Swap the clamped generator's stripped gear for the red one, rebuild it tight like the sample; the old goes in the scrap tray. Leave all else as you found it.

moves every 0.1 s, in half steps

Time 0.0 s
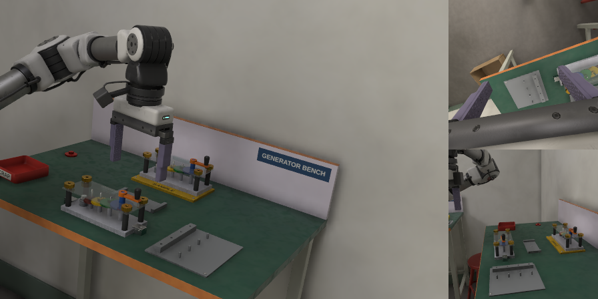C518 R473591486500600500420500560110e415556551

hold
B501497500
B502490500
B504480500
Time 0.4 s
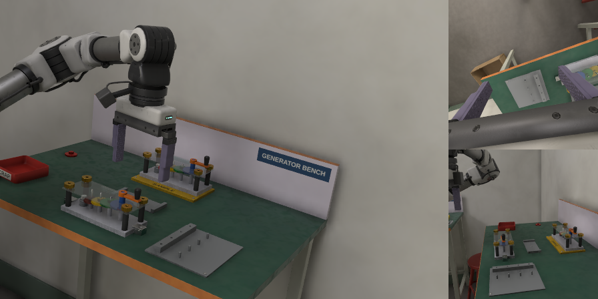C518 R475590485501600500420501560110e416556551

B506472500
B507468500
B507469500
B506473500
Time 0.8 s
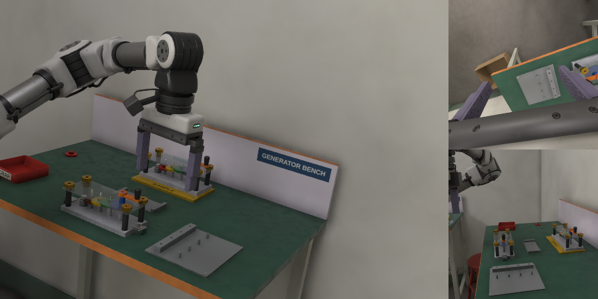C518 R488591479500600500420500560110e428556545

B504481500
B502490500
hold
hold
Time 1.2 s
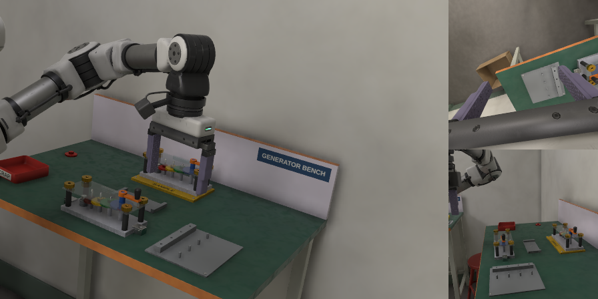C518 R492591478500600500420500560110e434556543

hold
hold
hold
R494498512500500500460
R489498530500498500460
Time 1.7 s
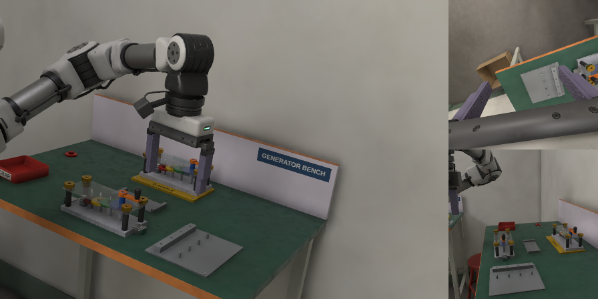C518 R491590479500600500420500560110e432556544

R480494557500496500460
R471492579500496500460
R461490599500496500460
R456490614500494500461
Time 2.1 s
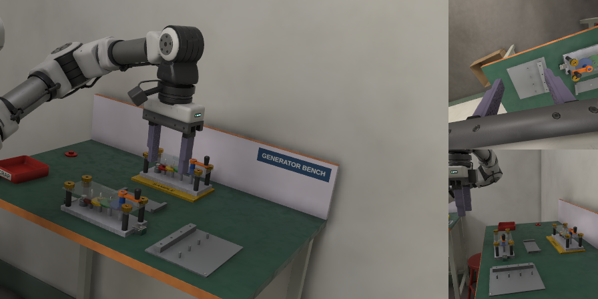C518 R485589495501600500418501557059e420560552

R448490616500494500500e395500534
R440490612500494502500e389492524
R432490606500494502500e390494516
R427494603500494502500e384494508
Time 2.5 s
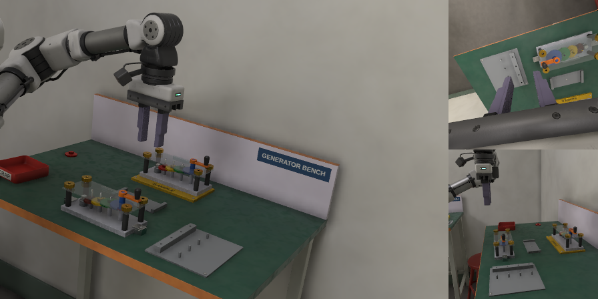C518 R473587520500600499415501553034e396560558

R419494599502494500500e382492498
R415494593502494500500e384490488
R423494581e404500487
R434496568500496502500e421498485
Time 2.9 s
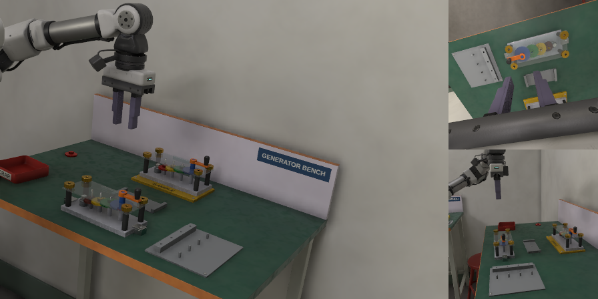C518 R455585540501600500413501550034e372559557

R452498550e441486480
R471500529e463486483
R488500512
R498500504
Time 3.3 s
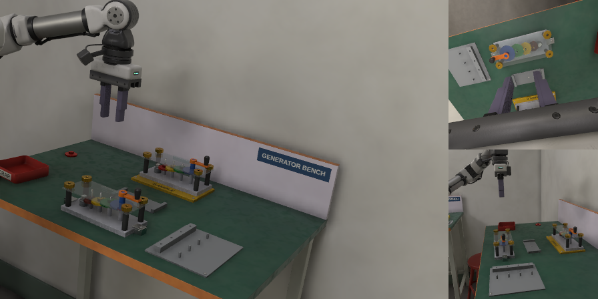C518 R448585548500600500413500549034e363558554

hold
hold
R502506498500488500500
R506516496500472500500
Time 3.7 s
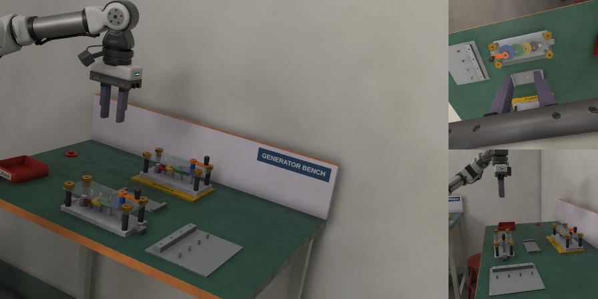C518 R448586547500600500410500543034e363557554

R514532492500450500500
R520546487500428500500
R521554483500414500500e508494500
R523560481500406500500e514508510
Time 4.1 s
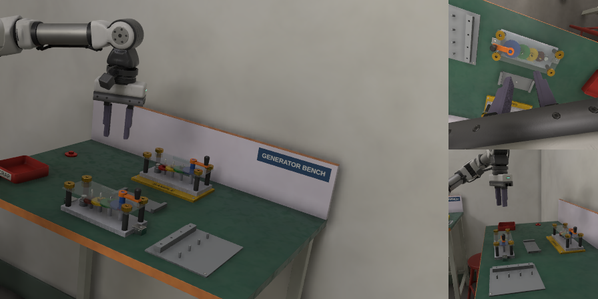C518 R453596544500600500401500489034e364555553

R525562481500402500500e519518515
R525560481500402500500e523532521
R523556483500408498500e521528517
R522550485502418498500e521530517
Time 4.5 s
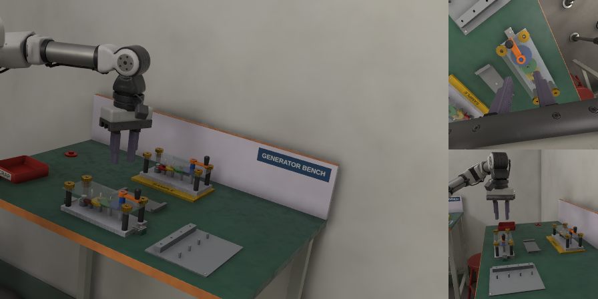C518 R458609541500600500432500427034e369560556

R514536490502442500500e516520511
R510522494500464500500e510508506
R504510496500482500500
hold
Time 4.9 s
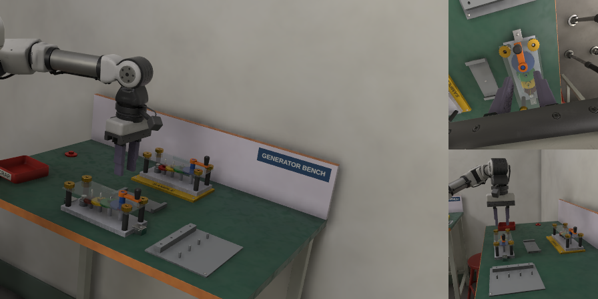C518 R460614539500600500452500412034e371562558

hold
hold
R500514502
R500532502
R500550500
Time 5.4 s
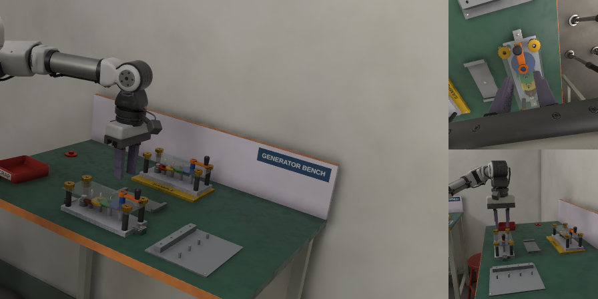C518 R460617539500600500451500413034e371564558

R500560500
R500550500
R500532500
R500516500
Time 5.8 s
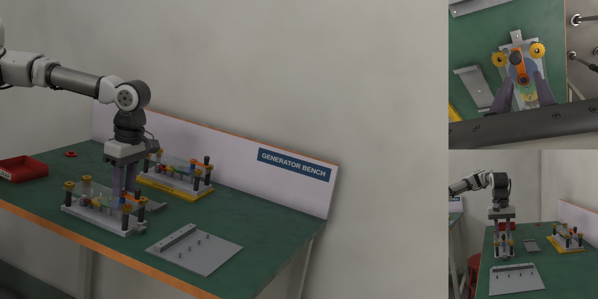C518 R460627539500600500451500413034e371568560

hold
hold
R500498500500500498466
hold
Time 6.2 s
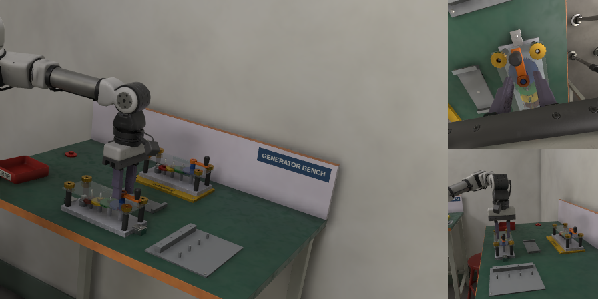C518 R460628540500600500451501413034e371568560

hold
hold
hold
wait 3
R500494500
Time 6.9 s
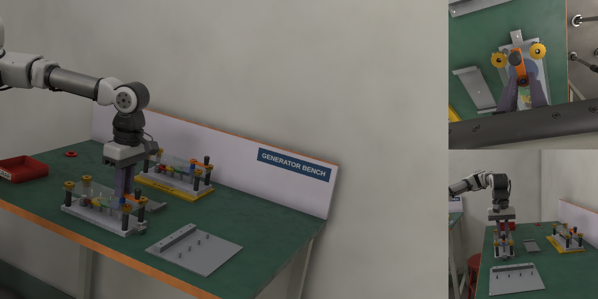C518 R460628540501600500451501413019e371568560

R500486500
R500480500
R502472500
R510474508
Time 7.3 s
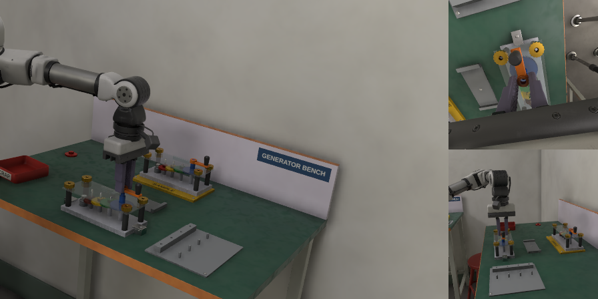C518 R460624539501600500451501413019e371567559

R527478517
R553486530
R576496543
R590502551
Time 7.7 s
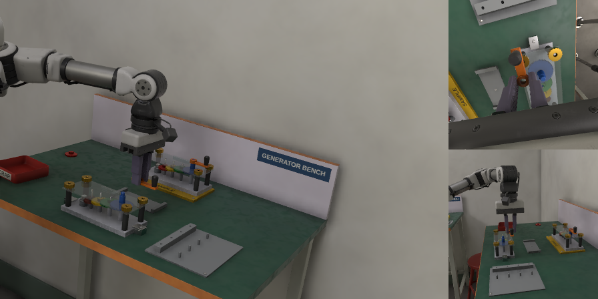C518 R471621546500600500451500413019e381566561

R594502555500500500500
R590502551
R578506543
R551522530
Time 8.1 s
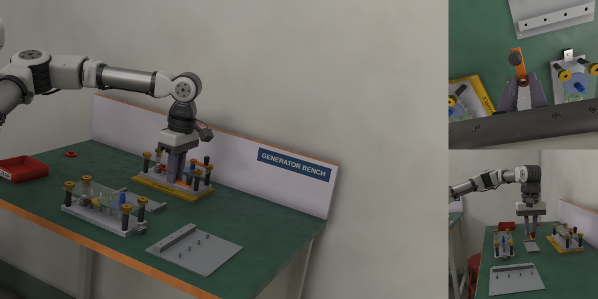C518 R490621556500600499451499413019e399568561

R529542517
R512570508
R504590502
R500586500
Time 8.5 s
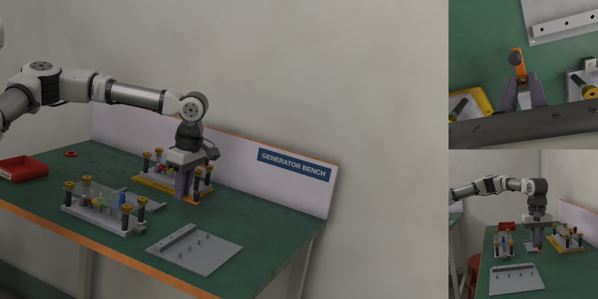C518 R494635558500600500451500413019e403575562

R500570500
R500548500
R500528498
hold
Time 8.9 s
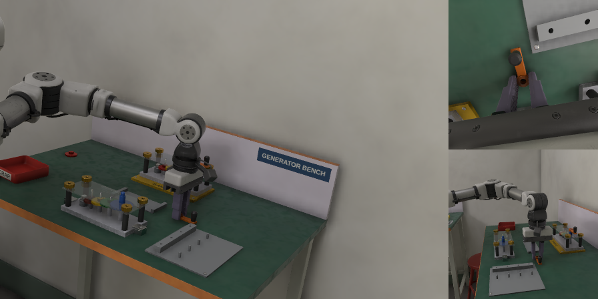C518 R494647558501600500451500413019e403581563

R500502500
hold
hold
R500502502500500500510
R500502502500500500509
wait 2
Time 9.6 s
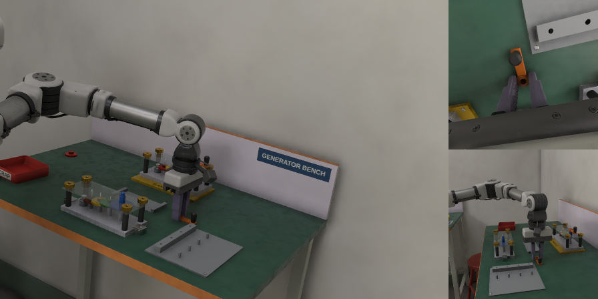C518 R494647558501600500451500413021e403581563

hold
hold
R500492498
R500480498
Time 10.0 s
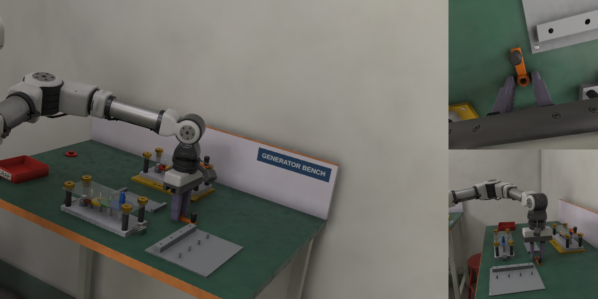C518 R494646558501600500451500413028e403581563

R500458500
R500432502
R498418500
R496418496
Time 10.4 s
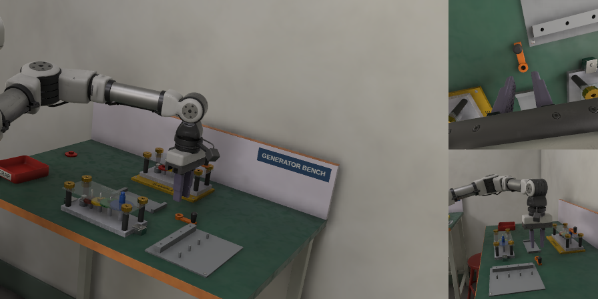C518 R493631558501600500451500413028e402574562

R492436494500514502508
R490464492500538500500
R486484488500564500500
R479492483500584500500
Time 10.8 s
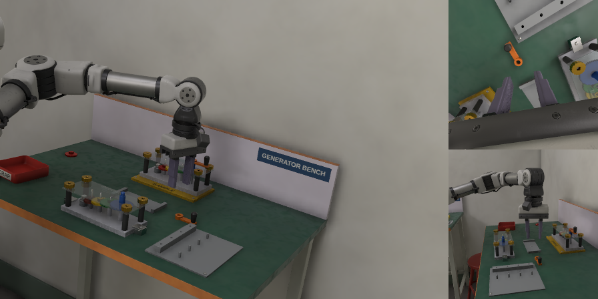C518 R490623556501600500424500435036e400571561

R475496481500592500500
R473500479500596500500
R473502479500596500500
R471500479498596500500
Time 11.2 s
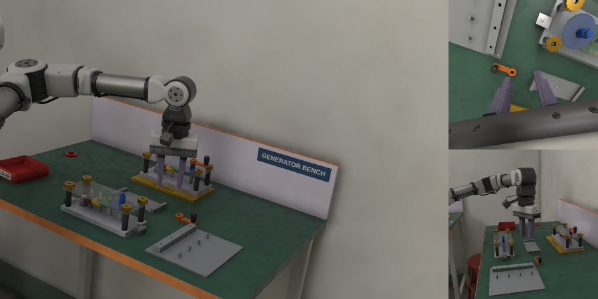C518 R484623552501600500400501502036e395574563

R471500477498596502500
R473500479500596500500
R473500479500596500500
R473500479500596500500
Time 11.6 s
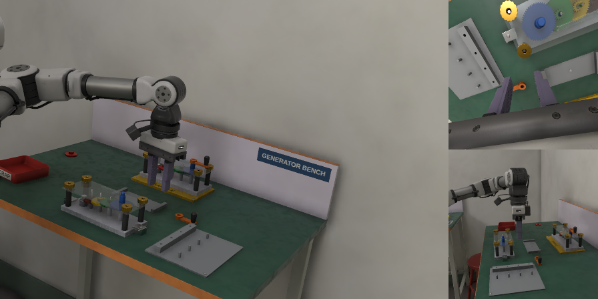C518 R478623547501600500427501568036e390578564

R473500479500596500500
R475500479500596500500
R479500483500588500500
R484502489500574502500
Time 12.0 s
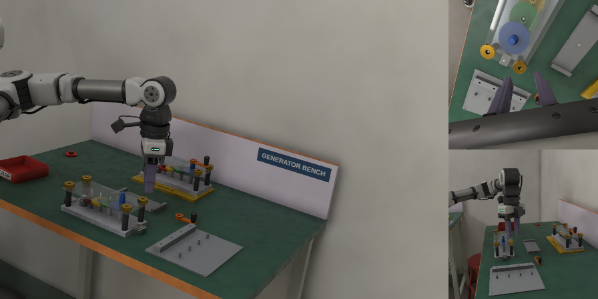C518 R474623543501600500479500598036e387582564

R488504492500550502500
R490506492500522500500
R494506494
hold
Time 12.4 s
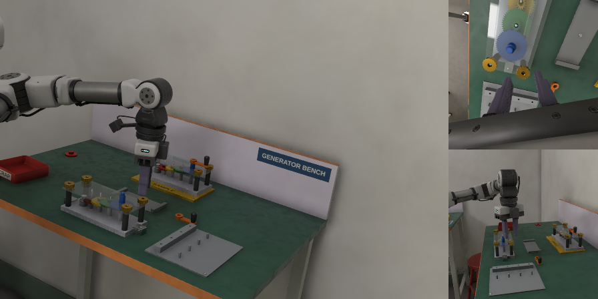C518 R471624542500600500502500600036e385584565

hold
hold
R498506500
R498516500
R500526500
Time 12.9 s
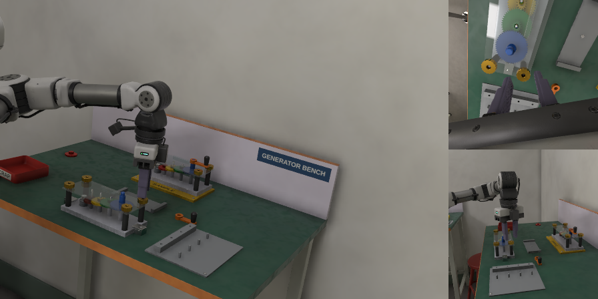C518 R471627542500600500502500600036e385584565

R500530500
R500524500
R500518500
hold
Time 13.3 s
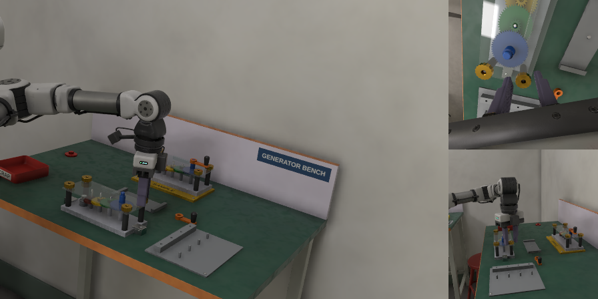C518 R471632542500600500502500600036e385587565

hold
R500500500500500500464
hold
hold
hold
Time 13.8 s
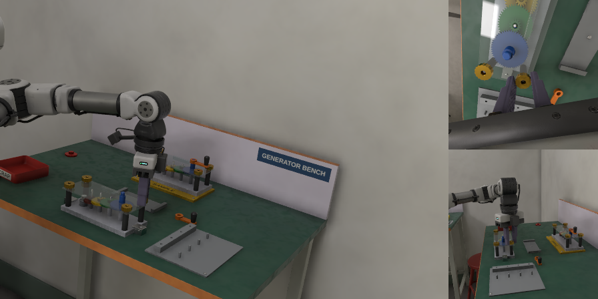C518 R471632542500600500502500600024e385587565

hold
hold
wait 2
R500500500500452500500
R500500500500404500500
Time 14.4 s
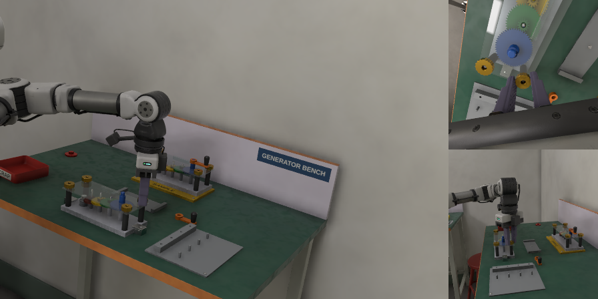C518 R471632542500600500477500597024e385587565

R500500500500386500500e500486498
R500500500500386500500
R500500500500386500500
R500500500500386502500
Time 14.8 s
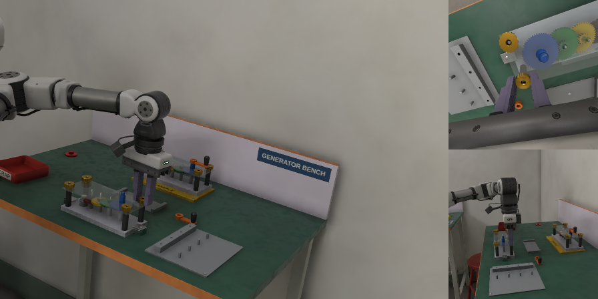C518 R471632542500600500411500546024e384583564

R500500500500386502500
R500500500500386500500
R500500500500386500500
R500500500500386502500
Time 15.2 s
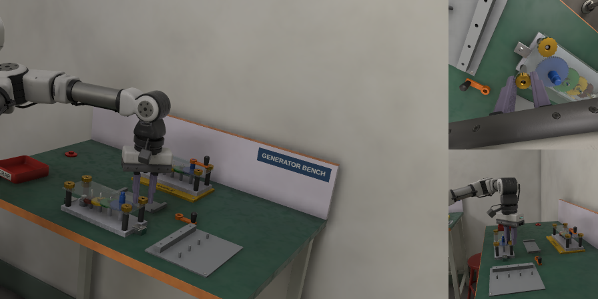C518 R471632542500600500407500463024e383578564

R500500500500386502500
R500500500500386502500
R500500500500386502500e502476494
R500498500500386500500
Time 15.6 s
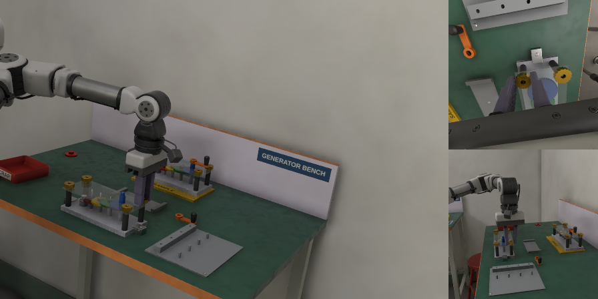C518 R471632542500600500468500405024e383572562

R500498500500386500500
R500498500500386500500
R500498500500386500500
R500498500500386502500e502490498
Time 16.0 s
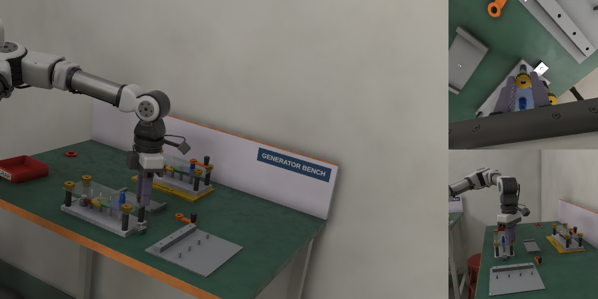C518 R471632542500600500551500414024e383565560

R500498500500388502500e502504502
R500498500502388500500
R500498500502386500500e498500500
R500498500500386502500e500506502
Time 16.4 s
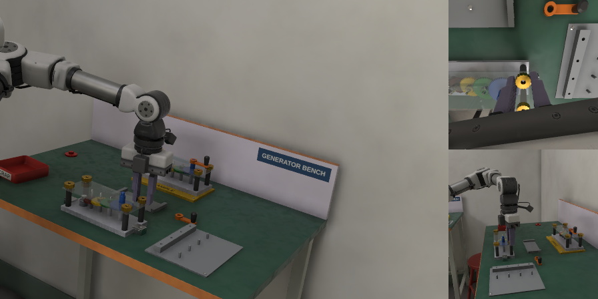C518 R471632542500600500598500482024e383565560

R500498500500386502500e502492498
R500498500500386502510e500502502
R500498500500386502500e500498500
R500498500500402502500
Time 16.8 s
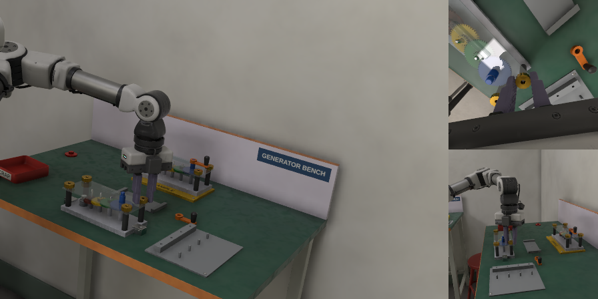C518 R471632542500600500579500562024e383565560

R500498500500482500500
R500498500500566500500
R498502500500606502500
R500502500500614500500e502538512
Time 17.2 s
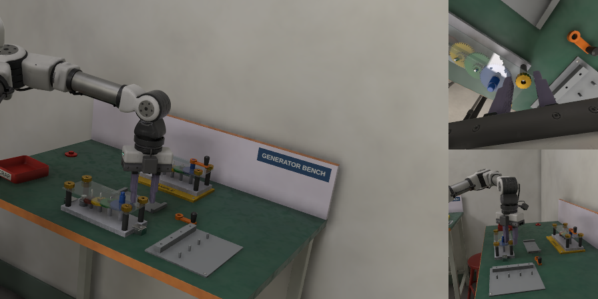C518 R471631542500600500598500520034e383567561

R500500500500614500500
R500500502500614500500
R500500500500614500500
R500500500500614500500
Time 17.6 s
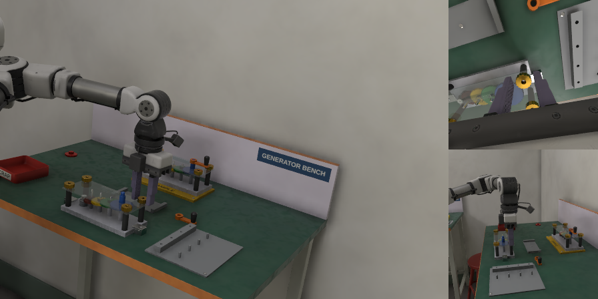C518 R471631542500600500579500438034e383574563

R500500498500614500500
R500500500500614500500e502532506
R500502500500614500500
R500500500498614500500
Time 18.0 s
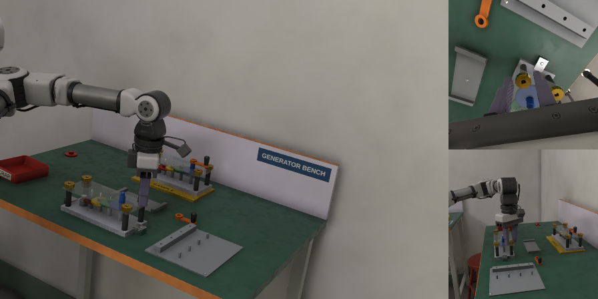C518 R471632542500600500504500400034e384580564

R500500500498614500500
R500500500500614500500
R500500500500614500500
R500500500500612500500
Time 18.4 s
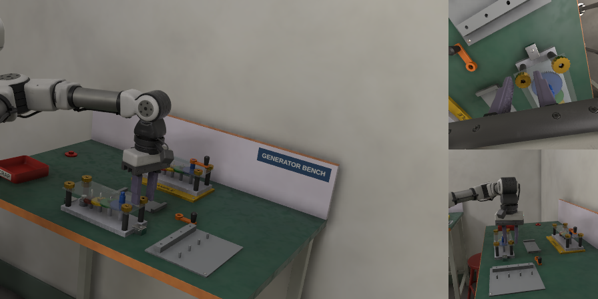C518 R471631542500600500427500432034e384584565

R500500500500612500500
R500500500500614500500
R500500500498614500500e498494500
R500500500498614500500
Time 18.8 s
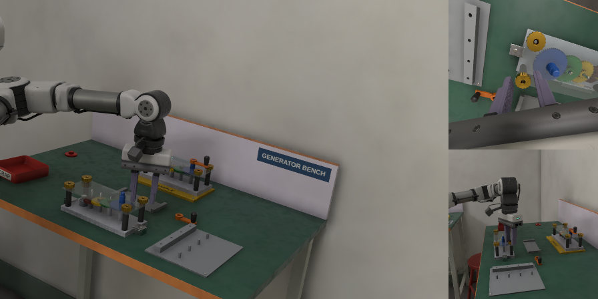C518 R471631542500600500401500510034e384586565

R500500500500614500500
R500502500500614500500
R500500500500614500500
R500500500500614500466e498482498
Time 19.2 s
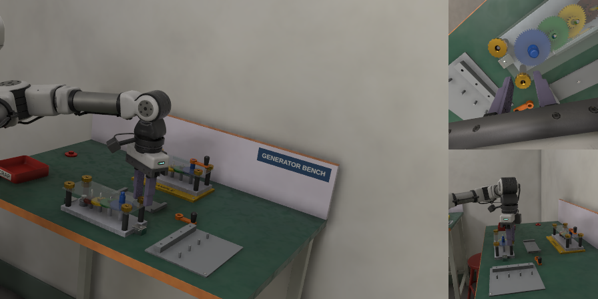C518 R471631542500600500443500582034e385588565

R500500500500614500500e494476498
R500500500500606500500
R500500500500566500500
hold
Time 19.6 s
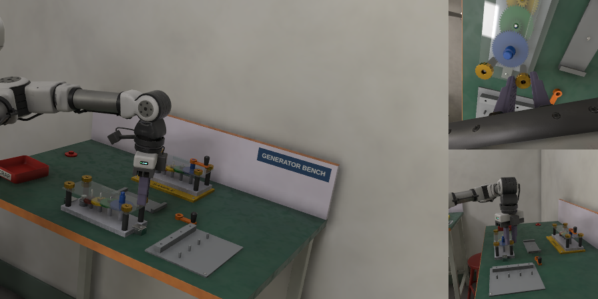C518 R471631542500600500501500600024e385586565

hold
R500500500500500500500
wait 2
R500500500500452500500
R500500500500404500500
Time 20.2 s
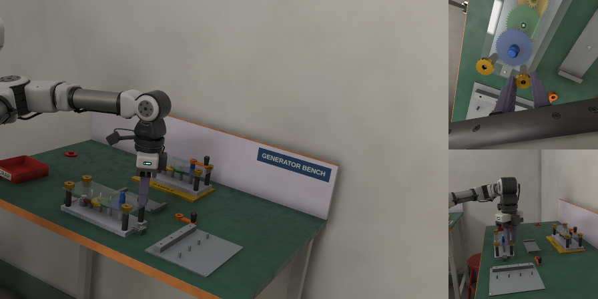C518 R471631542500600500477500597024e385585565

R500500500500388500500
R500500500500386500500
R500500500500386500500
R500500500500386500500
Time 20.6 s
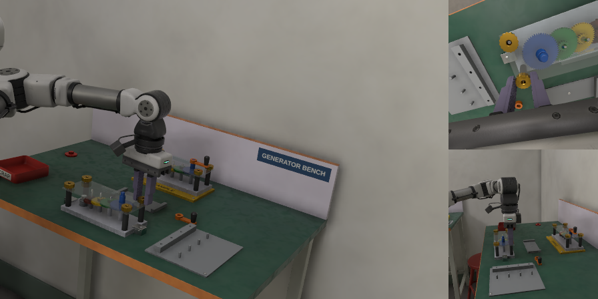C518 R471631542500600500411500546024e384581564

R500500500500386500500
R500500502502386500500
R500500502502386500500
R500500502500386500500
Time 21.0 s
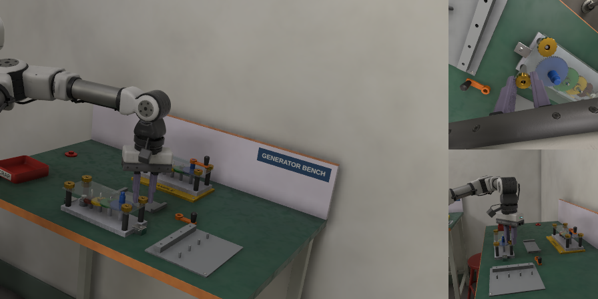C518 R471631542500600500407500463024e383575563

R500500502500386500500
R500500502500386500500
R498500500500386502500
R498500500500386502500
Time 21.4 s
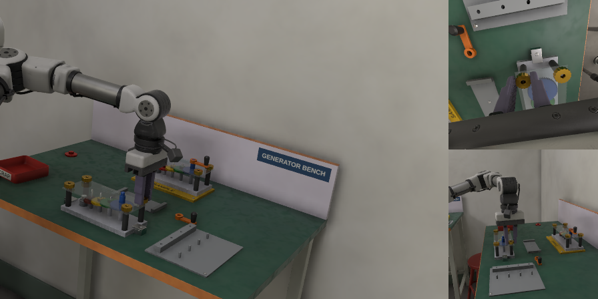C518 R471631542500600500468500405024e383569562

R498500500500386502500
R498500500500386500500e500488496
R498500500500386500500e500504500
R498500500500386502500
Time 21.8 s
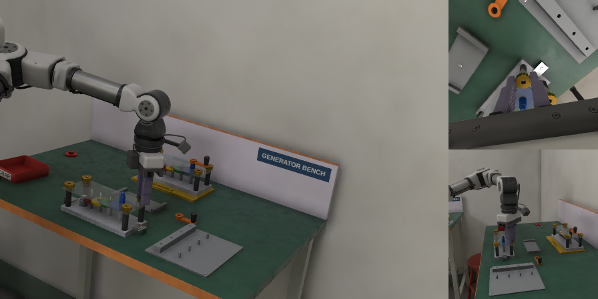C518 R471631542500600500551500414024e383566560

R498500500500386502500e500504502
R498500500500388500500e500506502
R498500500500388500500e500500500
R500500500500386502500e502504502
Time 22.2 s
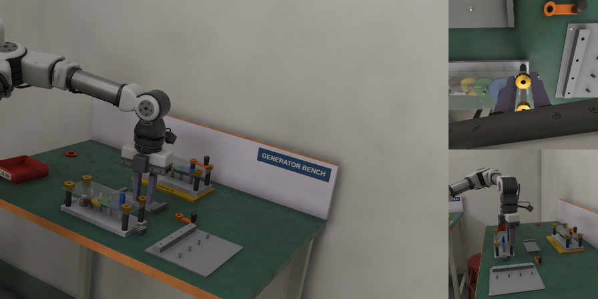C518 R471631542500600500596499471024e383565560

R500500500500386502500
R500500500500386502510e502506502
R498500500500386502500e500506502
R500498500500402502500
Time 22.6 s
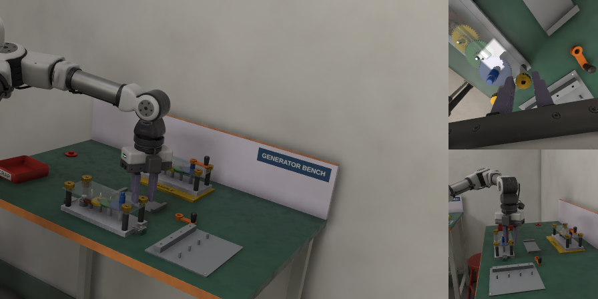C518 R471631542500600500579500562034e383566561

R500498500500482500500
R500500500500566500500
R500502500500606500500e498538512
R502500500500614500500
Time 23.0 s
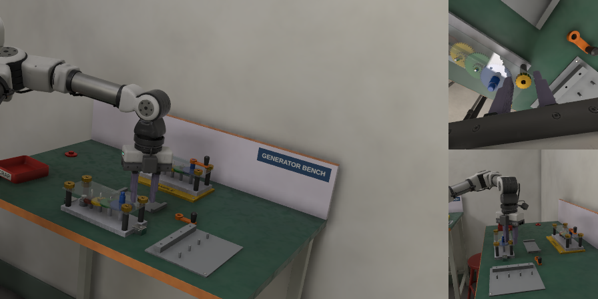C518 R471631542500600500598500520034e383568561

R500500500500614500500
R500500500500614500500
R500502500500614500500
R500502500500614500500
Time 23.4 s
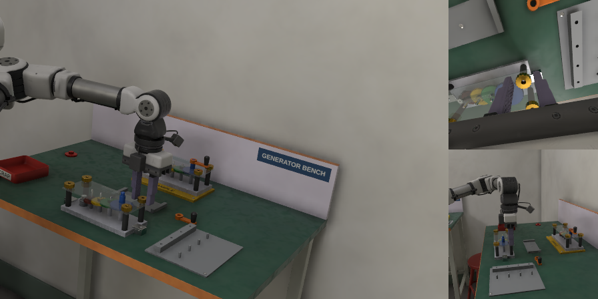C518 R471631542500600500579500438034e383574563

R500500500500614500500e504530506
R500500500500614500500
R500500500500614500500
R500500498498614500500
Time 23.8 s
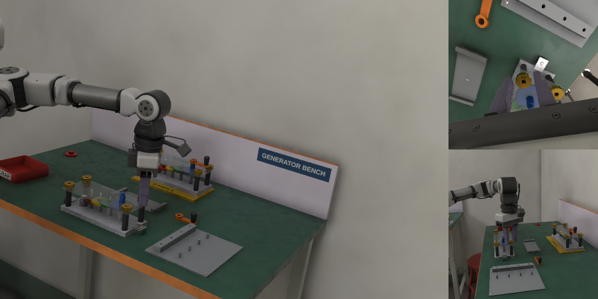C518 R471631542500600500504500400034e384580564

R500500500498614500500
R500502500500614500500
R500500500500614500500
R500500500500614500500e506522502
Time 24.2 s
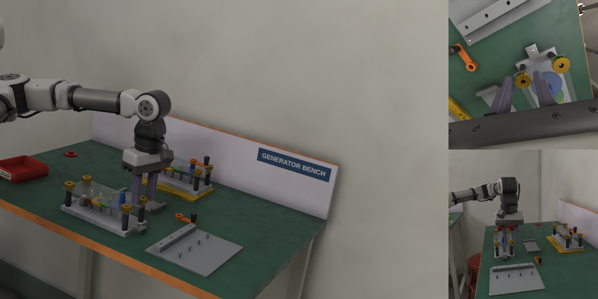C518 R471631542500600500427500432034e384584565

R500500500500614500500
R500500500500614500500e500500500
R500500500498614500500e500482498
R500500500498612500500
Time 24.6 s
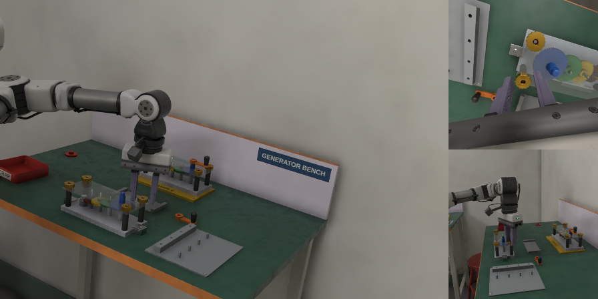C518 R471631542500600500401500511034e384585565

R500502500500612500500
R500502500500614500500
R500500500500614500500e496494500
R500500500500614500466e496480498
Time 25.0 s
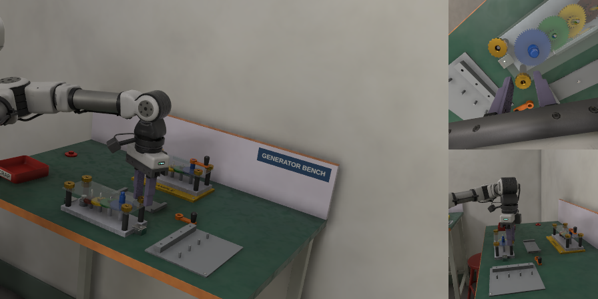C518 R471631542500600500443500582034e385586565

R500500500500614500500
R500500500500606500500
R500500500500566500500
R500500500500524500500
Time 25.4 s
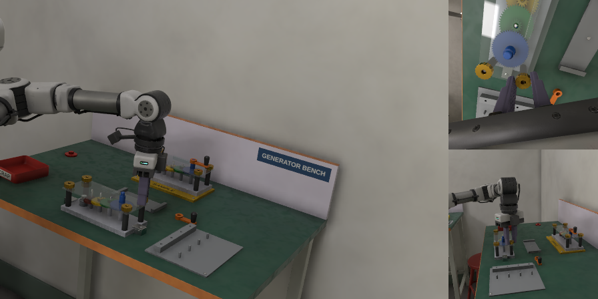C518 R471631542500600500502500600024e385586565

hold
R500500500
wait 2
R500500500500452500500
R500500500500404500500
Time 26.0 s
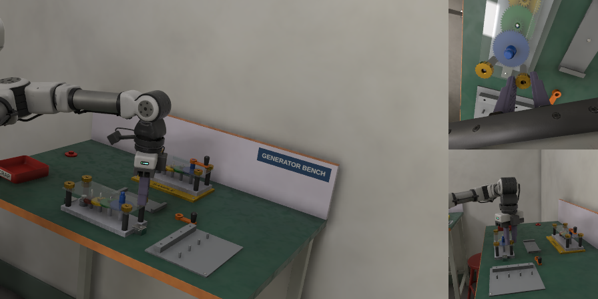C518 R471631542500600500488500599024e385586565

R500500500500388500500
R500500500500386500500
R500500500500386500500
R500500500500386500500
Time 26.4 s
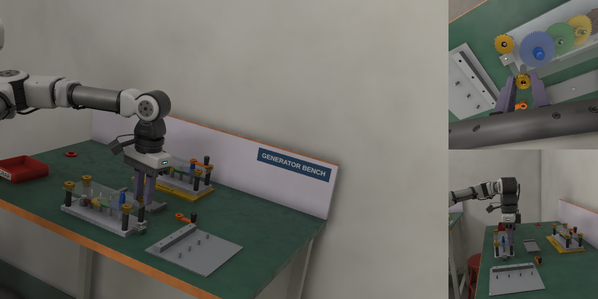C518 R471631542500600500417500556024e384581564

R500500500500386500500
R500500500500386500500
R500500500500386502500
R500500500500386502500
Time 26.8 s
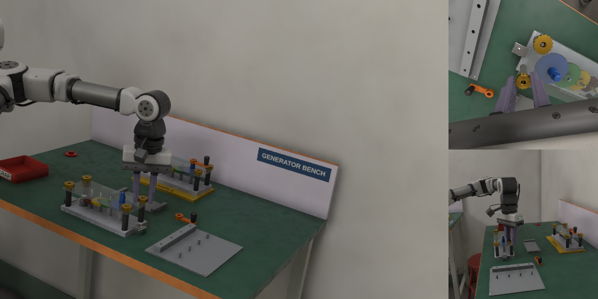C518 R471631542500600500404500474024e383576563

R500500500500386500500
R500500500500386502500
R500500500500386502500
R500498500500386500500e500472492
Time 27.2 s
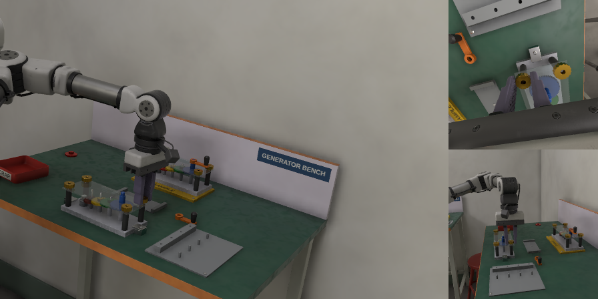C518 R471631542500600500457500410024e383569562

R498498500500386500500
R498498500500386500500
R500498500500386500500e500500500
R500498500500386502500e502506502
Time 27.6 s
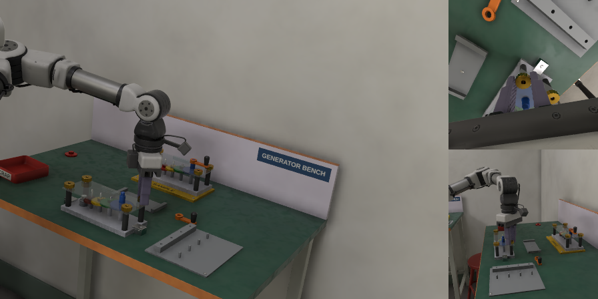C518 R471631542500600500531500405024e383566560

R500498500500386502500e502500500
R500498500502386500500e500504502
R498498500502386500500
R498498500500386502500e502502500
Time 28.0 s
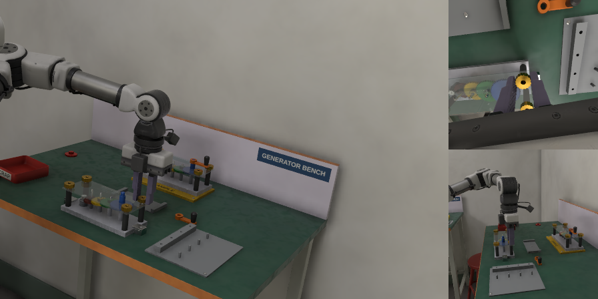C518 R471631542501600500596499472024e383565560

R500498500500386502500e502506502
R500498500500386500510
R500498500500386502500e504480494
R500498500500402502500e502504502
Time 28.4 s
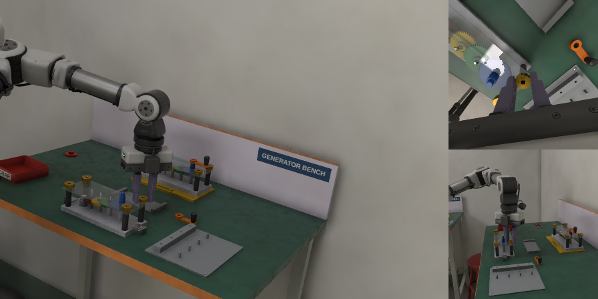C518 R471631542501600500589499545024e383564560

R500498500500482500500
R498502500500566500500
R500502500500606500500
R500500500500614500500e502536510
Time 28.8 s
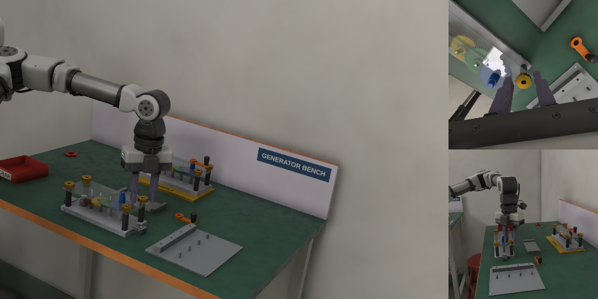C518 R471631542500600500591500541034e383569561

R500500500500614500500
R500500500500614500500e502516504
R500500500500614500500
R500500500500614500500
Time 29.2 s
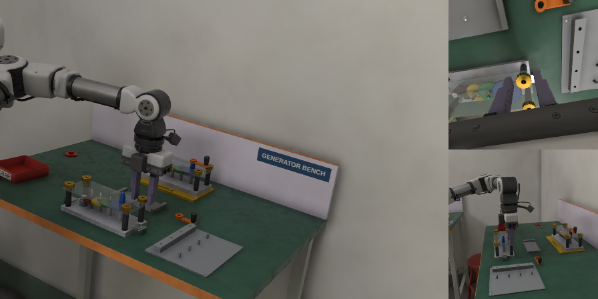C518 R471631542500600500585500447034e383574563

R500500500500614500500
R500500500500614500500
R500500500500614500500
R500500500498614500500
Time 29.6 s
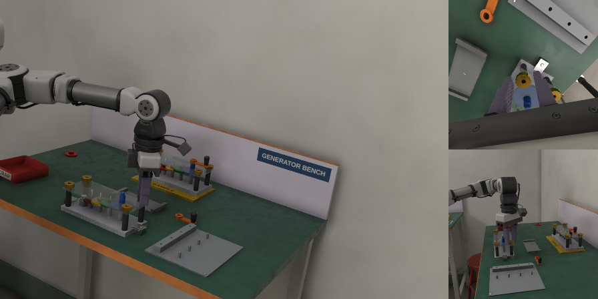C518 R471631542500600500515500401034e384579564

R500500500498614500500
R500500500500614500500
R500502500500614500500
R500500500500614500500e502528504
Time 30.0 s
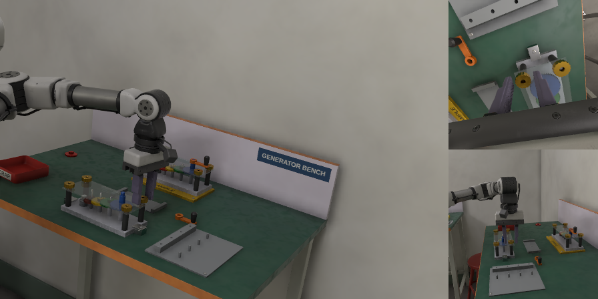C518 R471631542500600500435500424034e384583564

R502500500500614500500
R500502500500614500500
R500500498500614500500e500502500
R500500500500612500500
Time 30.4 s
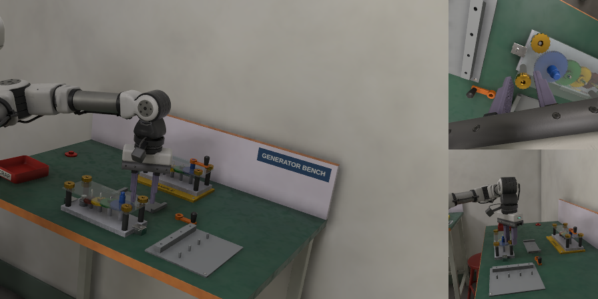C518 R471631542500600500400500500034e385587565

R500500500500612500500e500488498
R500500500498614500500e496480498
R500498500500614500500
R500500500500614500466
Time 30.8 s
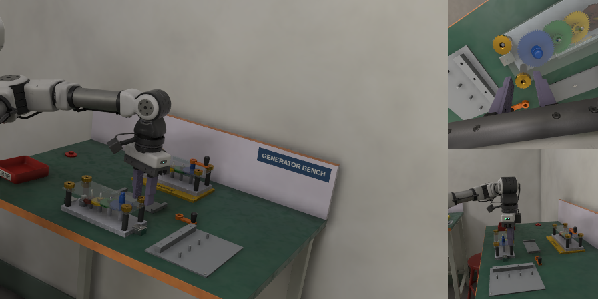C518 R471631542500600500435500576034e384585565

R500502500500614500500
R500500500500606500500
R500500500500566500500
R500500500500524500500
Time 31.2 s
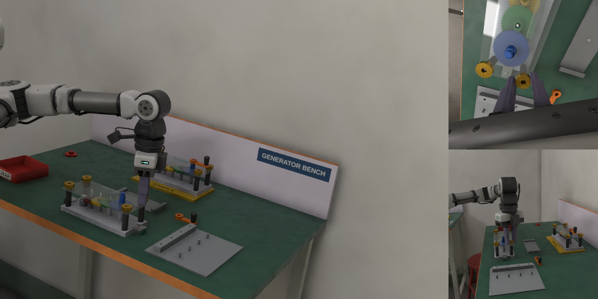C518 R471631542500600500500500600024e385588565

hold
hold
hold
hold
R500500500500452500500
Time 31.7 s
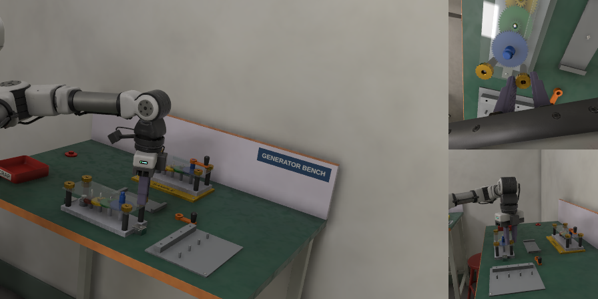C518 R471631542500600500497500600024e385588565

R500500500500404500500
R500500500500388500500
R500500500500386500500
R500500500500386502500
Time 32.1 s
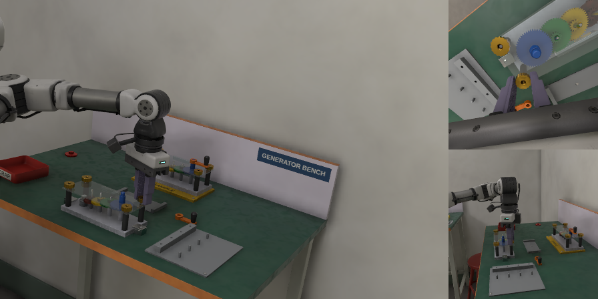C518 R471631542500600500431500572024e384584565

R500500500500386502500
R500500500500386500500
R500500500502386500500
R500500500502386502500
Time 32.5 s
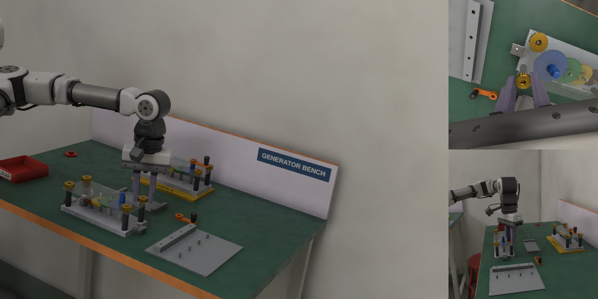C518 R471631542500600500401500484024e383579564

R500500500500386502500
R500498500500386500500
R500498500500386500500
R500498500500386500500
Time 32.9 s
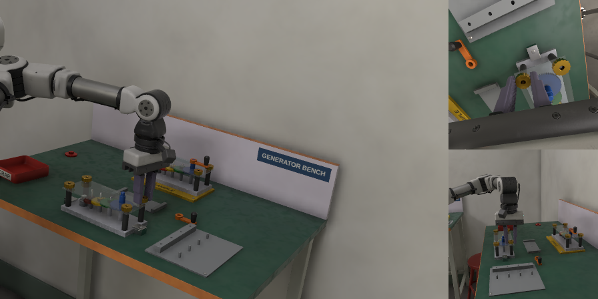C518 R471631542500600500448500415024e383573563

R500498500500386500500
R498498500500386500500
R498498500500386500500
R498498500500386500500e500476492
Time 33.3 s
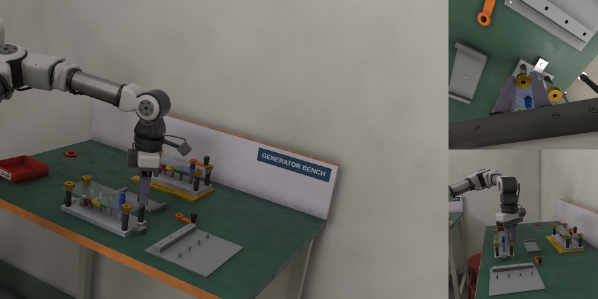C518 R471631542500600500531500405024e383567561

R500498500500386502500e502494498
R500498500500386502500e504500500
R500498500500386500500
R498498500502386500500e498504502
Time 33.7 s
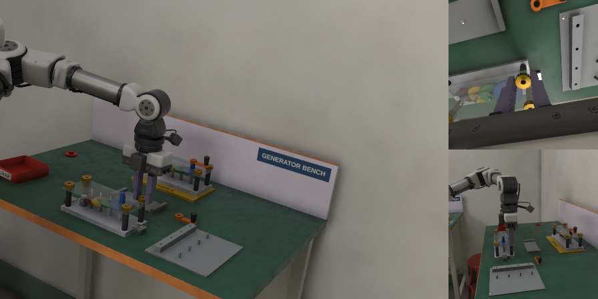C518 R471631542500600500592500462024e383564560

R498498500502386500500
R500498500500386500500e500500500
R500498500500386502510e502506502
R500498500500386500500
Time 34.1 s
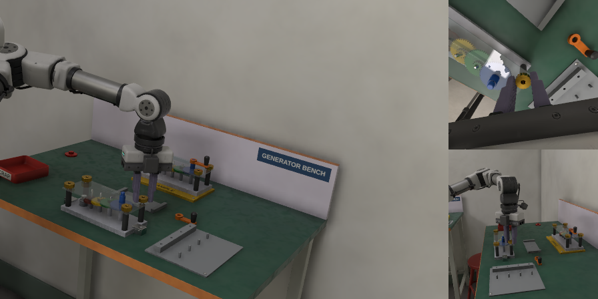C518 R471631542500600500589500545024e383566560

R500498500500402500500
R500498500500482500500e502500500
R500502500500568500500
R500502500500606500500
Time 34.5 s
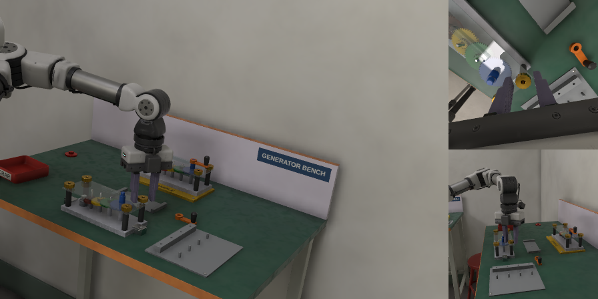C518 R471631542501600500592499540034e383566560

R500500500500614500500
R500500500500614502500
R500500500500614500500
R500500500500614500500e502534508
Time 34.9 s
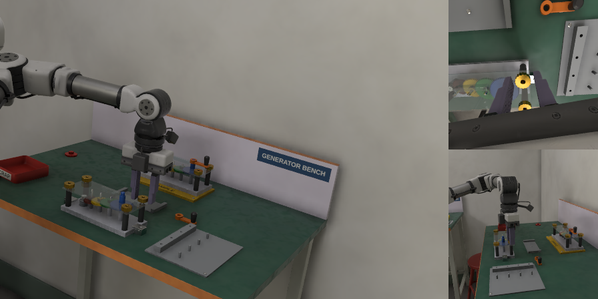C518 R471631542500600500590500457034e383572562

R498500500500614500500
R500500500500614500500
R500500500500614500500
R500502500500614500500
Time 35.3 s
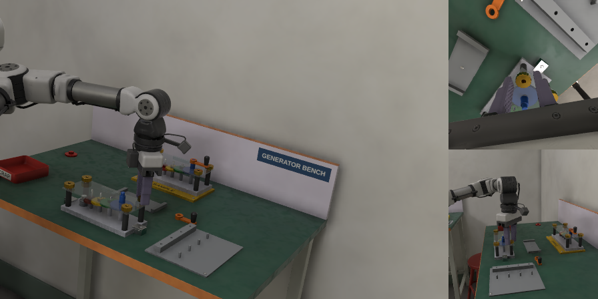C518 R471631542500600500526500403034e383578564

R500500500498614500500
R500500500498614500500
R502500500500614500500
R500500500500614500500e506528504
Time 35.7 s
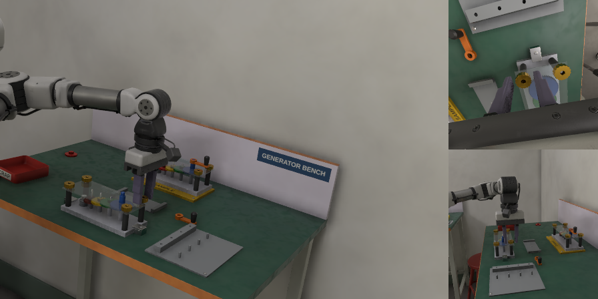C518 R471631542500600500443500418034e384583564

R500500500500614500500
R500502500500614500500
R500500500500614500500e500486498
R500500498500612500500
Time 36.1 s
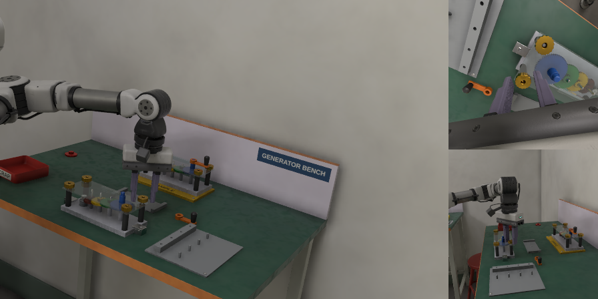C518 R471631542500600500401500489034e385585565

R500500500500612500500
R500500500498614500500
R500500500500614500500
R500500500500614500500e498480498
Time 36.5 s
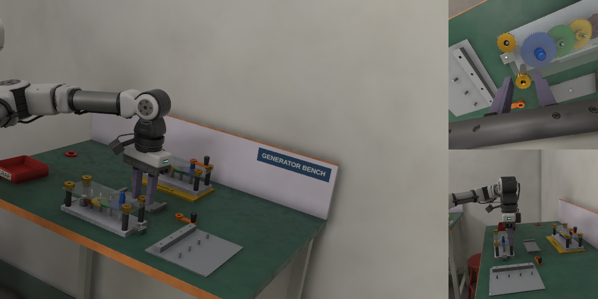C518 R471631542500600500427500568034e385588565

R500500500500614500466
R500498500500614500500
R500502500500606500500
R500500500500566500500
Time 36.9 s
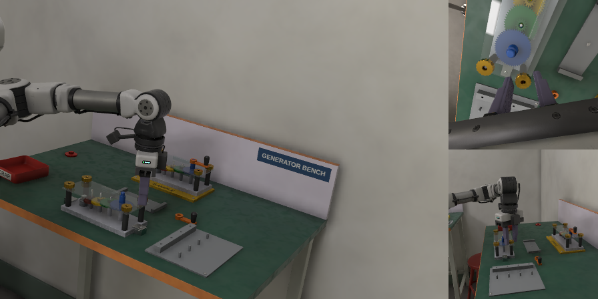C518 R471631542500600500497500600028e385587565

R500500500
R500500500500504500500
hold
hold
hold
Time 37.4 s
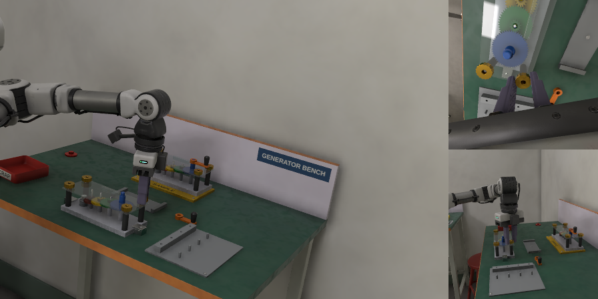C518 R471631542500600500502500600024e385587565

R500500500500452500500
R500498500500404500500
R500498500500386500500
R500498500500386500500
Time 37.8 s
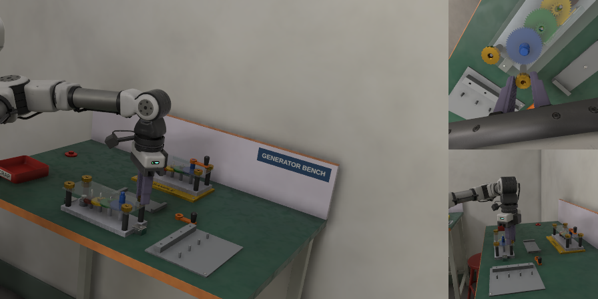C518 R471631542500600500448500585024e384584565

R500498500500386500500
R500498500500386500500
R500498500500386500500
R500498500500386500500
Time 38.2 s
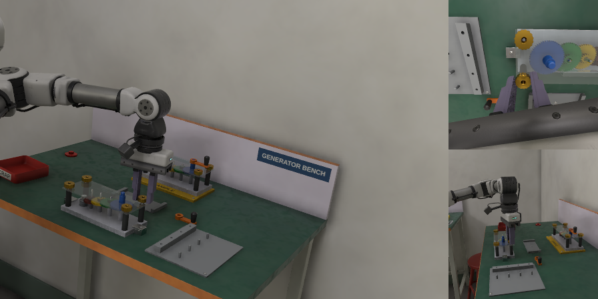C518 R471631542500600500401500516024e383580564

R500498500500386502500
R500498500500386502500
R500498502500386500500
R500498502500386500500
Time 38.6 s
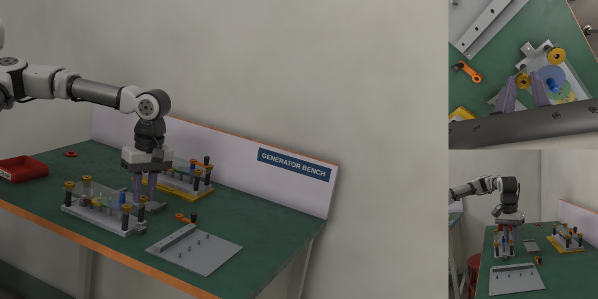C518 R471631542500600500424500435024e383574563

R498498500500386502500
R498498500500386502500
R498498500500386502500
R498498500500386502500e502474492
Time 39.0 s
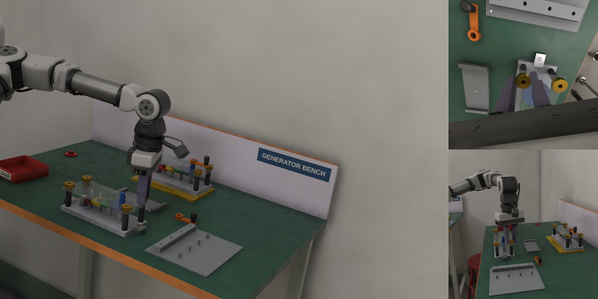C518 R471631542500600500499500400024e383567561

R500498500500386502500e502498500
R498498500500386502500
R500498500500386500500e500502500
R498498500502386500500e498506502
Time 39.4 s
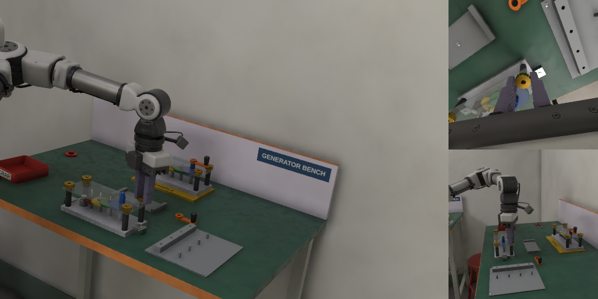C518 R471631542500600500576500435024e383566560

R498498500500386500500
R500498500500386502500e502498500
R500498500500386502500e502500500
R500498500500388500500e500502500
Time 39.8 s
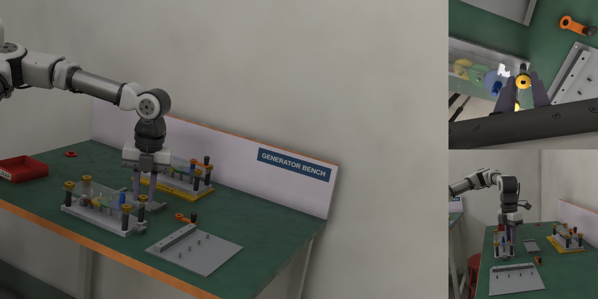C518 R471630542500600500599500515024e383565560

R500496500502388500500e500504502
R500496500500394500500
R500500500500434500500
R500500500500476502500
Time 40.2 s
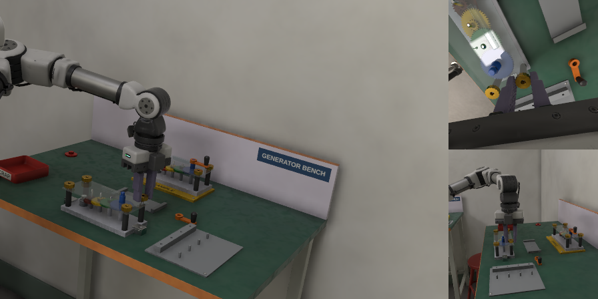C518 R471630542500600500566500575024e383564560

hold
R500500500500500500500
R500498500
R500488500
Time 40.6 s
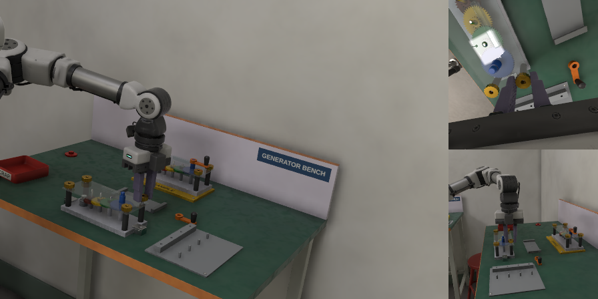C518 R471630542500600500564500577024e383563560

R498478502500502500500
R494478508500514500500
R491484516500532500500
R487492524500558500500
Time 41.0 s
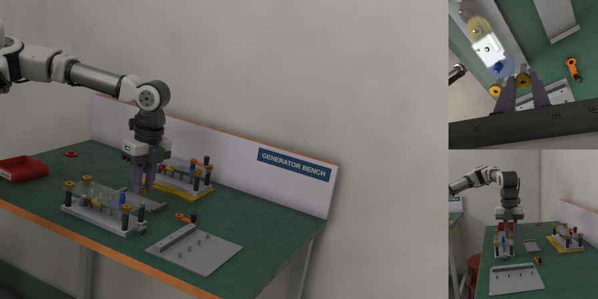C518 R470626543500600500573500568024e381563559

R485496529500580500500e478532509
R481500533500592500500e476542511
R479500537500596500500
R479502537500596500500
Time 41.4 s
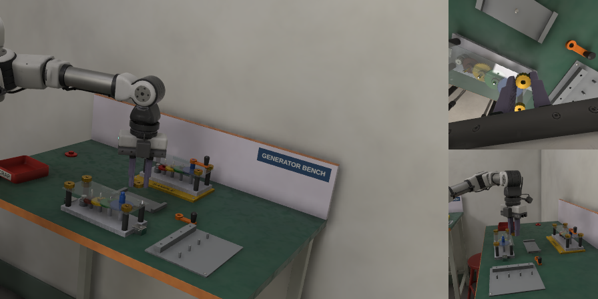C518 R467625549500600500598500518024e376570561

R481506535500592500500
R483512527500574500500
R489522520500552500500
R492550512500528500500
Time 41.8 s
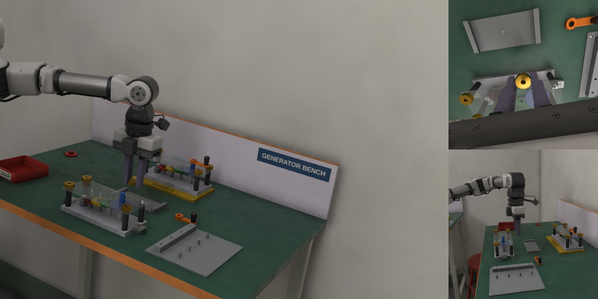C518 R463628557500600500589500455024e372576562

R496574506
R500576500
R500564498
R500544500
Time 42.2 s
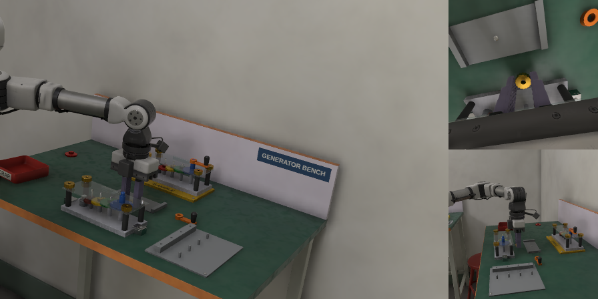C518 R462643557500600500588500452024e372584563

R500524500
R500510500
hold
hold
R500500500500502500510
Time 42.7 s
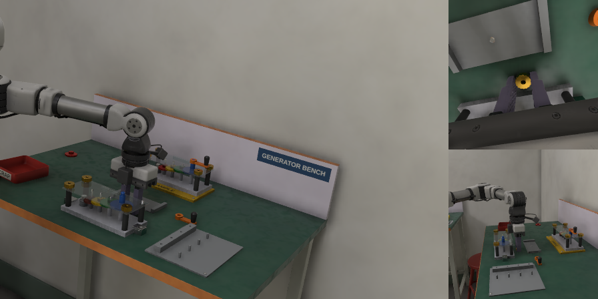C518 R462647557500600500588500452024e372585563

R500500500500502500509
R500500500500500500500
hold
hold
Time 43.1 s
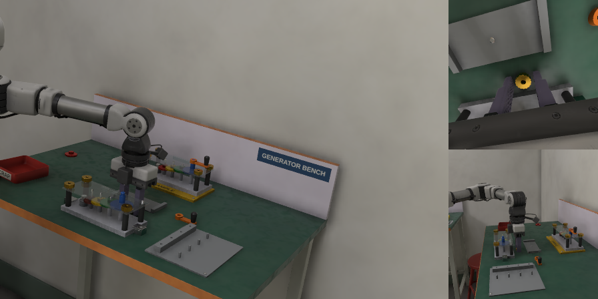C518 R462647557500600500587500451034e372585563

hold
R500498500
R500486500e500500500
R500470500
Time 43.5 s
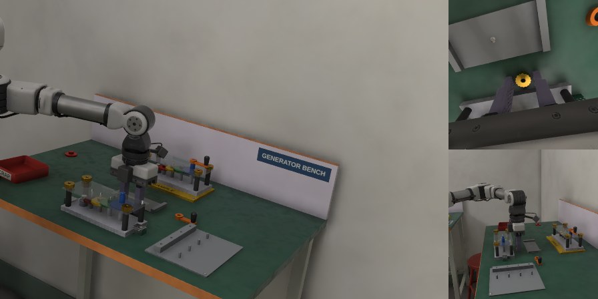C518 R462645557500600500587500451033e372585563

R500442500
R500418500500500500503
R500414496
R500428490500506500500
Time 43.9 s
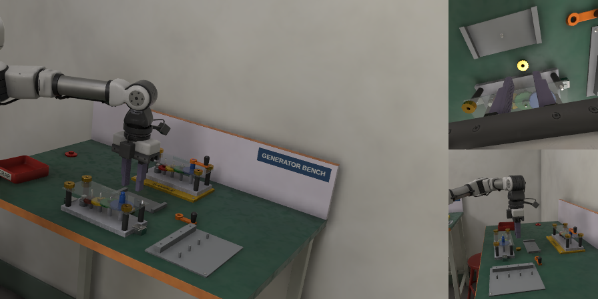C518 R462628557501600500587500451034e372578562

R502456488500532500500
R502480488500564500500
R502494486500586500500e508524506
R501498484500596500500
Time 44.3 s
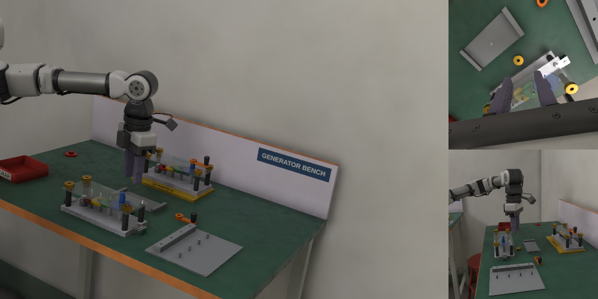C518 R463624554501600500552500415036e373578562

R501498480498600500500
R501498478500600500500e506498500
R501500478500600500500e504486498
R501500476500602500500e506496500
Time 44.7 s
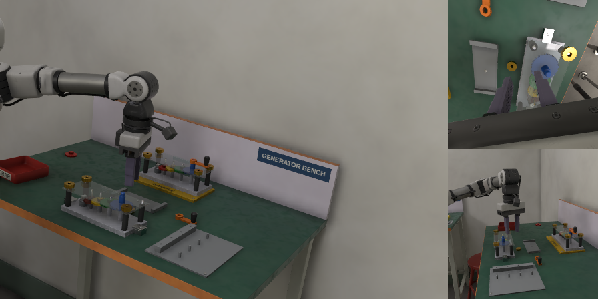C518 R463623549500600500479500402036e374579563

R501500476500602500500
R501500478500600500500e504494500
R501500478498600500500e502490500
R501500476498600500500
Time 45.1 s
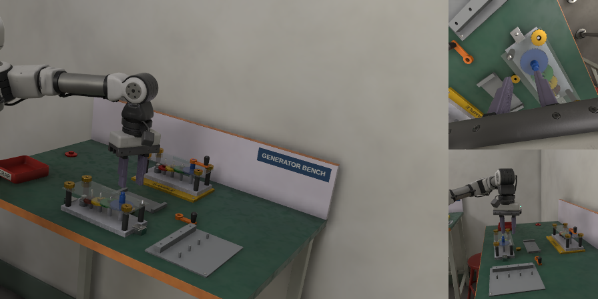C518 R463623544500600499417500444036e375578563

R503500476500600500500e510512504
R503500478500602500500e508486498
R501500478500602500500e504492500
R499500478500600500500
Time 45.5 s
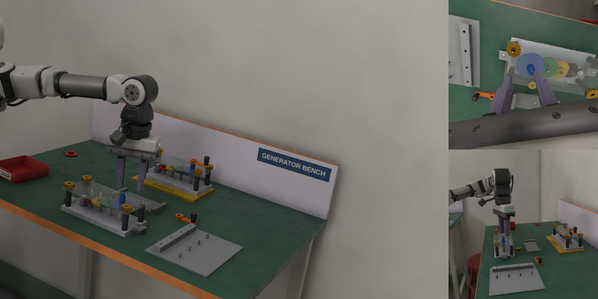C518 R463623539500600500402500518036e377578563

R501500478500600500500e508502502
R503500478500600500500e508486498
R501498476500600500500e508502502
R501500476498602500500e512522506
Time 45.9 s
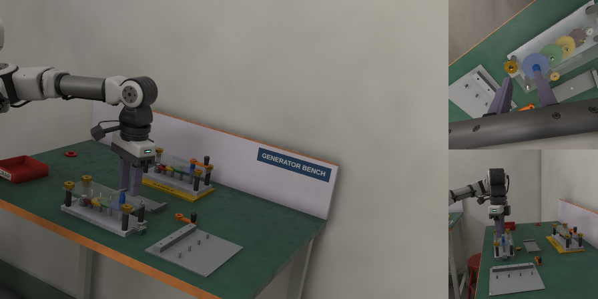C518 R464623534500600500441500581036e379579563

R501502480498602500500e506494500
R501500484500598500500e506486498
R500498486500584500500
R502502488500568500500
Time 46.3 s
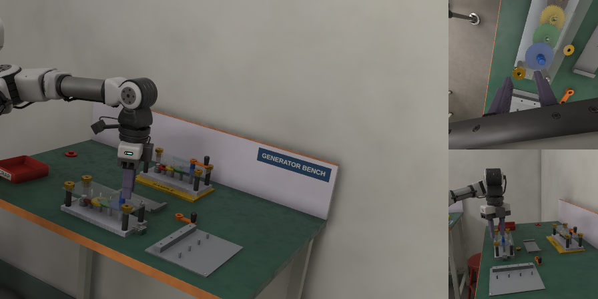C518 R464623530500600500505500600036e381579564

R502506490500540498500
R500506490500514500500
R500504494
hold
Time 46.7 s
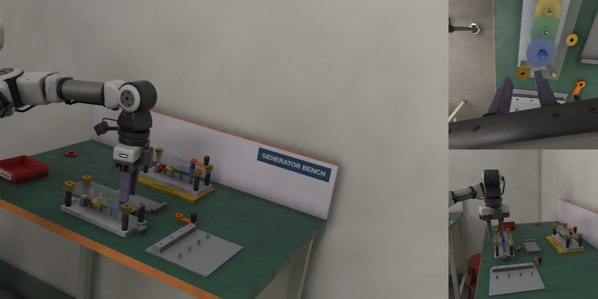C518 R464624529500600500517500598036e382581564

hold
hold
R500506500
R500516500
R500526500
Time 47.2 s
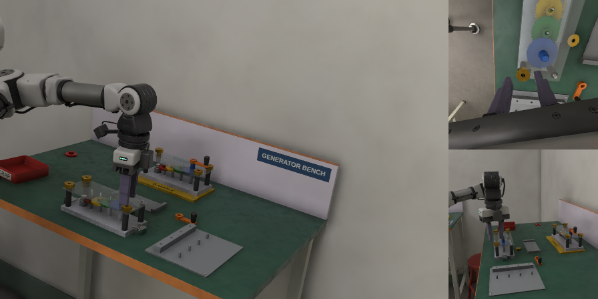C518 R464627529500600500517500599036e382582564

R500530498500498498500
R500526498
R500518500
hold
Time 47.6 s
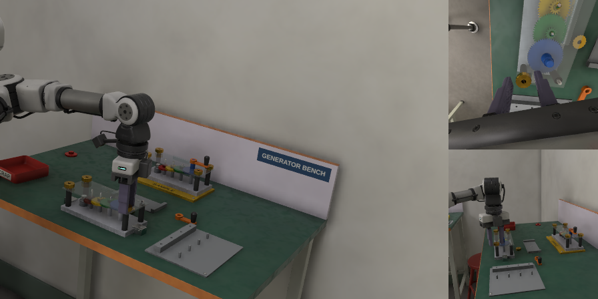C518 R464632528501600500516500599036e381585564

R500502500
R500500500500500500464
hold
hold
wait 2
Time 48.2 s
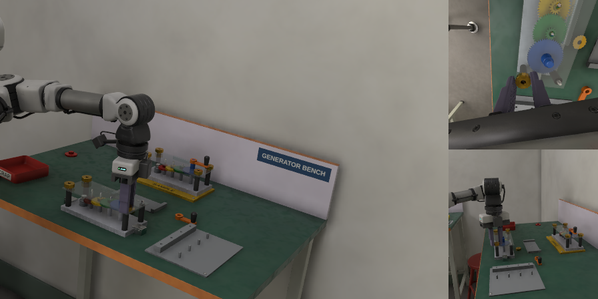C518 R464632529501600500516500599024e381585564

hold
hold
hold
R500500500500452500500
R500500500500404500500
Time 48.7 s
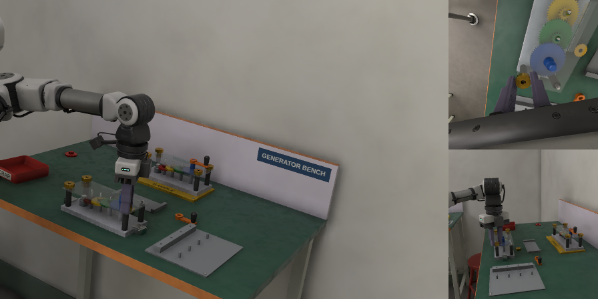C518 R464632529501600500502500600023e381584564

R500500500500388500500
R500500500500386500500
R500500500500386500500
R500500500500386500500
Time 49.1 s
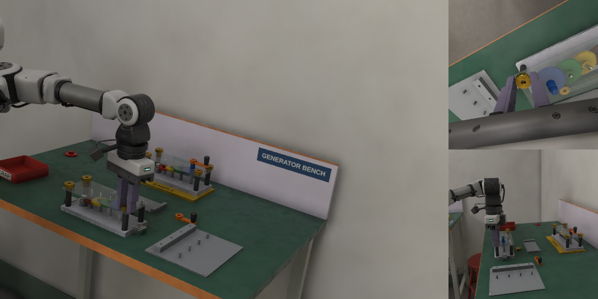C518 R464632528501600500419500559023e380578563

R500500500500386500500
R500500500500386500500
R500500500498386500500
R500500500498386500500
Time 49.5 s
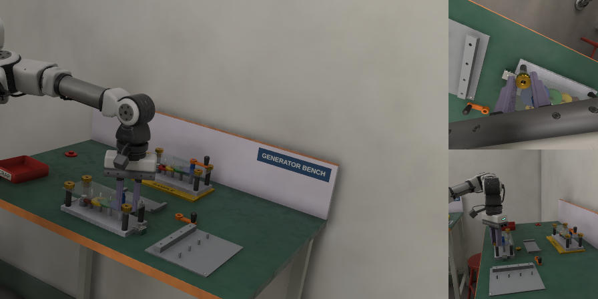C518 R464632528501600500403501477023e380571562

R500500500500386500500
R498500500500386502500
R498500500500386502500e500492498
R498500500500386500500
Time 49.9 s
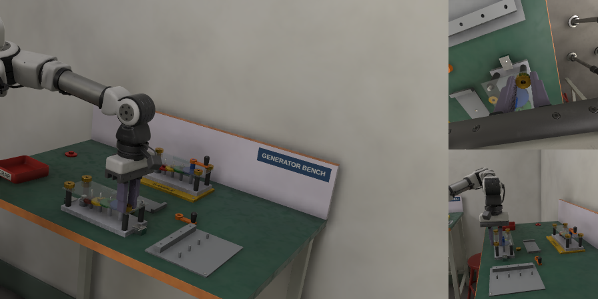C518 R464632528501600500454500411023e379565560

R498498500500388500500e500508502
R498498500500388502500
R498498500500386502500e500498500
R498498500500386500500e500506502
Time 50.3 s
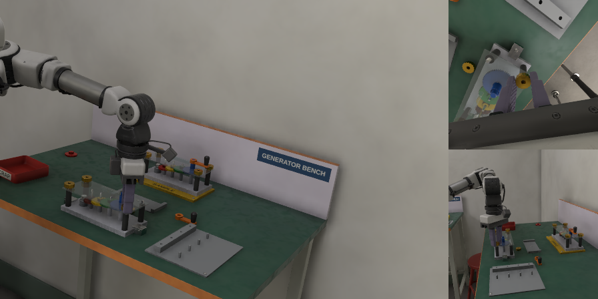C518 R464632528500600500527500404023e379565560

R498498500500386500500e500500500
R498498500500386500500e500506502
R498498500500386500500
R498498500500386500500e500496498
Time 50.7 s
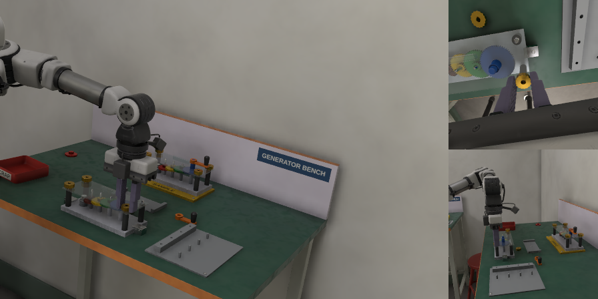C518 R464632529501600500595500468023e379564560

R498498500500386500500e500506502
R498498500500386500511
R500498500500386500500e500502500
R500498500500402500500e500508502
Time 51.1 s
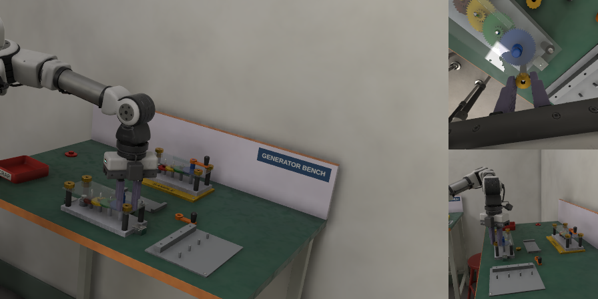C518 R464632529500600501591499541023e379564560

R500498500498482500500
R500500500500568500500
R500500500500608500500
R500500500500614500500e504542512
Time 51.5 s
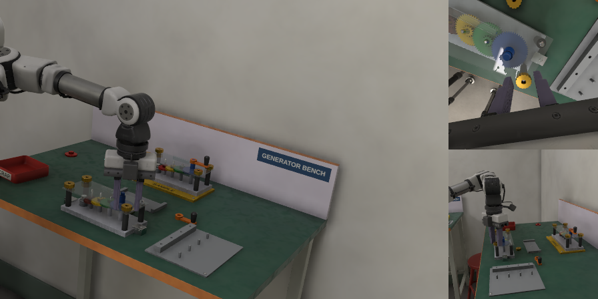C518 R464631529500600500600500504034e379569561

R500500498500614500500
R500502498500614500500e504516504
R500502500500614500500
R500500500500614500500
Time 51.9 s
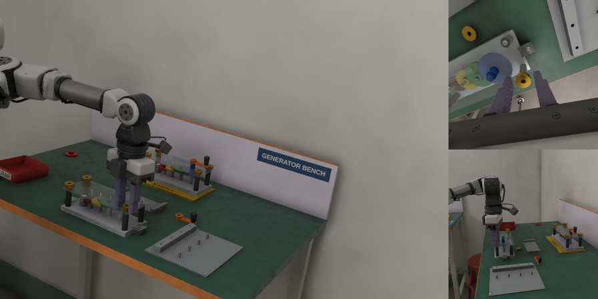C518 R464631528500600500568500427034e380575563

R500500500500614500500
R500500500500612500500
R500500500500612500500
R500500500500614500500e504534506
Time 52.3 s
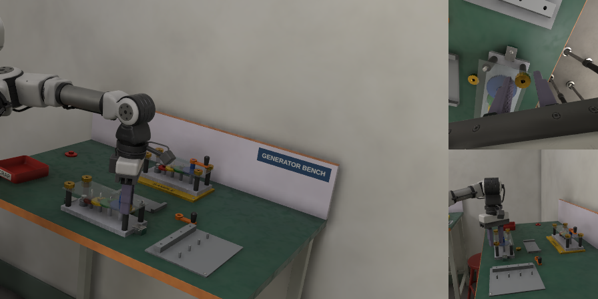C518 R464631528500600500490500401034e381580564

R500500500500614500500
R500500500500614500500
R502500500500614500500
R500502500500614500500e500512502
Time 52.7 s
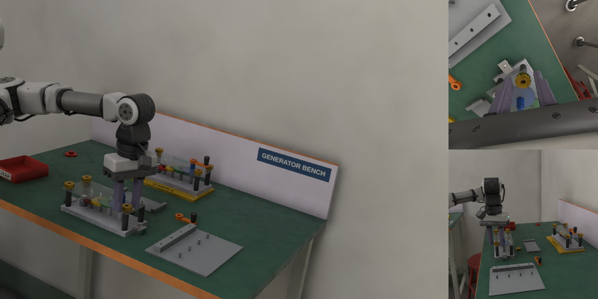C518 R464631528500600500418501443034e382587565

R500502500500614500500
R500500500500614500500e496482498
R500500500500614500500
R500500500500614500500
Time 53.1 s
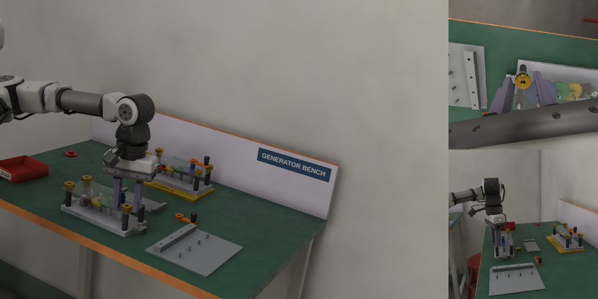C518 R464632528501600500403501526034e381586565

R500500500500614500500
R500500500500614500500e498484498
R500500500500614500500
R500500500500614500466
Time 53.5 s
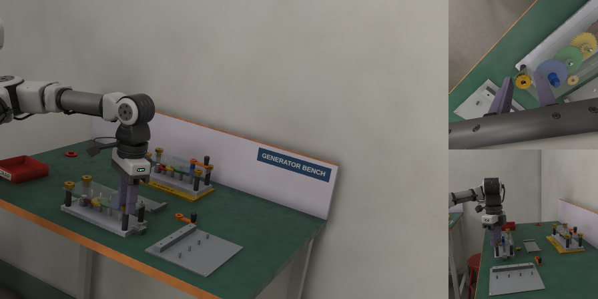C518 R464632528501600500457500590034e381586565

R500502500500614500500
R500500500500606500500
R500498500500566500500
R500500500
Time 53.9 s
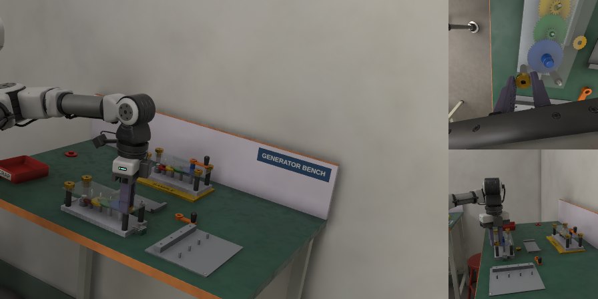C518 R464632529500600500517500599024e382590565

hold
R500500500500500500500
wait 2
R500500500500452500500
R500500500500404500500
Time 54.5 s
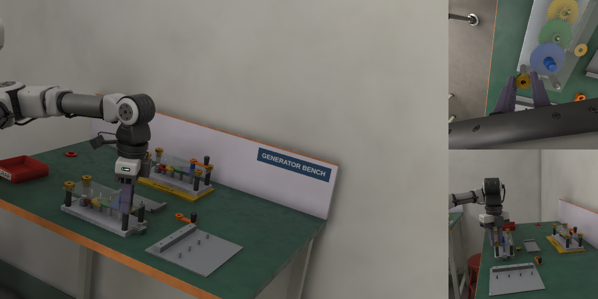C518 R464632529500600500492500600024e382589565

R500500500500388500500
R500500500500386500500
R500500500500386500500
R500500500500386500500
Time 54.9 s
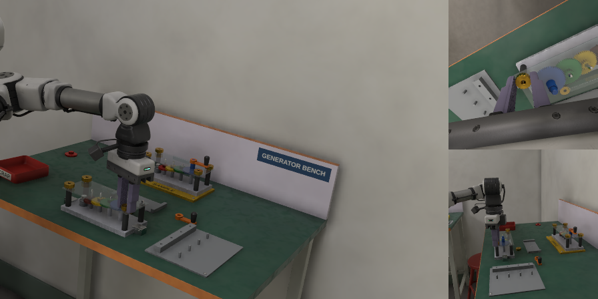C518 R464632528501600500419501559024e381584564

R500500500500386502500
R500500500500386502500
R500500500500386500500
R500500500500386500500
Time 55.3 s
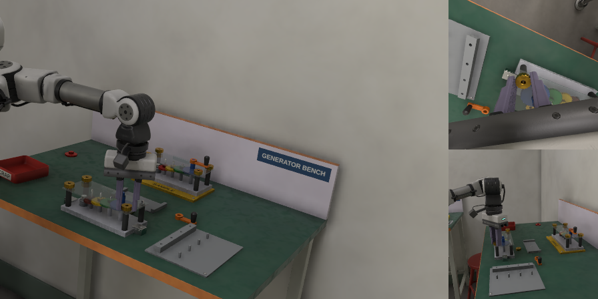C518 R464631528501600500403501477024e380577563

R500500500500388500500
R498500500500388500500
R498500500500386502500
R498500500500386502500
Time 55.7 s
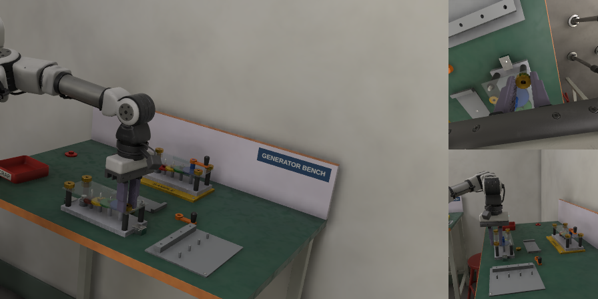C518 R464631528501600500453500412024e379570561

R498500500500386500500
R498500500500386500500e498490496
R498500500500386500500e498500500
R498500500500386502500e500492498
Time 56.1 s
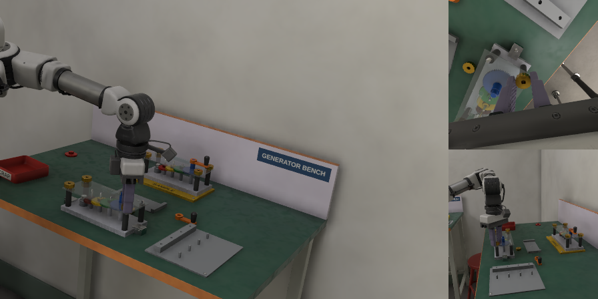C518 R464631528501600500537500407024e379566560

R498500500498386502500e500500500
R498500500498386500500e500496498
R498500500500386500500e498510504
R498500500500386500500
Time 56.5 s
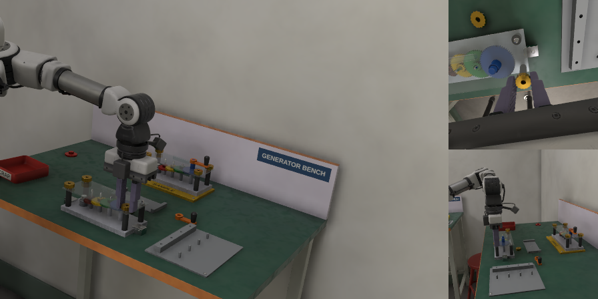C518 R464631529501600500594499467024e379565560

R498500500500388500500e500496498
R498500500500388500510e500506502
R500500500500386500500
R500500500500402500500
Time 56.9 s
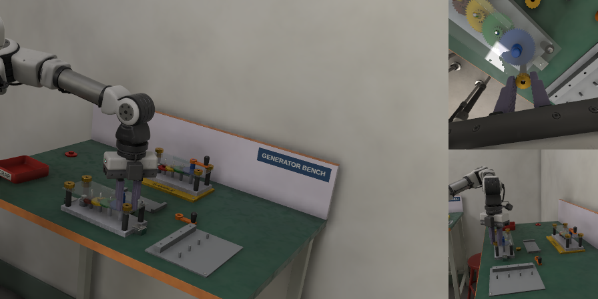C518 R464631529501600500587499549024e379564560

R500500500500482500500e500500500
R500500500500566500500
R500500500500606500500
R500500500500614500500
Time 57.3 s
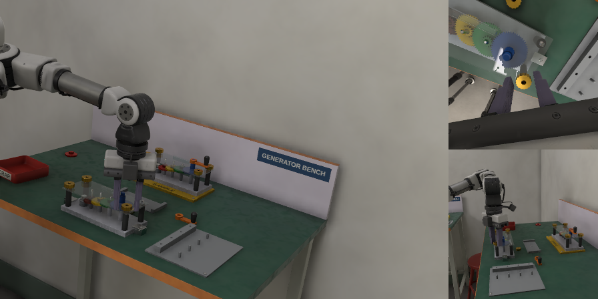C518 R464631529501600500600499504034e379567561

R500500500500614500500e504538510
R500500500500614500500
R500500500500614500500
R500500500500614500500
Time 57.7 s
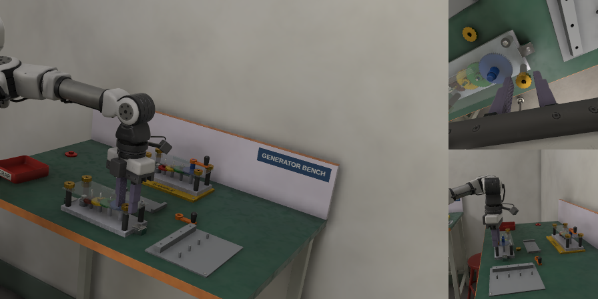C518 R464631528500600500568499427034e380574563

R500500500500614500500e506536508
R500500500500614500500
R500500500500614500500
R500500500500614500500
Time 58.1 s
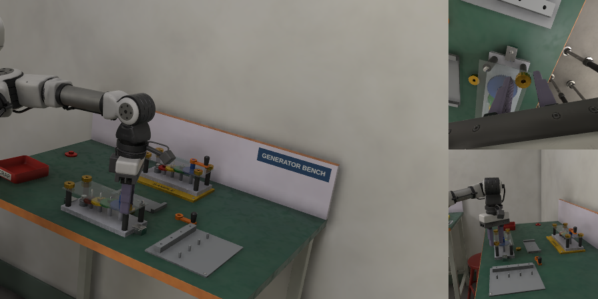C518 R464631529500600500499500400034e381581564

R500500500500614500500
R500500500500614500500
R500500498500614500500
R500500500500614500500e498496500
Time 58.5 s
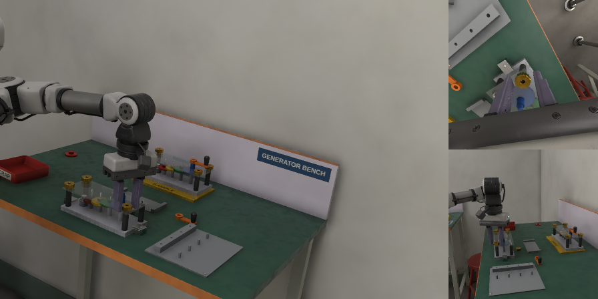C518 R464631528500600500417500444034e382586565

R500500500500614500500
R500500500500614500500
R502502500500614500500e502512502
R500502500500612500500e498486498
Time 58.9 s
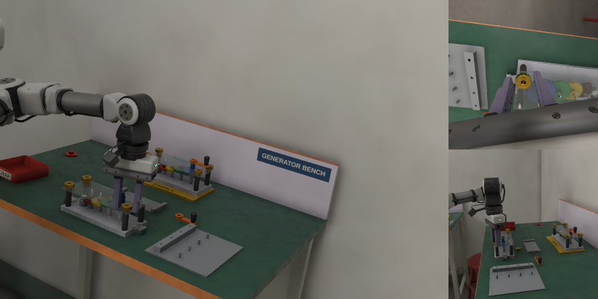C518 R464632529500600500404500527034e382587565

R500500500500612500500
R500498500500614500500
R500500500500614500500e500500500
R500500500500614500466e496482498
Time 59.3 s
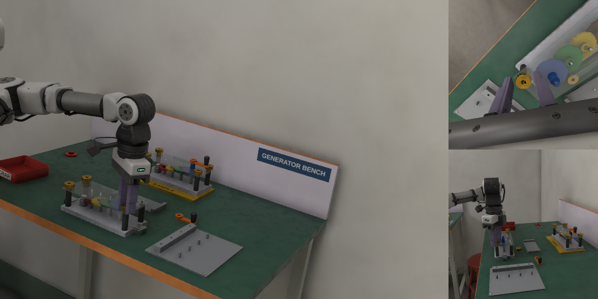C518 R464631528500600500457500590034e382587565

R500500500500614500500
R500500500500606500500
R500500500500566500500
R500500500500524500500
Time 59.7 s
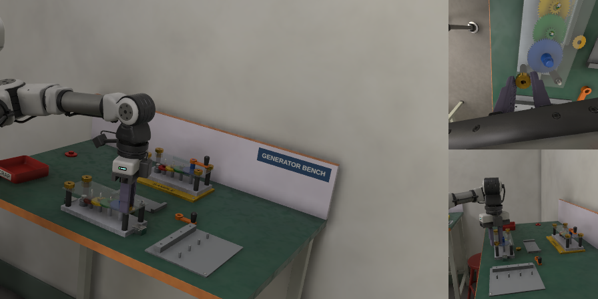C518 R464631529500600500517500599024e382588565

hold
hold
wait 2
R500500500500452500500
R500500500500404500500
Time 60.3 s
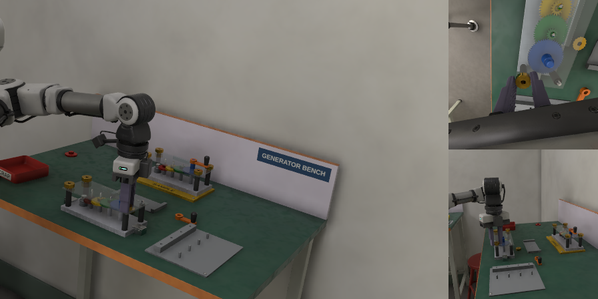C518 R464631529500600500504500600024e382587565

R500500500500386500500
R500500500500386500500
R500500500500386500500
R500500500500386500500
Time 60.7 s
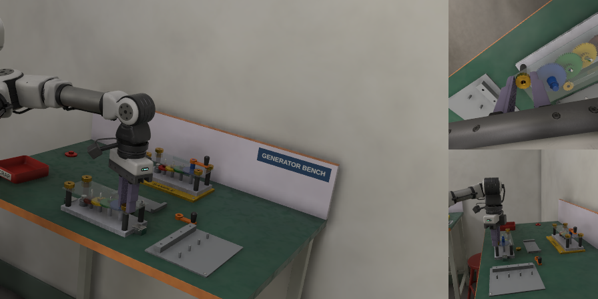C518 R464631528500600500427500568024e381581564

R500500500500386500500
R500500500500386500500
R500500500500386500500
R500500500500386500500
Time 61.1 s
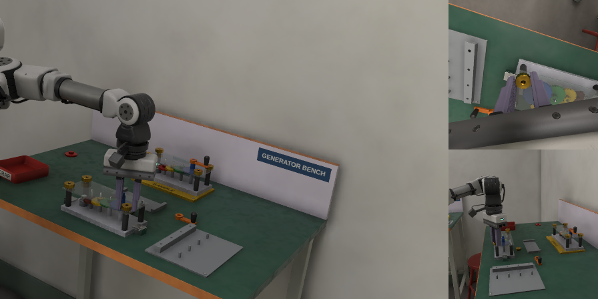C518 R464631528500600500401500489024e380574563

R500500500500386500500
R500500500500386500500
R498500500500386500500
R498500500500386500500e496480494
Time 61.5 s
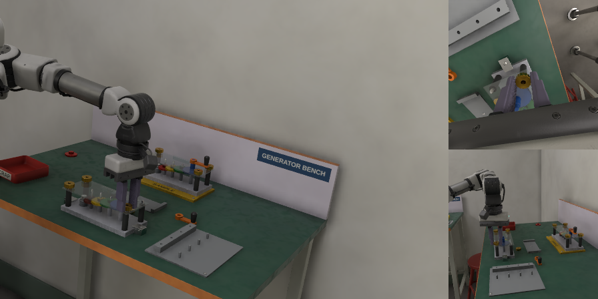C518 R464631528500600500444501417024e379566560

R498500500500386500500e498494498
R500498500500386500500e502494498
R500498500500386500500e500504502
R498498500500386500500
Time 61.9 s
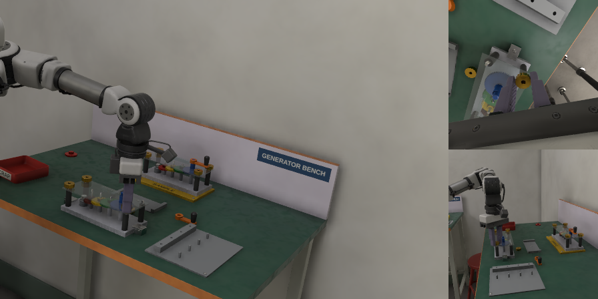C518 R464631528500600500516500401024e379566560

R498498500500386500500e498502500
R498498500500386500500e498506502
R498498500498386500500e500502500
R500498500500386500500e502500500
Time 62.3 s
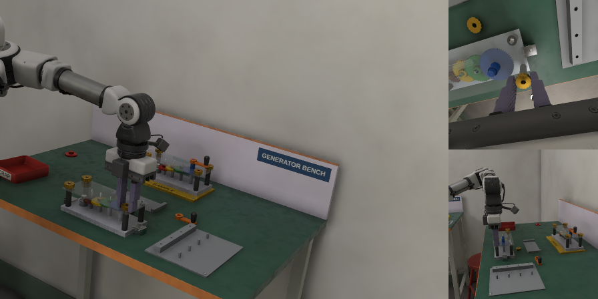C518 R464631528500600500585500448024e379565560

R500498500500386500500
R500498500500386500510e498500500
R498498500500386500500e502504500
R498498500500402500500
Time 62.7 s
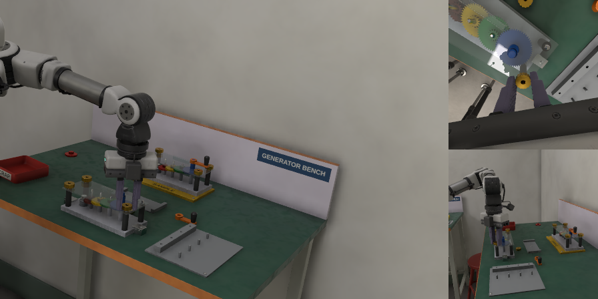C518 R464631528500600500591500541024e379565560

R500498500500482500500
R500498500500566500500
R500502500500606500500e502542514
R500502500500614500500
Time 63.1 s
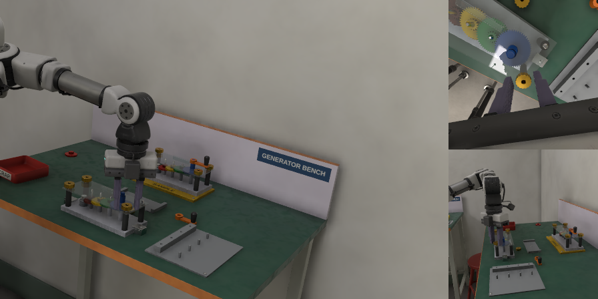C518 R464631529501600500599499515034e379568561

R500500500500614500500
R500500500500614500500
R500500500500614500500
R500500500500614500500e506538508
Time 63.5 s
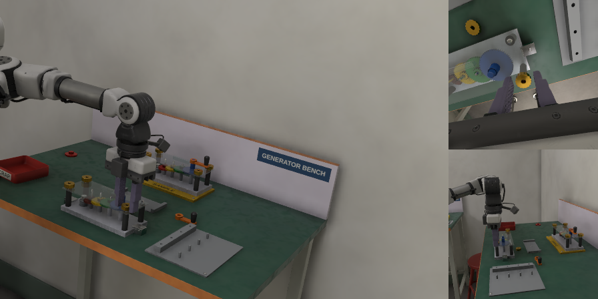C518 R464631528500600500576500435034e380575563

R500500500500614500500
R500500500500614500500
R500500500500614500500
R500500500500614500500
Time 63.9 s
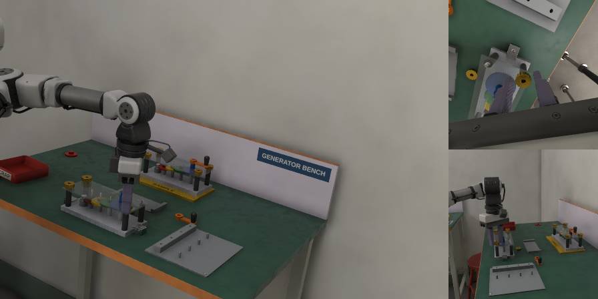C518 R464631529500600500500500400034e381582564

R500500500500614500500
R500500500500614500500
R500502500500614500500e500500500
R500502500500614500500
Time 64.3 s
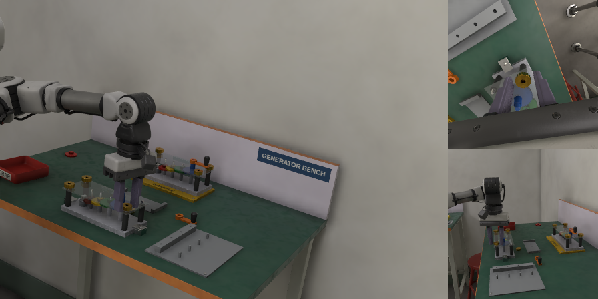C518 R464631529500600500424500435034e382585565

R500500500500614500500
R500500500500614500500e502504500
R500500500500612500500e496482498
R500500500500612500500
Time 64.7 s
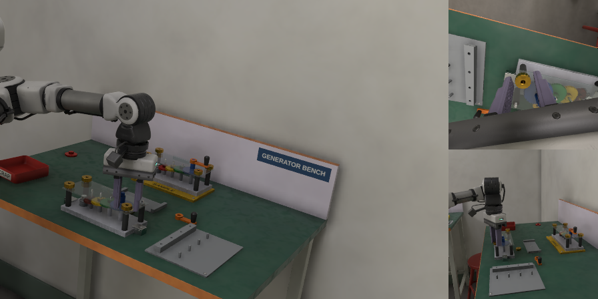C518 R464631529500600500401500515034e382585565

R500500500500614500500
R500500500500614500500e504508500
R500500500500614500500e498484498
R500500500500614500466
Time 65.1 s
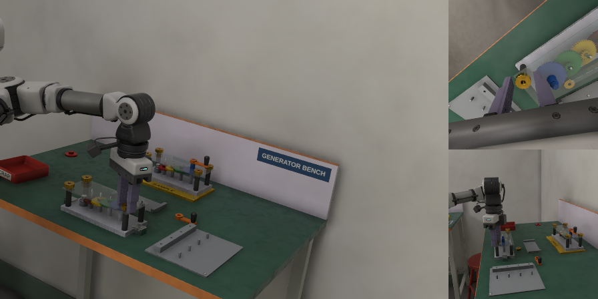C518 R464631529500600500447500585034e382585565

R500500500500614500500
R500500500500606500500
R500500500500566500500
R500500500500524500500
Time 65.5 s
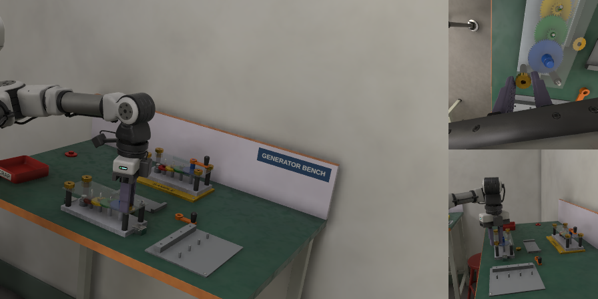C518 R464631529500600500515500599024e382589565

hold
hold
hold
hold
R500500500500452500500
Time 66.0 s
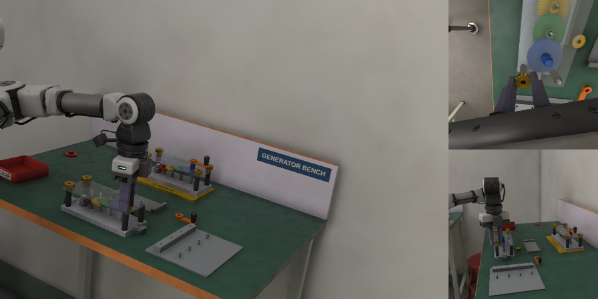C518 R464631529500600500513500599023e382589565

R500500500500404500500
R500500500500386500500
R500500500500386500500
R500500500500386500500
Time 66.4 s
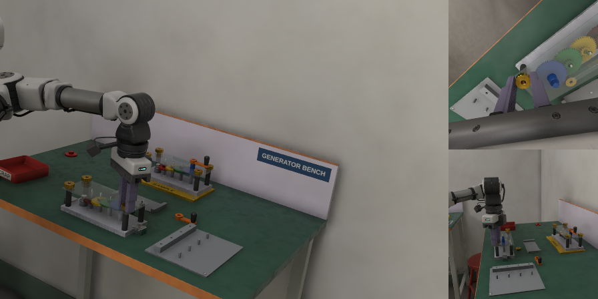C518 R464631528501600500434500575023e381584564

R500500500500386500500
R500500500500386500500
R500500500500386500500
R500500500500386500500
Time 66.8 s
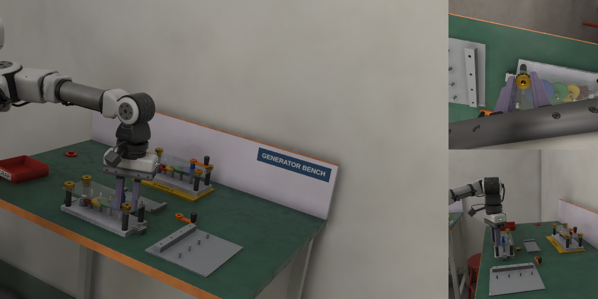C518 R464631528500600500400500499023e380577563

R500500500500386500500
R500500500500386500500
R498500502500386500500
R498498500500386500500
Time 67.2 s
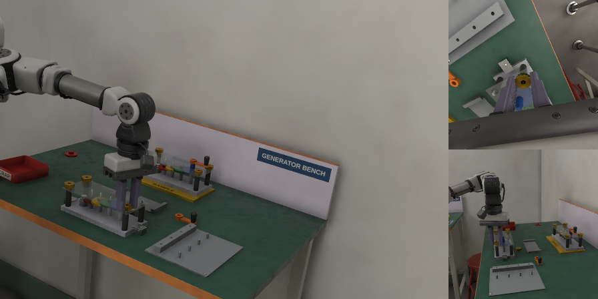C518 R464631528501600500436501423023e380570562

R498498500500386500500
R498498500500386500500e498484494
R498498500500386500500e498494498
R498498500498388500500e500498498
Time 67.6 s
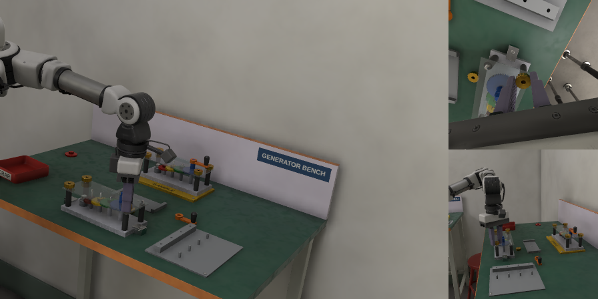C518 R464631528501600500516500401023e379565560

R498498500500388500500e500506502
R498498500500386500500
R498498500498386500500e500504500
R498498500500386500500e500502500
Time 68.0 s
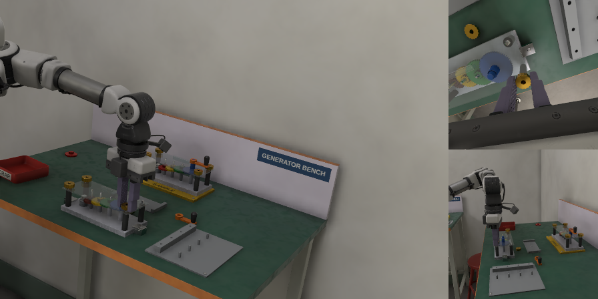C518 R464631529501600500579500439023e379565560

R498498500500386500500e500502500
R498498500500386500500e500502500
R498498500500386500511e498500500
R500498500500386500500e500504502
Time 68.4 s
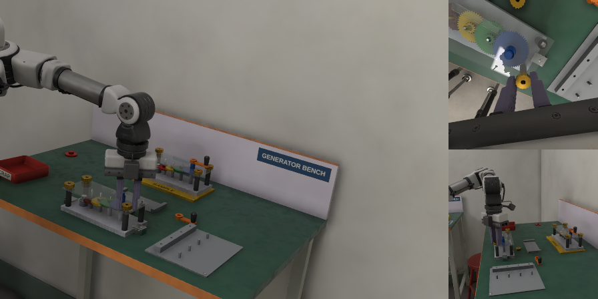C518 R464631529501600500595499531024e379565560

R500498500500402500500
R500500500498482500500
R500500500500568500500e502530510
R500500500500606500500
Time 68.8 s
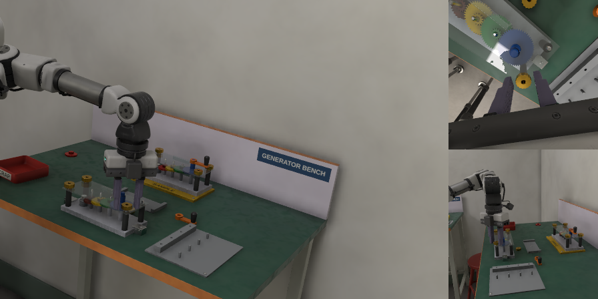C518 R464631529501600500597499526034e379567561

R500500498500614500500
R500500500500614500500
R500502500500614500500e502516504
R500502500500614500500
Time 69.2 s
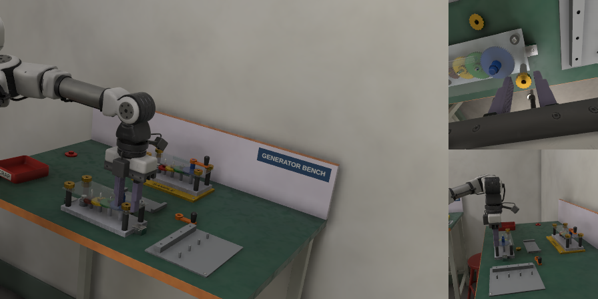C518 R464631529500600500582500443034e380573562

R500500500500614500500
R500500500500614500500
R500500500500614498500
R500500500500614500500e506534506
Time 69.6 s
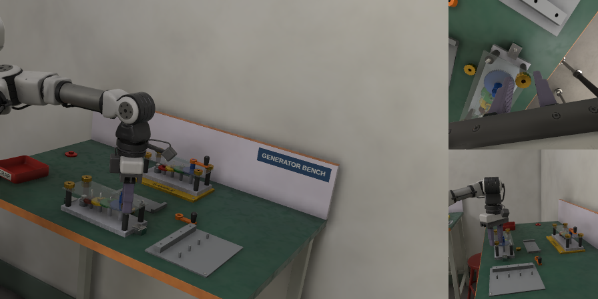C518 R464631528501600500510500401034e380579564

R500500500500614500500
R502500500500614500500
R500500500500614500500
R500502498500614500500
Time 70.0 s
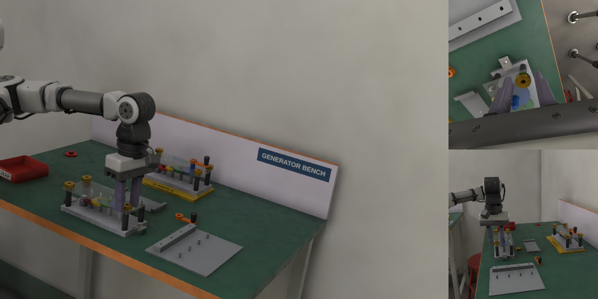C518 R464631529500600500439500420034e382586565

R500502500500614500500e500510502
R500500500500614500500e496492500
R500500500500612500500e496480498
R500500500500612500500
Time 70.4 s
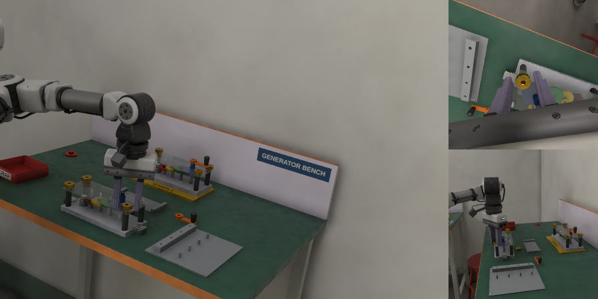C518 R464631528500600500400500504034e382585565

R500500500500614500500
R500500500500614500500e498496500
R500500500500614500500e498482498
R500500500500614500500
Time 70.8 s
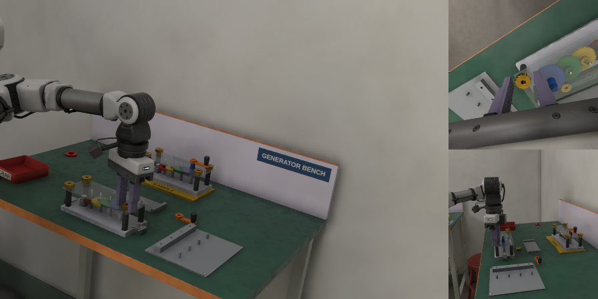C518 R464631528500600500438500579034e382585565

R500500500500614500466
R500500500500614500500
R500500500500606500500
R500500500500566500500
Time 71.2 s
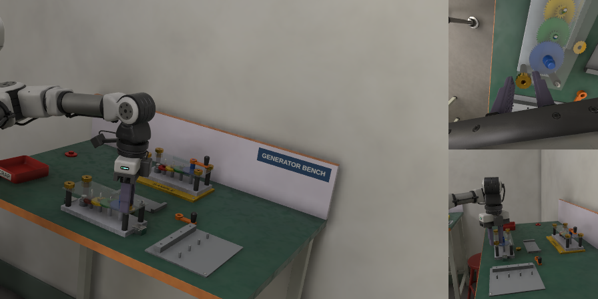C518 R464631529500600500513500599024e383589565

R500500500500524500500
hold
hold
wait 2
R500500500500452500500
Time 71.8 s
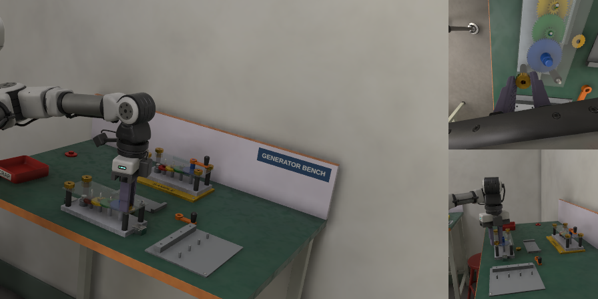C518 R464631529500600500517500598023e383590565

R500500500500404500500
R500500500500386500500
R500500500500386500500
R500500500500386500500
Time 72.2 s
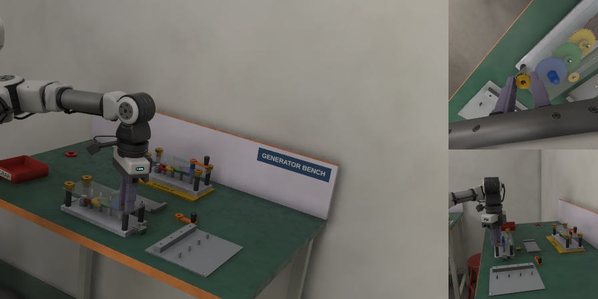C518 R464631528500600500443500582023e381585564

R500500500500386500500
R500500500500386500500
R500500500500386500500
R500500500500386500500
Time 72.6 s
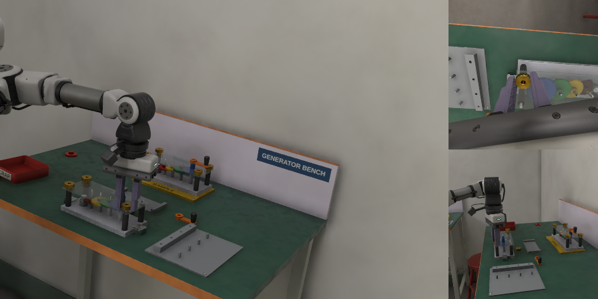C518 R464631528501600500400501510023e380578564

R500500500500386500500
R500500500500386500500
R498500500500386500500
R498500500500386500500
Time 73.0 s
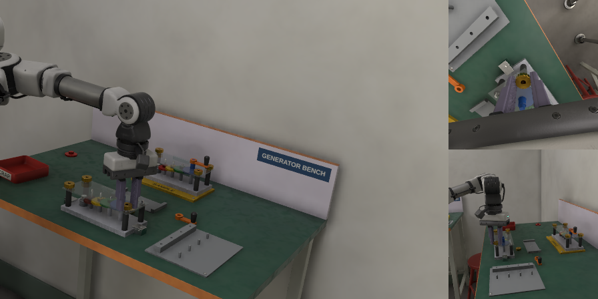C518 R464631528501600500428501431023e379571562

R498500500500386502500
R498500500500388502500
R498500500500388500500e498490496
R498500500500386500500e498506502
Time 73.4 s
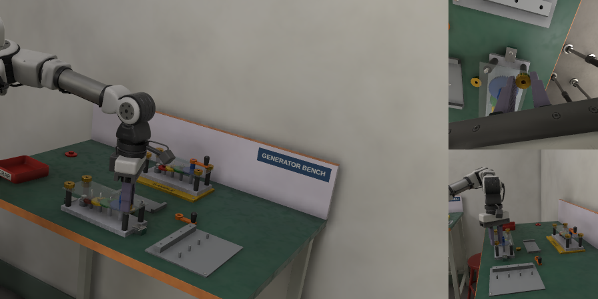C518 R464631528500600500494500400023e379565560

R498500500498386500500
R498500500500386500500e500502500
R498500500500386502500e500504502
R500500500500386500500e502506502
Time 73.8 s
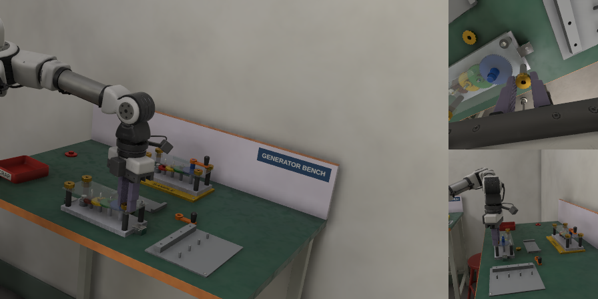C518 R464631529500600500579500439023e379565560

R500500500500386500500e500500500
R500498500500386500500e500502500
R500498500500386500500e500504502
R500496500500386500500
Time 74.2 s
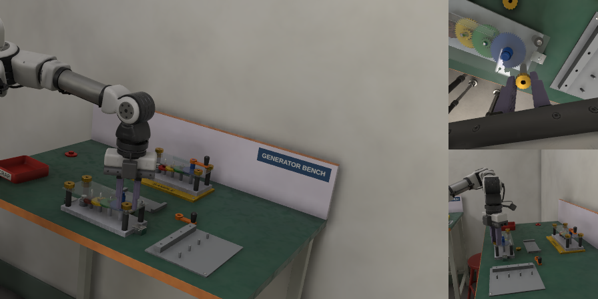C518 R464631529501600500598499520023e379566560

R500496500500394500500
R500498500500434500500
hold
hold
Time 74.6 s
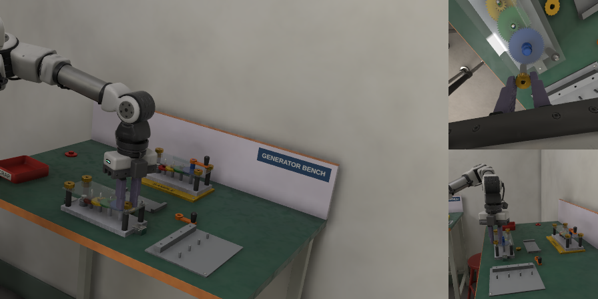C518 R464630528501600500576499565023e379560558

hold
R500488500500500500500
R500478502500502500500e496502500
R502478510500510500500e498506502
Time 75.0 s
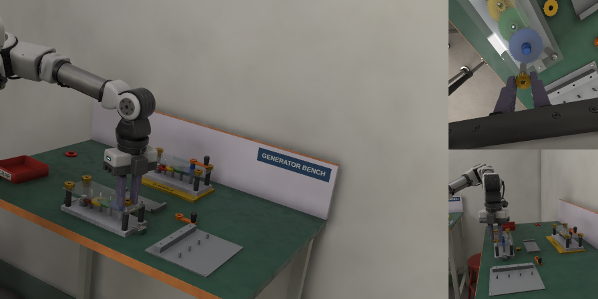C518 R464628529501600500576499565023e378560558

R509484520498526500500
R515490534500552500500
R520496545500574500500
R522500553500586500500
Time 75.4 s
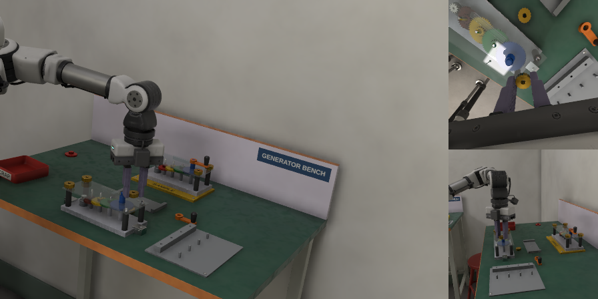C518 R467625536500600499594500534023e379565560

R524500557502590500500
R524502555502590500500
R522506551500584500500
R517516539500564500500
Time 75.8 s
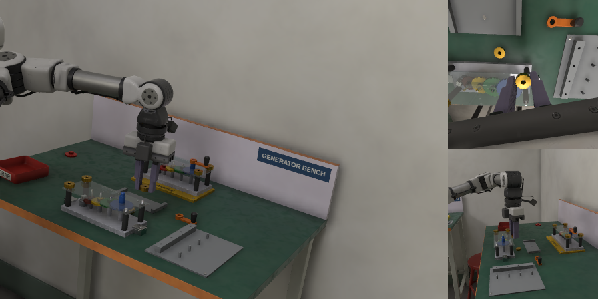C518 R472626547500600499595500468023e383572562

R511530526502540500500
R504554512502518498500e500540508
R502572504500506498500
R500572500
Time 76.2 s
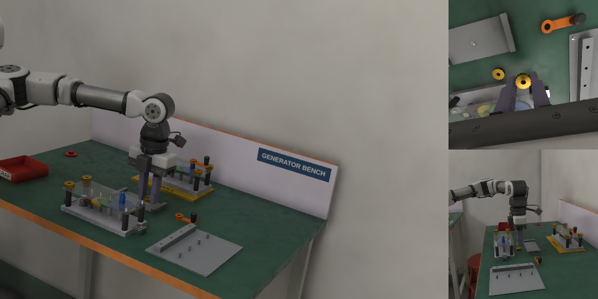C518 R474637551500600500587500451023e384580564

R500560498
R500540498
R500522500
R500510500
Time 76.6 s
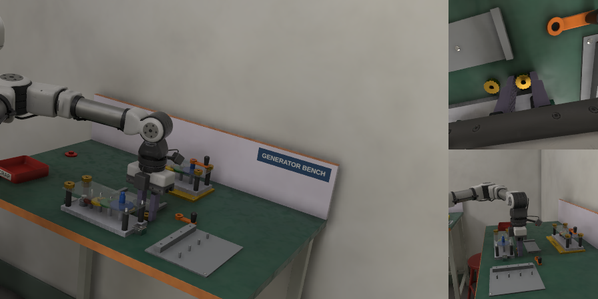C518 R474646551500600500587500451023e384584565

hold
hold
R500502500500500500510
R500502500500500500509
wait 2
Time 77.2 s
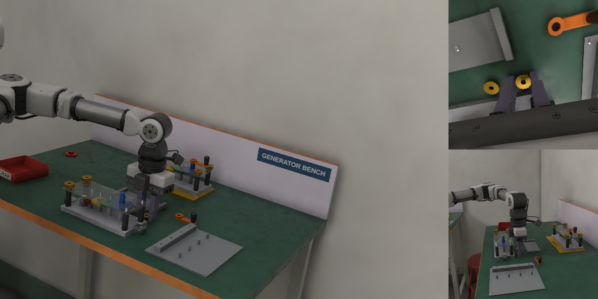C518 R474647551501600500587500451026e384585565

hold
hold
R500492500
R500480500
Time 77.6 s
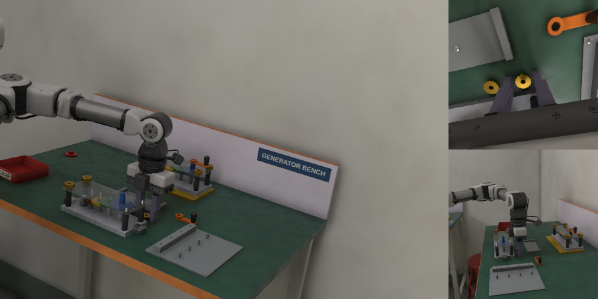C518 R474646551501600500587499451032e384584565

R500458502
R500430502
R498416500
R494418500
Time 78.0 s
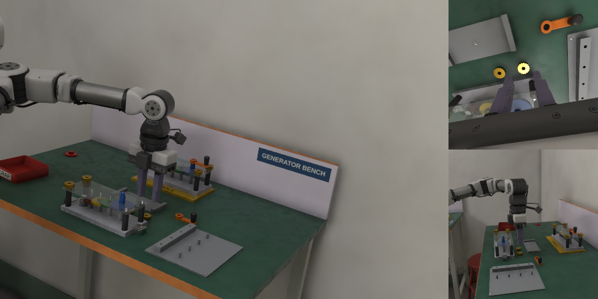C518 R473631551501600500587499451032e383578564

R488438504500516502504
R484464507498542502500
R480486507498568500500
R472496507500586500500e474526503
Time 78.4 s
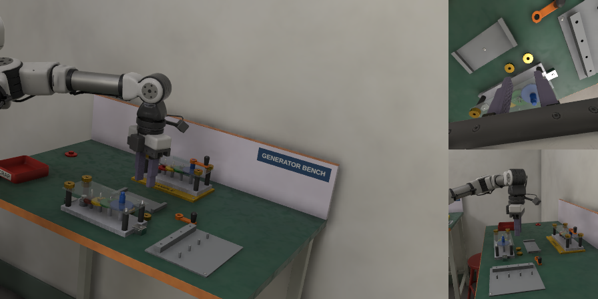C518 R469624552500600500563500422036e381575563

R466498509500596500500
R464500509498598500500
R464500509500598500500e466512497
R464500509500598500500e462494493
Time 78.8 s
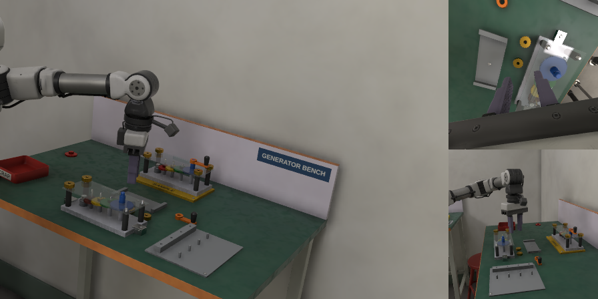C518 R462623555500600500494500400036e373580563

R464500511500600500500e466500493
R464500511500600500500e462498491
R464500509498598500500e462492489
R464500509498598500500e464502491
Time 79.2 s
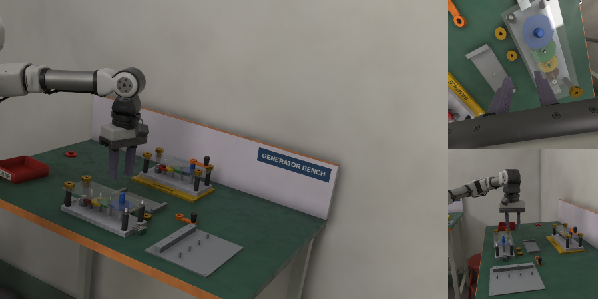C518 R454623557500600500428500431036e365579561

R464500511500598500500e466506491
R464500511500598500500e464492487
R464500509500598500500e464498487
R464500509500598500500e464502487
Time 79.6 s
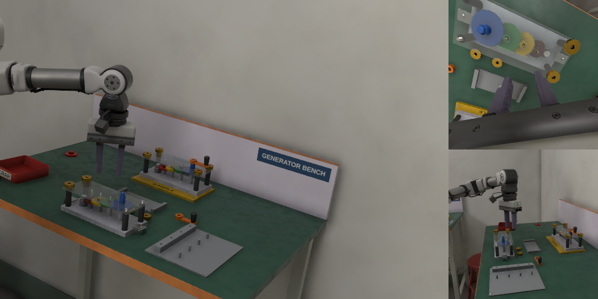C518 R446624559500600500400500498036e357579559

R464500511500598500500e463496485
R464500509500600500500e468506487
R464500509500598500500e465494483
R466500511500598500500e467494483
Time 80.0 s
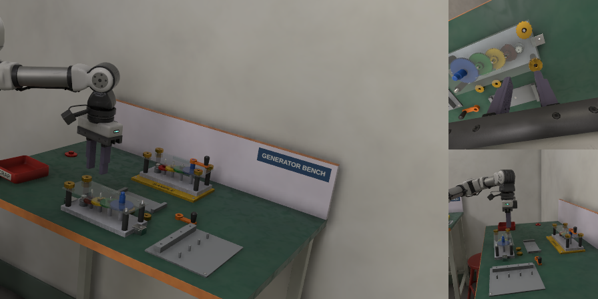C518 R438623562500600500425500566036e349579555

R470500509500590500500e478506489
R478502505500576500500
R486502504500552500500
R488506502500524500500
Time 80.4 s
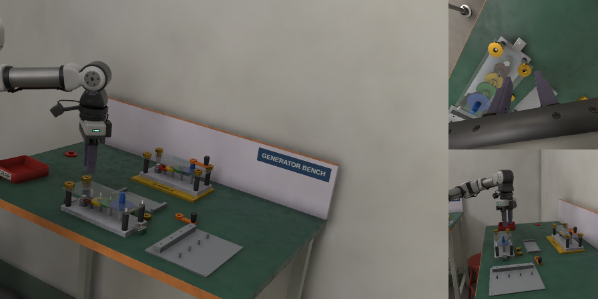C518 R434624563500600500465500594036e345582554

R490506502
hold
hold
hold
R500508500
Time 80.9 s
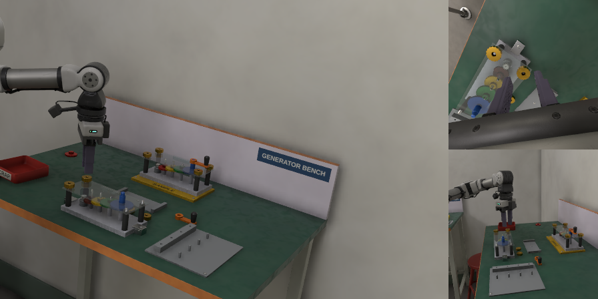C518 R433625563500600500466500594036e344582553

R500516500
R500524500500498500500
R500530500
R500526500
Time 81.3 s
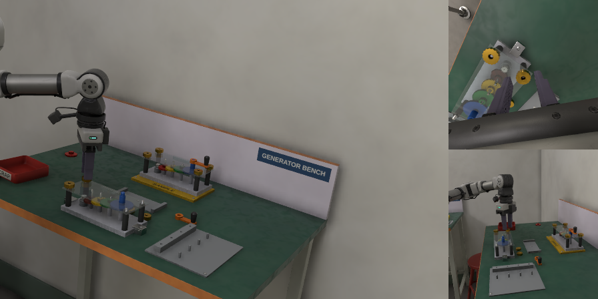C518 R433629563500600500465500594036e343585553

R500518500
hold
R500502500
R500500500500500500464
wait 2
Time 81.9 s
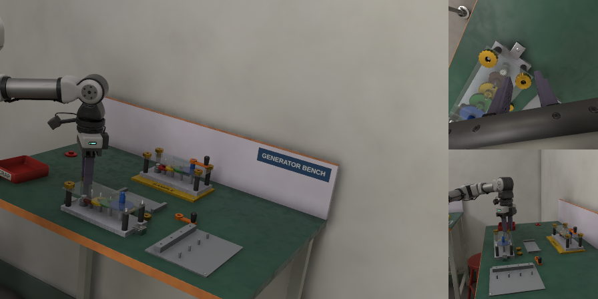C518 R433632563500600500465500594036e343586553

hold
hold
hold
hold
hold
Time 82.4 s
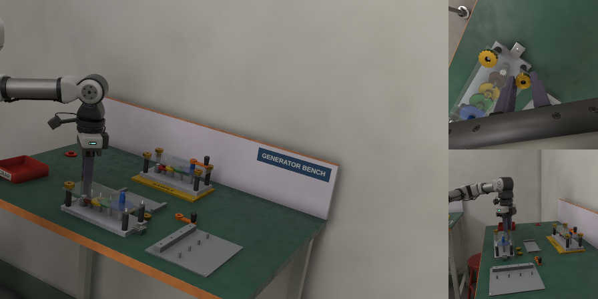C518 R433632563500600500465500594023e343586553

R500500500500452502500
R500500500500404502500
R500500500500388500500
R500500500500386500500
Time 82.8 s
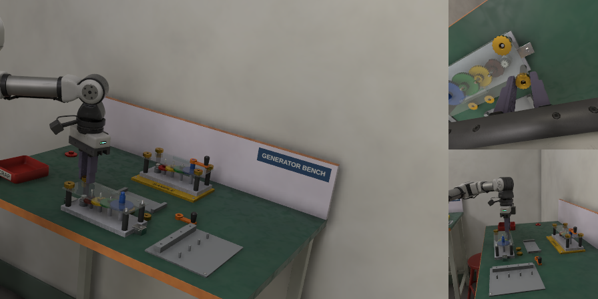C518 R433632563500600500420500560023e343583553

R500500500500386500500
R500500500500386502500
R500500500500386502500
R500500500500386502500
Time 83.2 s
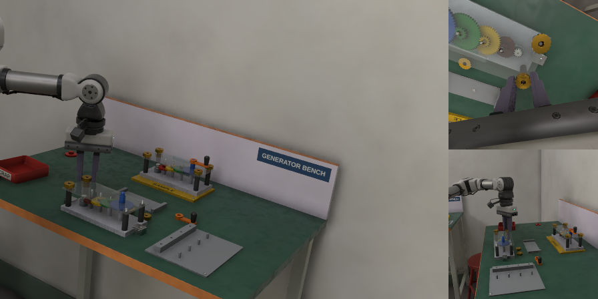C518 R433632563500600500402500478023e343577552

R500500500500386502500
R500500500500386500500
R500500500500386500500
R498500500500388502500
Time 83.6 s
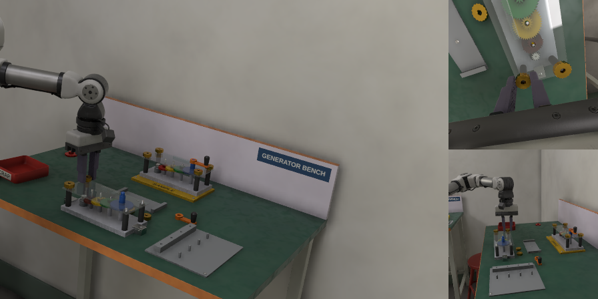C518 R433632563500600500453500412023e343570550

R498500500500388502500
R498500500500386502500e502480494
R500500500500386500500e500496498
R500500500500386500500e502492498
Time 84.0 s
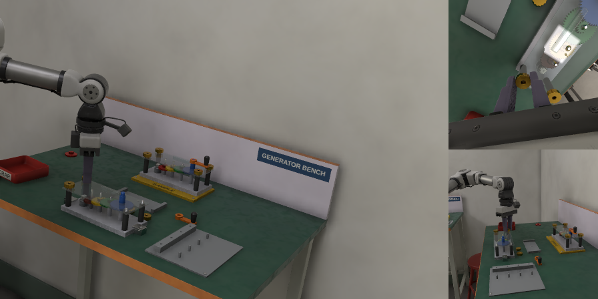C518 R433632563500600500536500407023e344566548

R500500500500386502500e500502502
R498500500500386502500e498500500
R498500500500386500500e500498498
R500500500500386502500e498504502
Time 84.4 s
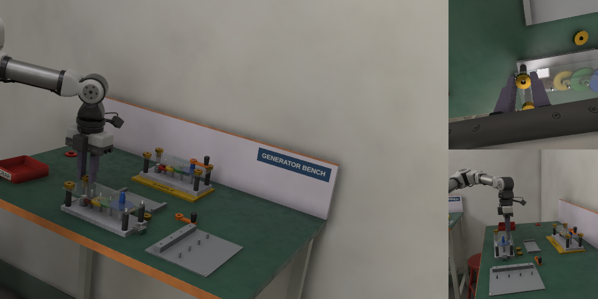C518 R433632563500600500594500466023e344565548

R500498500500386502500
R500498500500386502500e502502502
R500498500500386502500e500504502
R500498500500386502511e502492498
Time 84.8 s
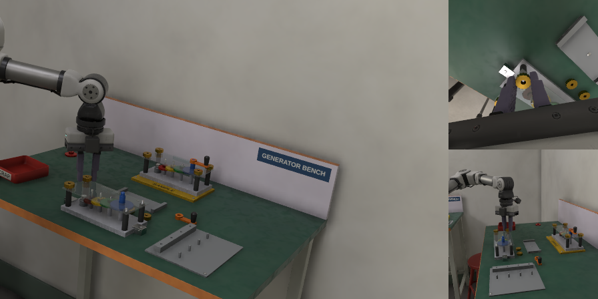C518 R433632563500600500587500549023e343566548

R500498500500386502500e500498500
R500498500500402502500
R500498500500482500500e500506502
R500500500500568500500
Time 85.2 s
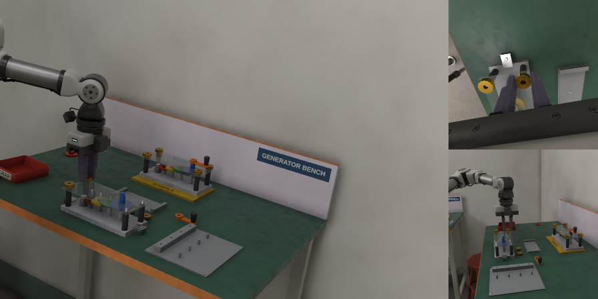C518 R433632563500600500548500588023e344565548

R500500500500606500500
R500500498500614500500
R500500498500614500500
R500500500500614500500e500520506
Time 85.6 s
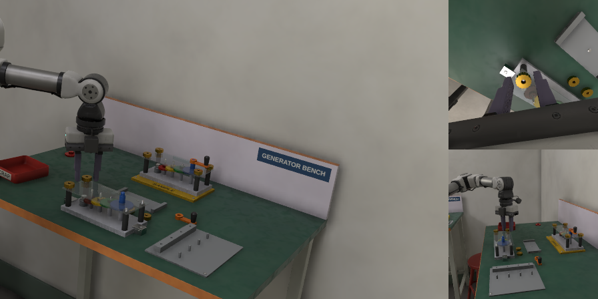C518 R433631563500600500597500524034e343572550

R500500500500614500500
R500500500500614500500
R500502500500614500500
R500500500498614500500
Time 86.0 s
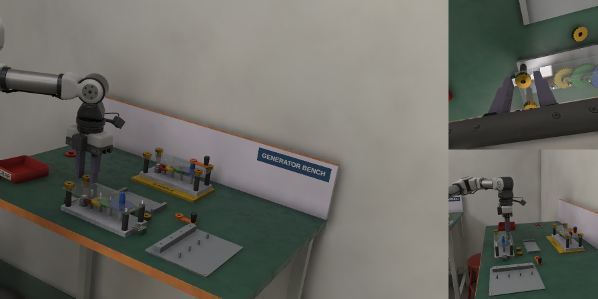C518 R433632563500600500582500442034e343577552

R500500500498614500500
R500500500500614500500
R500500500500614500500
R500500500500614498500
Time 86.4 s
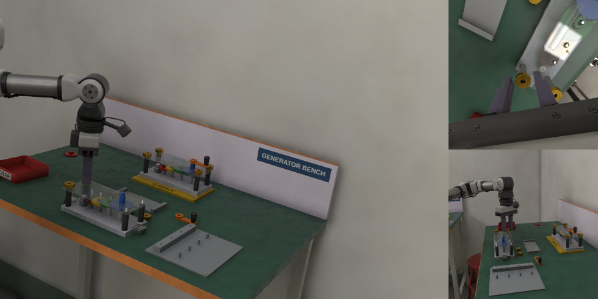C518 R433631563500600500509500400034e343582553

R500500500500614498500
R500500500500614500500e504530506
R502500500500614500500e506510504
R500502500500612500500
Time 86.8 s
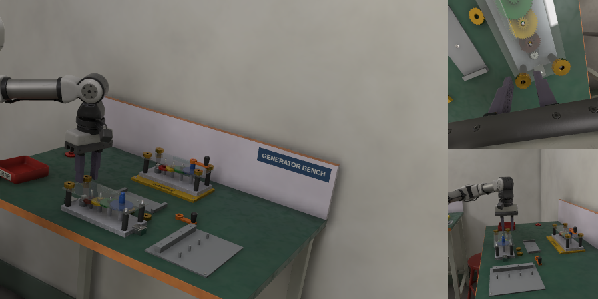C518 R433631563500600500430500428034e344587553

R500500500500612500500e502494500
R500500500500614500500e502482498
R500500500500614500500
R500500500500614500500
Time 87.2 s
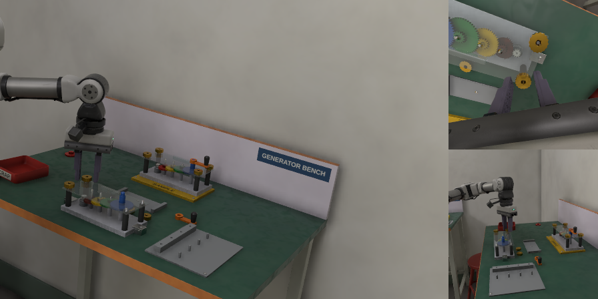C518 R433632563500600500400500506034e343586553

R500500500500614500500e502510502
R500500500500614500466e500486498
R500500500500614500500
R500500500500606500500e498504500
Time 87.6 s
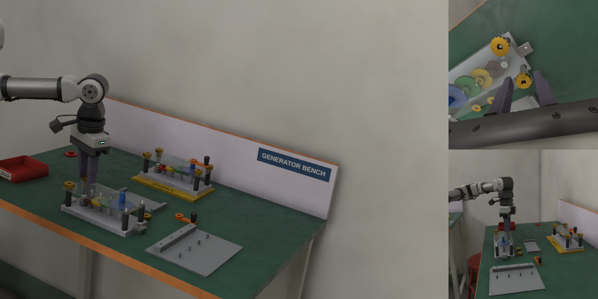C518 R433632563500600500431500573034e344586553

R500500500500566500500
R500500500500524500500
hold
hold
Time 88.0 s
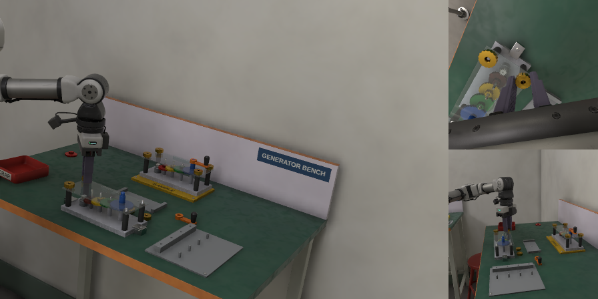C518 R433632563500600500466500594023e344587553

hold
hold
R500498500500452500500
R500498500500404500500
R500498500500386500500
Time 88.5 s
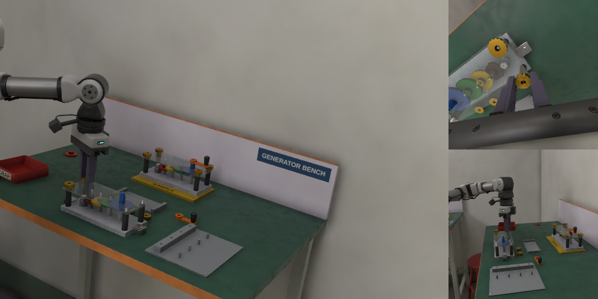C518 R433632563500600500435500576023e343584553

R500498500500386500500
R500498500500386500500
R500498500500386500500
R500498500500386500500
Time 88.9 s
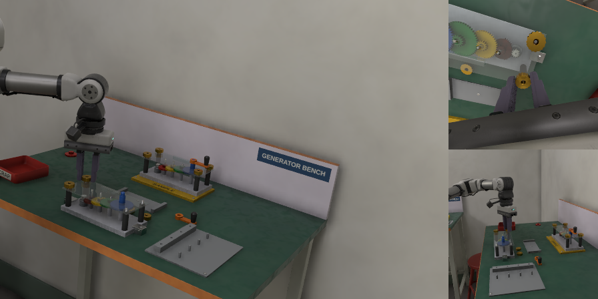C518 R433632563500600500401500490023e343579552

R500498500500386500500
R500498500500386502500
R500498500500386502500
R500498500500386500500
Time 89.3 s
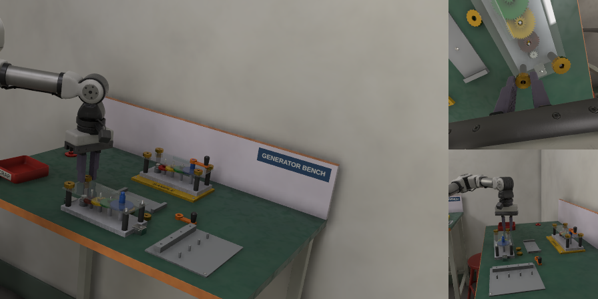C518 R433632563500600500435500424023e343572550

R500498500500386500500
R500498500500386500500
R500498500500386500500
R500498500500386500500e498494498
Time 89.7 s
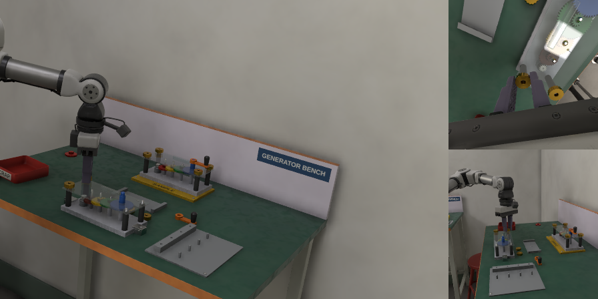C518 R433632563500600500525500403023e344565548

R500498500500386500500e500504502
R500498500500386500500e502498500
R500498500500386500500e500500500
R500498500500386502500e502496500
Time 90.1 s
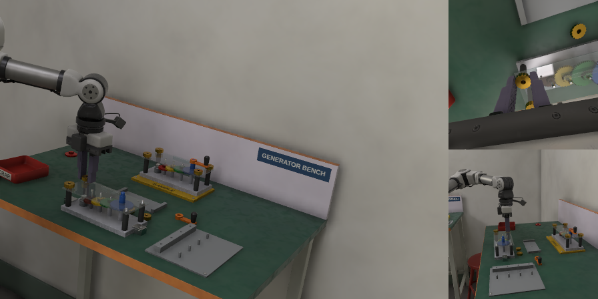C518 R433632563500600500590500456023e343565548

R500498500500386502500e498504502
R500498500500386502500
R500498500500386502500e500498500
R500498500500386502500e500504502
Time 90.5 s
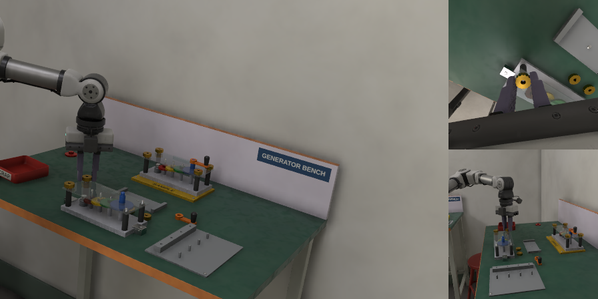C518 R433631563500600500592500540023e344565548

R500498500500386502511
R500498500500386502500e502494500
R500498500500402502500e498510504
R500498500500482500500
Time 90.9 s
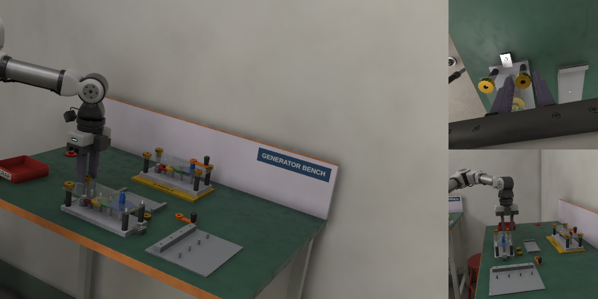C518 R433631563500600500544500590032e344565548

R500498500500568500500
R500500498500606500500
R500502500500614500500
R500502500500614500500
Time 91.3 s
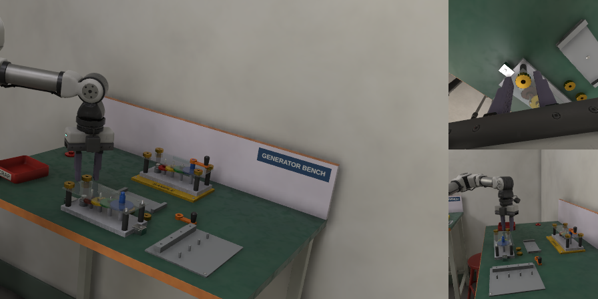C518 R433631563500600500594500535034e343571550

R500500500500614500500
R500500500500614500500
R500500500500614500500
R500500500500614500500
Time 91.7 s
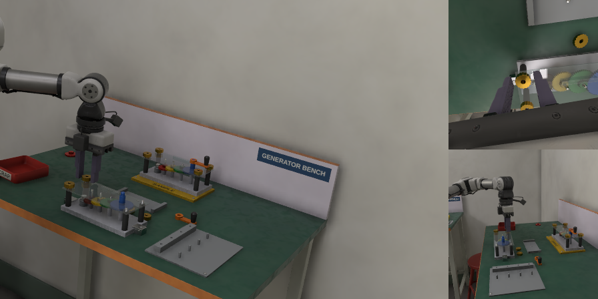C518 R433631563500600500587500451034e343577551

R500500500500614500500
R500500500500614500500
R500500500500614500500
R500500500500614500500
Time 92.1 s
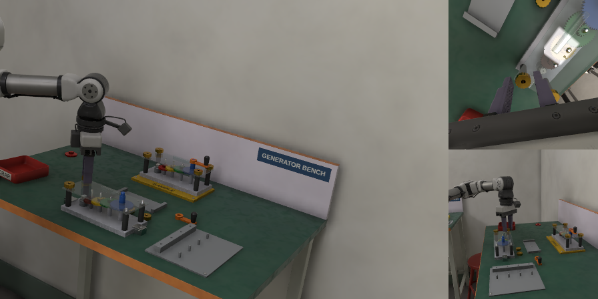C518 R433631563500600500520500402034e343582553

R500500500500614500500
R500500500500612500500
R500500500498612500500
R500500500498614500500e502508502
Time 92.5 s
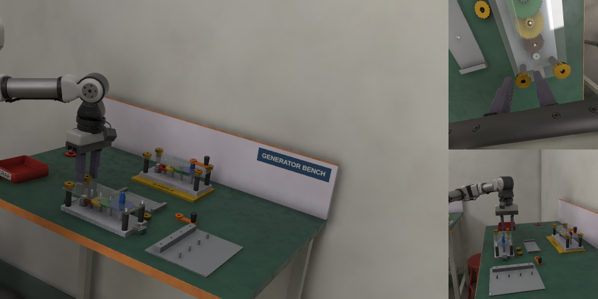C518 R433631563500600500439500421034e344587553

R500500500500614500500
R500500498500614500500e500482498
R500500498500614500500
R500500500500614500500
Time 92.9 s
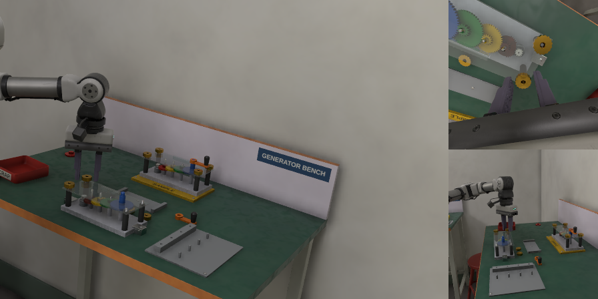C518 R433631563500600500400500495034e344585553

R500502500500614500500e502512502
R500500502500614500500e496482496
R500500500500614500466
R500500500498614500500
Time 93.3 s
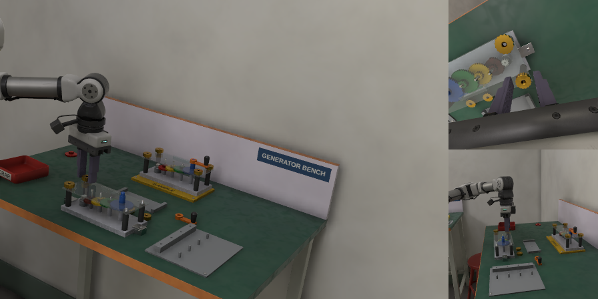C518 R433631563500600500431500573034e344585553

R500500500498606500500
R500500500500566500500
hold
hold
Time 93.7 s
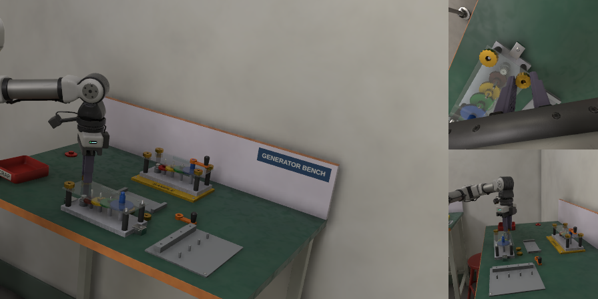C518 R433631563500600500465500594023e344588554

R500500500500500500500
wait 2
R500500500500452500500
R500500500500404500500
R500500500500388500500
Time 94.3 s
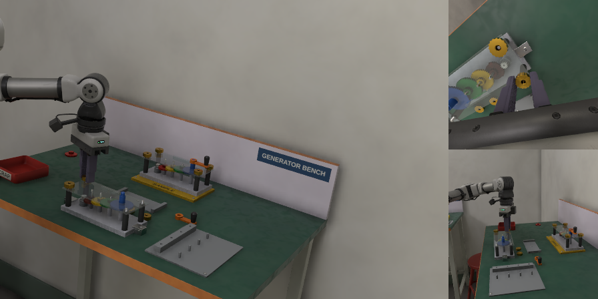C518 R433631563500600500427500569023e344586553

R500500500502386500500
R500500500502386502500
R500500500500386502500
R500500500500386500500
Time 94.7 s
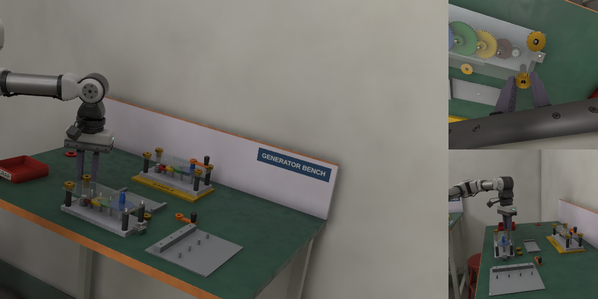C518 R433631563500600500401500489023e343581552

R500500500500386500500e500464492
R500498500500386500500
R500498500500386500500
R500498500500386502500
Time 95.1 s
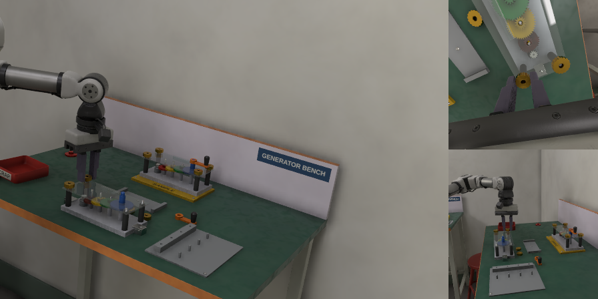C518 R433631563500600500443500418023e343573551

R500498500500388502500
R500498500500388500500
R500498500500386500500
R500498500500386500500e502480494
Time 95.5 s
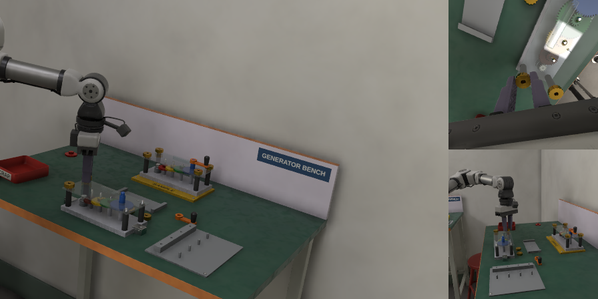C518 R433631563500600500514500401023e344566548

R500498500500386500500e500500500
R500498500500386500500e504498500
R500498500500386502500e500504502
R500498500500386502500
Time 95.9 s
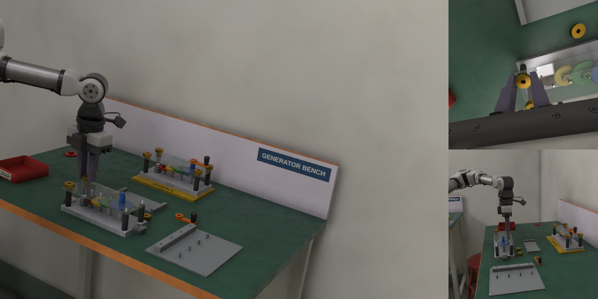C518 R433631563500600500590500456023e344566548

R500498500500386500500e500498500
R500498500500386500500e498506502
R500498500500386502500
R500498500500386502500e504502502
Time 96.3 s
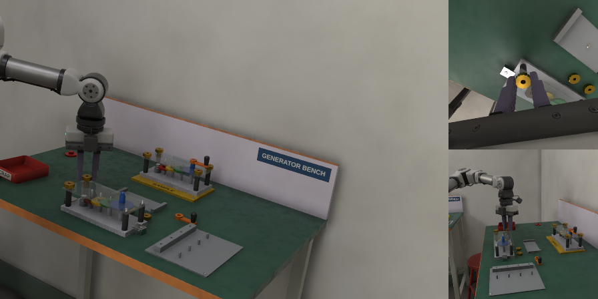C518 R433631563500600500592500539023e344564548

R500498500500386502511e502504502
R500498500500386502500
R500498500500402502500
R500498500500482500500
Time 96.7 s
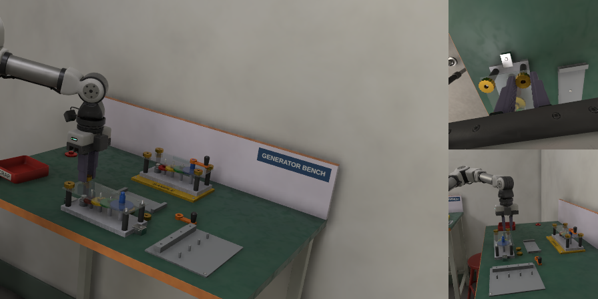C518 R433631563500600500543500590027e344561547

R500498500500568500500
R498500500500606502500e494540514
R500502500500614500500
R500502500500614500500
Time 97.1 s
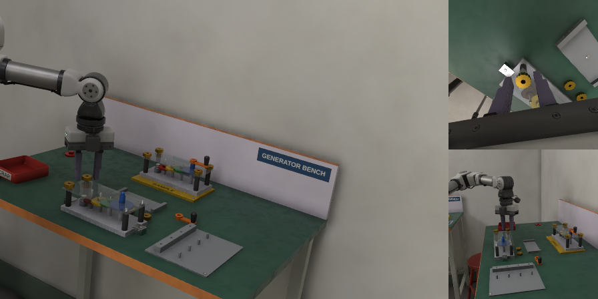C518 R433631563500600500594500534034e343568549

R500500500500614500500
R500500500500614500500
R500502500500614500500
R500500500500614500500e498536508
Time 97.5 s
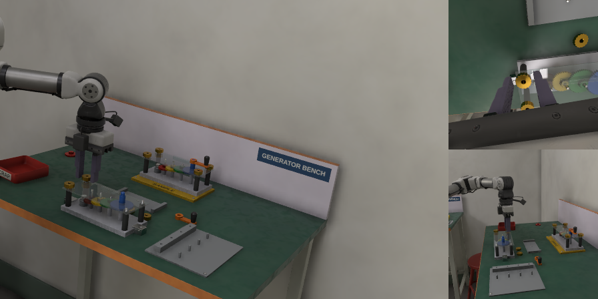C518 R433631563500600500587500451034e343575551

R500500500500614500500
R500500500498614500500
R500500500500614500500
R500500500500614500500
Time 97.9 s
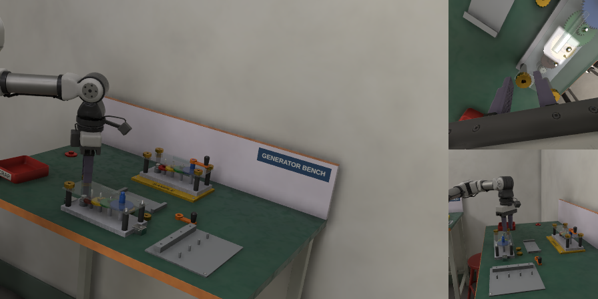C518 R433631563500600500519500402034e343581552

R500502498500614500500
R500502500500614500500
R502500500500614500500
R500500500498612500500e502494500
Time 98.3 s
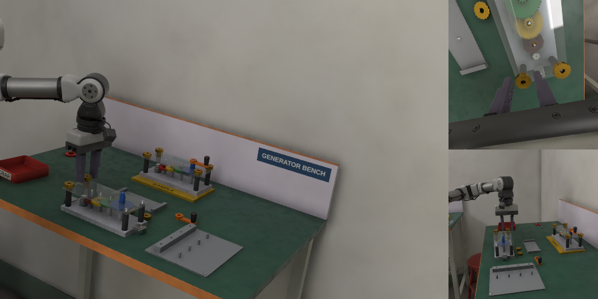C518 R433631563500600500438500422034e344586553

R500500500498612500500
R500500500500614500500
R500500500500614500500
R500500500500614500500e498490498
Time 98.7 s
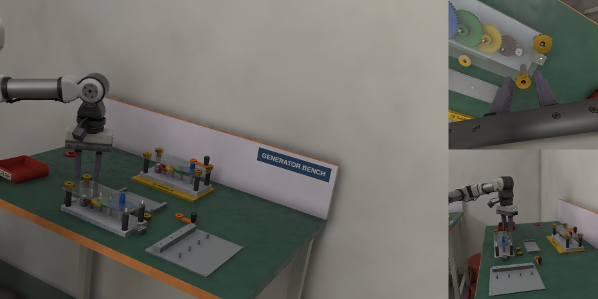C518 R433631563500600500400500496034e344587554

R500500500500614500500e496480496
R500500500500614500500
R500500500498614500466
R500500500498614500500
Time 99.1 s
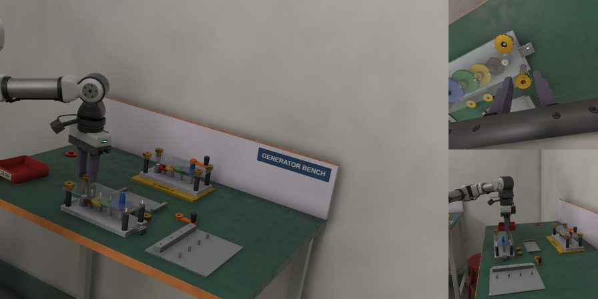C518 R433631563500600500432500573034e344587554

R500500500500606500500
R500502500500566500500
hold
R500500500500504500500
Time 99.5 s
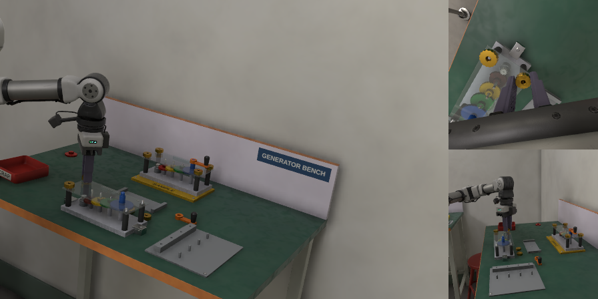C518 R433631563500600500466500594023e344589554

hold
hold
hold
R500500500500450500500
R500500500500404500500
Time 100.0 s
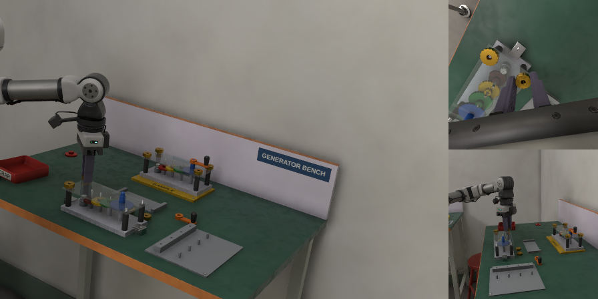C518 R433631563500600500453500588023e344589554

R500500500502388500500
R500500500500386500500
R500500500500386500500
R500500500500386502500
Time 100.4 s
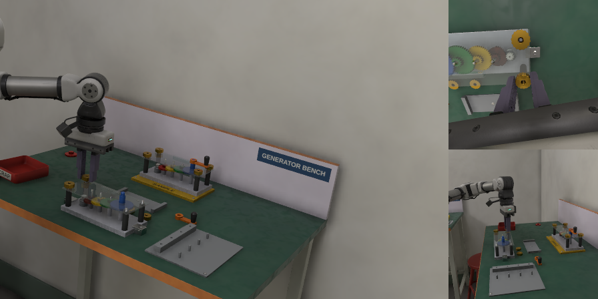C518 R433631563500600500403500522023e343584553

R500500500500386500500
R500500500500386502500
R500500500500386502500
R500500500500386500500
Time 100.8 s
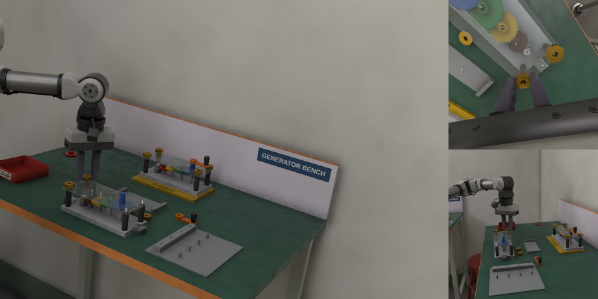C518 R433631563500600500420500441023e343578552

R500500500500386500500
R500500500500386502500
R500500500500386502500
R500500500500386502500
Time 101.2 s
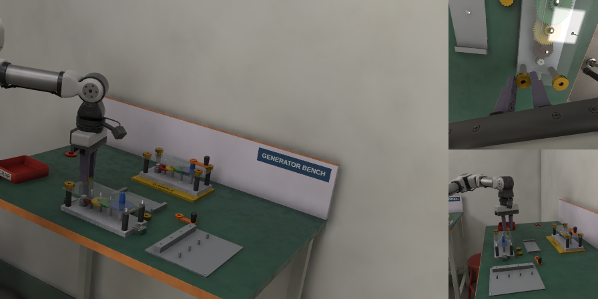C518 R433631563500600500493500400023e343571550

R500500500500386502500
R500500500500386500500
R500500500500386500500e500492498
R500500500500386502500e500502502
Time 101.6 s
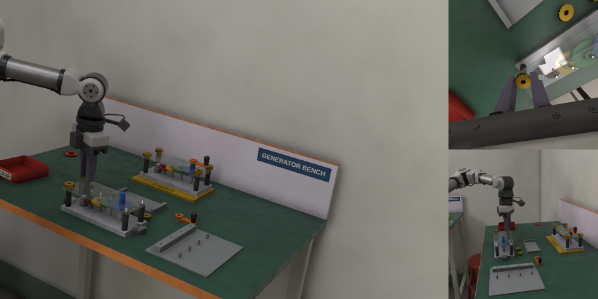C518 R433631563500600500571500430023e344565548

R500500500500386502500e500492498
R500500500500386502500e500504502
R500500500500386502500
R500500500500386502500e500504502
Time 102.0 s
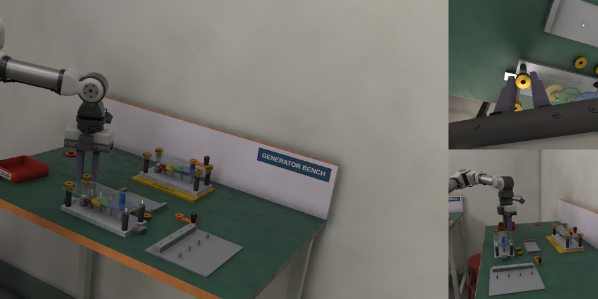C518 R433631563500600500600500508023e344565548

R500500500500386502500e500506502
R500500500500386502511
R500500500500386502500e502500502
R500500500500402502500
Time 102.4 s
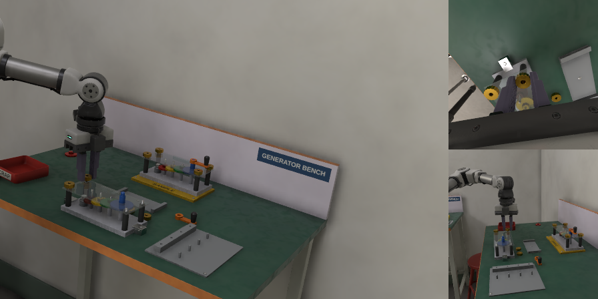C518 R433631563500600500559500581023e344565548

R500500500500482500500e500512504
R500500500500568500500
R500500500500606500500
R500500500500614500500
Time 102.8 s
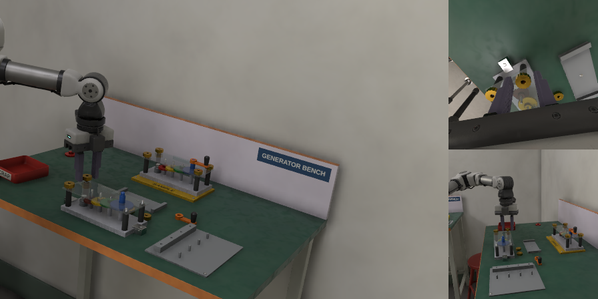C518 R433631563500600500578500562034e343569549

R500500498500614500500
R500500500500614500500e500520506
R500502500500614500500
R500500500500614500500
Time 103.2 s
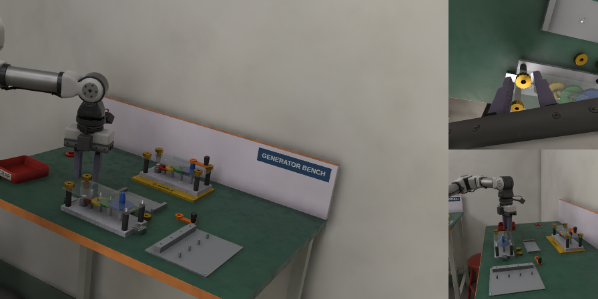C518 R433631563500600500598500481034e343575551

R500500500500614500500
R500500500500614500500
R500502500500614500500
R500500500500614500500
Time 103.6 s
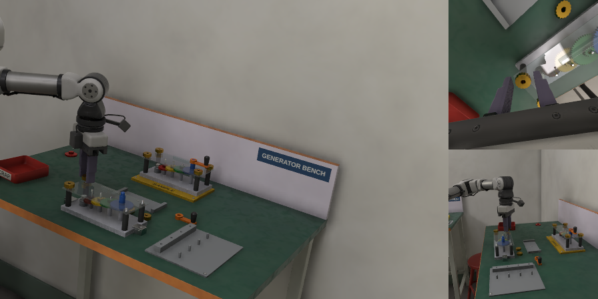C518 R433631563500600500549500413034e343580552

R500500500500614500500
R500500500500614500500
R500502500500612500500e504530506
R500500500498612500500e502520504
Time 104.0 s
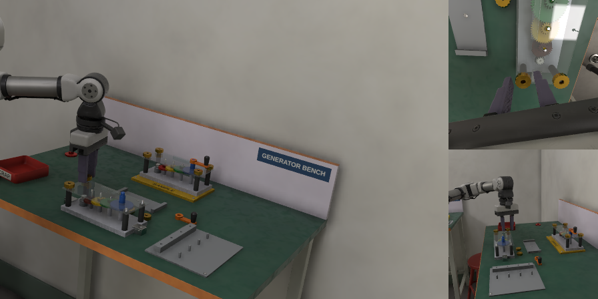C518 R433631563500600500467500406034e344586553

R500500500498614500500e502508502
R500500500500614500500e500498500
R500500500500614500500e496478496
R500502500500614500500
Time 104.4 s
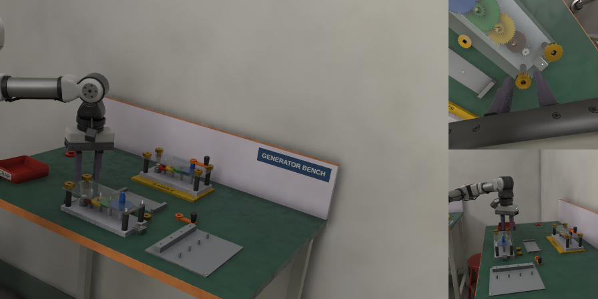C518 R433631563500600500407500464034e344585553

R500500500500614500500
R502500500500614500500
R500500500500614500500e498490498
R500500500500614500466e496480496
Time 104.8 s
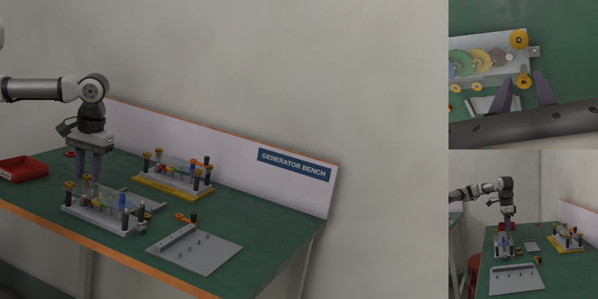C518 R433631563500600500412500547034e344586553

R500500500498614500500
R500500500498606500500
R500500500500566500500
hold
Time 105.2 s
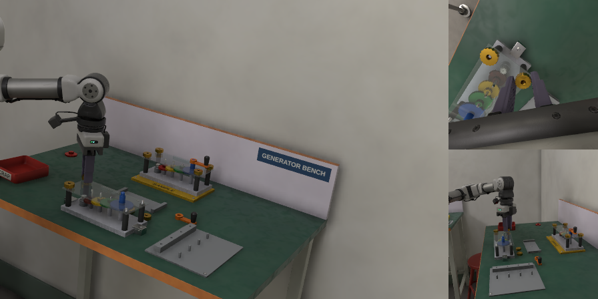C518 R433631563500600500464500593024e344587554

hold
R500500500500500500500
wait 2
R500500500500452500500
R500500500500404500500
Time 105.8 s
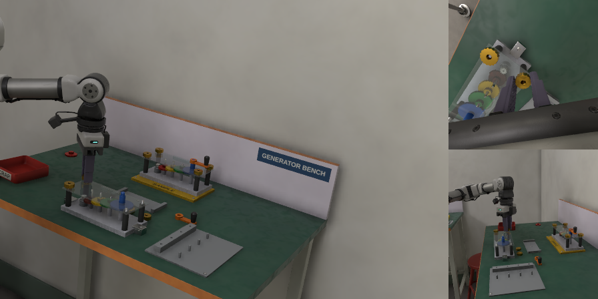C518 R433631563500600500453500588024e344586554

R500500500500388500500
R500500500500388500500
R500500500500386502500
R500500500500386502500
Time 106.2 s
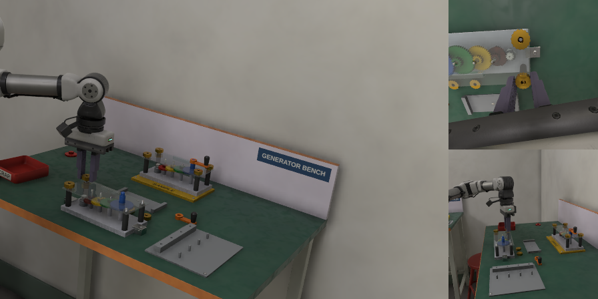C518 R433631563500600500403500522024e343581553

R500500500500386500500
R500500500502386502500
R500500500500386502500
R500500500500386500500
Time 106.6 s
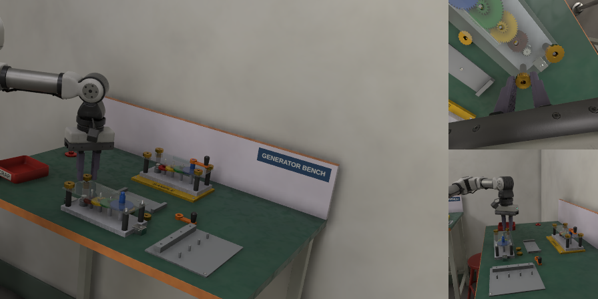C518 R433631563500600500420500441024e343575551

R500500500500386500500
R500500500500386502500
R500500500500386502500
R500500500500386500500
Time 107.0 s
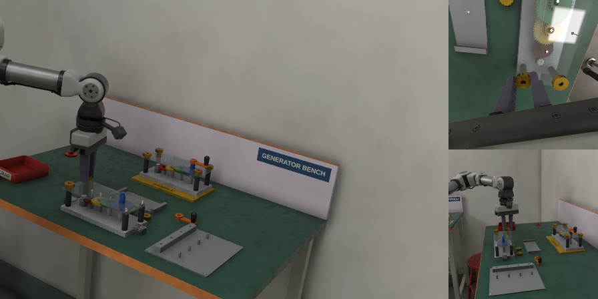C518 R433631563500600500493500400024e343568549

R500500500500386500500e502482494
R500500500500386502500e500500500
R500500500500386500500
R500500500500386500500e500500500
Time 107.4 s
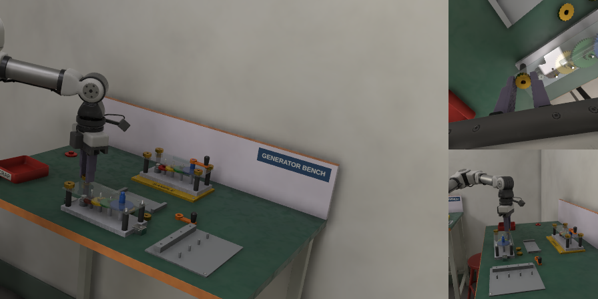C518 R433631563500600500563500422024e344564548

R500500500500386502500e500502502
R500500500500386502500e500508504
R500500500500386502500e500504502
R500500500502386500500e500490496
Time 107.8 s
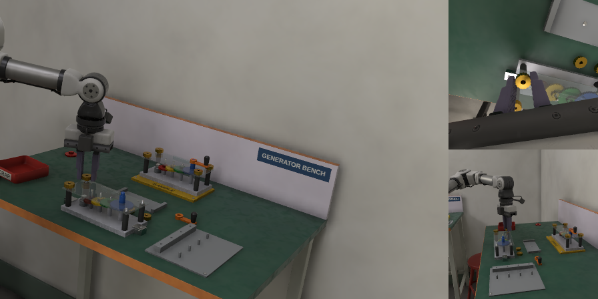C518 R433631563500600500600500508024e344566549

R500498500502386500500e500502500
R500496500500386500500e500500500
R500498500498386500500
R500498500500394502500
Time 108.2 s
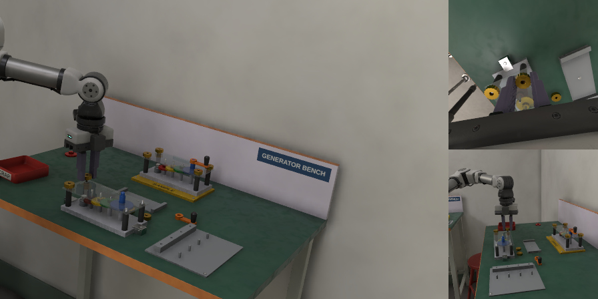C518 R433631563500600500559500581024e344563548

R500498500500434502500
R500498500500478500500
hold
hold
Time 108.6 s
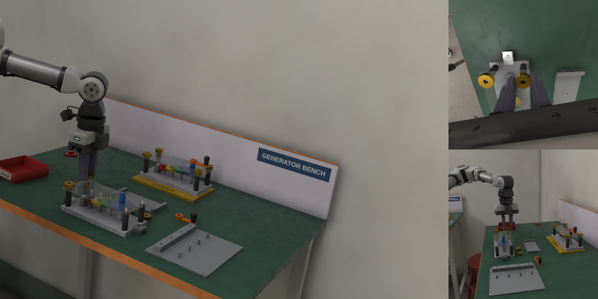C518 R433630563500600500533500594024e345560547

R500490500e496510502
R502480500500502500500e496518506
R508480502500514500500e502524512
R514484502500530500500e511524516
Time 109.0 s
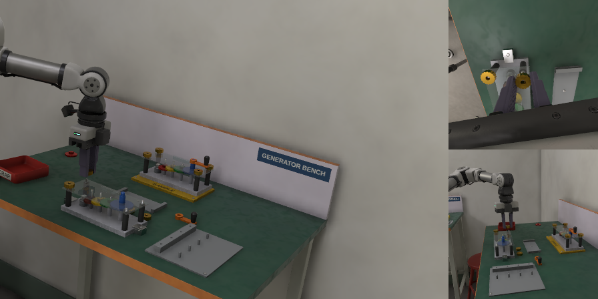C518 R434627563500600500537500593024e344563548

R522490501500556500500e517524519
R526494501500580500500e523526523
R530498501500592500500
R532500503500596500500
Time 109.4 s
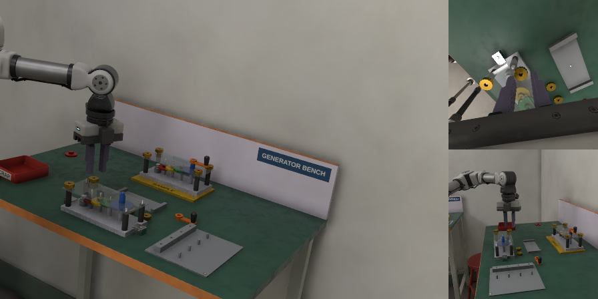C518 R439625563500600500580500560021e349569553

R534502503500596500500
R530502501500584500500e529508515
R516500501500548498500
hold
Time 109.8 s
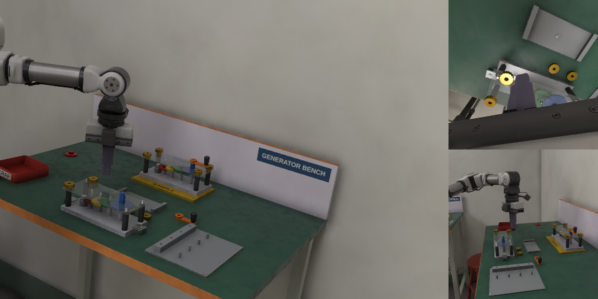C518 R445626563500600500600500507000e355571556

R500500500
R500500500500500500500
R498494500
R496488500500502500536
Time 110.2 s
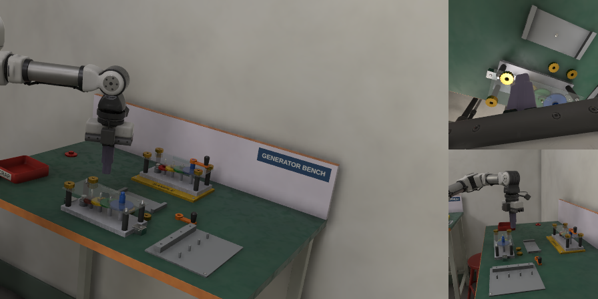C518 R445625564500600500600500506000e354571556

R492488498500518500500
R492494498500540500500
R490496498500562500500
R490496498500576500500
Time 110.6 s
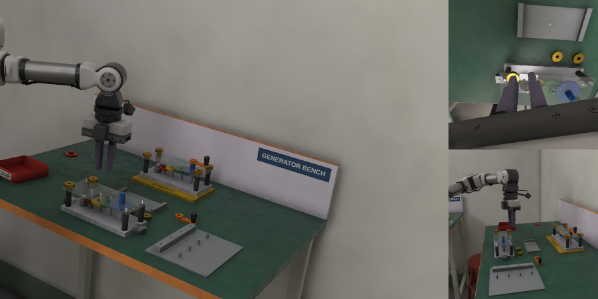C518 R443623563500600500596500471025e353573555

R488498498500584500500
R486498498500588500500
R484496497500588500500
R484496497500588500500
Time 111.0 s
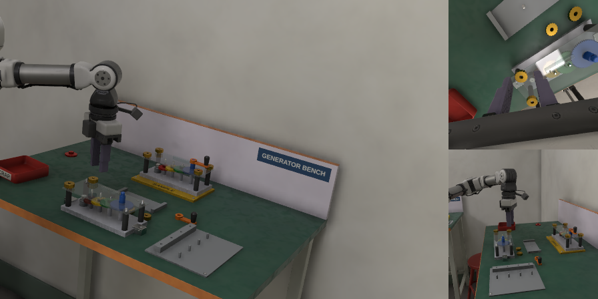C518 R439622563500600500558500418036e350577556

R486498498500580500500e484498493
R488500498500568500500e484488491
R492498498500548500500
R494498498500528500500
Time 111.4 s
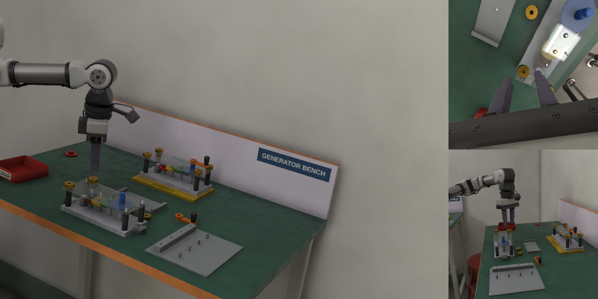C518 R437622562500600500517500401036e348577554

R498500500500512500500
hold
R500500500
hold
R500502500
R500510500
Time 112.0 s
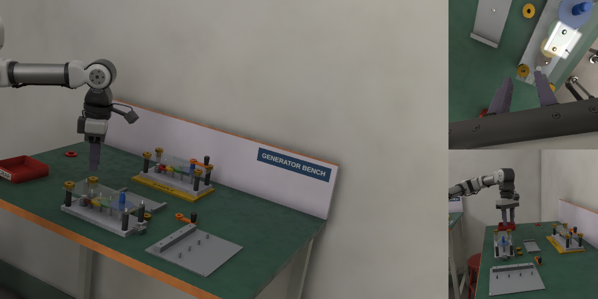C518 R437622562500600500514500401036e347578554

R500520500
R500532500
R500540500
R500534500
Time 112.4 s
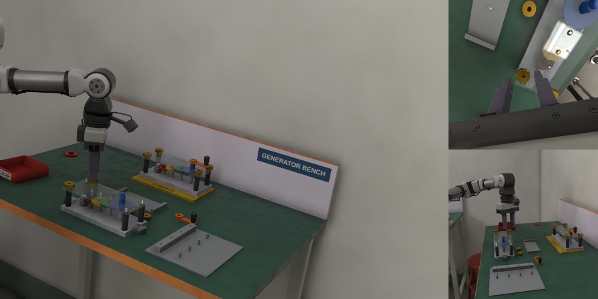C518 R437629562500600500514500401036e347581555

R500522500
R500512500
R500504500
hold
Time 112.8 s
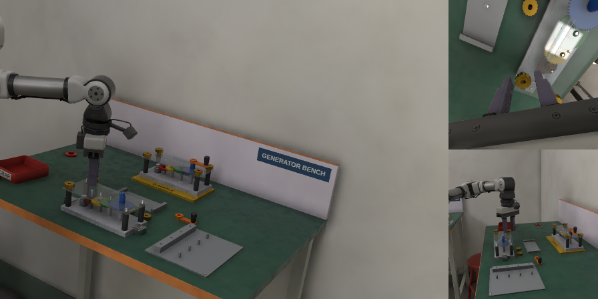C518 R437632562500600500514500401036e347582555

R500498500500502500464
hold
R500500500
hold
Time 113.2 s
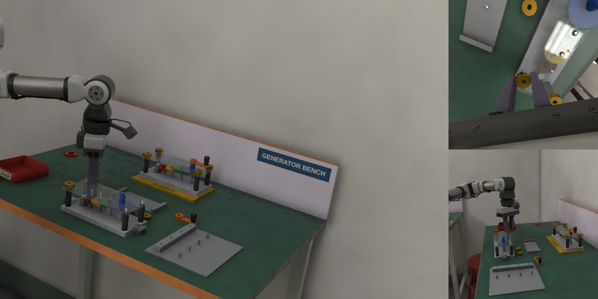C518 R437632562500600500513500401024e347582555

hold
hold
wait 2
R500490500
R502478500500498500500
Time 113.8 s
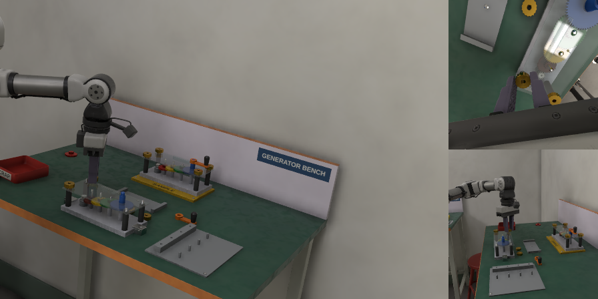C518 R437630562500600500513500401023e347582555

R508476502500488500500
R516480501498476500500
R526488503500452500500
R534494505500426500500
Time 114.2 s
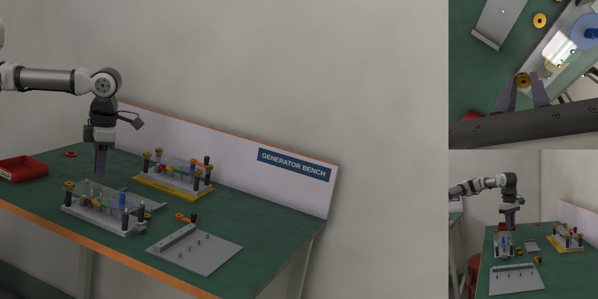C518 R441627563500600500540500408023e350578556

R540498505500414500500
R542504505500414500500
R536512503500428500500
R526524503500450500500e524504509
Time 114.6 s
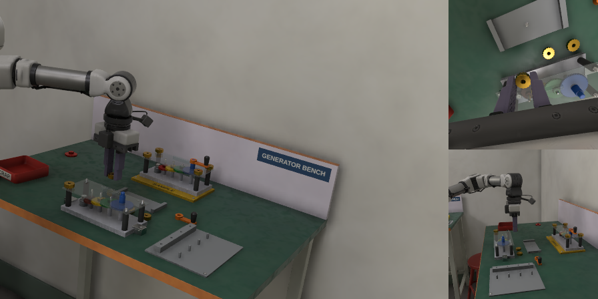C518 R450628564500600500584500445023e358573558

R514548502500474500500
R506570500
R502570498
R502560498
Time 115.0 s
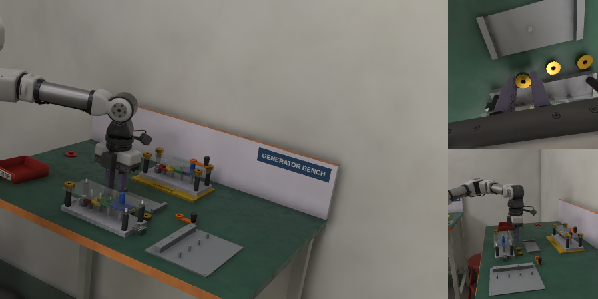C518 R451642564500600499587500451023e360579560

R500542500
R500524500
R500510500
hold
hold
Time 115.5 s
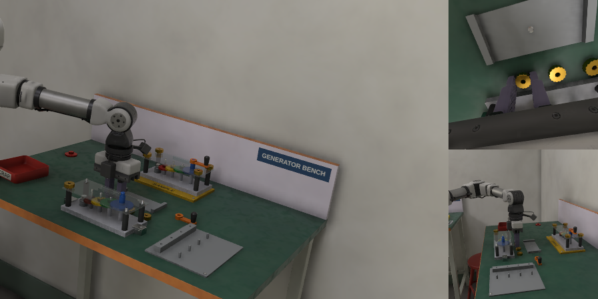C518 R451647564500600500587500451023e361581560

R500502500500500500510
R500502500500500500509
hold
hold
hold
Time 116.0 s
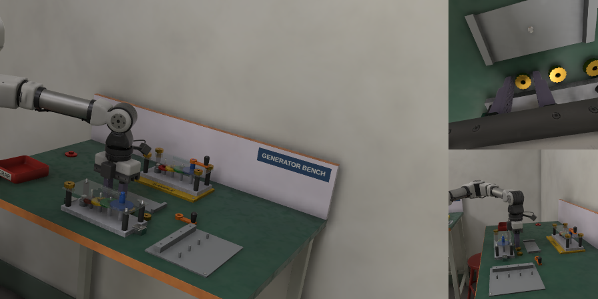C518 R451647564500600500587500451032e361582560

hold
R500492502
R500478502
R500456500
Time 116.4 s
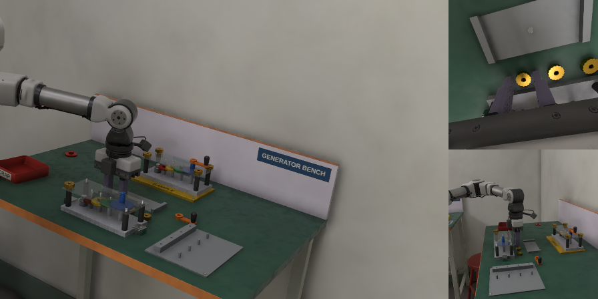C518 R451644564500600500587500451032e361581560

R498430500
R496416500
R494418496
R492440494500516500504
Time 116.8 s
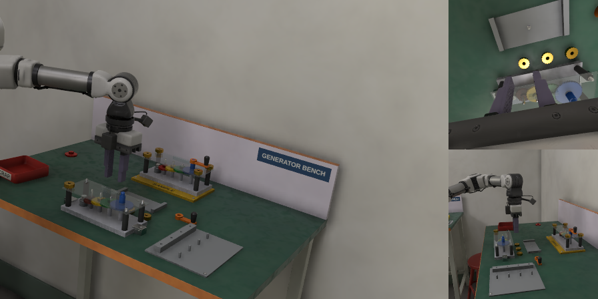C518 R450626563500600500587500450032e360572558

R490468494500546500500
R488488494500574500500e490522502
R484496491500590500500
R482498489500598500500
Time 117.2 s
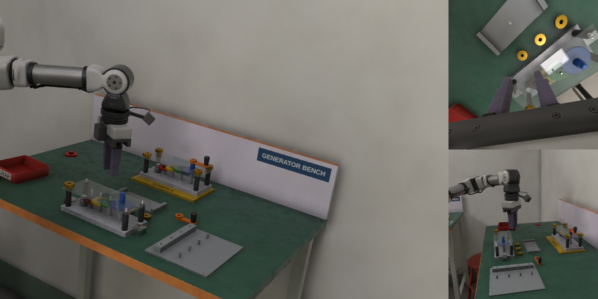C518 R447624562500600500545500411036e357575558

R480498489500600500500
R478500489500600500500
R478500489500600500500e482514495
R480500487498600500500e480496491
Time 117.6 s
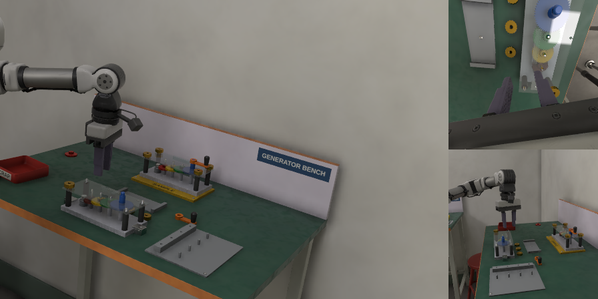C518 R442623559500600500471500404036e353580557

R480500487498600500500e482504493
R478500487500600500500e480502491
R478500489500598500500e478488487
R478500489500598500500
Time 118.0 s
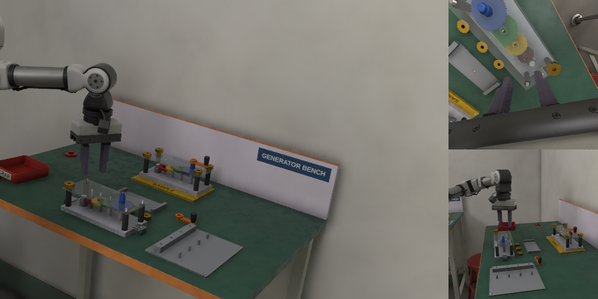C518 R437623556500600500414500449036e348578555

R478500487500600500500e478494487
R478500487500600500500e478494487
R478500489500600500500e484514493
R478500489500600500500e480504489
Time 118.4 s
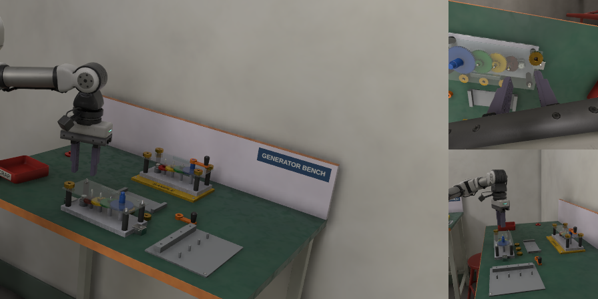C518 R432624554500600500403500523036e343580552

R478500489500600500500e477494485
R480500487500600500500e482504489
R482500489500600500500e484500489
R486500492500592500500e486498490
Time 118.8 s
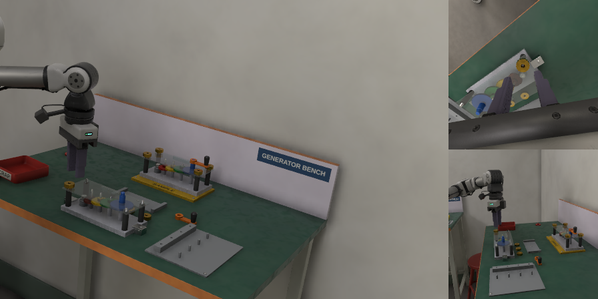C518 R428623551500600500444500583036e339580549

R488500494500576500500e494512496
R490504494500552500500e494518498
R490506494500524500500
R492506496
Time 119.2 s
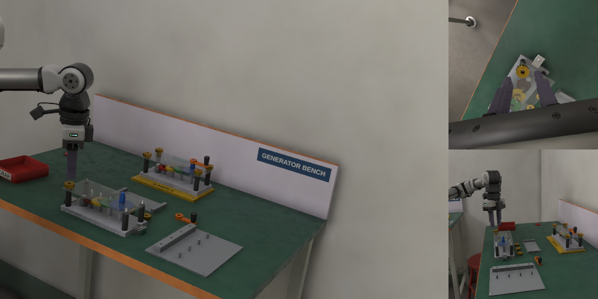C518 R426624550500600500473500596036e337582548

R496504498
hold
hold
R500506500500502500500
R500516500
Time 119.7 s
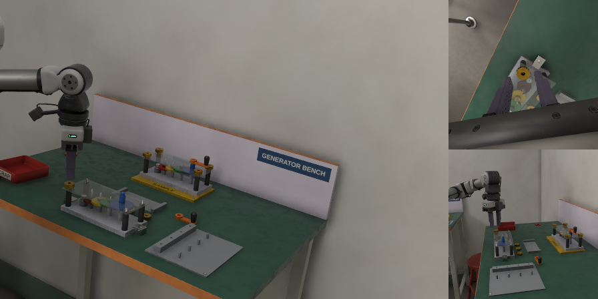C518 R425625550500600500474500596036e336583548

R500526500
R500530498
R500526498
R500516500500502500500
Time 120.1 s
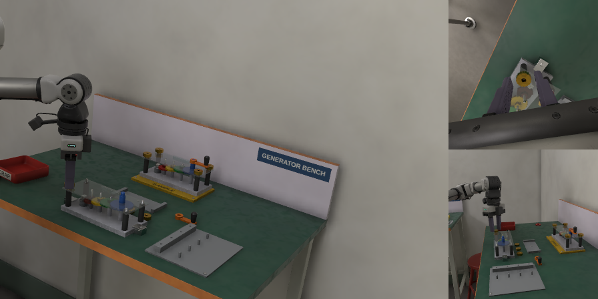C518 R425631550500600500474500597036e336586548

R500508500
hold
hold
R500500500500500500464
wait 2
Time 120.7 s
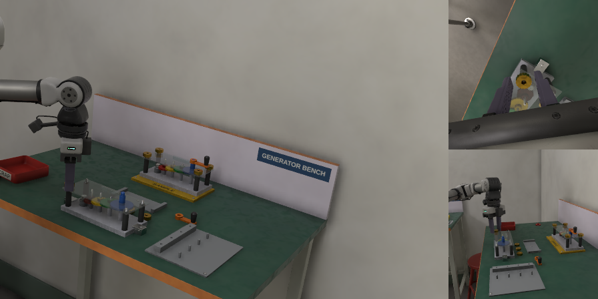C518 R425632550500600500475500597036e336586548

hold
hold
hold
hold
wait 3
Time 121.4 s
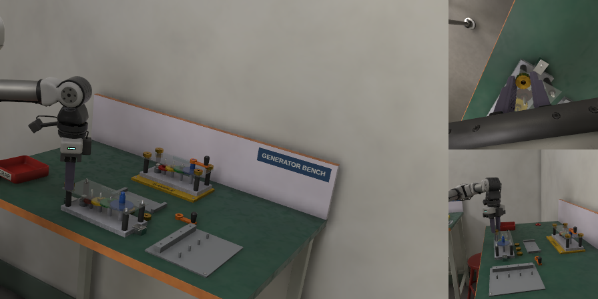C518 R425632550500600500475500597023e336586548

R500500500498452500500
R500500500498404500500
R500500500500386500500
R500500500500386500500
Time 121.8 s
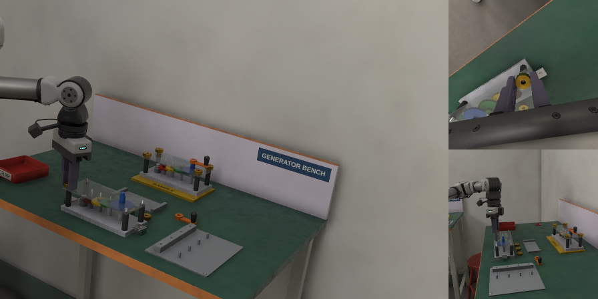C518 R425632550500600500427500568023e335582547

R500500500500386500500
R500500500500386500500
R500500500500386500500e500456488
R500500500498386500500
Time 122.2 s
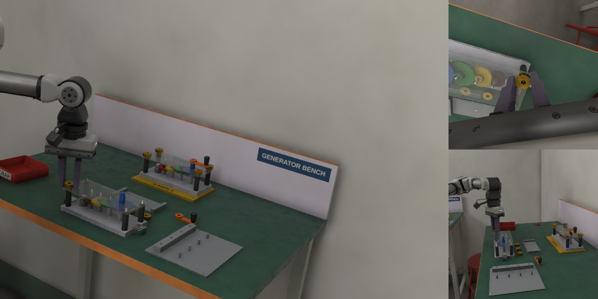C518 R426632550500600500401500488023e335574545

R500500500498386500500
R500500500500386502500
R500500500500386502500
R498498500500386502500e502486496
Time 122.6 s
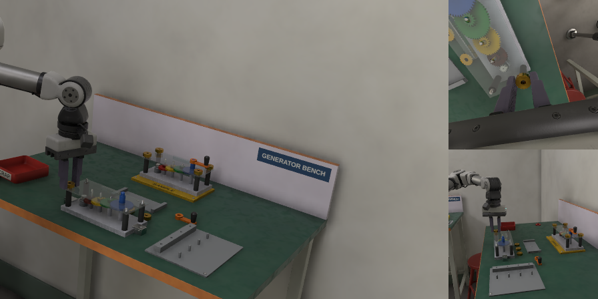C518 R426632550500600500444500417023e335565543

R498498500500386500500e500498498
R498498500500386500500e500502500
R500498500500386500500e502504502
R500498500498386502500e502496500
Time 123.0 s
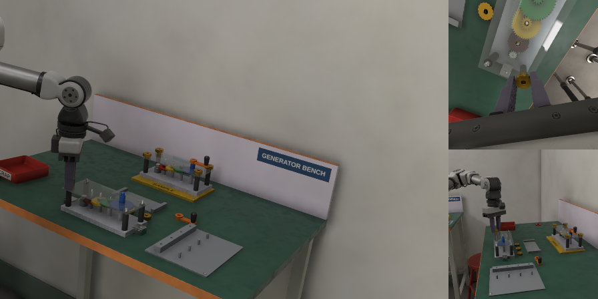C518 R426632550500600500527500404023e335565543

R498498500498386500500e502502500
R498498500500386500500e502496498
R498498500500386500500e498504500
R500498500500386500500e498496498
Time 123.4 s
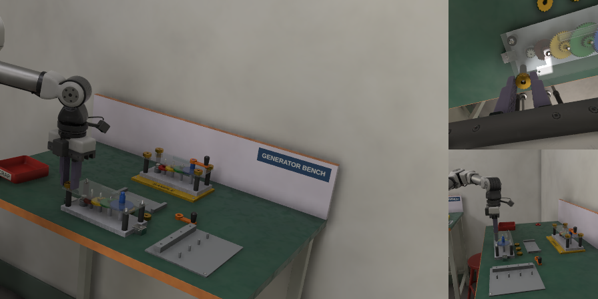C518 R426632550501600500591500458023e335565543

R500498500500386502500e500506504
R500498500500386502500e502500502
R500498500500386500500e502496498
R500498500500386500511e500498500
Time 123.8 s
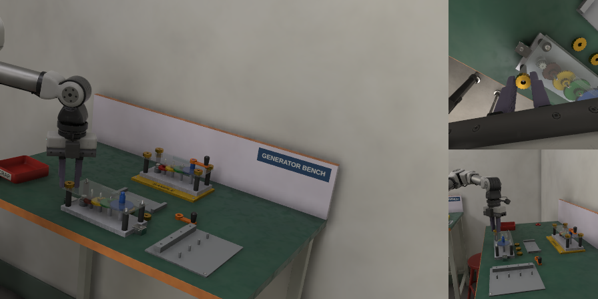C518 R426632550500600500591500541023e335565543

R500498500500386500500
R500498500500402500500
R500498500498482500500e502496498
R500498500500568500500
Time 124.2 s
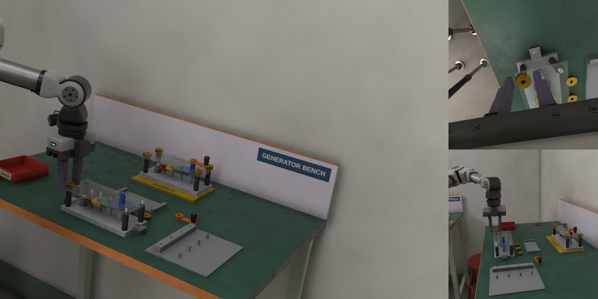C518 R426631550501600500555500583034e336562542

R500502500500606500500
R500500498500614500500e499546516
R500500500500614500500
R500502500500614500500
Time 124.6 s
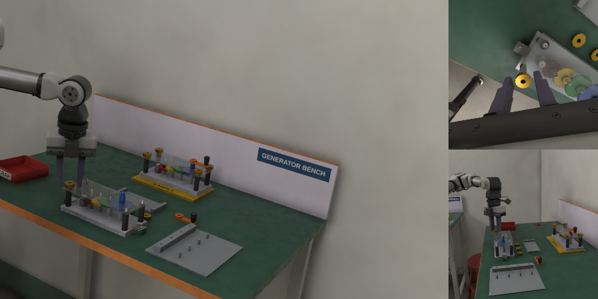C518 R425631550500600500599500515034e335571545

R500500500500614500500
R500500500500614500500
R500500500500614498500
R500500500500614498500e500540508
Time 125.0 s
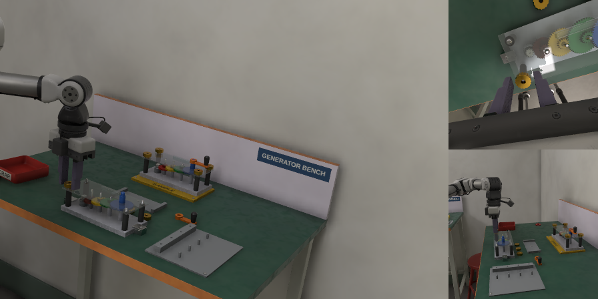C518 R426631550500600500576500435034e335579547

R500500500500614500500
R500502500500614500500
R500500500500614500500
R500500500500614500500e502502502
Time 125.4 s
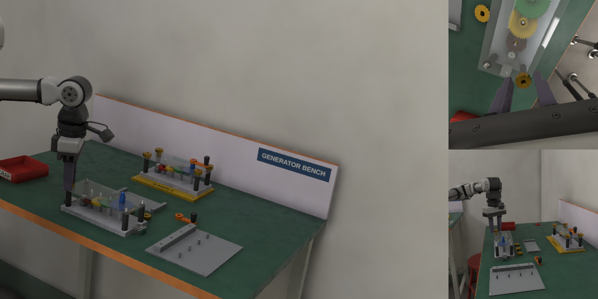C518 R425632550500600500500500400034e336586548

R500500500500614500500e500496500
R500500500500614498500
R500500500500614498500e502506500
R500500500500612500500e500486498
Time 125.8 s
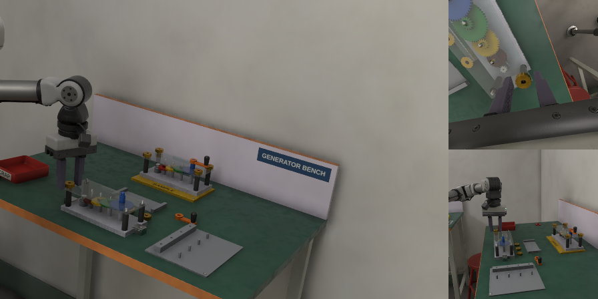C518 R426632550501600500424500435034e336587548

R500500498500612500500
R500500500500614500500e502508502
R500500500500614500500e498488498
R500500500500614500500
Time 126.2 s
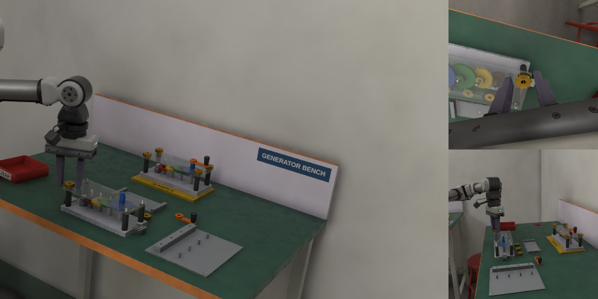C518 R426632550500600500401500515034e336586548

R500500500500614500500
R500500502500614500466e496492498
R500500500500614500500e500484498
R500500498500606500500
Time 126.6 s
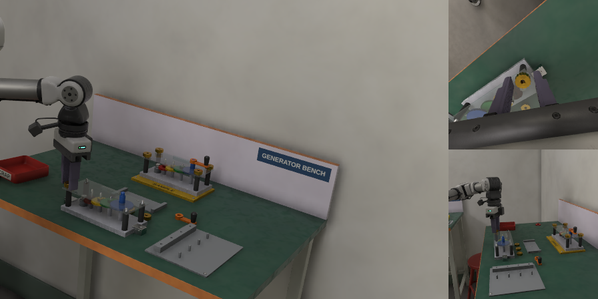C518 R425631550500600500447500585034e336586548

R500500500500566498500
hold
R500502500500504500500
hold
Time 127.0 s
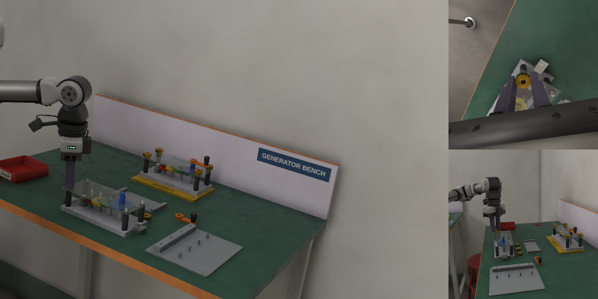C518 R425631550500600500474500597023e336588549

hold
hold
R500500500500450500500
R500500500500402500500
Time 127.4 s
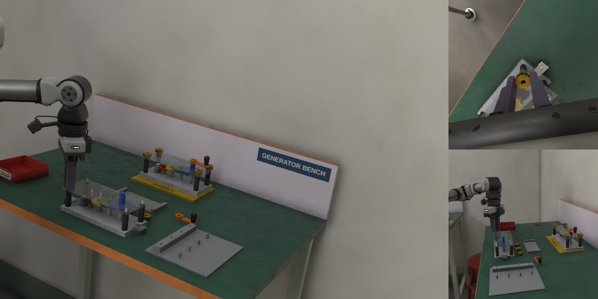C518 R425631550501600500451500587023e336587548

R500500500500388502500
R500500500500388502500
R500500500500386500500e498460490
R500500500500386500500
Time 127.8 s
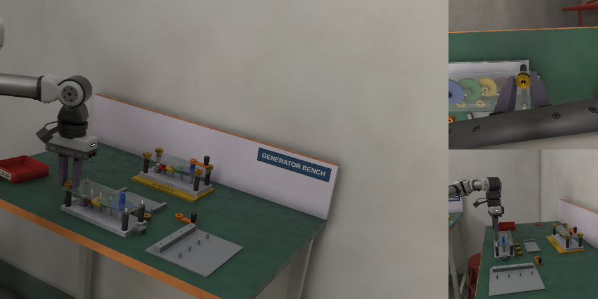C518 R426631550500600500402500520023e335579547

R500500500500386500500
R500500500500386500500
R500500500500386500500
R500500500500386502500
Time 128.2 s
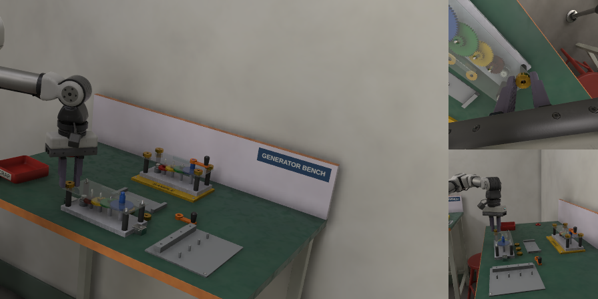C518 R426631550500600500421500439023e335571545

R500500500500386502500
R500500500500386500500
R498500500500386500500e500492496
R498500500500386500500
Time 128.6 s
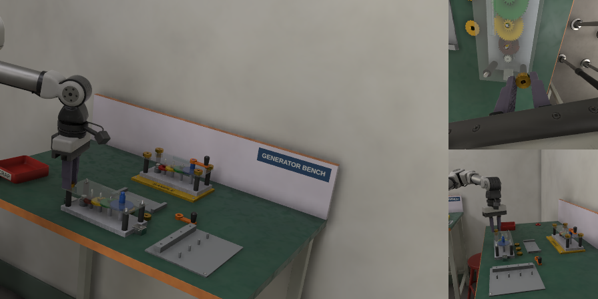C518 R426631550500600500495500400023e335565543

R500500500500386500500e500508502
R500500500500386500500
R500500500498386500500e500506502
R498500500498386500500e500506502
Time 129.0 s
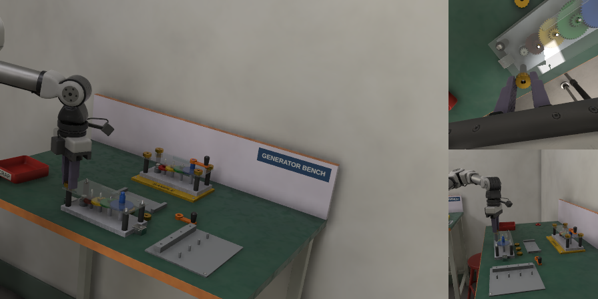C518 R426631550500600500573500431023e335565542

R500500500498386500500e500504502
R500500500500386502500e500506504
R500500500500386502500
R500500500500386500500e500502500
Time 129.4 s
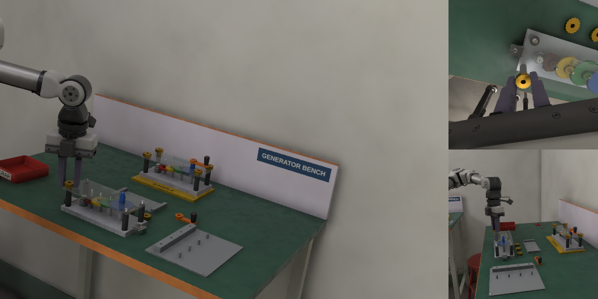C518 R426631550500600500599500510023e336564542

R500500500500386500500
R500500500500386500511e500504502
R500500500500386502500e500502502
R500500500500402500500
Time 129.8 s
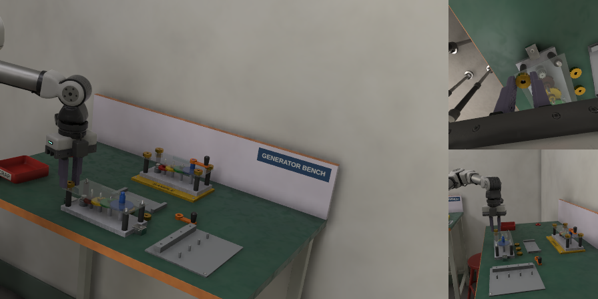C518 R426631550500600500566500576023e335564543

R500500500500482500500
R500500498500568500500
R500500500500606500500e497546516
R500500500500614500500
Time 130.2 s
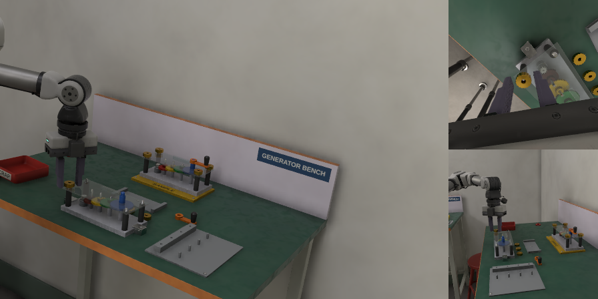C518 R425631550500600500589500546034e335568544

R500500500500614500500
R500500500500614500500
R500500500500614500500
R500502500500614500500
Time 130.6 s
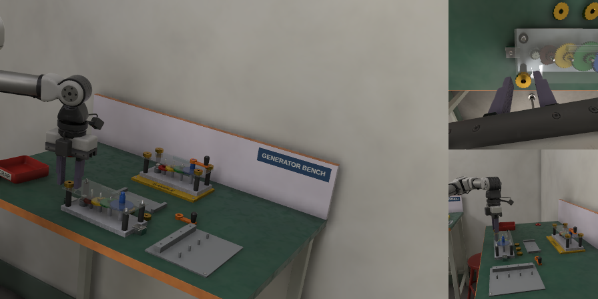C518 R425631550500600500593500462034e335576546

R500500500500614500500e500540510
R500500500500614500500
R500500500500614500500
R500500500500614500500
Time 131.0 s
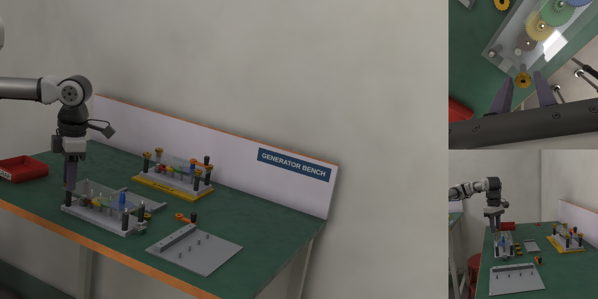C518 R425631550500600500532500405034e335584548

R500500500500614500500e502516504
R500500500500612500500e500498500
R500500500500612500500
R500500500500614500500e502508502
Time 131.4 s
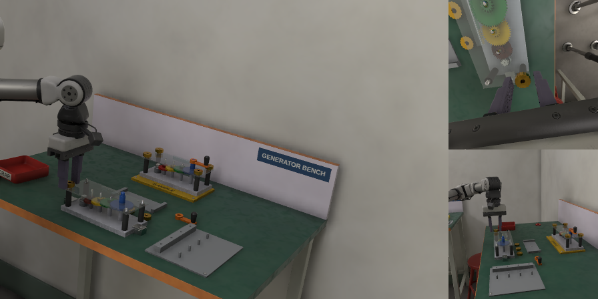C518 R425631550500600500449500414034e336586549

R502502500498614500500e496486498
R500500500498614500500
R500500500500614500500e498510502
R500500500500614498500e496492496
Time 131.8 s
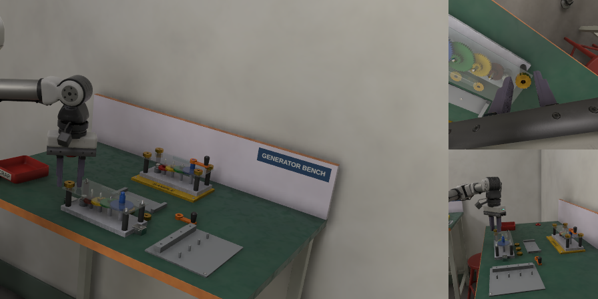C518 R426631550500600500404500472034e336586549

R500500500500614498500
R500500500500614500500
R500500500500614500500e502492500
R500500500500614500466e500484498
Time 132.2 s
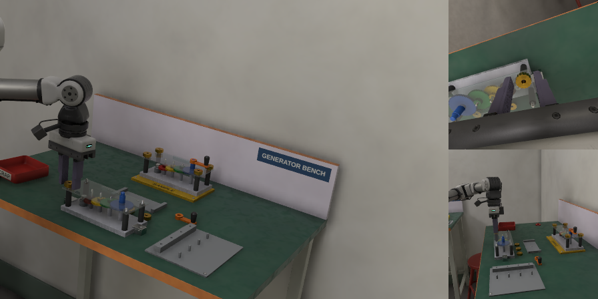C518 R426631550500600500423500564034e336586548

R500500500500614500500
R500500500500606498500
R500500500500566498500
hold
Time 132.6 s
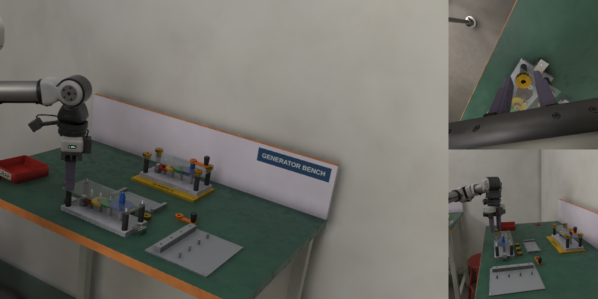C518 R425631550501600500474501596034e336589549

hold
hold
hold
hold
hold
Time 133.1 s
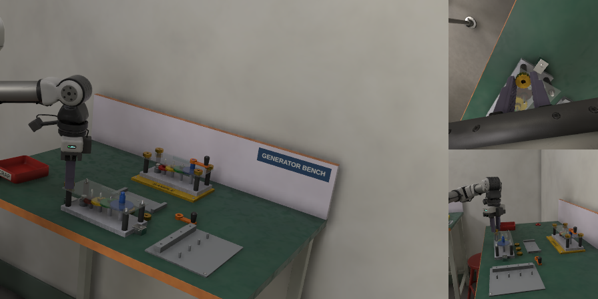C518 R425631550500600500474500596023e336589549

R500500500500454502500
R500500500500406502500
R500500500500388500500
R500500500500386500500
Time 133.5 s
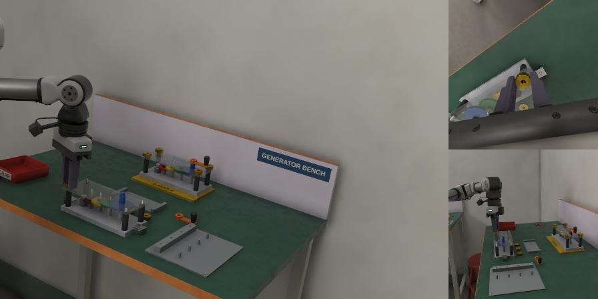C518 R425631550500600500434500575023e336585548

R500500500500386500500
R500500500500386502500
R500500500500386502500
R500500500500386500500
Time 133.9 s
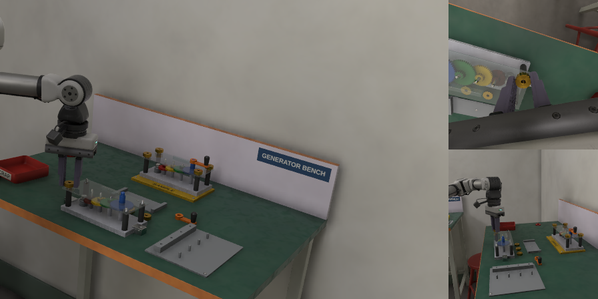C518 R426631550500600500400500499023e335577546

R500500500500386500500
R500500500500386502500e502454488
R500500500500388502500
R500500500500388502500
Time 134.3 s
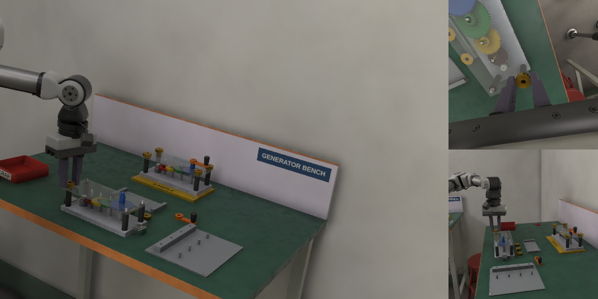C518 R426631550500600500444500417023e335568544

R500500500500386500500e502474492
R500500500500386500500e500494498
R500500500500386500500e500490496
R500500500500386500500e500502500
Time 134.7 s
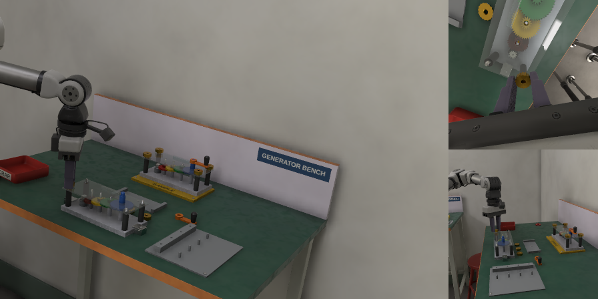C518 R426631550500600500526500403023e335564542

R500500500500386500500
R500500500500386500500e500504502
R500500500498386500500e500504502
R500500500498388500500e500512504
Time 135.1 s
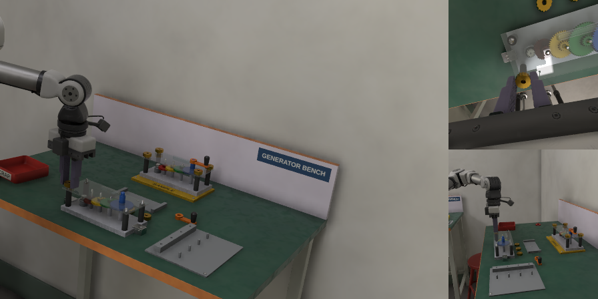C518 R426631550500600500590500457023e335564542

R500500500500386500500e500504500
R500500500500386500500e500504500
R500500500500386502500e500500502
R500500500500386502511e502492500
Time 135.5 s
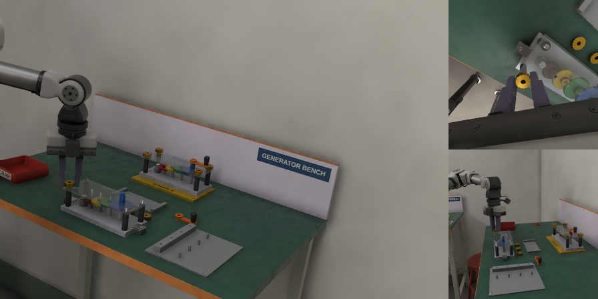C518 R426631550500600500592500540023e335565543

R500500500500386500500e500500500
R500500500500402500500
R500500500500482500500e500506502
R500498500500568500500
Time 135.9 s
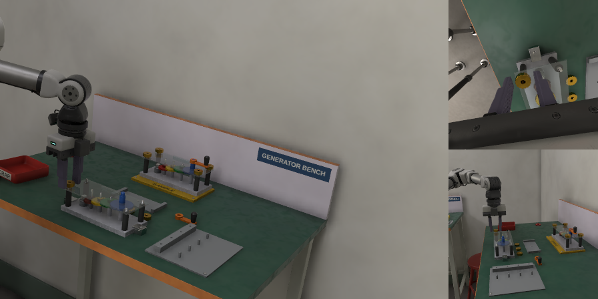C518 R426631550500600500556500583034e335565543

R500500500500608500500
R500502500500614500500
R500500500500614500500
R500500500500614500500e500524508
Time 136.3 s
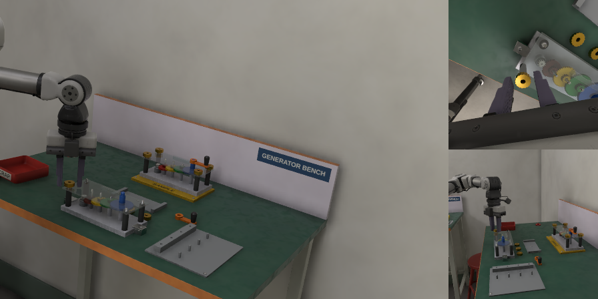C518 R426631550500600500599500514034e335573545

R500500500500614500500
R500500500500614500500
R500502500500614500500
R500500500500614500500
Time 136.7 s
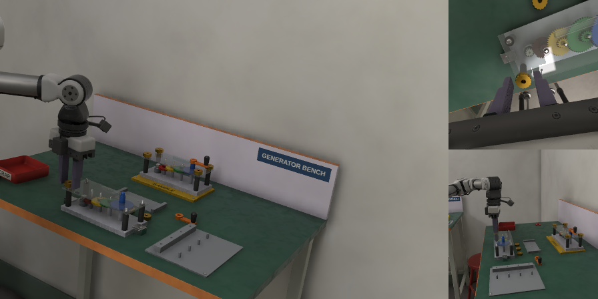C518 R425631550500600500575500434034e335579547

R500500500500614498500
R500500500500612498500e504542508
R500500500500612500500
R500502500500614500500e506512504
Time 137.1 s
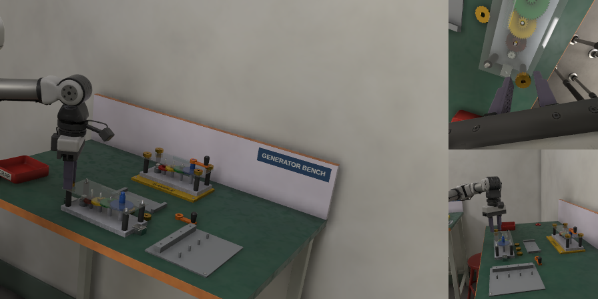C518 R425631550500600500499500400034e336587549

R500502500500614500500e498488498
R500500500500614500500e496478496
R500500500500614500500
R500500500500614500500e500510502
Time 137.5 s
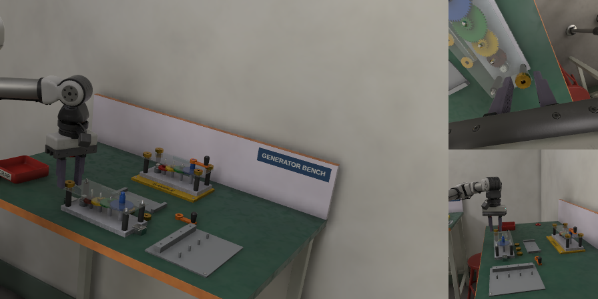C518 R425631550500600500431500428034e336585548

R500500500500614498500e496494496
R500500500500614500500
R500500500500614500500e504512504
R500500500500614500500e498490498
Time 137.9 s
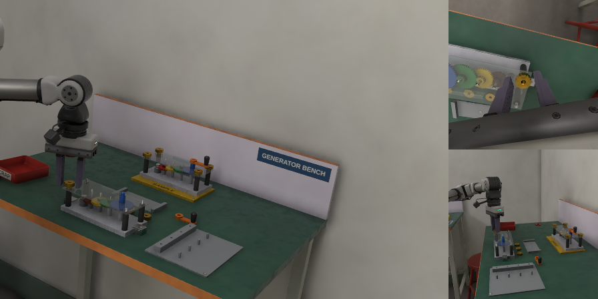C518 R426631550500600500400500506034e336587549

R500500500500614500500
R500500500500614500466
R500502500500612500500
R500502500500606500500
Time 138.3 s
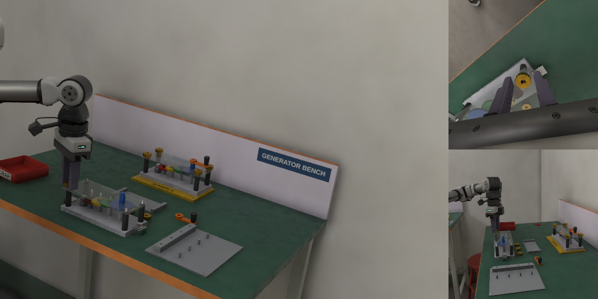C518 R425631550500600500448500585030e336589549

R500500500500566500500
R500498500500524500500
hold
hold
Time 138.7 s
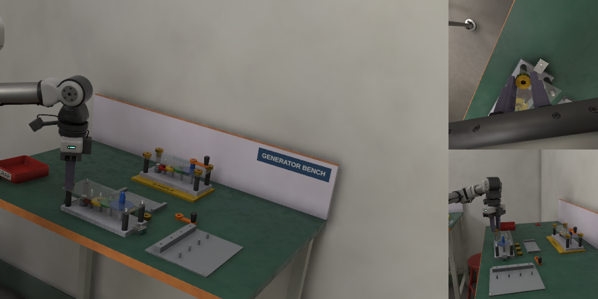C518 R425631550500600500476500597023e337591549

hold
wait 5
R500496500500452500500
R500496500500404500500
R500496500500386500500
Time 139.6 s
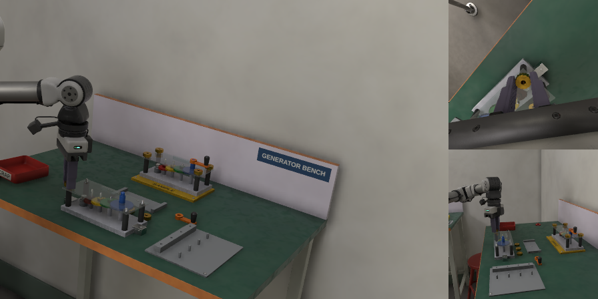C518 R425631550500600500444500583023e336589549

R500496500500386500500
R500496500500386500500
R500496500500386500500e496458490
R500496500500386500500
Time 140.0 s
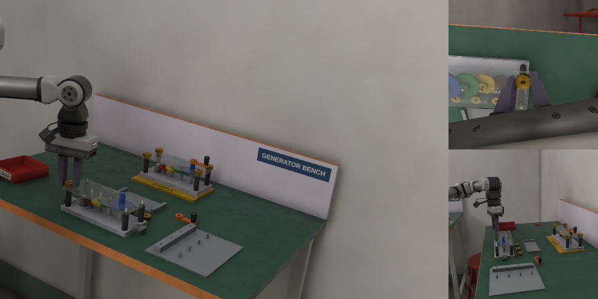C518 R426631550500600500401500511023e335581547

R500496500500386500500
R500496500500386502500
R500496500500386502500
R500496500500386500500
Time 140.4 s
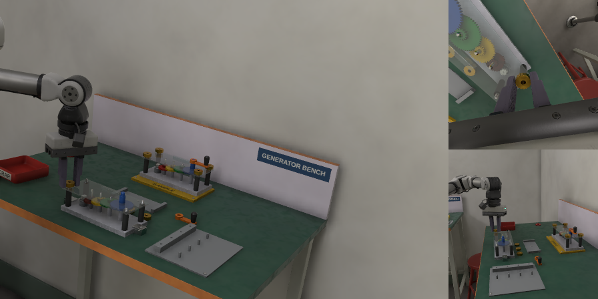C518 R426631550500600500427500432023e335573545

R500496500500386500500
R498496500500386500500
R498496500500386500500e502478492
R498496500500386502500e502492498
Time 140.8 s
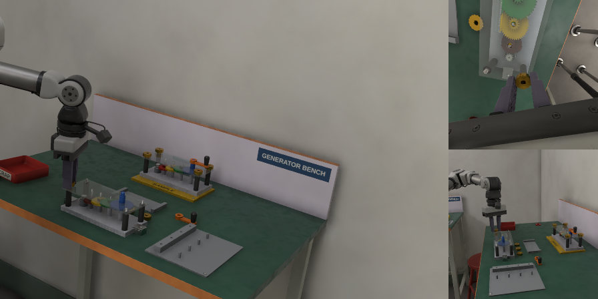C518 R426631550501600500505500400023e335566543

R500496500498386502500e502494500
R500496500498386500500e500500500
R500496500500386500500e500490496
R500496500500386500500e500502500
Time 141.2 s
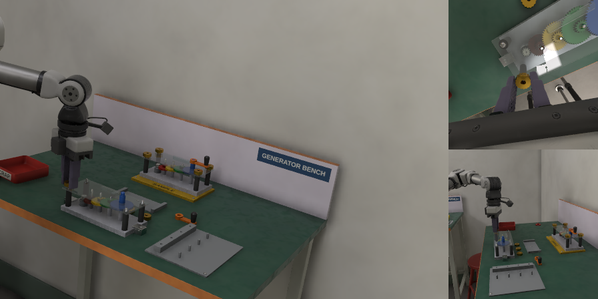C518 R426631550500600500579500438023e335564542

R500496500500386500500e500496498
R500496500500386502500e500502502
R500496500500386502500e500496500
R500496500500386500500e500506502
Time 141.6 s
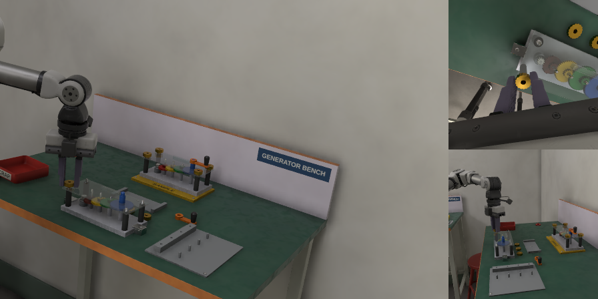C518 R426631550500600500598500520023e335565543

R500496500500386500511e500500500
R500496500500386500500
R500496500500402500500
R500496500498482500500
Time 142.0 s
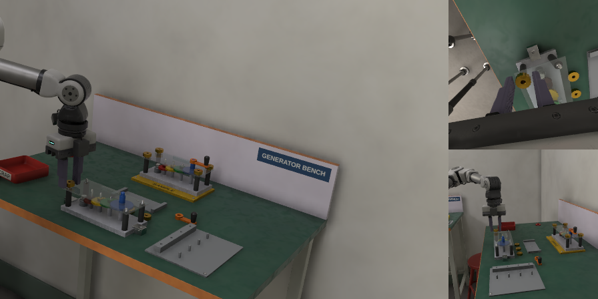C518 R426631550501600500553499585034e336561541

R498500500498568500500e496534512
R500502500500606500500
R500500500502614500500
R500500498500614500500
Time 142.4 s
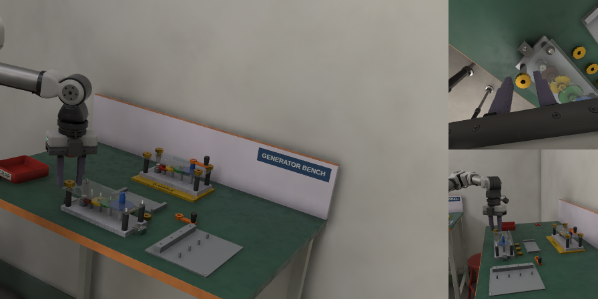C518 R425631550500600500594500535034e335568544

R500500500500614500500
R500500500500614500500e500546514
R500500500500614500500
R500500500500614500500
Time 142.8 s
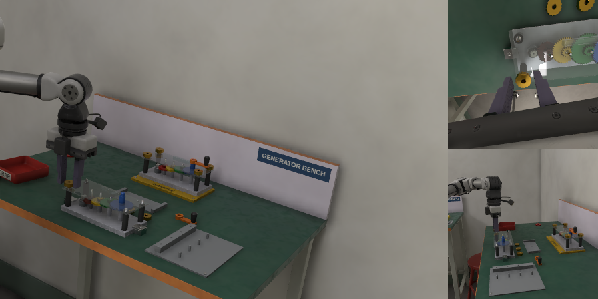C518 R425631550500600500588500452034e335578547

R500500500500614500500
R500502500500614498500
R500500500500614498500
R500500500500614500500e502514504
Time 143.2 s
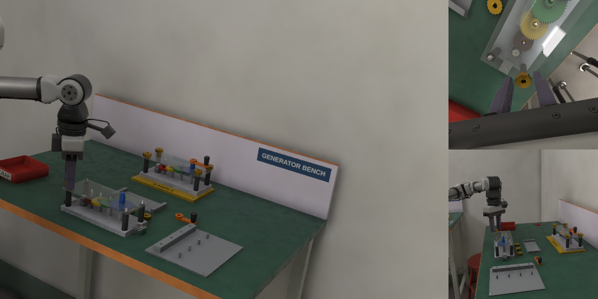C518 R425631550501600500520500402034e335585548

R500500500500614500500e502494500
R500500500500612500500
R500500500500612500500e500508502
R500500500500614500500e498490498
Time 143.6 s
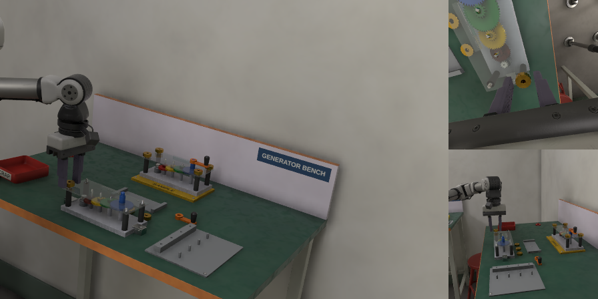C518 R425631550500600500439500420034e336586548

R500500500500614500500
R500500498500614500500e502514504
R500500500500614500500e496492498
R500500500500614500500
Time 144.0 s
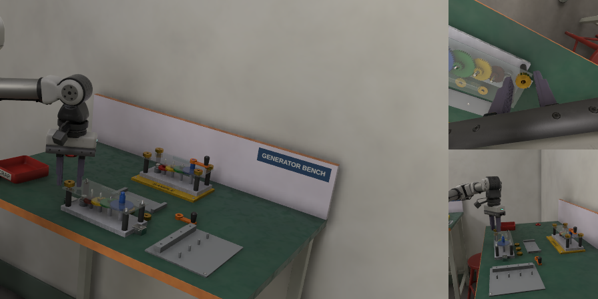C518 R426631550500600500400500495034e336585548

R500500500500614500500e504514504
R500500500500614498500e498492496
R500500500500614500466
R500500500500614500500
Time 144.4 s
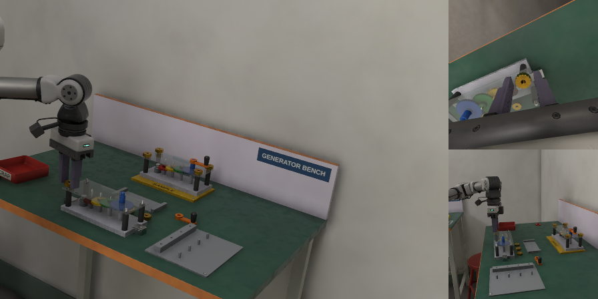C518 R425631550500600500431500572034e336585548

R502500502500606500500
R500500500500566500500
hold
R500500498500504500500
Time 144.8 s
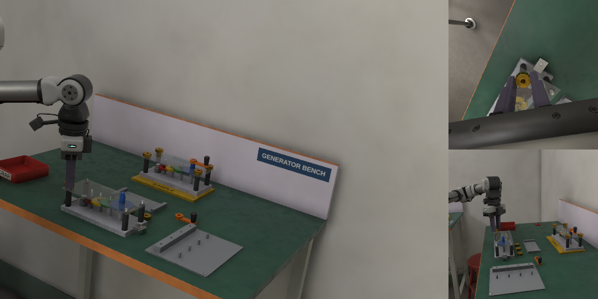C518 R426631550500600500475500597023e336589549

hold
hold
hold
R498500500500450500500
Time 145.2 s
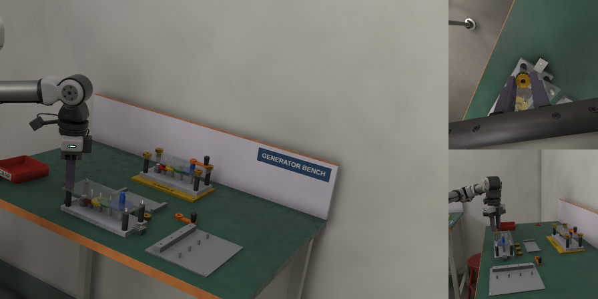C518 R426631550500600500476500597023e337589549

R498500500500402500500e496466492
R498500498500386500500
R500500498500386500500
R500500498498386502500
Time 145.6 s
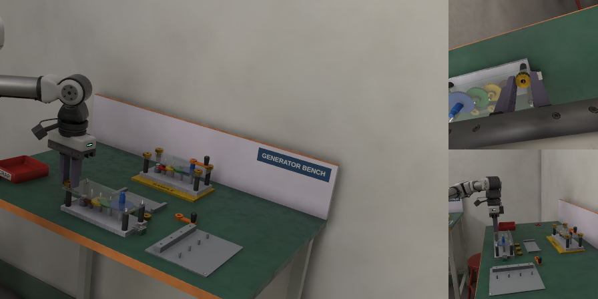C518 R426631550500600500409500542023e335582548

R500500498498384500500
R500500498500384500500
R500500498500386502500
R500500498500386500500
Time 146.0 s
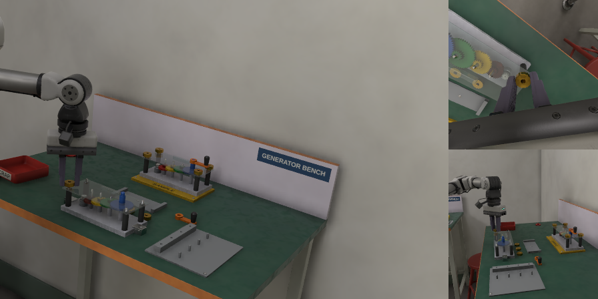C518 R425631550500600500409500459023e335575546

R500500498498384500500
R500500498498384500500
R500498500500386500500
R500498500500386500500e504476492
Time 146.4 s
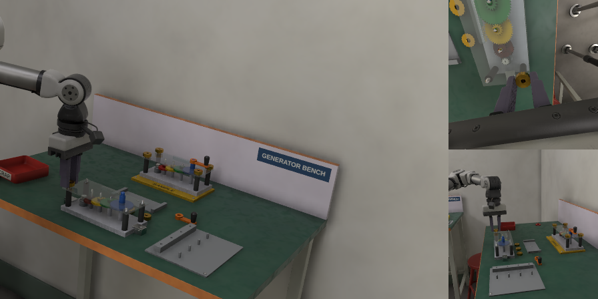C518 R425631550500600500473500404023e335566543

R500498500500386500500e502488496
R500498500498386500500e502494498
R500498500500386500500e502500500
R500498500500386502500e504504504
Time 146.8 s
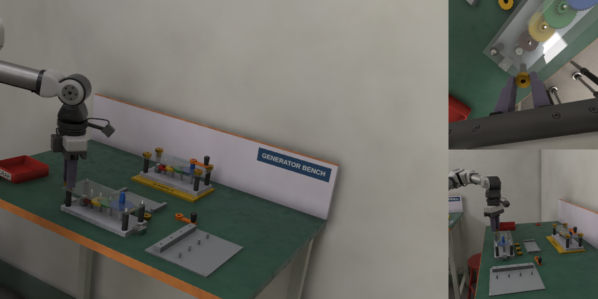C518 R425631550500600500555500417023e335565542

R500498500498386500500e502504502
R500498500500386500500e502492498
R500498500500386500500e500502500
R500498500500386500500e502494498
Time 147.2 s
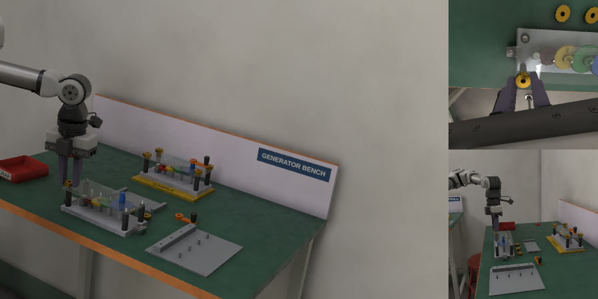C518 R426631550501600500599499488023e335565543

R500498500500386502500e502500502
R500498500500386502500e502496500
R500498500500386500500e498508502
R500498500500386500500e498498498
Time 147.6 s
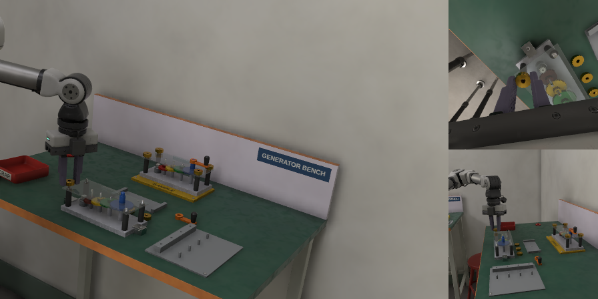C518 R426630550500600500574500568023e335565543

R500498500500394500500
R500498500500434500500
R500498500500476500500
hold
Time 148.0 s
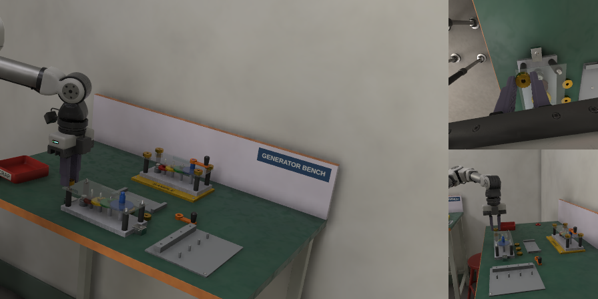C518 R426630550500600500541500591023e336561541

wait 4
R500502500
hold
hold
hold
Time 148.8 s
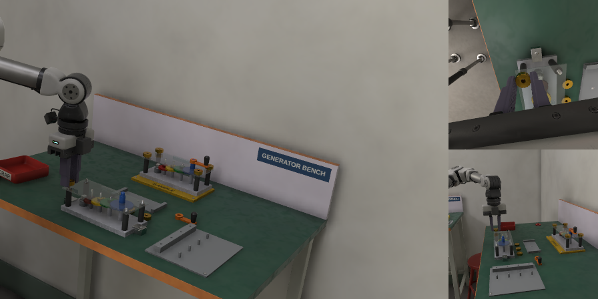C518 R426630550500600500541500591023e336561541

R500488500
R500478502500502500500
R504478508500514500500
R511484516500528500500
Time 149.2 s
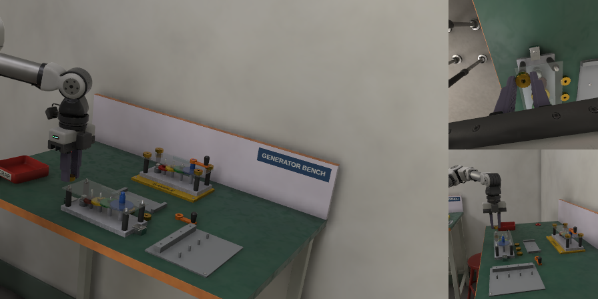C518 R426627550500600500543500590023e336560541

R517490523500554500500e515530526
R521496531500576500500
R523500537500588500500
R527500539500594500500
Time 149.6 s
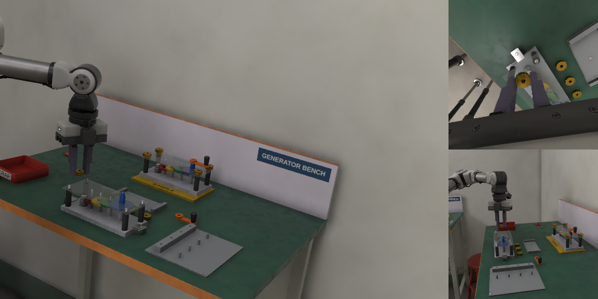C518 R430625557500600499584500555023e340567547

R527500539502596500500
R527502539502594500500
R525504537500592500500
R523506535500588500500
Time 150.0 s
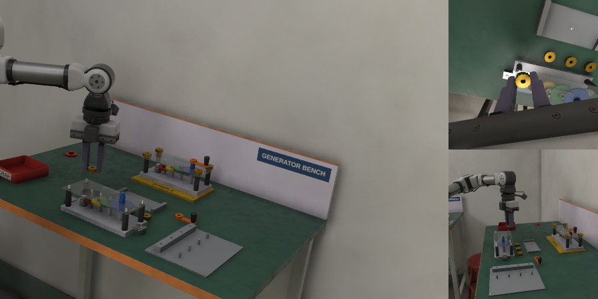C518 R436625565500600500599500487023e347574553

R519512527500568498500
R513524520500546498500
R508550512502524500500e506536510
R504574504
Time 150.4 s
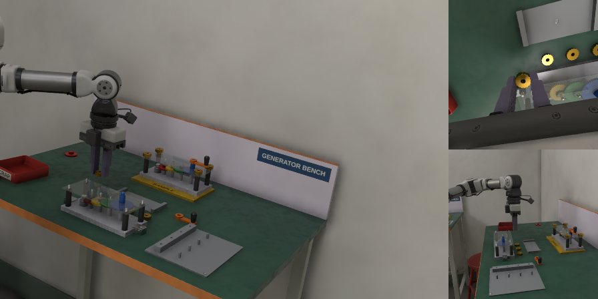C518 R439632570500600500587500451023e350580556

R500576500500500500500
R500562500
R500540500
R500524498
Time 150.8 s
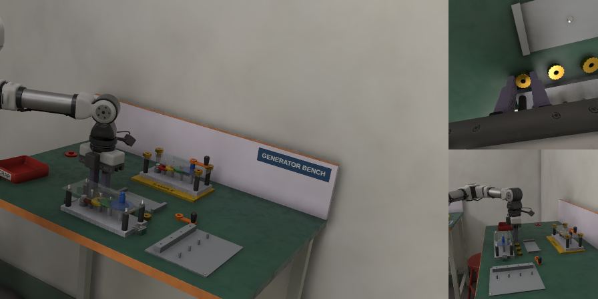C518 R440645570500600500587500451023e350587557

R500510500
hold
R500502500
hold
R500502500500500500510
R500502500500500500509
hold
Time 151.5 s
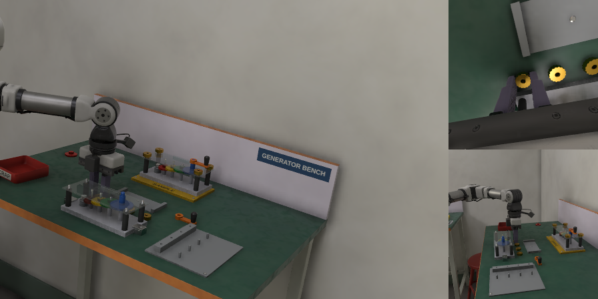C518 R440646570500600500587500451023e350587557

hold
R500498500
R500486500
R500472500
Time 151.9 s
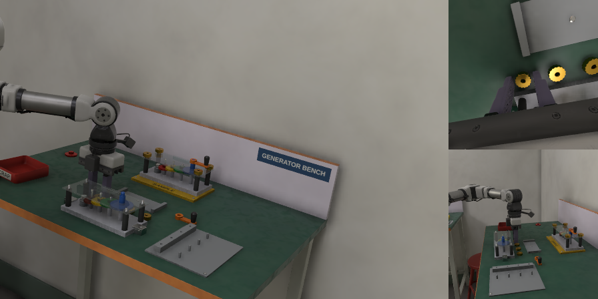C518 R440646570500600500587500451032e350587557

R500446500
R500424500
R502418498
R504426494500504500487
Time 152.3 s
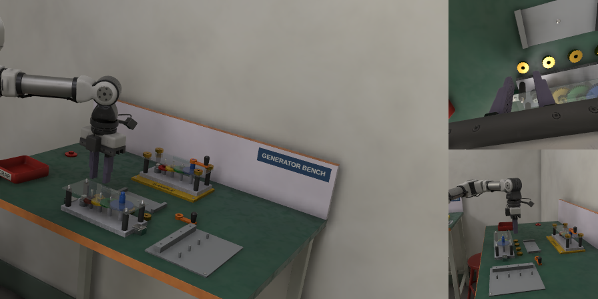C518 R440631570500600500587500451032e350579556

R508450486500528500500
R511476480500554500500
R517492469500576500500e518518511
R523496461500590500500
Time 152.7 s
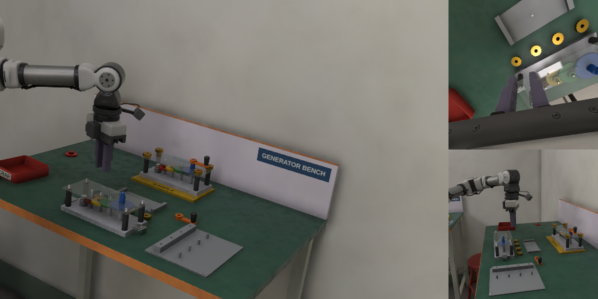C518 R442624566500600500570500429021e353578557

R523500457498596500500
R523500457500596500500e520488505
R523500459500596500500e518480503
R523500459500594500500e526502509
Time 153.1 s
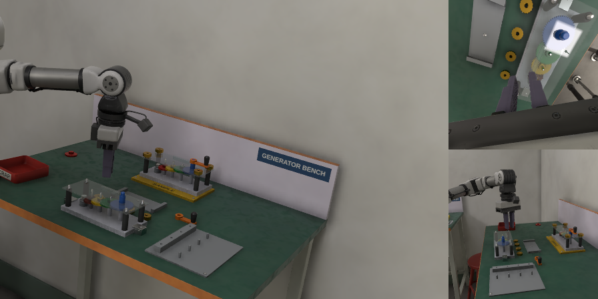C518 R447624556500600501496501400019e357578558

R519500469498580500500e522516511
R511502480498562500500
R508504486500534500500
R506506488500512500500
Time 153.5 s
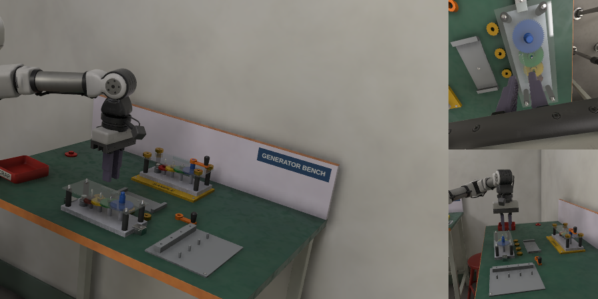C518 R450624551500600500452500412019e361580560

hold
R502502498
hold
hold
R500508500
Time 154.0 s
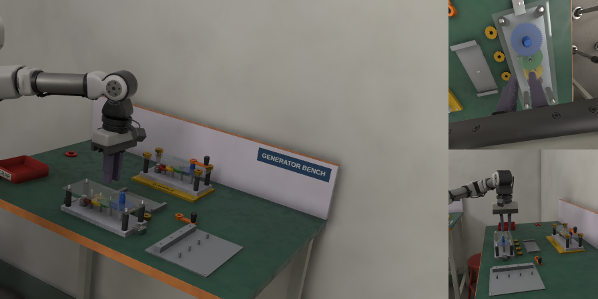C518 R451625550500600500451500413019e362581560

R500516500
R500524500
R500528500
R500526500
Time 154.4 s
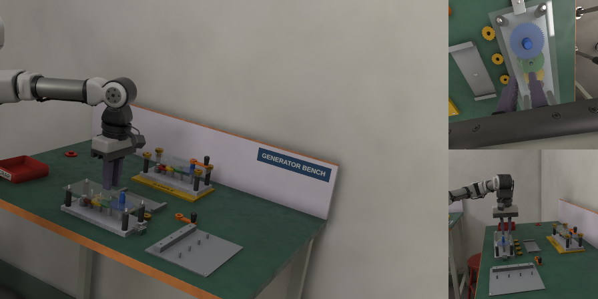C518 R451629550500600500451500413019e361583561

R500518500
R500508502500498498500
hold
R500500500
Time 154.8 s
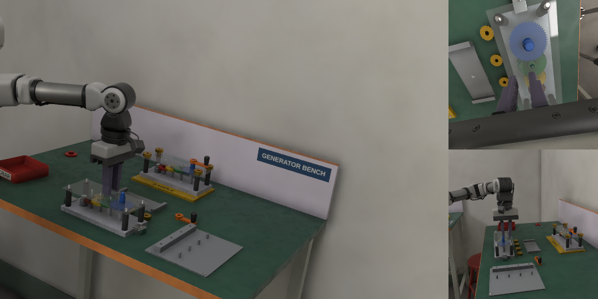C518 R451632550501600500452500412019e361584561

R500500498500500500481
hold
R500500500
hold
hold
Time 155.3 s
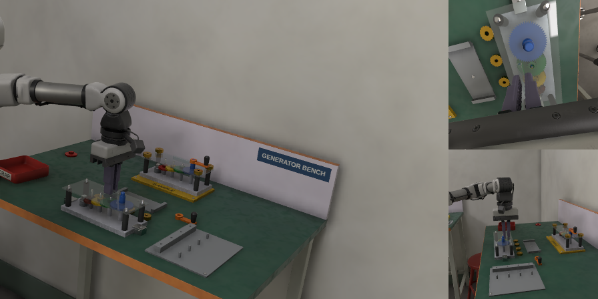C518 R451632550501600500452500412007e361584561

hold
hold
hold
R500488500
R500472502
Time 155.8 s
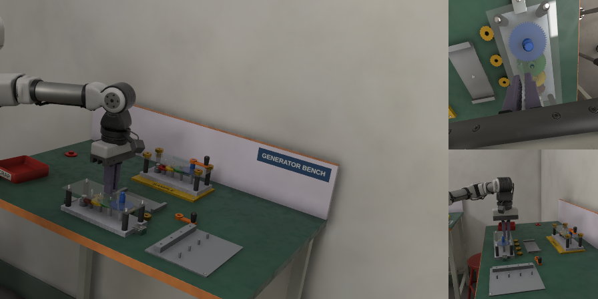C518 R451631550501600500452500412007e361584561

R502456504
R504450508
R513462528
R524482551
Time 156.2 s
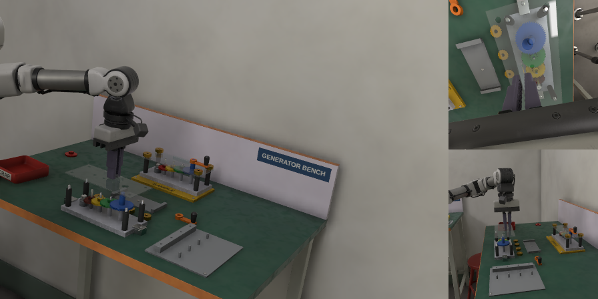C518 R452622553501600500452500412007e363579560

R535494575
R541500591
R543500593502500500500
R541502585
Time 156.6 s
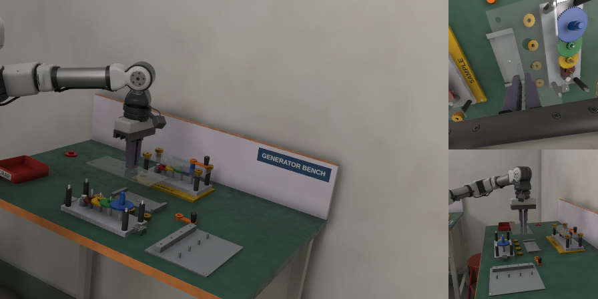C518 R461621571500600499452499412007e372579563

R530512563
R519526539
R509554518
R502576506
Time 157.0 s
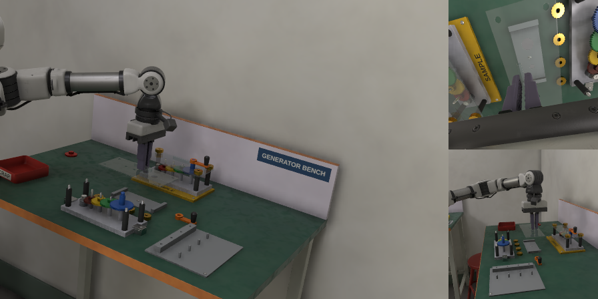C518 R465627580500600500452500412007e377582564

R500578500
R500566500e496538502
R500546500e500532502
R500526498
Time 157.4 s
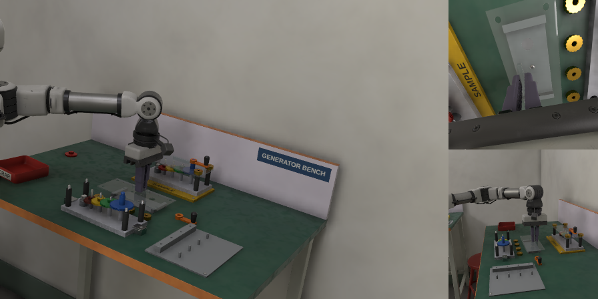C518 R465642580501600500452500412007e376590564

R500510498
hold
hold
R500502502500502502510
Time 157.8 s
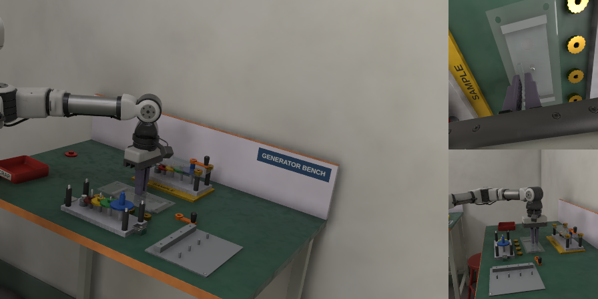C518 R465643580501600500452500413007e376591564

R500502500500502502509
hold
hold
hold
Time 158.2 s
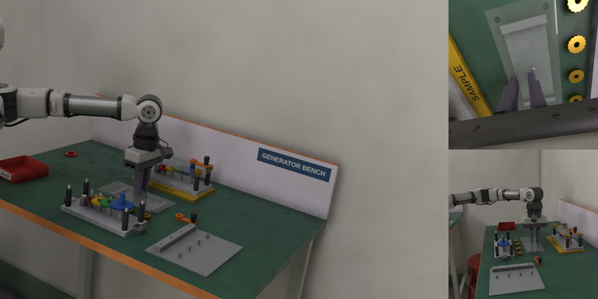C518 R465643580500600500451500413016e376591564

hold
R500492502
R500478502
R500456500
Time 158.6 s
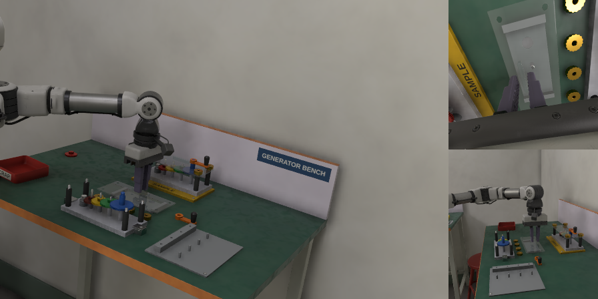C518 R465640580500600500451500413016e376590564

R500430500
R498422494500498500510
R497432480
R494456456500500500500
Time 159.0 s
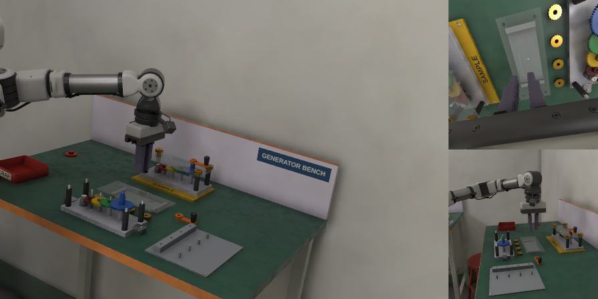C518 R465625577500600500452500412023e376582564

R492478428
R487494404
R484498392
R486498390
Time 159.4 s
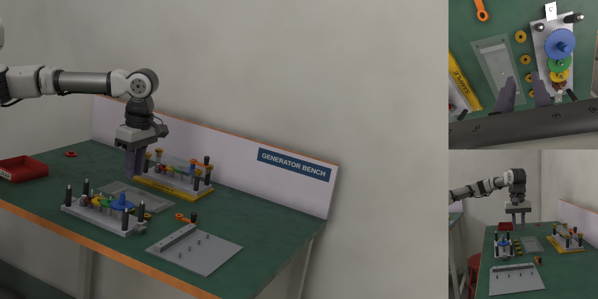C518 R462623556500600501451501413026e373579563

R488500396
R489500416
R492500444
R497500470
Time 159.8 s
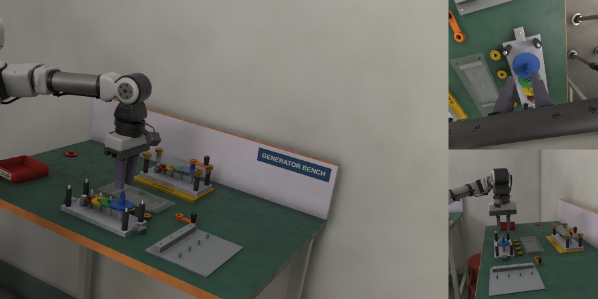C518 R460623541500600501451501413026e372577562

R500500488
hold
hold
R500510500
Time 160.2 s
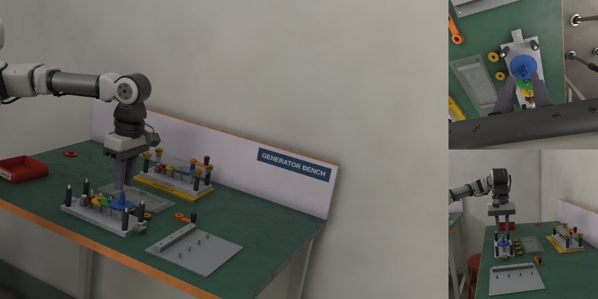C518 R460623540500600500451500413026e373577562

R500522500
R500536500
R500542500
R500536500
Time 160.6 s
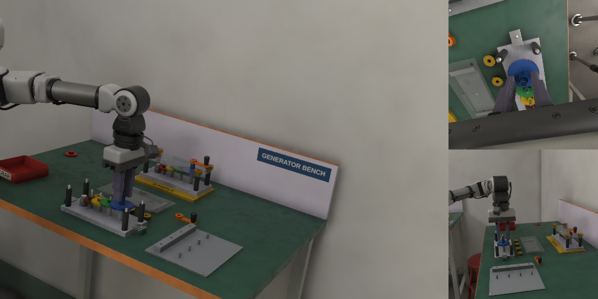C518 R460631540500600500451500413026e372581563

R500524500e502518502
R500512498
hold
hold
R500500502500500500474
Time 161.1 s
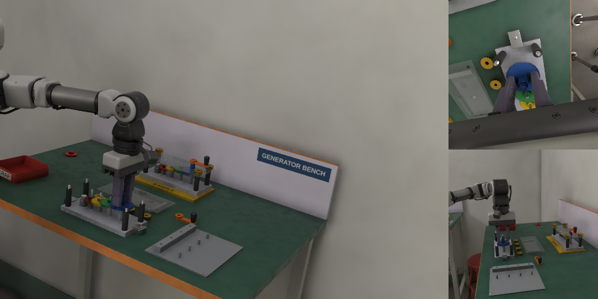C518 R460633539500600500451500413026e372583563

hold
R500500500
hold
hold
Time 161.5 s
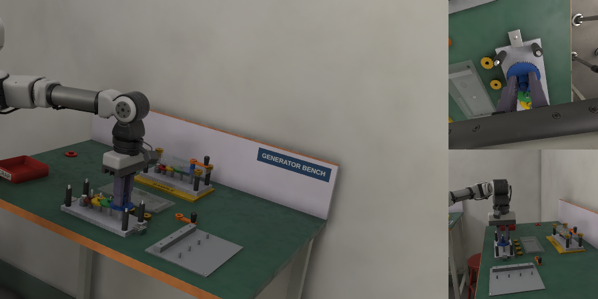C518 R460633540500600500451500413014e372583563

hold
hold
hold
R500488500
R502476500
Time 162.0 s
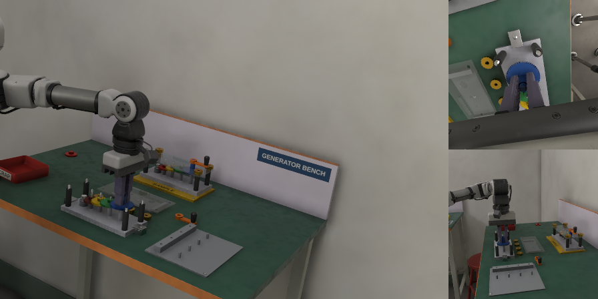C518 R460632540500600500451500413013e372583563

R508466502
R518464501
R544474502
R568488504
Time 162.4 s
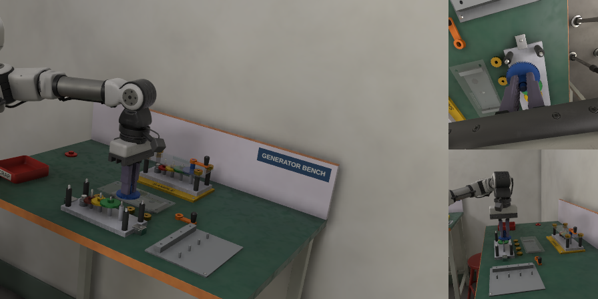C518 R464625540500600500451500413013e378579563

R582498503
R584502503
R568514504
R546532502
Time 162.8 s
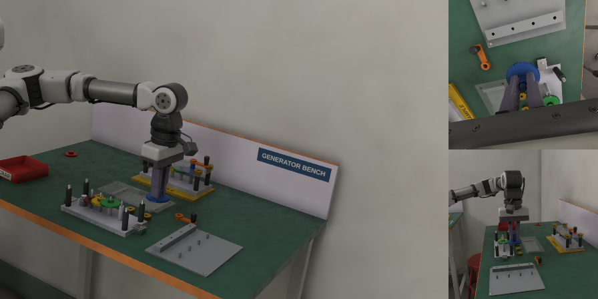C518 R481626540499600500451500413013e394578563

R522554501
R506572500
R500570500
R500556500
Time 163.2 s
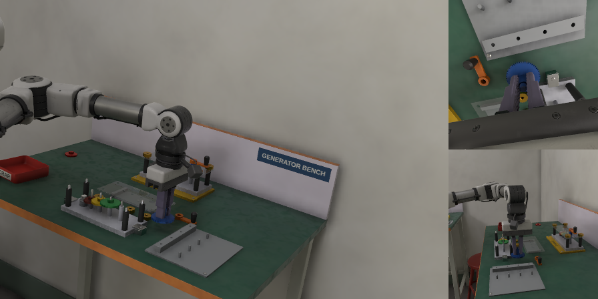C518 R484640541500600500451500413013e397584564

R500536500
R500522500
hold
R498502500
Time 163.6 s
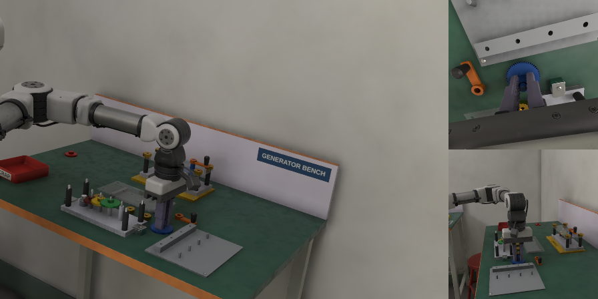C518 R484645541500600500451500413013e397587564

hold
hold
R500502500500502500510
R500502500500502500509
R500502500500500500500
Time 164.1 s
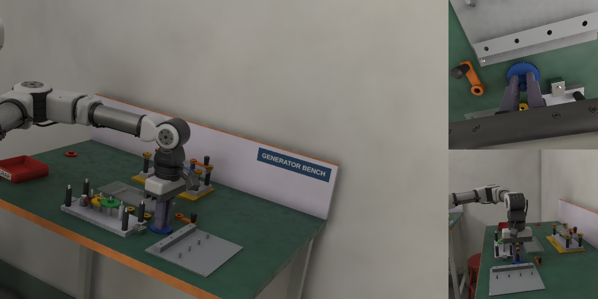C518 R484645541500600500451500413013e397587564

hold
hold
hold
R500496500
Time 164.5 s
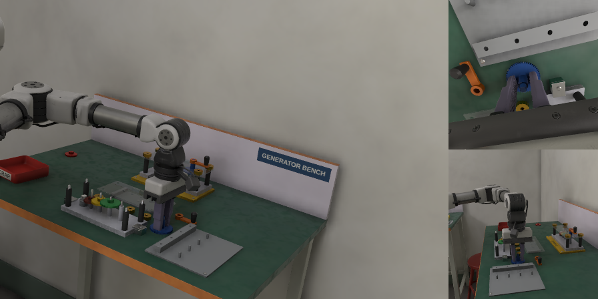C518 R484646541500600500451500413022e397587564

R500486500
R500472500
R500448500
R500428500500500500504e502470496
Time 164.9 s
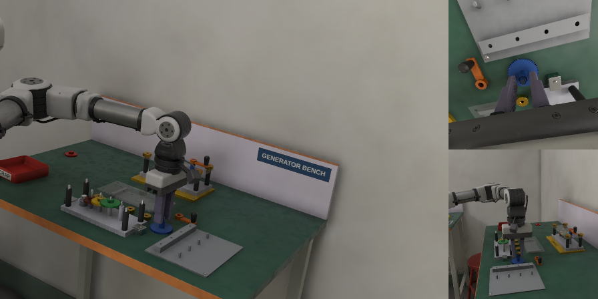C518 R484639541500600500451500413022e397584564

R490428502e494470496
R476444503e478476499
R450468506e450488502
R424488507
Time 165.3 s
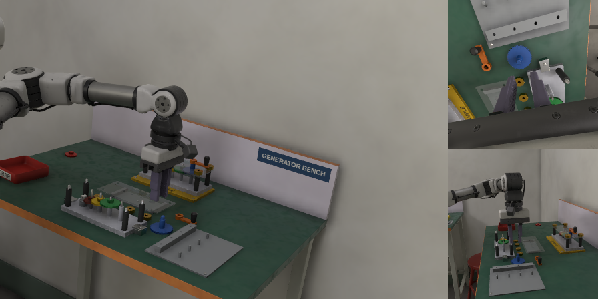C518 R478627541500600500451500413026e391579564

R404498507
R398500507
R410500507
R432502506
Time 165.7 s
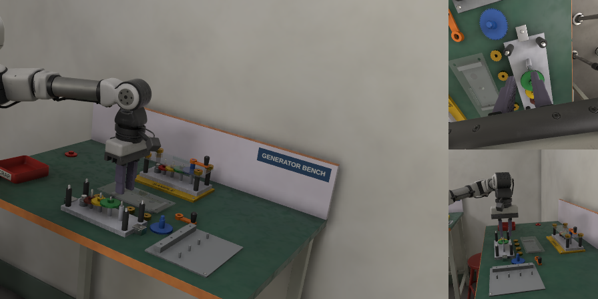C518 R458627543501600500451501413026e370580562

R460508505
R482512503
hold
hold
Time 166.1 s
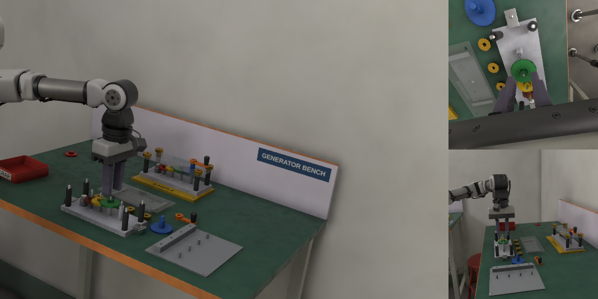C518 R452628544500600500451500413026e364581561

R500500500
hold
R500502500
R500508500
R500514500
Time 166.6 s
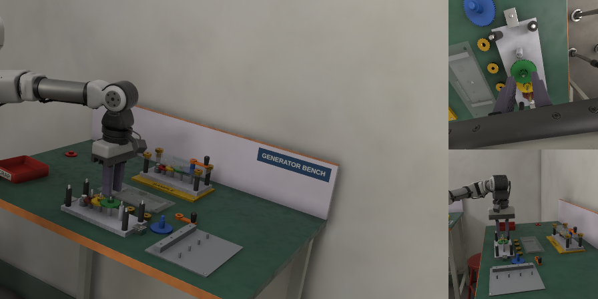C518 R452630544500600500451500413026e364582561

R500522500
R498526500
R498524500
R500518500
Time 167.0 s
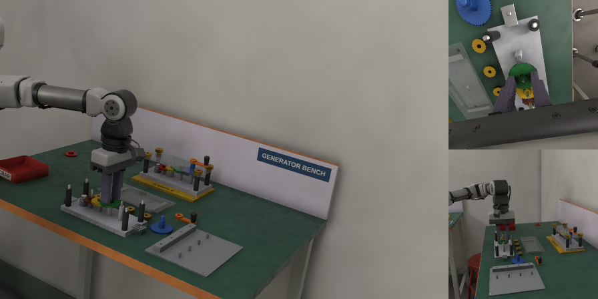C518 R452635544500600500451500413026e364584561

hold
hold
R500500500500500500474
hold
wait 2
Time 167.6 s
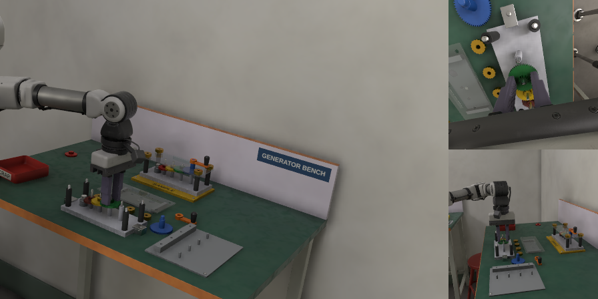C518 R452635544500600500451500413019e364585561

hold
hold
hold
hold
R500488500
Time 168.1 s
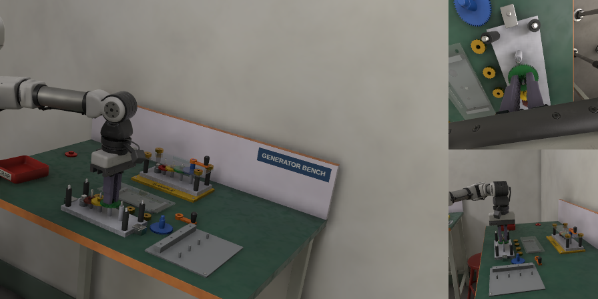C518 R452635544500600500451500413012e364585561

R500474500
R496460506
R492456514
R481468537
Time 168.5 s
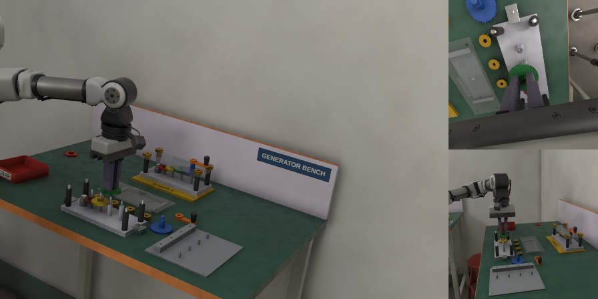C518 R451627546500600500451500413012e363581561

R472484561
R463494579e458514487
R457498592e457498483
R455500596e457478479
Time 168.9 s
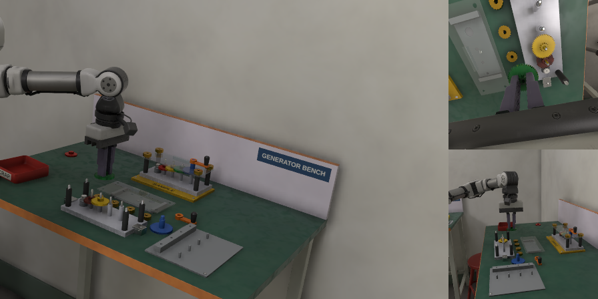C518 R443625564500600500451500413012e354581558

R455500596e467482483
R457502594
R461502585
R468512565
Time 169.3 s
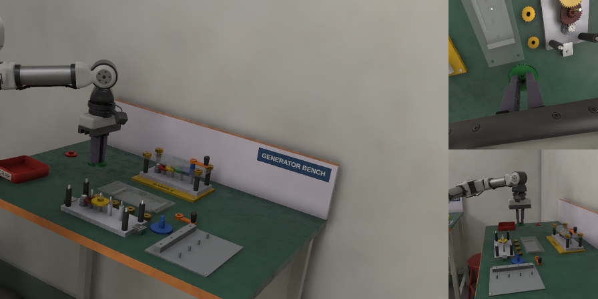C518 R434626584500600500451500413012e349580555

R479526543
R491552522
R496572508
R500572502
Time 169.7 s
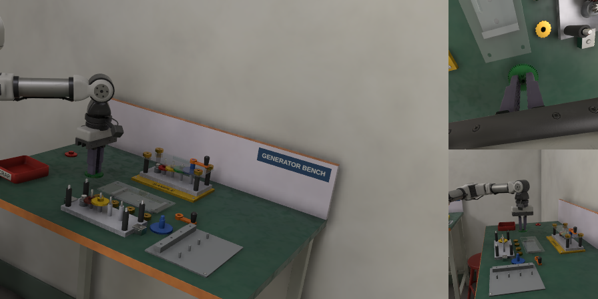C518 R432636588500600500451500413012e348585555

R500560500
R500540498
R500524498
R500510500
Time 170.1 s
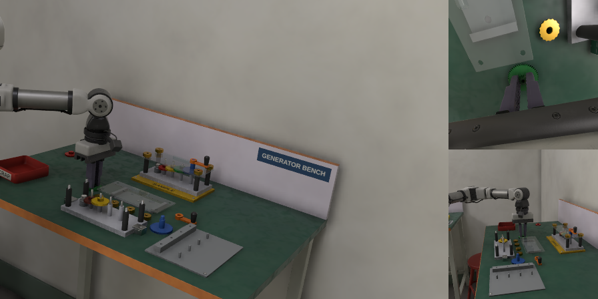C518 R432646588500600500451500413012e347590556

hold
hold
R500502500500500500510
R500502500500500500509
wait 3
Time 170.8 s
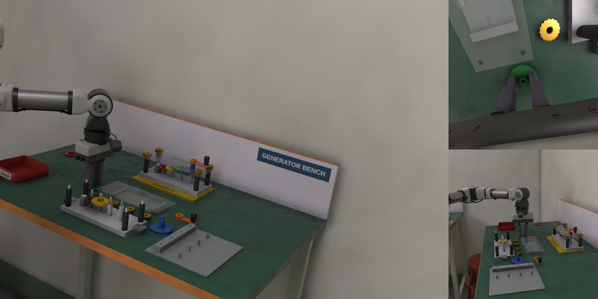C518 R432646588500600500451500413021e347590556

hold
R500494500
R500482500
R500460500
R500436500
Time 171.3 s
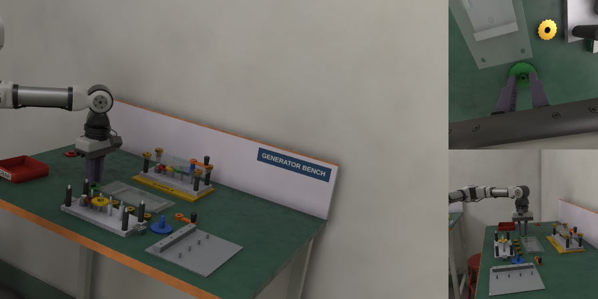C518 R432642588500600500451500413021e347588555

R502426496500500500505
R504432488
R511452470
R520476445
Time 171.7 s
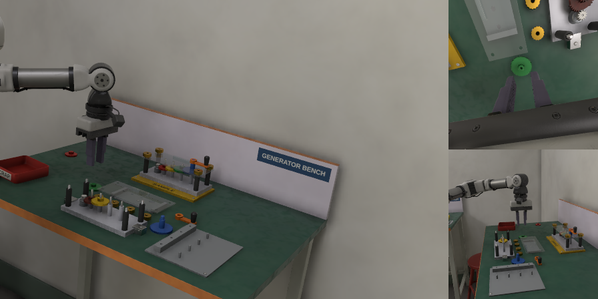C518 R433628585500600501451500413026e348580555

R527492421e504498502
R533498407
R535500401
R535500399
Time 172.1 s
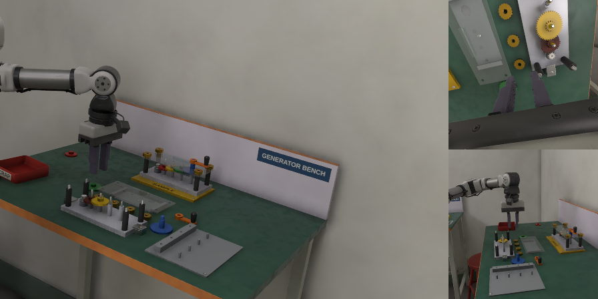C518 R439627565500600501451501413026e350579556

R531500407
R525502425
R518506449
R509510474
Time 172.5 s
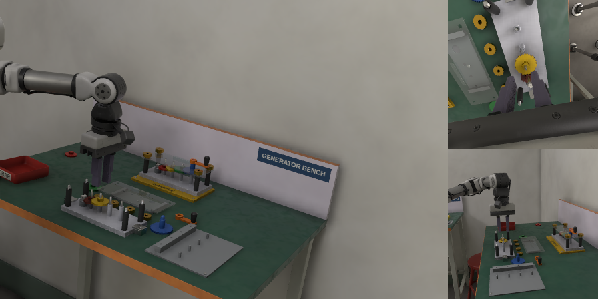C518 R445627549500600501451501413026e355577557

R504510490
hold
hold
hold
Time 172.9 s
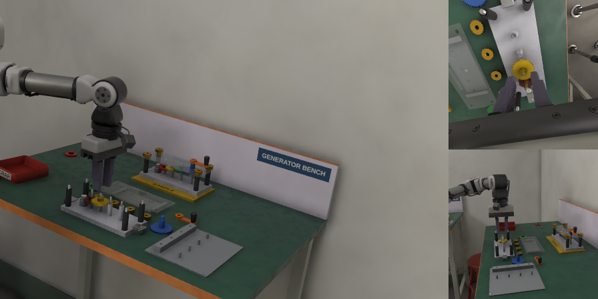C518 R445629548500600500451500413026e356578558

R500508500
R500518500
R500528500
R500534500
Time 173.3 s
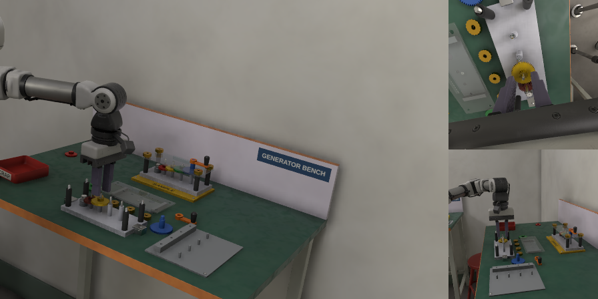C518 R445633548500600500451500413026e356579558

R500530500500500498500
R500520500
R500510500
hold
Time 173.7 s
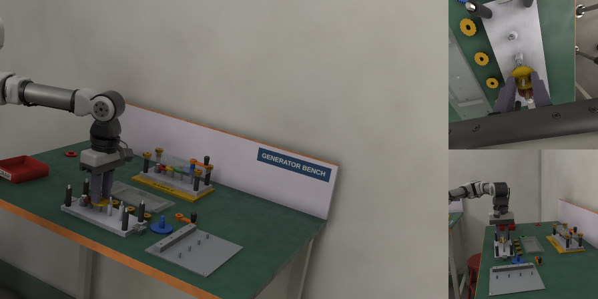C518 R445637548501600500451501413026e355582558

hold
R500500500500500500474
hold
hold
hold
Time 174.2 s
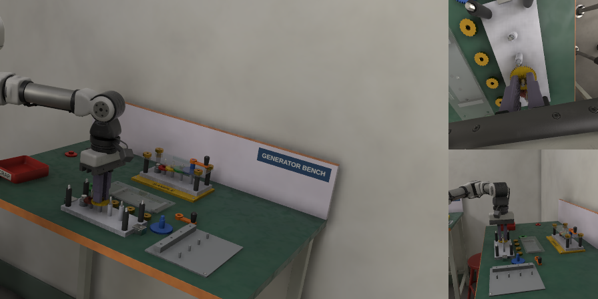C518 R445637548501600500451501413012e355582558

hold
hold
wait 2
R500486500
R498470500
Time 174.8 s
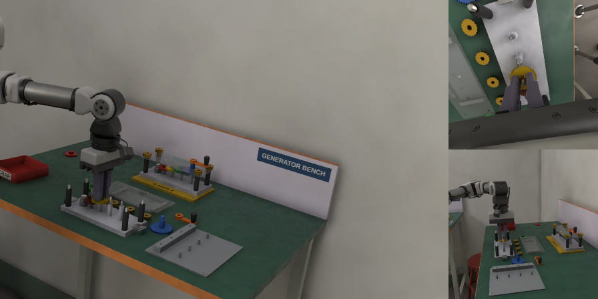C518 R445635548501600500451501413012e355581558

R494452506
R489446516
R471462537
R454482558
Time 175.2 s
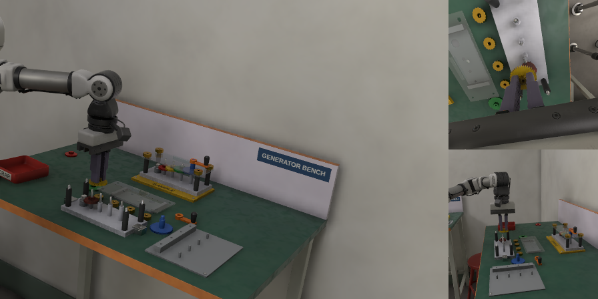C518 R441626553501600500451501413012e352577556

R441496576
R435500584
R441508576
R454518560500498502500
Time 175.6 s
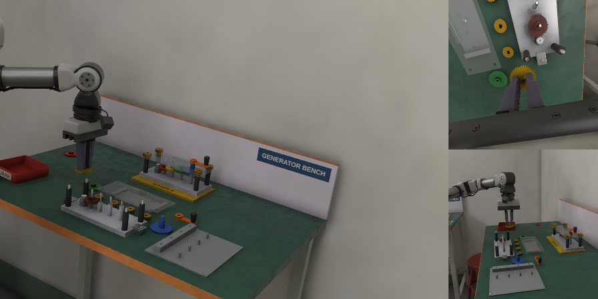C518 R428627570501600500451500413012e341580551

R473542535
R488566514
R496576504e492546500
R500570500
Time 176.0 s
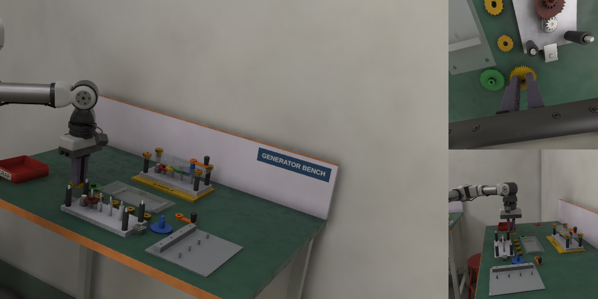C518 R425641573500600500452500412012e338587550

R502550500
R500528500
R500512500
hold
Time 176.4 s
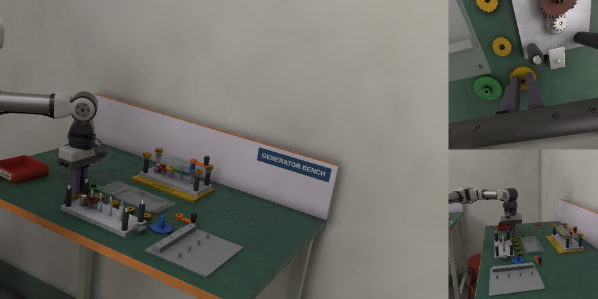C518 R425646574500600500452500412012e338591550

hold
R500502500500500500510
R500502500500500500509
hold
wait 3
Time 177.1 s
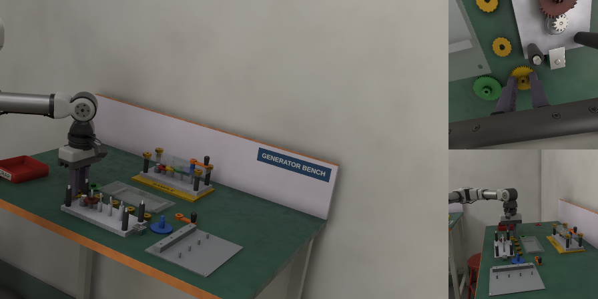C518 R426646574500600500452500412021e338591550

R500494500
R500484500
R500464500
R500440500
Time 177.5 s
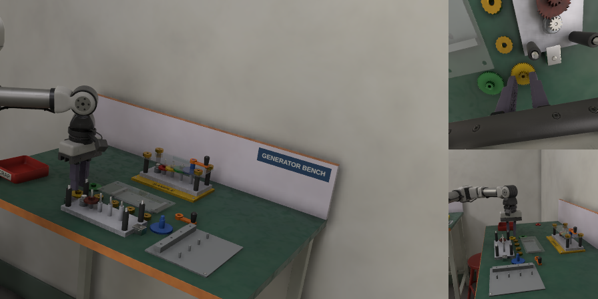C518 R426640573500600500452500412021e338589550

R502430498500500500505
R504432492
R513448480
R527470459
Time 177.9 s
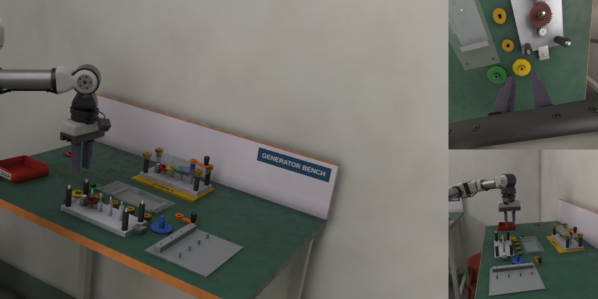C518 R428627570500600500452500412026e339582550

R538488441
R546498426
R546500426
R538502439
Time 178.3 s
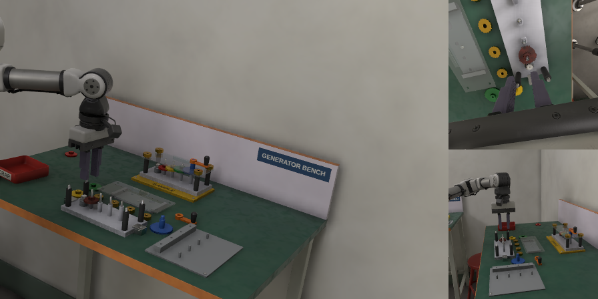C518 R437627555500600500452500412026e346579553

R525506459
R511510480
R504508494
hold
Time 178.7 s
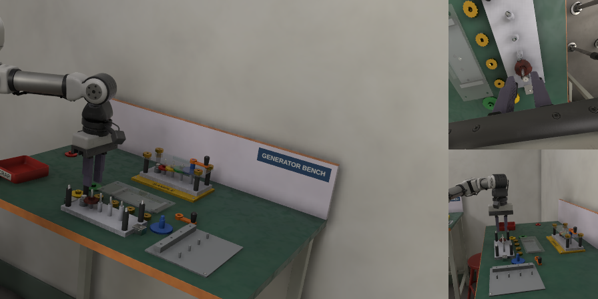C518 R439628551500600500452500412026e349578555

R502502500
hold
hold
R500510500
R500522500
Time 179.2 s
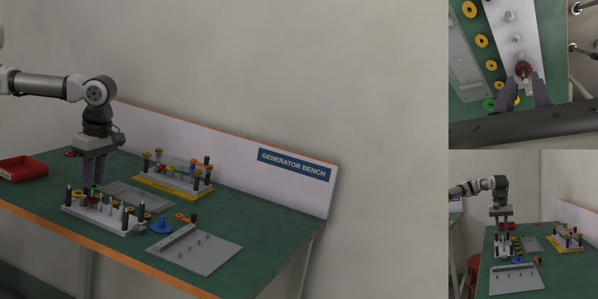C518 R439630551500600500452500412026e349579555

R500534500500502500500
R500542500
R500536500
R500524500
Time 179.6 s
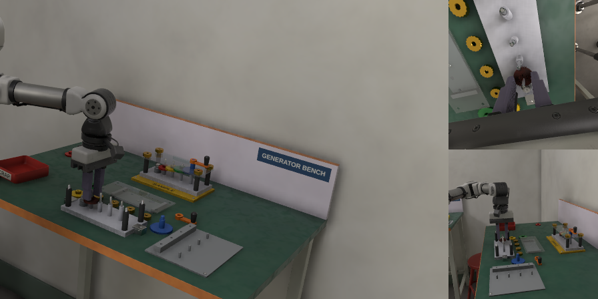C518 R439638551500600500451500413026e349583556

hold
R500504500
R500500500500500500474
hold
hold
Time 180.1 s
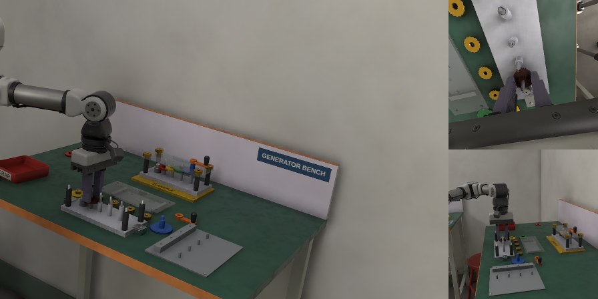C518 R439639551500600500451500413026e349583556

hold
hold
hold
hold
hold
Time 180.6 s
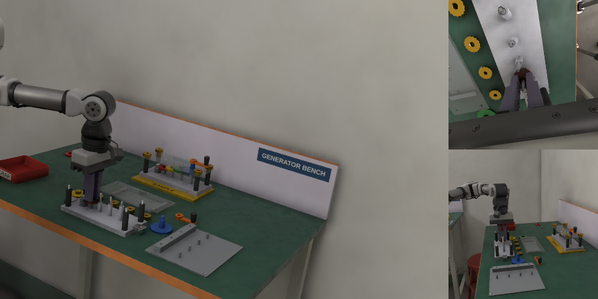C518 R439638551500600500451500413012e349583556

R500488500
R500474500
R498456502
R494444504
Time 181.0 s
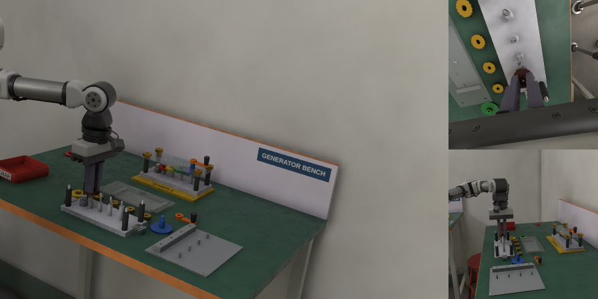C518 R439631551500600500451500413012e349581555

R478452515
R461470529
R441486544e445512472
R426496555e435520464
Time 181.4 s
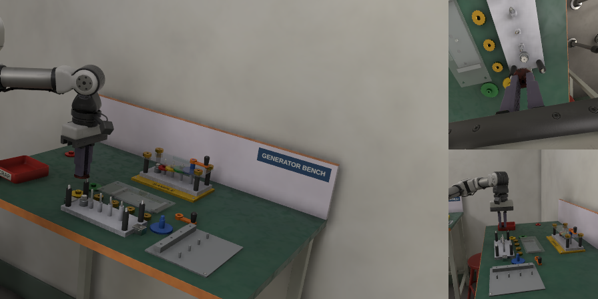C518 R429625559501600500451500413012e341579551

R418502561e437520460
R416502563e443518460
R416500563e446498456
R414500563e454476454
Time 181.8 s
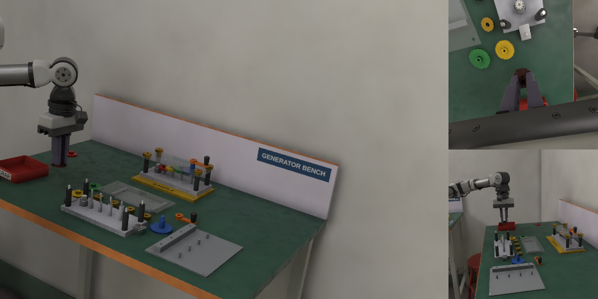C518 R411626572500600500451500413012e328582542

R414500563e459486457
R416500563e465504465
R418502563e473508473
R422502559
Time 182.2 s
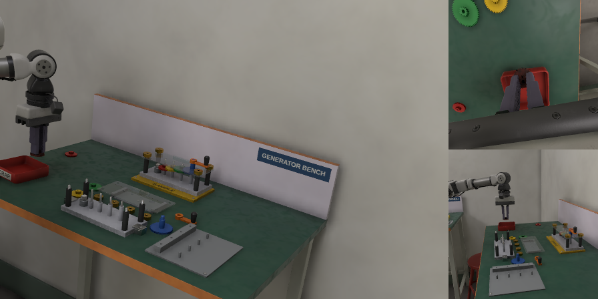C518 R393626586500600500451500413012e321581534

R436504546
R453512534
R473526521
R486538512
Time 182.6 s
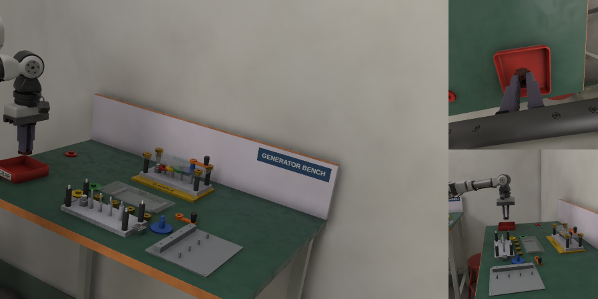C518 R384630593500600500451500413012e318583532

R496538506
R500530500
R500516498
hold
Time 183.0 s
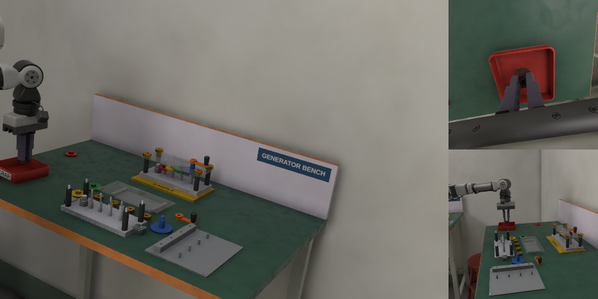C518 R383635593500600500451500413012e318587532

hold
hold
R502512500
R502524500
R500536500
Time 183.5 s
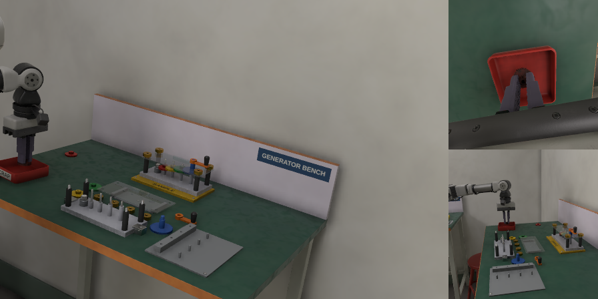C518 R383638593500600500451500413012e317588532

R500542500
R500536500
R500522500
R500510500
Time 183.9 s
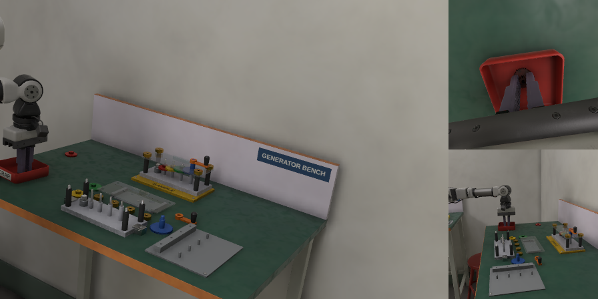C518 R383645593500600500451500413012e317591532

hold
hold
R500500500
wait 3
R500500500500500500510
R500500500500500500509
hold
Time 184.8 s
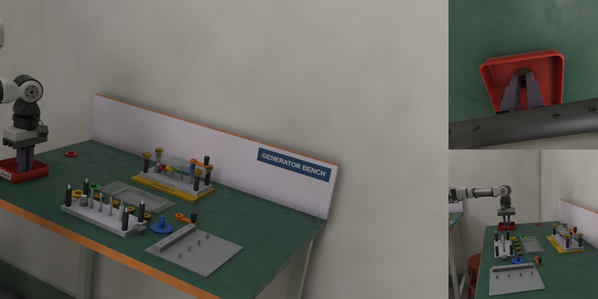C518 R383645593500600500451500413012e317591532

hold
hold
hold
R500496500
R500488500
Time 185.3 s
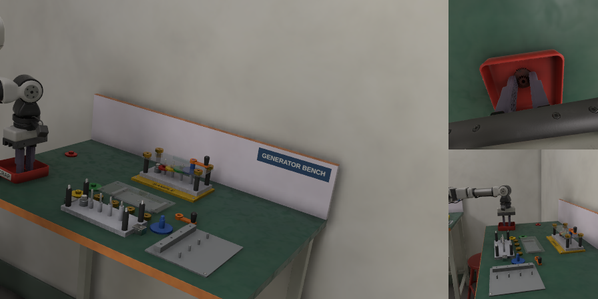C518 R383644593500600500451500413021e317591532

R500470500
R500442500
R500428504500500500505
R504434514
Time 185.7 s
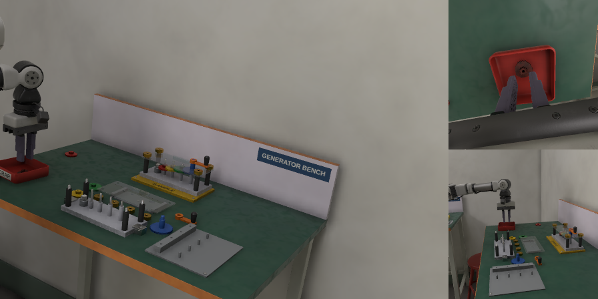C518 R383633594500600500451500413021e318585532

R511454532
R520476557
R527492579
R531500595
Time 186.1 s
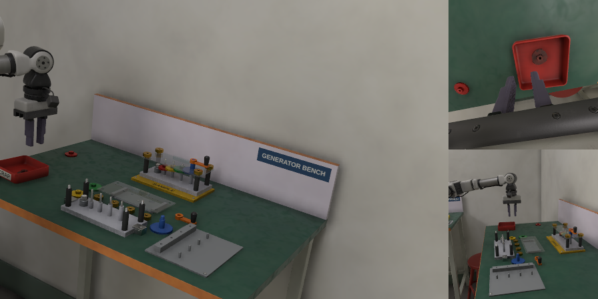C518 R388627605500600500451500413026e326582540

R534502603
R536502605
R536502603
R536502603
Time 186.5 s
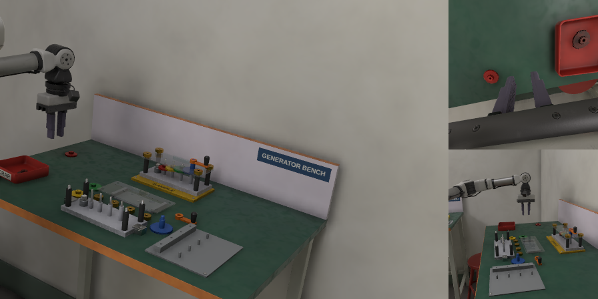C518 R395627627501600499451499413026e345581553

R531502593
R525508573
R516520551
R509538530
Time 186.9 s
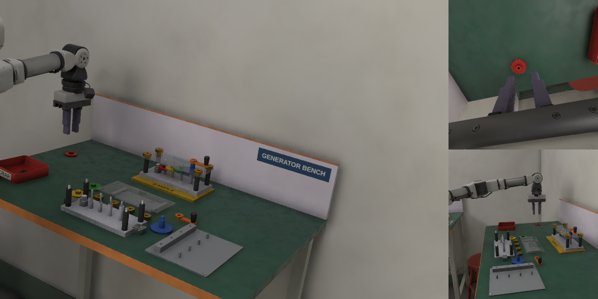C518 R401629643501600499451500413026e365582561

R505548516
R500542506
R500528502
R500514500
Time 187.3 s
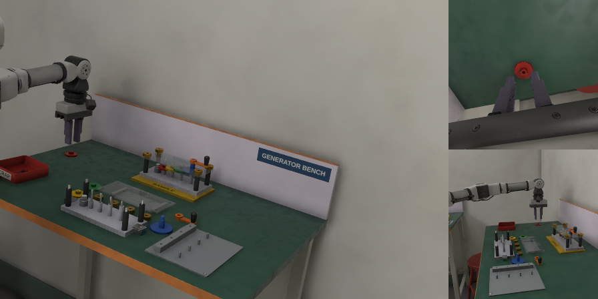C518 R402637645500600500451500413026e366586562

hold
hold
R498510500
R498520500
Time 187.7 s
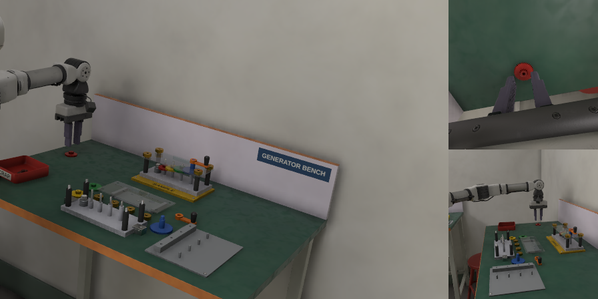C518 R402639645501600500451500413026e366587562

R496528502
R496530502
R498528500
R500522500
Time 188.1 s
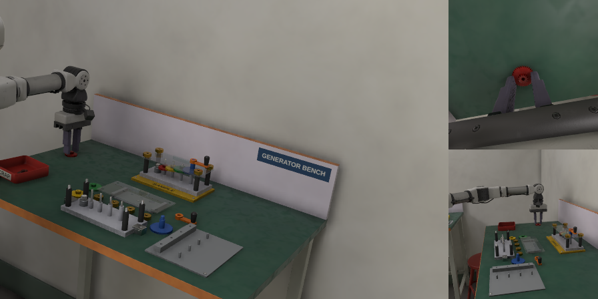C518 R401645645500600500451500413026e365590562

hold
hold
R500500500500500500474
hold
hold
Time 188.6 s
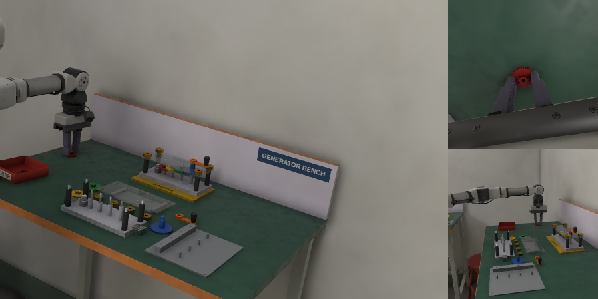C518 R401646645500600500451500413022e365590562

hold
hold
hold
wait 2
R500488500
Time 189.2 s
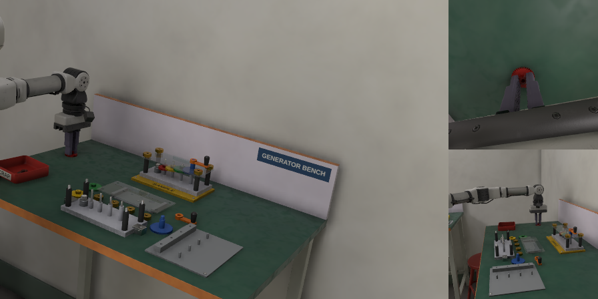C518 R401646645500600500451500413012e365590562

R500472500
R500444500
R502424498
R504426492
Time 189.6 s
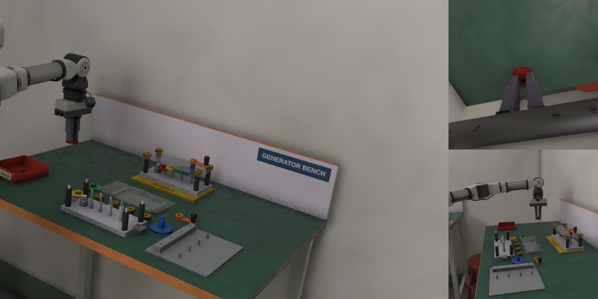C518 R401633645501600500451501413012e366585562

R507440480
R516464455
R530486429
R537496411
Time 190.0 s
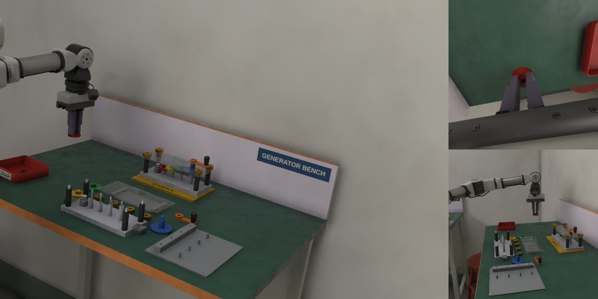C518 R406626633500600501451501413012e358580559

R541498403
R543500398e451508480
R544502396e459510481
R544502396e467502483
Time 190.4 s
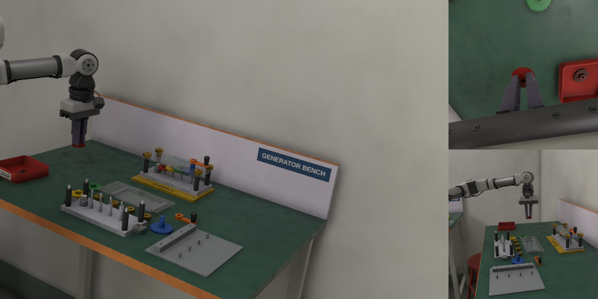C518 R415626611500600501451501413012e346581554

R544500396
R544500396
R544500396
R542500396
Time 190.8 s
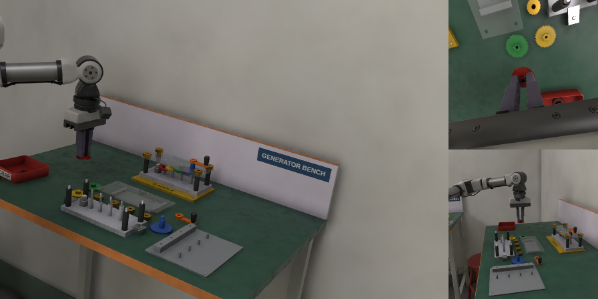C518 R424626589500600501451501413012e342580552

R542500396
R544500396
R547500398
R545500400
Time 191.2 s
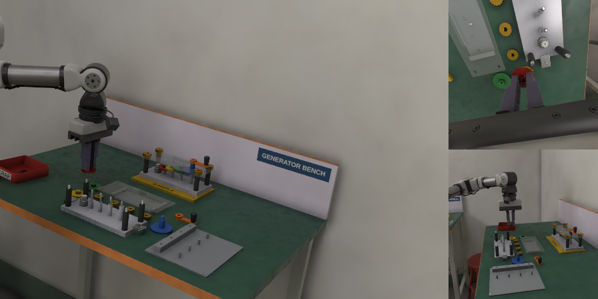C518 R432626569500600501451501413012e344578552

R539500407
R531502425
R524504447
R515510469
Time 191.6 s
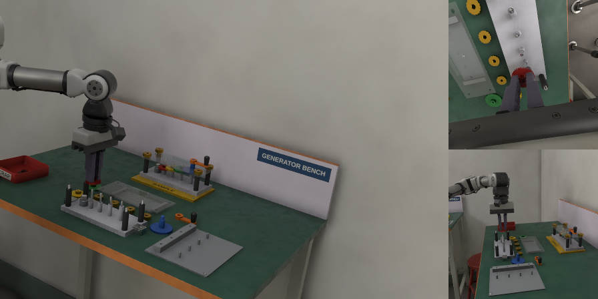C518 R439627552500600500451500413012e348575554

R506514488
R502510498
hold
R500500500
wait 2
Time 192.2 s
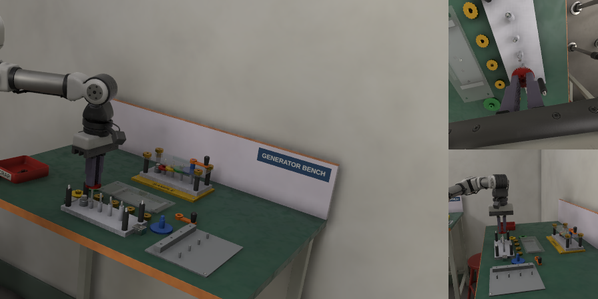C518 R439628551500600500451500413012e349576555

R500502500
R498506500
R498508500
R500510500
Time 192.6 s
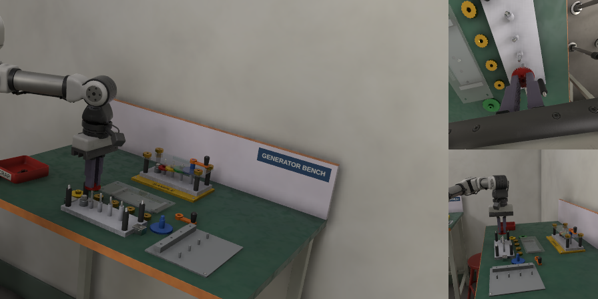C518 R439630551500600500451500413012e349577555

R500512500
R500512500500502500500
R500510500
R500510500
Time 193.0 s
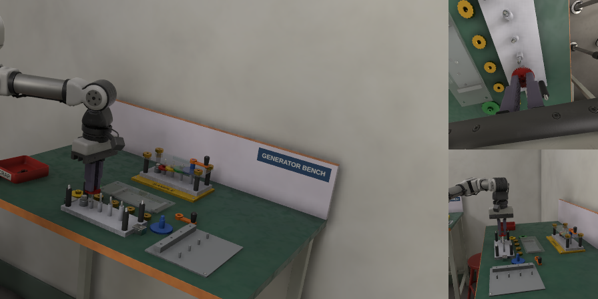C518 R439632551500600500450500413012e349578555

R500510500
R500510500
R500512500
R500512500
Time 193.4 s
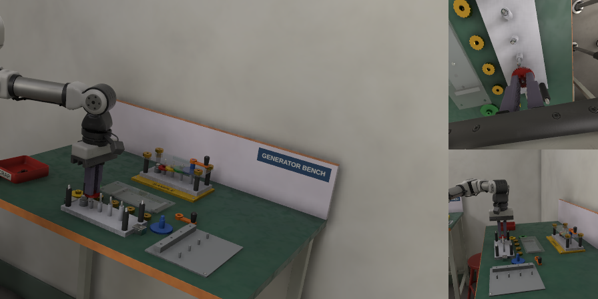C518 R439635551500600500450500413012e349579555

R500510500
R500510500
R500510500
R500510500
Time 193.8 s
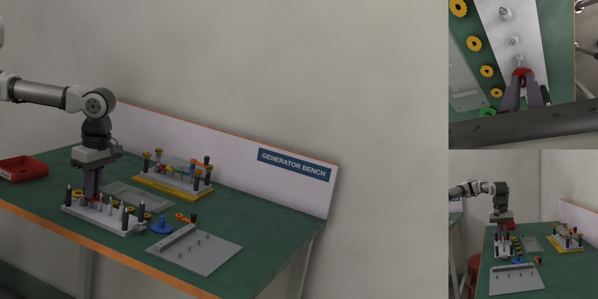C518 R439637551500600500450500413012e349580555

R500512500
R500510500
R500506500
hold
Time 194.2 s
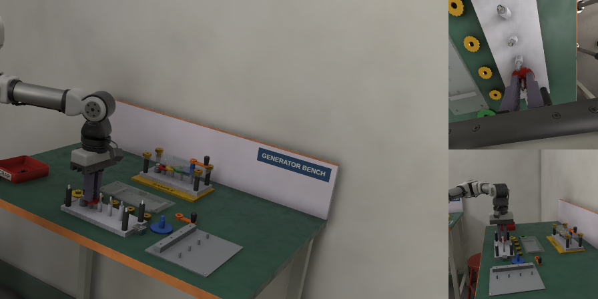C518 R439639551500600500450500413012e349581555

hold
R500500500500500500510
R500500500500500500509
hold
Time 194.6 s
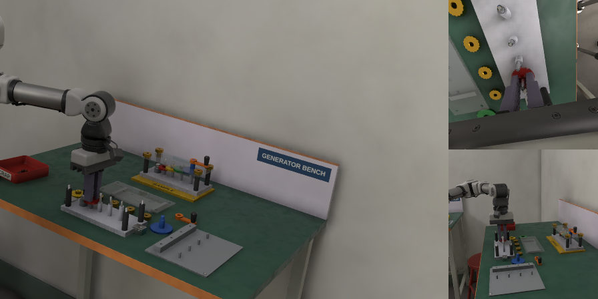C518 R439639551500600500450500413012e349581555

hold
hold
hold
R500498500
R500488500
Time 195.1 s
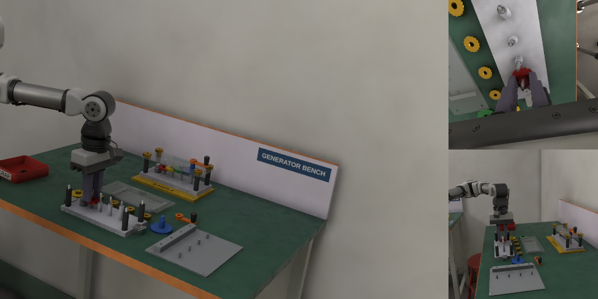C518 R439638551500600500450500413021e349581555

R500476500
R498458504
R494446510500500500505
R485456525
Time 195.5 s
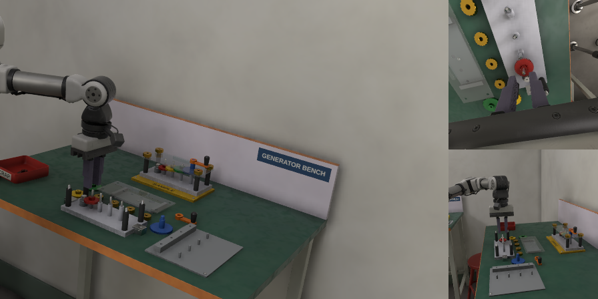C518 R438629553500600500450500413021e348577554

R473474543500498500500
R460488565
R453498576
R456508570
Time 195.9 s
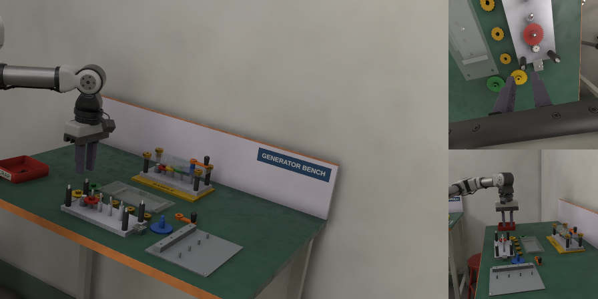C518 R430627567501600500451500413026e341577551

R466516555
R479532535
R491546516
R496544506
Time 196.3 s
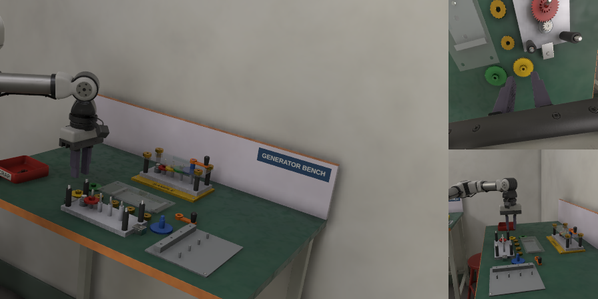C518 R426634573500600500451500413026e338582550

R498532502
R500516500
hold
hold
hold
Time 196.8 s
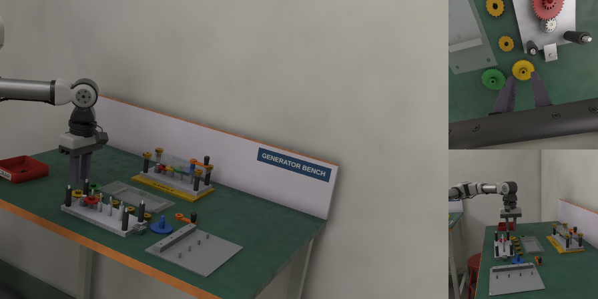C518 R426637573500600500451500413026e338584550

R500508500
R500520500e496516500
R500530500e500522502
R500534500
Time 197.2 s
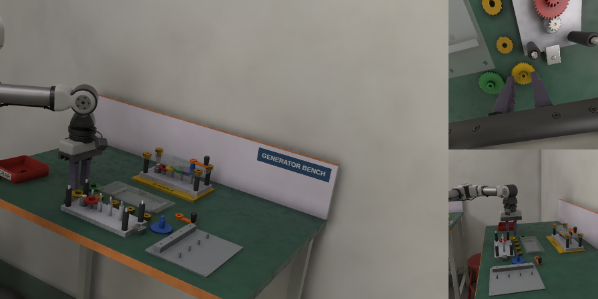C518 R426642573500600500451500413026e338586550

R500528500
R500520500
R500510500
hold
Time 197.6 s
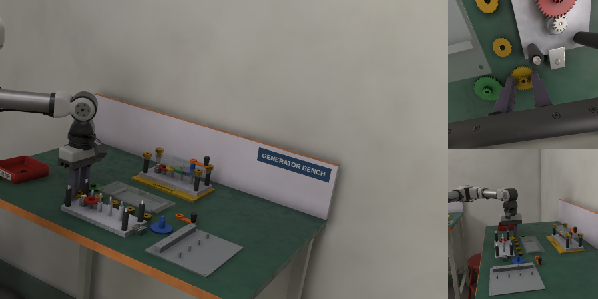C518 R426646574500600500451500413026e338589550

R500500500
R500500500500498500474
hold
R500500500500500500500
hold
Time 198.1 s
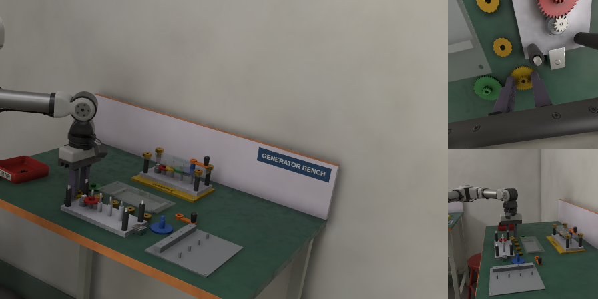C518 R426646573500600500452500412026e338589550

hold
hold
hold
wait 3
R500486500
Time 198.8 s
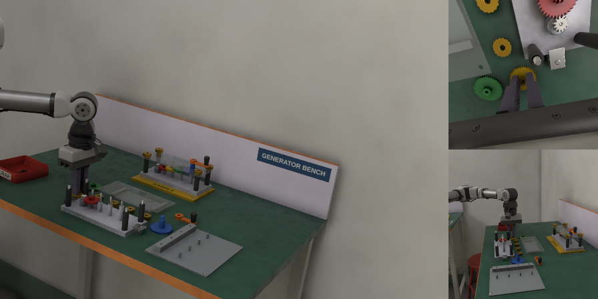C518 R426646573500600500451500413012e338589550

R500470500
R500444500
R500424500
R506426492
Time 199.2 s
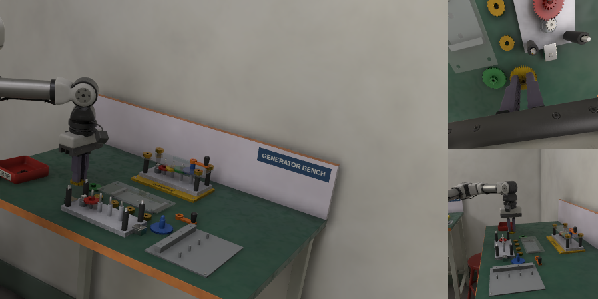C518 R426634573501600500451501413012e338583550

R515442481
R533466459500504500500
R548486438500506500500
R559498422500506500500
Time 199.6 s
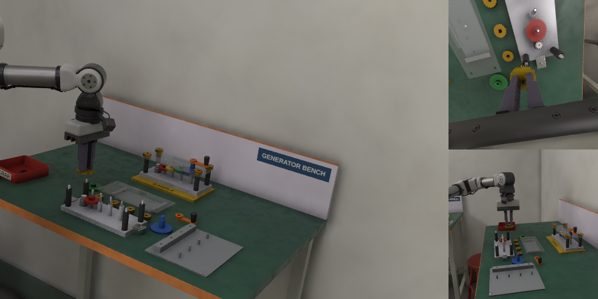C518 R432626565500600501450501414012e343577552

R565500418498506500500
R558502428
R542504445500504500500
R523510467
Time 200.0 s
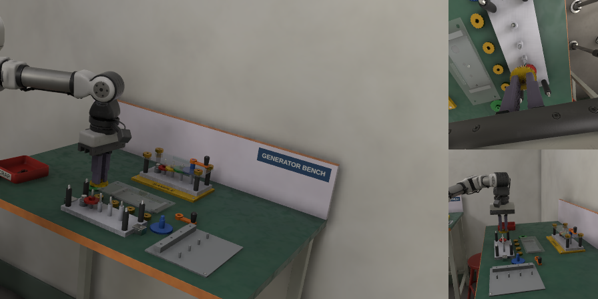C518 R444627549500600500446500416012e354574556

R510514486
R504510496498500498500
hold
hold
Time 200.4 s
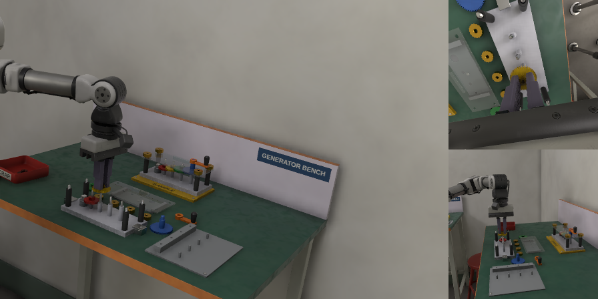C518 R445628547501600500446500416012e355575557

hold
R500504502
R500506502
R500508500
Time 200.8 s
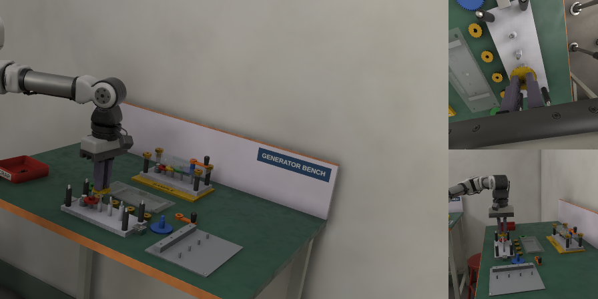C518 R445629548501600500446500416012e355576557

R500510500
R500510500
R500510500
R500510500
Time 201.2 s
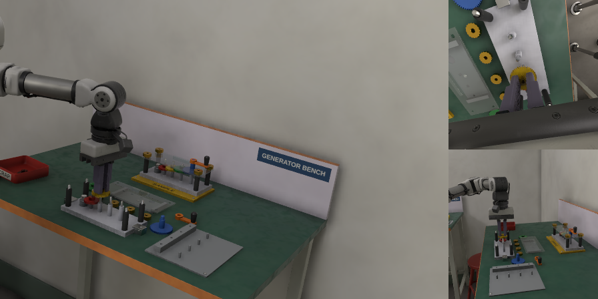C518 R445632548501600500446500416012e355577557

R500510500
R500510500
R500510500
R500510500
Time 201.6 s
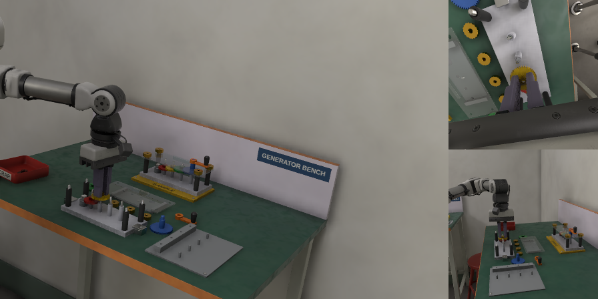C518 R445634548501600500446500416012e355578558

R500510500
R500510500
R500512500
R500512500
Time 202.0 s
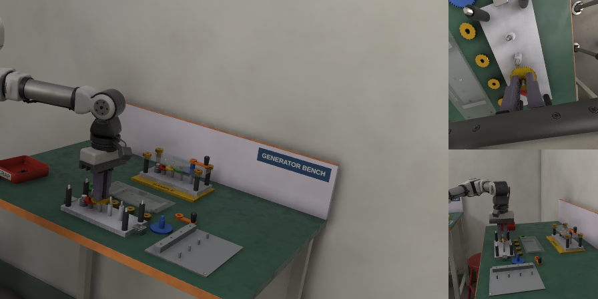C518 R445636548501600500446500416012e355579558

R500510500
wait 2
R500502500500500500510
R500502500500500500509
hold
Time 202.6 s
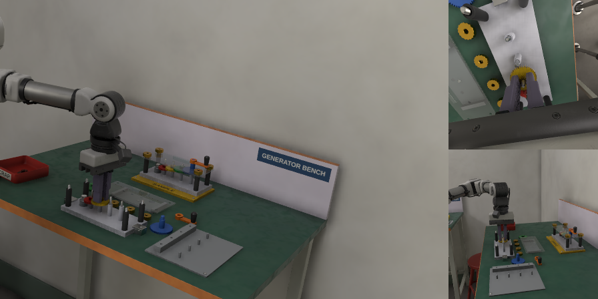C518 R445637548501600500446500416012e355579558

hold
hold
hold
R500498500
R500488500
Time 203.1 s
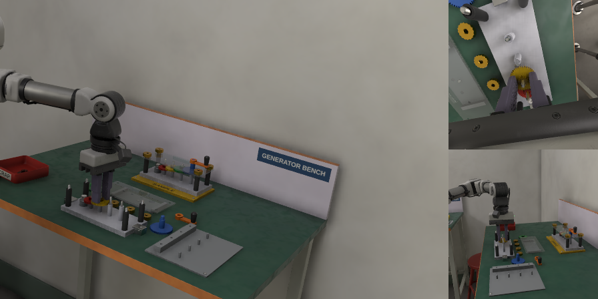C518 R445637548501600500446500416021e355579558

R500474502500500500505
R498458508
R495450516
R485464541500498500500
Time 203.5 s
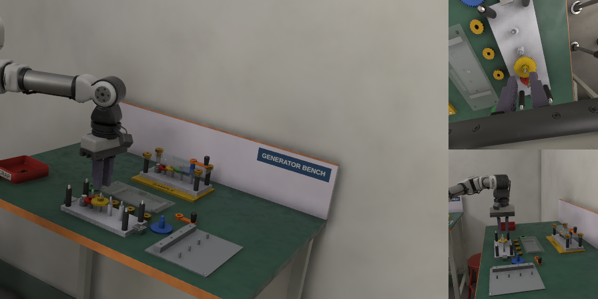C518 R445628550501600500446500416025e354576557

R476484567500496500500
R469496587500496500500
R465500599500496500500
R464500603500496502500
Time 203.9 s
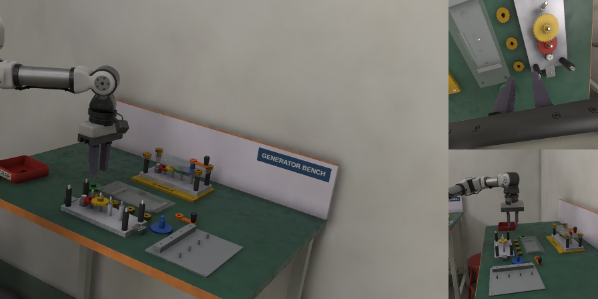C518 R438627570501600499449500414026e349577555

R465502599502496502500
R471506583502496500500
R478514563502496500500
R487532538e500522504
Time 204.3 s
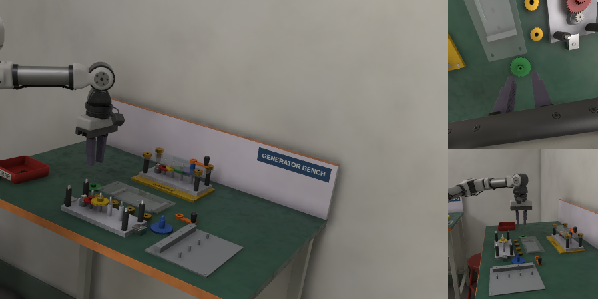C518 R432629586500600500451500413026e348579554

R495546520e498530504
R498544508
R500532502
R500518500
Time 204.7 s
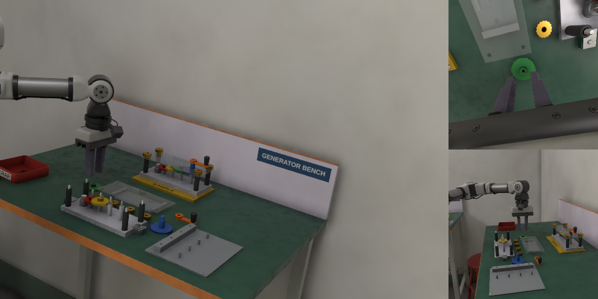C518 R432637588500600500451500413026e347584555

hold
hold
hold
R500508500
R500518500
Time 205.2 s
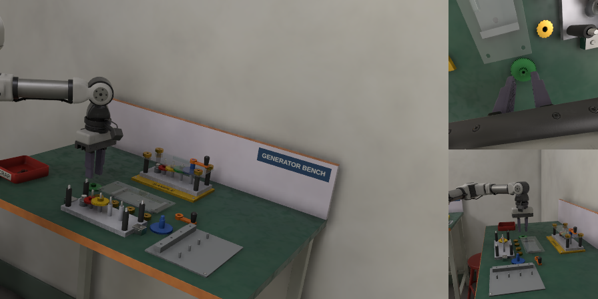C518 R432639588500600500451500413026e347585555

R500528498
R500534498
R500530500
R502520500
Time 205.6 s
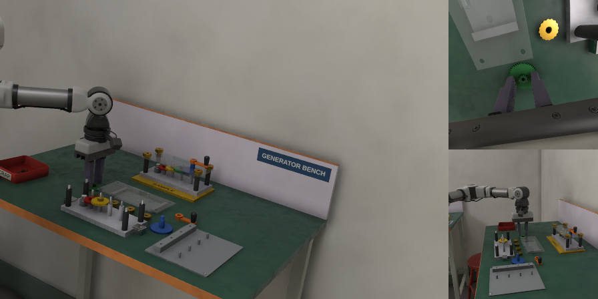C518 R432645588500600500451500413026e347588555

hold
R500502500
R498500500500500500474
hold
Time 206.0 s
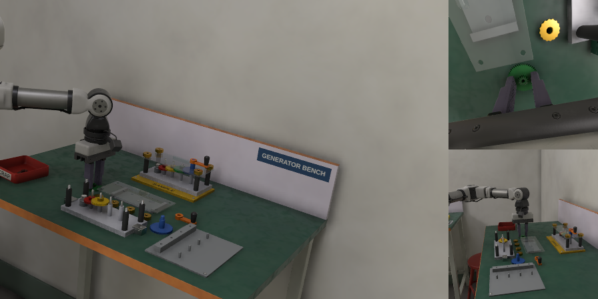C518 R432646588500600500451500413026e347588555

R500500500
hold
hold
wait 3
R500488500
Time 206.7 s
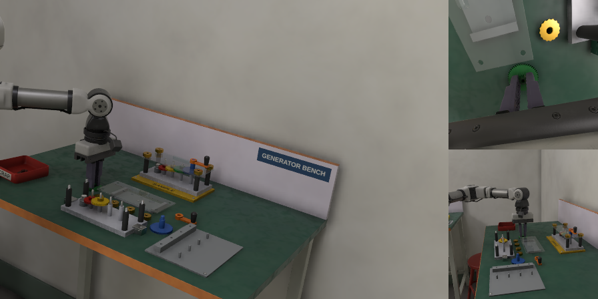C518 R432646588500600500451500413012e347588555

R500474500
R500450500
R500432500
R502428496
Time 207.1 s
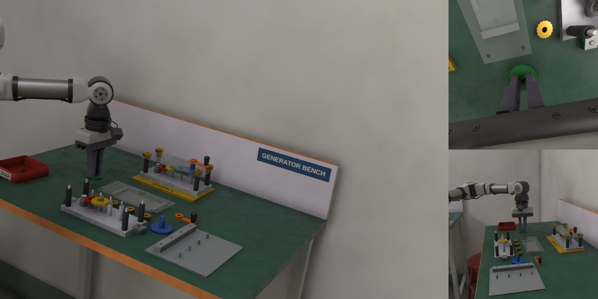C518 R432636588500600500451501413012e347583555

R506436488
R515458467
R526480445
R535494425
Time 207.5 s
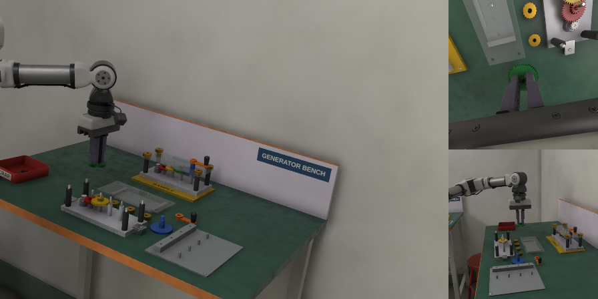C518 R435626581500600501451501413012e349578555

R541498413
R545500406498502500500
R545500406
R545500408
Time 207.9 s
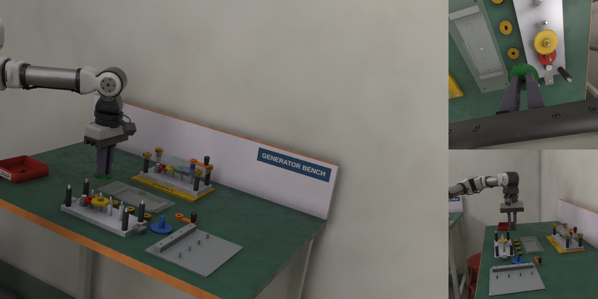C518 R444626561500600500450500413012e354575557

R541500413
R534502429
R524506447
R513510472
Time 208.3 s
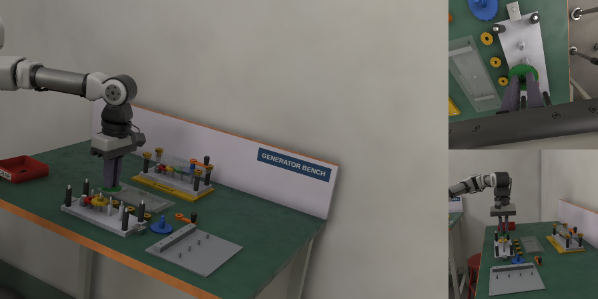C518 R452627545500600500451500413012e362573559

R504514490e506516506
R502510498e500514504
hold
hold
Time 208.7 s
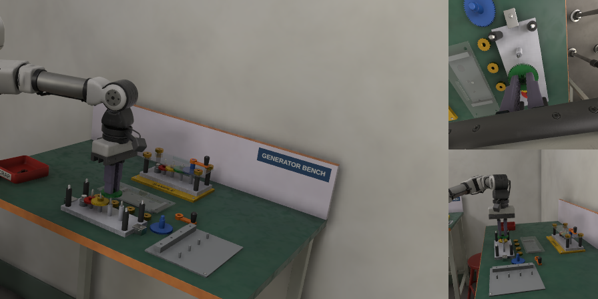C518 R452629544500600500451500413012e363575560

hold
hold
R498504500
R498506500
R500508500
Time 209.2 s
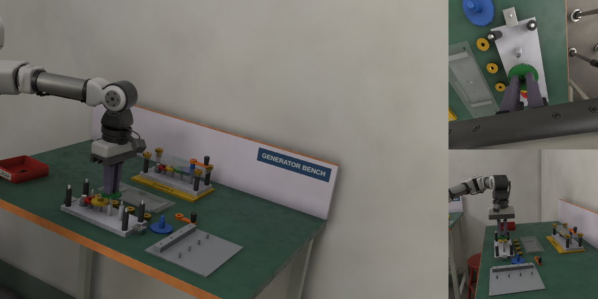C518 R452629544500600500451500413012e363575560

R500510500
R500510500
R500510500
R500510500
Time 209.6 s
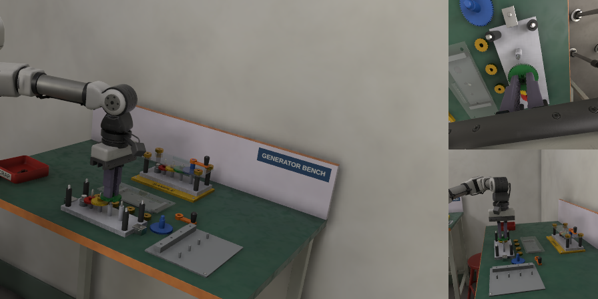C518 R452632544500600500451500413012e363576560

R500510500
R500508500
R500508500
R500510500
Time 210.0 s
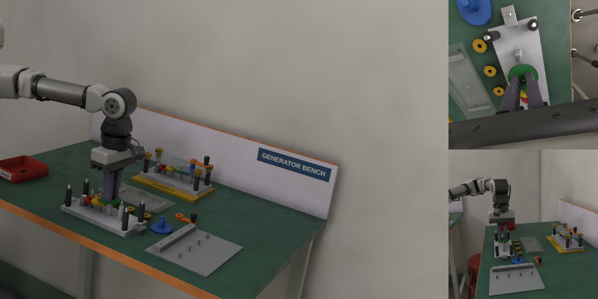C518 R452634544500600500451500413012e363577560

R500510500
R500508500
R500506500
R500504500
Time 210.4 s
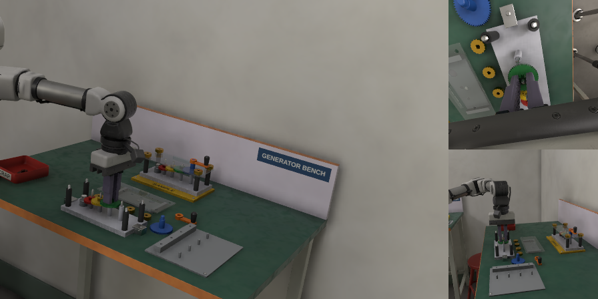C518 R452635544500600500451500413012e363578560

hold
hold
R500500500500502500510
R500500500500502500509
hold
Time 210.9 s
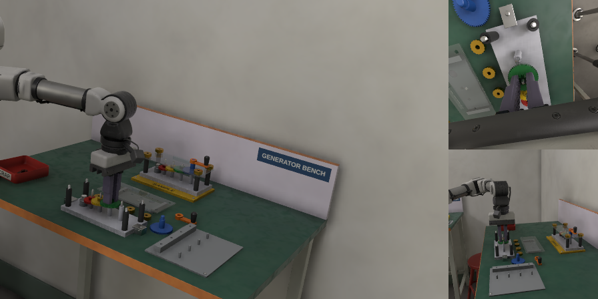C518 R452635544500600500450500414012e363578560

hold
hold
hold
R500494500
R500484500
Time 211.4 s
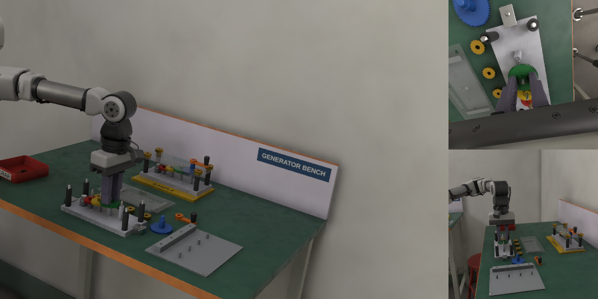C518 R452635544500600500450500414021e363577560

R504470500500498500505
R510460500
R528464497
R554478496
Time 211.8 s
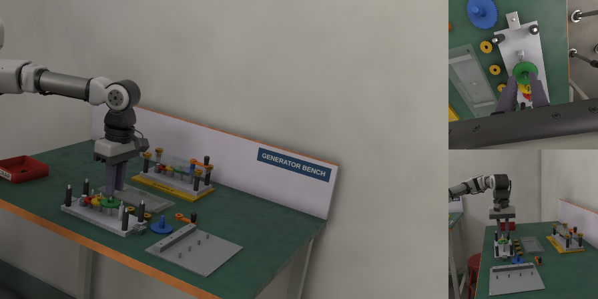C518 R455628544500600500451500413026e366574560

R578492493
R594500493502500500500
R596500493
R586502493
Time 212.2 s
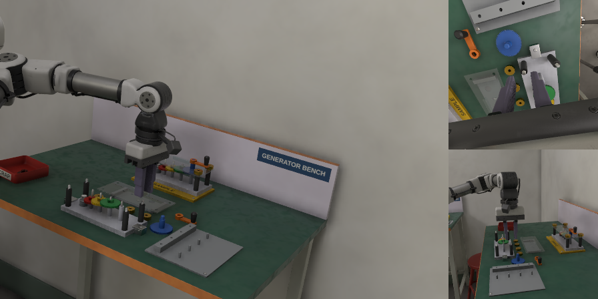C518 R474626542500600500450500413026e386572562

R566508494500498498500
R542520497
R522526497
R508528500
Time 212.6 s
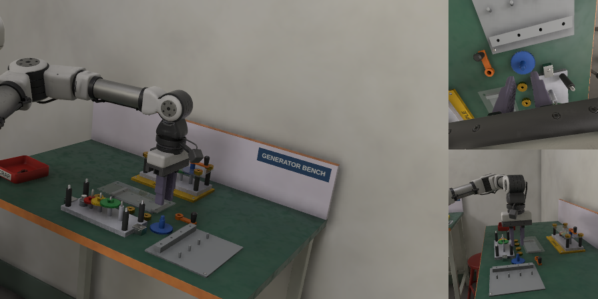C518 R484630541500600500451500413026e396573562

R502520500
R500510500
hold
hold
hold
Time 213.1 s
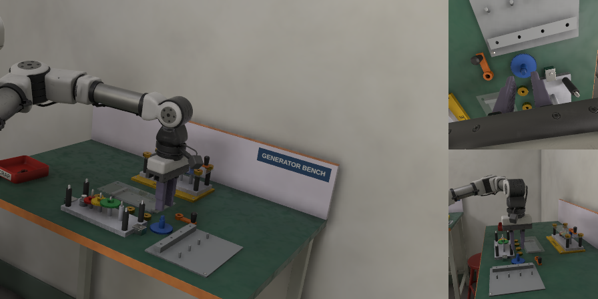C518 R484633541501600500451500413026e396575563

R500512500
R500526500
R500544498
R500552498
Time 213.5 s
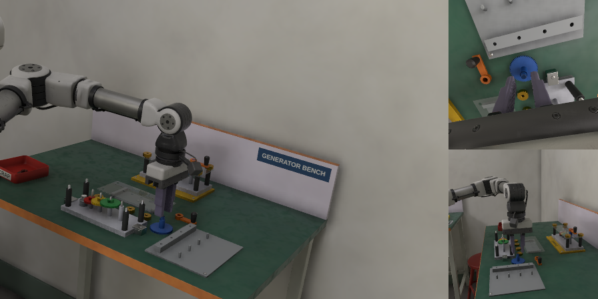C518 R484638541501600500451500413026e396577563

R500544498
R500528500
R500514500
hold
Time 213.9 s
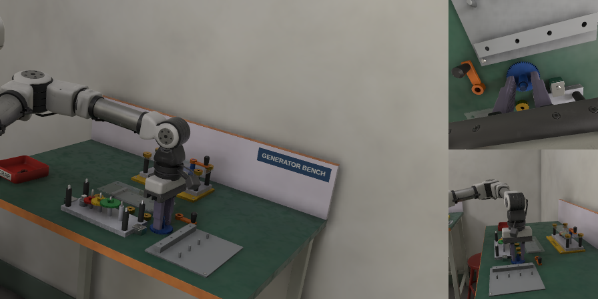C518 R484645540501600500451500413026e397580564

hold
R500500500500500502474
hold
R500500500500500500500
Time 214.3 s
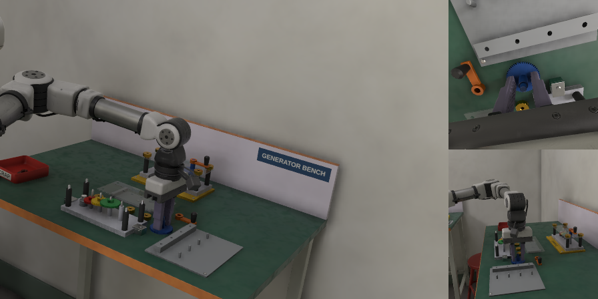C518 R484645540500600500451500413026e397580564

hold
hold
hold
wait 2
R500488500
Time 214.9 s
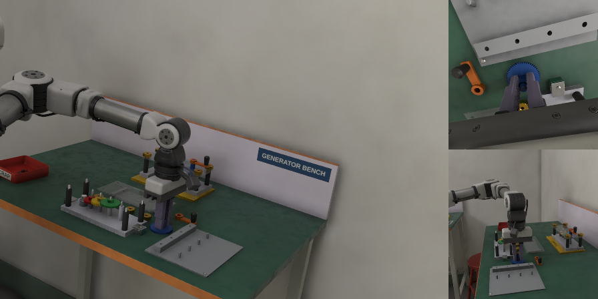C518 R484645540500600500451500413013e397580564

R500474500
R500452500
R500432500
R494428500
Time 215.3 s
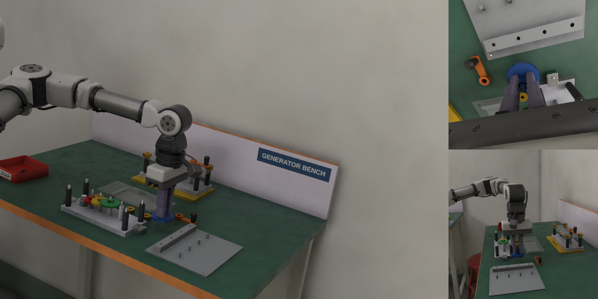C518 R484635540500600500451500413013e396575563

R486436500
R468458499
R446478498
R424492497500498500500
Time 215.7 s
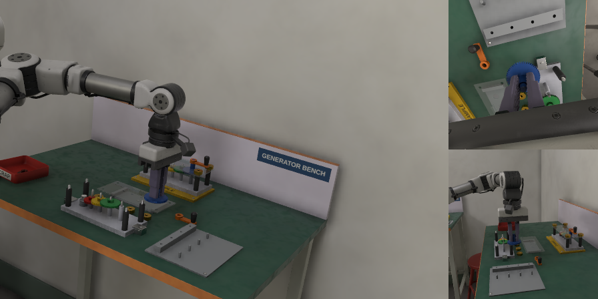C518 R477626540500600500451501413013e389570562

R412500495
R424504497e424512497
R444506498
R468510499
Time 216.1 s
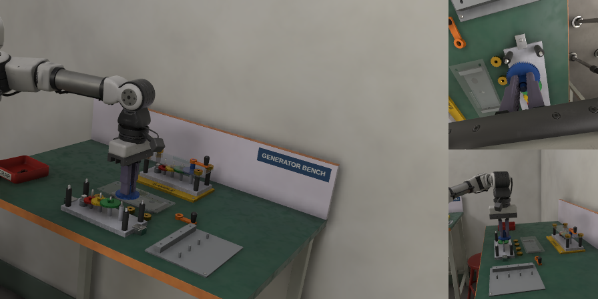C518 R461626540501600501452501412013e373572561

R488514498
R498510500
hold
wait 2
R500502500
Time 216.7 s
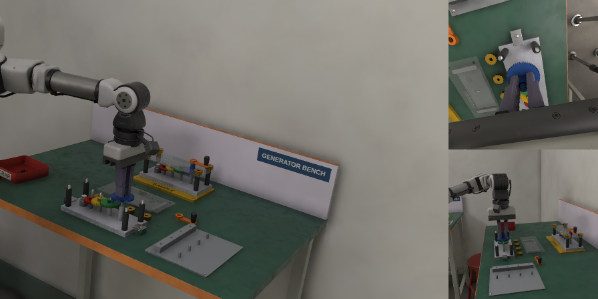C518 R460628540500600500452500412013e372573561

R500506498
R500508498
R500510500
R500512500
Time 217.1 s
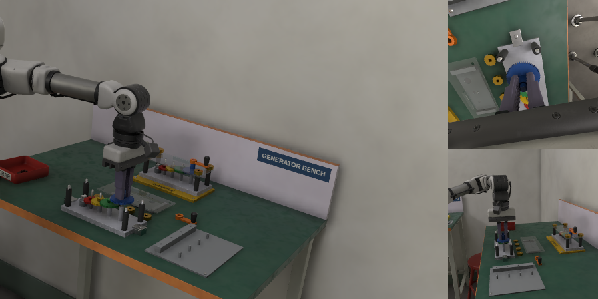C518 R460630539500600500452500412013e372573561

R500512500
R500510500
R500510500
R500510500
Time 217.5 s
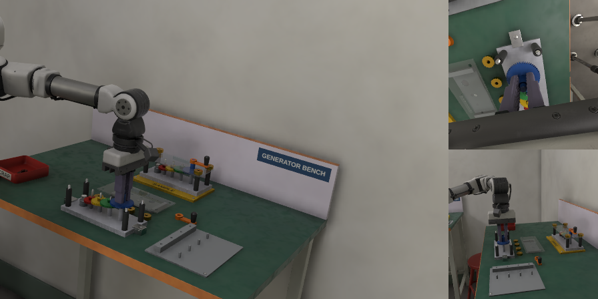C518 R460632539500600500452500412013e372575562

R500510500
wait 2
R500502502500500500510
R500502502500500500509
hold
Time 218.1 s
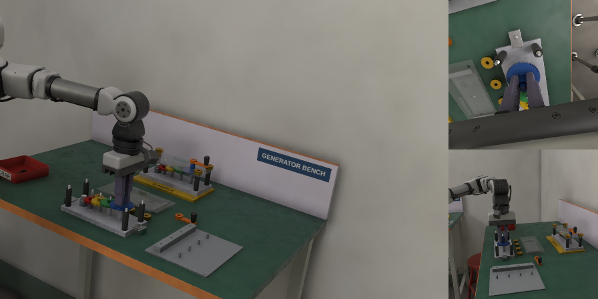C518 R460633540500600500452500412013e372575562

R500502500
hold
hold
R500498500
R500486500
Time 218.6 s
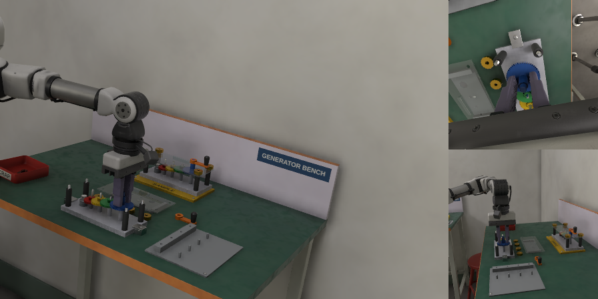C518 R460633540500600500452500412022e372575562

R500470502
R500454506
R502446514
R505460540
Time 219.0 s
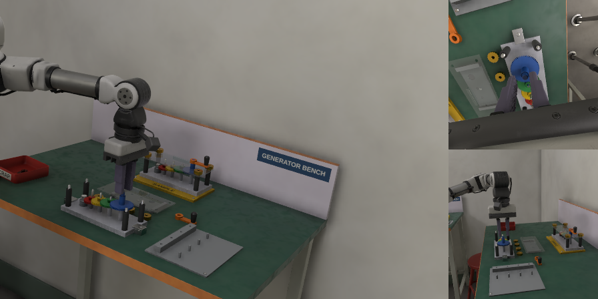C518 R460624541500600501452501412022e371571561

R508480568
R513494590
R514498604
R514500610
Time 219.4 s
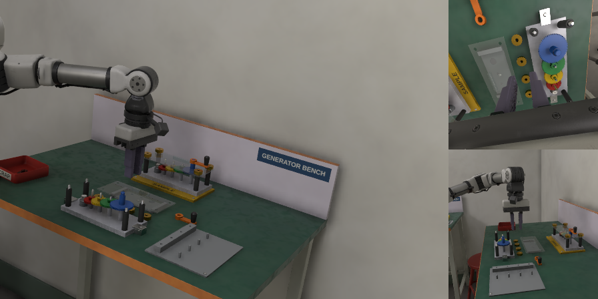C518 R462621559500600500452500412022e372572561

R514502608
R511510586
R508520562
R505542536
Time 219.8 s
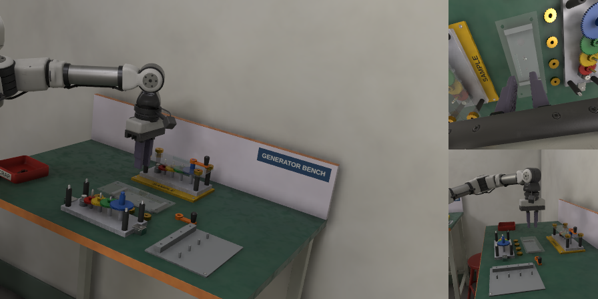C518 R465623578500600500452500412022e376575562

R503560516
R502554504500502500500
R500536500
R500518498
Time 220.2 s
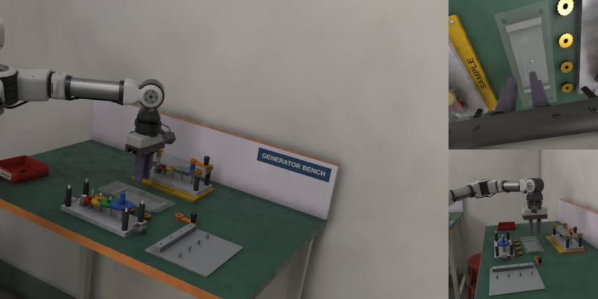C518 R465634580500600500451500413022e377580563

hold
R500500500
hold
R500502500
R500508500
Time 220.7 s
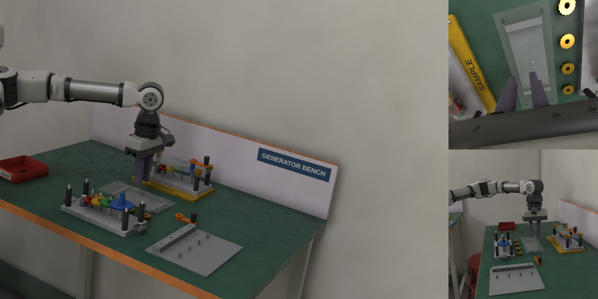C518 R465635580500600500451500413022e376580563

R500516500
R502526500
R502532500
R500530500
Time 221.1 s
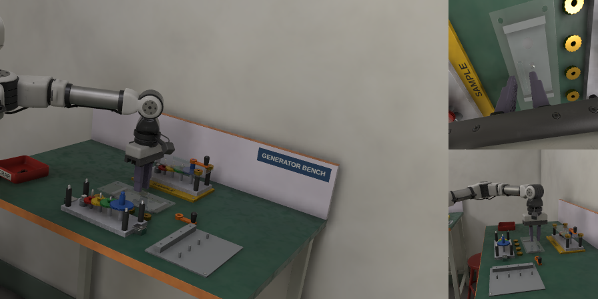C518 R466641580500600500451500413022e376583564

R500520500
R500510500
hold
hold
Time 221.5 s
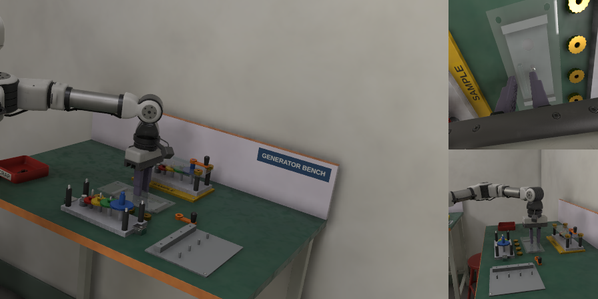C518 R466643580500600500451500413022e376584564

R500500500500500498478
hold
hold
hold
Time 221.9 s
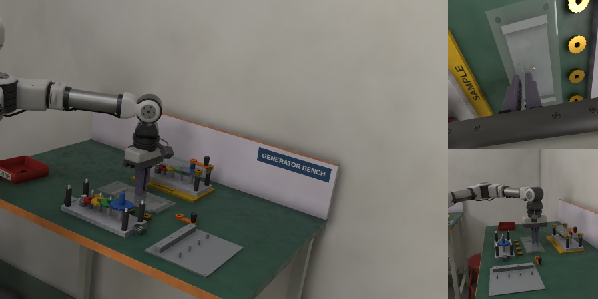C518 R466643580501600500451500413007e376584564

hold
hold
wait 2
R500486500
R500468500
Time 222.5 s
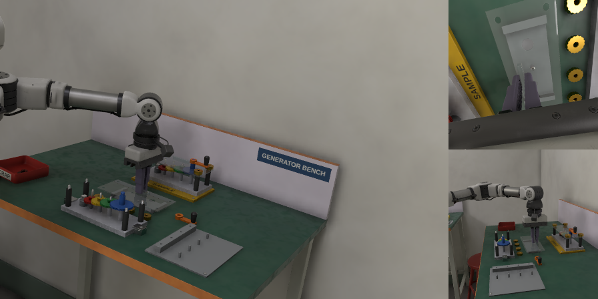C518 R466641580501600500451500413007e376584564

R500440500
R498420500
R498418496
R496430490
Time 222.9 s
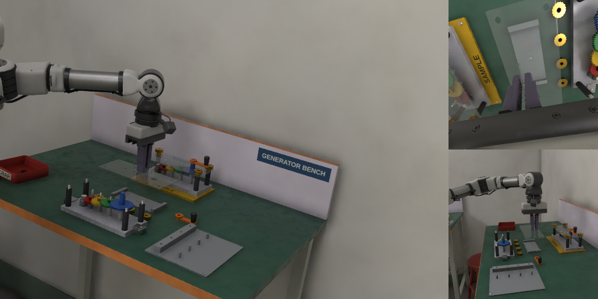C518 R465625580501600500451501413007e376576563

R487454470
R476478449
R463492425
R457498407e452500490
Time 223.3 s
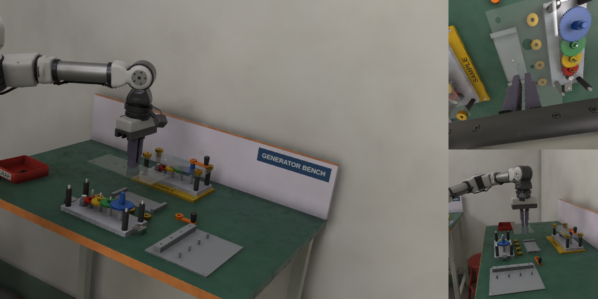C518 R459620567501600501451501413007e370572561

R457500405
R461502415
R472510439
R483520463
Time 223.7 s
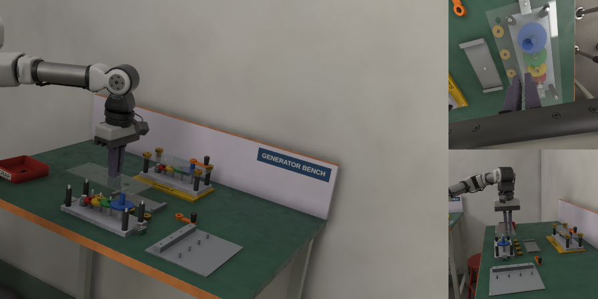C518 R452622551501600501451501413007e361572559

R491526482
R496528494
R500518500
hold
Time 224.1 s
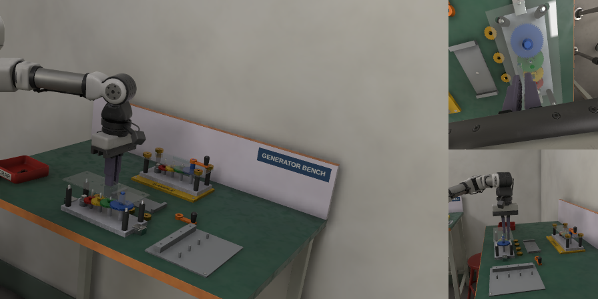C518 R451626550501600500451500413007e360574559

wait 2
R500500500
R500504500
R500506500
R500508500
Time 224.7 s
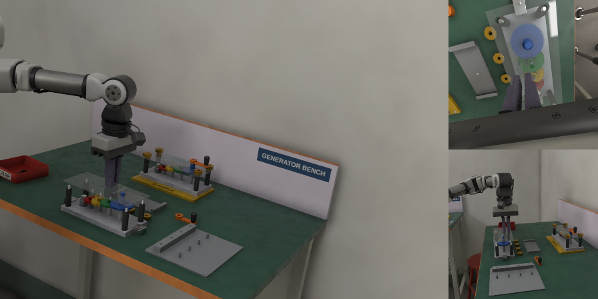C518 R451627550501600500451500413007e360575559

R500508500
R500508500
R500508500
R500508500
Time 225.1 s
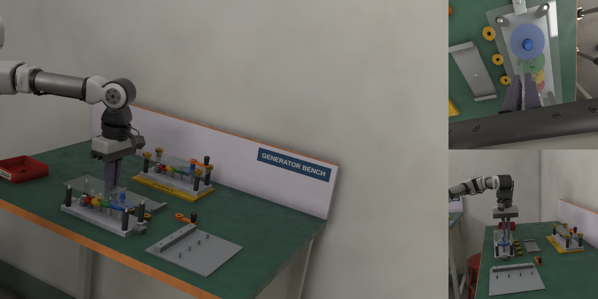C518 R451629550501600500451500413007e360575559

R500508500
R500510500
R500510500
R500508500
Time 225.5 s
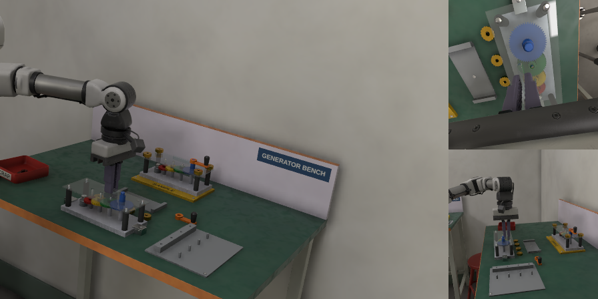C518 R451631550501600500451500413007e360576559

R500506500
hold
hold
R500500500502500502510
R500500500502500502509
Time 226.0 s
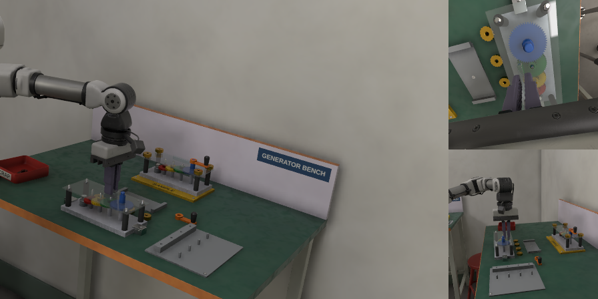C518 R451632550500600500451500413007e361576559

R498502500500500500500
R498502500
hold
hold
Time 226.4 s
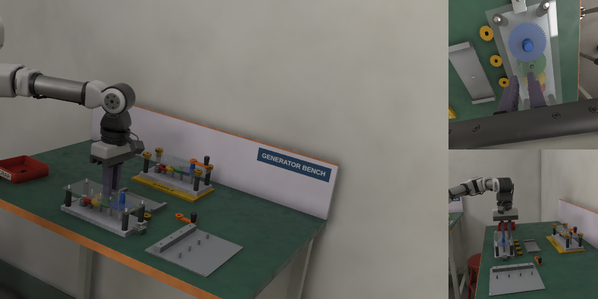C518 R451632550501600500451500413016e360577559

R500498500
R500488500
R500476500500498500520
R498466506500496500500
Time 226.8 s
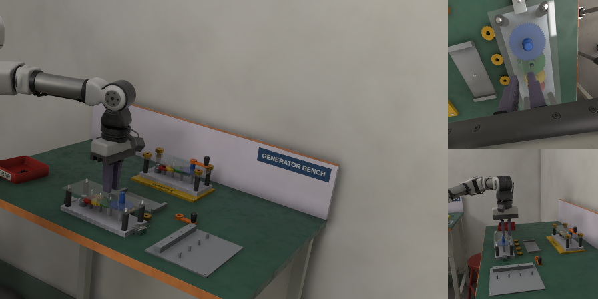C518 R451629550500600500452501412016e360575559

R494462512500488500500
R489472518500462500500
R485486525500434500500
R481496535500416500500
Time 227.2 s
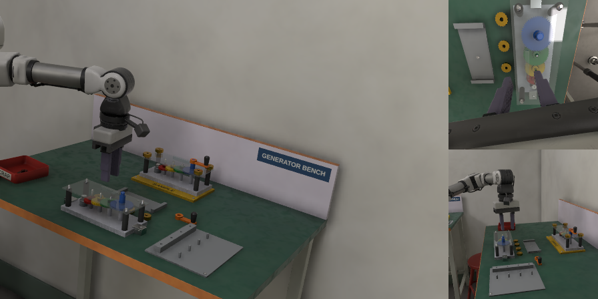C518 R449624553500600501478501403036e358571557

R477500541500408500500
R477500541500404500500
R477500543500404500500
R477502541500408500500
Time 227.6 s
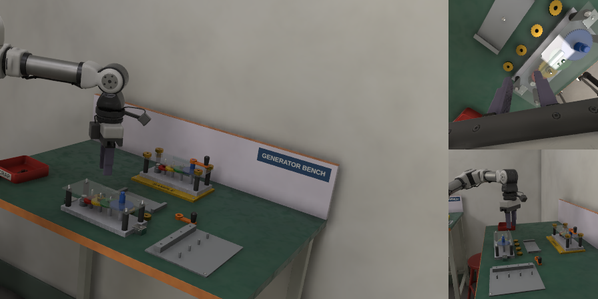C518 R444623563500600500547500412036e353565554

R479504537500412500500
R483510529500428500500
R489518520502450500500
R492542512502476500500
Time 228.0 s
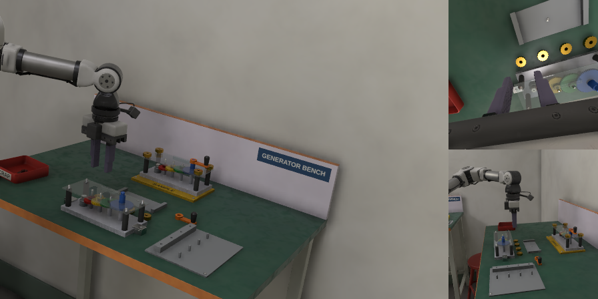C518 R440626569500600500586500449036e351562551

R496558506500494500500
R498552502
R500534500500500500500
R500516500
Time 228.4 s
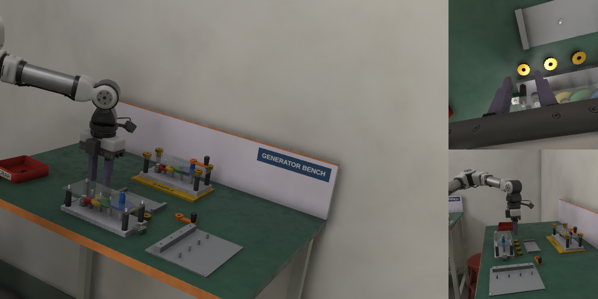C518 R440636570500600500587500451036e351566553

R500506500
hold
hold
R500508500
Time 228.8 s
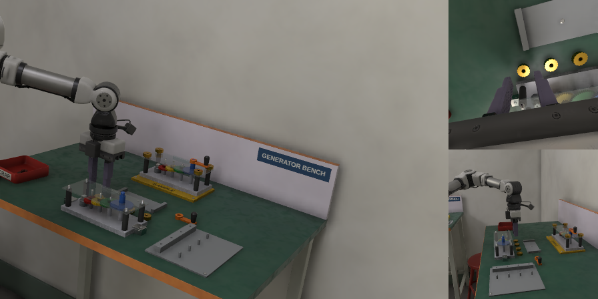C518 R440637570500600500587500451036e351567553

R500520500
R502534500
R502540500
R500534500
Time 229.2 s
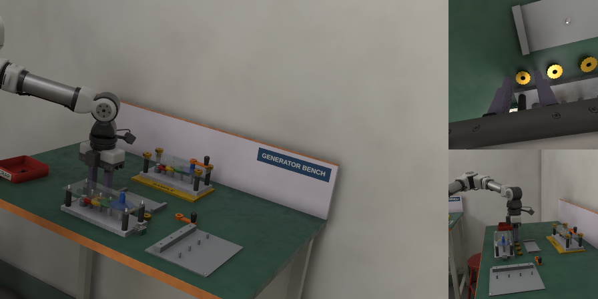C518 R440644570500600500587500451036e352570554

R498524500
R500512500
hold
R500500500
R500500500500500500464
hold
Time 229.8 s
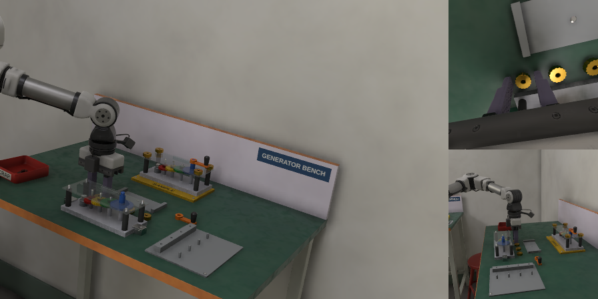C518 R440647570500600500587500451036e352571555

hold
hold
hold
hold
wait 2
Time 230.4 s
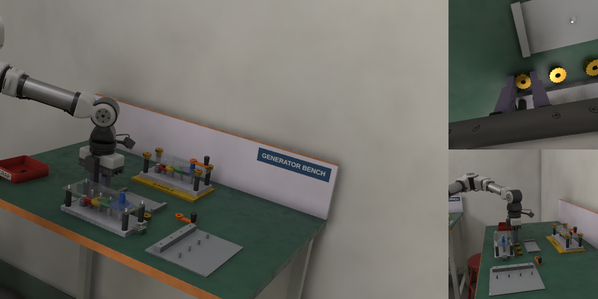C518 R440647570500600500587500451023e352571555

R500486500
R500470500e496492496
R500444500e496480492
R500424500e498468488
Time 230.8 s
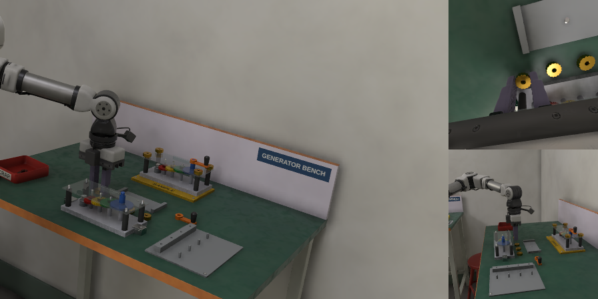C518 R440640570500600500587500451023e351569554

R498416498
R498420494500496500500e494482490
R494444488500478500500e490502496
R487470482500456500500e486496490
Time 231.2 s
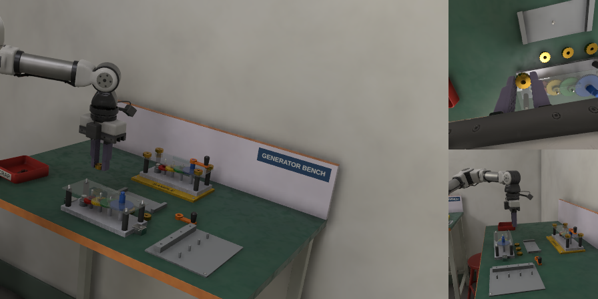C518 R439624569501600501591500458023e350565551

R481488475500430500500e480498489
R477494467500412500500e476502487
R473498461498406500500e471494481
R473500459498406500500e471502483
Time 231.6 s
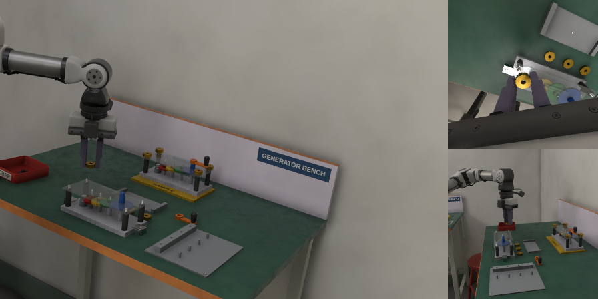C518 R434622562500600501599499517023e344564548

R473500461500404500500e471498481
R473502461498404500500e471506483
R475500463498412500500e475502483
R477500469500424502500e479486479
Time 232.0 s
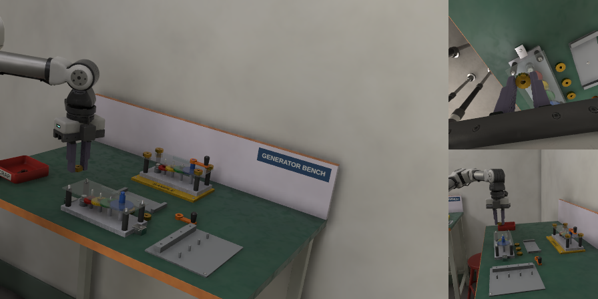C518 R428622553501600500564499577023e338564544

R483500477500444502500
R491498484498466500500
R496498494498484500500
hold
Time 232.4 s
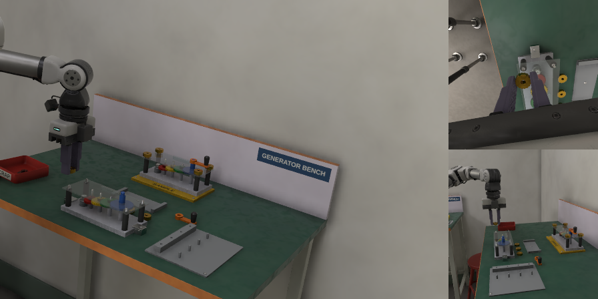C518 R425622550500600500539500592023e335561541

hold
hold
R500502500
R502504500
R502506500
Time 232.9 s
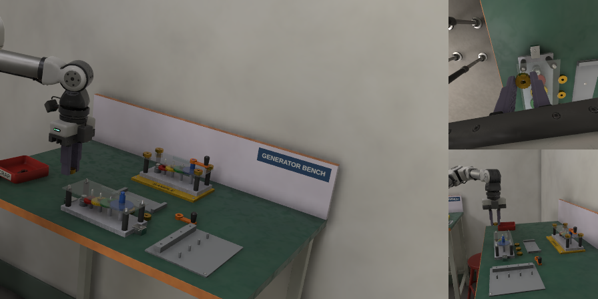C518 R426623550499600500539500592023e336561541

R500508500
R500510500
R500512500
R500512500500500498500
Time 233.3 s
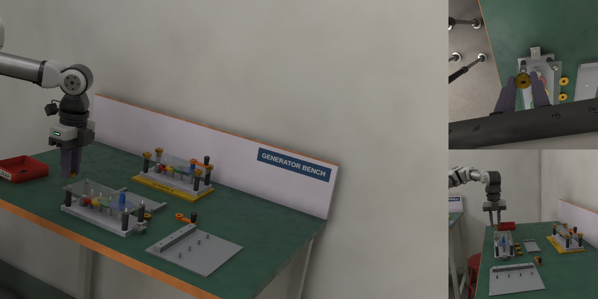C518 R426625550500600500539500592023e336562541

R500510500
R500510500
R500510500
R500510500
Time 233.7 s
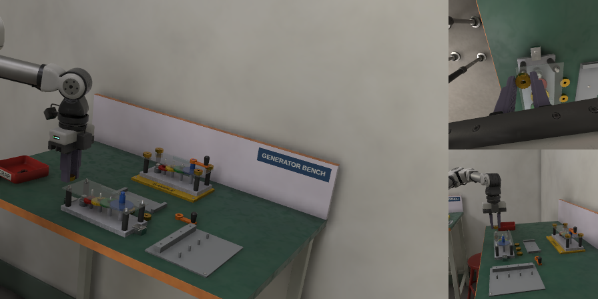C518 R426627550500600500539500592023e335563542

R500510500
R500510498
R500510498
R500510500
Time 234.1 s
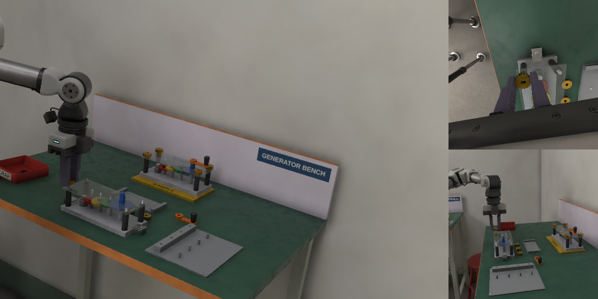C518 R426629550500600500539500592023e335563542

R500510500
R500508500
R500504500
R500500500
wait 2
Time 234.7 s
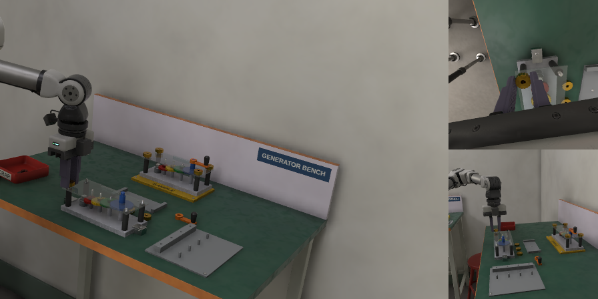C518 R426631550500600500539500592023e335564542

hold
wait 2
R500500500500546500500
R500500500500594500500
R500500500500612500500
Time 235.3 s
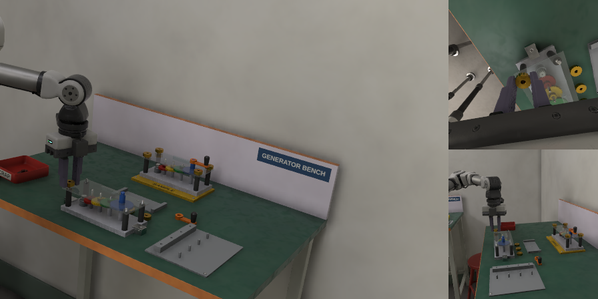C518 R426631550500600500575500566023e335567543

R500500500500612500500
R500500500500612500500e500544514
R500500500500614500500
R500500500500614500500
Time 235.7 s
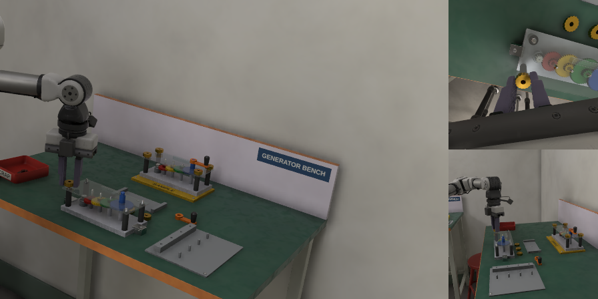C518 R426631550500600500599500486023e335576546

R500500500500612500500
R500500500500612500500
R500500500500612500500e502536508
R502500500500612500500
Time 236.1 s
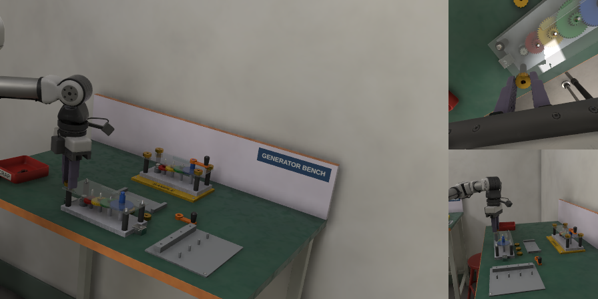C518 R425631550500600500555500417023e336583548

R502500500500614500500e504522506
R500500500500614500500e498492498
R500500500500612500500
R500500500500612500500
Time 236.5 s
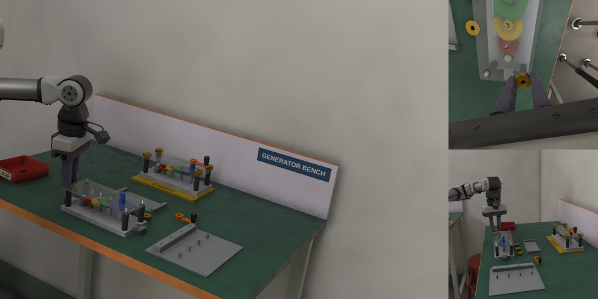C518 R425631550500600501473500404023e336585548

R502500500500614500500e502492500
R502500498500614500500
R502500498500612500500
R500500500498612500500e498494498
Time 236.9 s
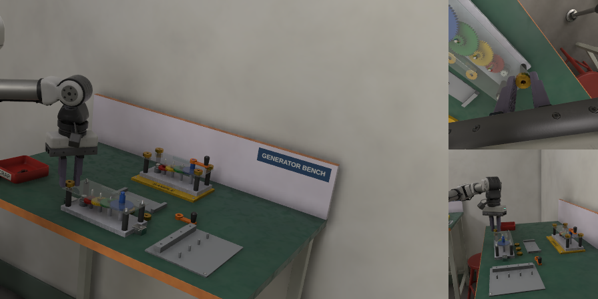C518 R425631550500600501410500457023e336587549

R500500500498614500500e496484496
R500500498500614500500
R502500498500614500500e502502502
R502500498500612500500e498488498
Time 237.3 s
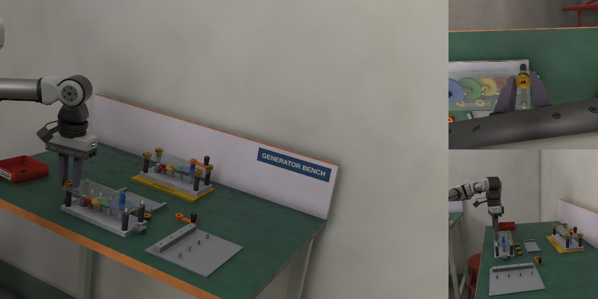C518 R426631550500600500408500540023e336586548

R500500500500612500511
R500500500500614500500
R500500498500598500500
R502500498500518500500
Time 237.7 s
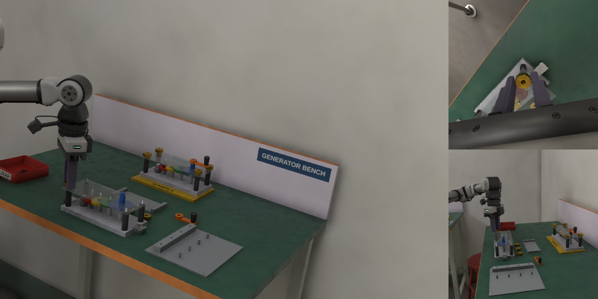C518 R426631550500600500457500590033e336589549

R502500500500434500500
R500500500500394500500
R498500500500386500500
R498500500500386500500
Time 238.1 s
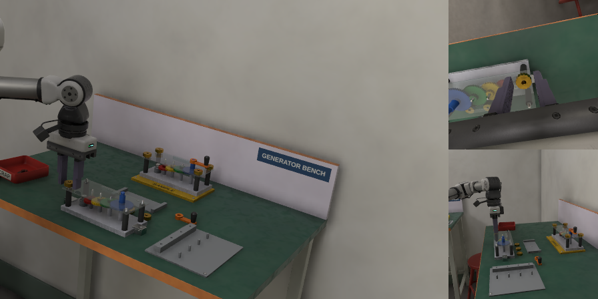C518 R426631550500600501406500535034e336584548

R500500500500386500500
R500500500500386500500
R500500500500386500500
R500500500500386498500
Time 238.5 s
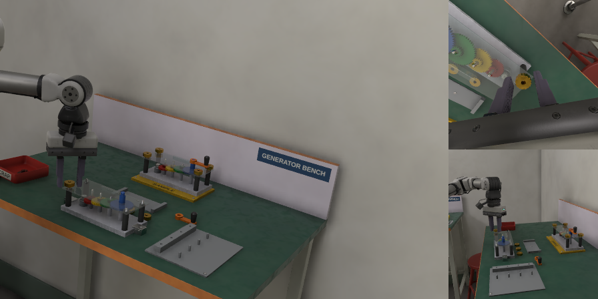C518 R426631550500600500408500461034e335576546

R500498500500386498500
R500498500500386500500
R500500502500386500500
R500500500500386500500
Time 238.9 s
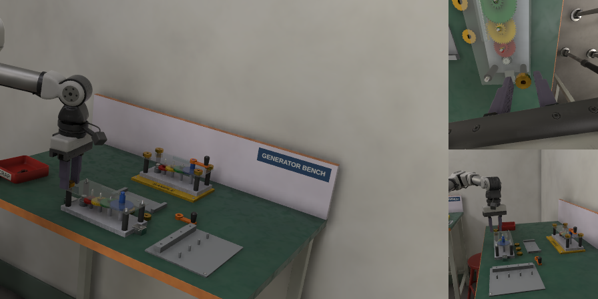C518 R426631550500600500480500402034e335568544

R500500500500386500500e502484496
R500500500500386500500e500494498
R500500500500386498500e496502498
R500498500500386500500e498502500
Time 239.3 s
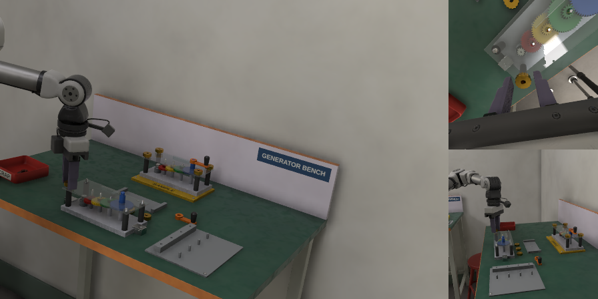C518 R426631550500600500562500421034e335565543

R500500500500386500500e502496500
R500500500500386500500e498502500
R500500500500388500500e500494498
R500500500500388500500e500506502
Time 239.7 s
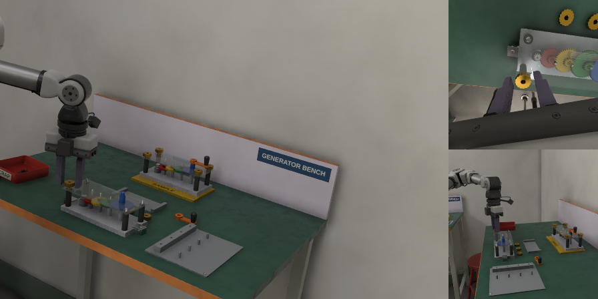C518 R426631550500600500600500495034e335564543

R500500500500386500500
R500500500500386500500e500502500
R500498500500386502466e502500502
R500500500500386500500
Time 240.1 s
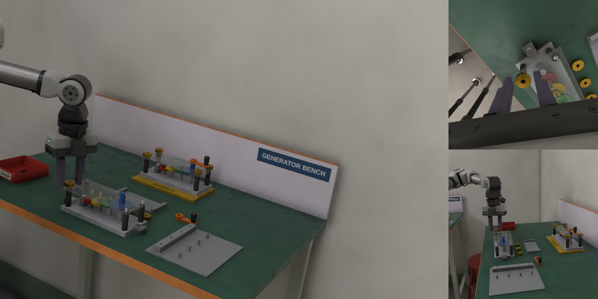C518 R426631550500600500569500573034e335564543

R500500500500394500500
R500500500500434500500e504478492
R500500500500476500500
hold
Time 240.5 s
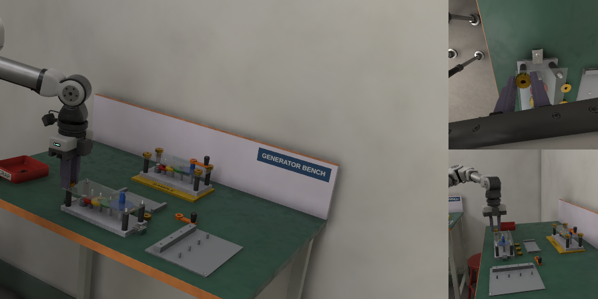C518 R426631550500600500534500594023e336560541

hold
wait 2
R500500500500548500500
R500500500500596500500
R500500500500612500500
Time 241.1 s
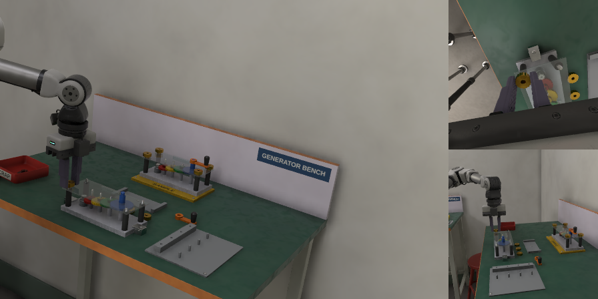C518 R426631550500600500565500576023e336563542

R500500500500614500500e497546516
R500500500500614500500
R500500500500614500500
R500500500500614500500
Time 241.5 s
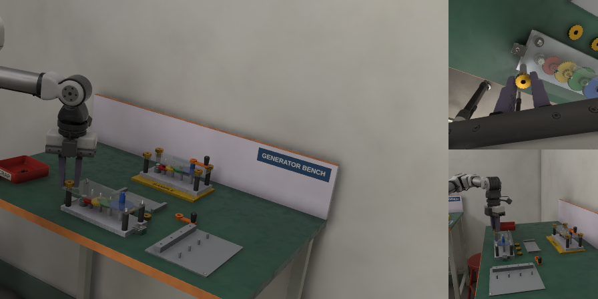C518 R426631550500600500600500501023e335572545

R500500500500614500500e500542512
R500500500500612500500
R500500500500612500500
R500500500500614500500
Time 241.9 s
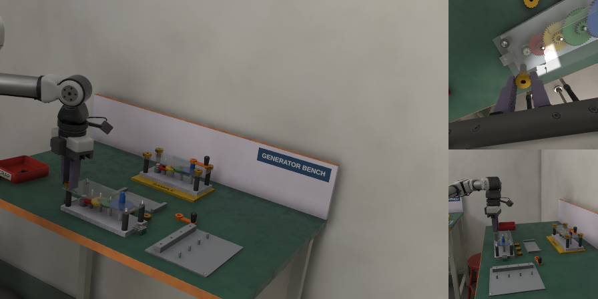C518 R426631550500600500566500425023e335580547

R500500500500614500500
R502500498500614500500
R500500500500614500500e504506502
R500500500500614500500e502498500
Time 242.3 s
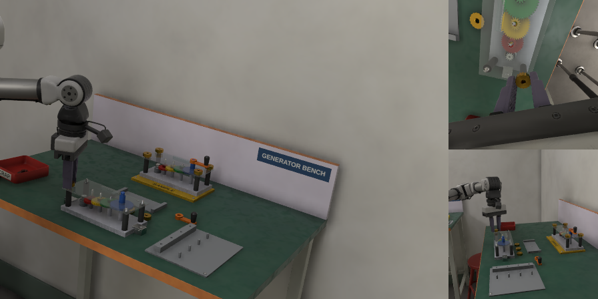C518 R425631550500600500486500401023e336585548

R500500500500614500500
R500500500500614500500e504506502
R500500498500614500500e502488498
R502500498500614500500
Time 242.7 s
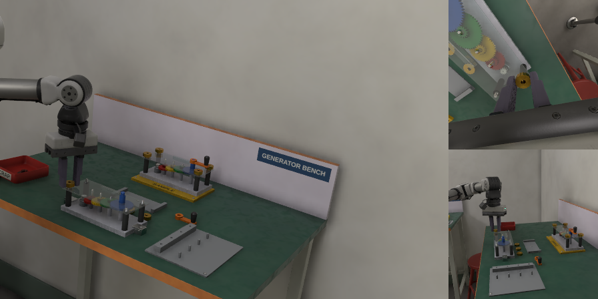C518 R425631550500600501416500446023e336585548

R500500500500614500500e504508502
R500500500500614500500e502488498
R500500500500612500500
R500500498500612500500
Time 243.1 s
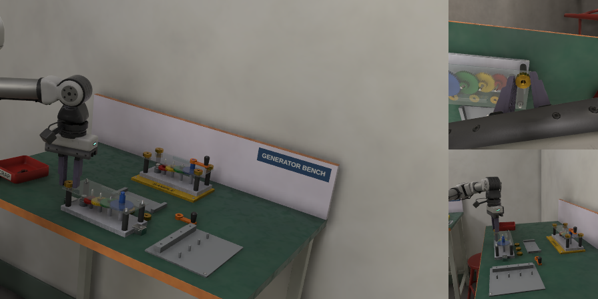C518 R425631550500600501404500528023e336586548

R500500498500614500511e498494498
R502500498500614500500e500484498
R500500500500598500500
R500500500500520500500
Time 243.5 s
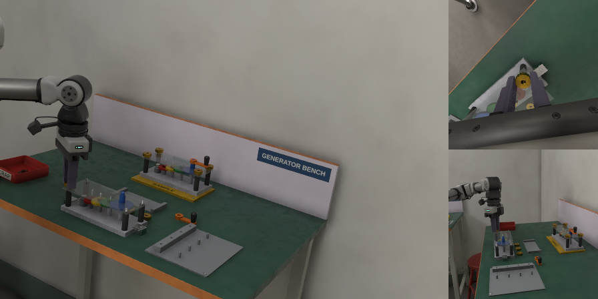C518 R425631550500600500455500589023e336586548

R500500500500434500500
R500500498500392500500
R500500500500386500500
R500500500500386500500
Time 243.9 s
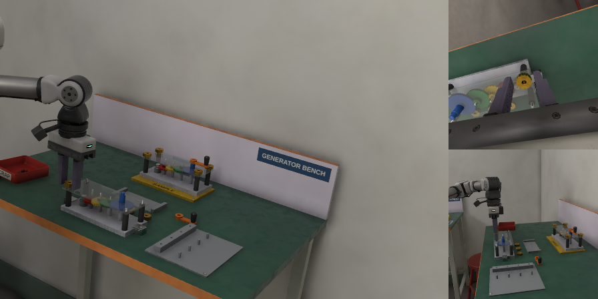C518 R426631550500600501410500543034e335581547

R500500500500386500500
R500500500500386500500
R500500502500386498500
R500500500500386498500
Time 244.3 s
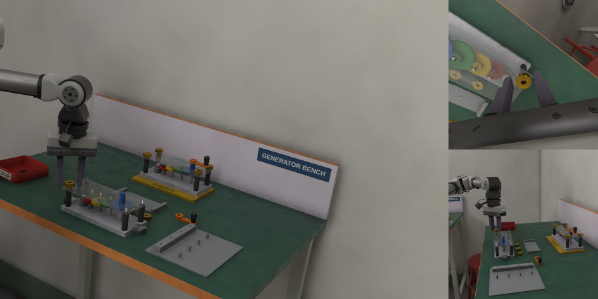C518 R426631550500600501409500460034e335573545

R500500500500386500500e502454486
R500498500500386500500
R500498500500386500500e502468490
R500500500500386500500e496494498
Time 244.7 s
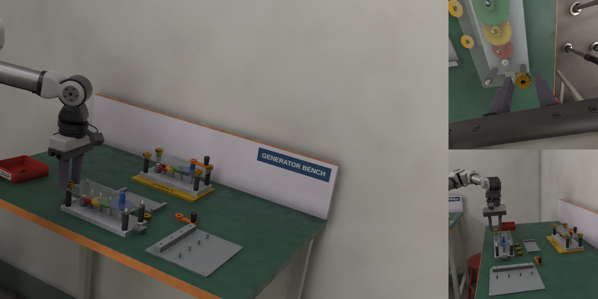C518 R426631550500600501471500404034e336565543

R500500500500386498500
R500500500500386500500e498508502
R500500500500386500500
R500500500500388500500e500506502
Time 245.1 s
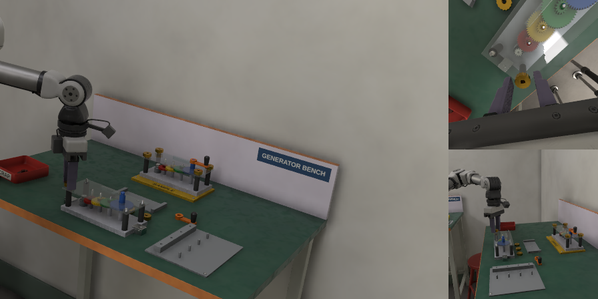C518 R426631550500600500554500416034e336564543

R500500500500388500500e498502500
R500500500500386500500e500500500
R500500500500386500500e500502500
R500500500500386500500e500494498
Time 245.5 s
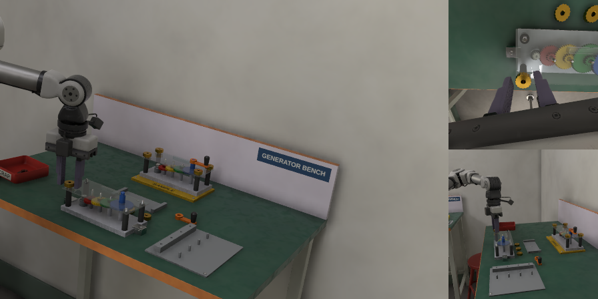C518 R426631550500600500599500486034e335565543

R500500500500386500500e502504502
R500500500500386500500
R500500500500386500466e502506502
R500500500500386502500e500502502
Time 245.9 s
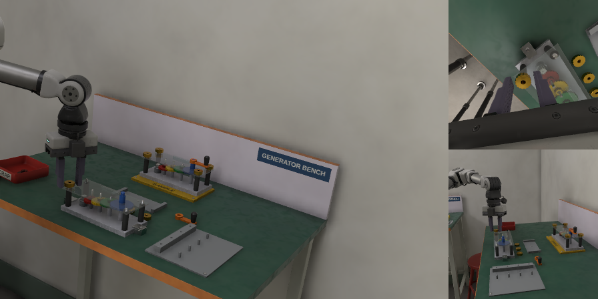C518 R426631550500600500582500558034e335564543

R500500500500394500500
R500500500500434500500
hold
hold
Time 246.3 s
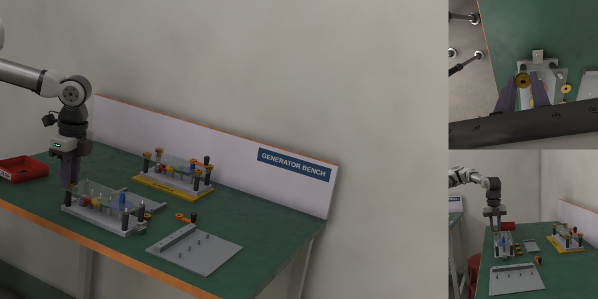C518 R426631550500600500533500594023e336561541

R500500500500500500500
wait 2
R500500500500548500500
R500500500500596500500e494540514
R500500500500612500500
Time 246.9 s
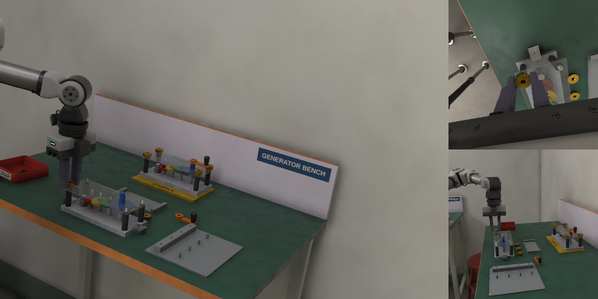C518 R426631550500600500564500577023e335565543

R500500500500614500500
R500500500500614500500
R500500500500614500500e498542512
R500500500500614500500
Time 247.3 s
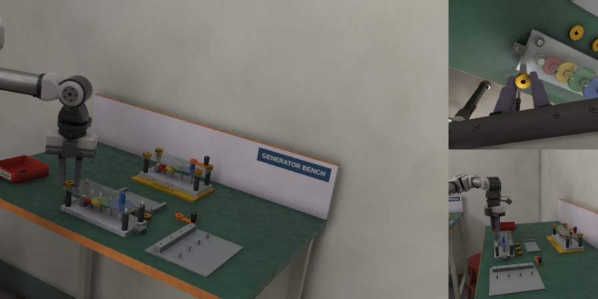C518 R426631550500600500600500502023e335574546

R500500500500614500500
R500500500500614500500
R502500500500614500500
R502500500500614500500e504538510
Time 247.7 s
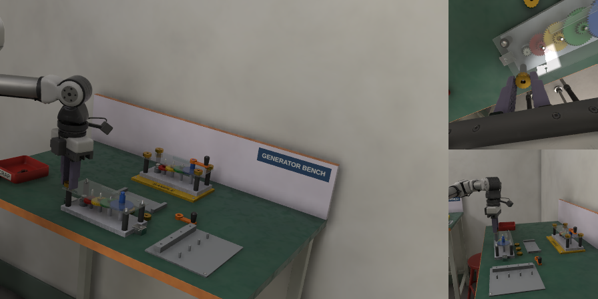C518 R425631550500600501566500425023e335581547

R502500500500614500500
R502500500500614500500e502516504
R502500500500614500500e498490498
R502500500500614500500
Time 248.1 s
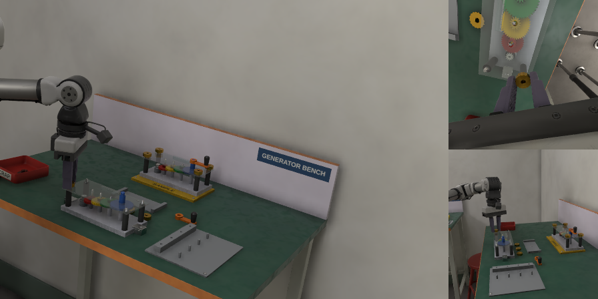C518 R425631550500600501486501401023e336585548

R502500500500614500500
R502500498500614500500e502494500
R502500498498614500500
R502500498498614500500e500508502
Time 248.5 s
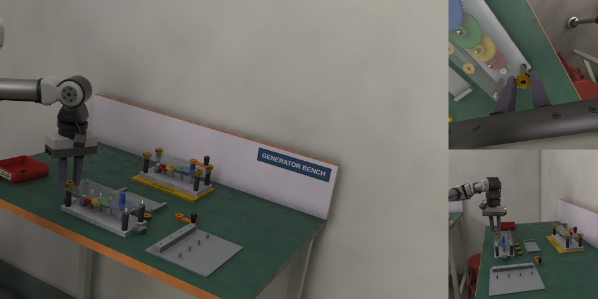C518 R425631550500600501422501437023e336586548

R502500498500614500500e500488498
R502500498500614500500e500486498
R502500498500614500500
R500500498498614500500e504506502
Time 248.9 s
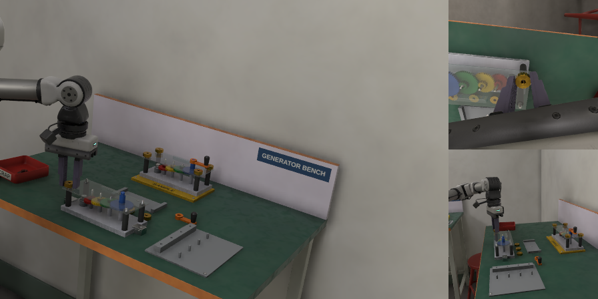C518 R426631550500600501404500528023e336586548

R500500498498614500511e500488498
R500500498500614500500
R500500498500598500500
R500500498500518500500
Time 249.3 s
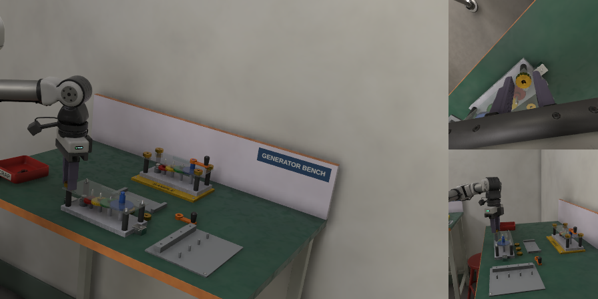C518 R426631550500600500455500589034e336587549

R500500500500434500500
R500500500500394500500
R500500500500386500500
R500500500500386500500
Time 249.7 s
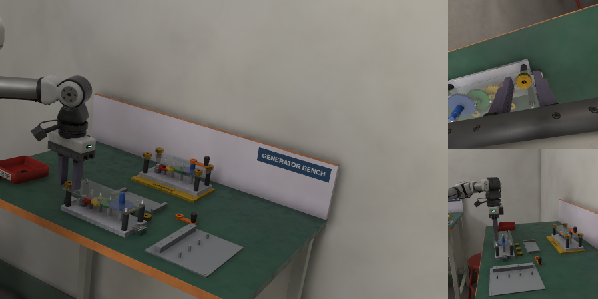C518 R426631550500600501410500544034e335582548

R500500500500386500500
R500500500500386500500
R500500500500386500500
R500500502500386500500e500458488
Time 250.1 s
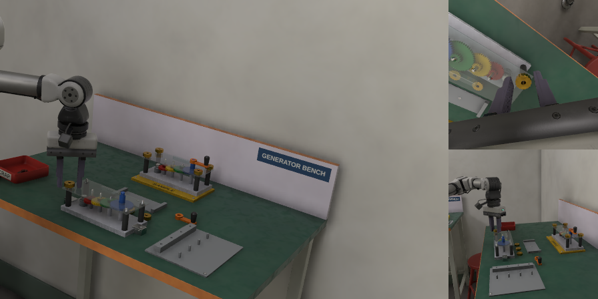C518 R426632550500600501408500460034e335575546

R500500500500386498500
R500498500500386498500
R500498500500386500500
R500500500500386500500e502484496
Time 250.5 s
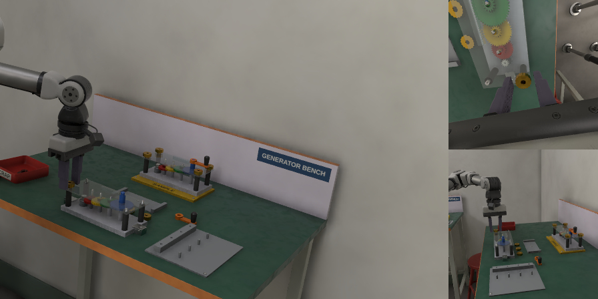C518 R426631550500600500461500408034e336565543

R500500500500386500500e498500500
R500500500500386498500e498500498
R500500500500386500500e498502500
R500500500500386500500
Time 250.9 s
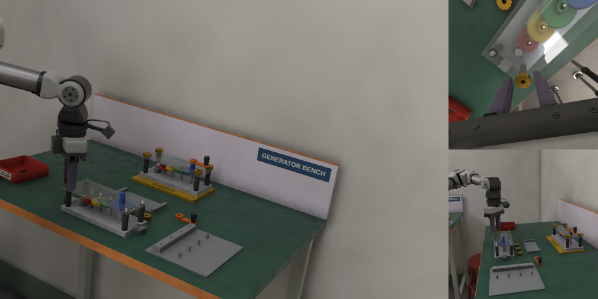C518 R426631550500600500554500416034e335565543

R500500500500386500500e500500500
R500500500500386500500e500502500
R500500500500388500500e500512504
R500500500500388500500e500502500
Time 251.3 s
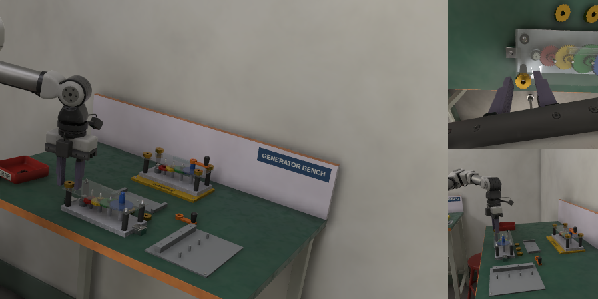C518 R426631550500600500599500486034e335565543

R500500500500386500500e504492498
R500500500500386500500e502498500
R500500500500386500466
R500500500500386500500e506468490
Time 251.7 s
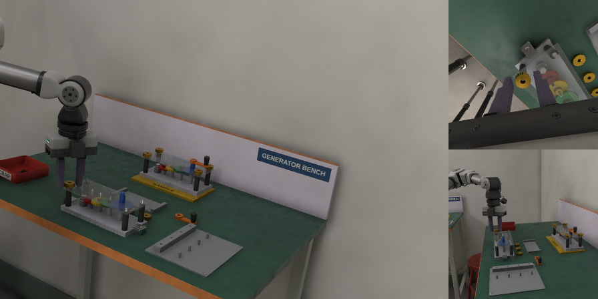C518 R426632550500600500575499566034e336563542

R500500500500394500500e502494498
R500500500500434500500e498518506
hold
R500500500500496500500
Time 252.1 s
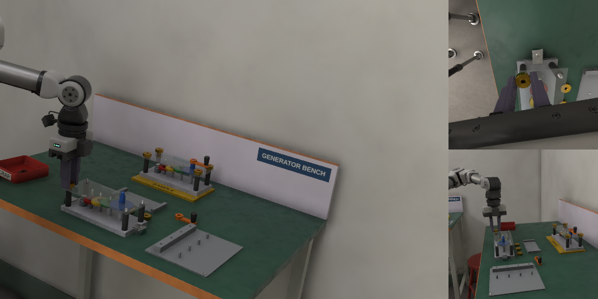C518 R426631550500600501534499594023e336563542

hold
hold
hold
R500500500500548500500
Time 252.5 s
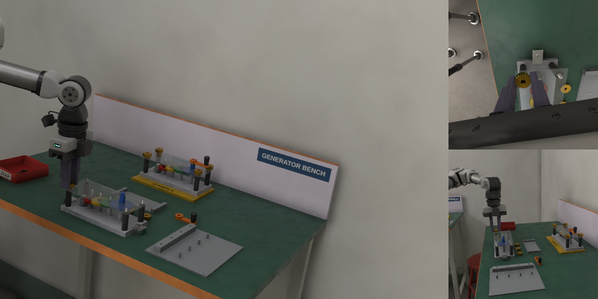C518 R426631550500600501537499593023e336563542

R500500500500596500500
R500502500500614502500
R500502500500614502500e501544516
R500502500500614500500
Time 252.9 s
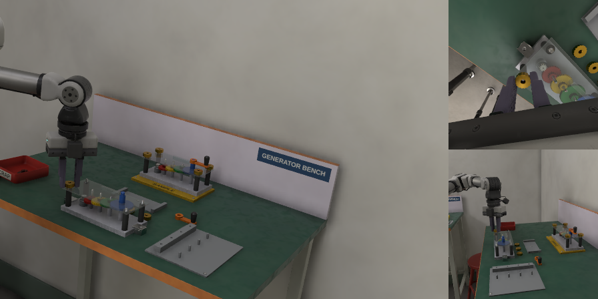C518 R426631550500600501594500533023e335571545

R500502500500614500500
R500502500498614500500
R500502500498614500500
R500502500500614500500e502542510
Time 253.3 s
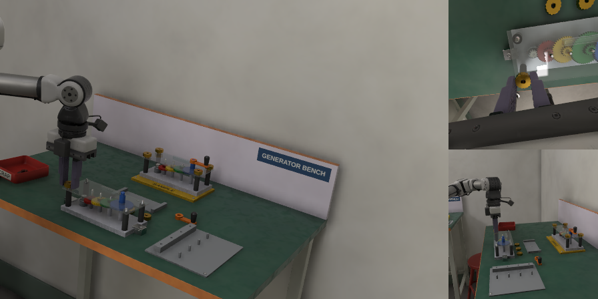C518 R425631550500600500587500450023e335579547

R502502500500614500500
R502502500500616500500
R502502500500616500500
R502502500500614500500e498500500
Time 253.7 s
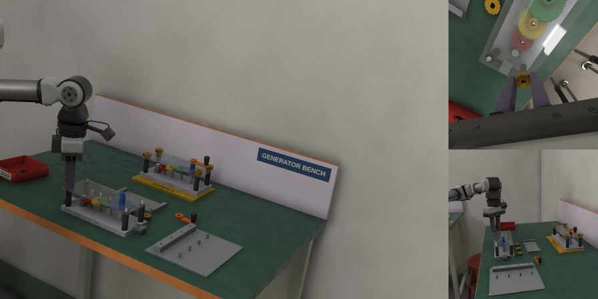C518 R425631550500600500518500402023e336586549

R502502500500614500500e496492498
R502502500500614500500
R502502500500614500500e500498500
R502502498500614500500e498488498
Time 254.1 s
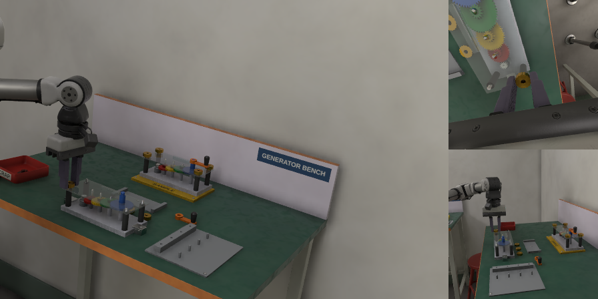C518 R425632550500600501437501422023e336586548

R502502498500614500500
R502502498498616500500
R502502498498616500500e498490498
R502502498500614500500
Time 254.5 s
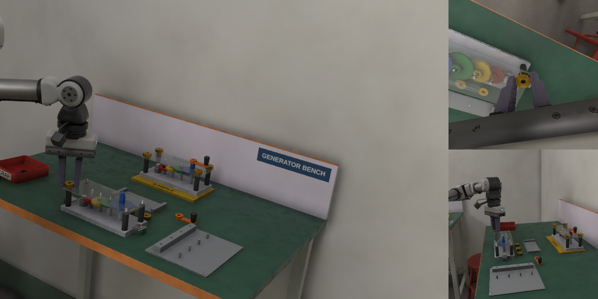C518 R425632550500600501400500498023e336586548

R502502498500614500500
R500502498500614500500e502500500
R500502498500614500511e502488498
R500502498500614500500
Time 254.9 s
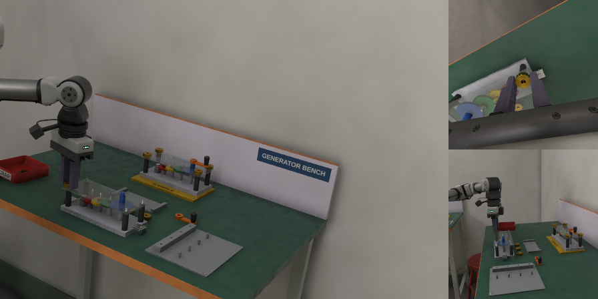C518 R426632550500600501433500574023e336586548

R500502498498600500500
R500502498500520502500
R500500500500432500500
R500500500500392500500
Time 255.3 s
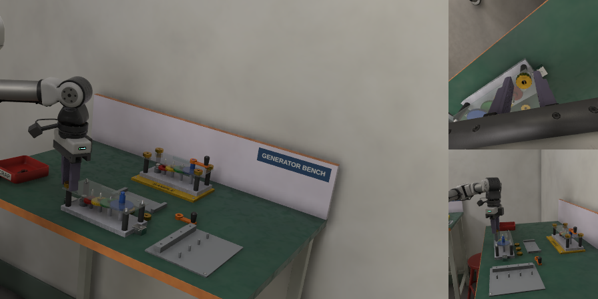C518 R426632550500600500429500571034e336586549

R500500500500386500500
R500500500500386500500
R500500500500386500500
R500498502500386500500
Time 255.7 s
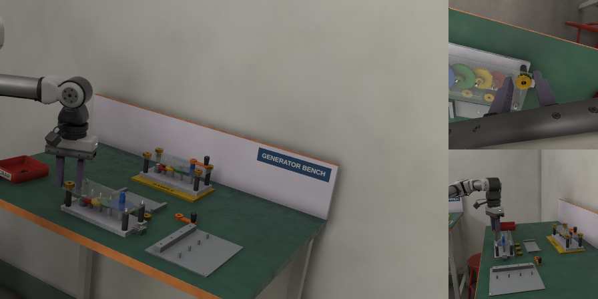C518 R426632550500600500400500493034e335580547

R500498500500386500500
R500500500500386500500
R500500500500386500500e500460488
R500500500500386500500
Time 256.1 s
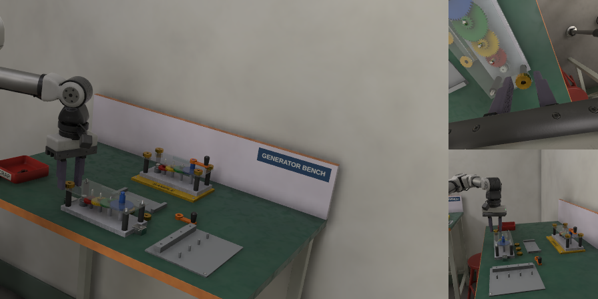C518 R426632550500600500441500419034e335571545

R500500500500388500500
R498500500500388500500
R500500500502386500500e496492496
R500500500502386500500
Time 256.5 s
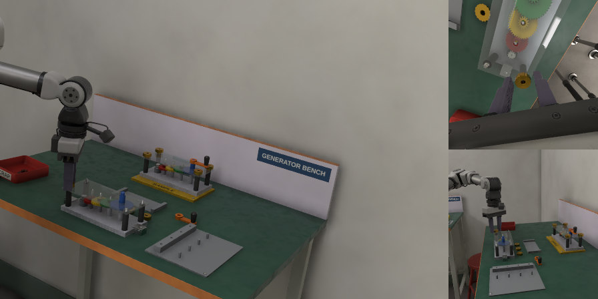C518 R426632550500600500522500403034e336565543

R500500500500386498500e496498496
R500498500500386500500e498502500
R500500500500386500500e500498500
R500500500500386500500e500506502
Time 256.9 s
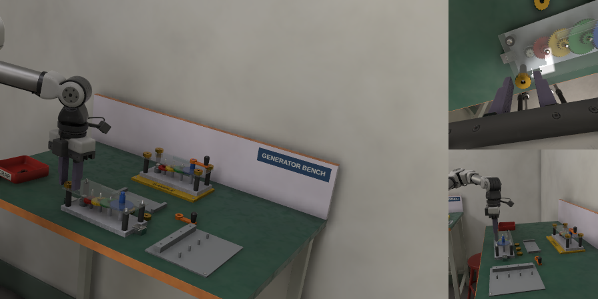C518 R426632550500600500583500444034e336564543

R500500500500386500500
R500500500500386500500e502506502
R500500500500386500500
R500502500500388500500e500504502
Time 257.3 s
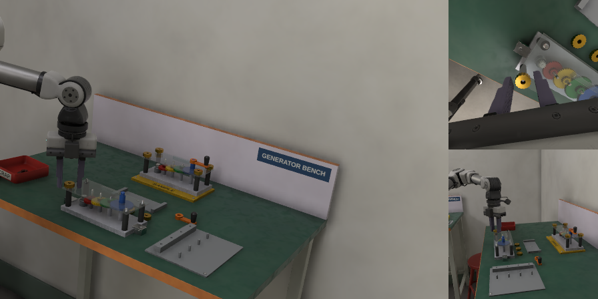C518 R426632550500600500593500537034e335564542

R500500500500386502466e500502502
R500500500500386500500
R500500500500394500500
R500498500500434500500
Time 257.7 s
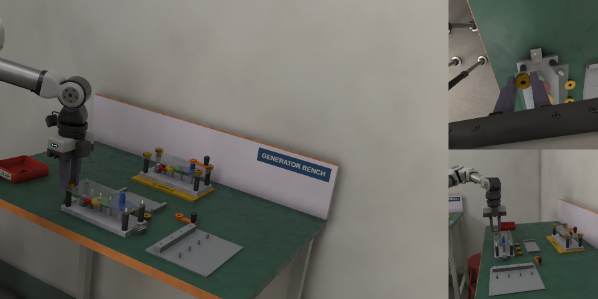C518 R426632550500600500539500592024e336560541

hold
R500500500500496500500
hold
hold
hold
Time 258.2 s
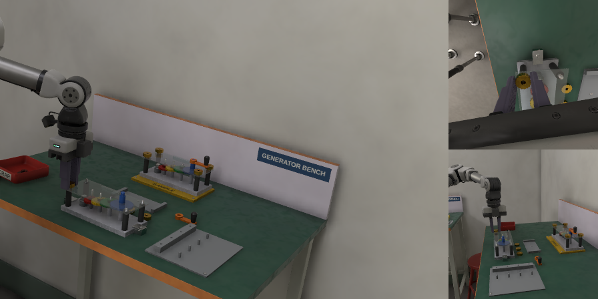C518 R426632550500600500535500594023e336559540

R500500500500544500500e496524510
R500500500500586500500
R500500500500600500500
R500500500500602500500
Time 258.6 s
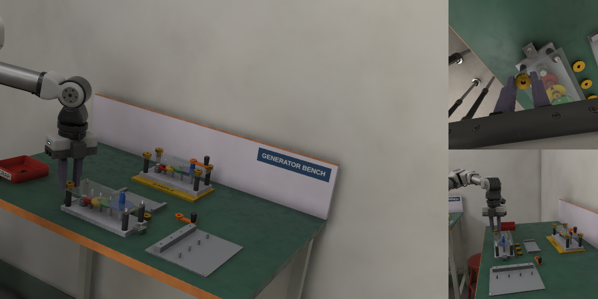C518 R426632550500600500576500565023e335565543

R500500500500602500500e496540512
R500500498500600500500
R500500498500600500500
R500500498500602500500
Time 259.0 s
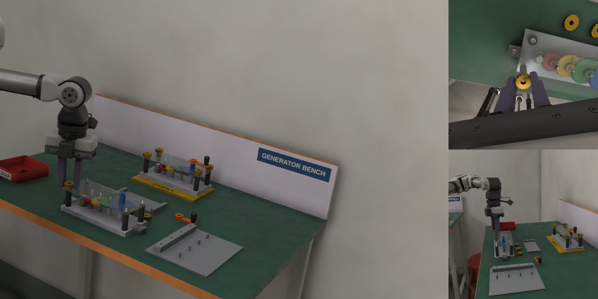C518 R426632550500600501599500485023e335573545

R500500498500602500500
R500500498500602500500e504536510
R500500498500602500500
R500500498500602500500
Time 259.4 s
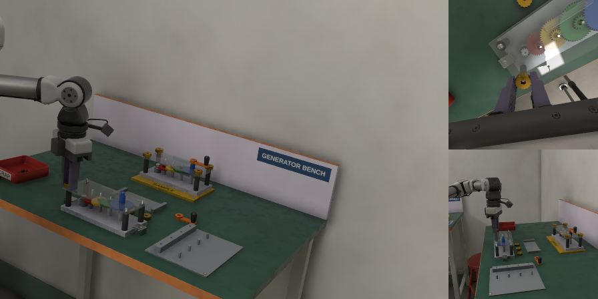C518 R426632550500600501560500420023e335580547

R500500498500602500500
R500498498500602500500
R500498498500602500500
R500498498500602500500
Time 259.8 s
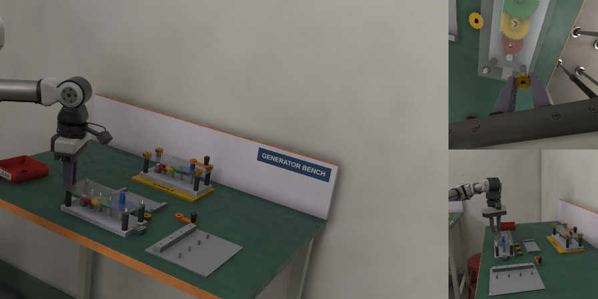C518 R426632550500600500487500401023e335586548

R500498500500600500500e504492500
R500498500500600500500
R500498500500602500500
R500498500500602500500e502496500
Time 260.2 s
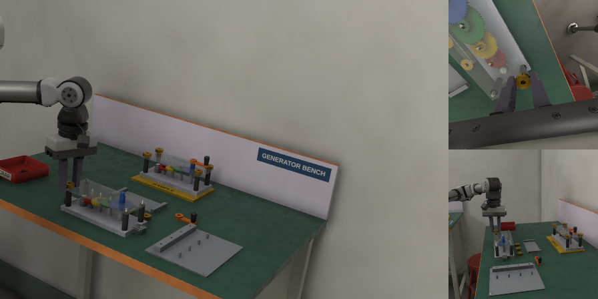C518 R426632550500600500422500437023e336587549

R500498500500602500500e502482498
R500498500500602500500
R500498500500602500500
R500498500500602500500e502496500
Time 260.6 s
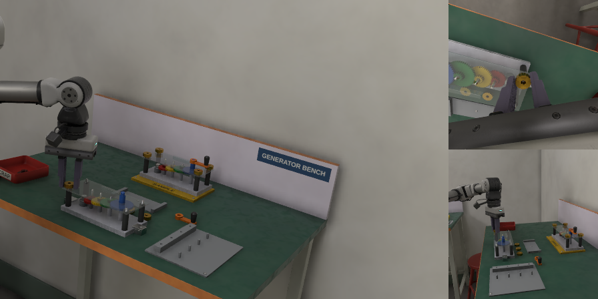C518 R425632550500600500400500509023e336588549

R502498500500602500500e500482498
R502498500500596500500
R500500500500470500500e498504500
hold
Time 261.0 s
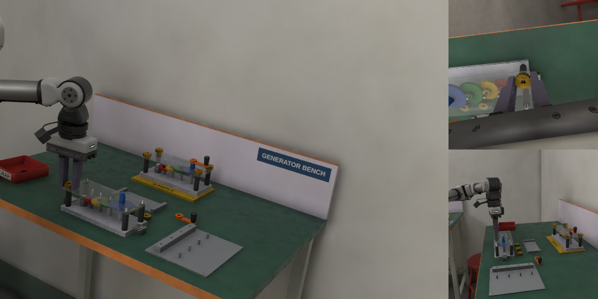C518 R426632550500600500404500529023e336586548

hold
hold
hold
R500500498500512500500
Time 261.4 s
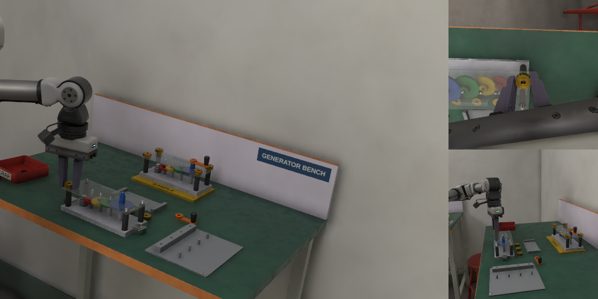C518 R426632550500600500403500525023e336586548

R500500498500526500500
R500500500500532500500
R500500500500532500500
R500500500500522500500
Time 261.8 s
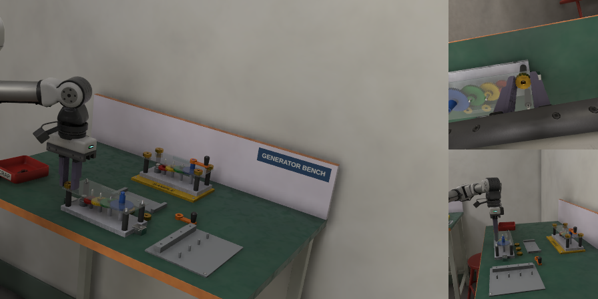C518 R425632550500600500410500544023e336588549

hold
hold
R500500500500502500510
R500500500500502500509
hold
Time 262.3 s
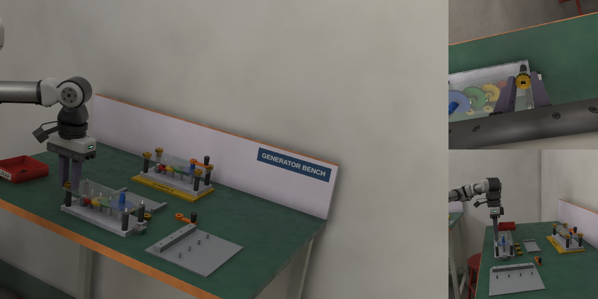C518 R425632550500600500411500546030e336588549

hold
R500498500
R500486500
R502474500500500500503e502470498
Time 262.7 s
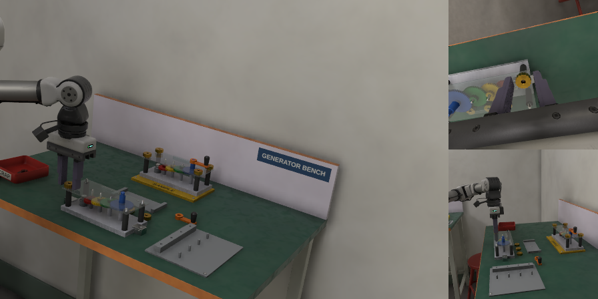C518 R425631550500600500411500546033e336587549

R506468502500494500500e508462500
R510466506500484500500e510464502
R512476510500458500500
R516488509500430500500
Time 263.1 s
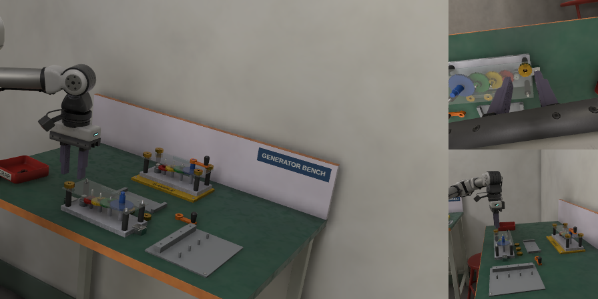C518 R427624551500600501405500532036e338579549

R520496511500412500500
R524498513500406500500
R525498515500404500500
R527500515500402500500
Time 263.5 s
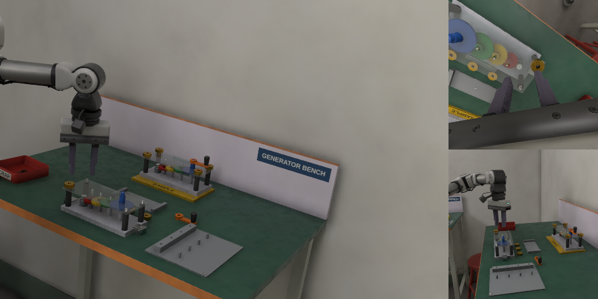C518 R432624554500600500407500464036e342571550

R527500515500402500500
R527500515500402500500
R527500515502402500500e526480507
R529500515502402500500e526498513
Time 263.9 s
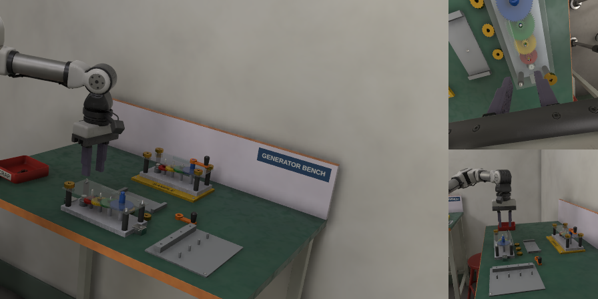C518 R438624557499600500456500410036e348564551

R529500517500402500500e526492511
R527500515500404500500e524504513
R527500515502404500500e524504513
R527500515502402500500e524490507
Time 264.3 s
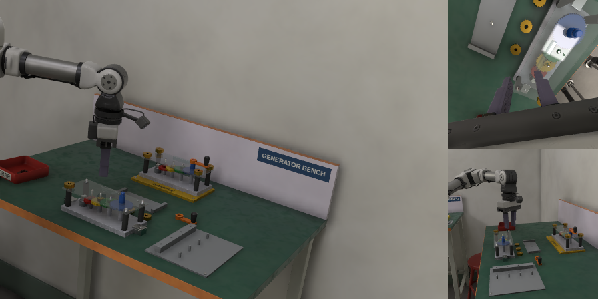C518 R445624560499600500528500404036e354565554

R524502513500404500500e520500509
R520506511500408498500e518508509
R518510509500426500500e518502507
R514516508502448500500
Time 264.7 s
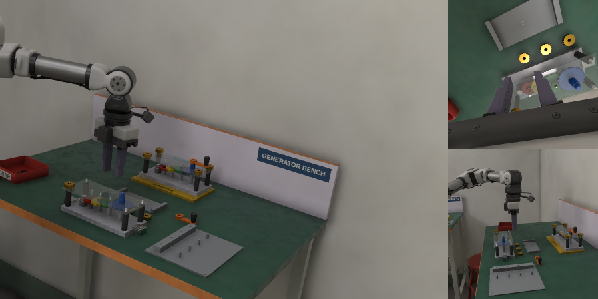C518 R449625563500600499581500441036e359564555

R510538506502474500500
R506558504500492500500
R504554502
R500536498
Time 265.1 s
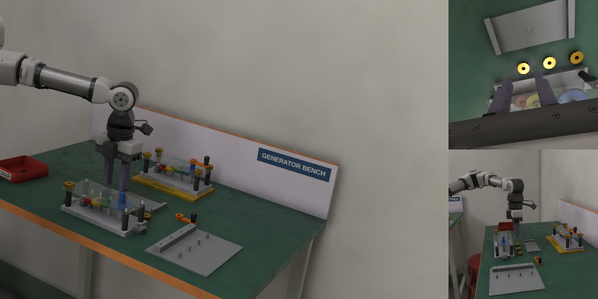C518 R451635564500600499587500452036e361568557

R500518498
hold
hold
hold
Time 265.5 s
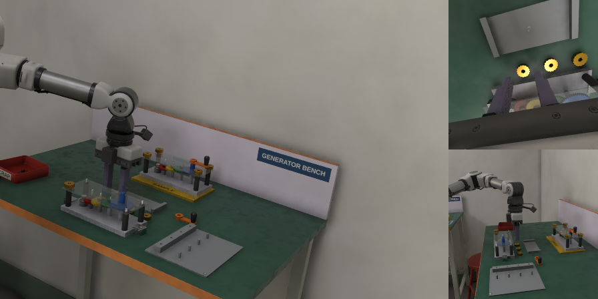C518 R451637564500600500587500451036e361569558

R500508500
R500520500
R500534500
R500540500
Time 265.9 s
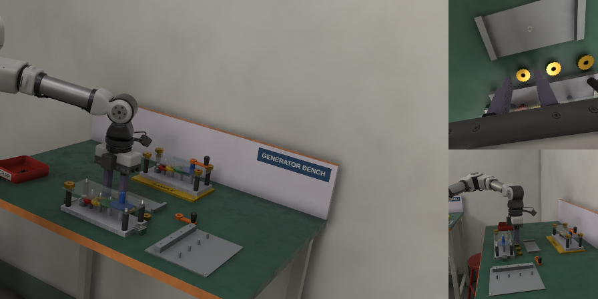C518 R451643564500600500587500451036e361571558

R500534500
R500522500
R500510500
hold
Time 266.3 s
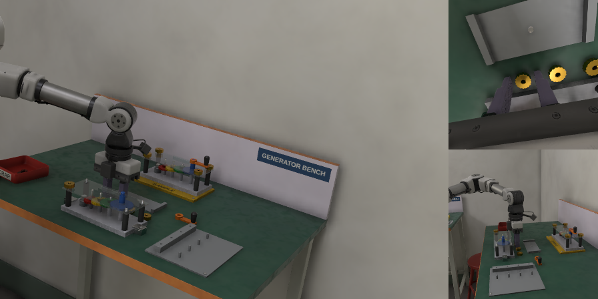C518 R451647564500600500587500451036e362573559

R500500500
R500500500500500500464
hold
hold
hold
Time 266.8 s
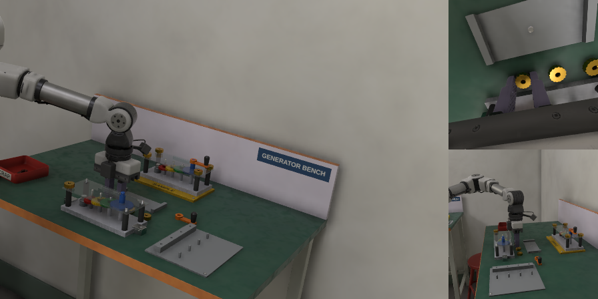C518 R451647564500600500587500451023e362573559

hold
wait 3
R500486500
R500468500
R500442500
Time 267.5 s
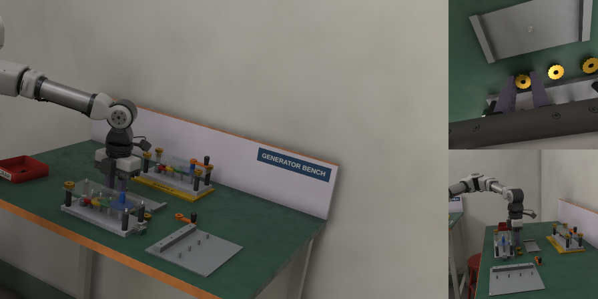C518 R451643564500600500587500451023e362571558

R498422500
R496414502
R494420500500496500500
R488446498500474500500e488492492
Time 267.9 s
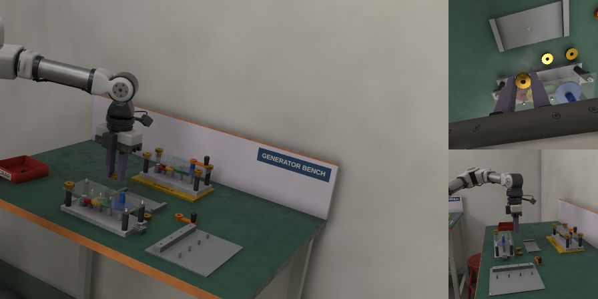C518 R451628564500600500587500452023e360563555

R482474499500448500500e482510497
R476492501500424500500e478498491
R472496499500408500500e474506491
R468498497500402500500e470506489
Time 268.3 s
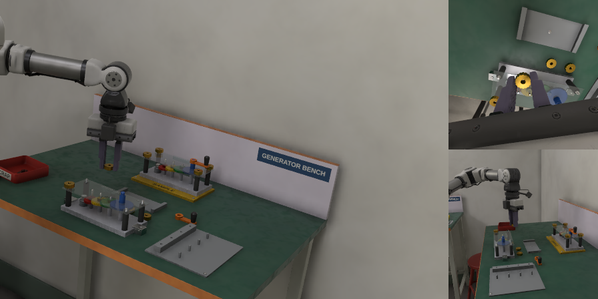C518 R445622563501600500600499504023e355564554

R466500499498402502500e469496485
R464498499498402502500e470504487
R464500497500402500500e467500483
R468500499500410500500e469482477
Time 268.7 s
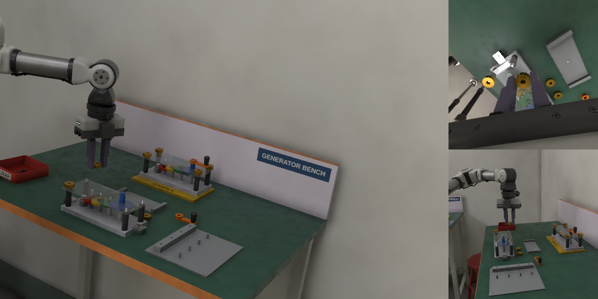C518 R438622563501600500571500570023e347564550

R472500499500420502500e477474477
R480500499500440502500
R488500498500464500500
R494500500500484500500
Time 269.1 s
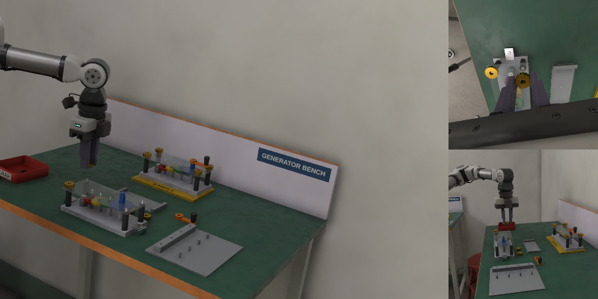C518 R433622563500600500533500595023e344560546

R498500500
hold
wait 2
R500504500
R502506500
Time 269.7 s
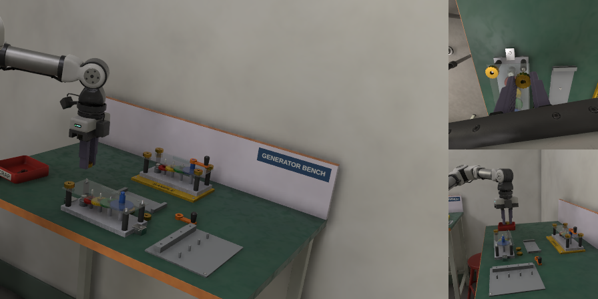C518 R433623563500600500531500595023e344560546

R502508500
R500510500
R500512500
R500512500
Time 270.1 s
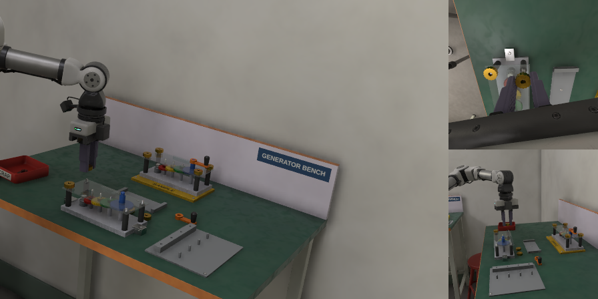C518 R433625563500600500531500595023e344561547

R500510500
R500510500
R500510500
R500510500
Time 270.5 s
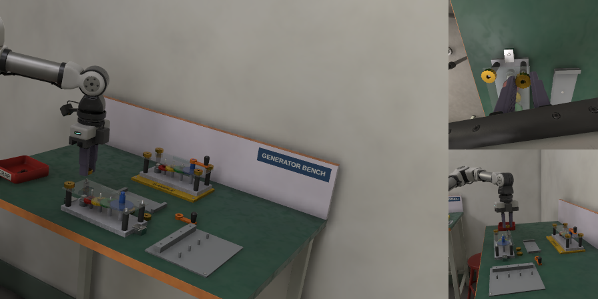C518 R433627563500600500531500595023e344561547

R500510500
R500510500
R500510500
R500510500
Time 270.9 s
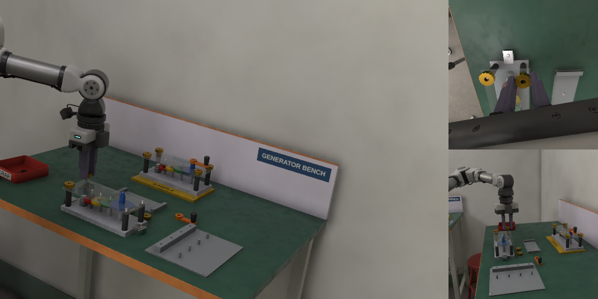C518 R433629563500600500531500595023e344562548

R500510500
R500508498
hold
R500500500
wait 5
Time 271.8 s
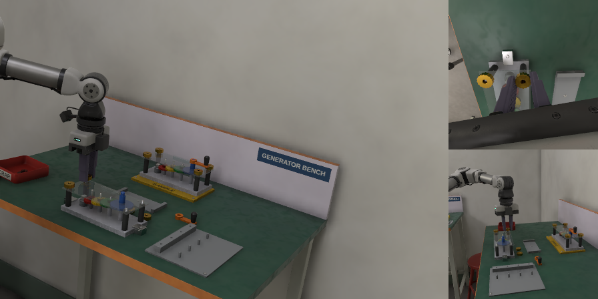C518 R433631563500600500531500595023e344563548

R500500500500506500500
R498500500500546500500
R500500500498590500500
R500500500498610500500
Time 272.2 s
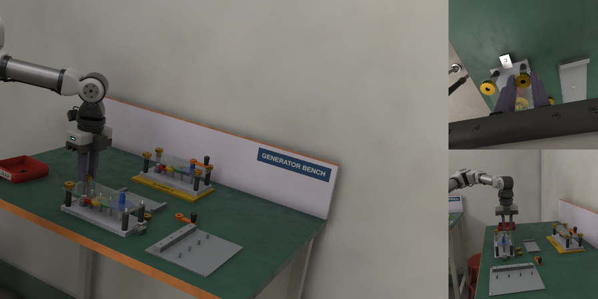C518 R433631563500600500561500579023e344566549

R500500500500612498500
R500500500500612498500
R500500500500612500500e496538510
R500500500500612498500
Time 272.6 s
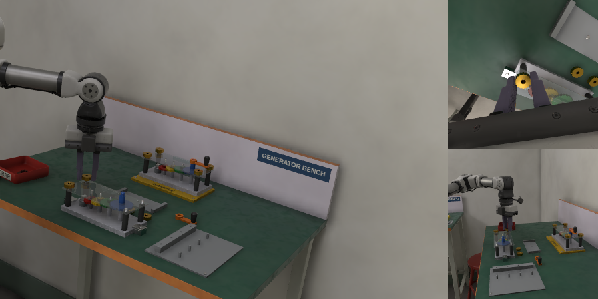C518 R433631563500600500599500517023e343573551

R500500500500614498500
R500500500500614500500
R500500500500612498500
R500500500500612498500
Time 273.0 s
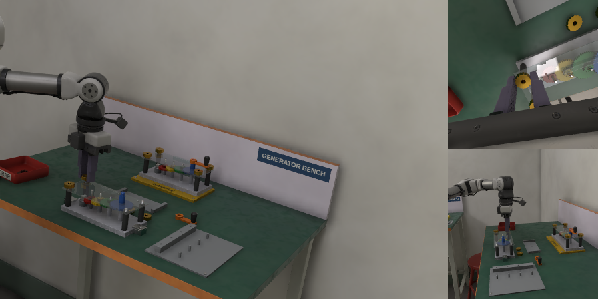C518 R433631563500600500570500429023e343579552

R500500500500614500500e502530506
R500500500500614500500
R500500500500612498500
R500500500500612500500
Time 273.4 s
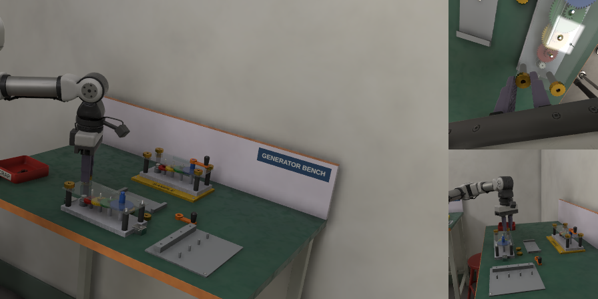C518 R433631563501600500493500400023e343585553

R500500500500614500500e504502502
R500500498500614500500e500486498
R500500498500612500500
R500500498500612500500
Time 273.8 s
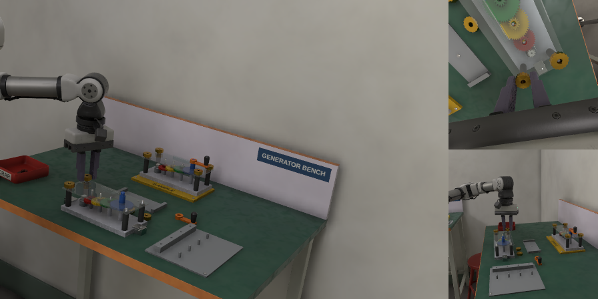C518 R433631563500600500420500440023e343585553

R500500498500614500500e502510502
R500500498500614500500e500486498
R500500498500614500500
R500500498500612500500
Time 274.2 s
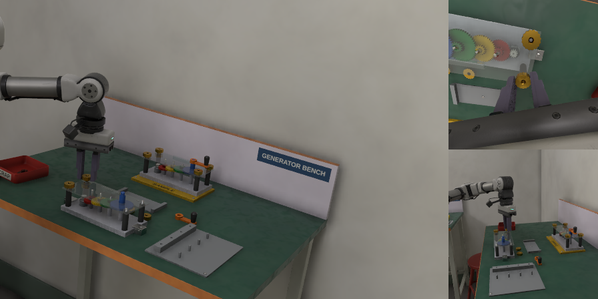C518 R433631563500600501402500521023e343585553

R500502498500614500511
R500502498500614500500
R500502498500598500500
R500500498498518500500
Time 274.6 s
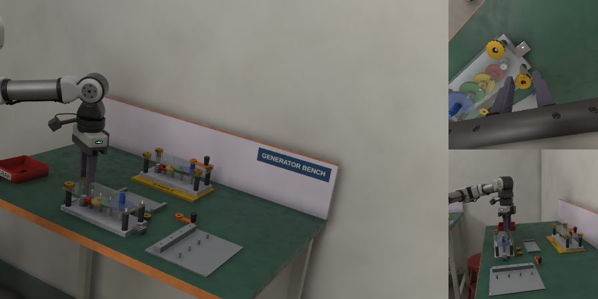C518 R433631563500600500448500585034e344590554

R500500500500432500500
R500500500500394500500
R500500500500386500500
R500500502500386500500
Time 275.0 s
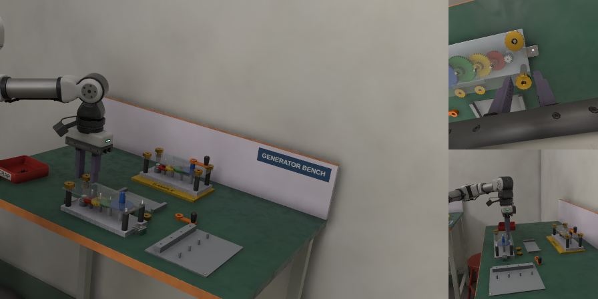C518 R433631563500600500407500536034e343586553

R500500500500386500500
R500498500498386500500
R500498500498386500500
R498500500500386500500
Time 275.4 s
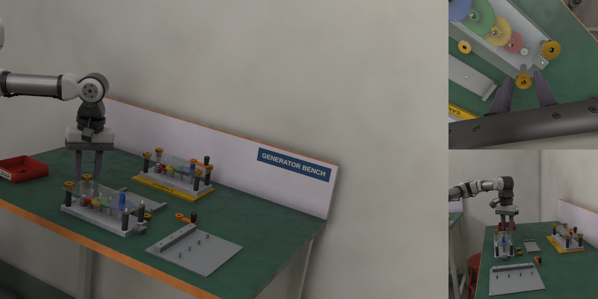C518 R433631563500600500412500453034e343581552

R500500500500386500500
R500500500500386500500
R500500500500386500500
R500500500500386500500
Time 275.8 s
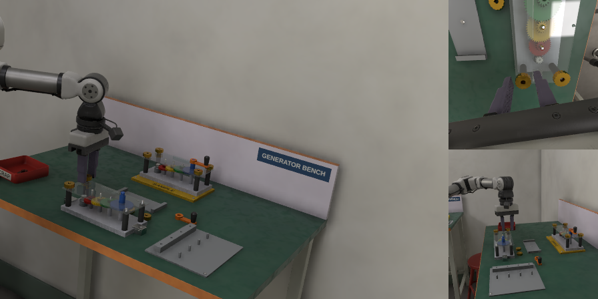C518 R433631563500600500479500402034e343574551

R498498500500386500500
R500500500500386500500
R500500500500388500500
R500498500500388500500
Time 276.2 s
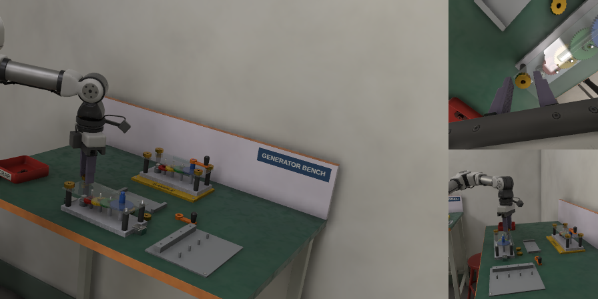C518 R433631563500600500560500420034e343567549

R500498500500386500500e500496498
R500500500500386500500e500504502
R500502500500386500500e500494498
R500500500500386500500e500502500
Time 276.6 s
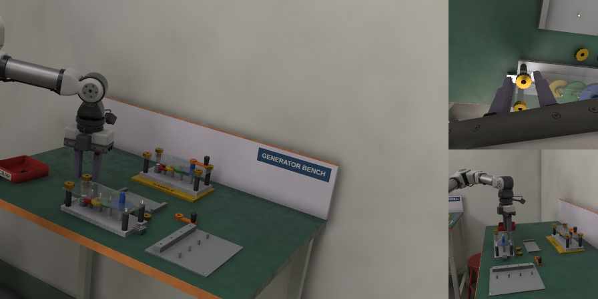C518 R433631563500600500600500494034e343565548

R500498500500386500500
R500500502500386500500e500504502
R500500500500386500466e500506502
R500500500500386500500
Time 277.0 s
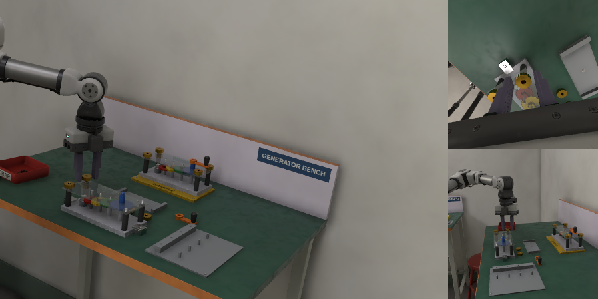C518 R433631563501600500570499572034e343565548

R500500500500394500500
R500498500500434500500
hold
R498500500498496500500
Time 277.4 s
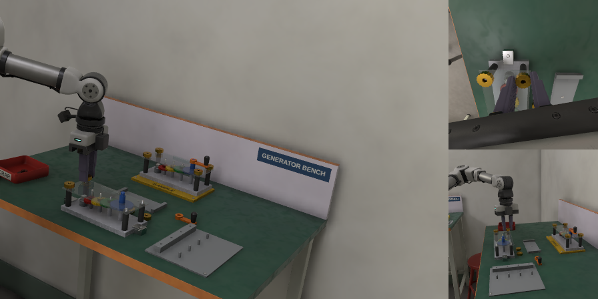C518 R433631563501600501526499596024e344560546

hold
hold
hold
R500500500500548500500e496522508
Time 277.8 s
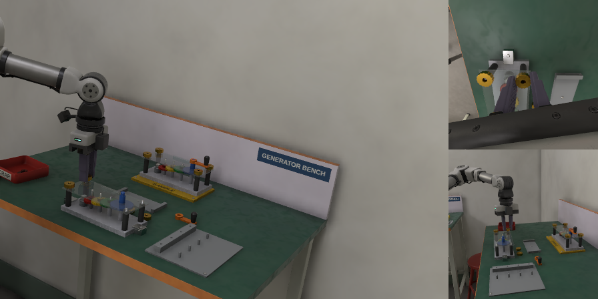C518 R433631563501600500530500595023e344560546

R500500500500596500500
R500500500500614500500
R500500500500614500500
R500500500500614500500
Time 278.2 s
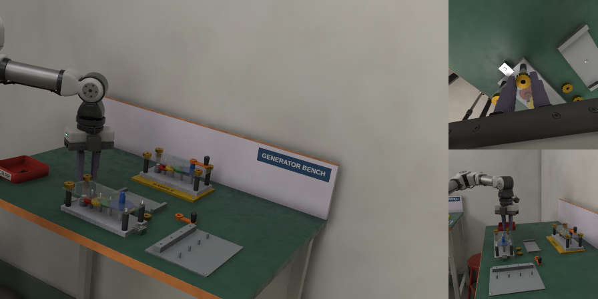C518 R433631563500600500591500541023e343568549

R500500500500614500500e494538510
R500500500500614500500
R500500500500614500500
R500500500500614500500
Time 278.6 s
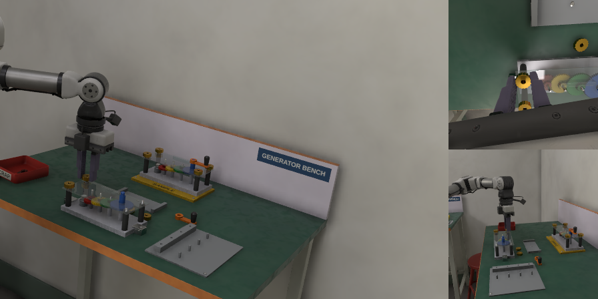C518 R433631563500600500590500457023e343575551

R500500500500614500500
R500500500500614498500
R500502500500614498500e500536506
R500502500500614500500
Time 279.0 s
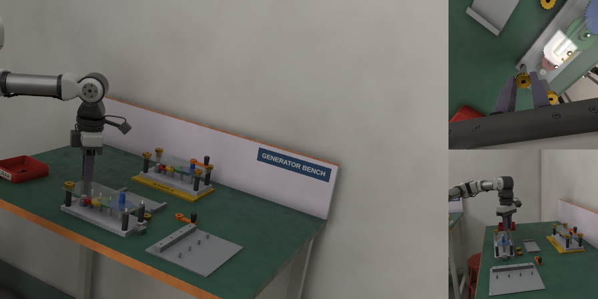C518 R433631563500600500526500404023e343581553

R500502500500614500500
R500502500500614500500
R500502500500612500500
R500502500500612500500e496496498
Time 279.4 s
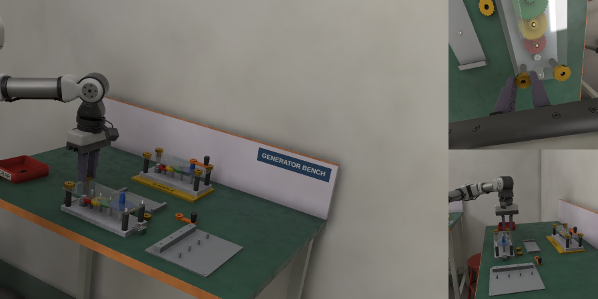C518 R433631563500600500445500417023e344586553

R500502500500614500500e494486496
R500502500500614500500
R500502500500614500500
R500502500500614500500e498504500
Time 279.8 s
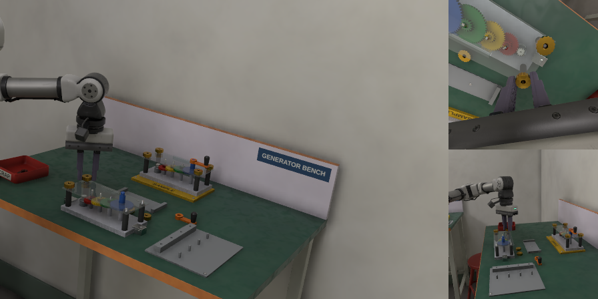C518 R433631563500600500401500488023e344586553

R500502500500614500500e500486498
R500502500500614500500
R500502500500614500511
R500502500500614500500
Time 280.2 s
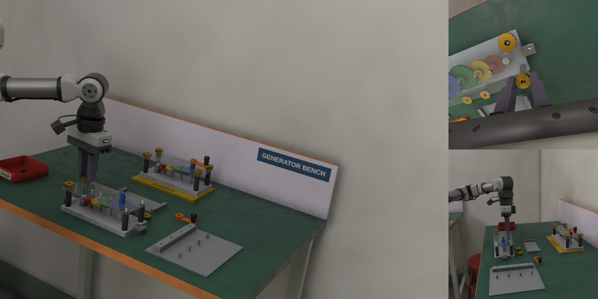C518 R433631563500600500426500567023e344586553

R500502500500598500500
R500502500500518500500
R500500500500434500500
R500498500500394500500
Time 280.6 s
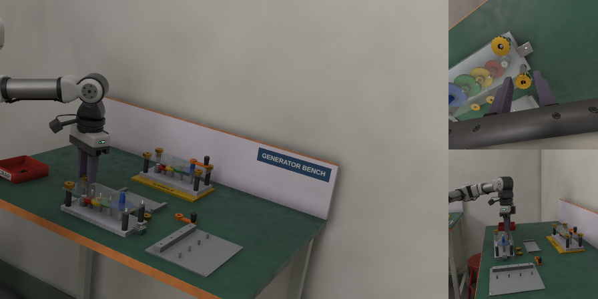C518 R433631563500600500423500564034e344587553

R500500500500386500500
R500500500500386500500
R500500500500386500500
R500500500500386498500
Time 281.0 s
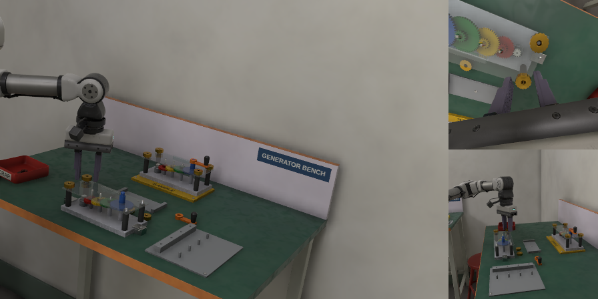C518 R433631563500600500400500493034e343582553

R500500500500386500500
R500500500498386500500
R500500500500386500500
R498500500500386500500
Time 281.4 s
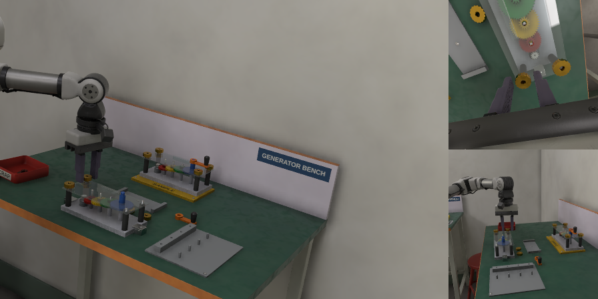C518 R433631563500600500449500414034e343576551

R500498500500386500500
R500498500500386500500
R500500500500386500500
R500500500500386500500
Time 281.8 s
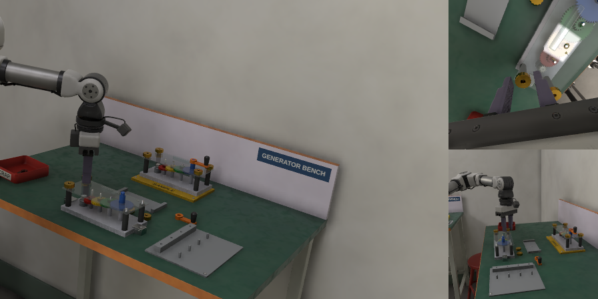C518 R433631563500600500533500405034e343569549

R500500500500386500500
R500500500500388500500e500484494
R500500500500388500500e498504500
R500500500500386500500
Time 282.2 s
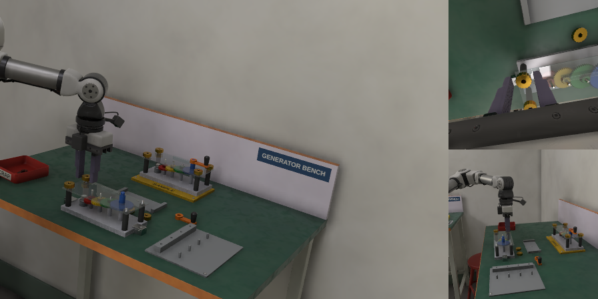C518 R433631563500600500593499463034e343565548

R500500500500386500500e498502500
R500500500500386502500e502506504
R500500500500386500500e498508502
R500500500500386500500e500502500
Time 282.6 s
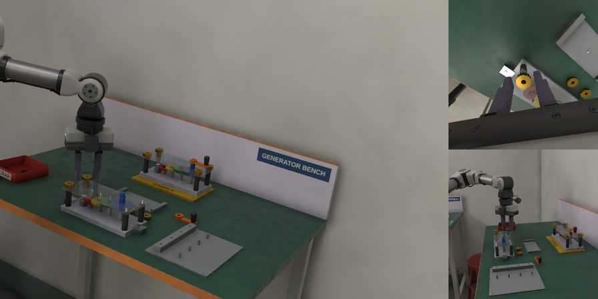C518 R433631563501600500589499546034e343565548

R500500500500386500466
R500500500500386502500e506470492
R500500500500394502500
R500500500500434500500
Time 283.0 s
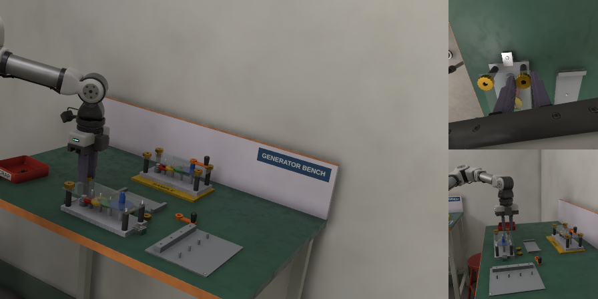C518 R433631563500600500535500594025e344560547

hold
hold
R500500500500500500500
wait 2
R500500500500548500500
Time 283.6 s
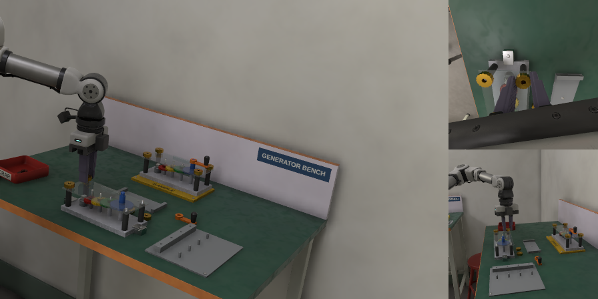C518 R433631563500600500530500596023e345559546

R500500500500596500500
R500500500500612500500
R500500500500612500500e492542512
R500500500500614500500
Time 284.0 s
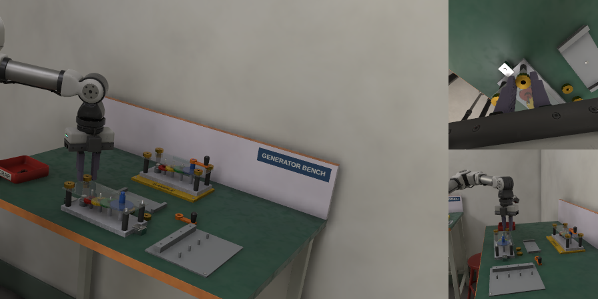C518 R433631563500600500591500542023e343567549

R500500500500614500500
R500500498500614500500
R500500498500614500500
R500500498498614500500
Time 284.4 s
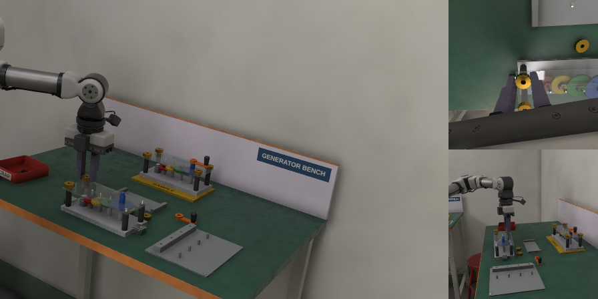C518 R433631563500600501591500458023e343574551

R498500498498614500500
R498500498500614500500e496534506
R498500498500614500500
R500500500498614500500
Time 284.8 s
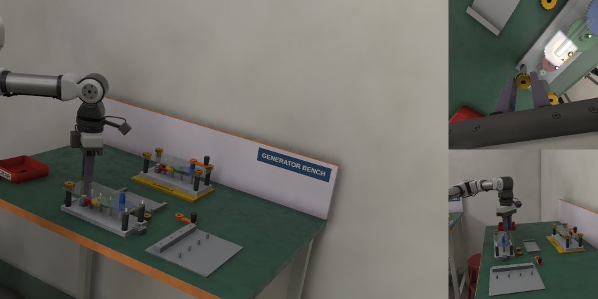C518 R433631563500600501527500404023e343580552

R498500500498614500500
R498500500500614500500
R498500500500614500500
R500500500500612500500
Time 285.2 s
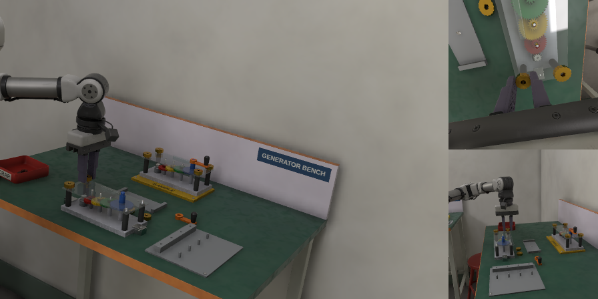C518 R433631563500600500445500417023e343585553

R500500500500612500500e500498500
R500500500500614500500e498490498
R498500500500614500500
R500500500500614500500
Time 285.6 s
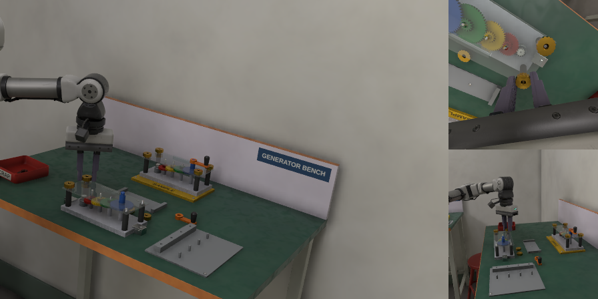C518 R433631563500600500401500487023e343586553

R500500500500614500500e502508502
R500500500500614500500e498486498
R500500500500614500511
R500500500500614500500
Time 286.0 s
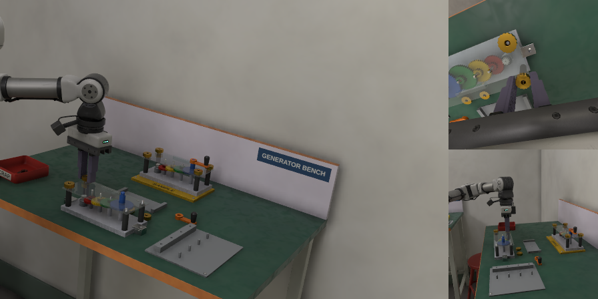C518 R433631563500600500426500567024e343586553

R500500500500598500500
R500500500500518500500
R500500500500434500500
R500500500500394500500
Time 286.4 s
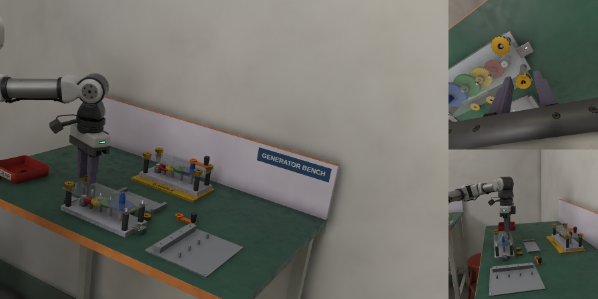C518 R433631563500600500422500563034e344587553

R500500500500386500500
R500500500500386500500
R500500500500386500500
R498500500500386500500
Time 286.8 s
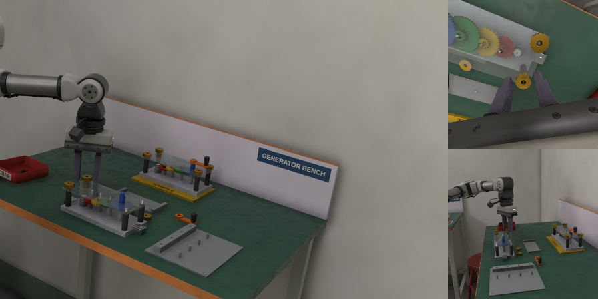C518 R433631563500600500402500482034e343582553

R500500500500386500500
R500500500500386500500
R500498500500386500500
R498498500500386500500
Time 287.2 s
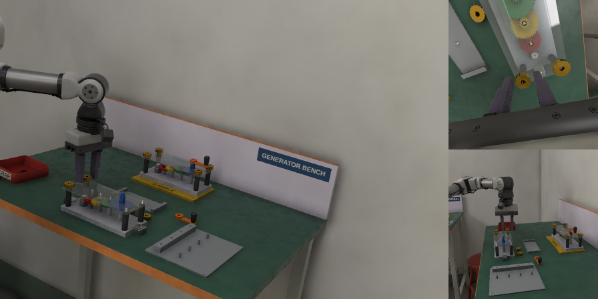C518 R433631563500600500450500414034e343575551

R500500500500386498500
R500500500500386500500
R500500500500386500500
R500498500500386500500
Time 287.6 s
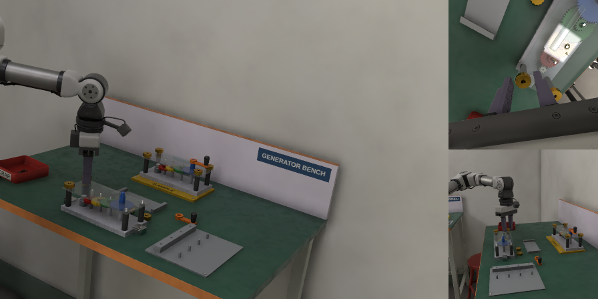C518 R433631563500600500533500406034e343568549

R500500500500386500500
R500500500500386500500e502494498
R500500500500386500500
R500500500500386500500e498510502
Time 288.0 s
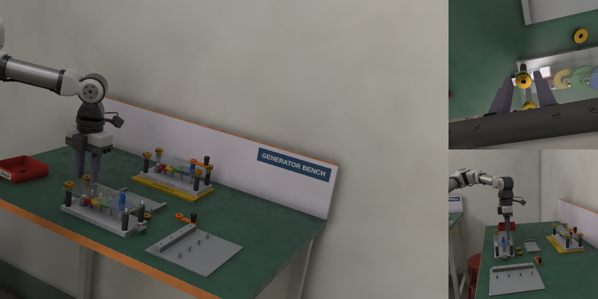C518 R433631563500600500593500464034e344564548

R500498500500386500500
R500500500500388500500e500500500
R500500500500388500500e500506502
R500500500500386500500
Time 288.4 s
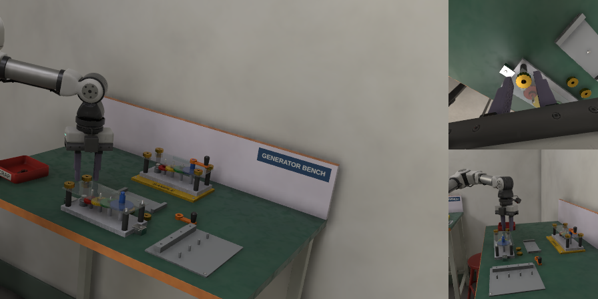C518 R433631563501600500588499547034e343565548

R500500500500386500466e498502500
R500498500500386502500e502506504
R500500500500394500500
R500500500500434500500
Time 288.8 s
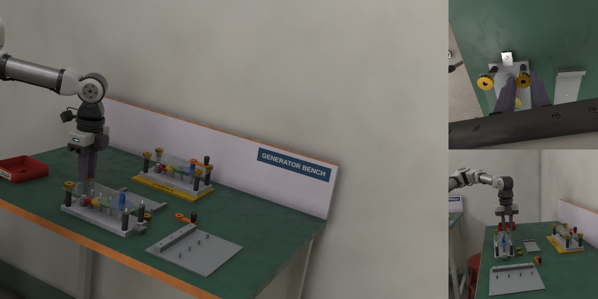C518 R433631563501600500529499596024e343564548

R500500500500476500500
hold
hold
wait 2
R500500500500548500500
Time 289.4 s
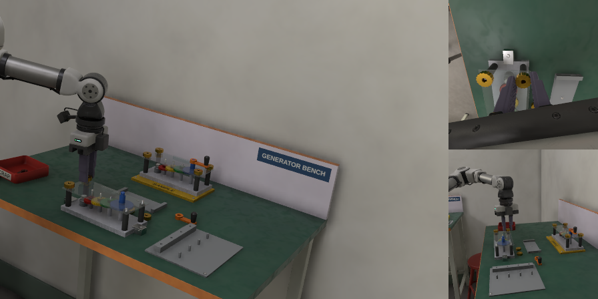C518 R433631563501600500524499597024e344562547

R500500500500596500500
R500500500500614500500
R500500500500614500500e496542512
R500500500500614500500
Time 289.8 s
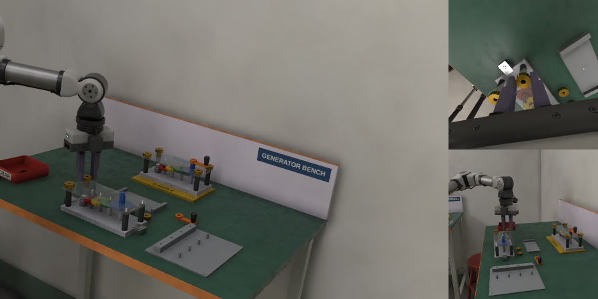C518 R433631563501600500586499551024e343570550

R500500500500614500500
R500500498500614500500
R500500498500614500500
R500500498500616500500
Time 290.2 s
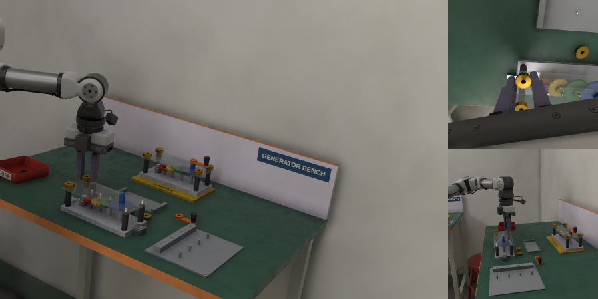C518 R433631563500600500595500468024e343576551

R500502498500616500500
R498502500500614500500e500532506
R498502500500614500500
R498502500500614500500
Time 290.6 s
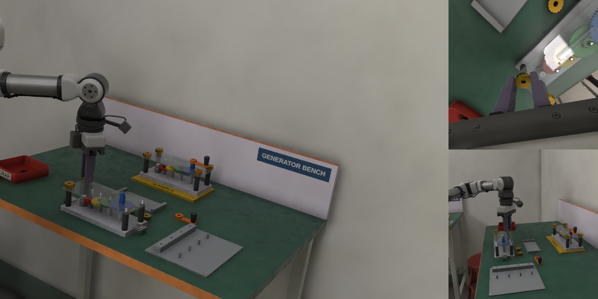C518 R433631563500600500537500407024e343583553

R500502498500614500500
R500502500500614500500
R500502500500614500500
R498502500500614500500e498494498
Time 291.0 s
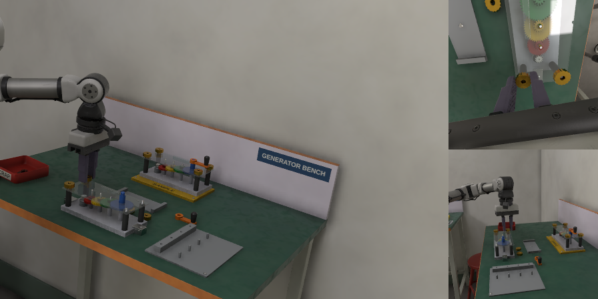C518 R433631563500600500454500411024e344587554

R498502500500614500500
R500502500500614500500
R500502500500614500500
R500502500500614500500e494484496
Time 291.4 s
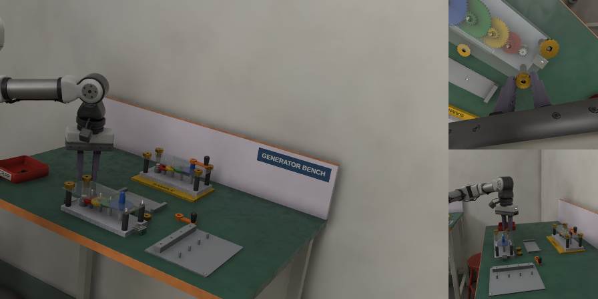C518 R433631563500600500403500478024e344588554

R500502500500616500500
R500502500500614500500
R500502500500614500510
R500502500500614500500
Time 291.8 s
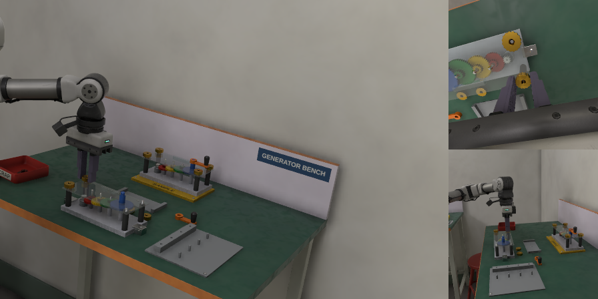C518 R433631563500600500414500551024e344588554

R500502500500600500500
R500502500498520500500
R500500500500432500500
R500500500500392500500
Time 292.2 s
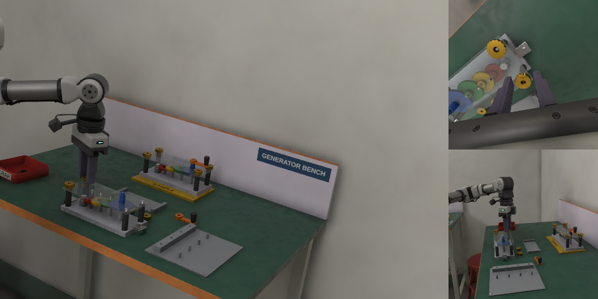C518 R433631563500600500431500572034e344588554

R500500500500386500500
R500500500500386500500
R500500500500386500500
R500500500500386500500
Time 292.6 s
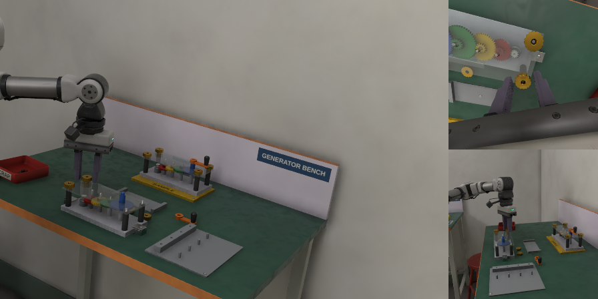C518 R433632563500600500400500494034e343583553

R500500500500386500500
R500500500500386500500
R500500500500386500500
R500500500500386500500
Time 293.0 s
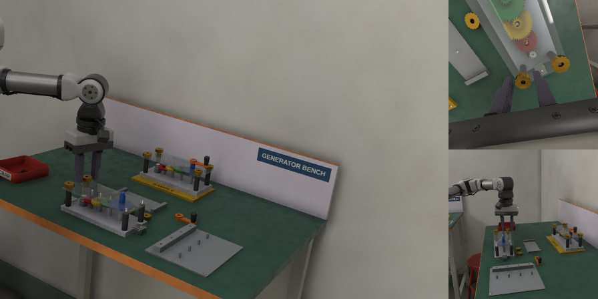C518 R433632563500600500440500420034e343578552

R498500500500386500500
R500500500500386500500
R500500500500388500500
R500500500500388500500
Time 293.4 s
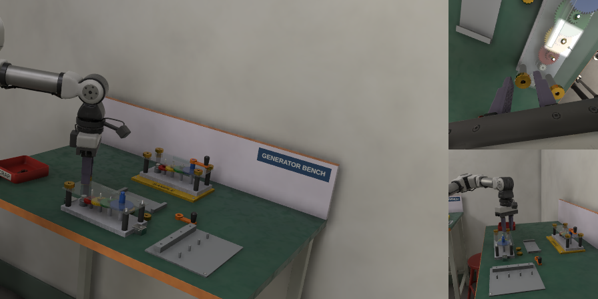C518 R433632563500600500521500402034e343571550

R500500500500386500500
R500500500500386500500
R500500500500386500500e500488496
R500500500500386500500e498502500
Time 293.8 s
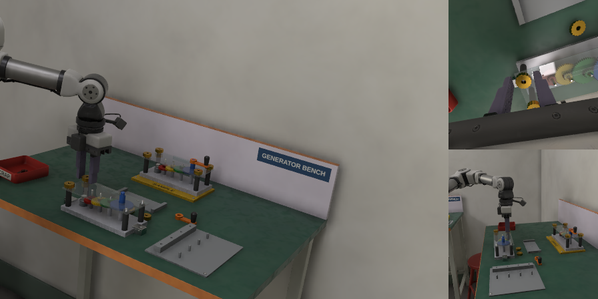C518 R433632563500600500588500452034e344565548

R500500500500386500500e502494498
R500500500500386500500e498504500
R500500500500386500500e500502500
R500500500500386500500e500500500
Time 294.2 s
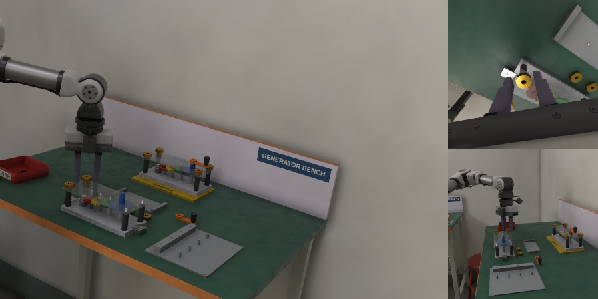C518 R433632563501600500597499525034e343565548

R500500500500386502466e500502502
R500500500500386502500
R500500500500394500500
R500500500500434500500
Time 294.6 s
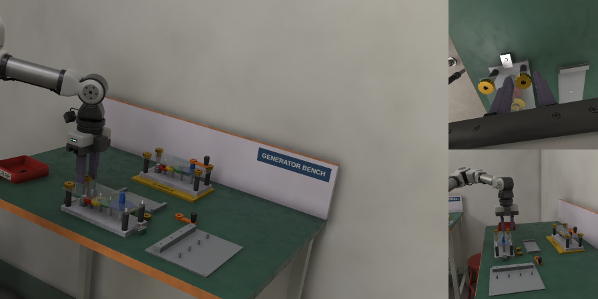C518 R433632563500600500536500593034e344562547

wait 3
R500500500500500500500
hold
hold
R500500500500542500500e494520506
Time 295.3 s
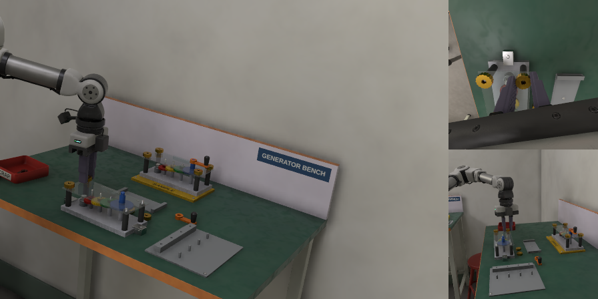C518 R433632563500600500526500596023e344561547

R500500500500586500500
R500500500500602500500
R500500500500602500500
R500500500500600500500
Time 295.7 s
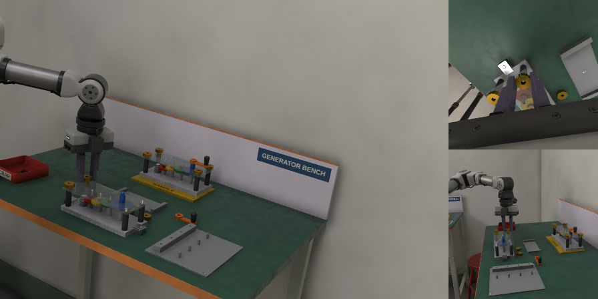C518 R433632563500600500582500557023e343568549

R500500498500600500500e498536510
R500500498500602500500
R500500498500602500500
R500500498500602500500
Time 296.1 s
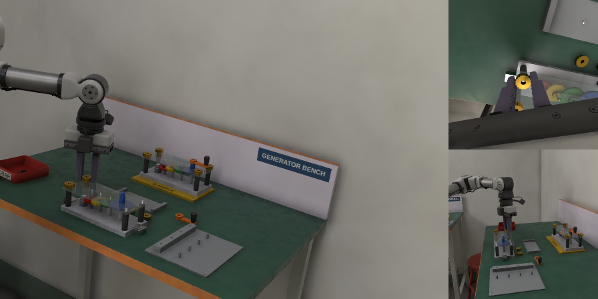C518 R433632563500600500599500484023e343574551

R500500498500602500500
R498500498500602500500
R498500498500602500500
R498500498498602500500e502530506
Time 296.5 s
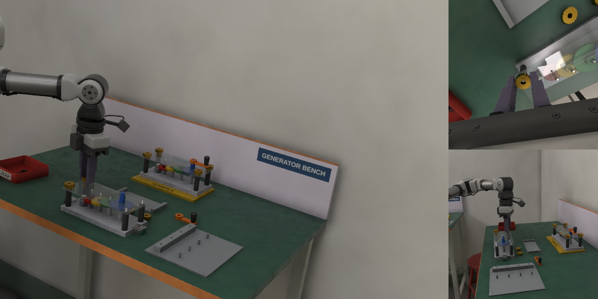C518 R433632563500600501559500420023e343579552

R498500498498602500500
R498500498500602500500
R498500498500602500500
R498500500500602500500
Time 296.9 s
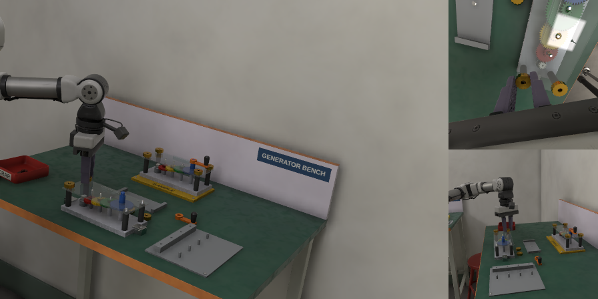C518 R433632563501600500486500401023e343585553

R498500500500600500500
R498500500500600500500
R498500500500602500500e500488498
R498500500500602500500
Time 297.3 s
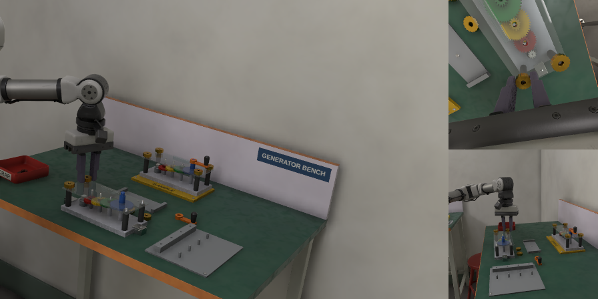C518 R433632563500600500421500438023e343586553

R498500500500602500500
R498500500500602500500
R500500500500602500500e498502500
R500500500500602500500e496476496
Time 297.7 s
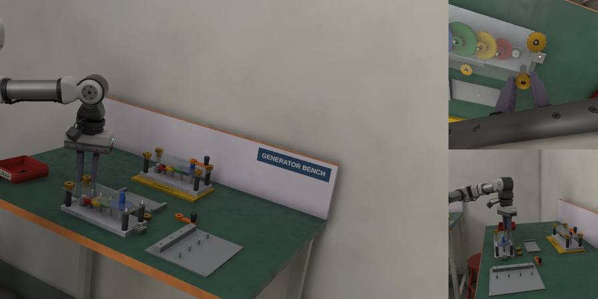C518 R433632563500600500400500510023e344587553

R500500500500486500500e498504500
R500500500500444500500
hold
hold
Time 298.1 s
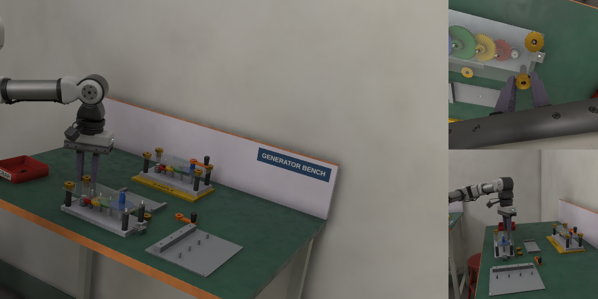C518 R433632563500600500400500505023e344588554

hold
R500500500500512500500
R500500500500526500500
R500500500500532500500
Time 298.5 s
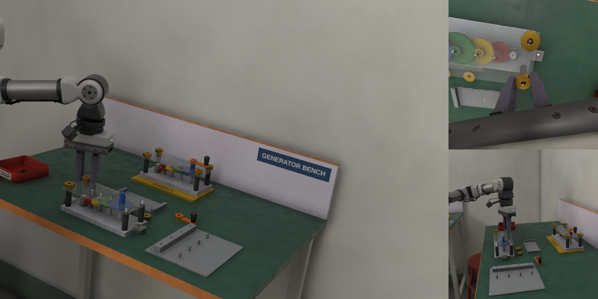C518 R433632563500600500401500516023e344588554

R500500500500530500500e498488498
R500500500500520500500
hold
R500500500500504500500
hold
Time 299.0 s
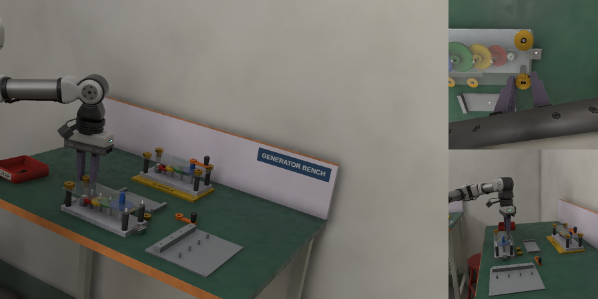C518 R433632563500600500404500527023e343587553

R500500500500502500510
R500500500500502500509
hold
hold
R500498500
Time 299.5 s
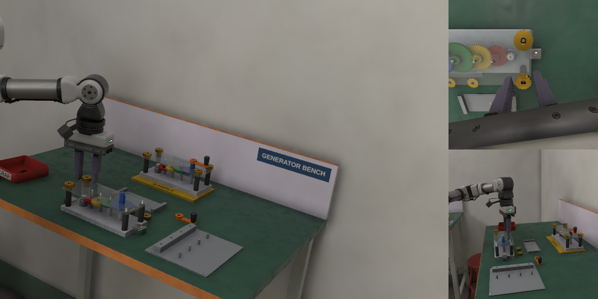C518 R433632563500600500404500527033e343587553

R500488500
R502476500500500500504
R506466498500496500500
R512464496500488500500
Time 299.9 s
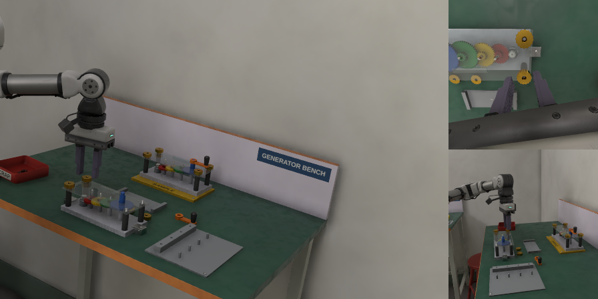C518 R433627563500600500404500526032e344584554

R520474495500462500500
R526486493500436500500
R536494491500418500500
R542498489500410500500
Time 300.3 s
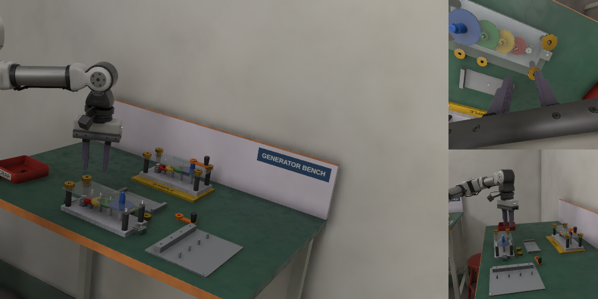C518 R439623561500600500401500484036e349578555

R546500488500406500500
R546500488500406500500
R546500486500406500500
R546500486500406500500
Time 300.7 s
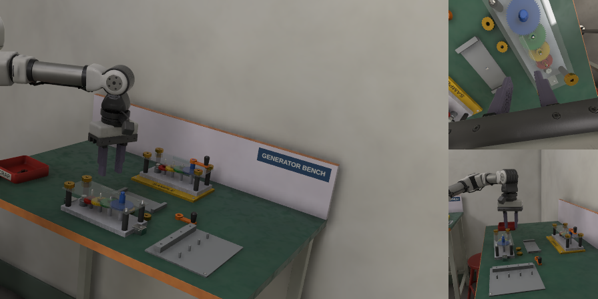C518 R449623558500600500436500423036e359570557

R546500488500404498500
R546500488500404498500
R546500486500406500500e546482506
R546500486500406500500e546494508
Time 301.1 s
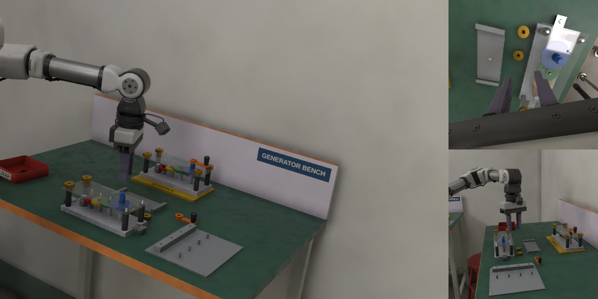C518 R459623555500600500502500400036e368564558

R546500488500406500500e546488504
R546500488500406500500e546508510
R542502489502410500500e542512511
R536506491502418500500
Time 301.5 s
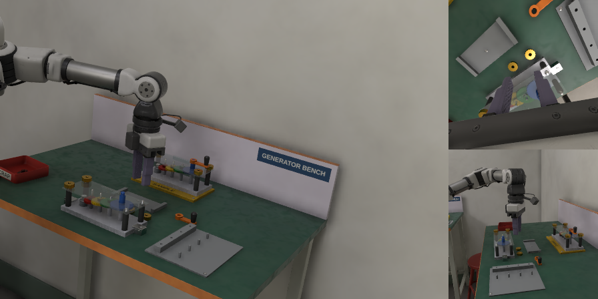C518 R469624553500600500566500425036e378565560

R528510493500438500500
R520520493500460498500
R510542496500480500500
R506558498500494500500
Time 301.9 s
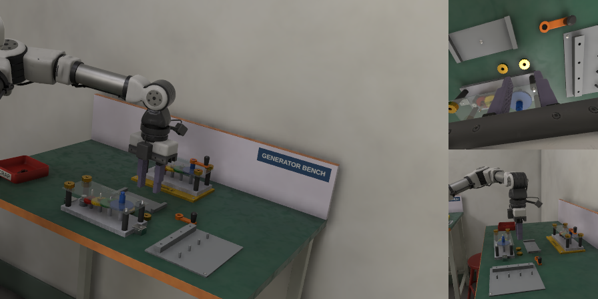C518 R473629551500600500587500451036e383564560

R502550500
R500534500
R500516500
hold
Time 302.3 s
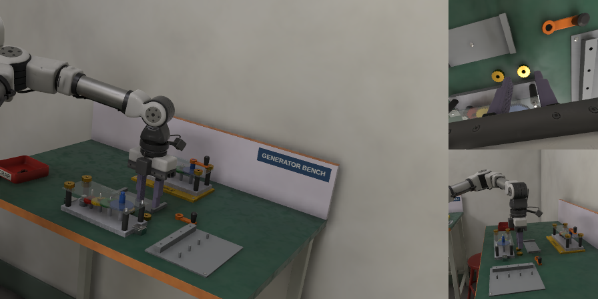C518 R474637551500600500587500451036e384568561

hold
R500510500
R500522500
R500534498
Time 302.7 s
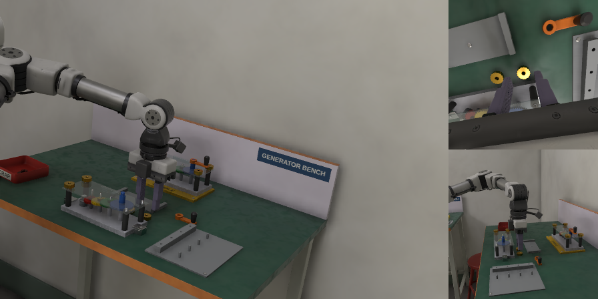C518 R474639551500600500587500451036e384569562

R500538498
R498534498
R500524500
R500512500
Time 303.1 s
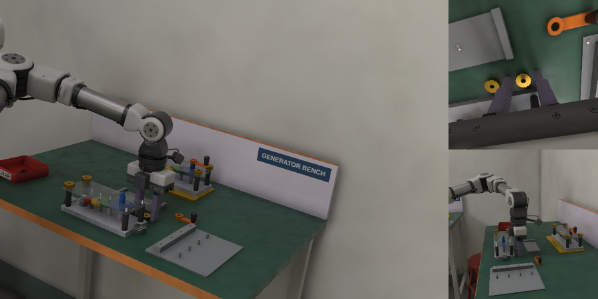C518 R474646551500600500587500451036e385572563

hold
hold
R500500500500500500464
hold
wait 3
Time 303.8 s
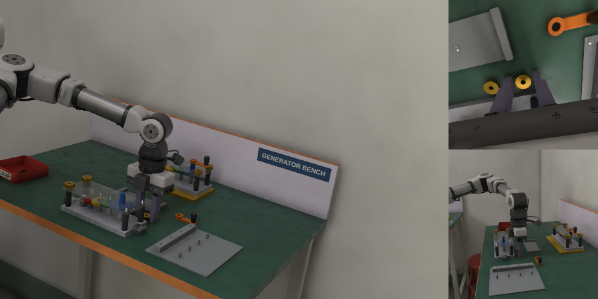C518 R474647551500600500587500451032e385572563

hold
hold
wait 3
R500488500
R500472500
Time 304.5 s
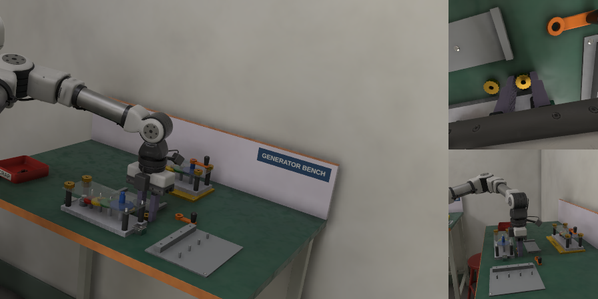C518 R474646551500600500587500451023e385572562

R500446500
R500426500
R498416498
R498420496500496500500e494472490
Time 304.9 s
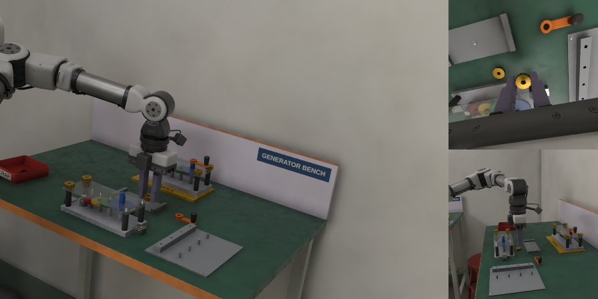C518 R474631551501600500587500451023e384565560

R496442488500482500500e494496498
R491466476500462500500e494502500
R483484461500436500500e490498498
R478494449498418500500e488500498
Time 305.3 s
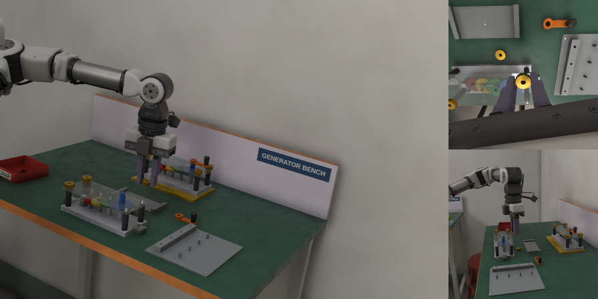C518 R471622545501600501598499478023e381564560

R476498445498410500500e490496496
R476500443500408502500e492502500
R478500447500414502500e494494498
R480502455498426500500
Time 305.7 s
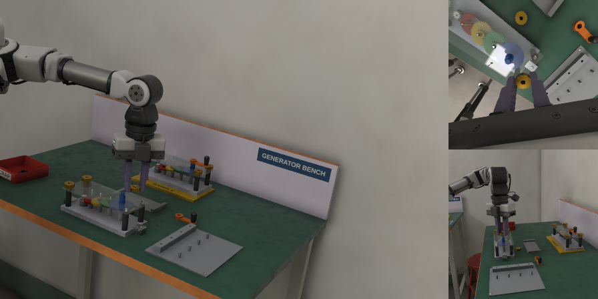C518 R466622533500600501590499543023e379563559

R487500466498446500500
R491500478500466500500
R496500490500484500500
hold
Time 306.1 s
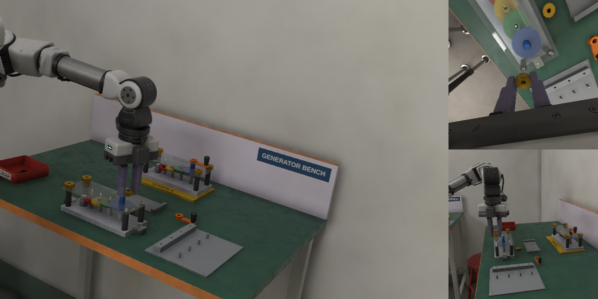C518 R464622528500600501574499567023e378559558

hold
hold
R500502502
R500504502
R500508500
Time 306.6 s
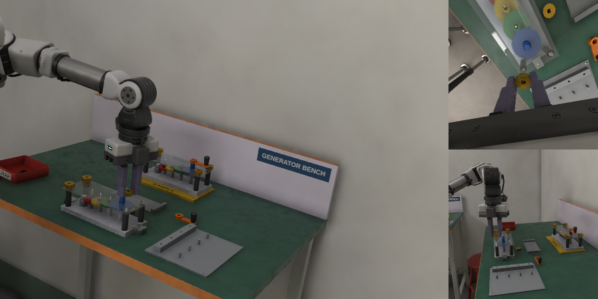C518 R464623529500600500574500567023e378559558

R500510500
R500510500
R500510500
R500512500
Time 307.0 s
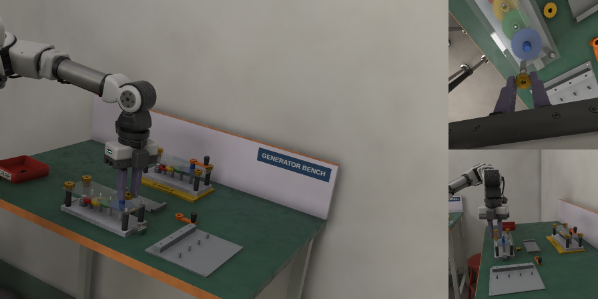C518 R464625529500600500574500567023e378560558

R500512500
R500510500
R500510500
R500510500
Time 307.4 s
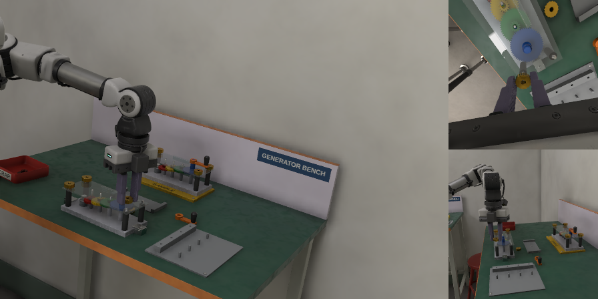C518 R464627529500600500574499567023e379561558

R500510500
R500510500
R500510500
R500510500
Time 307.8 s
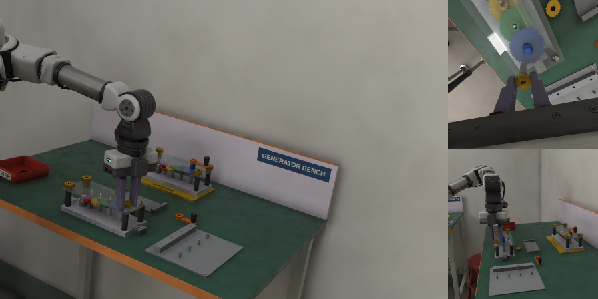C518 R464630529500600500574500567023e379562559

R500510500
hold
hold
R500500500
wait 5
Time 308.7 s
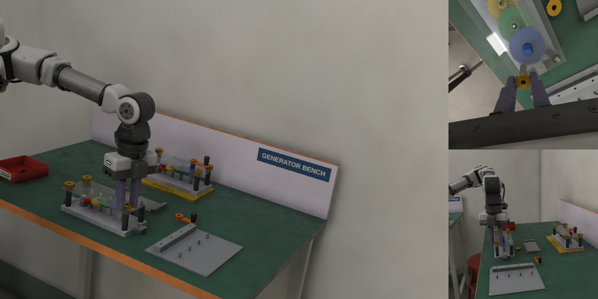C518 R464631529500600500574500567023e379562559

R500500500500548500500
R500500500500594500500
R500500500500610500500
R500500500500612500500
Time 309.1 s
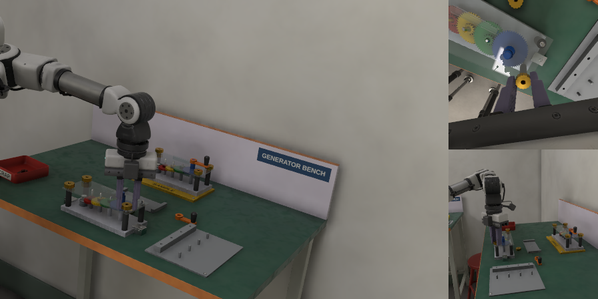C518 R464631529500600500600500507023e379567561

R500500500500614500500e504542512
R500500500500614500500
R500500500500612500500
R500500500500612500500
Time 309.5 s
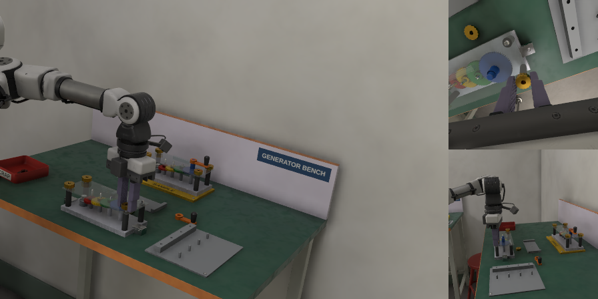C518 R464631529500600500571500429023e380575563

R500500500500612500500
R500500500500612500500e506534506
R500500500500614500500
R500500500500614500500
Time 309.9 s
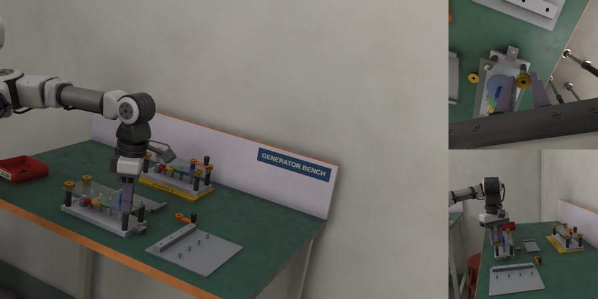C518 R464631529501600500493500400023e381582564

R500500500500612500500
R500500500500612500500
R500500500500612500500e502514502
R500500500500612500500e502492498
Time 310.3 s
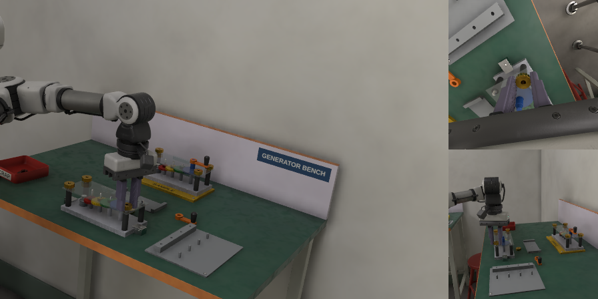C518 R464631528500600500421500439023e382586565

R500500500500614500500
R500500500500614500500
R500500500500612500500e498494500
R500500500500612500500e498482498
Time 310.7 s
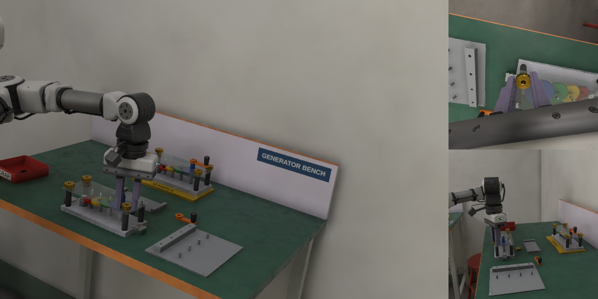C518 R464631528500600500402500520023e382586565

R500500500500614500500
R500500500500614500500
R500500500500612500500e500498500
R500502500500612500511e498484498
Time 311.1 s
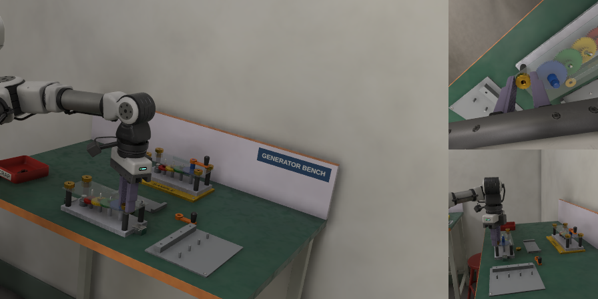C518 R464631528500600500450500587023e382586565

R500502500500614500500
R500502500500598500500
R500500500500518500500
R500500500500432500500
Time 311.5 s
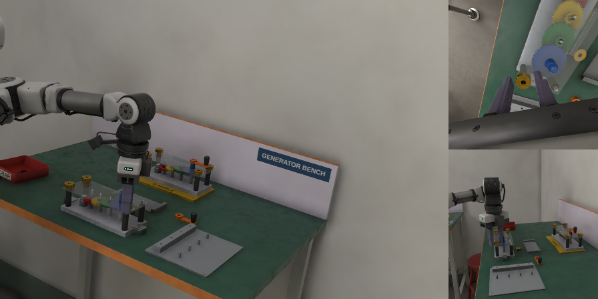C518 R464631529500600500493500600034e382586565

R500500500500394500500
R500500500500386500500
R500498500500386500500
R500498500500386500500
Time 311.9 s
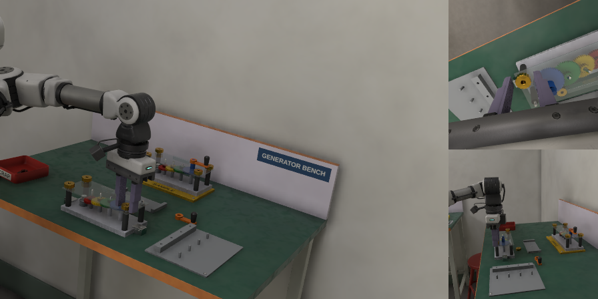C518 R464631528500600500416500554034e381581564

R500500500500386500500
R500500500500386500500
R500500500500386500500
R500500500500386500500
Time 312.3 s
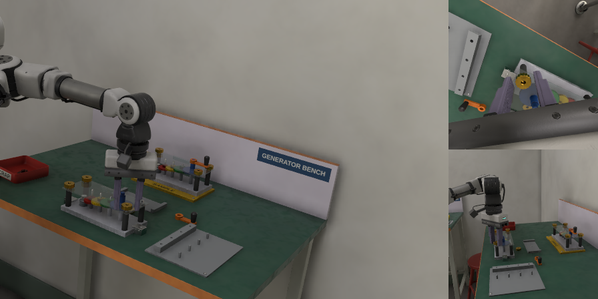C518 R464631528500600500404500471034e380574563

R500500502500386500500
R500498500500386500500
R500498500500386500500
R500500500500386500500e496476492
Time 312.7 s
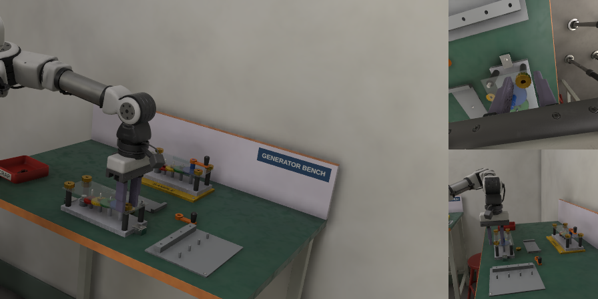C518 R464631529500600500460500408034e380566560

R500500500500388500500e496500500
R500500500500388500500
R500500500500386500500e498500500
R500500500500386500500e498504502
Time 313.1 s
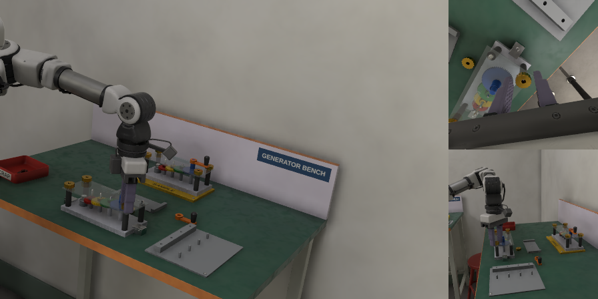C518 R464631528500600500543500410034e379565560

R500500500500386500500e500504502
R500500500502386500500e500504502
R500500500502386500500
R500500500500386500500e500500500
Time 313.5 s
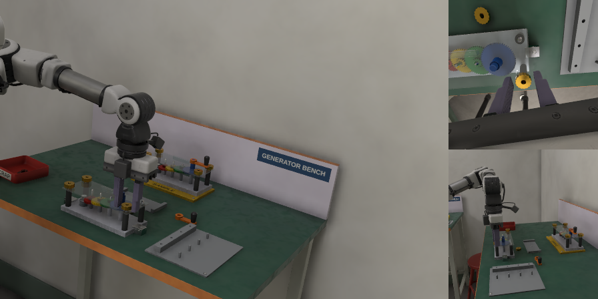C518 R464631529500600500597500474034e379564560

R500498500500386500500e500506502
R500500500500386500466e500496498
R500500500500386500500e500484494
R500500500500394500500
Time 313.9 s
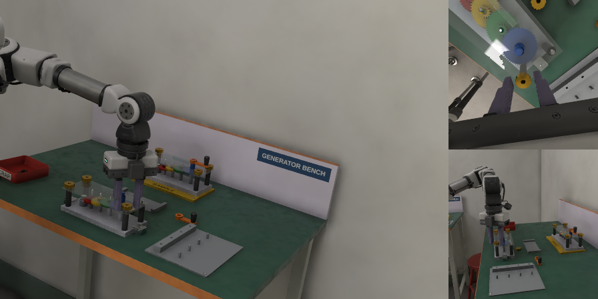C518 R464631529501600500583499556034e379563559

R500500500500434500500
hold
hold
R500500500500500500500
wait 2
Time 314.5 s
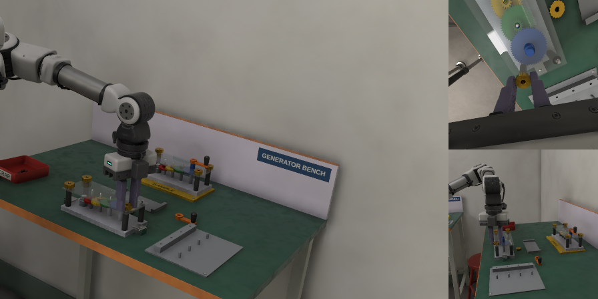C518 R464631528501600500570499571024e379560558

R500500500500548500500
R500500500500596500500
R500500500500612500500
R500500500500612500500e502542514
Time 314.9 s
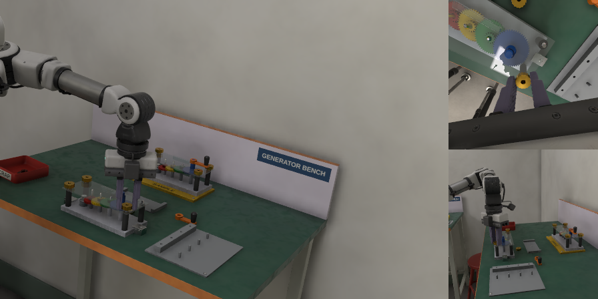C518 R464631529501600500599499512024e379565560

R500500500500614500500
R500500500500614500500
R500500500500614500500
R500500500500614500500e506536508
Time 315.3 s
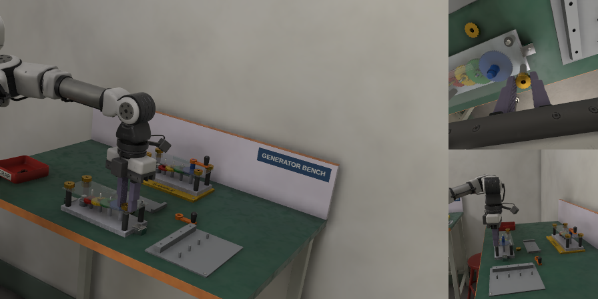C518 R464631529500600500574500432024e380573563

R500500500500614500500
R500500500500614500500
R500500500500614500500
R500500500500614500500
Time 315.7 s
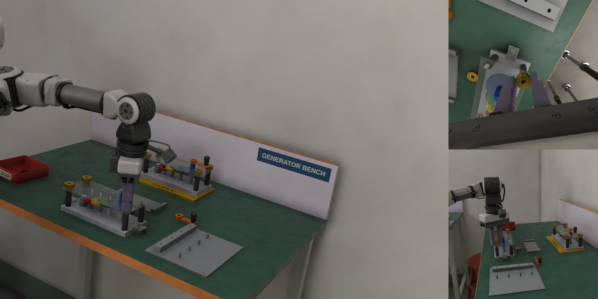C518 R464631529500600500496500400024e381580564

R500500500500614500500e508532504
R500500500500614500500
R500500500500614500500
R500500500500614500500e498494500
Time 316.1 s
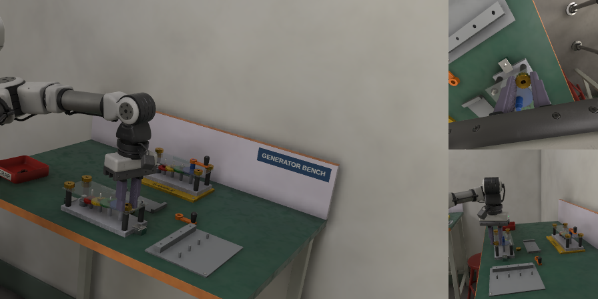C518 R464631529500600500422500438024e382586565

R500500500500612500500
R500500500500612500500
R500500500500614500500e504508500
R500500500500614500500e496482498
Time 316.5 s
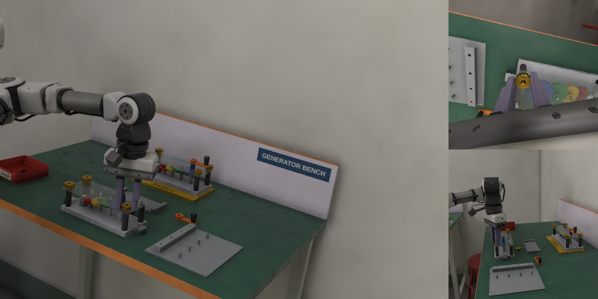C518 R464631528500600500402500518024e382587565

R500500500500614500500
R500500500500614500500
R500500500500614500500e500512502
R500500500500614500510e498484498
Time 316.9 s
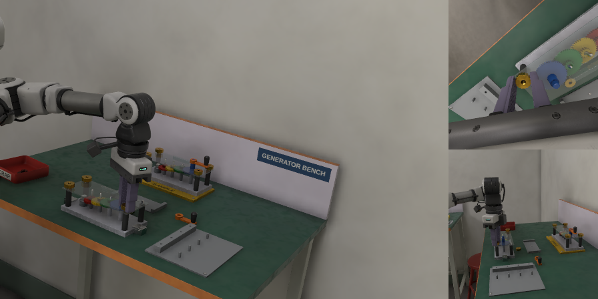C518 R464631529500600500450500586024e382587565

R500500500500614500500
R500500500500598500500
R500500500500518500500
R500500500500434500500
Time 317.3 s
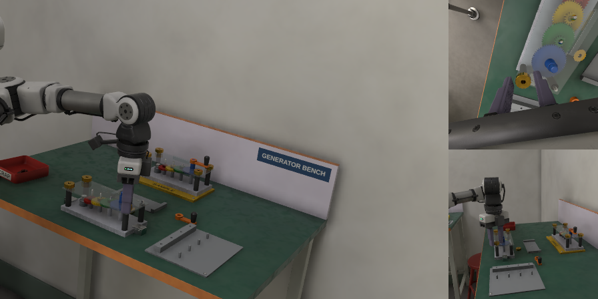C518 R464631529500600500484500599034e382586565

R500500500500394500500
R500500500500386500500
R500500500500386500500
R500500500500386500500
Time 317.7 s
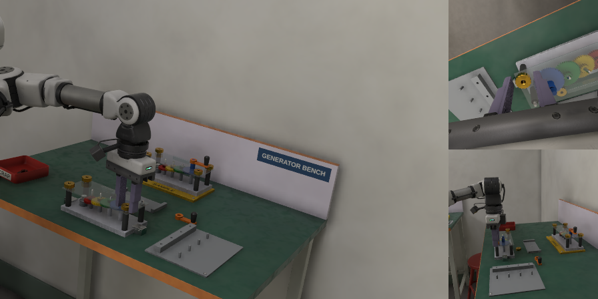C518 R464631529500600500421500562034e381580564

R500500500500386500500
R500500500500386500500
R500500500500386500500
R500500500500386500500
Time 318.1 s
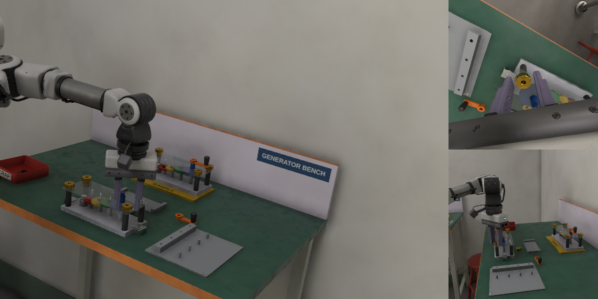C518 R464631528500600500405500470034e380574563

R500500500500386500500
R500498500500386498500
R500500500500386498500e494458486
R498500500500386500500e498478492
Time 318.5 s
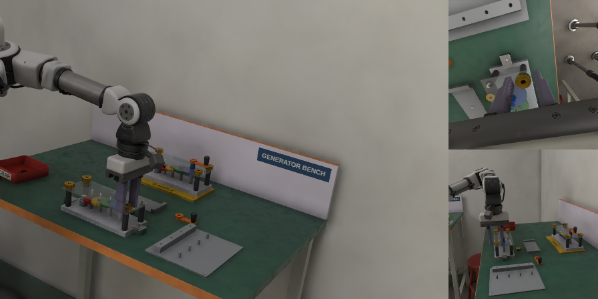C518 R464631528500600500461500408034e379565560

R500500500500386500500e500498500
R502500500500386500500e500498500
R500500500500388500500e500504502
R500500500500388500500
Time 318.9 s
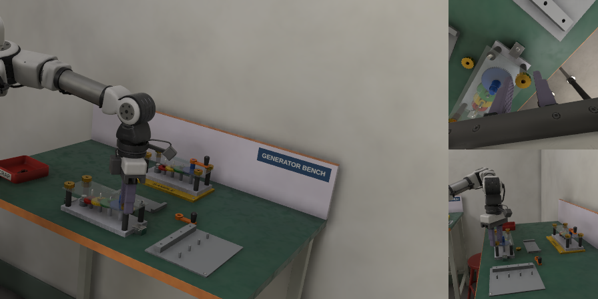C518 R464631528500600500534500406034e379565560

R500500500500386500500e498500500
R500500500500386500500e502504500
R500500500500386500500e498506502
R500500500500386500500e500506502
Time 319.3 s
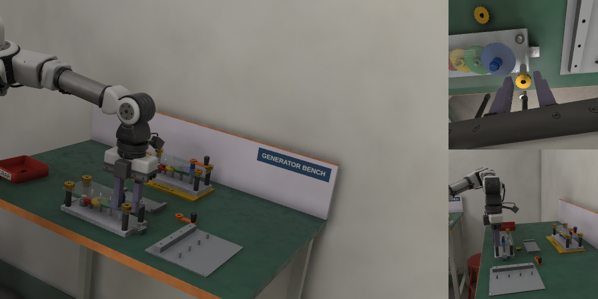C518 R464631528500600500597500475034e379565560

R500500500500386500500e500496498
R500500500500386500466e504504500
R500500500500386502500e502498500
R500500500500394500500
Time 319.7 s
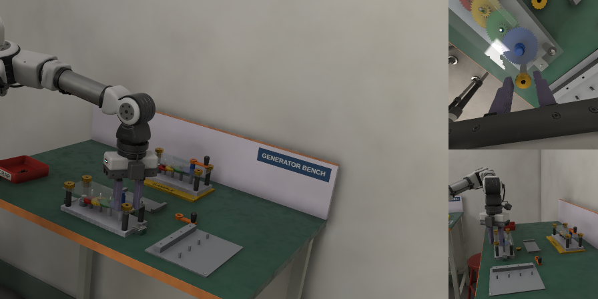C518 R464631528500600500582500557032e379565560

R500500500500434500500
R498500500500476500500
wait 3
R500500500
hold
hold
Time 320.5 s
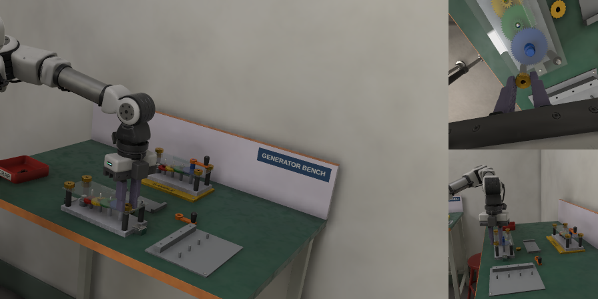C518 R464631528501600500570500572024e379562559

R500500500500548500500
R500500500500596500500
R500500500500614500500e502542514
R500500500500614500500
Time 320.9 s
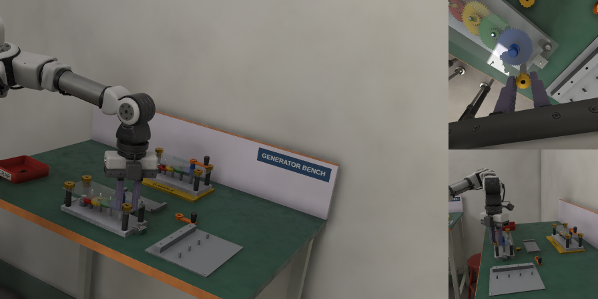C518 R464631528500600500597500523024e379568561

R500500500500614500500
R500500500500614500500
R500500500500614500500e504540510
R500500500500614500500
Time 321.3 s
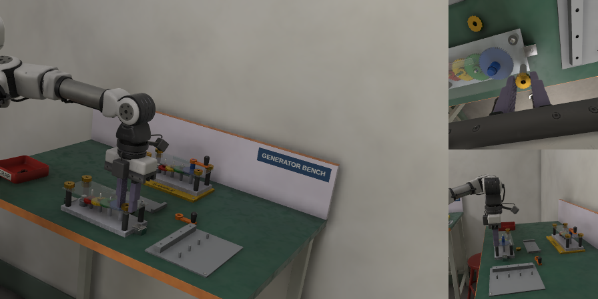C518 R464631528500600500581500441024e380575563

R500500500500614500500
R500500500500614500500
R500500500500614500500
R500500500500614500500
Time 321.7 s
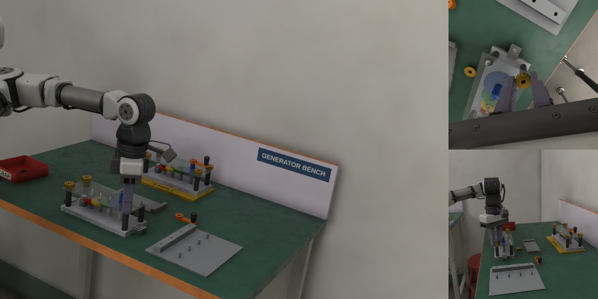C518 R464631529500600500508500400024e381582564

R500500500500614500500e506532504
R500500500500614500500
R500500500500614500500e504508500
R500500500500614500500e500488498
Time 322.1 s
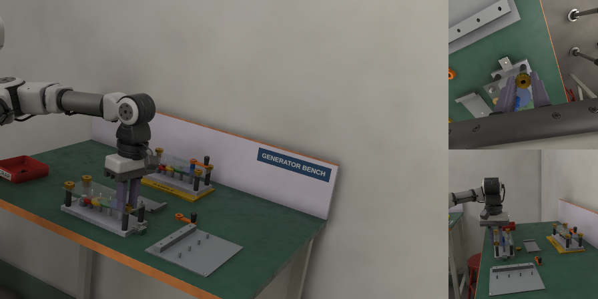C518 R464631529500600500429500429024e382586565

R500500500500614500500
R500500500500616500500
R500500500500616500500e496494500
R500500500500614500500e496482498
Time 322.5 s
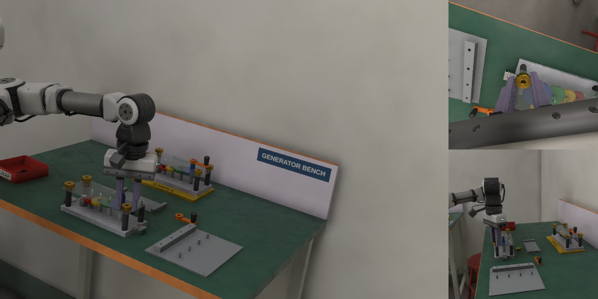C518 R464631529500600500400500509024e382586565

R500500500500614500500
R500500500500614500500
R500500500500614500500e498496500
R500500500500614500510e498484498
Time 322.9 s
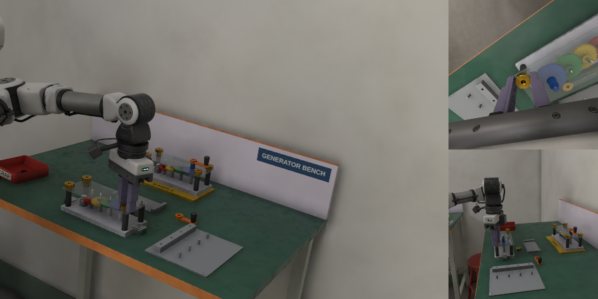C518 R464631529500600500442500581024e382586565

R500500500500614500500
R500500500500598500500
R500500500500518500500
R500500500500434500500
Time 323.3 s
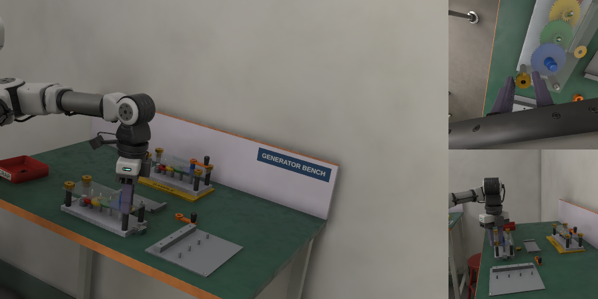C518 R464631529500600500493500600034e382587565

R500500500500394500500
R500500500500386500500
R500500500500386500500
R500500500500386500500
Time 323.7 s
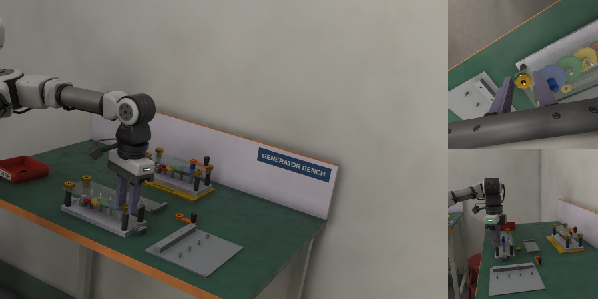C518 R464631529500600500422500563034e381581564

R500500500498386500500
R500500500500386500500
R500500500500386500500
R500500500500386500500
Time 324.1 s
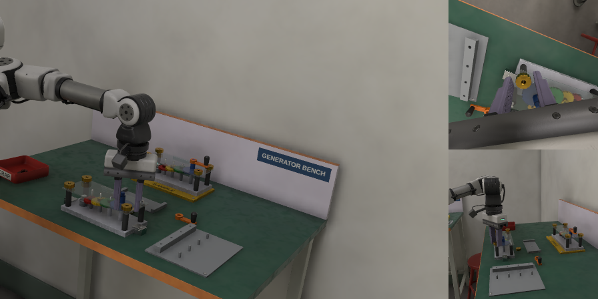C518 R464632528500600500402500482034e380574563

R498500502500386500500
R500498500500386500500
R500500498500386500500
R500500500500386500500
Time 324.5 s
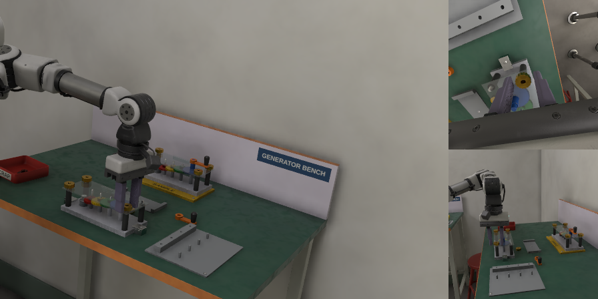C518 R464632528500600500450500413034e380566561

R500500500500386500500e498498500
R500500500500386500500
R500500500500386500500e498498500
R500498500500386500500e496506502
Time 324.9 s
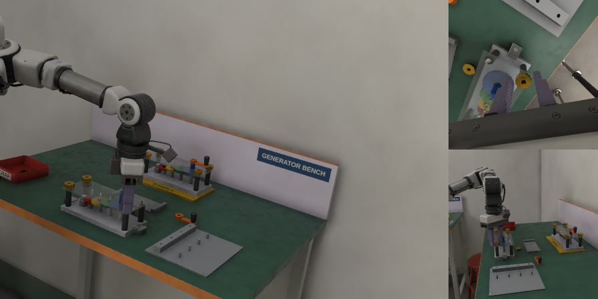C518 R464631528500600500533500406034e379565560

R500500500500388500500e496500500
R500502500502388500500e500506502
R500500500502386500500
R500500500500386500500e500498500
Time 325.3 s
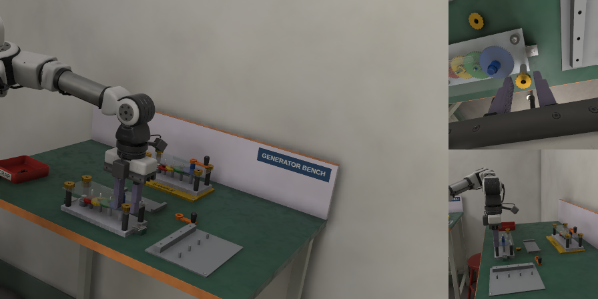C518 R464632528500600500593500463034e379565560

R500500500500386500500e500504502
R500500500500386500466
R500500500500386500500
R500498500500394500500e500496498
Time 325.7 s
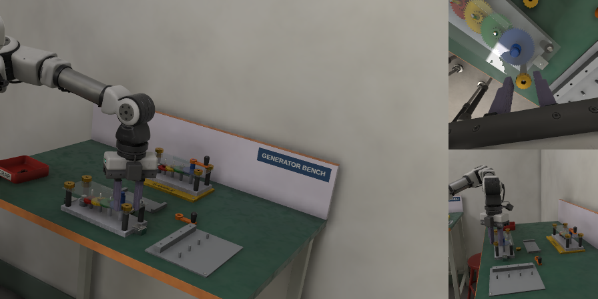C518 R464632528500600500588499547028e379561559

R500500500500434500500e500522508
R500500500498476500500
hold
hold
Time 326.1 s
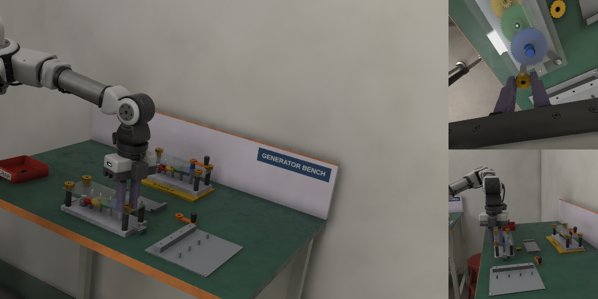C518 R464631529501600500570500571024e379564560

hold
hold
R500500500500548500500
R500500500500596500500
R500500500500614500500
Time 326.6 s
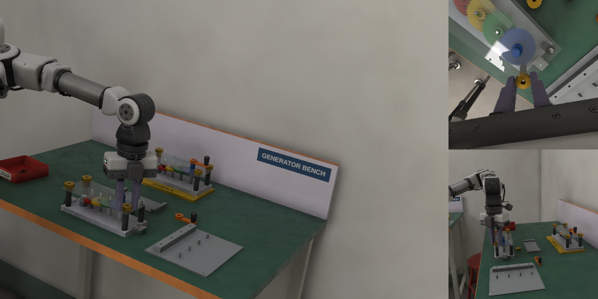C518 R464631529500600500595500532024e379567561

R500500498500614500500e504540512
R500500498500614500500
R500500498500614500500
R500500498500614500500
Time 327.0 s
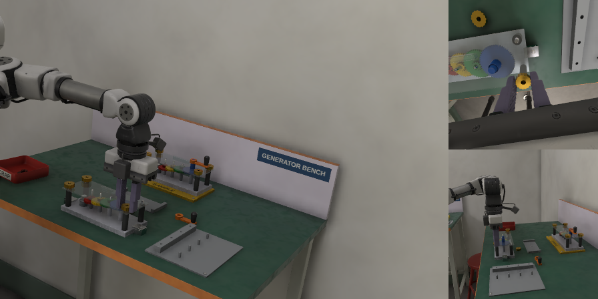C518 R464632529500600500586500449024e380575563

R500500498500614500500
R500500498500614500500e506534506
R500500498500614500500
R500500500500614500500
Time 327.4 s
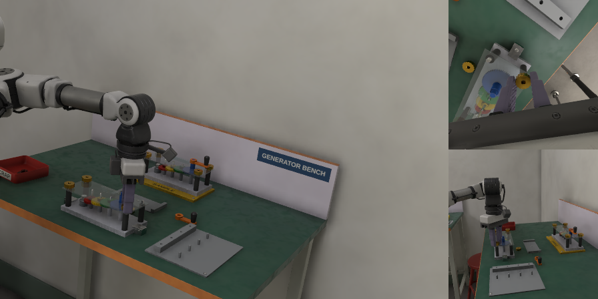C518 R464632529500600500517500402024e381581564

R498500500500614500500
R500500500500614500500
R500500500500614500500
R500500500500614500500e500500500
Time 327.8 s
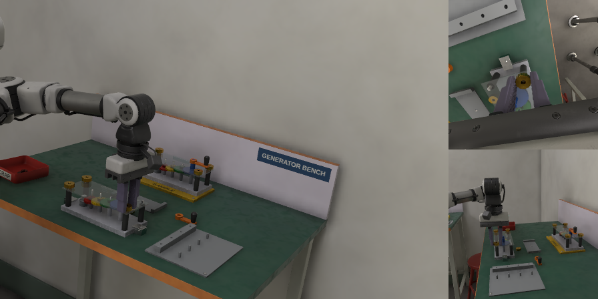C518 R464632528501600500436500423024e382586565

R500500500500614500500e496494500
R500500500500614500500
R500500500500614500500
R500500500500614500500e496490500
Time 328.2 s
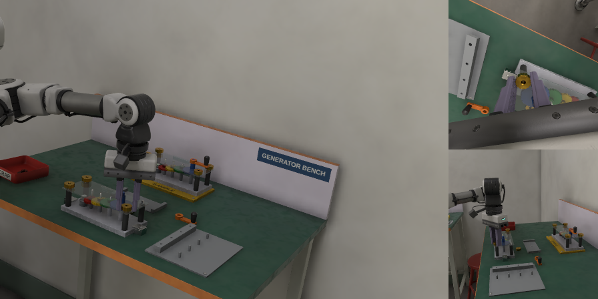C518 R464632528500600500400500498024e382587565

R500500500500614500500
R500500500500614500500
R500500500500616500500
R500500500500614500500e498484498
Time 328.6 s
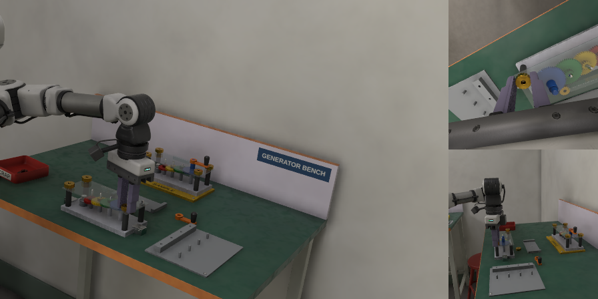C518 R464632528500600500434500575024e382588565

R500500500500614500510
R500500500500614500500
R500500500500598500500
R500500500500518500500
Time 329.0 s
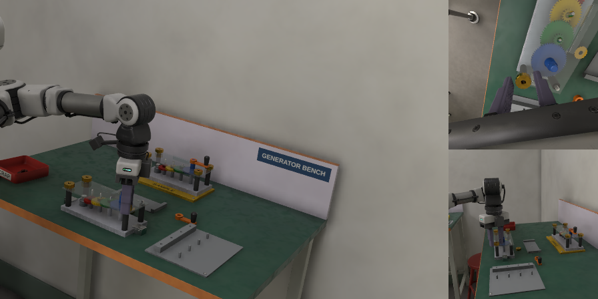C518 R464632528500600500500500600034e382588565

R500500500500434500500
R500500500500394500500
R500500500500386500500
R500500500500386500500
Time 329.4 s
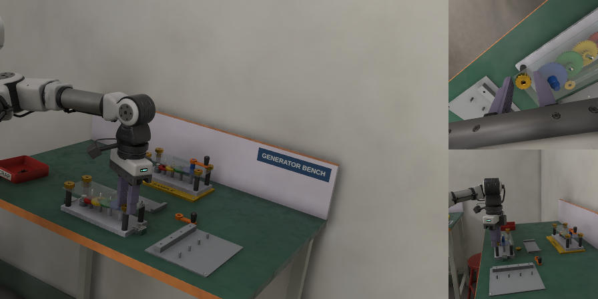C518 R464632528500600500430500571034e381584564

R500500500500386500500
R500500500500386500500
R500500500500386500500
R500498500500386500500
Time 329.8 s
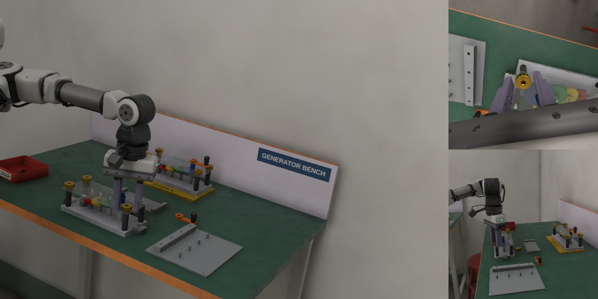C518 R464632528500600500400500493034e380577563

R500498500500386500500
R500500500500386500500
R500500502500386500500
R500500500500386500500
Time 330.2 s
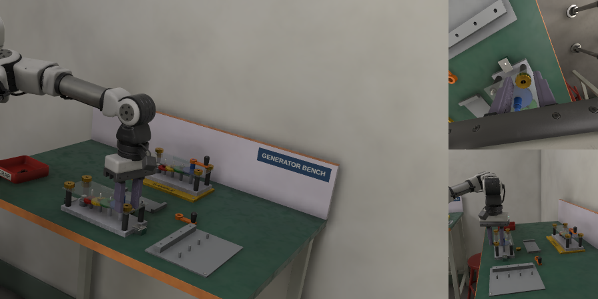C518 R464632529500600500440500420034e380570562

R500500500500386500500
R500500500500386500500e496474492
R500498500500386500500e498494498
R500500500500386500500e498494498
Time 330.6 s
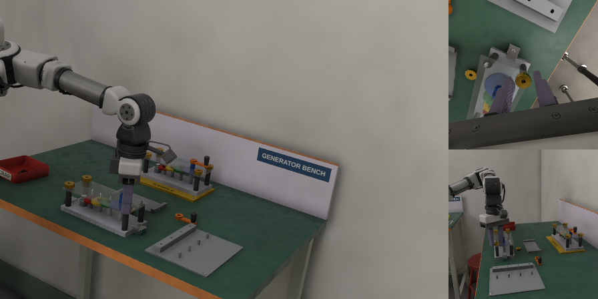C518 R464631528500600500522500403034e379565560

R500500500500388500500e498506502
R500500500500388500500e498500500
R500500500500386500500e500500500
R500500500502386500500e502500500
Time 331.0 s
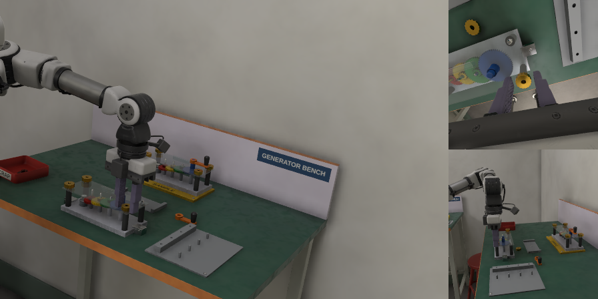C518 R464631528500600500588500453034e379565560

R500500500502386500500e500498500
R500500500500386500500e500506502
R500500500498386500466
R500500500500386500500e500474490
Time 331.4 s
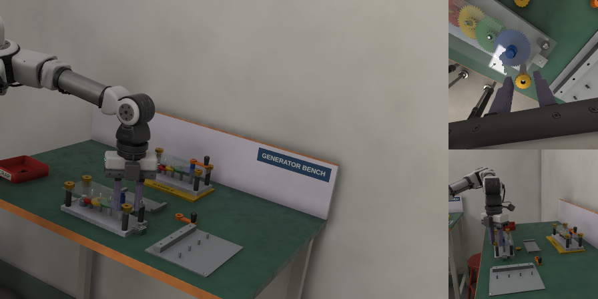C518 R464632529501600500593500537034e379564560

R500498500500394502500
R500498500500434500500
R500500500500476500500
hold
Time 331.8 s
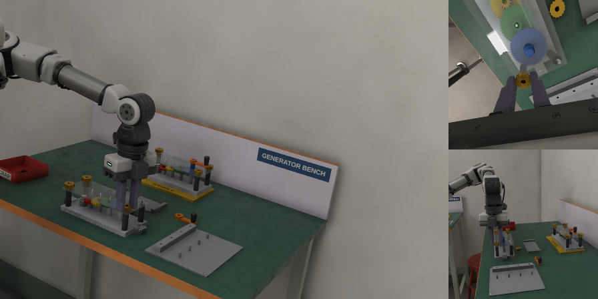C518 R464631528500600500571500571024e379559558

hold
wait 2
R500500500500544500500
R500500500500586500500
R500500500500600500500
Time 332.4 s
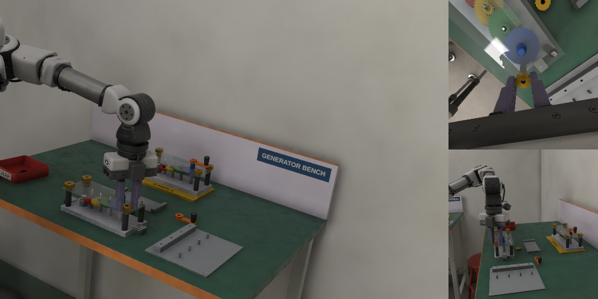C518 R464631528500600500585500553024e379562559

R500500500500602500500e500540514
R500500500500602500500
R500500500500602500500
R500500500500602500500
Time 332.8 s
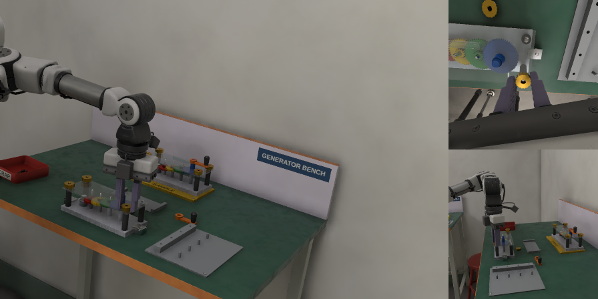C518 R464631529500600500595500470024e380570562

R500500500500600500500
R500500500500600500500
R500500500500602500500e504534508
R500500500500602500500
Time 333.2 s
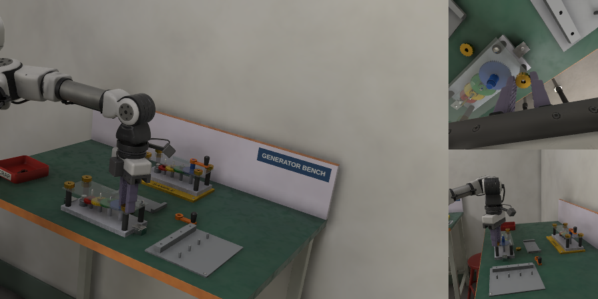C518 R464631529500600500548500412024e380577563

R500500500500602500500
R500500500500602500500
R500500500500602500500
R500500500500602500500
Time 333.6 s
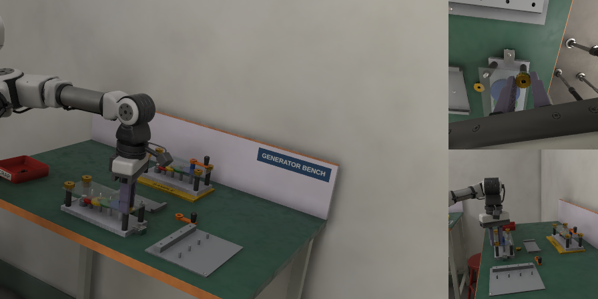C518 R464631529500600500473500404024e381582564

R500500500500600500500e504530504
R500500500500600500500
R500500500500602500500e502514502
R500500500500602500500e498484498
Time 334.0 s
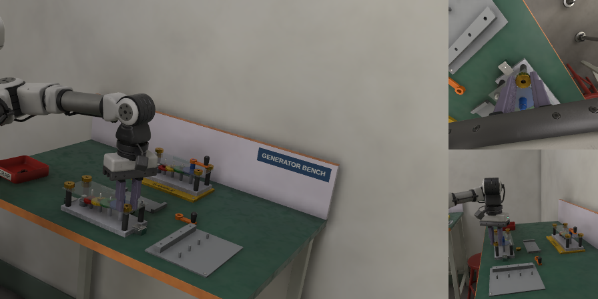C518 R464631529500600500419501441024e382587565

R500500500500602500500
R500500500500602500500
R500500500500602500500
R500500500500602500500e500486498
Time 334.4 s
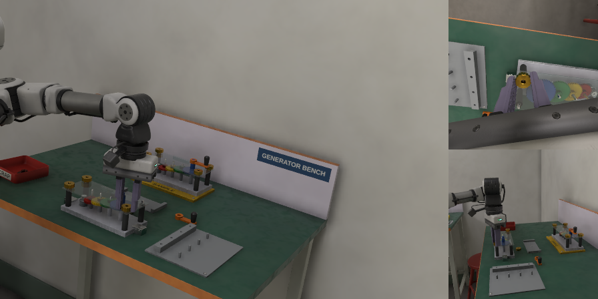C518 R464631529500600500403500524024e382587565

R500500500500602500500
R500500500500602500500
R500500500500598500500
R500500500500466500500
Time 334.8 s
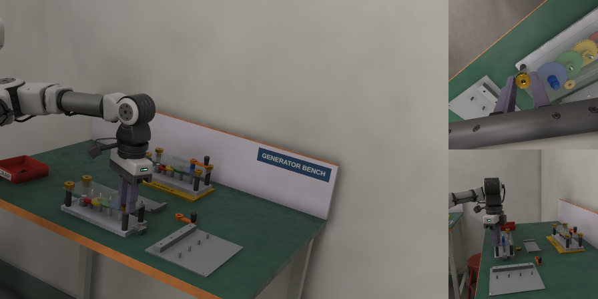C518 R464631529500600500445500583023e382588565

hold
hold
hold
hold
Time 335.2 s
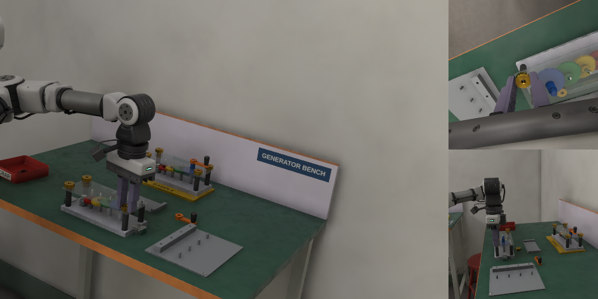C518 R464631529500600500421500562023e382585565

R500500500500512500500
R500500500500526500500
R500500500500532500500
R500500500500530500500
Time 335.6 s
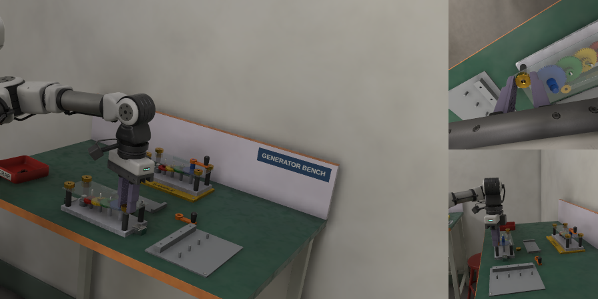C518 R464632529500600500431500572023e382586565

R500500500500520500500
hold
R500500500500504500500
hold
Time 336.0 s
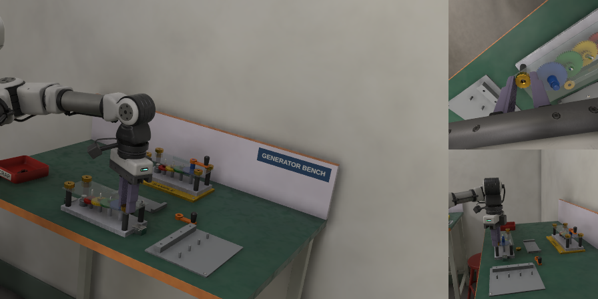C518 R464632529500600500437500578023e382587565

R500500500500502500510
R500500500500502500509
hold
hold
R500498500
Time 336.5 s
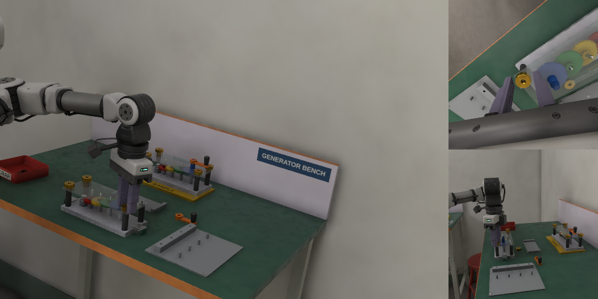C518 R464631529500600500438500578032e382587565

R500488500
R500476500500500500504
R500468506500494500500e494464496
R498466512500482500500e486446492
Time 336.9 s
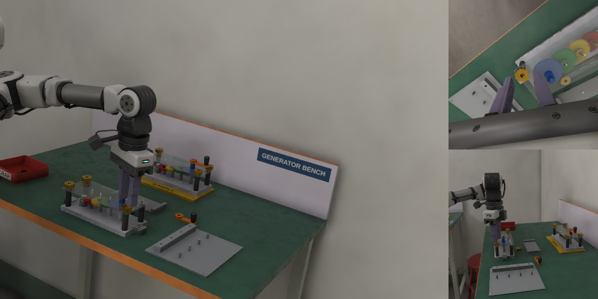C518 R464626530501600500435500576036e382583564

R499476516500454500500e484448491
R499490518500428500500e486466492
R499496522500412500500
R499498524500404500500
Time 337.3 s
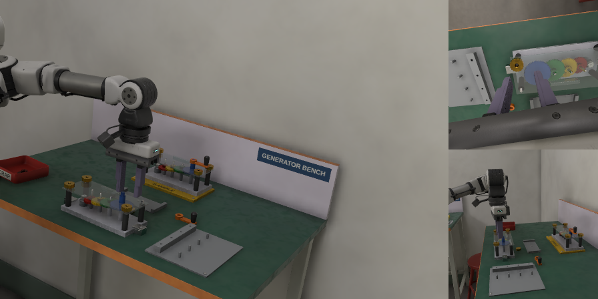C518 R464624534500600500405500530036e378574563

R497498526500402500500
R497500528500402500500e488486494
R499500528500402500500e490492496
R499500526500402500500
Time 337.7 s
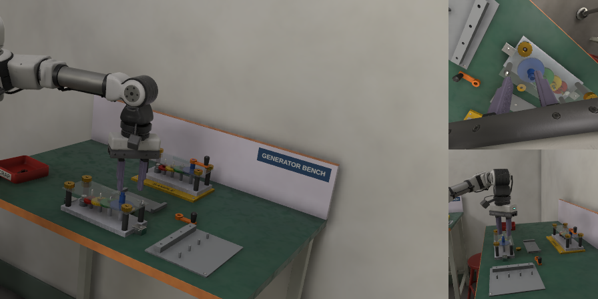C518 R464623540500600500410500457036e376570561

R497500528502402500500
R497500528502402500500
R499500528500402500500
R499500528500402500500e492486494
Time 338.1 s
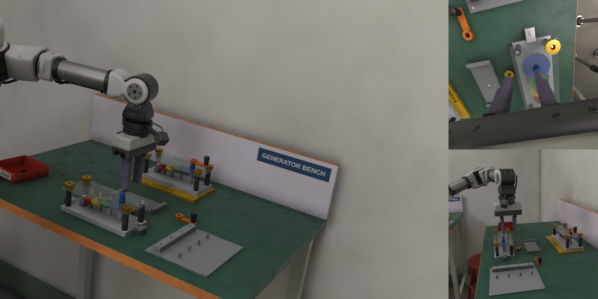C518 R463624546500600500463500407036e374564559

R497500528500402500500e492498498
R497500528500402500500e492514504
R499500526500402500500e494508502
R499502526502402500500
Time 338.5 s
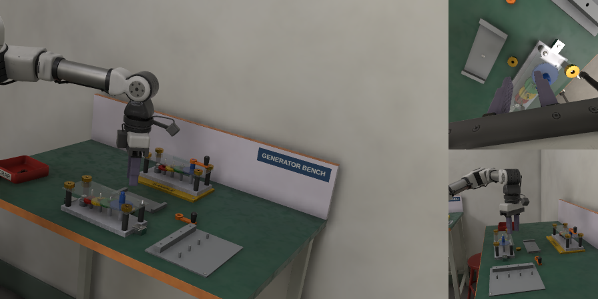C518 R463624552500600500536500407036e373565559

R499504524502404500500e496504500
R499504522500408500500e496514504
R499510518500424500500
R498516512500446500500
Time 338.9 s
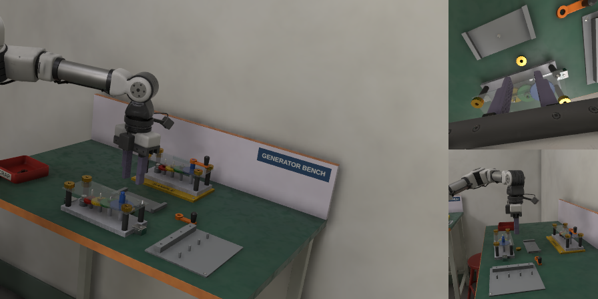C518 R462625556500600500583500445036e372565559

R498538508500472500500
R500558508
R500554504
R500536500
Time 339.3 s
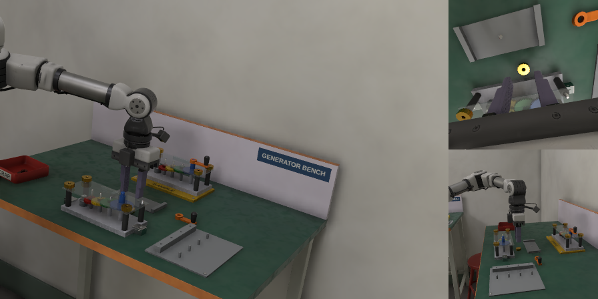C518 R462636557500600500587500452036e372568560

R500518500
R500506500
hold
hold
R500510500
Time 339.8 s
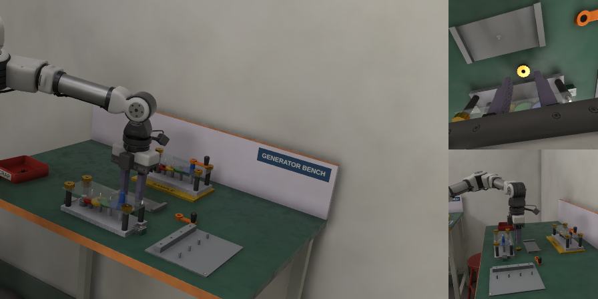C518 R462637557500600500587500451036e372569560

R500520500
R500532500
R500540498
R500534498
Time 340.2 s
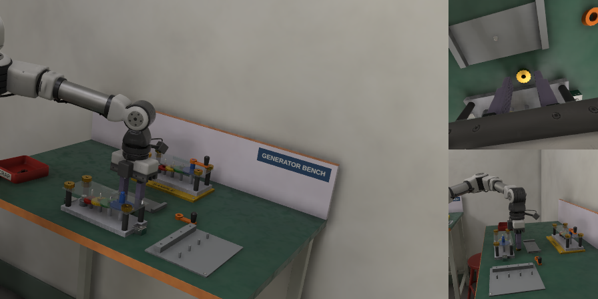C518 R462644557500600500587500451036e373572561

R500522500
R500510500
R502504500
hold
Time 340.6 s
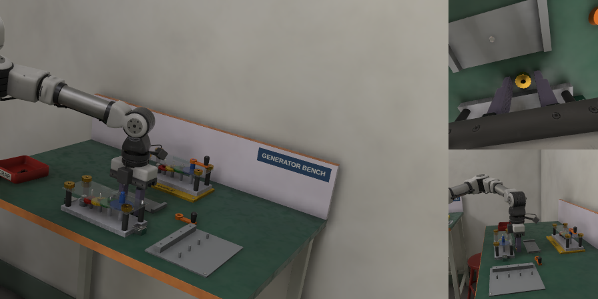C518 R462647557500600500587500451036e373574562

R500500500500500498464
hold
hold
hold
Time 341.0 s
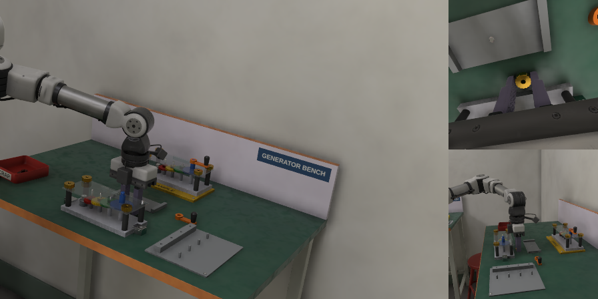C518 R462647557501600500587499451024e373574562

hold
hold
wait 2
R500486500
R500468500
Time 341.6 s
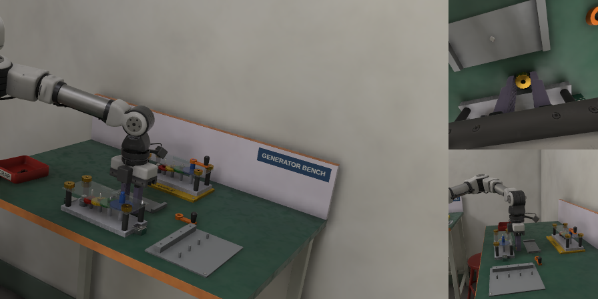C518 R463645557501600500587499451024e373573562

R500442502
R500420500
R502414498
R504422494500496502500
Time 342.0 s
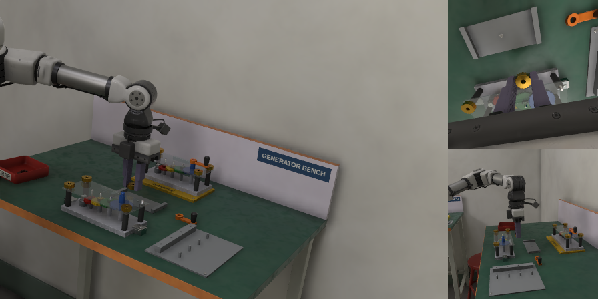C518 R463628557501600500588499452024e372566559

R508446488500474502500e508488498
R511472482500446500500e512510506
R515490475500424500500e516496501
R519496467500408500500e522500503
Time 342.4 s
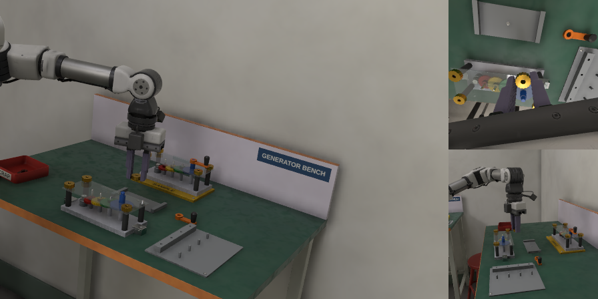C518 R465622552500600500600500495024e374564559

R521498461500402500500e524498503
R521502463500404500500e526500503
R521500465500410500500e526502503
R519500469500418500500e524492499
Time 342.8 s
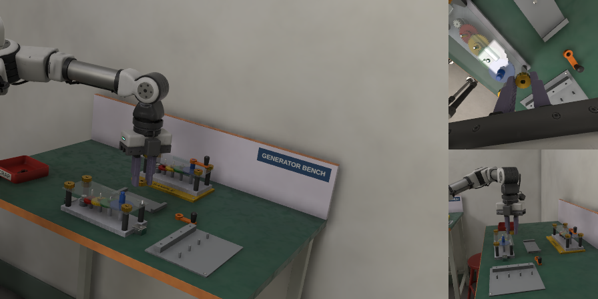C518 R470622544501600500580499560024e380564560

R513500478500440500500e518484495
R506500486500464500500
R502500494498482500500
R502500498
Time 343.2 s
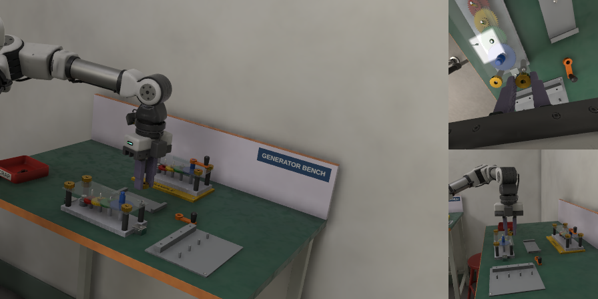C518 R471622542500600500563500578024e382561559

hold
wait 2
R500502500
R502504500
R502508500
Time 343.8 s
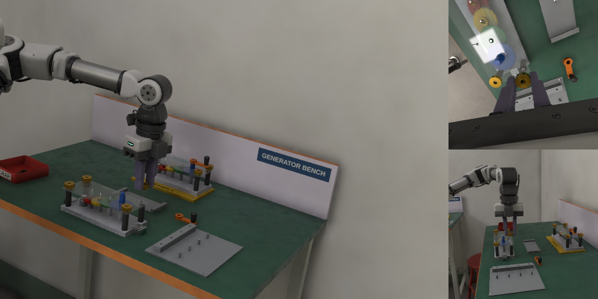C518 R471623542500600500563500578024e382562559

R500510500
R498510498
R500510500
R500510500
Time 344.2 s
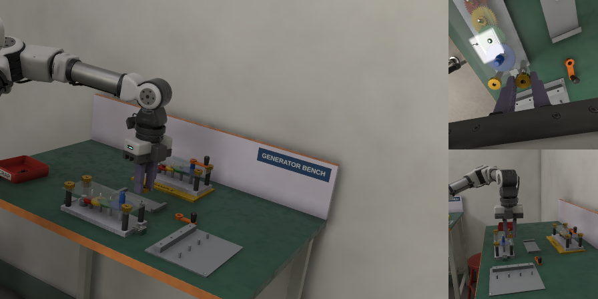C518 R471625541500600500563500578024e383563559

R500510500
R500510500
R500512500
R500512500
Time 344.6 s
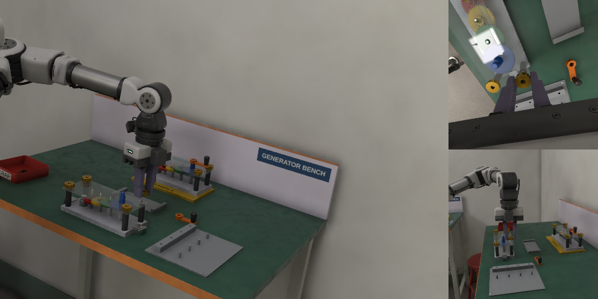C518 R471627541500600500563500578024e383564560

R500510500
R500510500
R500510500
R500510500
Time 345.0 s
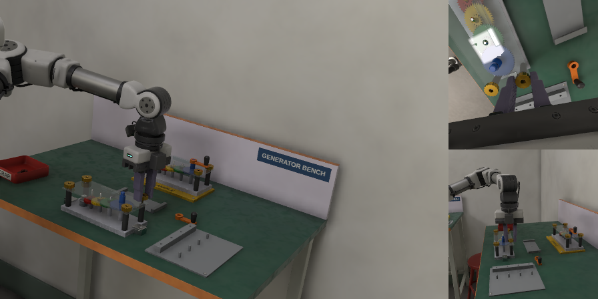C518 R471630541500600500563500578024e383564560

R500510500
hold
R500500500
hold
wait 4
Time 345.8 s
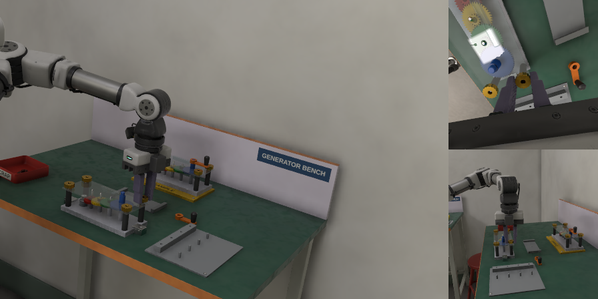C518 R472631541500600500563500578024e383565560

R500500500500548500500
R500500500500594500500
R500500500500610500500
R500500500500612500500
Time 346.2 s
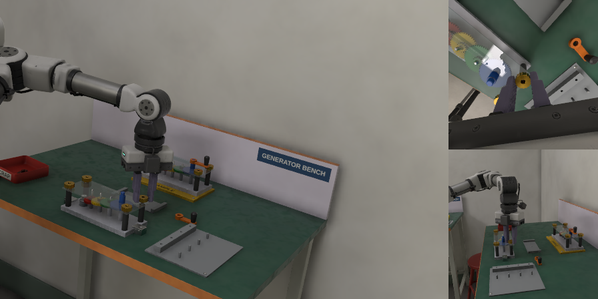C518 R471631541500600500594500533024e383569562

R498500500500614500500
R498500500500614500500e500534508
R500500500500614500500
R500500500500612500500
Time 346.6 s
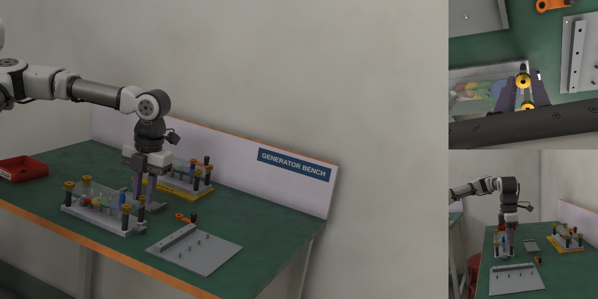C518 R471631541500600500586500450024e383576563

R500500500500612500500
R500500500500614500500
R500500500500614500500
R500500500500614500500
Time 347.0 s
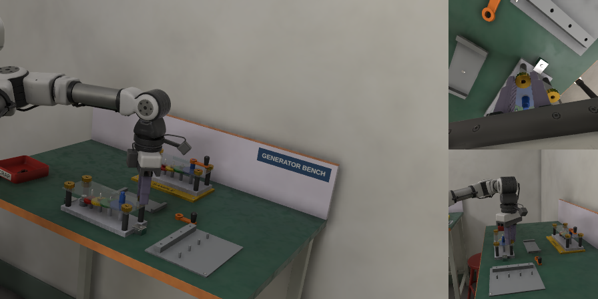C518 R471631542500600500519500402024e384580564

R500500500500612500500e504528504
R500500500500612500500
R500500500500614500500
R500500500500614500500
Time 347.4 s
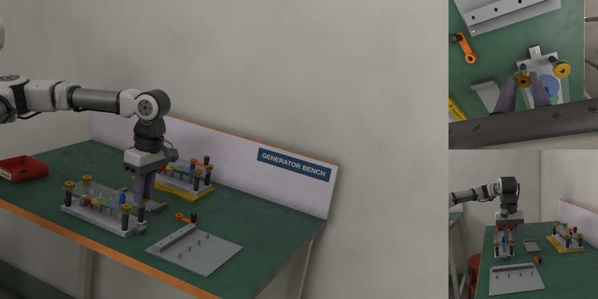C518 R471631542500600501438501421024e384585565

R500500500500614500500e502502500
R500500500500614500500e500484498
R500500500500612502500
R500500500500612502500
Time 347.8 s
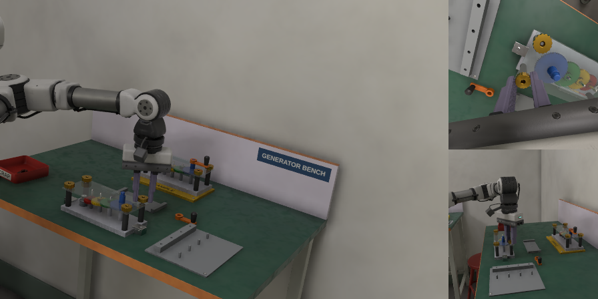C518 R471631542500600501400500495024e384585565

R500500500500614500500
R502500500500614502500e502506502
R500500500500612502500e500480498
R500502500500614500510
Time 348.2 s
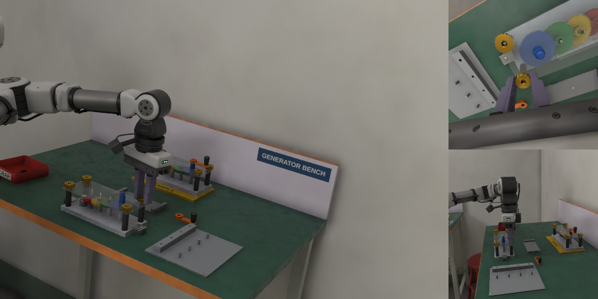C518 R471631542500600500431500572024e385585565

R500502500500614500500
R500502498500598500500
R500500498500518500500
R500500500500432500500
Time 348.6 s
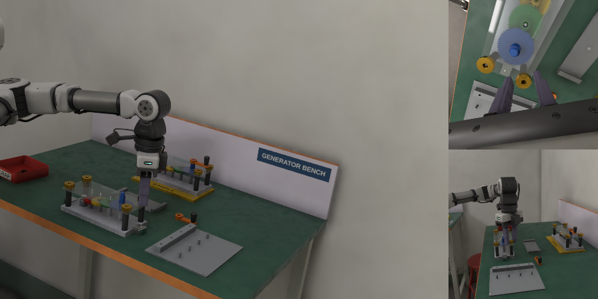C518 R471631541500600500479500598034e385586565

R500500502500394500500
R500500500500386500500
R500500500500386500500
R500500500500386500500
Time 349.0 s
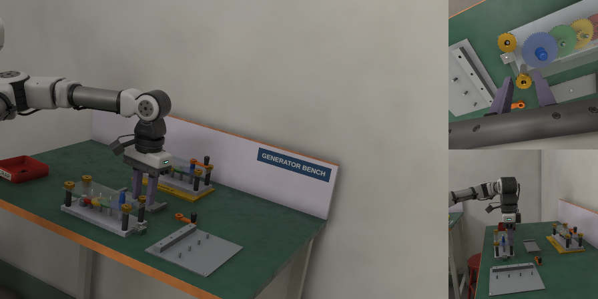C518 R471631542500600500414500551034e384582564

R500498500500386500500
R500500500500386500500
R500500500500386500500
R500500500500386500500
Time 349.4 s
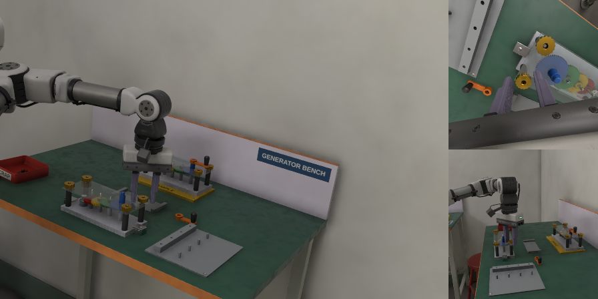C518 R471631542500600500402500478034e384577563

R500498502500386500500
R500498500500386498500
R500500500500386500500
R500500500500386500500
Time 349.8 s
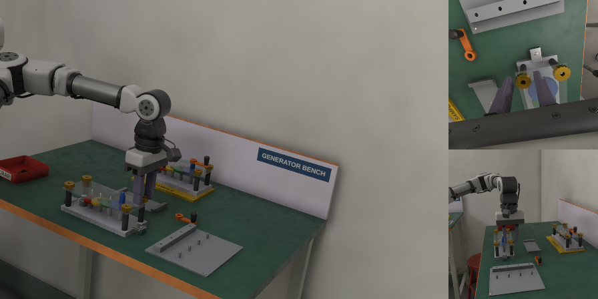C518 R471631542500600500463500407034e383570562

R500500500500386500500
R500500500502386500500
R500500500502388500500e500488496
R500498500500388500500e498506502
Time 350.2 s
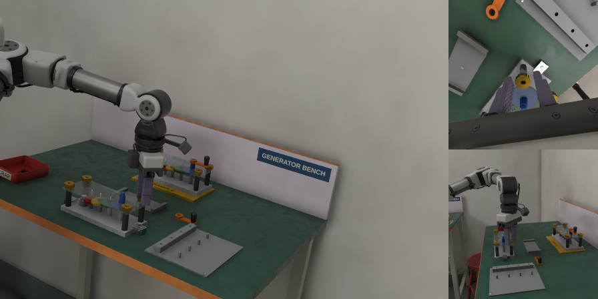C518 R472631541500600501546501411034e383565560

R500500502500386498500
R500500500500386500500e498504502
R500498498500386500500e502506502
R500500500500386500500
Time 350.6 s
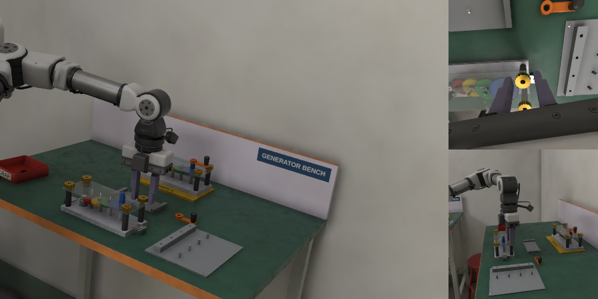C518 R472631542500600500597500477034e383565560

R500500500500386500500e500502500
R500500500500386500466e500506502
R500502500500386500500
R500498500502394500500
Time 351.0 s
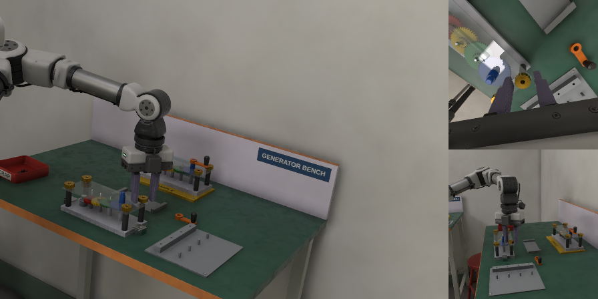C518 R472631542500600500581500559034e383563560

R500498500500434500500
R500500500
R500500500500496500500
hold
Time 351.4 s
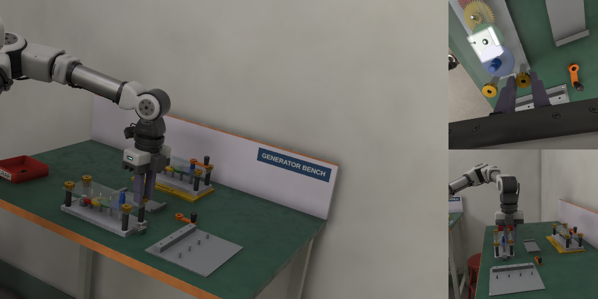C518 R471631541500600500560500580023e383560558

hold
hold
R500500500500548500500e500522508
R500502500500596500500
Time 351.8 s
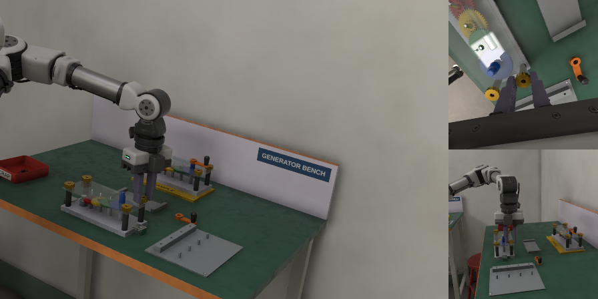C518 R471631541500600500577500563023e383562559

R500502500500614500500
R500502500500614500500
R500502500500614500500
R502502500500614500500e502536510
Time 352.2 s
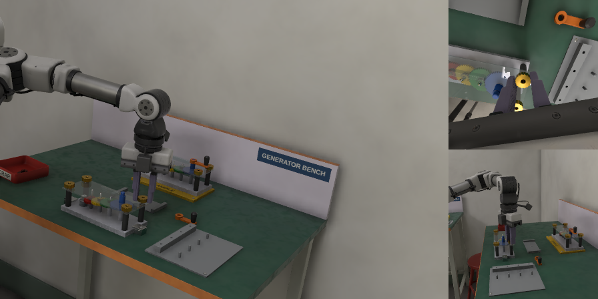C518 R471631541500600500598500482023e383569561

R502502500500614500500
R502502500500614500500
R502502500500614500500
R502502500500612500500
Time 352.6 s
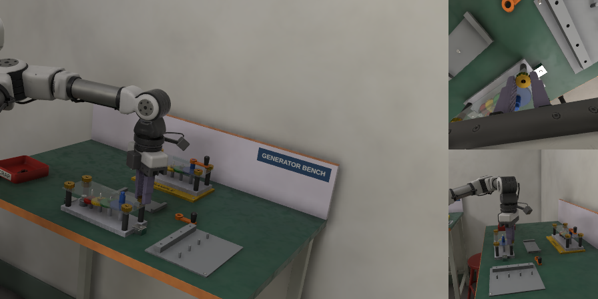C518 R471631542500600500551500414023e383575563

R502502500500612500500
R502502500500614500500e506530506
R502502500500614500500
R502502500500614500500
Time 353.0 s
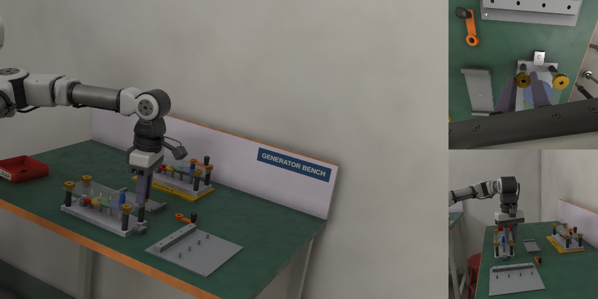C518 R471631542500600500469501405023e384581564

R502502500500614500500
R502502500500614500500
R502502500500614500500
R502502498500614500500e508524502
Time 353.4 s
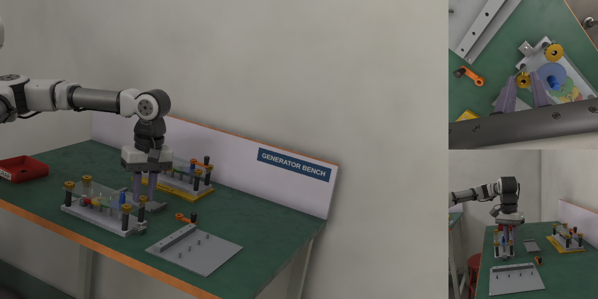C518 R471631542500600501408501462023e384585565

R502502498500614500500e506506500
R502502500498614500500e502486498
R502502500498614500500
R502502500500614500500
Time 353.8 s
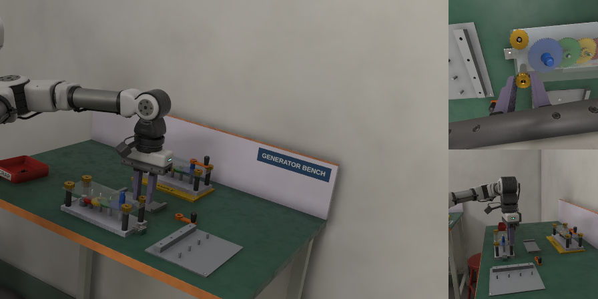C518 R471631542500600500411500545023e384585565

R502502498500614500500
R502502498500614500511
R502502500500614500500e500482498
R502502500500598500500
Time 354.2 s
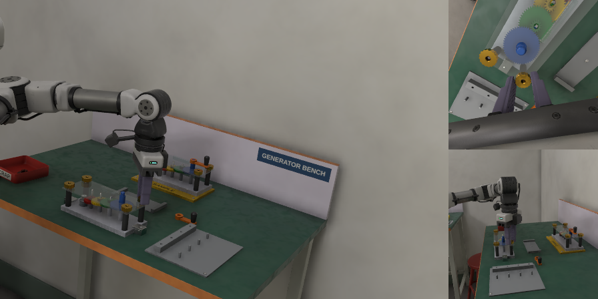C518 R472631542500600500475500597033e385586565

R500502500500518500500
R500500500500432500500
R500500500500394500500
R500500500500386500500
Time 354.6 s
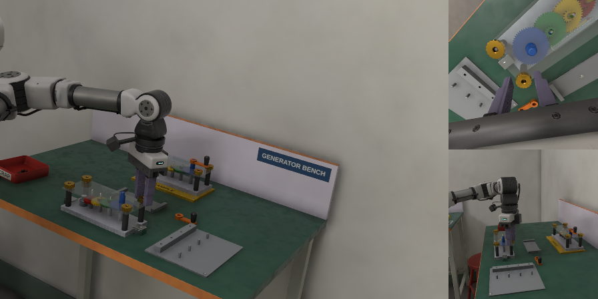C518 R472631542500600500434500575034e384583564

R500500500500386500500
R500500500500386500500
R500500500500386500500
R500498500500386500500
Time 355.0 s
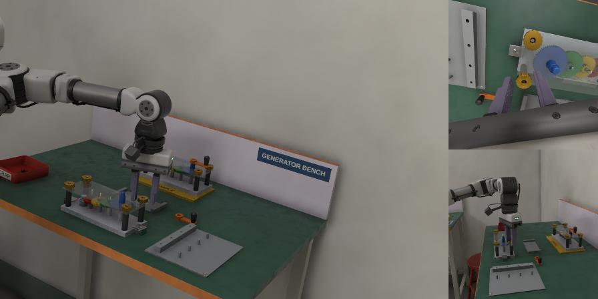C518 R472631542500600500400500498034e384578564

R500500500500386500500
R498500500500386500500
R500500500500386500500e500484496
R500500500500386500500
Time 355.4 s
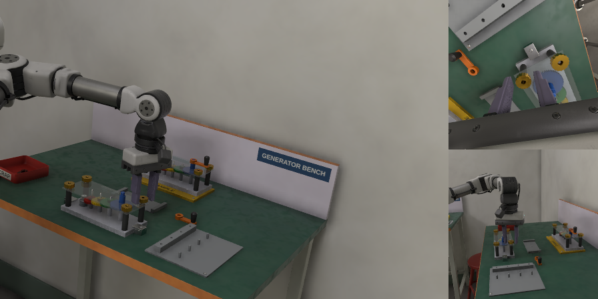C518 R472631541500600500436500423034e383573563

R500500500502386500500
R498500500502386500500
R500500500500386498500
R500500502500386500500
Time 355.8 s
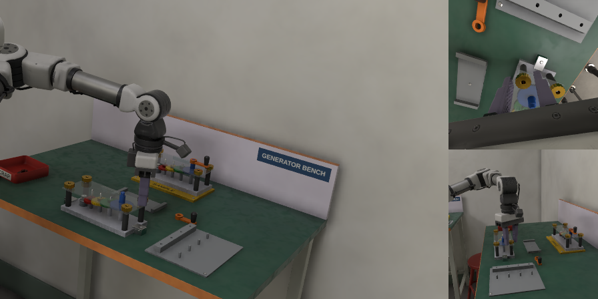C518 R471631542500600500517500401034e383566561

R500498500500388500500e500488496
R500498498500388500500e500500500
R500500500500386500500e498512504
R500500502500386500500
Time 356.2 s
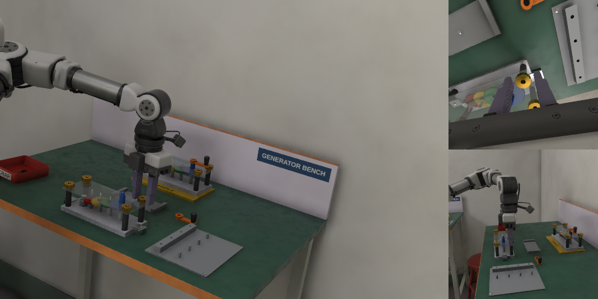C518 R472631542500600500586500448034e383565560

R500502500500386500500e500506502
R500500500502386500500e500506502
R502500500502386500500e502494498
R500500500500386500466e500504502
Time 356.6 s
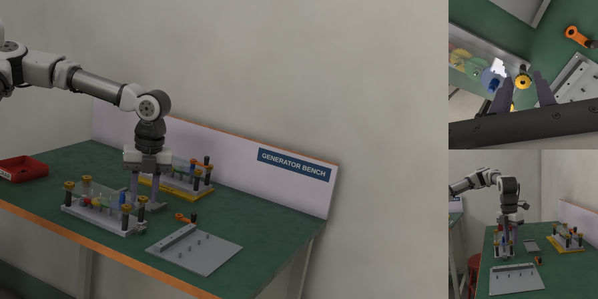C518 R472631542500600501595500532034e383565560

R500500500500386500500
R500500500500394500500e500482494
R500500500500434500500
hold
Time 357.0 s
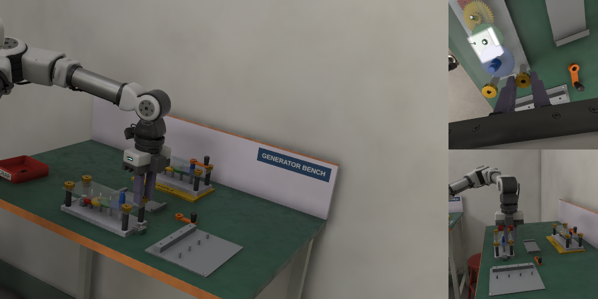C518 R471631541500600500559500581024e383563560

R500500502500496500500
hold
hold
hold
R500500500500550500500
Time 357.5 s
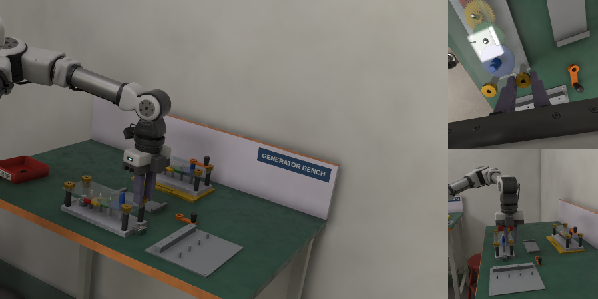C518 R471631541500600500559500581023e383563560

R500500500500598500500
R500500500500614500500
R500500502500614500500
R500500502500614500500e502538510
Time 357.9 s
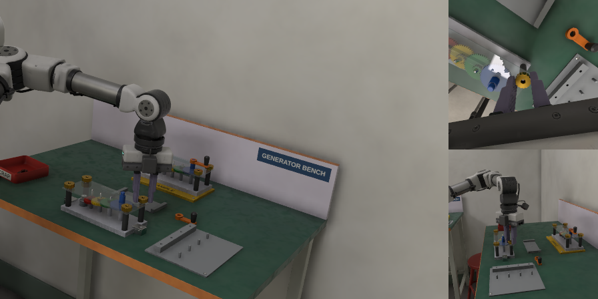C518 R471631541500600500599500515023e383569561

R502500502500614500500
R502500500500614500500
R502502500500614500500
R502502500500614500500
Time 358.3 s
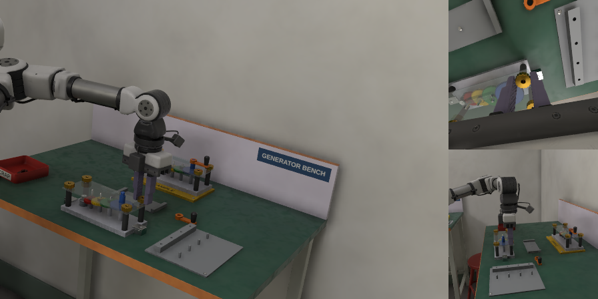C518 R471631541500600500576500435023e383576563

R502502500500614500500
R502502500500614500500
R502502500500614500500
R502502500500614500500e506526504
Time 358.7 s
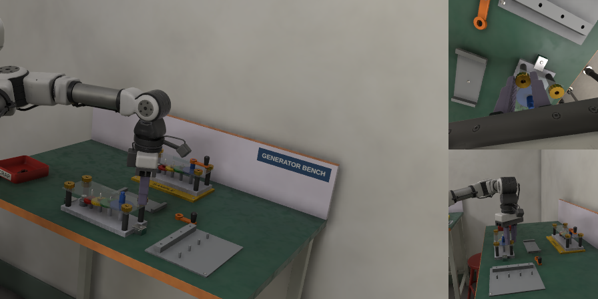C518 R471631542500600500500500400023e384580564

R502502500500614500500
R502502500498614500500
R502502500498614500500
R502502498500614500500
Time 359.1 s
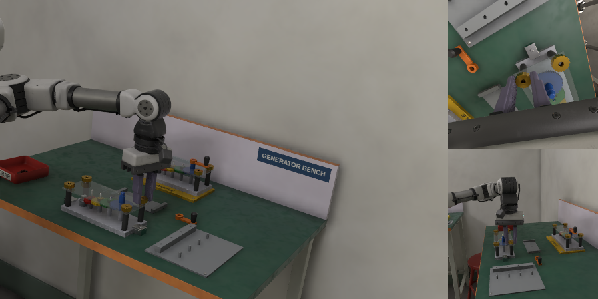C518 R471631542500600500424500435023e384585565

R502502498500614500500
R502502498498616500500e498494500
R502502498498616500500
R502502498500614500500
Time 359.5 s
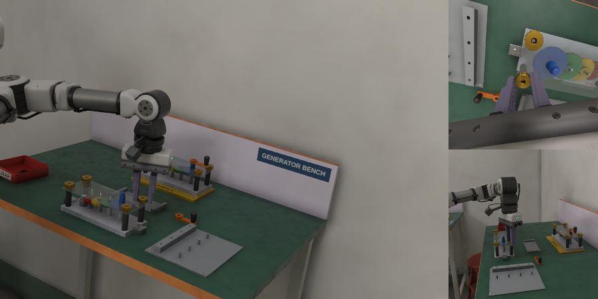C518 R471631542500600500401500515023e384585565

R502502498500614500500
R502502498500614500500
R502502498500614500511e500484498
R500502500500614500500
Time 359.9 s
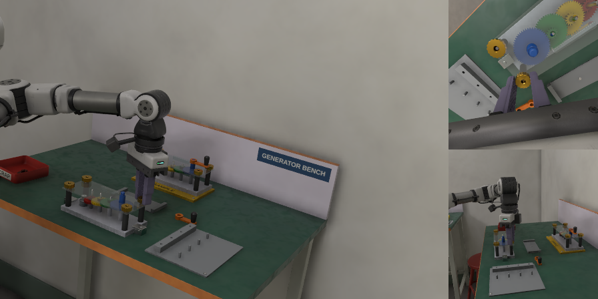C518 R471631542500600500447500585023e385586565

R500502500500598500500e498498500
R500502500500520502500
R500500498500434500500
R500500500500394500500
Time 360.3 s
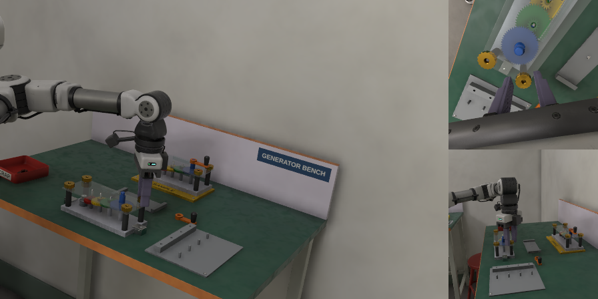C518 R472632542500600500472500596034e385584565

R500500500500386500500
R500500500500386500500
R500498500500386500500
R500500500500386500500
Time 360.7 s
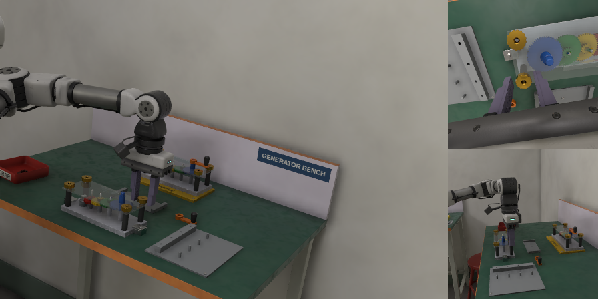C518 R472631542500600500405500531034e384580564

R500500500500386500500
R500500500500386500500
R500500500500386500500
R500500500500386500500
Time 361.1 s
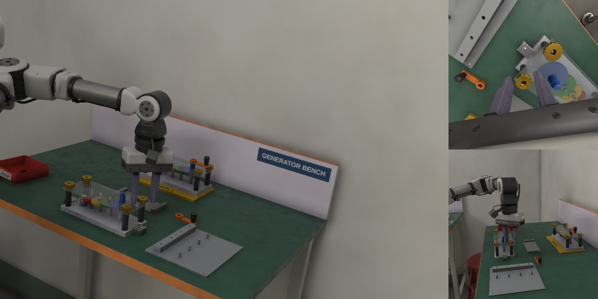C518 R472632541500600500414500448034e384574563

R498498502500386500500
R500500502502386500500
R500500500502386500500
R500500498500386498500
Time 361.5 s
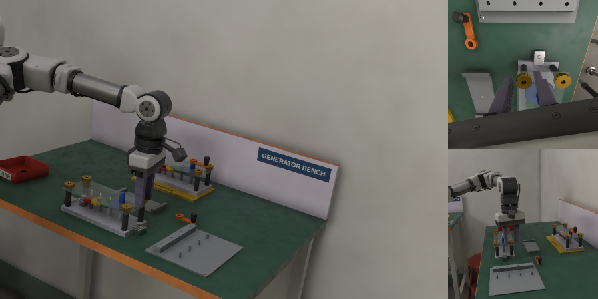C518 R472631542500600501484500401034e383567561

R500500500500386498500e498480492
R500500500500386500500e500502500
R500500500500386500500
R500500500500386500500e500500500
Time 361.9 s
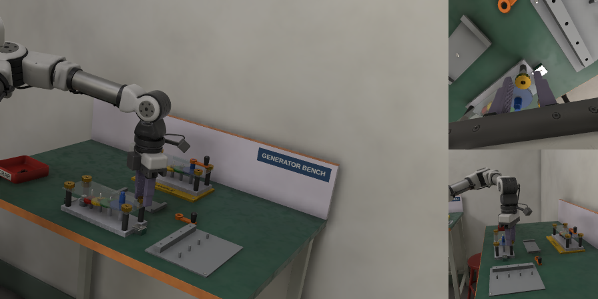C518 R472632542500600500564500423034e383565560

R500498500500388500500e500506502
R500500500500388500500e500500500
R500500500500386500500e500506502
R500500500500386500500
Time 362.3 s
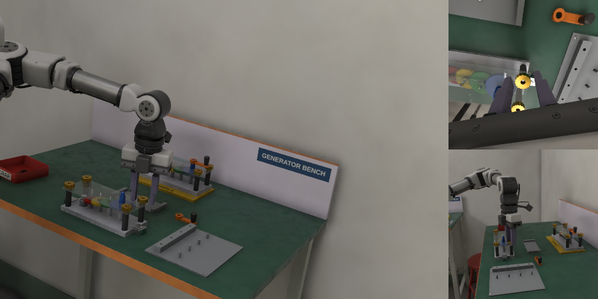C518 R471631542500600500600500498034e383566561

R500500500500386500466e502482494
R500500500500386500500e502502500
R500500500500394500500e500506502
R500500500500434500500
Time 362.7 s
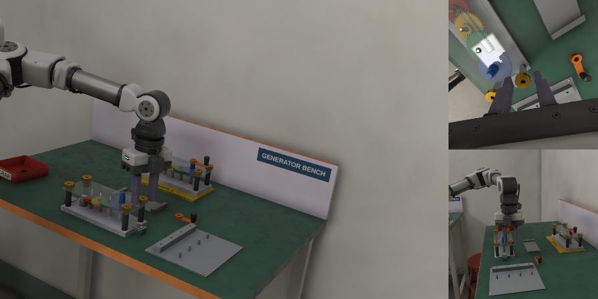C518 R472631542501600500568500573030e383565560

R500500500500476502500
hold
hold
hold
hold
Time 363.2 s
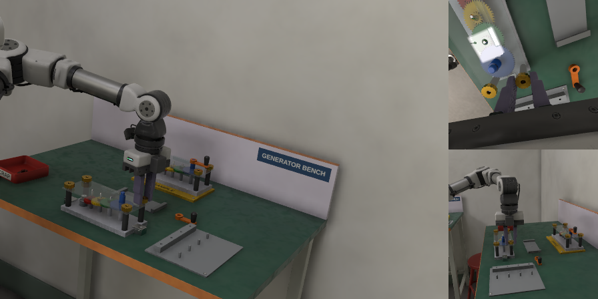C518 R471631542500600500559500580023e383564560

R500500500500550500500
R500500500500598500500
R500500500500612500500
R502500500500612500500e500540512
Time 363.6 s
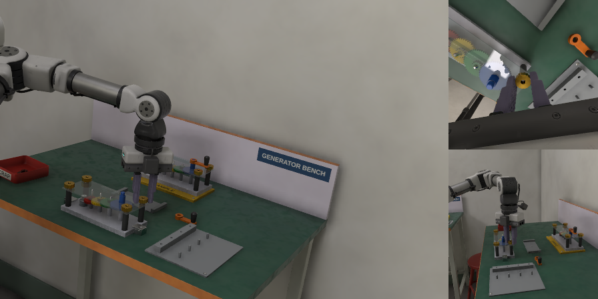C518 R471631542500600500597500525023e383568561

R502500500500614500500
R502500500500614500500
R502500500498614500500
R502500500498614500500
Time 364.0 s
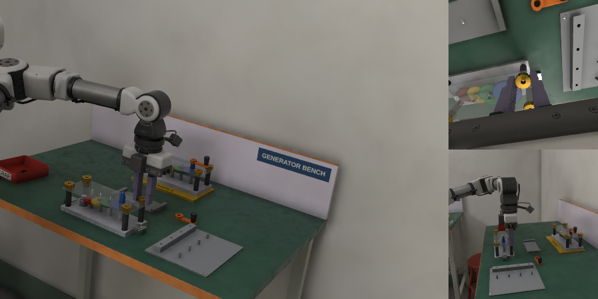C518 R471631542500600500582500443023e383575563

R502500500500614500500
R502500500500614500500
R502500500500614500500
R502500500498614500500e504526504
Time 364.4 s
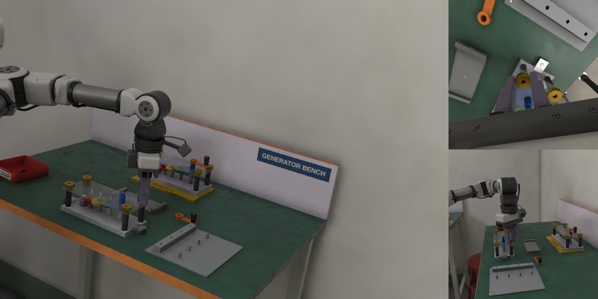C518 R471631542500600501510501401023e384580564

R502500500498614500500
R502500500498614500500
R502500500498616500500
R502500500498616500500
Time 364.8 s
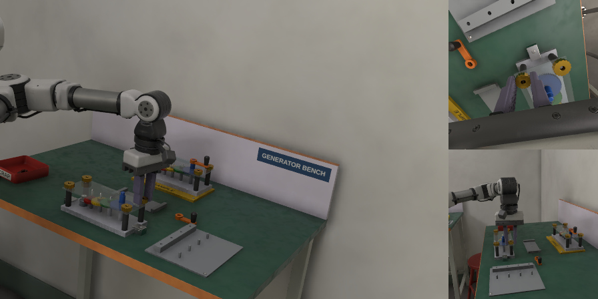C518 R471631542500600501431500428023e385584565

R502502500498614500500
R502502500498614500500
R502502500498614500500e496490500
R502502500498614500500
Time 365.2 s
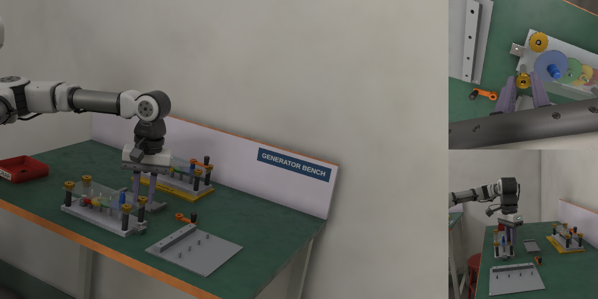C518 R471632542500600500400500505023e385586565

R502502500500614500500
R502502500500614500500
R502502500500614500500
R502502500500614500511e502488498
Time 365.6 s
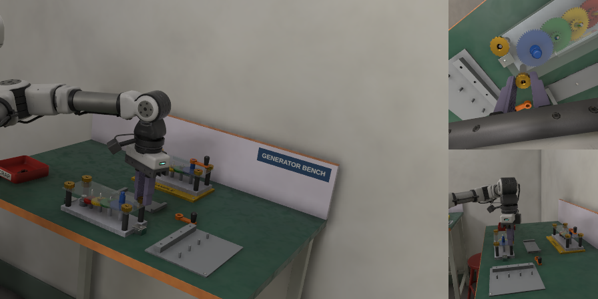C518 R471632542500600500439500579023e385588565

R502502500500614500500e498482498
R502502500500598500500
R502502500500518500500
R500500500500434500500
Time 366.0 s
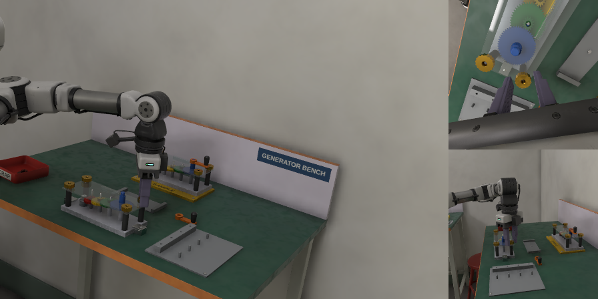C518 R472632542500600500472500596034e385586565

R498498500500394500500
R500500500500386500500
R500500500500386500500
R500500500500386500500
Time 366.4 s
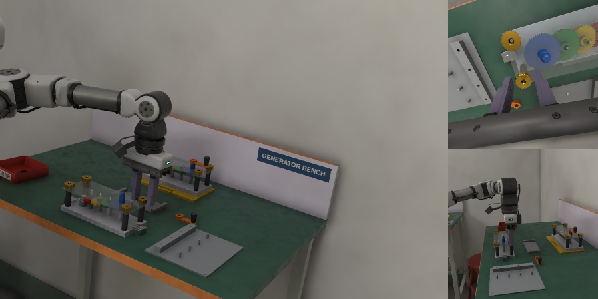C518 R472632542500600501409500542034e384581564

R500500498500386500500
R500498500500386500500
R500498500500386498500
R500500500500386500500
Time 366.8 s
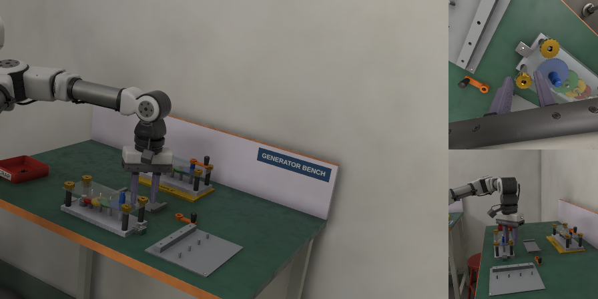C518 R472632542500600500409500458034e384576563

R500500500500386500500
R500500500500386500500
R498500500500386500500
R500500502500386500500
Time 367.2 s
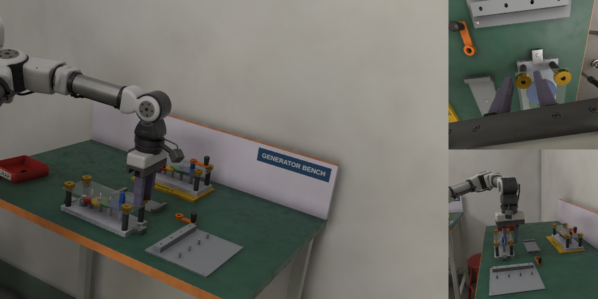C518 R471632542500600500462500407034e383570562

R500500500500386500500
R500500500502386500500
R500498500502386500500e498500500
R500498500500386498500
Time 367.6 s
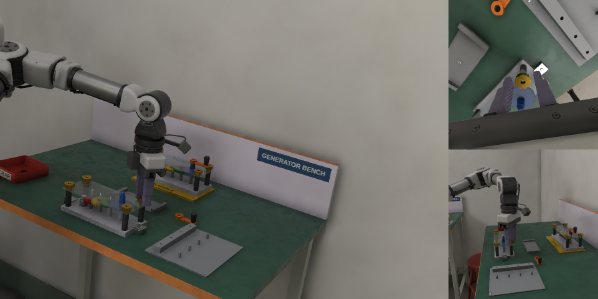C518 R472631541500600500555500417034e383565560

R500500500500386498500e498502500
R500500500500388500500e500506502
R500500500500388500500
R500500500500386500500e500506502
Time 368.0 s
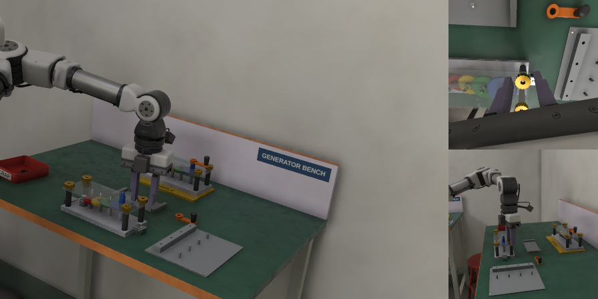C518 R472631542500600500599500487034e383564560

R500500500500386500500e502508502
R500502500500386500466
R500500500500386500500
R500498500500394500500
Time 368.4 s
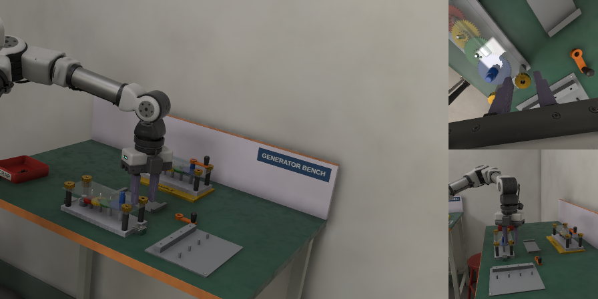C518 R472632542500600500575499567034e383562559

R500498500500434500500
R500500500500476500500
Re500504502
hold
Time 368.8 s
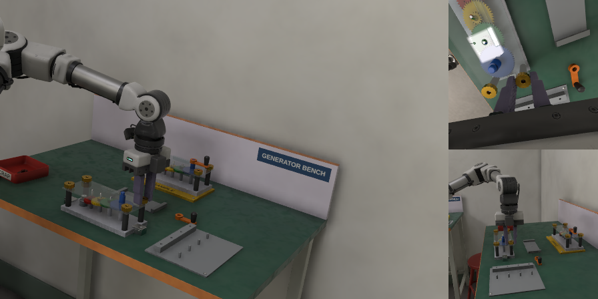C518 R471631541500600500560500580024e383559558

hold
hold
R500500500500544500500
R500500500500586500500
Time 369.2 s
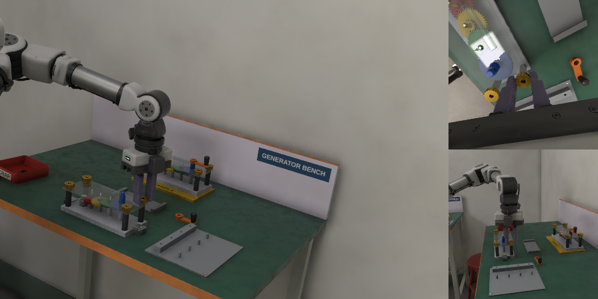C518 R471631541500600500576500565024e383560559

R500500500500600500500
R500500500500602500500e500536512
R500500500500602500500
R502500500500600500500
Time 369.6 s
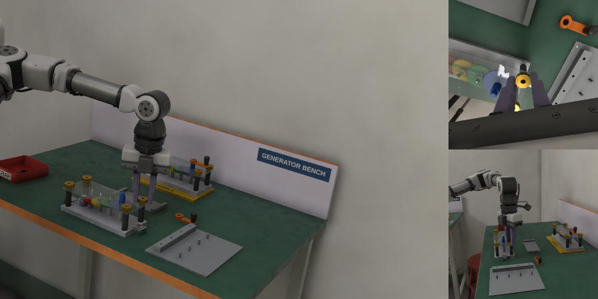C518 R471631541500600500600500494024e383567561

R502500500500602500500
R502500500500602500500
R502500500500602500500
R502500500500602500500
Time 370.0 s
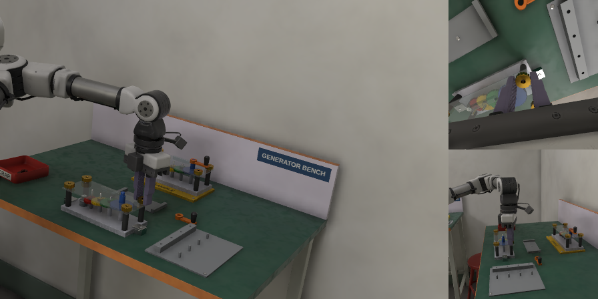C518 R471631542500600500567500426024e383573563

R502500500500602500500e506528506
R502500500500600500500
R502500500500600500500
R502500500500602500500
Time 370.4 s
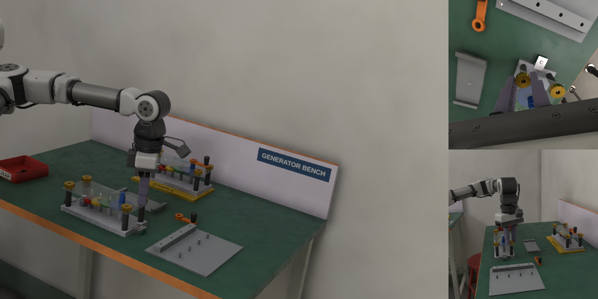C518 R471631542500600500497500400024e383578564

R502500500500602500500
R502500500500602500500
R502500500500602500500
R502500500500602500500e504526504
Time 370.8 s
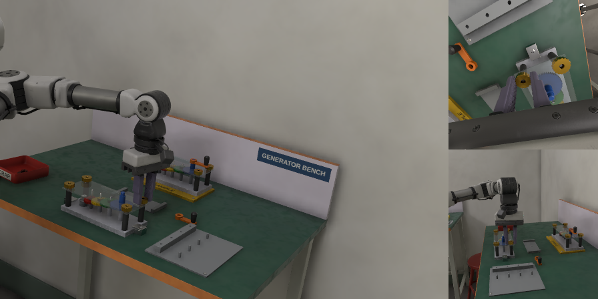C518 R471631542500600501428501430024e384582564

R502500500500602500500
R502500498498602500500
R502500498498602500500
R502500498500602500500
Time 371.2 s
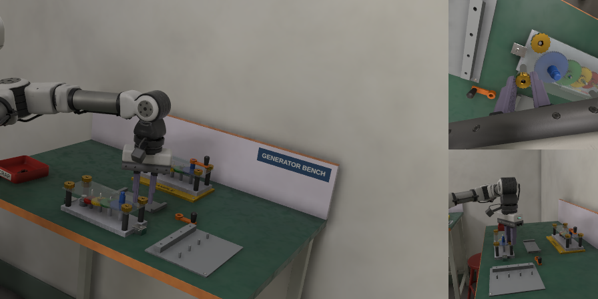C518 R471631542500600500400500500023e385587565

R502500500500602500500e500494500
R502500500500596500500e498480498
R500500500500482500500e502504500
hold
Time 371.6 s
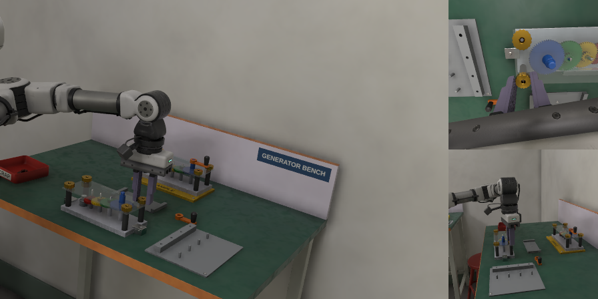C518 R471631542500600500402500522023e385586565

hold
hold
hold
R500500500500514500500
R500500500500526500500
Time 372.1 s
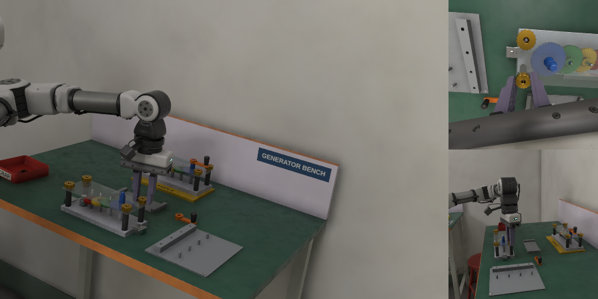C518 R471631542500600500403500524023e385587565

R500500500500532500500
R500500498500532500500
R500500498500522500500
hold
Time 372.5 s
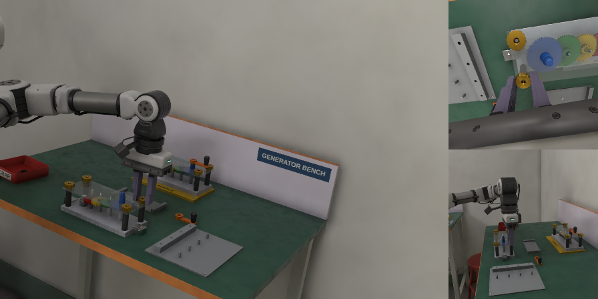C518 R471631542500600500409500542023e385588565

R500500500
hold
R500500500500502500510
R500500500500502500509
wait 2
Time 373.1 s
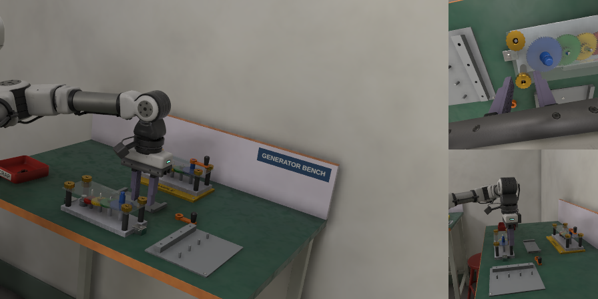C518 R471631542500600500410500543033e385588565

R500498500
R500488500
R502476500e500472498
R506468504500496500500e506462496
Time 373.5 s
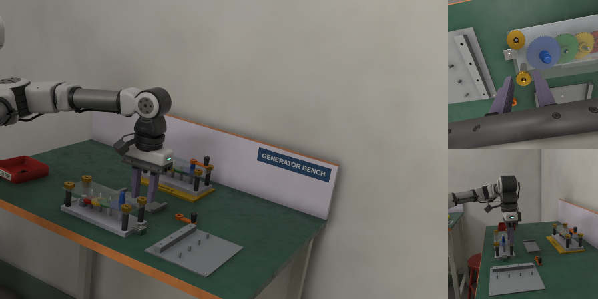C518 R471629542500600500410500543032e385585565

R510464510500488500500e506474498
R519474515500464500500e514478498
R527486521500438500500e520480497
R537494527500422500500
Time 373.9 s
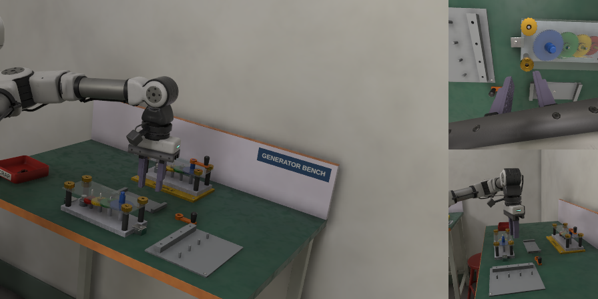C518 R475623545500600500402500518032e388580564

R543500535500412500500
R547500536500408500500
R545500536500408500500
R545500534502410498500
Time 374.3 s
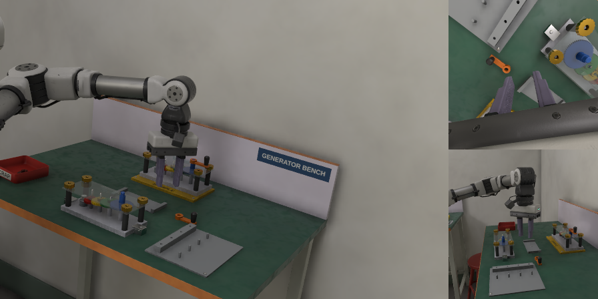C518 R485623552500600500412499452032e396576563

R541504533502414498500
R533510525500432500500
R521518517500452500500
R512538510502474498500
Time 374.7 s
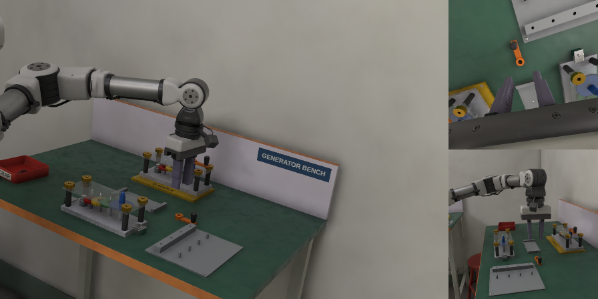C518 R493625558500600499448499415032e402575562

R506554506
R504548502500500500500
R502532500
R500514500
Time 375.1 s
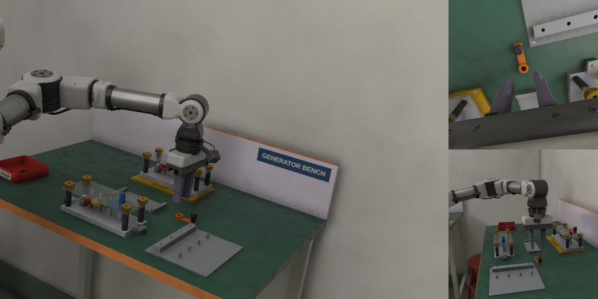C518 R494635558500600500451500413032e403579563

hold
R500502500
hold
hold
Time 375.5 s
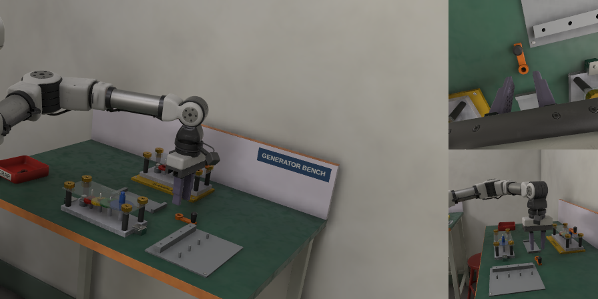C518 R494635558500600500451500413032e403579563

hold
R500510500
R500524498
R500542498
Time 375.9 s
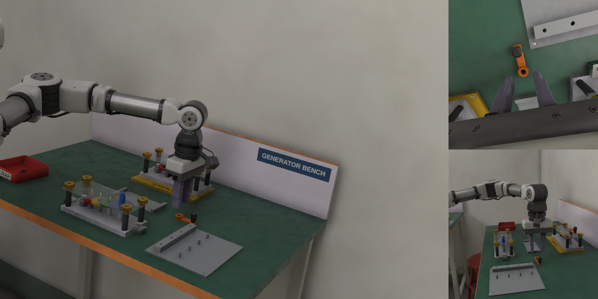C518 R494639558500600500451500413032e403581563

R500548498
R500540500
R500526500
R500514500
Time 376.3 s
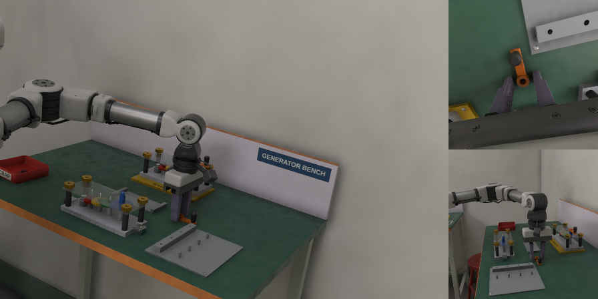C518 R494647558500600500451500413032e403585563

hold
hold
R500498500500500500468
hold
R500500500
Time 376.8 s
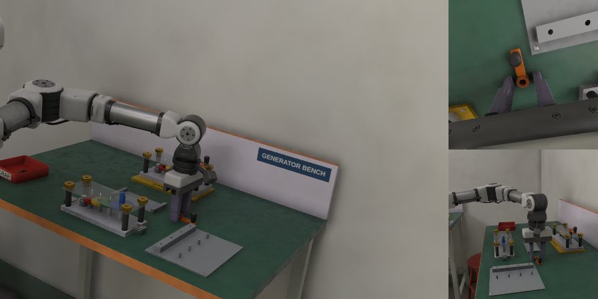C518 R494647558500600500451500413032e403585563

hold
hold
hold
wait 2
R500486500
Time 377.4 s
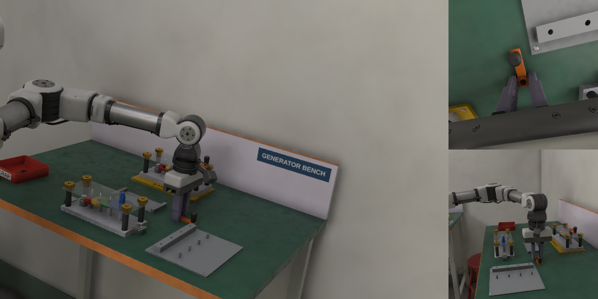C518 R494647558500600500451500413019e403585563

R500468500
R500440500
R498418500
R498410500
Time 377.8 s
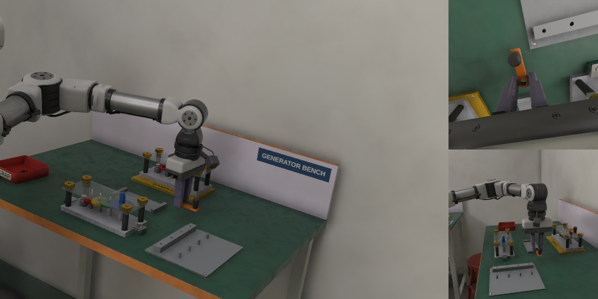C518 R494635558500600500451500413019e403579563

R494420498
R478446487
R457472475
R431490462e436498506
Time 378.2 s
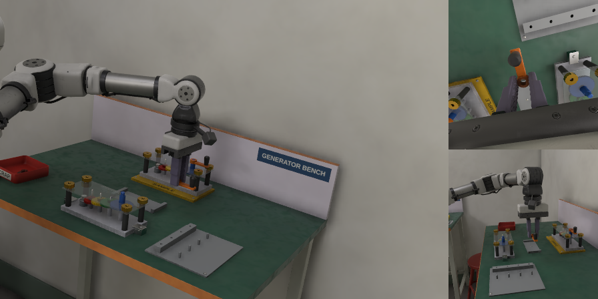C518 R488622555500600500451501413019e398572562

R412498451
R404500445
R406500447
R420502455
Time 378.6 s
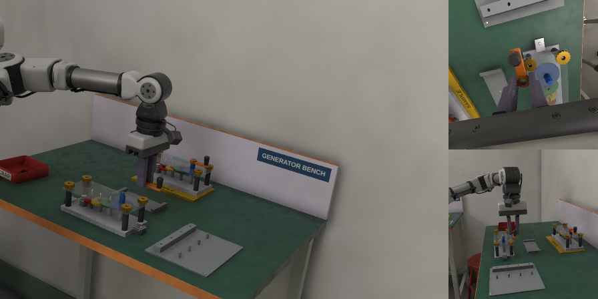C518 R469622544501600501451501413019e380572562

R439504466
R465510481
R486514490
R496512496
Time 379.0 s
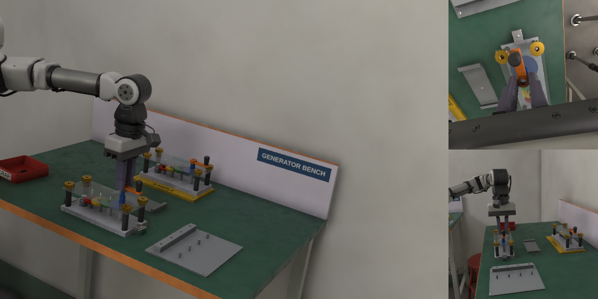C518 R460624540500600500451500413019e372573561

hold
hold
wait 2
R500502500
R502506500
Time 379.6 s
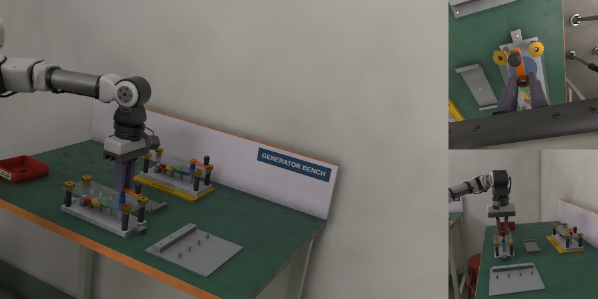C518 R460625540500600500451500413019e372573561

R502508500
R500508500
R500508500500502498500
R500510500
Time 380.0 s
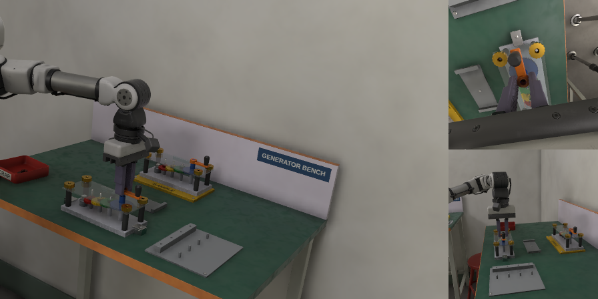C518 R460626539501600500451501413019e372574562

R500500500500500500500
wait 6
R500502500
hold
R500504500
hold
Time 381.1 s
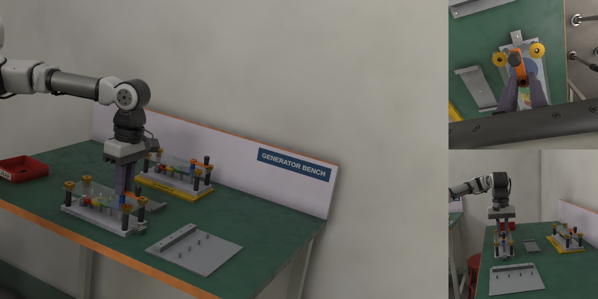C518 R460626540500600500451500413019e372574562

hold
R500504500
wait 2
R502504500
hold
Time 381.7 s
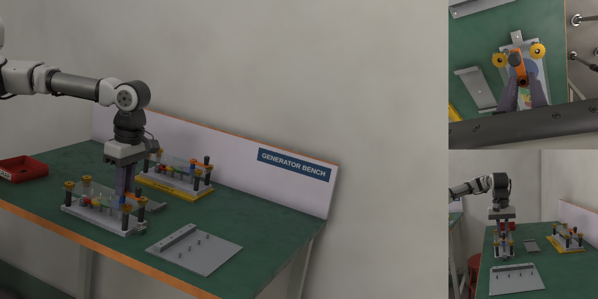C518 R460627539501600500451500413019e372574562

R500502500
hold
R500504500
R500504500
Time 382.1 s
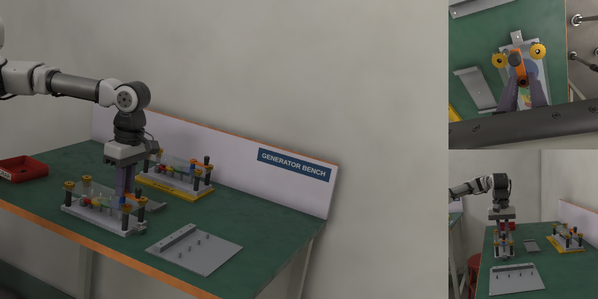C518 R460628540501600500451500413019e372574562

R500504500
R500504500
hold
R500504500
R500506500
hold
hold
hold
hold
R500500500
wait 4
R500502500
R500504500
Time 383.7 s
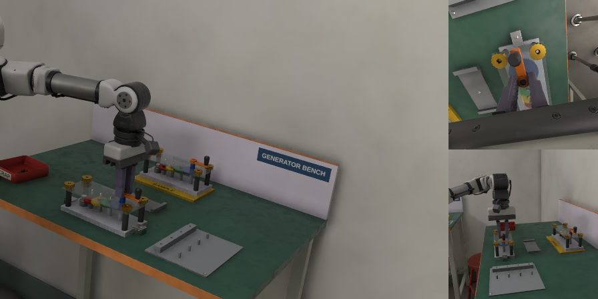C518 R460628539501600500451500413019e372575562

R500508500
R500514500
R500518500
R500520500
R500522500
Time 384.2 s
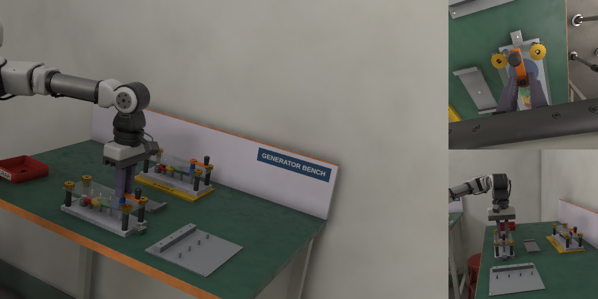C518 R460628539501600501451501413019e372575562

R500522500
hold
R502516500
R502510500
R500506500
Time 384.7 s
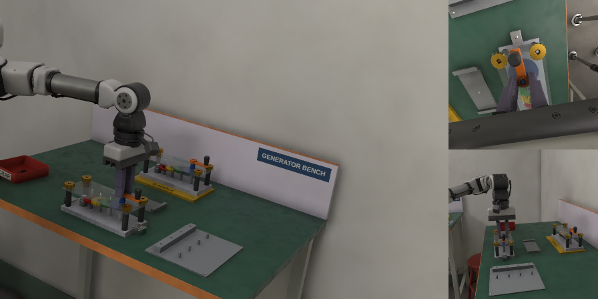C518 R460628540500600500451500413019e372575562

R500500500
R500496500
R500494500
R500494500
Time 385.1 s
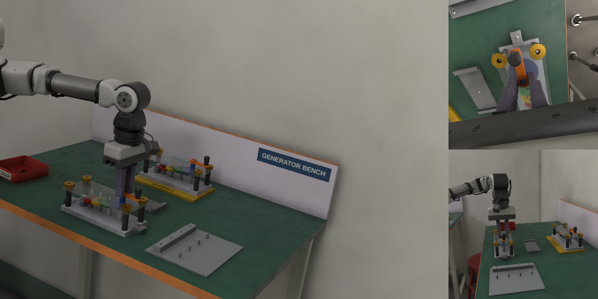C518 R460628539501600500451500413019e372574562

R500496500
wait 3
R500502500
R500506500500500500511
hold
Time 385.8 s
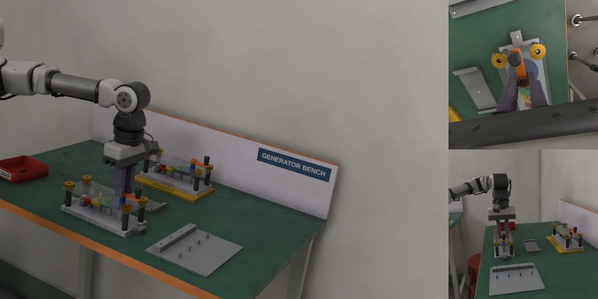C518 R460628539501600500451500413019e372574562

hold
hold
R500498500
R500488500
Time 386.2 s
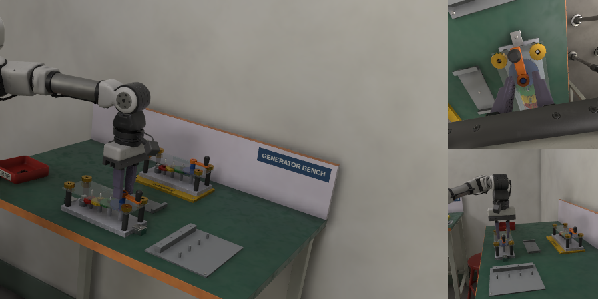C518 R460628539501600500451500413030e372575562

R500472500500500500530
R498446496
R496422492
R492414486
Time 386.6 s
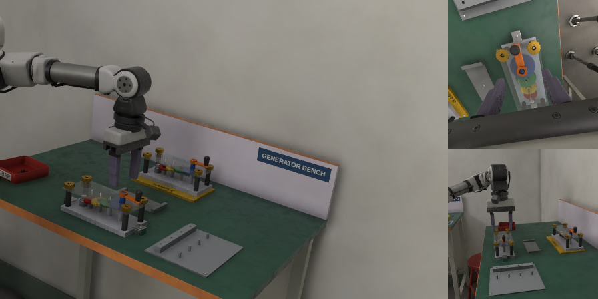C518 R460619539501600500451501413060e372569560

R491418480
R491438482
R494462490
R498484496
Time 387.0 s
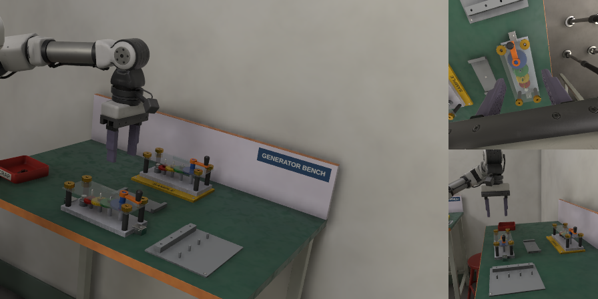C518 R457603535501600500451501413060e371562558

hold
hold
hold
R500500500
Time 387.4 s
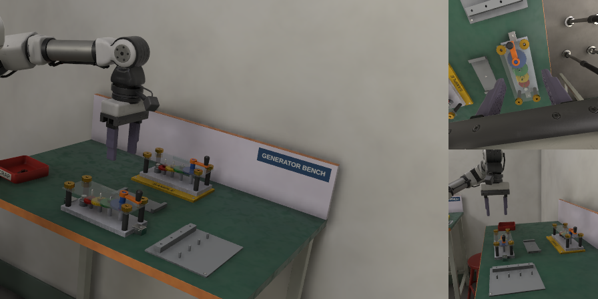C518 R458602535501600500451500413060e371562558

hold
hold
hold
hold
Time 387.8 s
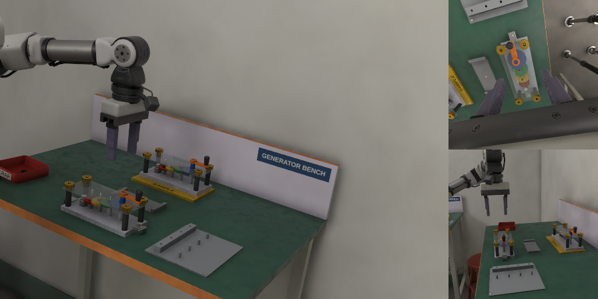C518 R458602535501600500451500413060e371562558

done
